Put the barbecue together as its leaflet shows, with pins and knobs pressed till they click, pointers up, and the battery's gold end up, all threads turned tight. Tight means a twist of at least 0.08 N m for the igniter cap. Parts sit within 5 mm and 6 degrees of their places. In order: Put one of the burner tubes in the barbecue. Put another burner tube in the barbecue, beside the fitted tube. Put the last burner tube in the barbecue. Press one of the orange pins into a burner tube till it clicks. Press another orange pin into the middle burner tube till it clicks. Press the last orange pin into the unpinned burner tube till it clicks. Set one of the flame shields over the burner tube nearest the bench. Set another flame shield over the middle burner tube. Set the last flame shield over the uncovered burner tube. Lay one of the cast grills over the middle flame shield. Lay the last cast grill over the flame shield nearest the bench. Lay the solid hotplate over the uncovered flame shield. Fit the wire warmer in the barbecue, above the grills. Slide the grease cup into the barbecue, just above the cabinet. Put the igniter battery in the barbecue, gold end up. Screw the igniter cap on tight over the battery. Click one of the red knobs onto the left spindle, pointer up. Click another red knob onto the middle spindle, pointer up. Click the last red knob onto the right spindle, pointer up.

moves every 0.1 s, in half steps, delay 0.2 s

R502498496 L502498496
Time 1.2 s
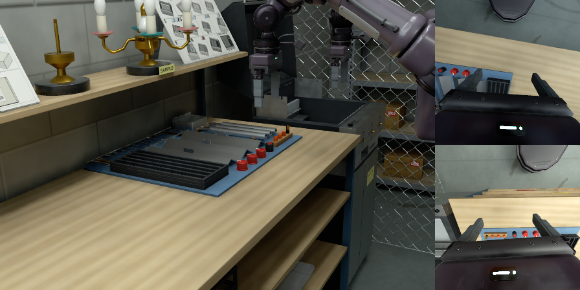C517 R599575660500600500456500410110e669487639 L532569579500600500456500410110e549491505

hold
R504498500
R508498505500498502500 L500500496
R511500509502496504500
R515502511501494506500
R517502514499492506500
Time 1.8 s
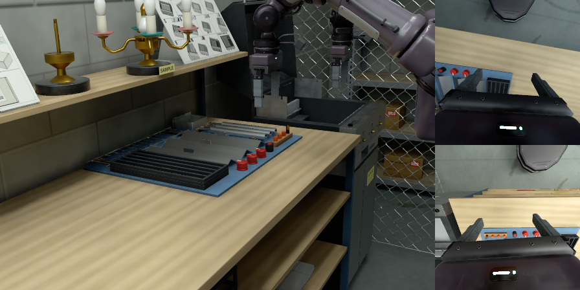C517 R599575661499600500457499410110e670487639 L532569579500600500456500410110e549491506

R520504518499490506500
R522508520499488508500
R522512518501486510500
R523518516501484510500e531534509
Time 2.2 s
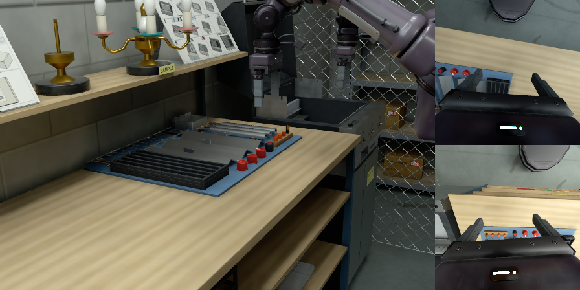C517 R603576665494600499463497407110e676490639 L532569579500600500456500410110e549491506

R521522512499482510500e531540511
R517528510499478512500e529544511
R512534505501474512500e525548512
R504538498501470512500e523554514
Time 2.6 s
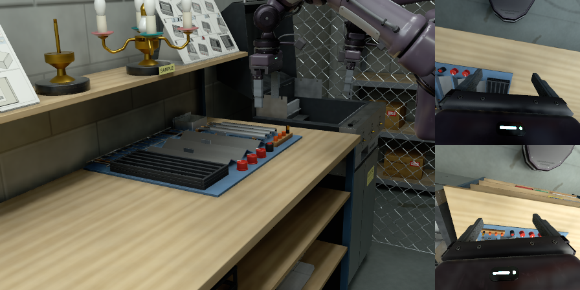C517 R608581669486599497476494403110e684498640 L532569579500600500456500410110e549491505

R497542492501466514500e517560516
R489546485501464514500e515562515
R478548476503460514500e502566518
R467546469505454514500e496568520
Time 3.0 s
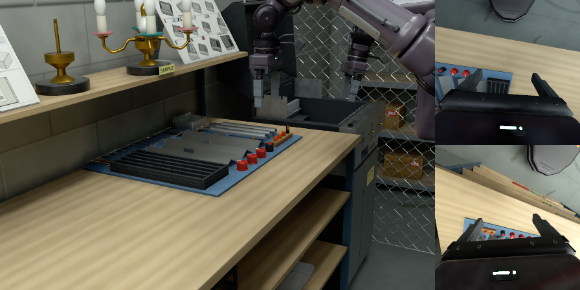C517 R607592669476597492505493400110e691513643 L532569579500600500456500410110e549491505

R457544462505450514500e486572523
R450542455507448515500e476568524
R440538450510444517500e464558521
R437530446515440515500
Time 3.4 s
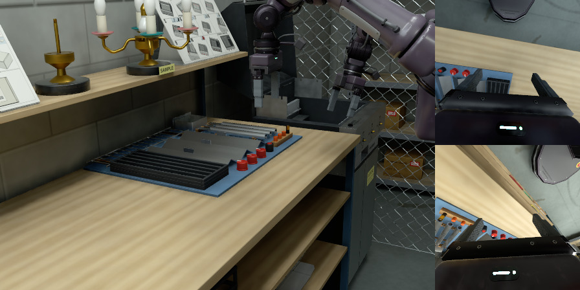C517 R599601662470594485537498407110e690523646 L532569579500600500456500410110e549491505

R435524442517438516500e450552521
R433518442519436516500e444544521
R433512444523436514500e436524520
R435504448525436512500e432508518
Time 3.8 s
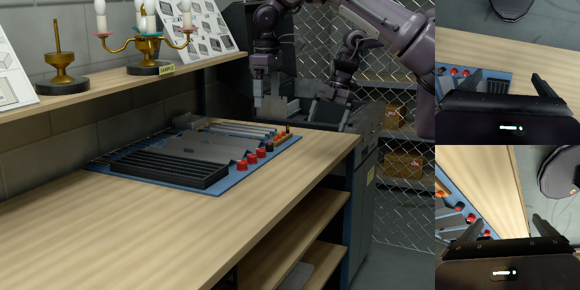C517 R583609649467592480579516440110e679537652 L532569579500600500456500410110e549491505

R438500450527436513500e432504514
R444498455531436511500e435500510
R449494461531438509500e435488508
R455490470533442507500e433478506
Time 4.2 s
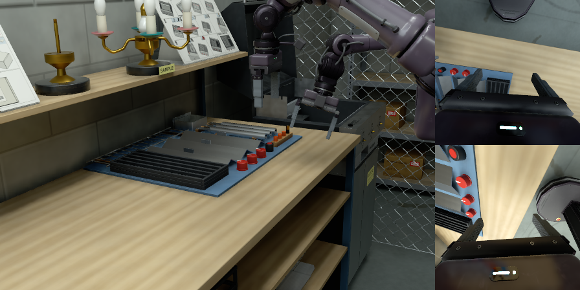C517 R570610640467593482594530483110e668538654 L532569579500600500456500410110e549491505

R460486476534444505500e440472502
R465484483534448505500e446472501
R471484491534452503500e450470495
R474484496534454501500e450464493
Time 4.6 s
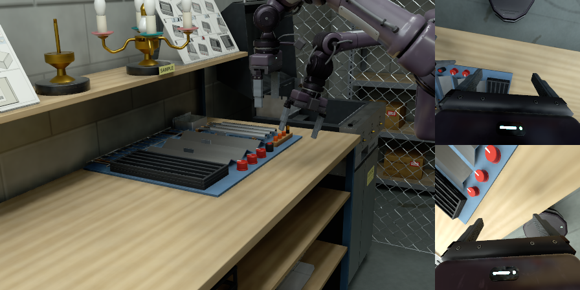C517 R560608634469595492589532534110e654534656 L532569579500600500456500410110e549491505

R478482500532460501500e457468492
R482480504528466499500e467470493
R485482507526470498500e469468491
R487484509524474498500e475470492
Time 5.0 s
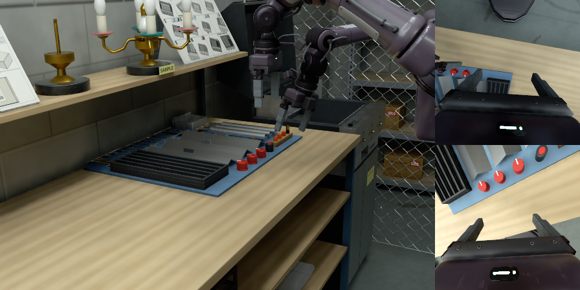C517 R554604634469595506571519568110e645527655 L532569579500600500456500410110e549491506

R491484507520478498500e481474492
R493484507518482500500e485478493
R495488506514488499500e488486495
R496492502508492499500e486492495
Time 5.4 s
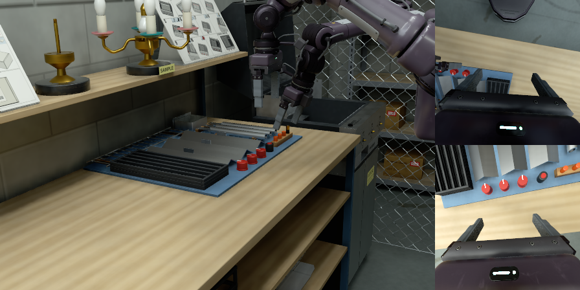C517 R551601636468593516557506582110e640520653 L532569579500600500456500410110e549491506

R498496500
hold
hold
hold
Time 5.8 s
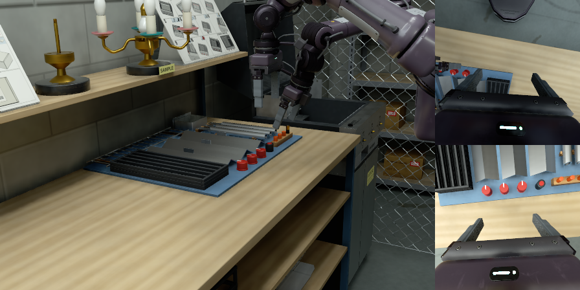C517 R550600637468593519552501585110e639518652 L532569579500600500456500410110e550491506

hold
R503496494
hold
R502496496
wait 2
R474492494500504498464 L492498475504510504485e498488478
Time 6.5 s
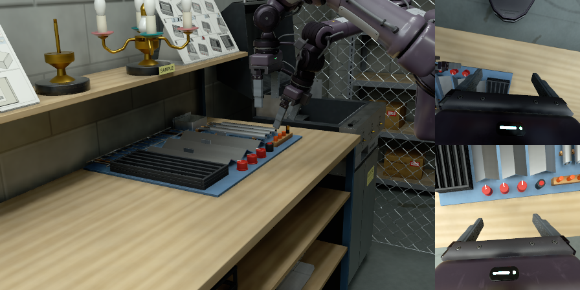C517 R550600637468593519552501585110e639517652 L532569579500600500456500410110e550491506

R445484491500510498460 L483500450505520511465e497476447
R429478483500512496460 L476502432505526513500e492478431
R427478485500514496460 L473502423505530514460e491486425
R435480490500512498500 L473500425505532514460e493492421
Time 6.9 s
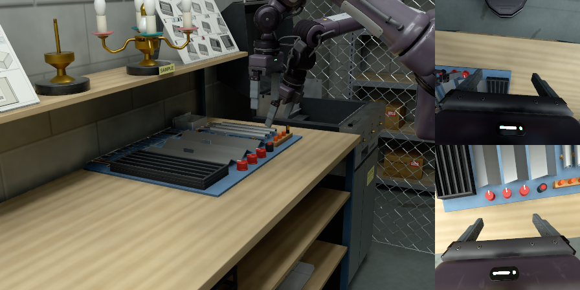C517 R543598636470593520557500582110e632516650 L529570572495600502447499415110e549488499

R448484493500510500460 L475500427503532516460e499496424
R464486495500508500460 L476498430503532516460e503496424
R476490496500504500462 L477498428501532516460
R488494497500502500500 L475500425500532518470
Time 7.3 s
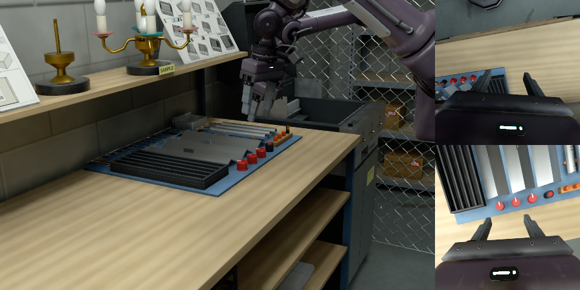C517 R528594634474594523564499577070e615513641 L521570554483598509426493433057e548485475

L473502425500530518500
L475506427498530518500
L475514427496530520500e503536424
L475524427496530520500e501550422
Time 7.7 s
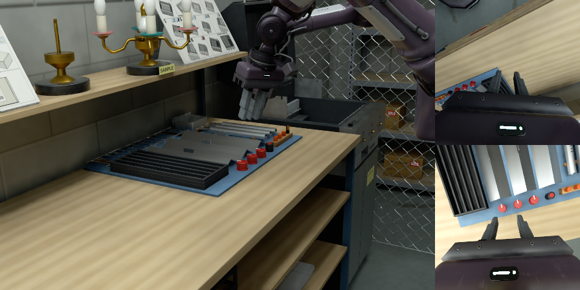C517 R526593634474594523565499576035e613513639 L516571539474596514415484450027e550487461

L474534429496528520500e501566420
L476544432496526520500e503580424
L478550436494526518500e506586432
L483548448495522516500e511578443
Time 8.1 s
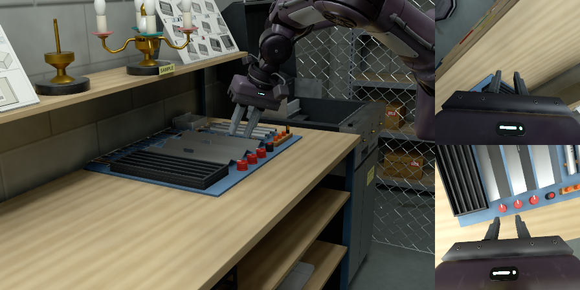C517 R526593634474594523565499576034e613513639 L509579522462591519409468473027e552503438

L488544459495516512500e512568457
L493532471497510510500e511552471
L494522481497506508500
L499512492498504504500
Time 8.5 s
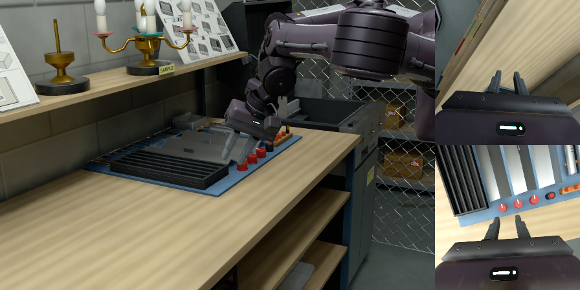C517 R526593634474594523565499576034e613513639 L505588512457587522410459486027e555518426

L502502498
hold
hold
hold
hold
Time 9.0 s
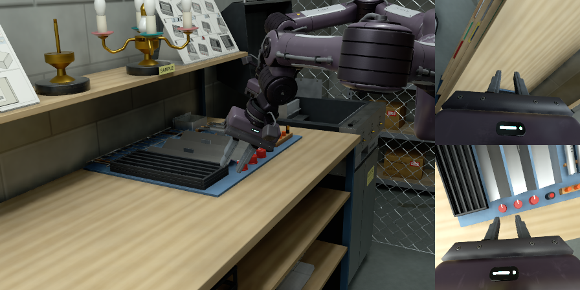C517 R526593634474594523565499576034e613513639 L505590511456587522410457488027e556520425

R504498502 L506496501
hold
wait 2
B500498500
B501492502
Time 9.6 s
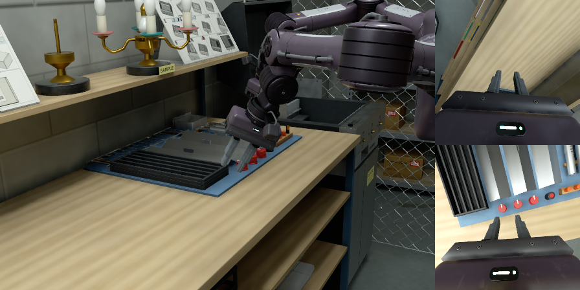C517 R526593634474594523565499576034e613513639 L505590511456587522410457488027e556520425

R504500502 B503483504
L506496505500500500500 B505474506
L505496509 B507465508
B508458509
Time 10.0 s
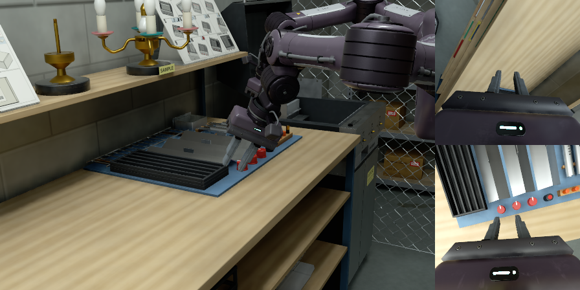C517 R527593639474594523564499577034e614513646 L507590515456587522410458487027e559519431

B509452511
B510447512
B511442514
B512438514
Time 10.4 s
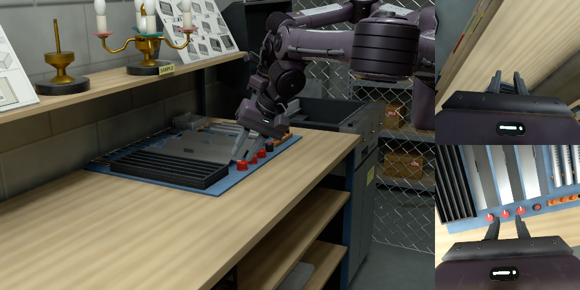C517 R529593656473594522561499579034e616513665 L513590532455587520411457484027e567520449

B512436515
B512435515
B513435515
B512437514
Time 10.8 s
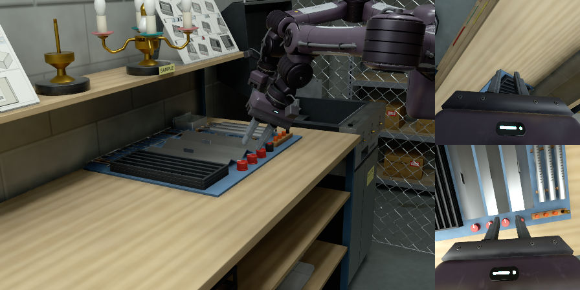C517 R530593679472594520558499582034e616513692 L520590554454587518412457480027e578520473

B511440514
B511443513
B510448512
B509454511
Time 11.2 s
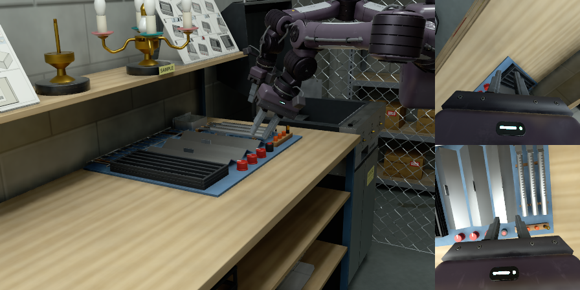C517 R530593700471594519554499584034e616513717 L526590575453587516413457476027e588520497

R502498498 B507461509
B506467507
B505476506
B503485504
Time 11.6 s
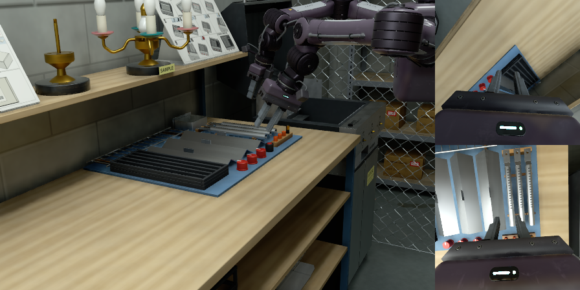C517 R530594714471594518552499586034e615513731 L529590589453587514413457474027e592520510

B501493502
hold
hold
hold
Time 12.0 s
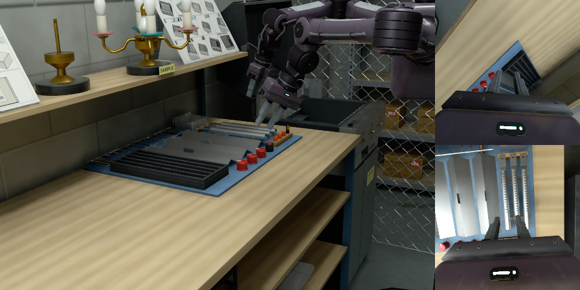C517 R530593719471594518551499586034e615513738 L530590593453587514414457473027e595520517

hold
hold
hold
hold
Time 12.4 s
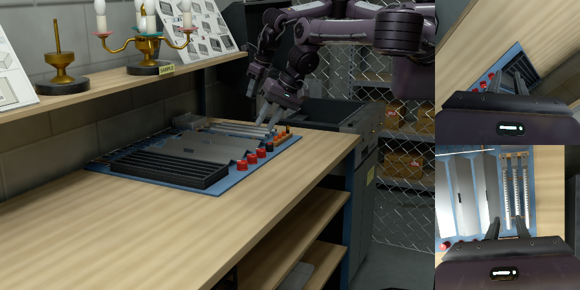C517 R530593718471594518551499586034e615513738 L530590592453587514414458473027e595520517

hold
hold
R502506500e496510496 L502506500e496506504
R502522502e496526496 L502522502e496520504
R504536502e496540498 L502536502e496536504
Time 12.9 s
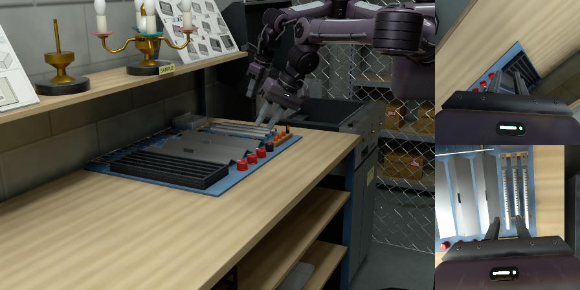C517 R530593718471594518551499586034e615514738 L530590593453587514414457473027e595520517

R502542500e496546498 L502542500e496542504
R502540500e496544496 L504540500e496540502
R504530500e496534496 L504528500e496530504
R504512500 L504512500
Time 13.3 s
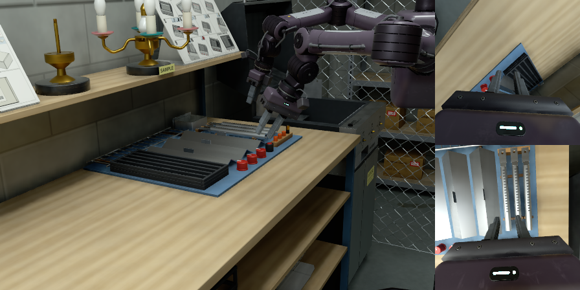C517 R530601718471594518551499586034e615521738 L530597593453587514414458473027e594527517

hold
hold
hold
hold
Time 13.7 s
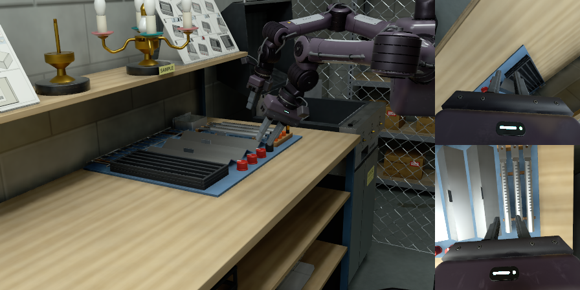C517 R530605718471594518551499586034e615525738 L530601593453587514414457473027e595531517

hold
L502498500
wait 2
R485518511
R466536521
R451552530
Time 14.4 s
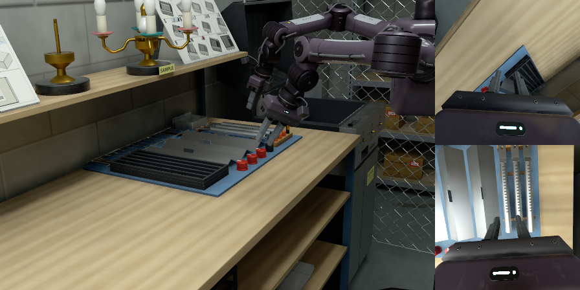C517 R530605718471594518551499586034e615525738 L530601593453587514414457473027e595531517

R443558533
R443560533
R447558531498500502500
R460560524
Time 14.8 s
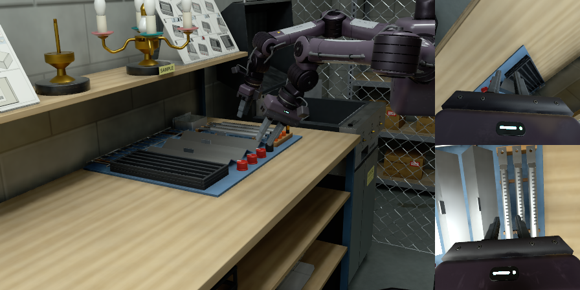C517 R519616724471594518551499586034e608531732 L530601593453587514414457473027e595531517

R474560518
R489550509
R500534504
R504518502
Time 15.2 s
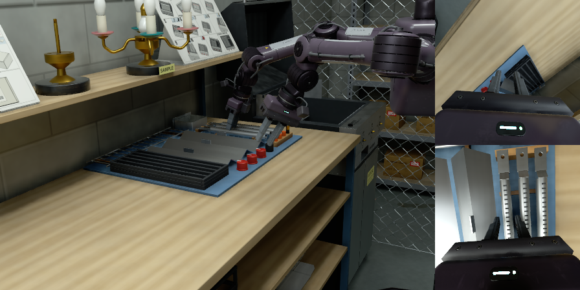C517 R509631729471594517551500586034e600543723 L530601593453587514414457473027e595531517

hold
R504498500
hold
R504498500500500500466
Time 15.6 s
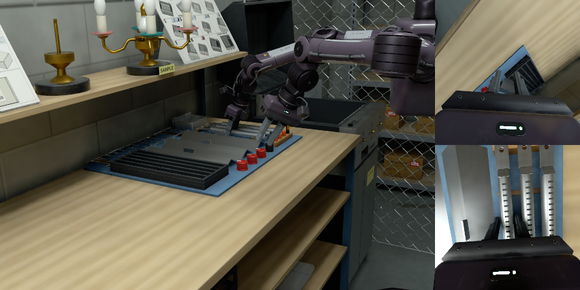C517 R509635729471594517551500586034e600545722 L530601593453587514414457473027e595531517

hold
hold
hold
hold
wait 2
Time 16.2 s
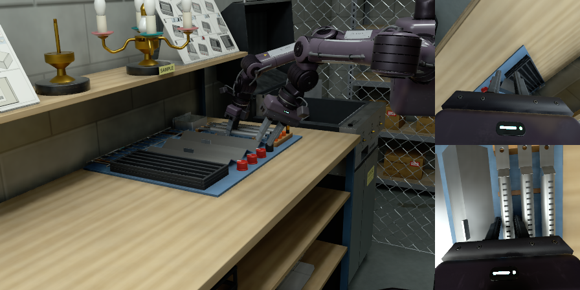C517 R509635729471594517551500586025e600545722 L530601593453587514414457473027e595531517

hold
R504476500
R506454501
R517430494
R534420483
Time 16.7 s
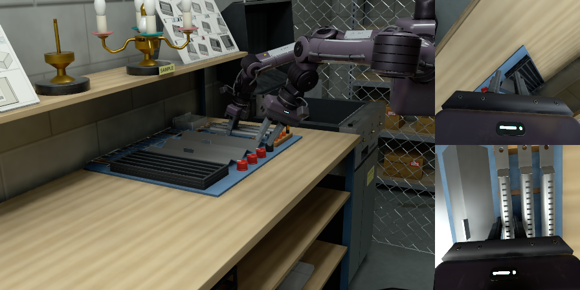C517 R509633729471594517551500586024e600544723 L530601593453587514414458473027e595531517

R555426473
R574440461500500500500e540454544
R582450457
R586454460
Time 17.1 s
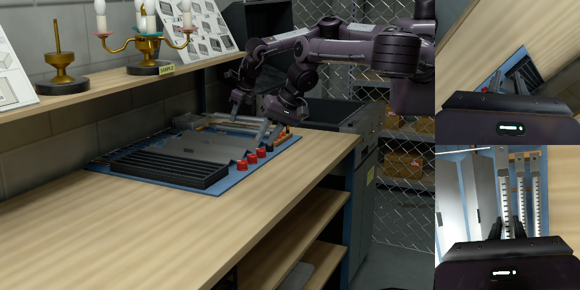C517 R517616724470594517551500586024e609531733 L530601593453587514414457473027e595531517

R591458476
R593462499
R587474532
R579484562
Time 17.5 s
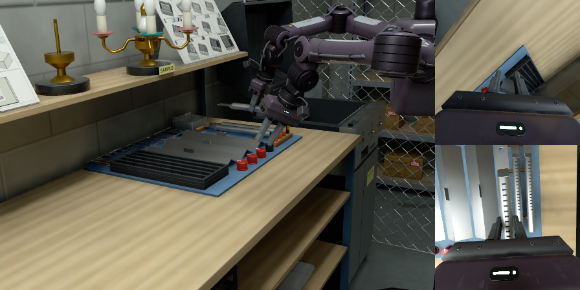C517 R534607718470594518551500586024e618526741 L530601593453587514414458473027e595531517

R569492581e578506547
R558498588e577506539
R554500589
R554498589
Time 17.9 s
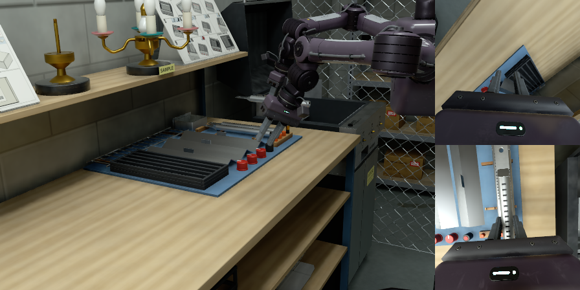C517 R551603729470594517551500586024e635526752 L530601593453587514414457473027e595531517

R554498589
R554498587
R554498587
R554498589
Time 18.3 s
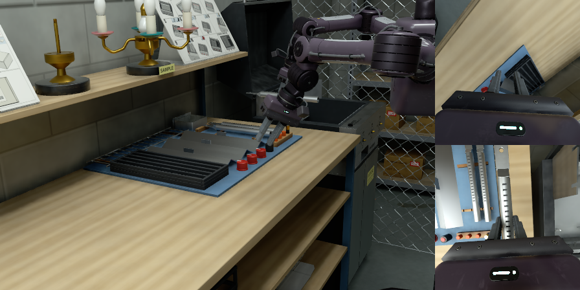C517 R564603752470594517551500586024e657532760 L530601593453587514414457473027e595531517

R554498589500500500500
R552498587
R552496585
R554496585
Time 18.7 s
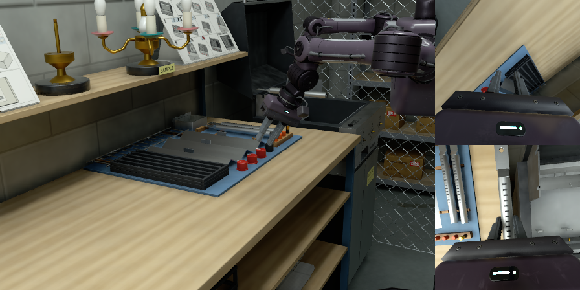C517 R574603769470594517550500586024e668537762 L530601593453587514414457473027e594531517

R551498583
R547498577
R540498564
R533496551
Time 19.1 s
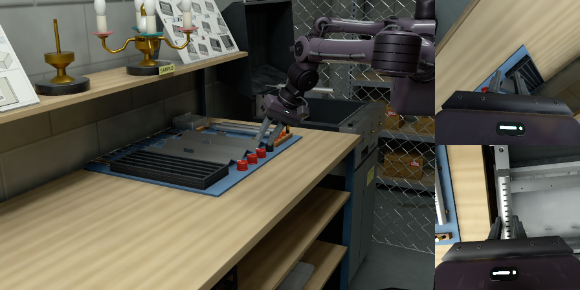C517 R586603789470594517550501586024e678541761 L530601593453587514414457473027e594531517

R525496538
R516496526
R509496511
hold
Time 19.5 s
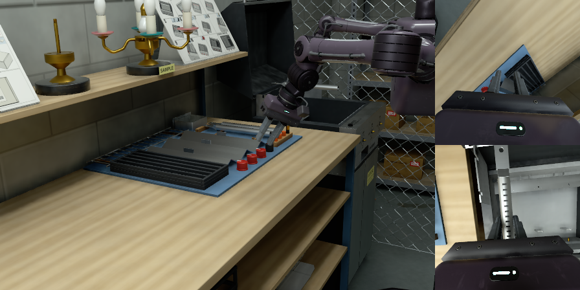C517 R593603802470594517550501586024e681543761 L530601593453587514414457473027e594531517

hold
hold
hold
hold
hold
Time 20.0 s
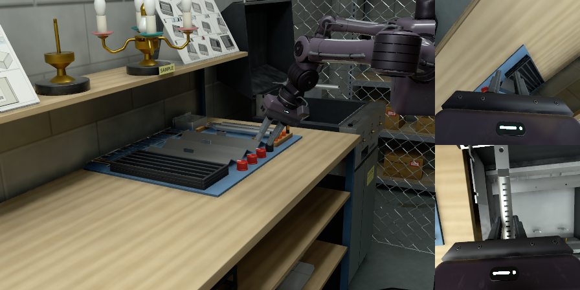C517 R594603803470594517551500586024e681543761 L530601593453587514414457473027e594531517

R500496496
R501496494
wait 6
R500526498
R500558498
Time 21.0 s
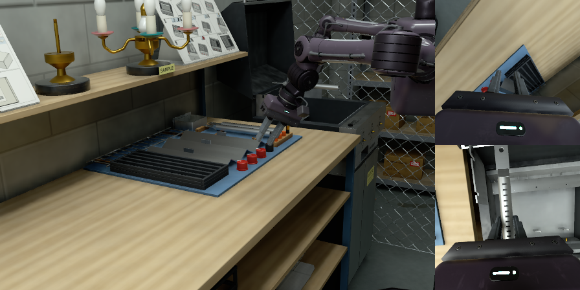C517 R594603803470594517551500586024e681543761 L530601593453587514414457473027e594531517

R502580498
R502590498500500500500
R502596498
R500594498
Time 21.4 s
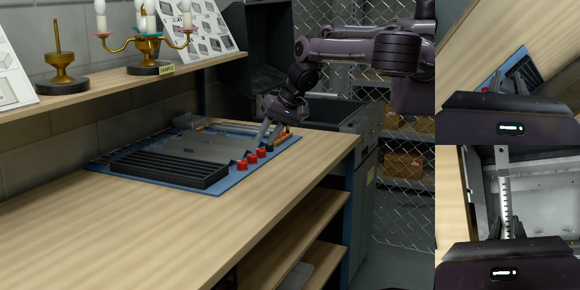C517 R594618803471594517551500586024e681544761 L530601593453587514414457473027e594531517

R500590496
R502584496
R502580496
R502578496
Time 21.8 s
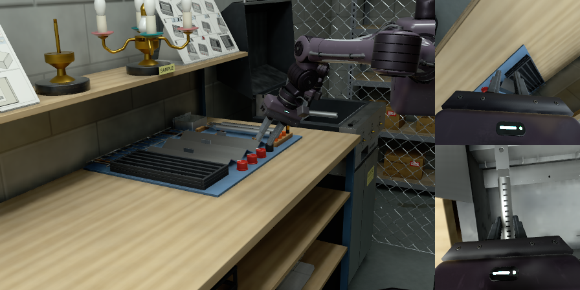C517 R593637803471594517551500586024e677545761 L530601593453587514414457473027e594531517

R500568498
R498556500
R496540500
R498526500
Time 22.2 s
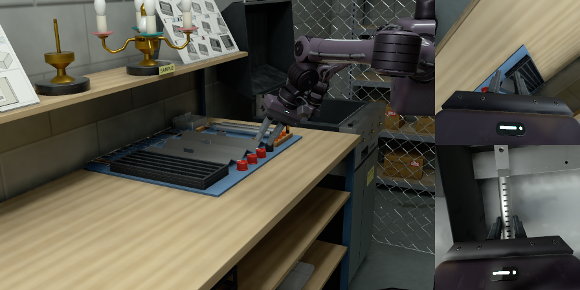C517 R593655803471594517551500586024e670548762 L530601593453587514414457473027e594531517

R505514494
R513506491
R517500488
R519500488
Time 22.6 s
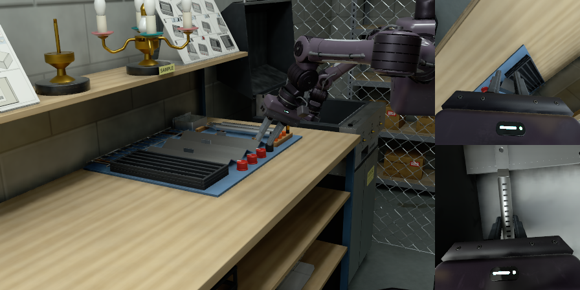C517 R593662803471594517550500586024e666550762 L530601593453587514414457473027e594531517

R511500491
hold
hold
R500498498500500500500
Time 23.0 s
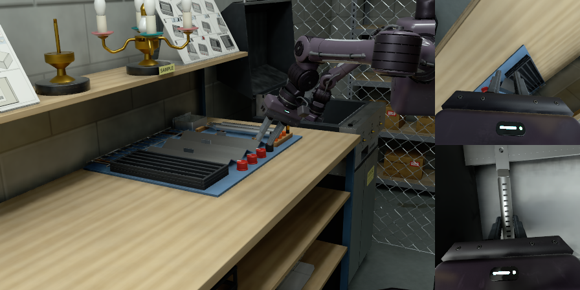C517 R596662801471594517550500586024e669549762 L530601593453587514414457473027e594531517

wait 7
R502498498500500500510
hold
hold
hold
R502490498
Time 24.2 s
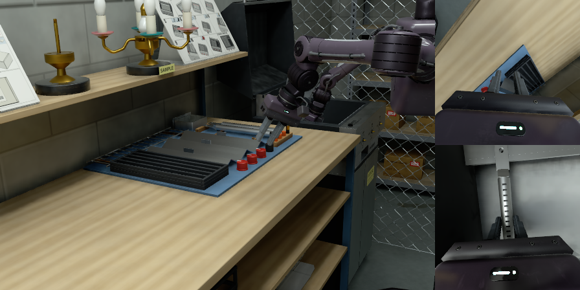C517 R596662801471594517550500587034e669549762 L530601593453587514414457473027e594531517

R502464498
R500434498
R502410498
R502398498
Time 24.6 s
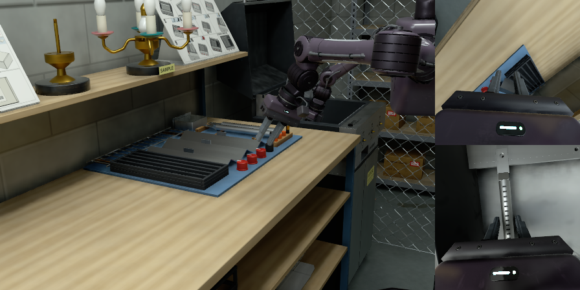C517 R596657801471594517550500587034e671549762 L530601593453587514414457473027e594531517

R502392498
R500392498
R498394496
R495396491
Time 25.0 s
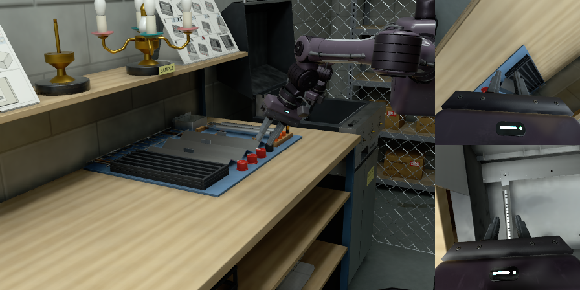C517 R596635801470594517550500586034e681546761 L530601593453587514414457473027e594531517

R484400476
R470412459
R453436441
R443460426
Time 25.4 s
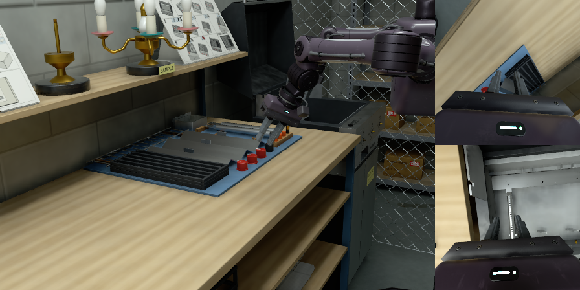C517 R592610797470594517550500587034e682544760 L530601593453587514414457473027e594531517

R435480420
R433492417e437480504
R436496416e434476502
R438496416
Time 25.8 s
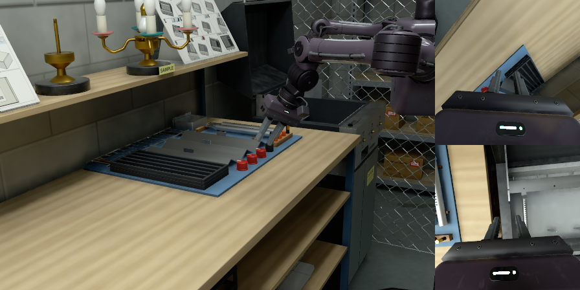C517 R578605780471594517550500586034e672541762 L530601593453587514414457473027e594531517

R437498418
R435498418
R435498418
R435498418
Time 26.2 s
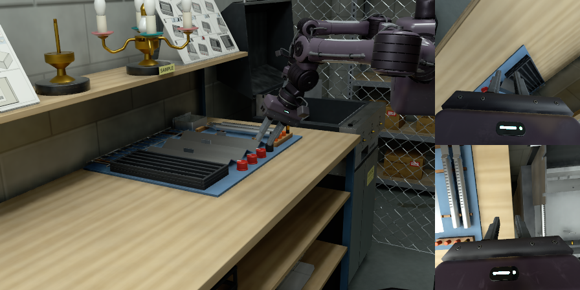C517 R565605764471594517550500586034e660538761 L530601593453587514414457473027e594531517

R435496418e412478472
R437496418e413468464
R439496422e419474460
R444498429e425484459
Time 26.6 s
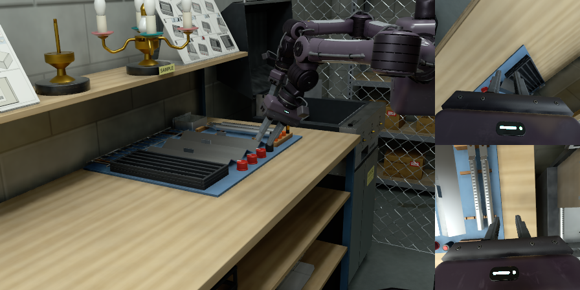C517 R548605743471594517550500586034e638532755 L530601593453587514414457473027e594531517

R453498439e436480458
R464498452e447480461
R475498466
R484498476
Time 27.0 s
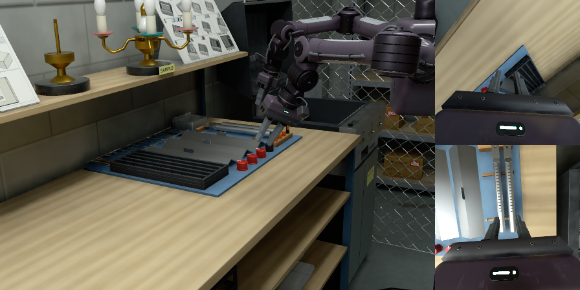C517 R537605730471594517550500586034e624528747 L530601593453587514414457473027e595531517

R493498489
hold
hold
hold
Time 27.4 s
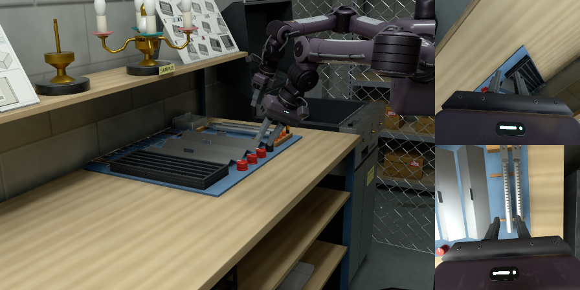C517 R534604726471594517550500586034e621528744 L530601593453587514414457473027e595531517

hold
R504500502
hold
hold
hold
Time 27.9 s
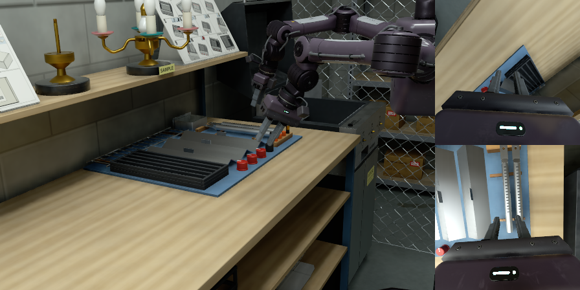C517 R534605727471594517550500587034e621528745 L530601593453587514414457473027e595531517

R485516513
R466536523
R455552530
R447558533
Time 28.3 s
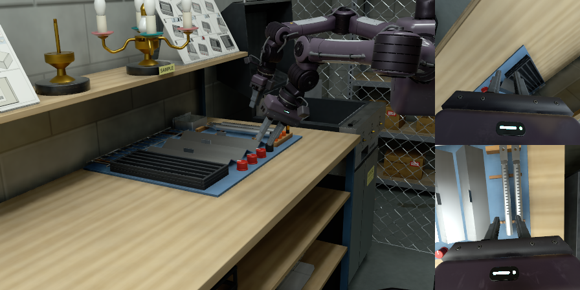C517 R532607729471594517550500586034e621528744 L530601593453587514414457473027e595531517

R443560535
R447560533
R459560526
R476560516
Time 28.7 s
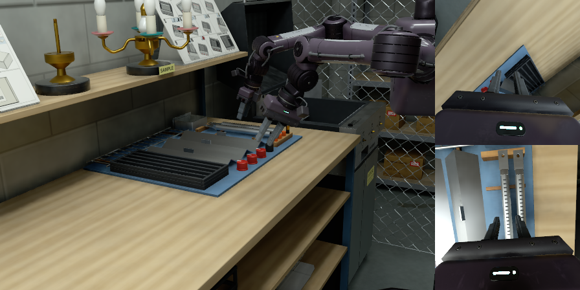C517 R518622737471594517550500586034e610538735 L530601593453587514414457473027e595531517

R491550509
R500536502500502502500
R502518500
hold
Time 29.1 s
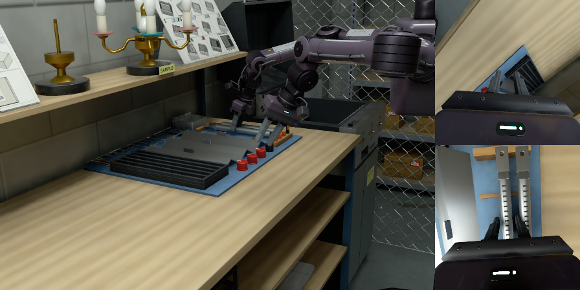C517 R514633739471594517550500586034e606544731 L530601593453587514414457473027e595531517

hold
hold
hold
R504498500500500500466
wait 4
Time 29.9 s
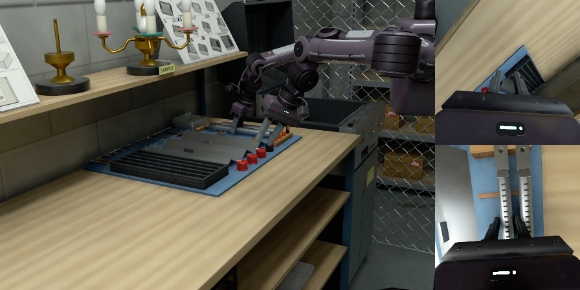C517 R514635739471594517551500586034e606545731 L530601593453587514414457473027e595531517

hold
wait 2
R504476500
R506452499
R517430494
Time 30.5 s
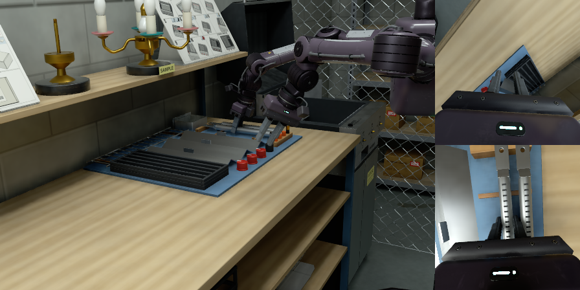C517 R514634739471594517551500586024e606544731 L530601593453587514414457473027e595531517

R534420483
R557424469e537452536
R576440459e546458540
R586450458
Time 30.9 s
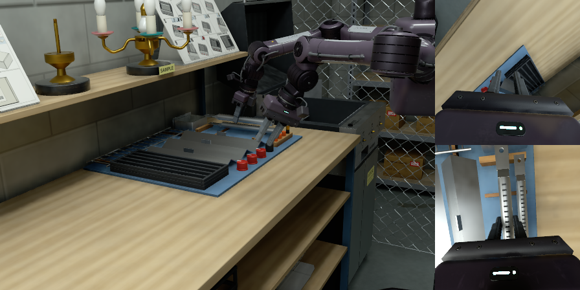C517 R517621737470594517551500586024e610538736 L530601593453587514414458473027e595531517

R588454460
R592458478
R594462505e567476538
R587474538e575478537
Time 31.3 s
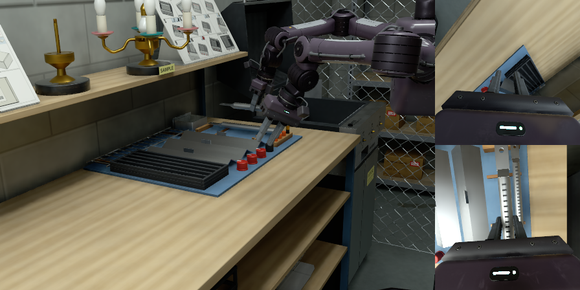C517 R535609728470594518551500586024e622530746 L530601593453587514414457473027e595531517

R578486566e581496538
R566494585e581512536
R558498592e578518529
R554500591
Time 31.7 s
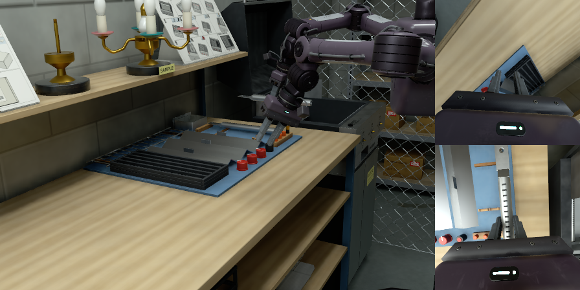C517 R555603737470594517551500586024e644528757 L530601593453587514414458473027e595531517

R554500589
R554496589
R556496590
R554498589
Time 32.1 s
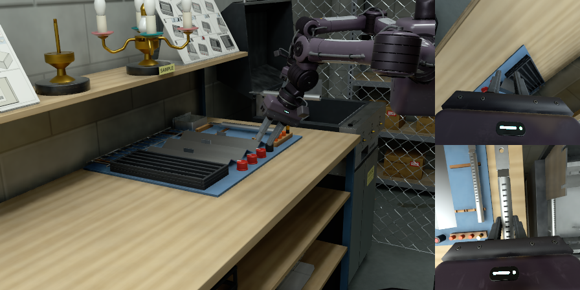C517 R566603755471594517551500586024e657532760 L530601593453587514414457473027e594531517

R554498591
R554498589
R554498587
R554496589
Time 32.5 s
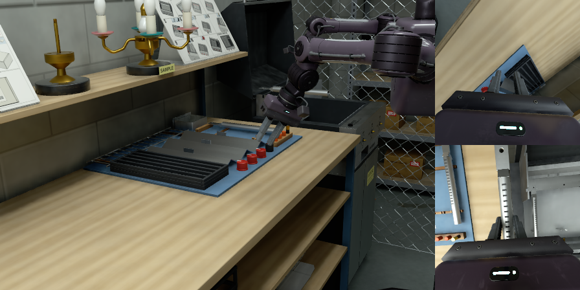C517 R578603776471594517551500586024e671538761 L530601593453587514414457473027e594531517

R554496589
R554498589
R552498587
R554496587
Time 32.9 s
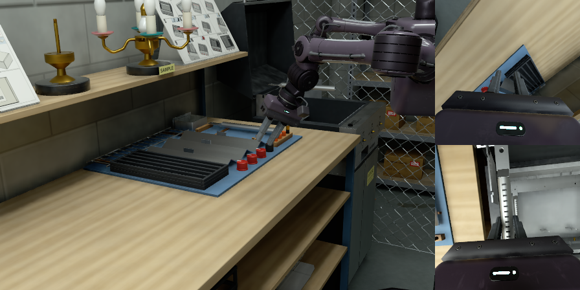C517 R590603796471594517551501586024e679542761 L530601593453587514414457473027e594531517

R552496587
R551496583
R547496577
R540496566
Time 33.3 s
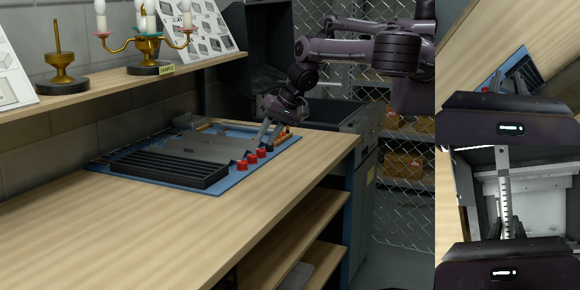C517 R603603819470594517551501586024e679542761 L530601593453587514414457473027e594531517

R533494553e466480501
R527496539
R518494526
R511496511
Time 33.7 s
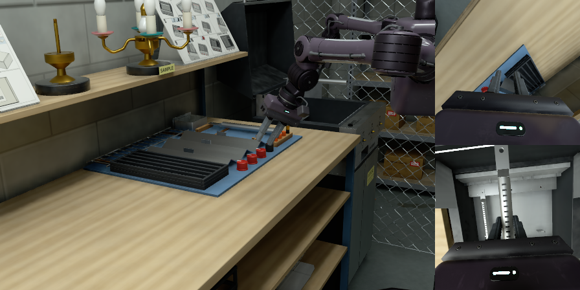C517 R611603834470594517551501586024e673539761 L530601593453587514414457473027e594531517

hold
hold
hold
hold
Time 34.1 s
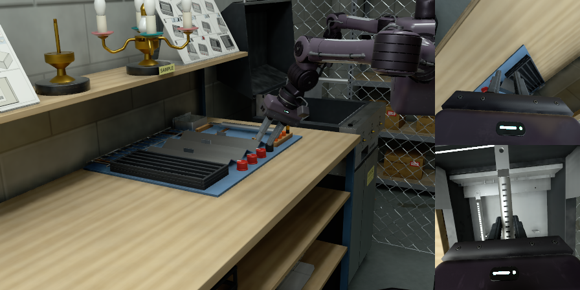C517 R613603836471594517551500586024e672539762 L530601593453587514414457473027e594531517

hold
hold
R501496494
R501496492
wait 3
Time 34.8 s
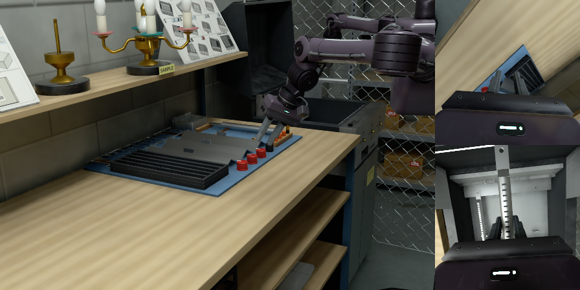C517 R612603836471594517551500586024e672539761 L530601593453587514414457473027e594531517

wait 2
R502526496
R502558496
R502580496
R502592496500498500500
R503596494
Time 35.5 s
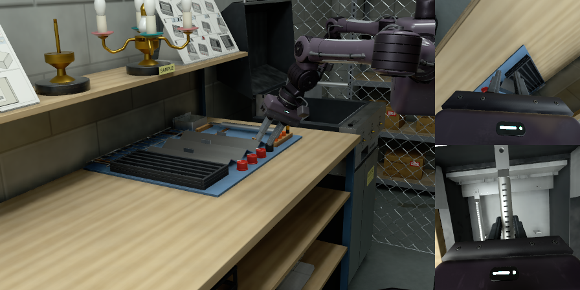C517 R612612836471594517551500586024e673541762 L530601593453587514414457473027e594531517

R503594494
R502590496
R502586496
R502580498
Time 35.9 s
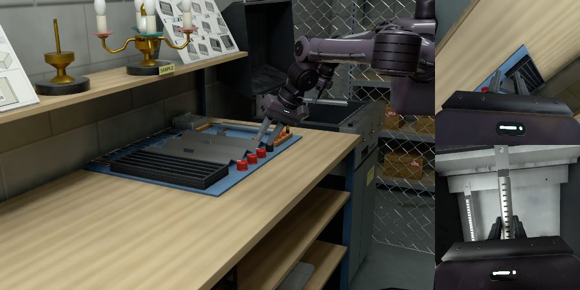C517 R612632835471594517550500587024e671545762 L530601593453587514414457473027e594531517

R502576498
R500568498
R500556498
R498540500
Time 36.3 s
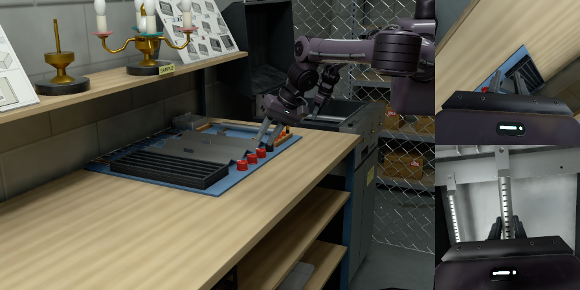C517 R612653835471594516550500587024e663553761 L530601593453587514414457473027e594531517

R498526500
R505514494
R513506491
R517500490
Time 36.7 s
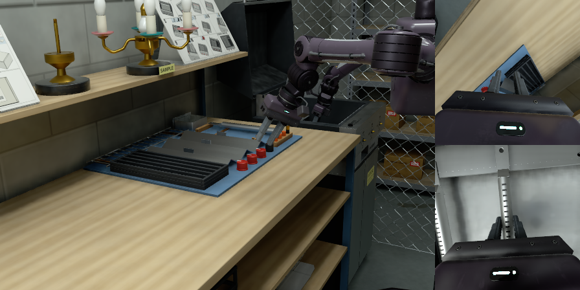C517 R612662836471594517550500587024e659558760 L530601593453587514414457473027e595531517

R519496488
R513496491
hold
hold
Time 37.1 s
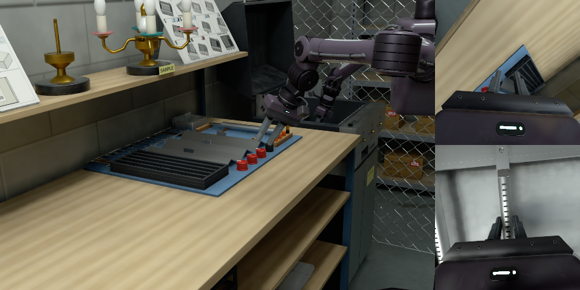C517 R615663834471594517550500586024e662557761 L530601593453587514414457473027e595531517

hold
hold
R500498496500500500510
hold
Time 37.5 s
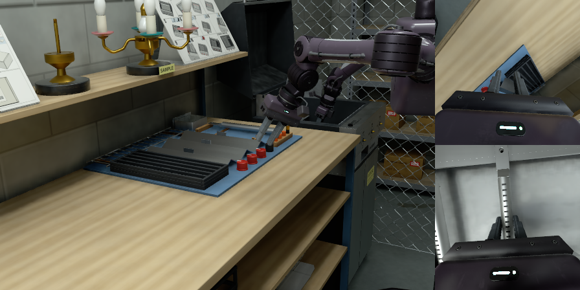C517 R615663834471594517550500586024e663557761 L530601593453587514414457473027e594531517

hold
hold
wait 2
R502478498
R502446498
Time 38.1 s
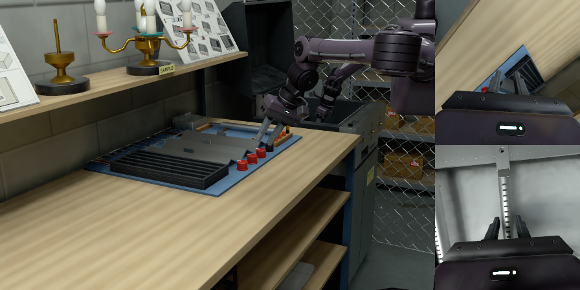C517 R615663834471594517550500587034e663557761 L530601593453587514414457473027e594531517

R502418498
R502400496
R502392496
R502390498
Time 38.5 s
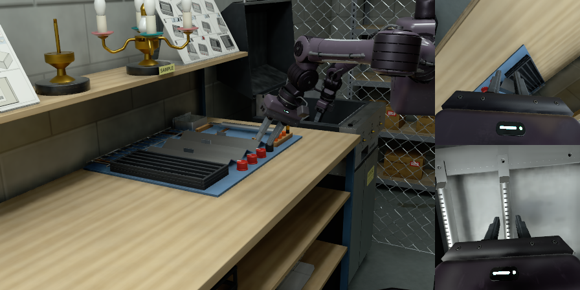C517 R615653834471594517550500586034e668551762 L530601593453587514414457473027e594531517

R500390496500500498500
R499392494
R490396483
R477404466
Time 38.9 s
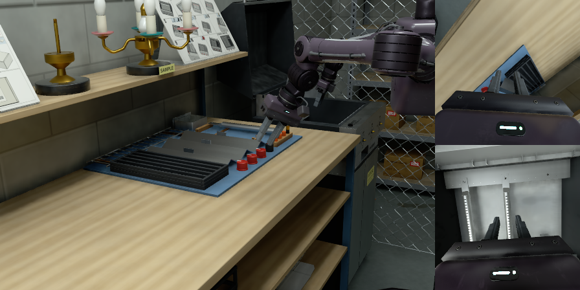C517 R615629834471594517550500587034e676545761 L530601593453587514414457473027e594531517

R463422446
R450448429
R439470418
R436486414
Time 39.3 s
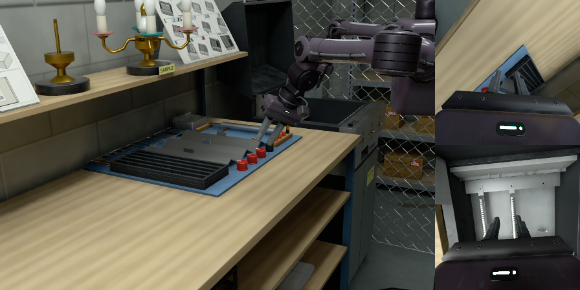C517 R610609827471594517550499587034e680543761 L530601593453587514414457473027e594531517

R438496412
R438498412
R438498412e474486504 Le500498502
R438498412e468482503
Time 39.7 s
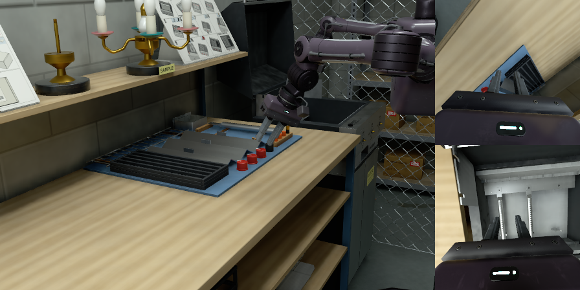C517 R596605809472594517550499586034e680543761 L530601593453587514414457473027e594531517

R436494412500500502500e459484504
R438498410e452480502
R438498412e444480501
R438496414e438480498
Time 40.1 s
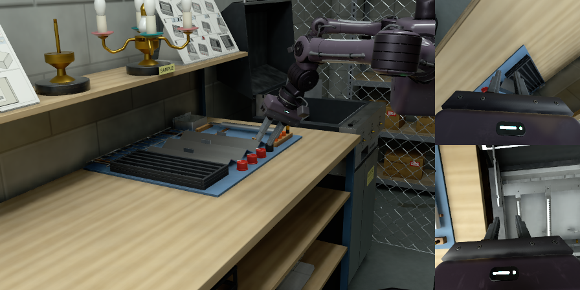C517 R580605787471594517550499586034e671539762 L530601593453587514414457473027e594531517

R438498414
R438498414
R438498412
R438496412
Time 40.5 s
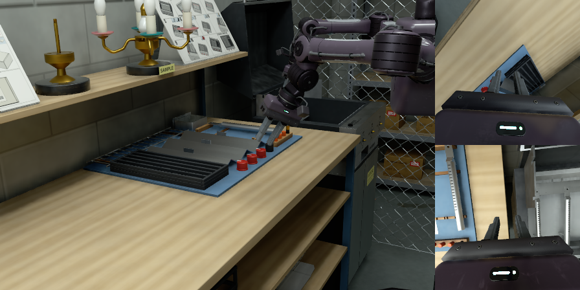C517 R567604770471594518550499586034e660535761 L530601593453587514414457473027e594531517

R440498414
R443496420e422482471
R450498429e431486469
R457496440e440490470
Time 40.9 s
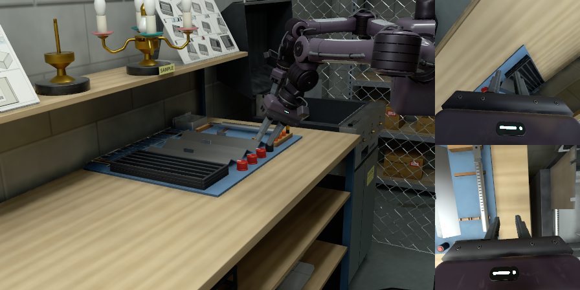C517 R551604749471594517550499586034e639531756 L530601593453587514414457473027e594531517

R468498453
R477498466
R488498481
R497498494
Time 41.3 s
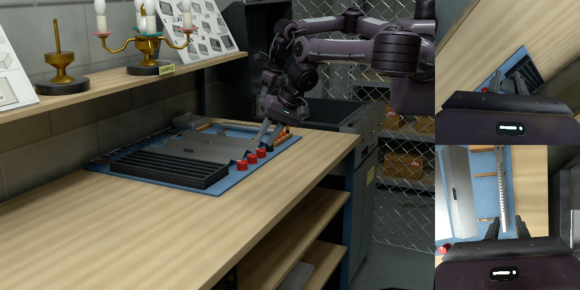C517 R542604737471594517550499586034e631530751 L530601593453587514414457473027e595531517

hold
hold
hold
hold
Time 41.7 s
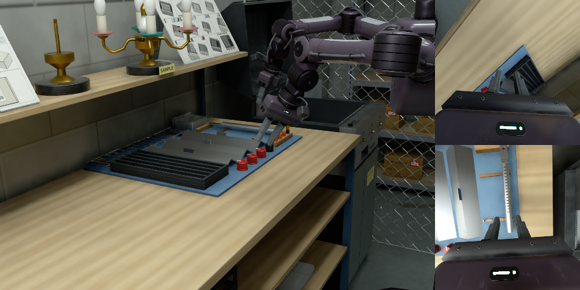C517 R540604735471594517550500586034e628529750 L530601593453587514414457473027e595531517

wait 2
R504500502
hold
R504500502
hold
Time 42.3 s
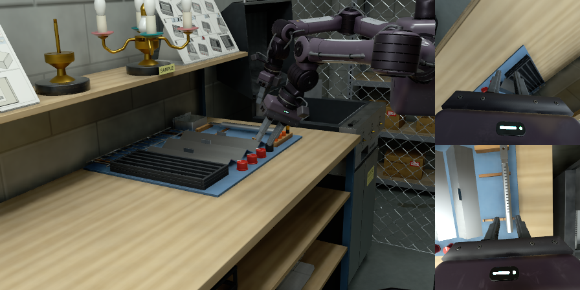C517 R540604735471594517550500586034e629530750 L530601593453587514414457473027e595531517

hold
R485516511
R466536521
R453552528
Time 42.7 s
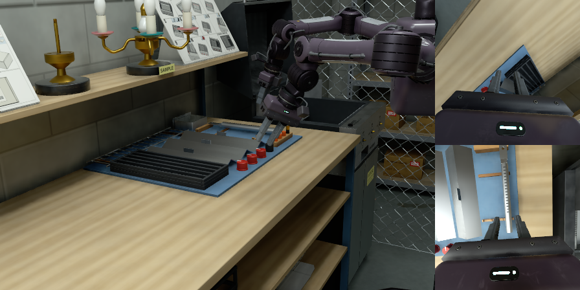C517 R540605736471594517550500586034e628530750 L530601593453587514414457473027e595531517

R447558533500500502500
R445562535
R447562533
R460560524
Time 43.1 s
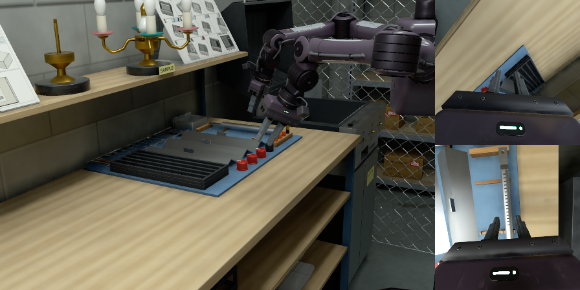C517 R529617742471594517551500586034e619536744 L530601593453587514414458473027e595531517

R474558516
R489550507
R498536502
R502518500
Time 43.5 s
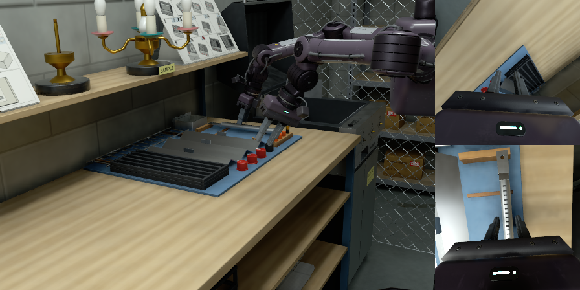C517 R521631747471594517550500586034e612544739 L530601593453587514414457473027e595531517

hold
hold
hold
hold
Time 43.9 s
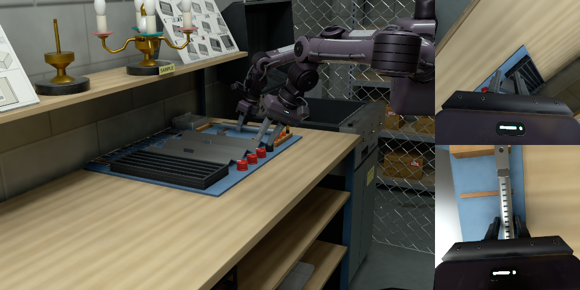C517 R520635747471594517550500586034e612545738 L530601593453587514414457473027e595531517

R504498500500500500466
hold
hold
hold
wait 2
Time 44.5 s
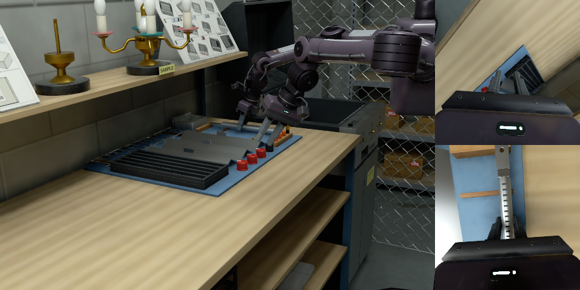C517 R520635747471594517550500586025e612545738 L530601593453587514414457473027e595531517

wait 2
R502476500
R504450498
R519426490e517458514
R538416479
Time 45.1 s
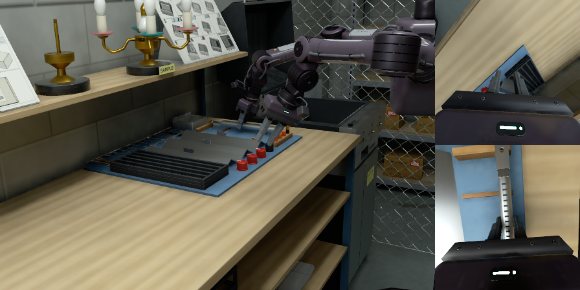C517 R520630747470594517550500586024e613543739 L530601593453587514414458473027e595531517

R561422468
R578438457
R584450456
R579456455
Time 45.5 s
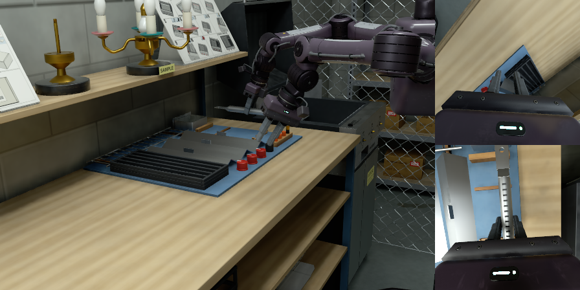C517 R532613740470594517550500586024e623534747 L530601593453587514414457473027e595531517

R568462460
R557468467e529476511
R542476476e518468502
R530484483500500500500e512472499
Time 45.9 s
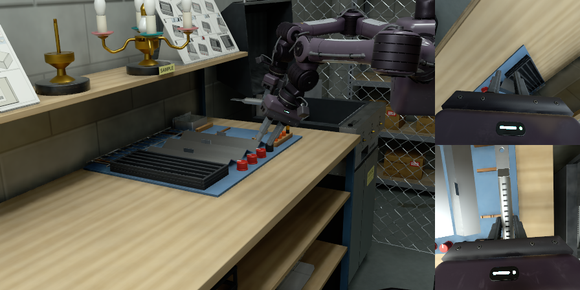C517 R546606733470594517550500586024e631531752 L530601593453587514414457473027e595531517

R517492492
hold
R504498500
hold
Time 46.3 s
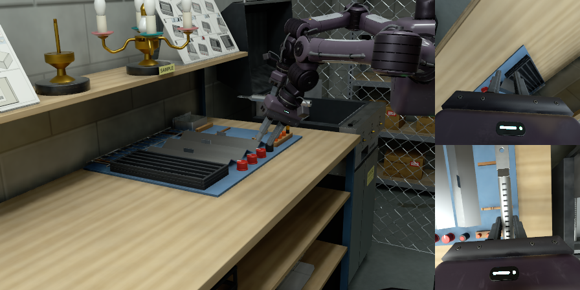C517 R551603730470594517550500586024e635526753 L530601593453587514414457473027e595531517

hold
B500494495
B499483487
B498472478
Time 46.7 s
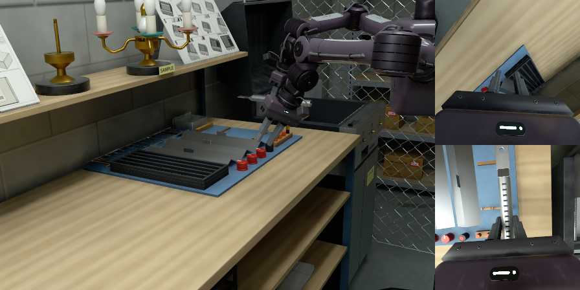C517 R552603730470594518551500586024e636526754 L530602594453587514414458473027e594531518

B497462469
B497453462
B496446457
B495442454
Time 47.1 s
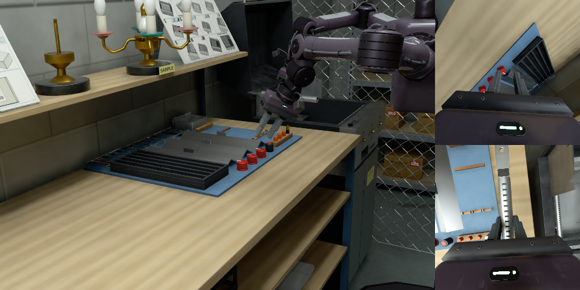C517 R567603756472594520559500581024e654526771 L533601622454587519411458481027e590530540

B495440452
B495441453
B495443454
B496448458
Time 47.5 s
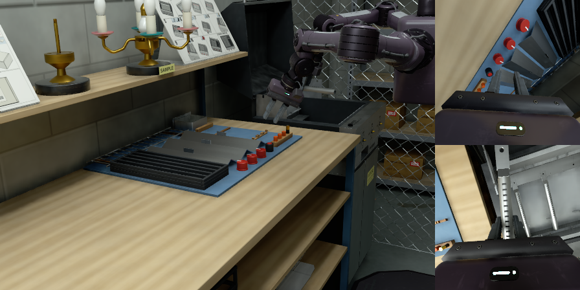C517 R597603794475594524570500572024e685526796 L544601666457587525410457494027e589531576

B497455463
B497463470
B498473479
B499484488
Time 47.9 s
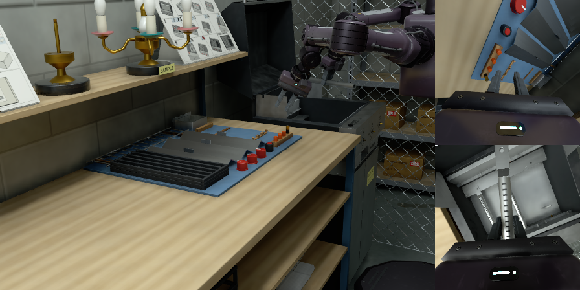C517 R625603821478594526577501563024e712526812 L558601700460587529410457505027e591531605

hold
hold
hold
hold
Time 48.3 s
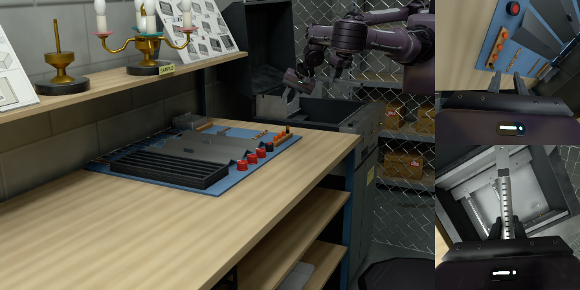C517 R630603824479594527579500562024e717526815 L560601705461587530410457507027e592531610

hold
hold
hold
hold
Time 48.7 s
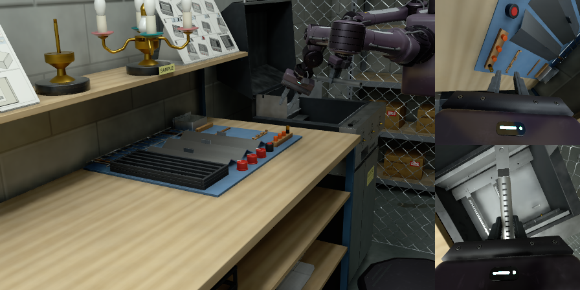C517 R630603824479594527579500562024e717526815 L560601705461587531410457507027e592531611

hold
R502498524500494500500
R501498554500486500500
R503498575498480500500
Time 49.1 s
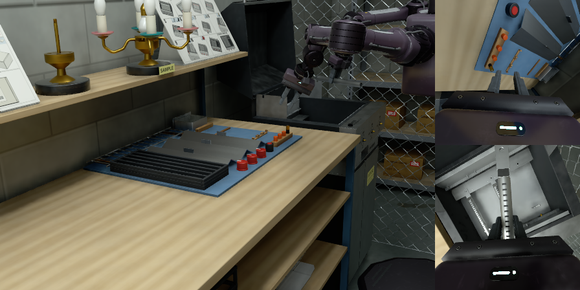C517 R630603827478594527578500563024e718526815 L560601705461587531410457507027e592531611

R504498585498478500500
R502498589500478500500
R500498586502478500500
R499496580502478500500
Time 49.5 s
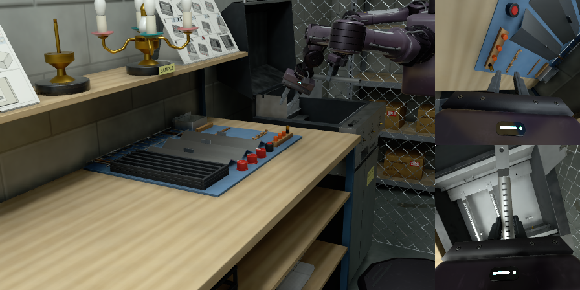C517 R630603845475594522566501575024e720528815 L560601705461587530410457507027e592531611

R499496570502480500500
R501496558502484500500
R502496548500488502500
R503496534500490502500
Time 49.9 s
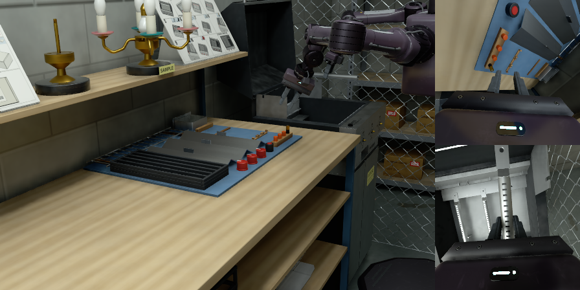C517 R630603860472594519555500583024e717529815 L560601705461587530410457507027e592531611

R504496524502492500500
R501496510
hold
hold
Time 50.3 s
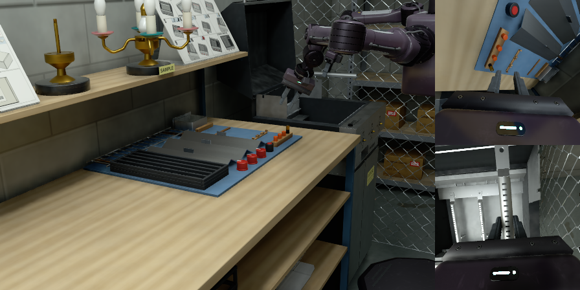C517 R630603868470594517549500587024e713529815 L560601705461587530410457507027e592531611

hold
hold
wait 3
R510528499500502500500
R514560499e498520504
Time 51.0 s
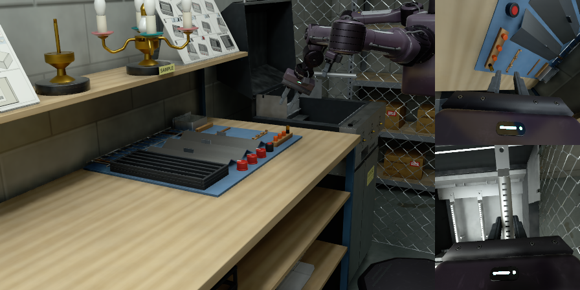C517 R630603868470594517549500587024e713529815 L560601705461587530410457507027e592531611

R512578501
R504580498
R502584496
R500584496500500500500
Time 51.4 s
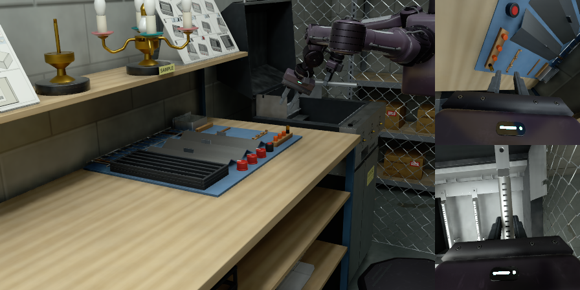C517 R632617868471594517550500586024e714533816 L560601705461587530410457507027e592531611

R502582498
R502582498
R502582498
R502582496
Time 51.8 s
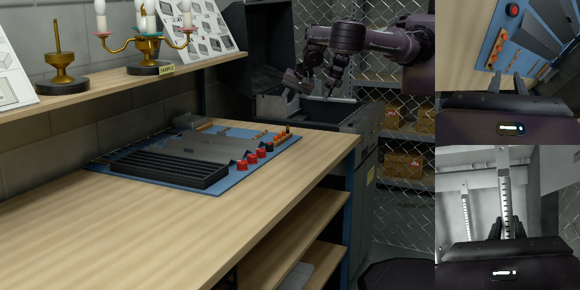C517 R632639868471594517550500586024e710544816 L560601705461587530410457507027e592531611

R502578498
R500568498
R498550500
R498532500
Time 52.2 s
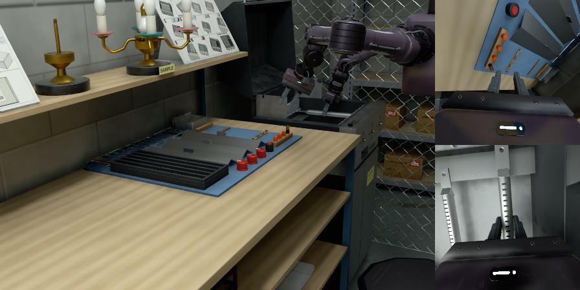C517 R632657868471594517550500586024e704554814 L560601705461587530410457507027e592531611

R504518496
R511508493
R519502490
R519500488
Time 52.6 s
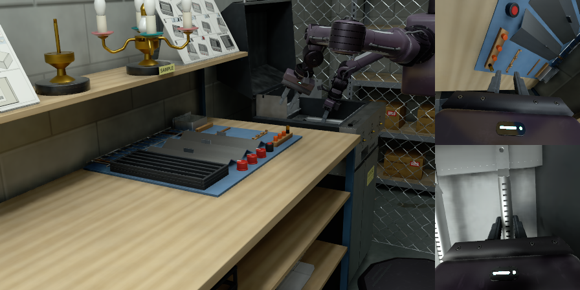C517 R631662868471594517550500587024e702558813 L560601705461587530410457507027e592531611

R513498493
hold
hold
R502498496500500500510
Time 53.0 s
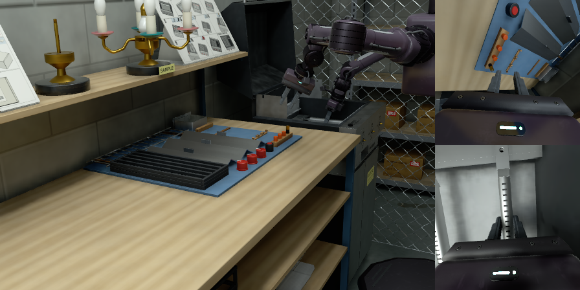C517 R634663866471594517550500586024e706557814 L560601705461587531410457507027e592531611

hold
R502498498
hold
hold
hold
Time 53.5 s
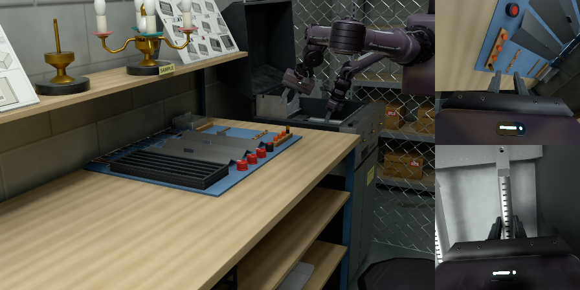C517 R634663866471594517550500586025e706557814 L560601705461587530410457507027e592531611

R502494498
R502468498
R502438498
R500414498
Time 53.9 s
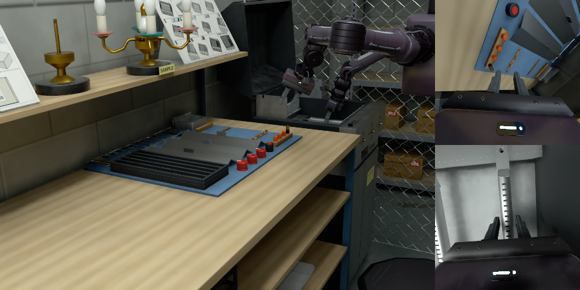C517 R634662866471594517550500586034e706557814 L560601705461587530410457507027e592531611

R502404498e517448508
R502400498e516444505
R502400498e516456501
R500400498e512458499
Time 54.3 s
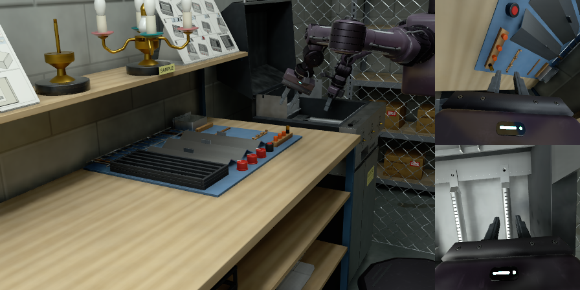C517 R634640866470594517550500586034e713543817 L560601705461587530410457507027e592531611

R500400496500502500500
R493402485500506500500
R487410471502512500500
R474432451504520502500
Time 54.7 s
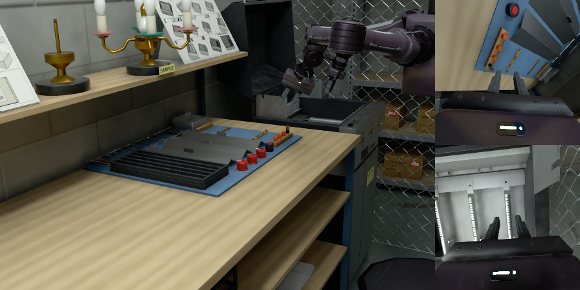C517 R634618865470594518552500585034e718534816 L560601705461587530410457507027e592531611

R466460433508528505493
R459486424507530507500
R459504422507530507492
R461512426507530509500
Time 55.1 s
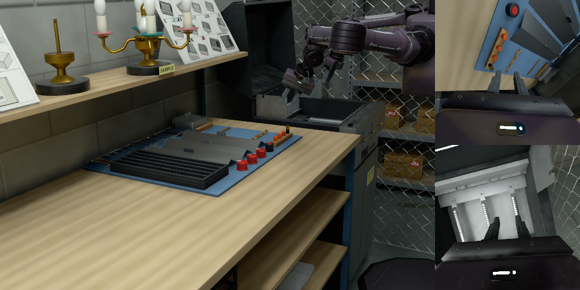C517 R626608852472592528567498574032e717531816 L560601705461587530410457507027e592531611

R464512432507528509500e452498494
R471510443505524507500
R476506454505518507500
R483506464503514506500
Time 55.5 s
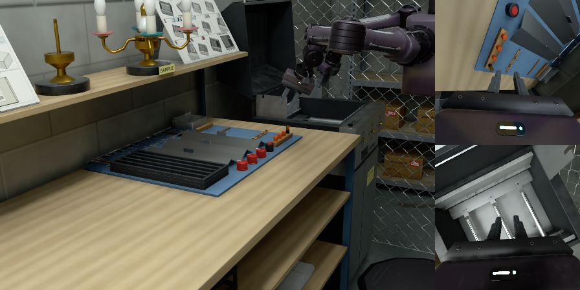C517 R619611839473589538580499560026e711531815 L560601705461587530410457507027e592531611

R490504475502510504500
R497502488
hold
hold
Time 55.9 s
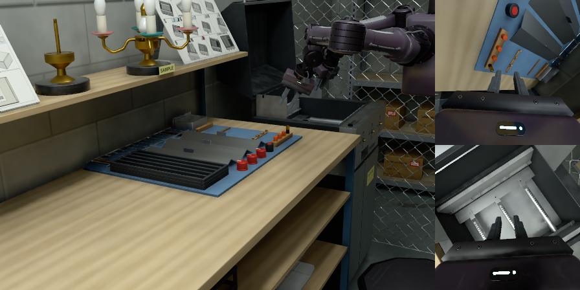C517 R615612831474587542586500552026e703532814 L560601705461587531410457507027e592531611

B499501501
B494507510
B485518526
R501494490502500500500 B475529542
B468537553
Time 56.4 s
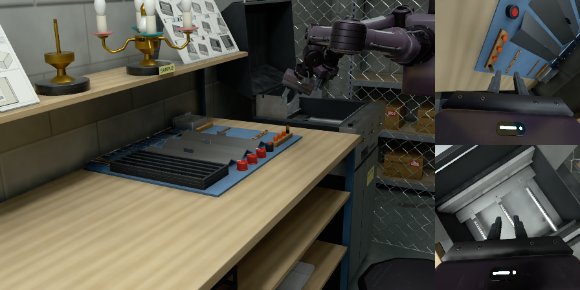C517 R612613829473587541584501554026e699532809 L560601701461587529410457505027e595531602

B465540557
B468537553
B475529542
B485517526
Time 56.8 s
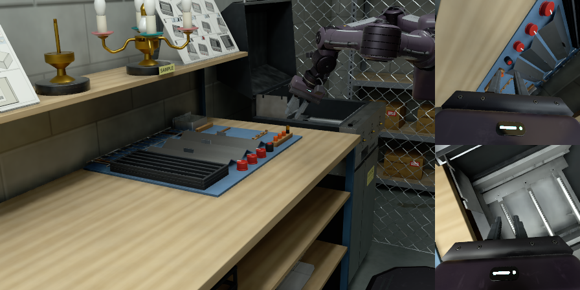C517 R592611788467586538575500567026e681531785 L562601653456587523410458490027e613531563

B494507511
R501506514 B496509513
B490522528
B482536545
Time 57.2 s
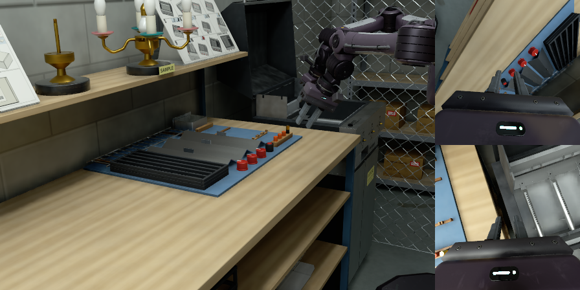C517 R586612772464587535570500572026e675532776 L565601636455587520411457484027e619530552

B477545555
B476548557
B479543551
B484532538
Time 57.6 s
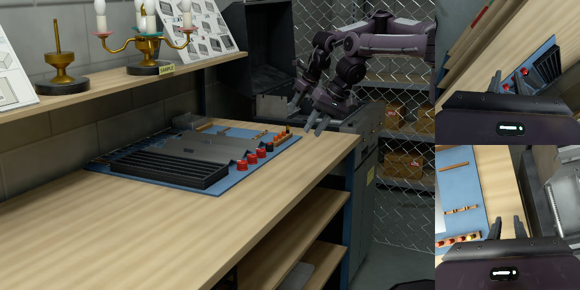C517 R571611734459587529559500581026e657531749 L570602597453587513414458471027e640532518

B491517522
hold
hold
hold
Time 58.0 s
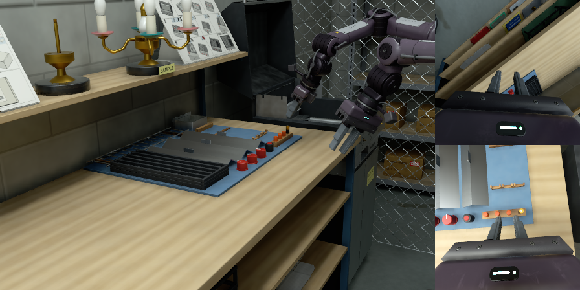C517 R565611707457587526550500586026e651532735 L578601570451587509418457462027e649530504

hold
hold
hold
hold
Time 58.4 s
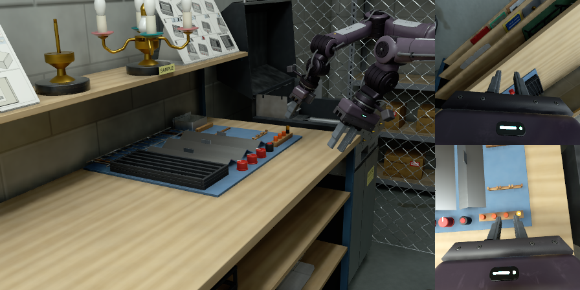C517 R564612709457587525550500586026e651531735 L577601572451587508417457463027e650531504

hold
hold
hold
hold
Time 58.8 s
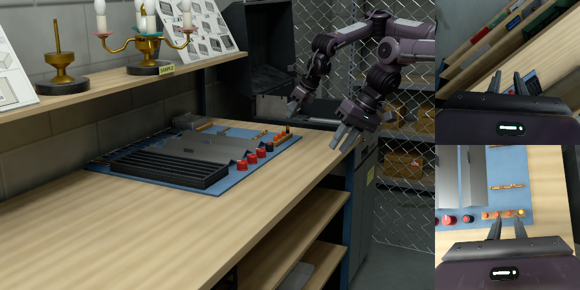C517 R565612708457587525550500586026e651531735 L577601571451587508418457463027e650531504

hold
hold
hold
R489524509
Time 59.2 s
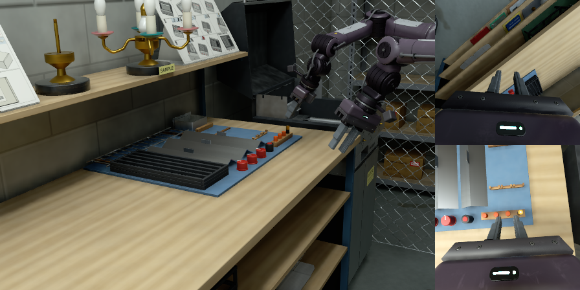C517 R565612709457587525550500586026e651532735 L577601571451587508418457463027e650531504

R477548514
R479564514
R485566511
R493556507
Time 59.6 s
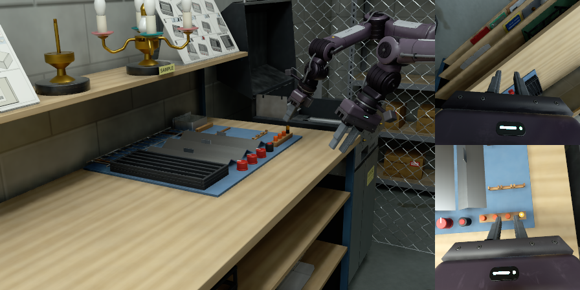C517 R561619710457587525551500586026e648536734 L577601572451587508418457463027e650531504

R500538502
R504518500
hold
hold
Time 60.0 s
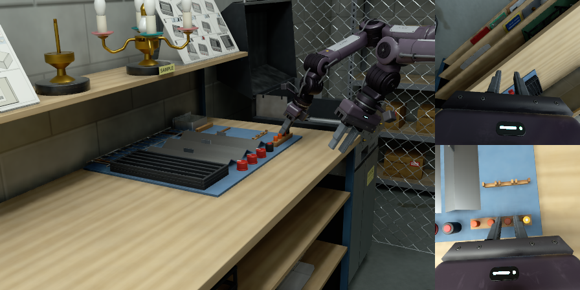C517 R559630712457587525551500586026e647540733 L577601572451587508418457463027e650531504

hold
R502498500500500500474
hold
hold
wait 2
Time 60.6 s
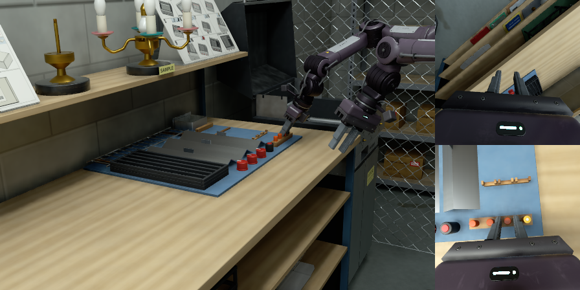C517 R559630712457587525550500586026e647540733 L577601572451587508418457463027e650531504

hold
hold
hold
R502476500
R502452500
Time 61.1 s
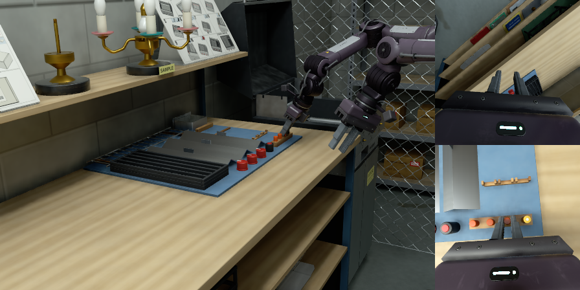C517 R559630712457587525550500586014e647540733 L577601572451587508418457463027e650531504

R502436500
R504426502e506464501
R513414515
R521412532
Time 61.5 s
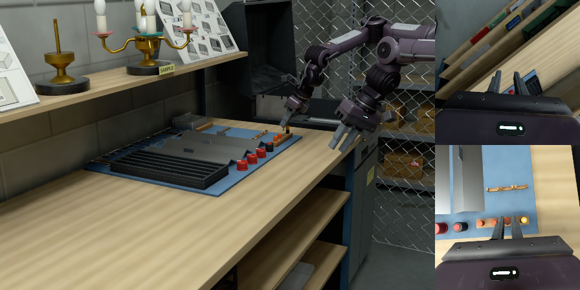C517 R559617712457587525550500586014e649534734 L577601572451587508418457463027e650531504

R537440558
R551472579500498500500
R558490592
R560496594
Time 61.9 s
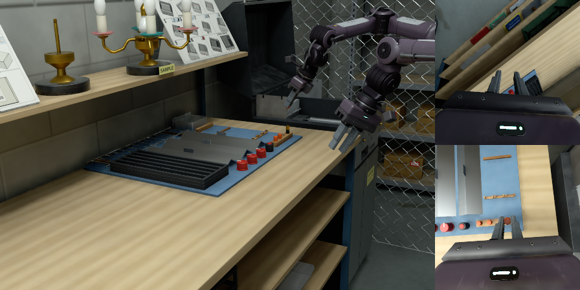C517 R565604721457587525550500586014e656530739 L577601571451587508418458463027e650531504

R560498592500498500500
R558498590e579514533
R558496590e576512525
R558496590
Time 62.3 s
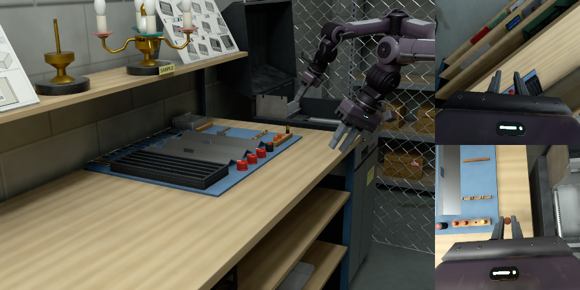C517 R578604742456587524549500587015e675533750 L577601572451587508418457463027e650531504

R558498590500498500500
R558498590
R558496590
R558496590
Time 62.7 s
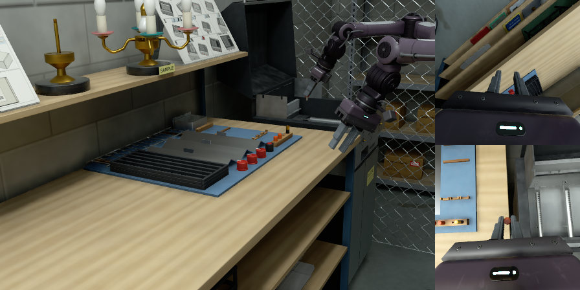C517 R592603764456587523548501588015e697539756 L577601572451587508418457463027e650531504

R558496588502498500500
R556496588
R554496585
R553496579500500498500
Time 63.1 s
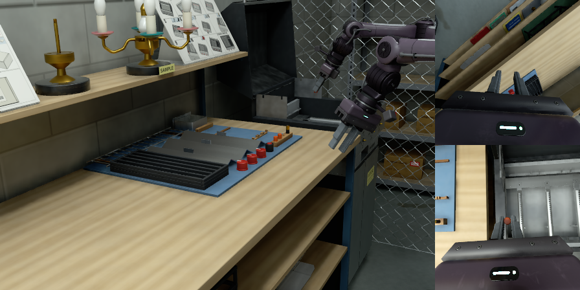C517 R605603785455586524547500588015e709544756 L577601572451587508418457463027e650531504

R546496567
R537496556500498500500
R526496541
R520498526
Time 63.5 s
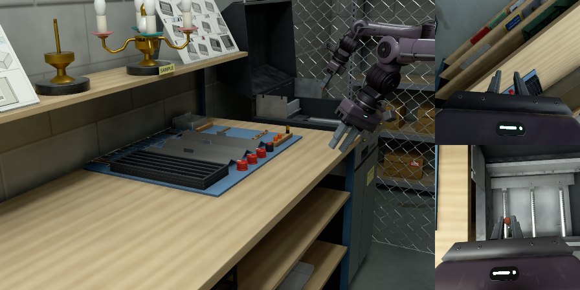C517 R614603799456587523546500589015e713546755 L577601572451587508418457463027e650531504

R511498513
hold
hold
hold
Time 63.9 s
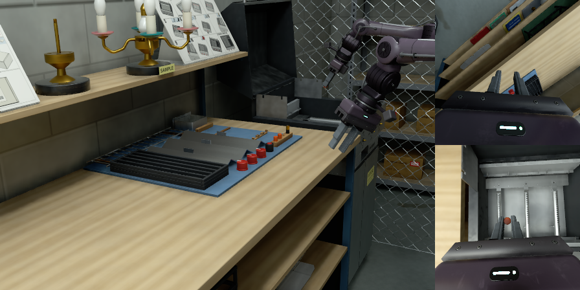C517 R617603805456587523546500589015e714546755 L577601572451587508418457463027e650531504

hold
hold
R501496494
hold
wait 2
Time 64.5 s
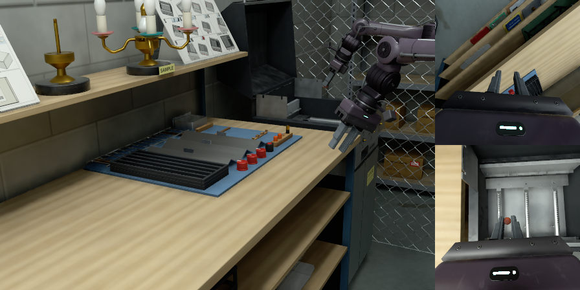C517 R617602804456587523546500589015e714546755 L577601572451587508418457463027e650531504

B501498500
B503491499
B506481498
B509470496
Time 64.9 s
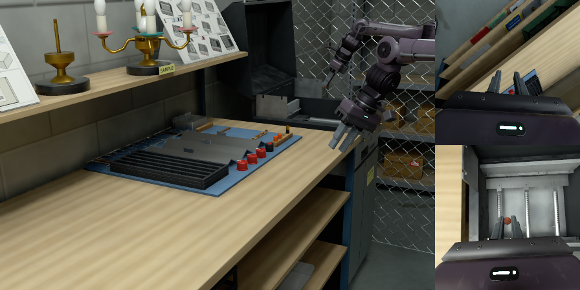C517 R617602804456587523546500589015e714546757 L577601572451587508418457463027e650531506

B512461495
B514453494
B515448494
B516445494
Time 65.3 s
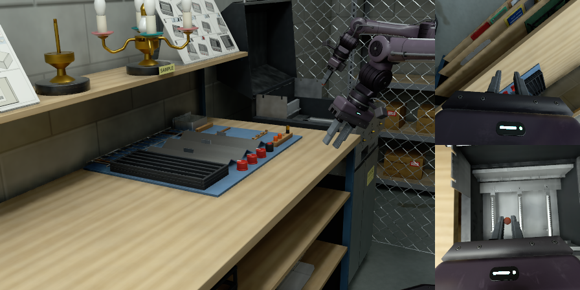C517 R617602820456587524547500588015e714546774 L574601589451587509417458464027e645531524

B517444493
B517446493
B515449494
B514454495
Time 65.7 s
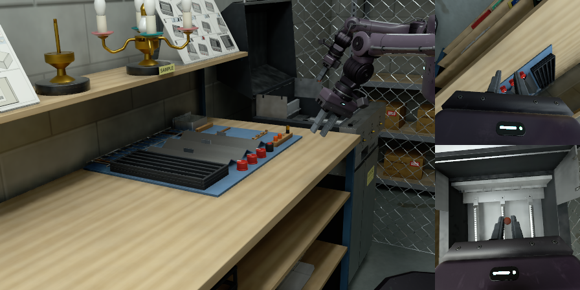C517 R619602848456587524549500587015e714546799 L571601618452587510416457466027e641531550

B512461495
B509470496
B506479497
B503489499
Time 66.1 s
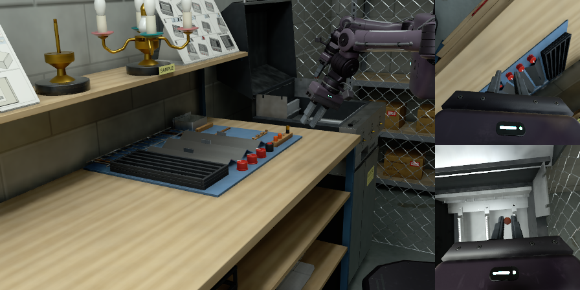C517 R620603870457587525550500586015e714546818 L568601641452587510416457467027e638531570

hold
hold
hold
R502500500
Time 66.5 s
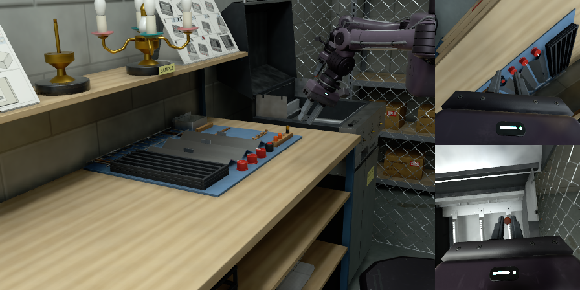C517 R620602874457587525551500586015e715546820 L568601645452587511416457467027e637531573

hold
hold
hold
hold
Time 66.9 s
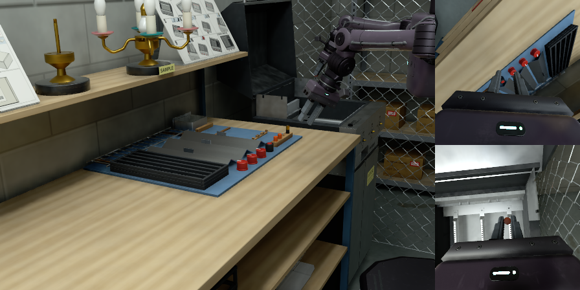C517 R620602874457587525551500586015e714546820 L568601644452587511416457467027e637531573

hold
hold
hold
hold
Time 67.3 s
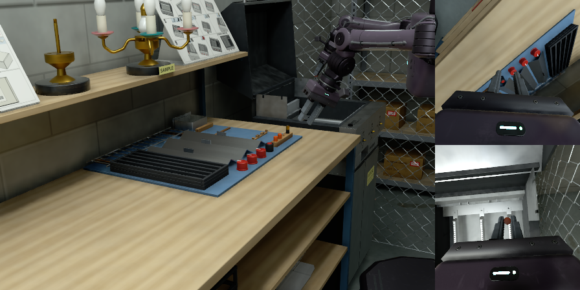C517 R620602874457587525551500586015e714546820 L568601645452587511416457467027e637531573

hold
R479516512
R455536526
R449560529
R453580526
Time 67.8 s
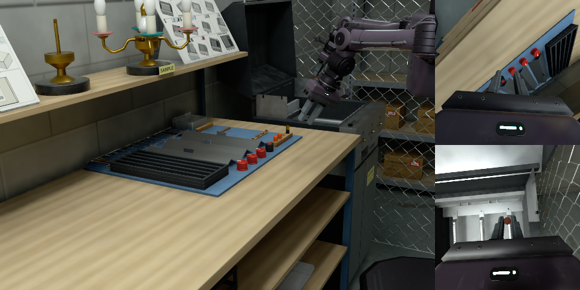C517 R618604876457587525551500586015e712545821 L568601645452587511416457467027e637531573

R462592521
R470594515
R483592508
R492590503
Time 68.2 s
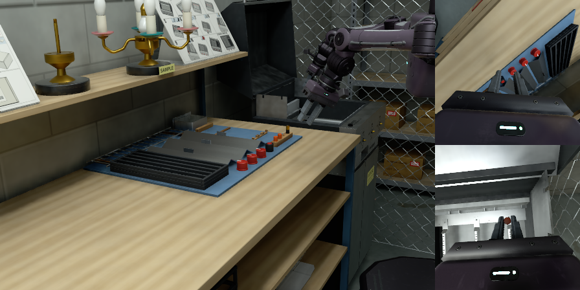C517 R607621882457587525550500586015e697543822 L568601645452587511416457467027e637531573

R498578500
R500564498
R502546496
R502532496
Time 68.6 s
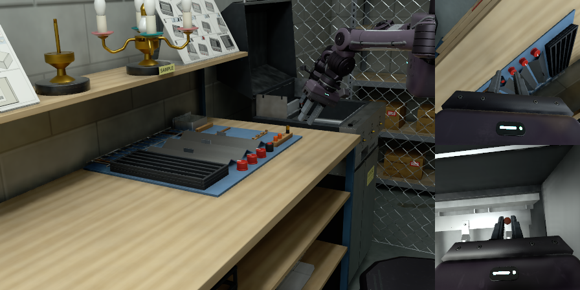C517 R604641884457587525551500586015e687549822 L568601645452587511416457467027e637531573

R502514498
hold
hold
hold
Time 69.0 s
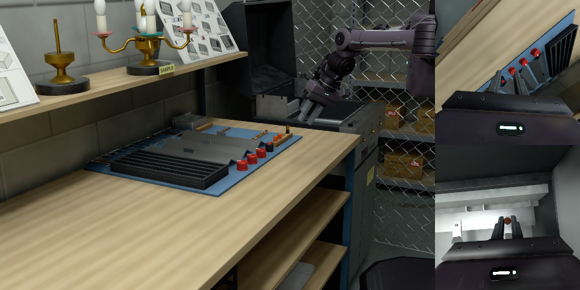C517 R604649884457587525550500586015e684552821 L568601645452587511416457467027e637531573

hold
hold
R504496498
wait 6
R500508496
R498518496
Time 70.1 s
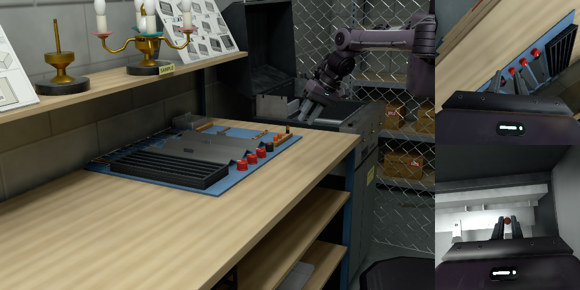C517 R605649884457587525551500586015e684552821 L568601645452587511416457467027e637531573

R498520496
R500516496
R502514496
R502510498
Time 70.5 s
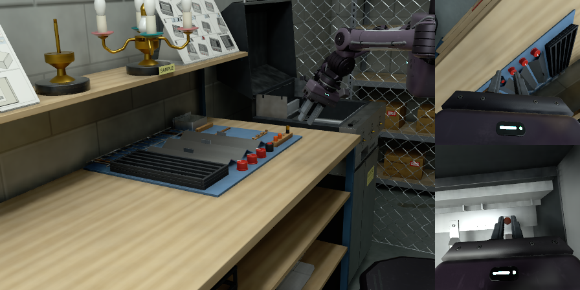C517 R604652884457587525551500586015e682554820 L568601645452587511416457467027e637531573

R502510498
R502512496
hold
R500508496
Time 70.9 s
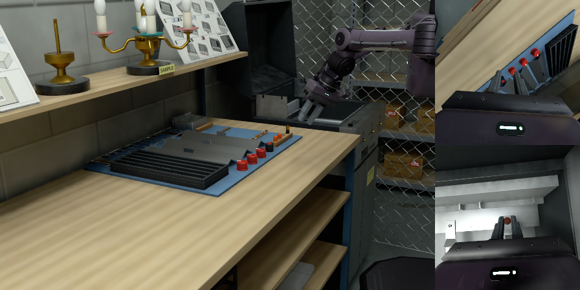C517 R604655884457586525551500586015e681555820 L568601645452587511416457467027e637531573

hold
hold
R500512496
R500520496
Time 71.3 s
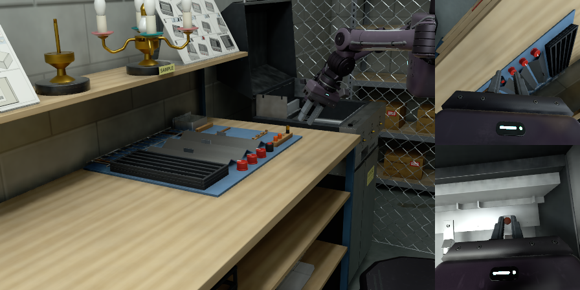C517 R604656884457586526551500586015e681556820 L568601645452587511416457467027e637531573

R500528496
R500534496
R500534496
hold
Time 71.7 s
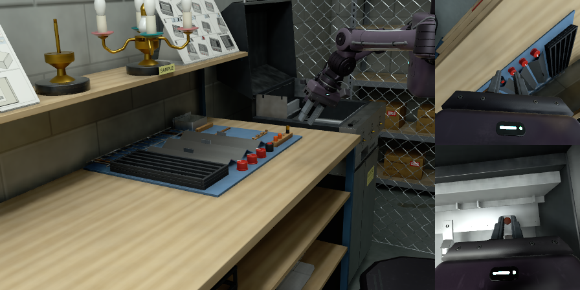C517 R604657884456586526551500586015e680557819 L568601644452587511416457467027e637531573

R503524494
hold
R503522494
R503510494
R503498494
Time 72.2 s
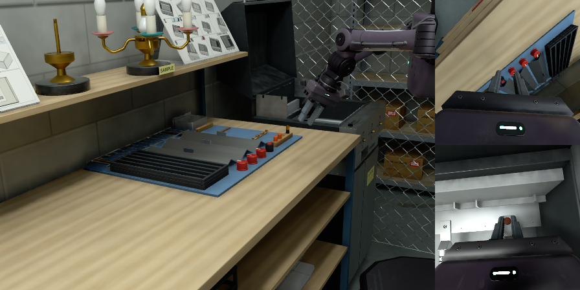C517 R604658884456586527551500586015e679558819 L568601644452587511416457467027e637531573

R501496494
R501494494
hold
hold
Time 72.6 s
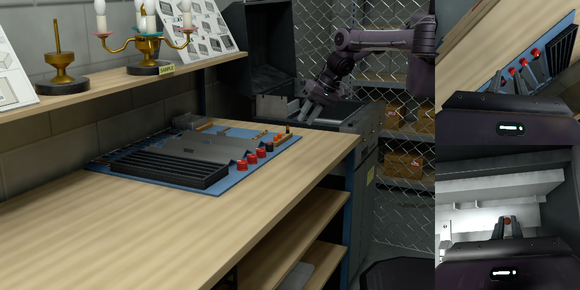C517 R604658884457586526551500586015e680557819 L568601645452587511416457467027e637531573

R502496496500500500500
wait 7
R502496498500500500512
hold
hold
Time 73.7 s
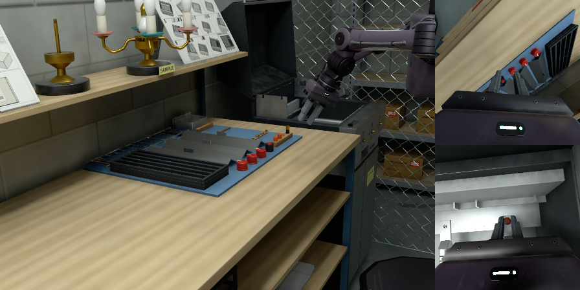C517 R604658884457586526551500586015e680557819 L568601645452587511416457467027e637531573

hold
hold
R502476496
R503442494
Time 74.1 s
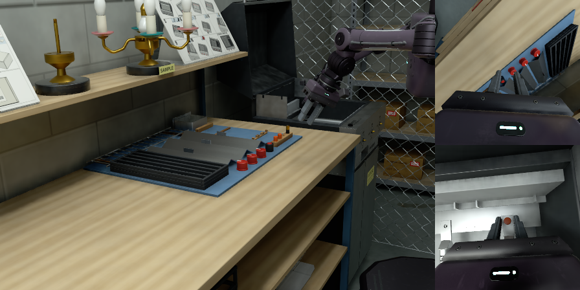C517 R604658884457587526551500586027e680557819 L568601645452587511416457467027e637531573

R507414493
R513398491
R526396484
R538400475
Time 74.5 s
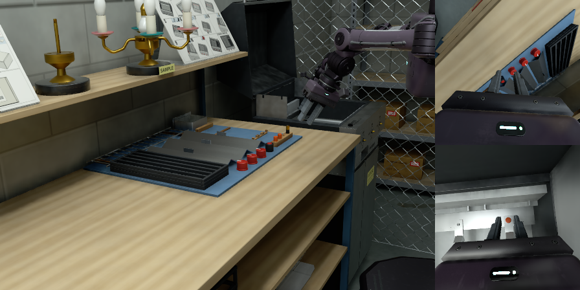C517 R605644883457586526551500586027e686551821 L568601645452587511416457467027e637531573

R549406468
R553410465
R550416454
R540424439
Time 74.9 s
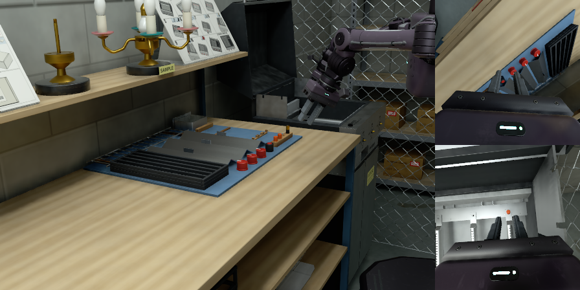C517 R614623878457586526551500586027e704545822 L568601645452587511416457467027e637531573

R520440419
R497462403
R477482397 L500500498
R467496397
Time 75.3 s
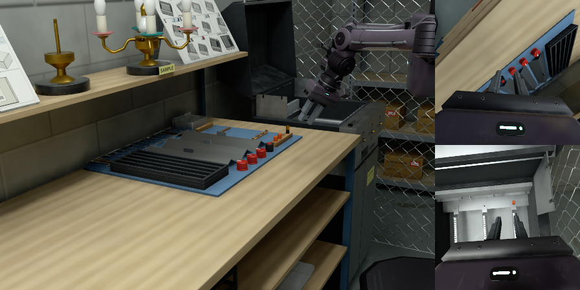C517 R620607860457586526551500586027e720546819 L568601645452587511416457467027e637531573

R463502396
R463502396498500500500
R463500396
R463500398
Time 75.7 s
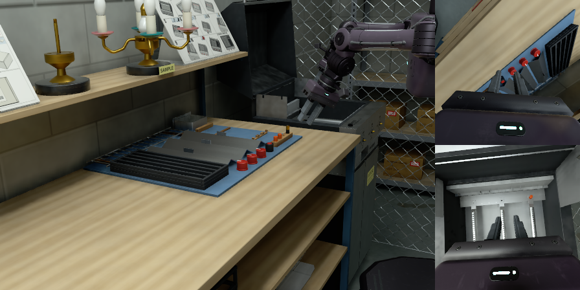C517 R613607840457587526551500586027e718546820 L568601645452587511416457467027e637531573

R463502396
R463504396e425484507 Le498500502
R463502398e415476502
R463500400e410478498
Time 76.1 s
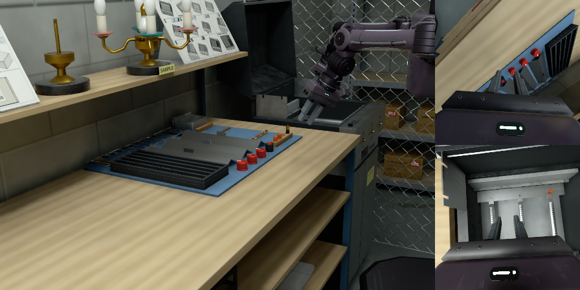C517 R603608815457587525551500586027e702543822 L568601645452587511416457467027e637531573

R465502398e398484491
R465502396e395482482
R463502396e392478472
R463502396e387464457
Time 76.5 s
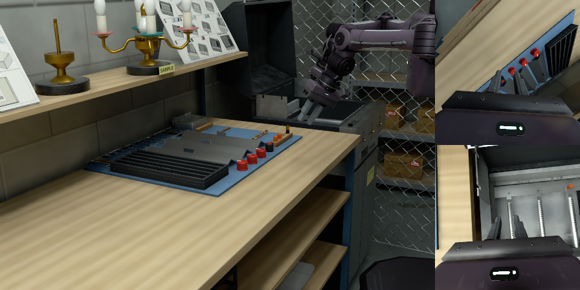C517 R596609795457587525551500586027e687540821 L568601645452587511416457467027e637531573

R465502398e393442444
R463500400e396434428
R465502400e403440417
R465502398e412450407
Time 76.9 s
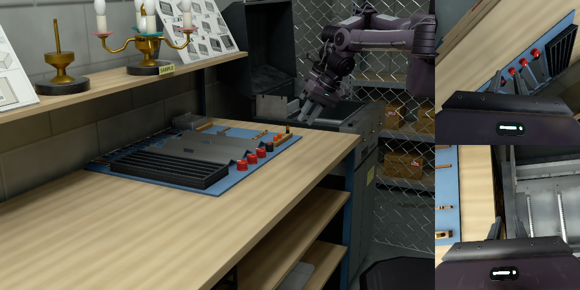C517 R586610770457587526551500586027e657527808 L568601644452587511416457467027e637531573

R465502398e421464402
R465500400e430486407
R465502400e441486402
R465502400e449488397
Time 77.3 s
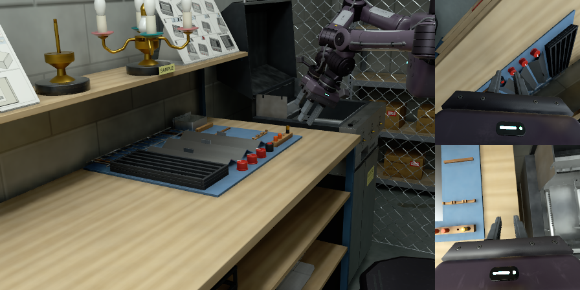C517 R577610747457587526551500586027e639519787 L568601644452587511416457467027e637531573

R465500400e455502397
R465502398
R465502402
R468502409
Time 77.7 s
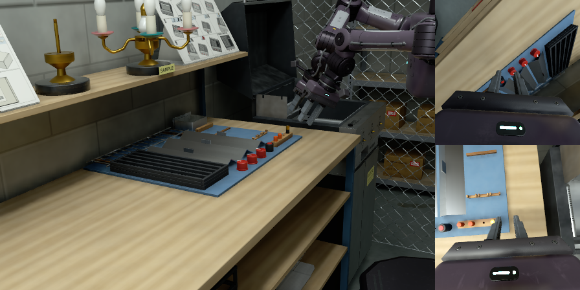C517 R569611724457587526551500586027e629519765 L568601644452587511416457467027e637531573

R471500421
R478500432
R483500448
R489500465
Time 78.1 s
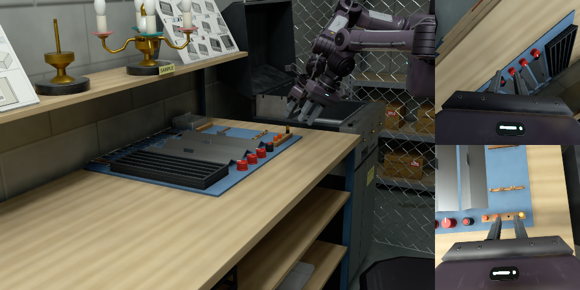C517 R561612705458587526551500586027e625523747 L568601644452587511416458467027e637531573

R494498481
R499498494
hold
hold
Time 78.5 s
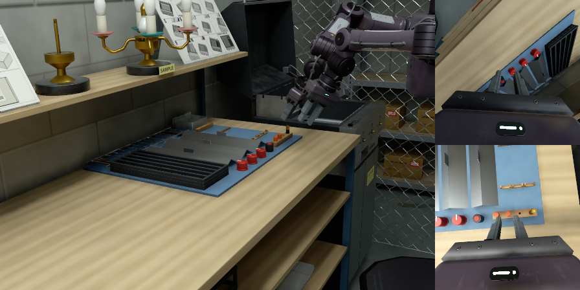C517 R559612700457587525551500586027e625525741 L568601644452587511416457467027e637531573

hold
hold
R504498504
R503500506
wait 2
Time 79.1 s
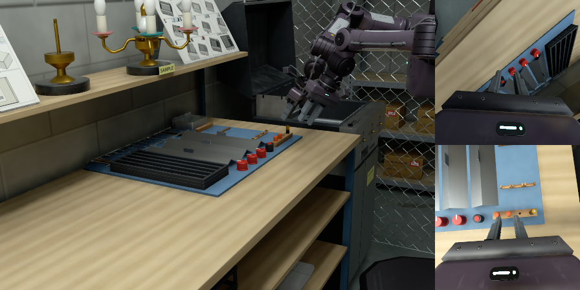C517 R559612700457587525551500586027e625525741 L568601644452587511416458467027e637531573

hold
R491522509
R480548518
R478564518500498502500
R485566515
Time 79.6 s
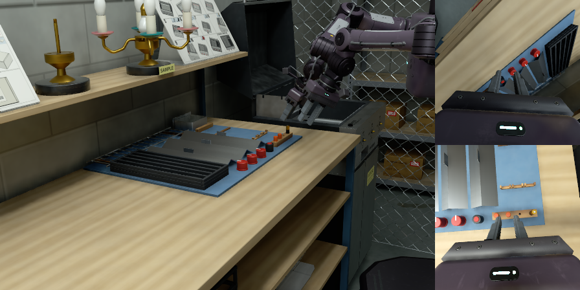C517 R558614701457587525551500586027e625526741 L568601644452587511416457467027e637531573

R495554508e494544495
R502538502500500500500e497536494
R504518502e497524494
hold
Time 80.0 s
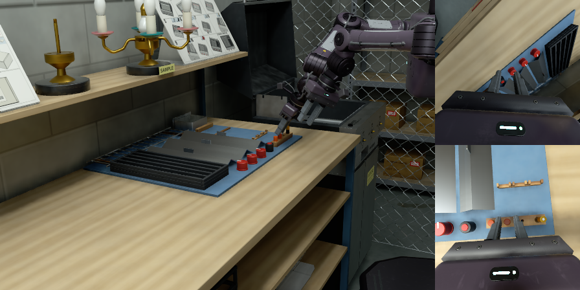C517 R554629704457586525550500586027e623537741 L568601644452587511416458467027e637531573

hold
hold
R502498502500500500474
hold
R504498500
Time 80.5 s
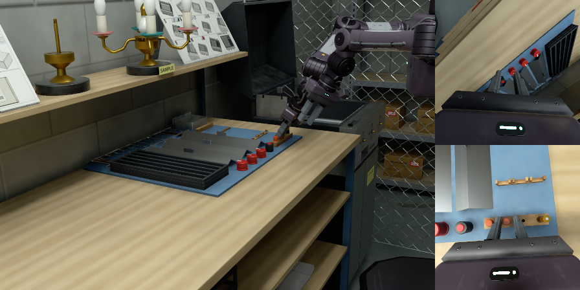C517 R555631704457586525550500586027e623538741 L568601644452587511416457467027e637531573

hold
hold
hold
hold
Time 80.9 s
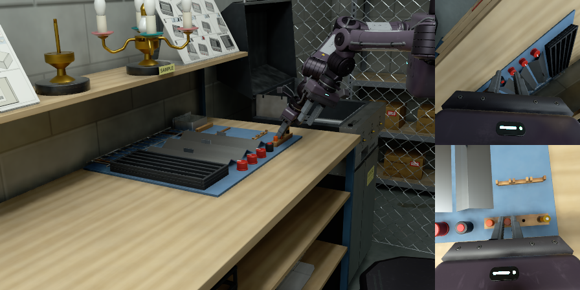C517 R554631704457586525550500586015e623538741 L568601644452587511416458467027e637531573

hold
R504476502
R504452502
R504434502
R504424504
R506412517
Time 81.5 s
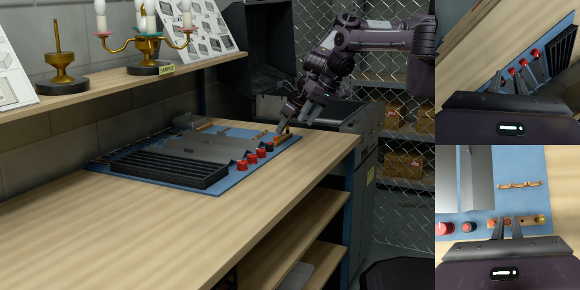C517 R555622704457586525550500586015e623533742 L568601644452587511416457467027e637531573

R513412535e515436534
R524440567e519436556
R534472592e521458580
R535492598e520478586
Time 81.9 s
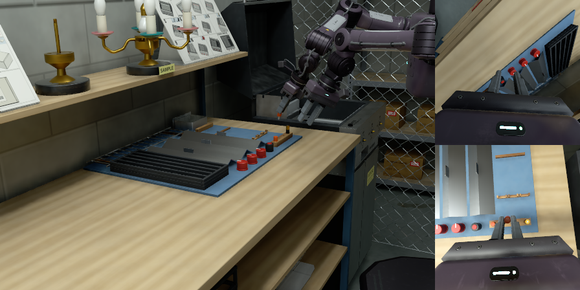C517 R557605712456586525550500586000e627519752 L568601644452587511416458467027e637531573

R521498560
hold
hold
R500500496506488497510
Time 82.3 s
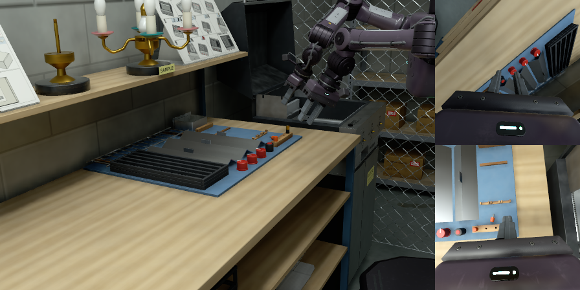C517 R562604725456586525550500586000e630516764 L568601645452587511416457467027e637531573

R498500500515474493509
R498502500519464490500
R496504496523460486514
R495504493525456486500
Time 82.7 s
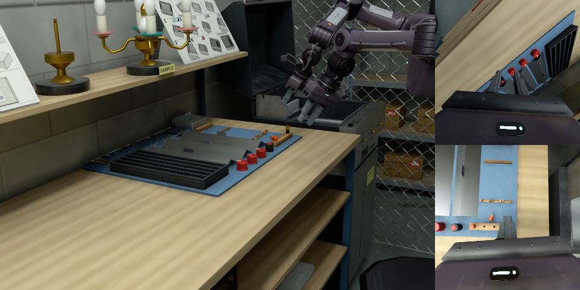C517 R561604724457586526538492592000e630516763 L568601644452587511416458467027e637531573

R495504491524456484511
R495504493524456484500
R496504496524456484503
R496504496523456486500
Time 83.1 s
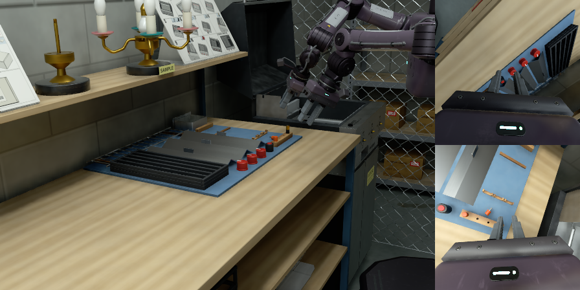C517 R559606723458586528504471596019e629515758 L568601644452587511416457467027e637531573

R497504494523454486500
R495504493524456484500e501494464
R495504493526456484500
R497506494524456484500
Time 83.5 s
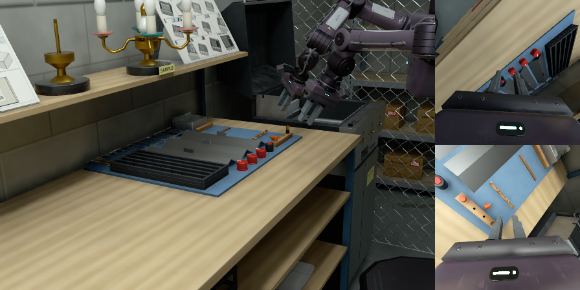C517 R558607721458586529468456584022e629513752 L568601644452587511416457467027e637531573

R496506496524456482500e492516483
R494506495524456482500e491522489
R494508495524456484500e491524487
R497508494524456484500e494518481
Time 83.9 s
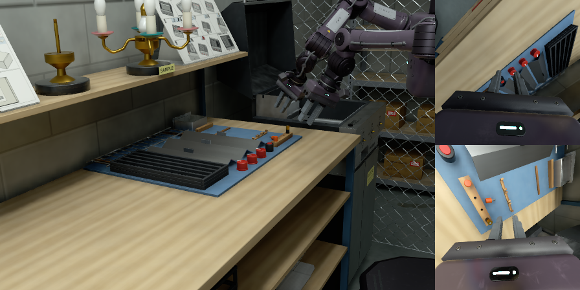C517 R556609719460586531433449554022e629514746 L568601644452587511416457467027e637531573

R497506494524456482500e494518481
R497506494522456482500
R497508494522456482500e494520481
R494508495524456482500e494524481
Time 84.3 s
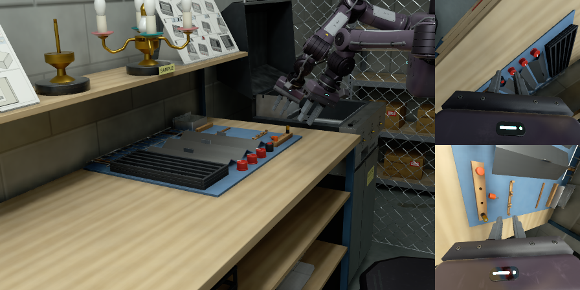C517 R554611717460586533414453519022e628517742 L568601644452587511416457467027e637531573

R496510496524456480500e494526481
R497510494522456480500e494524481
R497510494522456482500e494524483
R497508494522456482500e496520478
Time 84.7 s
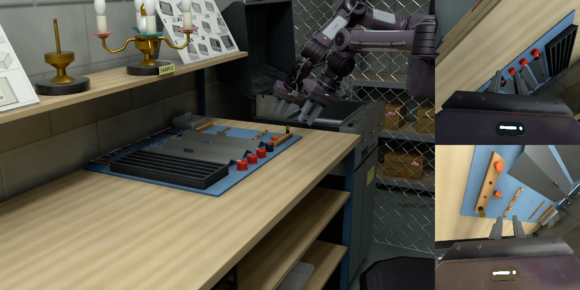C517 R553613716462586535408465485022e627521740 L568601644452587511416458467027e637531573

R496508496522456482500e496520478
R496508496520460482500e496524480
R496508496518466484500
R498506498515472487500
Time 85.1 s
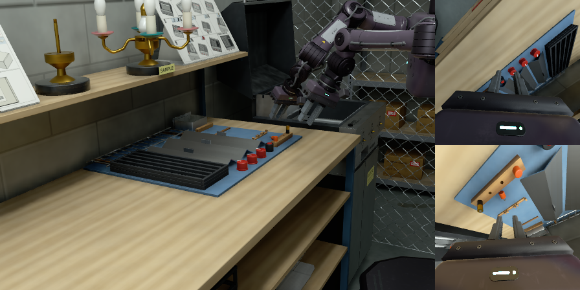C517 R551616714462585536416486447022e626525736 L568601644452587511416457467027e637531573

R500504498511476491500e497514484
R500502498509482493500
R502500500507488495500e497518494
R502498500502494496500
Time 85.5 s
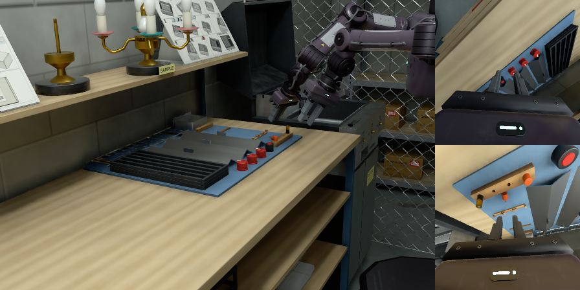C517 R550617713463585537426497433022e626526733 L568601644452587511416458467027e637531573

hold
hold
R504498502
hold
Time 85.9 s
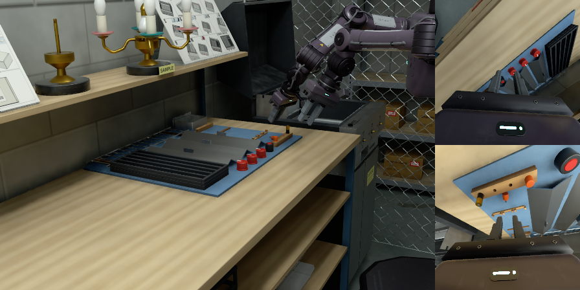C517 R550617713463585538429500430022e625528733 L568601644452587511416457467027e637531573

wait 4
R504528502
R506556503500502502500e491554493
R506564501e491564491
R506558503500502500500e495562493
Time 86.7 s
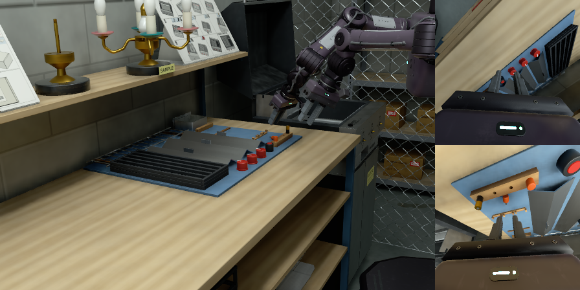C517 R550622713463585538429500430022e625530733 L568601644452587511416457467027e637531573

R506544503e497552494
R504530502e498536496
R504514502500500502500
hold
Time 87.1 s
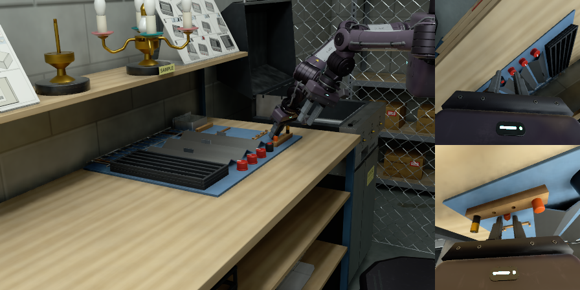C517 R550634713464585538428500431022e624543733 L568601644452587511416457467027e637531573

hold
R502496502500500500478
hold
R504498500
hold
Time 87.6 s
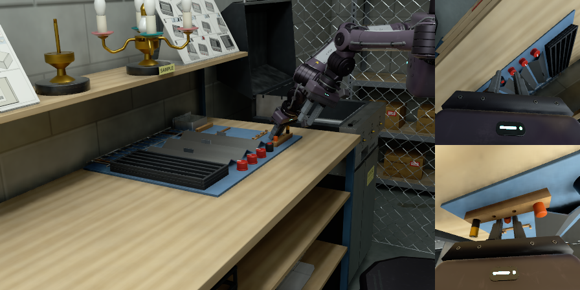C517 R550634713463585539428500431022e624543733 L568601644452587511416457467027e637531573

hold
hold
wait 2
R504478502
R504454502
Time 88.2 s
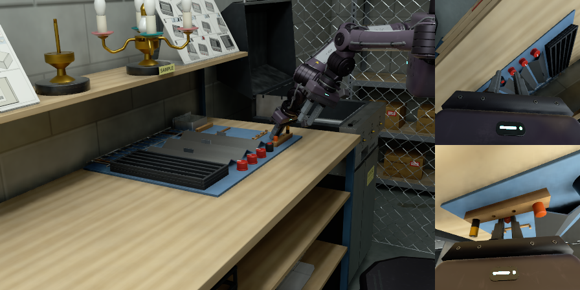C517 R550634713463585539428500431014e624543733 L568601644452587511416457467027e637531573

R504430504
R503412506500502500500
R506398519497508506500
R511398535493516511500
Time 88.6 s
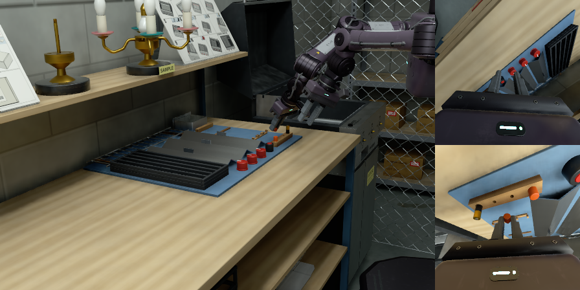C517 R550623713463585538428500431014e624537735 L568601644452587511416458467027e637531573

R516428564484526519500e509442577
R520466586479536526500e511464599
R521490594477540530500
R521498594475540530500
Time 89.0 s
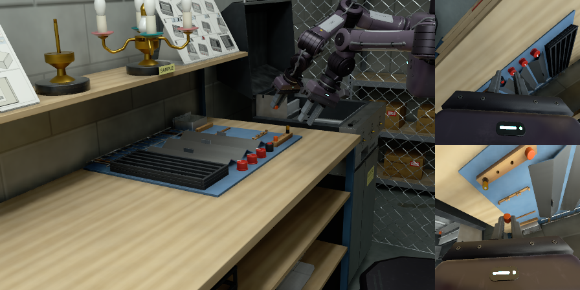C517 R553605723459583538419486444014e625523747 L568601644452587511416458467027e637531573

R522500592475540530500
R522498590473540530500
R524498593473540530500
R523498595471538527500
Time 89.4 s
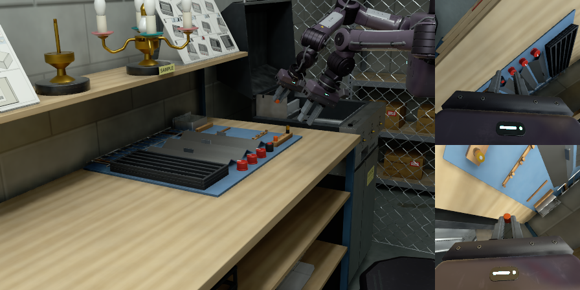C517 R557604747451579536413455481014e632521777 L568601644452587511416458467027e637531573

R521500594471538527500
R521500594471538529500
R522500592469536529500
R522498592467534527500
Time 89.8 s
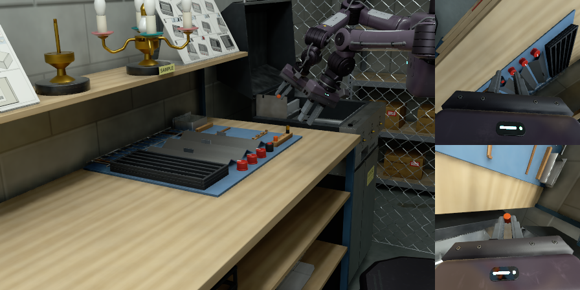C517 R562604768444575534425436518014e645524797 L568601644452587511416457467027e637531573

R524498593467534527500
R522498592467536529500e589528560
R522498592465534527500e590528551
R522496590465532527500e592530543
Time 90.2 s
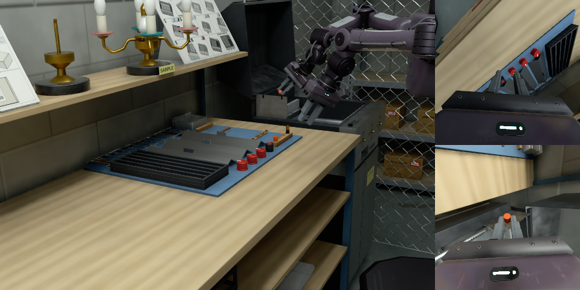C517 R566604786438571532446431548014e659529810 L568601644452587511416457467027e637531573

R522498592465532527500 L502498500
R522498592463532527500
R522498592461532527500
R522498590461530527500
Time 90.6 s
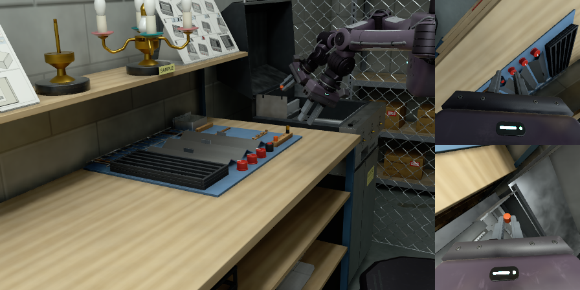C517 R571604809431566530480443579014e686538821 L568601645452587511416457467027e637531573

R522498590461530527500
R520496588461528527500
R518496582464526523500
R517498574468522521500
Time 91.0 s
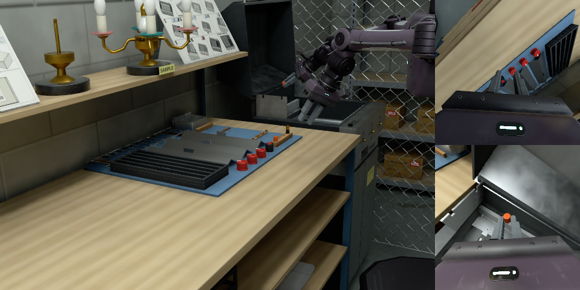C517 R575604827425561528506465593014e698542822 L568601645452587511416457467027e637531573

R516498562472518518500
R513496549477514514500
R509496535483512510500
R506496523489508507500
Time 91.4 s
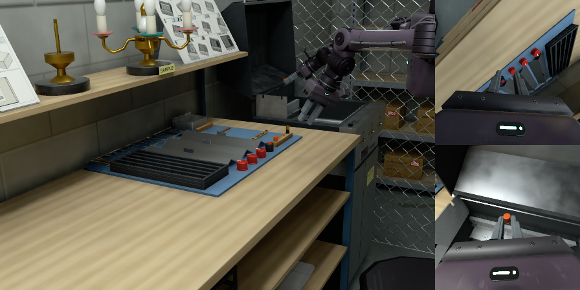C517 R578604843421555526525490596014e707545822 L568601645452587511416457467027e637531573

R505498513494504503500
hold
hold
hold
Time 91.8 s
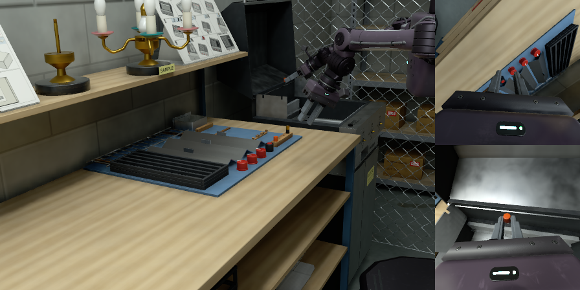C517 R579604848420554526530499595014e708545822 L568601645452587511416457467027e637531573

hold
hold
R501498494
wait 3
B500503497
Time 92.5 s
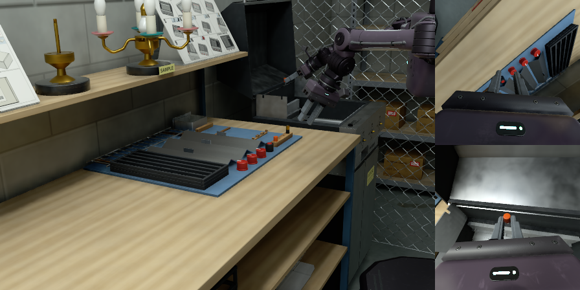C517 R579604847420554526530499595014e708545822 L568601645452587511416457467027e637531573

B502514486
B505529471
B508542458
B510550451
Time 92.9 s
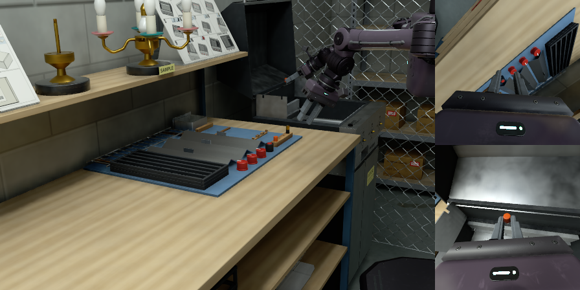C517 R583605848421554528533500594014e712545816 L566601646452587512415457470027e630531570

B510551451
B509545456
B507533467
B504517481
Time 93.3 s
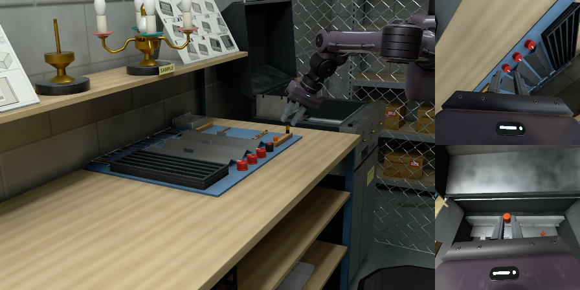C517 R597603842426554540546499589014e720545793 L550602644455587519411458482027e603531562

hold
hold
R506498501
hold
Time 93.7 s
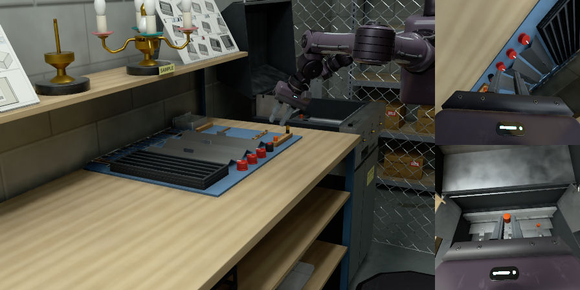C517 R602604841428554543551499586014e722545788 L545602646456587521410458487027e597531562

hold
hold
hold
hold
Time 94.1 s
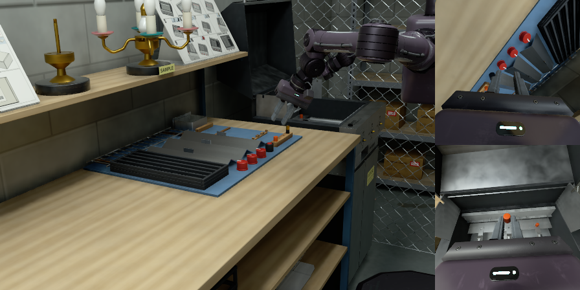C517 R603604842428554543551499586014e723545788 L546601647455587521411457487027e598531562

hold
hold
hold
hold
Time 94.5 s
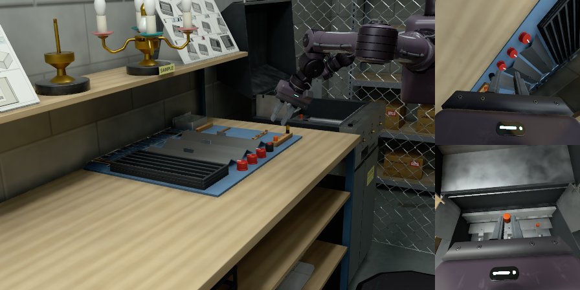C517 R602604842428554543551499586014e722545788 L546601647455587521411457487027e598531562

R483522506
R466550517
R453568526
R451576528
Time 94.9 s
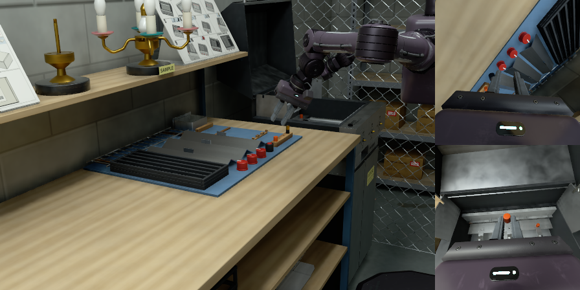C517 R601606843428554543551499586014e720545789 L546601647455587521411457487027e597531562

R456584524
R464590519
R477588512
R489584505
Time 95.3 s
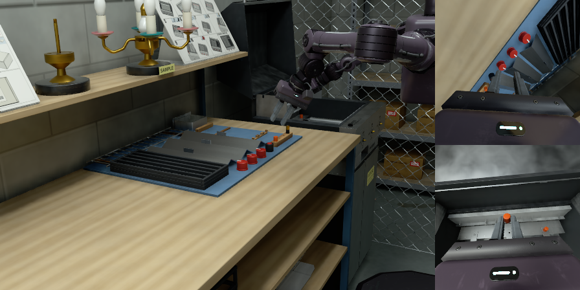C517 R590623849428554543550499586014e702547793 L546601647456587521410457487027e597531562

R498572502e449538491
R502558498500500502500e461534490
R502544496e469530491
R502532498
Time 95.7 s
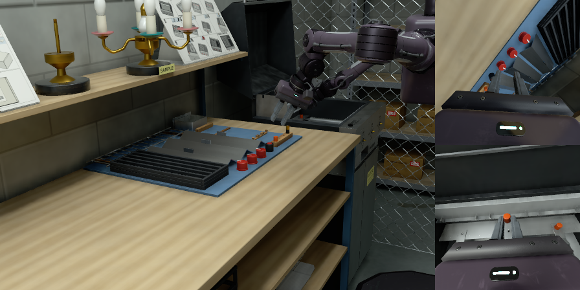C517 R587644851427554543550499586014e687558791 L546601647455587521411457487027e598531562

R502514498
hold
hold
hold
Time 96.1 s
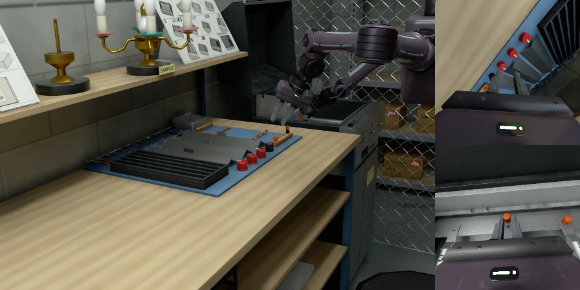C517 R587650851427554543550500586014e685561791 L546601647455587521410457487027e598531562

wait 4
R500510498
R498524500
R498526500502502500500
R500520498
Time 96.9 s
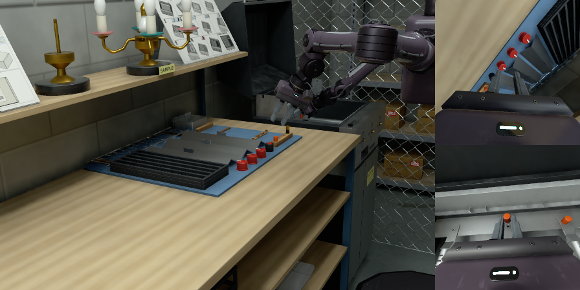C517 R587652851427554543550500586014e683563790 L546601647455587521411457487027e598531562

R502514498
R502510498
R502508496
hold
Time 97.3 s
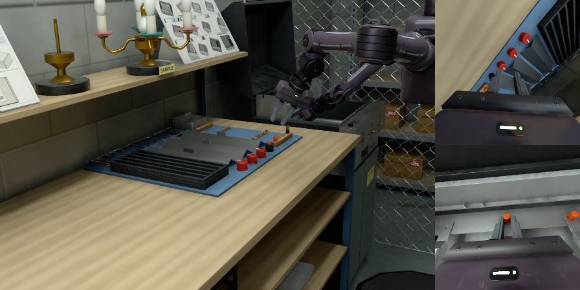C517 R586656851427553544551499586014e681566788 L546601647455587521410457487027e598531562

hold
hold
hold
hold
R502498498500500500500
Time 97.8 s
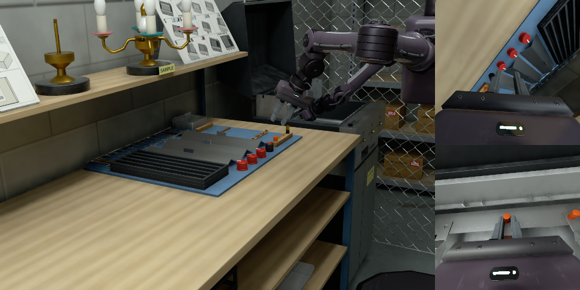C517 R586657851427553544551499586014e680566788 L546601647455587521410457487027e598531562

hold
hold
hold
R502498498500500500512
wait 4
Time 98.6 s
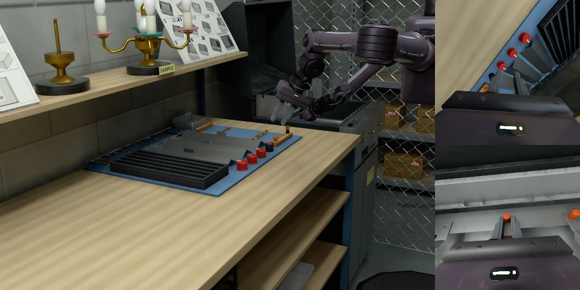C517 R586657851427553544551499586014e681566788 L546601647455587521411457487027e598531562

hold
R500492500
R496480502
R496470502498500500500
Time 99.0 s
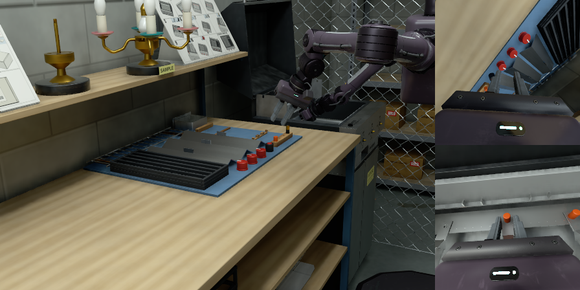C517 R586657851427553544551499586026e681566788 L546601647455587521411457487027e598531562

R496466502
R496472500500498500500
R500486498
hold
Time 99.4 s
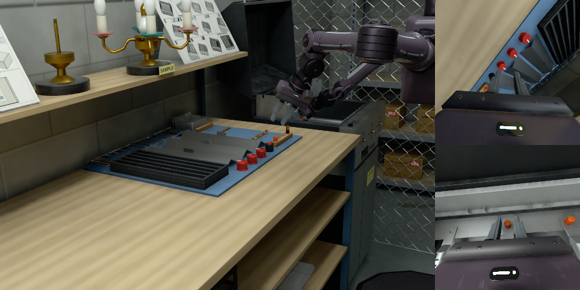C517 R585651852427553543551500586026e683562790 L546601647455587521411457487027e598531562

R500498498
hold
R502498498500500500474
hold
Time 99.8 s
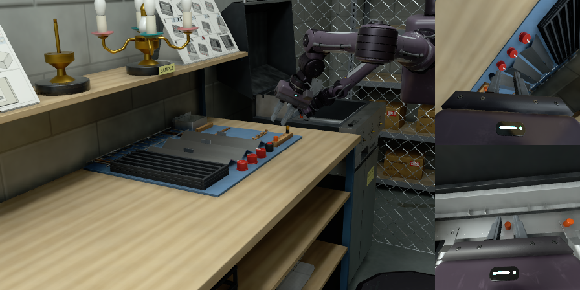C517 R585650852427553543551500586026e683562790 L546601647455587521410457487027e598531562

hold
hold
hold
hold
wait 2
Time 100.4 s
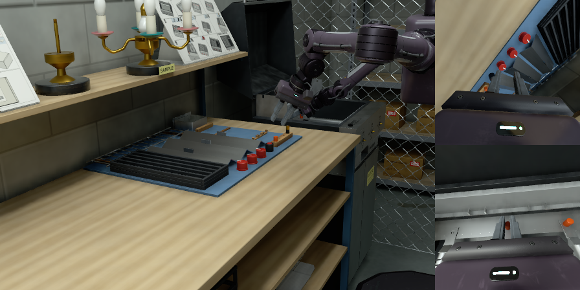C517 R585650852427553543551500586004e683562790 L546601647455587521411457487027e598531562

R500500498
R500506498
R500512498
R502516496
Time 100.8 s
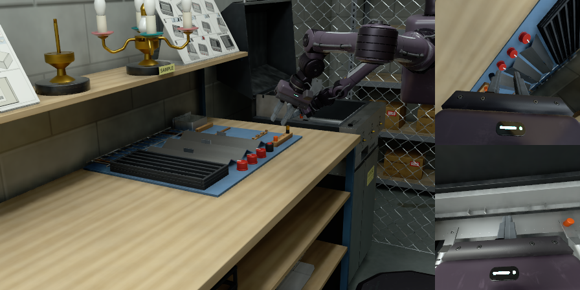C517 R585651852427553543551500586000e682563790 L546601647455587521411457487027e598531562

R504522496
R506526497
R506530497
hold
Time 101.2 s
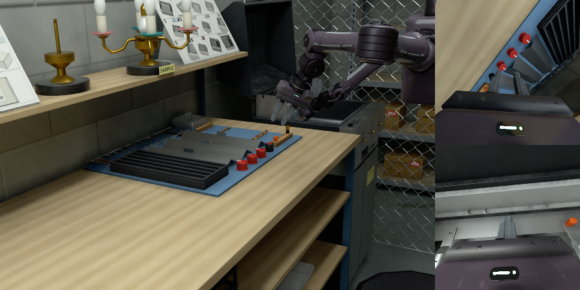C517 R584652852426552544551500586000e681565789 L546601647455587521411457487027e598531562

hold
R507496495497500494500
R506472497495500489500
R502456502491500485500
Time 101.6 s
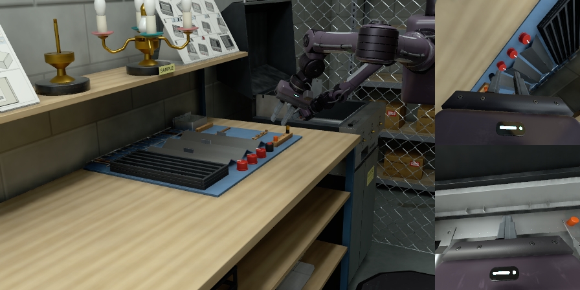C517 R585653851427553543551500586000e681565789 L546601647456587521410457487027e597531562

R502456498486500477500
R502458496483500470500
R504458496483500468500
R505458494481500468500
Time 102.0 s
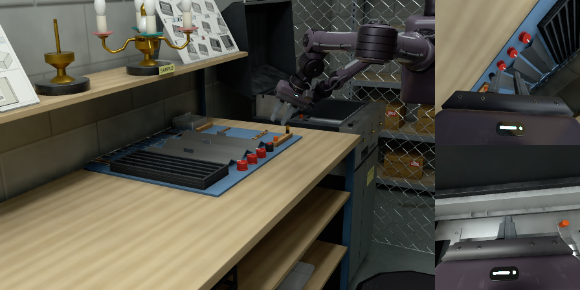C517 R585646852435565539551500586000e683557791 L546601647455587521411457487027e598531562

R511452493481500468500
R528432484486500475500
R547416474492500483500e530440507 Le495498506
R559412465495500491500
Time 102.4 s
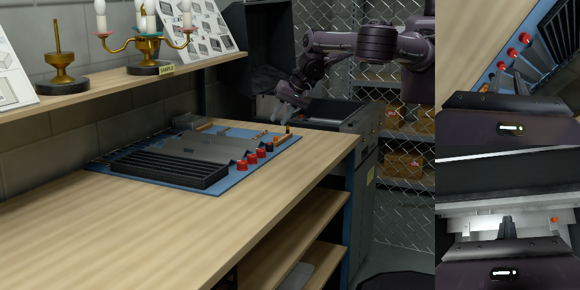C517 R587633850453584528551500586000e678545791 L546601647456587521410458487027e598531562

R560416461
R553424451
R538430435
R516448417
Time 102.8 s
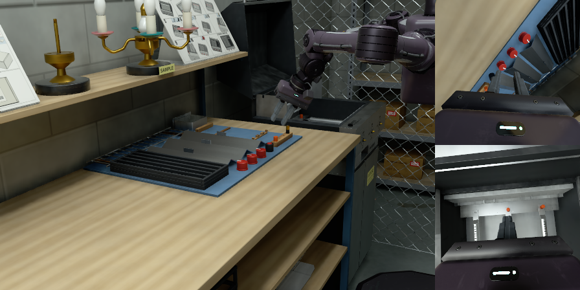C517 R598617843456586526551500586000e691537793 L546601647455587521411457487027e598531561

R495468401500500498510
R480486396500500498509
R469498397500500500510e474484500
R467502397
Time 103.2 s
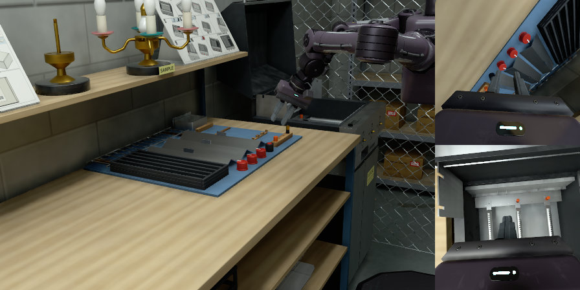C517 R600607824457586526550499586000e703535792 L546601647455587521411457487027e598531562

R467502399500500500504
R467502397
R467502397498500500509
R467502399e433480490
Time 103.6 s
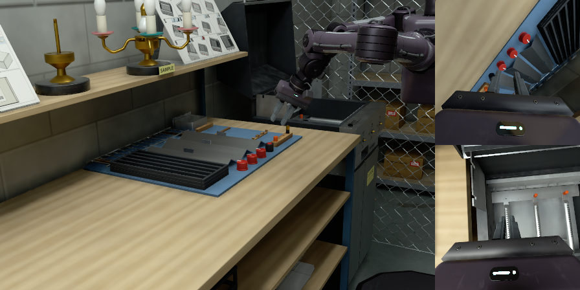C517 R592608799457586526551499586014e693531792 L546601647455587521410457487027e598531562

R467504399500500500503e425478485
R467502399e421482481
R467502399500500500503e416486474
R467502399e415486468
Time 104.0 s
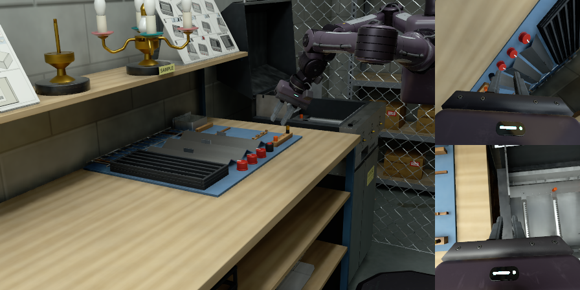C517 R585608779457587526551499586020e682528790 L546601647455587521411457487027e598531562

R467502399500500502503e413486460
R469504399
R469502401
R467502401
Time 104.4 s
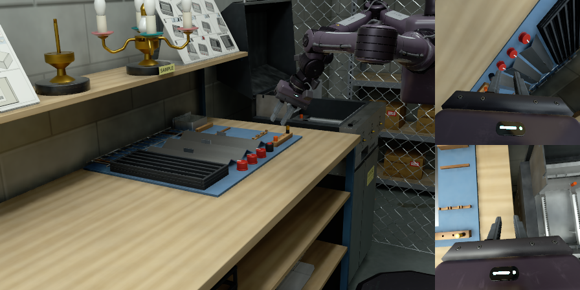C517 R577609756457586526551499586026e664525783 L546601647455587521411457487027e598531562

R467502401
R469502401
R469502401e433498421
R469502401e440480408
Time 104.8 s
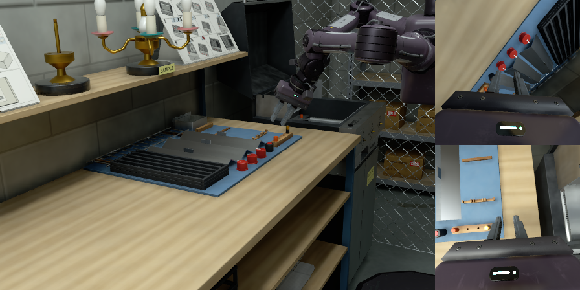C517 R568610731457586526551499586026e641525766 L546601647456587521410457487027e598531562

R469502401e447486405
R471502405e454504411
R472502411
R477500426
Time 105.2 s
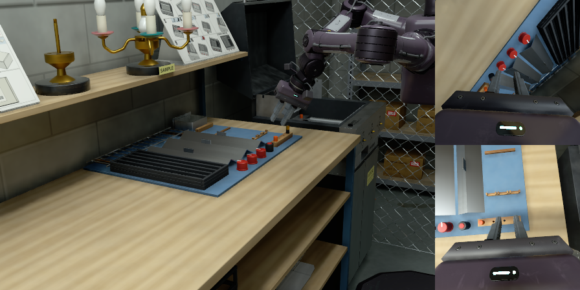C517 R560611709457586526551499586026e629523746 L546601646455587521410457487027e598531562

R481500440
R486500455
R493500469
R499498486
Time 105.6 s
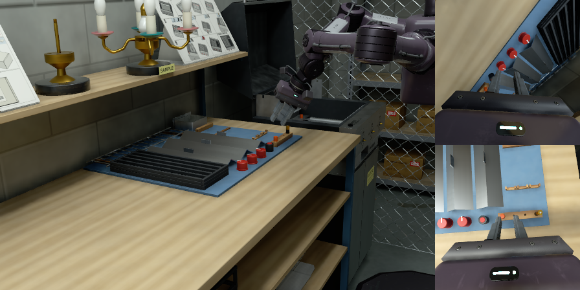C517 R555612694457586526551499586026e624525733 L546601647455587521410457487027e597531562

R502498496
hold
hold
hold
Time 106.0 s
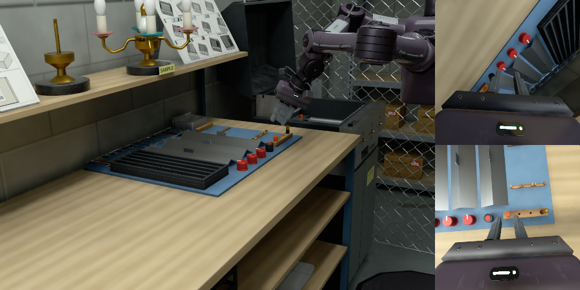C517 R555612692457586526551499586026e624526731 L546601647455587521410457487027e597531562

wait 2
R504498504
R503498506
R504498504
hold
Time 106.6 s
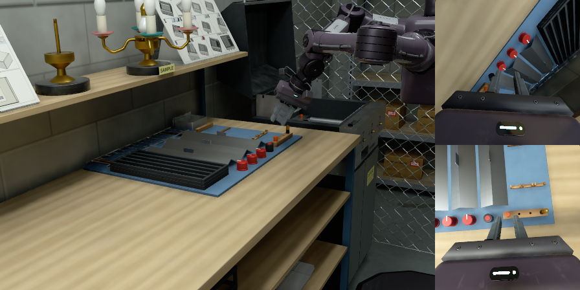C517 R555612693457586526551499586026e624526731 L546601647456587521410458487027e597531562

hold
R491524507
R481550514498500500500
R479564514
R483566512
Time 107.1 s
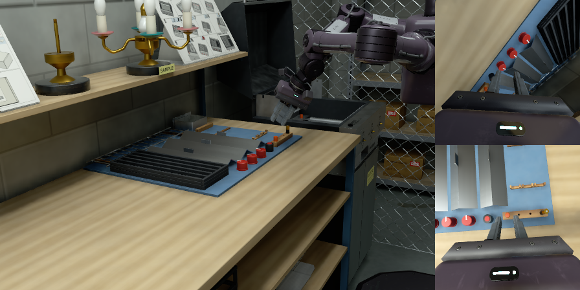C517 R553616694457586526551499586026e623529731 L546601647455587521411457487027e597531562

R493556507500498500500
R502538502
R504518500
R504504500
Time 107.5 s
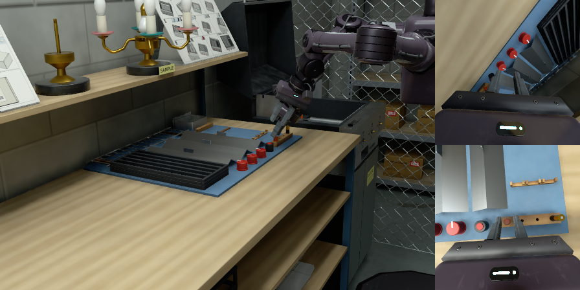C517 R550629696457587525550500586026e622537730 L546601647456587521410458487027e597531562

hold
hold
R502498502500500500474
hold
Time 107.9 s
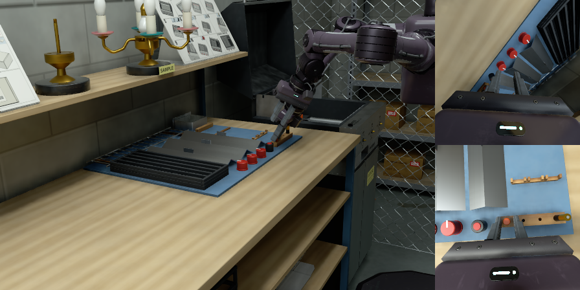C517 R550631696457587525550500586026e622537730 L546601647455587521410457487027e597531562

R504498500
hold
hold
hold
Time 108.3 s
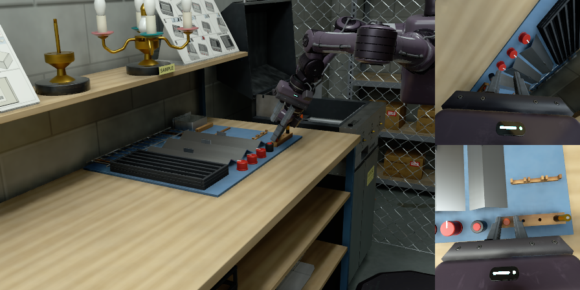C517 R550631696457587525550500587016e622537730 L546601647456587521410458487027e597531562

hold
hold
R504476502
R504454502
R504436502e506460501
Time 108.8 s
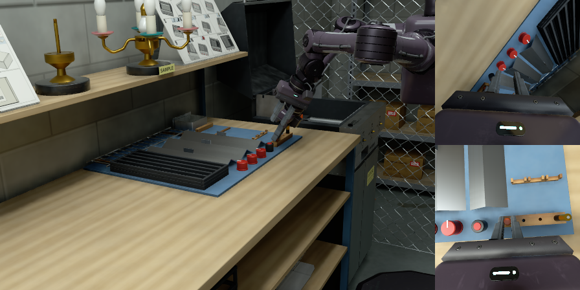C517 R550629696457587525550500587015e622536730 L546601647456587521410458487027e597531562

R504426502
R507414515
R511414531
R520438562
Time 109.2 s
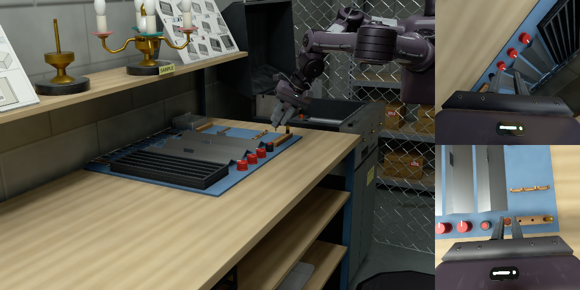C517 R550613697457587525550500587015e624526733 L546601647455587521410457487027e597531562

R528470589
R531488601
R531494603
R531496601
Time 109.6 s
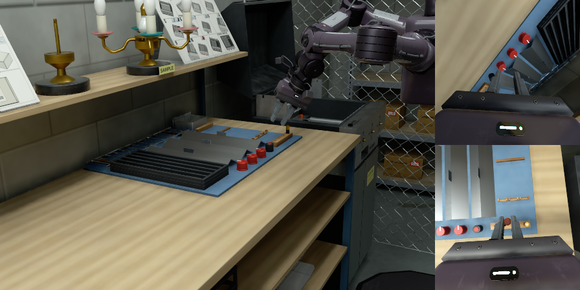C517 R555604714457587525550500587015e632520749 L546601647456587521410458487027e597531562

R533498599e552494571
R533498601e554494565
R531496601e558500564
R533498601e561506560
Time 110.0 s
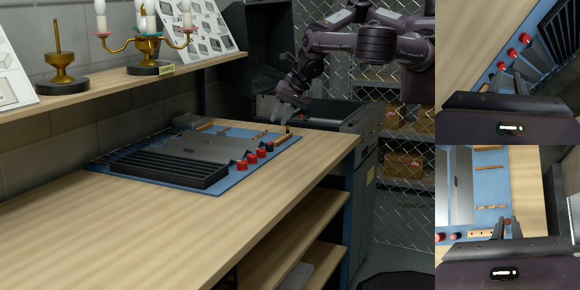C517 R562604737457587525550500587015e644519766 L546601647456587521410458487027e598531562

R533498603e563506554
R531496603e564508548
R531498599e562510542
R531498601e563512538
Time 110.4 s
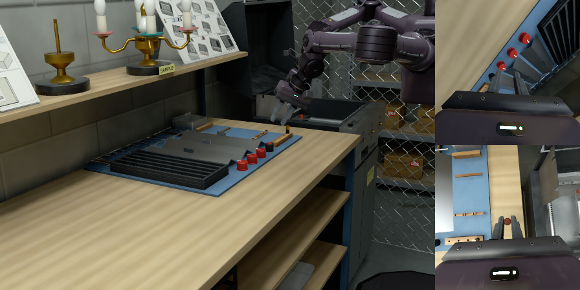C517 R567603757457587525550500587015e655519776 L546601647456587521410458487027e598531562

R531496601e561512532
R533496601e558514527
R533496601e554516523
R529496597e545512516
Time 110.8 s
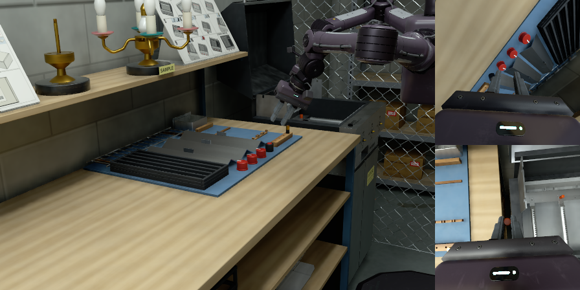C517 R575603782457587525550500587015e673522787 L546601647456587521410458487027e598531562

R528498589
R523498576
R520498562e519524510
R516498544
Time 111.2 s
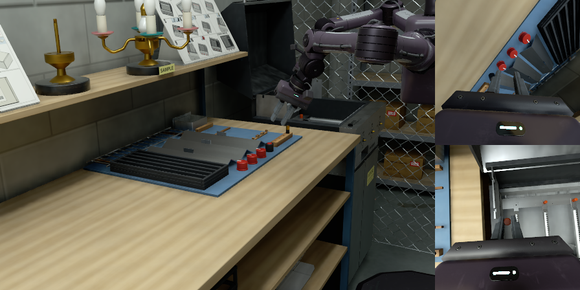C517 R581603802457587525550500587015e683525790 L546601647455587521410457487027e598531562

R511498531
R505496514
R504498502
hold
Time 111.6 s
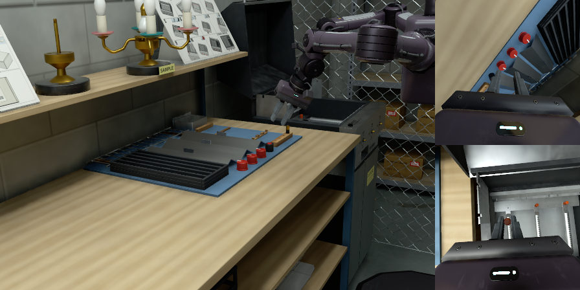C517 R583603810457587525550500587015e686528791 L546601647455587521411457487027e598531562

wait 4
R500498496
hold
hold
hold
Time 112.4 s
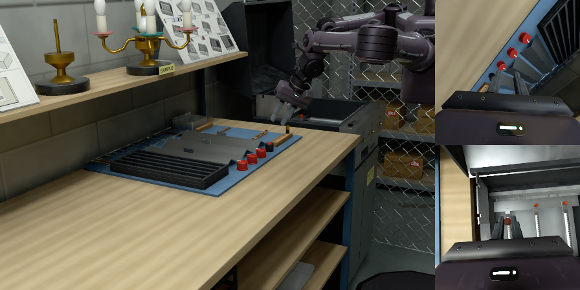C517 R583603810457587525550500587015e686528791 L546601647455587521410457487027e598531562

R477516512
R452536524
R445562527
R449580525
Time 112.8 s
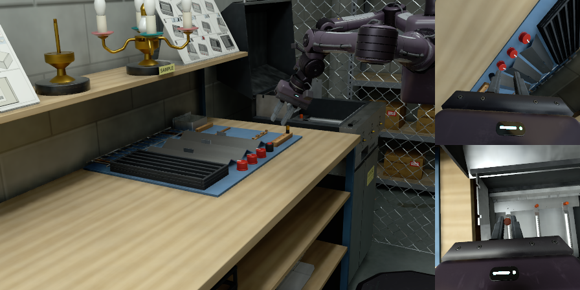C517 R579605812457587525550500587015e680529790 L547601647455587521411457487027e598531562

R460592524
R470596519
R481596512
R489592505
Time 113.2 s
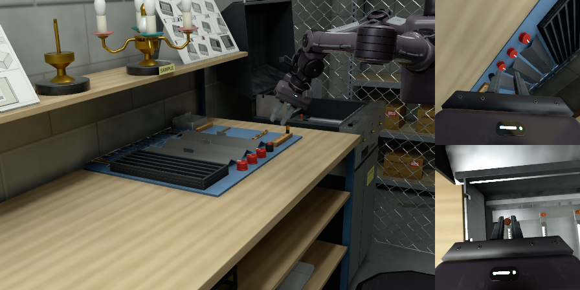C517 R568624817458587525550500586015e666538787 L546601647456587521410458487027e598531562

R498580502e467540483
R502566500
R502548498
R502532498
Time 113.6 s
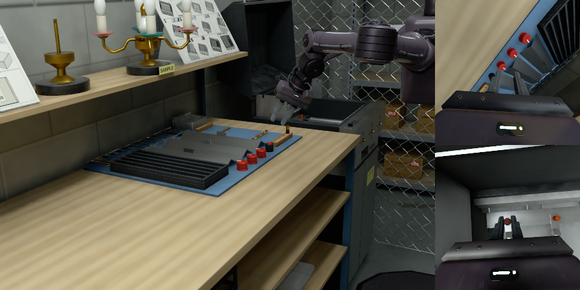C517 R566642819457587525550500586015e661546785 L546601647455587521411457487027e598531561

R504514500
R504504498
hold
hold
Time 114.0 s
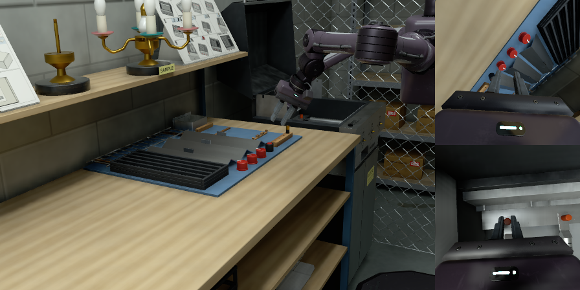C517 R566650819457587525550500587015e659550783 L546601647455587521411457487027e598531561

hold
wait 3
R502508500
R502518500
R502520500
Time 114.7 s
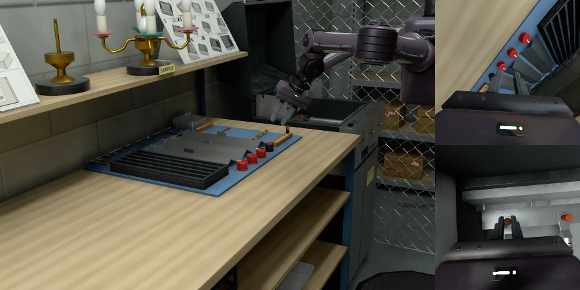C517 R566650819457587525550500587015e659550783 L546601647455587521410457487027e598531562

R502516500
R504512500
R504512498
R502512498
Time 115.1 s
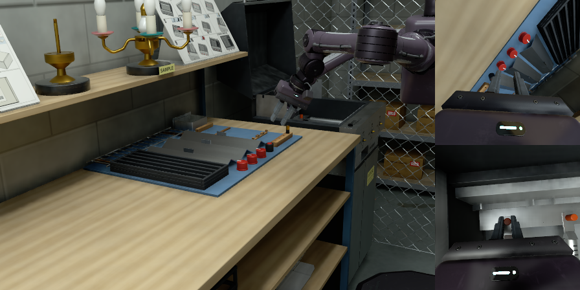C517 R566655819457587525550500587015e657554782 L546601647456587521410457487027e598531562

R504512498
R500510498
R500508498
hold
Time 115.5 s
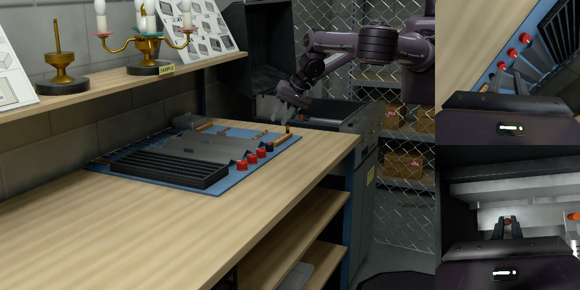C517 R566656819457586526550500586015e657555782 L546601647455587521411457487027e598531562

hold
R500514498
R500522498
R500530498
R502536498
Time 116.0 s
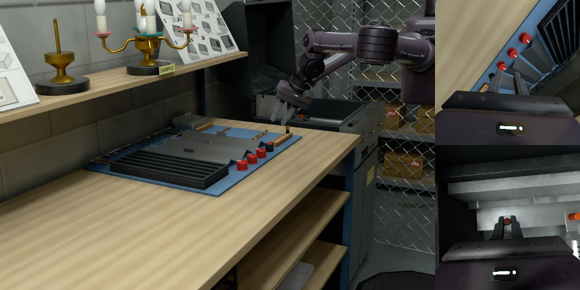C517 R566657819457586526550499586015e656556781 L546601647455587521411457487027e598531562

R504534496
hold
hold
R504512496
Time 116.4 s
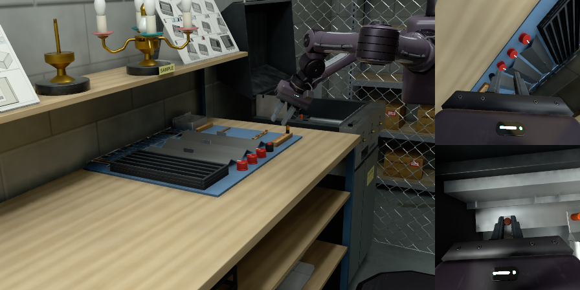C517 R566658819456586526551499586014e656557780 L546601646455587521411457487027e597531562

R504498496
R502494496
R502494496
hold
hold
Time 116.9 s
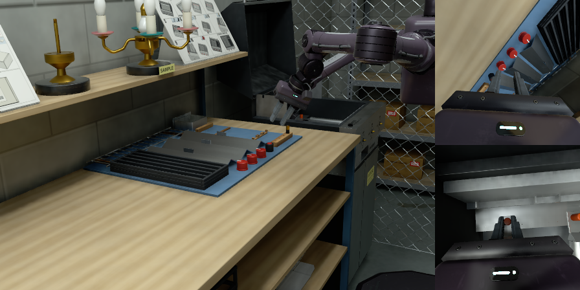C517 R566658819457587525550500586015e656556781 L546602647456587521410458487027e598531562

R502496498
hold
hold
L502500498
R502498498
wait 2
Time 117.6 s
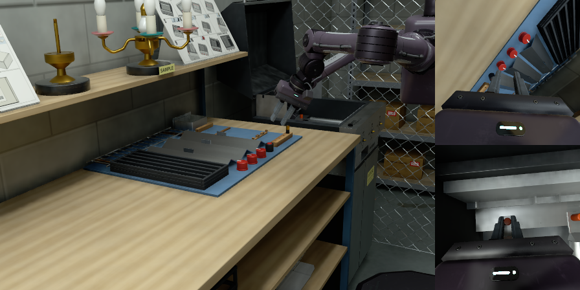C517 R566658819457587525550500587015e656556781 L546601647455587521411457487027e598531561

hold
R502498498500500500512
hold
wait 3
R504476498
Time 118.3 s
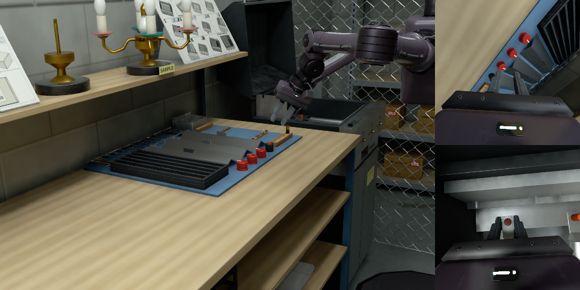C517 R566658819457587525550500587027e656556781 L546601647455587521410457487027e598531561

R504442498
R506416497
R515402493
R525400486
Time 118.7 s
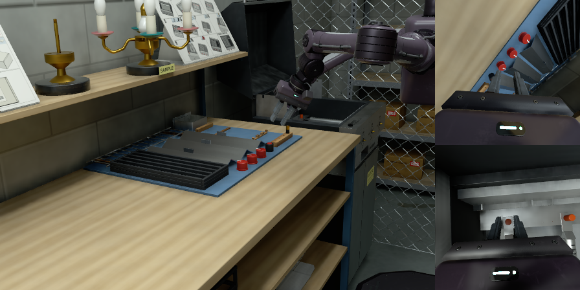C517 R566648819457586525550500587027e660549784 L546601647456587521410457487027e598531561

R538404479
R547410472
R553414469e561454514
R552418461498502498500e551462509
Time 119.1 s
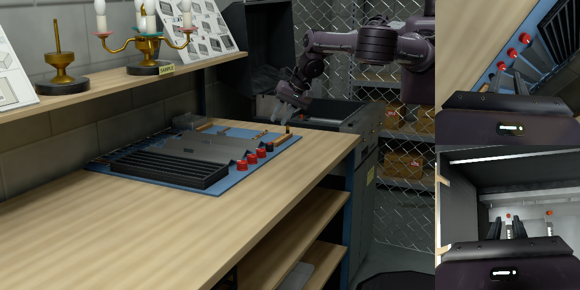C517 R572629816457586526550500587027e670540788 L546601647455587521410457487027e598531561

R543420448496502496500e536470503
R521434430495504493500e506472497
R498452413493506489497e465472487
R478470408493506487500e436472478
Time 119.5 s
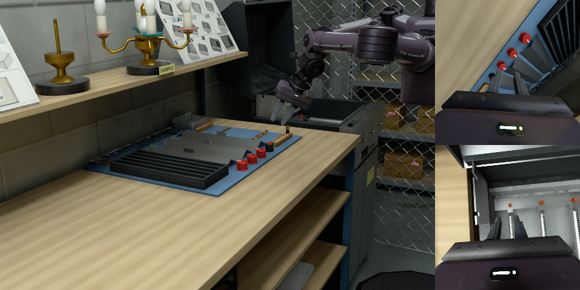C517 R582611806458587525551500586027e683531791 L546601647455587521411457487027e598531562

R466484410493506487500e420476470
R465492420493506489500
R472496435495504491500
R481496450495502493500
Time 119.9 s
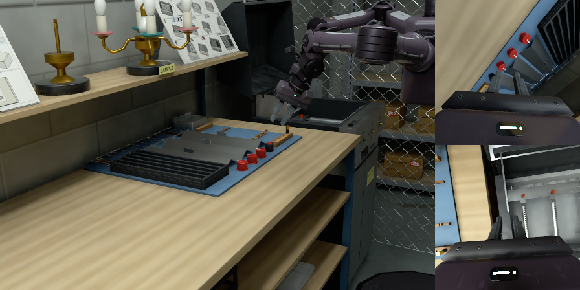C517 R576605786467592522555500584024e672525787 L546601647456587521410458487027e598531562

R487496465496502496500
R494498479498502498500
hold
hold
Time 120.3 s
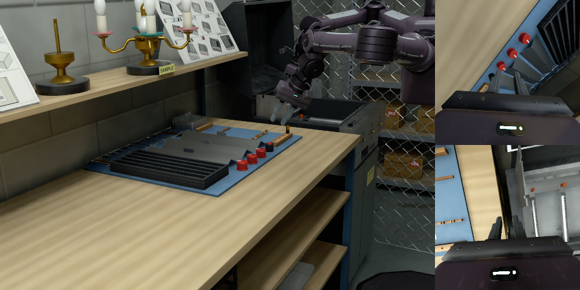C517 R571604776472594520557500582024e662524782 L546601647455587521411457487027e598531561

hold
hold
hold
hold
hold
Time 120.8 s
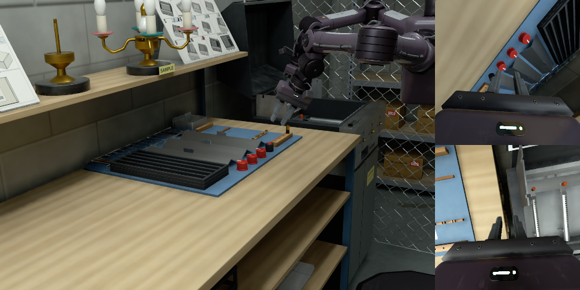C517 R571604776472594519557500582024e661524781 L546601647455587521410457487027e598531562

B500501500
B501506501
B502514502
B504524503
B505534505
R497498492 B506542506
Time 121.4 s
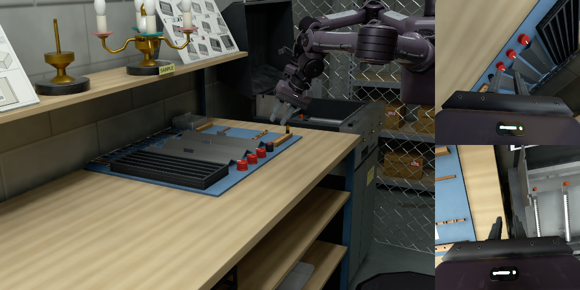C517 R570604774472594519557501582024e659524779 L545601645455587521411457487027e596531559

B507548507
B508553507
B509557508
B509558508
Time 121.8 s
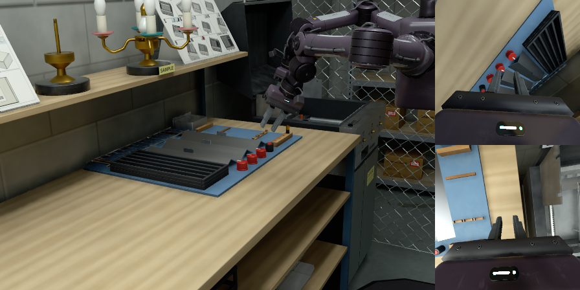C517 R557604756472594519555500583024e647524763 L535601627455587520411458485027e588532542

B509558508
B508557508
B508556508
B508551507
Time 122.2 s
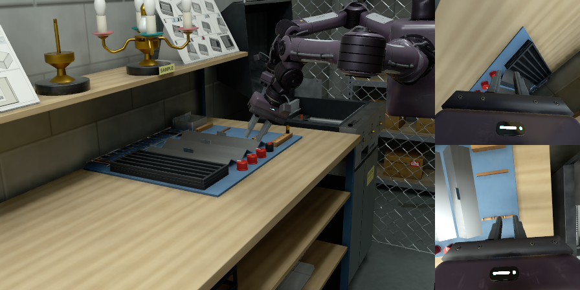C517 R540604731471594518553500585024e630524741 L521602601455587519411458483027e577531518

B507545506
B506538506
B504530504
B503520503
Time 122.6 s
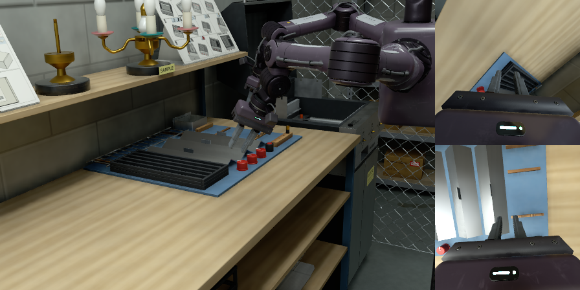C517 R524604706471594518551500586024e613524716 L508602575454587518412458480027e565531493

B502511502
hold
hold
hold
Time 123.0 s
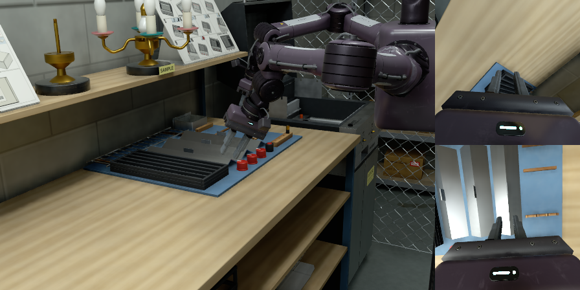C517 R520604698471594517550500586024e609524711 L505601567454587518412458480027e563531487

hold
hold
hold
hold
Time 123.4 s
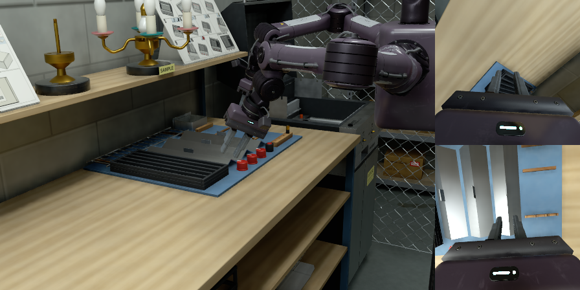C517 R520604699470594517550500586024e609524711 L505601568454587518412457480027e563531487

hold
hold
hold
hold
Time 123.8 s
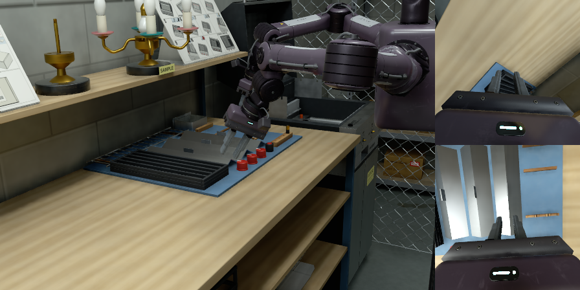C517 R520604698471594517550500586024e609524711 L505601568454587518412458480027e563531487

hold
R479518514
R453538530
R438550540
R431556546
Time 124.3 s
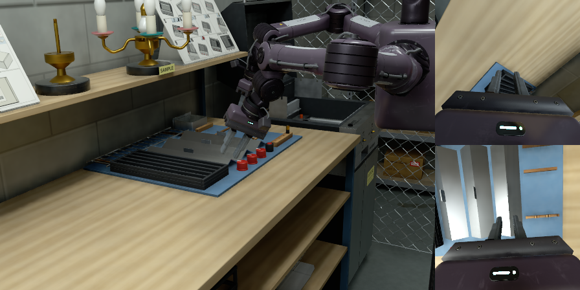C517 R516607701471594517550500586024e605526709 L505601568454587518412457480027e563531487

R440564541
R455564530
R476554516
R495542506
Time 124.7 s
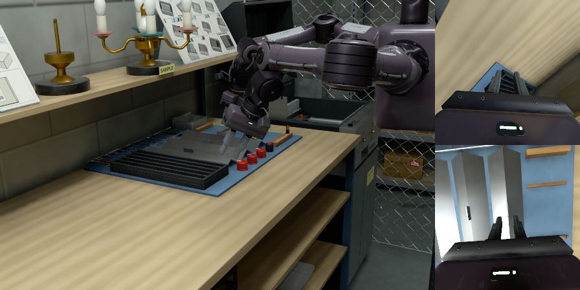C517 R502621709471594517550500586024e593536701 L505602568454587518412458480027e563531487

R504522502
hold
hold
hold
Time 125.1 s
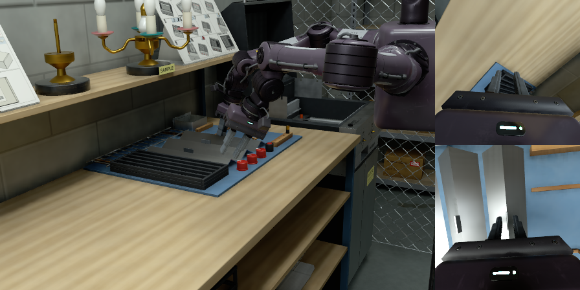C517 R500629711471594517550500586024e592539700 L505601568454587518412457480027e563531487

R502498500500500500477
hold
hold
hold
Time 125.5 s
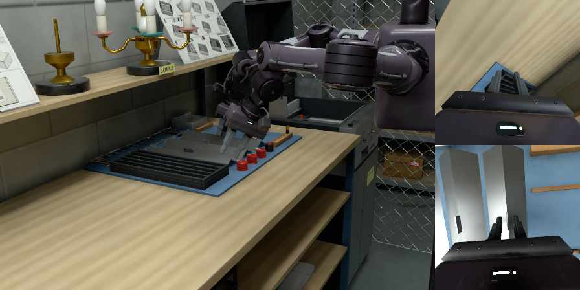C517 R500629711471594517550500586024e592539700 L505601568454587518412457480027e563531487

hold
hold
hold
hold
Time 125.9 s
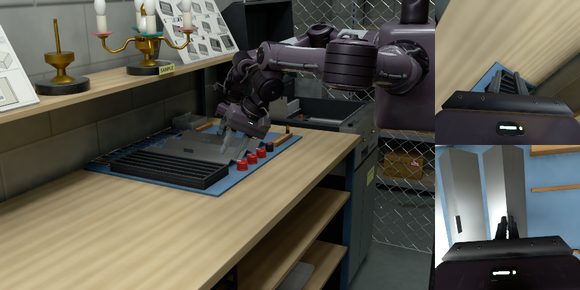C517 R500629711471594517550500586004e592539700 L505601568454587518412457480027e563531487

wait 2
R504478500
R506454499
R515428491
R532418483
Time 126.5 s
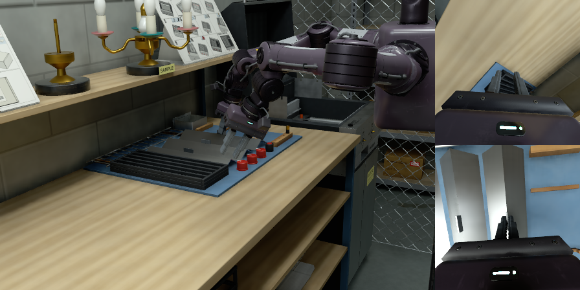C517 R500624711471594517550500586004e593537701 L505602568454587518412458480027e563531487

R555424471e540452528
R574440461e549458533
R582450455e553468533
R584454458e553478531
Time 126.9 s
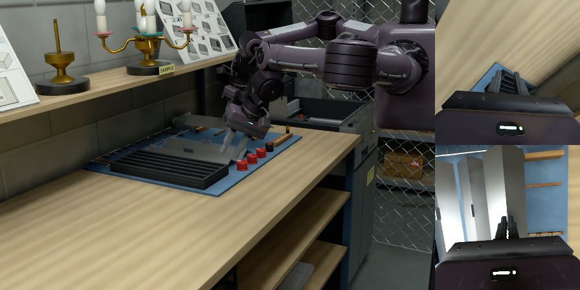C517 R509610706470594517550500586004e599529705 L505601568454587518412457480027e563531487

R587456468e556482529
R592458484e565486532
R591466516e577494535
R586476548
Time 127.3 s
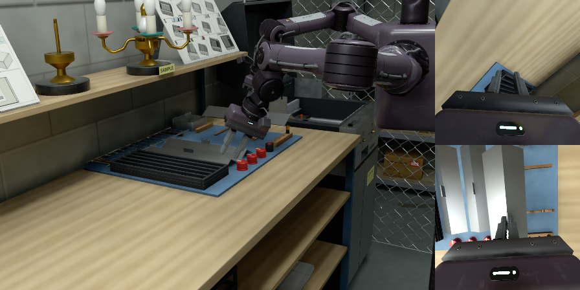C517 R530599698470594517550500586004e617522715 L505601568454587518412458480027e563531487

R576486571
R562494584
R556498588
R554498589
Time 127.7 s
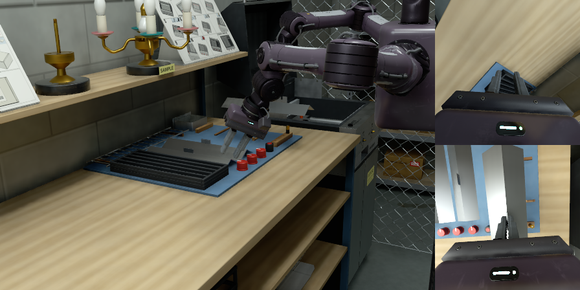C517 R545596709470594517550500587004e632524721 L505601568454587518412457480027e563531487

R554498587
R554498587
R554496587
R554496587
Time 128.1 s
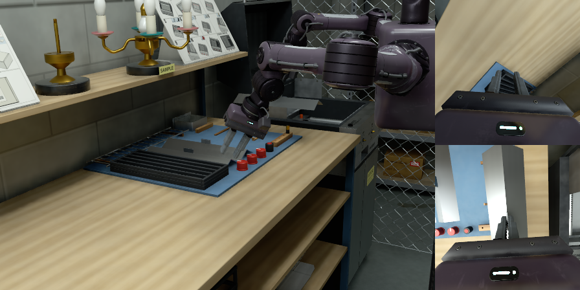C517 R558596732471594517550500587004e651532725 L505601568454587518412457480027e563531487

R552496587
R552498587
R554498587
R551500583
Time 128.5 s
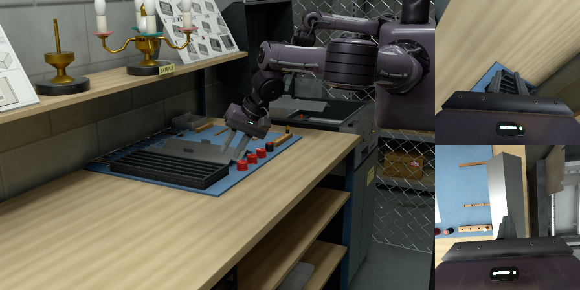C517 R568595749470594517550500587000e659537724 L505601568454587518412457480027e563531487

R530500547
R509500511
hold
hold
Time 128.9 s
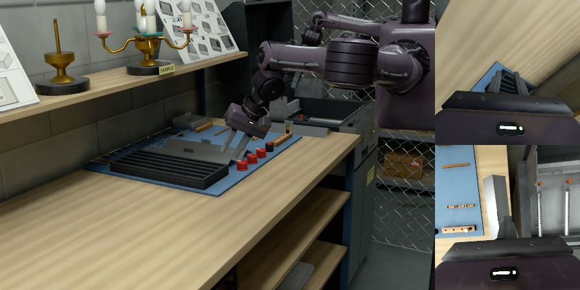C517 R576596763470594517550501586000e664539724 L505601568454587518412457480027e563531487

R519506472500500500511
R535516447500498500524
R545522432
R547522428500498500500
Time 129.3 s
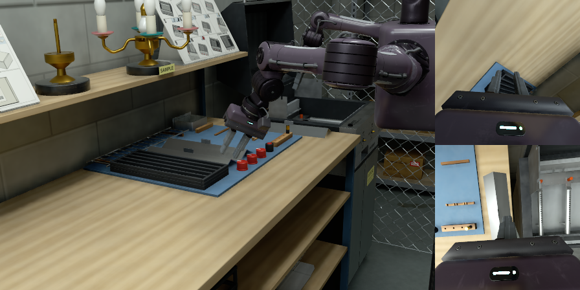C517 R579597759471594517550500587000e666541723 L505602568454587518412458480027e563531487

R540520435500498500500
R533518447500498500500
R526514460500498500500
R519508472
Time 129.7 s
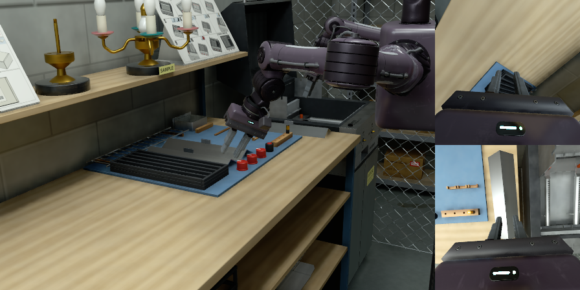C517 R588602745470594517549500587024e678548720 L505601568454587518412457480027e563531487

R509504485
hold
hold
hold
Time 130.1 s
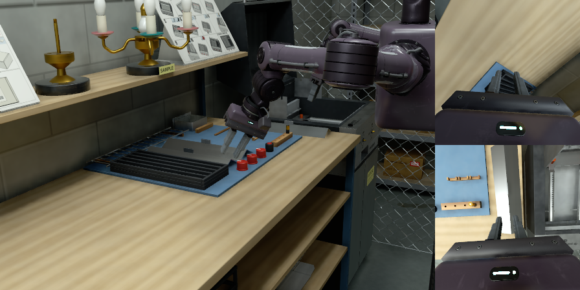C517 R591604740470594517548500588024e682551717 L505601568454587518412457480027e563531487

hold
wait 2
R502496496
R500496496
hold
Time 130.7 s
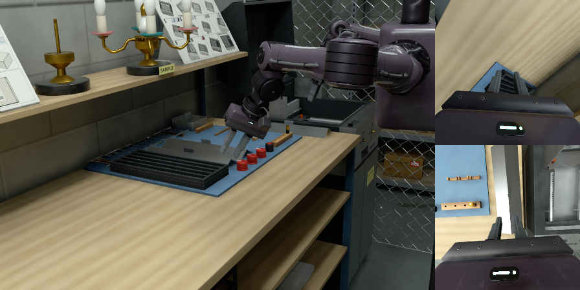C517 R591604740470594517548500588024e682551717 L505601568454587518412457480027e563531487

hold
hold
R485514509
R466532521500498500500
R451544530
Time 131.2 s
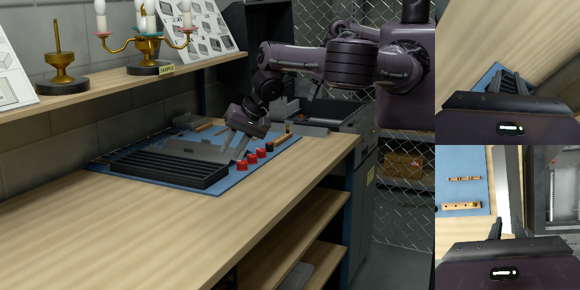C517 R591604740470594517548500588024e682551717 L505601568454587518412457480027e563531487

R443548533
R441552535
R445552533
R460554524
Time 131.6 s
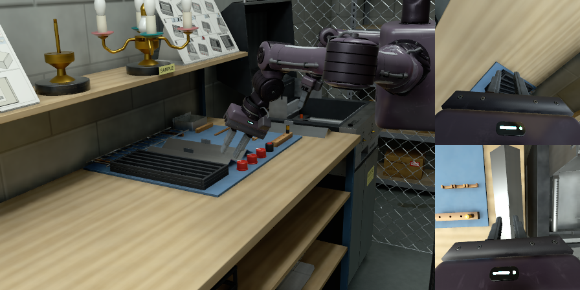C517 R580613746470594516547500588024e673546721 L505601568454587518412457480027e563531487

R475554514
R489546505
R498532500
R502516498
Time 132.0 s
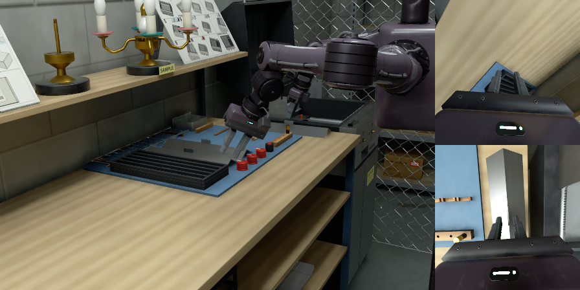C517 R570626752470594516547500588024e662543724 L505601568454587518412457480027e563531487

R504504498
hold
hold
R500498498500500500476
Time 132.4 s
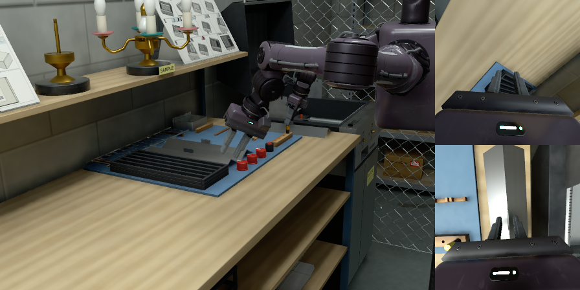C517 R570631753470594516547500588024e660543725 L505601568454587518412457480027e563531487

hold
hold
hold
hold
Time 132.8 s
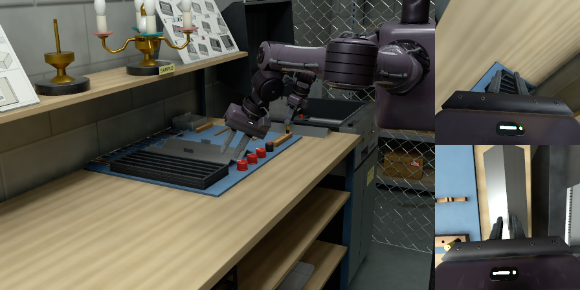C517 R570631753470594516547500588006e660543725 L505601568454587518412457480027e563531487

hold
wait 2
R502478498
R504454496
R511432493
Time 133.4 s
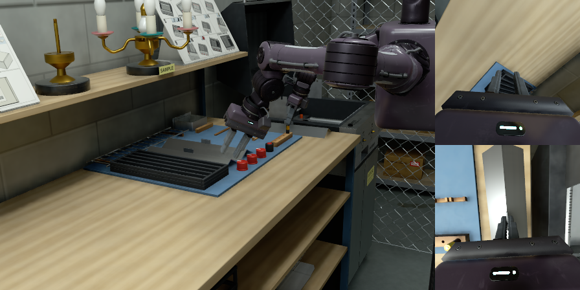C517 R570630753470594516547500588004e661543725 L505601568454587518412457480027e563531487

R519418486
R526408482
R530406485
R532408499
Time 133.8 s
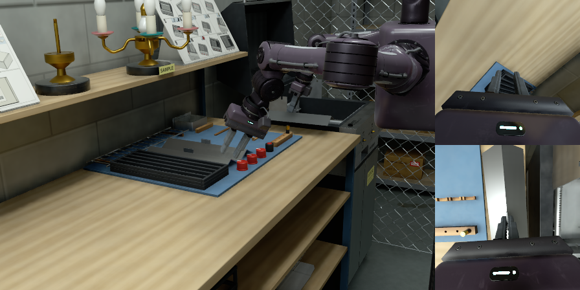C517 R573615751470594516547500588004e665543724 L505601568454587518412457480027e563531487

R534418519
R535446552
R537476578500502500500
R536492590
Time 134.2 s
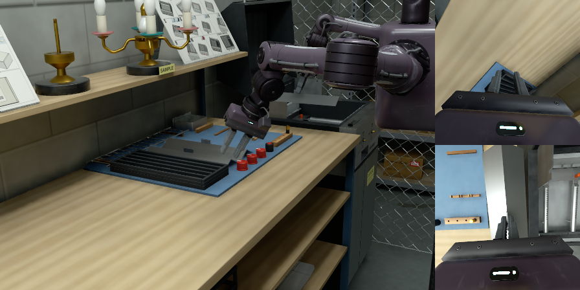C517 R580597753470594516547500588004e670543722 L505601568454587518412457480027e563531487

R536496592
R534496592502502500500
R534496590
R532496583502502500500e465478507 Le498498504
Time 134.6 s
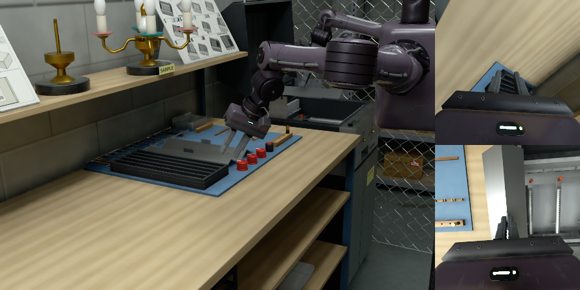C517 R588596773470594516548501588004e669543723 L505601568454587518412457480027e563531487

R529496577
R524492567
R521498550
R515496538500502500500
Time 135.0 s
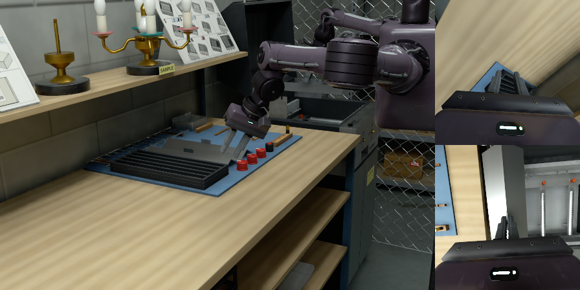C517 R595596794470594516549500587004e661538724 L505601568454587518412457480027e563531487

R512496525
R507494513
R504494500502500500500
hold
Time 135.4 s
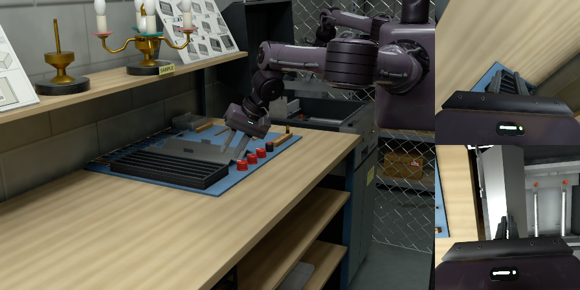C517 R598596800470594516550501587004e655536725 L505601568454587518412457480027e563531487

hold
hold
R500498496
hold
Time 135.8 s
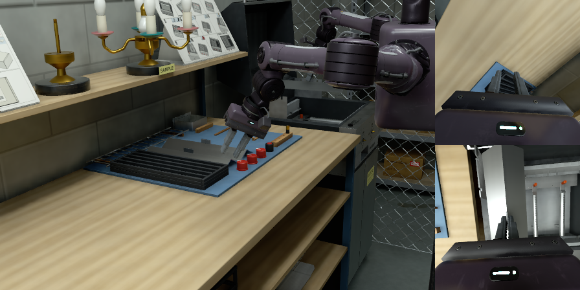C517 R598596800470594517550500587004e655536725 L505601568454587518412457480027e563531487

hold
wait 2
R503494494
hold
hold
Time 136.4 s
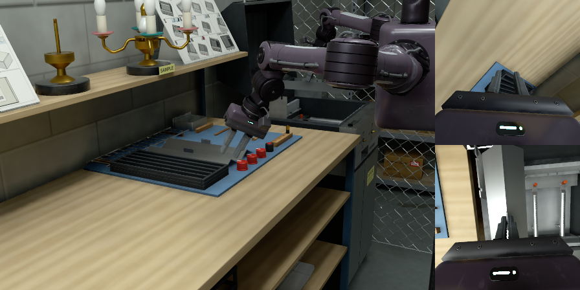C517 R598596800470594517550500587004e655536725 L505601568454587518412457480027e563531487

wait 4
R496524500
R490556503500502500500
R487578507
R487588507
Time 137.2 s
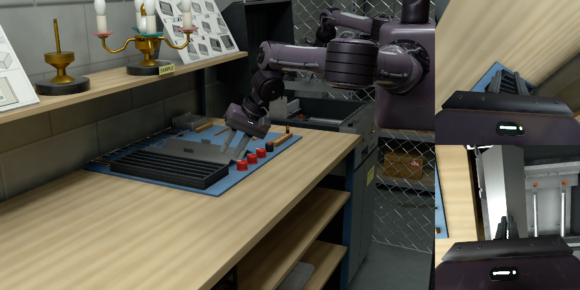C517 R597598800470594517550500587004e654537725 L505601568454587518412457480027e563531487

R492592503
R498590500502502500500
R502582498
R502574496
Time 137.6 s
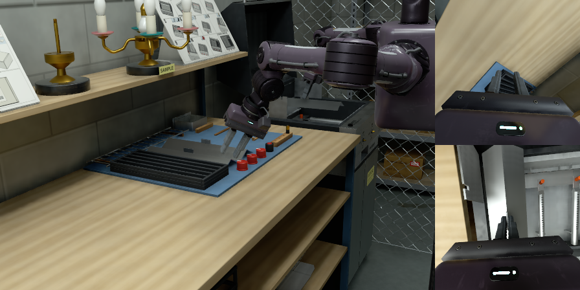C517 R594621803471594517550500586004e650544726 L505601568454587518412457480027e563531487

R500564496
R500552496
R502534496
R502520496
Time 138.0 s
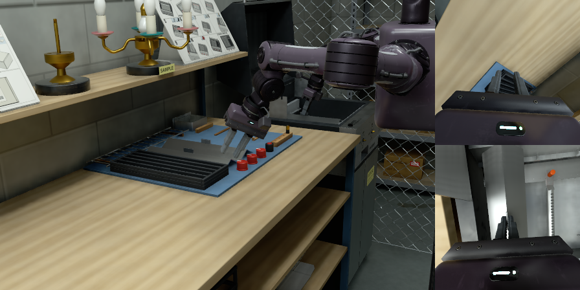C517 R594636803471594517551500586004e648548726 L505601568454587518412457480027e563531487

R502514496
R502512498
R502510498
hold
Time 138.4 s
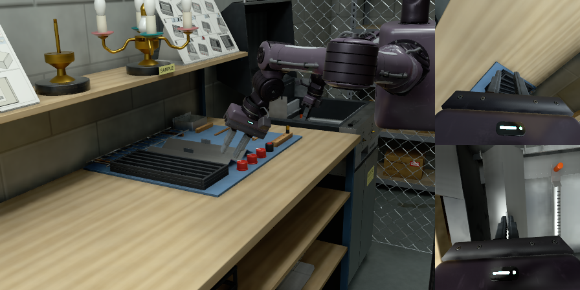C517 R594643802471594517551500586004e645551725 L505601568454587518412457480027e563531487

hold
hold
R502502498
R502494498
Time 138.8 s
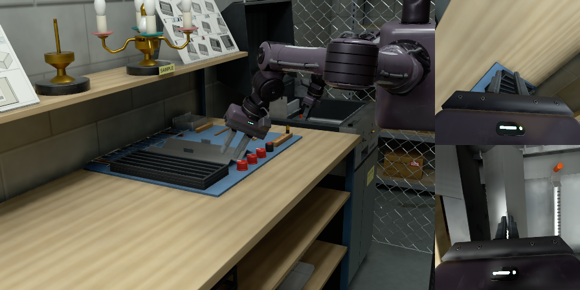C517 R594643802471594517551500586004e645551725 L505601568454587518412457480027e563531487

R502486498
R502480498
R502482496
hold
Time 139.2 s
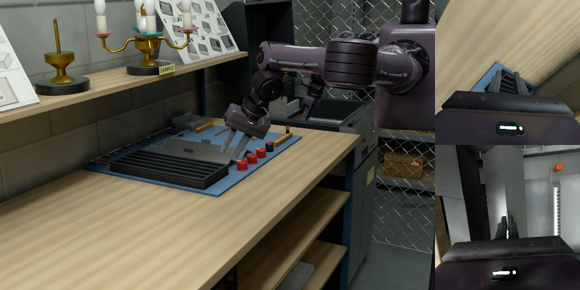C517 R594642803471594517551500586004e646551725 L505601568454587518412457480027e563531487

hold
hold
hold
hold
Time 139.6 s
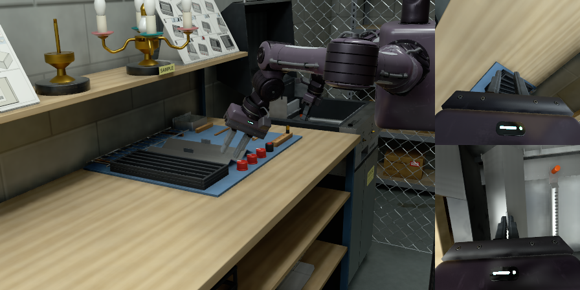C517 R594640803471594518551500586004e647550725 L505601568454587518412457480027e563531487

R501496494
R501498494502500504500
R501504494
R502510496
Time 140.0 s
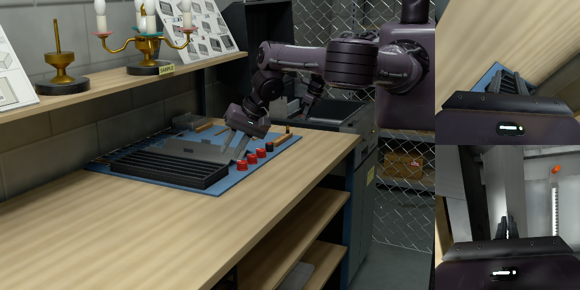C517 R594641803471594517551500586004e647550725 L505601568454587518412457480027e563531487

R500512496
R500512496502498500500
hold
hold
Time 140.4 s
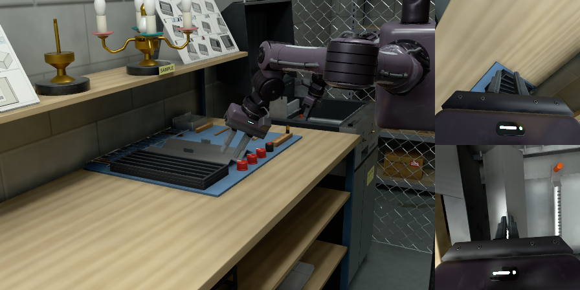C517 R594643802470594518551501586004e647551725 L505601568454587518412457480027e563531487

hold
R500502498
R500494498
R500486498
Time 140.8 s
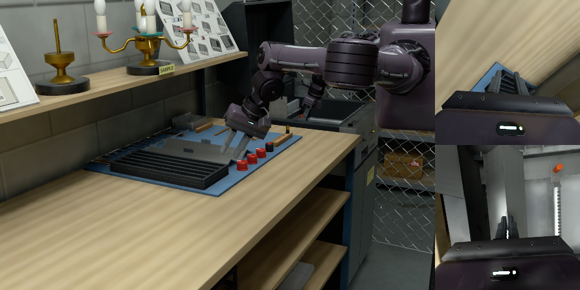C517 R594643802469593518551500586004e647551725 L505601568454587518412457480027e563531487

R500480496
hold
hold
R502492496
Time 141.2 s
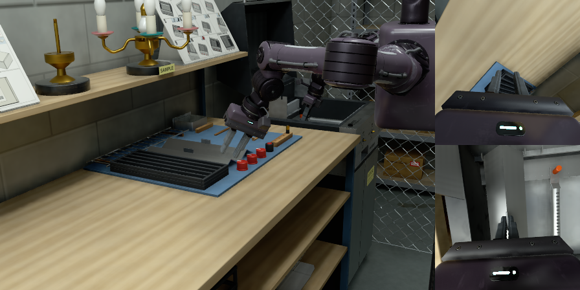C517 R594641802469593518551500586004e649550725 L505601568454587518412457480027e563531487

hold
hold
hold
hold
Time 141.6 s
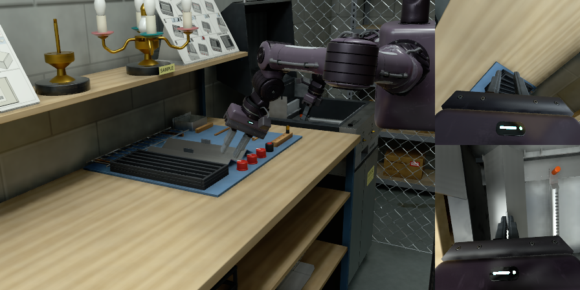C517 R594640802469593518550500586004e649550725 L505601568454587518412457480027e563531487

R500496496502500502500
R499498494
R501504494502500502500
R500510496
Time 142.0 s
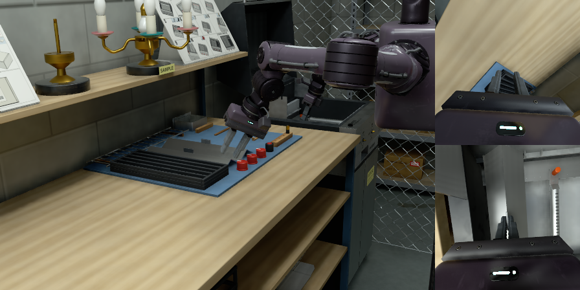C517 R594641802468593519550500586004e650550725 L505601568454587518412457480027e563531487

R502512496
R502516496
hold
hold
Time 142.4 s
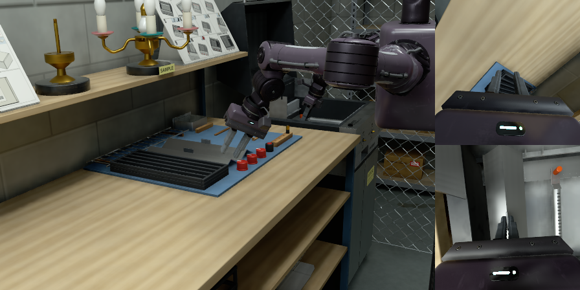C517 R594642802467592519551501586004e650550725 L505601568454587518412457480027e563531487

R501512494
hold
R501510494
R501502494
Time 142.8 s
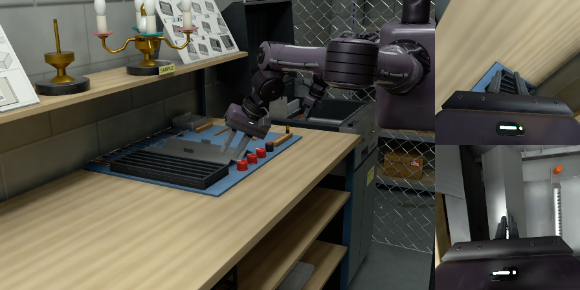C517 R594643802467592519551501586004e649551725 L505601568454587518412457480027e563531487

R501496494
R501490494
R500486496
R502486496
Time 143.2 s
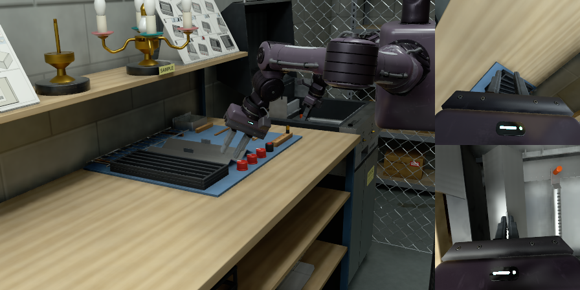C517 R594642802467592519551500586004e650550725 L505601568454587518412457480027e563531487

hold
R502494496
hold
hold
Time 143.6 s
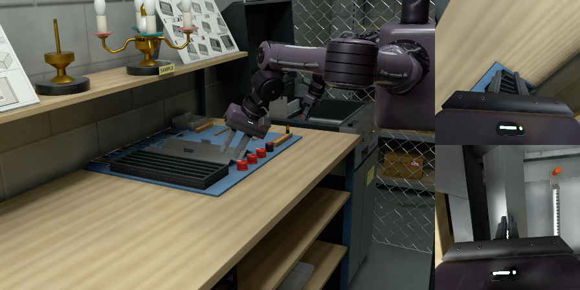C517 R594641802468593519550500586004e651550725 L505601568454587518412457480027e563531487

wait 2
R502502498
R502510498
R502514498
R502516498500502500500
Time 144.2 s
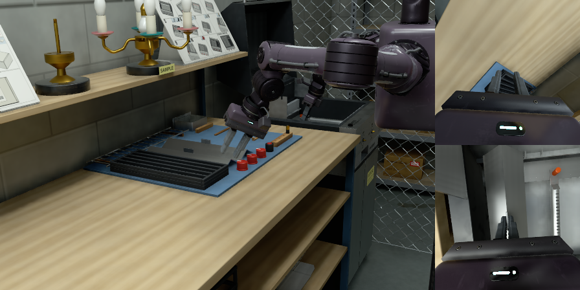C517 R594642802468593519550500586004e650550725 L505601568454587518412457480027e563531487

hold
R502512496
hold
hold
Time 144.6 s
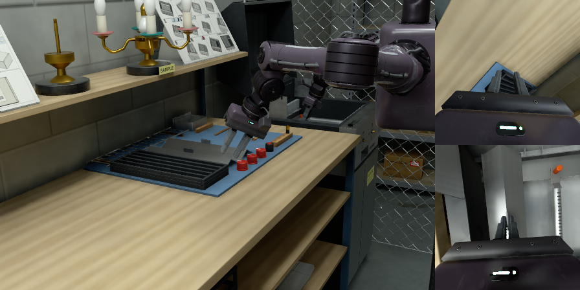C517 R594643802466592518551501586004e649551725 L505601568454587518412457480027e563531487

R500502496
R500496496
R502490498
R504488500
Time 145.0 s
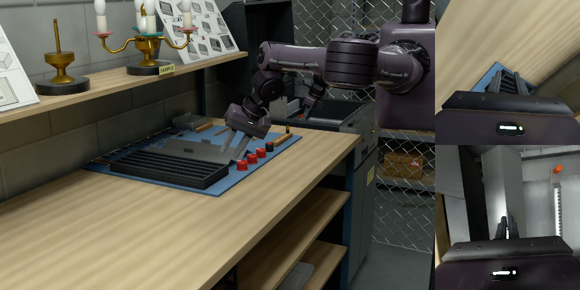C517 R594642802466592519551501586004e650551725 L505601568454587518412457480027e563531487

hold
hold
R500492496
hold
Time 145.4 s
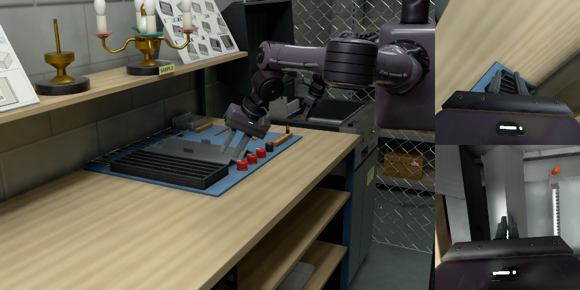C517 R594642803468593519551500586004e650550725 L505601568454587518412457480027e563531487

hold
hold
hold
R502498498
R502500498
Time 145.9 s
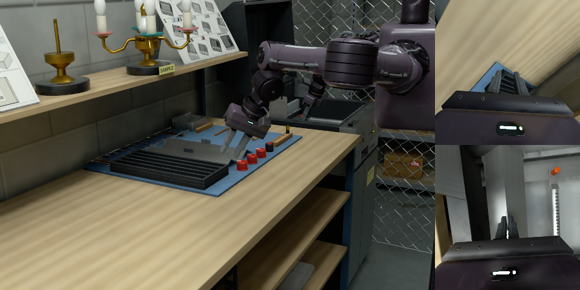C517 R594641803467593519551500586004e650550725 L505601568454587518412457480027e563531487

R502504498
R502506496
R502508496
R502508498
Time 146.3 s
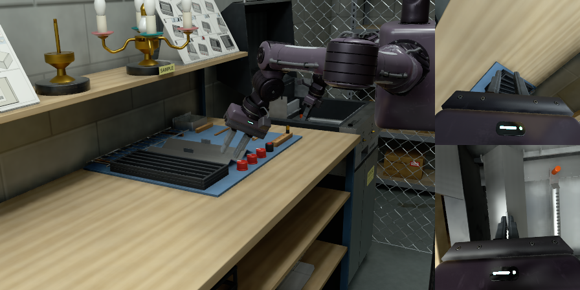C517 R594643803467593519551500586004e649551725 L505601568454587518412457480027e563531487

hold
R502500496
hold
hold
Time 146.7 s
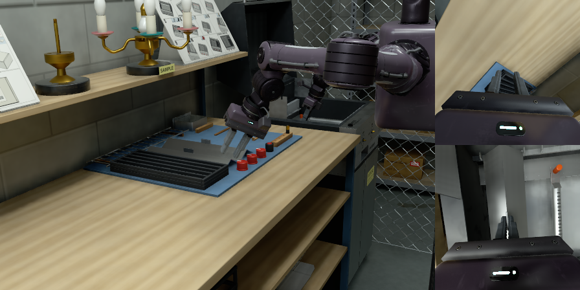C517 R594644803467592519551500586004e649552725 L505601568454587518412457480027e563531487

R502496498
hold
hold
hold
R500498496500500500521
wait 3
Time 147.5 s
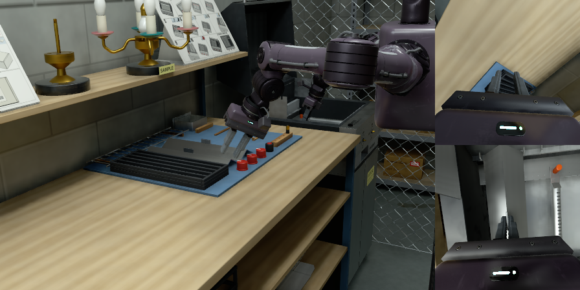C517 R594644803467592519551500586004e649552725 L505601568454587518412457480027e563531487

hold
hold
hold
R502474496
R502442496
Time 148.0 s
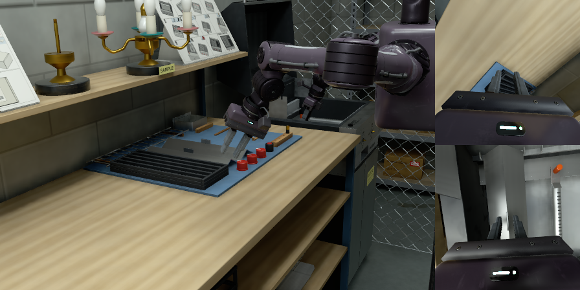C517 R594644803467593519551500586025e649552725 L505601568454587518412457480027e563531487

R502414496
R500398496
R497392490
R490394479
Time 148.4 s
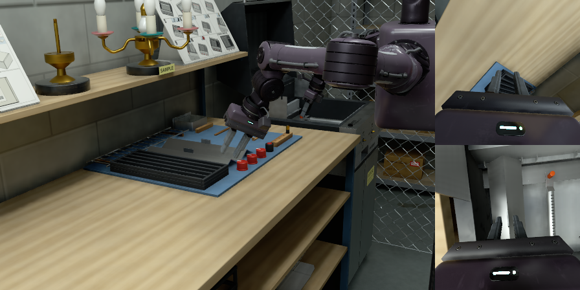C517 R594633803467592519551500586025e653547725 L505601568454587518412457480027e563531487

R474410457500498498500
R460430436
R449454421
R442478412
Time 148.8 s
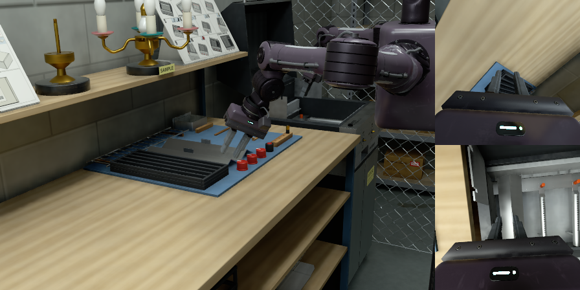C517 R591611798467593519551500586025e658542725 L505601568454587518412457480027e563531487

R440492408
R440498408498500500500
R440498408
R440498408
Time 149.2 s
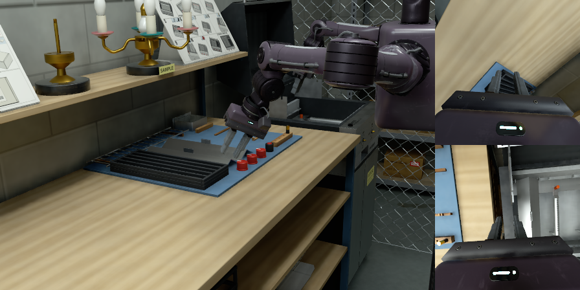C517 R577605778468593520551499586025e661542724 L505601568454587518412457480027e563531487

R440498408e466490503
R440498408498500498500e455486504
R440496410e447488503
R442498408e448488501
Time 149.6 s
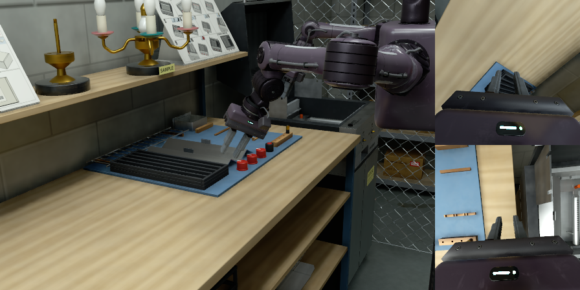C517 R565605760468593519551500586025e657541725 L505601568454587518412457480027e563531487

R442498408
R442498410
R442498410
R440498408
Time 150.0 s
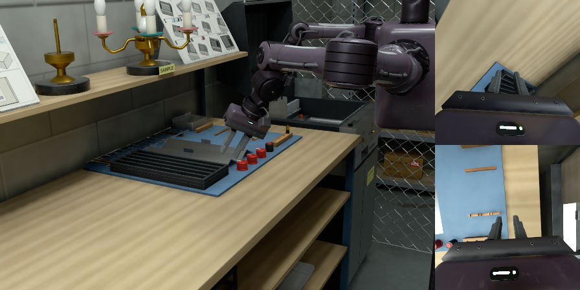C517 R549605738469593519551500586025e643538725 L505601568454587518412457480027e563531487

R440496410
R442498410e418482476
R442498410498500498500e417470468
R442496410e413470460
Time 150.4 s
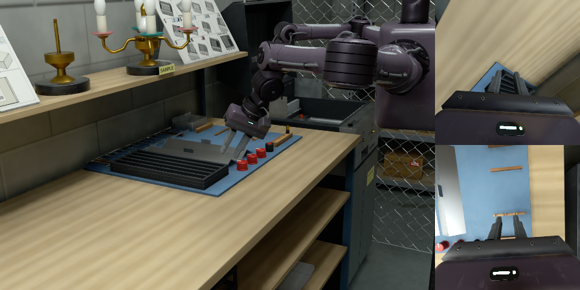C517 R537605720469593518551500586025e630537723 L505601568454587518412457480027e563531487

R442498410e416468452
R442498410e417476446
R444496414e421490444
R447498417e427492441
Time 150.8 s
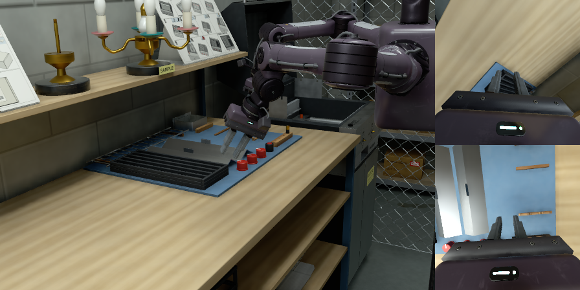C517 R522605698470594518551500586025e608529712 L505601568454587518412457480027e563531487

R455498427e437482438
R461498440500500500500e449486443
R472496455
R483500468
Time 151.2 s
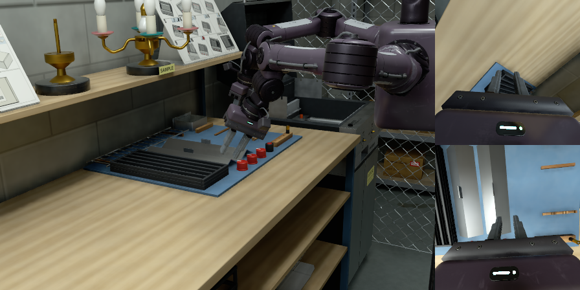C517 R511605682471594518551499586025e597526702 L505602568454587518412458480027e563531487

R492500483
R498498496
hold
hold
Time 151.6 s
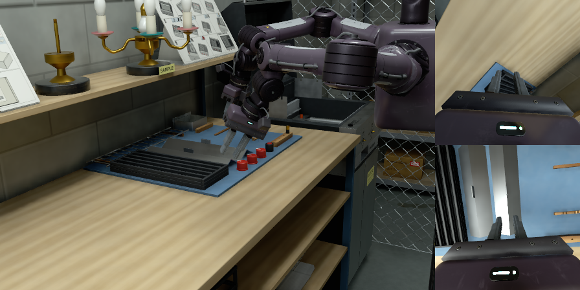C517 R506605674471594518551499586025e591526695 L505601568454587518412457480027e563531487

hold
hold
hold
R504500504
R503500506
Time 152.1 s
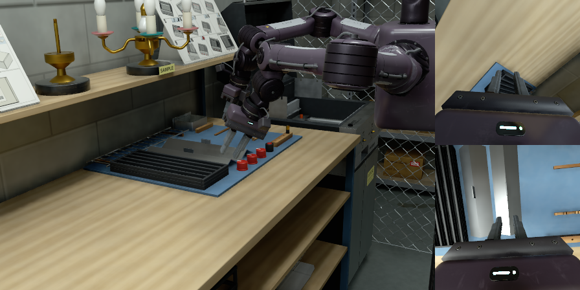C517 R506604674471594518551500586025e591526695 L505601568454587518412457480027e563531487

hold
R504500502
hold
hold
R478516516
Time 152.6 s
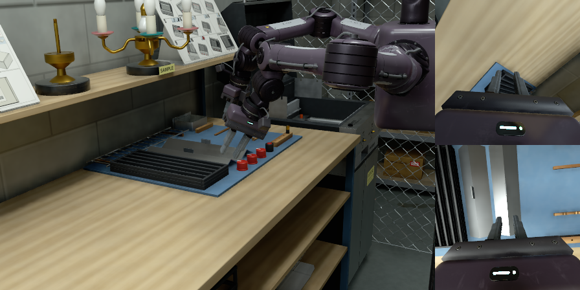C517 R506605675471594518551500586025e591526696 L505601568454587518412457480027e563531487

R453536530
R438552538
R432558542
R438562538498500502500
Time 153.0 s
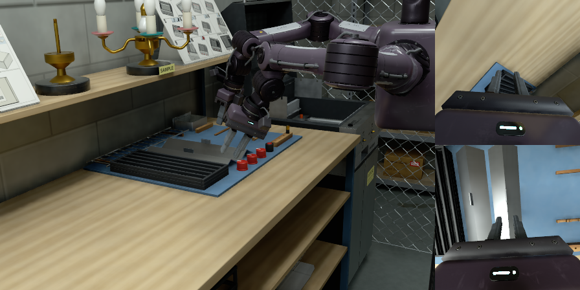C517 R499610679471594518551499586025e588529693 L505601568454587518412457480027e563531487

R455562528
R478554516
R495542506
R504522502
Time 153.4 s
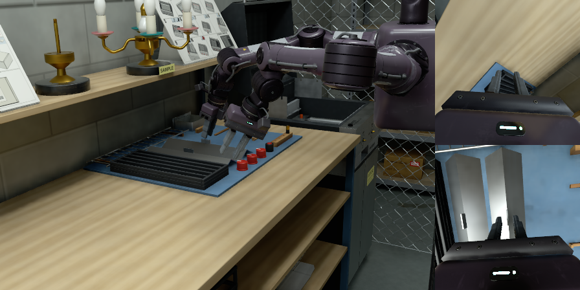C517 R486624686471594517551500586025e580540681 L505602568454587518412458480027e563531487

R504506500
hold
hold
hold
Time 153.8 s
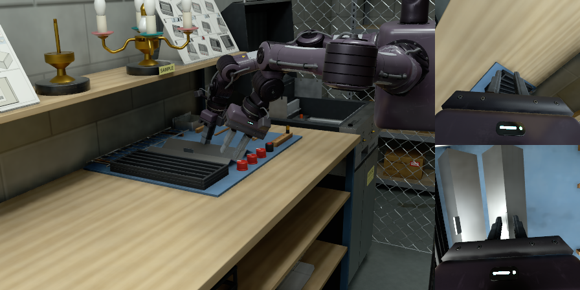C517 R486629687470594517551501586025e579544679 L505601568454587518412457480027e563531487

hold
R506498501
R508498501
hold
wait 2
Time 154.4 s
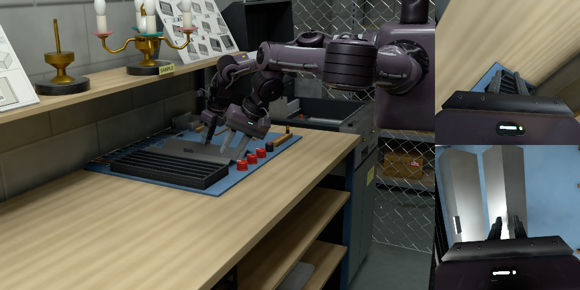C517 R486629687470594517551501586025e579544680 L505601568454587518412458480027e563531487

R504498498500500500476
hold
hold
hold
hold
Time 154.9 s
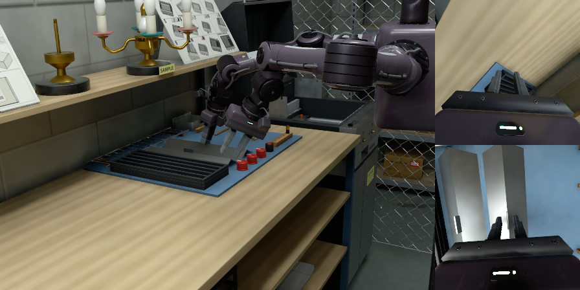C517 R486629686470594517551501586019e579544679 L505601568454587518412457480027e563531487

hold
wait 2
R506480503
R508456501
R514432495
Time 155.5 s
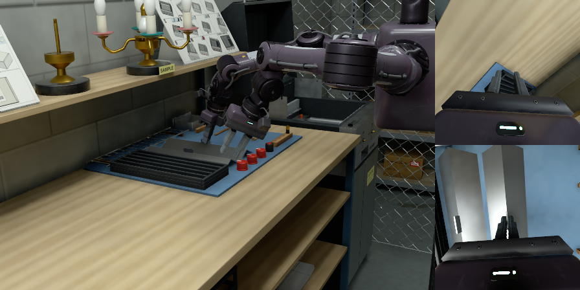C517 R486629686470594517551500586004e579544679 L505601568454587518412457480027e563531487

R529422487
R551428475
R568440464e534454545
R578448459e536456542
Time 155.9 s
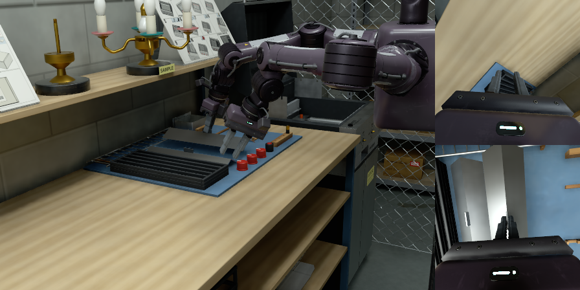C517 R489616685470594517551501586004e582536685 L505602568454587518412458480027e563531487

R580454457
R574458459
R568462462e525462514
R559468467e522454504
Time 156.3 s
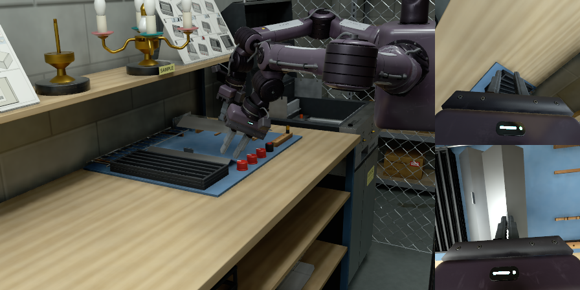C517 R506603675470594517551501586004e593525697 L505601568454587518412457480027e563531487

R549474474e518458498
R538482481e513470495
R527486486e508480497
R515492493e502490496
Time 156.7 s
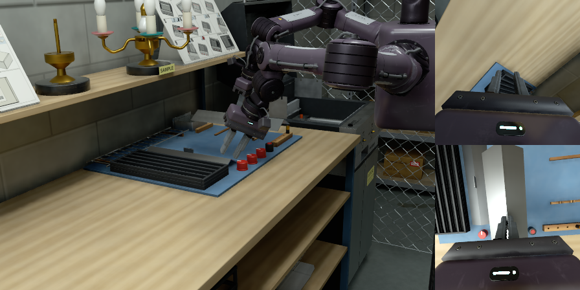C517 R518597668470594517551500586004e598516698 L505602567454587518412458480027e563531487

R506496501
hold
hold
hold
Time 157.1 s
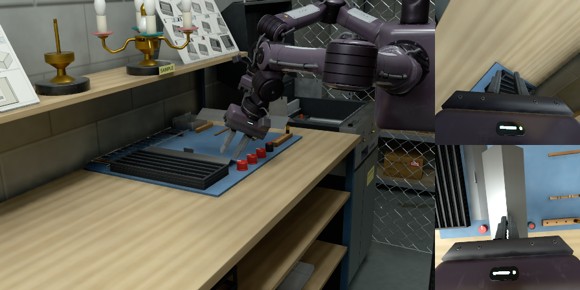C517 R520596667471594517551500586004e598514698 L505601568454587518412458480027e563531487

B500499499
B499492494
B498479484
B497465474
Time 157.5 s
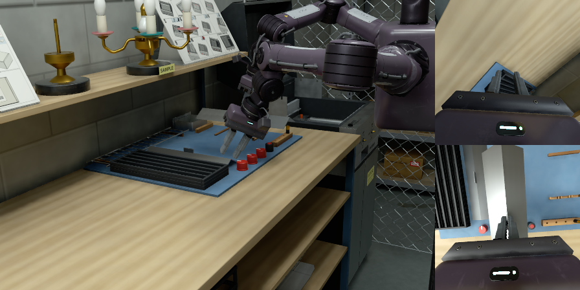C517 R520596667471594517551500586004e599514698 L505602568454587518412458480027e563531487

B496453465
B495445459
B494443457
B494446459
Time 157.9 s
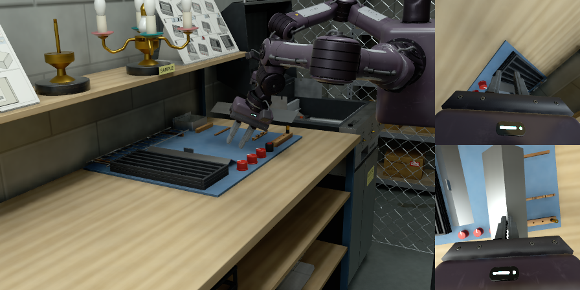C517 R535596693472594520559500581004e614514714 L511601596456587522410458488027e561531506

B495453463
R499494488 B496463471
B498476481
B499489492
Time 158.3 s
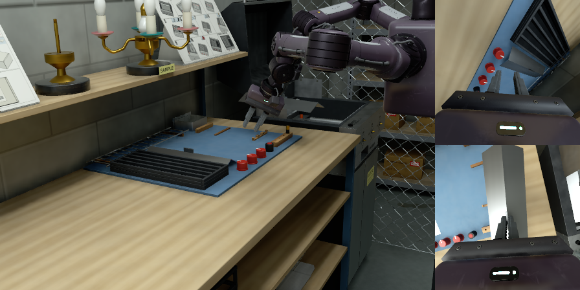C517 R562596729475594523569501573004e645514741 L525601636459587527410457500027e564532543

B501492493
B503482486
B506467475
B507454465
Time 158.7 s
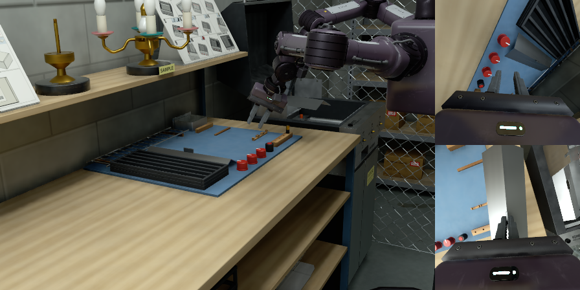C517 R567596735476594525571500570004e651514747 L527602643460587529409458502027e564532552

R516502524498500502500 B507445458
B508442456
B508445458
B506452464
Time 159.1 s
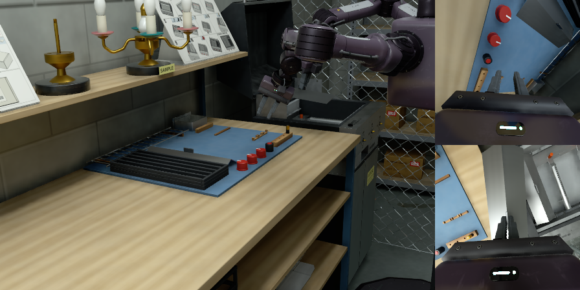C517 R593597771479594526579501561004e678514769 L543601684464587533411457514027e565531587

B505463471
R499494490 B503476481
B501490491
hold
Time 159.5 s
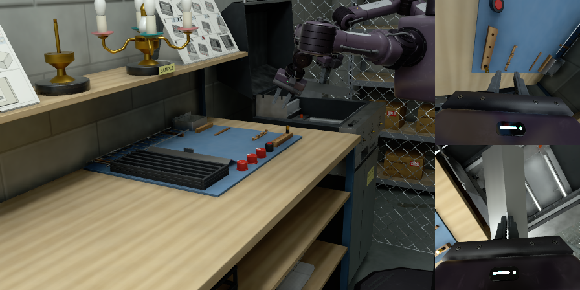C517 R615596792481594528584501554004e698514783 L556601710467587536412457522027e571532611

hold
hold
hold
hold
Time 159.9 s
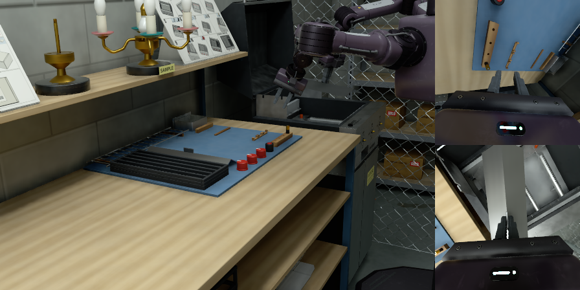C517 R614596790482594529584500554004e698514783 L555602709467587537412458522027e571532611

hold
hold
hold
hold
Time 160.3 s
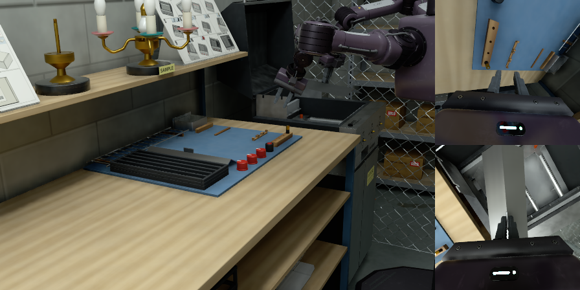C517 R615596792482594529585500553004e698514783 L556601710467587537412457522027e570531612

R503498532500490500500
R506498569498478500500
R508498591498470500500
R507498601500466500500
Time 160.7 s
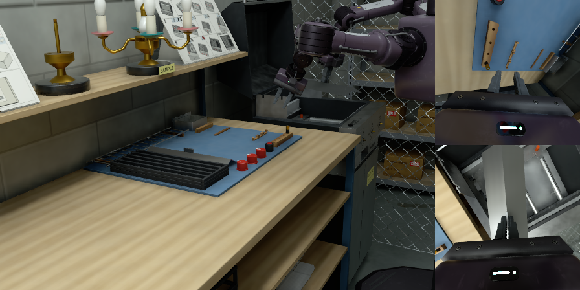C517 R614596796481594527581500558004e699515784 L555602710467587537412458522027e571531612

R505496599500468502500
R504494591502470502500
R503494579502472502500
R504496563502478502500
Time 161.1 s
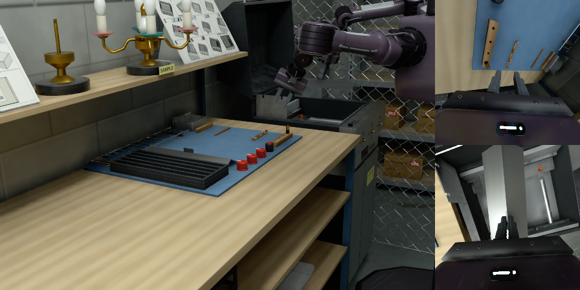C517 R615596821474594520562501578004e705518787 L556601710467587537412457522027e571531612

R506496547502484500500
R503494532502488500500
R503496516
hold
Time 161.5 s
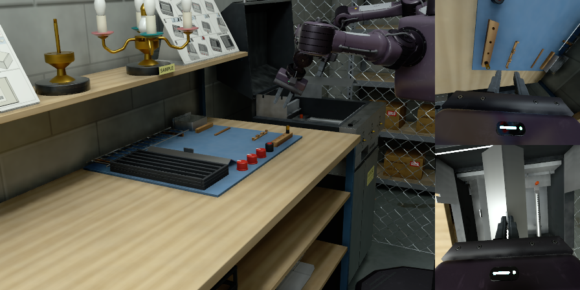C517 R615596832471594516550501586004e703519787 L556601710467587537412457522027e571531612

hold
hold
hold
hold
hold
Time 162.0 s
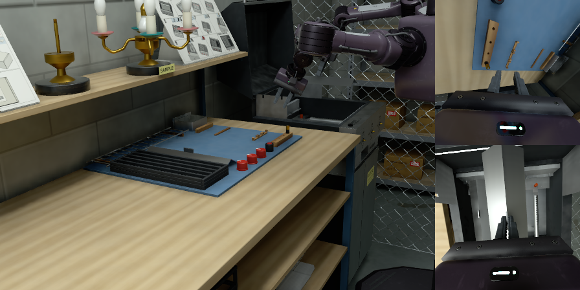C517 R615596833470594517550500587004e703519787 L556601710467587537412457522027e571531612

hold
R500524502
R495554506
R495576508
R495586508e474542504
R497590506
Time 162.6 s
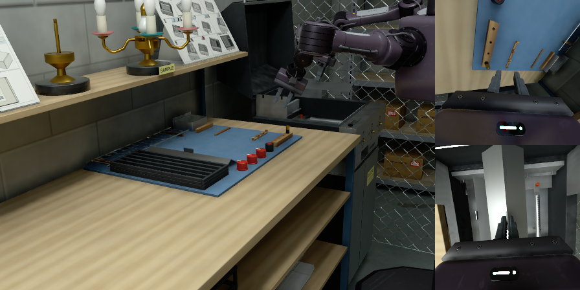C517 R614604834470594516550501587004e701523787 L556601710467587537412457522027e571531612

R500586502
R502580500
R504570498
R504558498
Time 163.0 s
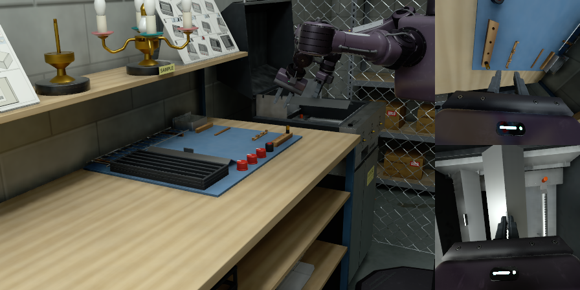C517 R613625835471594516550500587004e697532788 L556601710467587537412458522027e571532612

R502550498
R502536498
R502524498
R504510498
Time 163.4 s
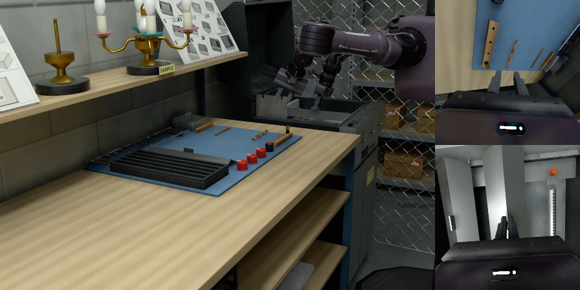C517 R613638835471594516550501587004e695541788 L556601710467587537412457522027e571532612

hold
hold
hold
hold
hold
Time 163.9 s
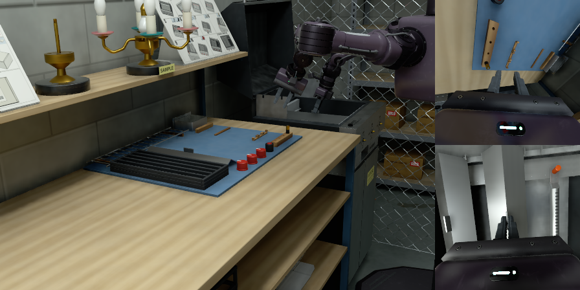C517 R613641835471594517550500587004e694543788 L556601710467587537412457522027e571532612

hold
R500496498
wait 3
R504500500500502502500
R504504500
R504506498
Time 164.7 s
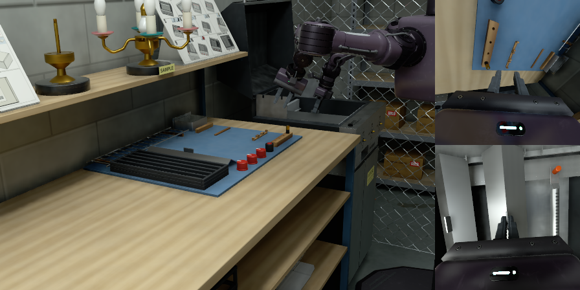C517 R613641835470594517550501586004e694543788 L556601710467587537412457522027e571532612

R504506498
R502508498
R502510498
hold
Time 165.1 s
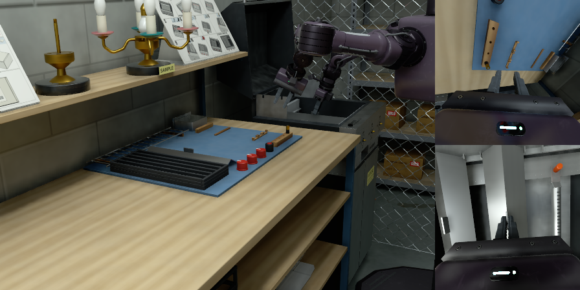C517 R613643835470594517551501586004e693545788 L556601710467587537412457522027e571532612

hold
R504498498500500500500
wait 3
R502500498500500500521
hold
hold
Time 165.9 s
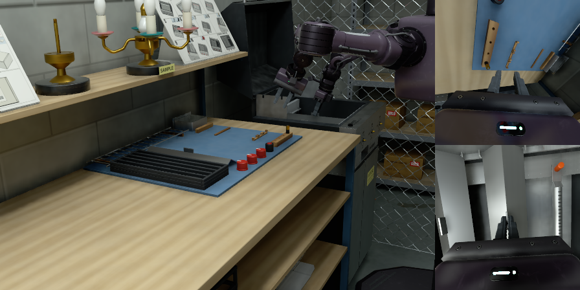C517 R613644835470594517551500586004e693545788 L556601710467587537412457522027e571532612

hold
hold
hold
hold
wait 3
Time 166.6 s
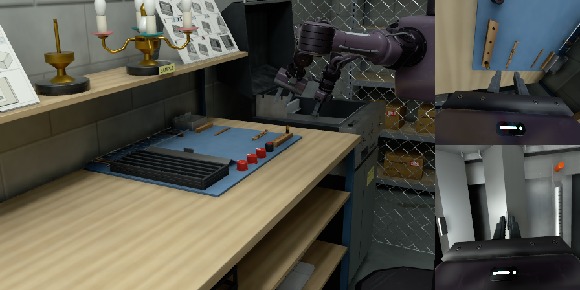C517 R613644835470594517551501586023e693546788 L556601710467587537412457522027e571532612

R504480500
R504448500
R504418498
R502400498
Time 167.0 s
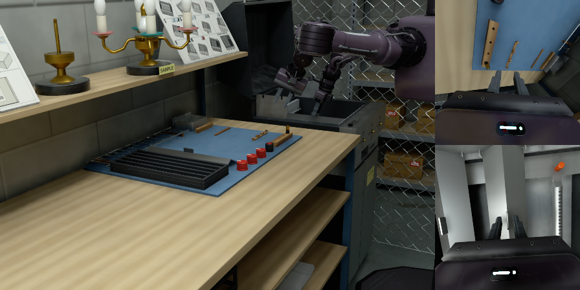C517 R613643835470594517551501586025e693545788 L556601710467587537412458522027e571532612

R505394494500504500500
R505392488500508500500e507440493
R508404479498514498500
R511424463498526498500
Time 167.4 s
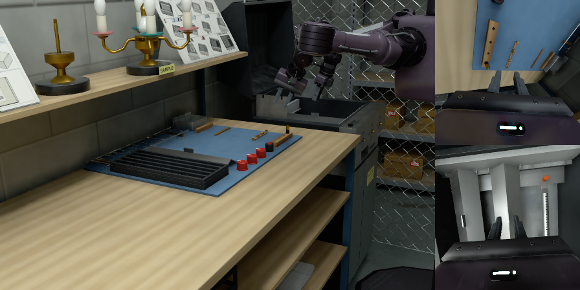C517 R613622835470594518552501585025e698533789 L556601710467587537412457522027e571532612

R514450453498534498500
R515476451500536498500
R515492451500536500500
R512498453500534500500
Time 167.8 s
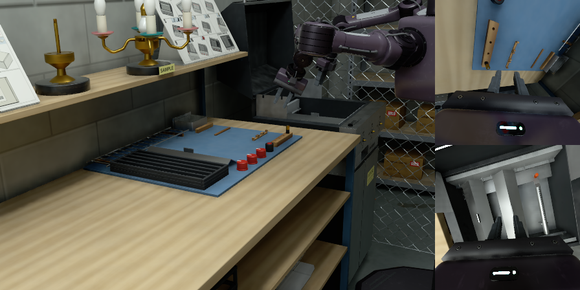C517 R615605826476594523569500572025e702522787 L556601710467587537412457522027e571532612

R512498457502530500500
R511498463502526500500
R511498473500520500500
R508500479500514500500
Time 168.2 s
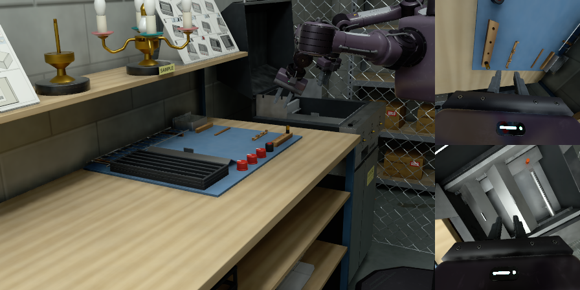C517 R617604817481594528583500555025e702522787 L556601710467587537412457522027e571532612

R505500486500508500500
hold
hold
hold
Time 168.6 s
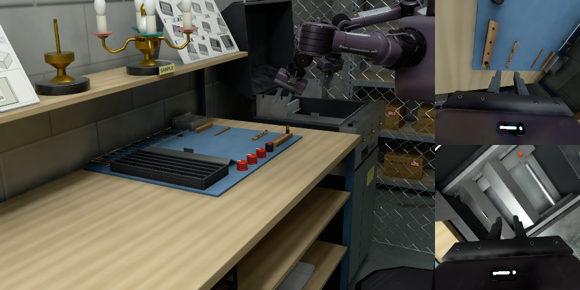C517 R618604813485594531589500545025e701521787 L556601710467587537412457522027e571532612

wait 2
B499506504
B497516512
B495528520
R495496487502500500500 B493538527
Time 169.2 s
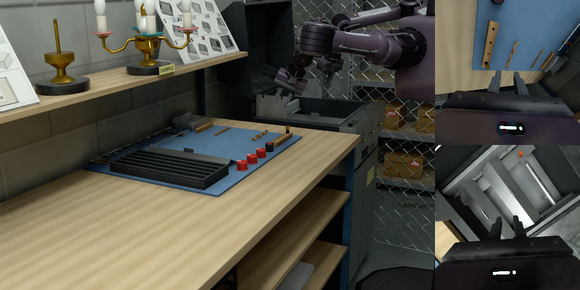C517 R617605812484594530589500546025e697521785 L555601708467587536412457522027e570532607

B492546533
R499496494 B491551537
B490554539
B489555540
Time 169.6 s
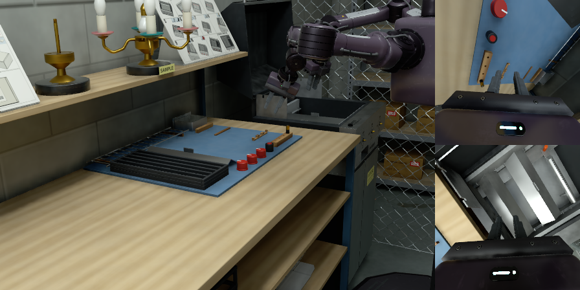C517 R597604793482594529585500552025e681521774 L543601685464587534411457515027e566532588

B489553539
B490548535
B492541530
B494534525
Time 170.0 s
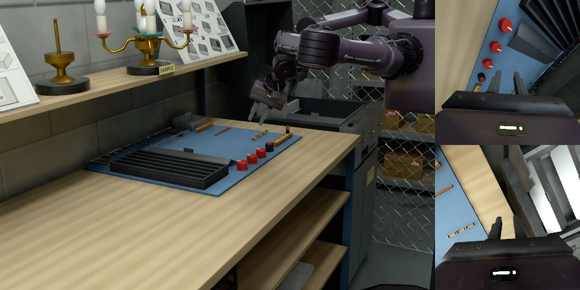C517 R564604756478594527577500563025e649521747 L525602642460587529409458502027e562532546

B496523517
B498512509
B500505504
B502510507
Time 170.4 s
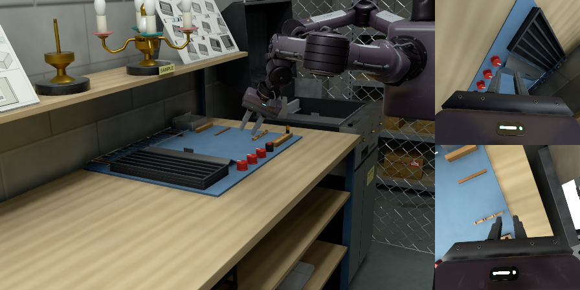C517 R551604737477594526573500568025e638522736 L520602621458587526409458497027e561531532

B503521515
B504532523
B504542529
B505550534
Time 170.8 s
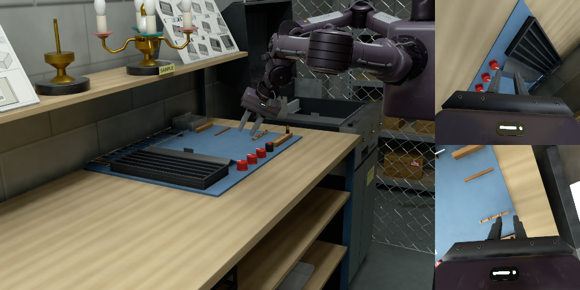C517 R544605730475594524571501571025e627521728 L517601613457587524410457494027e560532519

B505553537
B505555539
B505554538
B505552537
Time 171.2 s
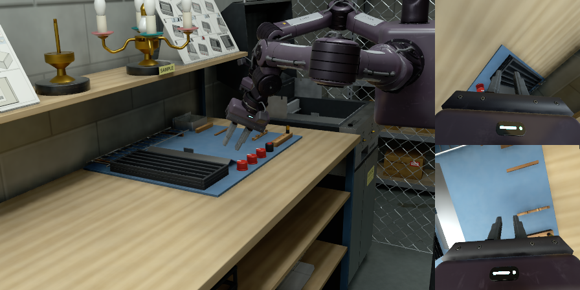C517 R518604696473594522562500578025e601521704 L504602577455587520411458483027e559532489

B504546534
B504540529
B504531522
B503521514
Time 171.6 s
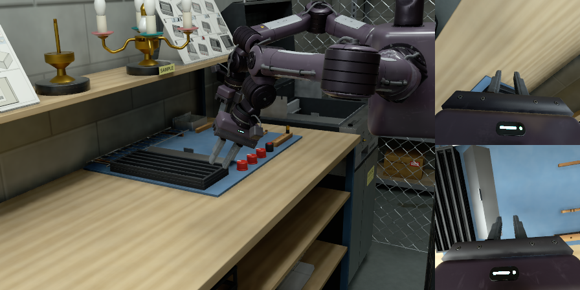C517 R497604661471594519553500584025e580521680 L496602541453587515413458474027e560532462

B501509507
hold
hold
hold
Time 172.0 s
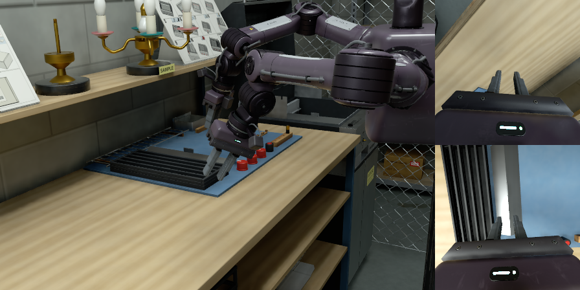C517 R491604649470594518550500586025e575522674 L494602529452587513414458471027e560531455

hold
hold
hold
hold
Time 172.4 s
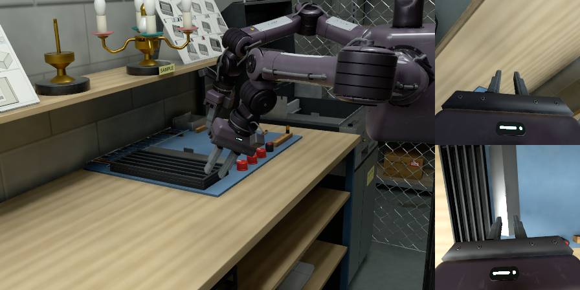C517 R492604650470594517550500586025e575521673 L495601530452587513414457471027e561532455

hold
hold
hold
hold
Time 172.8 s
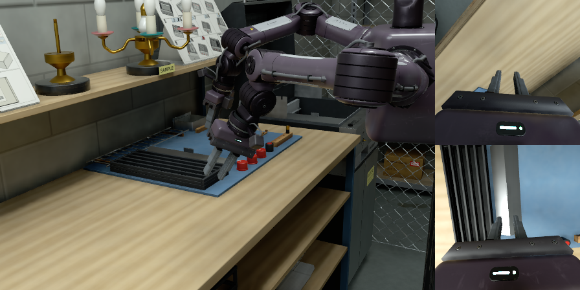C517 R491604650470594517550500586025e575521673 L495601529452587513414458471027e561532455

R479518514
R453538530
R438552540
R432556544
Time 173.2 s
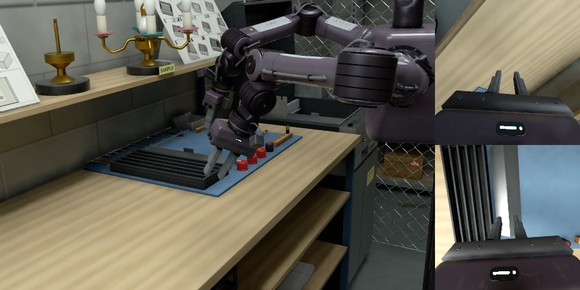C517 R489606651470594517550500586025e574523673 L495601529452587513414457471027e561532455

R438564540
R453564530
R476556516
R495542506
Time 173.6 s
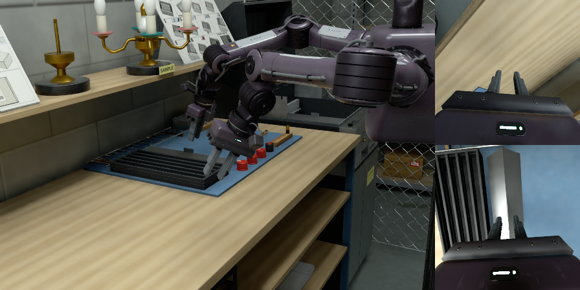C517 R474621661471594517550500586025e564535663 L495602530452587513414458471027e561532455

R504522502
R504506500500502500500
R504498500
hold
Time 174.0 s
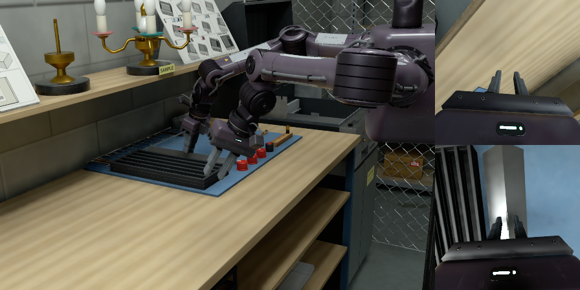C517 R471629662470594517550500586025e562539661 L495601530452587513414457471027e561532455

R504498502500500500476
hold
hold
hold
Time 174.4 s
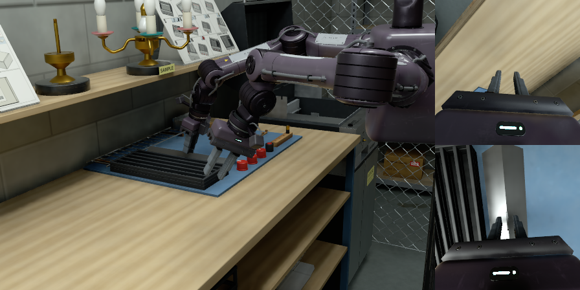C517 R471629662471594518551500586025e562539661 L495601530452587513414458471027e561532455

hold
hold
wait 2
R504478500
R504456500
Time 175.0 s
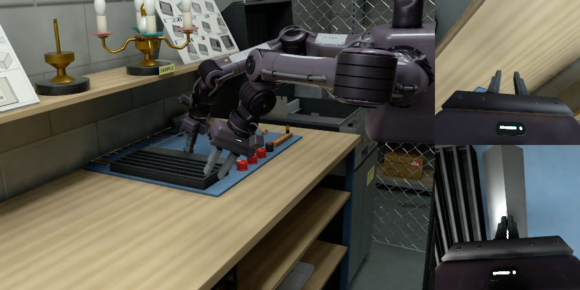C517 R471629662471594518551500586004e562539661 L495601530452587513414457471027e561532455

R513434495500500502500
R529422487
R549426474e526450526
R566440464e531456531
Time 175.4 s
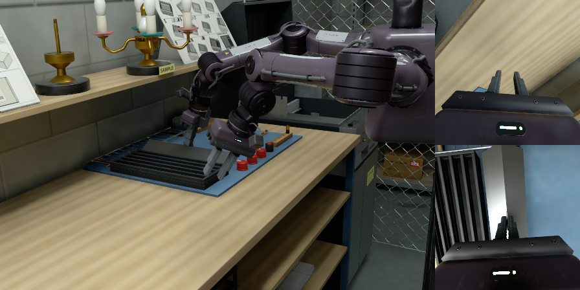C517 R472621661471594518551500586004e564534663 L495602530452587513414458471027e561532455

R576450459e533462531
R578454457
R574458461
R568462464e525470512
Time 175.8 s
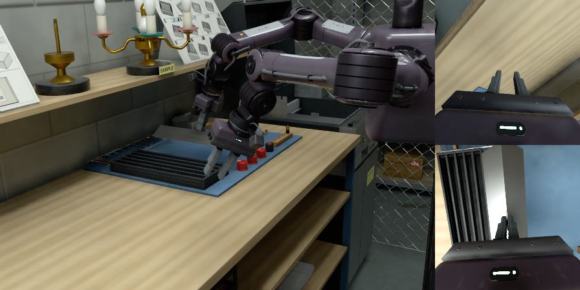C517 R485607654470594518551500586004e572524671 L495601530452587513414457471027e561532455

R557468469e520464502
R549474472e516470499
R536480479e510480499
R525486488e506484497
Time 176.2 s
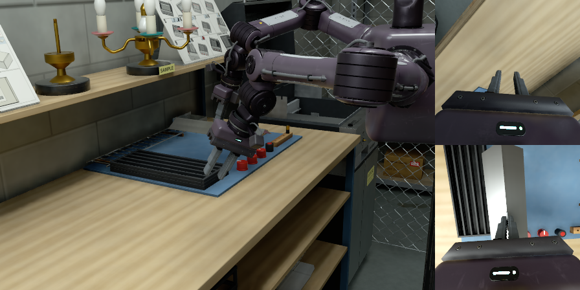C517 R501598645470594518551500586004e580515675 L495601530452587513414457471027e561532455

R514492495e502490496
hold
R504498500
hold
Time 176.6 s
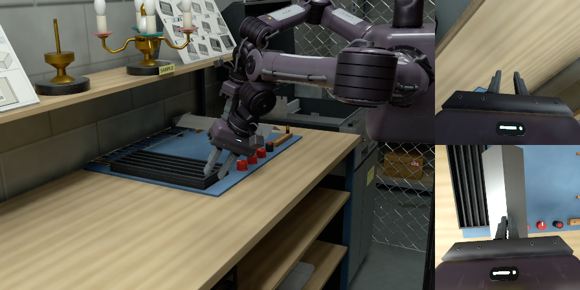C517 R505596642470594518551500586004e581512675 L495601530452587513414457471027e561531455

hold
B499494497
B498483491
B496471485
B494460479
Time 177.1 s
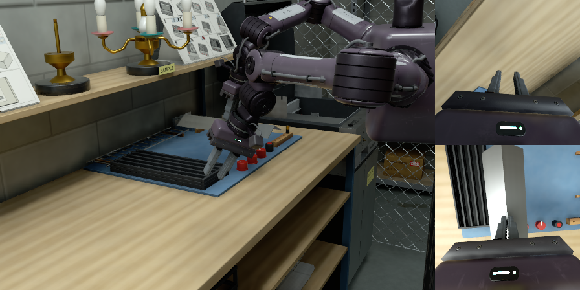C517 R506596644471594518551499586004e582512676 L495602531453587514414458471027e561532456

B492451473
B491445470
B490441468
B490439467
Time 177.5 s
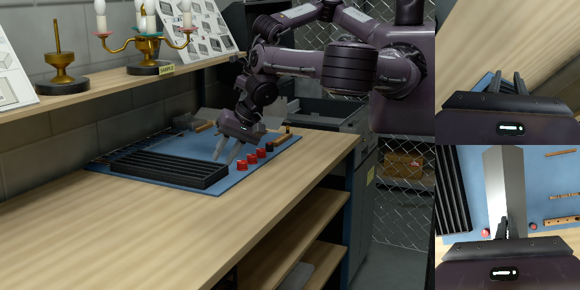C517 R522596676472594520558500581004e602513702 L502601565454587517412457479027e561531484

B490439467
B490442468
B491446470
B492453474
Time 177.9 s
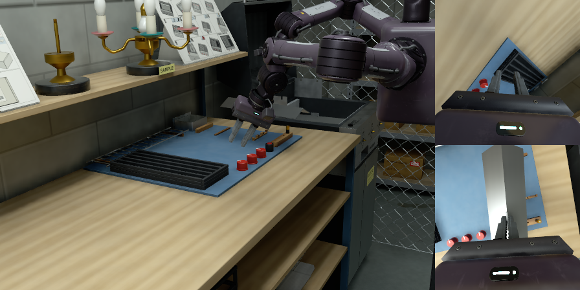C517 R546596711474594523566500575004e627512728 L514601602456587522410457488027e565532516

B494462479
B496473485
B498484491
B499493496
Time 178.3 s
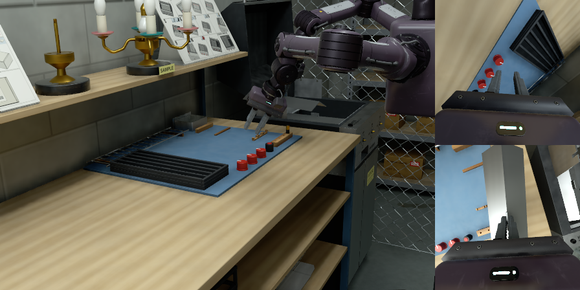C517 R564596733476594524571501570004e645512744 L525601627457587524410457494027e569532537

B501493496
B503483491
B504470485
B504459479
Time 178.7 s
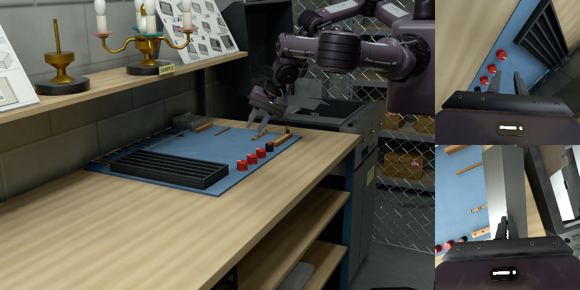C517 R565596735476594525572499569004e648512747 L525602630458587526410458495027e570532540

B505450474
B506443470
B506440469
B506439468
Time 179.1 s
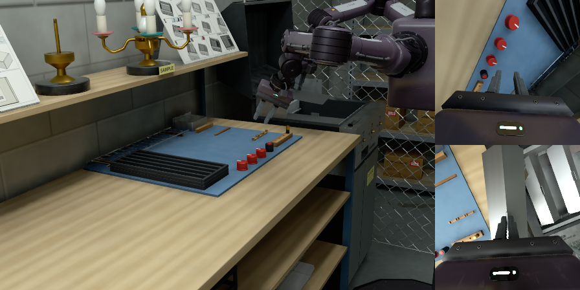C517 R582596762478594526577500564004e663513764 L535601659459587528410457502027e571531563

B506440468
B506442469
B506447472
B505453475
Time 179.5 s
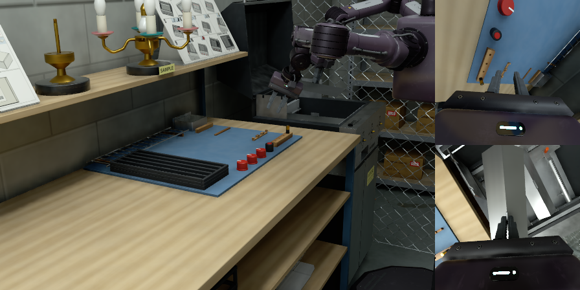C517 R610596797481594529584500555004e694512793 L552601700463587532410458511027e579532604

B504462480
B503472485
B502483491
hold
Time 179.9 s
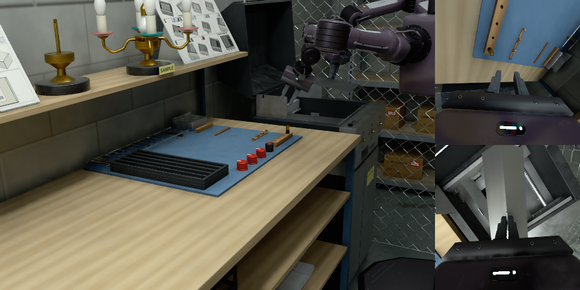C517 R630596818483594529587501549004e712512807 L565601725465587534411457517027e585532626

hold
hold
hold
hold
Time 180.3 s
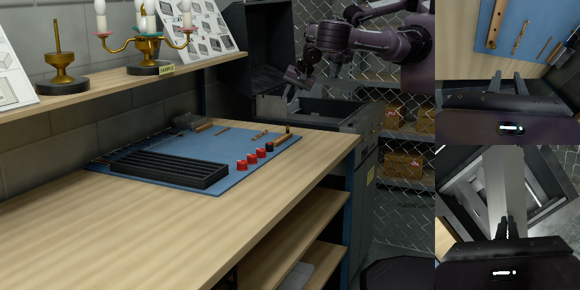C517 R630596818483594530587500549004e713512808 L565601725465587535411458517027e585532628

hold
hold
hold
hold
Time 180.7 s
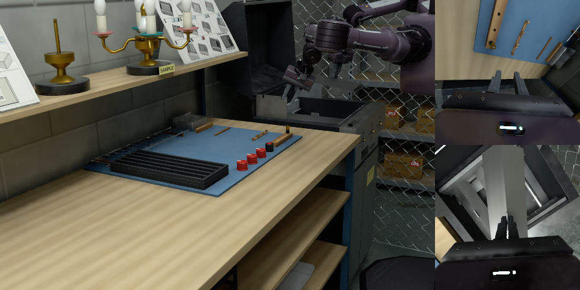C517 R631596818483594530587500549004e713513808 L565601726465587535411457518027e585531628

R503498528500490500500
R508498563500480500500
R512498585498474500500
R511498595498472500500
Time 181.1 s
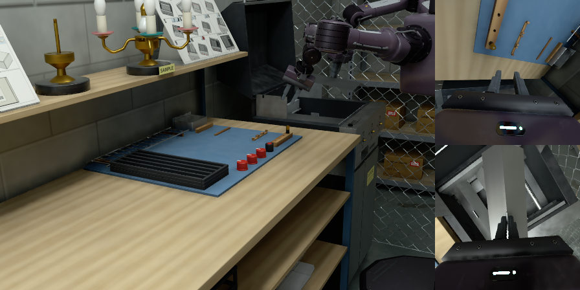C517 R631596825481594528583500556004e716514810 L565602725465587535411458517027e585532628

R509498597500470500500
R507496595502470500500
R510494591502470500500
R508494583502472500500
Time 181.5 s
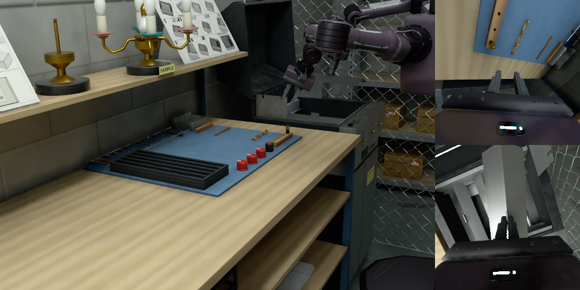C517 R632596844477594523570500571004e720516811 L565601726465587535411457518027e585532628

R507496571502478502500
R507496557502482502500
R506496541502486500500
R503496528502490500500
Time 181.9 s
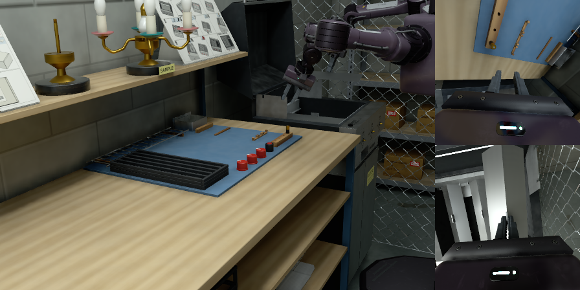C517 R634596863471594518554500584004e718519812 L565601726465587535411457518027e585532628

R503496512
hold
R502498498
R502496498
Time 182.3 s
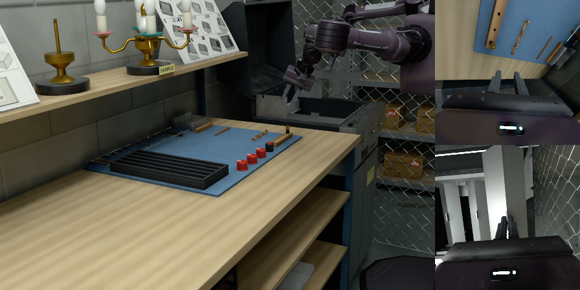C517 R634596867471594517550499587004e717519812 L565601726465587535411457518027e585532628

hold
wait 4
R496526498
R490556497500502500500
R492574497
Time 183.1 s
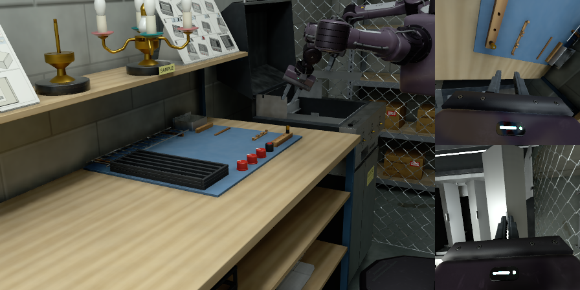C517 R634596867471594517550500587004e717519812 L565601726465587535411457518027e585532628

R496576500
R502578498
R504576496
R504574498
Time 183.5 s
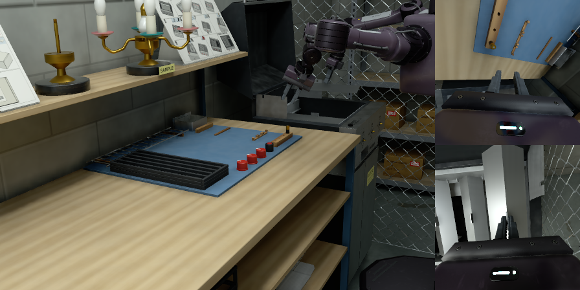C517 R632614868471594517551500586004e714527814 L565602726465587535411458518027e585532628

R502574498
R502568498
R502558498e486552501
R502544496
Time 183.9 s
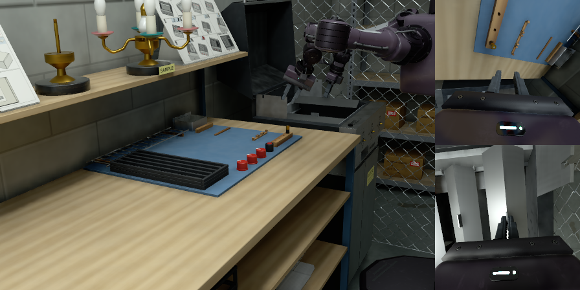C517 R632631867471594517550500586004e711536815 L565601726465587535411457518027e585532628

R504530496
R502512498
hold
hold
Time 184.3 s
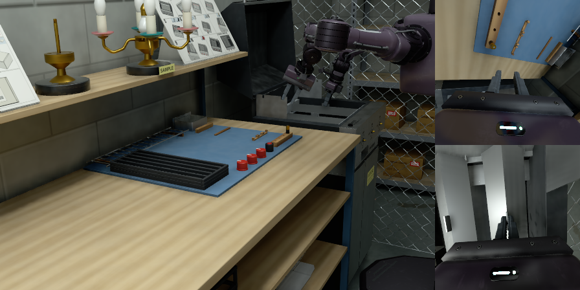C517 R632641867471594517551500586004e710545815 L565601726465587535411457518027e585531628

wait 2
R502500498
R502504498
R502506496
R504506496
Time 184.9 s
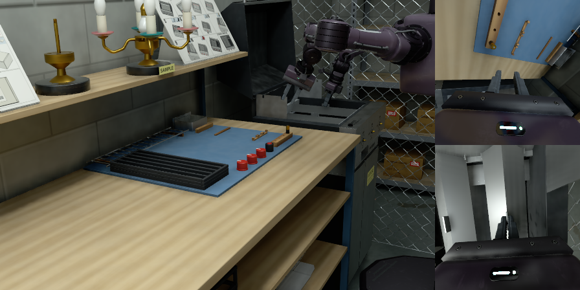C517 R632641868471594517551500586004e709545815 L565601726465587535411457518027e585531628

R504508498
R502508498
R502504498
hold
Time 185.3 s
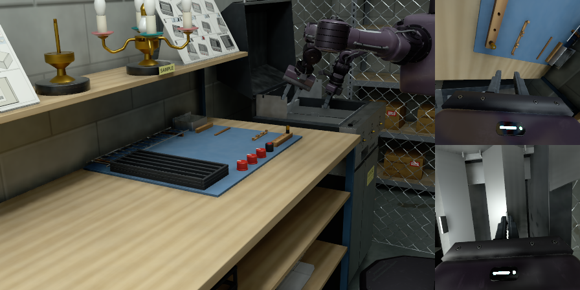C517 R632644867471594517551500586004e709546815 L565601726465587535411457518027e585531628

R504500498500500500500
hold
R502500498500500500521
hold
hold
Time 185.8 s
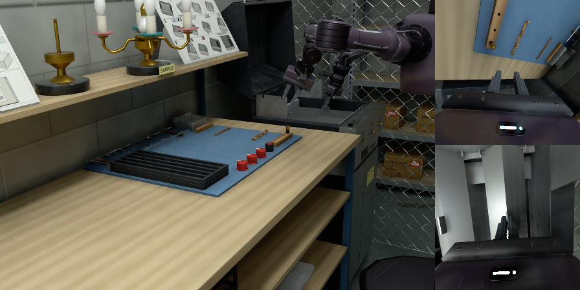C517 R632644867471594517550500586004e709547815 L565601726465587535411457518027e585531628

hold
hold
hold
R504492498
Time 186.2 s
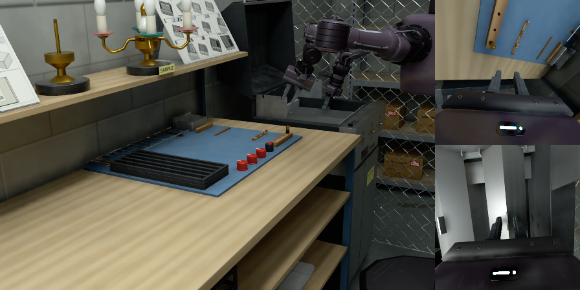C517 R632644867471594517550500586025e709547815 L565601726465587535411457518027e585531628

R504464498
R502434498
R500410498
R502398496
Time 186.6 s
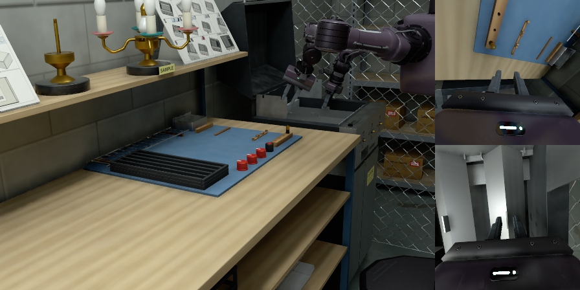C517 R632637867471594517550500586025e711543815 L565601726465587535411457518027e585531628

R501394488498504500500
R500398478498510498500
R496414455498518498500
R494434433498528498519
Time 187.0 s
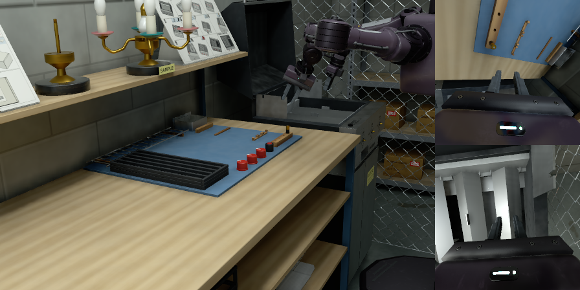C517 R632614865472594518554500584025e715531815 L565601726465587535411457518027e585531628

R493460421498534498500e497472492
R491482419496534498522
R491496421498534498500
R493498425498532498500
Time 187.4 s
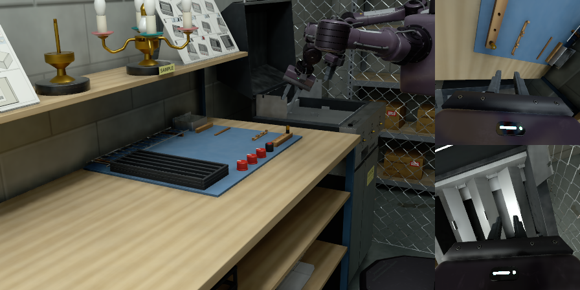C517 R630605849478595522572500569037e716525814 L565601726465587535411457518027e585532628

R496500435498528500500
R497498447500524500500
R498498460500516500500
R499500472500512500500e481490492
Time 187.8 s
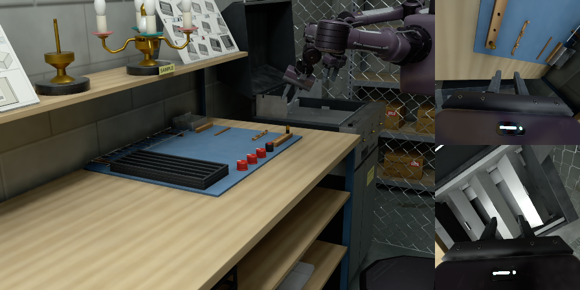C517 R628604836483595526584500554047e713524813 L565601726465587535411458518027e585532628

R501500486e485490493
hold
hold
hold
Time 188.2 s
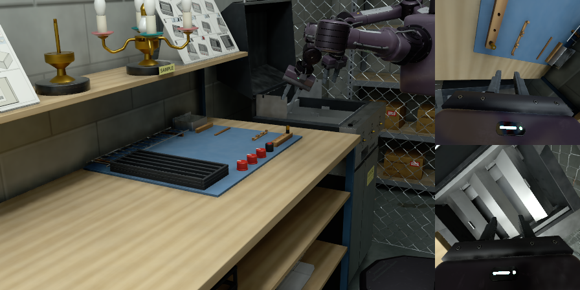C517 R627604831485595528588500547047e710523812 L565602726465587535411458518027e585531628

hold
B499505502
B498513505
B497522509
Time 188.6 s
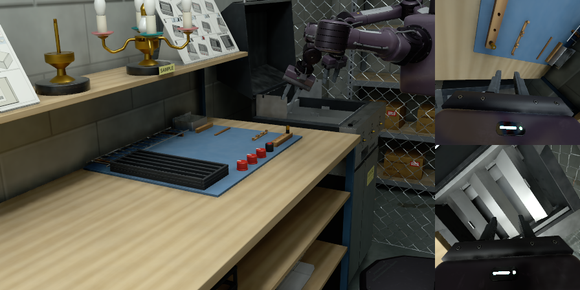C517 R627604831485595527588500547047e710523812 L565601726465587535411457518027e585532628

B496530513
B495537517
B493544520
B492550522
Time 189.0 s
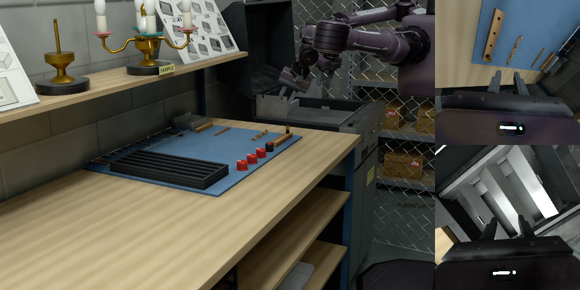C517 R617605820484595527586500550047e702523805 L558601713464587534411457515027e582532618

B492554523
B491557525
B491558526
B491559527
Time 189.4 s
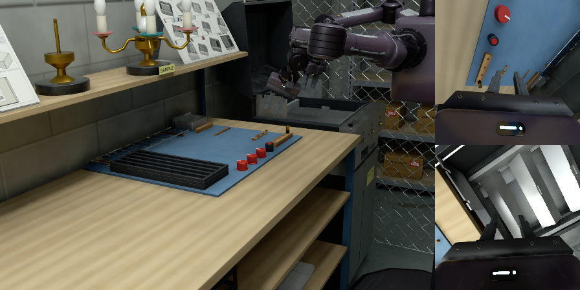C517 R591604791482595525582500557047e675523781 L541601679461587531410457507027e572532584

B491558526
B491556525
B491552523
B492548522
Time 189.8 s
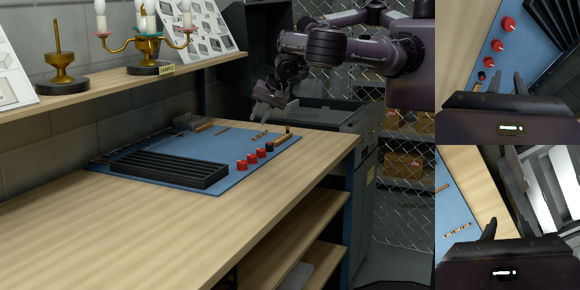C517 R568604760480595524577500564047e653523757 L527602644459587528409458500027e566532553

B494543519
B495536516
B496528512
B497519509
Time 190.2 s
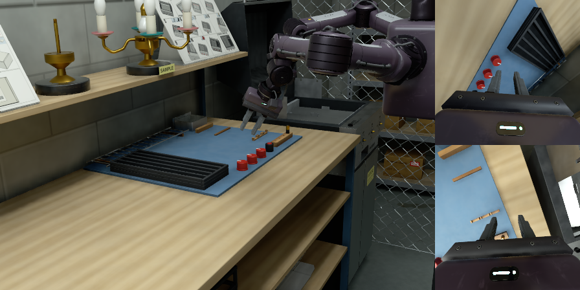C517 R552604735479595523573500568047e638523738 L519601618458587525410458495027e563531529

B498511505
B500505502
B501506503
B502514506
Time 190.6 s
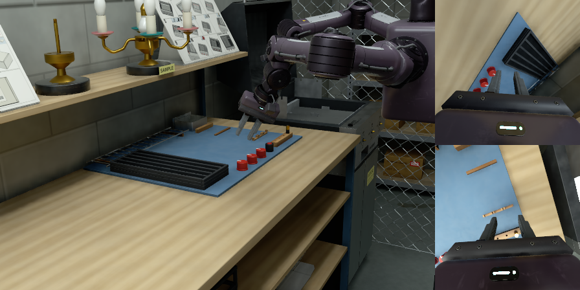C517 R548604728478595523572500569047e633523732 L517601610457587525410457493027e562531522

B503524510
B504533515
B505541518
B506547521
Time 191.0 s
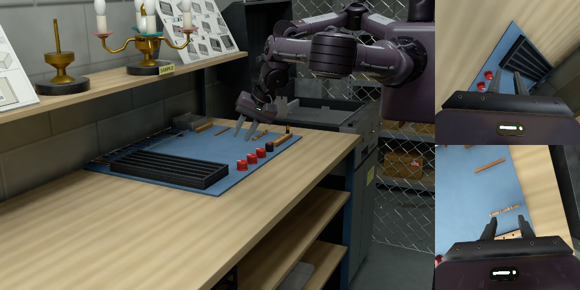C517 R542605721478595521570501571047e628523727 L513601602456587523410457491027e560532515

B506551522
B506555524
B507557525
B507558527
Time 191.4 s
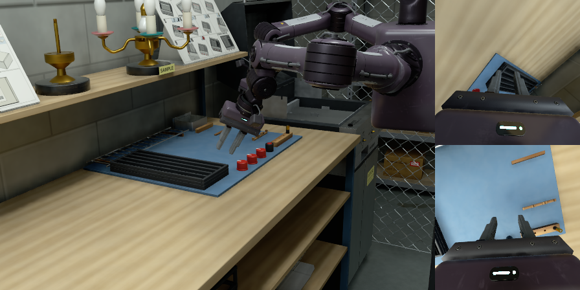C517 R522604694476595520565500576047e609523708 L501601574455587520411458485027e555532493

B507559527
B506558526
B506556524
B506551523
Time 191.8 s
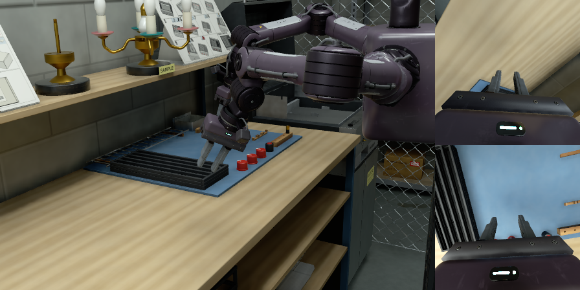C517 R500604661475595518559500581047e586523682 L489601539454587517412458478027e550532463

B506546521
B505540518
B504533515
B503526512
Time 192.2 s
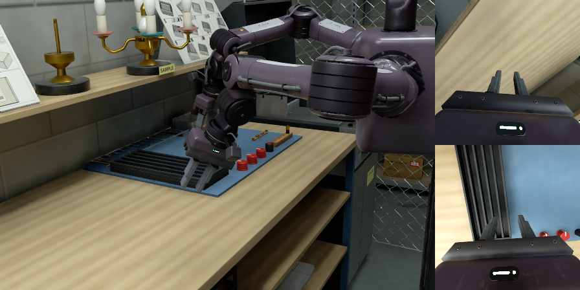C517 R483604629474595517553500585047e565523653 L481602506453587513414458471027e547531432

B502518508
B501509504
hold
hold
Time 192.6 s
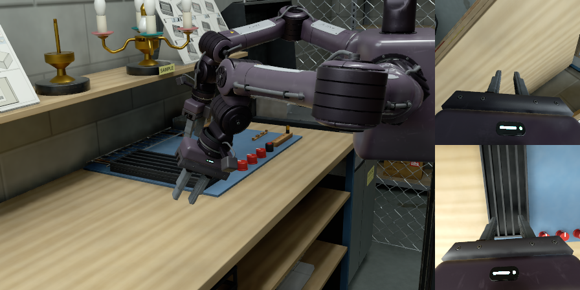C517 R477604617473595516550500586047e559523644 L479602494452587512415458469027e547531422

hold
hold
hold
hold
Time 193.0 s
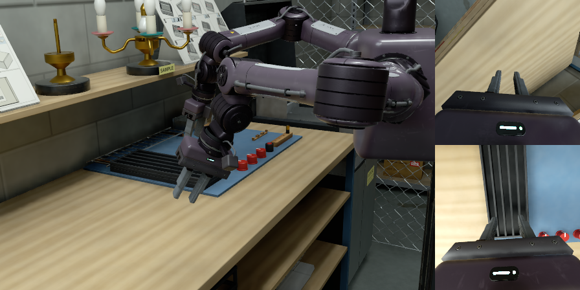C517 R478604618473595516551500586047e558523644 L479601496452587512415457469027e547532422

hold
hold
hold
hold
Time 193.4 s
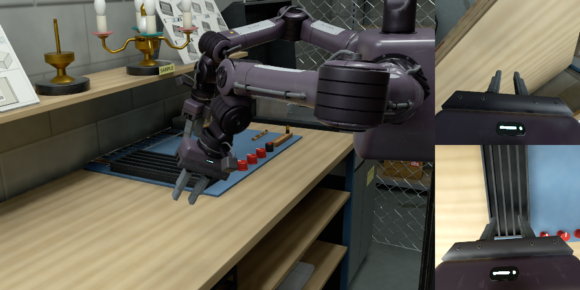C517 R478604617473595516550500586047e558523644 L479601495452587512415458469027e547532422

hold
hold
R485512513
R466528525
R451542532
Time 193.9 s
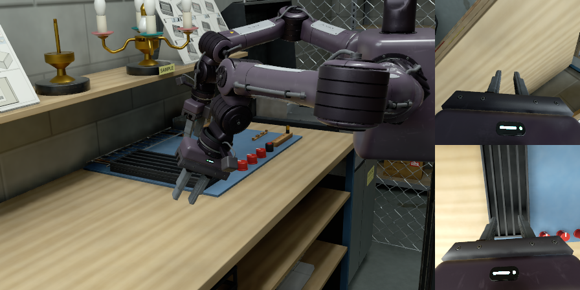C517 R476605618473595516551500586047e558523643 L479601495452587512415457469027e547532422

R442548537
R438548538
R442548539
R459552528
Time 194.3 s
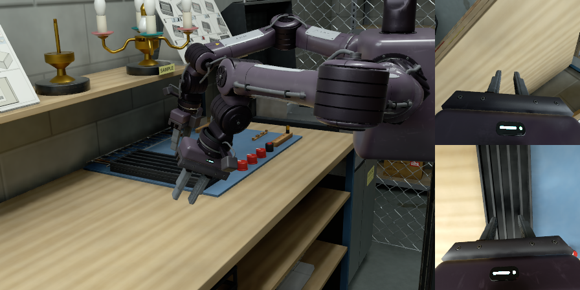C517 R463616626474595516551500586047e551530637 L479601495452587512415458469027e547532422

R476552518
R491546509
R500534502
R504518502
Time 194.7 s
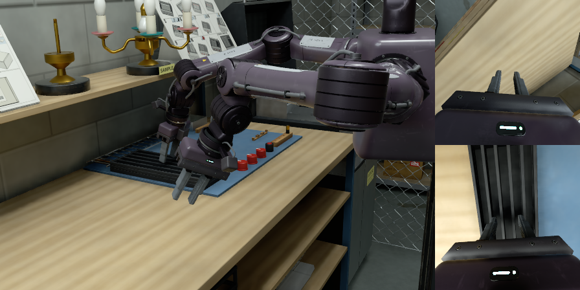C517 R456627631473595516550500586047e546538631 L479601495452587512415457469027e547532422

hold
R504498500
hold
R504498500500500500460
R504498500500500500460
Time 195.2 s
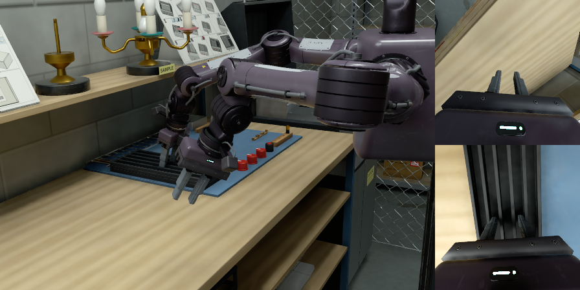C517 R456630631473595516550500586047e546540631 L479601495452587512415457469027e547532422

R504498500500500500460
hold
R504498500500500500460
R502498500
hold
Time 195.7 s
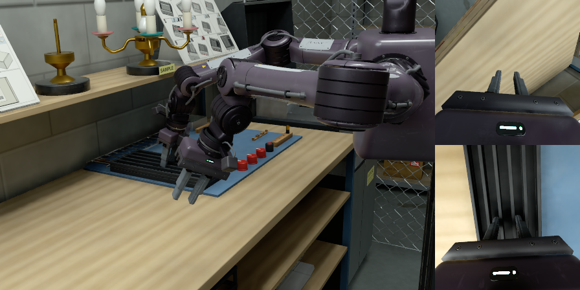C517 R456630631473595516551500586036e545540631 L479601495452587512415457469027e547532422

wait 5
R502480500
R504458500
R511428495
R523412486
R549412472e526448526
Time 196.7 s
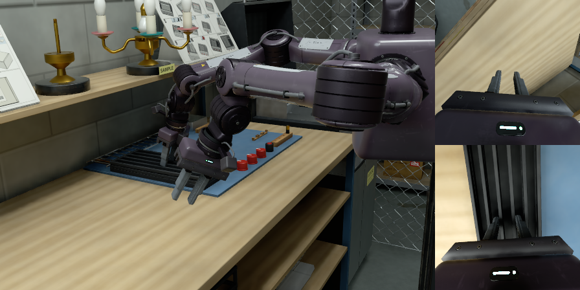C517 R456628631474595515550499586036e546538631 L479602495452587512415458469027e547532422

R570430462e531456533
R578450457e531470533
R578464457e529478529
R572468457e526480523
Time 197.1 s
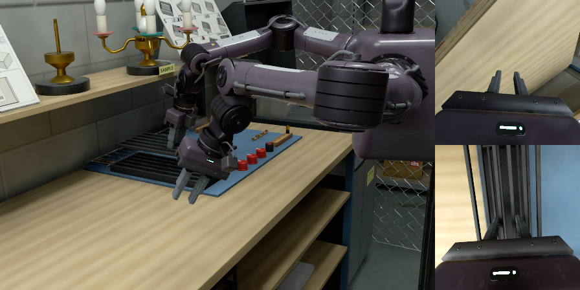C517 R468611624473595516551500586036e555526641 L479601495452587512415457469027e547532422

R568468460e521474512
R557470465e518468504
R549476472e512476501
R536480479e508482499
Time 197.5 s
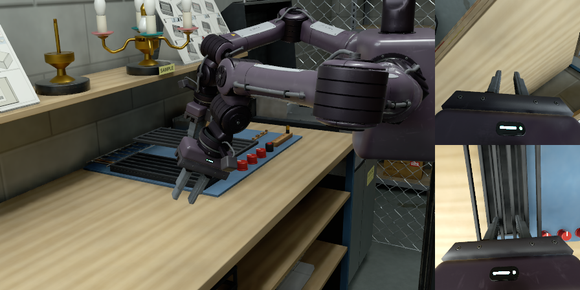C517 R481606616473595516551500586036e560522645 L479601495452587512415458469027e547532422

R525484486e504484496
R515486493e501488494
R508490497e498496496
Re496500496
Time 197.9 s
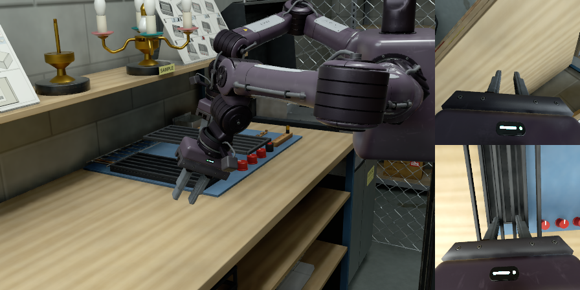C517 R489603611474595516551500586036e563517646 L479601495452587512415457469027e547532422

hold
B500499500
B499494497
B497483491
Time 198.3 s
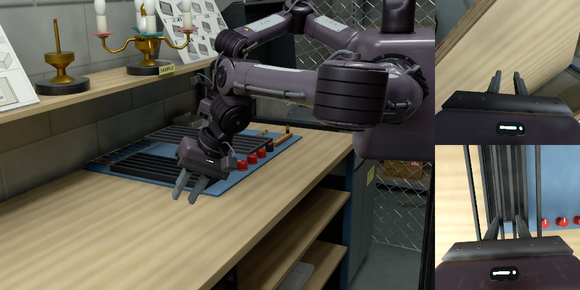C517 R489603611474595516550500586036e563518646 L479601495452587512415458469027e547532422

B495471484
B493460478
B491452473
B489445470
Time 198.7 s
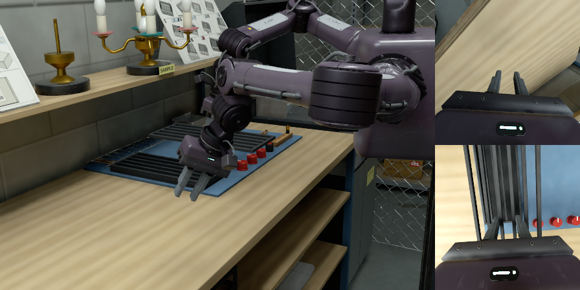C517 R495603622474595517553499585036e573518659 L481602507453587514414458472027e546531436

B488440468
B488439467
B488440467
B489443468
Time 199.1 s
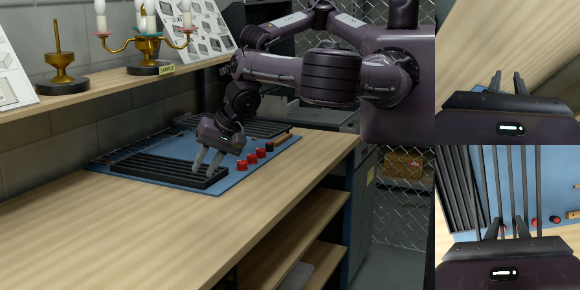C517 R516603658476595519561500579036e596517686 L491601544454587518412457480027e549532467

B490448471
B491455475
B493464480
B496475486
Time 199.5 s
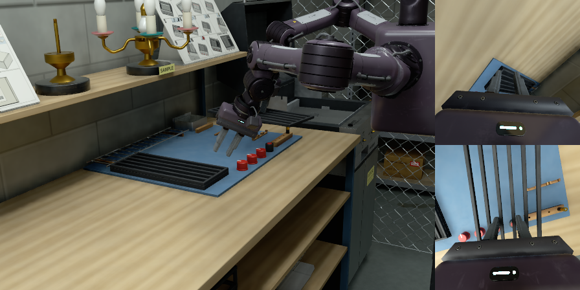C517 R539603690478595521569500573036e620518709 L503601580456587522410457489027e553532495

B498486492
B499494497
B501491495
B502480489
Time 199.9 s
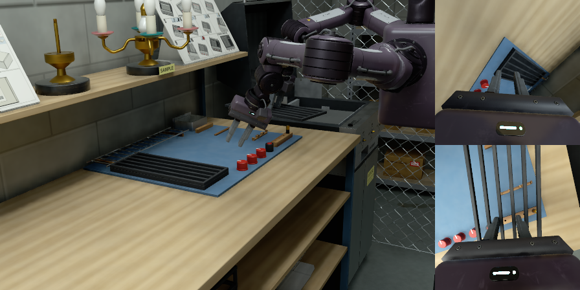C517 R549603702478595522571500570036e628517715 L509601593457587523410457492027e555532503

B503467482
B503456477
B504448472
B504443469
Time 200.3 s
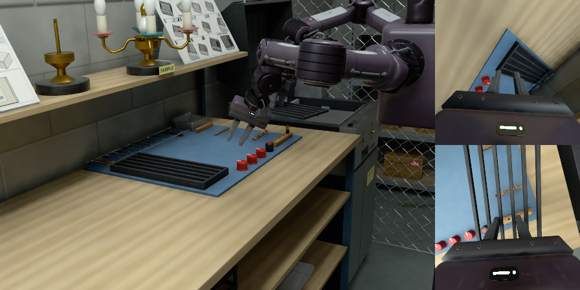C517 R556603713480595523574499568036e640518729 L512602606458587526409458495027e556531521

B504440468
B504439468
B504441468
B504444469
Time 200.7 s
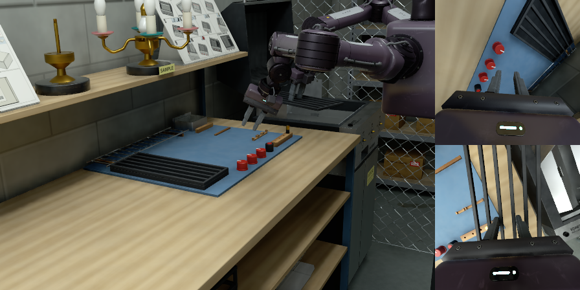C517 R580603747482595525580500560036e665517753 L526602644461587529410458504027e561532554

B504449472
B503457477
B503467482
B502478487
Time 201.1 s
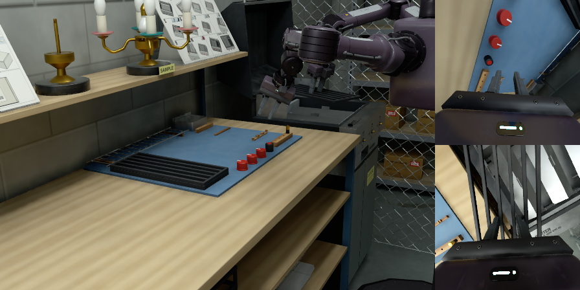C517 R603603772484595526585500553036e683517768 L540601674463587532410457512027e566532577

B501489494
hold
hold
hold
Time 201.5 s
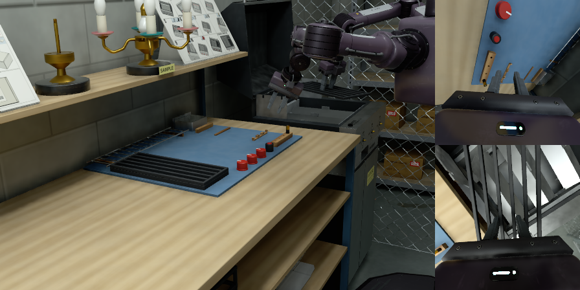C517 R615603784485595527587500549036e695517776 L548601689464587534411457516027e570532590

hold
hold
hold
hold
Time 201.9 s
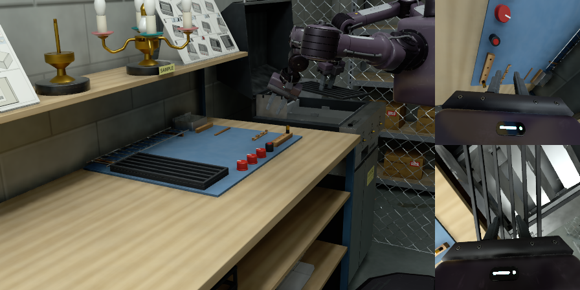C517 R613603783485595527587500550036e694518776 L547602687465587534411458515027e570532590

hold
R504490500
R506490527500490500500
R511490557500482500500
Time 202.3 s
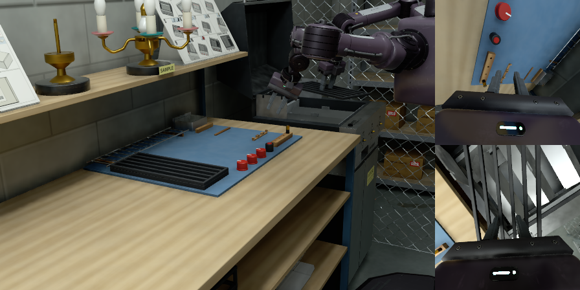C517 R614603783485595527587500550036e695518777 L547601688464587534411458516027e570532591

R513490582500476500500
R515490594500474500500
R513488598502474502500
R511486595504474502500
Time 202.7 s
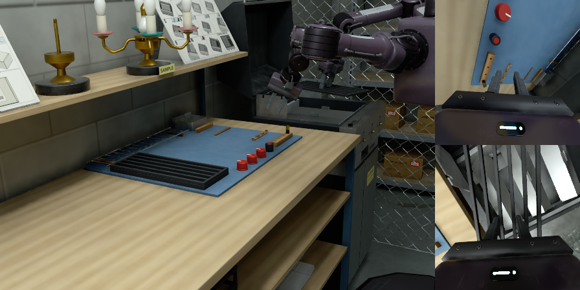C517 R615603798482596522577500564036e701520779 L547601688464587534411457515027e570532591

R512486587504474502500e496504502
R511486579502476502500e488502499
R508486569502480502500e482508500
R507486555504484502500e482518504
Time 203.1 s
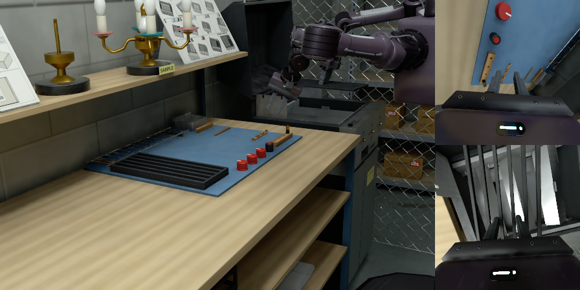C517 R618603817477596518563500578036e703521779 L547601688464587534411457516027e570532591

R506488539504490502500e484514503
R506488525502494502500
R503488508502496502500
hold
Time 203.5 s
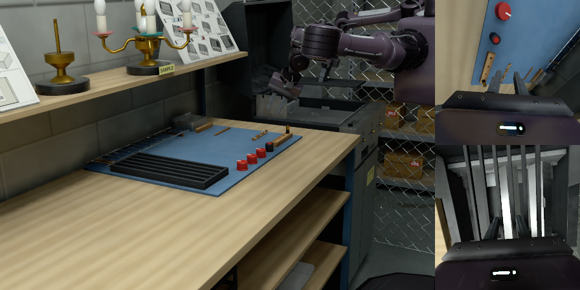C517 R619603831474595516551500586036e701524780 L547601688464587534411457516027e570532590

hold
hold
hold
R502488496
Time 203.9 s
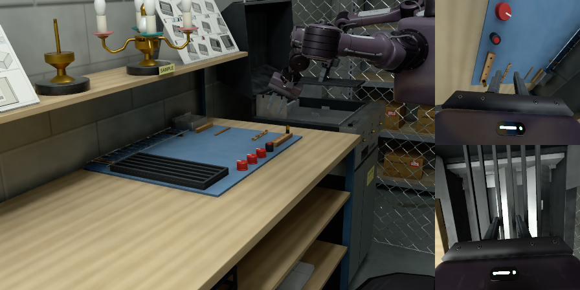C517 R619603832473595516550500587036e701524780 L547601688464587534411457515027e570532590

hold
hold
R501486494
hold
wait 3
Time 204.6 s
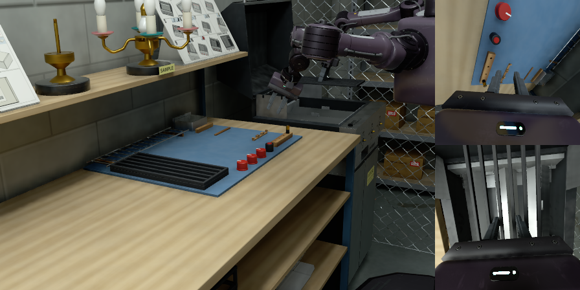C517 R619603832473595516550500587036e701524780 L547601688464587534411457516027e570532591

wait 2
R492516501
R479546508500500500500
R477572510
R479580508
R490580501
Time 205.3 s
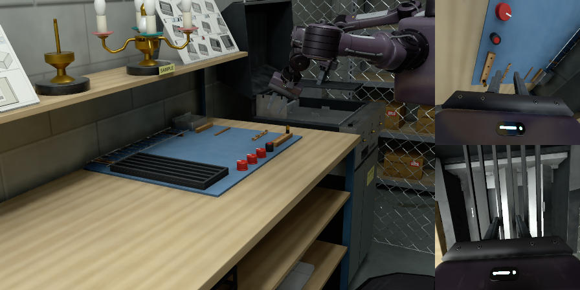C517 R616611834473595515550500586036e694530780 L547601688464587534411457515027e570532591

R498570498
R504554496
R507538495
R505520494
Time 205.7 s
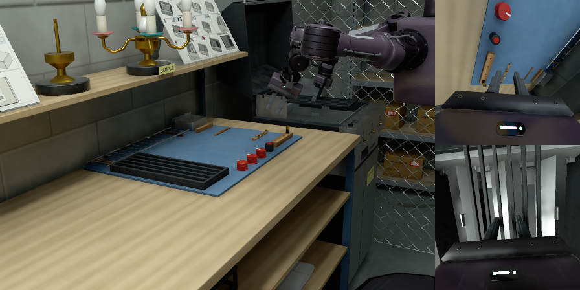C517 R613628835473595515550500587036e690538780 L547602688464587534411458516027e570532590

R502510496
R502506496
R504504496
R504498496
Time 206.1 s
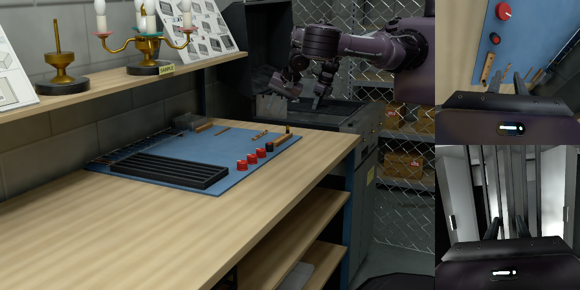C517 R613637835473595515550500587036e688543780 L547601688464587534411457515027e570532590

R505494494
hold
hold
R502490496
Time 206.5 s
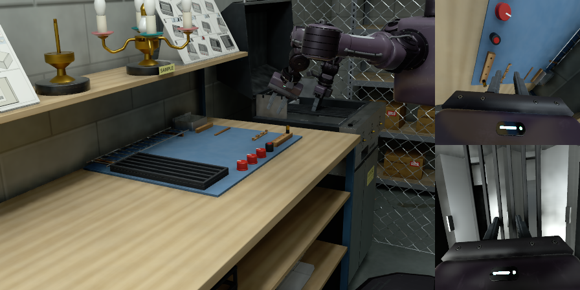C517 R613638835473595516550500587036e688544780 L547601688464587534411457515027e570532590

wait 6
R504488496
R502496496500500500510
hold
hold
hold
hold
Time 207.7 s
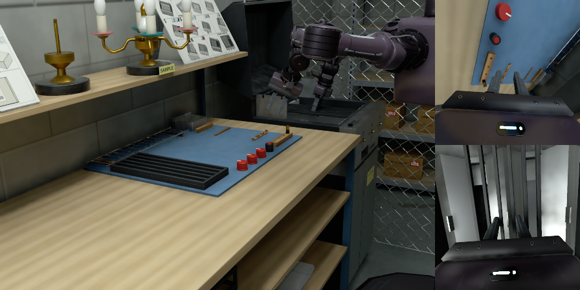C517 R613638835473595516550500587036e688544780 L547601688464587534411457515027e570532591

hold
R504496496
R504470498
R504438498
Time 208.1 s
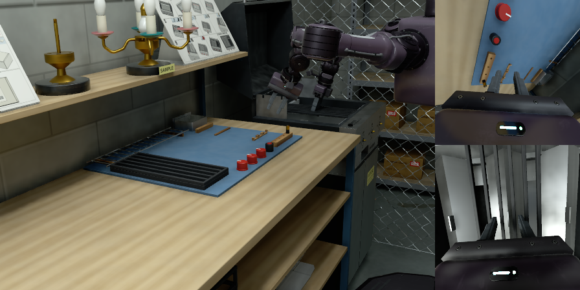C517 R613638835473595516550500587046e688543780 L547601688464587534411457515027e570532591

R504412496500502500500
R503400490500504500500
R498400474498510498500
R494412455498516498500
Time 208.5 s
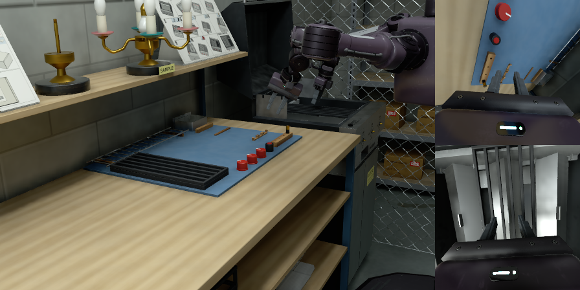C517 R613626835473595516551500586046e690537780 L547602688464587534411457516027e570532591

R488436433498524498500
R486460414498532498500
R483480406500536500500
R482492408500536500500
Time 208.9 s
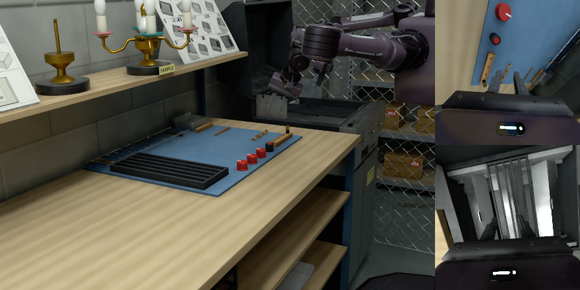C517 R611607825476595518561500579046e694527779 L547601688464587534411457515027e570532591

R484498412500534500500e471492489
R486498418500530500500e465490487
R488498433500526500500e465482483
R491498445500522502500e467482483
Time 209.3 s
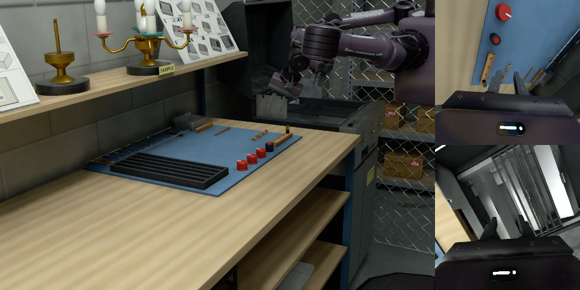C517 R607605805482595524580500560046e692525778 L547601688464587534411457515027e570532591

R496498457500516502500e475488488
R499498470500510500500e479490488
R501500486500506500500e487496493
Re492500497
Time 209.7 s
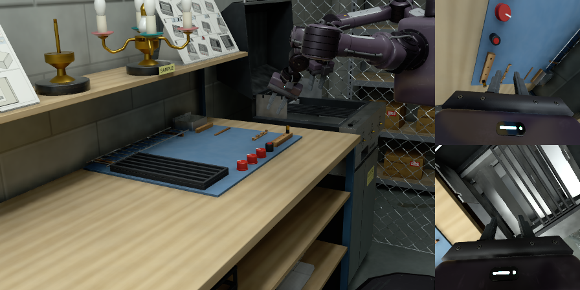C517 R604604792486595527589500545046e685520775 L547601688464587534411457515027e570532591

hold
hold
hold
hold
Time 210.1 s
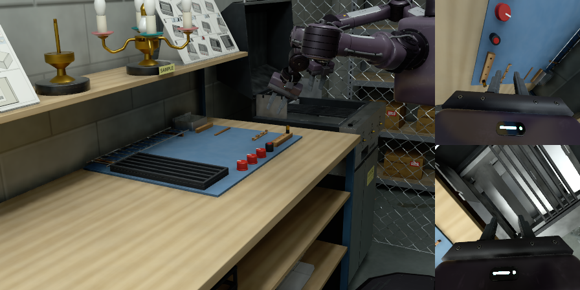C517 R604604791487595528590500544046e685520774 L547601688464587534411457515027e570531591

R504500502
hold
hold
hold
B500503502
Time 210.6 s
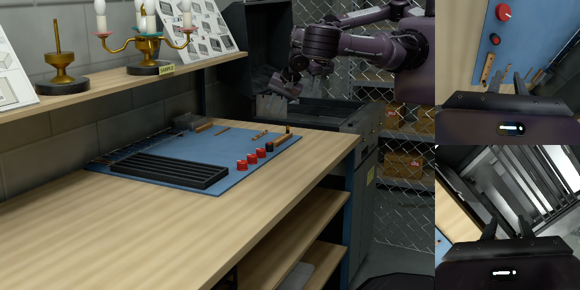C517 R604605791487595528590500544046e685520774 L547601688464587534411457515027e570532591

B499511508
B498522515
B497533522
B497542528
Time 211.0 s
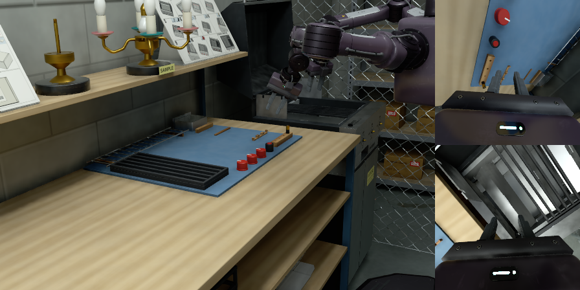C517 R599605787486595527589501546046e679520771 L545601682463587533411457514027e568531584

B496549533
B495553536
B495555538
B495555538
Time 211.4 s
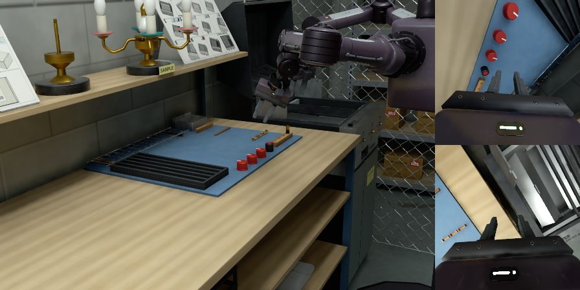C517 R572605759483595526584500554046e655520753 L529602650461587530410458504027e563532556

B495553536
B495549534
B496543530
B497535524
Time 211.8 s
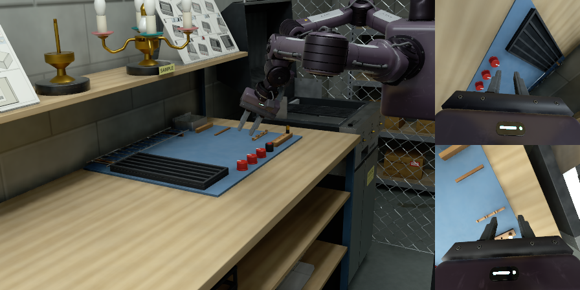C517 R550604731481595524578500562046e636520735 L517602617458587526410458495027e561532532

B498525518
B498515511
B500506504
B502507504
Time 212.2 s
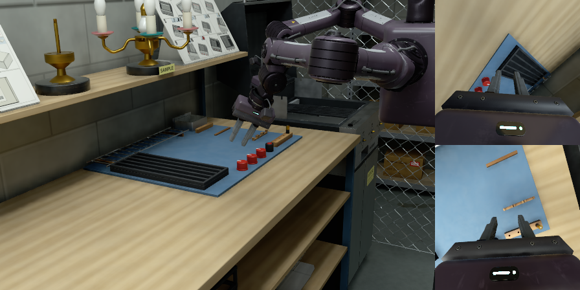C517 R536604709479595523573500568046e619520717 L511602593456587523410458489027e561531508

B504516511
B506528520
B508539527
B510547532
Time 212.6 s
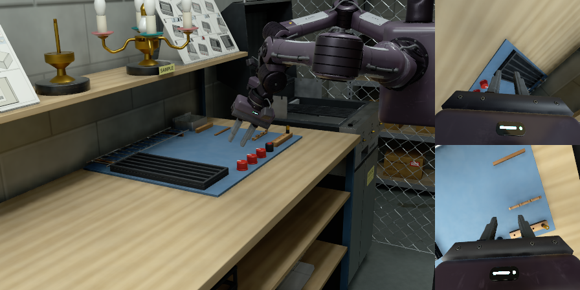C517 R529605702478595521571501570046e610520710 L508601586455587520411457486027e560531499

B511552535
B511555537
B511555537
B511553537
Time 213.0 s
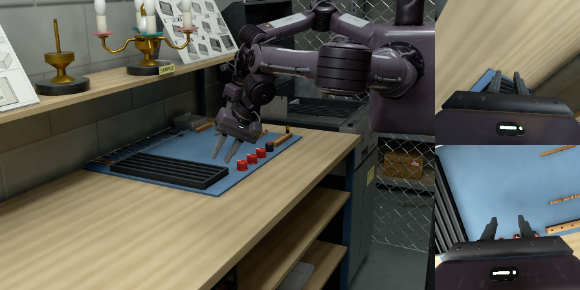C517 R504605667476595519563500578046e585520687 L496602550453587516413458476027e558532471

B510550535
B509545531
B508538526
B506529520
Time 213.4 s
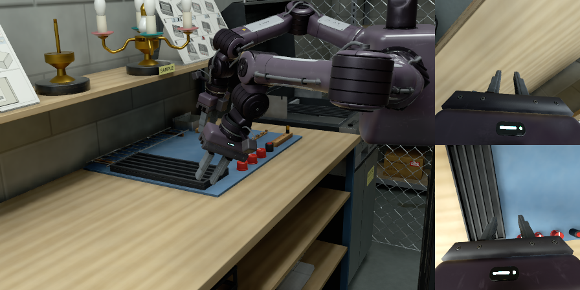C517 R486605636475595517555500583046e567520667 L490602518452587512415458468027e558532450

B504518513
hold
hold
hold
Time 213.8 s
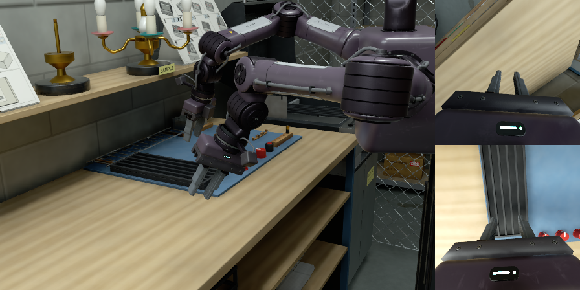C517 R477604618474595516551500586046e555520650 L487602500452587509417458463027e559531433

hold
hold
hold
hold
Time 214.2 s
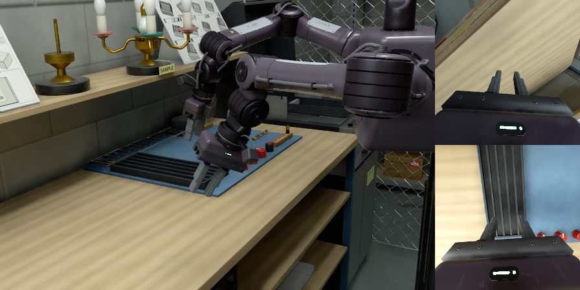C517 R478605620473595515551500586046e555520650 L488601503451587509417457464027e560531433

hold
hold
hold
hold
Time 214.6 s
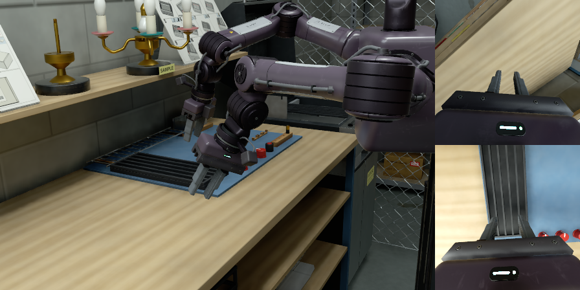C517 R478605619474595516551500586046e555520650 L487601502452587509417458464027e560532433

hold
hold
hold
hold
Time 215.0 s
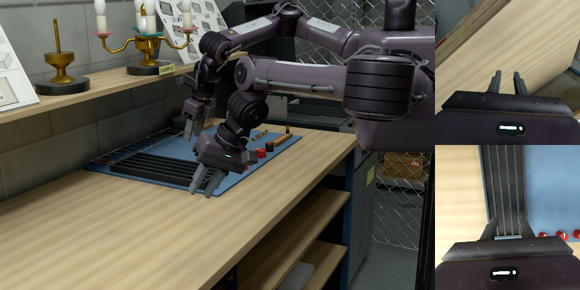C517 R478605619474595516551500586046e555520650 L487601502451587509417458464027e560532433

R485516511
R464532521
R449546529
R443552533
R441556535
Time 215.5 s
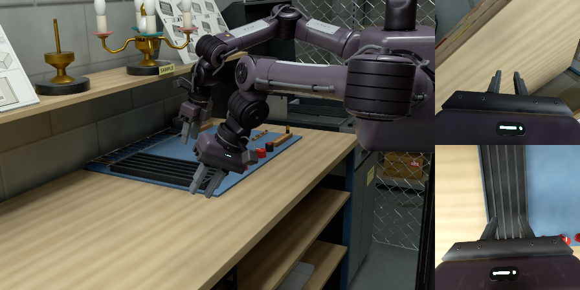C517 R472609622474595516551500586046e551524647 L488601502451587509417457464027e560531433

R443554533
R458556524
R474556516
R491548509
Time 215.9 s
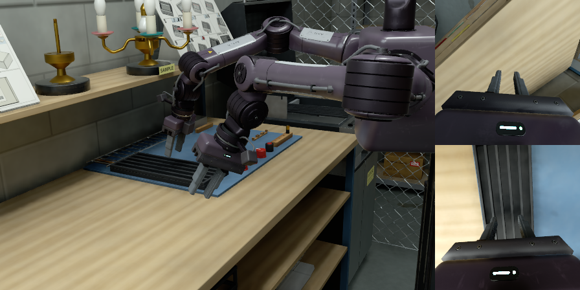C517 R460621628474595516551500586046e546532641 L487601502452587509417458464027e560532433

R500534504
R504518500
hold
hold
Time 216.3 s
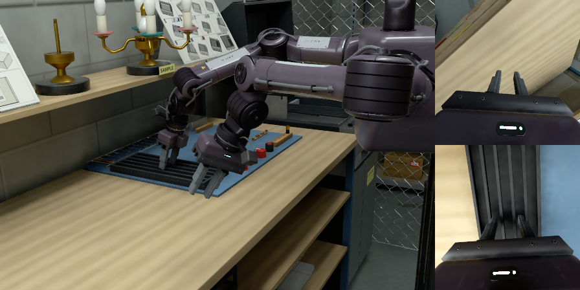C517 R456632630474595516551500586046e543540637 L487601502451587509417457464027e560532433

hold
R504500502500500500460
R504500502500500500460
R504498500500500500460
hold
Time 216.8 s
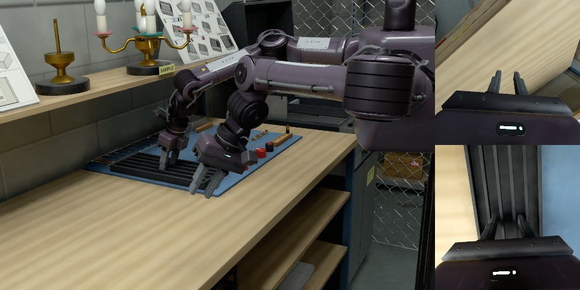C517 R456632630474595516551500586046e543540637 L487601502451587509417457464027e560532433

hold
R502498500500500502462
hold
hold
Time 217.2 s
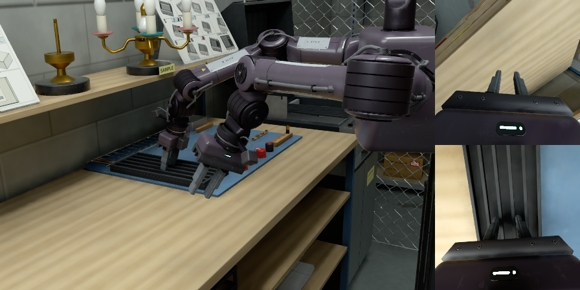C517 R456632631474595516551500586036e543540637 L487601502451587509417457464027e560532433

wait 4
R502480500
R504458498
R511426495500500502500
R525410488
R551410475e522444526 L508496499
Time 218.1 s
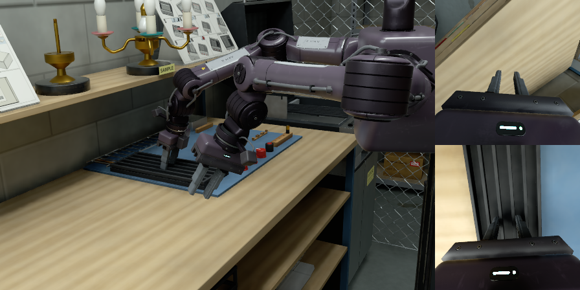C517 R456630630474595516551500586036e544538638 L487602502452587509417458464027e560532433

R570426462e523450528
R578444457e523464528
R578458457e524470524
R574462459e520474518
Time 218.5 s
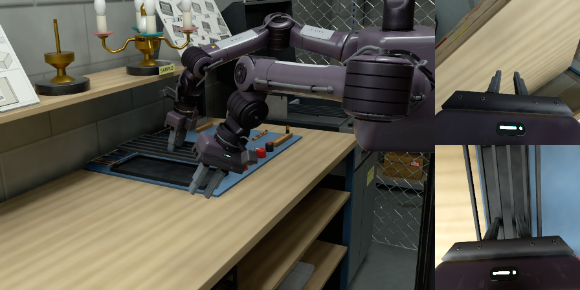C517 R468612624473595516551500586036e551525647 L488601502451587509417457464027e560532433

R568462462e517478514
R557464467e514472503
R549470472e511468495
R538478479e508478497
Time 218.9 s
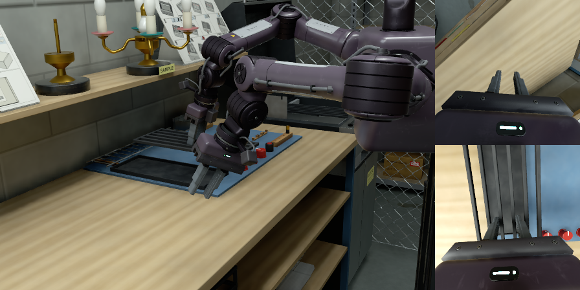C517 R483606615473595516551500586036e556519651 L487601502452587509417458464027e560532433

R527482486e504488496
R517486494e500496496
R506488499e498498496
Re496500496
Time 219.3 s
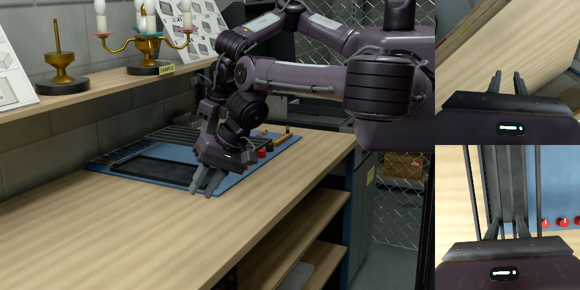C517 R489603611473595516551500586036e557516651 L487602502452587509417458464027e560532433

hold
B500499499
B498493494
B495480483
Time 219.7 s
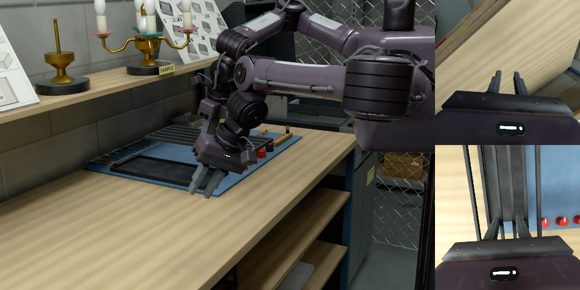C517 R490603611474595516551500586036e557516651 L487602502452587509417458464027e560532433

B492466471
B489455461
B486448454
B484444451
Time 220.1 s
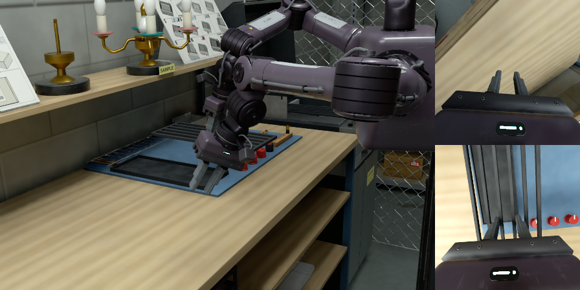C517 R495603622474595518555499584036e566516662 L488602514452587512415458467027e557531444

B484444452
B486449456
B488457462
B491468470
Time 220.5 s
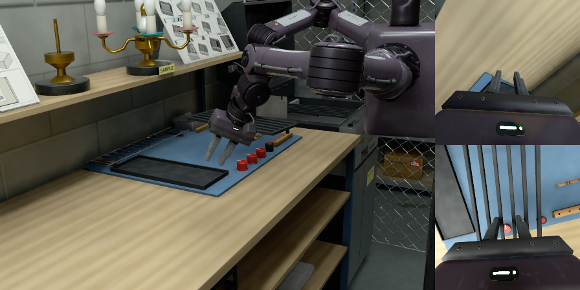C517 R520603666477595520567500574036e594516691 L496601559454587518412457481027e554532476

B495480481
B499491492
B501491493
B501481483
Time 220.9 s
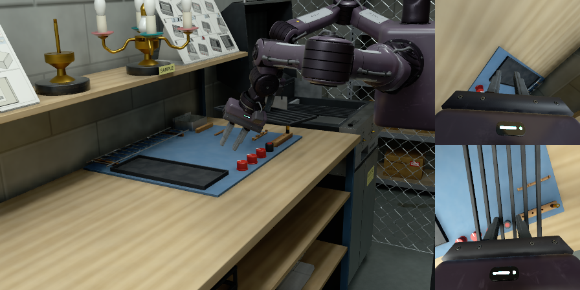C517 R539603690479595522574500568036e615516707 L505601586456587522410457490027e554532498

B501466470
B502453460
B502445454
B502442451
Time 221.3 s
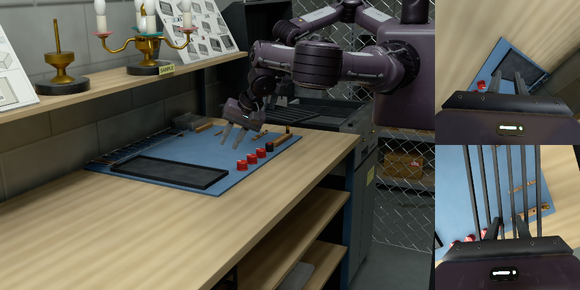C517 R547603702481595525578499563036e630516722 L507602601458587526409458494027e551531519

B501443452
B501449456
B501457462
B501467471
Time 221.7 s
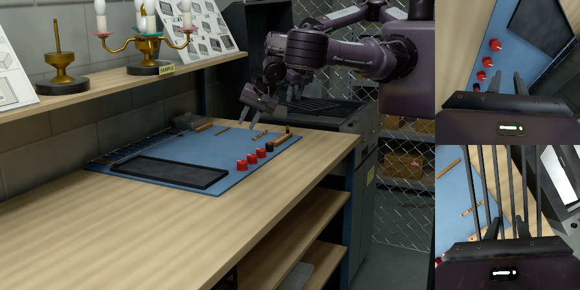C517 R579604742485595526586500550036e661516745 L524601648462587531410457509027e554532555

B501479482
hold
hold
hold
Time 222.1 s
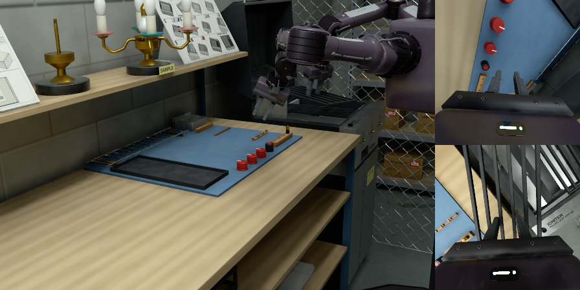C517 R597603758486595527590500543036e674516753 L534601669464587534411457516027e556532570

hold
hold
hold
hold
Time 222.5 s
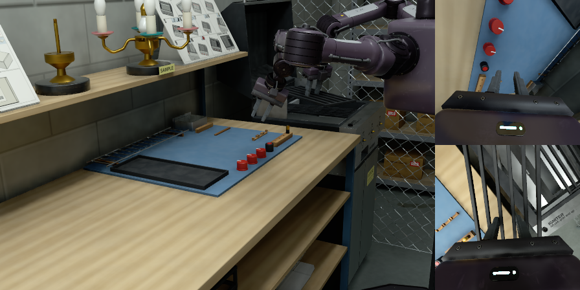C517 R594603755487595528590500544036e673516753 L532602666465587534411458515027e555532569

hold
hold
hold
R506490523500490500500
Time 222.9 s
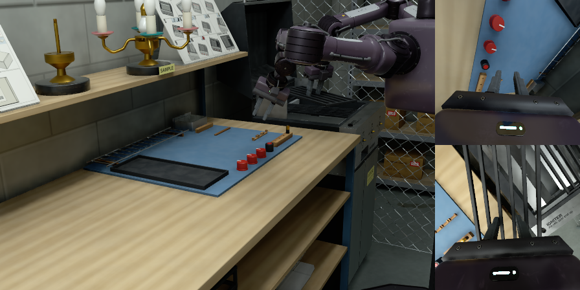C517 R595603757487595528590500544036e674516753 L533601668464587534411457516027e555532570

R511490555500478500500
R515490578500472500500
R514490586500470500500
R512488585502470500500
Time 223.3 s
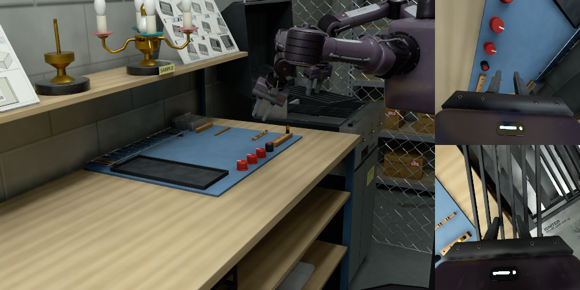C517 R596603764484595525584500555036e680517755 L533602667465587534411458515027e555532570

R510488583502470500500
R511488577502472502500
R511488571504474502500e502504502
R510486561504478502500e494504501
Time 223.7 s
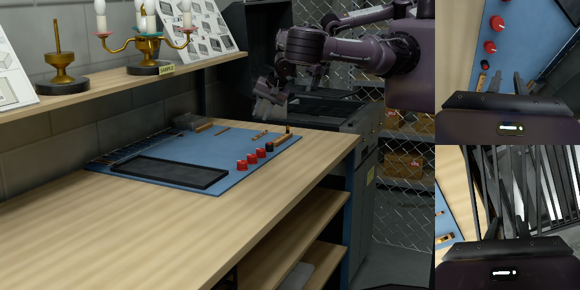C517 R598603784479596519567500575036e685519757 L533602667464587534411458515027e555532570

R508486549504482502500
R505488535504488502500
R504488524502492502500e490514503
Re490514503
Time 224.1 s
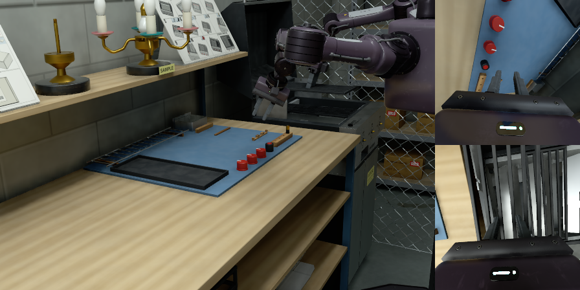C517 R599603797475595516553499585036e686520758 L533601667464587534411457515027e555532570

R504490498
hold
hold
R502488496
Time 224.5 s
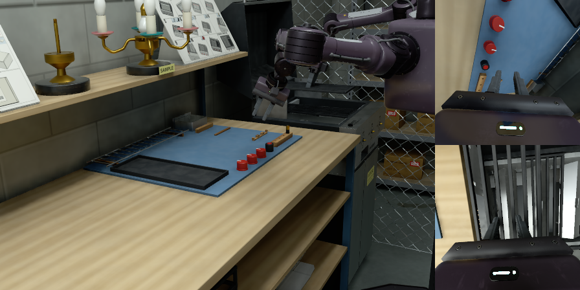C517 R600603800474595516550499586036e686522758 L533602667464587534411458515027e555532570

hold
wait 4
R503488494
hold
R503488494
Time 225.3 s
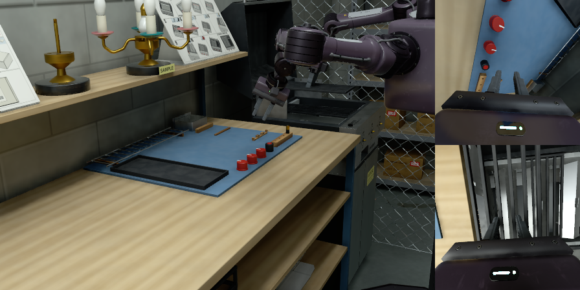C517 R600603800474595516550499586036e686522758 L533602667464587534411457515027e555532570

hold
hold
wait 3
R485506511
R470526523
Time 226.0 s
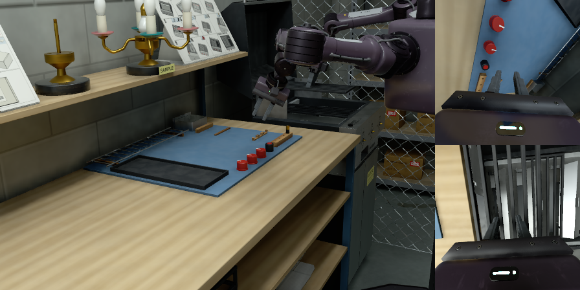C517 R600603800474595516550499586036e686522758 L533602667464587534411457515027e555532570

R476550518
R491564505
R504570496
R507566495
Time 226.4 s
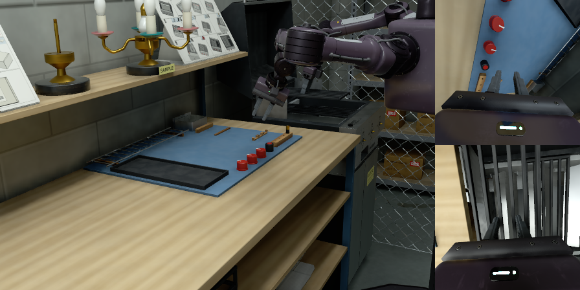C517 R594615804474595516550499586036e678529759 L533602667465587534411458515027e555532570

R505560492
R499552488
R499534490
R501518492
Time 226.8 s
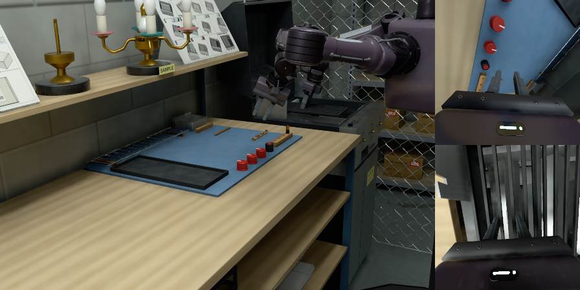C517 R594629803474595516551500586036e677535759 L533601667464587534411457515027e555532569

R503508494
R504506496
R504506498
R504506496
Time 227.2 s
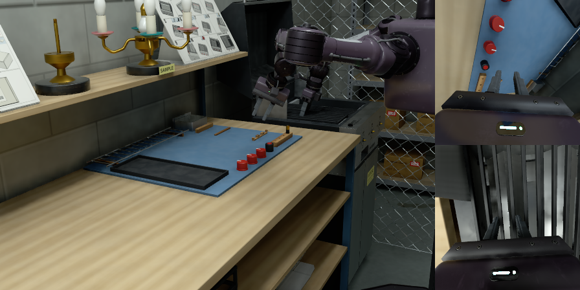C517 R594636803474595516550499586036e675540759 L533602667464587534411457515027e555532569

R502500496
hold
hold
hold
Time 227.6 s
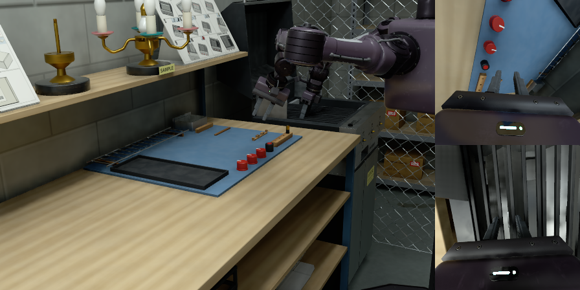C517 R594638803474595516550499586036e674541759 L533601667464587534411457515027e555532570

R502500498500500500510 L501498508498510504500
R502496498 L502498518493520509500
R502470496 L502500524489528511500
R502438496e504464498 L501500528489530513500
R500402498 L502498526491532513500
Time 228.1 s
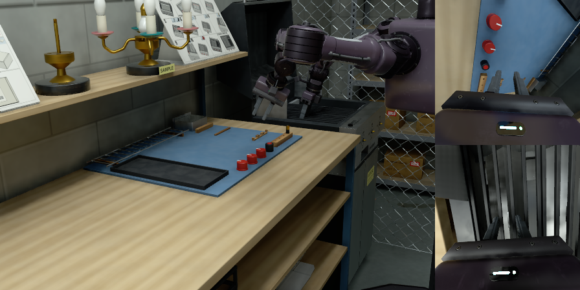C517 R594638803474595516550500586036e674540759 L533602670464587535415454526027e554530573

R505404490 L502498526491532513500
R496406478502504502500 L501498528489532513500
R487414465504508504500 L501500530489532513497
R477434446506512505500 L501500532489532513500e492480537
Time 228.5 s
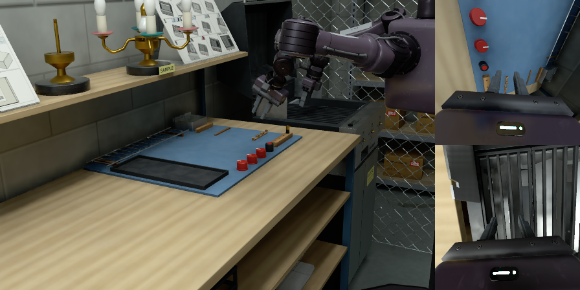C517 R594621802473595516550499586046e677531759 L533602676464586536427450547027e552527578

R469452425507514507482 L501498530489532515500
R464472414509516509500 L501498528491530515500
R462486410511516511476e475488490 L501498528491530515500
R460494410511516511500e463490487 L501498528489532515500e493498533
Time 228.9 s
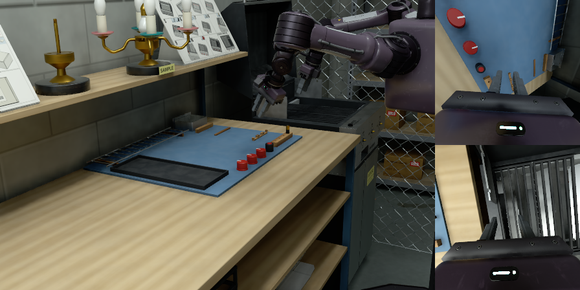C517 R587605788470592524559498581046e679523757 L533602684464586537450449570024e550523587

R462496412509518513500e455496484 L501500528489532513500e491506531
R466498416507516513500 L501500528489530513500
R467496423507514511500 L501498530489530515500
R474496435507512509500 L501498530489532515500
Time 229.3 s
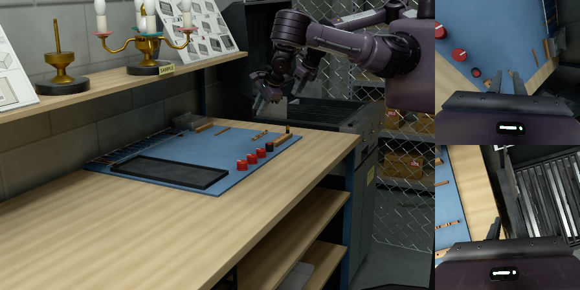C517 R578604768466587535569498572022e671522754 L533603690464585539474451583024e549522593

R479496446505510509500 L501500530489532515500
R486498460503508506500 L503500530491530515500
R490498473504504504500 L503498530491530515500
R495498486 L503498530489532515500
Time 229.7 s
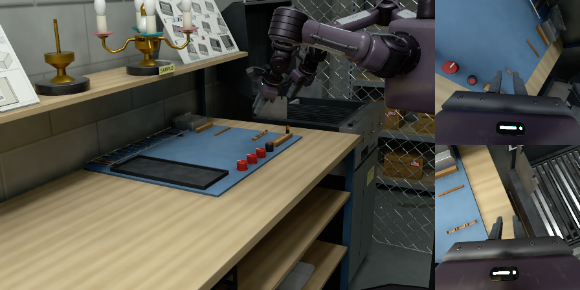C517 R572603756464583542575499566022e664522751 L532603696464585539497457590024e549521598

L503498530489532515500
L503498530489530515500
L503498530489530515500e505486537
L501498530488530517500e503494534
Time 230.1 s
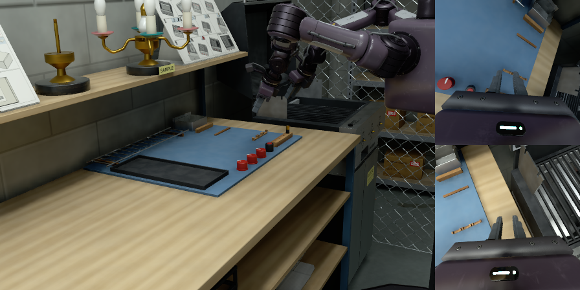C517 R570603752463582544576499565022e660522749 L532603703464584541524466591024e549519605

L501498528488530517500e497510528
L503500528489530515500
L501498528491530515500
L501500528491530515500
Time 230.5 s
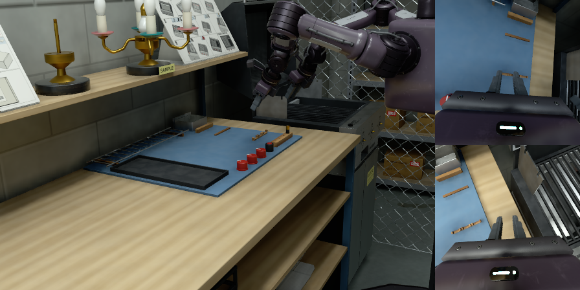C517 R571603752463582544576499565022e660522749 L532603711464583542551480584024e549519613

L502500526491528515500
L504498522491522513500
L504498518493518509500
L503498512495514508500
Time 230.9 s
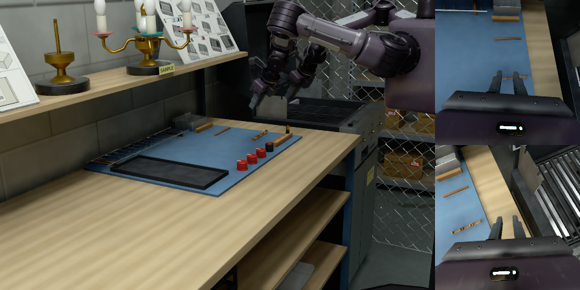C517 R571603752463582544576499565022e660522749 L532603717464582543568492573024e550518617

L501498508497510506500
hold
hold
hold
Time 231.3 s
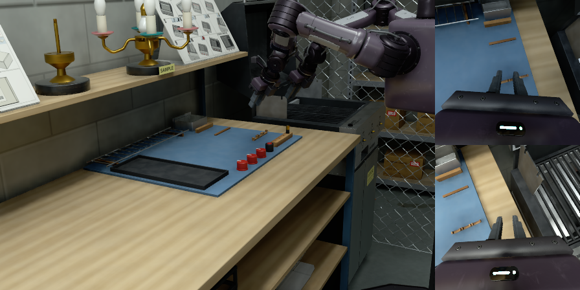C517 R571603752463582544576499565022e660522749 L532603720464582544576499565024e551517620

hold
hold
R504500500
R504500502
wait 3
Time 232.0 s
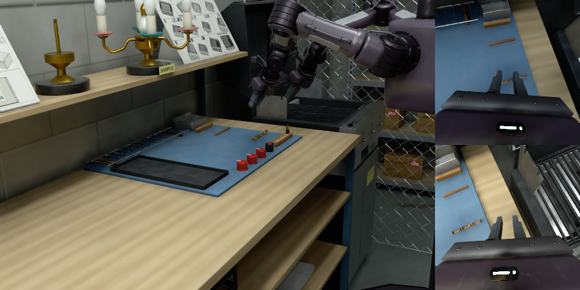C517 R571604753463582544576499565022e661522749 L532603720464582544577499564024e551517620

R502498498 B500502501
B500508505
B499518510
L497500494500500500500 B498527515
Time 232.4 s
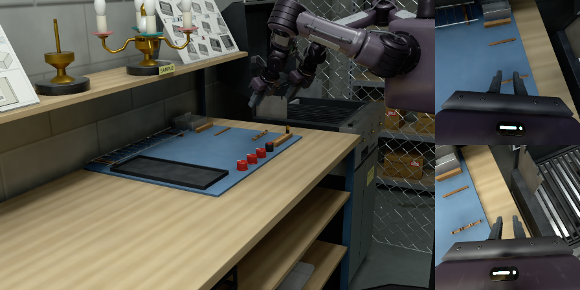C517 R570604752463582544576500565022e660522749 L532603720463582544576499565024e551517620

B497536520
B497543524
B496549527
B495553530
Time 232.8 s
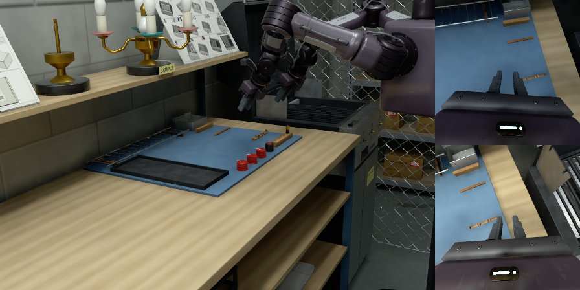C517 R553604733460582541572500570022e643522735 L517604698461582541572500569024e542517599

B495557533
B495559534
B495560535
B495559534
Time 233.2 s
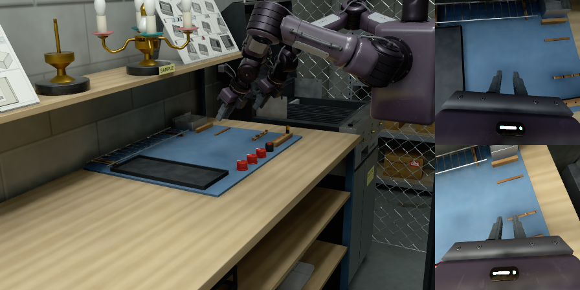C517 R532604706457582538565500576022e624522719 L498603668457582538566500575024e533517576

B495558533
B495554530
B496549528
B497542525
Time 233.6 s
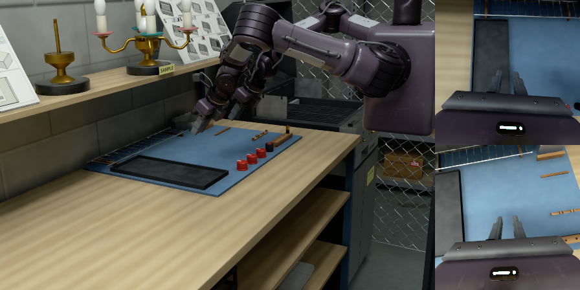C517 R508604669453582533557499582022e599522692 L479604628454582534558499582024e524517541

B497535520
B498528515
B499519511
B500510506
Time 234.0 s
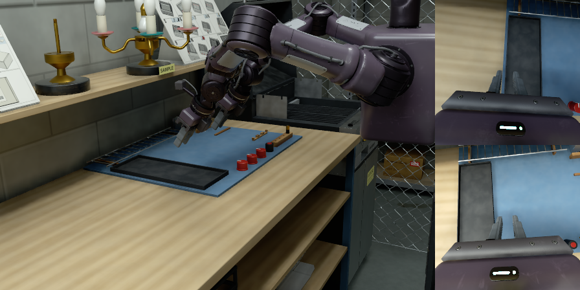C517 R495603642451582530551499586022e581522668 L469604598451582530552499586024e519517511

L504498504
hold
hold
hold
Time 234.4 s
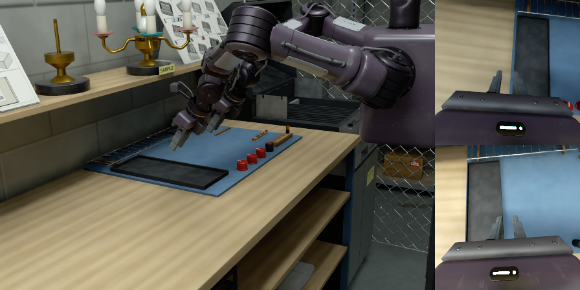C517 R493604638451582529550499587022e579522665 L467604594451582529551499586024e519517507

hold
hold
hold
hold
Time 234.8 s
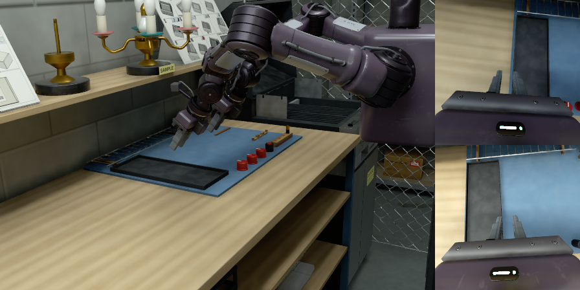C517 R493603638451582529550499587022e579522665 L467603594451582529551499586024e519517507

hold
hold
hold
hold
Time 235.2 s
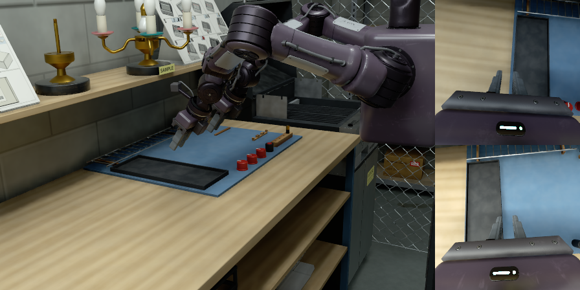C517 R493604638451582529550499587022e579522665 L467603595451582529551499586024e519517507

hold
R479516506 L484516517
R453536514 L466536537
R434552520 L451552550
R428558523 L445556555e481562571
R426558523 L444558557500500502500
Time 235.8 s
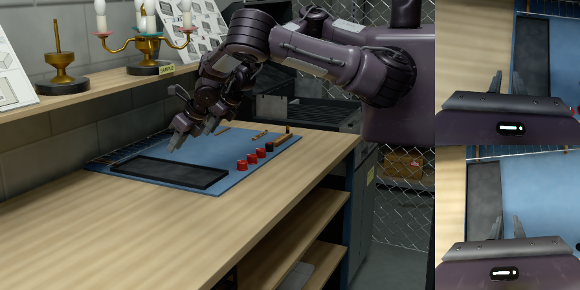C517 R488607639451582529550499587022e576525663 L464607598451582529551500586024e517520512

R428556521500500502500 L449558553
R442560517 L460560544
R461562512 L471560531
R481552506500500502500 L486552517
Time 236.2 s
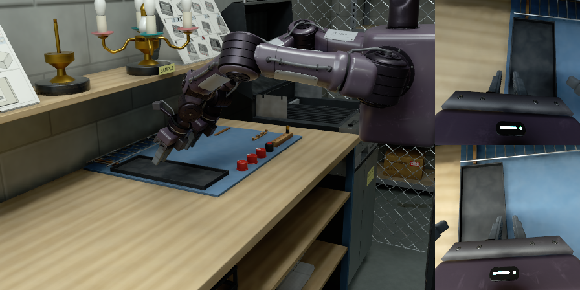C517 R469623645451582529550499586022e566539652 L450623612451582529550500586024e515536532

R496538502 L498538504
R502518498 L502518498
R504504496
L504498498
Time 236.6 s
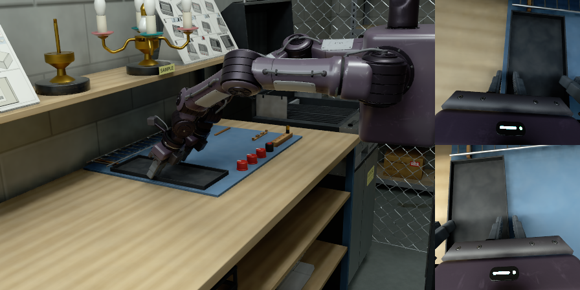C517 R465634647451582529550500586022e565546648 L446634616451582529550500586024e516543537

hold
hold
hold
L502498498
hold
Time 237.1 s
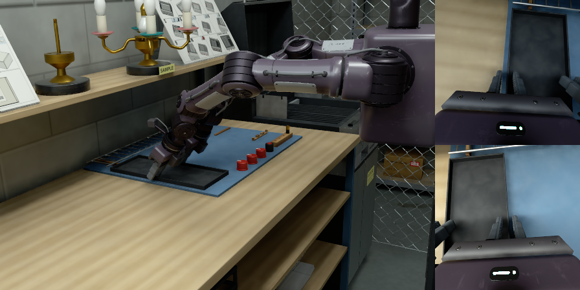C517 R465634646450582529550500586022e565546648 L446634616450582529551500586024e516543537

hold
R504498500500500500478 L502498498500500500476
hold
hold
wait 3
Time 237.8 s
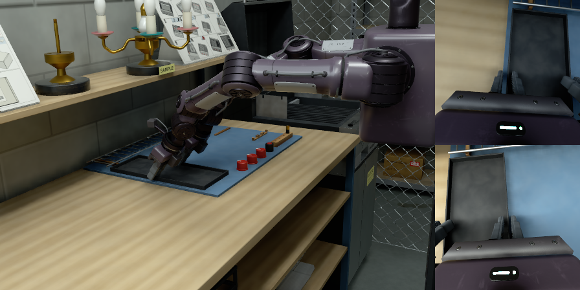C517 R465634646450582529550500586008e565546648 L446634615451582529551500586011e516543537

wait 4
R502496496
hold
hold
R502478496 L502480496
R503458494 L502460496
R509434495500500502500 L508436497
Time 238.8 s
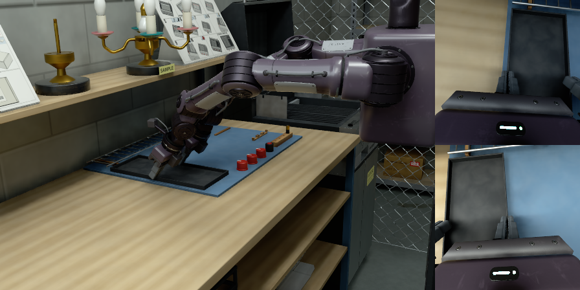C517 R465634647451582529551500586004e564546648 L446634616451582529551500586003e516543537

R523420490e509452515 L521420492
R538422481 L538422483
R549434474 L551434475
R557448469 L557448469
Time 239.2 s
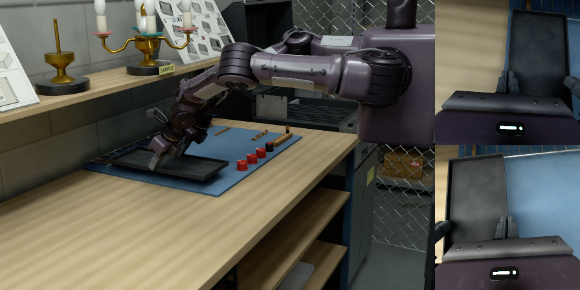C517 R466624645451582529551500586004e566538651 L447624614451582529551500586003e515536532

R561456466 L561454468e504466460
R564460464 L563458466e506468460
R564458464 L563458466e506474460
R564458464 L563458466e508476463
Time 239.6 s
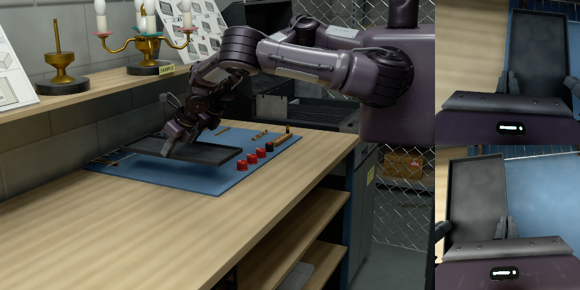C517 R479611638451582529551500586004e572527658 L461612607451582529550500586003e516525518

R561460466 L563460466e509478465
R555466469 L555464471e509482471
R547468474 L546470476e508484479
R536474481e506482499 L536478481
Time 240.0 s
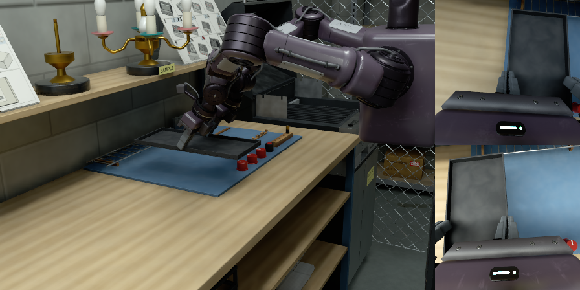C517 R491605631451582529551500586004e575523660 L472605600451582529550500586004e517520510

R525480488e504482496 L527482486
R515486493e502490498
Re500500500 L508492499
hold
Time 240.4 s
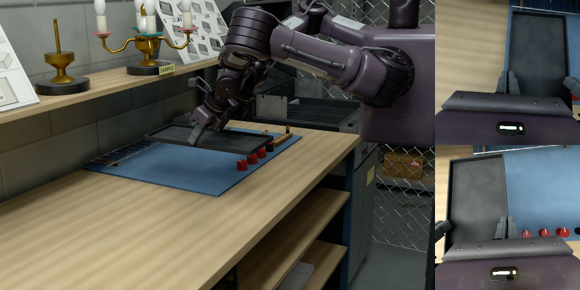C517 R498600626451582529550499586004e576518660 L480600595451582529550499586003e519517505

hold
hold
L506494499
R506492499 L508494499
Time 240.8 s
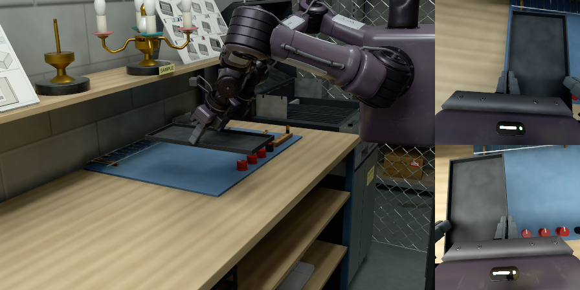C517 R498600626451582529550499586004e576518660 L480600596451582529550500586003e519517505

hold
hold
hold
B500498499
B500491496
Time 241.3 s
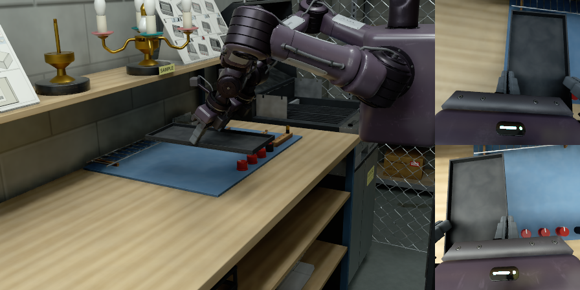C517 R499600626451582529550499586004e576518660 L480600595451582529550500586003e519517505

R506492501 B500481491
B500471486
L511492511 B500462481
B500454477
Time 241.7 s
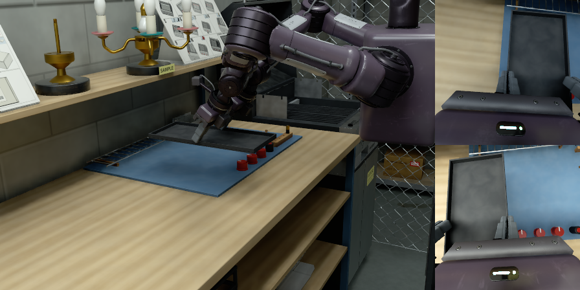C517 R503600635452582531552499585004e582518669 L484600605452582531553499585003e521517515

B500448474
B499443471
B499439470
B499437469
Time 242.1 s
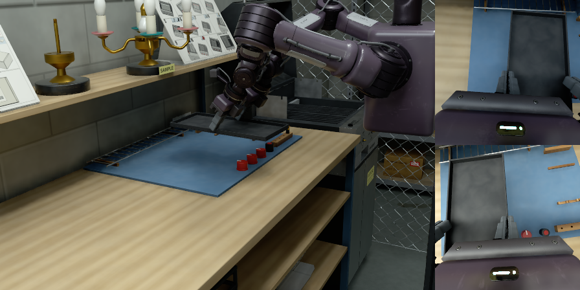C517 R520600667454582534559499581004e601518692 L498600638454582534559500581003e527517544

B499437468
B499438468
B499440470
B500443472
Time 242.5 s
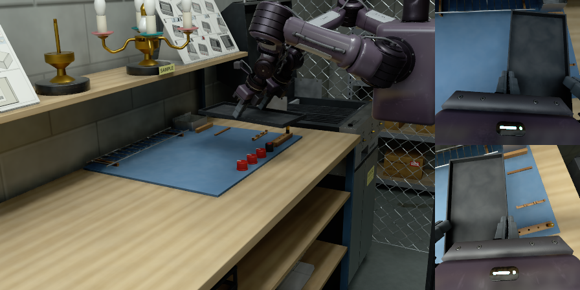C517 R540600698457582538566499575004e620518713 L516600671457582538566500575003e535517571

B500449475
B500456478
B500464482
B500472486
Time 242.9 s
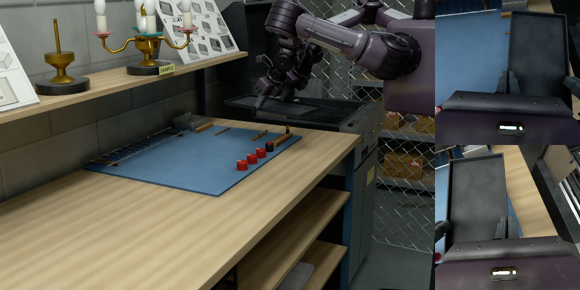C517 R565600730461582541572500569004e649518740 L539600706461582541572500569003e550517607

B500482491
B500492496
B501495497
B504489494
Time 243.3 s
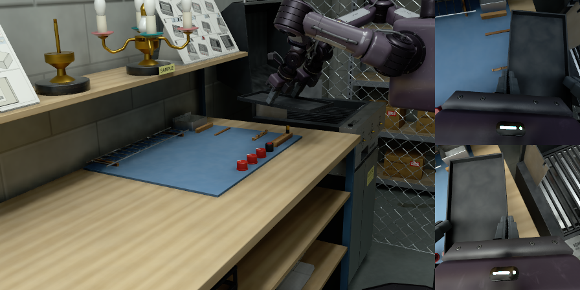C517 R574600740462582543575500567004e658518747 L547600716462582543575500567003e555517618

B507479489
B510469484
B513460478
B515452474
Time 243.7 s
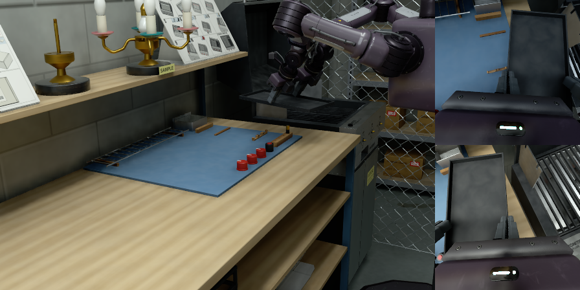C517 R579600749464582544577499564004e665518756 L551600726464582544577499564003e558517630

B517446471
B518442469
B519439468
B519438467
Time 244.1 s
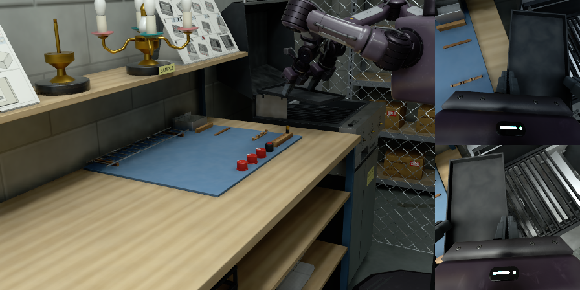C517 R601600781468582547582499557004e686518779 L572600760467582547582500557003e569517662

B519438467
B519440467
B518443469
B516448472
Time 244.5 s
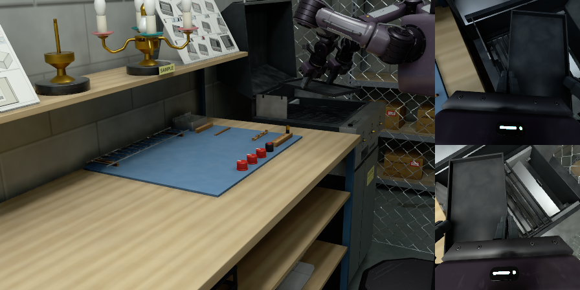C517 R625600810472582550587499550004e706518797 L594600792472582550587500550003e580517690

B514455476
B512462480
B509471484
B506481489
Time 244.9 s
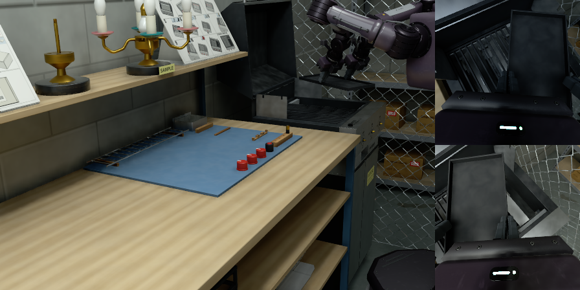C517 R653600837476582552591500542004e735518819 L620600822476582552591500542003e599517725

B503491495
hold
hold
hold
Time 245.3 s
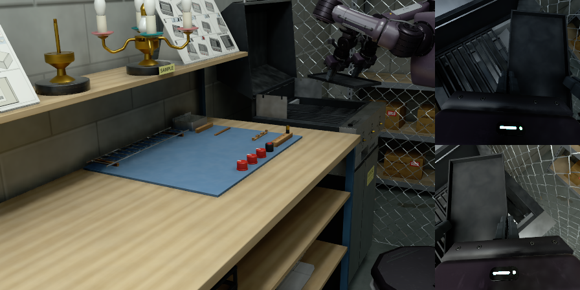C517 R659600842478582552592500540004e741518823 L626600828477582553592500540003e603517732

hold
hold
R503494508500496502500 L506494505500496500500
R499492516498492502500 L501494506498492500500
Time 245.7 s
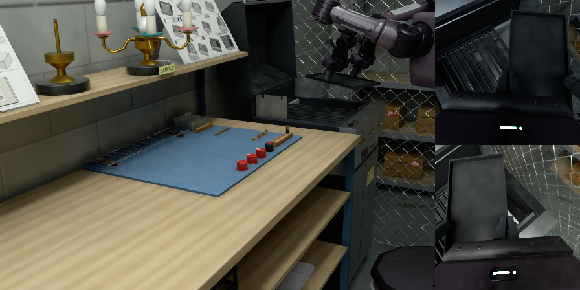C517 R658600841478582553592499540004e741518822 L625600827477582553592500540003e603517732

R496492522498488500500 L501494508498488500500
R494492526500488502500 L501494510500486500500
R493492528500488502500 L501494512500486500500
R493492528498486502500 L501492512498486500500
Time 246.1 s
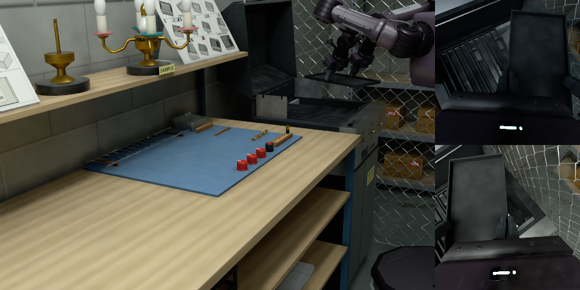C517 R657600846475583550588499547004e743519824 L625600830475583550589499546003e605517735

R493492528498486502500 L503492512498486500500
R495492528500488502500 L503494514500486502500
R495492528500488502500 L505494514500486502500
R493490528500486502500 L503492512500486502500
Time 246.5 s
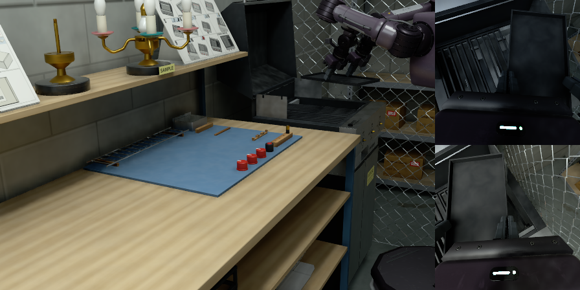C517 R655601854469584545582500557004e748521825 L625600834469584545582500557003e610517743

R491490527500486502500 L503492512502486502500
R494492526500486502500 L503494512502486502500
R494492526500488502500 L505494513500486502500
R493492528500488502500 L505492514500488502500
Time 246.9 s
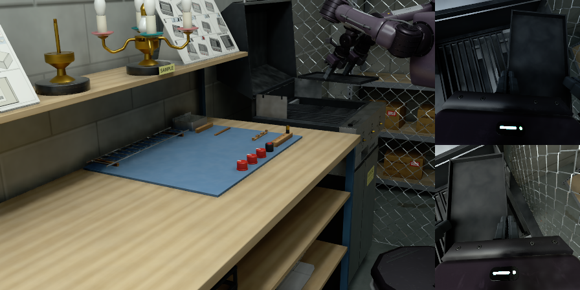C517 R653600860464584541576500565004e749522826 L625600837464584542576500565003e613517747

R493490528502486502500 L505492514502486502500
R493490528502486502500 L505492514502486502500
R494490526500486502500 L505492514500486502500
R494492526500486502500 L507494515500486502500
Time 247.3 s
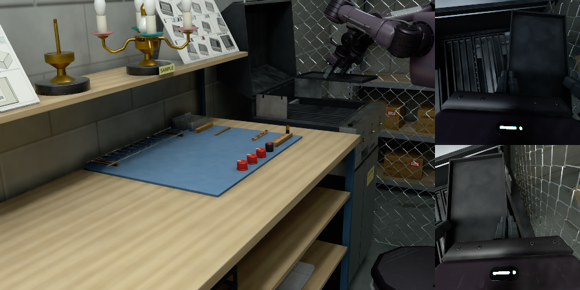C517 R650600868459583537567500574004e750524827 L626600842459583537568501574003e620519755

R492492525502486502500 L505494514502486502500
R493492528502488502500 L506494517502486502500
R494490526502488504500 L506492517502486502500
R494490524502488504500 L507492515502488502500
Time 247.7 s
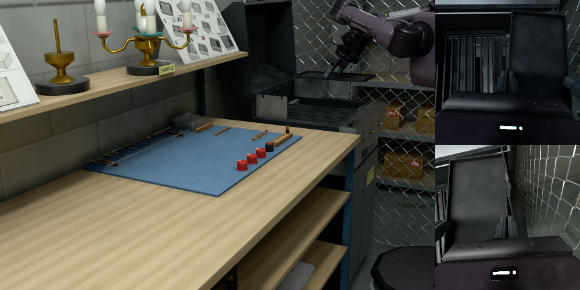C517 R648601875455583533560500580004e750525827 L627600846455583533560501580003e625520759

R494490522502488502500 L507492513502488502500
R494490518502490502500 L505494511502490502500
R497490512502494502500 L503494506502494502500
R497490506502496502500 L504494502502496502500
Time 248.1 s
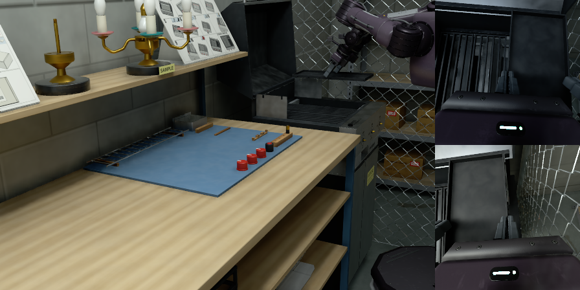C517 R647600882451582529551500586004e747527827 L628600851451582529551501586003e634523765

hold
R501492494500500502500
hold
R501490494
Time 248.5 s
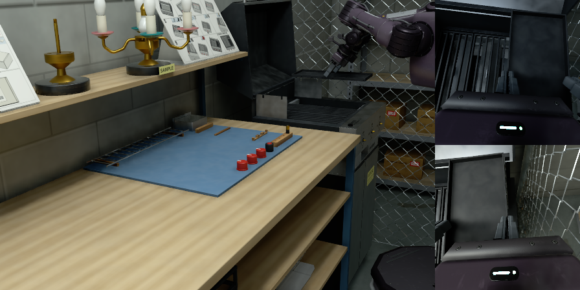C517 R646601883450582528549500587004e747527827 L628600852449582528549501587003e636524766

hold
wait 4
R483502492 L481504492
R465516489 L463518491
R465540489500502500500 L463542491
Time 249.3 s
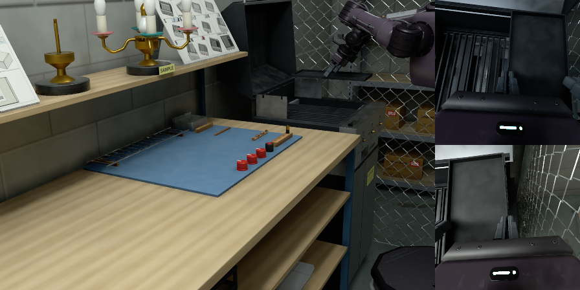C517 R646601883450582528549500587004e747527827 L628600852450582528549500587003e636524766

R479558490 L477560492
R495570493e472540495 L495570493
R505570494 L504570496e513546515
R510562497 L508564497500502500500e516542518
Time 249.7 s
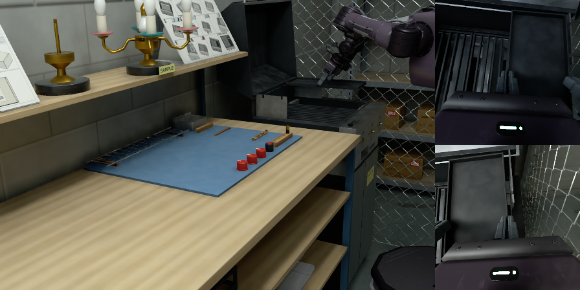C517 R638615882450582529550500587004e738535826 L620615851450582528550501587003e632531766

R508554497 L508556499e517542514
R506542499 L506542501500500500500e521538512
R506526501 L506528503e523532512
R506508501 L506508501e517518508
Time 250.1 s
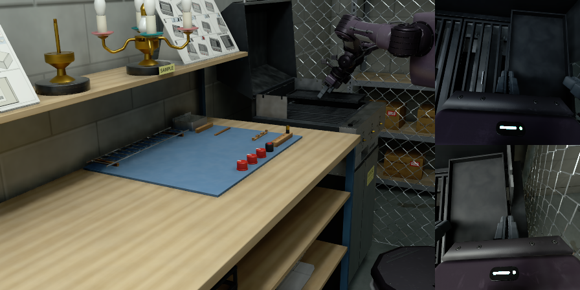C517 R640629883450582529550500587004e735543826 L621629852450582528550501587003e634539769

hold
hold
hold
hold
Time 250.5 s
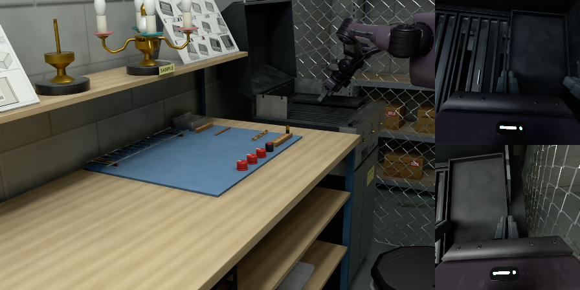C517 R640631884450582529550500587004e735545825 L622631853450582528550501587003e636540769

R503492494
hold
L503494494
hold
R503496494 L503498494
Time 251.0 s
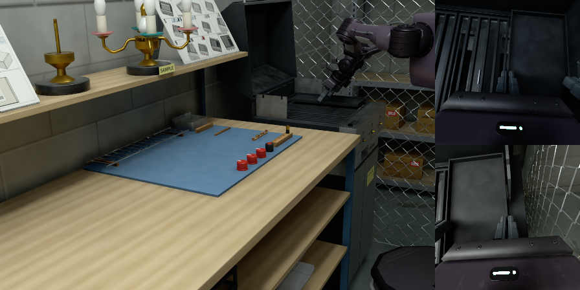C517 R640631884450582529550500587004e735545825 L622631853450582528550501587003e636540769

R505502494 L502504496
R505506494 L502508496
R503504494 L500506496
R503502494 L501504494
R503502492 L503504494
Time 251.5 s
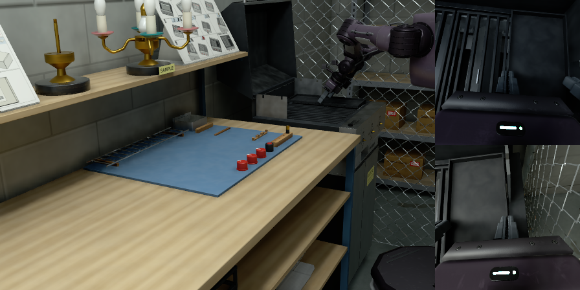C517 R640633884451582529550500587004e735546825 L622633853450582528550500587003e636542769

L503500494
hold
R503494494
hold
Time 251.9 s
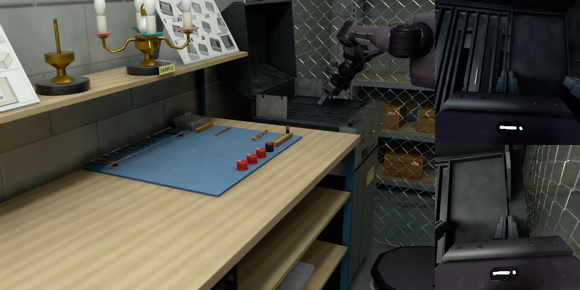C517 R640635884450582529550499587004e735547825 L622635853450582528550500587003e636543770

R503498494498500500518 L500498496500502500518
hold
hold
hold
hold
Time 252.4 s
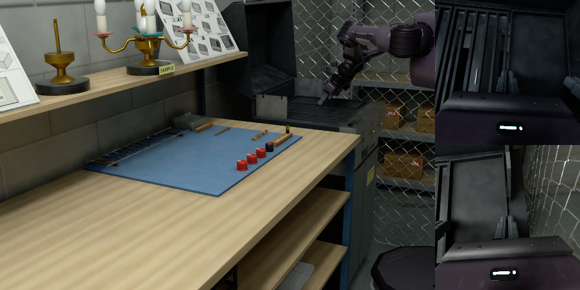C517 R640635884451582529550499587004e734547825 L622635853451582529550500586003e636543770

hold
R502496498 L500494496
R502474498 L500468496
R502448498 L499436494
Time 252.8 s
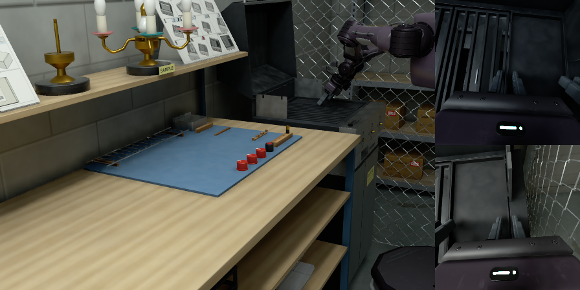C517 R640635883450582528550500587022e734547825 L622635853450582529551500586021e636543770

R506426503 L495414486
R509416507 L490404475
R511418513 L483404464
R511430515 L478416452498504498503e456440460
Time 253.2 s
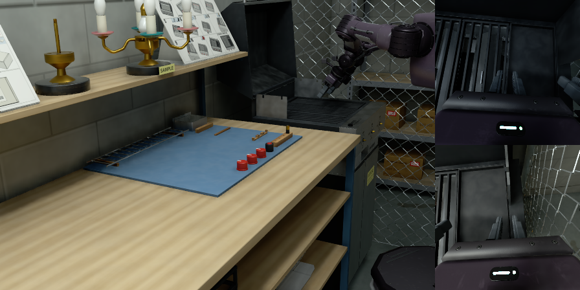C517 R640625884450582528550500587022e736542826 L621623852450582529551501586021e633536768

R511442515 L474442431496512498500e437448442
R511452511 L470466413496518496500e424462427
R507464507 L469484403494520495500
R504472504 L469494401494522495504
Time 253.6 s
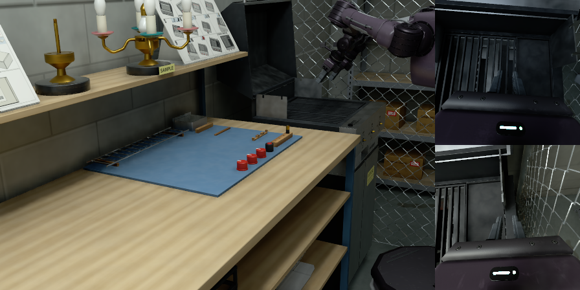C517 R643608888450582528550500587022e739532826 L616604839453583531556501583021e617520752

R504484500 L471498403496524496500
L471498403496524496500
L473498401496522498500
L473498403496522498500
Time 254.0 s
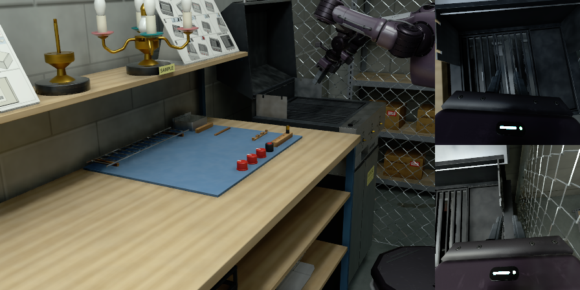C517 R644604890451582528550500587022e739530826 L609603818462585536570501572026e601518728

L474498409498522498500e469520381
R502498498 L476498415498520498500
L481496428498516498500
L485498440498514498500
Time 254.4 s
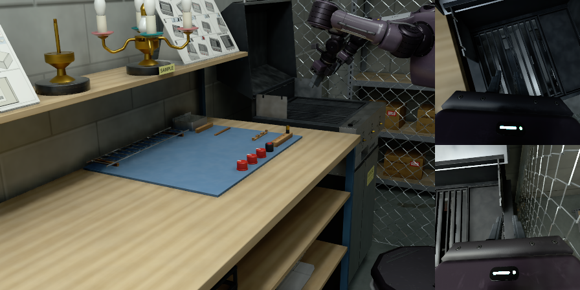C517 R644604889451582528550500587022e739531826 L603603797470586540581501558026e593523701

L490498457500510500500e498544440
L493498469500508500500
L497500484
hold
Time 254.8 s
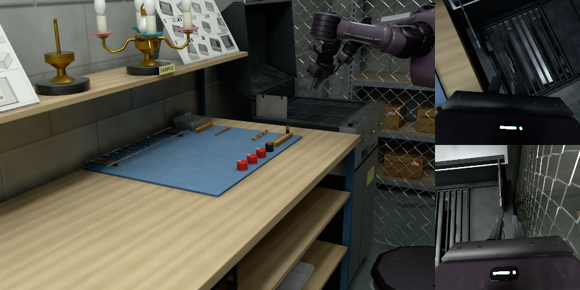C517 R643604889451582528550500587022e739531825 L600602786474587543586500551026e593530687

hold
hold
hold
L500496498
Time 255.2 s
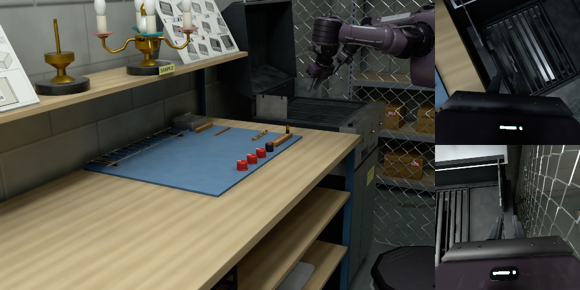C517 R644604890451582528550500587022e739531825 L599603784476587543587500549026e593533684

hold
L500498500
hold
hold
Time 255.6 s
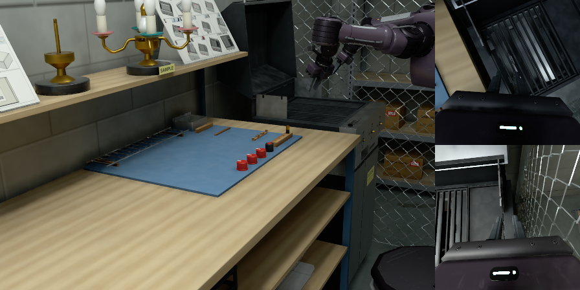C517 R643604889451582528550500587022e739531825 L599602784476587543587500549026e593533684

L504498498
B499503504
B497510514
B494519529
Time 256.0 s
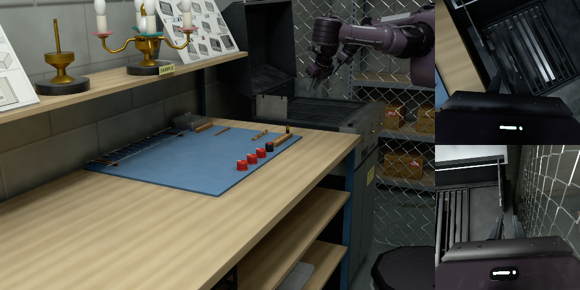C517 R643604889450582528550500587022e738531825 L598603783475587543587500550026e593533683

B491528543
B489536555
B487542563
B485545568
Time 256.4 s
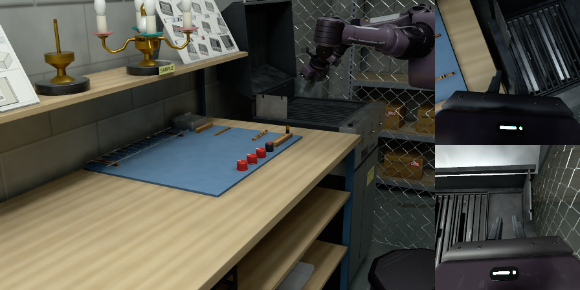C517 R614604869447582521538501592022e716531817 L583602759470587539580501560026e589533658

B484545569
B484544568
B486540563
B488535555
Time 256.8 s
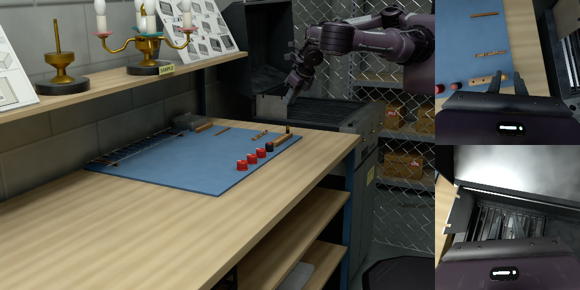C517 R569604825444582510518500598022e681530797 L562603711463587532566500576026e590533615

B491529545
B494520531
B497510516
B500505508
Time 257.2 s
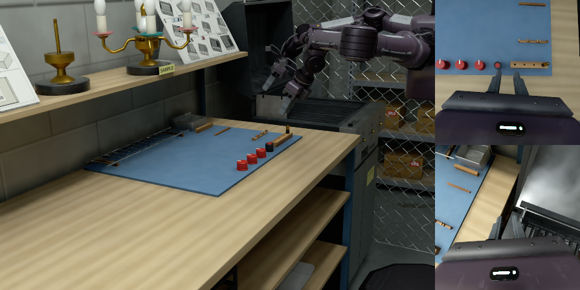C517 R547603794443582503505500600022e663531783 L555603679459587527555500584026e595532591

B502508513
B504517527
R497498486502500500500 B506528543
B507537555
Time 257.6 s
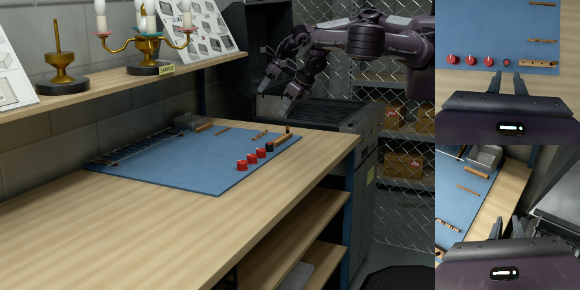C517 R541604787443582500501501600022e656531777 L554602672457587525551501586026e597532583

B507542563
B508545569
B508546571
B508545569
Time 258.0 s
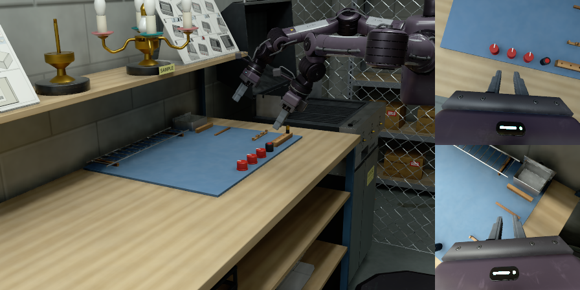C517 R507604734444582489480500598022e622531750 L543603625453587516532500595026e606533547

B507541564
B506537557
B505530547
B505521533
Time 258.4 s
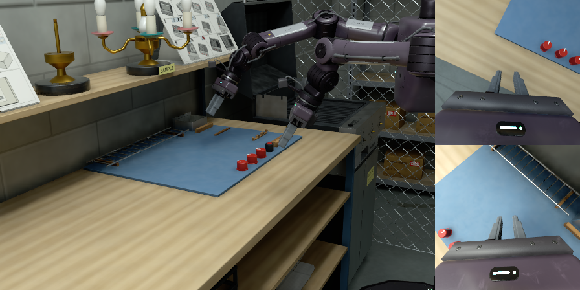C517 R486604680447582478461500592022e595530719 L544603581451587507513500599026e620533517

B503512519
B502505508
B505505511
B511512525
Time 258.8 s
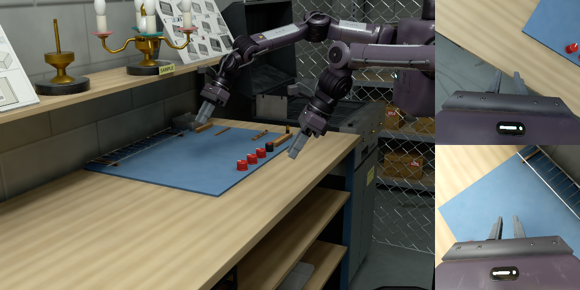C517 R482604661449582474455500589022e588531707 L546603566451587503506500600026e626532507

B518521540
B523529552
B527534561
B529537567
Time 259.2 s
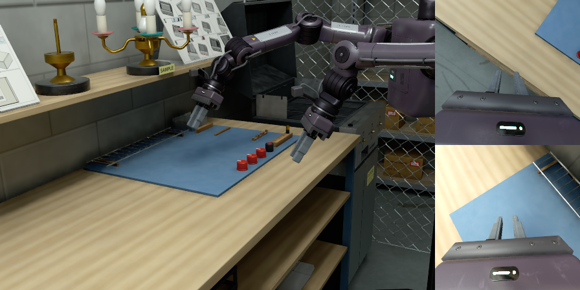C517 R474603640451582469447500585022e578531696 L547602550450587498497501600026e630533500

B530538570
B529538569
B527535565
B524531558
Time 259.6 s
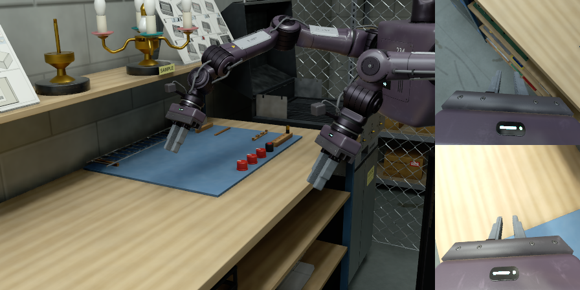C517 R464604580459582460430500572022e554531660 L553603508452587488476500597026e645533478

B520525548
B515519535
R501496510 B509511521
hold
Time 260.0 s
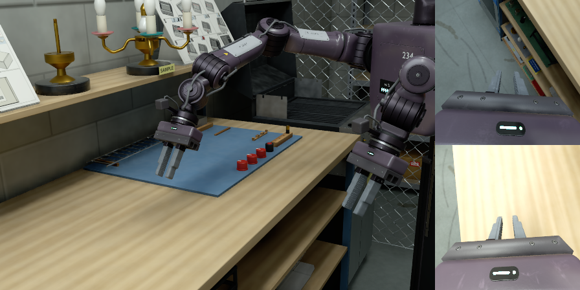C517 R465604532466582454419500559022e540530624 L565603476455587481460500592026e662533462

hold
hold
hold
hold
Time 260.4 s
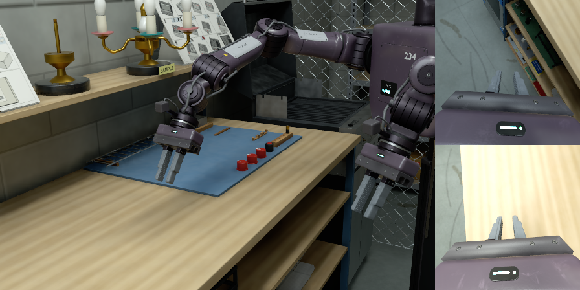C517 R466603528467582453418500557022e538530617 L567602474455587479458501591026e666532459

hold
hold
hold
hold
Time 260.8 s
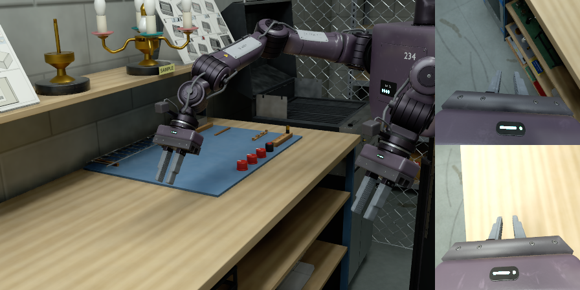C517 R466604526467582453418500557022e538531616 L567603472455587479458500591026e666533459

hold
R498500538502510498504
R495500576506520497510
R493498602508528499500
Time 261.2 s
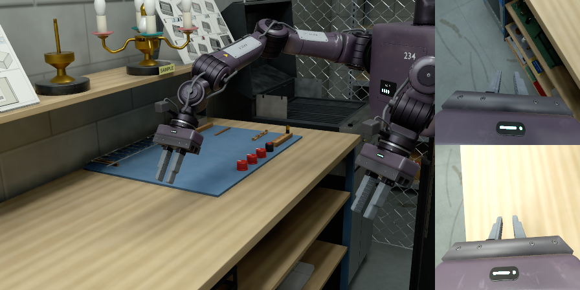C517 R466604527467582454419500558022e538531616 L567602473455587479458500591026e666533459

R491500614508532499515
R491500618506532499500
R491500618506532499505
R491500616508532501500
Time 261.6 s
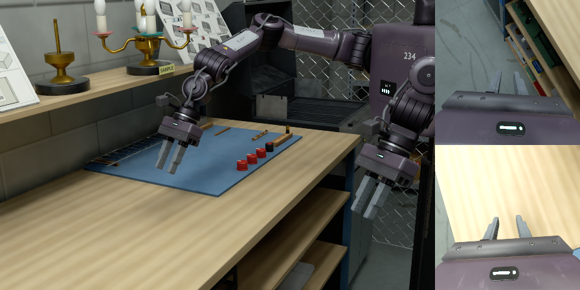C517 R464604550459585467433497574038e536527630 L567602473455587479458500591026e666533459

R491500616508534503506e507490551
R491500616506534505500e509492551
R491500618506532505506e511498553
R491500618503532506500
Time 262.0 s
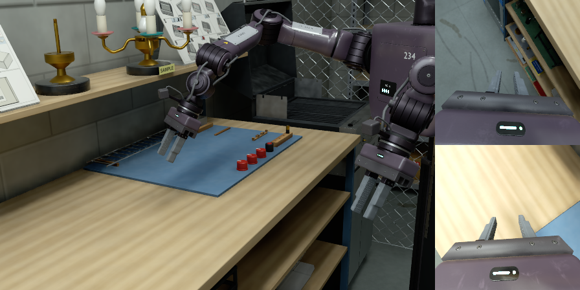C517 R461604578451585484457492590049e538524648 L567603473455587479458500591026e666533459

R491500616503534508500e511518555
R491498614503532508500e513520553
R491498614503532510500
R491498616503532512500
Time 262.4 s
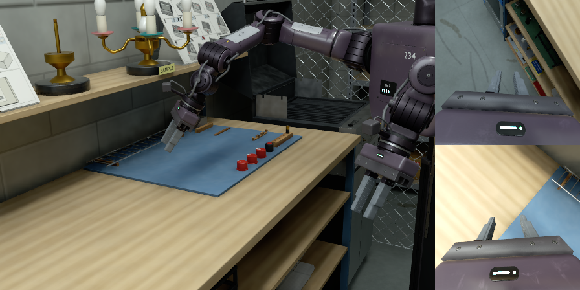C517 R459604601444583498479488597055e541526659 L567602473455587479458500591026e666533459

R491498614501530512500
R491502614501530514500
R491504614501530516500
R491508614501530516500
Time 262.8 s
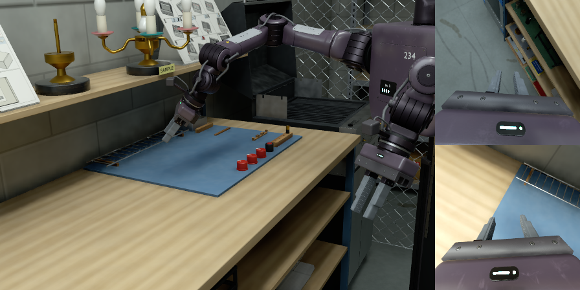C517 R457604630437577515507487599055e547530675 L567602473455587479458500591026e666533459

R491510614500528518500
R494514612498528520500
R494518610498526520500e531534539
R494520606498524520500e527536537
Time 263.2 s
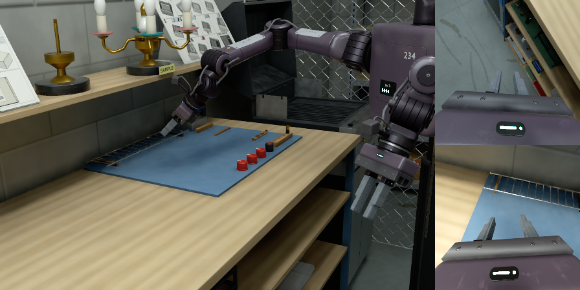C517 R455607652433569527527489596055e552534683 L567602473455587479458500591026e666533459

R495520600498522520500
R494518584498518518500
R496516566499514514500
R500510548499512512500
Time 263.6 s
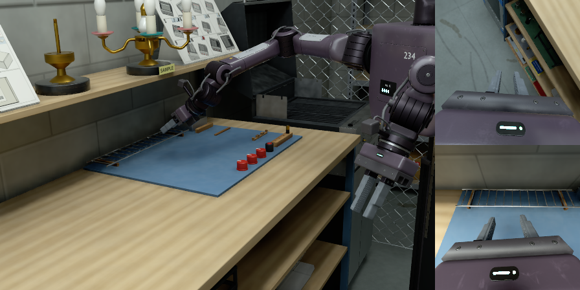C517 R453612677429559539547497588055e561542692 L567602473455587479458500591026e666533459

R501508532499508508500
R501502516
hold
hold
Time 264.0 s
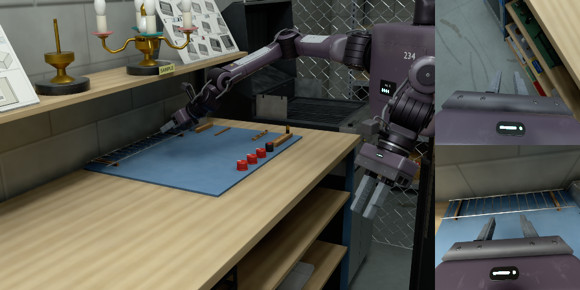C517 R452614685429555544552500585055e563543693 L567602473455587479458500591026e666533459

hold
hold
hold
R502498496
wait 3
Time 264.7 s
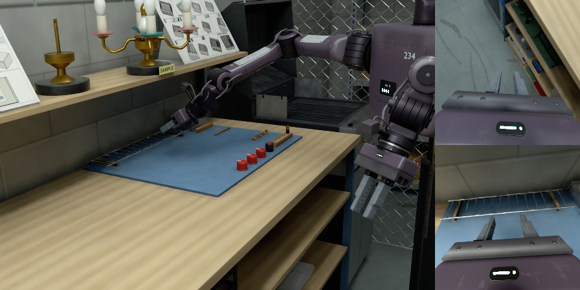C517 R452614685429555543552500585055e563543693 L567602473455587479458500591026e666533459

R473508512
R443522527502500502500
R424530535502498502500
R416536538
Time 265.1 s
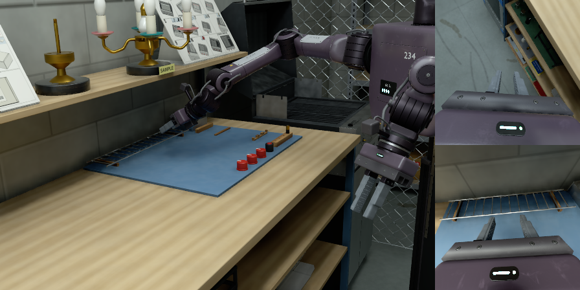C517 R448616687429555544552500585055e558544689 L567602473455587479458500591026e666533459

R424544535500498500500
R443548527
R471546513
R494538503
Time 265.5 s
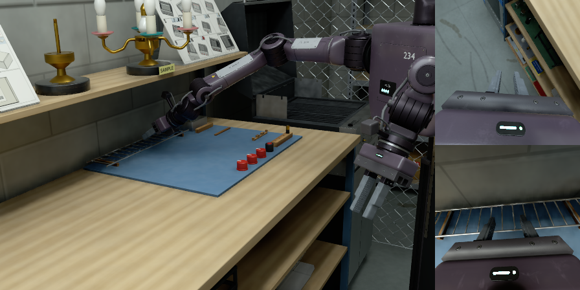C517 R432624694428554543551500586055e548548678 L567602473455587479458500591026e666533459

R504520500
hold
hold
hold
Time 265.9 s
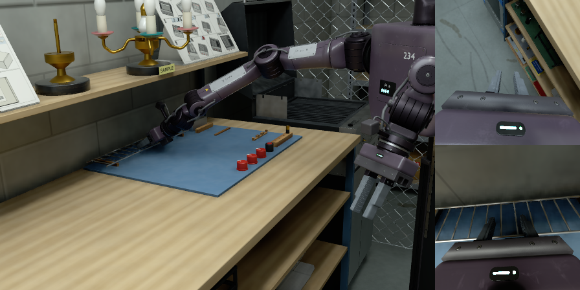C517 R428633696428554543551500586055e544555670 L567602473455587479458500591026e666533459

R502498498500500500460
R504498498500500500460
R504496498500500500460
hold
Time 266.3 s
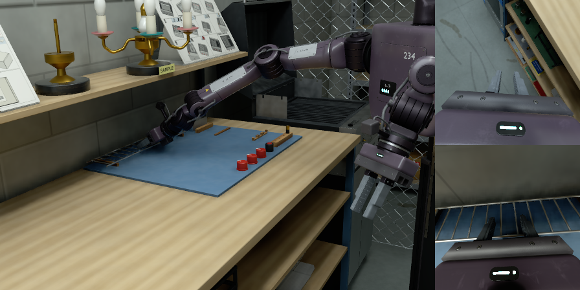C517 R428633696428554543551500586055e544555670 L567602473455587479458500591026e666533459

R502496498500498502460
hold
hold
hold
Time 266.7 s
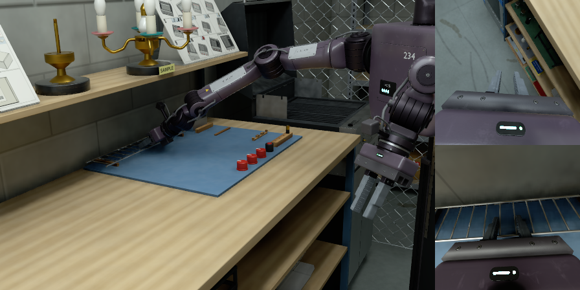C517 R428633696428554543551500586037e544555670 L567602473455587479458500591026e666533459

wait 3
R504480498
R508462497
R523442492
R540434478
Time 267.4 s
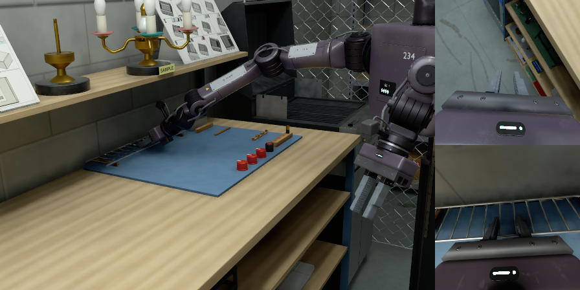C517 R428631696427554542550500586037e544554671 L567602473455587479458500591026e666533459

R562446464
R581466451
R589478446500500500500
R590480444
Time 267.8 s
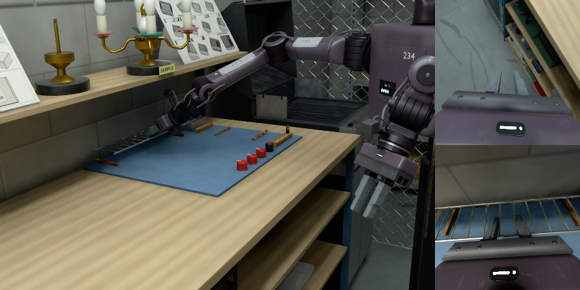C517 R438620690427554543551500586037e552545683 L567602473455587479458500591026e666533459

R590478444
R589474446
R587466446
R585462448
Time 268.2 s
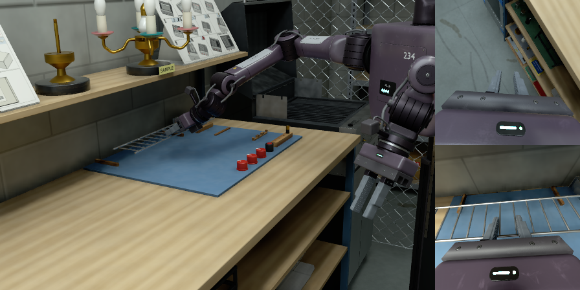C517 R458616678428554543551500586037e563545694 L567602473455587479458500591026e666533459

R579460451
R573460455
R564464460
R551472467
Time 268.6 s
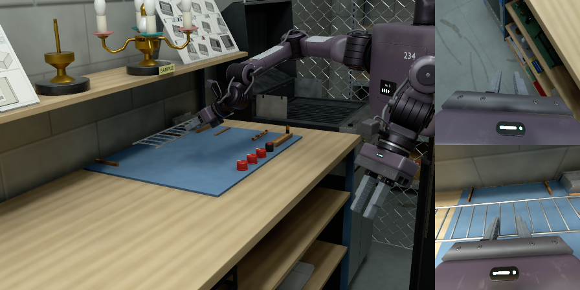C517 R477607665427554542551500586037e569545698 L567602473455587479458500591026e666533459

R538478477
R528484484
R517490492
hold
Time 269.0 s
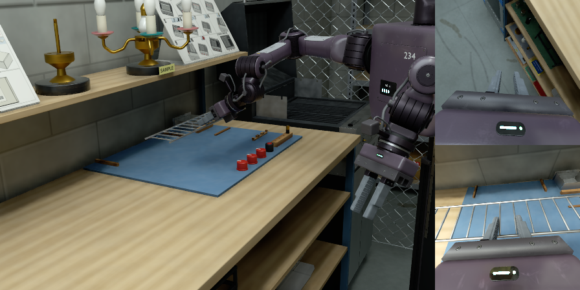C517 R486603660428554542551500586037e566544696 L567602473455587479458500591026e666533459

hold
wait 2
B499500499
B492498493
B480494480
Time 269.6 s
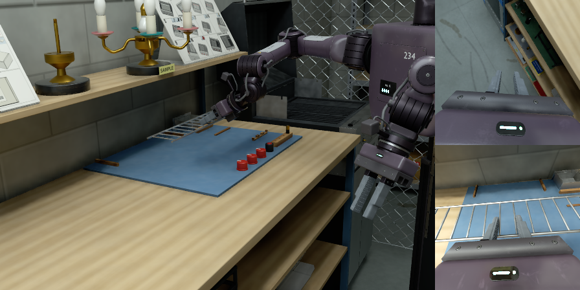C517 R487602660428554543551500586037e565544696 L567602473455587479458500591026e666533459

B466489466
B455486455
B447484449
R506498505500500502500 B444484446
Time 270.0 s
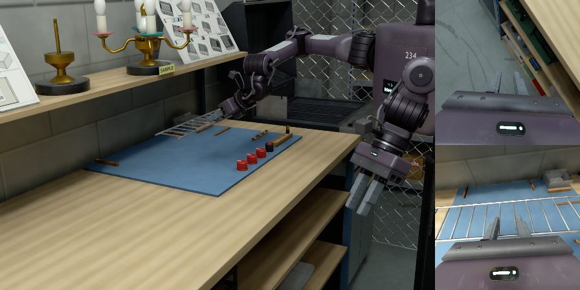C517 R500602678431554548557499582037e587544713 L566603486454587483465500594026e665533467

B446485447
B453487452
B462489461
B473492473
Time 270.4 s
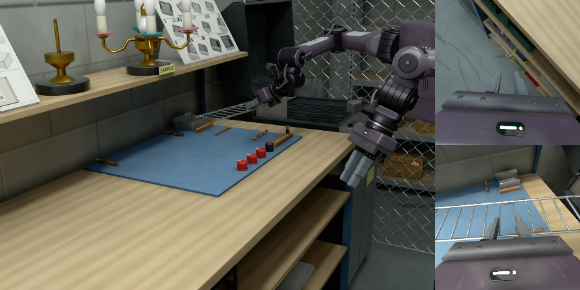C517 R538603719440554558570500572037e626544736 L571602518451587490481501598026e663533482

B487496487
B494497492
B488491485
B476483472
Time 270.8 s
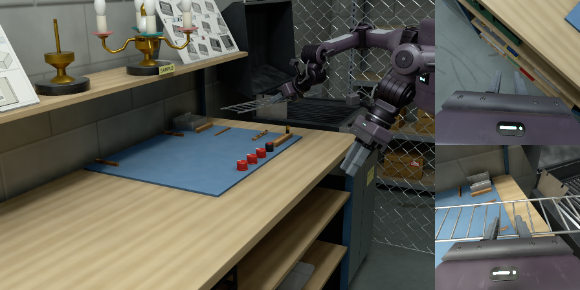C517 R555602733444554562574500567037e639543742 L574602531451587493488501599026e663532486

B464475460
B455470451
B451468447
R502496500 B452469447
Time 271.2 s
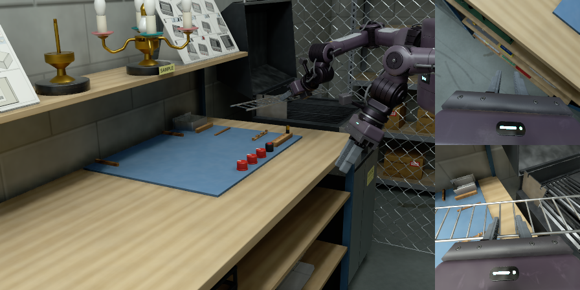C517 R576602753451554568581499559037e670544759 L576603550451587499498500600026e662533501

B456471451
B463476459
B473482469
B485490482
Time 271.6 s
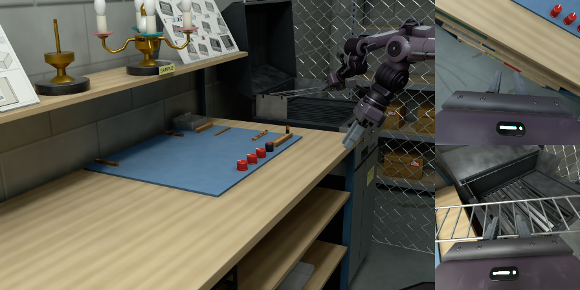C517 R616603783460554574588500547037e701544772 L586602582451587505512501599026e662533517

hold
hold
R478498516498492498500 B500500500
R467500547496482498500
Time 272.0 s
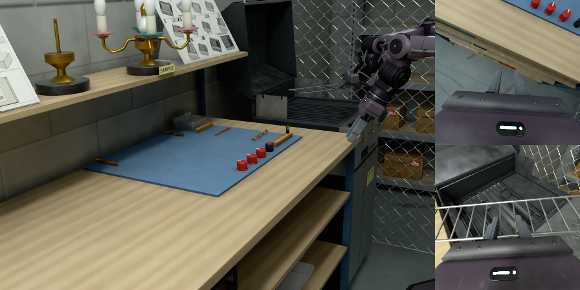C517 R633602793465554576591500541037e717543777 L591602594451587508518501598026e663533525

R465496571496478500500
R456494580496474500500
R444494581498472500500
R438494579502472502500
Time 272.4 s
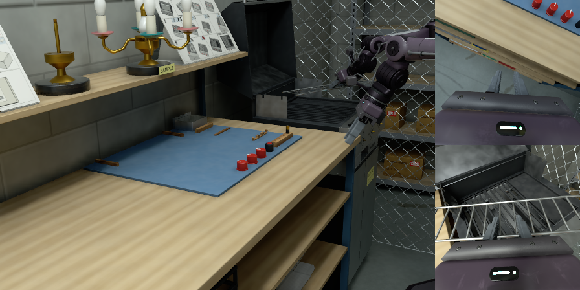C517 R625603804457558569584499554037e729546776 L591602594451587509518500598026e664533525

R439494575502472502500
R443492573502472502500
R449490572504474504500
R456492566503476506500
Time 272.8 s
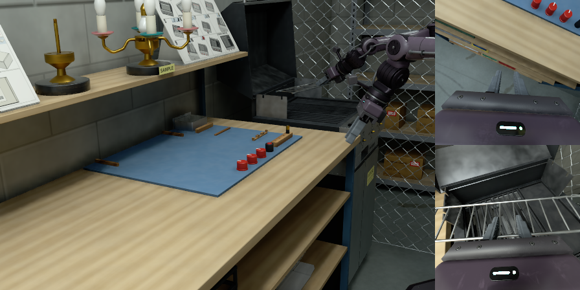C517 R613604819444558559572499569037e728546776 L591603594451587509518500598026e663533525

R461492557504480504500
R468492545504484504500
R475492532504488504500
R484492521504492502500
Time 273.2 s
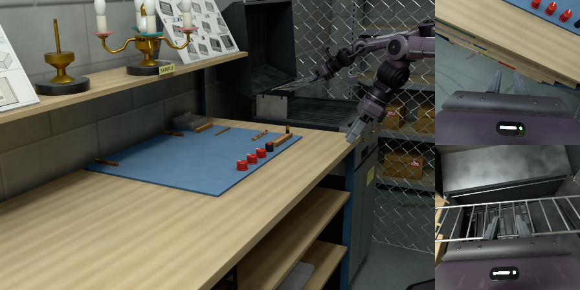C517 R602603835432556548558500582037e719545777 L591602594451587509518500598026e664533525

R495492510
hold
R502494498502500502500
hold
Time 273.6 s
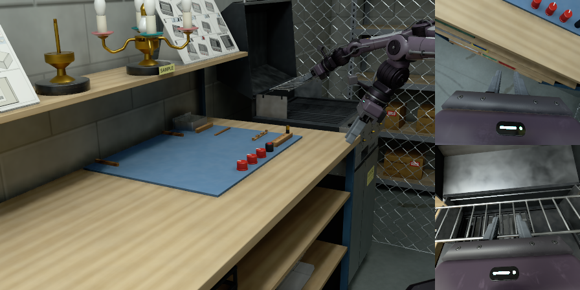C517 R598603840429555544552499586037e714545777 L591602594451587509518500598026e664533525

hold
R502494496
hold
hold
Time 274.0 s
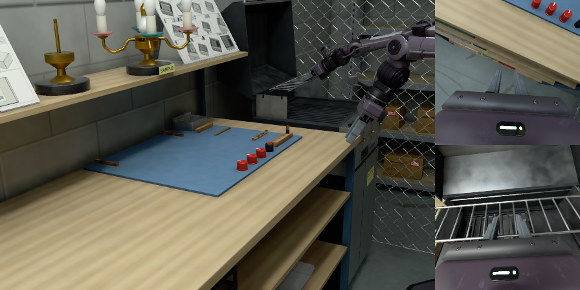C517 R598603840428554544552499586037e714545777 L591602594451587509518500598026e664533525

hold
hold
R502494498
R504494498
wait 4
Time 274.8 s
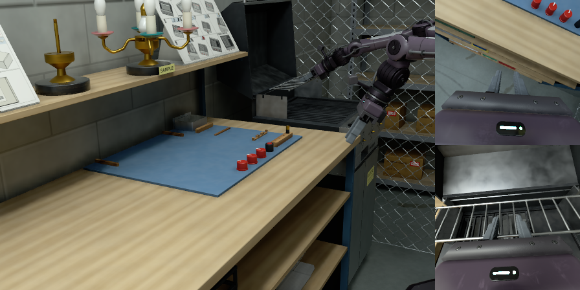C517 R598603840428554544552499586037e714545777 L591602594451587509518500598026e664533525

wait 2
R480498520e452494496 Le496496504
R458504542500498502500
R456516538
R474536524500500500500
R491530511
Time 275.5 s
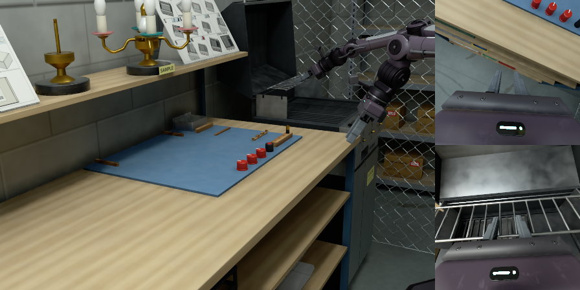C517 R592604847427554543551500586037e701546775 L591602594451587509518500598026e664532525

R502518500
R504512496
R504512496
R502512496
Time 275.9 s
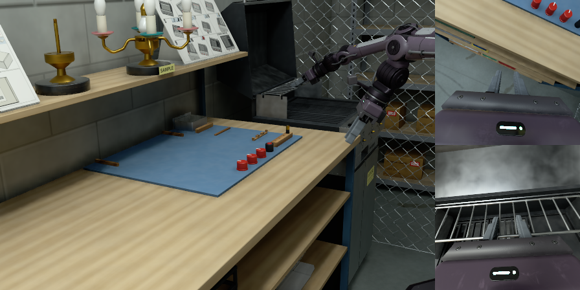C517 R589611849428554543551500586037e696548773 L591602594451587509518500598026e664533525

R500512496
hold
hold
R504498496
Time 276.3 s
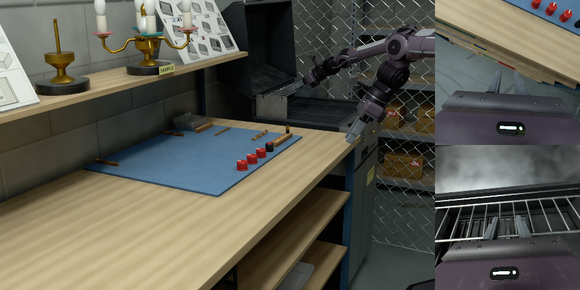C517 R589614849428554543551500586038e695550773 L591602594451587509518500598026e664532525

hold
R502500496500500500515 L499498494500498500500
L485500470498492504500
R504494496 L471500443495484508500
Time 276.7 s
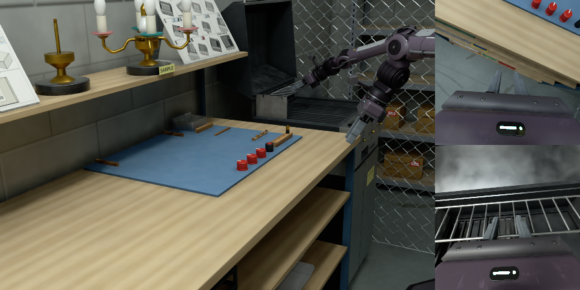C517 R589614849428554543551500586037e695550773 L591602594451587509518500598026e664532525

R515470491 L459500422495478512500
R528442482 L452498409495476514500
R557442467500500500500 L451498403495476514500
R581454451 L453498405497474516500
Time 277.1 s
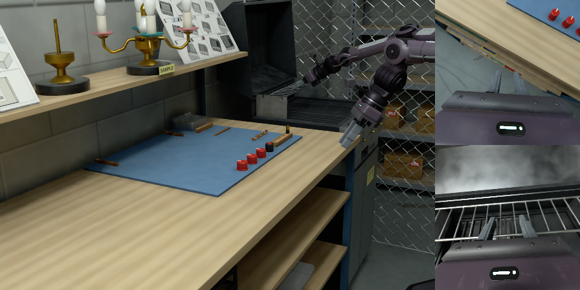C517 R592609848428554543551500586052e702547775 L582603578444583497503505600026e668536523

R584464440500496496500 L452496407496474518500
R573472430499492492500 L450498409496476518500
R548482418499484486497 L446502409496478520500
R523492408500478478500 L448508409496478520500
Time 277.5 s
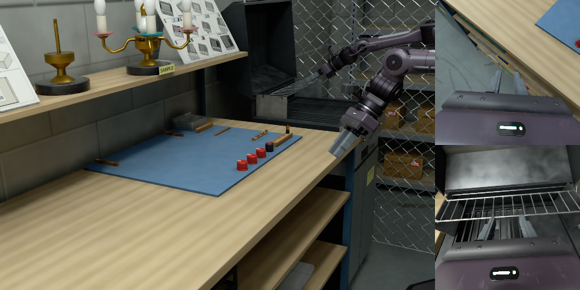C517 R607601837428555542549499587052e722545777 L572602560437577485485507599026e671539521

R503498406500472476500 L450516409498478520500
R494502409500470476500 L452524413498480520500
R494502411498470478500 L457530422498482520500
R494500411498470480500 L462532430498484518500
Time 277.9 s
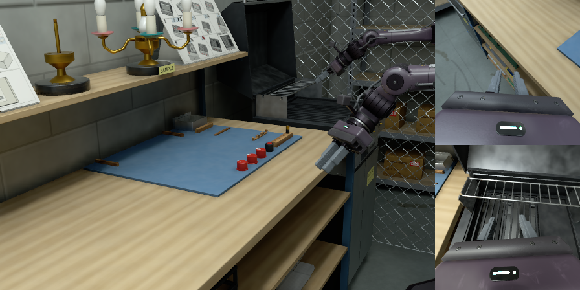C517 R611600815432568528530491595050e731546776 L559606538430565471466505594026e672542520

R494500413498468482500 L471530443501488516500
R494500411498466482496 L478528458501492514500
R496500411496466484500 L485524470499494510500
R494500411495466486500 L490518481499496506500
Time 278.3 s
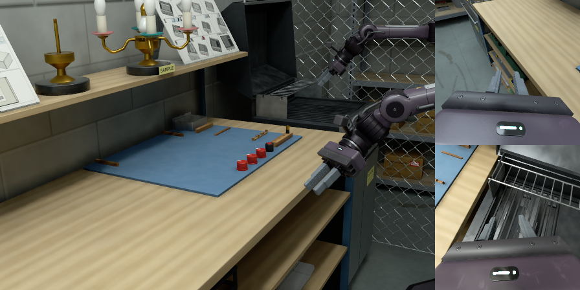C517 R609600795438578511504490599045e727545776 L551613524426557463456501590026e670543521

R496500413495466487500 L495506491
R496498413495466489500e466486499
R496498413495466491500e464484501 L502498500e498508504
R494498413493466493496e464486499 Le500510502
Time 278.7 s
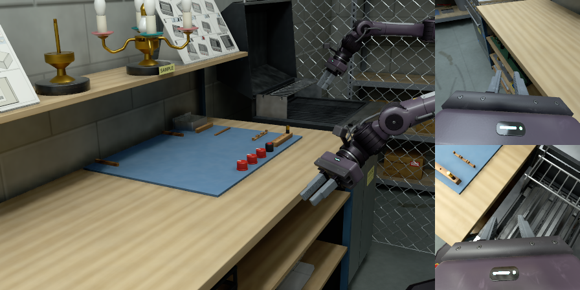C517 R608600778444583495481493598045e722544777 L550616522426555462454500589026e668544522

R496498411492464495500
R496496411492464495495
R496496413490464497500
R496498413490464499500
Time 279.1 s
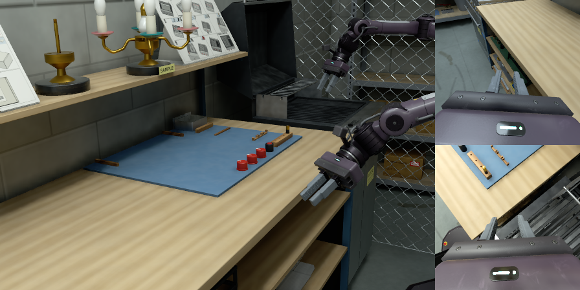C517 R606600758452585476455499589045e715541777 L550616522426555462454500589026e668545522

R496498413490466501500
R494494413488466503500
R496494411487466505500
R496496413487466507500e463494492
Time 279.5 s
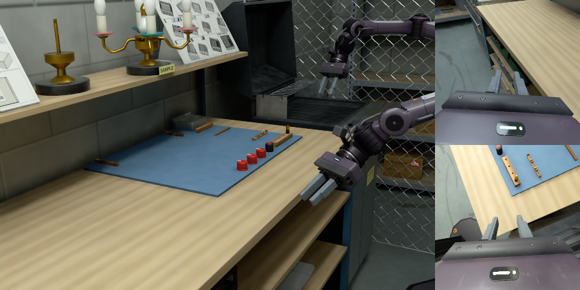C517 R605599739462583458433506574040e708539776 L550616522426555462454500589026e668545522

R496496413485466507500e459492490
R496494415485468509500
R498494415485468511500
R498492415483470512500
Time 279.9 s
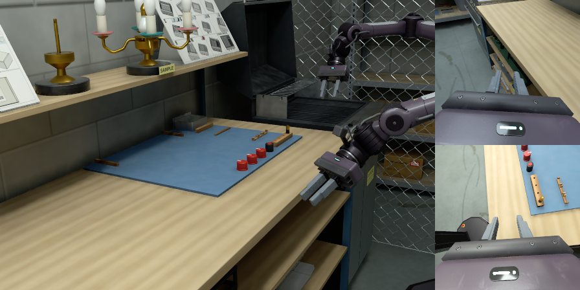C517 R603599717472575440414509550040e698539774 L550616522426555462454500589026e668545522

R495492419483472512500
R497494425483474512500
R498494436485478511500
R499496448489484509500
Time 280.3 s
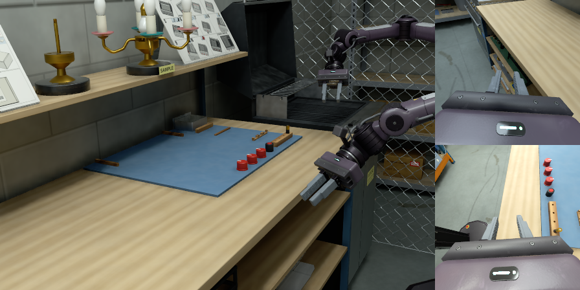C517 R602597700480566427405506531040e692540772 L550616522426555462454500589026e668545522

R500496462491488507500
R502496474493492505500
R501496488496496504500
R502498498
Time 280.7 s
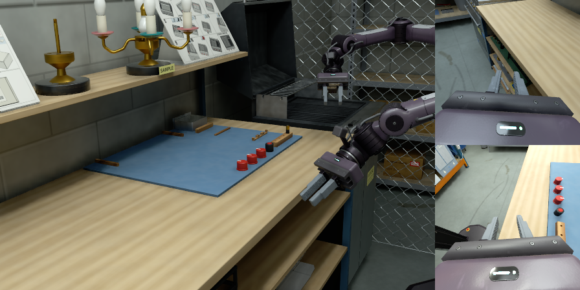C517 R601597689486558420402502519040e686542769 L550616522426555462454500589026e668545522

hold
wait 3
R504502504 L502496504
R503502506
L504498504
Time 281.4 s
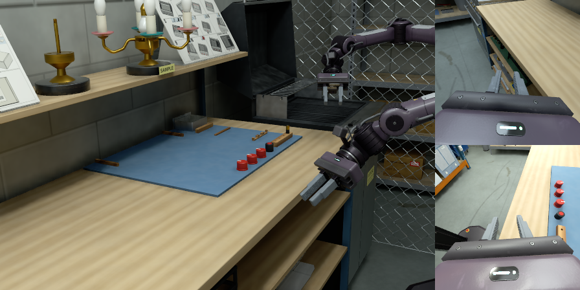C517 R601597688486557419402501518040e685543769 L550616522426555462454500589026e668545522

L504498502
hold
hold
B501500496
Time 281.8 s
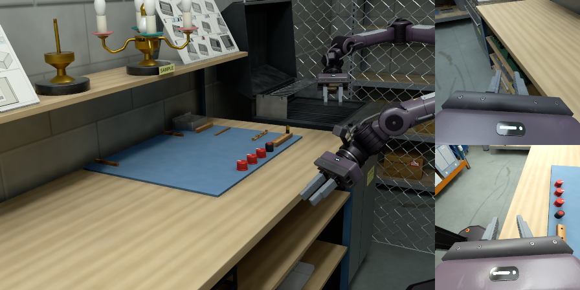C517 R601597689486557419402501518040e686543769 L550616522426555462454500589026e668545522

B505501485
B509503470
B514504456
B518505446
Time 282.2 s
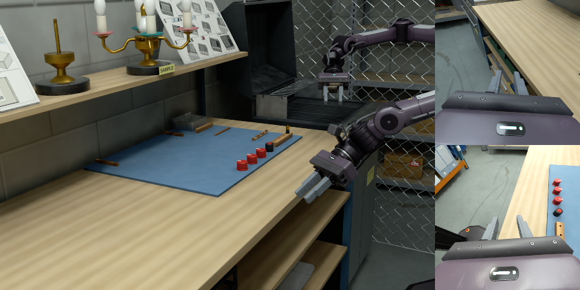C517 R601597692483557420402501521040e687543770 L545616527424555464457500590026e665545523

B520506438
B522506432
B522506430
B522505431
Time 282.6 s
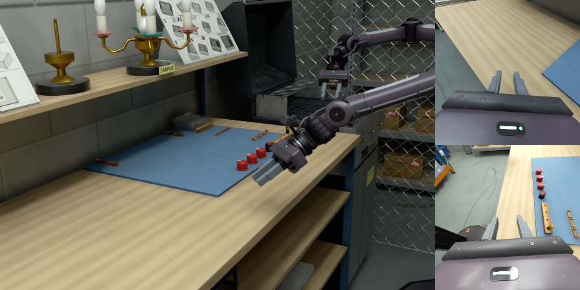C517 R604597716467557425409501540040e705543775 L515616566419555481477500597026e630545539

B520505435
B518505443
B515504453
B511503465
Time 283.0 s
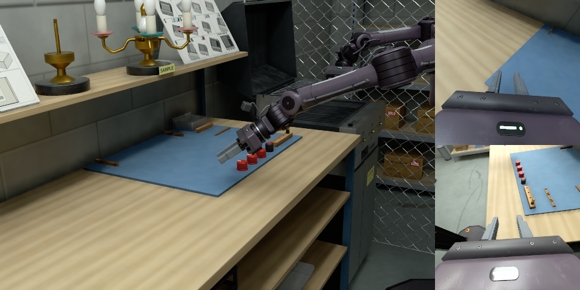C517 R612597739453557433419501558040e722543776 L494616610417555497496500600026e602545559

B506502480
R504498498 B503501492
B502503490
B505506477
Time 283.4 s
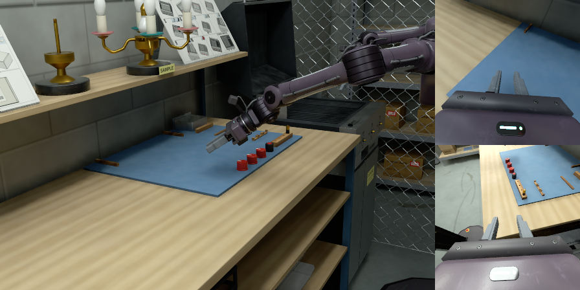C517 R615597747448557436423501564040e729543775 L489616626417555503503500600026e593545568

B509509462
B513512450
B515515440
B516516433
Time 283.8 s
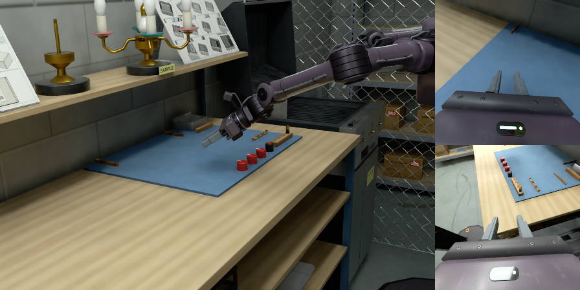C517 R622597755442557442430501572040e736543771 L483616648417555512514500599026e580545580

B517516430
B517516431
B516515434
B514514440
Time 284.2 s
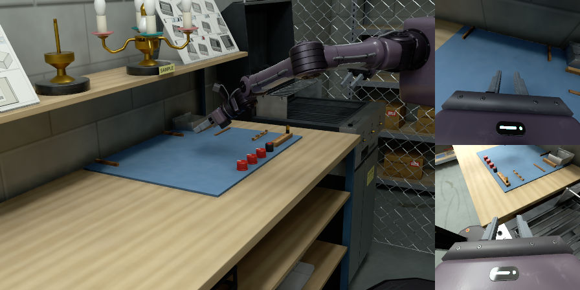C517 R634597768432557454445501583040e749543764 L478616689421555527533500595026e563545600

B512512450
B509509462
B506506475
B502503489
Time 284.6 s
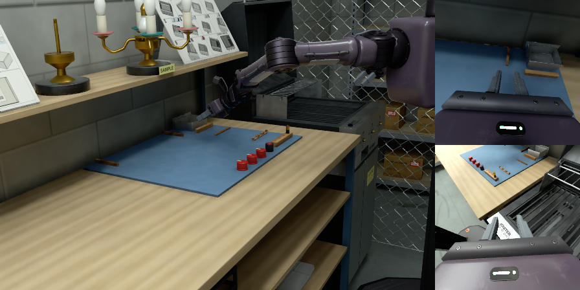C517 R649597778425557468461501592040e762543751 L481616729427555541549500587026e546545630

hold
hold
hold
hold
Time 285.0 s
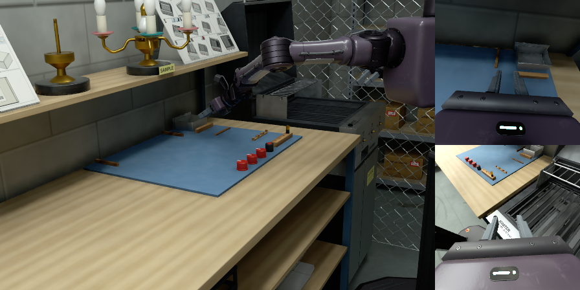C517 R651597778424557469463501593040e763543749 L482616733428555543551500586026e545545632

hold
hold
hold
hold
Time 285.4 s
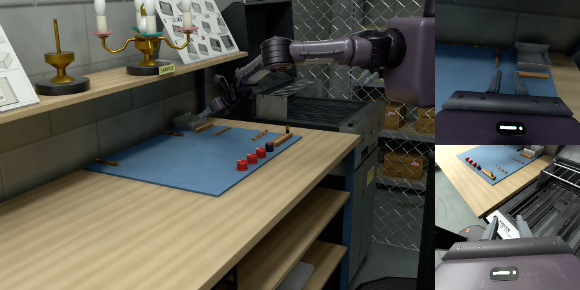C517 R650597779424557469463501593040e763543749 L482616733428555543551500586026e545545632

hold
hold
L482502524
L457506550
L443510569
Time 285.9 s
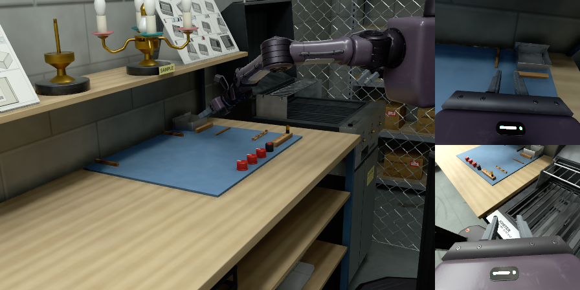C517 R651597778424557469463501593040e763543750 L481616733428555543551500586026e545544635

L439514573
L444524567
L457532552
L479538526500500502500
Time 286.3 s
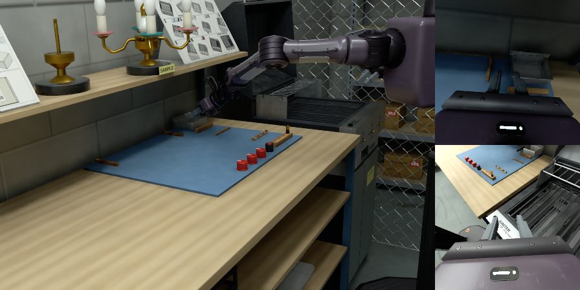C517 R650597779424557469463501593040e763543750 L470619747428555543551500586026e544545652

L495536506
L502520496
hold
hold
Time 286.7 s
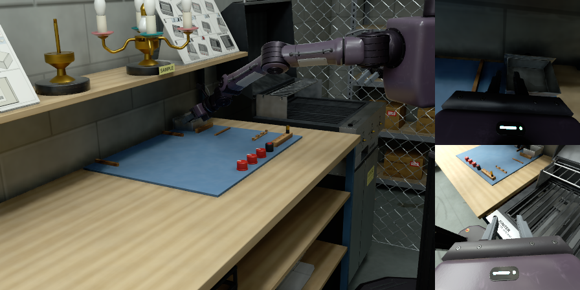C517 R651597779424557469463501593040e763543749 L463628754428555543551500586026e548552666

L502498498
hold
L502498498500500500473
hold
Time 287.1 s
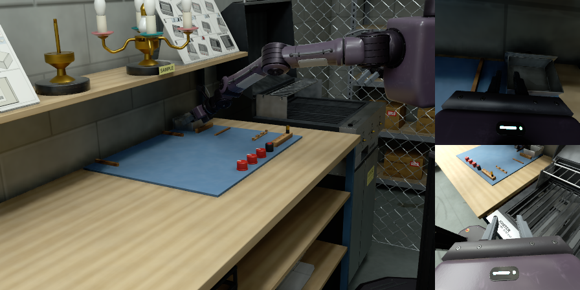C517 R650597779424557469463501593040e763543749 L463628754428555543551500586026e548553666

L504496498
hold
hold
hold
hold
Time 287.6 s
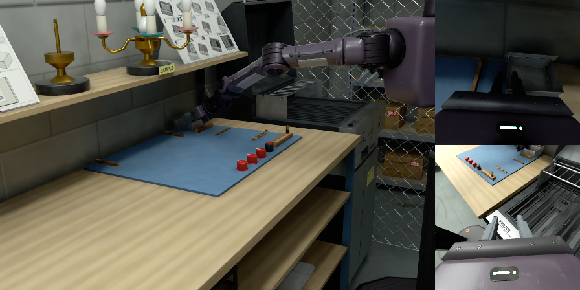C517 R650597778424557469463501593040e763543749 L463628754428555543551500586011e548553666

hold
hold
hold
L502496496
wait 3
L506478497
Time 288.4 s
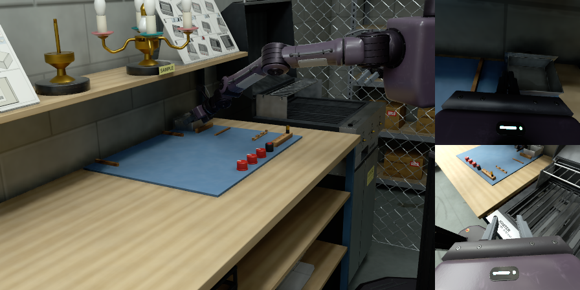C517 R650597779424557469463501593040e763543749 L463628754428555543551500586002e548552666

L511458493
L528442484e487464463
L549440470e487462443
L574456457e491472425
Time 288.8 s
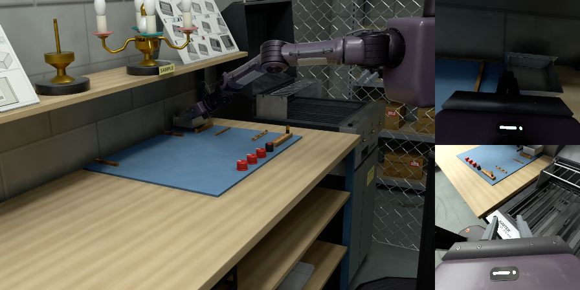C517 R650597779424557469463501593040e763543749 L465623753428555542551501586002e547550664

L595476447
L604488441
L607490446498502500500
L613492456492508495500
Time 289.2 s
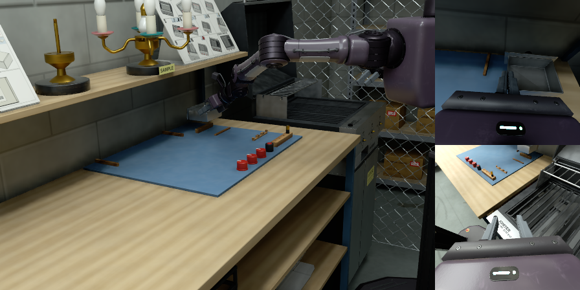C517 R650597778424557469463501593040e763543749 L485615742428555542551501586002e544544641

L615494471485516493500
L611494494477526490500
L605496514469534485500
L596498527467540483500e496476542
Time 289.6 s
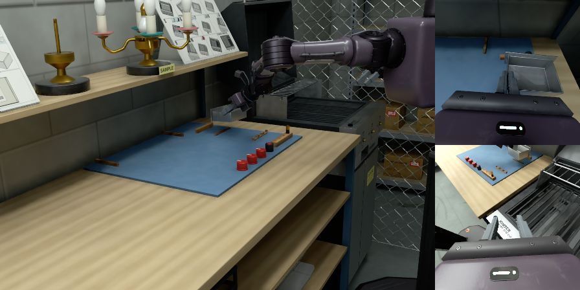C517 R650597778424557469463501593040e763543749 L509614735436563544562507578002e545544631

L587498536471542485500e495474550
L583496536475544486500
L583496534477546484500
L583494536481548484500
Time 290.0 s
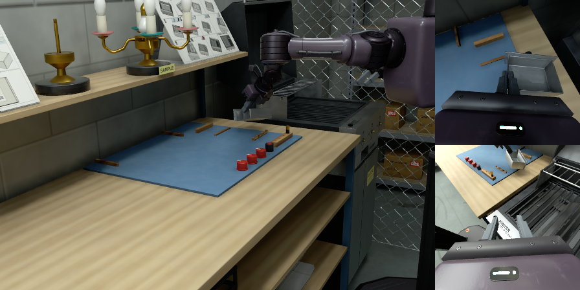C517 R650597779424557469463501593040e763543749 L529614742459580544584514552002e544540639

L585494536484548482500
L583494536488550483500
L583494534492550483500
L583492534496550484500
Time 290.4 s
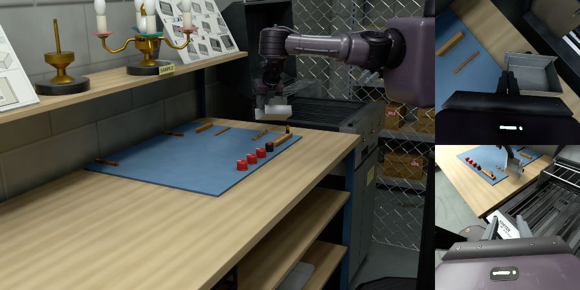C517 R651597779424557469463501593040e763543749 L547613750487589543599507515002e545537648

L583492534499552484500e506490543
L583492534504552482500e508488543
L581490534506550482500e508494543
L581488534510548483500
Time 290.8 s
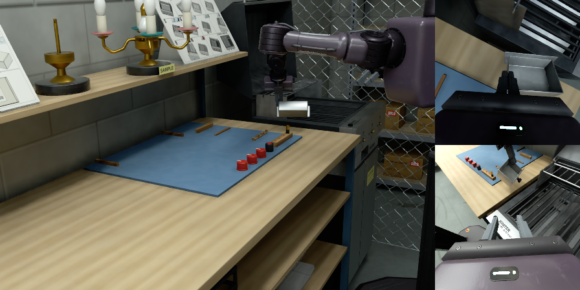C517 R651597779424557469463501593040e763543749 L563612757511590541598497480002e545536654

L581488534512548481500
L579488531516548481500
L579488531520546480500
L579488533522544480500
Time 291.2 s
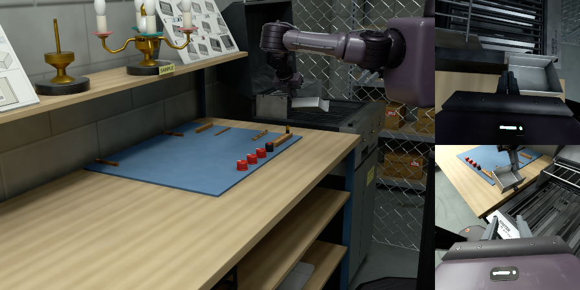C517 R651597779424557469463501593040e763543749 L581610765539584538582487444002e547535663

L579488531524542480500
L572488529526538482500
L562488526526532482500
L552488519522524484500
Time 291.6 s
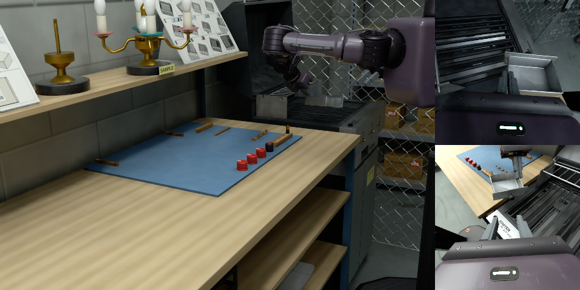C517 R651597779424557469463501593040e763543749 L600608774565568533554490416002e550540674

L543490514517520488500
L531492511515514491500
L523494508511510493500
L512496503
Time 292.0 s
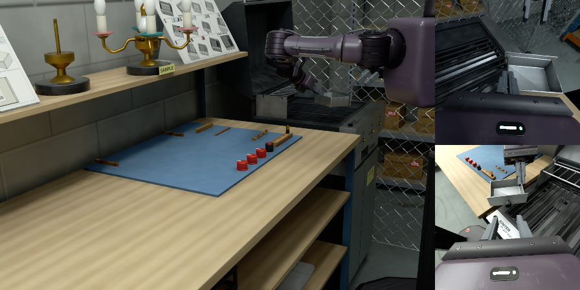C517 R651597779424557469463501593040e763543749 L610607778576558531539498408002e552543678

hold
L500498496
hold
hold
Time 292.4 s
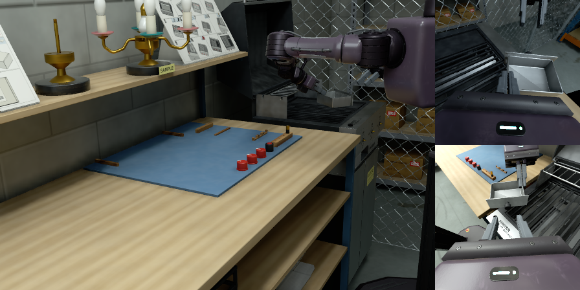C517 R651597779424557469463501593040e763543749 L612606779578555530537500407002e553544680

hold
L500498498500500498500
R496500496
R483512490
R465524483502500502500
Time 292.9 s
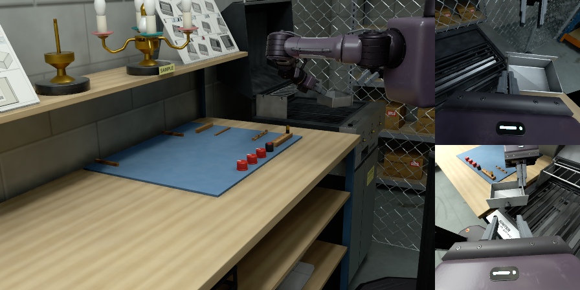C517 R651597779424557469463501593040e763543749 L612606779578555531537500407002e553544680

R450534477
R444538473
R450534477
R461526482
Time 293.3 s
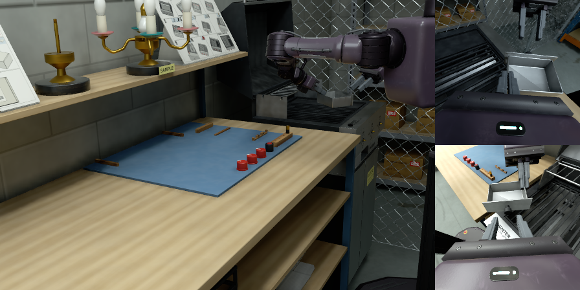C517 R640604774424557469463500593040e757547753 L612606779578555531537500407002e553544680

R473520485502502500500
R481514488
R489508493
hold
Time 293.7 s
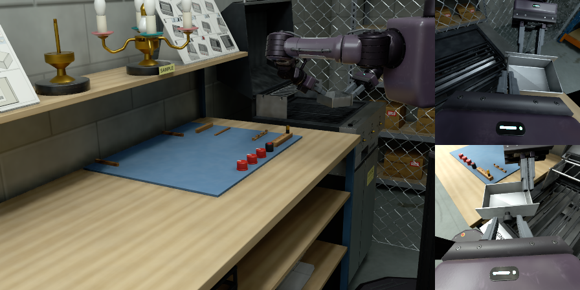C517 R633610771423557470463500593040e753550755 L612606779578555531537500407002e553544680

R502498498
R502498496500500502460
hold
R502498498
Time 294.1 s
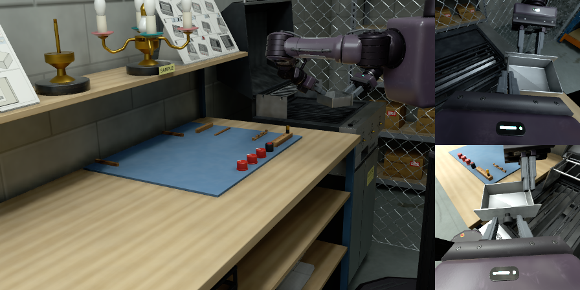C517 R633610771423557470463499593040e752550755 L612606779578555531537500407002e553544680

hold
hold
hold
hold
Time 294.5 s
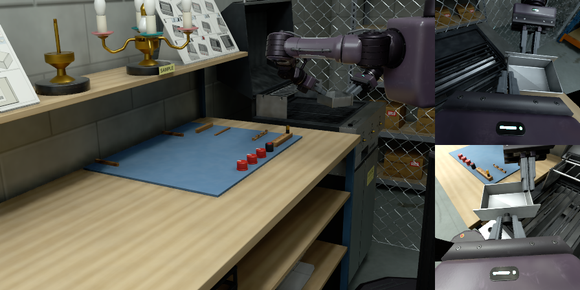C517 R633610771423556470464499593021e752550755 L612606779578555530536500407002e553544680

hold
hold
L500498498500500500523
hold
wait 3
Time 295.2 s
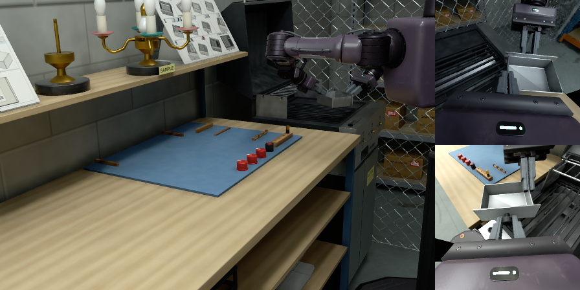C517 R633610771423557470464500593021e752550755 L612606779578554530536500407016e553544680

hold
L498494496
L483472488
L464448481
L444432475
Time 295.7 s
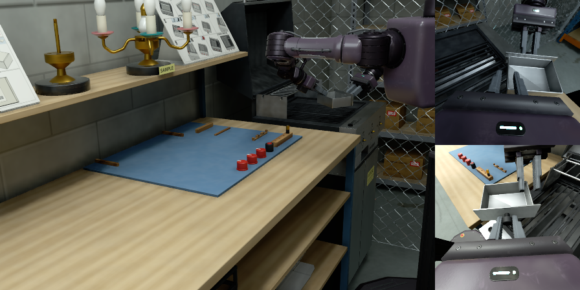C517 R633610771423557470463499593021e752550755 L611606779578554530536500407025e553544680

L433426470
R500498498500500500500 L427428467498498502500
L429438465494494503500
L445458465487488507500
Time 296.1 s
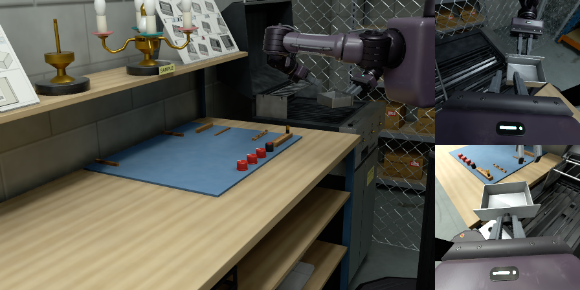C517 R633610771423557470463499593021e752550755 L600592774578554531537500407025e550537672

L463480466479480510500
L477496470477474512500
R506496499500502500500 L484502472479474512500
R528498503500508496500 L488504473479474512500
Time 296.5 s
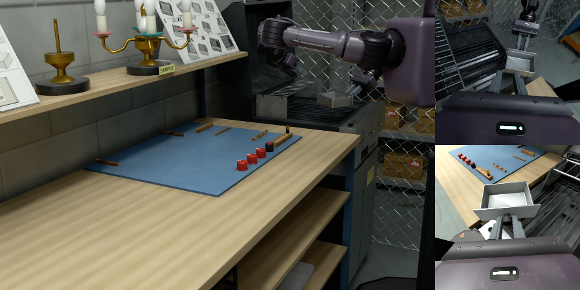C517 R632610771423557470463500593021e752550755 L586583766571563533548492413025e548531662

R556502507501516490500 L486504473479472512500e499486484
R575504511499524486500 L486504473481470512500e498488480
R585504514499530486500 L486502473483468512500e498492480
R589506514499532486500 L486502473485468511500
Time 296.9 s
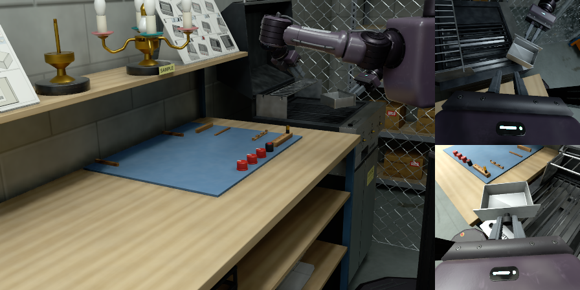C517 R640611773425562477472501596021e761548751 L582584760557574536567484427025e547528656

R589506514499532486500 L486502473487468511500
R589506514501532488500 L484504472487468511500
R587504514503532492500 L484502474489468509500
R587504514503532494500 L484502474491466509500
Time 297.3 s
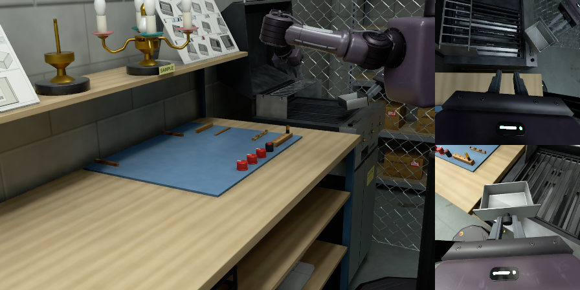C517 R660612776429570496497503600021e776547740 L579585754541583539584483448025e546528650

R589502514503534494500 L484502472491466509500
R589504514502534496500 L482504472493466509500
R587506514502534498500 L482508472495466510500
R587514514504534500500 L482514472497464510500
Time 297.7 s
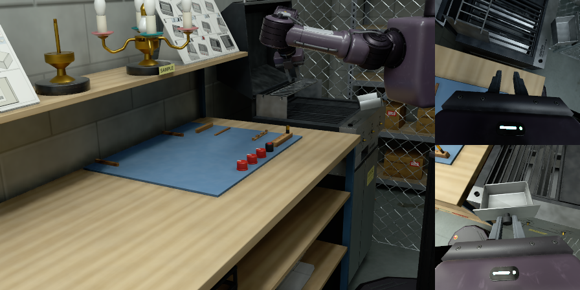C517 R678613779433573513520501598021e785546729 L575586750526587541594486470025e546529647

R587520514506534501500 L482518472497464508500
R589532514506534503500 L482524472499464508500
R587540514506532505500 L482528472501466508500
R585550514507532507500e515502451 L484532474503466508500e501506494
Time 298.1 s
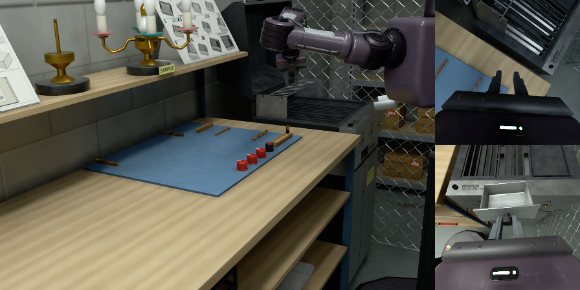C517 R700618783441573535548497588021e795545709 L571589743506590544600493501025e545531642

R581558514507530507500 L486534477503468506500e499506492
R575566513507528509500 L488532479505474507500e499508492
R570572508507526509500 L488530481503478506500
R564574508507522509500 L491524485504484504500
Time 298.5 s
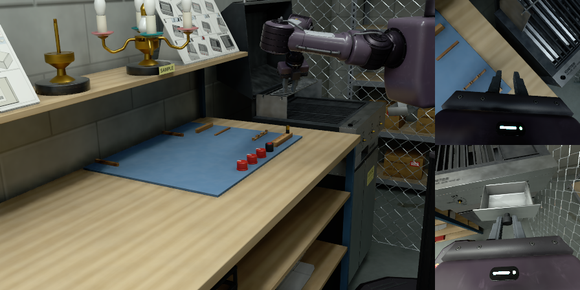C517 R718630787448568552568496573021e797544701 L567597738490588546597498526025e545533639

R559578510507520507500 L495516489504488502500
R551576509507518507500 L497506494
R542570506507516509500
R534562503505512507500
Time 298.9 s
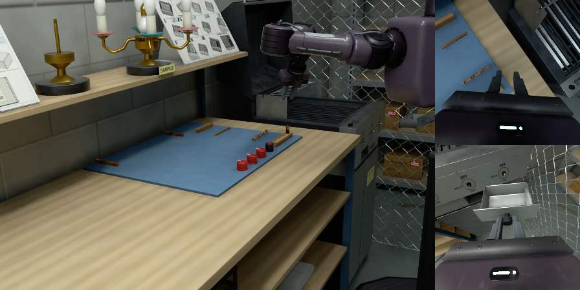C517 R731646789453563562578497562021e796545706 L566601736482587546593500536025e545535638

R526550502504510504500e478532542
R518536502504508504500e484530525
R514524501e489524513
R508510499502502502500 L500498496
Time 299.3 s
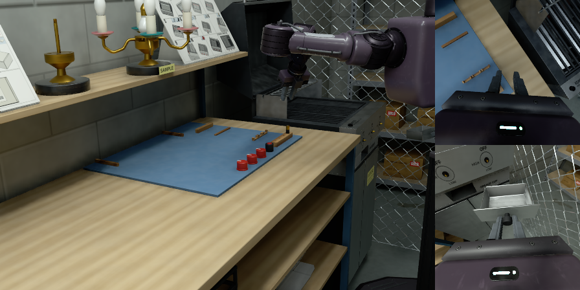C517 R740662790457558569585499553021e791553719 L566602736482587546593500537025e545536638

hold
hold
hold
hold
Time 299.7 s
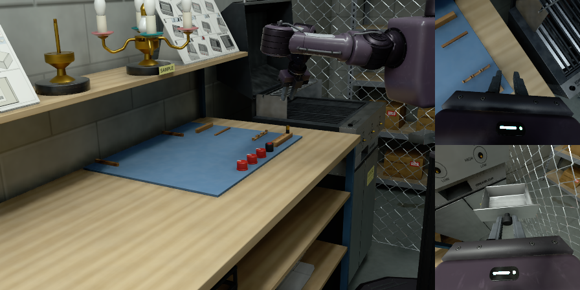C517 R741664790457557570585500552021e790555720 L566602736482587546593500537025e545535638

hold
R498496498 L498500498
R496496498 L496502498
R496496498
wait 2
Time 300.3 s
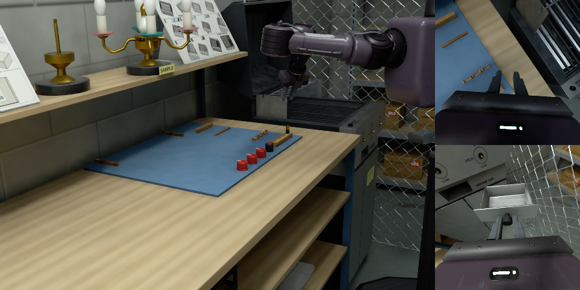C517 R741664790457557570585500552021e790554720 L565602736482587546593500537025e545535638

hold
B498499503
B493496512
B485492527
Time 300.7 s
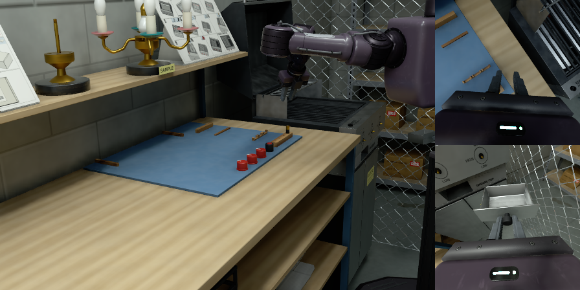C517 R740664790457557570585500552021e790554720 L565602735482587546593500537025e545535637

B476488541
B469484553
B464481561
B462479567
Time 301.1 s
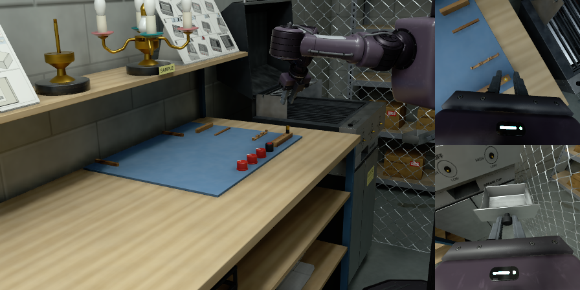C517 R732664790449557564579500562021e789554726 L564602714476587544588500548025e556535614

B461478570
B461478570
B464480565
B468483557
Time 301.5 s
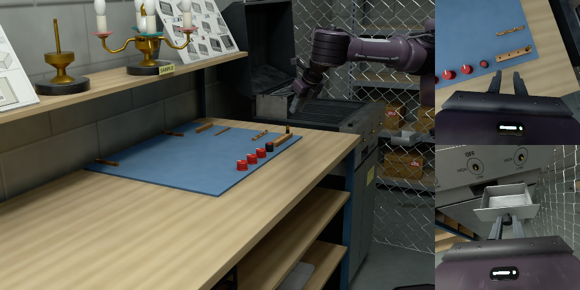C517 R718664786438557554566500575021e787554733 L568602681469587539578500563025e574535586

B474486547
B480490535
B488494521
hold
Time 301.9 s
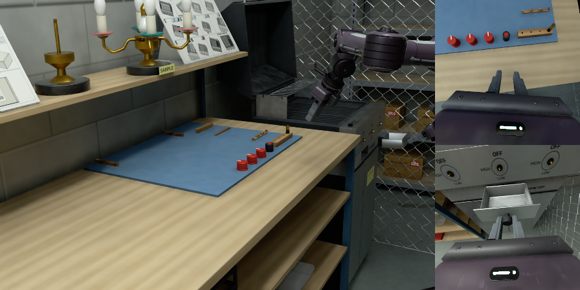C517 R706664781430557542551500586021e782555742 L577602651462587533565500576025e604535555

hold
R498498498500500500500 B500500500
hold
hold
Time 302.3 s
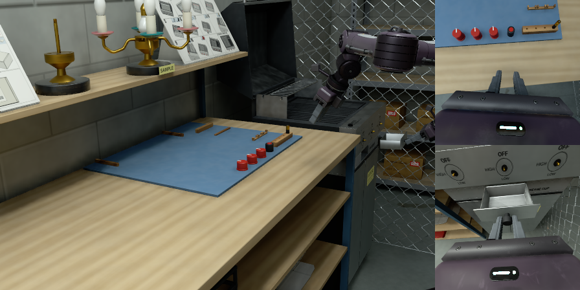C517 R705664781429557541550500586021e782555743 L577602650462587532564500577025e606535554

hold
hold
hold
hold
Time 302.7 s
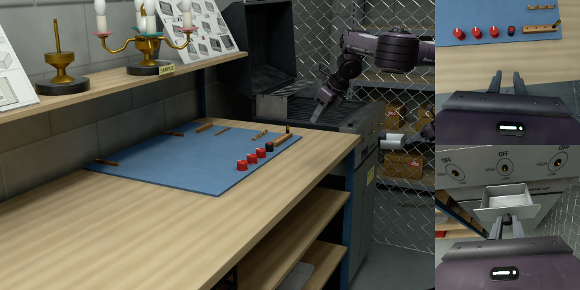C517 R705664781429557541550500587021e782554743 L578602649462587532564500577025e607535553

hold
hold
hold
hold
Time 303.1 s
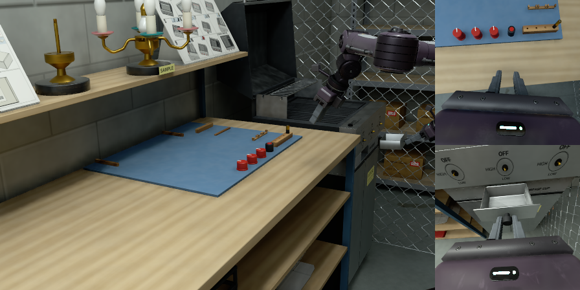C517 R705664781429558541550500587021e782554743 L577602649462587532564500577025e607535553

hold
R491526507504500504500
R481554514505500507500
R470568517505500509500
R464566523505502509500
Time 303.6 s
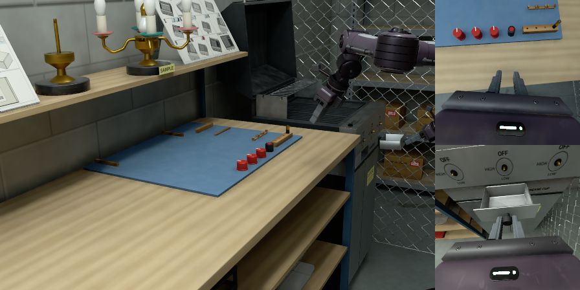C517 R705666782429556541550500587021e780557744 L577602649462587532564500577025e607535553

R453550526505500509500
R447528529
R453510526
R462500521502502500500
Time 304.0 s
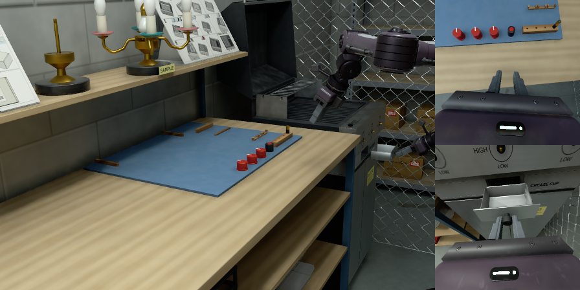C517 R696680787425550543550500587021e766574746 L577602649462587532564500577025e607535553

R468498517
R466496517
R462498521
R458498522
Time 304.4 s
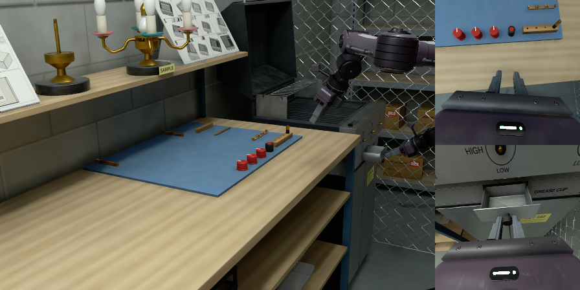C517 R687682793425550544550499586021e760578746 L577602649462587532564500577025e607535553

R455498526
R455500526e458516500
R462502521
R468500517
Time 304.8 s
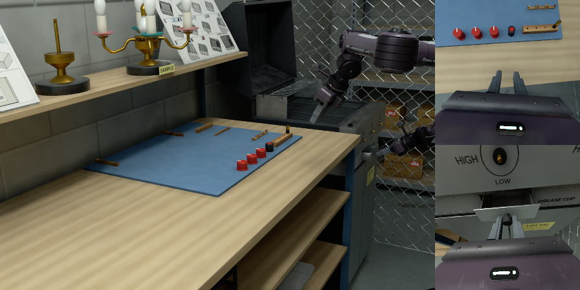C517 R677683798425550544550499586021e754580746 L577602649462587532564500577025e607535553

R479500510
R485500507
R492500503
hold
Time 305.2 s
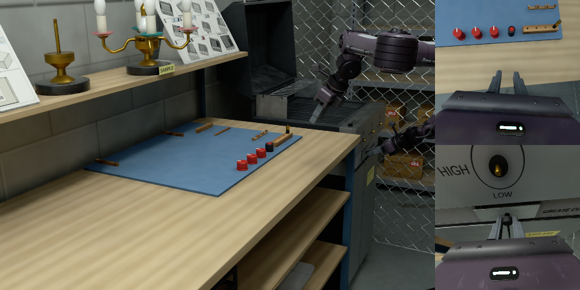C517 R670684803425550544550499586021e747583745 L577602649462587532564500577025e607535553

hold
R500500500500500500500
hold
hold
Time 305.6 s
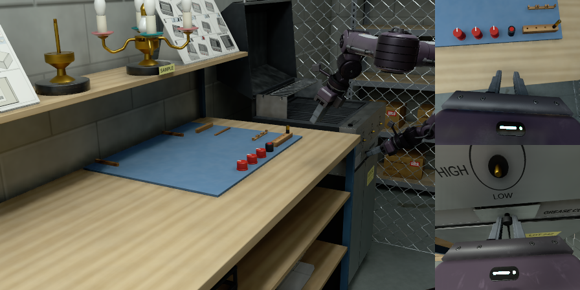C517 R669684803425550544550500586021e747584745 L577602649462587532564500577025e607535553

hold
R498500500500500500515
hold
hold
hold
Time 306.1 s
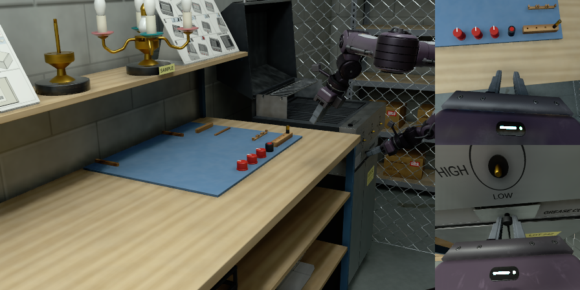C517 R669684803425550544550500586021e747584745 L577602649462587532564500577025e607535553

hold
hold
R504496496
R523492486
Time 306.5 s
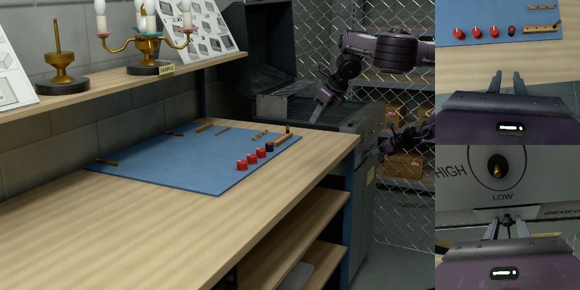C517 R669684803425550544550500586036e746584745 L577602649462587532564500577025e607535553

R547484472
R570474460
R579462453
R566440458496500498500
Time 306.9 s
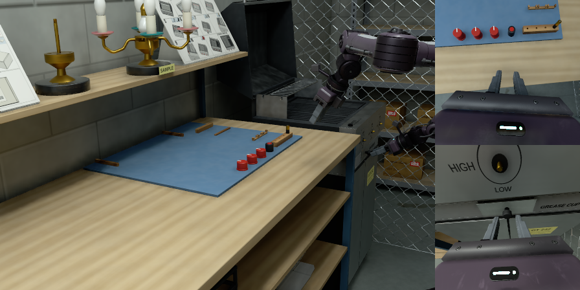C517 R678681797425550544551500586036e756578747 L577602649462587532564500577025e607535553

R541416468494500495493
R514402479492502495500
R495398489491502493491
R486396495491502493500
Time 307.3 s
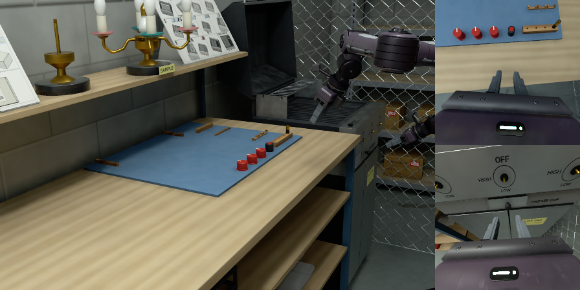C517 R688664790428554543552501586036e773561747 L577602649462587532564500577025e607535553

R484394495491502493500
R482394494491502491500
R480398494489502489500
R474400494483504486500
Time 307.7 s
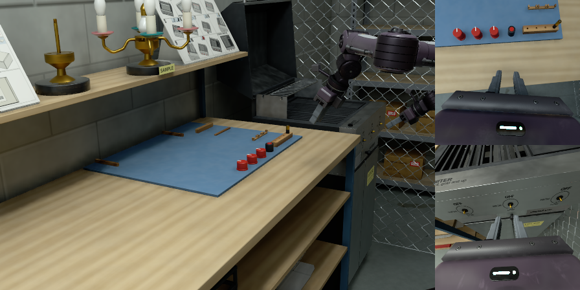C517 R685641789432561540554504584027e786548741 L577602649462587532564500577025e607535553

R469406493480506482500
R465420491478508478500
R461438488476510476500
R459456490476512474500
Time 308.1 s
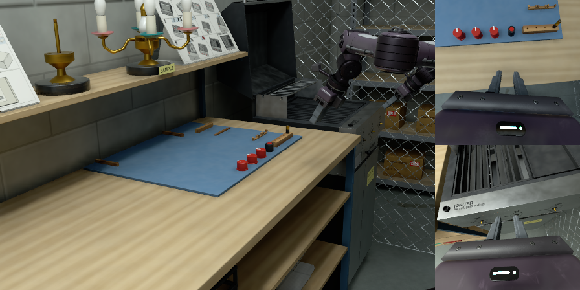C517 R679623788440572535557508582027e788546739 L577602649462587532564500577025e607535553

R457472488476514474497e404498555
R459484488476514474500e393490550
R459490488477512472500e387488544
R461494486479512472500
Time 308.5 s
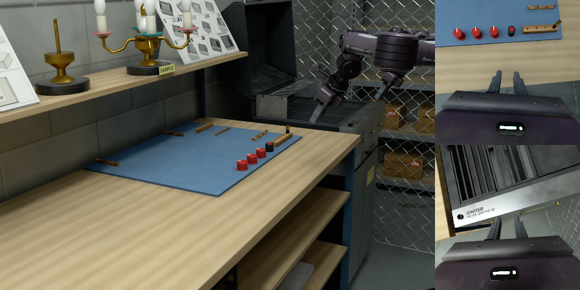C517 R670614786458587525566511574027e774546748 L577602649462587532564500577025e607535553

R461494484481514472500
R463494485481514472500e380472511
R465494487482512474500e384460499
R471492489486512479500e396462490
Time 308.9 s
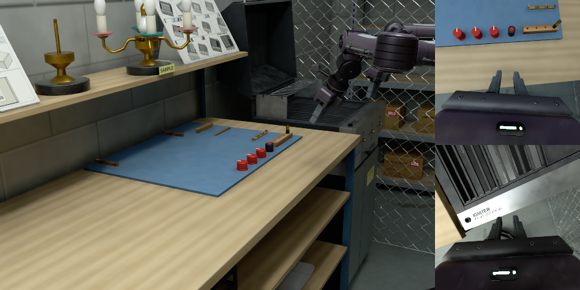C517 R661613783480597512575508565024e749544756 L577602649462587532564500577025e607535553

R477492490490510481500e405468485
R483492492491506485500e421472483
R488496495495504489500e441476482
Re465486489
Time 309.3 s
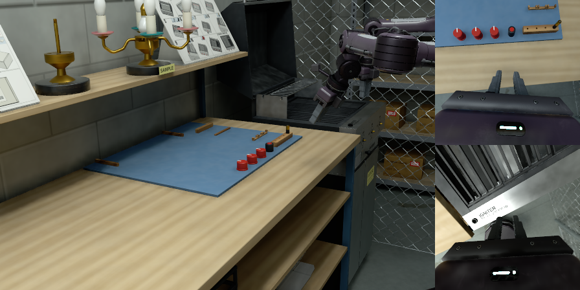C517 R655612781496600502581501559024e728535754 L577602649462587532564500577025e607535553

hold
R504500498500500500500
hold
hold
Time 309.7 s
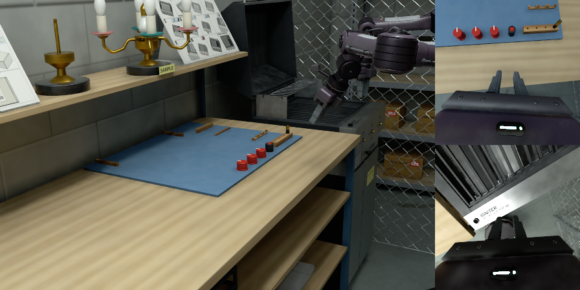C517 R653611781500600501582499557024e721532752 L577602649462587532564500577025e607535553

B502503506
B505509519
B509517535
B512525549
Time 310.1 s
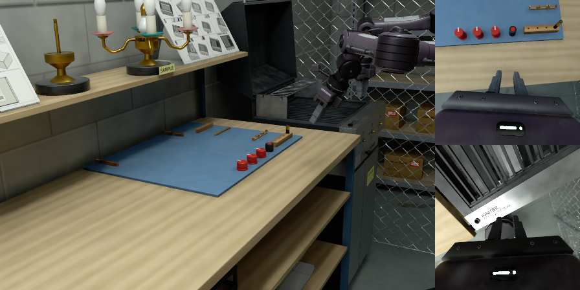C517 R651612780500600501581500558024e719532752 L577602647461587531563500578025e607535552

R493496491 B515530559
B516533565
B516534568
B516534567
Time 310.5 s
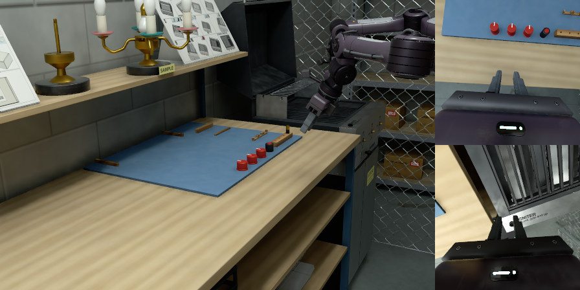C517 R609612758500600501569499572024e681532743 L561603613457587524547500588025e609535525

B515531562
B513526553
B510520541
B506513527
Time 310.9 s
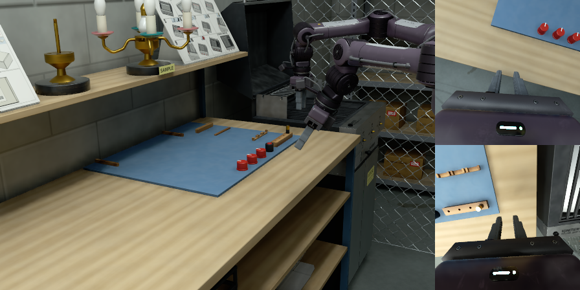C517 R572611727500600501554499584024e646532727 L553602576453587515530500595025e617535499

B503505512
hold
hold
hold
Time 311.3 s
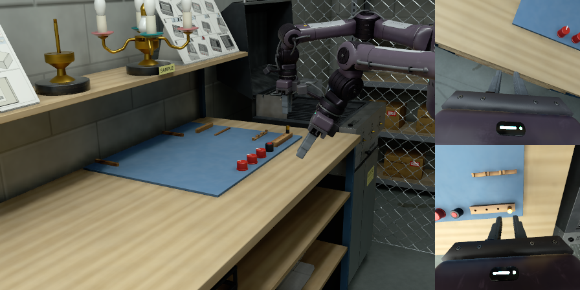C517 R564611719500600501550499587024e638532722 L552602567452587513525500597025e620535493

hold
R501498494500500500500
R502498496
hold
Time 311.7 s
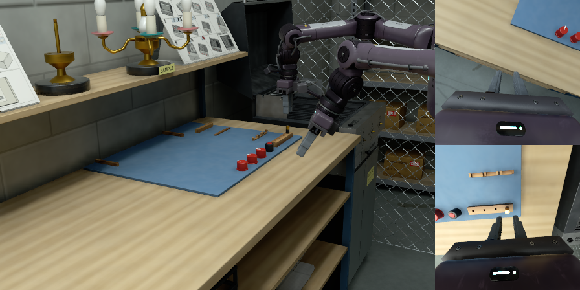C517 R564611719500600501550500587024e638532722 L552602567452587513525500597025e620535493

hold
hold
hold
hold
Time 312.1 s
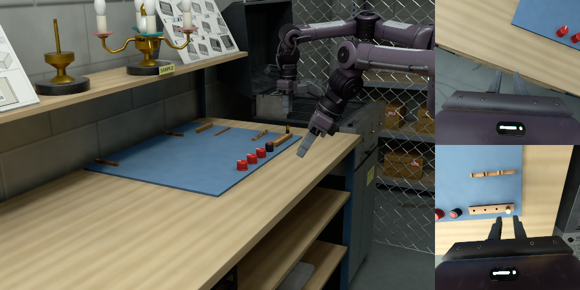C517 R564611719500600501550500587024e638532722 L552602567452587512525500597025e620535493

R504522500
R506544503e492508495
R506554503498502500500e493502493
R502550500e489506491
R504542500500500500500
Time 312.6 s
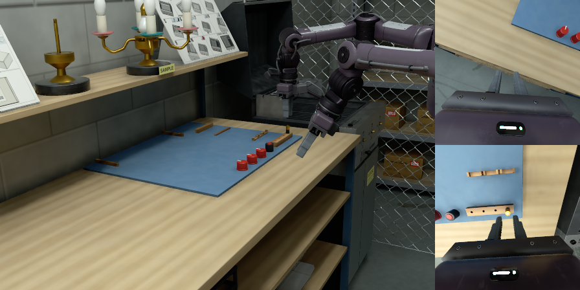C517 R565617719500600501550499587024e637533722 L552602567452587513525500597025e620535493

R504530500
R502516500
hold
hold
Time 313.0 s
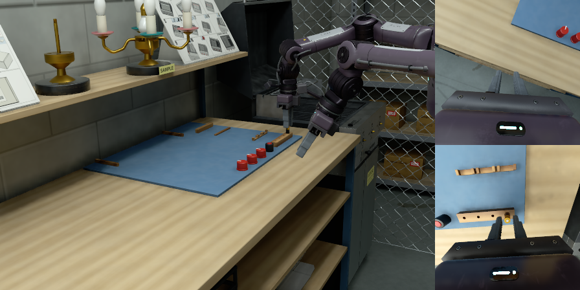C517 R565626720500600500550500586024e636535721 L552602567452587512525500597025e620535493

hold
R504498500500500500476
hold
hold
hold
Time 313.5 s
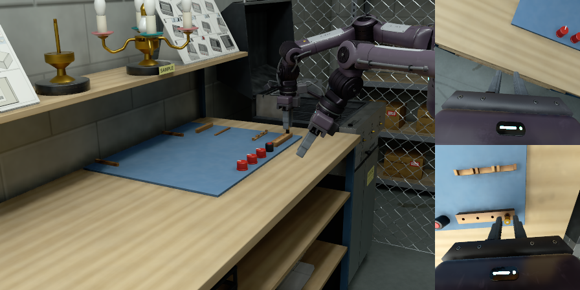C517 R565627720500600500550500586022e636535721 L552602567452587513525500597025e620535493

hold
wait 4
R502478500
R502458500
R502444498
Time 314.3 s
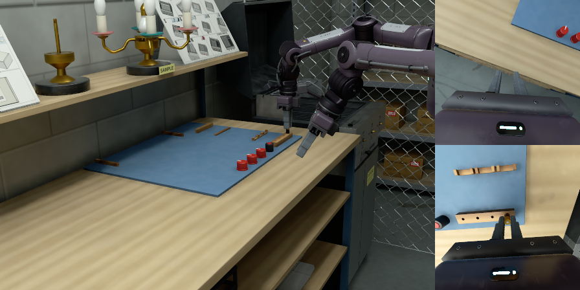C517 R565627720500600500550500586013e636535721 L552602567452587512525500597025e620535493

R508440499500498500500e507460495
R526454500500488500500e520462506
R544476504500478500500e530480519
R548498504500476500500e528494521
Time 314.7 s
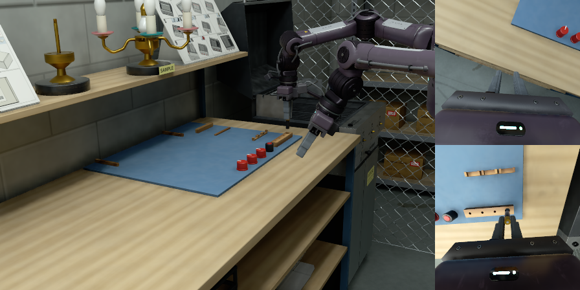C517 R566615720500600500548500587013e640527723 L552602567452587513525500597025e620535493

R540506504500478500500
R530508503500484500500
R522506500500490500500
R512502499500494500500
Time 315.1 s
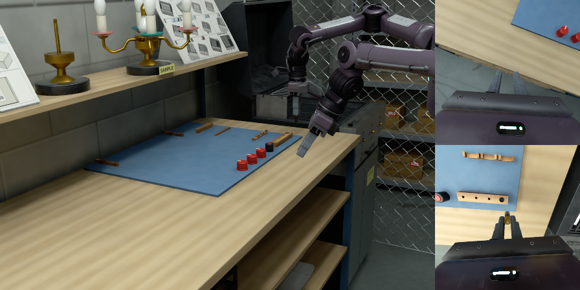C517 R575614721500600500533500594013e647526728 L552602567452587512525500597025e620535493

hold
hold
hold
hold
hold
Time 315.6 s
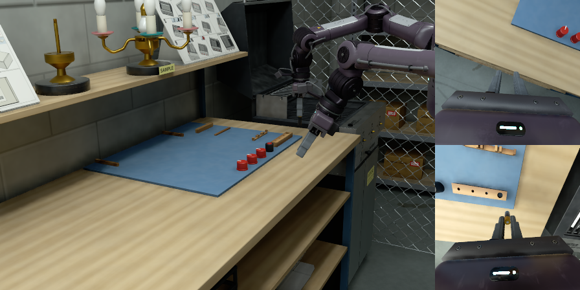C517 R577615721500600500529500596013e648526728 L552602567452587512525500597025e620535493

R502500502
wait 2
R502498498
B499499499
B493494491
B482485476
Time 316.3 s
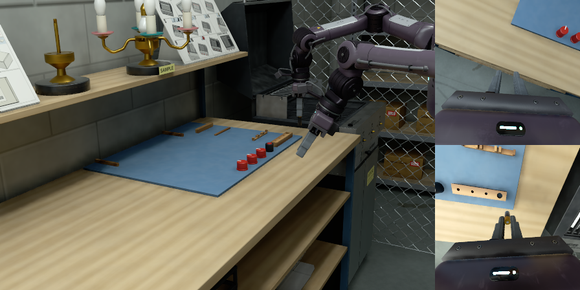C517 R577615721500600500529500596013e649526728 L552602567452587513525500597025e620535493

B470475461
B462469451
R513498509498500502500 B460467448
R504498500 B464470452
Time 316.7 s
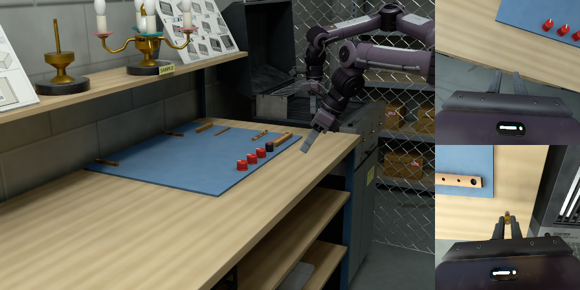C517 R597615735500600501538499593013e666526735 L560603584454587517533499594025e621535502

B472477463
B483486478
hold
hold
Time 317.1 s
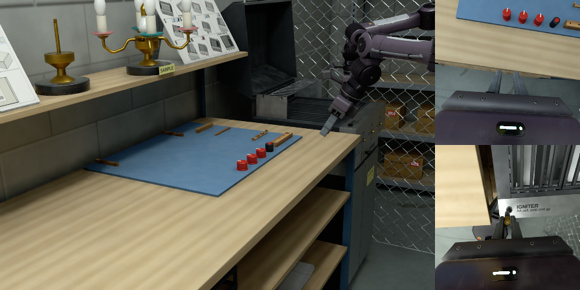C517 R636615755499600500550501587013e706526746 L578601611455587523546501589025e626535523

hold
hold
hold
hold
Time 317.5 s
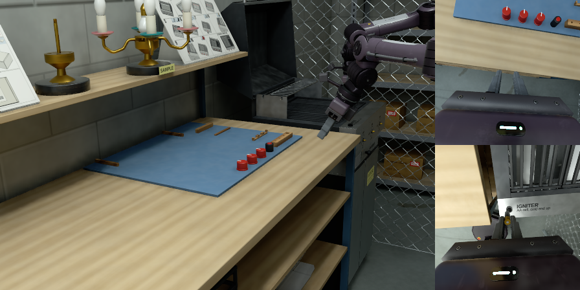C517 R633615754501600500550500587013e705526746 L575603610456587523546500589025e626535523

hold
hold
hold
hold
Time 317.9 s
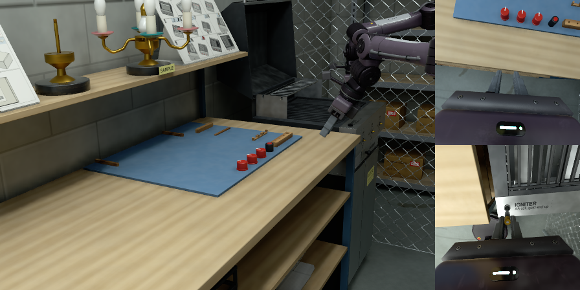C517 R635615755500600500550500587013e706526746 L577602610456587523546500589025e626535523

hold
hold
hold
hold
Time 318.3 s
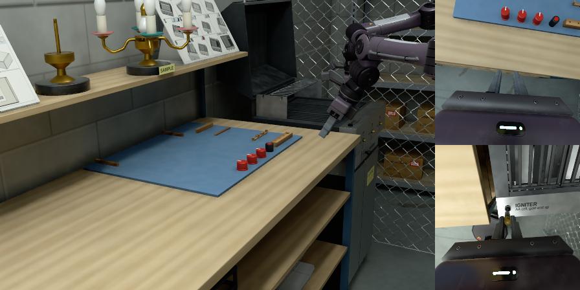C517 R634615754500600500550500587013e706526746 L577602610456587523546500589025e626535523

hold
R502512498
R504526498
R506528501500502500500
R504522500
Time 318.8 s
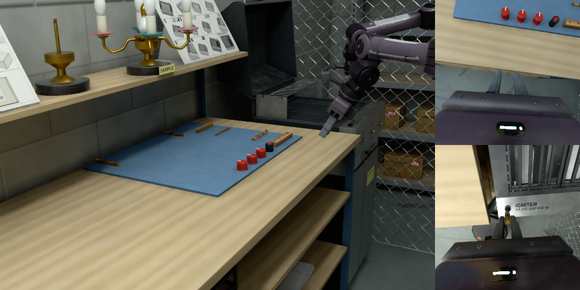C517 R634616754500600500550500587013e706527746 L576602610456587523546500589025e626535523

R502512498
hold
hold
hold
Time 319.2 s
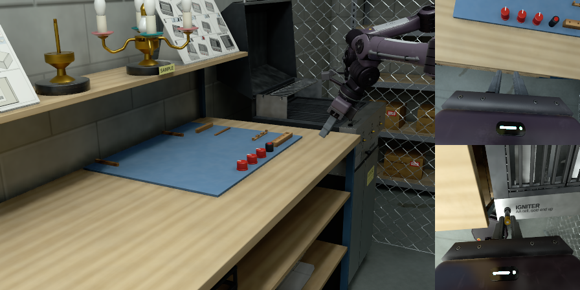C517 R635621754500600500550500586013e705529746 L576602610456587523546500589025e626535523

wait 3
R504506500502500498500
R504514500
R502514500
R502512500502500500500
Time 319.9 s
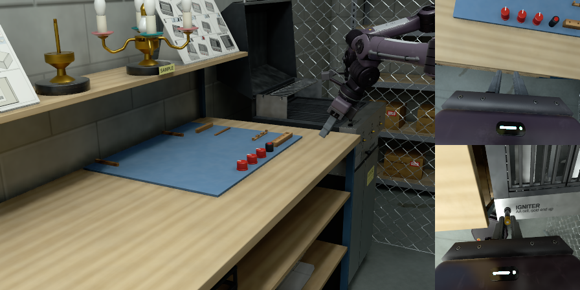C517 R635622755501600501551499586013e705529746 L577602610456587523546500589025e626535523

R502510498
R502510498
hold
hold
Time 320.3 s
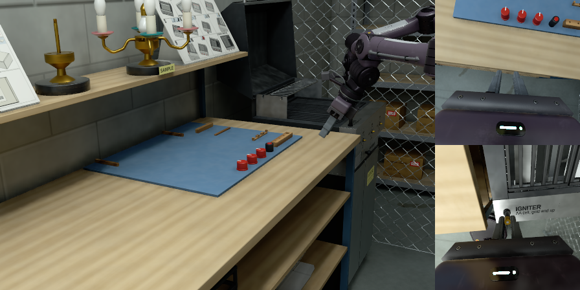C517 R635625755501600502551498586013e704530746 L576602610456587523546500589025e626535523

hold
R502510498
R502524498
R502528500
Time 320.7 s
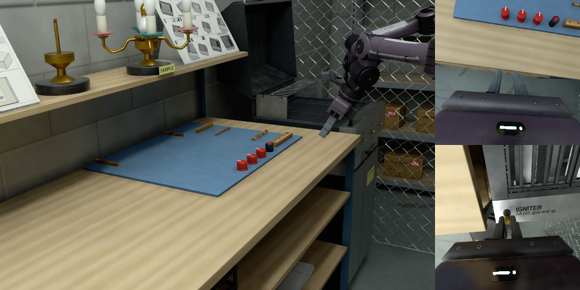C517 R635626755501600502551498586013e704531746 L576602610456587523546500589025e626535523

R502524500
R502518500
R502514498
R502506498
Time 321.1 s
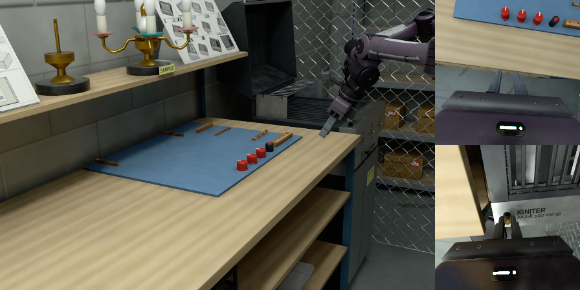C517 R635631755501600502551498586013e703533746 L576602610456587523546500589025e626535523

hold
hold
R502498500500500500512
hold
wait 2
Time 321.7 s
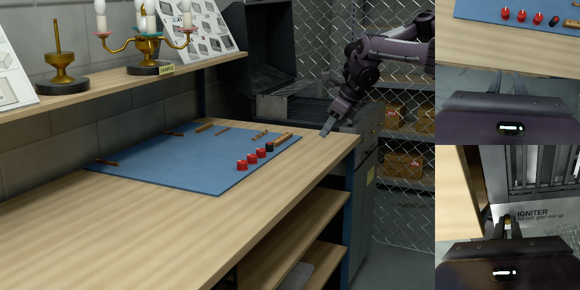C517 R635633755501600502551498586013e702534746 L576602610456587523546500589025e626535523

hold
hold
R502484498
R502456498
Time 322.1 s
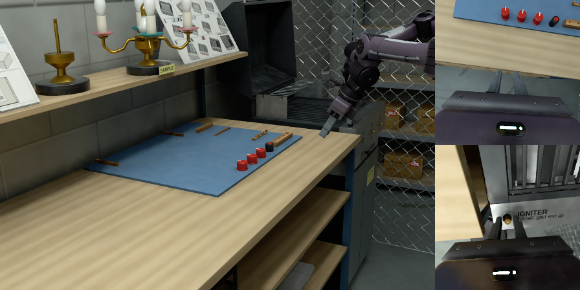C517 R635633755501600502551498586025e702534746 L576602610456587523546500589025e626535523

R496436498500502500500
R486430495500506500500
R471444491498510502500
R459468488498514502500
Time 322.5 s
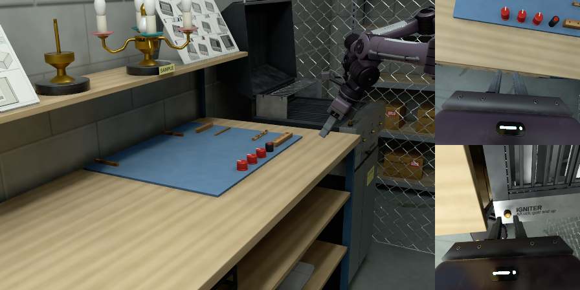C517 R633621754501600502552498585025e703530746 L577602610456587523546500589025e626535523

R459488488498514500518
R469500491498510500500e460500480
R480502494500506500500
hold
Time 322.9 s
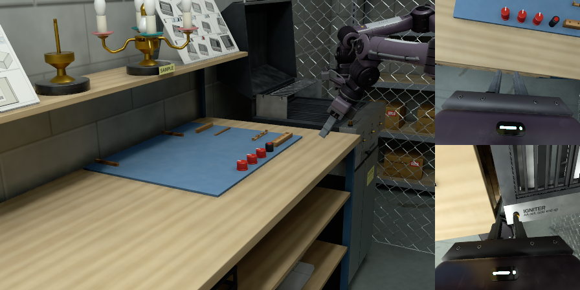C517 R624618752500600500560500580030e696528742 L576602610456587523546500589025e626535523

hold
hold
hold
hold
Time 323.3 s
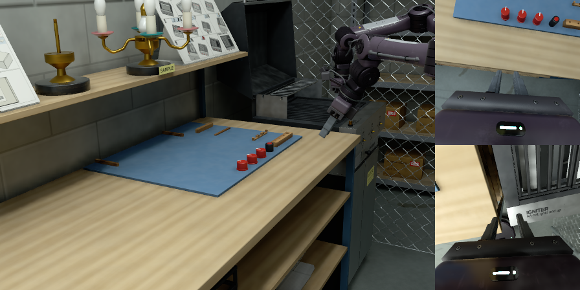C517 R623618752500600500561500579043e694528741 L577602610456587523546500589025e626535523

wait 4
R504498500
hold
R504498500
hold
hold
B500501501
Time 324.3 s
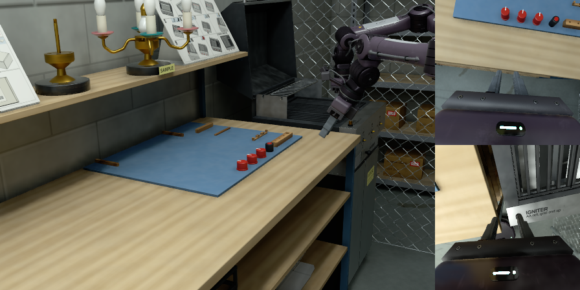C517 R624618752500600500561500579043e695528741 L576602610456587523546500589025e626535523

B504506509
B512515523
R499498494500500500500 B520526540
R491500491 B526535553
B530542562
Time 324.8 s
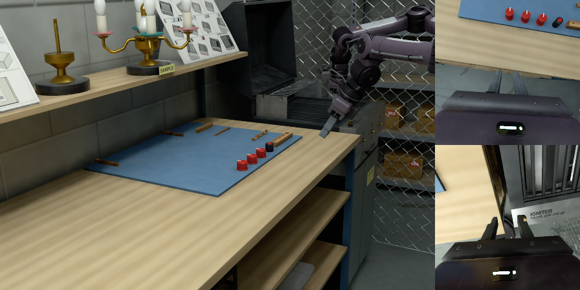C517 R614617746500600500557501582043e679528736 L574601602454587520542501591025e625535514

B532545566
B531544565
B528539560
B523533551
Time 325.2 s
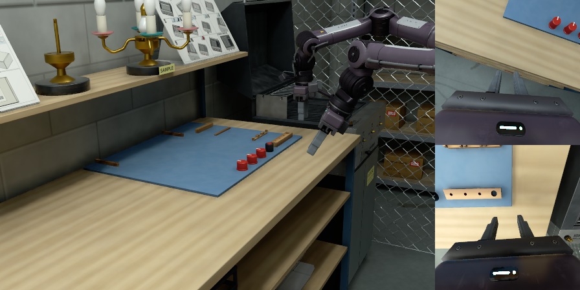C517 R574618716501600500542500591043e646528720 L559603567452587513526500597025e627535492

B517524538
B510514522
hold
hold
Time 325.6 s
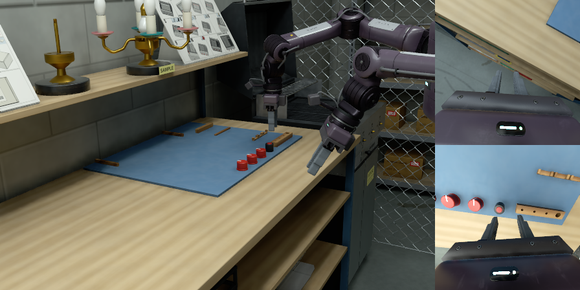C517 R545617682500600501528499596043e616528699 L553603532451587506510499599025e632535470

hold
hold
hold
hold
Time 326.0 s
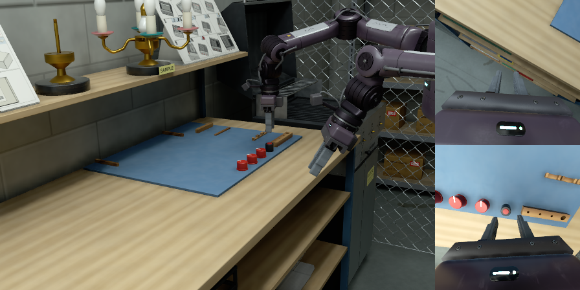C517 R544618681500600500527500596043e614528698 L554601532450587504509500600025e632535469

R502498498
hold
hold
hold
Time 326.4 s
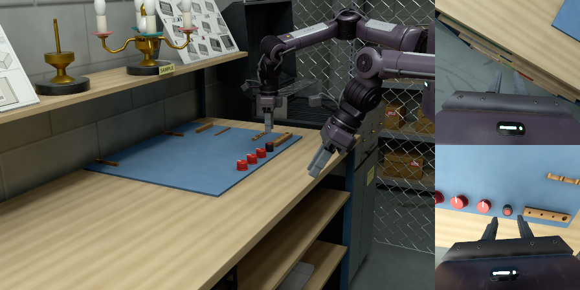C517 R543618680500600500526500596043e613528697 L553602530451587505509500600025e632535469

hold
hold
hold
hold
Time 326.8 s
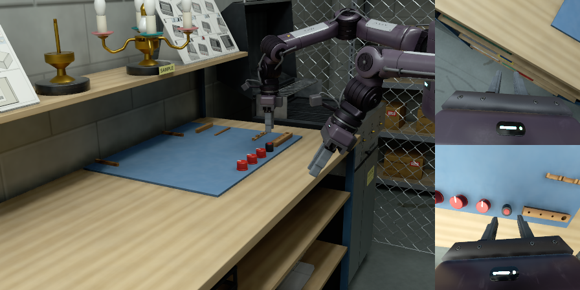C517 R543618680500600500526500596043e613528697 L554602531450587504509500600025e632535469

hold
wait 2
R502498498
hold
hold
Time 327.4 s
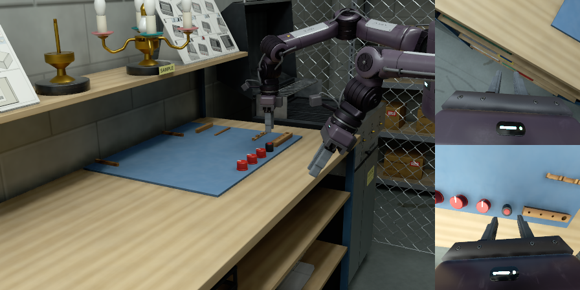C517 R543618680500600500526500596043e613528697 L553602531451587504509500600025e632535469

R502500500
hold
R502502500
R502522500
R504544500
R502556500
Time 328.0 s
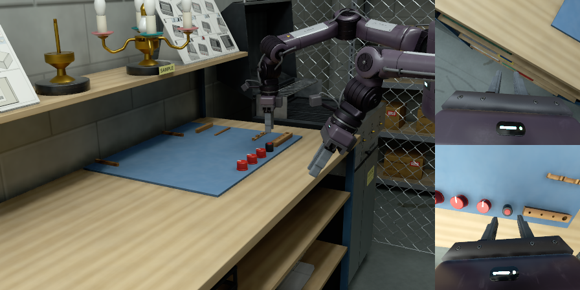C517 R543618680500600500526500596043e613528697 L553602531451587504509500600025e632535469

R502556500
R504546500
R502532500
R502516500
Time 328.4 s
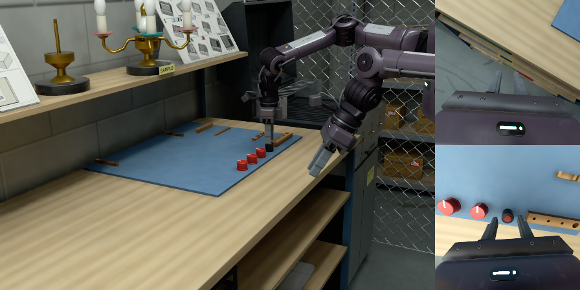C517 R543631680501600500526500596043e611535697 L553602531451587504509500600025e632535469

hold
hold
R502498500500498502460
R502498500500498502460
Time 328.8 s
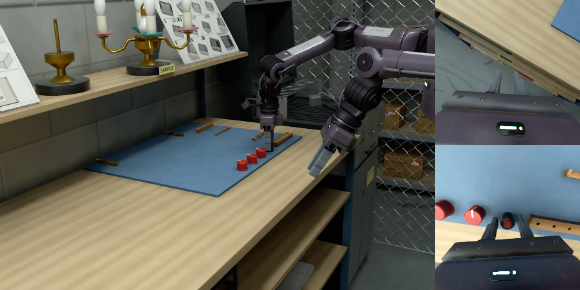C517 R543634680500600500526500596043e611537696 L554602531450587505509500600025e632535469

R504498500500500500460
hold
R502500500500500500471
hold
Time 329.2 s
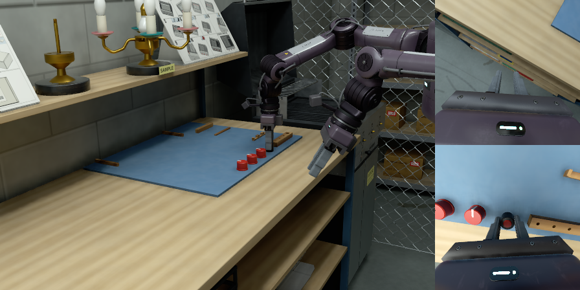C517 R543634680500600500526500597029e611536697 L553602531450587504509500600025e632535469

hold
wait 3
R502478500
R502456500
R502434498500498500500
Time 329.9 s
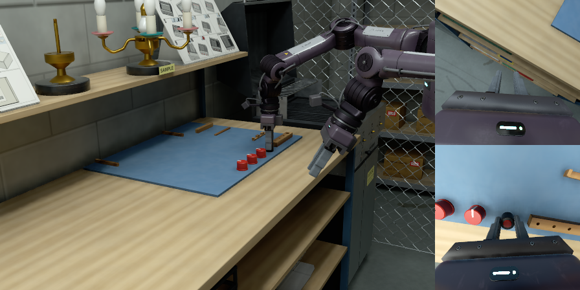C517 R543632680500600500526500597029e611536697 L553602531451587504509500600025e632535469

R504426498500494500500
R504446496500482500500
R503476494500472498500
R499492494500468498500
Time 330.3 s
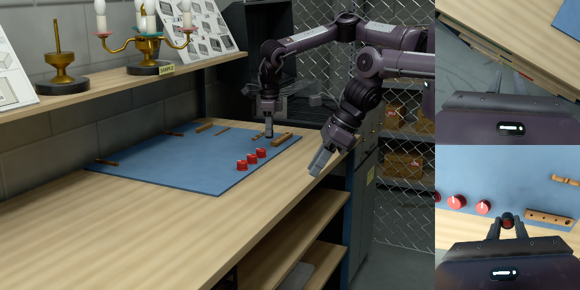C517 R543619679499600500519500598029e613529698 L554602531450587505509500600025e632535469

R499496494500468500500
R501496492500468502500e495488489
R503496492500472502500
R503496494500476500500
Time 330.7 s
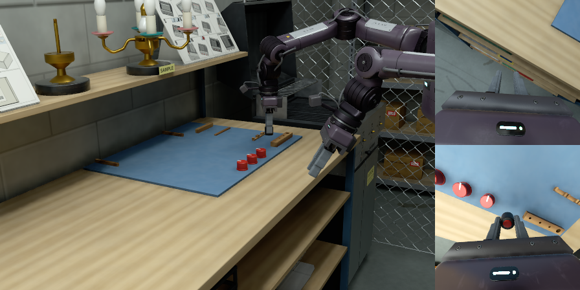C517 R542618677500600500494500600029e612527696 L553602531451587504509500600025e632535469

R502496496500480500500
R500498498500486500500
R502498500500492500500
R502498500500496500500
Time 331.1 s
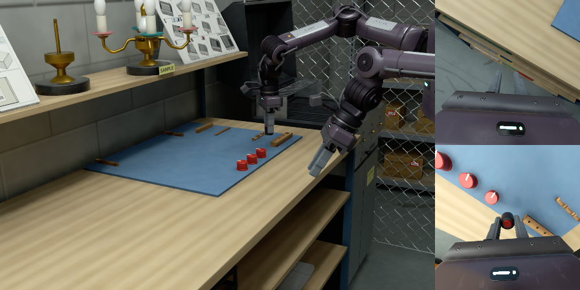C517 R542617676500600500479500598029e612526695 L553602531450587505509500600025e632535469

hold
hold
R504500500
B497496492
B492490479
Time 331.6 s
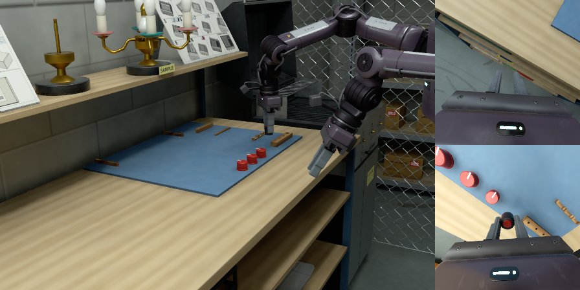C517 R542617676500600500477500597029e612526695 L554602531451587505509500600025e632535469

B486484464
B480478451
B475473441
B473470435
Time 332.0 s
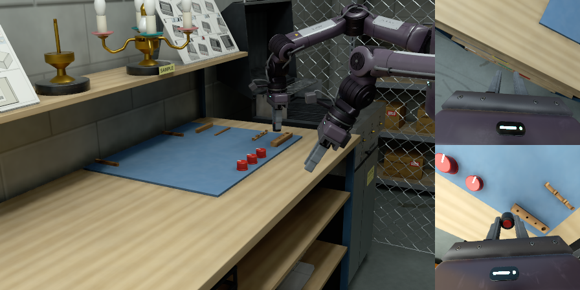C517 R558617696500600501487499599029e630526708 L554602550451587510519500598025e626535481

B472469431
B471470431
B472471434
B475474440
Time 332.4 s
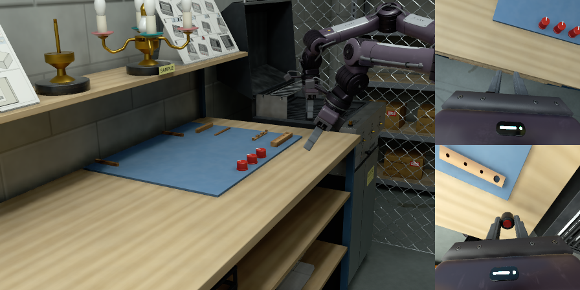C517 R591617728500600500506500600029e658526724 L561602585454587518537500593025e620535500

B480478449
B485483461
B490488475
B496495489
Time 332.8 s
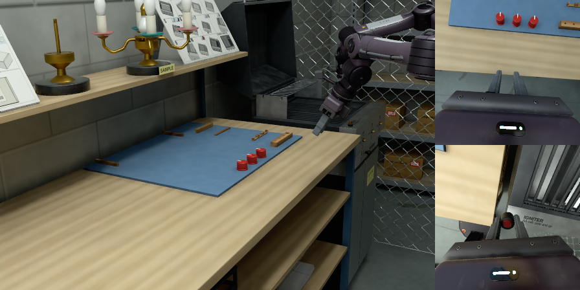C517 R629617752499600500523500597029e695526736 L574602617457587526552500585025e616535523

hold
hold
hold
hold
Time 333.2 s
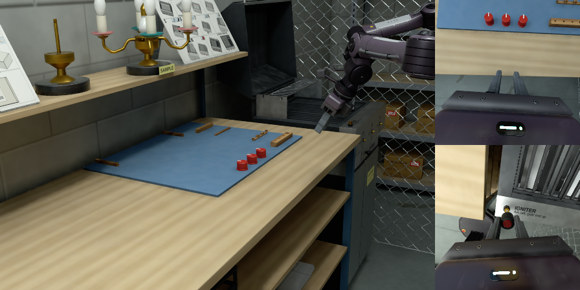C517 R635617755500600500526500597029e705526738 L575602621459587527555500584025e615535530

hold
hold
hold
hold
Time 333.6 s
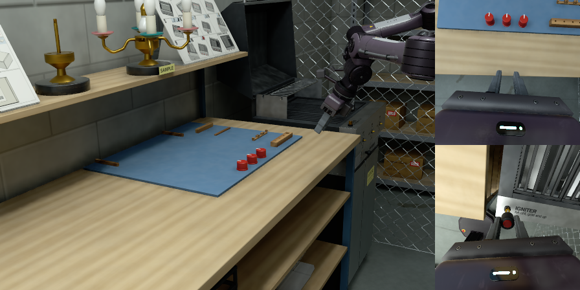C517 R635617755500600500526500597029e705526738 L576602621458587527555500583025e616535529

hold
hold
hold
hold
R502518498
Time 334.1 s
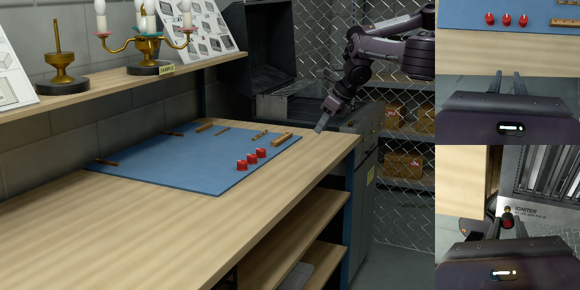C517 R635617755500600500526500597029e705526738 L576602621459587527555500583025e616535529

R502538498
R502540498
R500532498
R502516498
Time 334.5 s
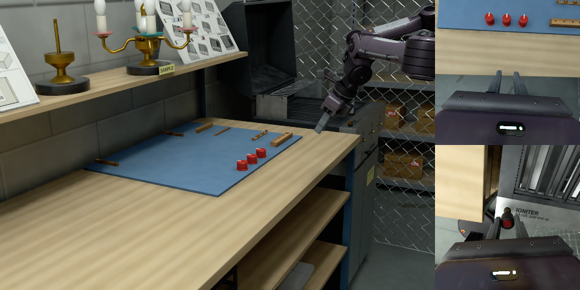C517 R635624754500600500526500597029e704529738 L575602621459587527555500583025e616535529

R504504498
hold
hold
hold
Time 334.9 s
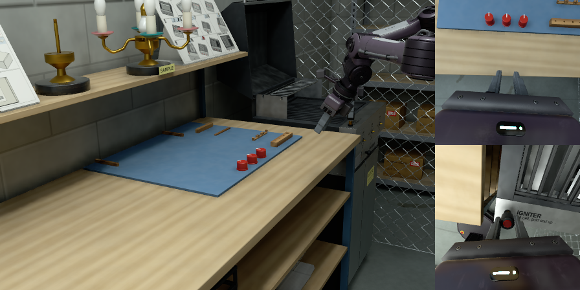C517 R635626754500600500526500597029e703530738 L576602621459587527555500583025e616535529

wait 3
R502512498
R502524500
R502524500
R502518500
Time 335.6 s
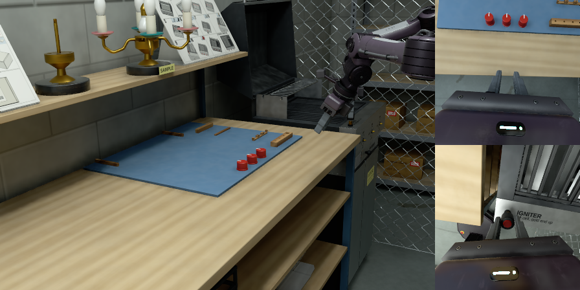C517 R635628754500600500526500597029e703532738 L576602621459587527555500583025e616535529

R502514498
R502512498
hold
hold
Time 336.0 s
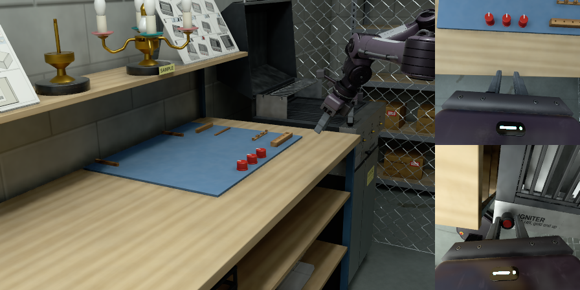C517 R634632754500600500526500597029e702533738 L575602621459587527555500583025e616535529

hold
hold
R504506500
R502504500
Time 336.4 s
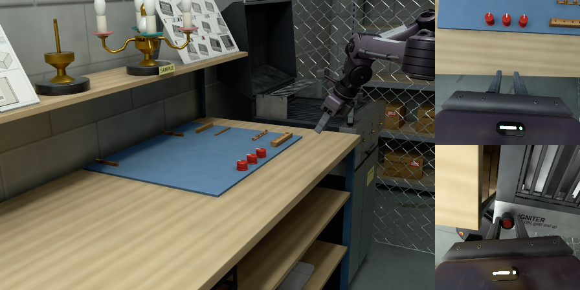C517 R634632754500600500526500597029e702533738 L576602621459587527555500583025e615535530

hold
R502504498
R502504496
hold
R505504494
R508502497
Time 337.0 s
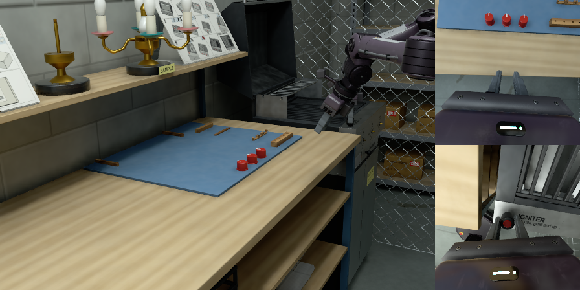C517 R634632754500600501526499597029e702533738 L576602621459587527555500583025e615535530

R508504499
R508504503
R506504505
R503504506
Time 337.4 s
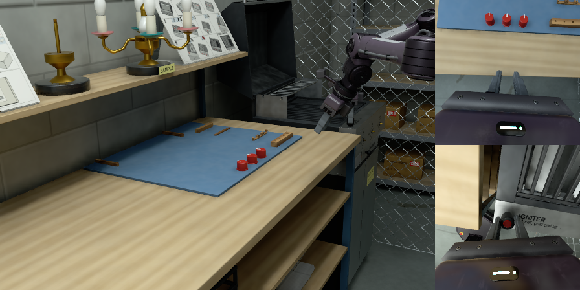C517 R635632754499600500526500597029e703533739 L575602621459587527555500583025e616535529

R500504504
R496500502
R496500500
R496504500
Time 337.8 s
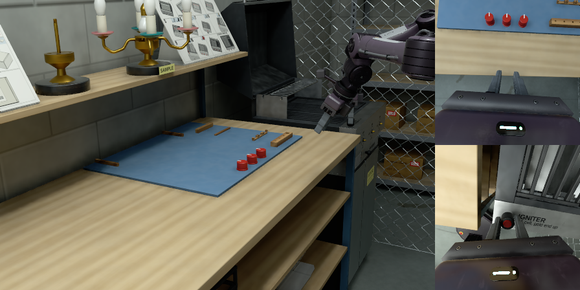C517 R635633754500600500526500597029e702534738 L576602621459587528555500583025e615535530

R500506498
R502508500
hold
hold
hold
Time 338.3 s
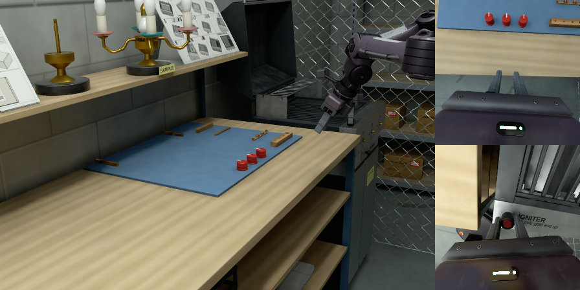C517 R635633754500600500526500597029e702534738 L576602621459587528555500583025e615535530

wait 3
R500508498500546502500
R500508498500590502500
R500508498500604502500
R500508500502606502500
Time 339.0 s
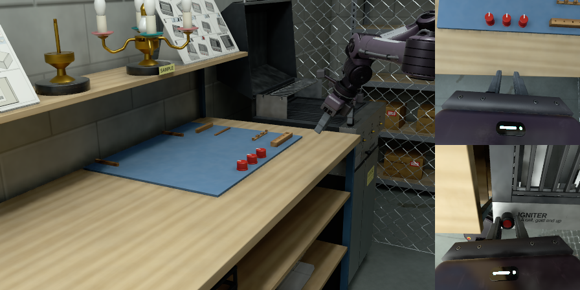C517 R635633754500600500548500588029e702535739 L576602621459587527555500583025e615535530

R500508500502606502500
R500508498502606502500e498514500
R500506498500606500500e492504497
R500506498500606500500
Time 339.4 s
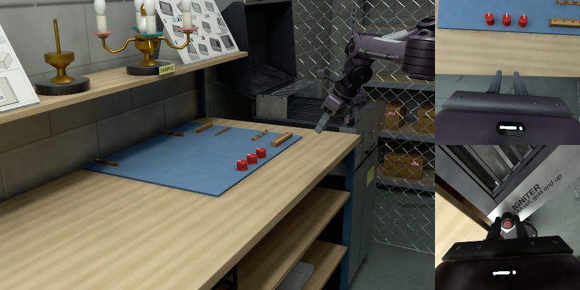C517 R635633755500600501597500526029e703540740 L576602621459587527555500583025e615535530

R500506498502606502500e496508498
R500506498502606502500e494502497
R500506498502604500500e492502497
R500506498502604502500e494504497
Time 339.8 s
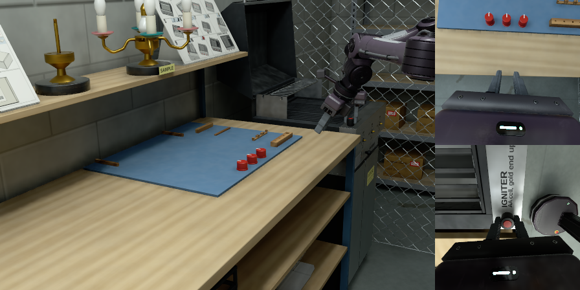C517 R635633755501600501585500448029e703540740 L576602621459587527555500583025e615536530

R500506498502606502500e492504495
R500506498502608502500e492502495
R500506498502606502500e492504495
R500506498502606500500e490504495
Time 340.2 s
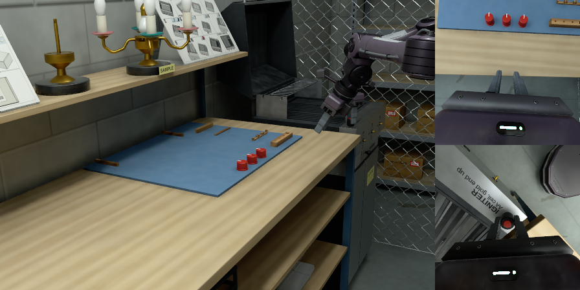C517 R635633754501600500522500402029e703540740 L576602621458587527555500583025e615535530

R500506498502606500500
R500506498502606500500e496506500
R500506500502606500500e496500500
R500506500502598500500
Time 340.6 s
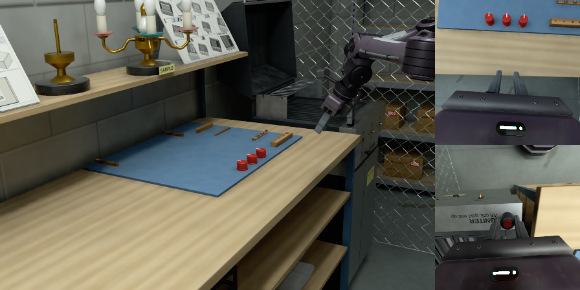C517 R635633754501600499445500417029e703541740 L576602621459587527555500583025e615536530

R500506500502562500500
R500506500502522500500
hold
hold
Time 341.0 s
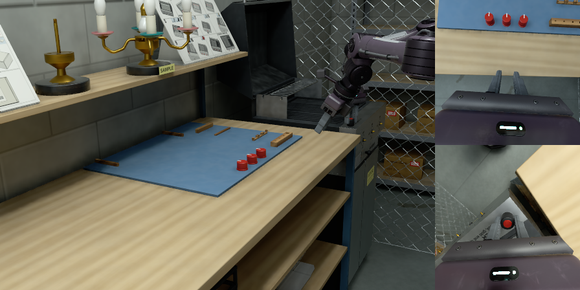C517 R635633754500600499408500460029e703542740 L576602621459587527555500583025e615535530

R502500500500500500500
hold
hold
hold
R502498498
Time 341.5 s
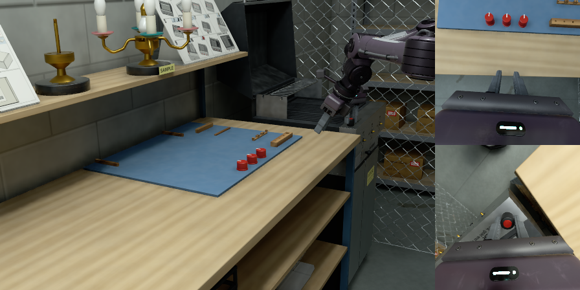C517 R635633754500600499408500460029e704542740 L576602621459587527555500583025e615535530

hold
hold
hold
R502498500500500500510
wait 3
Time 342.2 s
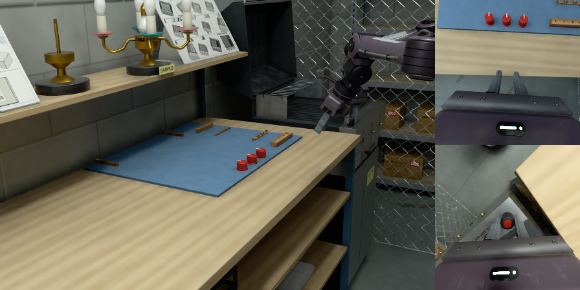C517 R635633754500600499408500460029e704542740 L576602621459587527555500583025e616535529

hold
R504500498
R504500498502490500500
R502502498502452500500
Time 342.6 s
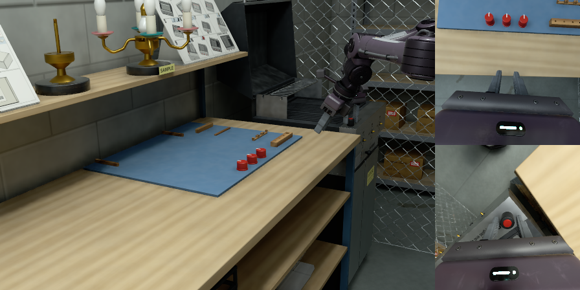C517 R635633755501600499408500460039e704542740 L575602621459587527555500583025e616535529

R500504498500416500500
R500502498500402500500
R502500500500398500500e485478491
R504498500500398498500
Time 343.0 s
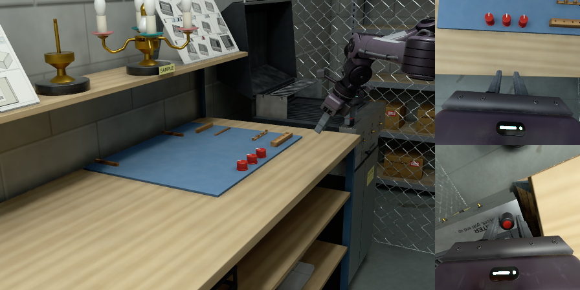C517 R635634754501600500434500425039e703541740 L576602621459587527555500583025e616535529

R502496500500398500500
R502500498500398500500
R504500500500398500500
R504498498500400500500
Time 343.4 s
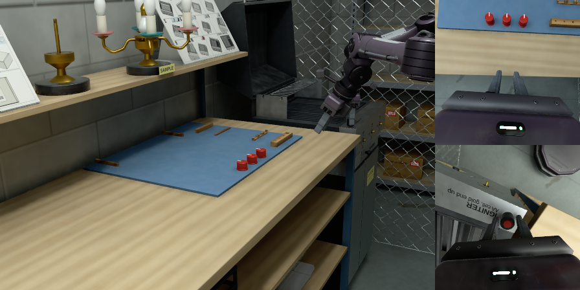C517 R635634755501600501517500401039e702535738 L576602621459587527555500583025e616536529

R502498500500400500500e494500497
R502500498500398500500
R502500500500398500500e496506500
R502498500500398500500
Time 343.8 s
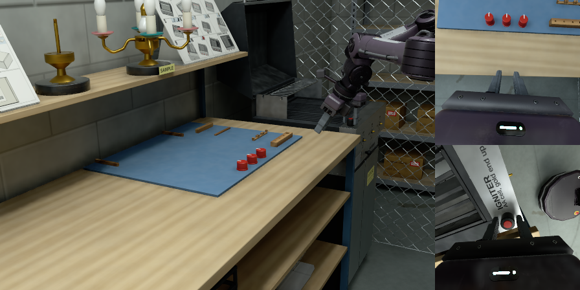C517 R635634755501600501575500434039e701534738 L576602621459587527555500583025e616536529

R504500500500398500500e496508500
R502498498500398500500e496510500
R502498498500398500500
R502498498500398500500e494502497
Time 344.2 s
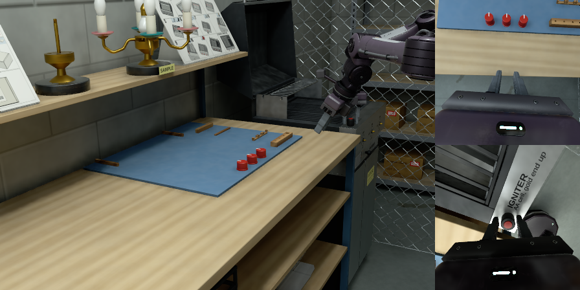C517 R635634755500600501599500516039e702534739 L576602621459587527555500583025e616535529

R502498500500398500500
R504500500500400500500e492504497
R502498498500398500500e496508500
R502500498500398500500
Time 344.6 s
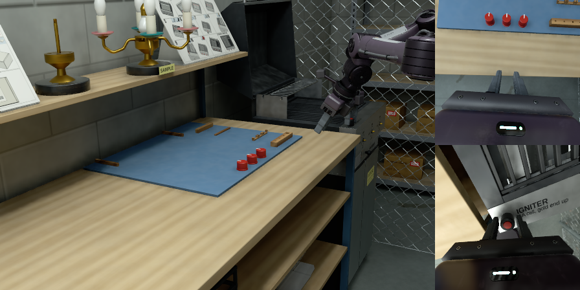C517 R635634754499600501559500581039e702534739 L576602621459587527555500583025e616535529

R502498500500398500500e492506497
R502498500500398498500
R504500500498398498500e492508497
R502496498498398500500
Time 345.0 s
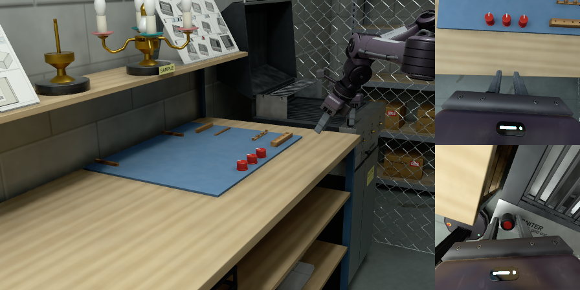C517 R635634755500600500484500599039e702534738 L576602621459587527555500583025e616535529

R504500498500398500500e494502497
R502498498500398500500
R504500498500408500500
R500498500500446500500
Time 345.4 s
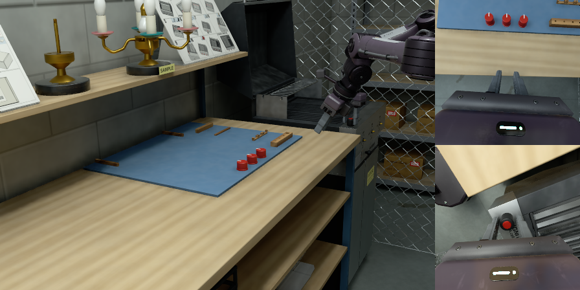C517 R635634754500600500425500566039e702534738 L576602621459587527555500583025e616535529

R502498500
hold
R504498498500500500495
hold
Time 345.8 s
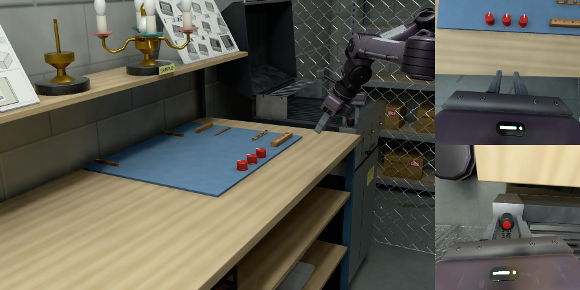C517 R635634754501600500407501538039e701532738 L575602621459587527555500583025e616535529

R502498500500500500495
R502500500500502500495
R502500498
hold
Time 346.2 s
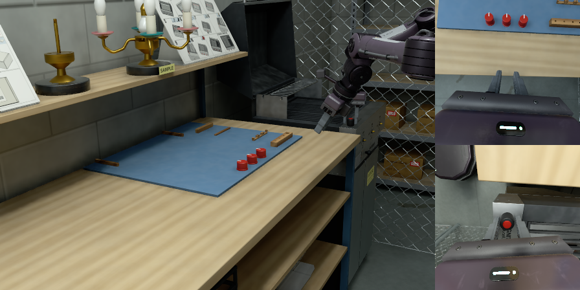C517 R635634755501600500407501538034e701532737 L576602621459587527555500583025e616535529

hold
R502498500500500502495
hold
R502498500500500500495
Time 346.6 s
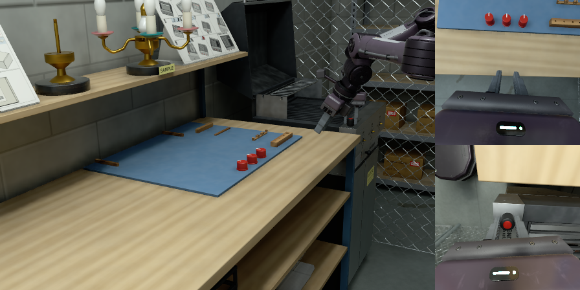C517 R635634754501600500408501538030e701532737 L576602621459587527555500583025e616535529

R502498500500510500504
R502498500500548502500
R500498500500586502500
R500498500500602500500
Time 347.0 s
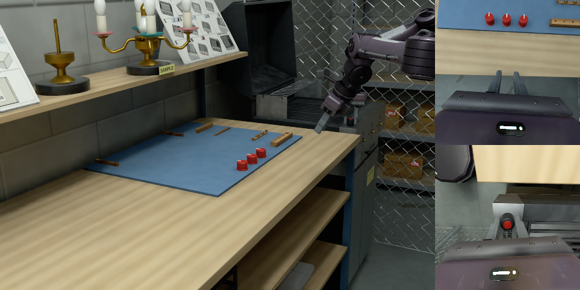C517 R635634754501600500411501546029e701532738 L576602621459587527555500583025e616535529

R502498500502604502500
R502498500502604502500
R502498500502604500500
R502498500502604500500
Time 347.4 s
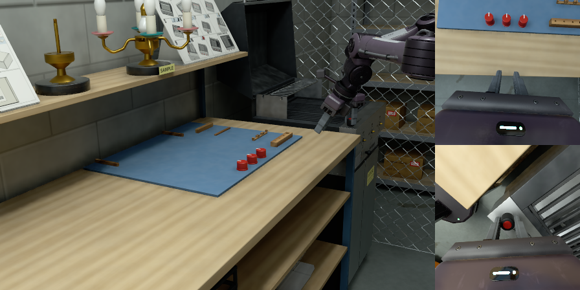C517 R635634754500600500468500595029e703537739 L576602621459587527555500583025e616535529

R502498500502602502500e500512500
R502498500502604500500e494498497
R502498498502604500500
R502496498502604500500e490502495
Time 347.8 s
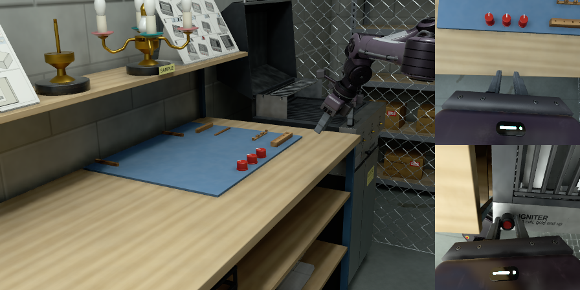C517 R635634755500600500545500589029e704541740 L576602621459587527555500584025e616536529

R502496498502604500500e490496495
R502496498502604500500e490496495
R502496498502604500500
R502496498502604500500e490500495
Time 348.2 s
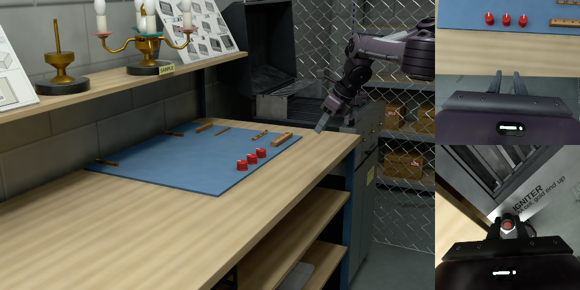C517 R635634755500600500598500519029e704540740 L576602621459587527555500583025e616536529

R500496498502604500500
R500496498502604500500e488502495
R500496498500604500500e485498493
R500496498500604500500e488498495
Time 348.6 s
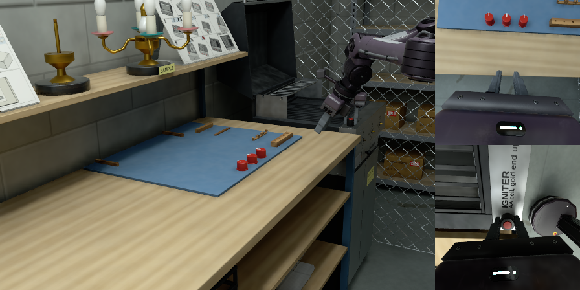C517 R635634755500600501587500451029e704541740 L576602621459587527555500583025e616536529

R500496498502604500500
R500496498502604500500e492504497
R500496498500604500500e488494495
R500496500500604500500
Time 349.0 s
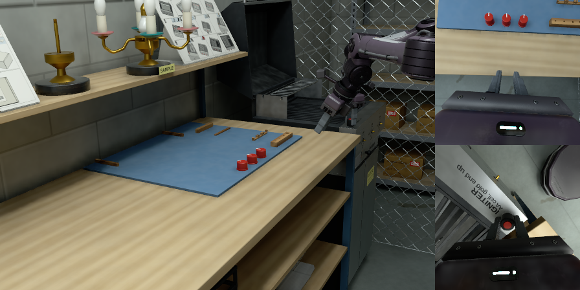C517 R635634755501600500516500401029e703541740 L576602622459587527555500583025e616535529

R500496500502604500500e490500495
R500496500502604500500
R500496500502604500500e496508500
R500494500502604500500e496500500
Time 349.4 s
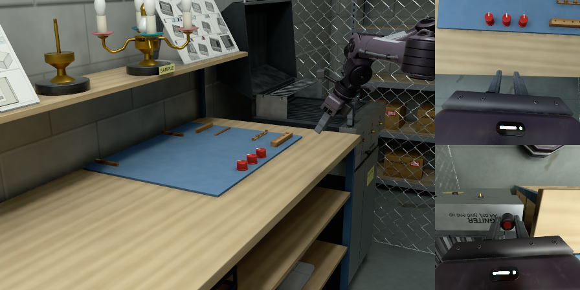C517 R635634754501600500449500414029e703541740 L576602621459587527555500583025e616535529

R500494500502594500500
R500494500502556500500
hold
hold
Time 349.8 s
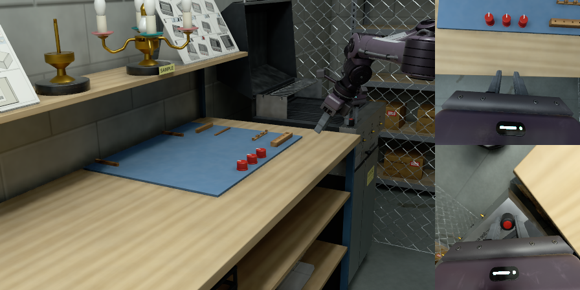C517 R635634754501600499404500470029e704543740 L576602621459587527555500583025e616535529

R500494500502500500510
R500494500502500500509
hold
hold
hold
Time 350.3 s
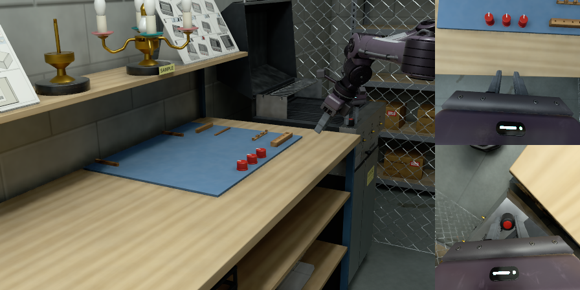C517 R635634754500600499404500472035e704543740 L576602621459587527555500583025e616535529

R504500500500472500500e490492495
R504500500500430500500
R504500498500404500500
R504500498500398500500
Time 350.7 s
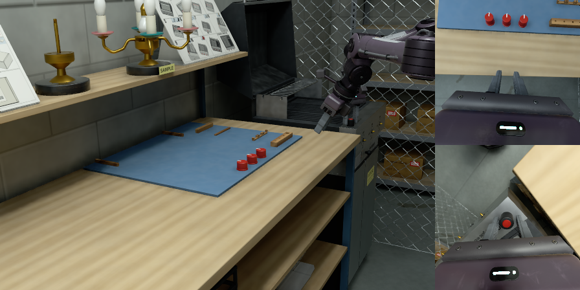C517 R635634755501600499410500456038e703541740 L575602621459587527555500583025e616535529

R504498498500398498500e485478491
R502498500500398500500
R502498500500398500500
R504498498500398500500
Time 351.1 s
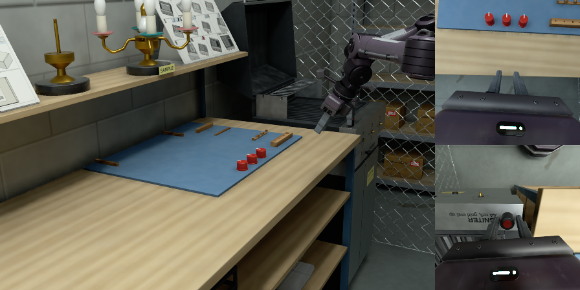C517 R635634755501600500467501406038e702537739 L576602621459587527555500583025e615535529

R502498498500398500500
R502500500500396500500e494504497
R502498500500398500500
R504498500500398500500e494502497
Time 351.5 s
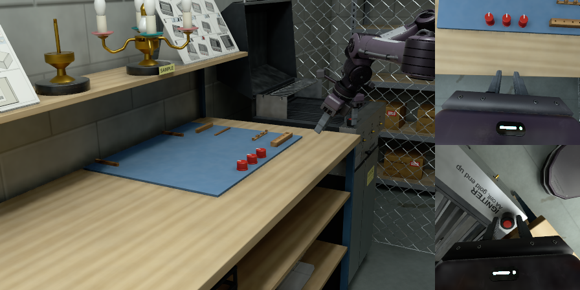C517 R635634754501600501544500410038e701534738 L576602621459587527555500583025e616535529

R502498500500398500500e494502497
R504500498500398500500e494502497
R502498498500398500500e498506500
R502498500500398500500
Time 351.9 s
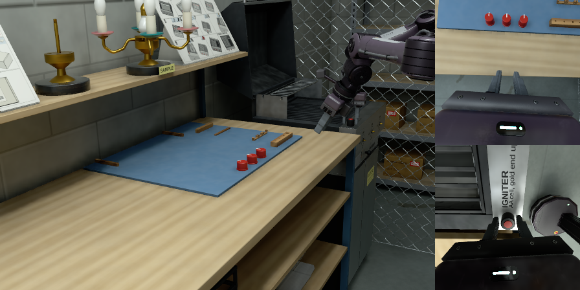C517 R635634755500600501594500467038e702534738 L576602621459587527555500583025e616535529

R504500500500398500500e492504497
R502498498500396500500e496508500
R502500498500398500500
R502498500500398500500e494504497
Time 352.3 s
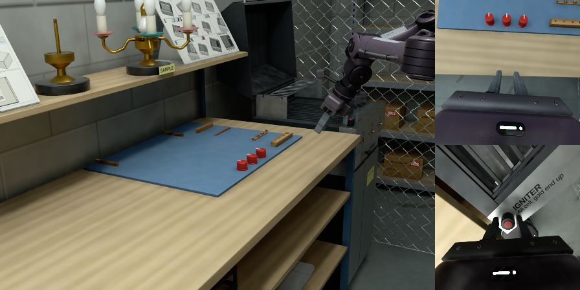C517 R635634754500600501585500553038e702534739 L576602621459587527555500583025e616535529

R502496500500396500500
R504500500500398500500e492506497
R502498498500398500500e496508500
R504500498500398500500
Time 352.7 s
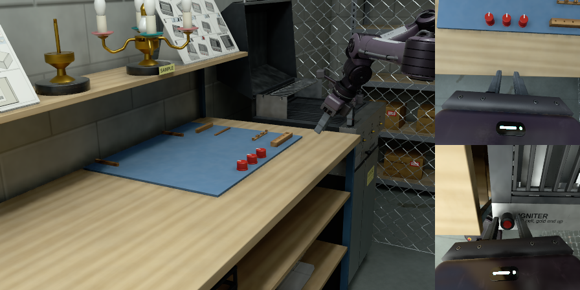C517 R635634755500600500522500597038e702534738 L576602621459587527555500583025e616535529

R502498498500396500500e492506497
R502498498500398500500
R502500500498426500500e488504495
R500496500500466500500
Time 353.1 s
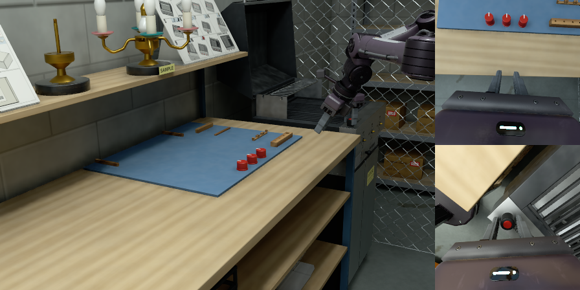C517 R635634754500600500455500589038e702534739 L576602621459587527555500583025e616535529

hold
R504498498500500500495
hold
R502500500500502500495
R502500500
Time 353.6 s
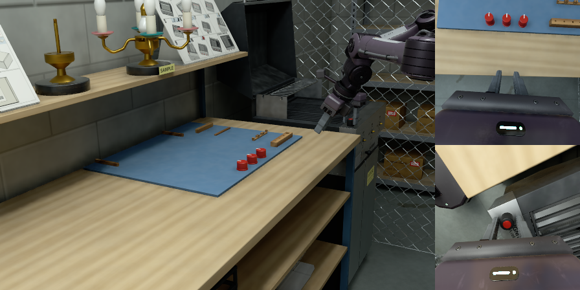C517 R635634754500600500434500576038e702534738 L576602621459587527555500583025e616535529

R502498498500500500495
hold
R502498500500500500495
hold
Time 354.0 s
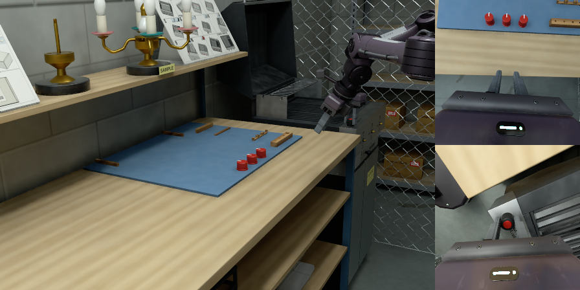C517 R635634754500600500435500576030e702534738 L576602621459587527555500583025e616535529

R502498500500500500495
R502498500500528500504
R502498500500572502500
R502498500500598502500
R502498500500604500500
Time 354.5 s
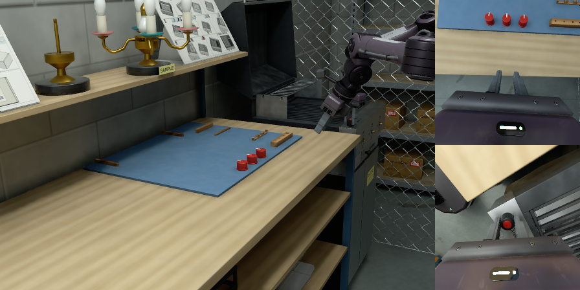C517 R635634754500600500448500586029e702535738 L576602621459587527555500583025e616535529

R502498500502604500500
R502498500502604500500
R502498498502604500500e496510500
R502498498502604500500e496502500
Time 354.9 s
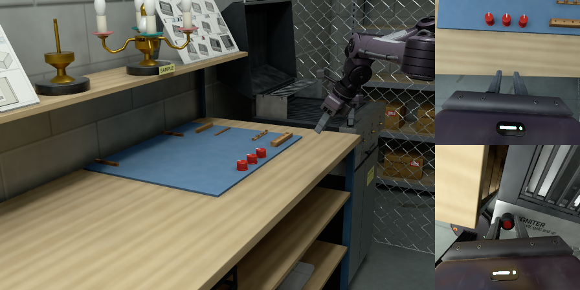C517 R635634755500600500525500597029e704539740 L576602621459587527555500583025e616535529

R502498498502606500500e490500495
R502498498502606500500
R502496498502604500500e490498495
R502496498502604500500
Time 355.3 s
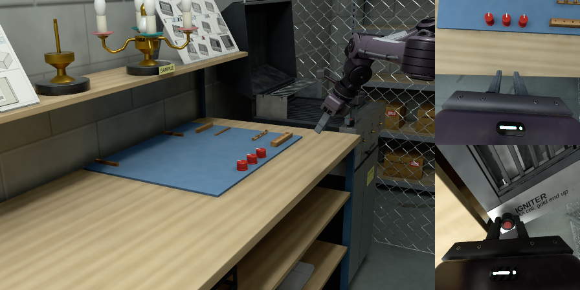C517 R635634755500600500587500549029e704541740 L576602621459587527555500583025e616535529

R502496498502604500500e490498495
R500496498502606500500
R500496498502598500500e488500495
R500496498500586500500
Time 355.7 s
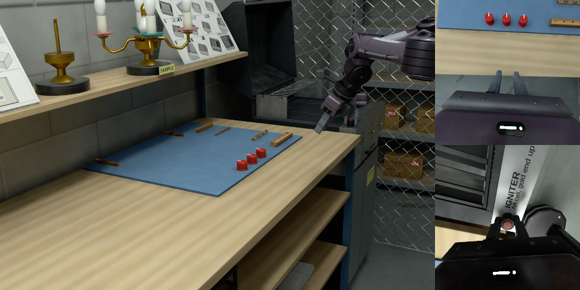C517 R635634755500600501592500461029e704541740 L576602621459587527555500583025e616536529

R500496498500578500500e488500495
R500496498500572500500e492494497
R500496500500568502500
R502496500502564500504
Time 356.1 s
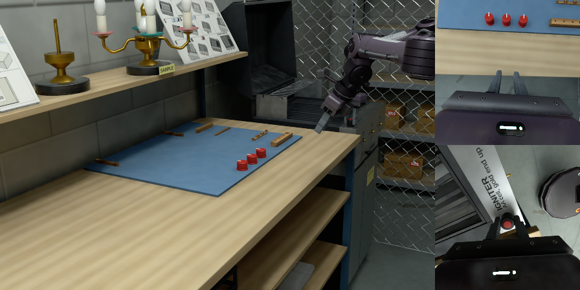C517 R635634754501600501560500420030e703541740 L576602621459587527555500583025e616535529

R504498500502562500500e494500497
R502498500500560502500
R504498500500544500500e490500495
hold
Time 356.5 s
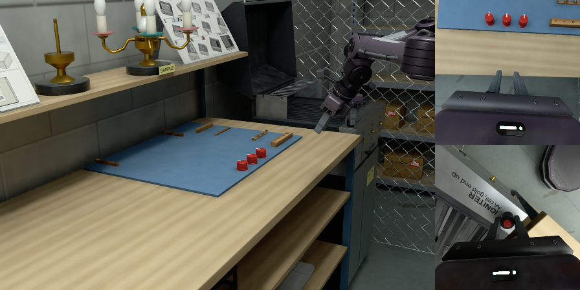C517 R635634754501600501517501402030e703541740 L576602621459587527555500583025e616535529

R502498498502506500500
hold
hold
hold
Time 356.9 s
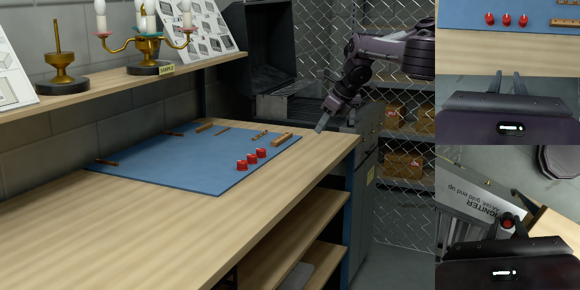C517 R635634754501600501503500400029e703540740 L576602621459587527555500583025e616535529

R502498500500524500500
R502498500500548502500e496502498
R504498498502564502500
R506498499502572500500e498506500
R504498498500574500500e492500497
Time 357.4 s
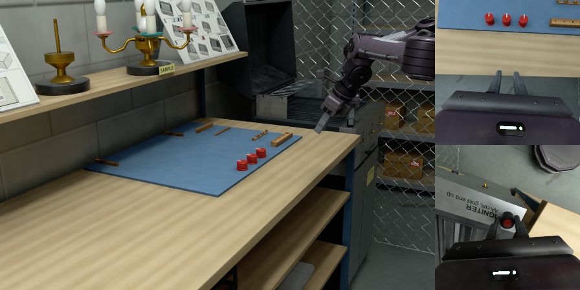C517 R634634755501600500480500402030e703541740 L575602621459587527555500584025e616536529

R500498498500570500500e488498495
R502498498502564500500
R502498498502562500500
R502498498500562500500
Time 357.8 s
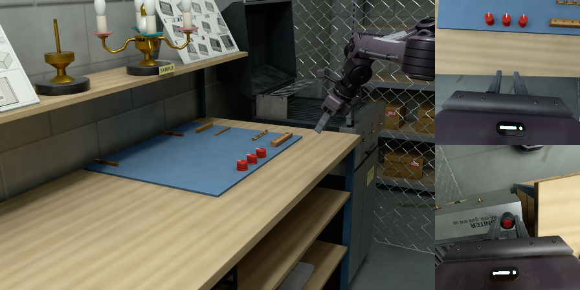C517 R635634755501600500433500426030e703541740 L576602621459587527555500583025e616536529

R502498498500556500500
R502498498500534500500
R502498498500512500500
hold
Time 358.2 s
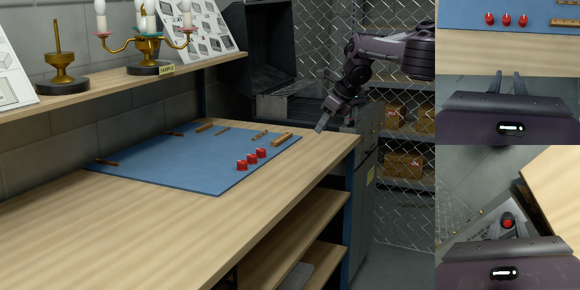C517 R635634755501600500409501459030e704543740 L576602621459587527555500583025e616536529

hold
R502498498500502500510
R502498498500502500509
hold
hold
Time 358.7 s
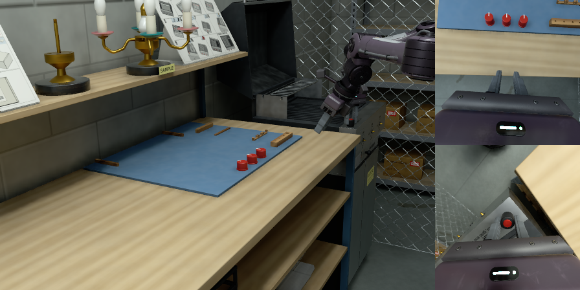C517 R635634755501600499408501461029e704543740 L576602621459587527555500583025e616536529

R502500498500476500500e490492497
R502500498500434500500
R502498500500406500500
R504500500500398500500
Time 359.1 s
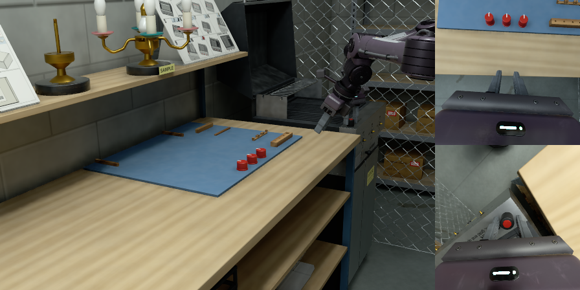C517 R635634754501600499415501448038e703543740 L576602621459587527555500583025e616535529

R502498500500398500500e489478493
R502498498500398500500
R502496498500398500500
R504498500500396500500
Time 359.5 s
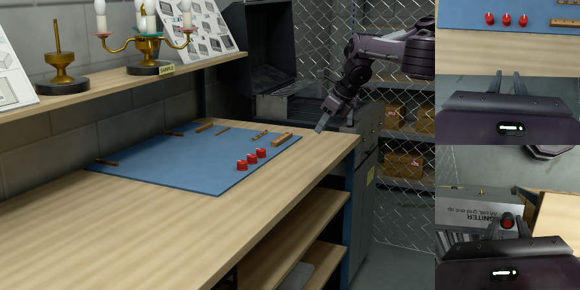C517 R635634754501600500485500401038e702537739 L576602621459587527555500583025e616535529

R504500500500396500500
R502498500500398500500
R502498498500398500500e490500495
R502498498500396500500
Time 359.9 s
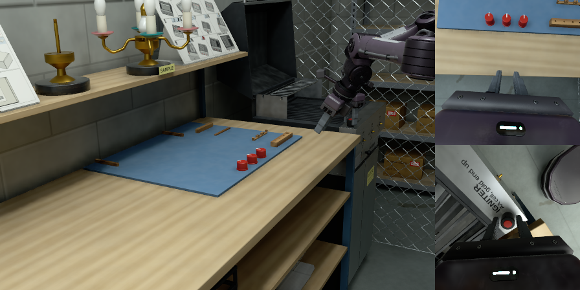C517 R635634755501600501560500420038e701534738 L576602621459587527555500583025e616535529

R504500500500420500500e494502497
R502498500500464500500
R502500500500492500500
hold
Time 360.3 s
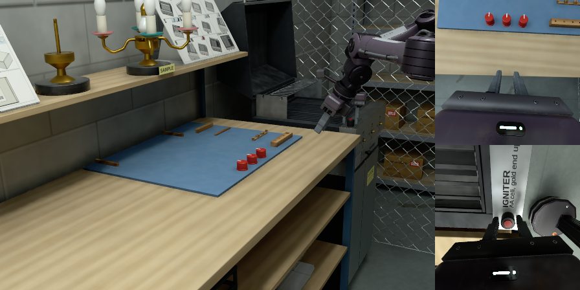C517 R635634755500600501593500464038e702534738 L576602621459587527555500583025e616535529

R502498498500500500495
R504498498
R504498498500500500495
hold
R502498500500500500495
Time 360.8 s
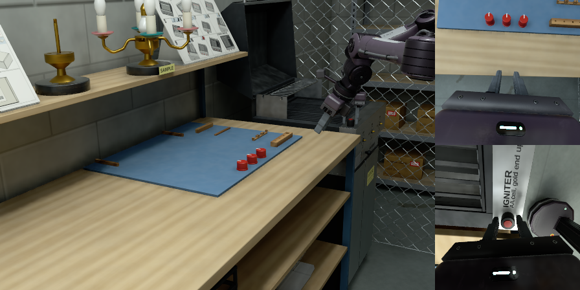C517 R635634754501600501594500465038e701534738 L576602621459587527555500583025e616535529

hold
R502500500500500500495
hold
R502500500500500500495
R502500500500500500504
R502500500500512500500
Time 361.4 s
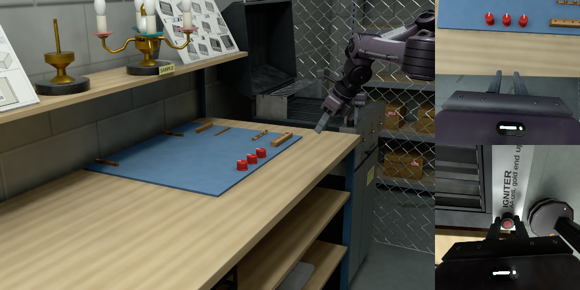C517 R635634754501600501594500465029e701534738 L576602621459587527555500583025e616535530

R502500500500534502500
R502500500500556502500
R500500498500572500500
R500500498500576500504
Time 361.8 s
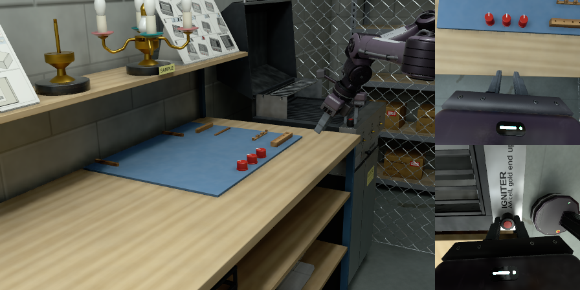C517 R635634755500600501587500450030e702534739 L576602621459587527555500583025e615535530

R500498498500572500500
R500498498500570500500
R500498500502566500500
R504498500502562500500
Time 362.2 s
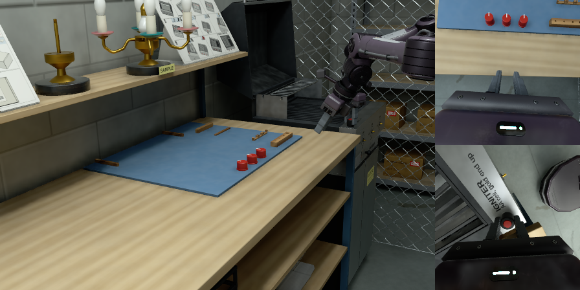C517 R635634754501600500549500413030e702538739 L576602621459587527555500583025e615535530

R504498500500558502500
R502500500500546502500e498504500
hold
R502500498502506500500
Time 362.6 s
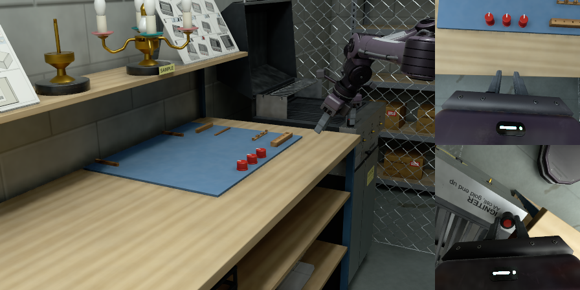C517 R635634754501600500504500400030e703541740 L576602621459587527555500583025e616536529

hold
R502498500500502500500
hold
hold
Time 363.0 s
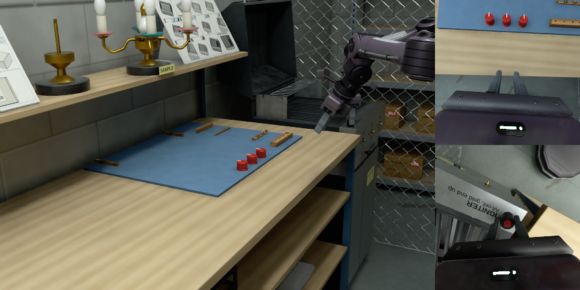C517 R635634754501600500501500400029e703541740 L576602621459587527555500583025e616536530

R502498500500500500513
hold
hold
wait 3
R502482498
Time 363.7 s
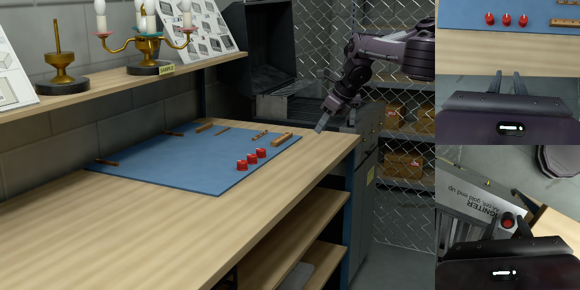C517 R635634755501600500501500400042e703541740 L576602621459587527555500583025e616536529

R502450498e498464496
R501428494500494500500e497446492
R493426485500484500500e491448487
R486446477500474500500e481464484
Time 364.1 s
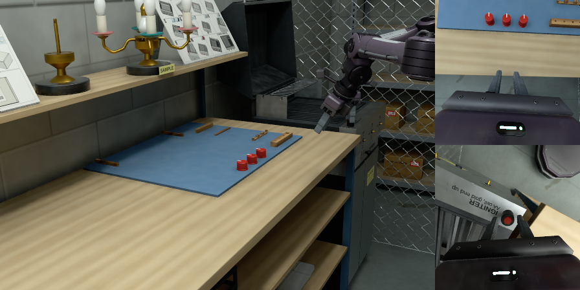C517 R634627755501600501502501400042e704534739 L575602622459587527555500583025e616535529

R482476474500466500500e475480484
R480496474500464500500
R480500474500464500500
R481498472500462500500
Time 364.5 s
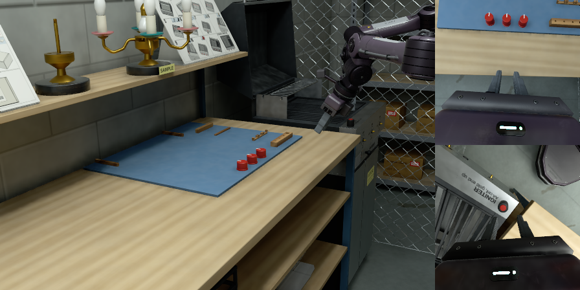C517 R631618750501600501523500403042e701528736 L576602621459587527555500583025e615535530

R481498472500462500500
R481498472500464500503
R481500472500464500500
R480500474500464500500
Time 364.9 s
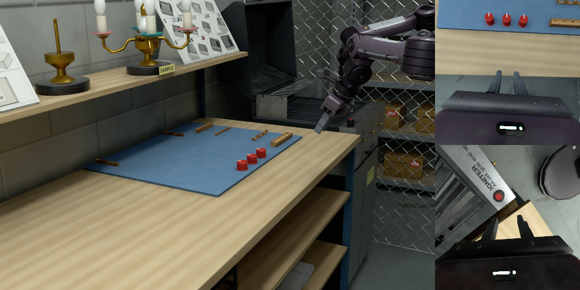C517 R626618744501600501547500412042e697527734 L576602621459587527555500583025e616535529

R482498474500464500500
R482498472500462500500
R481500472498462502500
R481500472498464502500
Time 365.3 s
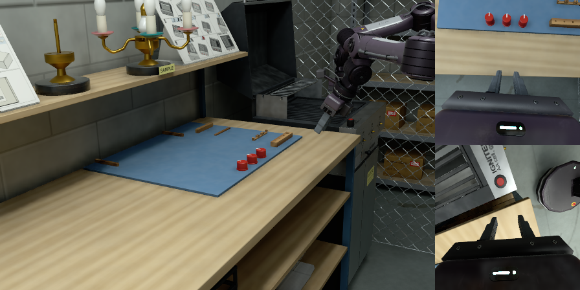C517 R621618739501600501570500428045e692526731 L575602621459587527555500583025e616535529

R482500474500464500500e472494475
R480498474500464500500e472492473
R480498474500464500500
R482498472500464500500
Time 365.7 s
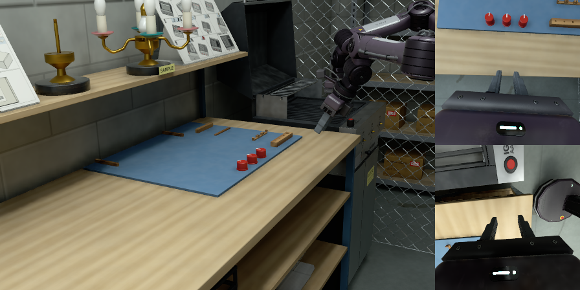C517 R616618732500600501587500452045e688525727 L575602621459587527555500583025e616535529

R482498474500464500500
R482500474500464502500
R481500472500464502500
R480498474500462500500
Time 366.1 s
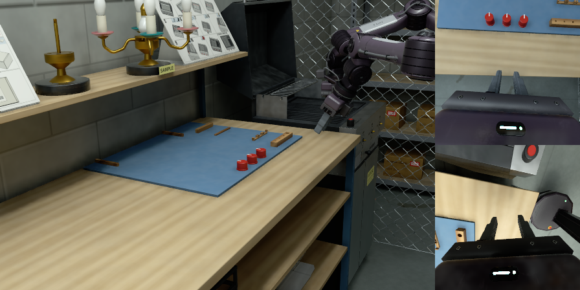C517 R611618726500600501598500481045e682523721 L575602621459587527555500583025e616535529

R482498474500462500500e474512476
R482498474500464500500
R484500474500466500500
R486500477500470502500
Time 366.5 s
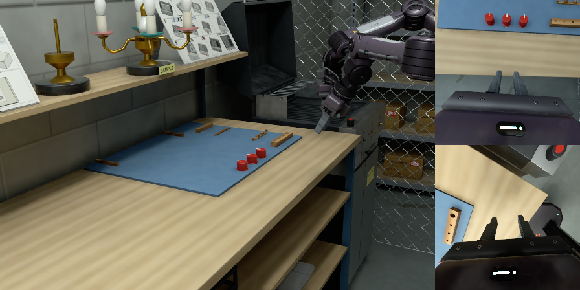C517 R606618720500600501600500507045e679524718 L575602621459587527555500583025e616535530

R488500483500476502500
R491498487500480500500
R495498489500484500500e485514487
R499498494500492500500e491516493
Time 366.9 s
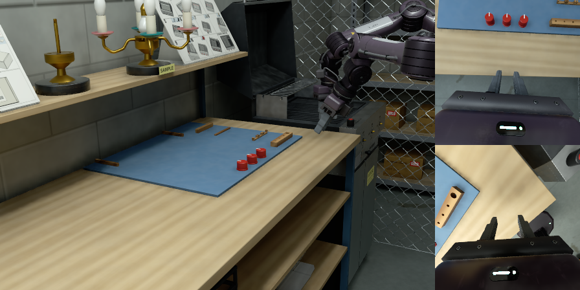C517 R602618715500600501595500532045e675524712 L575602621459587527555500583025e615535530

R502500498
hold
hold
hold
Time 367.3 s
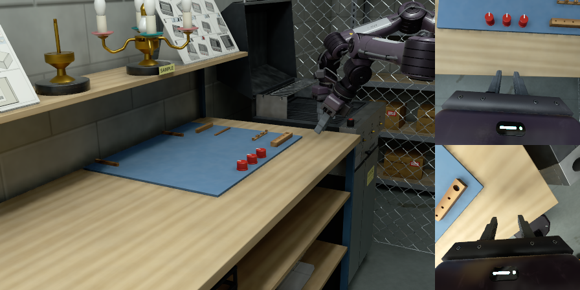C517 R601618714500600501593500537045e674526712 L575602621459587527555500583025e615535530

hold
hold
hold
R506498501
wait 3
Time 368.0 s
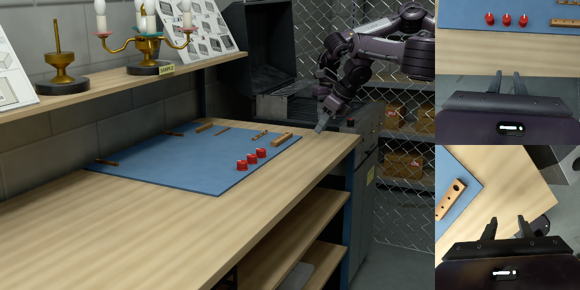C517 R601618714500600501593500537045e674525712 L575602621459587527555500583025e615535530

B502501504
B509503515
R502500500 B519507530
R496502500500498500500 B529511544
B535513555
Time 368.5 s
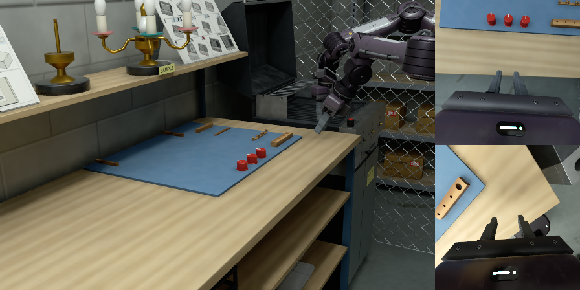C517 R596617711499600501592500540045e665526711 L574601618457587526552500585025e615535526

B539515562
B541516565
B539516563
B535514557
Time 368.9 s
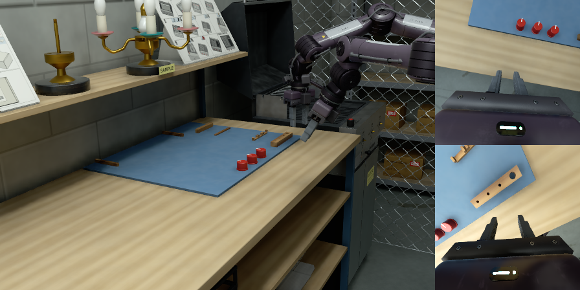C517 R567618695500600500584500554045e640526705 L559603599455587519539500592025e615535516

B530512548
B522508536
B512505521
hold
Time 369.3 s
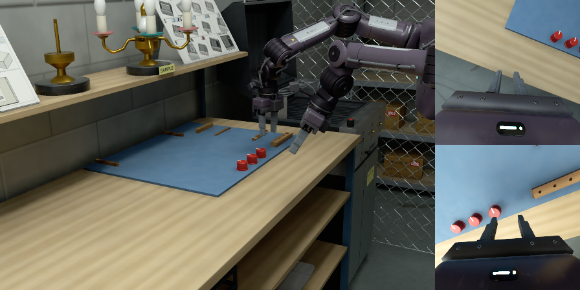C517 R537618667500600501572500569045e604525692 L547602571452587511521500598025e619535500

R510496505
hold
hold
hold
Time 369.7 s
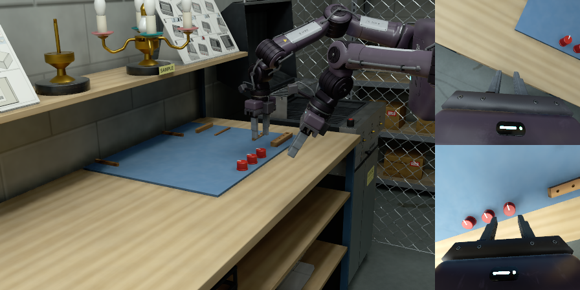C517 R535617664499600500571500570045e603525691 L547602568451587509519500598025e619535499

hold
hold
hold
hold
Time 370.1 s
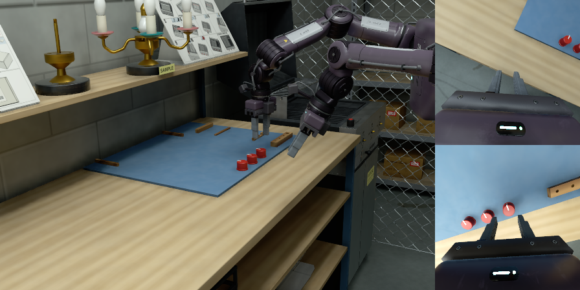C517 R534618663500600501571500570045e602525690 L546602568451587509519500598025e619535499

hold
hold
hold
hold
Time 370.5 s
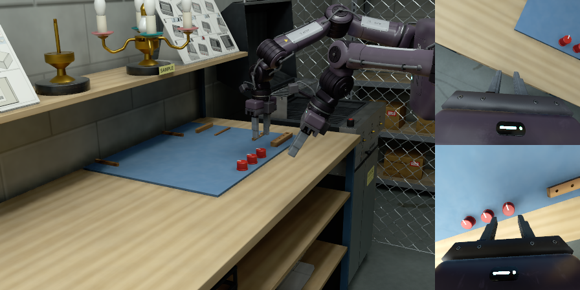C517 R534618663499600500571500570045e602525690 L547602568451587509519500598025e619535499

hold
R504524504
R503550506
R503564508
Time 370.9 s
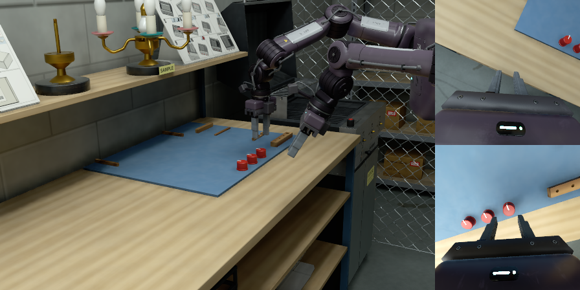C517 R534618663499600501571500570045e602525690 L546602568451587509519500598025e619535499

R503562506498500500500
R504550504e492544495
R504534502e495538493
R504518500
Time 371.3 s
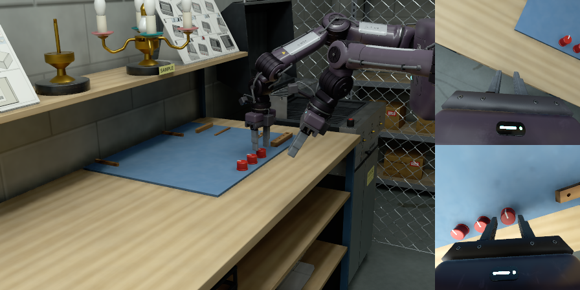C517 R534631664500600500571500570045e601533690 L546602568451587509519500598025e619535499

R504504500
hold
hold
R504498502500502500460
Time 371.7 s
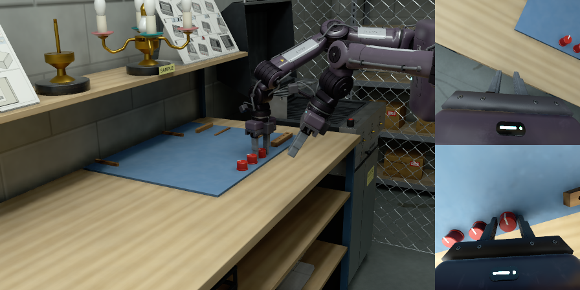C517 R534636664500600500571500570045e600537690 L546602568451587509519500598025e619536499

R504498502500502500460
R504498502500500500460
hold
R504498500500500500490
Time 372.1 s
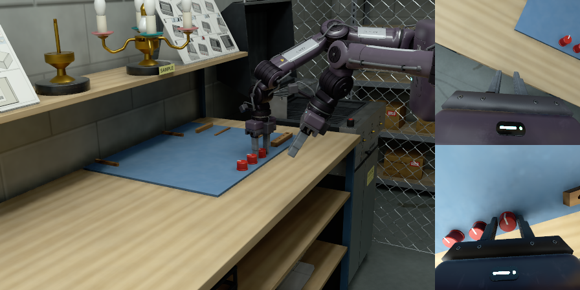C517 R534636664500600500572500570037e600537690 L546602568451587509519500598025e619536499

R502498500500500500490
R502498502500500500490
hold
hold
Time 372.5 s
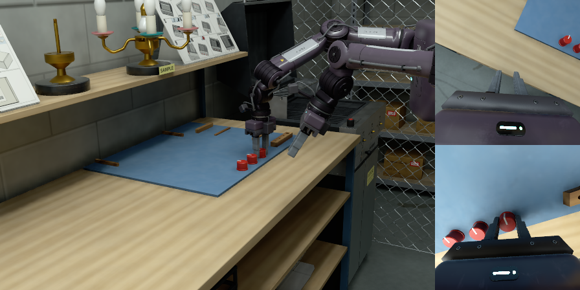C517 R534636664500600500571500570034e600537690 L546602568451587509519500598025e619536499

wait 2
R504476500
R504450500
R504438502
R506438503
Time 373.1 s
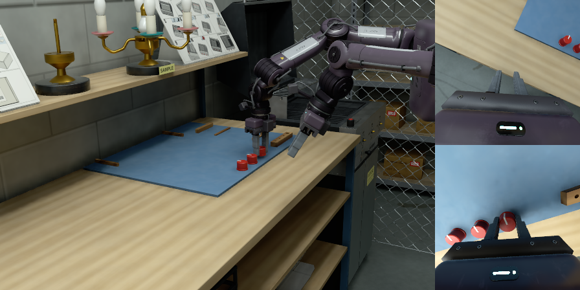C517 R534632664500600500571500570034e600536690 L546602568451587509519500598025e619536499

R504448502
R504462502
R504480500
hold
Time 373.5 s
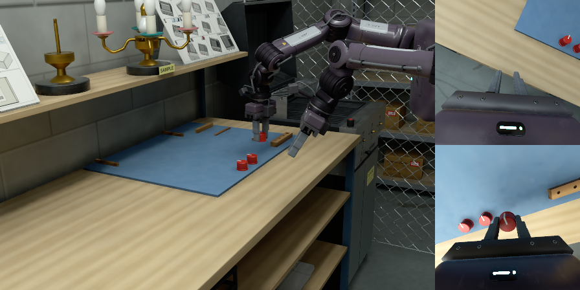C517 R534619665500600500571500570034e602528692 L546602568451587509519500598025e619536499

hold
hold
B498499496
B492497484
B484494467
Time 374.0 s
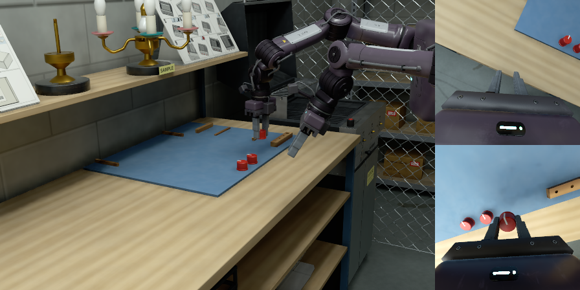C517 R534619664500600500571500570034e603528692 L546602568451587509519500598025e619536499

R507496507 B477491452
B471489442
B468488437
B468488436
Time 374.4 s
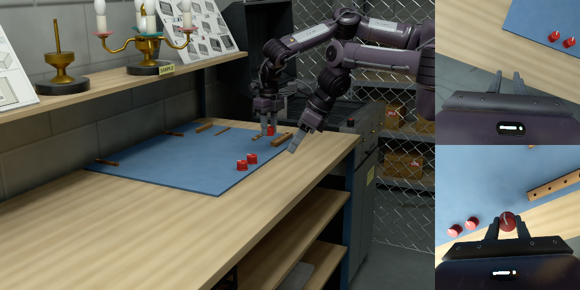C517 R549619682500600500579500561034e624528704 L550602585453587515530500595025e613536510

B472490442
B476492451
B483494464
B491496481
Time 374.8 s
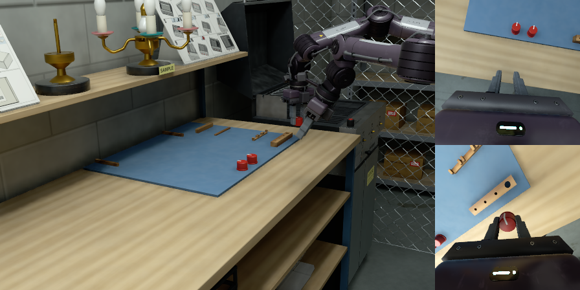C517 R579618708500600500589500545034e654528714 L561602612456587523547500588025e609536526

B496498491
B495495484
B488489468
B481483452
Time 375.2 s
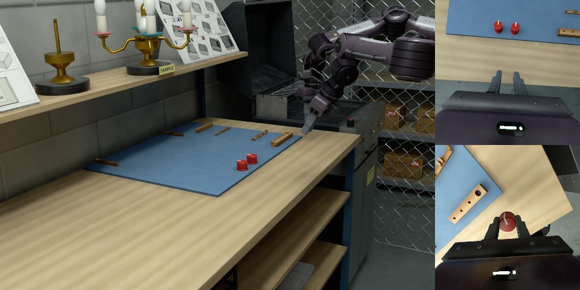C517 R587619714500600500591500540034e660528715 L565602620457587526552500585025e608536530

B476479441
B474477436
B474478437
B477480442
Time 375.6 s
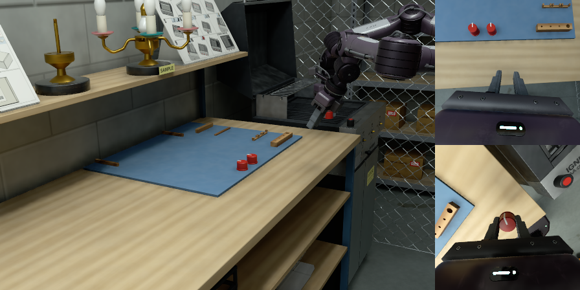C517 R616619734500600500597500525034e694528725 L579602645462587532565500576025e607536551

B481484452
B487489465
B493495482
hold
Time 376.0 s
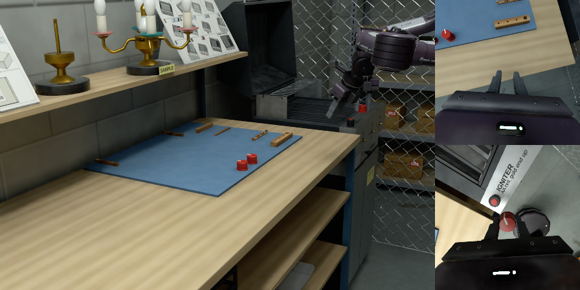C517 R650619749500600500600500509034e720528727 L598602667468587538577500564025e609536569

hold
hold
hold
hold
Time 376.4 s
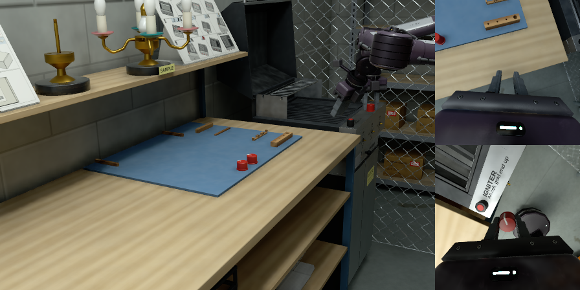C517 R652619750500600500600500507034e721528727 L599602669469587539578500563025e609536570

hold
hold
hold
hold
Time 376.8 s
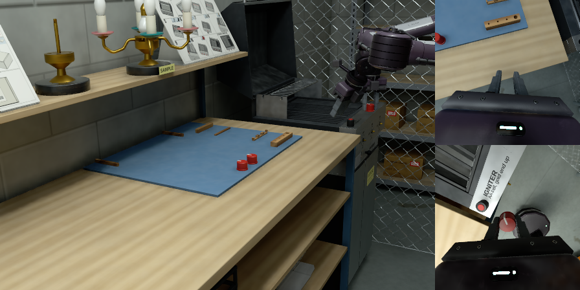C517 R653619750500600500600500507034e722528727 L599602669469587539578500563025e609536569

R504498498502500502500
R508500503505496509500
R510500505510490517500
R511500507514486525500
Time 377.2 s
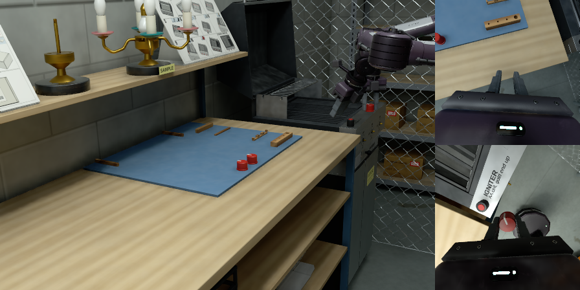C517 R652619750500600500600500507034e722528727 L599602669469587539578500563025e609536569

R511500507516486528500
R512500505518486528500
R510498505519484528500
R510498505519484528500
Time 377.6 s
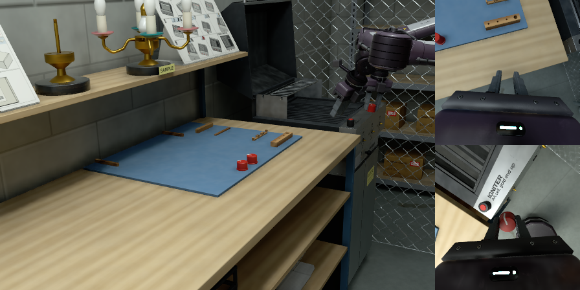C517 R654619752480597511597518518034e741526736 L599602669469587539578500563025e609536569

R511498507522486526500
R511498507522488526500
R512498505522488526500
R512498505524488524500
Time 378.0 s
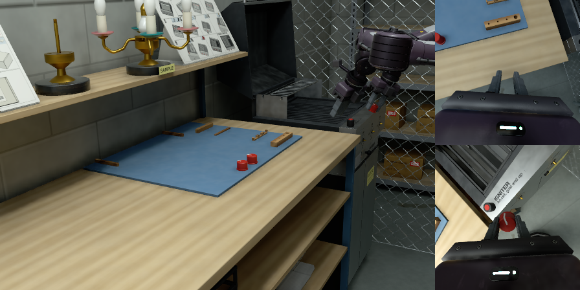C517 R656619753459588523589532533034e755527741 L599602669469587539578500563025e609536569

R514498505524488524500e557530509
R512498505524488524500e559544510
R511498507526488524500e562550506
R512502505526488524500e552552503
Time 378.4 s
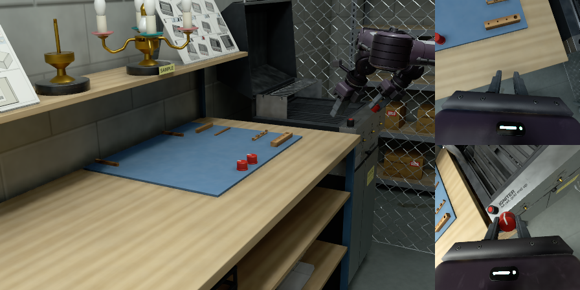C517 R658619755441574533578541548034e768534743 L599602669469587539578500563025e609536569

R512508503526490524500e550556499
R512516505528492525500e541568496 Le497500506
R514526505528492523500e527574494
R514536505528492523500e515578491
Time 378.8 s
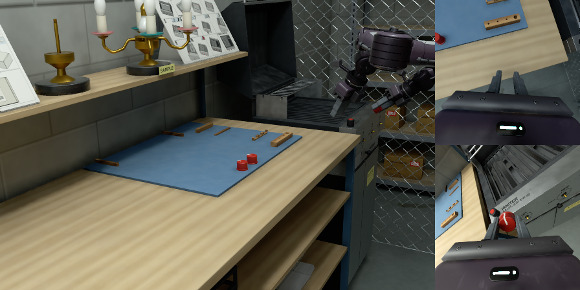C517 R660620756428557540567543560034e777542743 L599602669469587539578500563025e609536569

R514546505530494525500e497584490
R514558505530494525500e479590486
R514568503530496523500e468598479
R514576501528498523500
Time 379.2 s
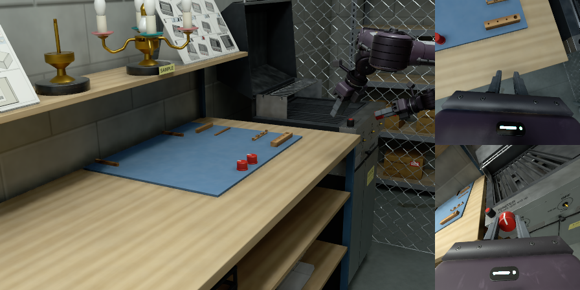C517 R663628757418535546557539572034e781559741 L599602669469587539578500563025e609537569

R512578501526498521500
R510568499523498516500
R508558499517500512500
R508542499511500509500
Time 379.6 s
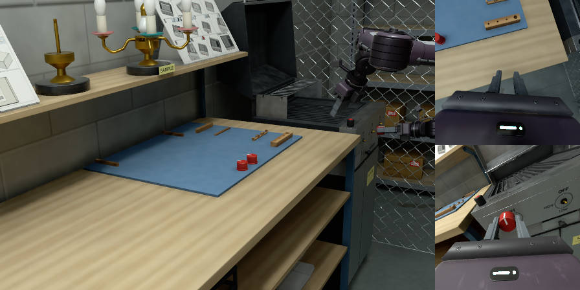C517 R666647758413509548548530582034e770585733 L599602669469587539578500563025e609536570

R506528499506500505500
R504514500504500502500
R502504500
hold
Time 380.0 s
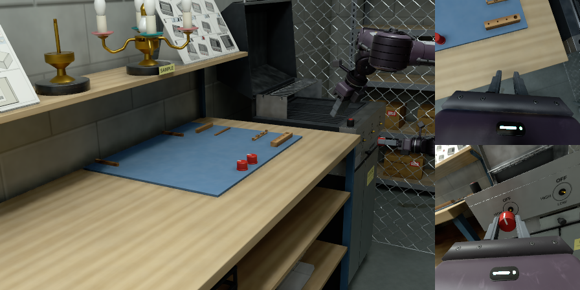C517 R667656758412501548547526584034e767592727 L599602669469587539578500563025e609536570

hold
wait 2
R500498500
hold
R500498500
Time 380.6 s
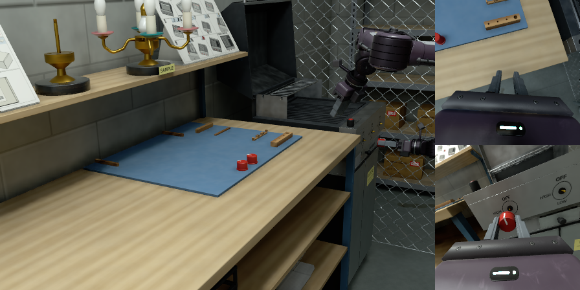C517 R667656758412500548547526585034e766593727 L599602669469587539578500563025e609536570

hold
hold
R491498509500502500500
R478498518
R474498522500504500500
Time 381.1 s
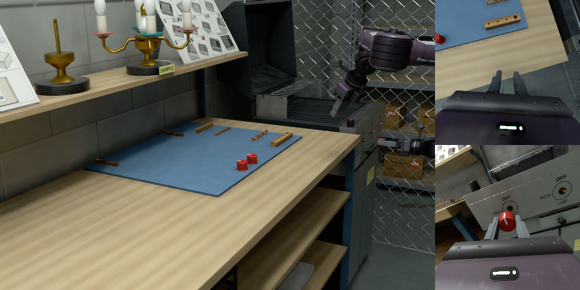C517 R667656759412500548547526585034e765594726 L599602669469587539578500563025e609536570

R476496522
R478498516498502500500
R485496515
R493496507500502500500
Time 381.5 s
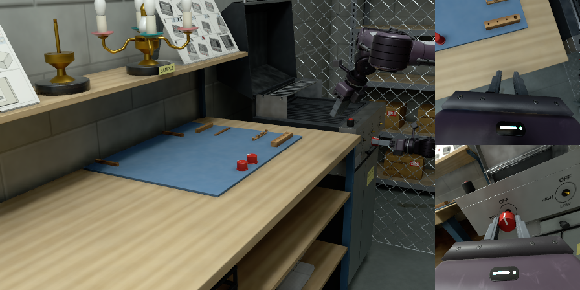C517 R661656764414500550549526583034e761595725 L599602669469587539578500563025e609536570

hold
hold
R502498500
hold
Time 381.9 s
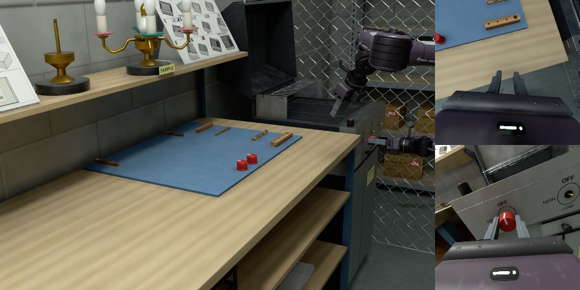C517 R659656765414500551550526583034e760595725 L599602669469587539578500563025e609537569

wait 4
R496498502
R487498505502498502500
R487498507
R491500505e482500496
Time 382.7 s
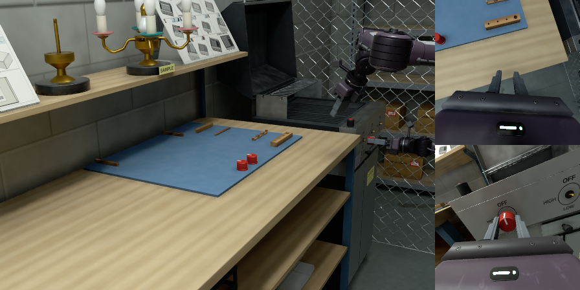C517 R658656766414500551549526583034e760595725 L599602669469587539578500563025e609537569

R491498505
R491496505
R496498502
hold
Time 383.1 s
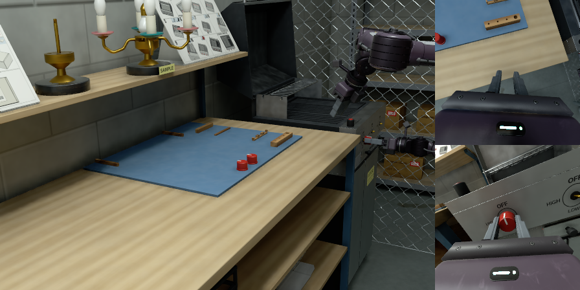C517 R655656767414499551549526583034e757595724 L599602669469587539578500563025e609537569

hold
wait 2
R494498503e485500487 Le497490506
R485498509e478500482
R481498512
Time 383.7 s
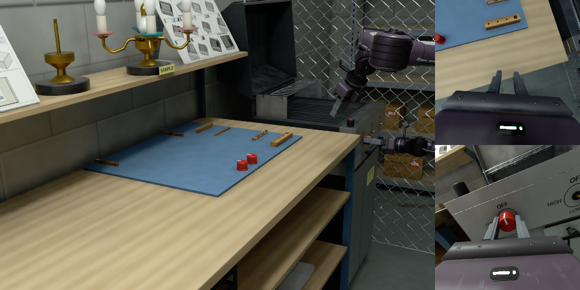C517 R655656768414499551549526583034e756595724 L599602669469587539578500563025e609537569

R474498516500500500500
hold
R476498516
hold
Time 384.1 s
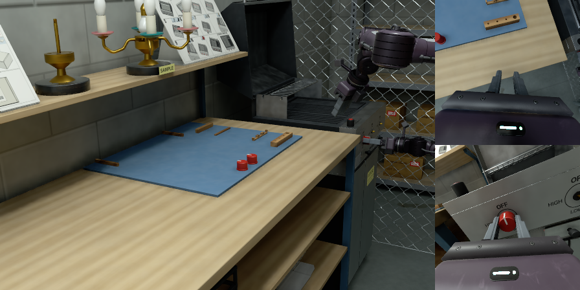C517 R654656768414499550548526583034e754596721 L600601669469587539578500563025e609535570

hold
R491498507
R504498498
R504498496
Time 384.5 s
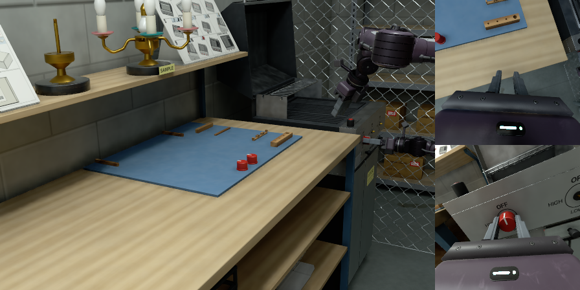C517 R654656768414499550548526584034e754596722 L600602669469587539578500563025e609535570

hold
R502498496
hold
R502498496500500500512
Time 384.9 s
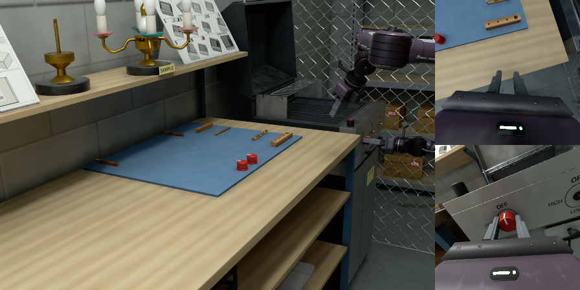C517 R654656768414499550548526584034e755595723 L599602669469587539578500563025e609535569

hold
hold
hold
R508498497
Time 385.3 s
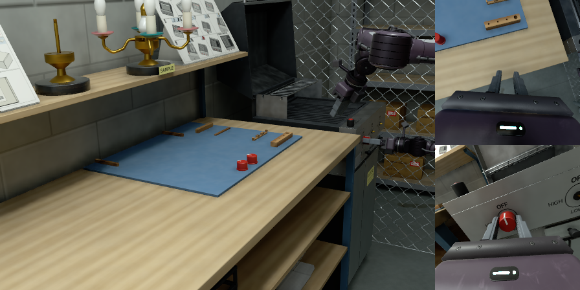C517 R654656768414499550548526584045e755595723 L599602669469587539578500563025e609535569

R532498483
R557492469498500498500
R563470472492500495500
R556442479489500493500
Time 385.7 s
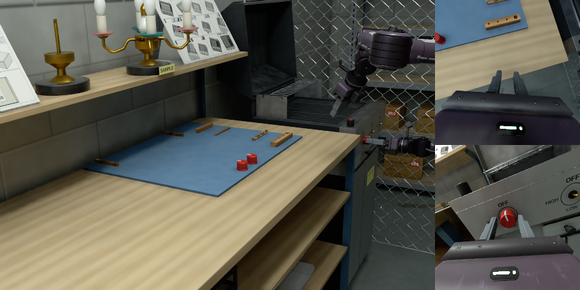C517 R659656765414500550549526583046e758595724 L599602669469587539578500563025e609535569

R537420493483500488500e569408555
R518404506479500486500e568394548
R509396513475502484500e573392533
R509398513474502481500e575398517
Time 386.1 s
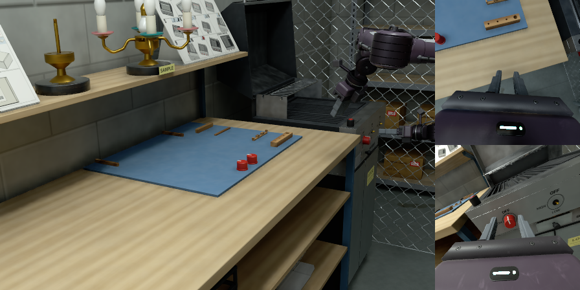C517 R669643762414512550551531580046e773580734 L599602669469587539578500563025e609535569

R509410511472502481500e566412504
R511428511470504481500e557428495
R513450513470506479500e535446495
R513472515470506477500
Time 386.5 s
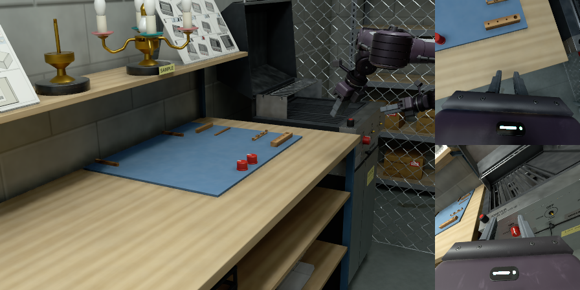C517 R671622765419534547558540571046e790558738 L599602669469587539578500563025e609535570

R515488515470506475500
R515498513472508475500
R517504514472510475500
R517504514472510475500 L502498498
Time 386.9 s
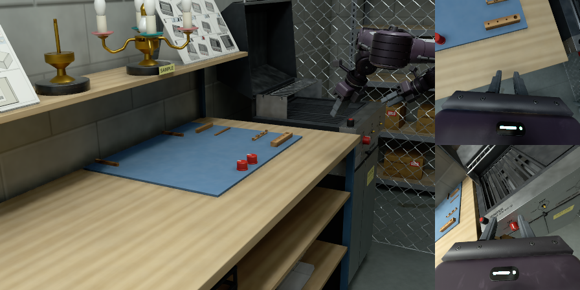C517 R674616769430559541570544556046e794547738 L599602669469587539578500563025e609535570

R517502514472512475500
R517502512472514475500
R517502512474514474500
R517500512476512474500
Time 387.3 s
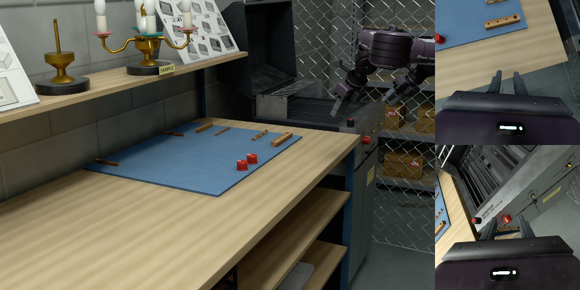C517 R677617772446578531582541540046e787543740 L599602669469587539578500563025e609535570

R517500512476514474500e441476511
R517500512476514474500e431478510
R517500512478514474500e431480506
R519500512479516472500
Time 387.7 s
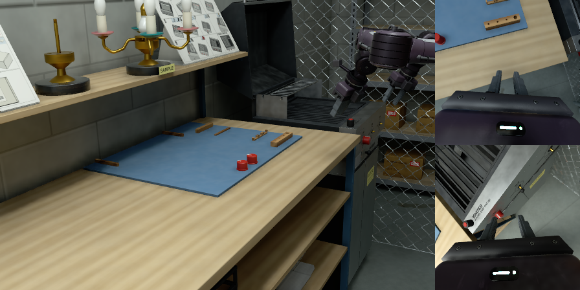C517 R680617775463590521591531526046e779539742 L599602669469587539578500563025e609535570

R519496512481516472500
R517496510482514474500
R515498509486512479500e425480491
R511496507488510481500e429474485
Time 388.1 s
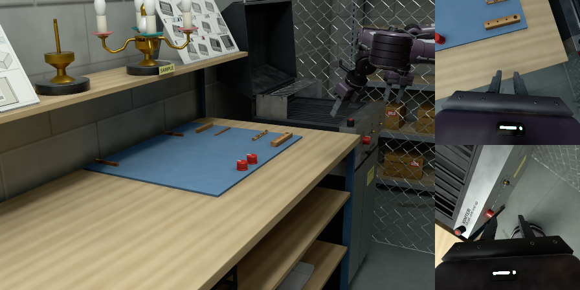C517 R684617778487599507599512509046e760535743 L599602669469587539578500563025e609536569

R510496505491508485500e439484486
R510498503495506489500e455494490
R508498503
R504498500500500498500
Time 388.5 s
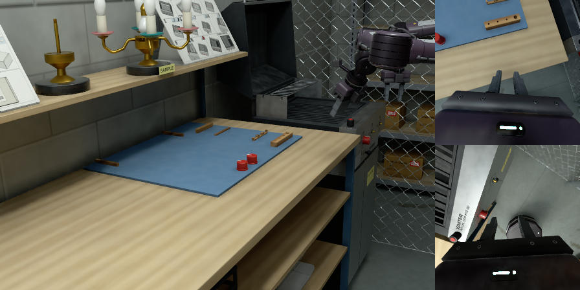C517 R686617779499600501600501502046e749531740 L599602669469587539578500563025e609535569

hold
hold
hold
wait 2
R504500496
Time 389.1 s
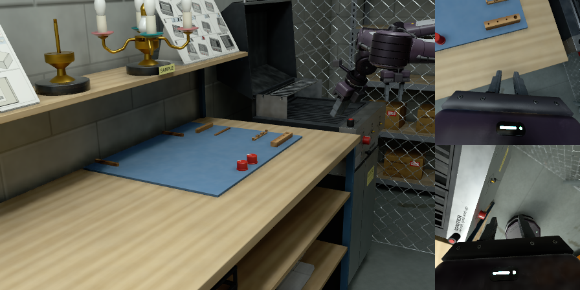C517 R686617779500600501600500502046e748530740 L599602669469587539578500563025e609535569

hold
hold
hold
B500502502
B501509509
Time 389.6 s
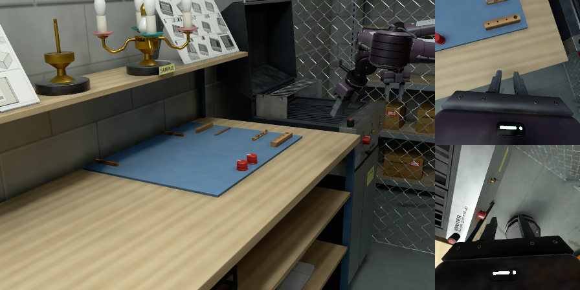C517 R686617779500600501600500502046e748531740 L599602669469587539578500563025e609535569

B502521520
B503534531
B503544540
B503550547
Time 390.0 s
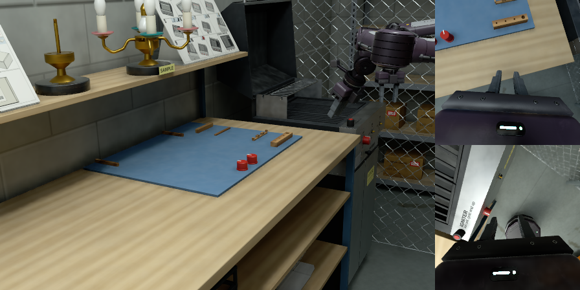C517 R671617773499600500600501508046e734531736 L591601658466587536574501567025e605535558

B503554550
B503554550
B502551548
B502545544
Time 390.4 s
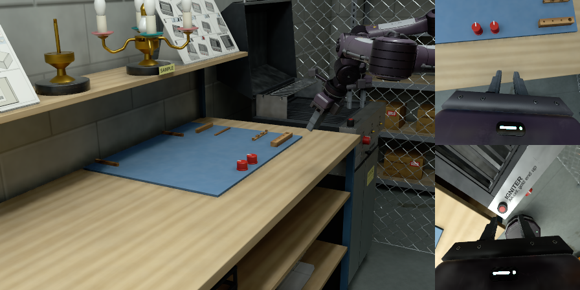C517 R634617749500600501598500521046e707530725 L569602625462587532565500576025e599535533

B502538536
B502528526
B501516515
B501507507
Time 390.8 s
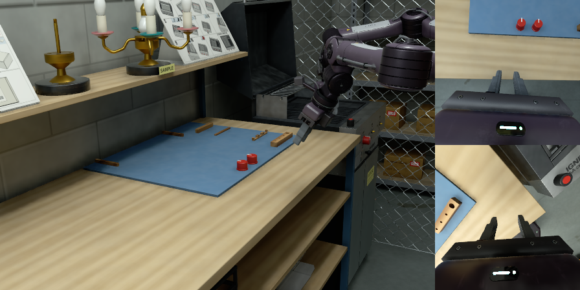C517 R603617724500600501594500533046e677530708 L554602592459587528555499584025e595535503

B505509510
B510520522
B515534535
R488496483 B518545545
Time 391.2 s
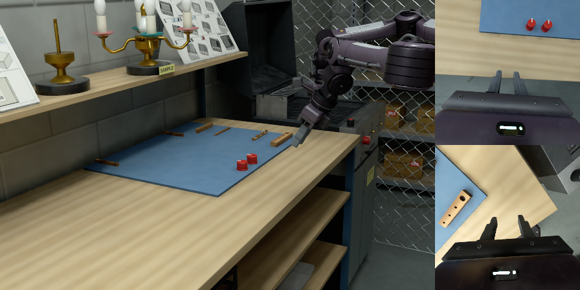C517 R596617719499600500593501537046e668531703 L552601586457587525552501586025e594535496

B520552551
B521555554
B521554553
B519548549
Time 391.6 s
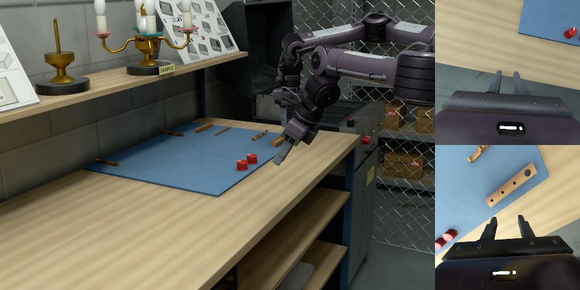C517 R558617687500600500587500550046e636531686 L534603549455587519538500592025e592536471

B516540542
B513531532
B508519519
B503507507
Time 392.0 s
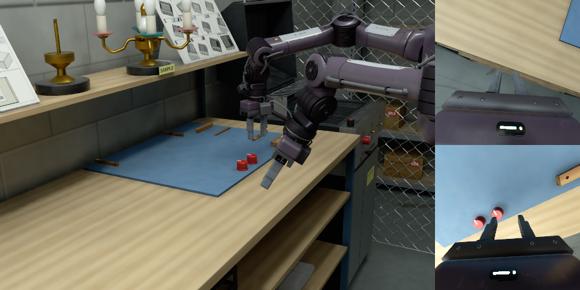C517 R528617653500600501579500562046e604530662 L524602513452587513525499597025e592535442

hold
hold
hold
hold
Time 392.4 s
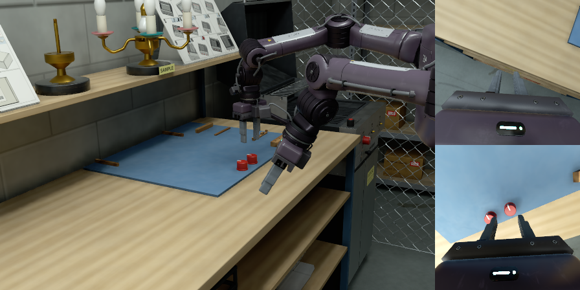C517 R524617649499600500577500563046e597530656 L524602508451587511523500597025e592535435

hold
hold
hold
hold
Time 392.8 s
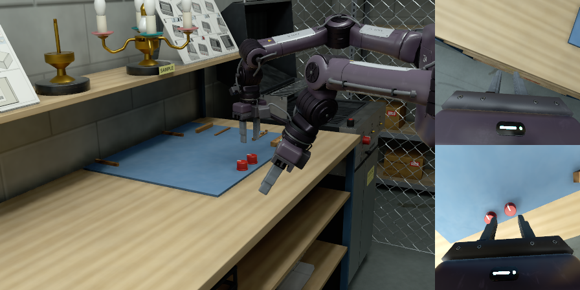C517 R524617648500600500577500563046e597531655 L523602507452587512523500597025e592535435

hold
hold
hold
hold
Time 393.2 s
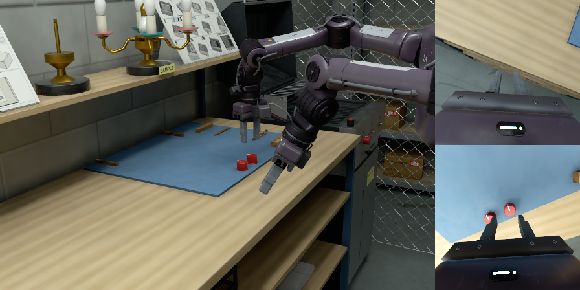C517 R524617648499600500577500563046e597530655 L523602508452587511523500597025e592535435

hold
hold
R508526503500494500500
R510552505500488500500
R509566507500488500500
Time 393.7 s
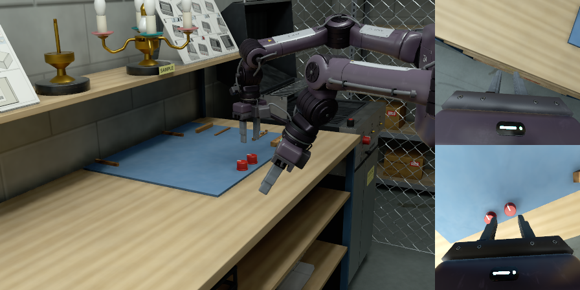C517 R524617648499600500577500564046e597531656 L523602508452587511523500597025e592535435

R508566505500490500500
R506554503
R504536500
R504518500
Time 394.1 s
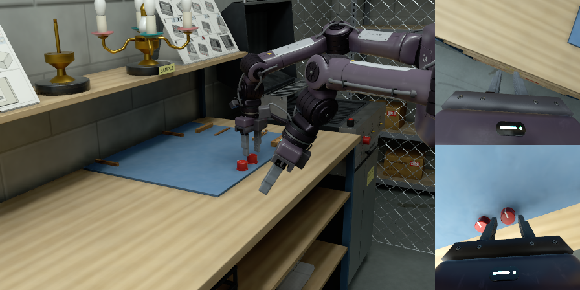C517 R526632649500600500571500570046e596538656 L523602508452587511523500597025e592535435

hold
hold
R502498500
hold
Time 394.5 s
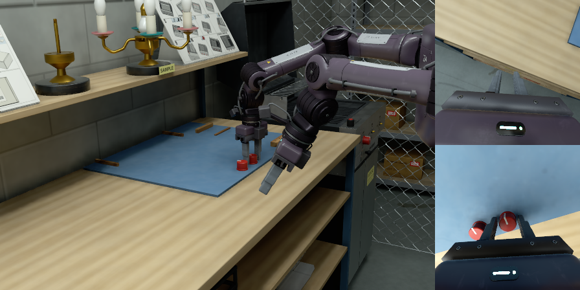C517 R526636649500600500571500570046e596540656 L523602508452587511523500597025e592535435

R504498500500500500460
R504498500500500500460
R504498500500500500460
R502498500500500500460
R502500500500500500490
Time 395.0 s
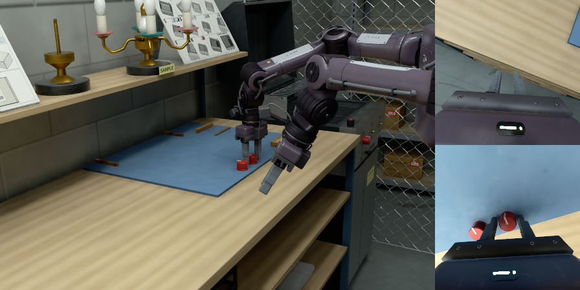C517 R525636649500600500571500570044e596540656 L523602508452587511523500597025e592535435

R504500500500500500490
R504500500500500500490
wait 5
R504476500
R504452500
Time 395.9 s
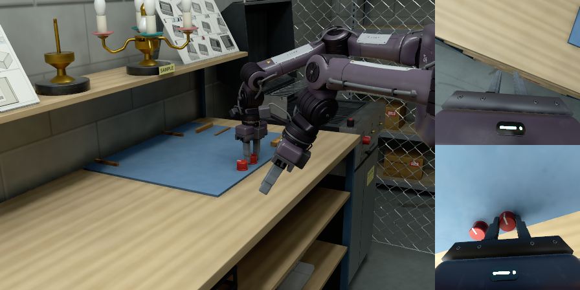C517 R525636649500600500571500570034e595540655 L523602508452587511523500597025e592535435

R502436500
R504436498
R502446498
R502462500
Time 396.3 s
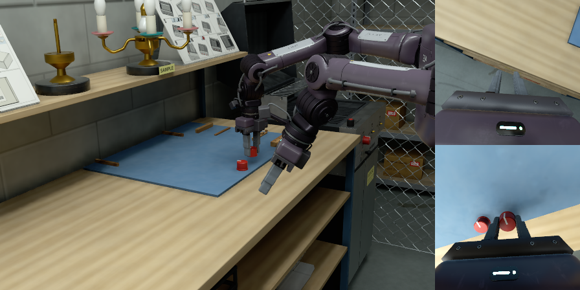C517 R525625649500600500571500570034e597534657 L523602508452587511523500597025e592535435

R502480502
hold
R504500500
hold
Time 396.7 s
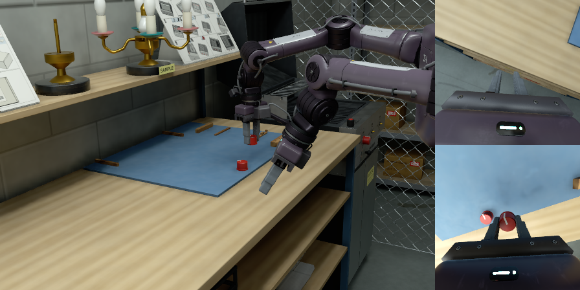C517 R525618649500600500571500570034e597531657 L523602508452587511523500597025e592535435

hold
hold
B499497498
B496489491
B492477482
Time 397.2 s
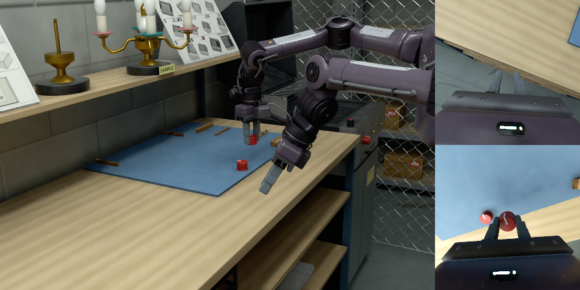C517 R526619649500600500571500570034e597531657 L523602508452587512523500597025e592535435

R507500509498500502500 B487465473
B483455466
B480449460
B478445457
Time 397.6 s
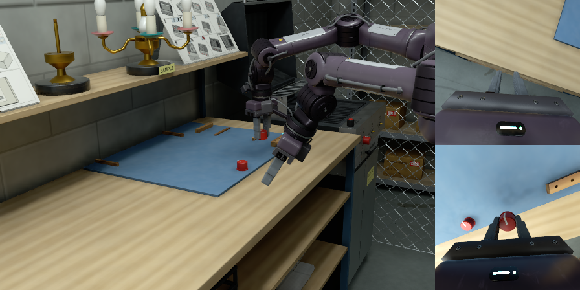C517 R539619668500600500576500565034e609531668 L527602526453587515529499596025e592535447

B477443456
B478444456
B480449459
B482455464
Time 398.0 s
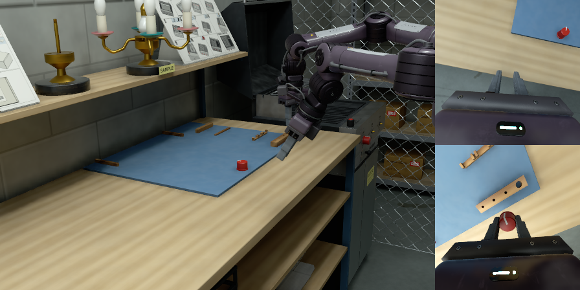C517 R576619709500600500585500553034e648531701 L544602571455587522543500590025e596535485

B485463470
B490473478
R499496492 B495485488
B498494495
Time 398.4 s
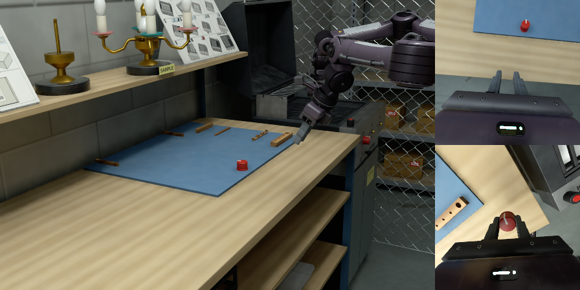C517 R601619731499600500589501545034e669531714 L556602596457587525551500586025e599535504

B500491493
B500480486
B499467477
B498456468
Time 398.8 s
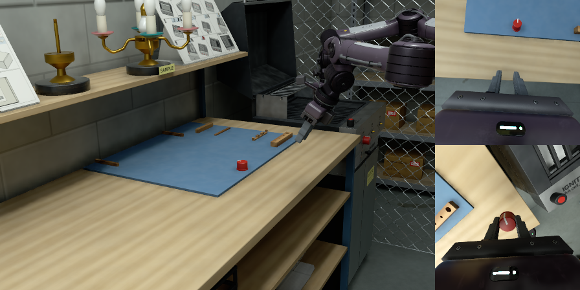C517 R606618735500600501590499543034e676531718 L558603602458587527553499585025e601535510

B498448462
B497443459
B497441458
B497441457
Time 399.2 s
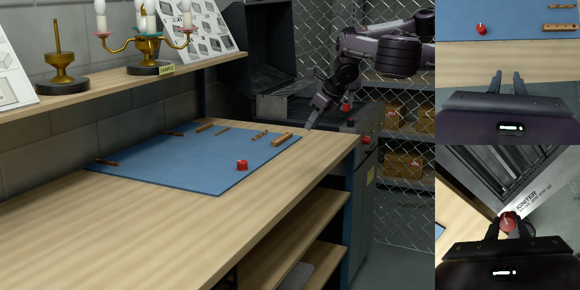C517 R639619766500600500595501532034e707532741 L575602640461587531563500577025e604535544

B497444459
B497449462
B498457468
B499466475
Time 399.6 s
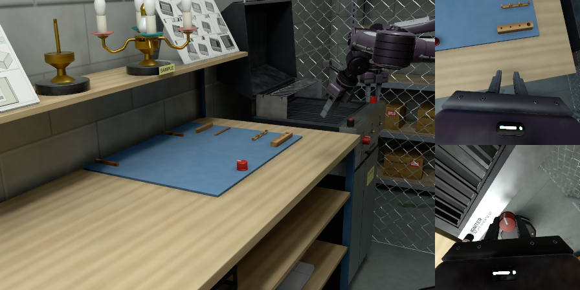C517 R675619793500600500598500520034e740531759 L596602676466587536572500569025e614535577

B499477483
B500490492
hold
hold
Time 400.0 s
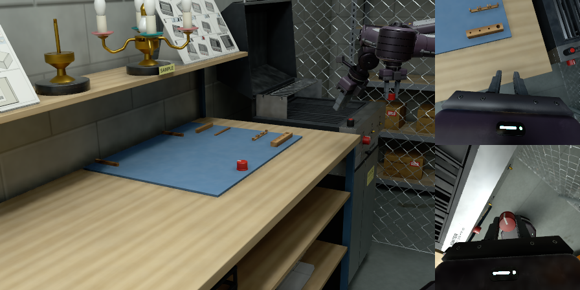C517 R693619803499600500599501514034e755531766 L607602691467587538576501565025e619535590

hold
hold
hold
hold
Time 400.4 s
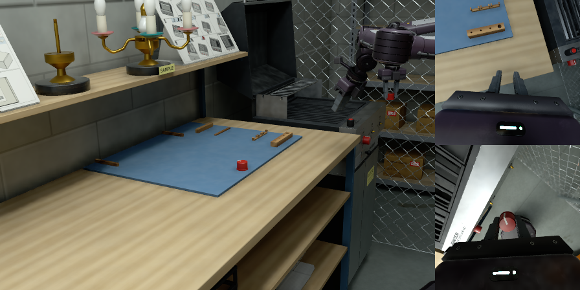C517 R690618802500600500599500514034e754531766 L605602689468587538576500565025e618535590

hold
hold
R500508496505496509500
R499520494510492517500
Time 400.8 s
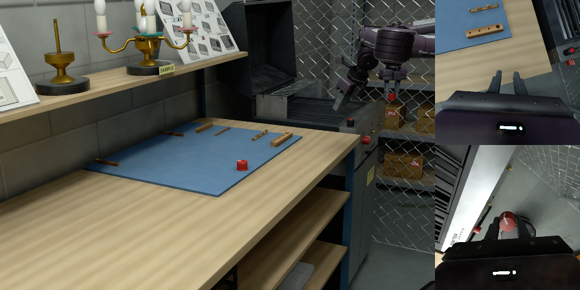C517 R691619803500600500599500514034e754531766 L606602690468587538576500565025e618535591

R501526494514488523500
R499528494518486528500
R497528494517486530500
R495528491519488528500
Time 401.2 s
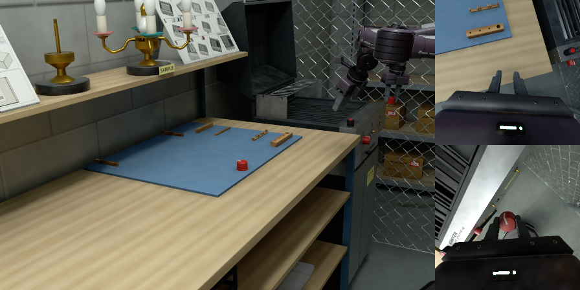C517 R691623802486599508597512522034e764533768 L605602690468587538576500565025e618535590

R495528491520488526500
R497528492520488526500
R497526492522488526500
R497526492522488526500
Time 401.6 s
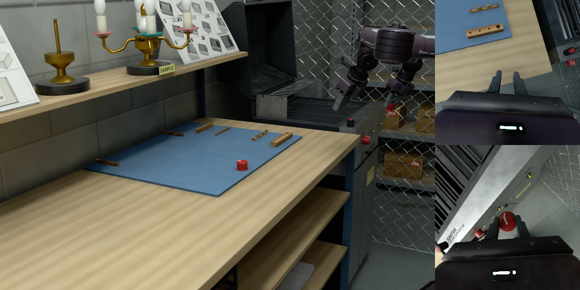C517 R689631800463590522589528535034e783540768 L605602690468587538576500565025e618535591

R497526492522488526500
R499526492524488526500
R497526492524490526500
R497526492524490524500e511526495
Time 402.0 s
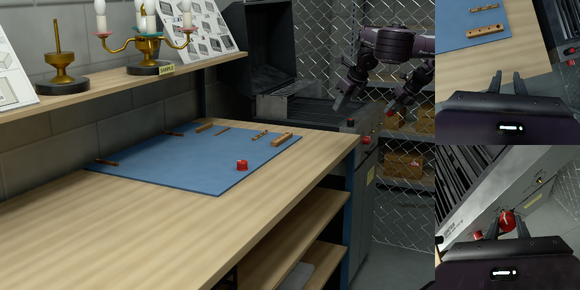C517 R688637799444576532579537549034e793547766 L606602690468587538576500565025e618535591

R497524492526490524500
R499522492526492524500
R501524492526494524500e497552494
R497522492526494524500e491556493
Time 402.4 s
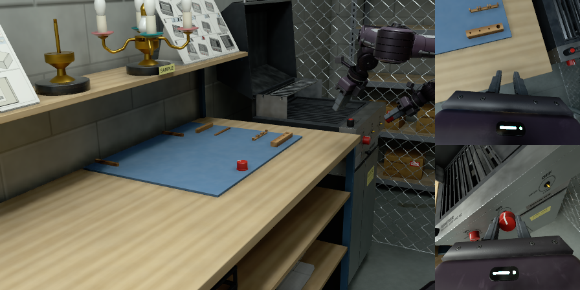C517 R688642797431561539569540560034e796551765 L606602690468587538576500565025e618535591

R499522490526494524500e474556496
R499520490528494523500e466556495
R499520490528494523500e469568487
R501520490528496523500e470576479
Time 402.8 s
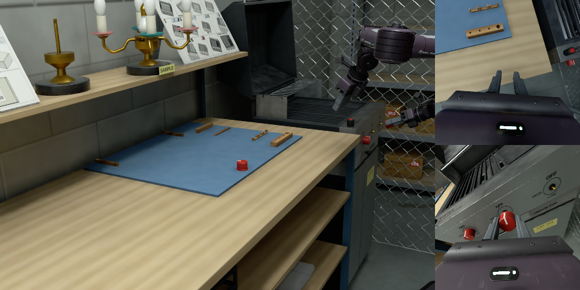C517 R687648795420539546559538571034e794562764 L606602690468587538576500565025e618535591

R501520492526498523500e466576475
R501518492524500520500e462570472
R501514490520500518500
R503510492517500516500
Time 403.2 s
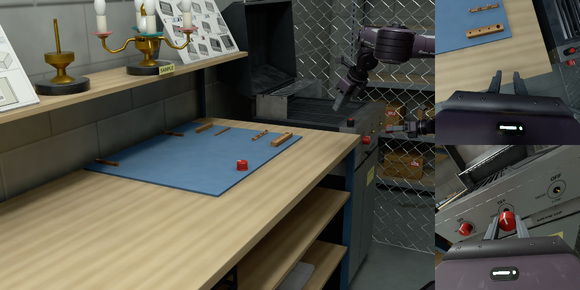C517 R687653794414516549551531580034e787577760 L606602690468587538576500565025e618535591

R503508494513500511500
R502506496509500507500
hold
R500500498
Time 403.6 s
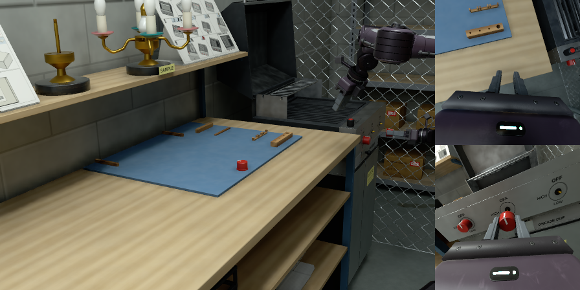C517 R687656792413501549548526584034e781589754 L606602690468587538576500565025e618535591

hold
hold
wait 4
R500496500
hold
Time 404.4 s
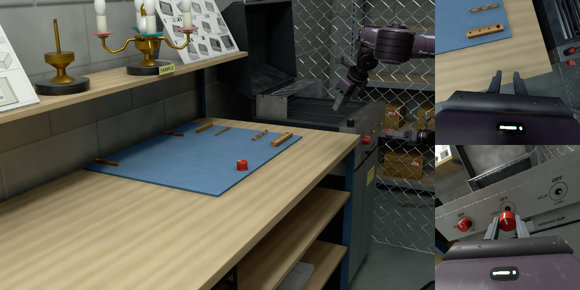C517 R687656792413500550548526584034e780590752 L606602690468587538576500565025e618535591

hold
hold
R489498507
R475498514
R470498517502502500500
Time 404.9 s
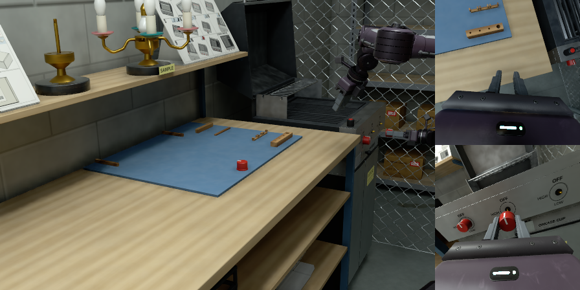C517 R687656792413500550548526584034e780590753 L606602690468587538576500565025e618535591

R472500518
R477500514
R481498510
R491498505
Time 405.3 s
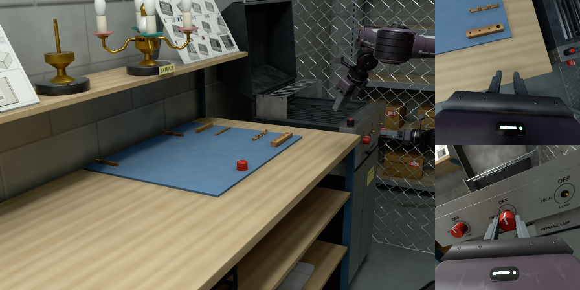C517 R680656796414500550549525584034e774592751 L605602690468587538576500565025e618535591

hold
R502498498
hold
hold
hold
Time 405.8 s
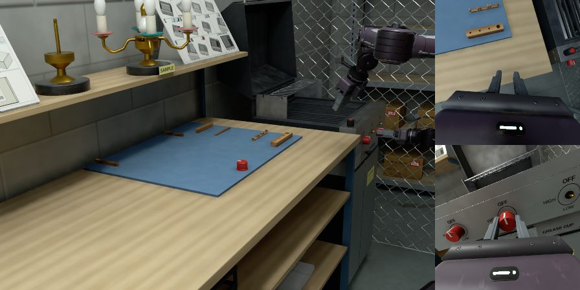C517 R678656798414500550549525584034e774592751 L606602690468587538576500565025e618535591

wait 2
R494498501500502502500
R487498507
R487498507
R491498507
R491498505
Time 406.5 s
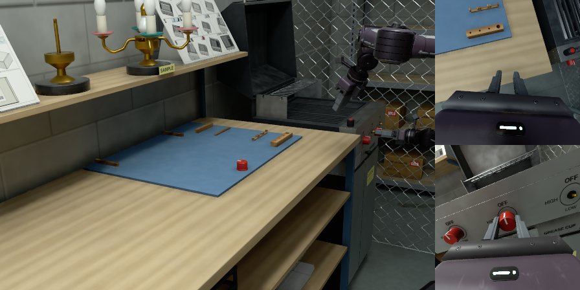C517 R676656799414499551549526583034e772594750 L605602690468587538576500565025e618535591

R492498503
R496498502
hold
hold
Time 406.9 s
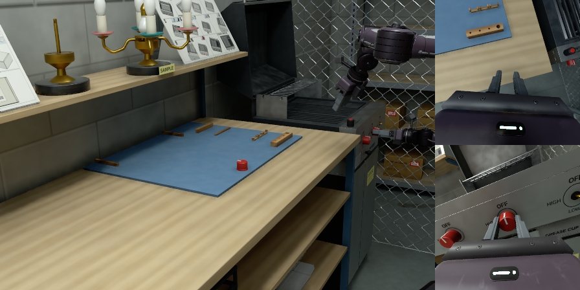C517 R674656800414499551549526583034e770594750 L606602690468587538576500565025e618535591

R494498503
R485498509
R477496512
R472496518
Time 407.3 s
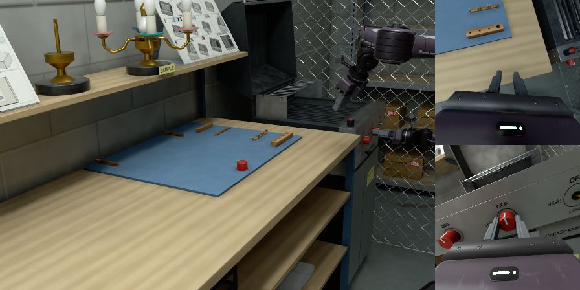C517 R674656800414499551549526583034e770594750 L606602690468587538576500565025e618535591

R472496518
R472496518
hold
hold
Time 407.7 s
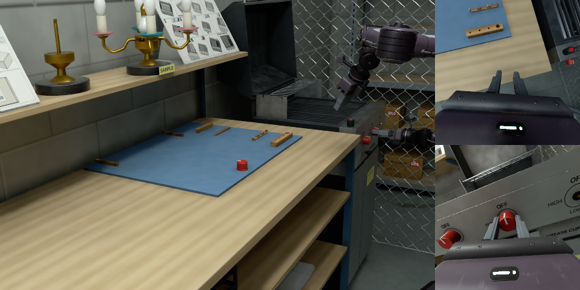C517 R673656800414499551549526583034e768595749 L607602690468587538576500565025e618535591

R483498512
R491498507
R498498502
R502498498
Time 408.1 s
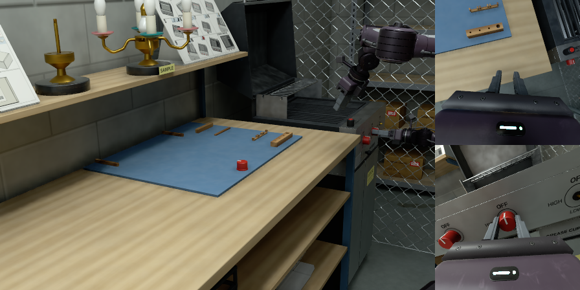C517 R673656800414499551549526583034e769595749 L606602690468587538576500565025e618535591

hold
R500498498
hold
hold
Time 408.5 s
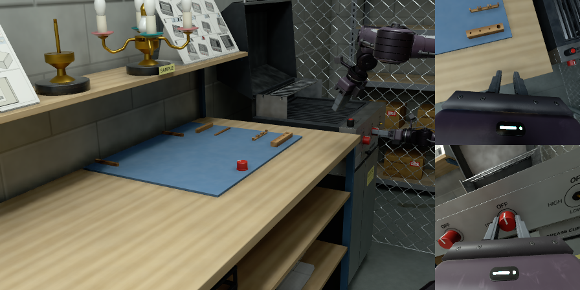C517 R673656800414499551549526583034e770594750 L605602690468587538576500565025e618535591

hold
hold
R504498498498502500512
hold
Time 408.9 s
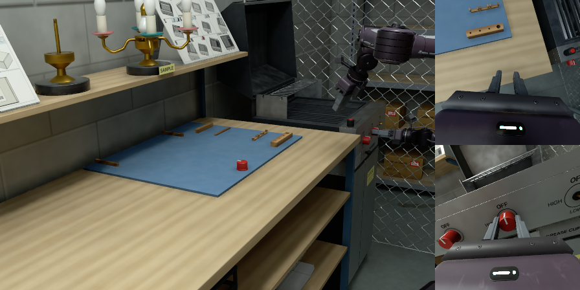C517 R673656800414499551549526583034e770594750 L605602690468587538576500565025e618535591

hold
hold
hold
R504498498500500500500
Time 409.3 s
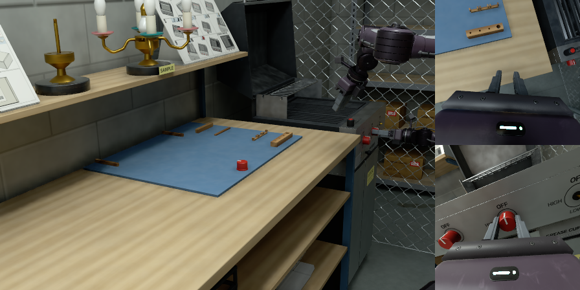C517 R673656800414499551549526583042e770594750 L605602690468587538576500565025e618535591

R517498490e504494504
R543498474e525488510
R556484463496500498500e548470523
R546460456493500493500
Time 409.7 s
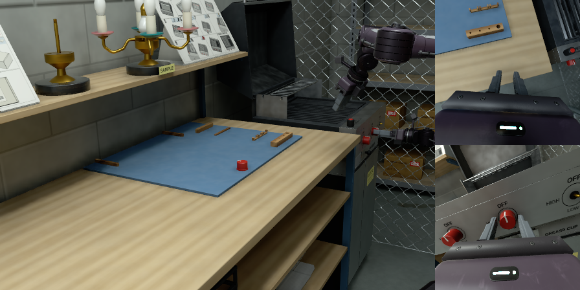C517 R676656798414499551549526583046e771593751 L605602690468587538576500565025e618535591

R526434460489502489500
R499418468485500487500
R479408472483500484500
R468404473481500484500
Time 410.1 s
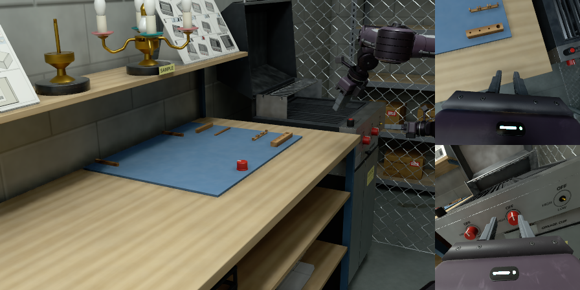C517 R684644789415511551552529580046e787577760 L606602690468587538576500565025e618535591

R467408469478500482500e535422517
R465418465476502478500
R464432460474502477500
R462452458474502476500
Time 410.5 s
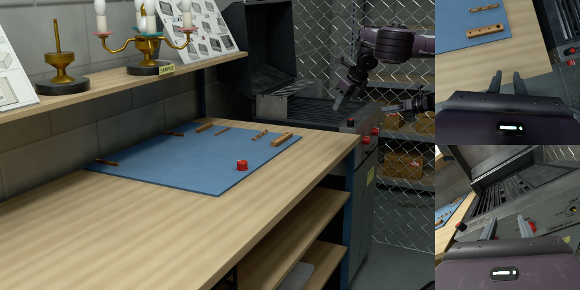C517 R676624783419531549558534574046e795560763 L606602690468587538576500565025e618535591

R464472458474504474500
R464486460474504474500
R465496461474506474500
R467502461474508474500
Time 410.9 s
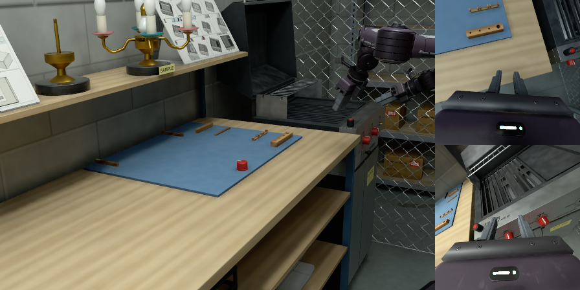C517 R668617775426552544565537566046e793554765 L606602690468587538576500565025e618535591

R467504461475508472500e398488513
R467504461475508472500e393488504
R470504459475508472500e394488494
R472504459477510472500
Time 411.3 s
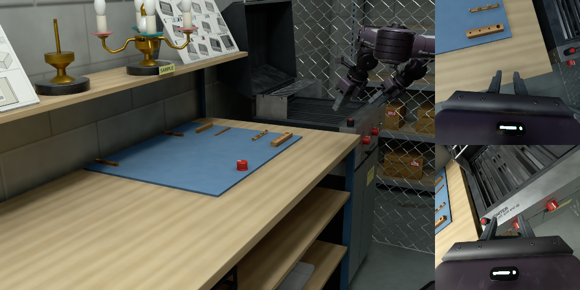C517 R659617766443575534577534554046e769551769 L605602690468587538576500565025e618535591

R469500461479510472500
R470500459479510472500
R470500457479510472500e401468467
R470498459479510472500e400452455 Le498502504
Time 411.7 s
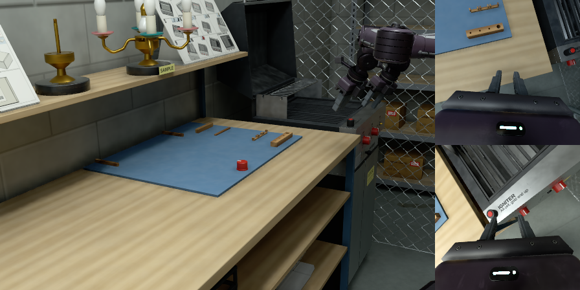C517 R651617757463590523587525543046e747549765 L605602690468587538576500565025e618535591

R471496461481510472500e403454445
R473498461482510472500e408462435
R475498466484510474500e416472430
R479496472486508479500e426482429
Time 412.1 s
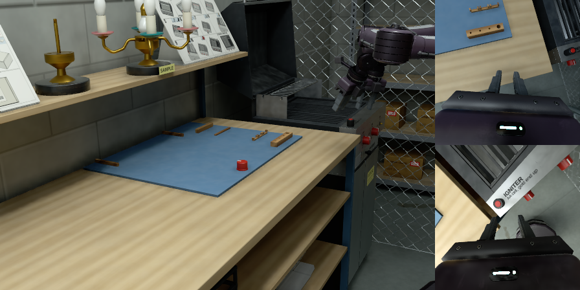C517 R645617748482598511593513534046e731541757 L605602690468587538576500565025e618535591

R484496478490506483500e442486434
R491496485493506489500e455494446
R495496489495504493500e468500459
R501496494
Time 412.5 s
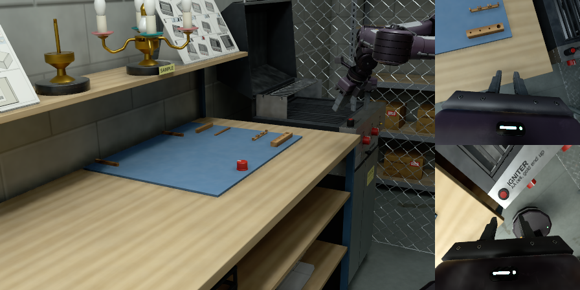C517 R640617743498600502596501528046e715535742 L605602690468587538576500565025e618536591

R504498498 L504498500
hold
hold
hold
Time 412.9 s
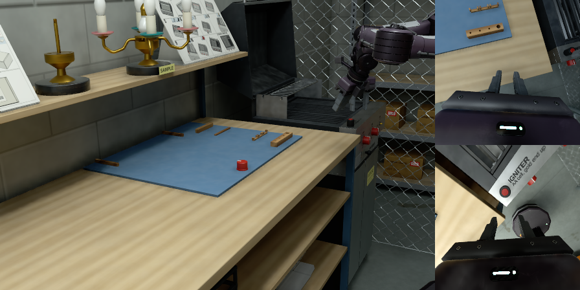C517 R639617742500600500596500526046e712535738 L606602690468587538576500565025e618535591

hold
hold
R506500499
hold
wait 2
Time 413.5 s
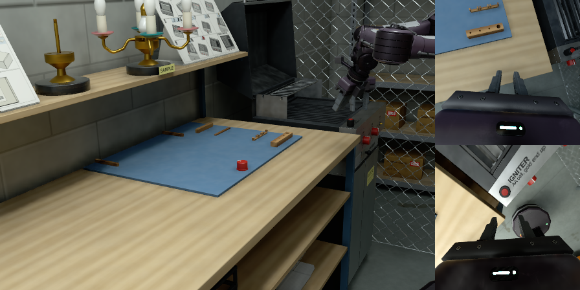C517 R639617742500600501596500526046e712535738 L605602690468587538576500565025e618535591

B502505504
B506514513
B511526524
B516537533
R495500493 B519545540
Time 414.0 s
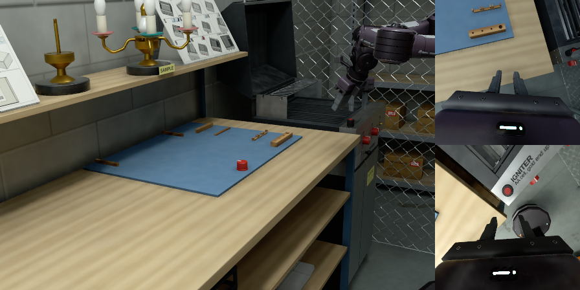C517 R636617740500600500596500528046e708535737 L603601687467587537575500566025e616535588

B520549544
B520550545
B519547544
B517542539
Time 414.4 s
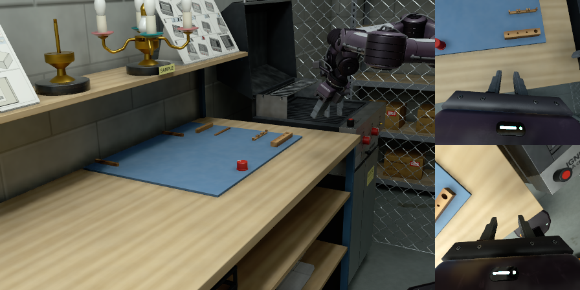C517 R600617716500600500591500541046e669535722 L575603660463587532565500576025e602535560

B514535532
R508498505 B510525523
B506513513
B504506507
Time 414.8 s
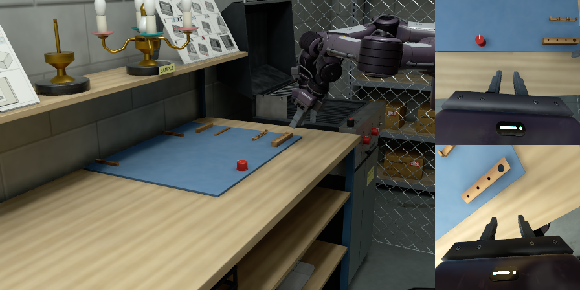C517 R577617695500600501586499550046e649535711 L558602636459587529557500582025e595535544

B508509510
B516520521
B525531534
B531540543
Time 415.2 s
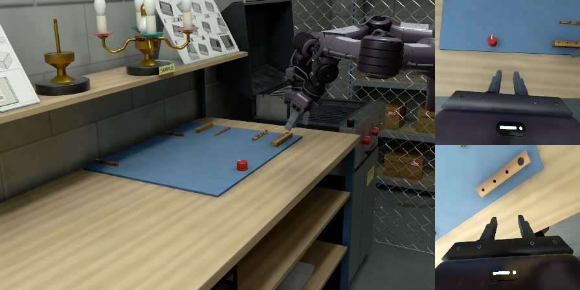C517 R571616689499600500585500553046e641535707 L554601630458587527554500584025e593535538

B535546548
B536547548
B534543546
B529537540
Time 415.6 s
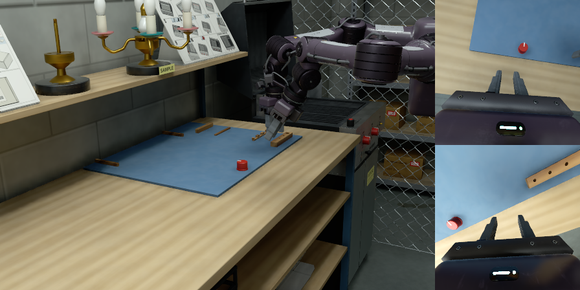C517 R538617660500600501576499565046e602535685 L530603599455587521541500591025e583535512

B523529532
B515519521
B506508509
hold
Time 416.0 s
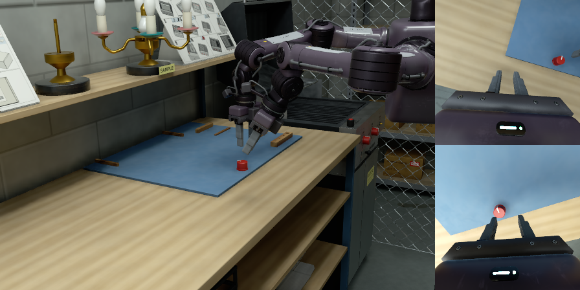C517 R519617637500600501569499573046e583535673 L517602575453587516532500595025e579535498

hold
hold
hold
hold
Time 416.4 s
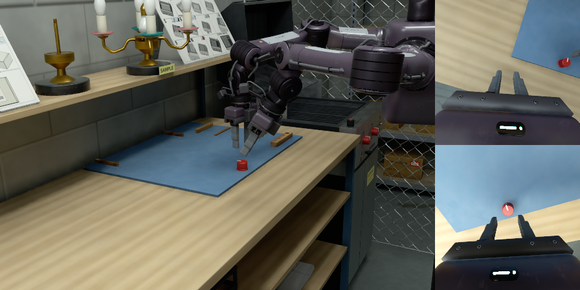C517 R517616635499600500568500574046e580535671 L516601573452587515530500595025e579535495

hold
hold
hold
hold
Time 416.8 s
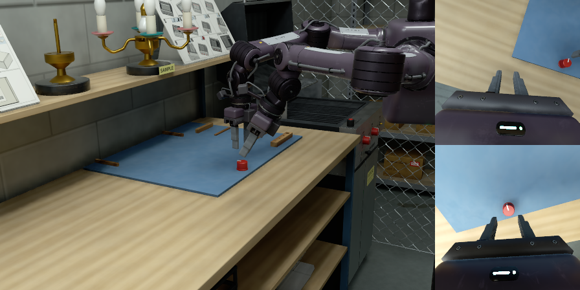C517 R516617633500600501568500574046e580535670 L515602572453587515530500595025e579535495

hold
hold
hold
hold
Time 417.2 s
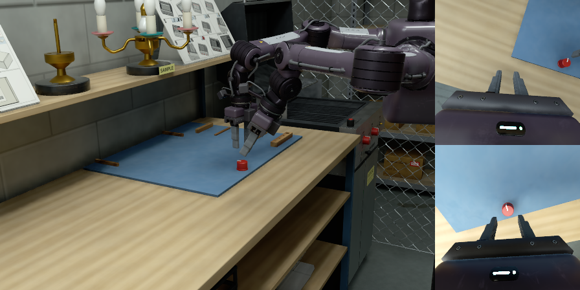C517 R516617634500600500568500574046e580535670 L515602572453587515530500595025e579535495

hold
R506526503500504500500e499508492
R506552503500508500500e497516488
R504564502498508500500e497524488
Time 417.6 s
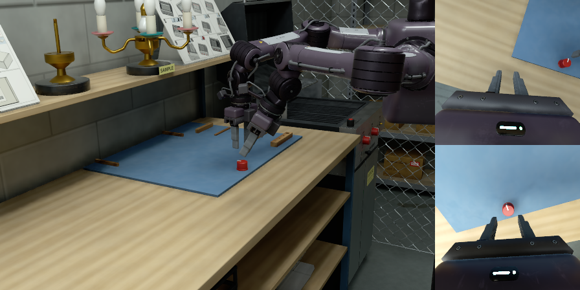C517 R516617634500600501568500574046e580535670 L515602572453587515530500595025e579535495

R504566504e497534492
R504554502e497534488
R504536502500502502500
R506518501
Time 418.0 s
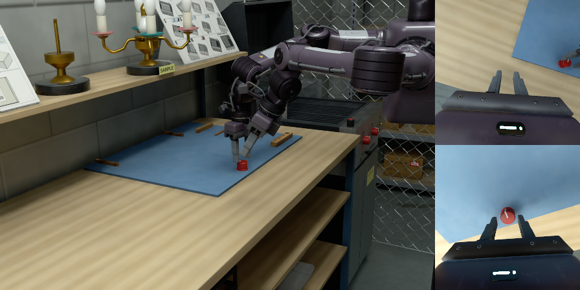C517 R517632634500600500571500570046e579541669 L515602572453587515530500595025e579535495

R506504501500500500500
hold
hold
R502498502500500500460
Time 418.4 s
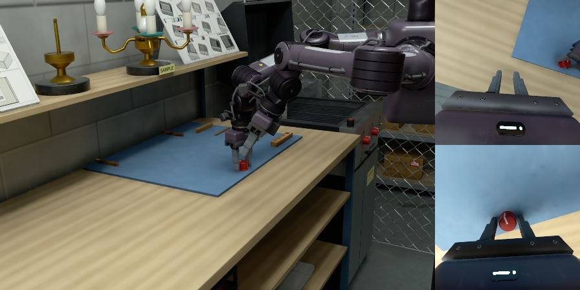C517 R517636634500600500572500570046e579543668 L515602572453587515530500595025e579535495

R502498502500500500460
R504498502500500500460
hold
hold
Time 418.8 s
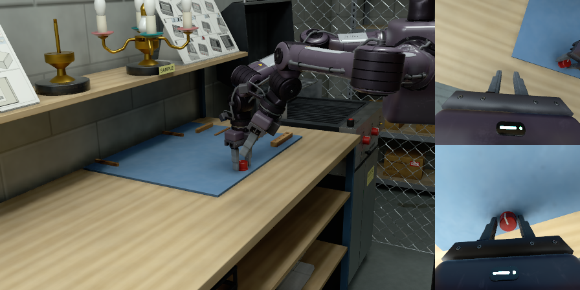C517 R516635634500600500572500570046e579543668 L515602572453587515530500595025e579535495

R506498501500500502462
hold
R504498502500500500500
hold
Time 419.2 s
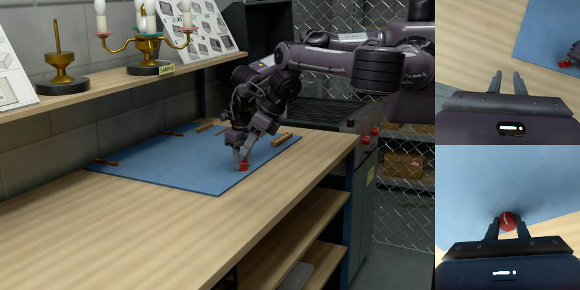C517 R517635634500600500572500570034e579542669 L515602572453587515530500595025e579535495

hold
hold
hold
R504474502
R504450502
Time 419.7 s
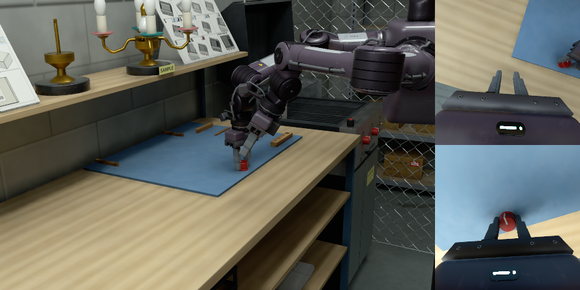C517 R517635634500600500572500570034e579543668 L515602572453587515530500595025e579535495

R504438502
R506438503e504454496
R506448501e505458492
R504462500e503474488
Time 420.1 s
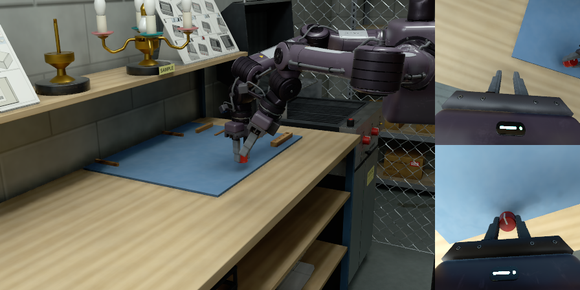C517 R517627634500600500572500570034e580538670 L515602572453587515530500595025e579535495

R504480502e501488488
hold
hold
hold
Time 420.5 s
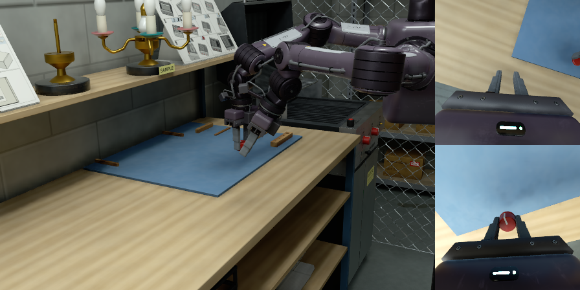C517 R517618634500600500572500570034e581530670 L515602572453587515530500595025e579535495

hold
R504498500 B496494496
B490484488
B483473480
B477464473
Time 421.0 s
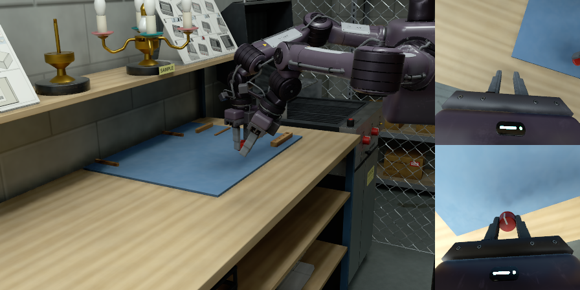C517 R518619636500600501572499569034e585530673 L516603574453587516531499595025e580535498

B471456468
B468451464
B466449462
B467450463
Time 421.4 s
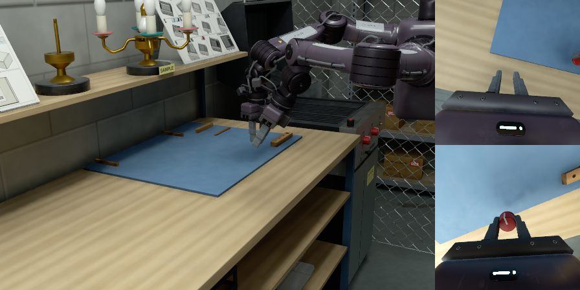C517 R534618658500600500577500564034e601530688 L528602596454587519538500592025e584535514

B469453465
B472458468
B476465473
B483474480
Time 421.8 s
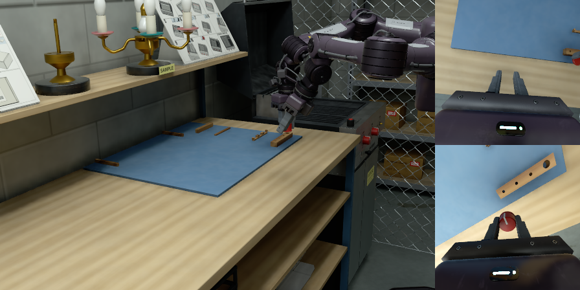C517 R566618690500600500585500553034e639530713 L552602630457587525549500587025e598535543

B490483487
B496493494
B498492495
B495482489
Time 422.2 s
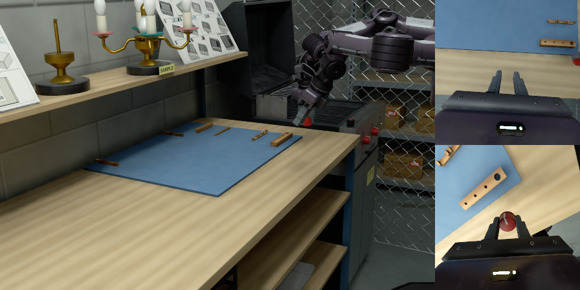C517 R581618704499600500587501549034e651530720 L563602644458587527554500584025e603535553

B490469480
B486458472
B483448466
B481443463
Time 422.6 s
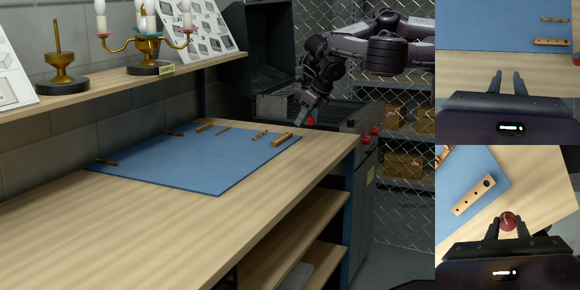C517 R589619714501600501589499545034e666530732 L569603655460587529558499582025e608535567

B480441462
B480443462
B482447464
B484453468
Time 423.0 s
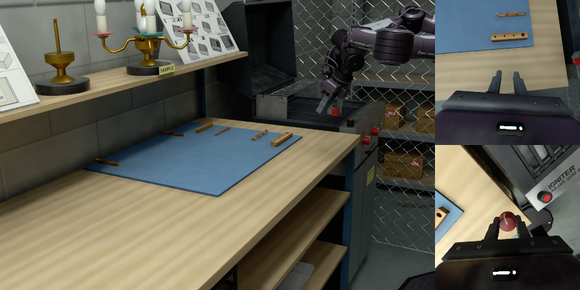C517 R622618745500600500594500534034e699530752 L595602688463587533567500574025e622535595

B487462474
B491472481
B495484489
hold
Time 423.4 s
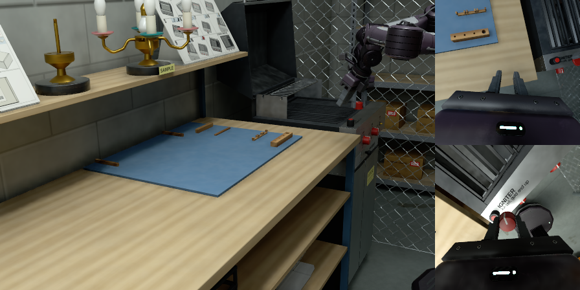C517 R649618764499600500597501525034e723530763 L617602711466587536573500568025e634535613

L495502493
hold
hold
hold
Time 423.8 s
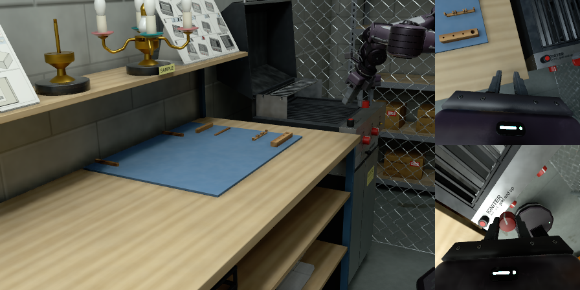C517 R651619766500600500597500524034e724530764 L618602713467587537574500567025e634536614

hold
hold
hold
hold
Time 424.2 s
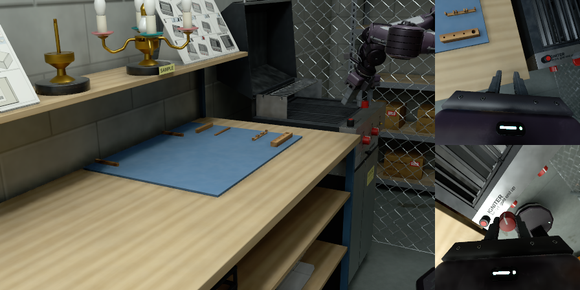C517 R652618766500600500597500524034e725530764 L619602713467587537574500567025e634535615

hold
R517500516505496509500
R531500531510492519500
R538498540514490525500
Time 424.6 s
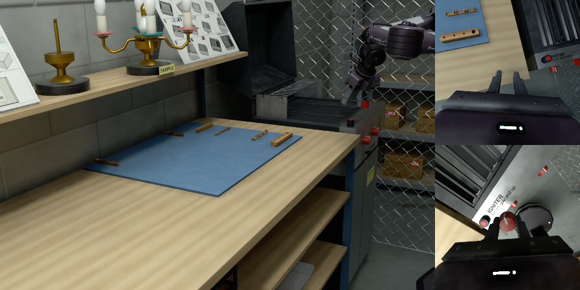C517 R651619766499600501597500525034e727529767 L619602713467587537574500567025e634535614

R540498544518490528500
R540500544517488530500
R540500540518488528500
R542498542519490528500
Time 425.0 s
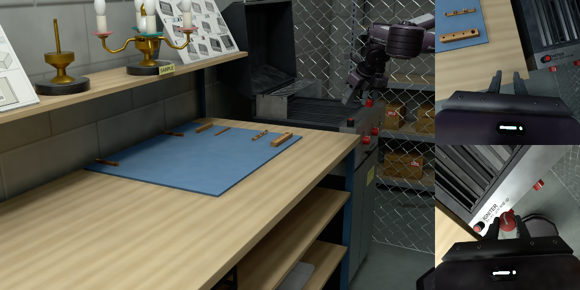C517 R659619776479597512593516533034e745526783 L619602713467587537574500567025e634535614

R542498544521490528500
R544500544522488526500e578500529
R542498544522488526500
R542496544522490526500
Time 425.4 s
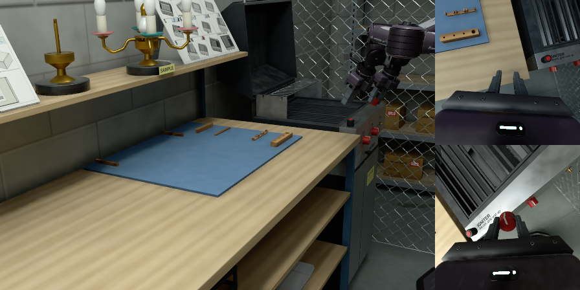C517 R668619785458588524585529544034e764526792 L619602713467587537574500567025e634536614

R542498542522492526500e590528520
R542500540524492526500e601550517
R544504542524492526500e608564510
R544508544524492526500e602566499
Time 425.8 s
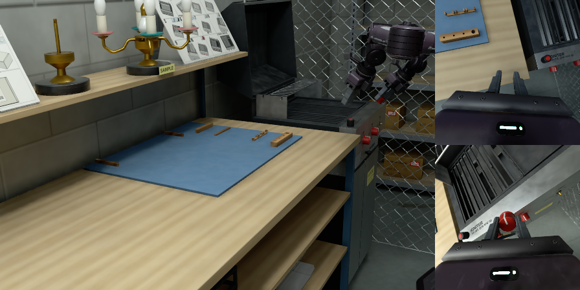C517 R676619794442575533576535554034e779529795 L619602713467587537574500567025e634536614

R542514542526492526500e587568492
R542522542526492526500e568568486
R542530542528494527500e548570484
R542540542528494525500e528572484
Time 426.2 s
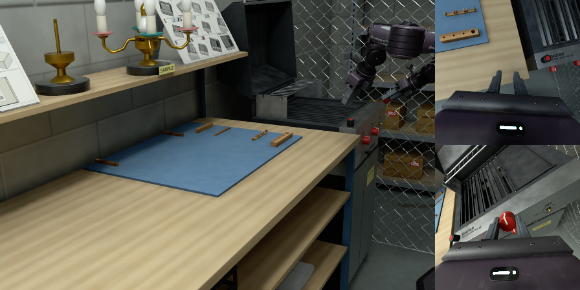C517 R685621803427555541566538565034e801543796 L619602713467587537574500567025e634536614

R544550542528496525500e511574485
R542560542528496527500e491582485
R541568538526496524500e475586484
R539572534524498522500
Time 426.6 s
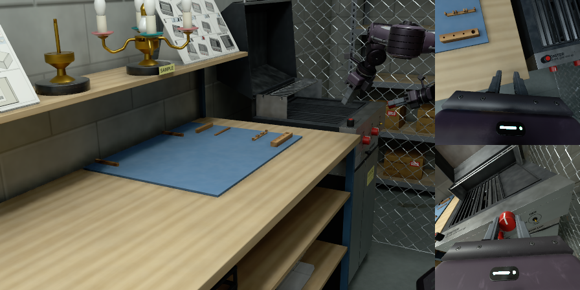C517 R695630813418532547556535575034e809558792 L619602713467587537574500567025e634536614

R534570527520500518500
R526562521517500514500
R521552516513500511500
R515538511507502509500
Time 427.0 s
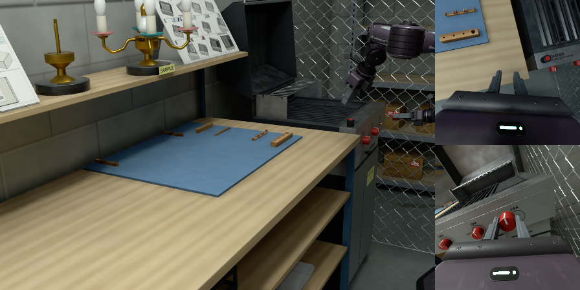C517 R704646821413510549549529582034e803577788 L619602713467587537574500567025e634535614

R511526507506502505500
R506512505504500502500
hold
hold
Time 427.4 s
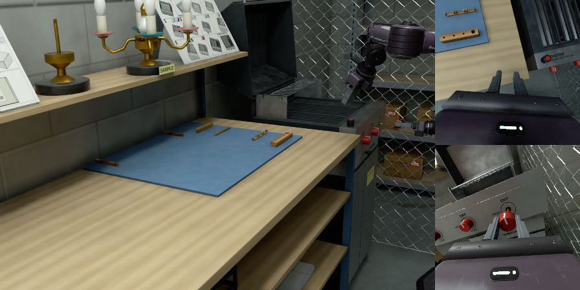C517 R707656824413500549548526584034e797589781 L619602713467587537574500567025e634535614

hold
R502498498
hold
hold
R500498500
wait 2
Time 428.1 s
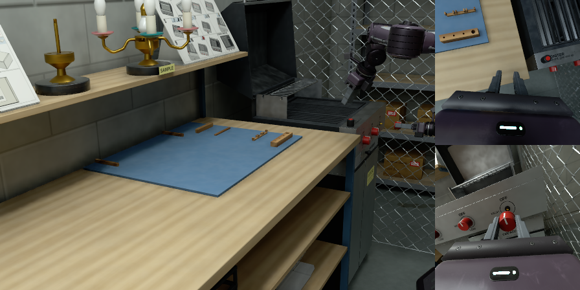C517 R707656824413500549547526584034e796589781 L619602713467587537574500567025e634536614

R500498498
hold
R492498503
R479498510500502500500
R468498517
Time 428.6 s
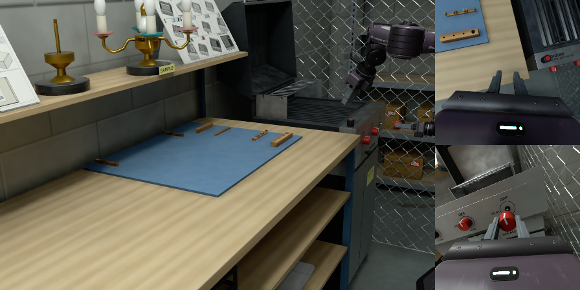C517 R706656824413500549547526584034e796590781 L619602713467587537574500567025e634535614

R466498519500502500500
R468496515
R475498512500502500500
R483498508
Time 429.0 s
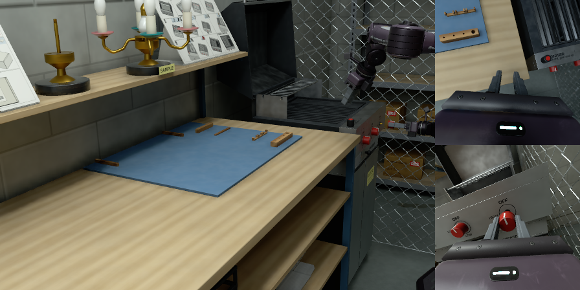C517 R700656828414500550549526584034e792591780 L619602713467587537574500567025e634535614

hold
hold
hold
hold
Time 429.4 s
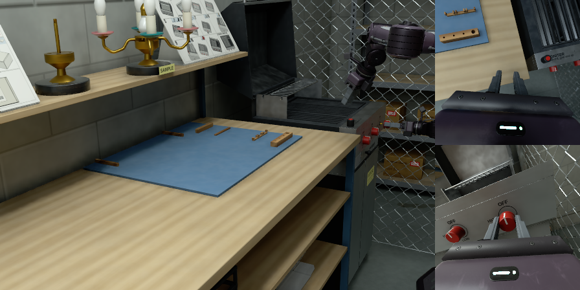C517 R697656830414500551549526583034e789592780 L619602713467587537574500567025e634536614

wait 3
R496498504
R489498507
R487496507
R489496505
R491498505
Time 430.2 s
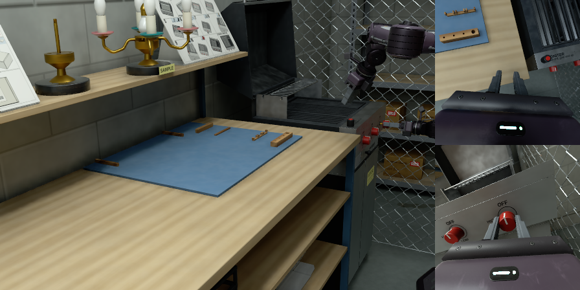C517 R695656831414500551549526583034e788592780 L619602713467587537574500567025e634536614

R491498505
hold
hold
hold
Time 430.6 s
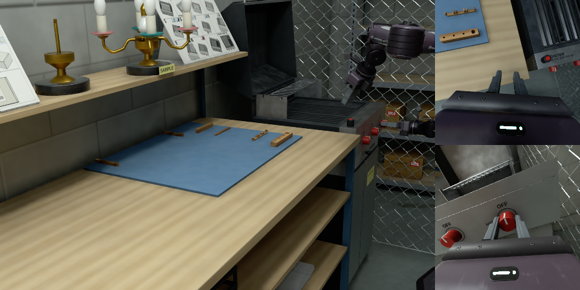C517 R693656832414500551549526583034e786593779 L619602713467587537574500567025e634536614

R494498503
R485498509
R479496512
R474496516500500500500
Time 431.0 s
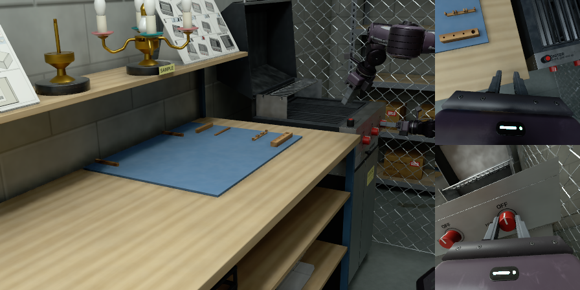C517 R693656832414500551549526583034e786593779 L619602713467587537574500567025e634536614

R474496518
R474496518
hold
hold
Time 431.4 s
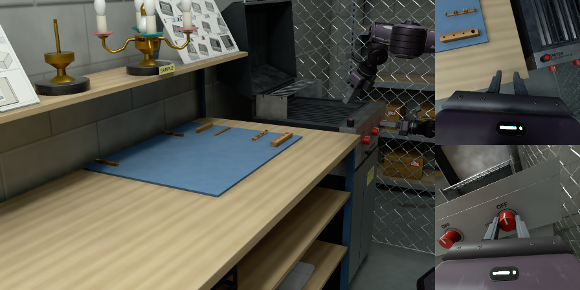C517 R692656833413500550548526584034e785594778 L620601713467587537574500567025e634535615

R491496507e491494505
R504496500
R504496496
hold
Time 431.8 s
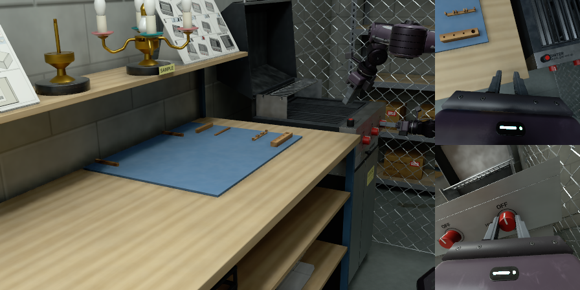C517 R692656833413500550548526584034e784593779 L619602713467587537574500567025e634535615

hold
hold
R500496498500500500512
hold
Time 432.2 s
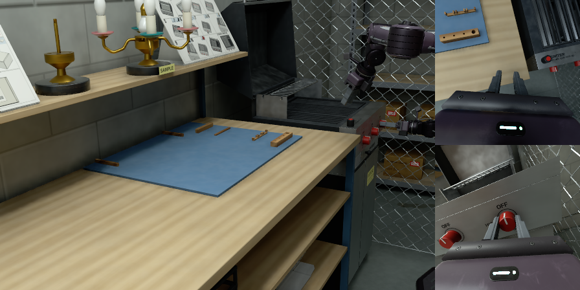C517 R692656833413500550548526584034e785592780 L619602713467587537574500567025e634535614

hold
hold
hold
hold
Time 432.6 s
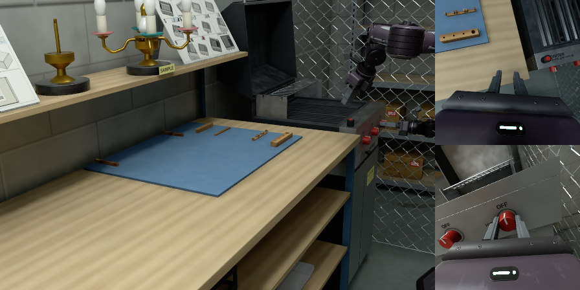C517 R692656833413500550548526584035e785592780 L619602713467587537574500567025e634535614

R506500497
R523500486
R547500474
R564494464
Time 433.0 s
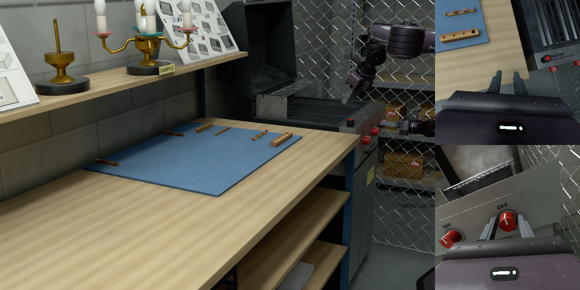C517 R693656832414500550548526584046e786592780 L619602713467587537574500567025e634535614

R572488459500500500540
R568482460500500500540
R557478465500500502540
R547476472500500502540e544482500
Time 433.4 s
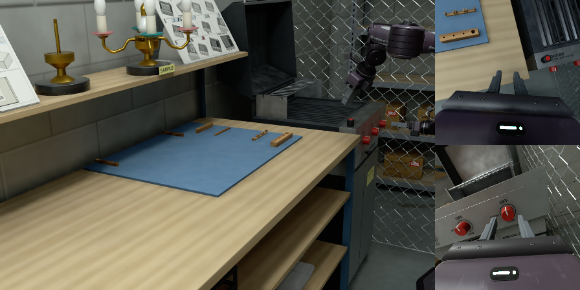C517 R708654824414500551549526583046e799587782 L619602713467587537574500567025e634535614

R538478477500500500540e542484498
R530482483502500500540e532488497
R521486488502498502537e522494496
R511492493
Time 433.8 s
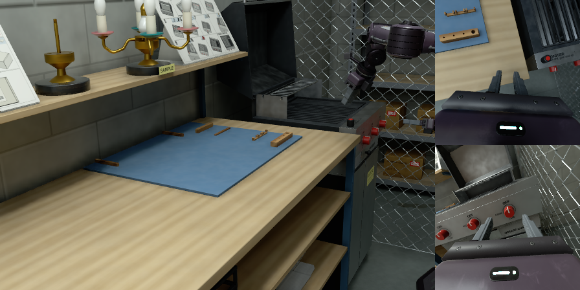C517 R717650818414500551549526583080e808583782 L619602713467587537574500567025e634535615

R502496496500500500500
hold
hold
hold
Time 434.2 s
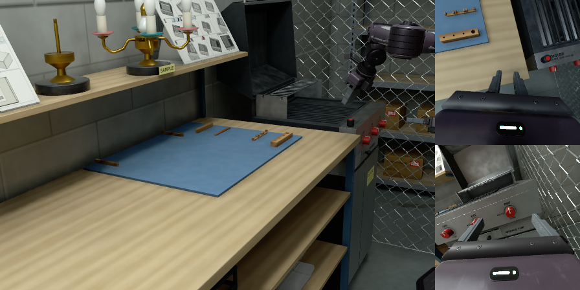C517 R719648817414500550549526583110e810582782 L619602713467587537574500567025e634536615

hold
hold
hold
hold
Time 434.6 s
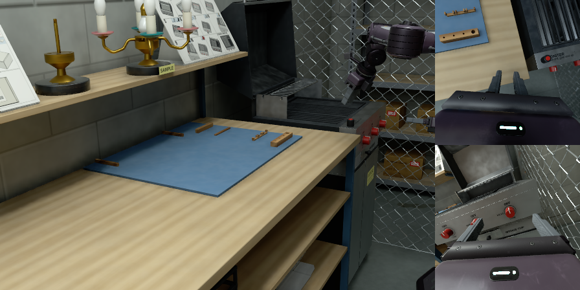C517 R719649817414500550549526583110e810582782 L619602713467587537574500567025e634536615

hold
hold
hold
hold
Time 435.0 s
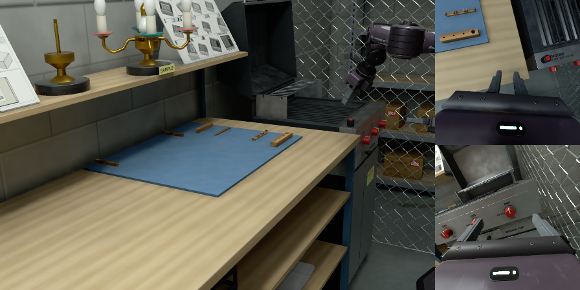C517 R719649817414500550549526583110e810582782 L619602713467587537574500567025e634536615

done
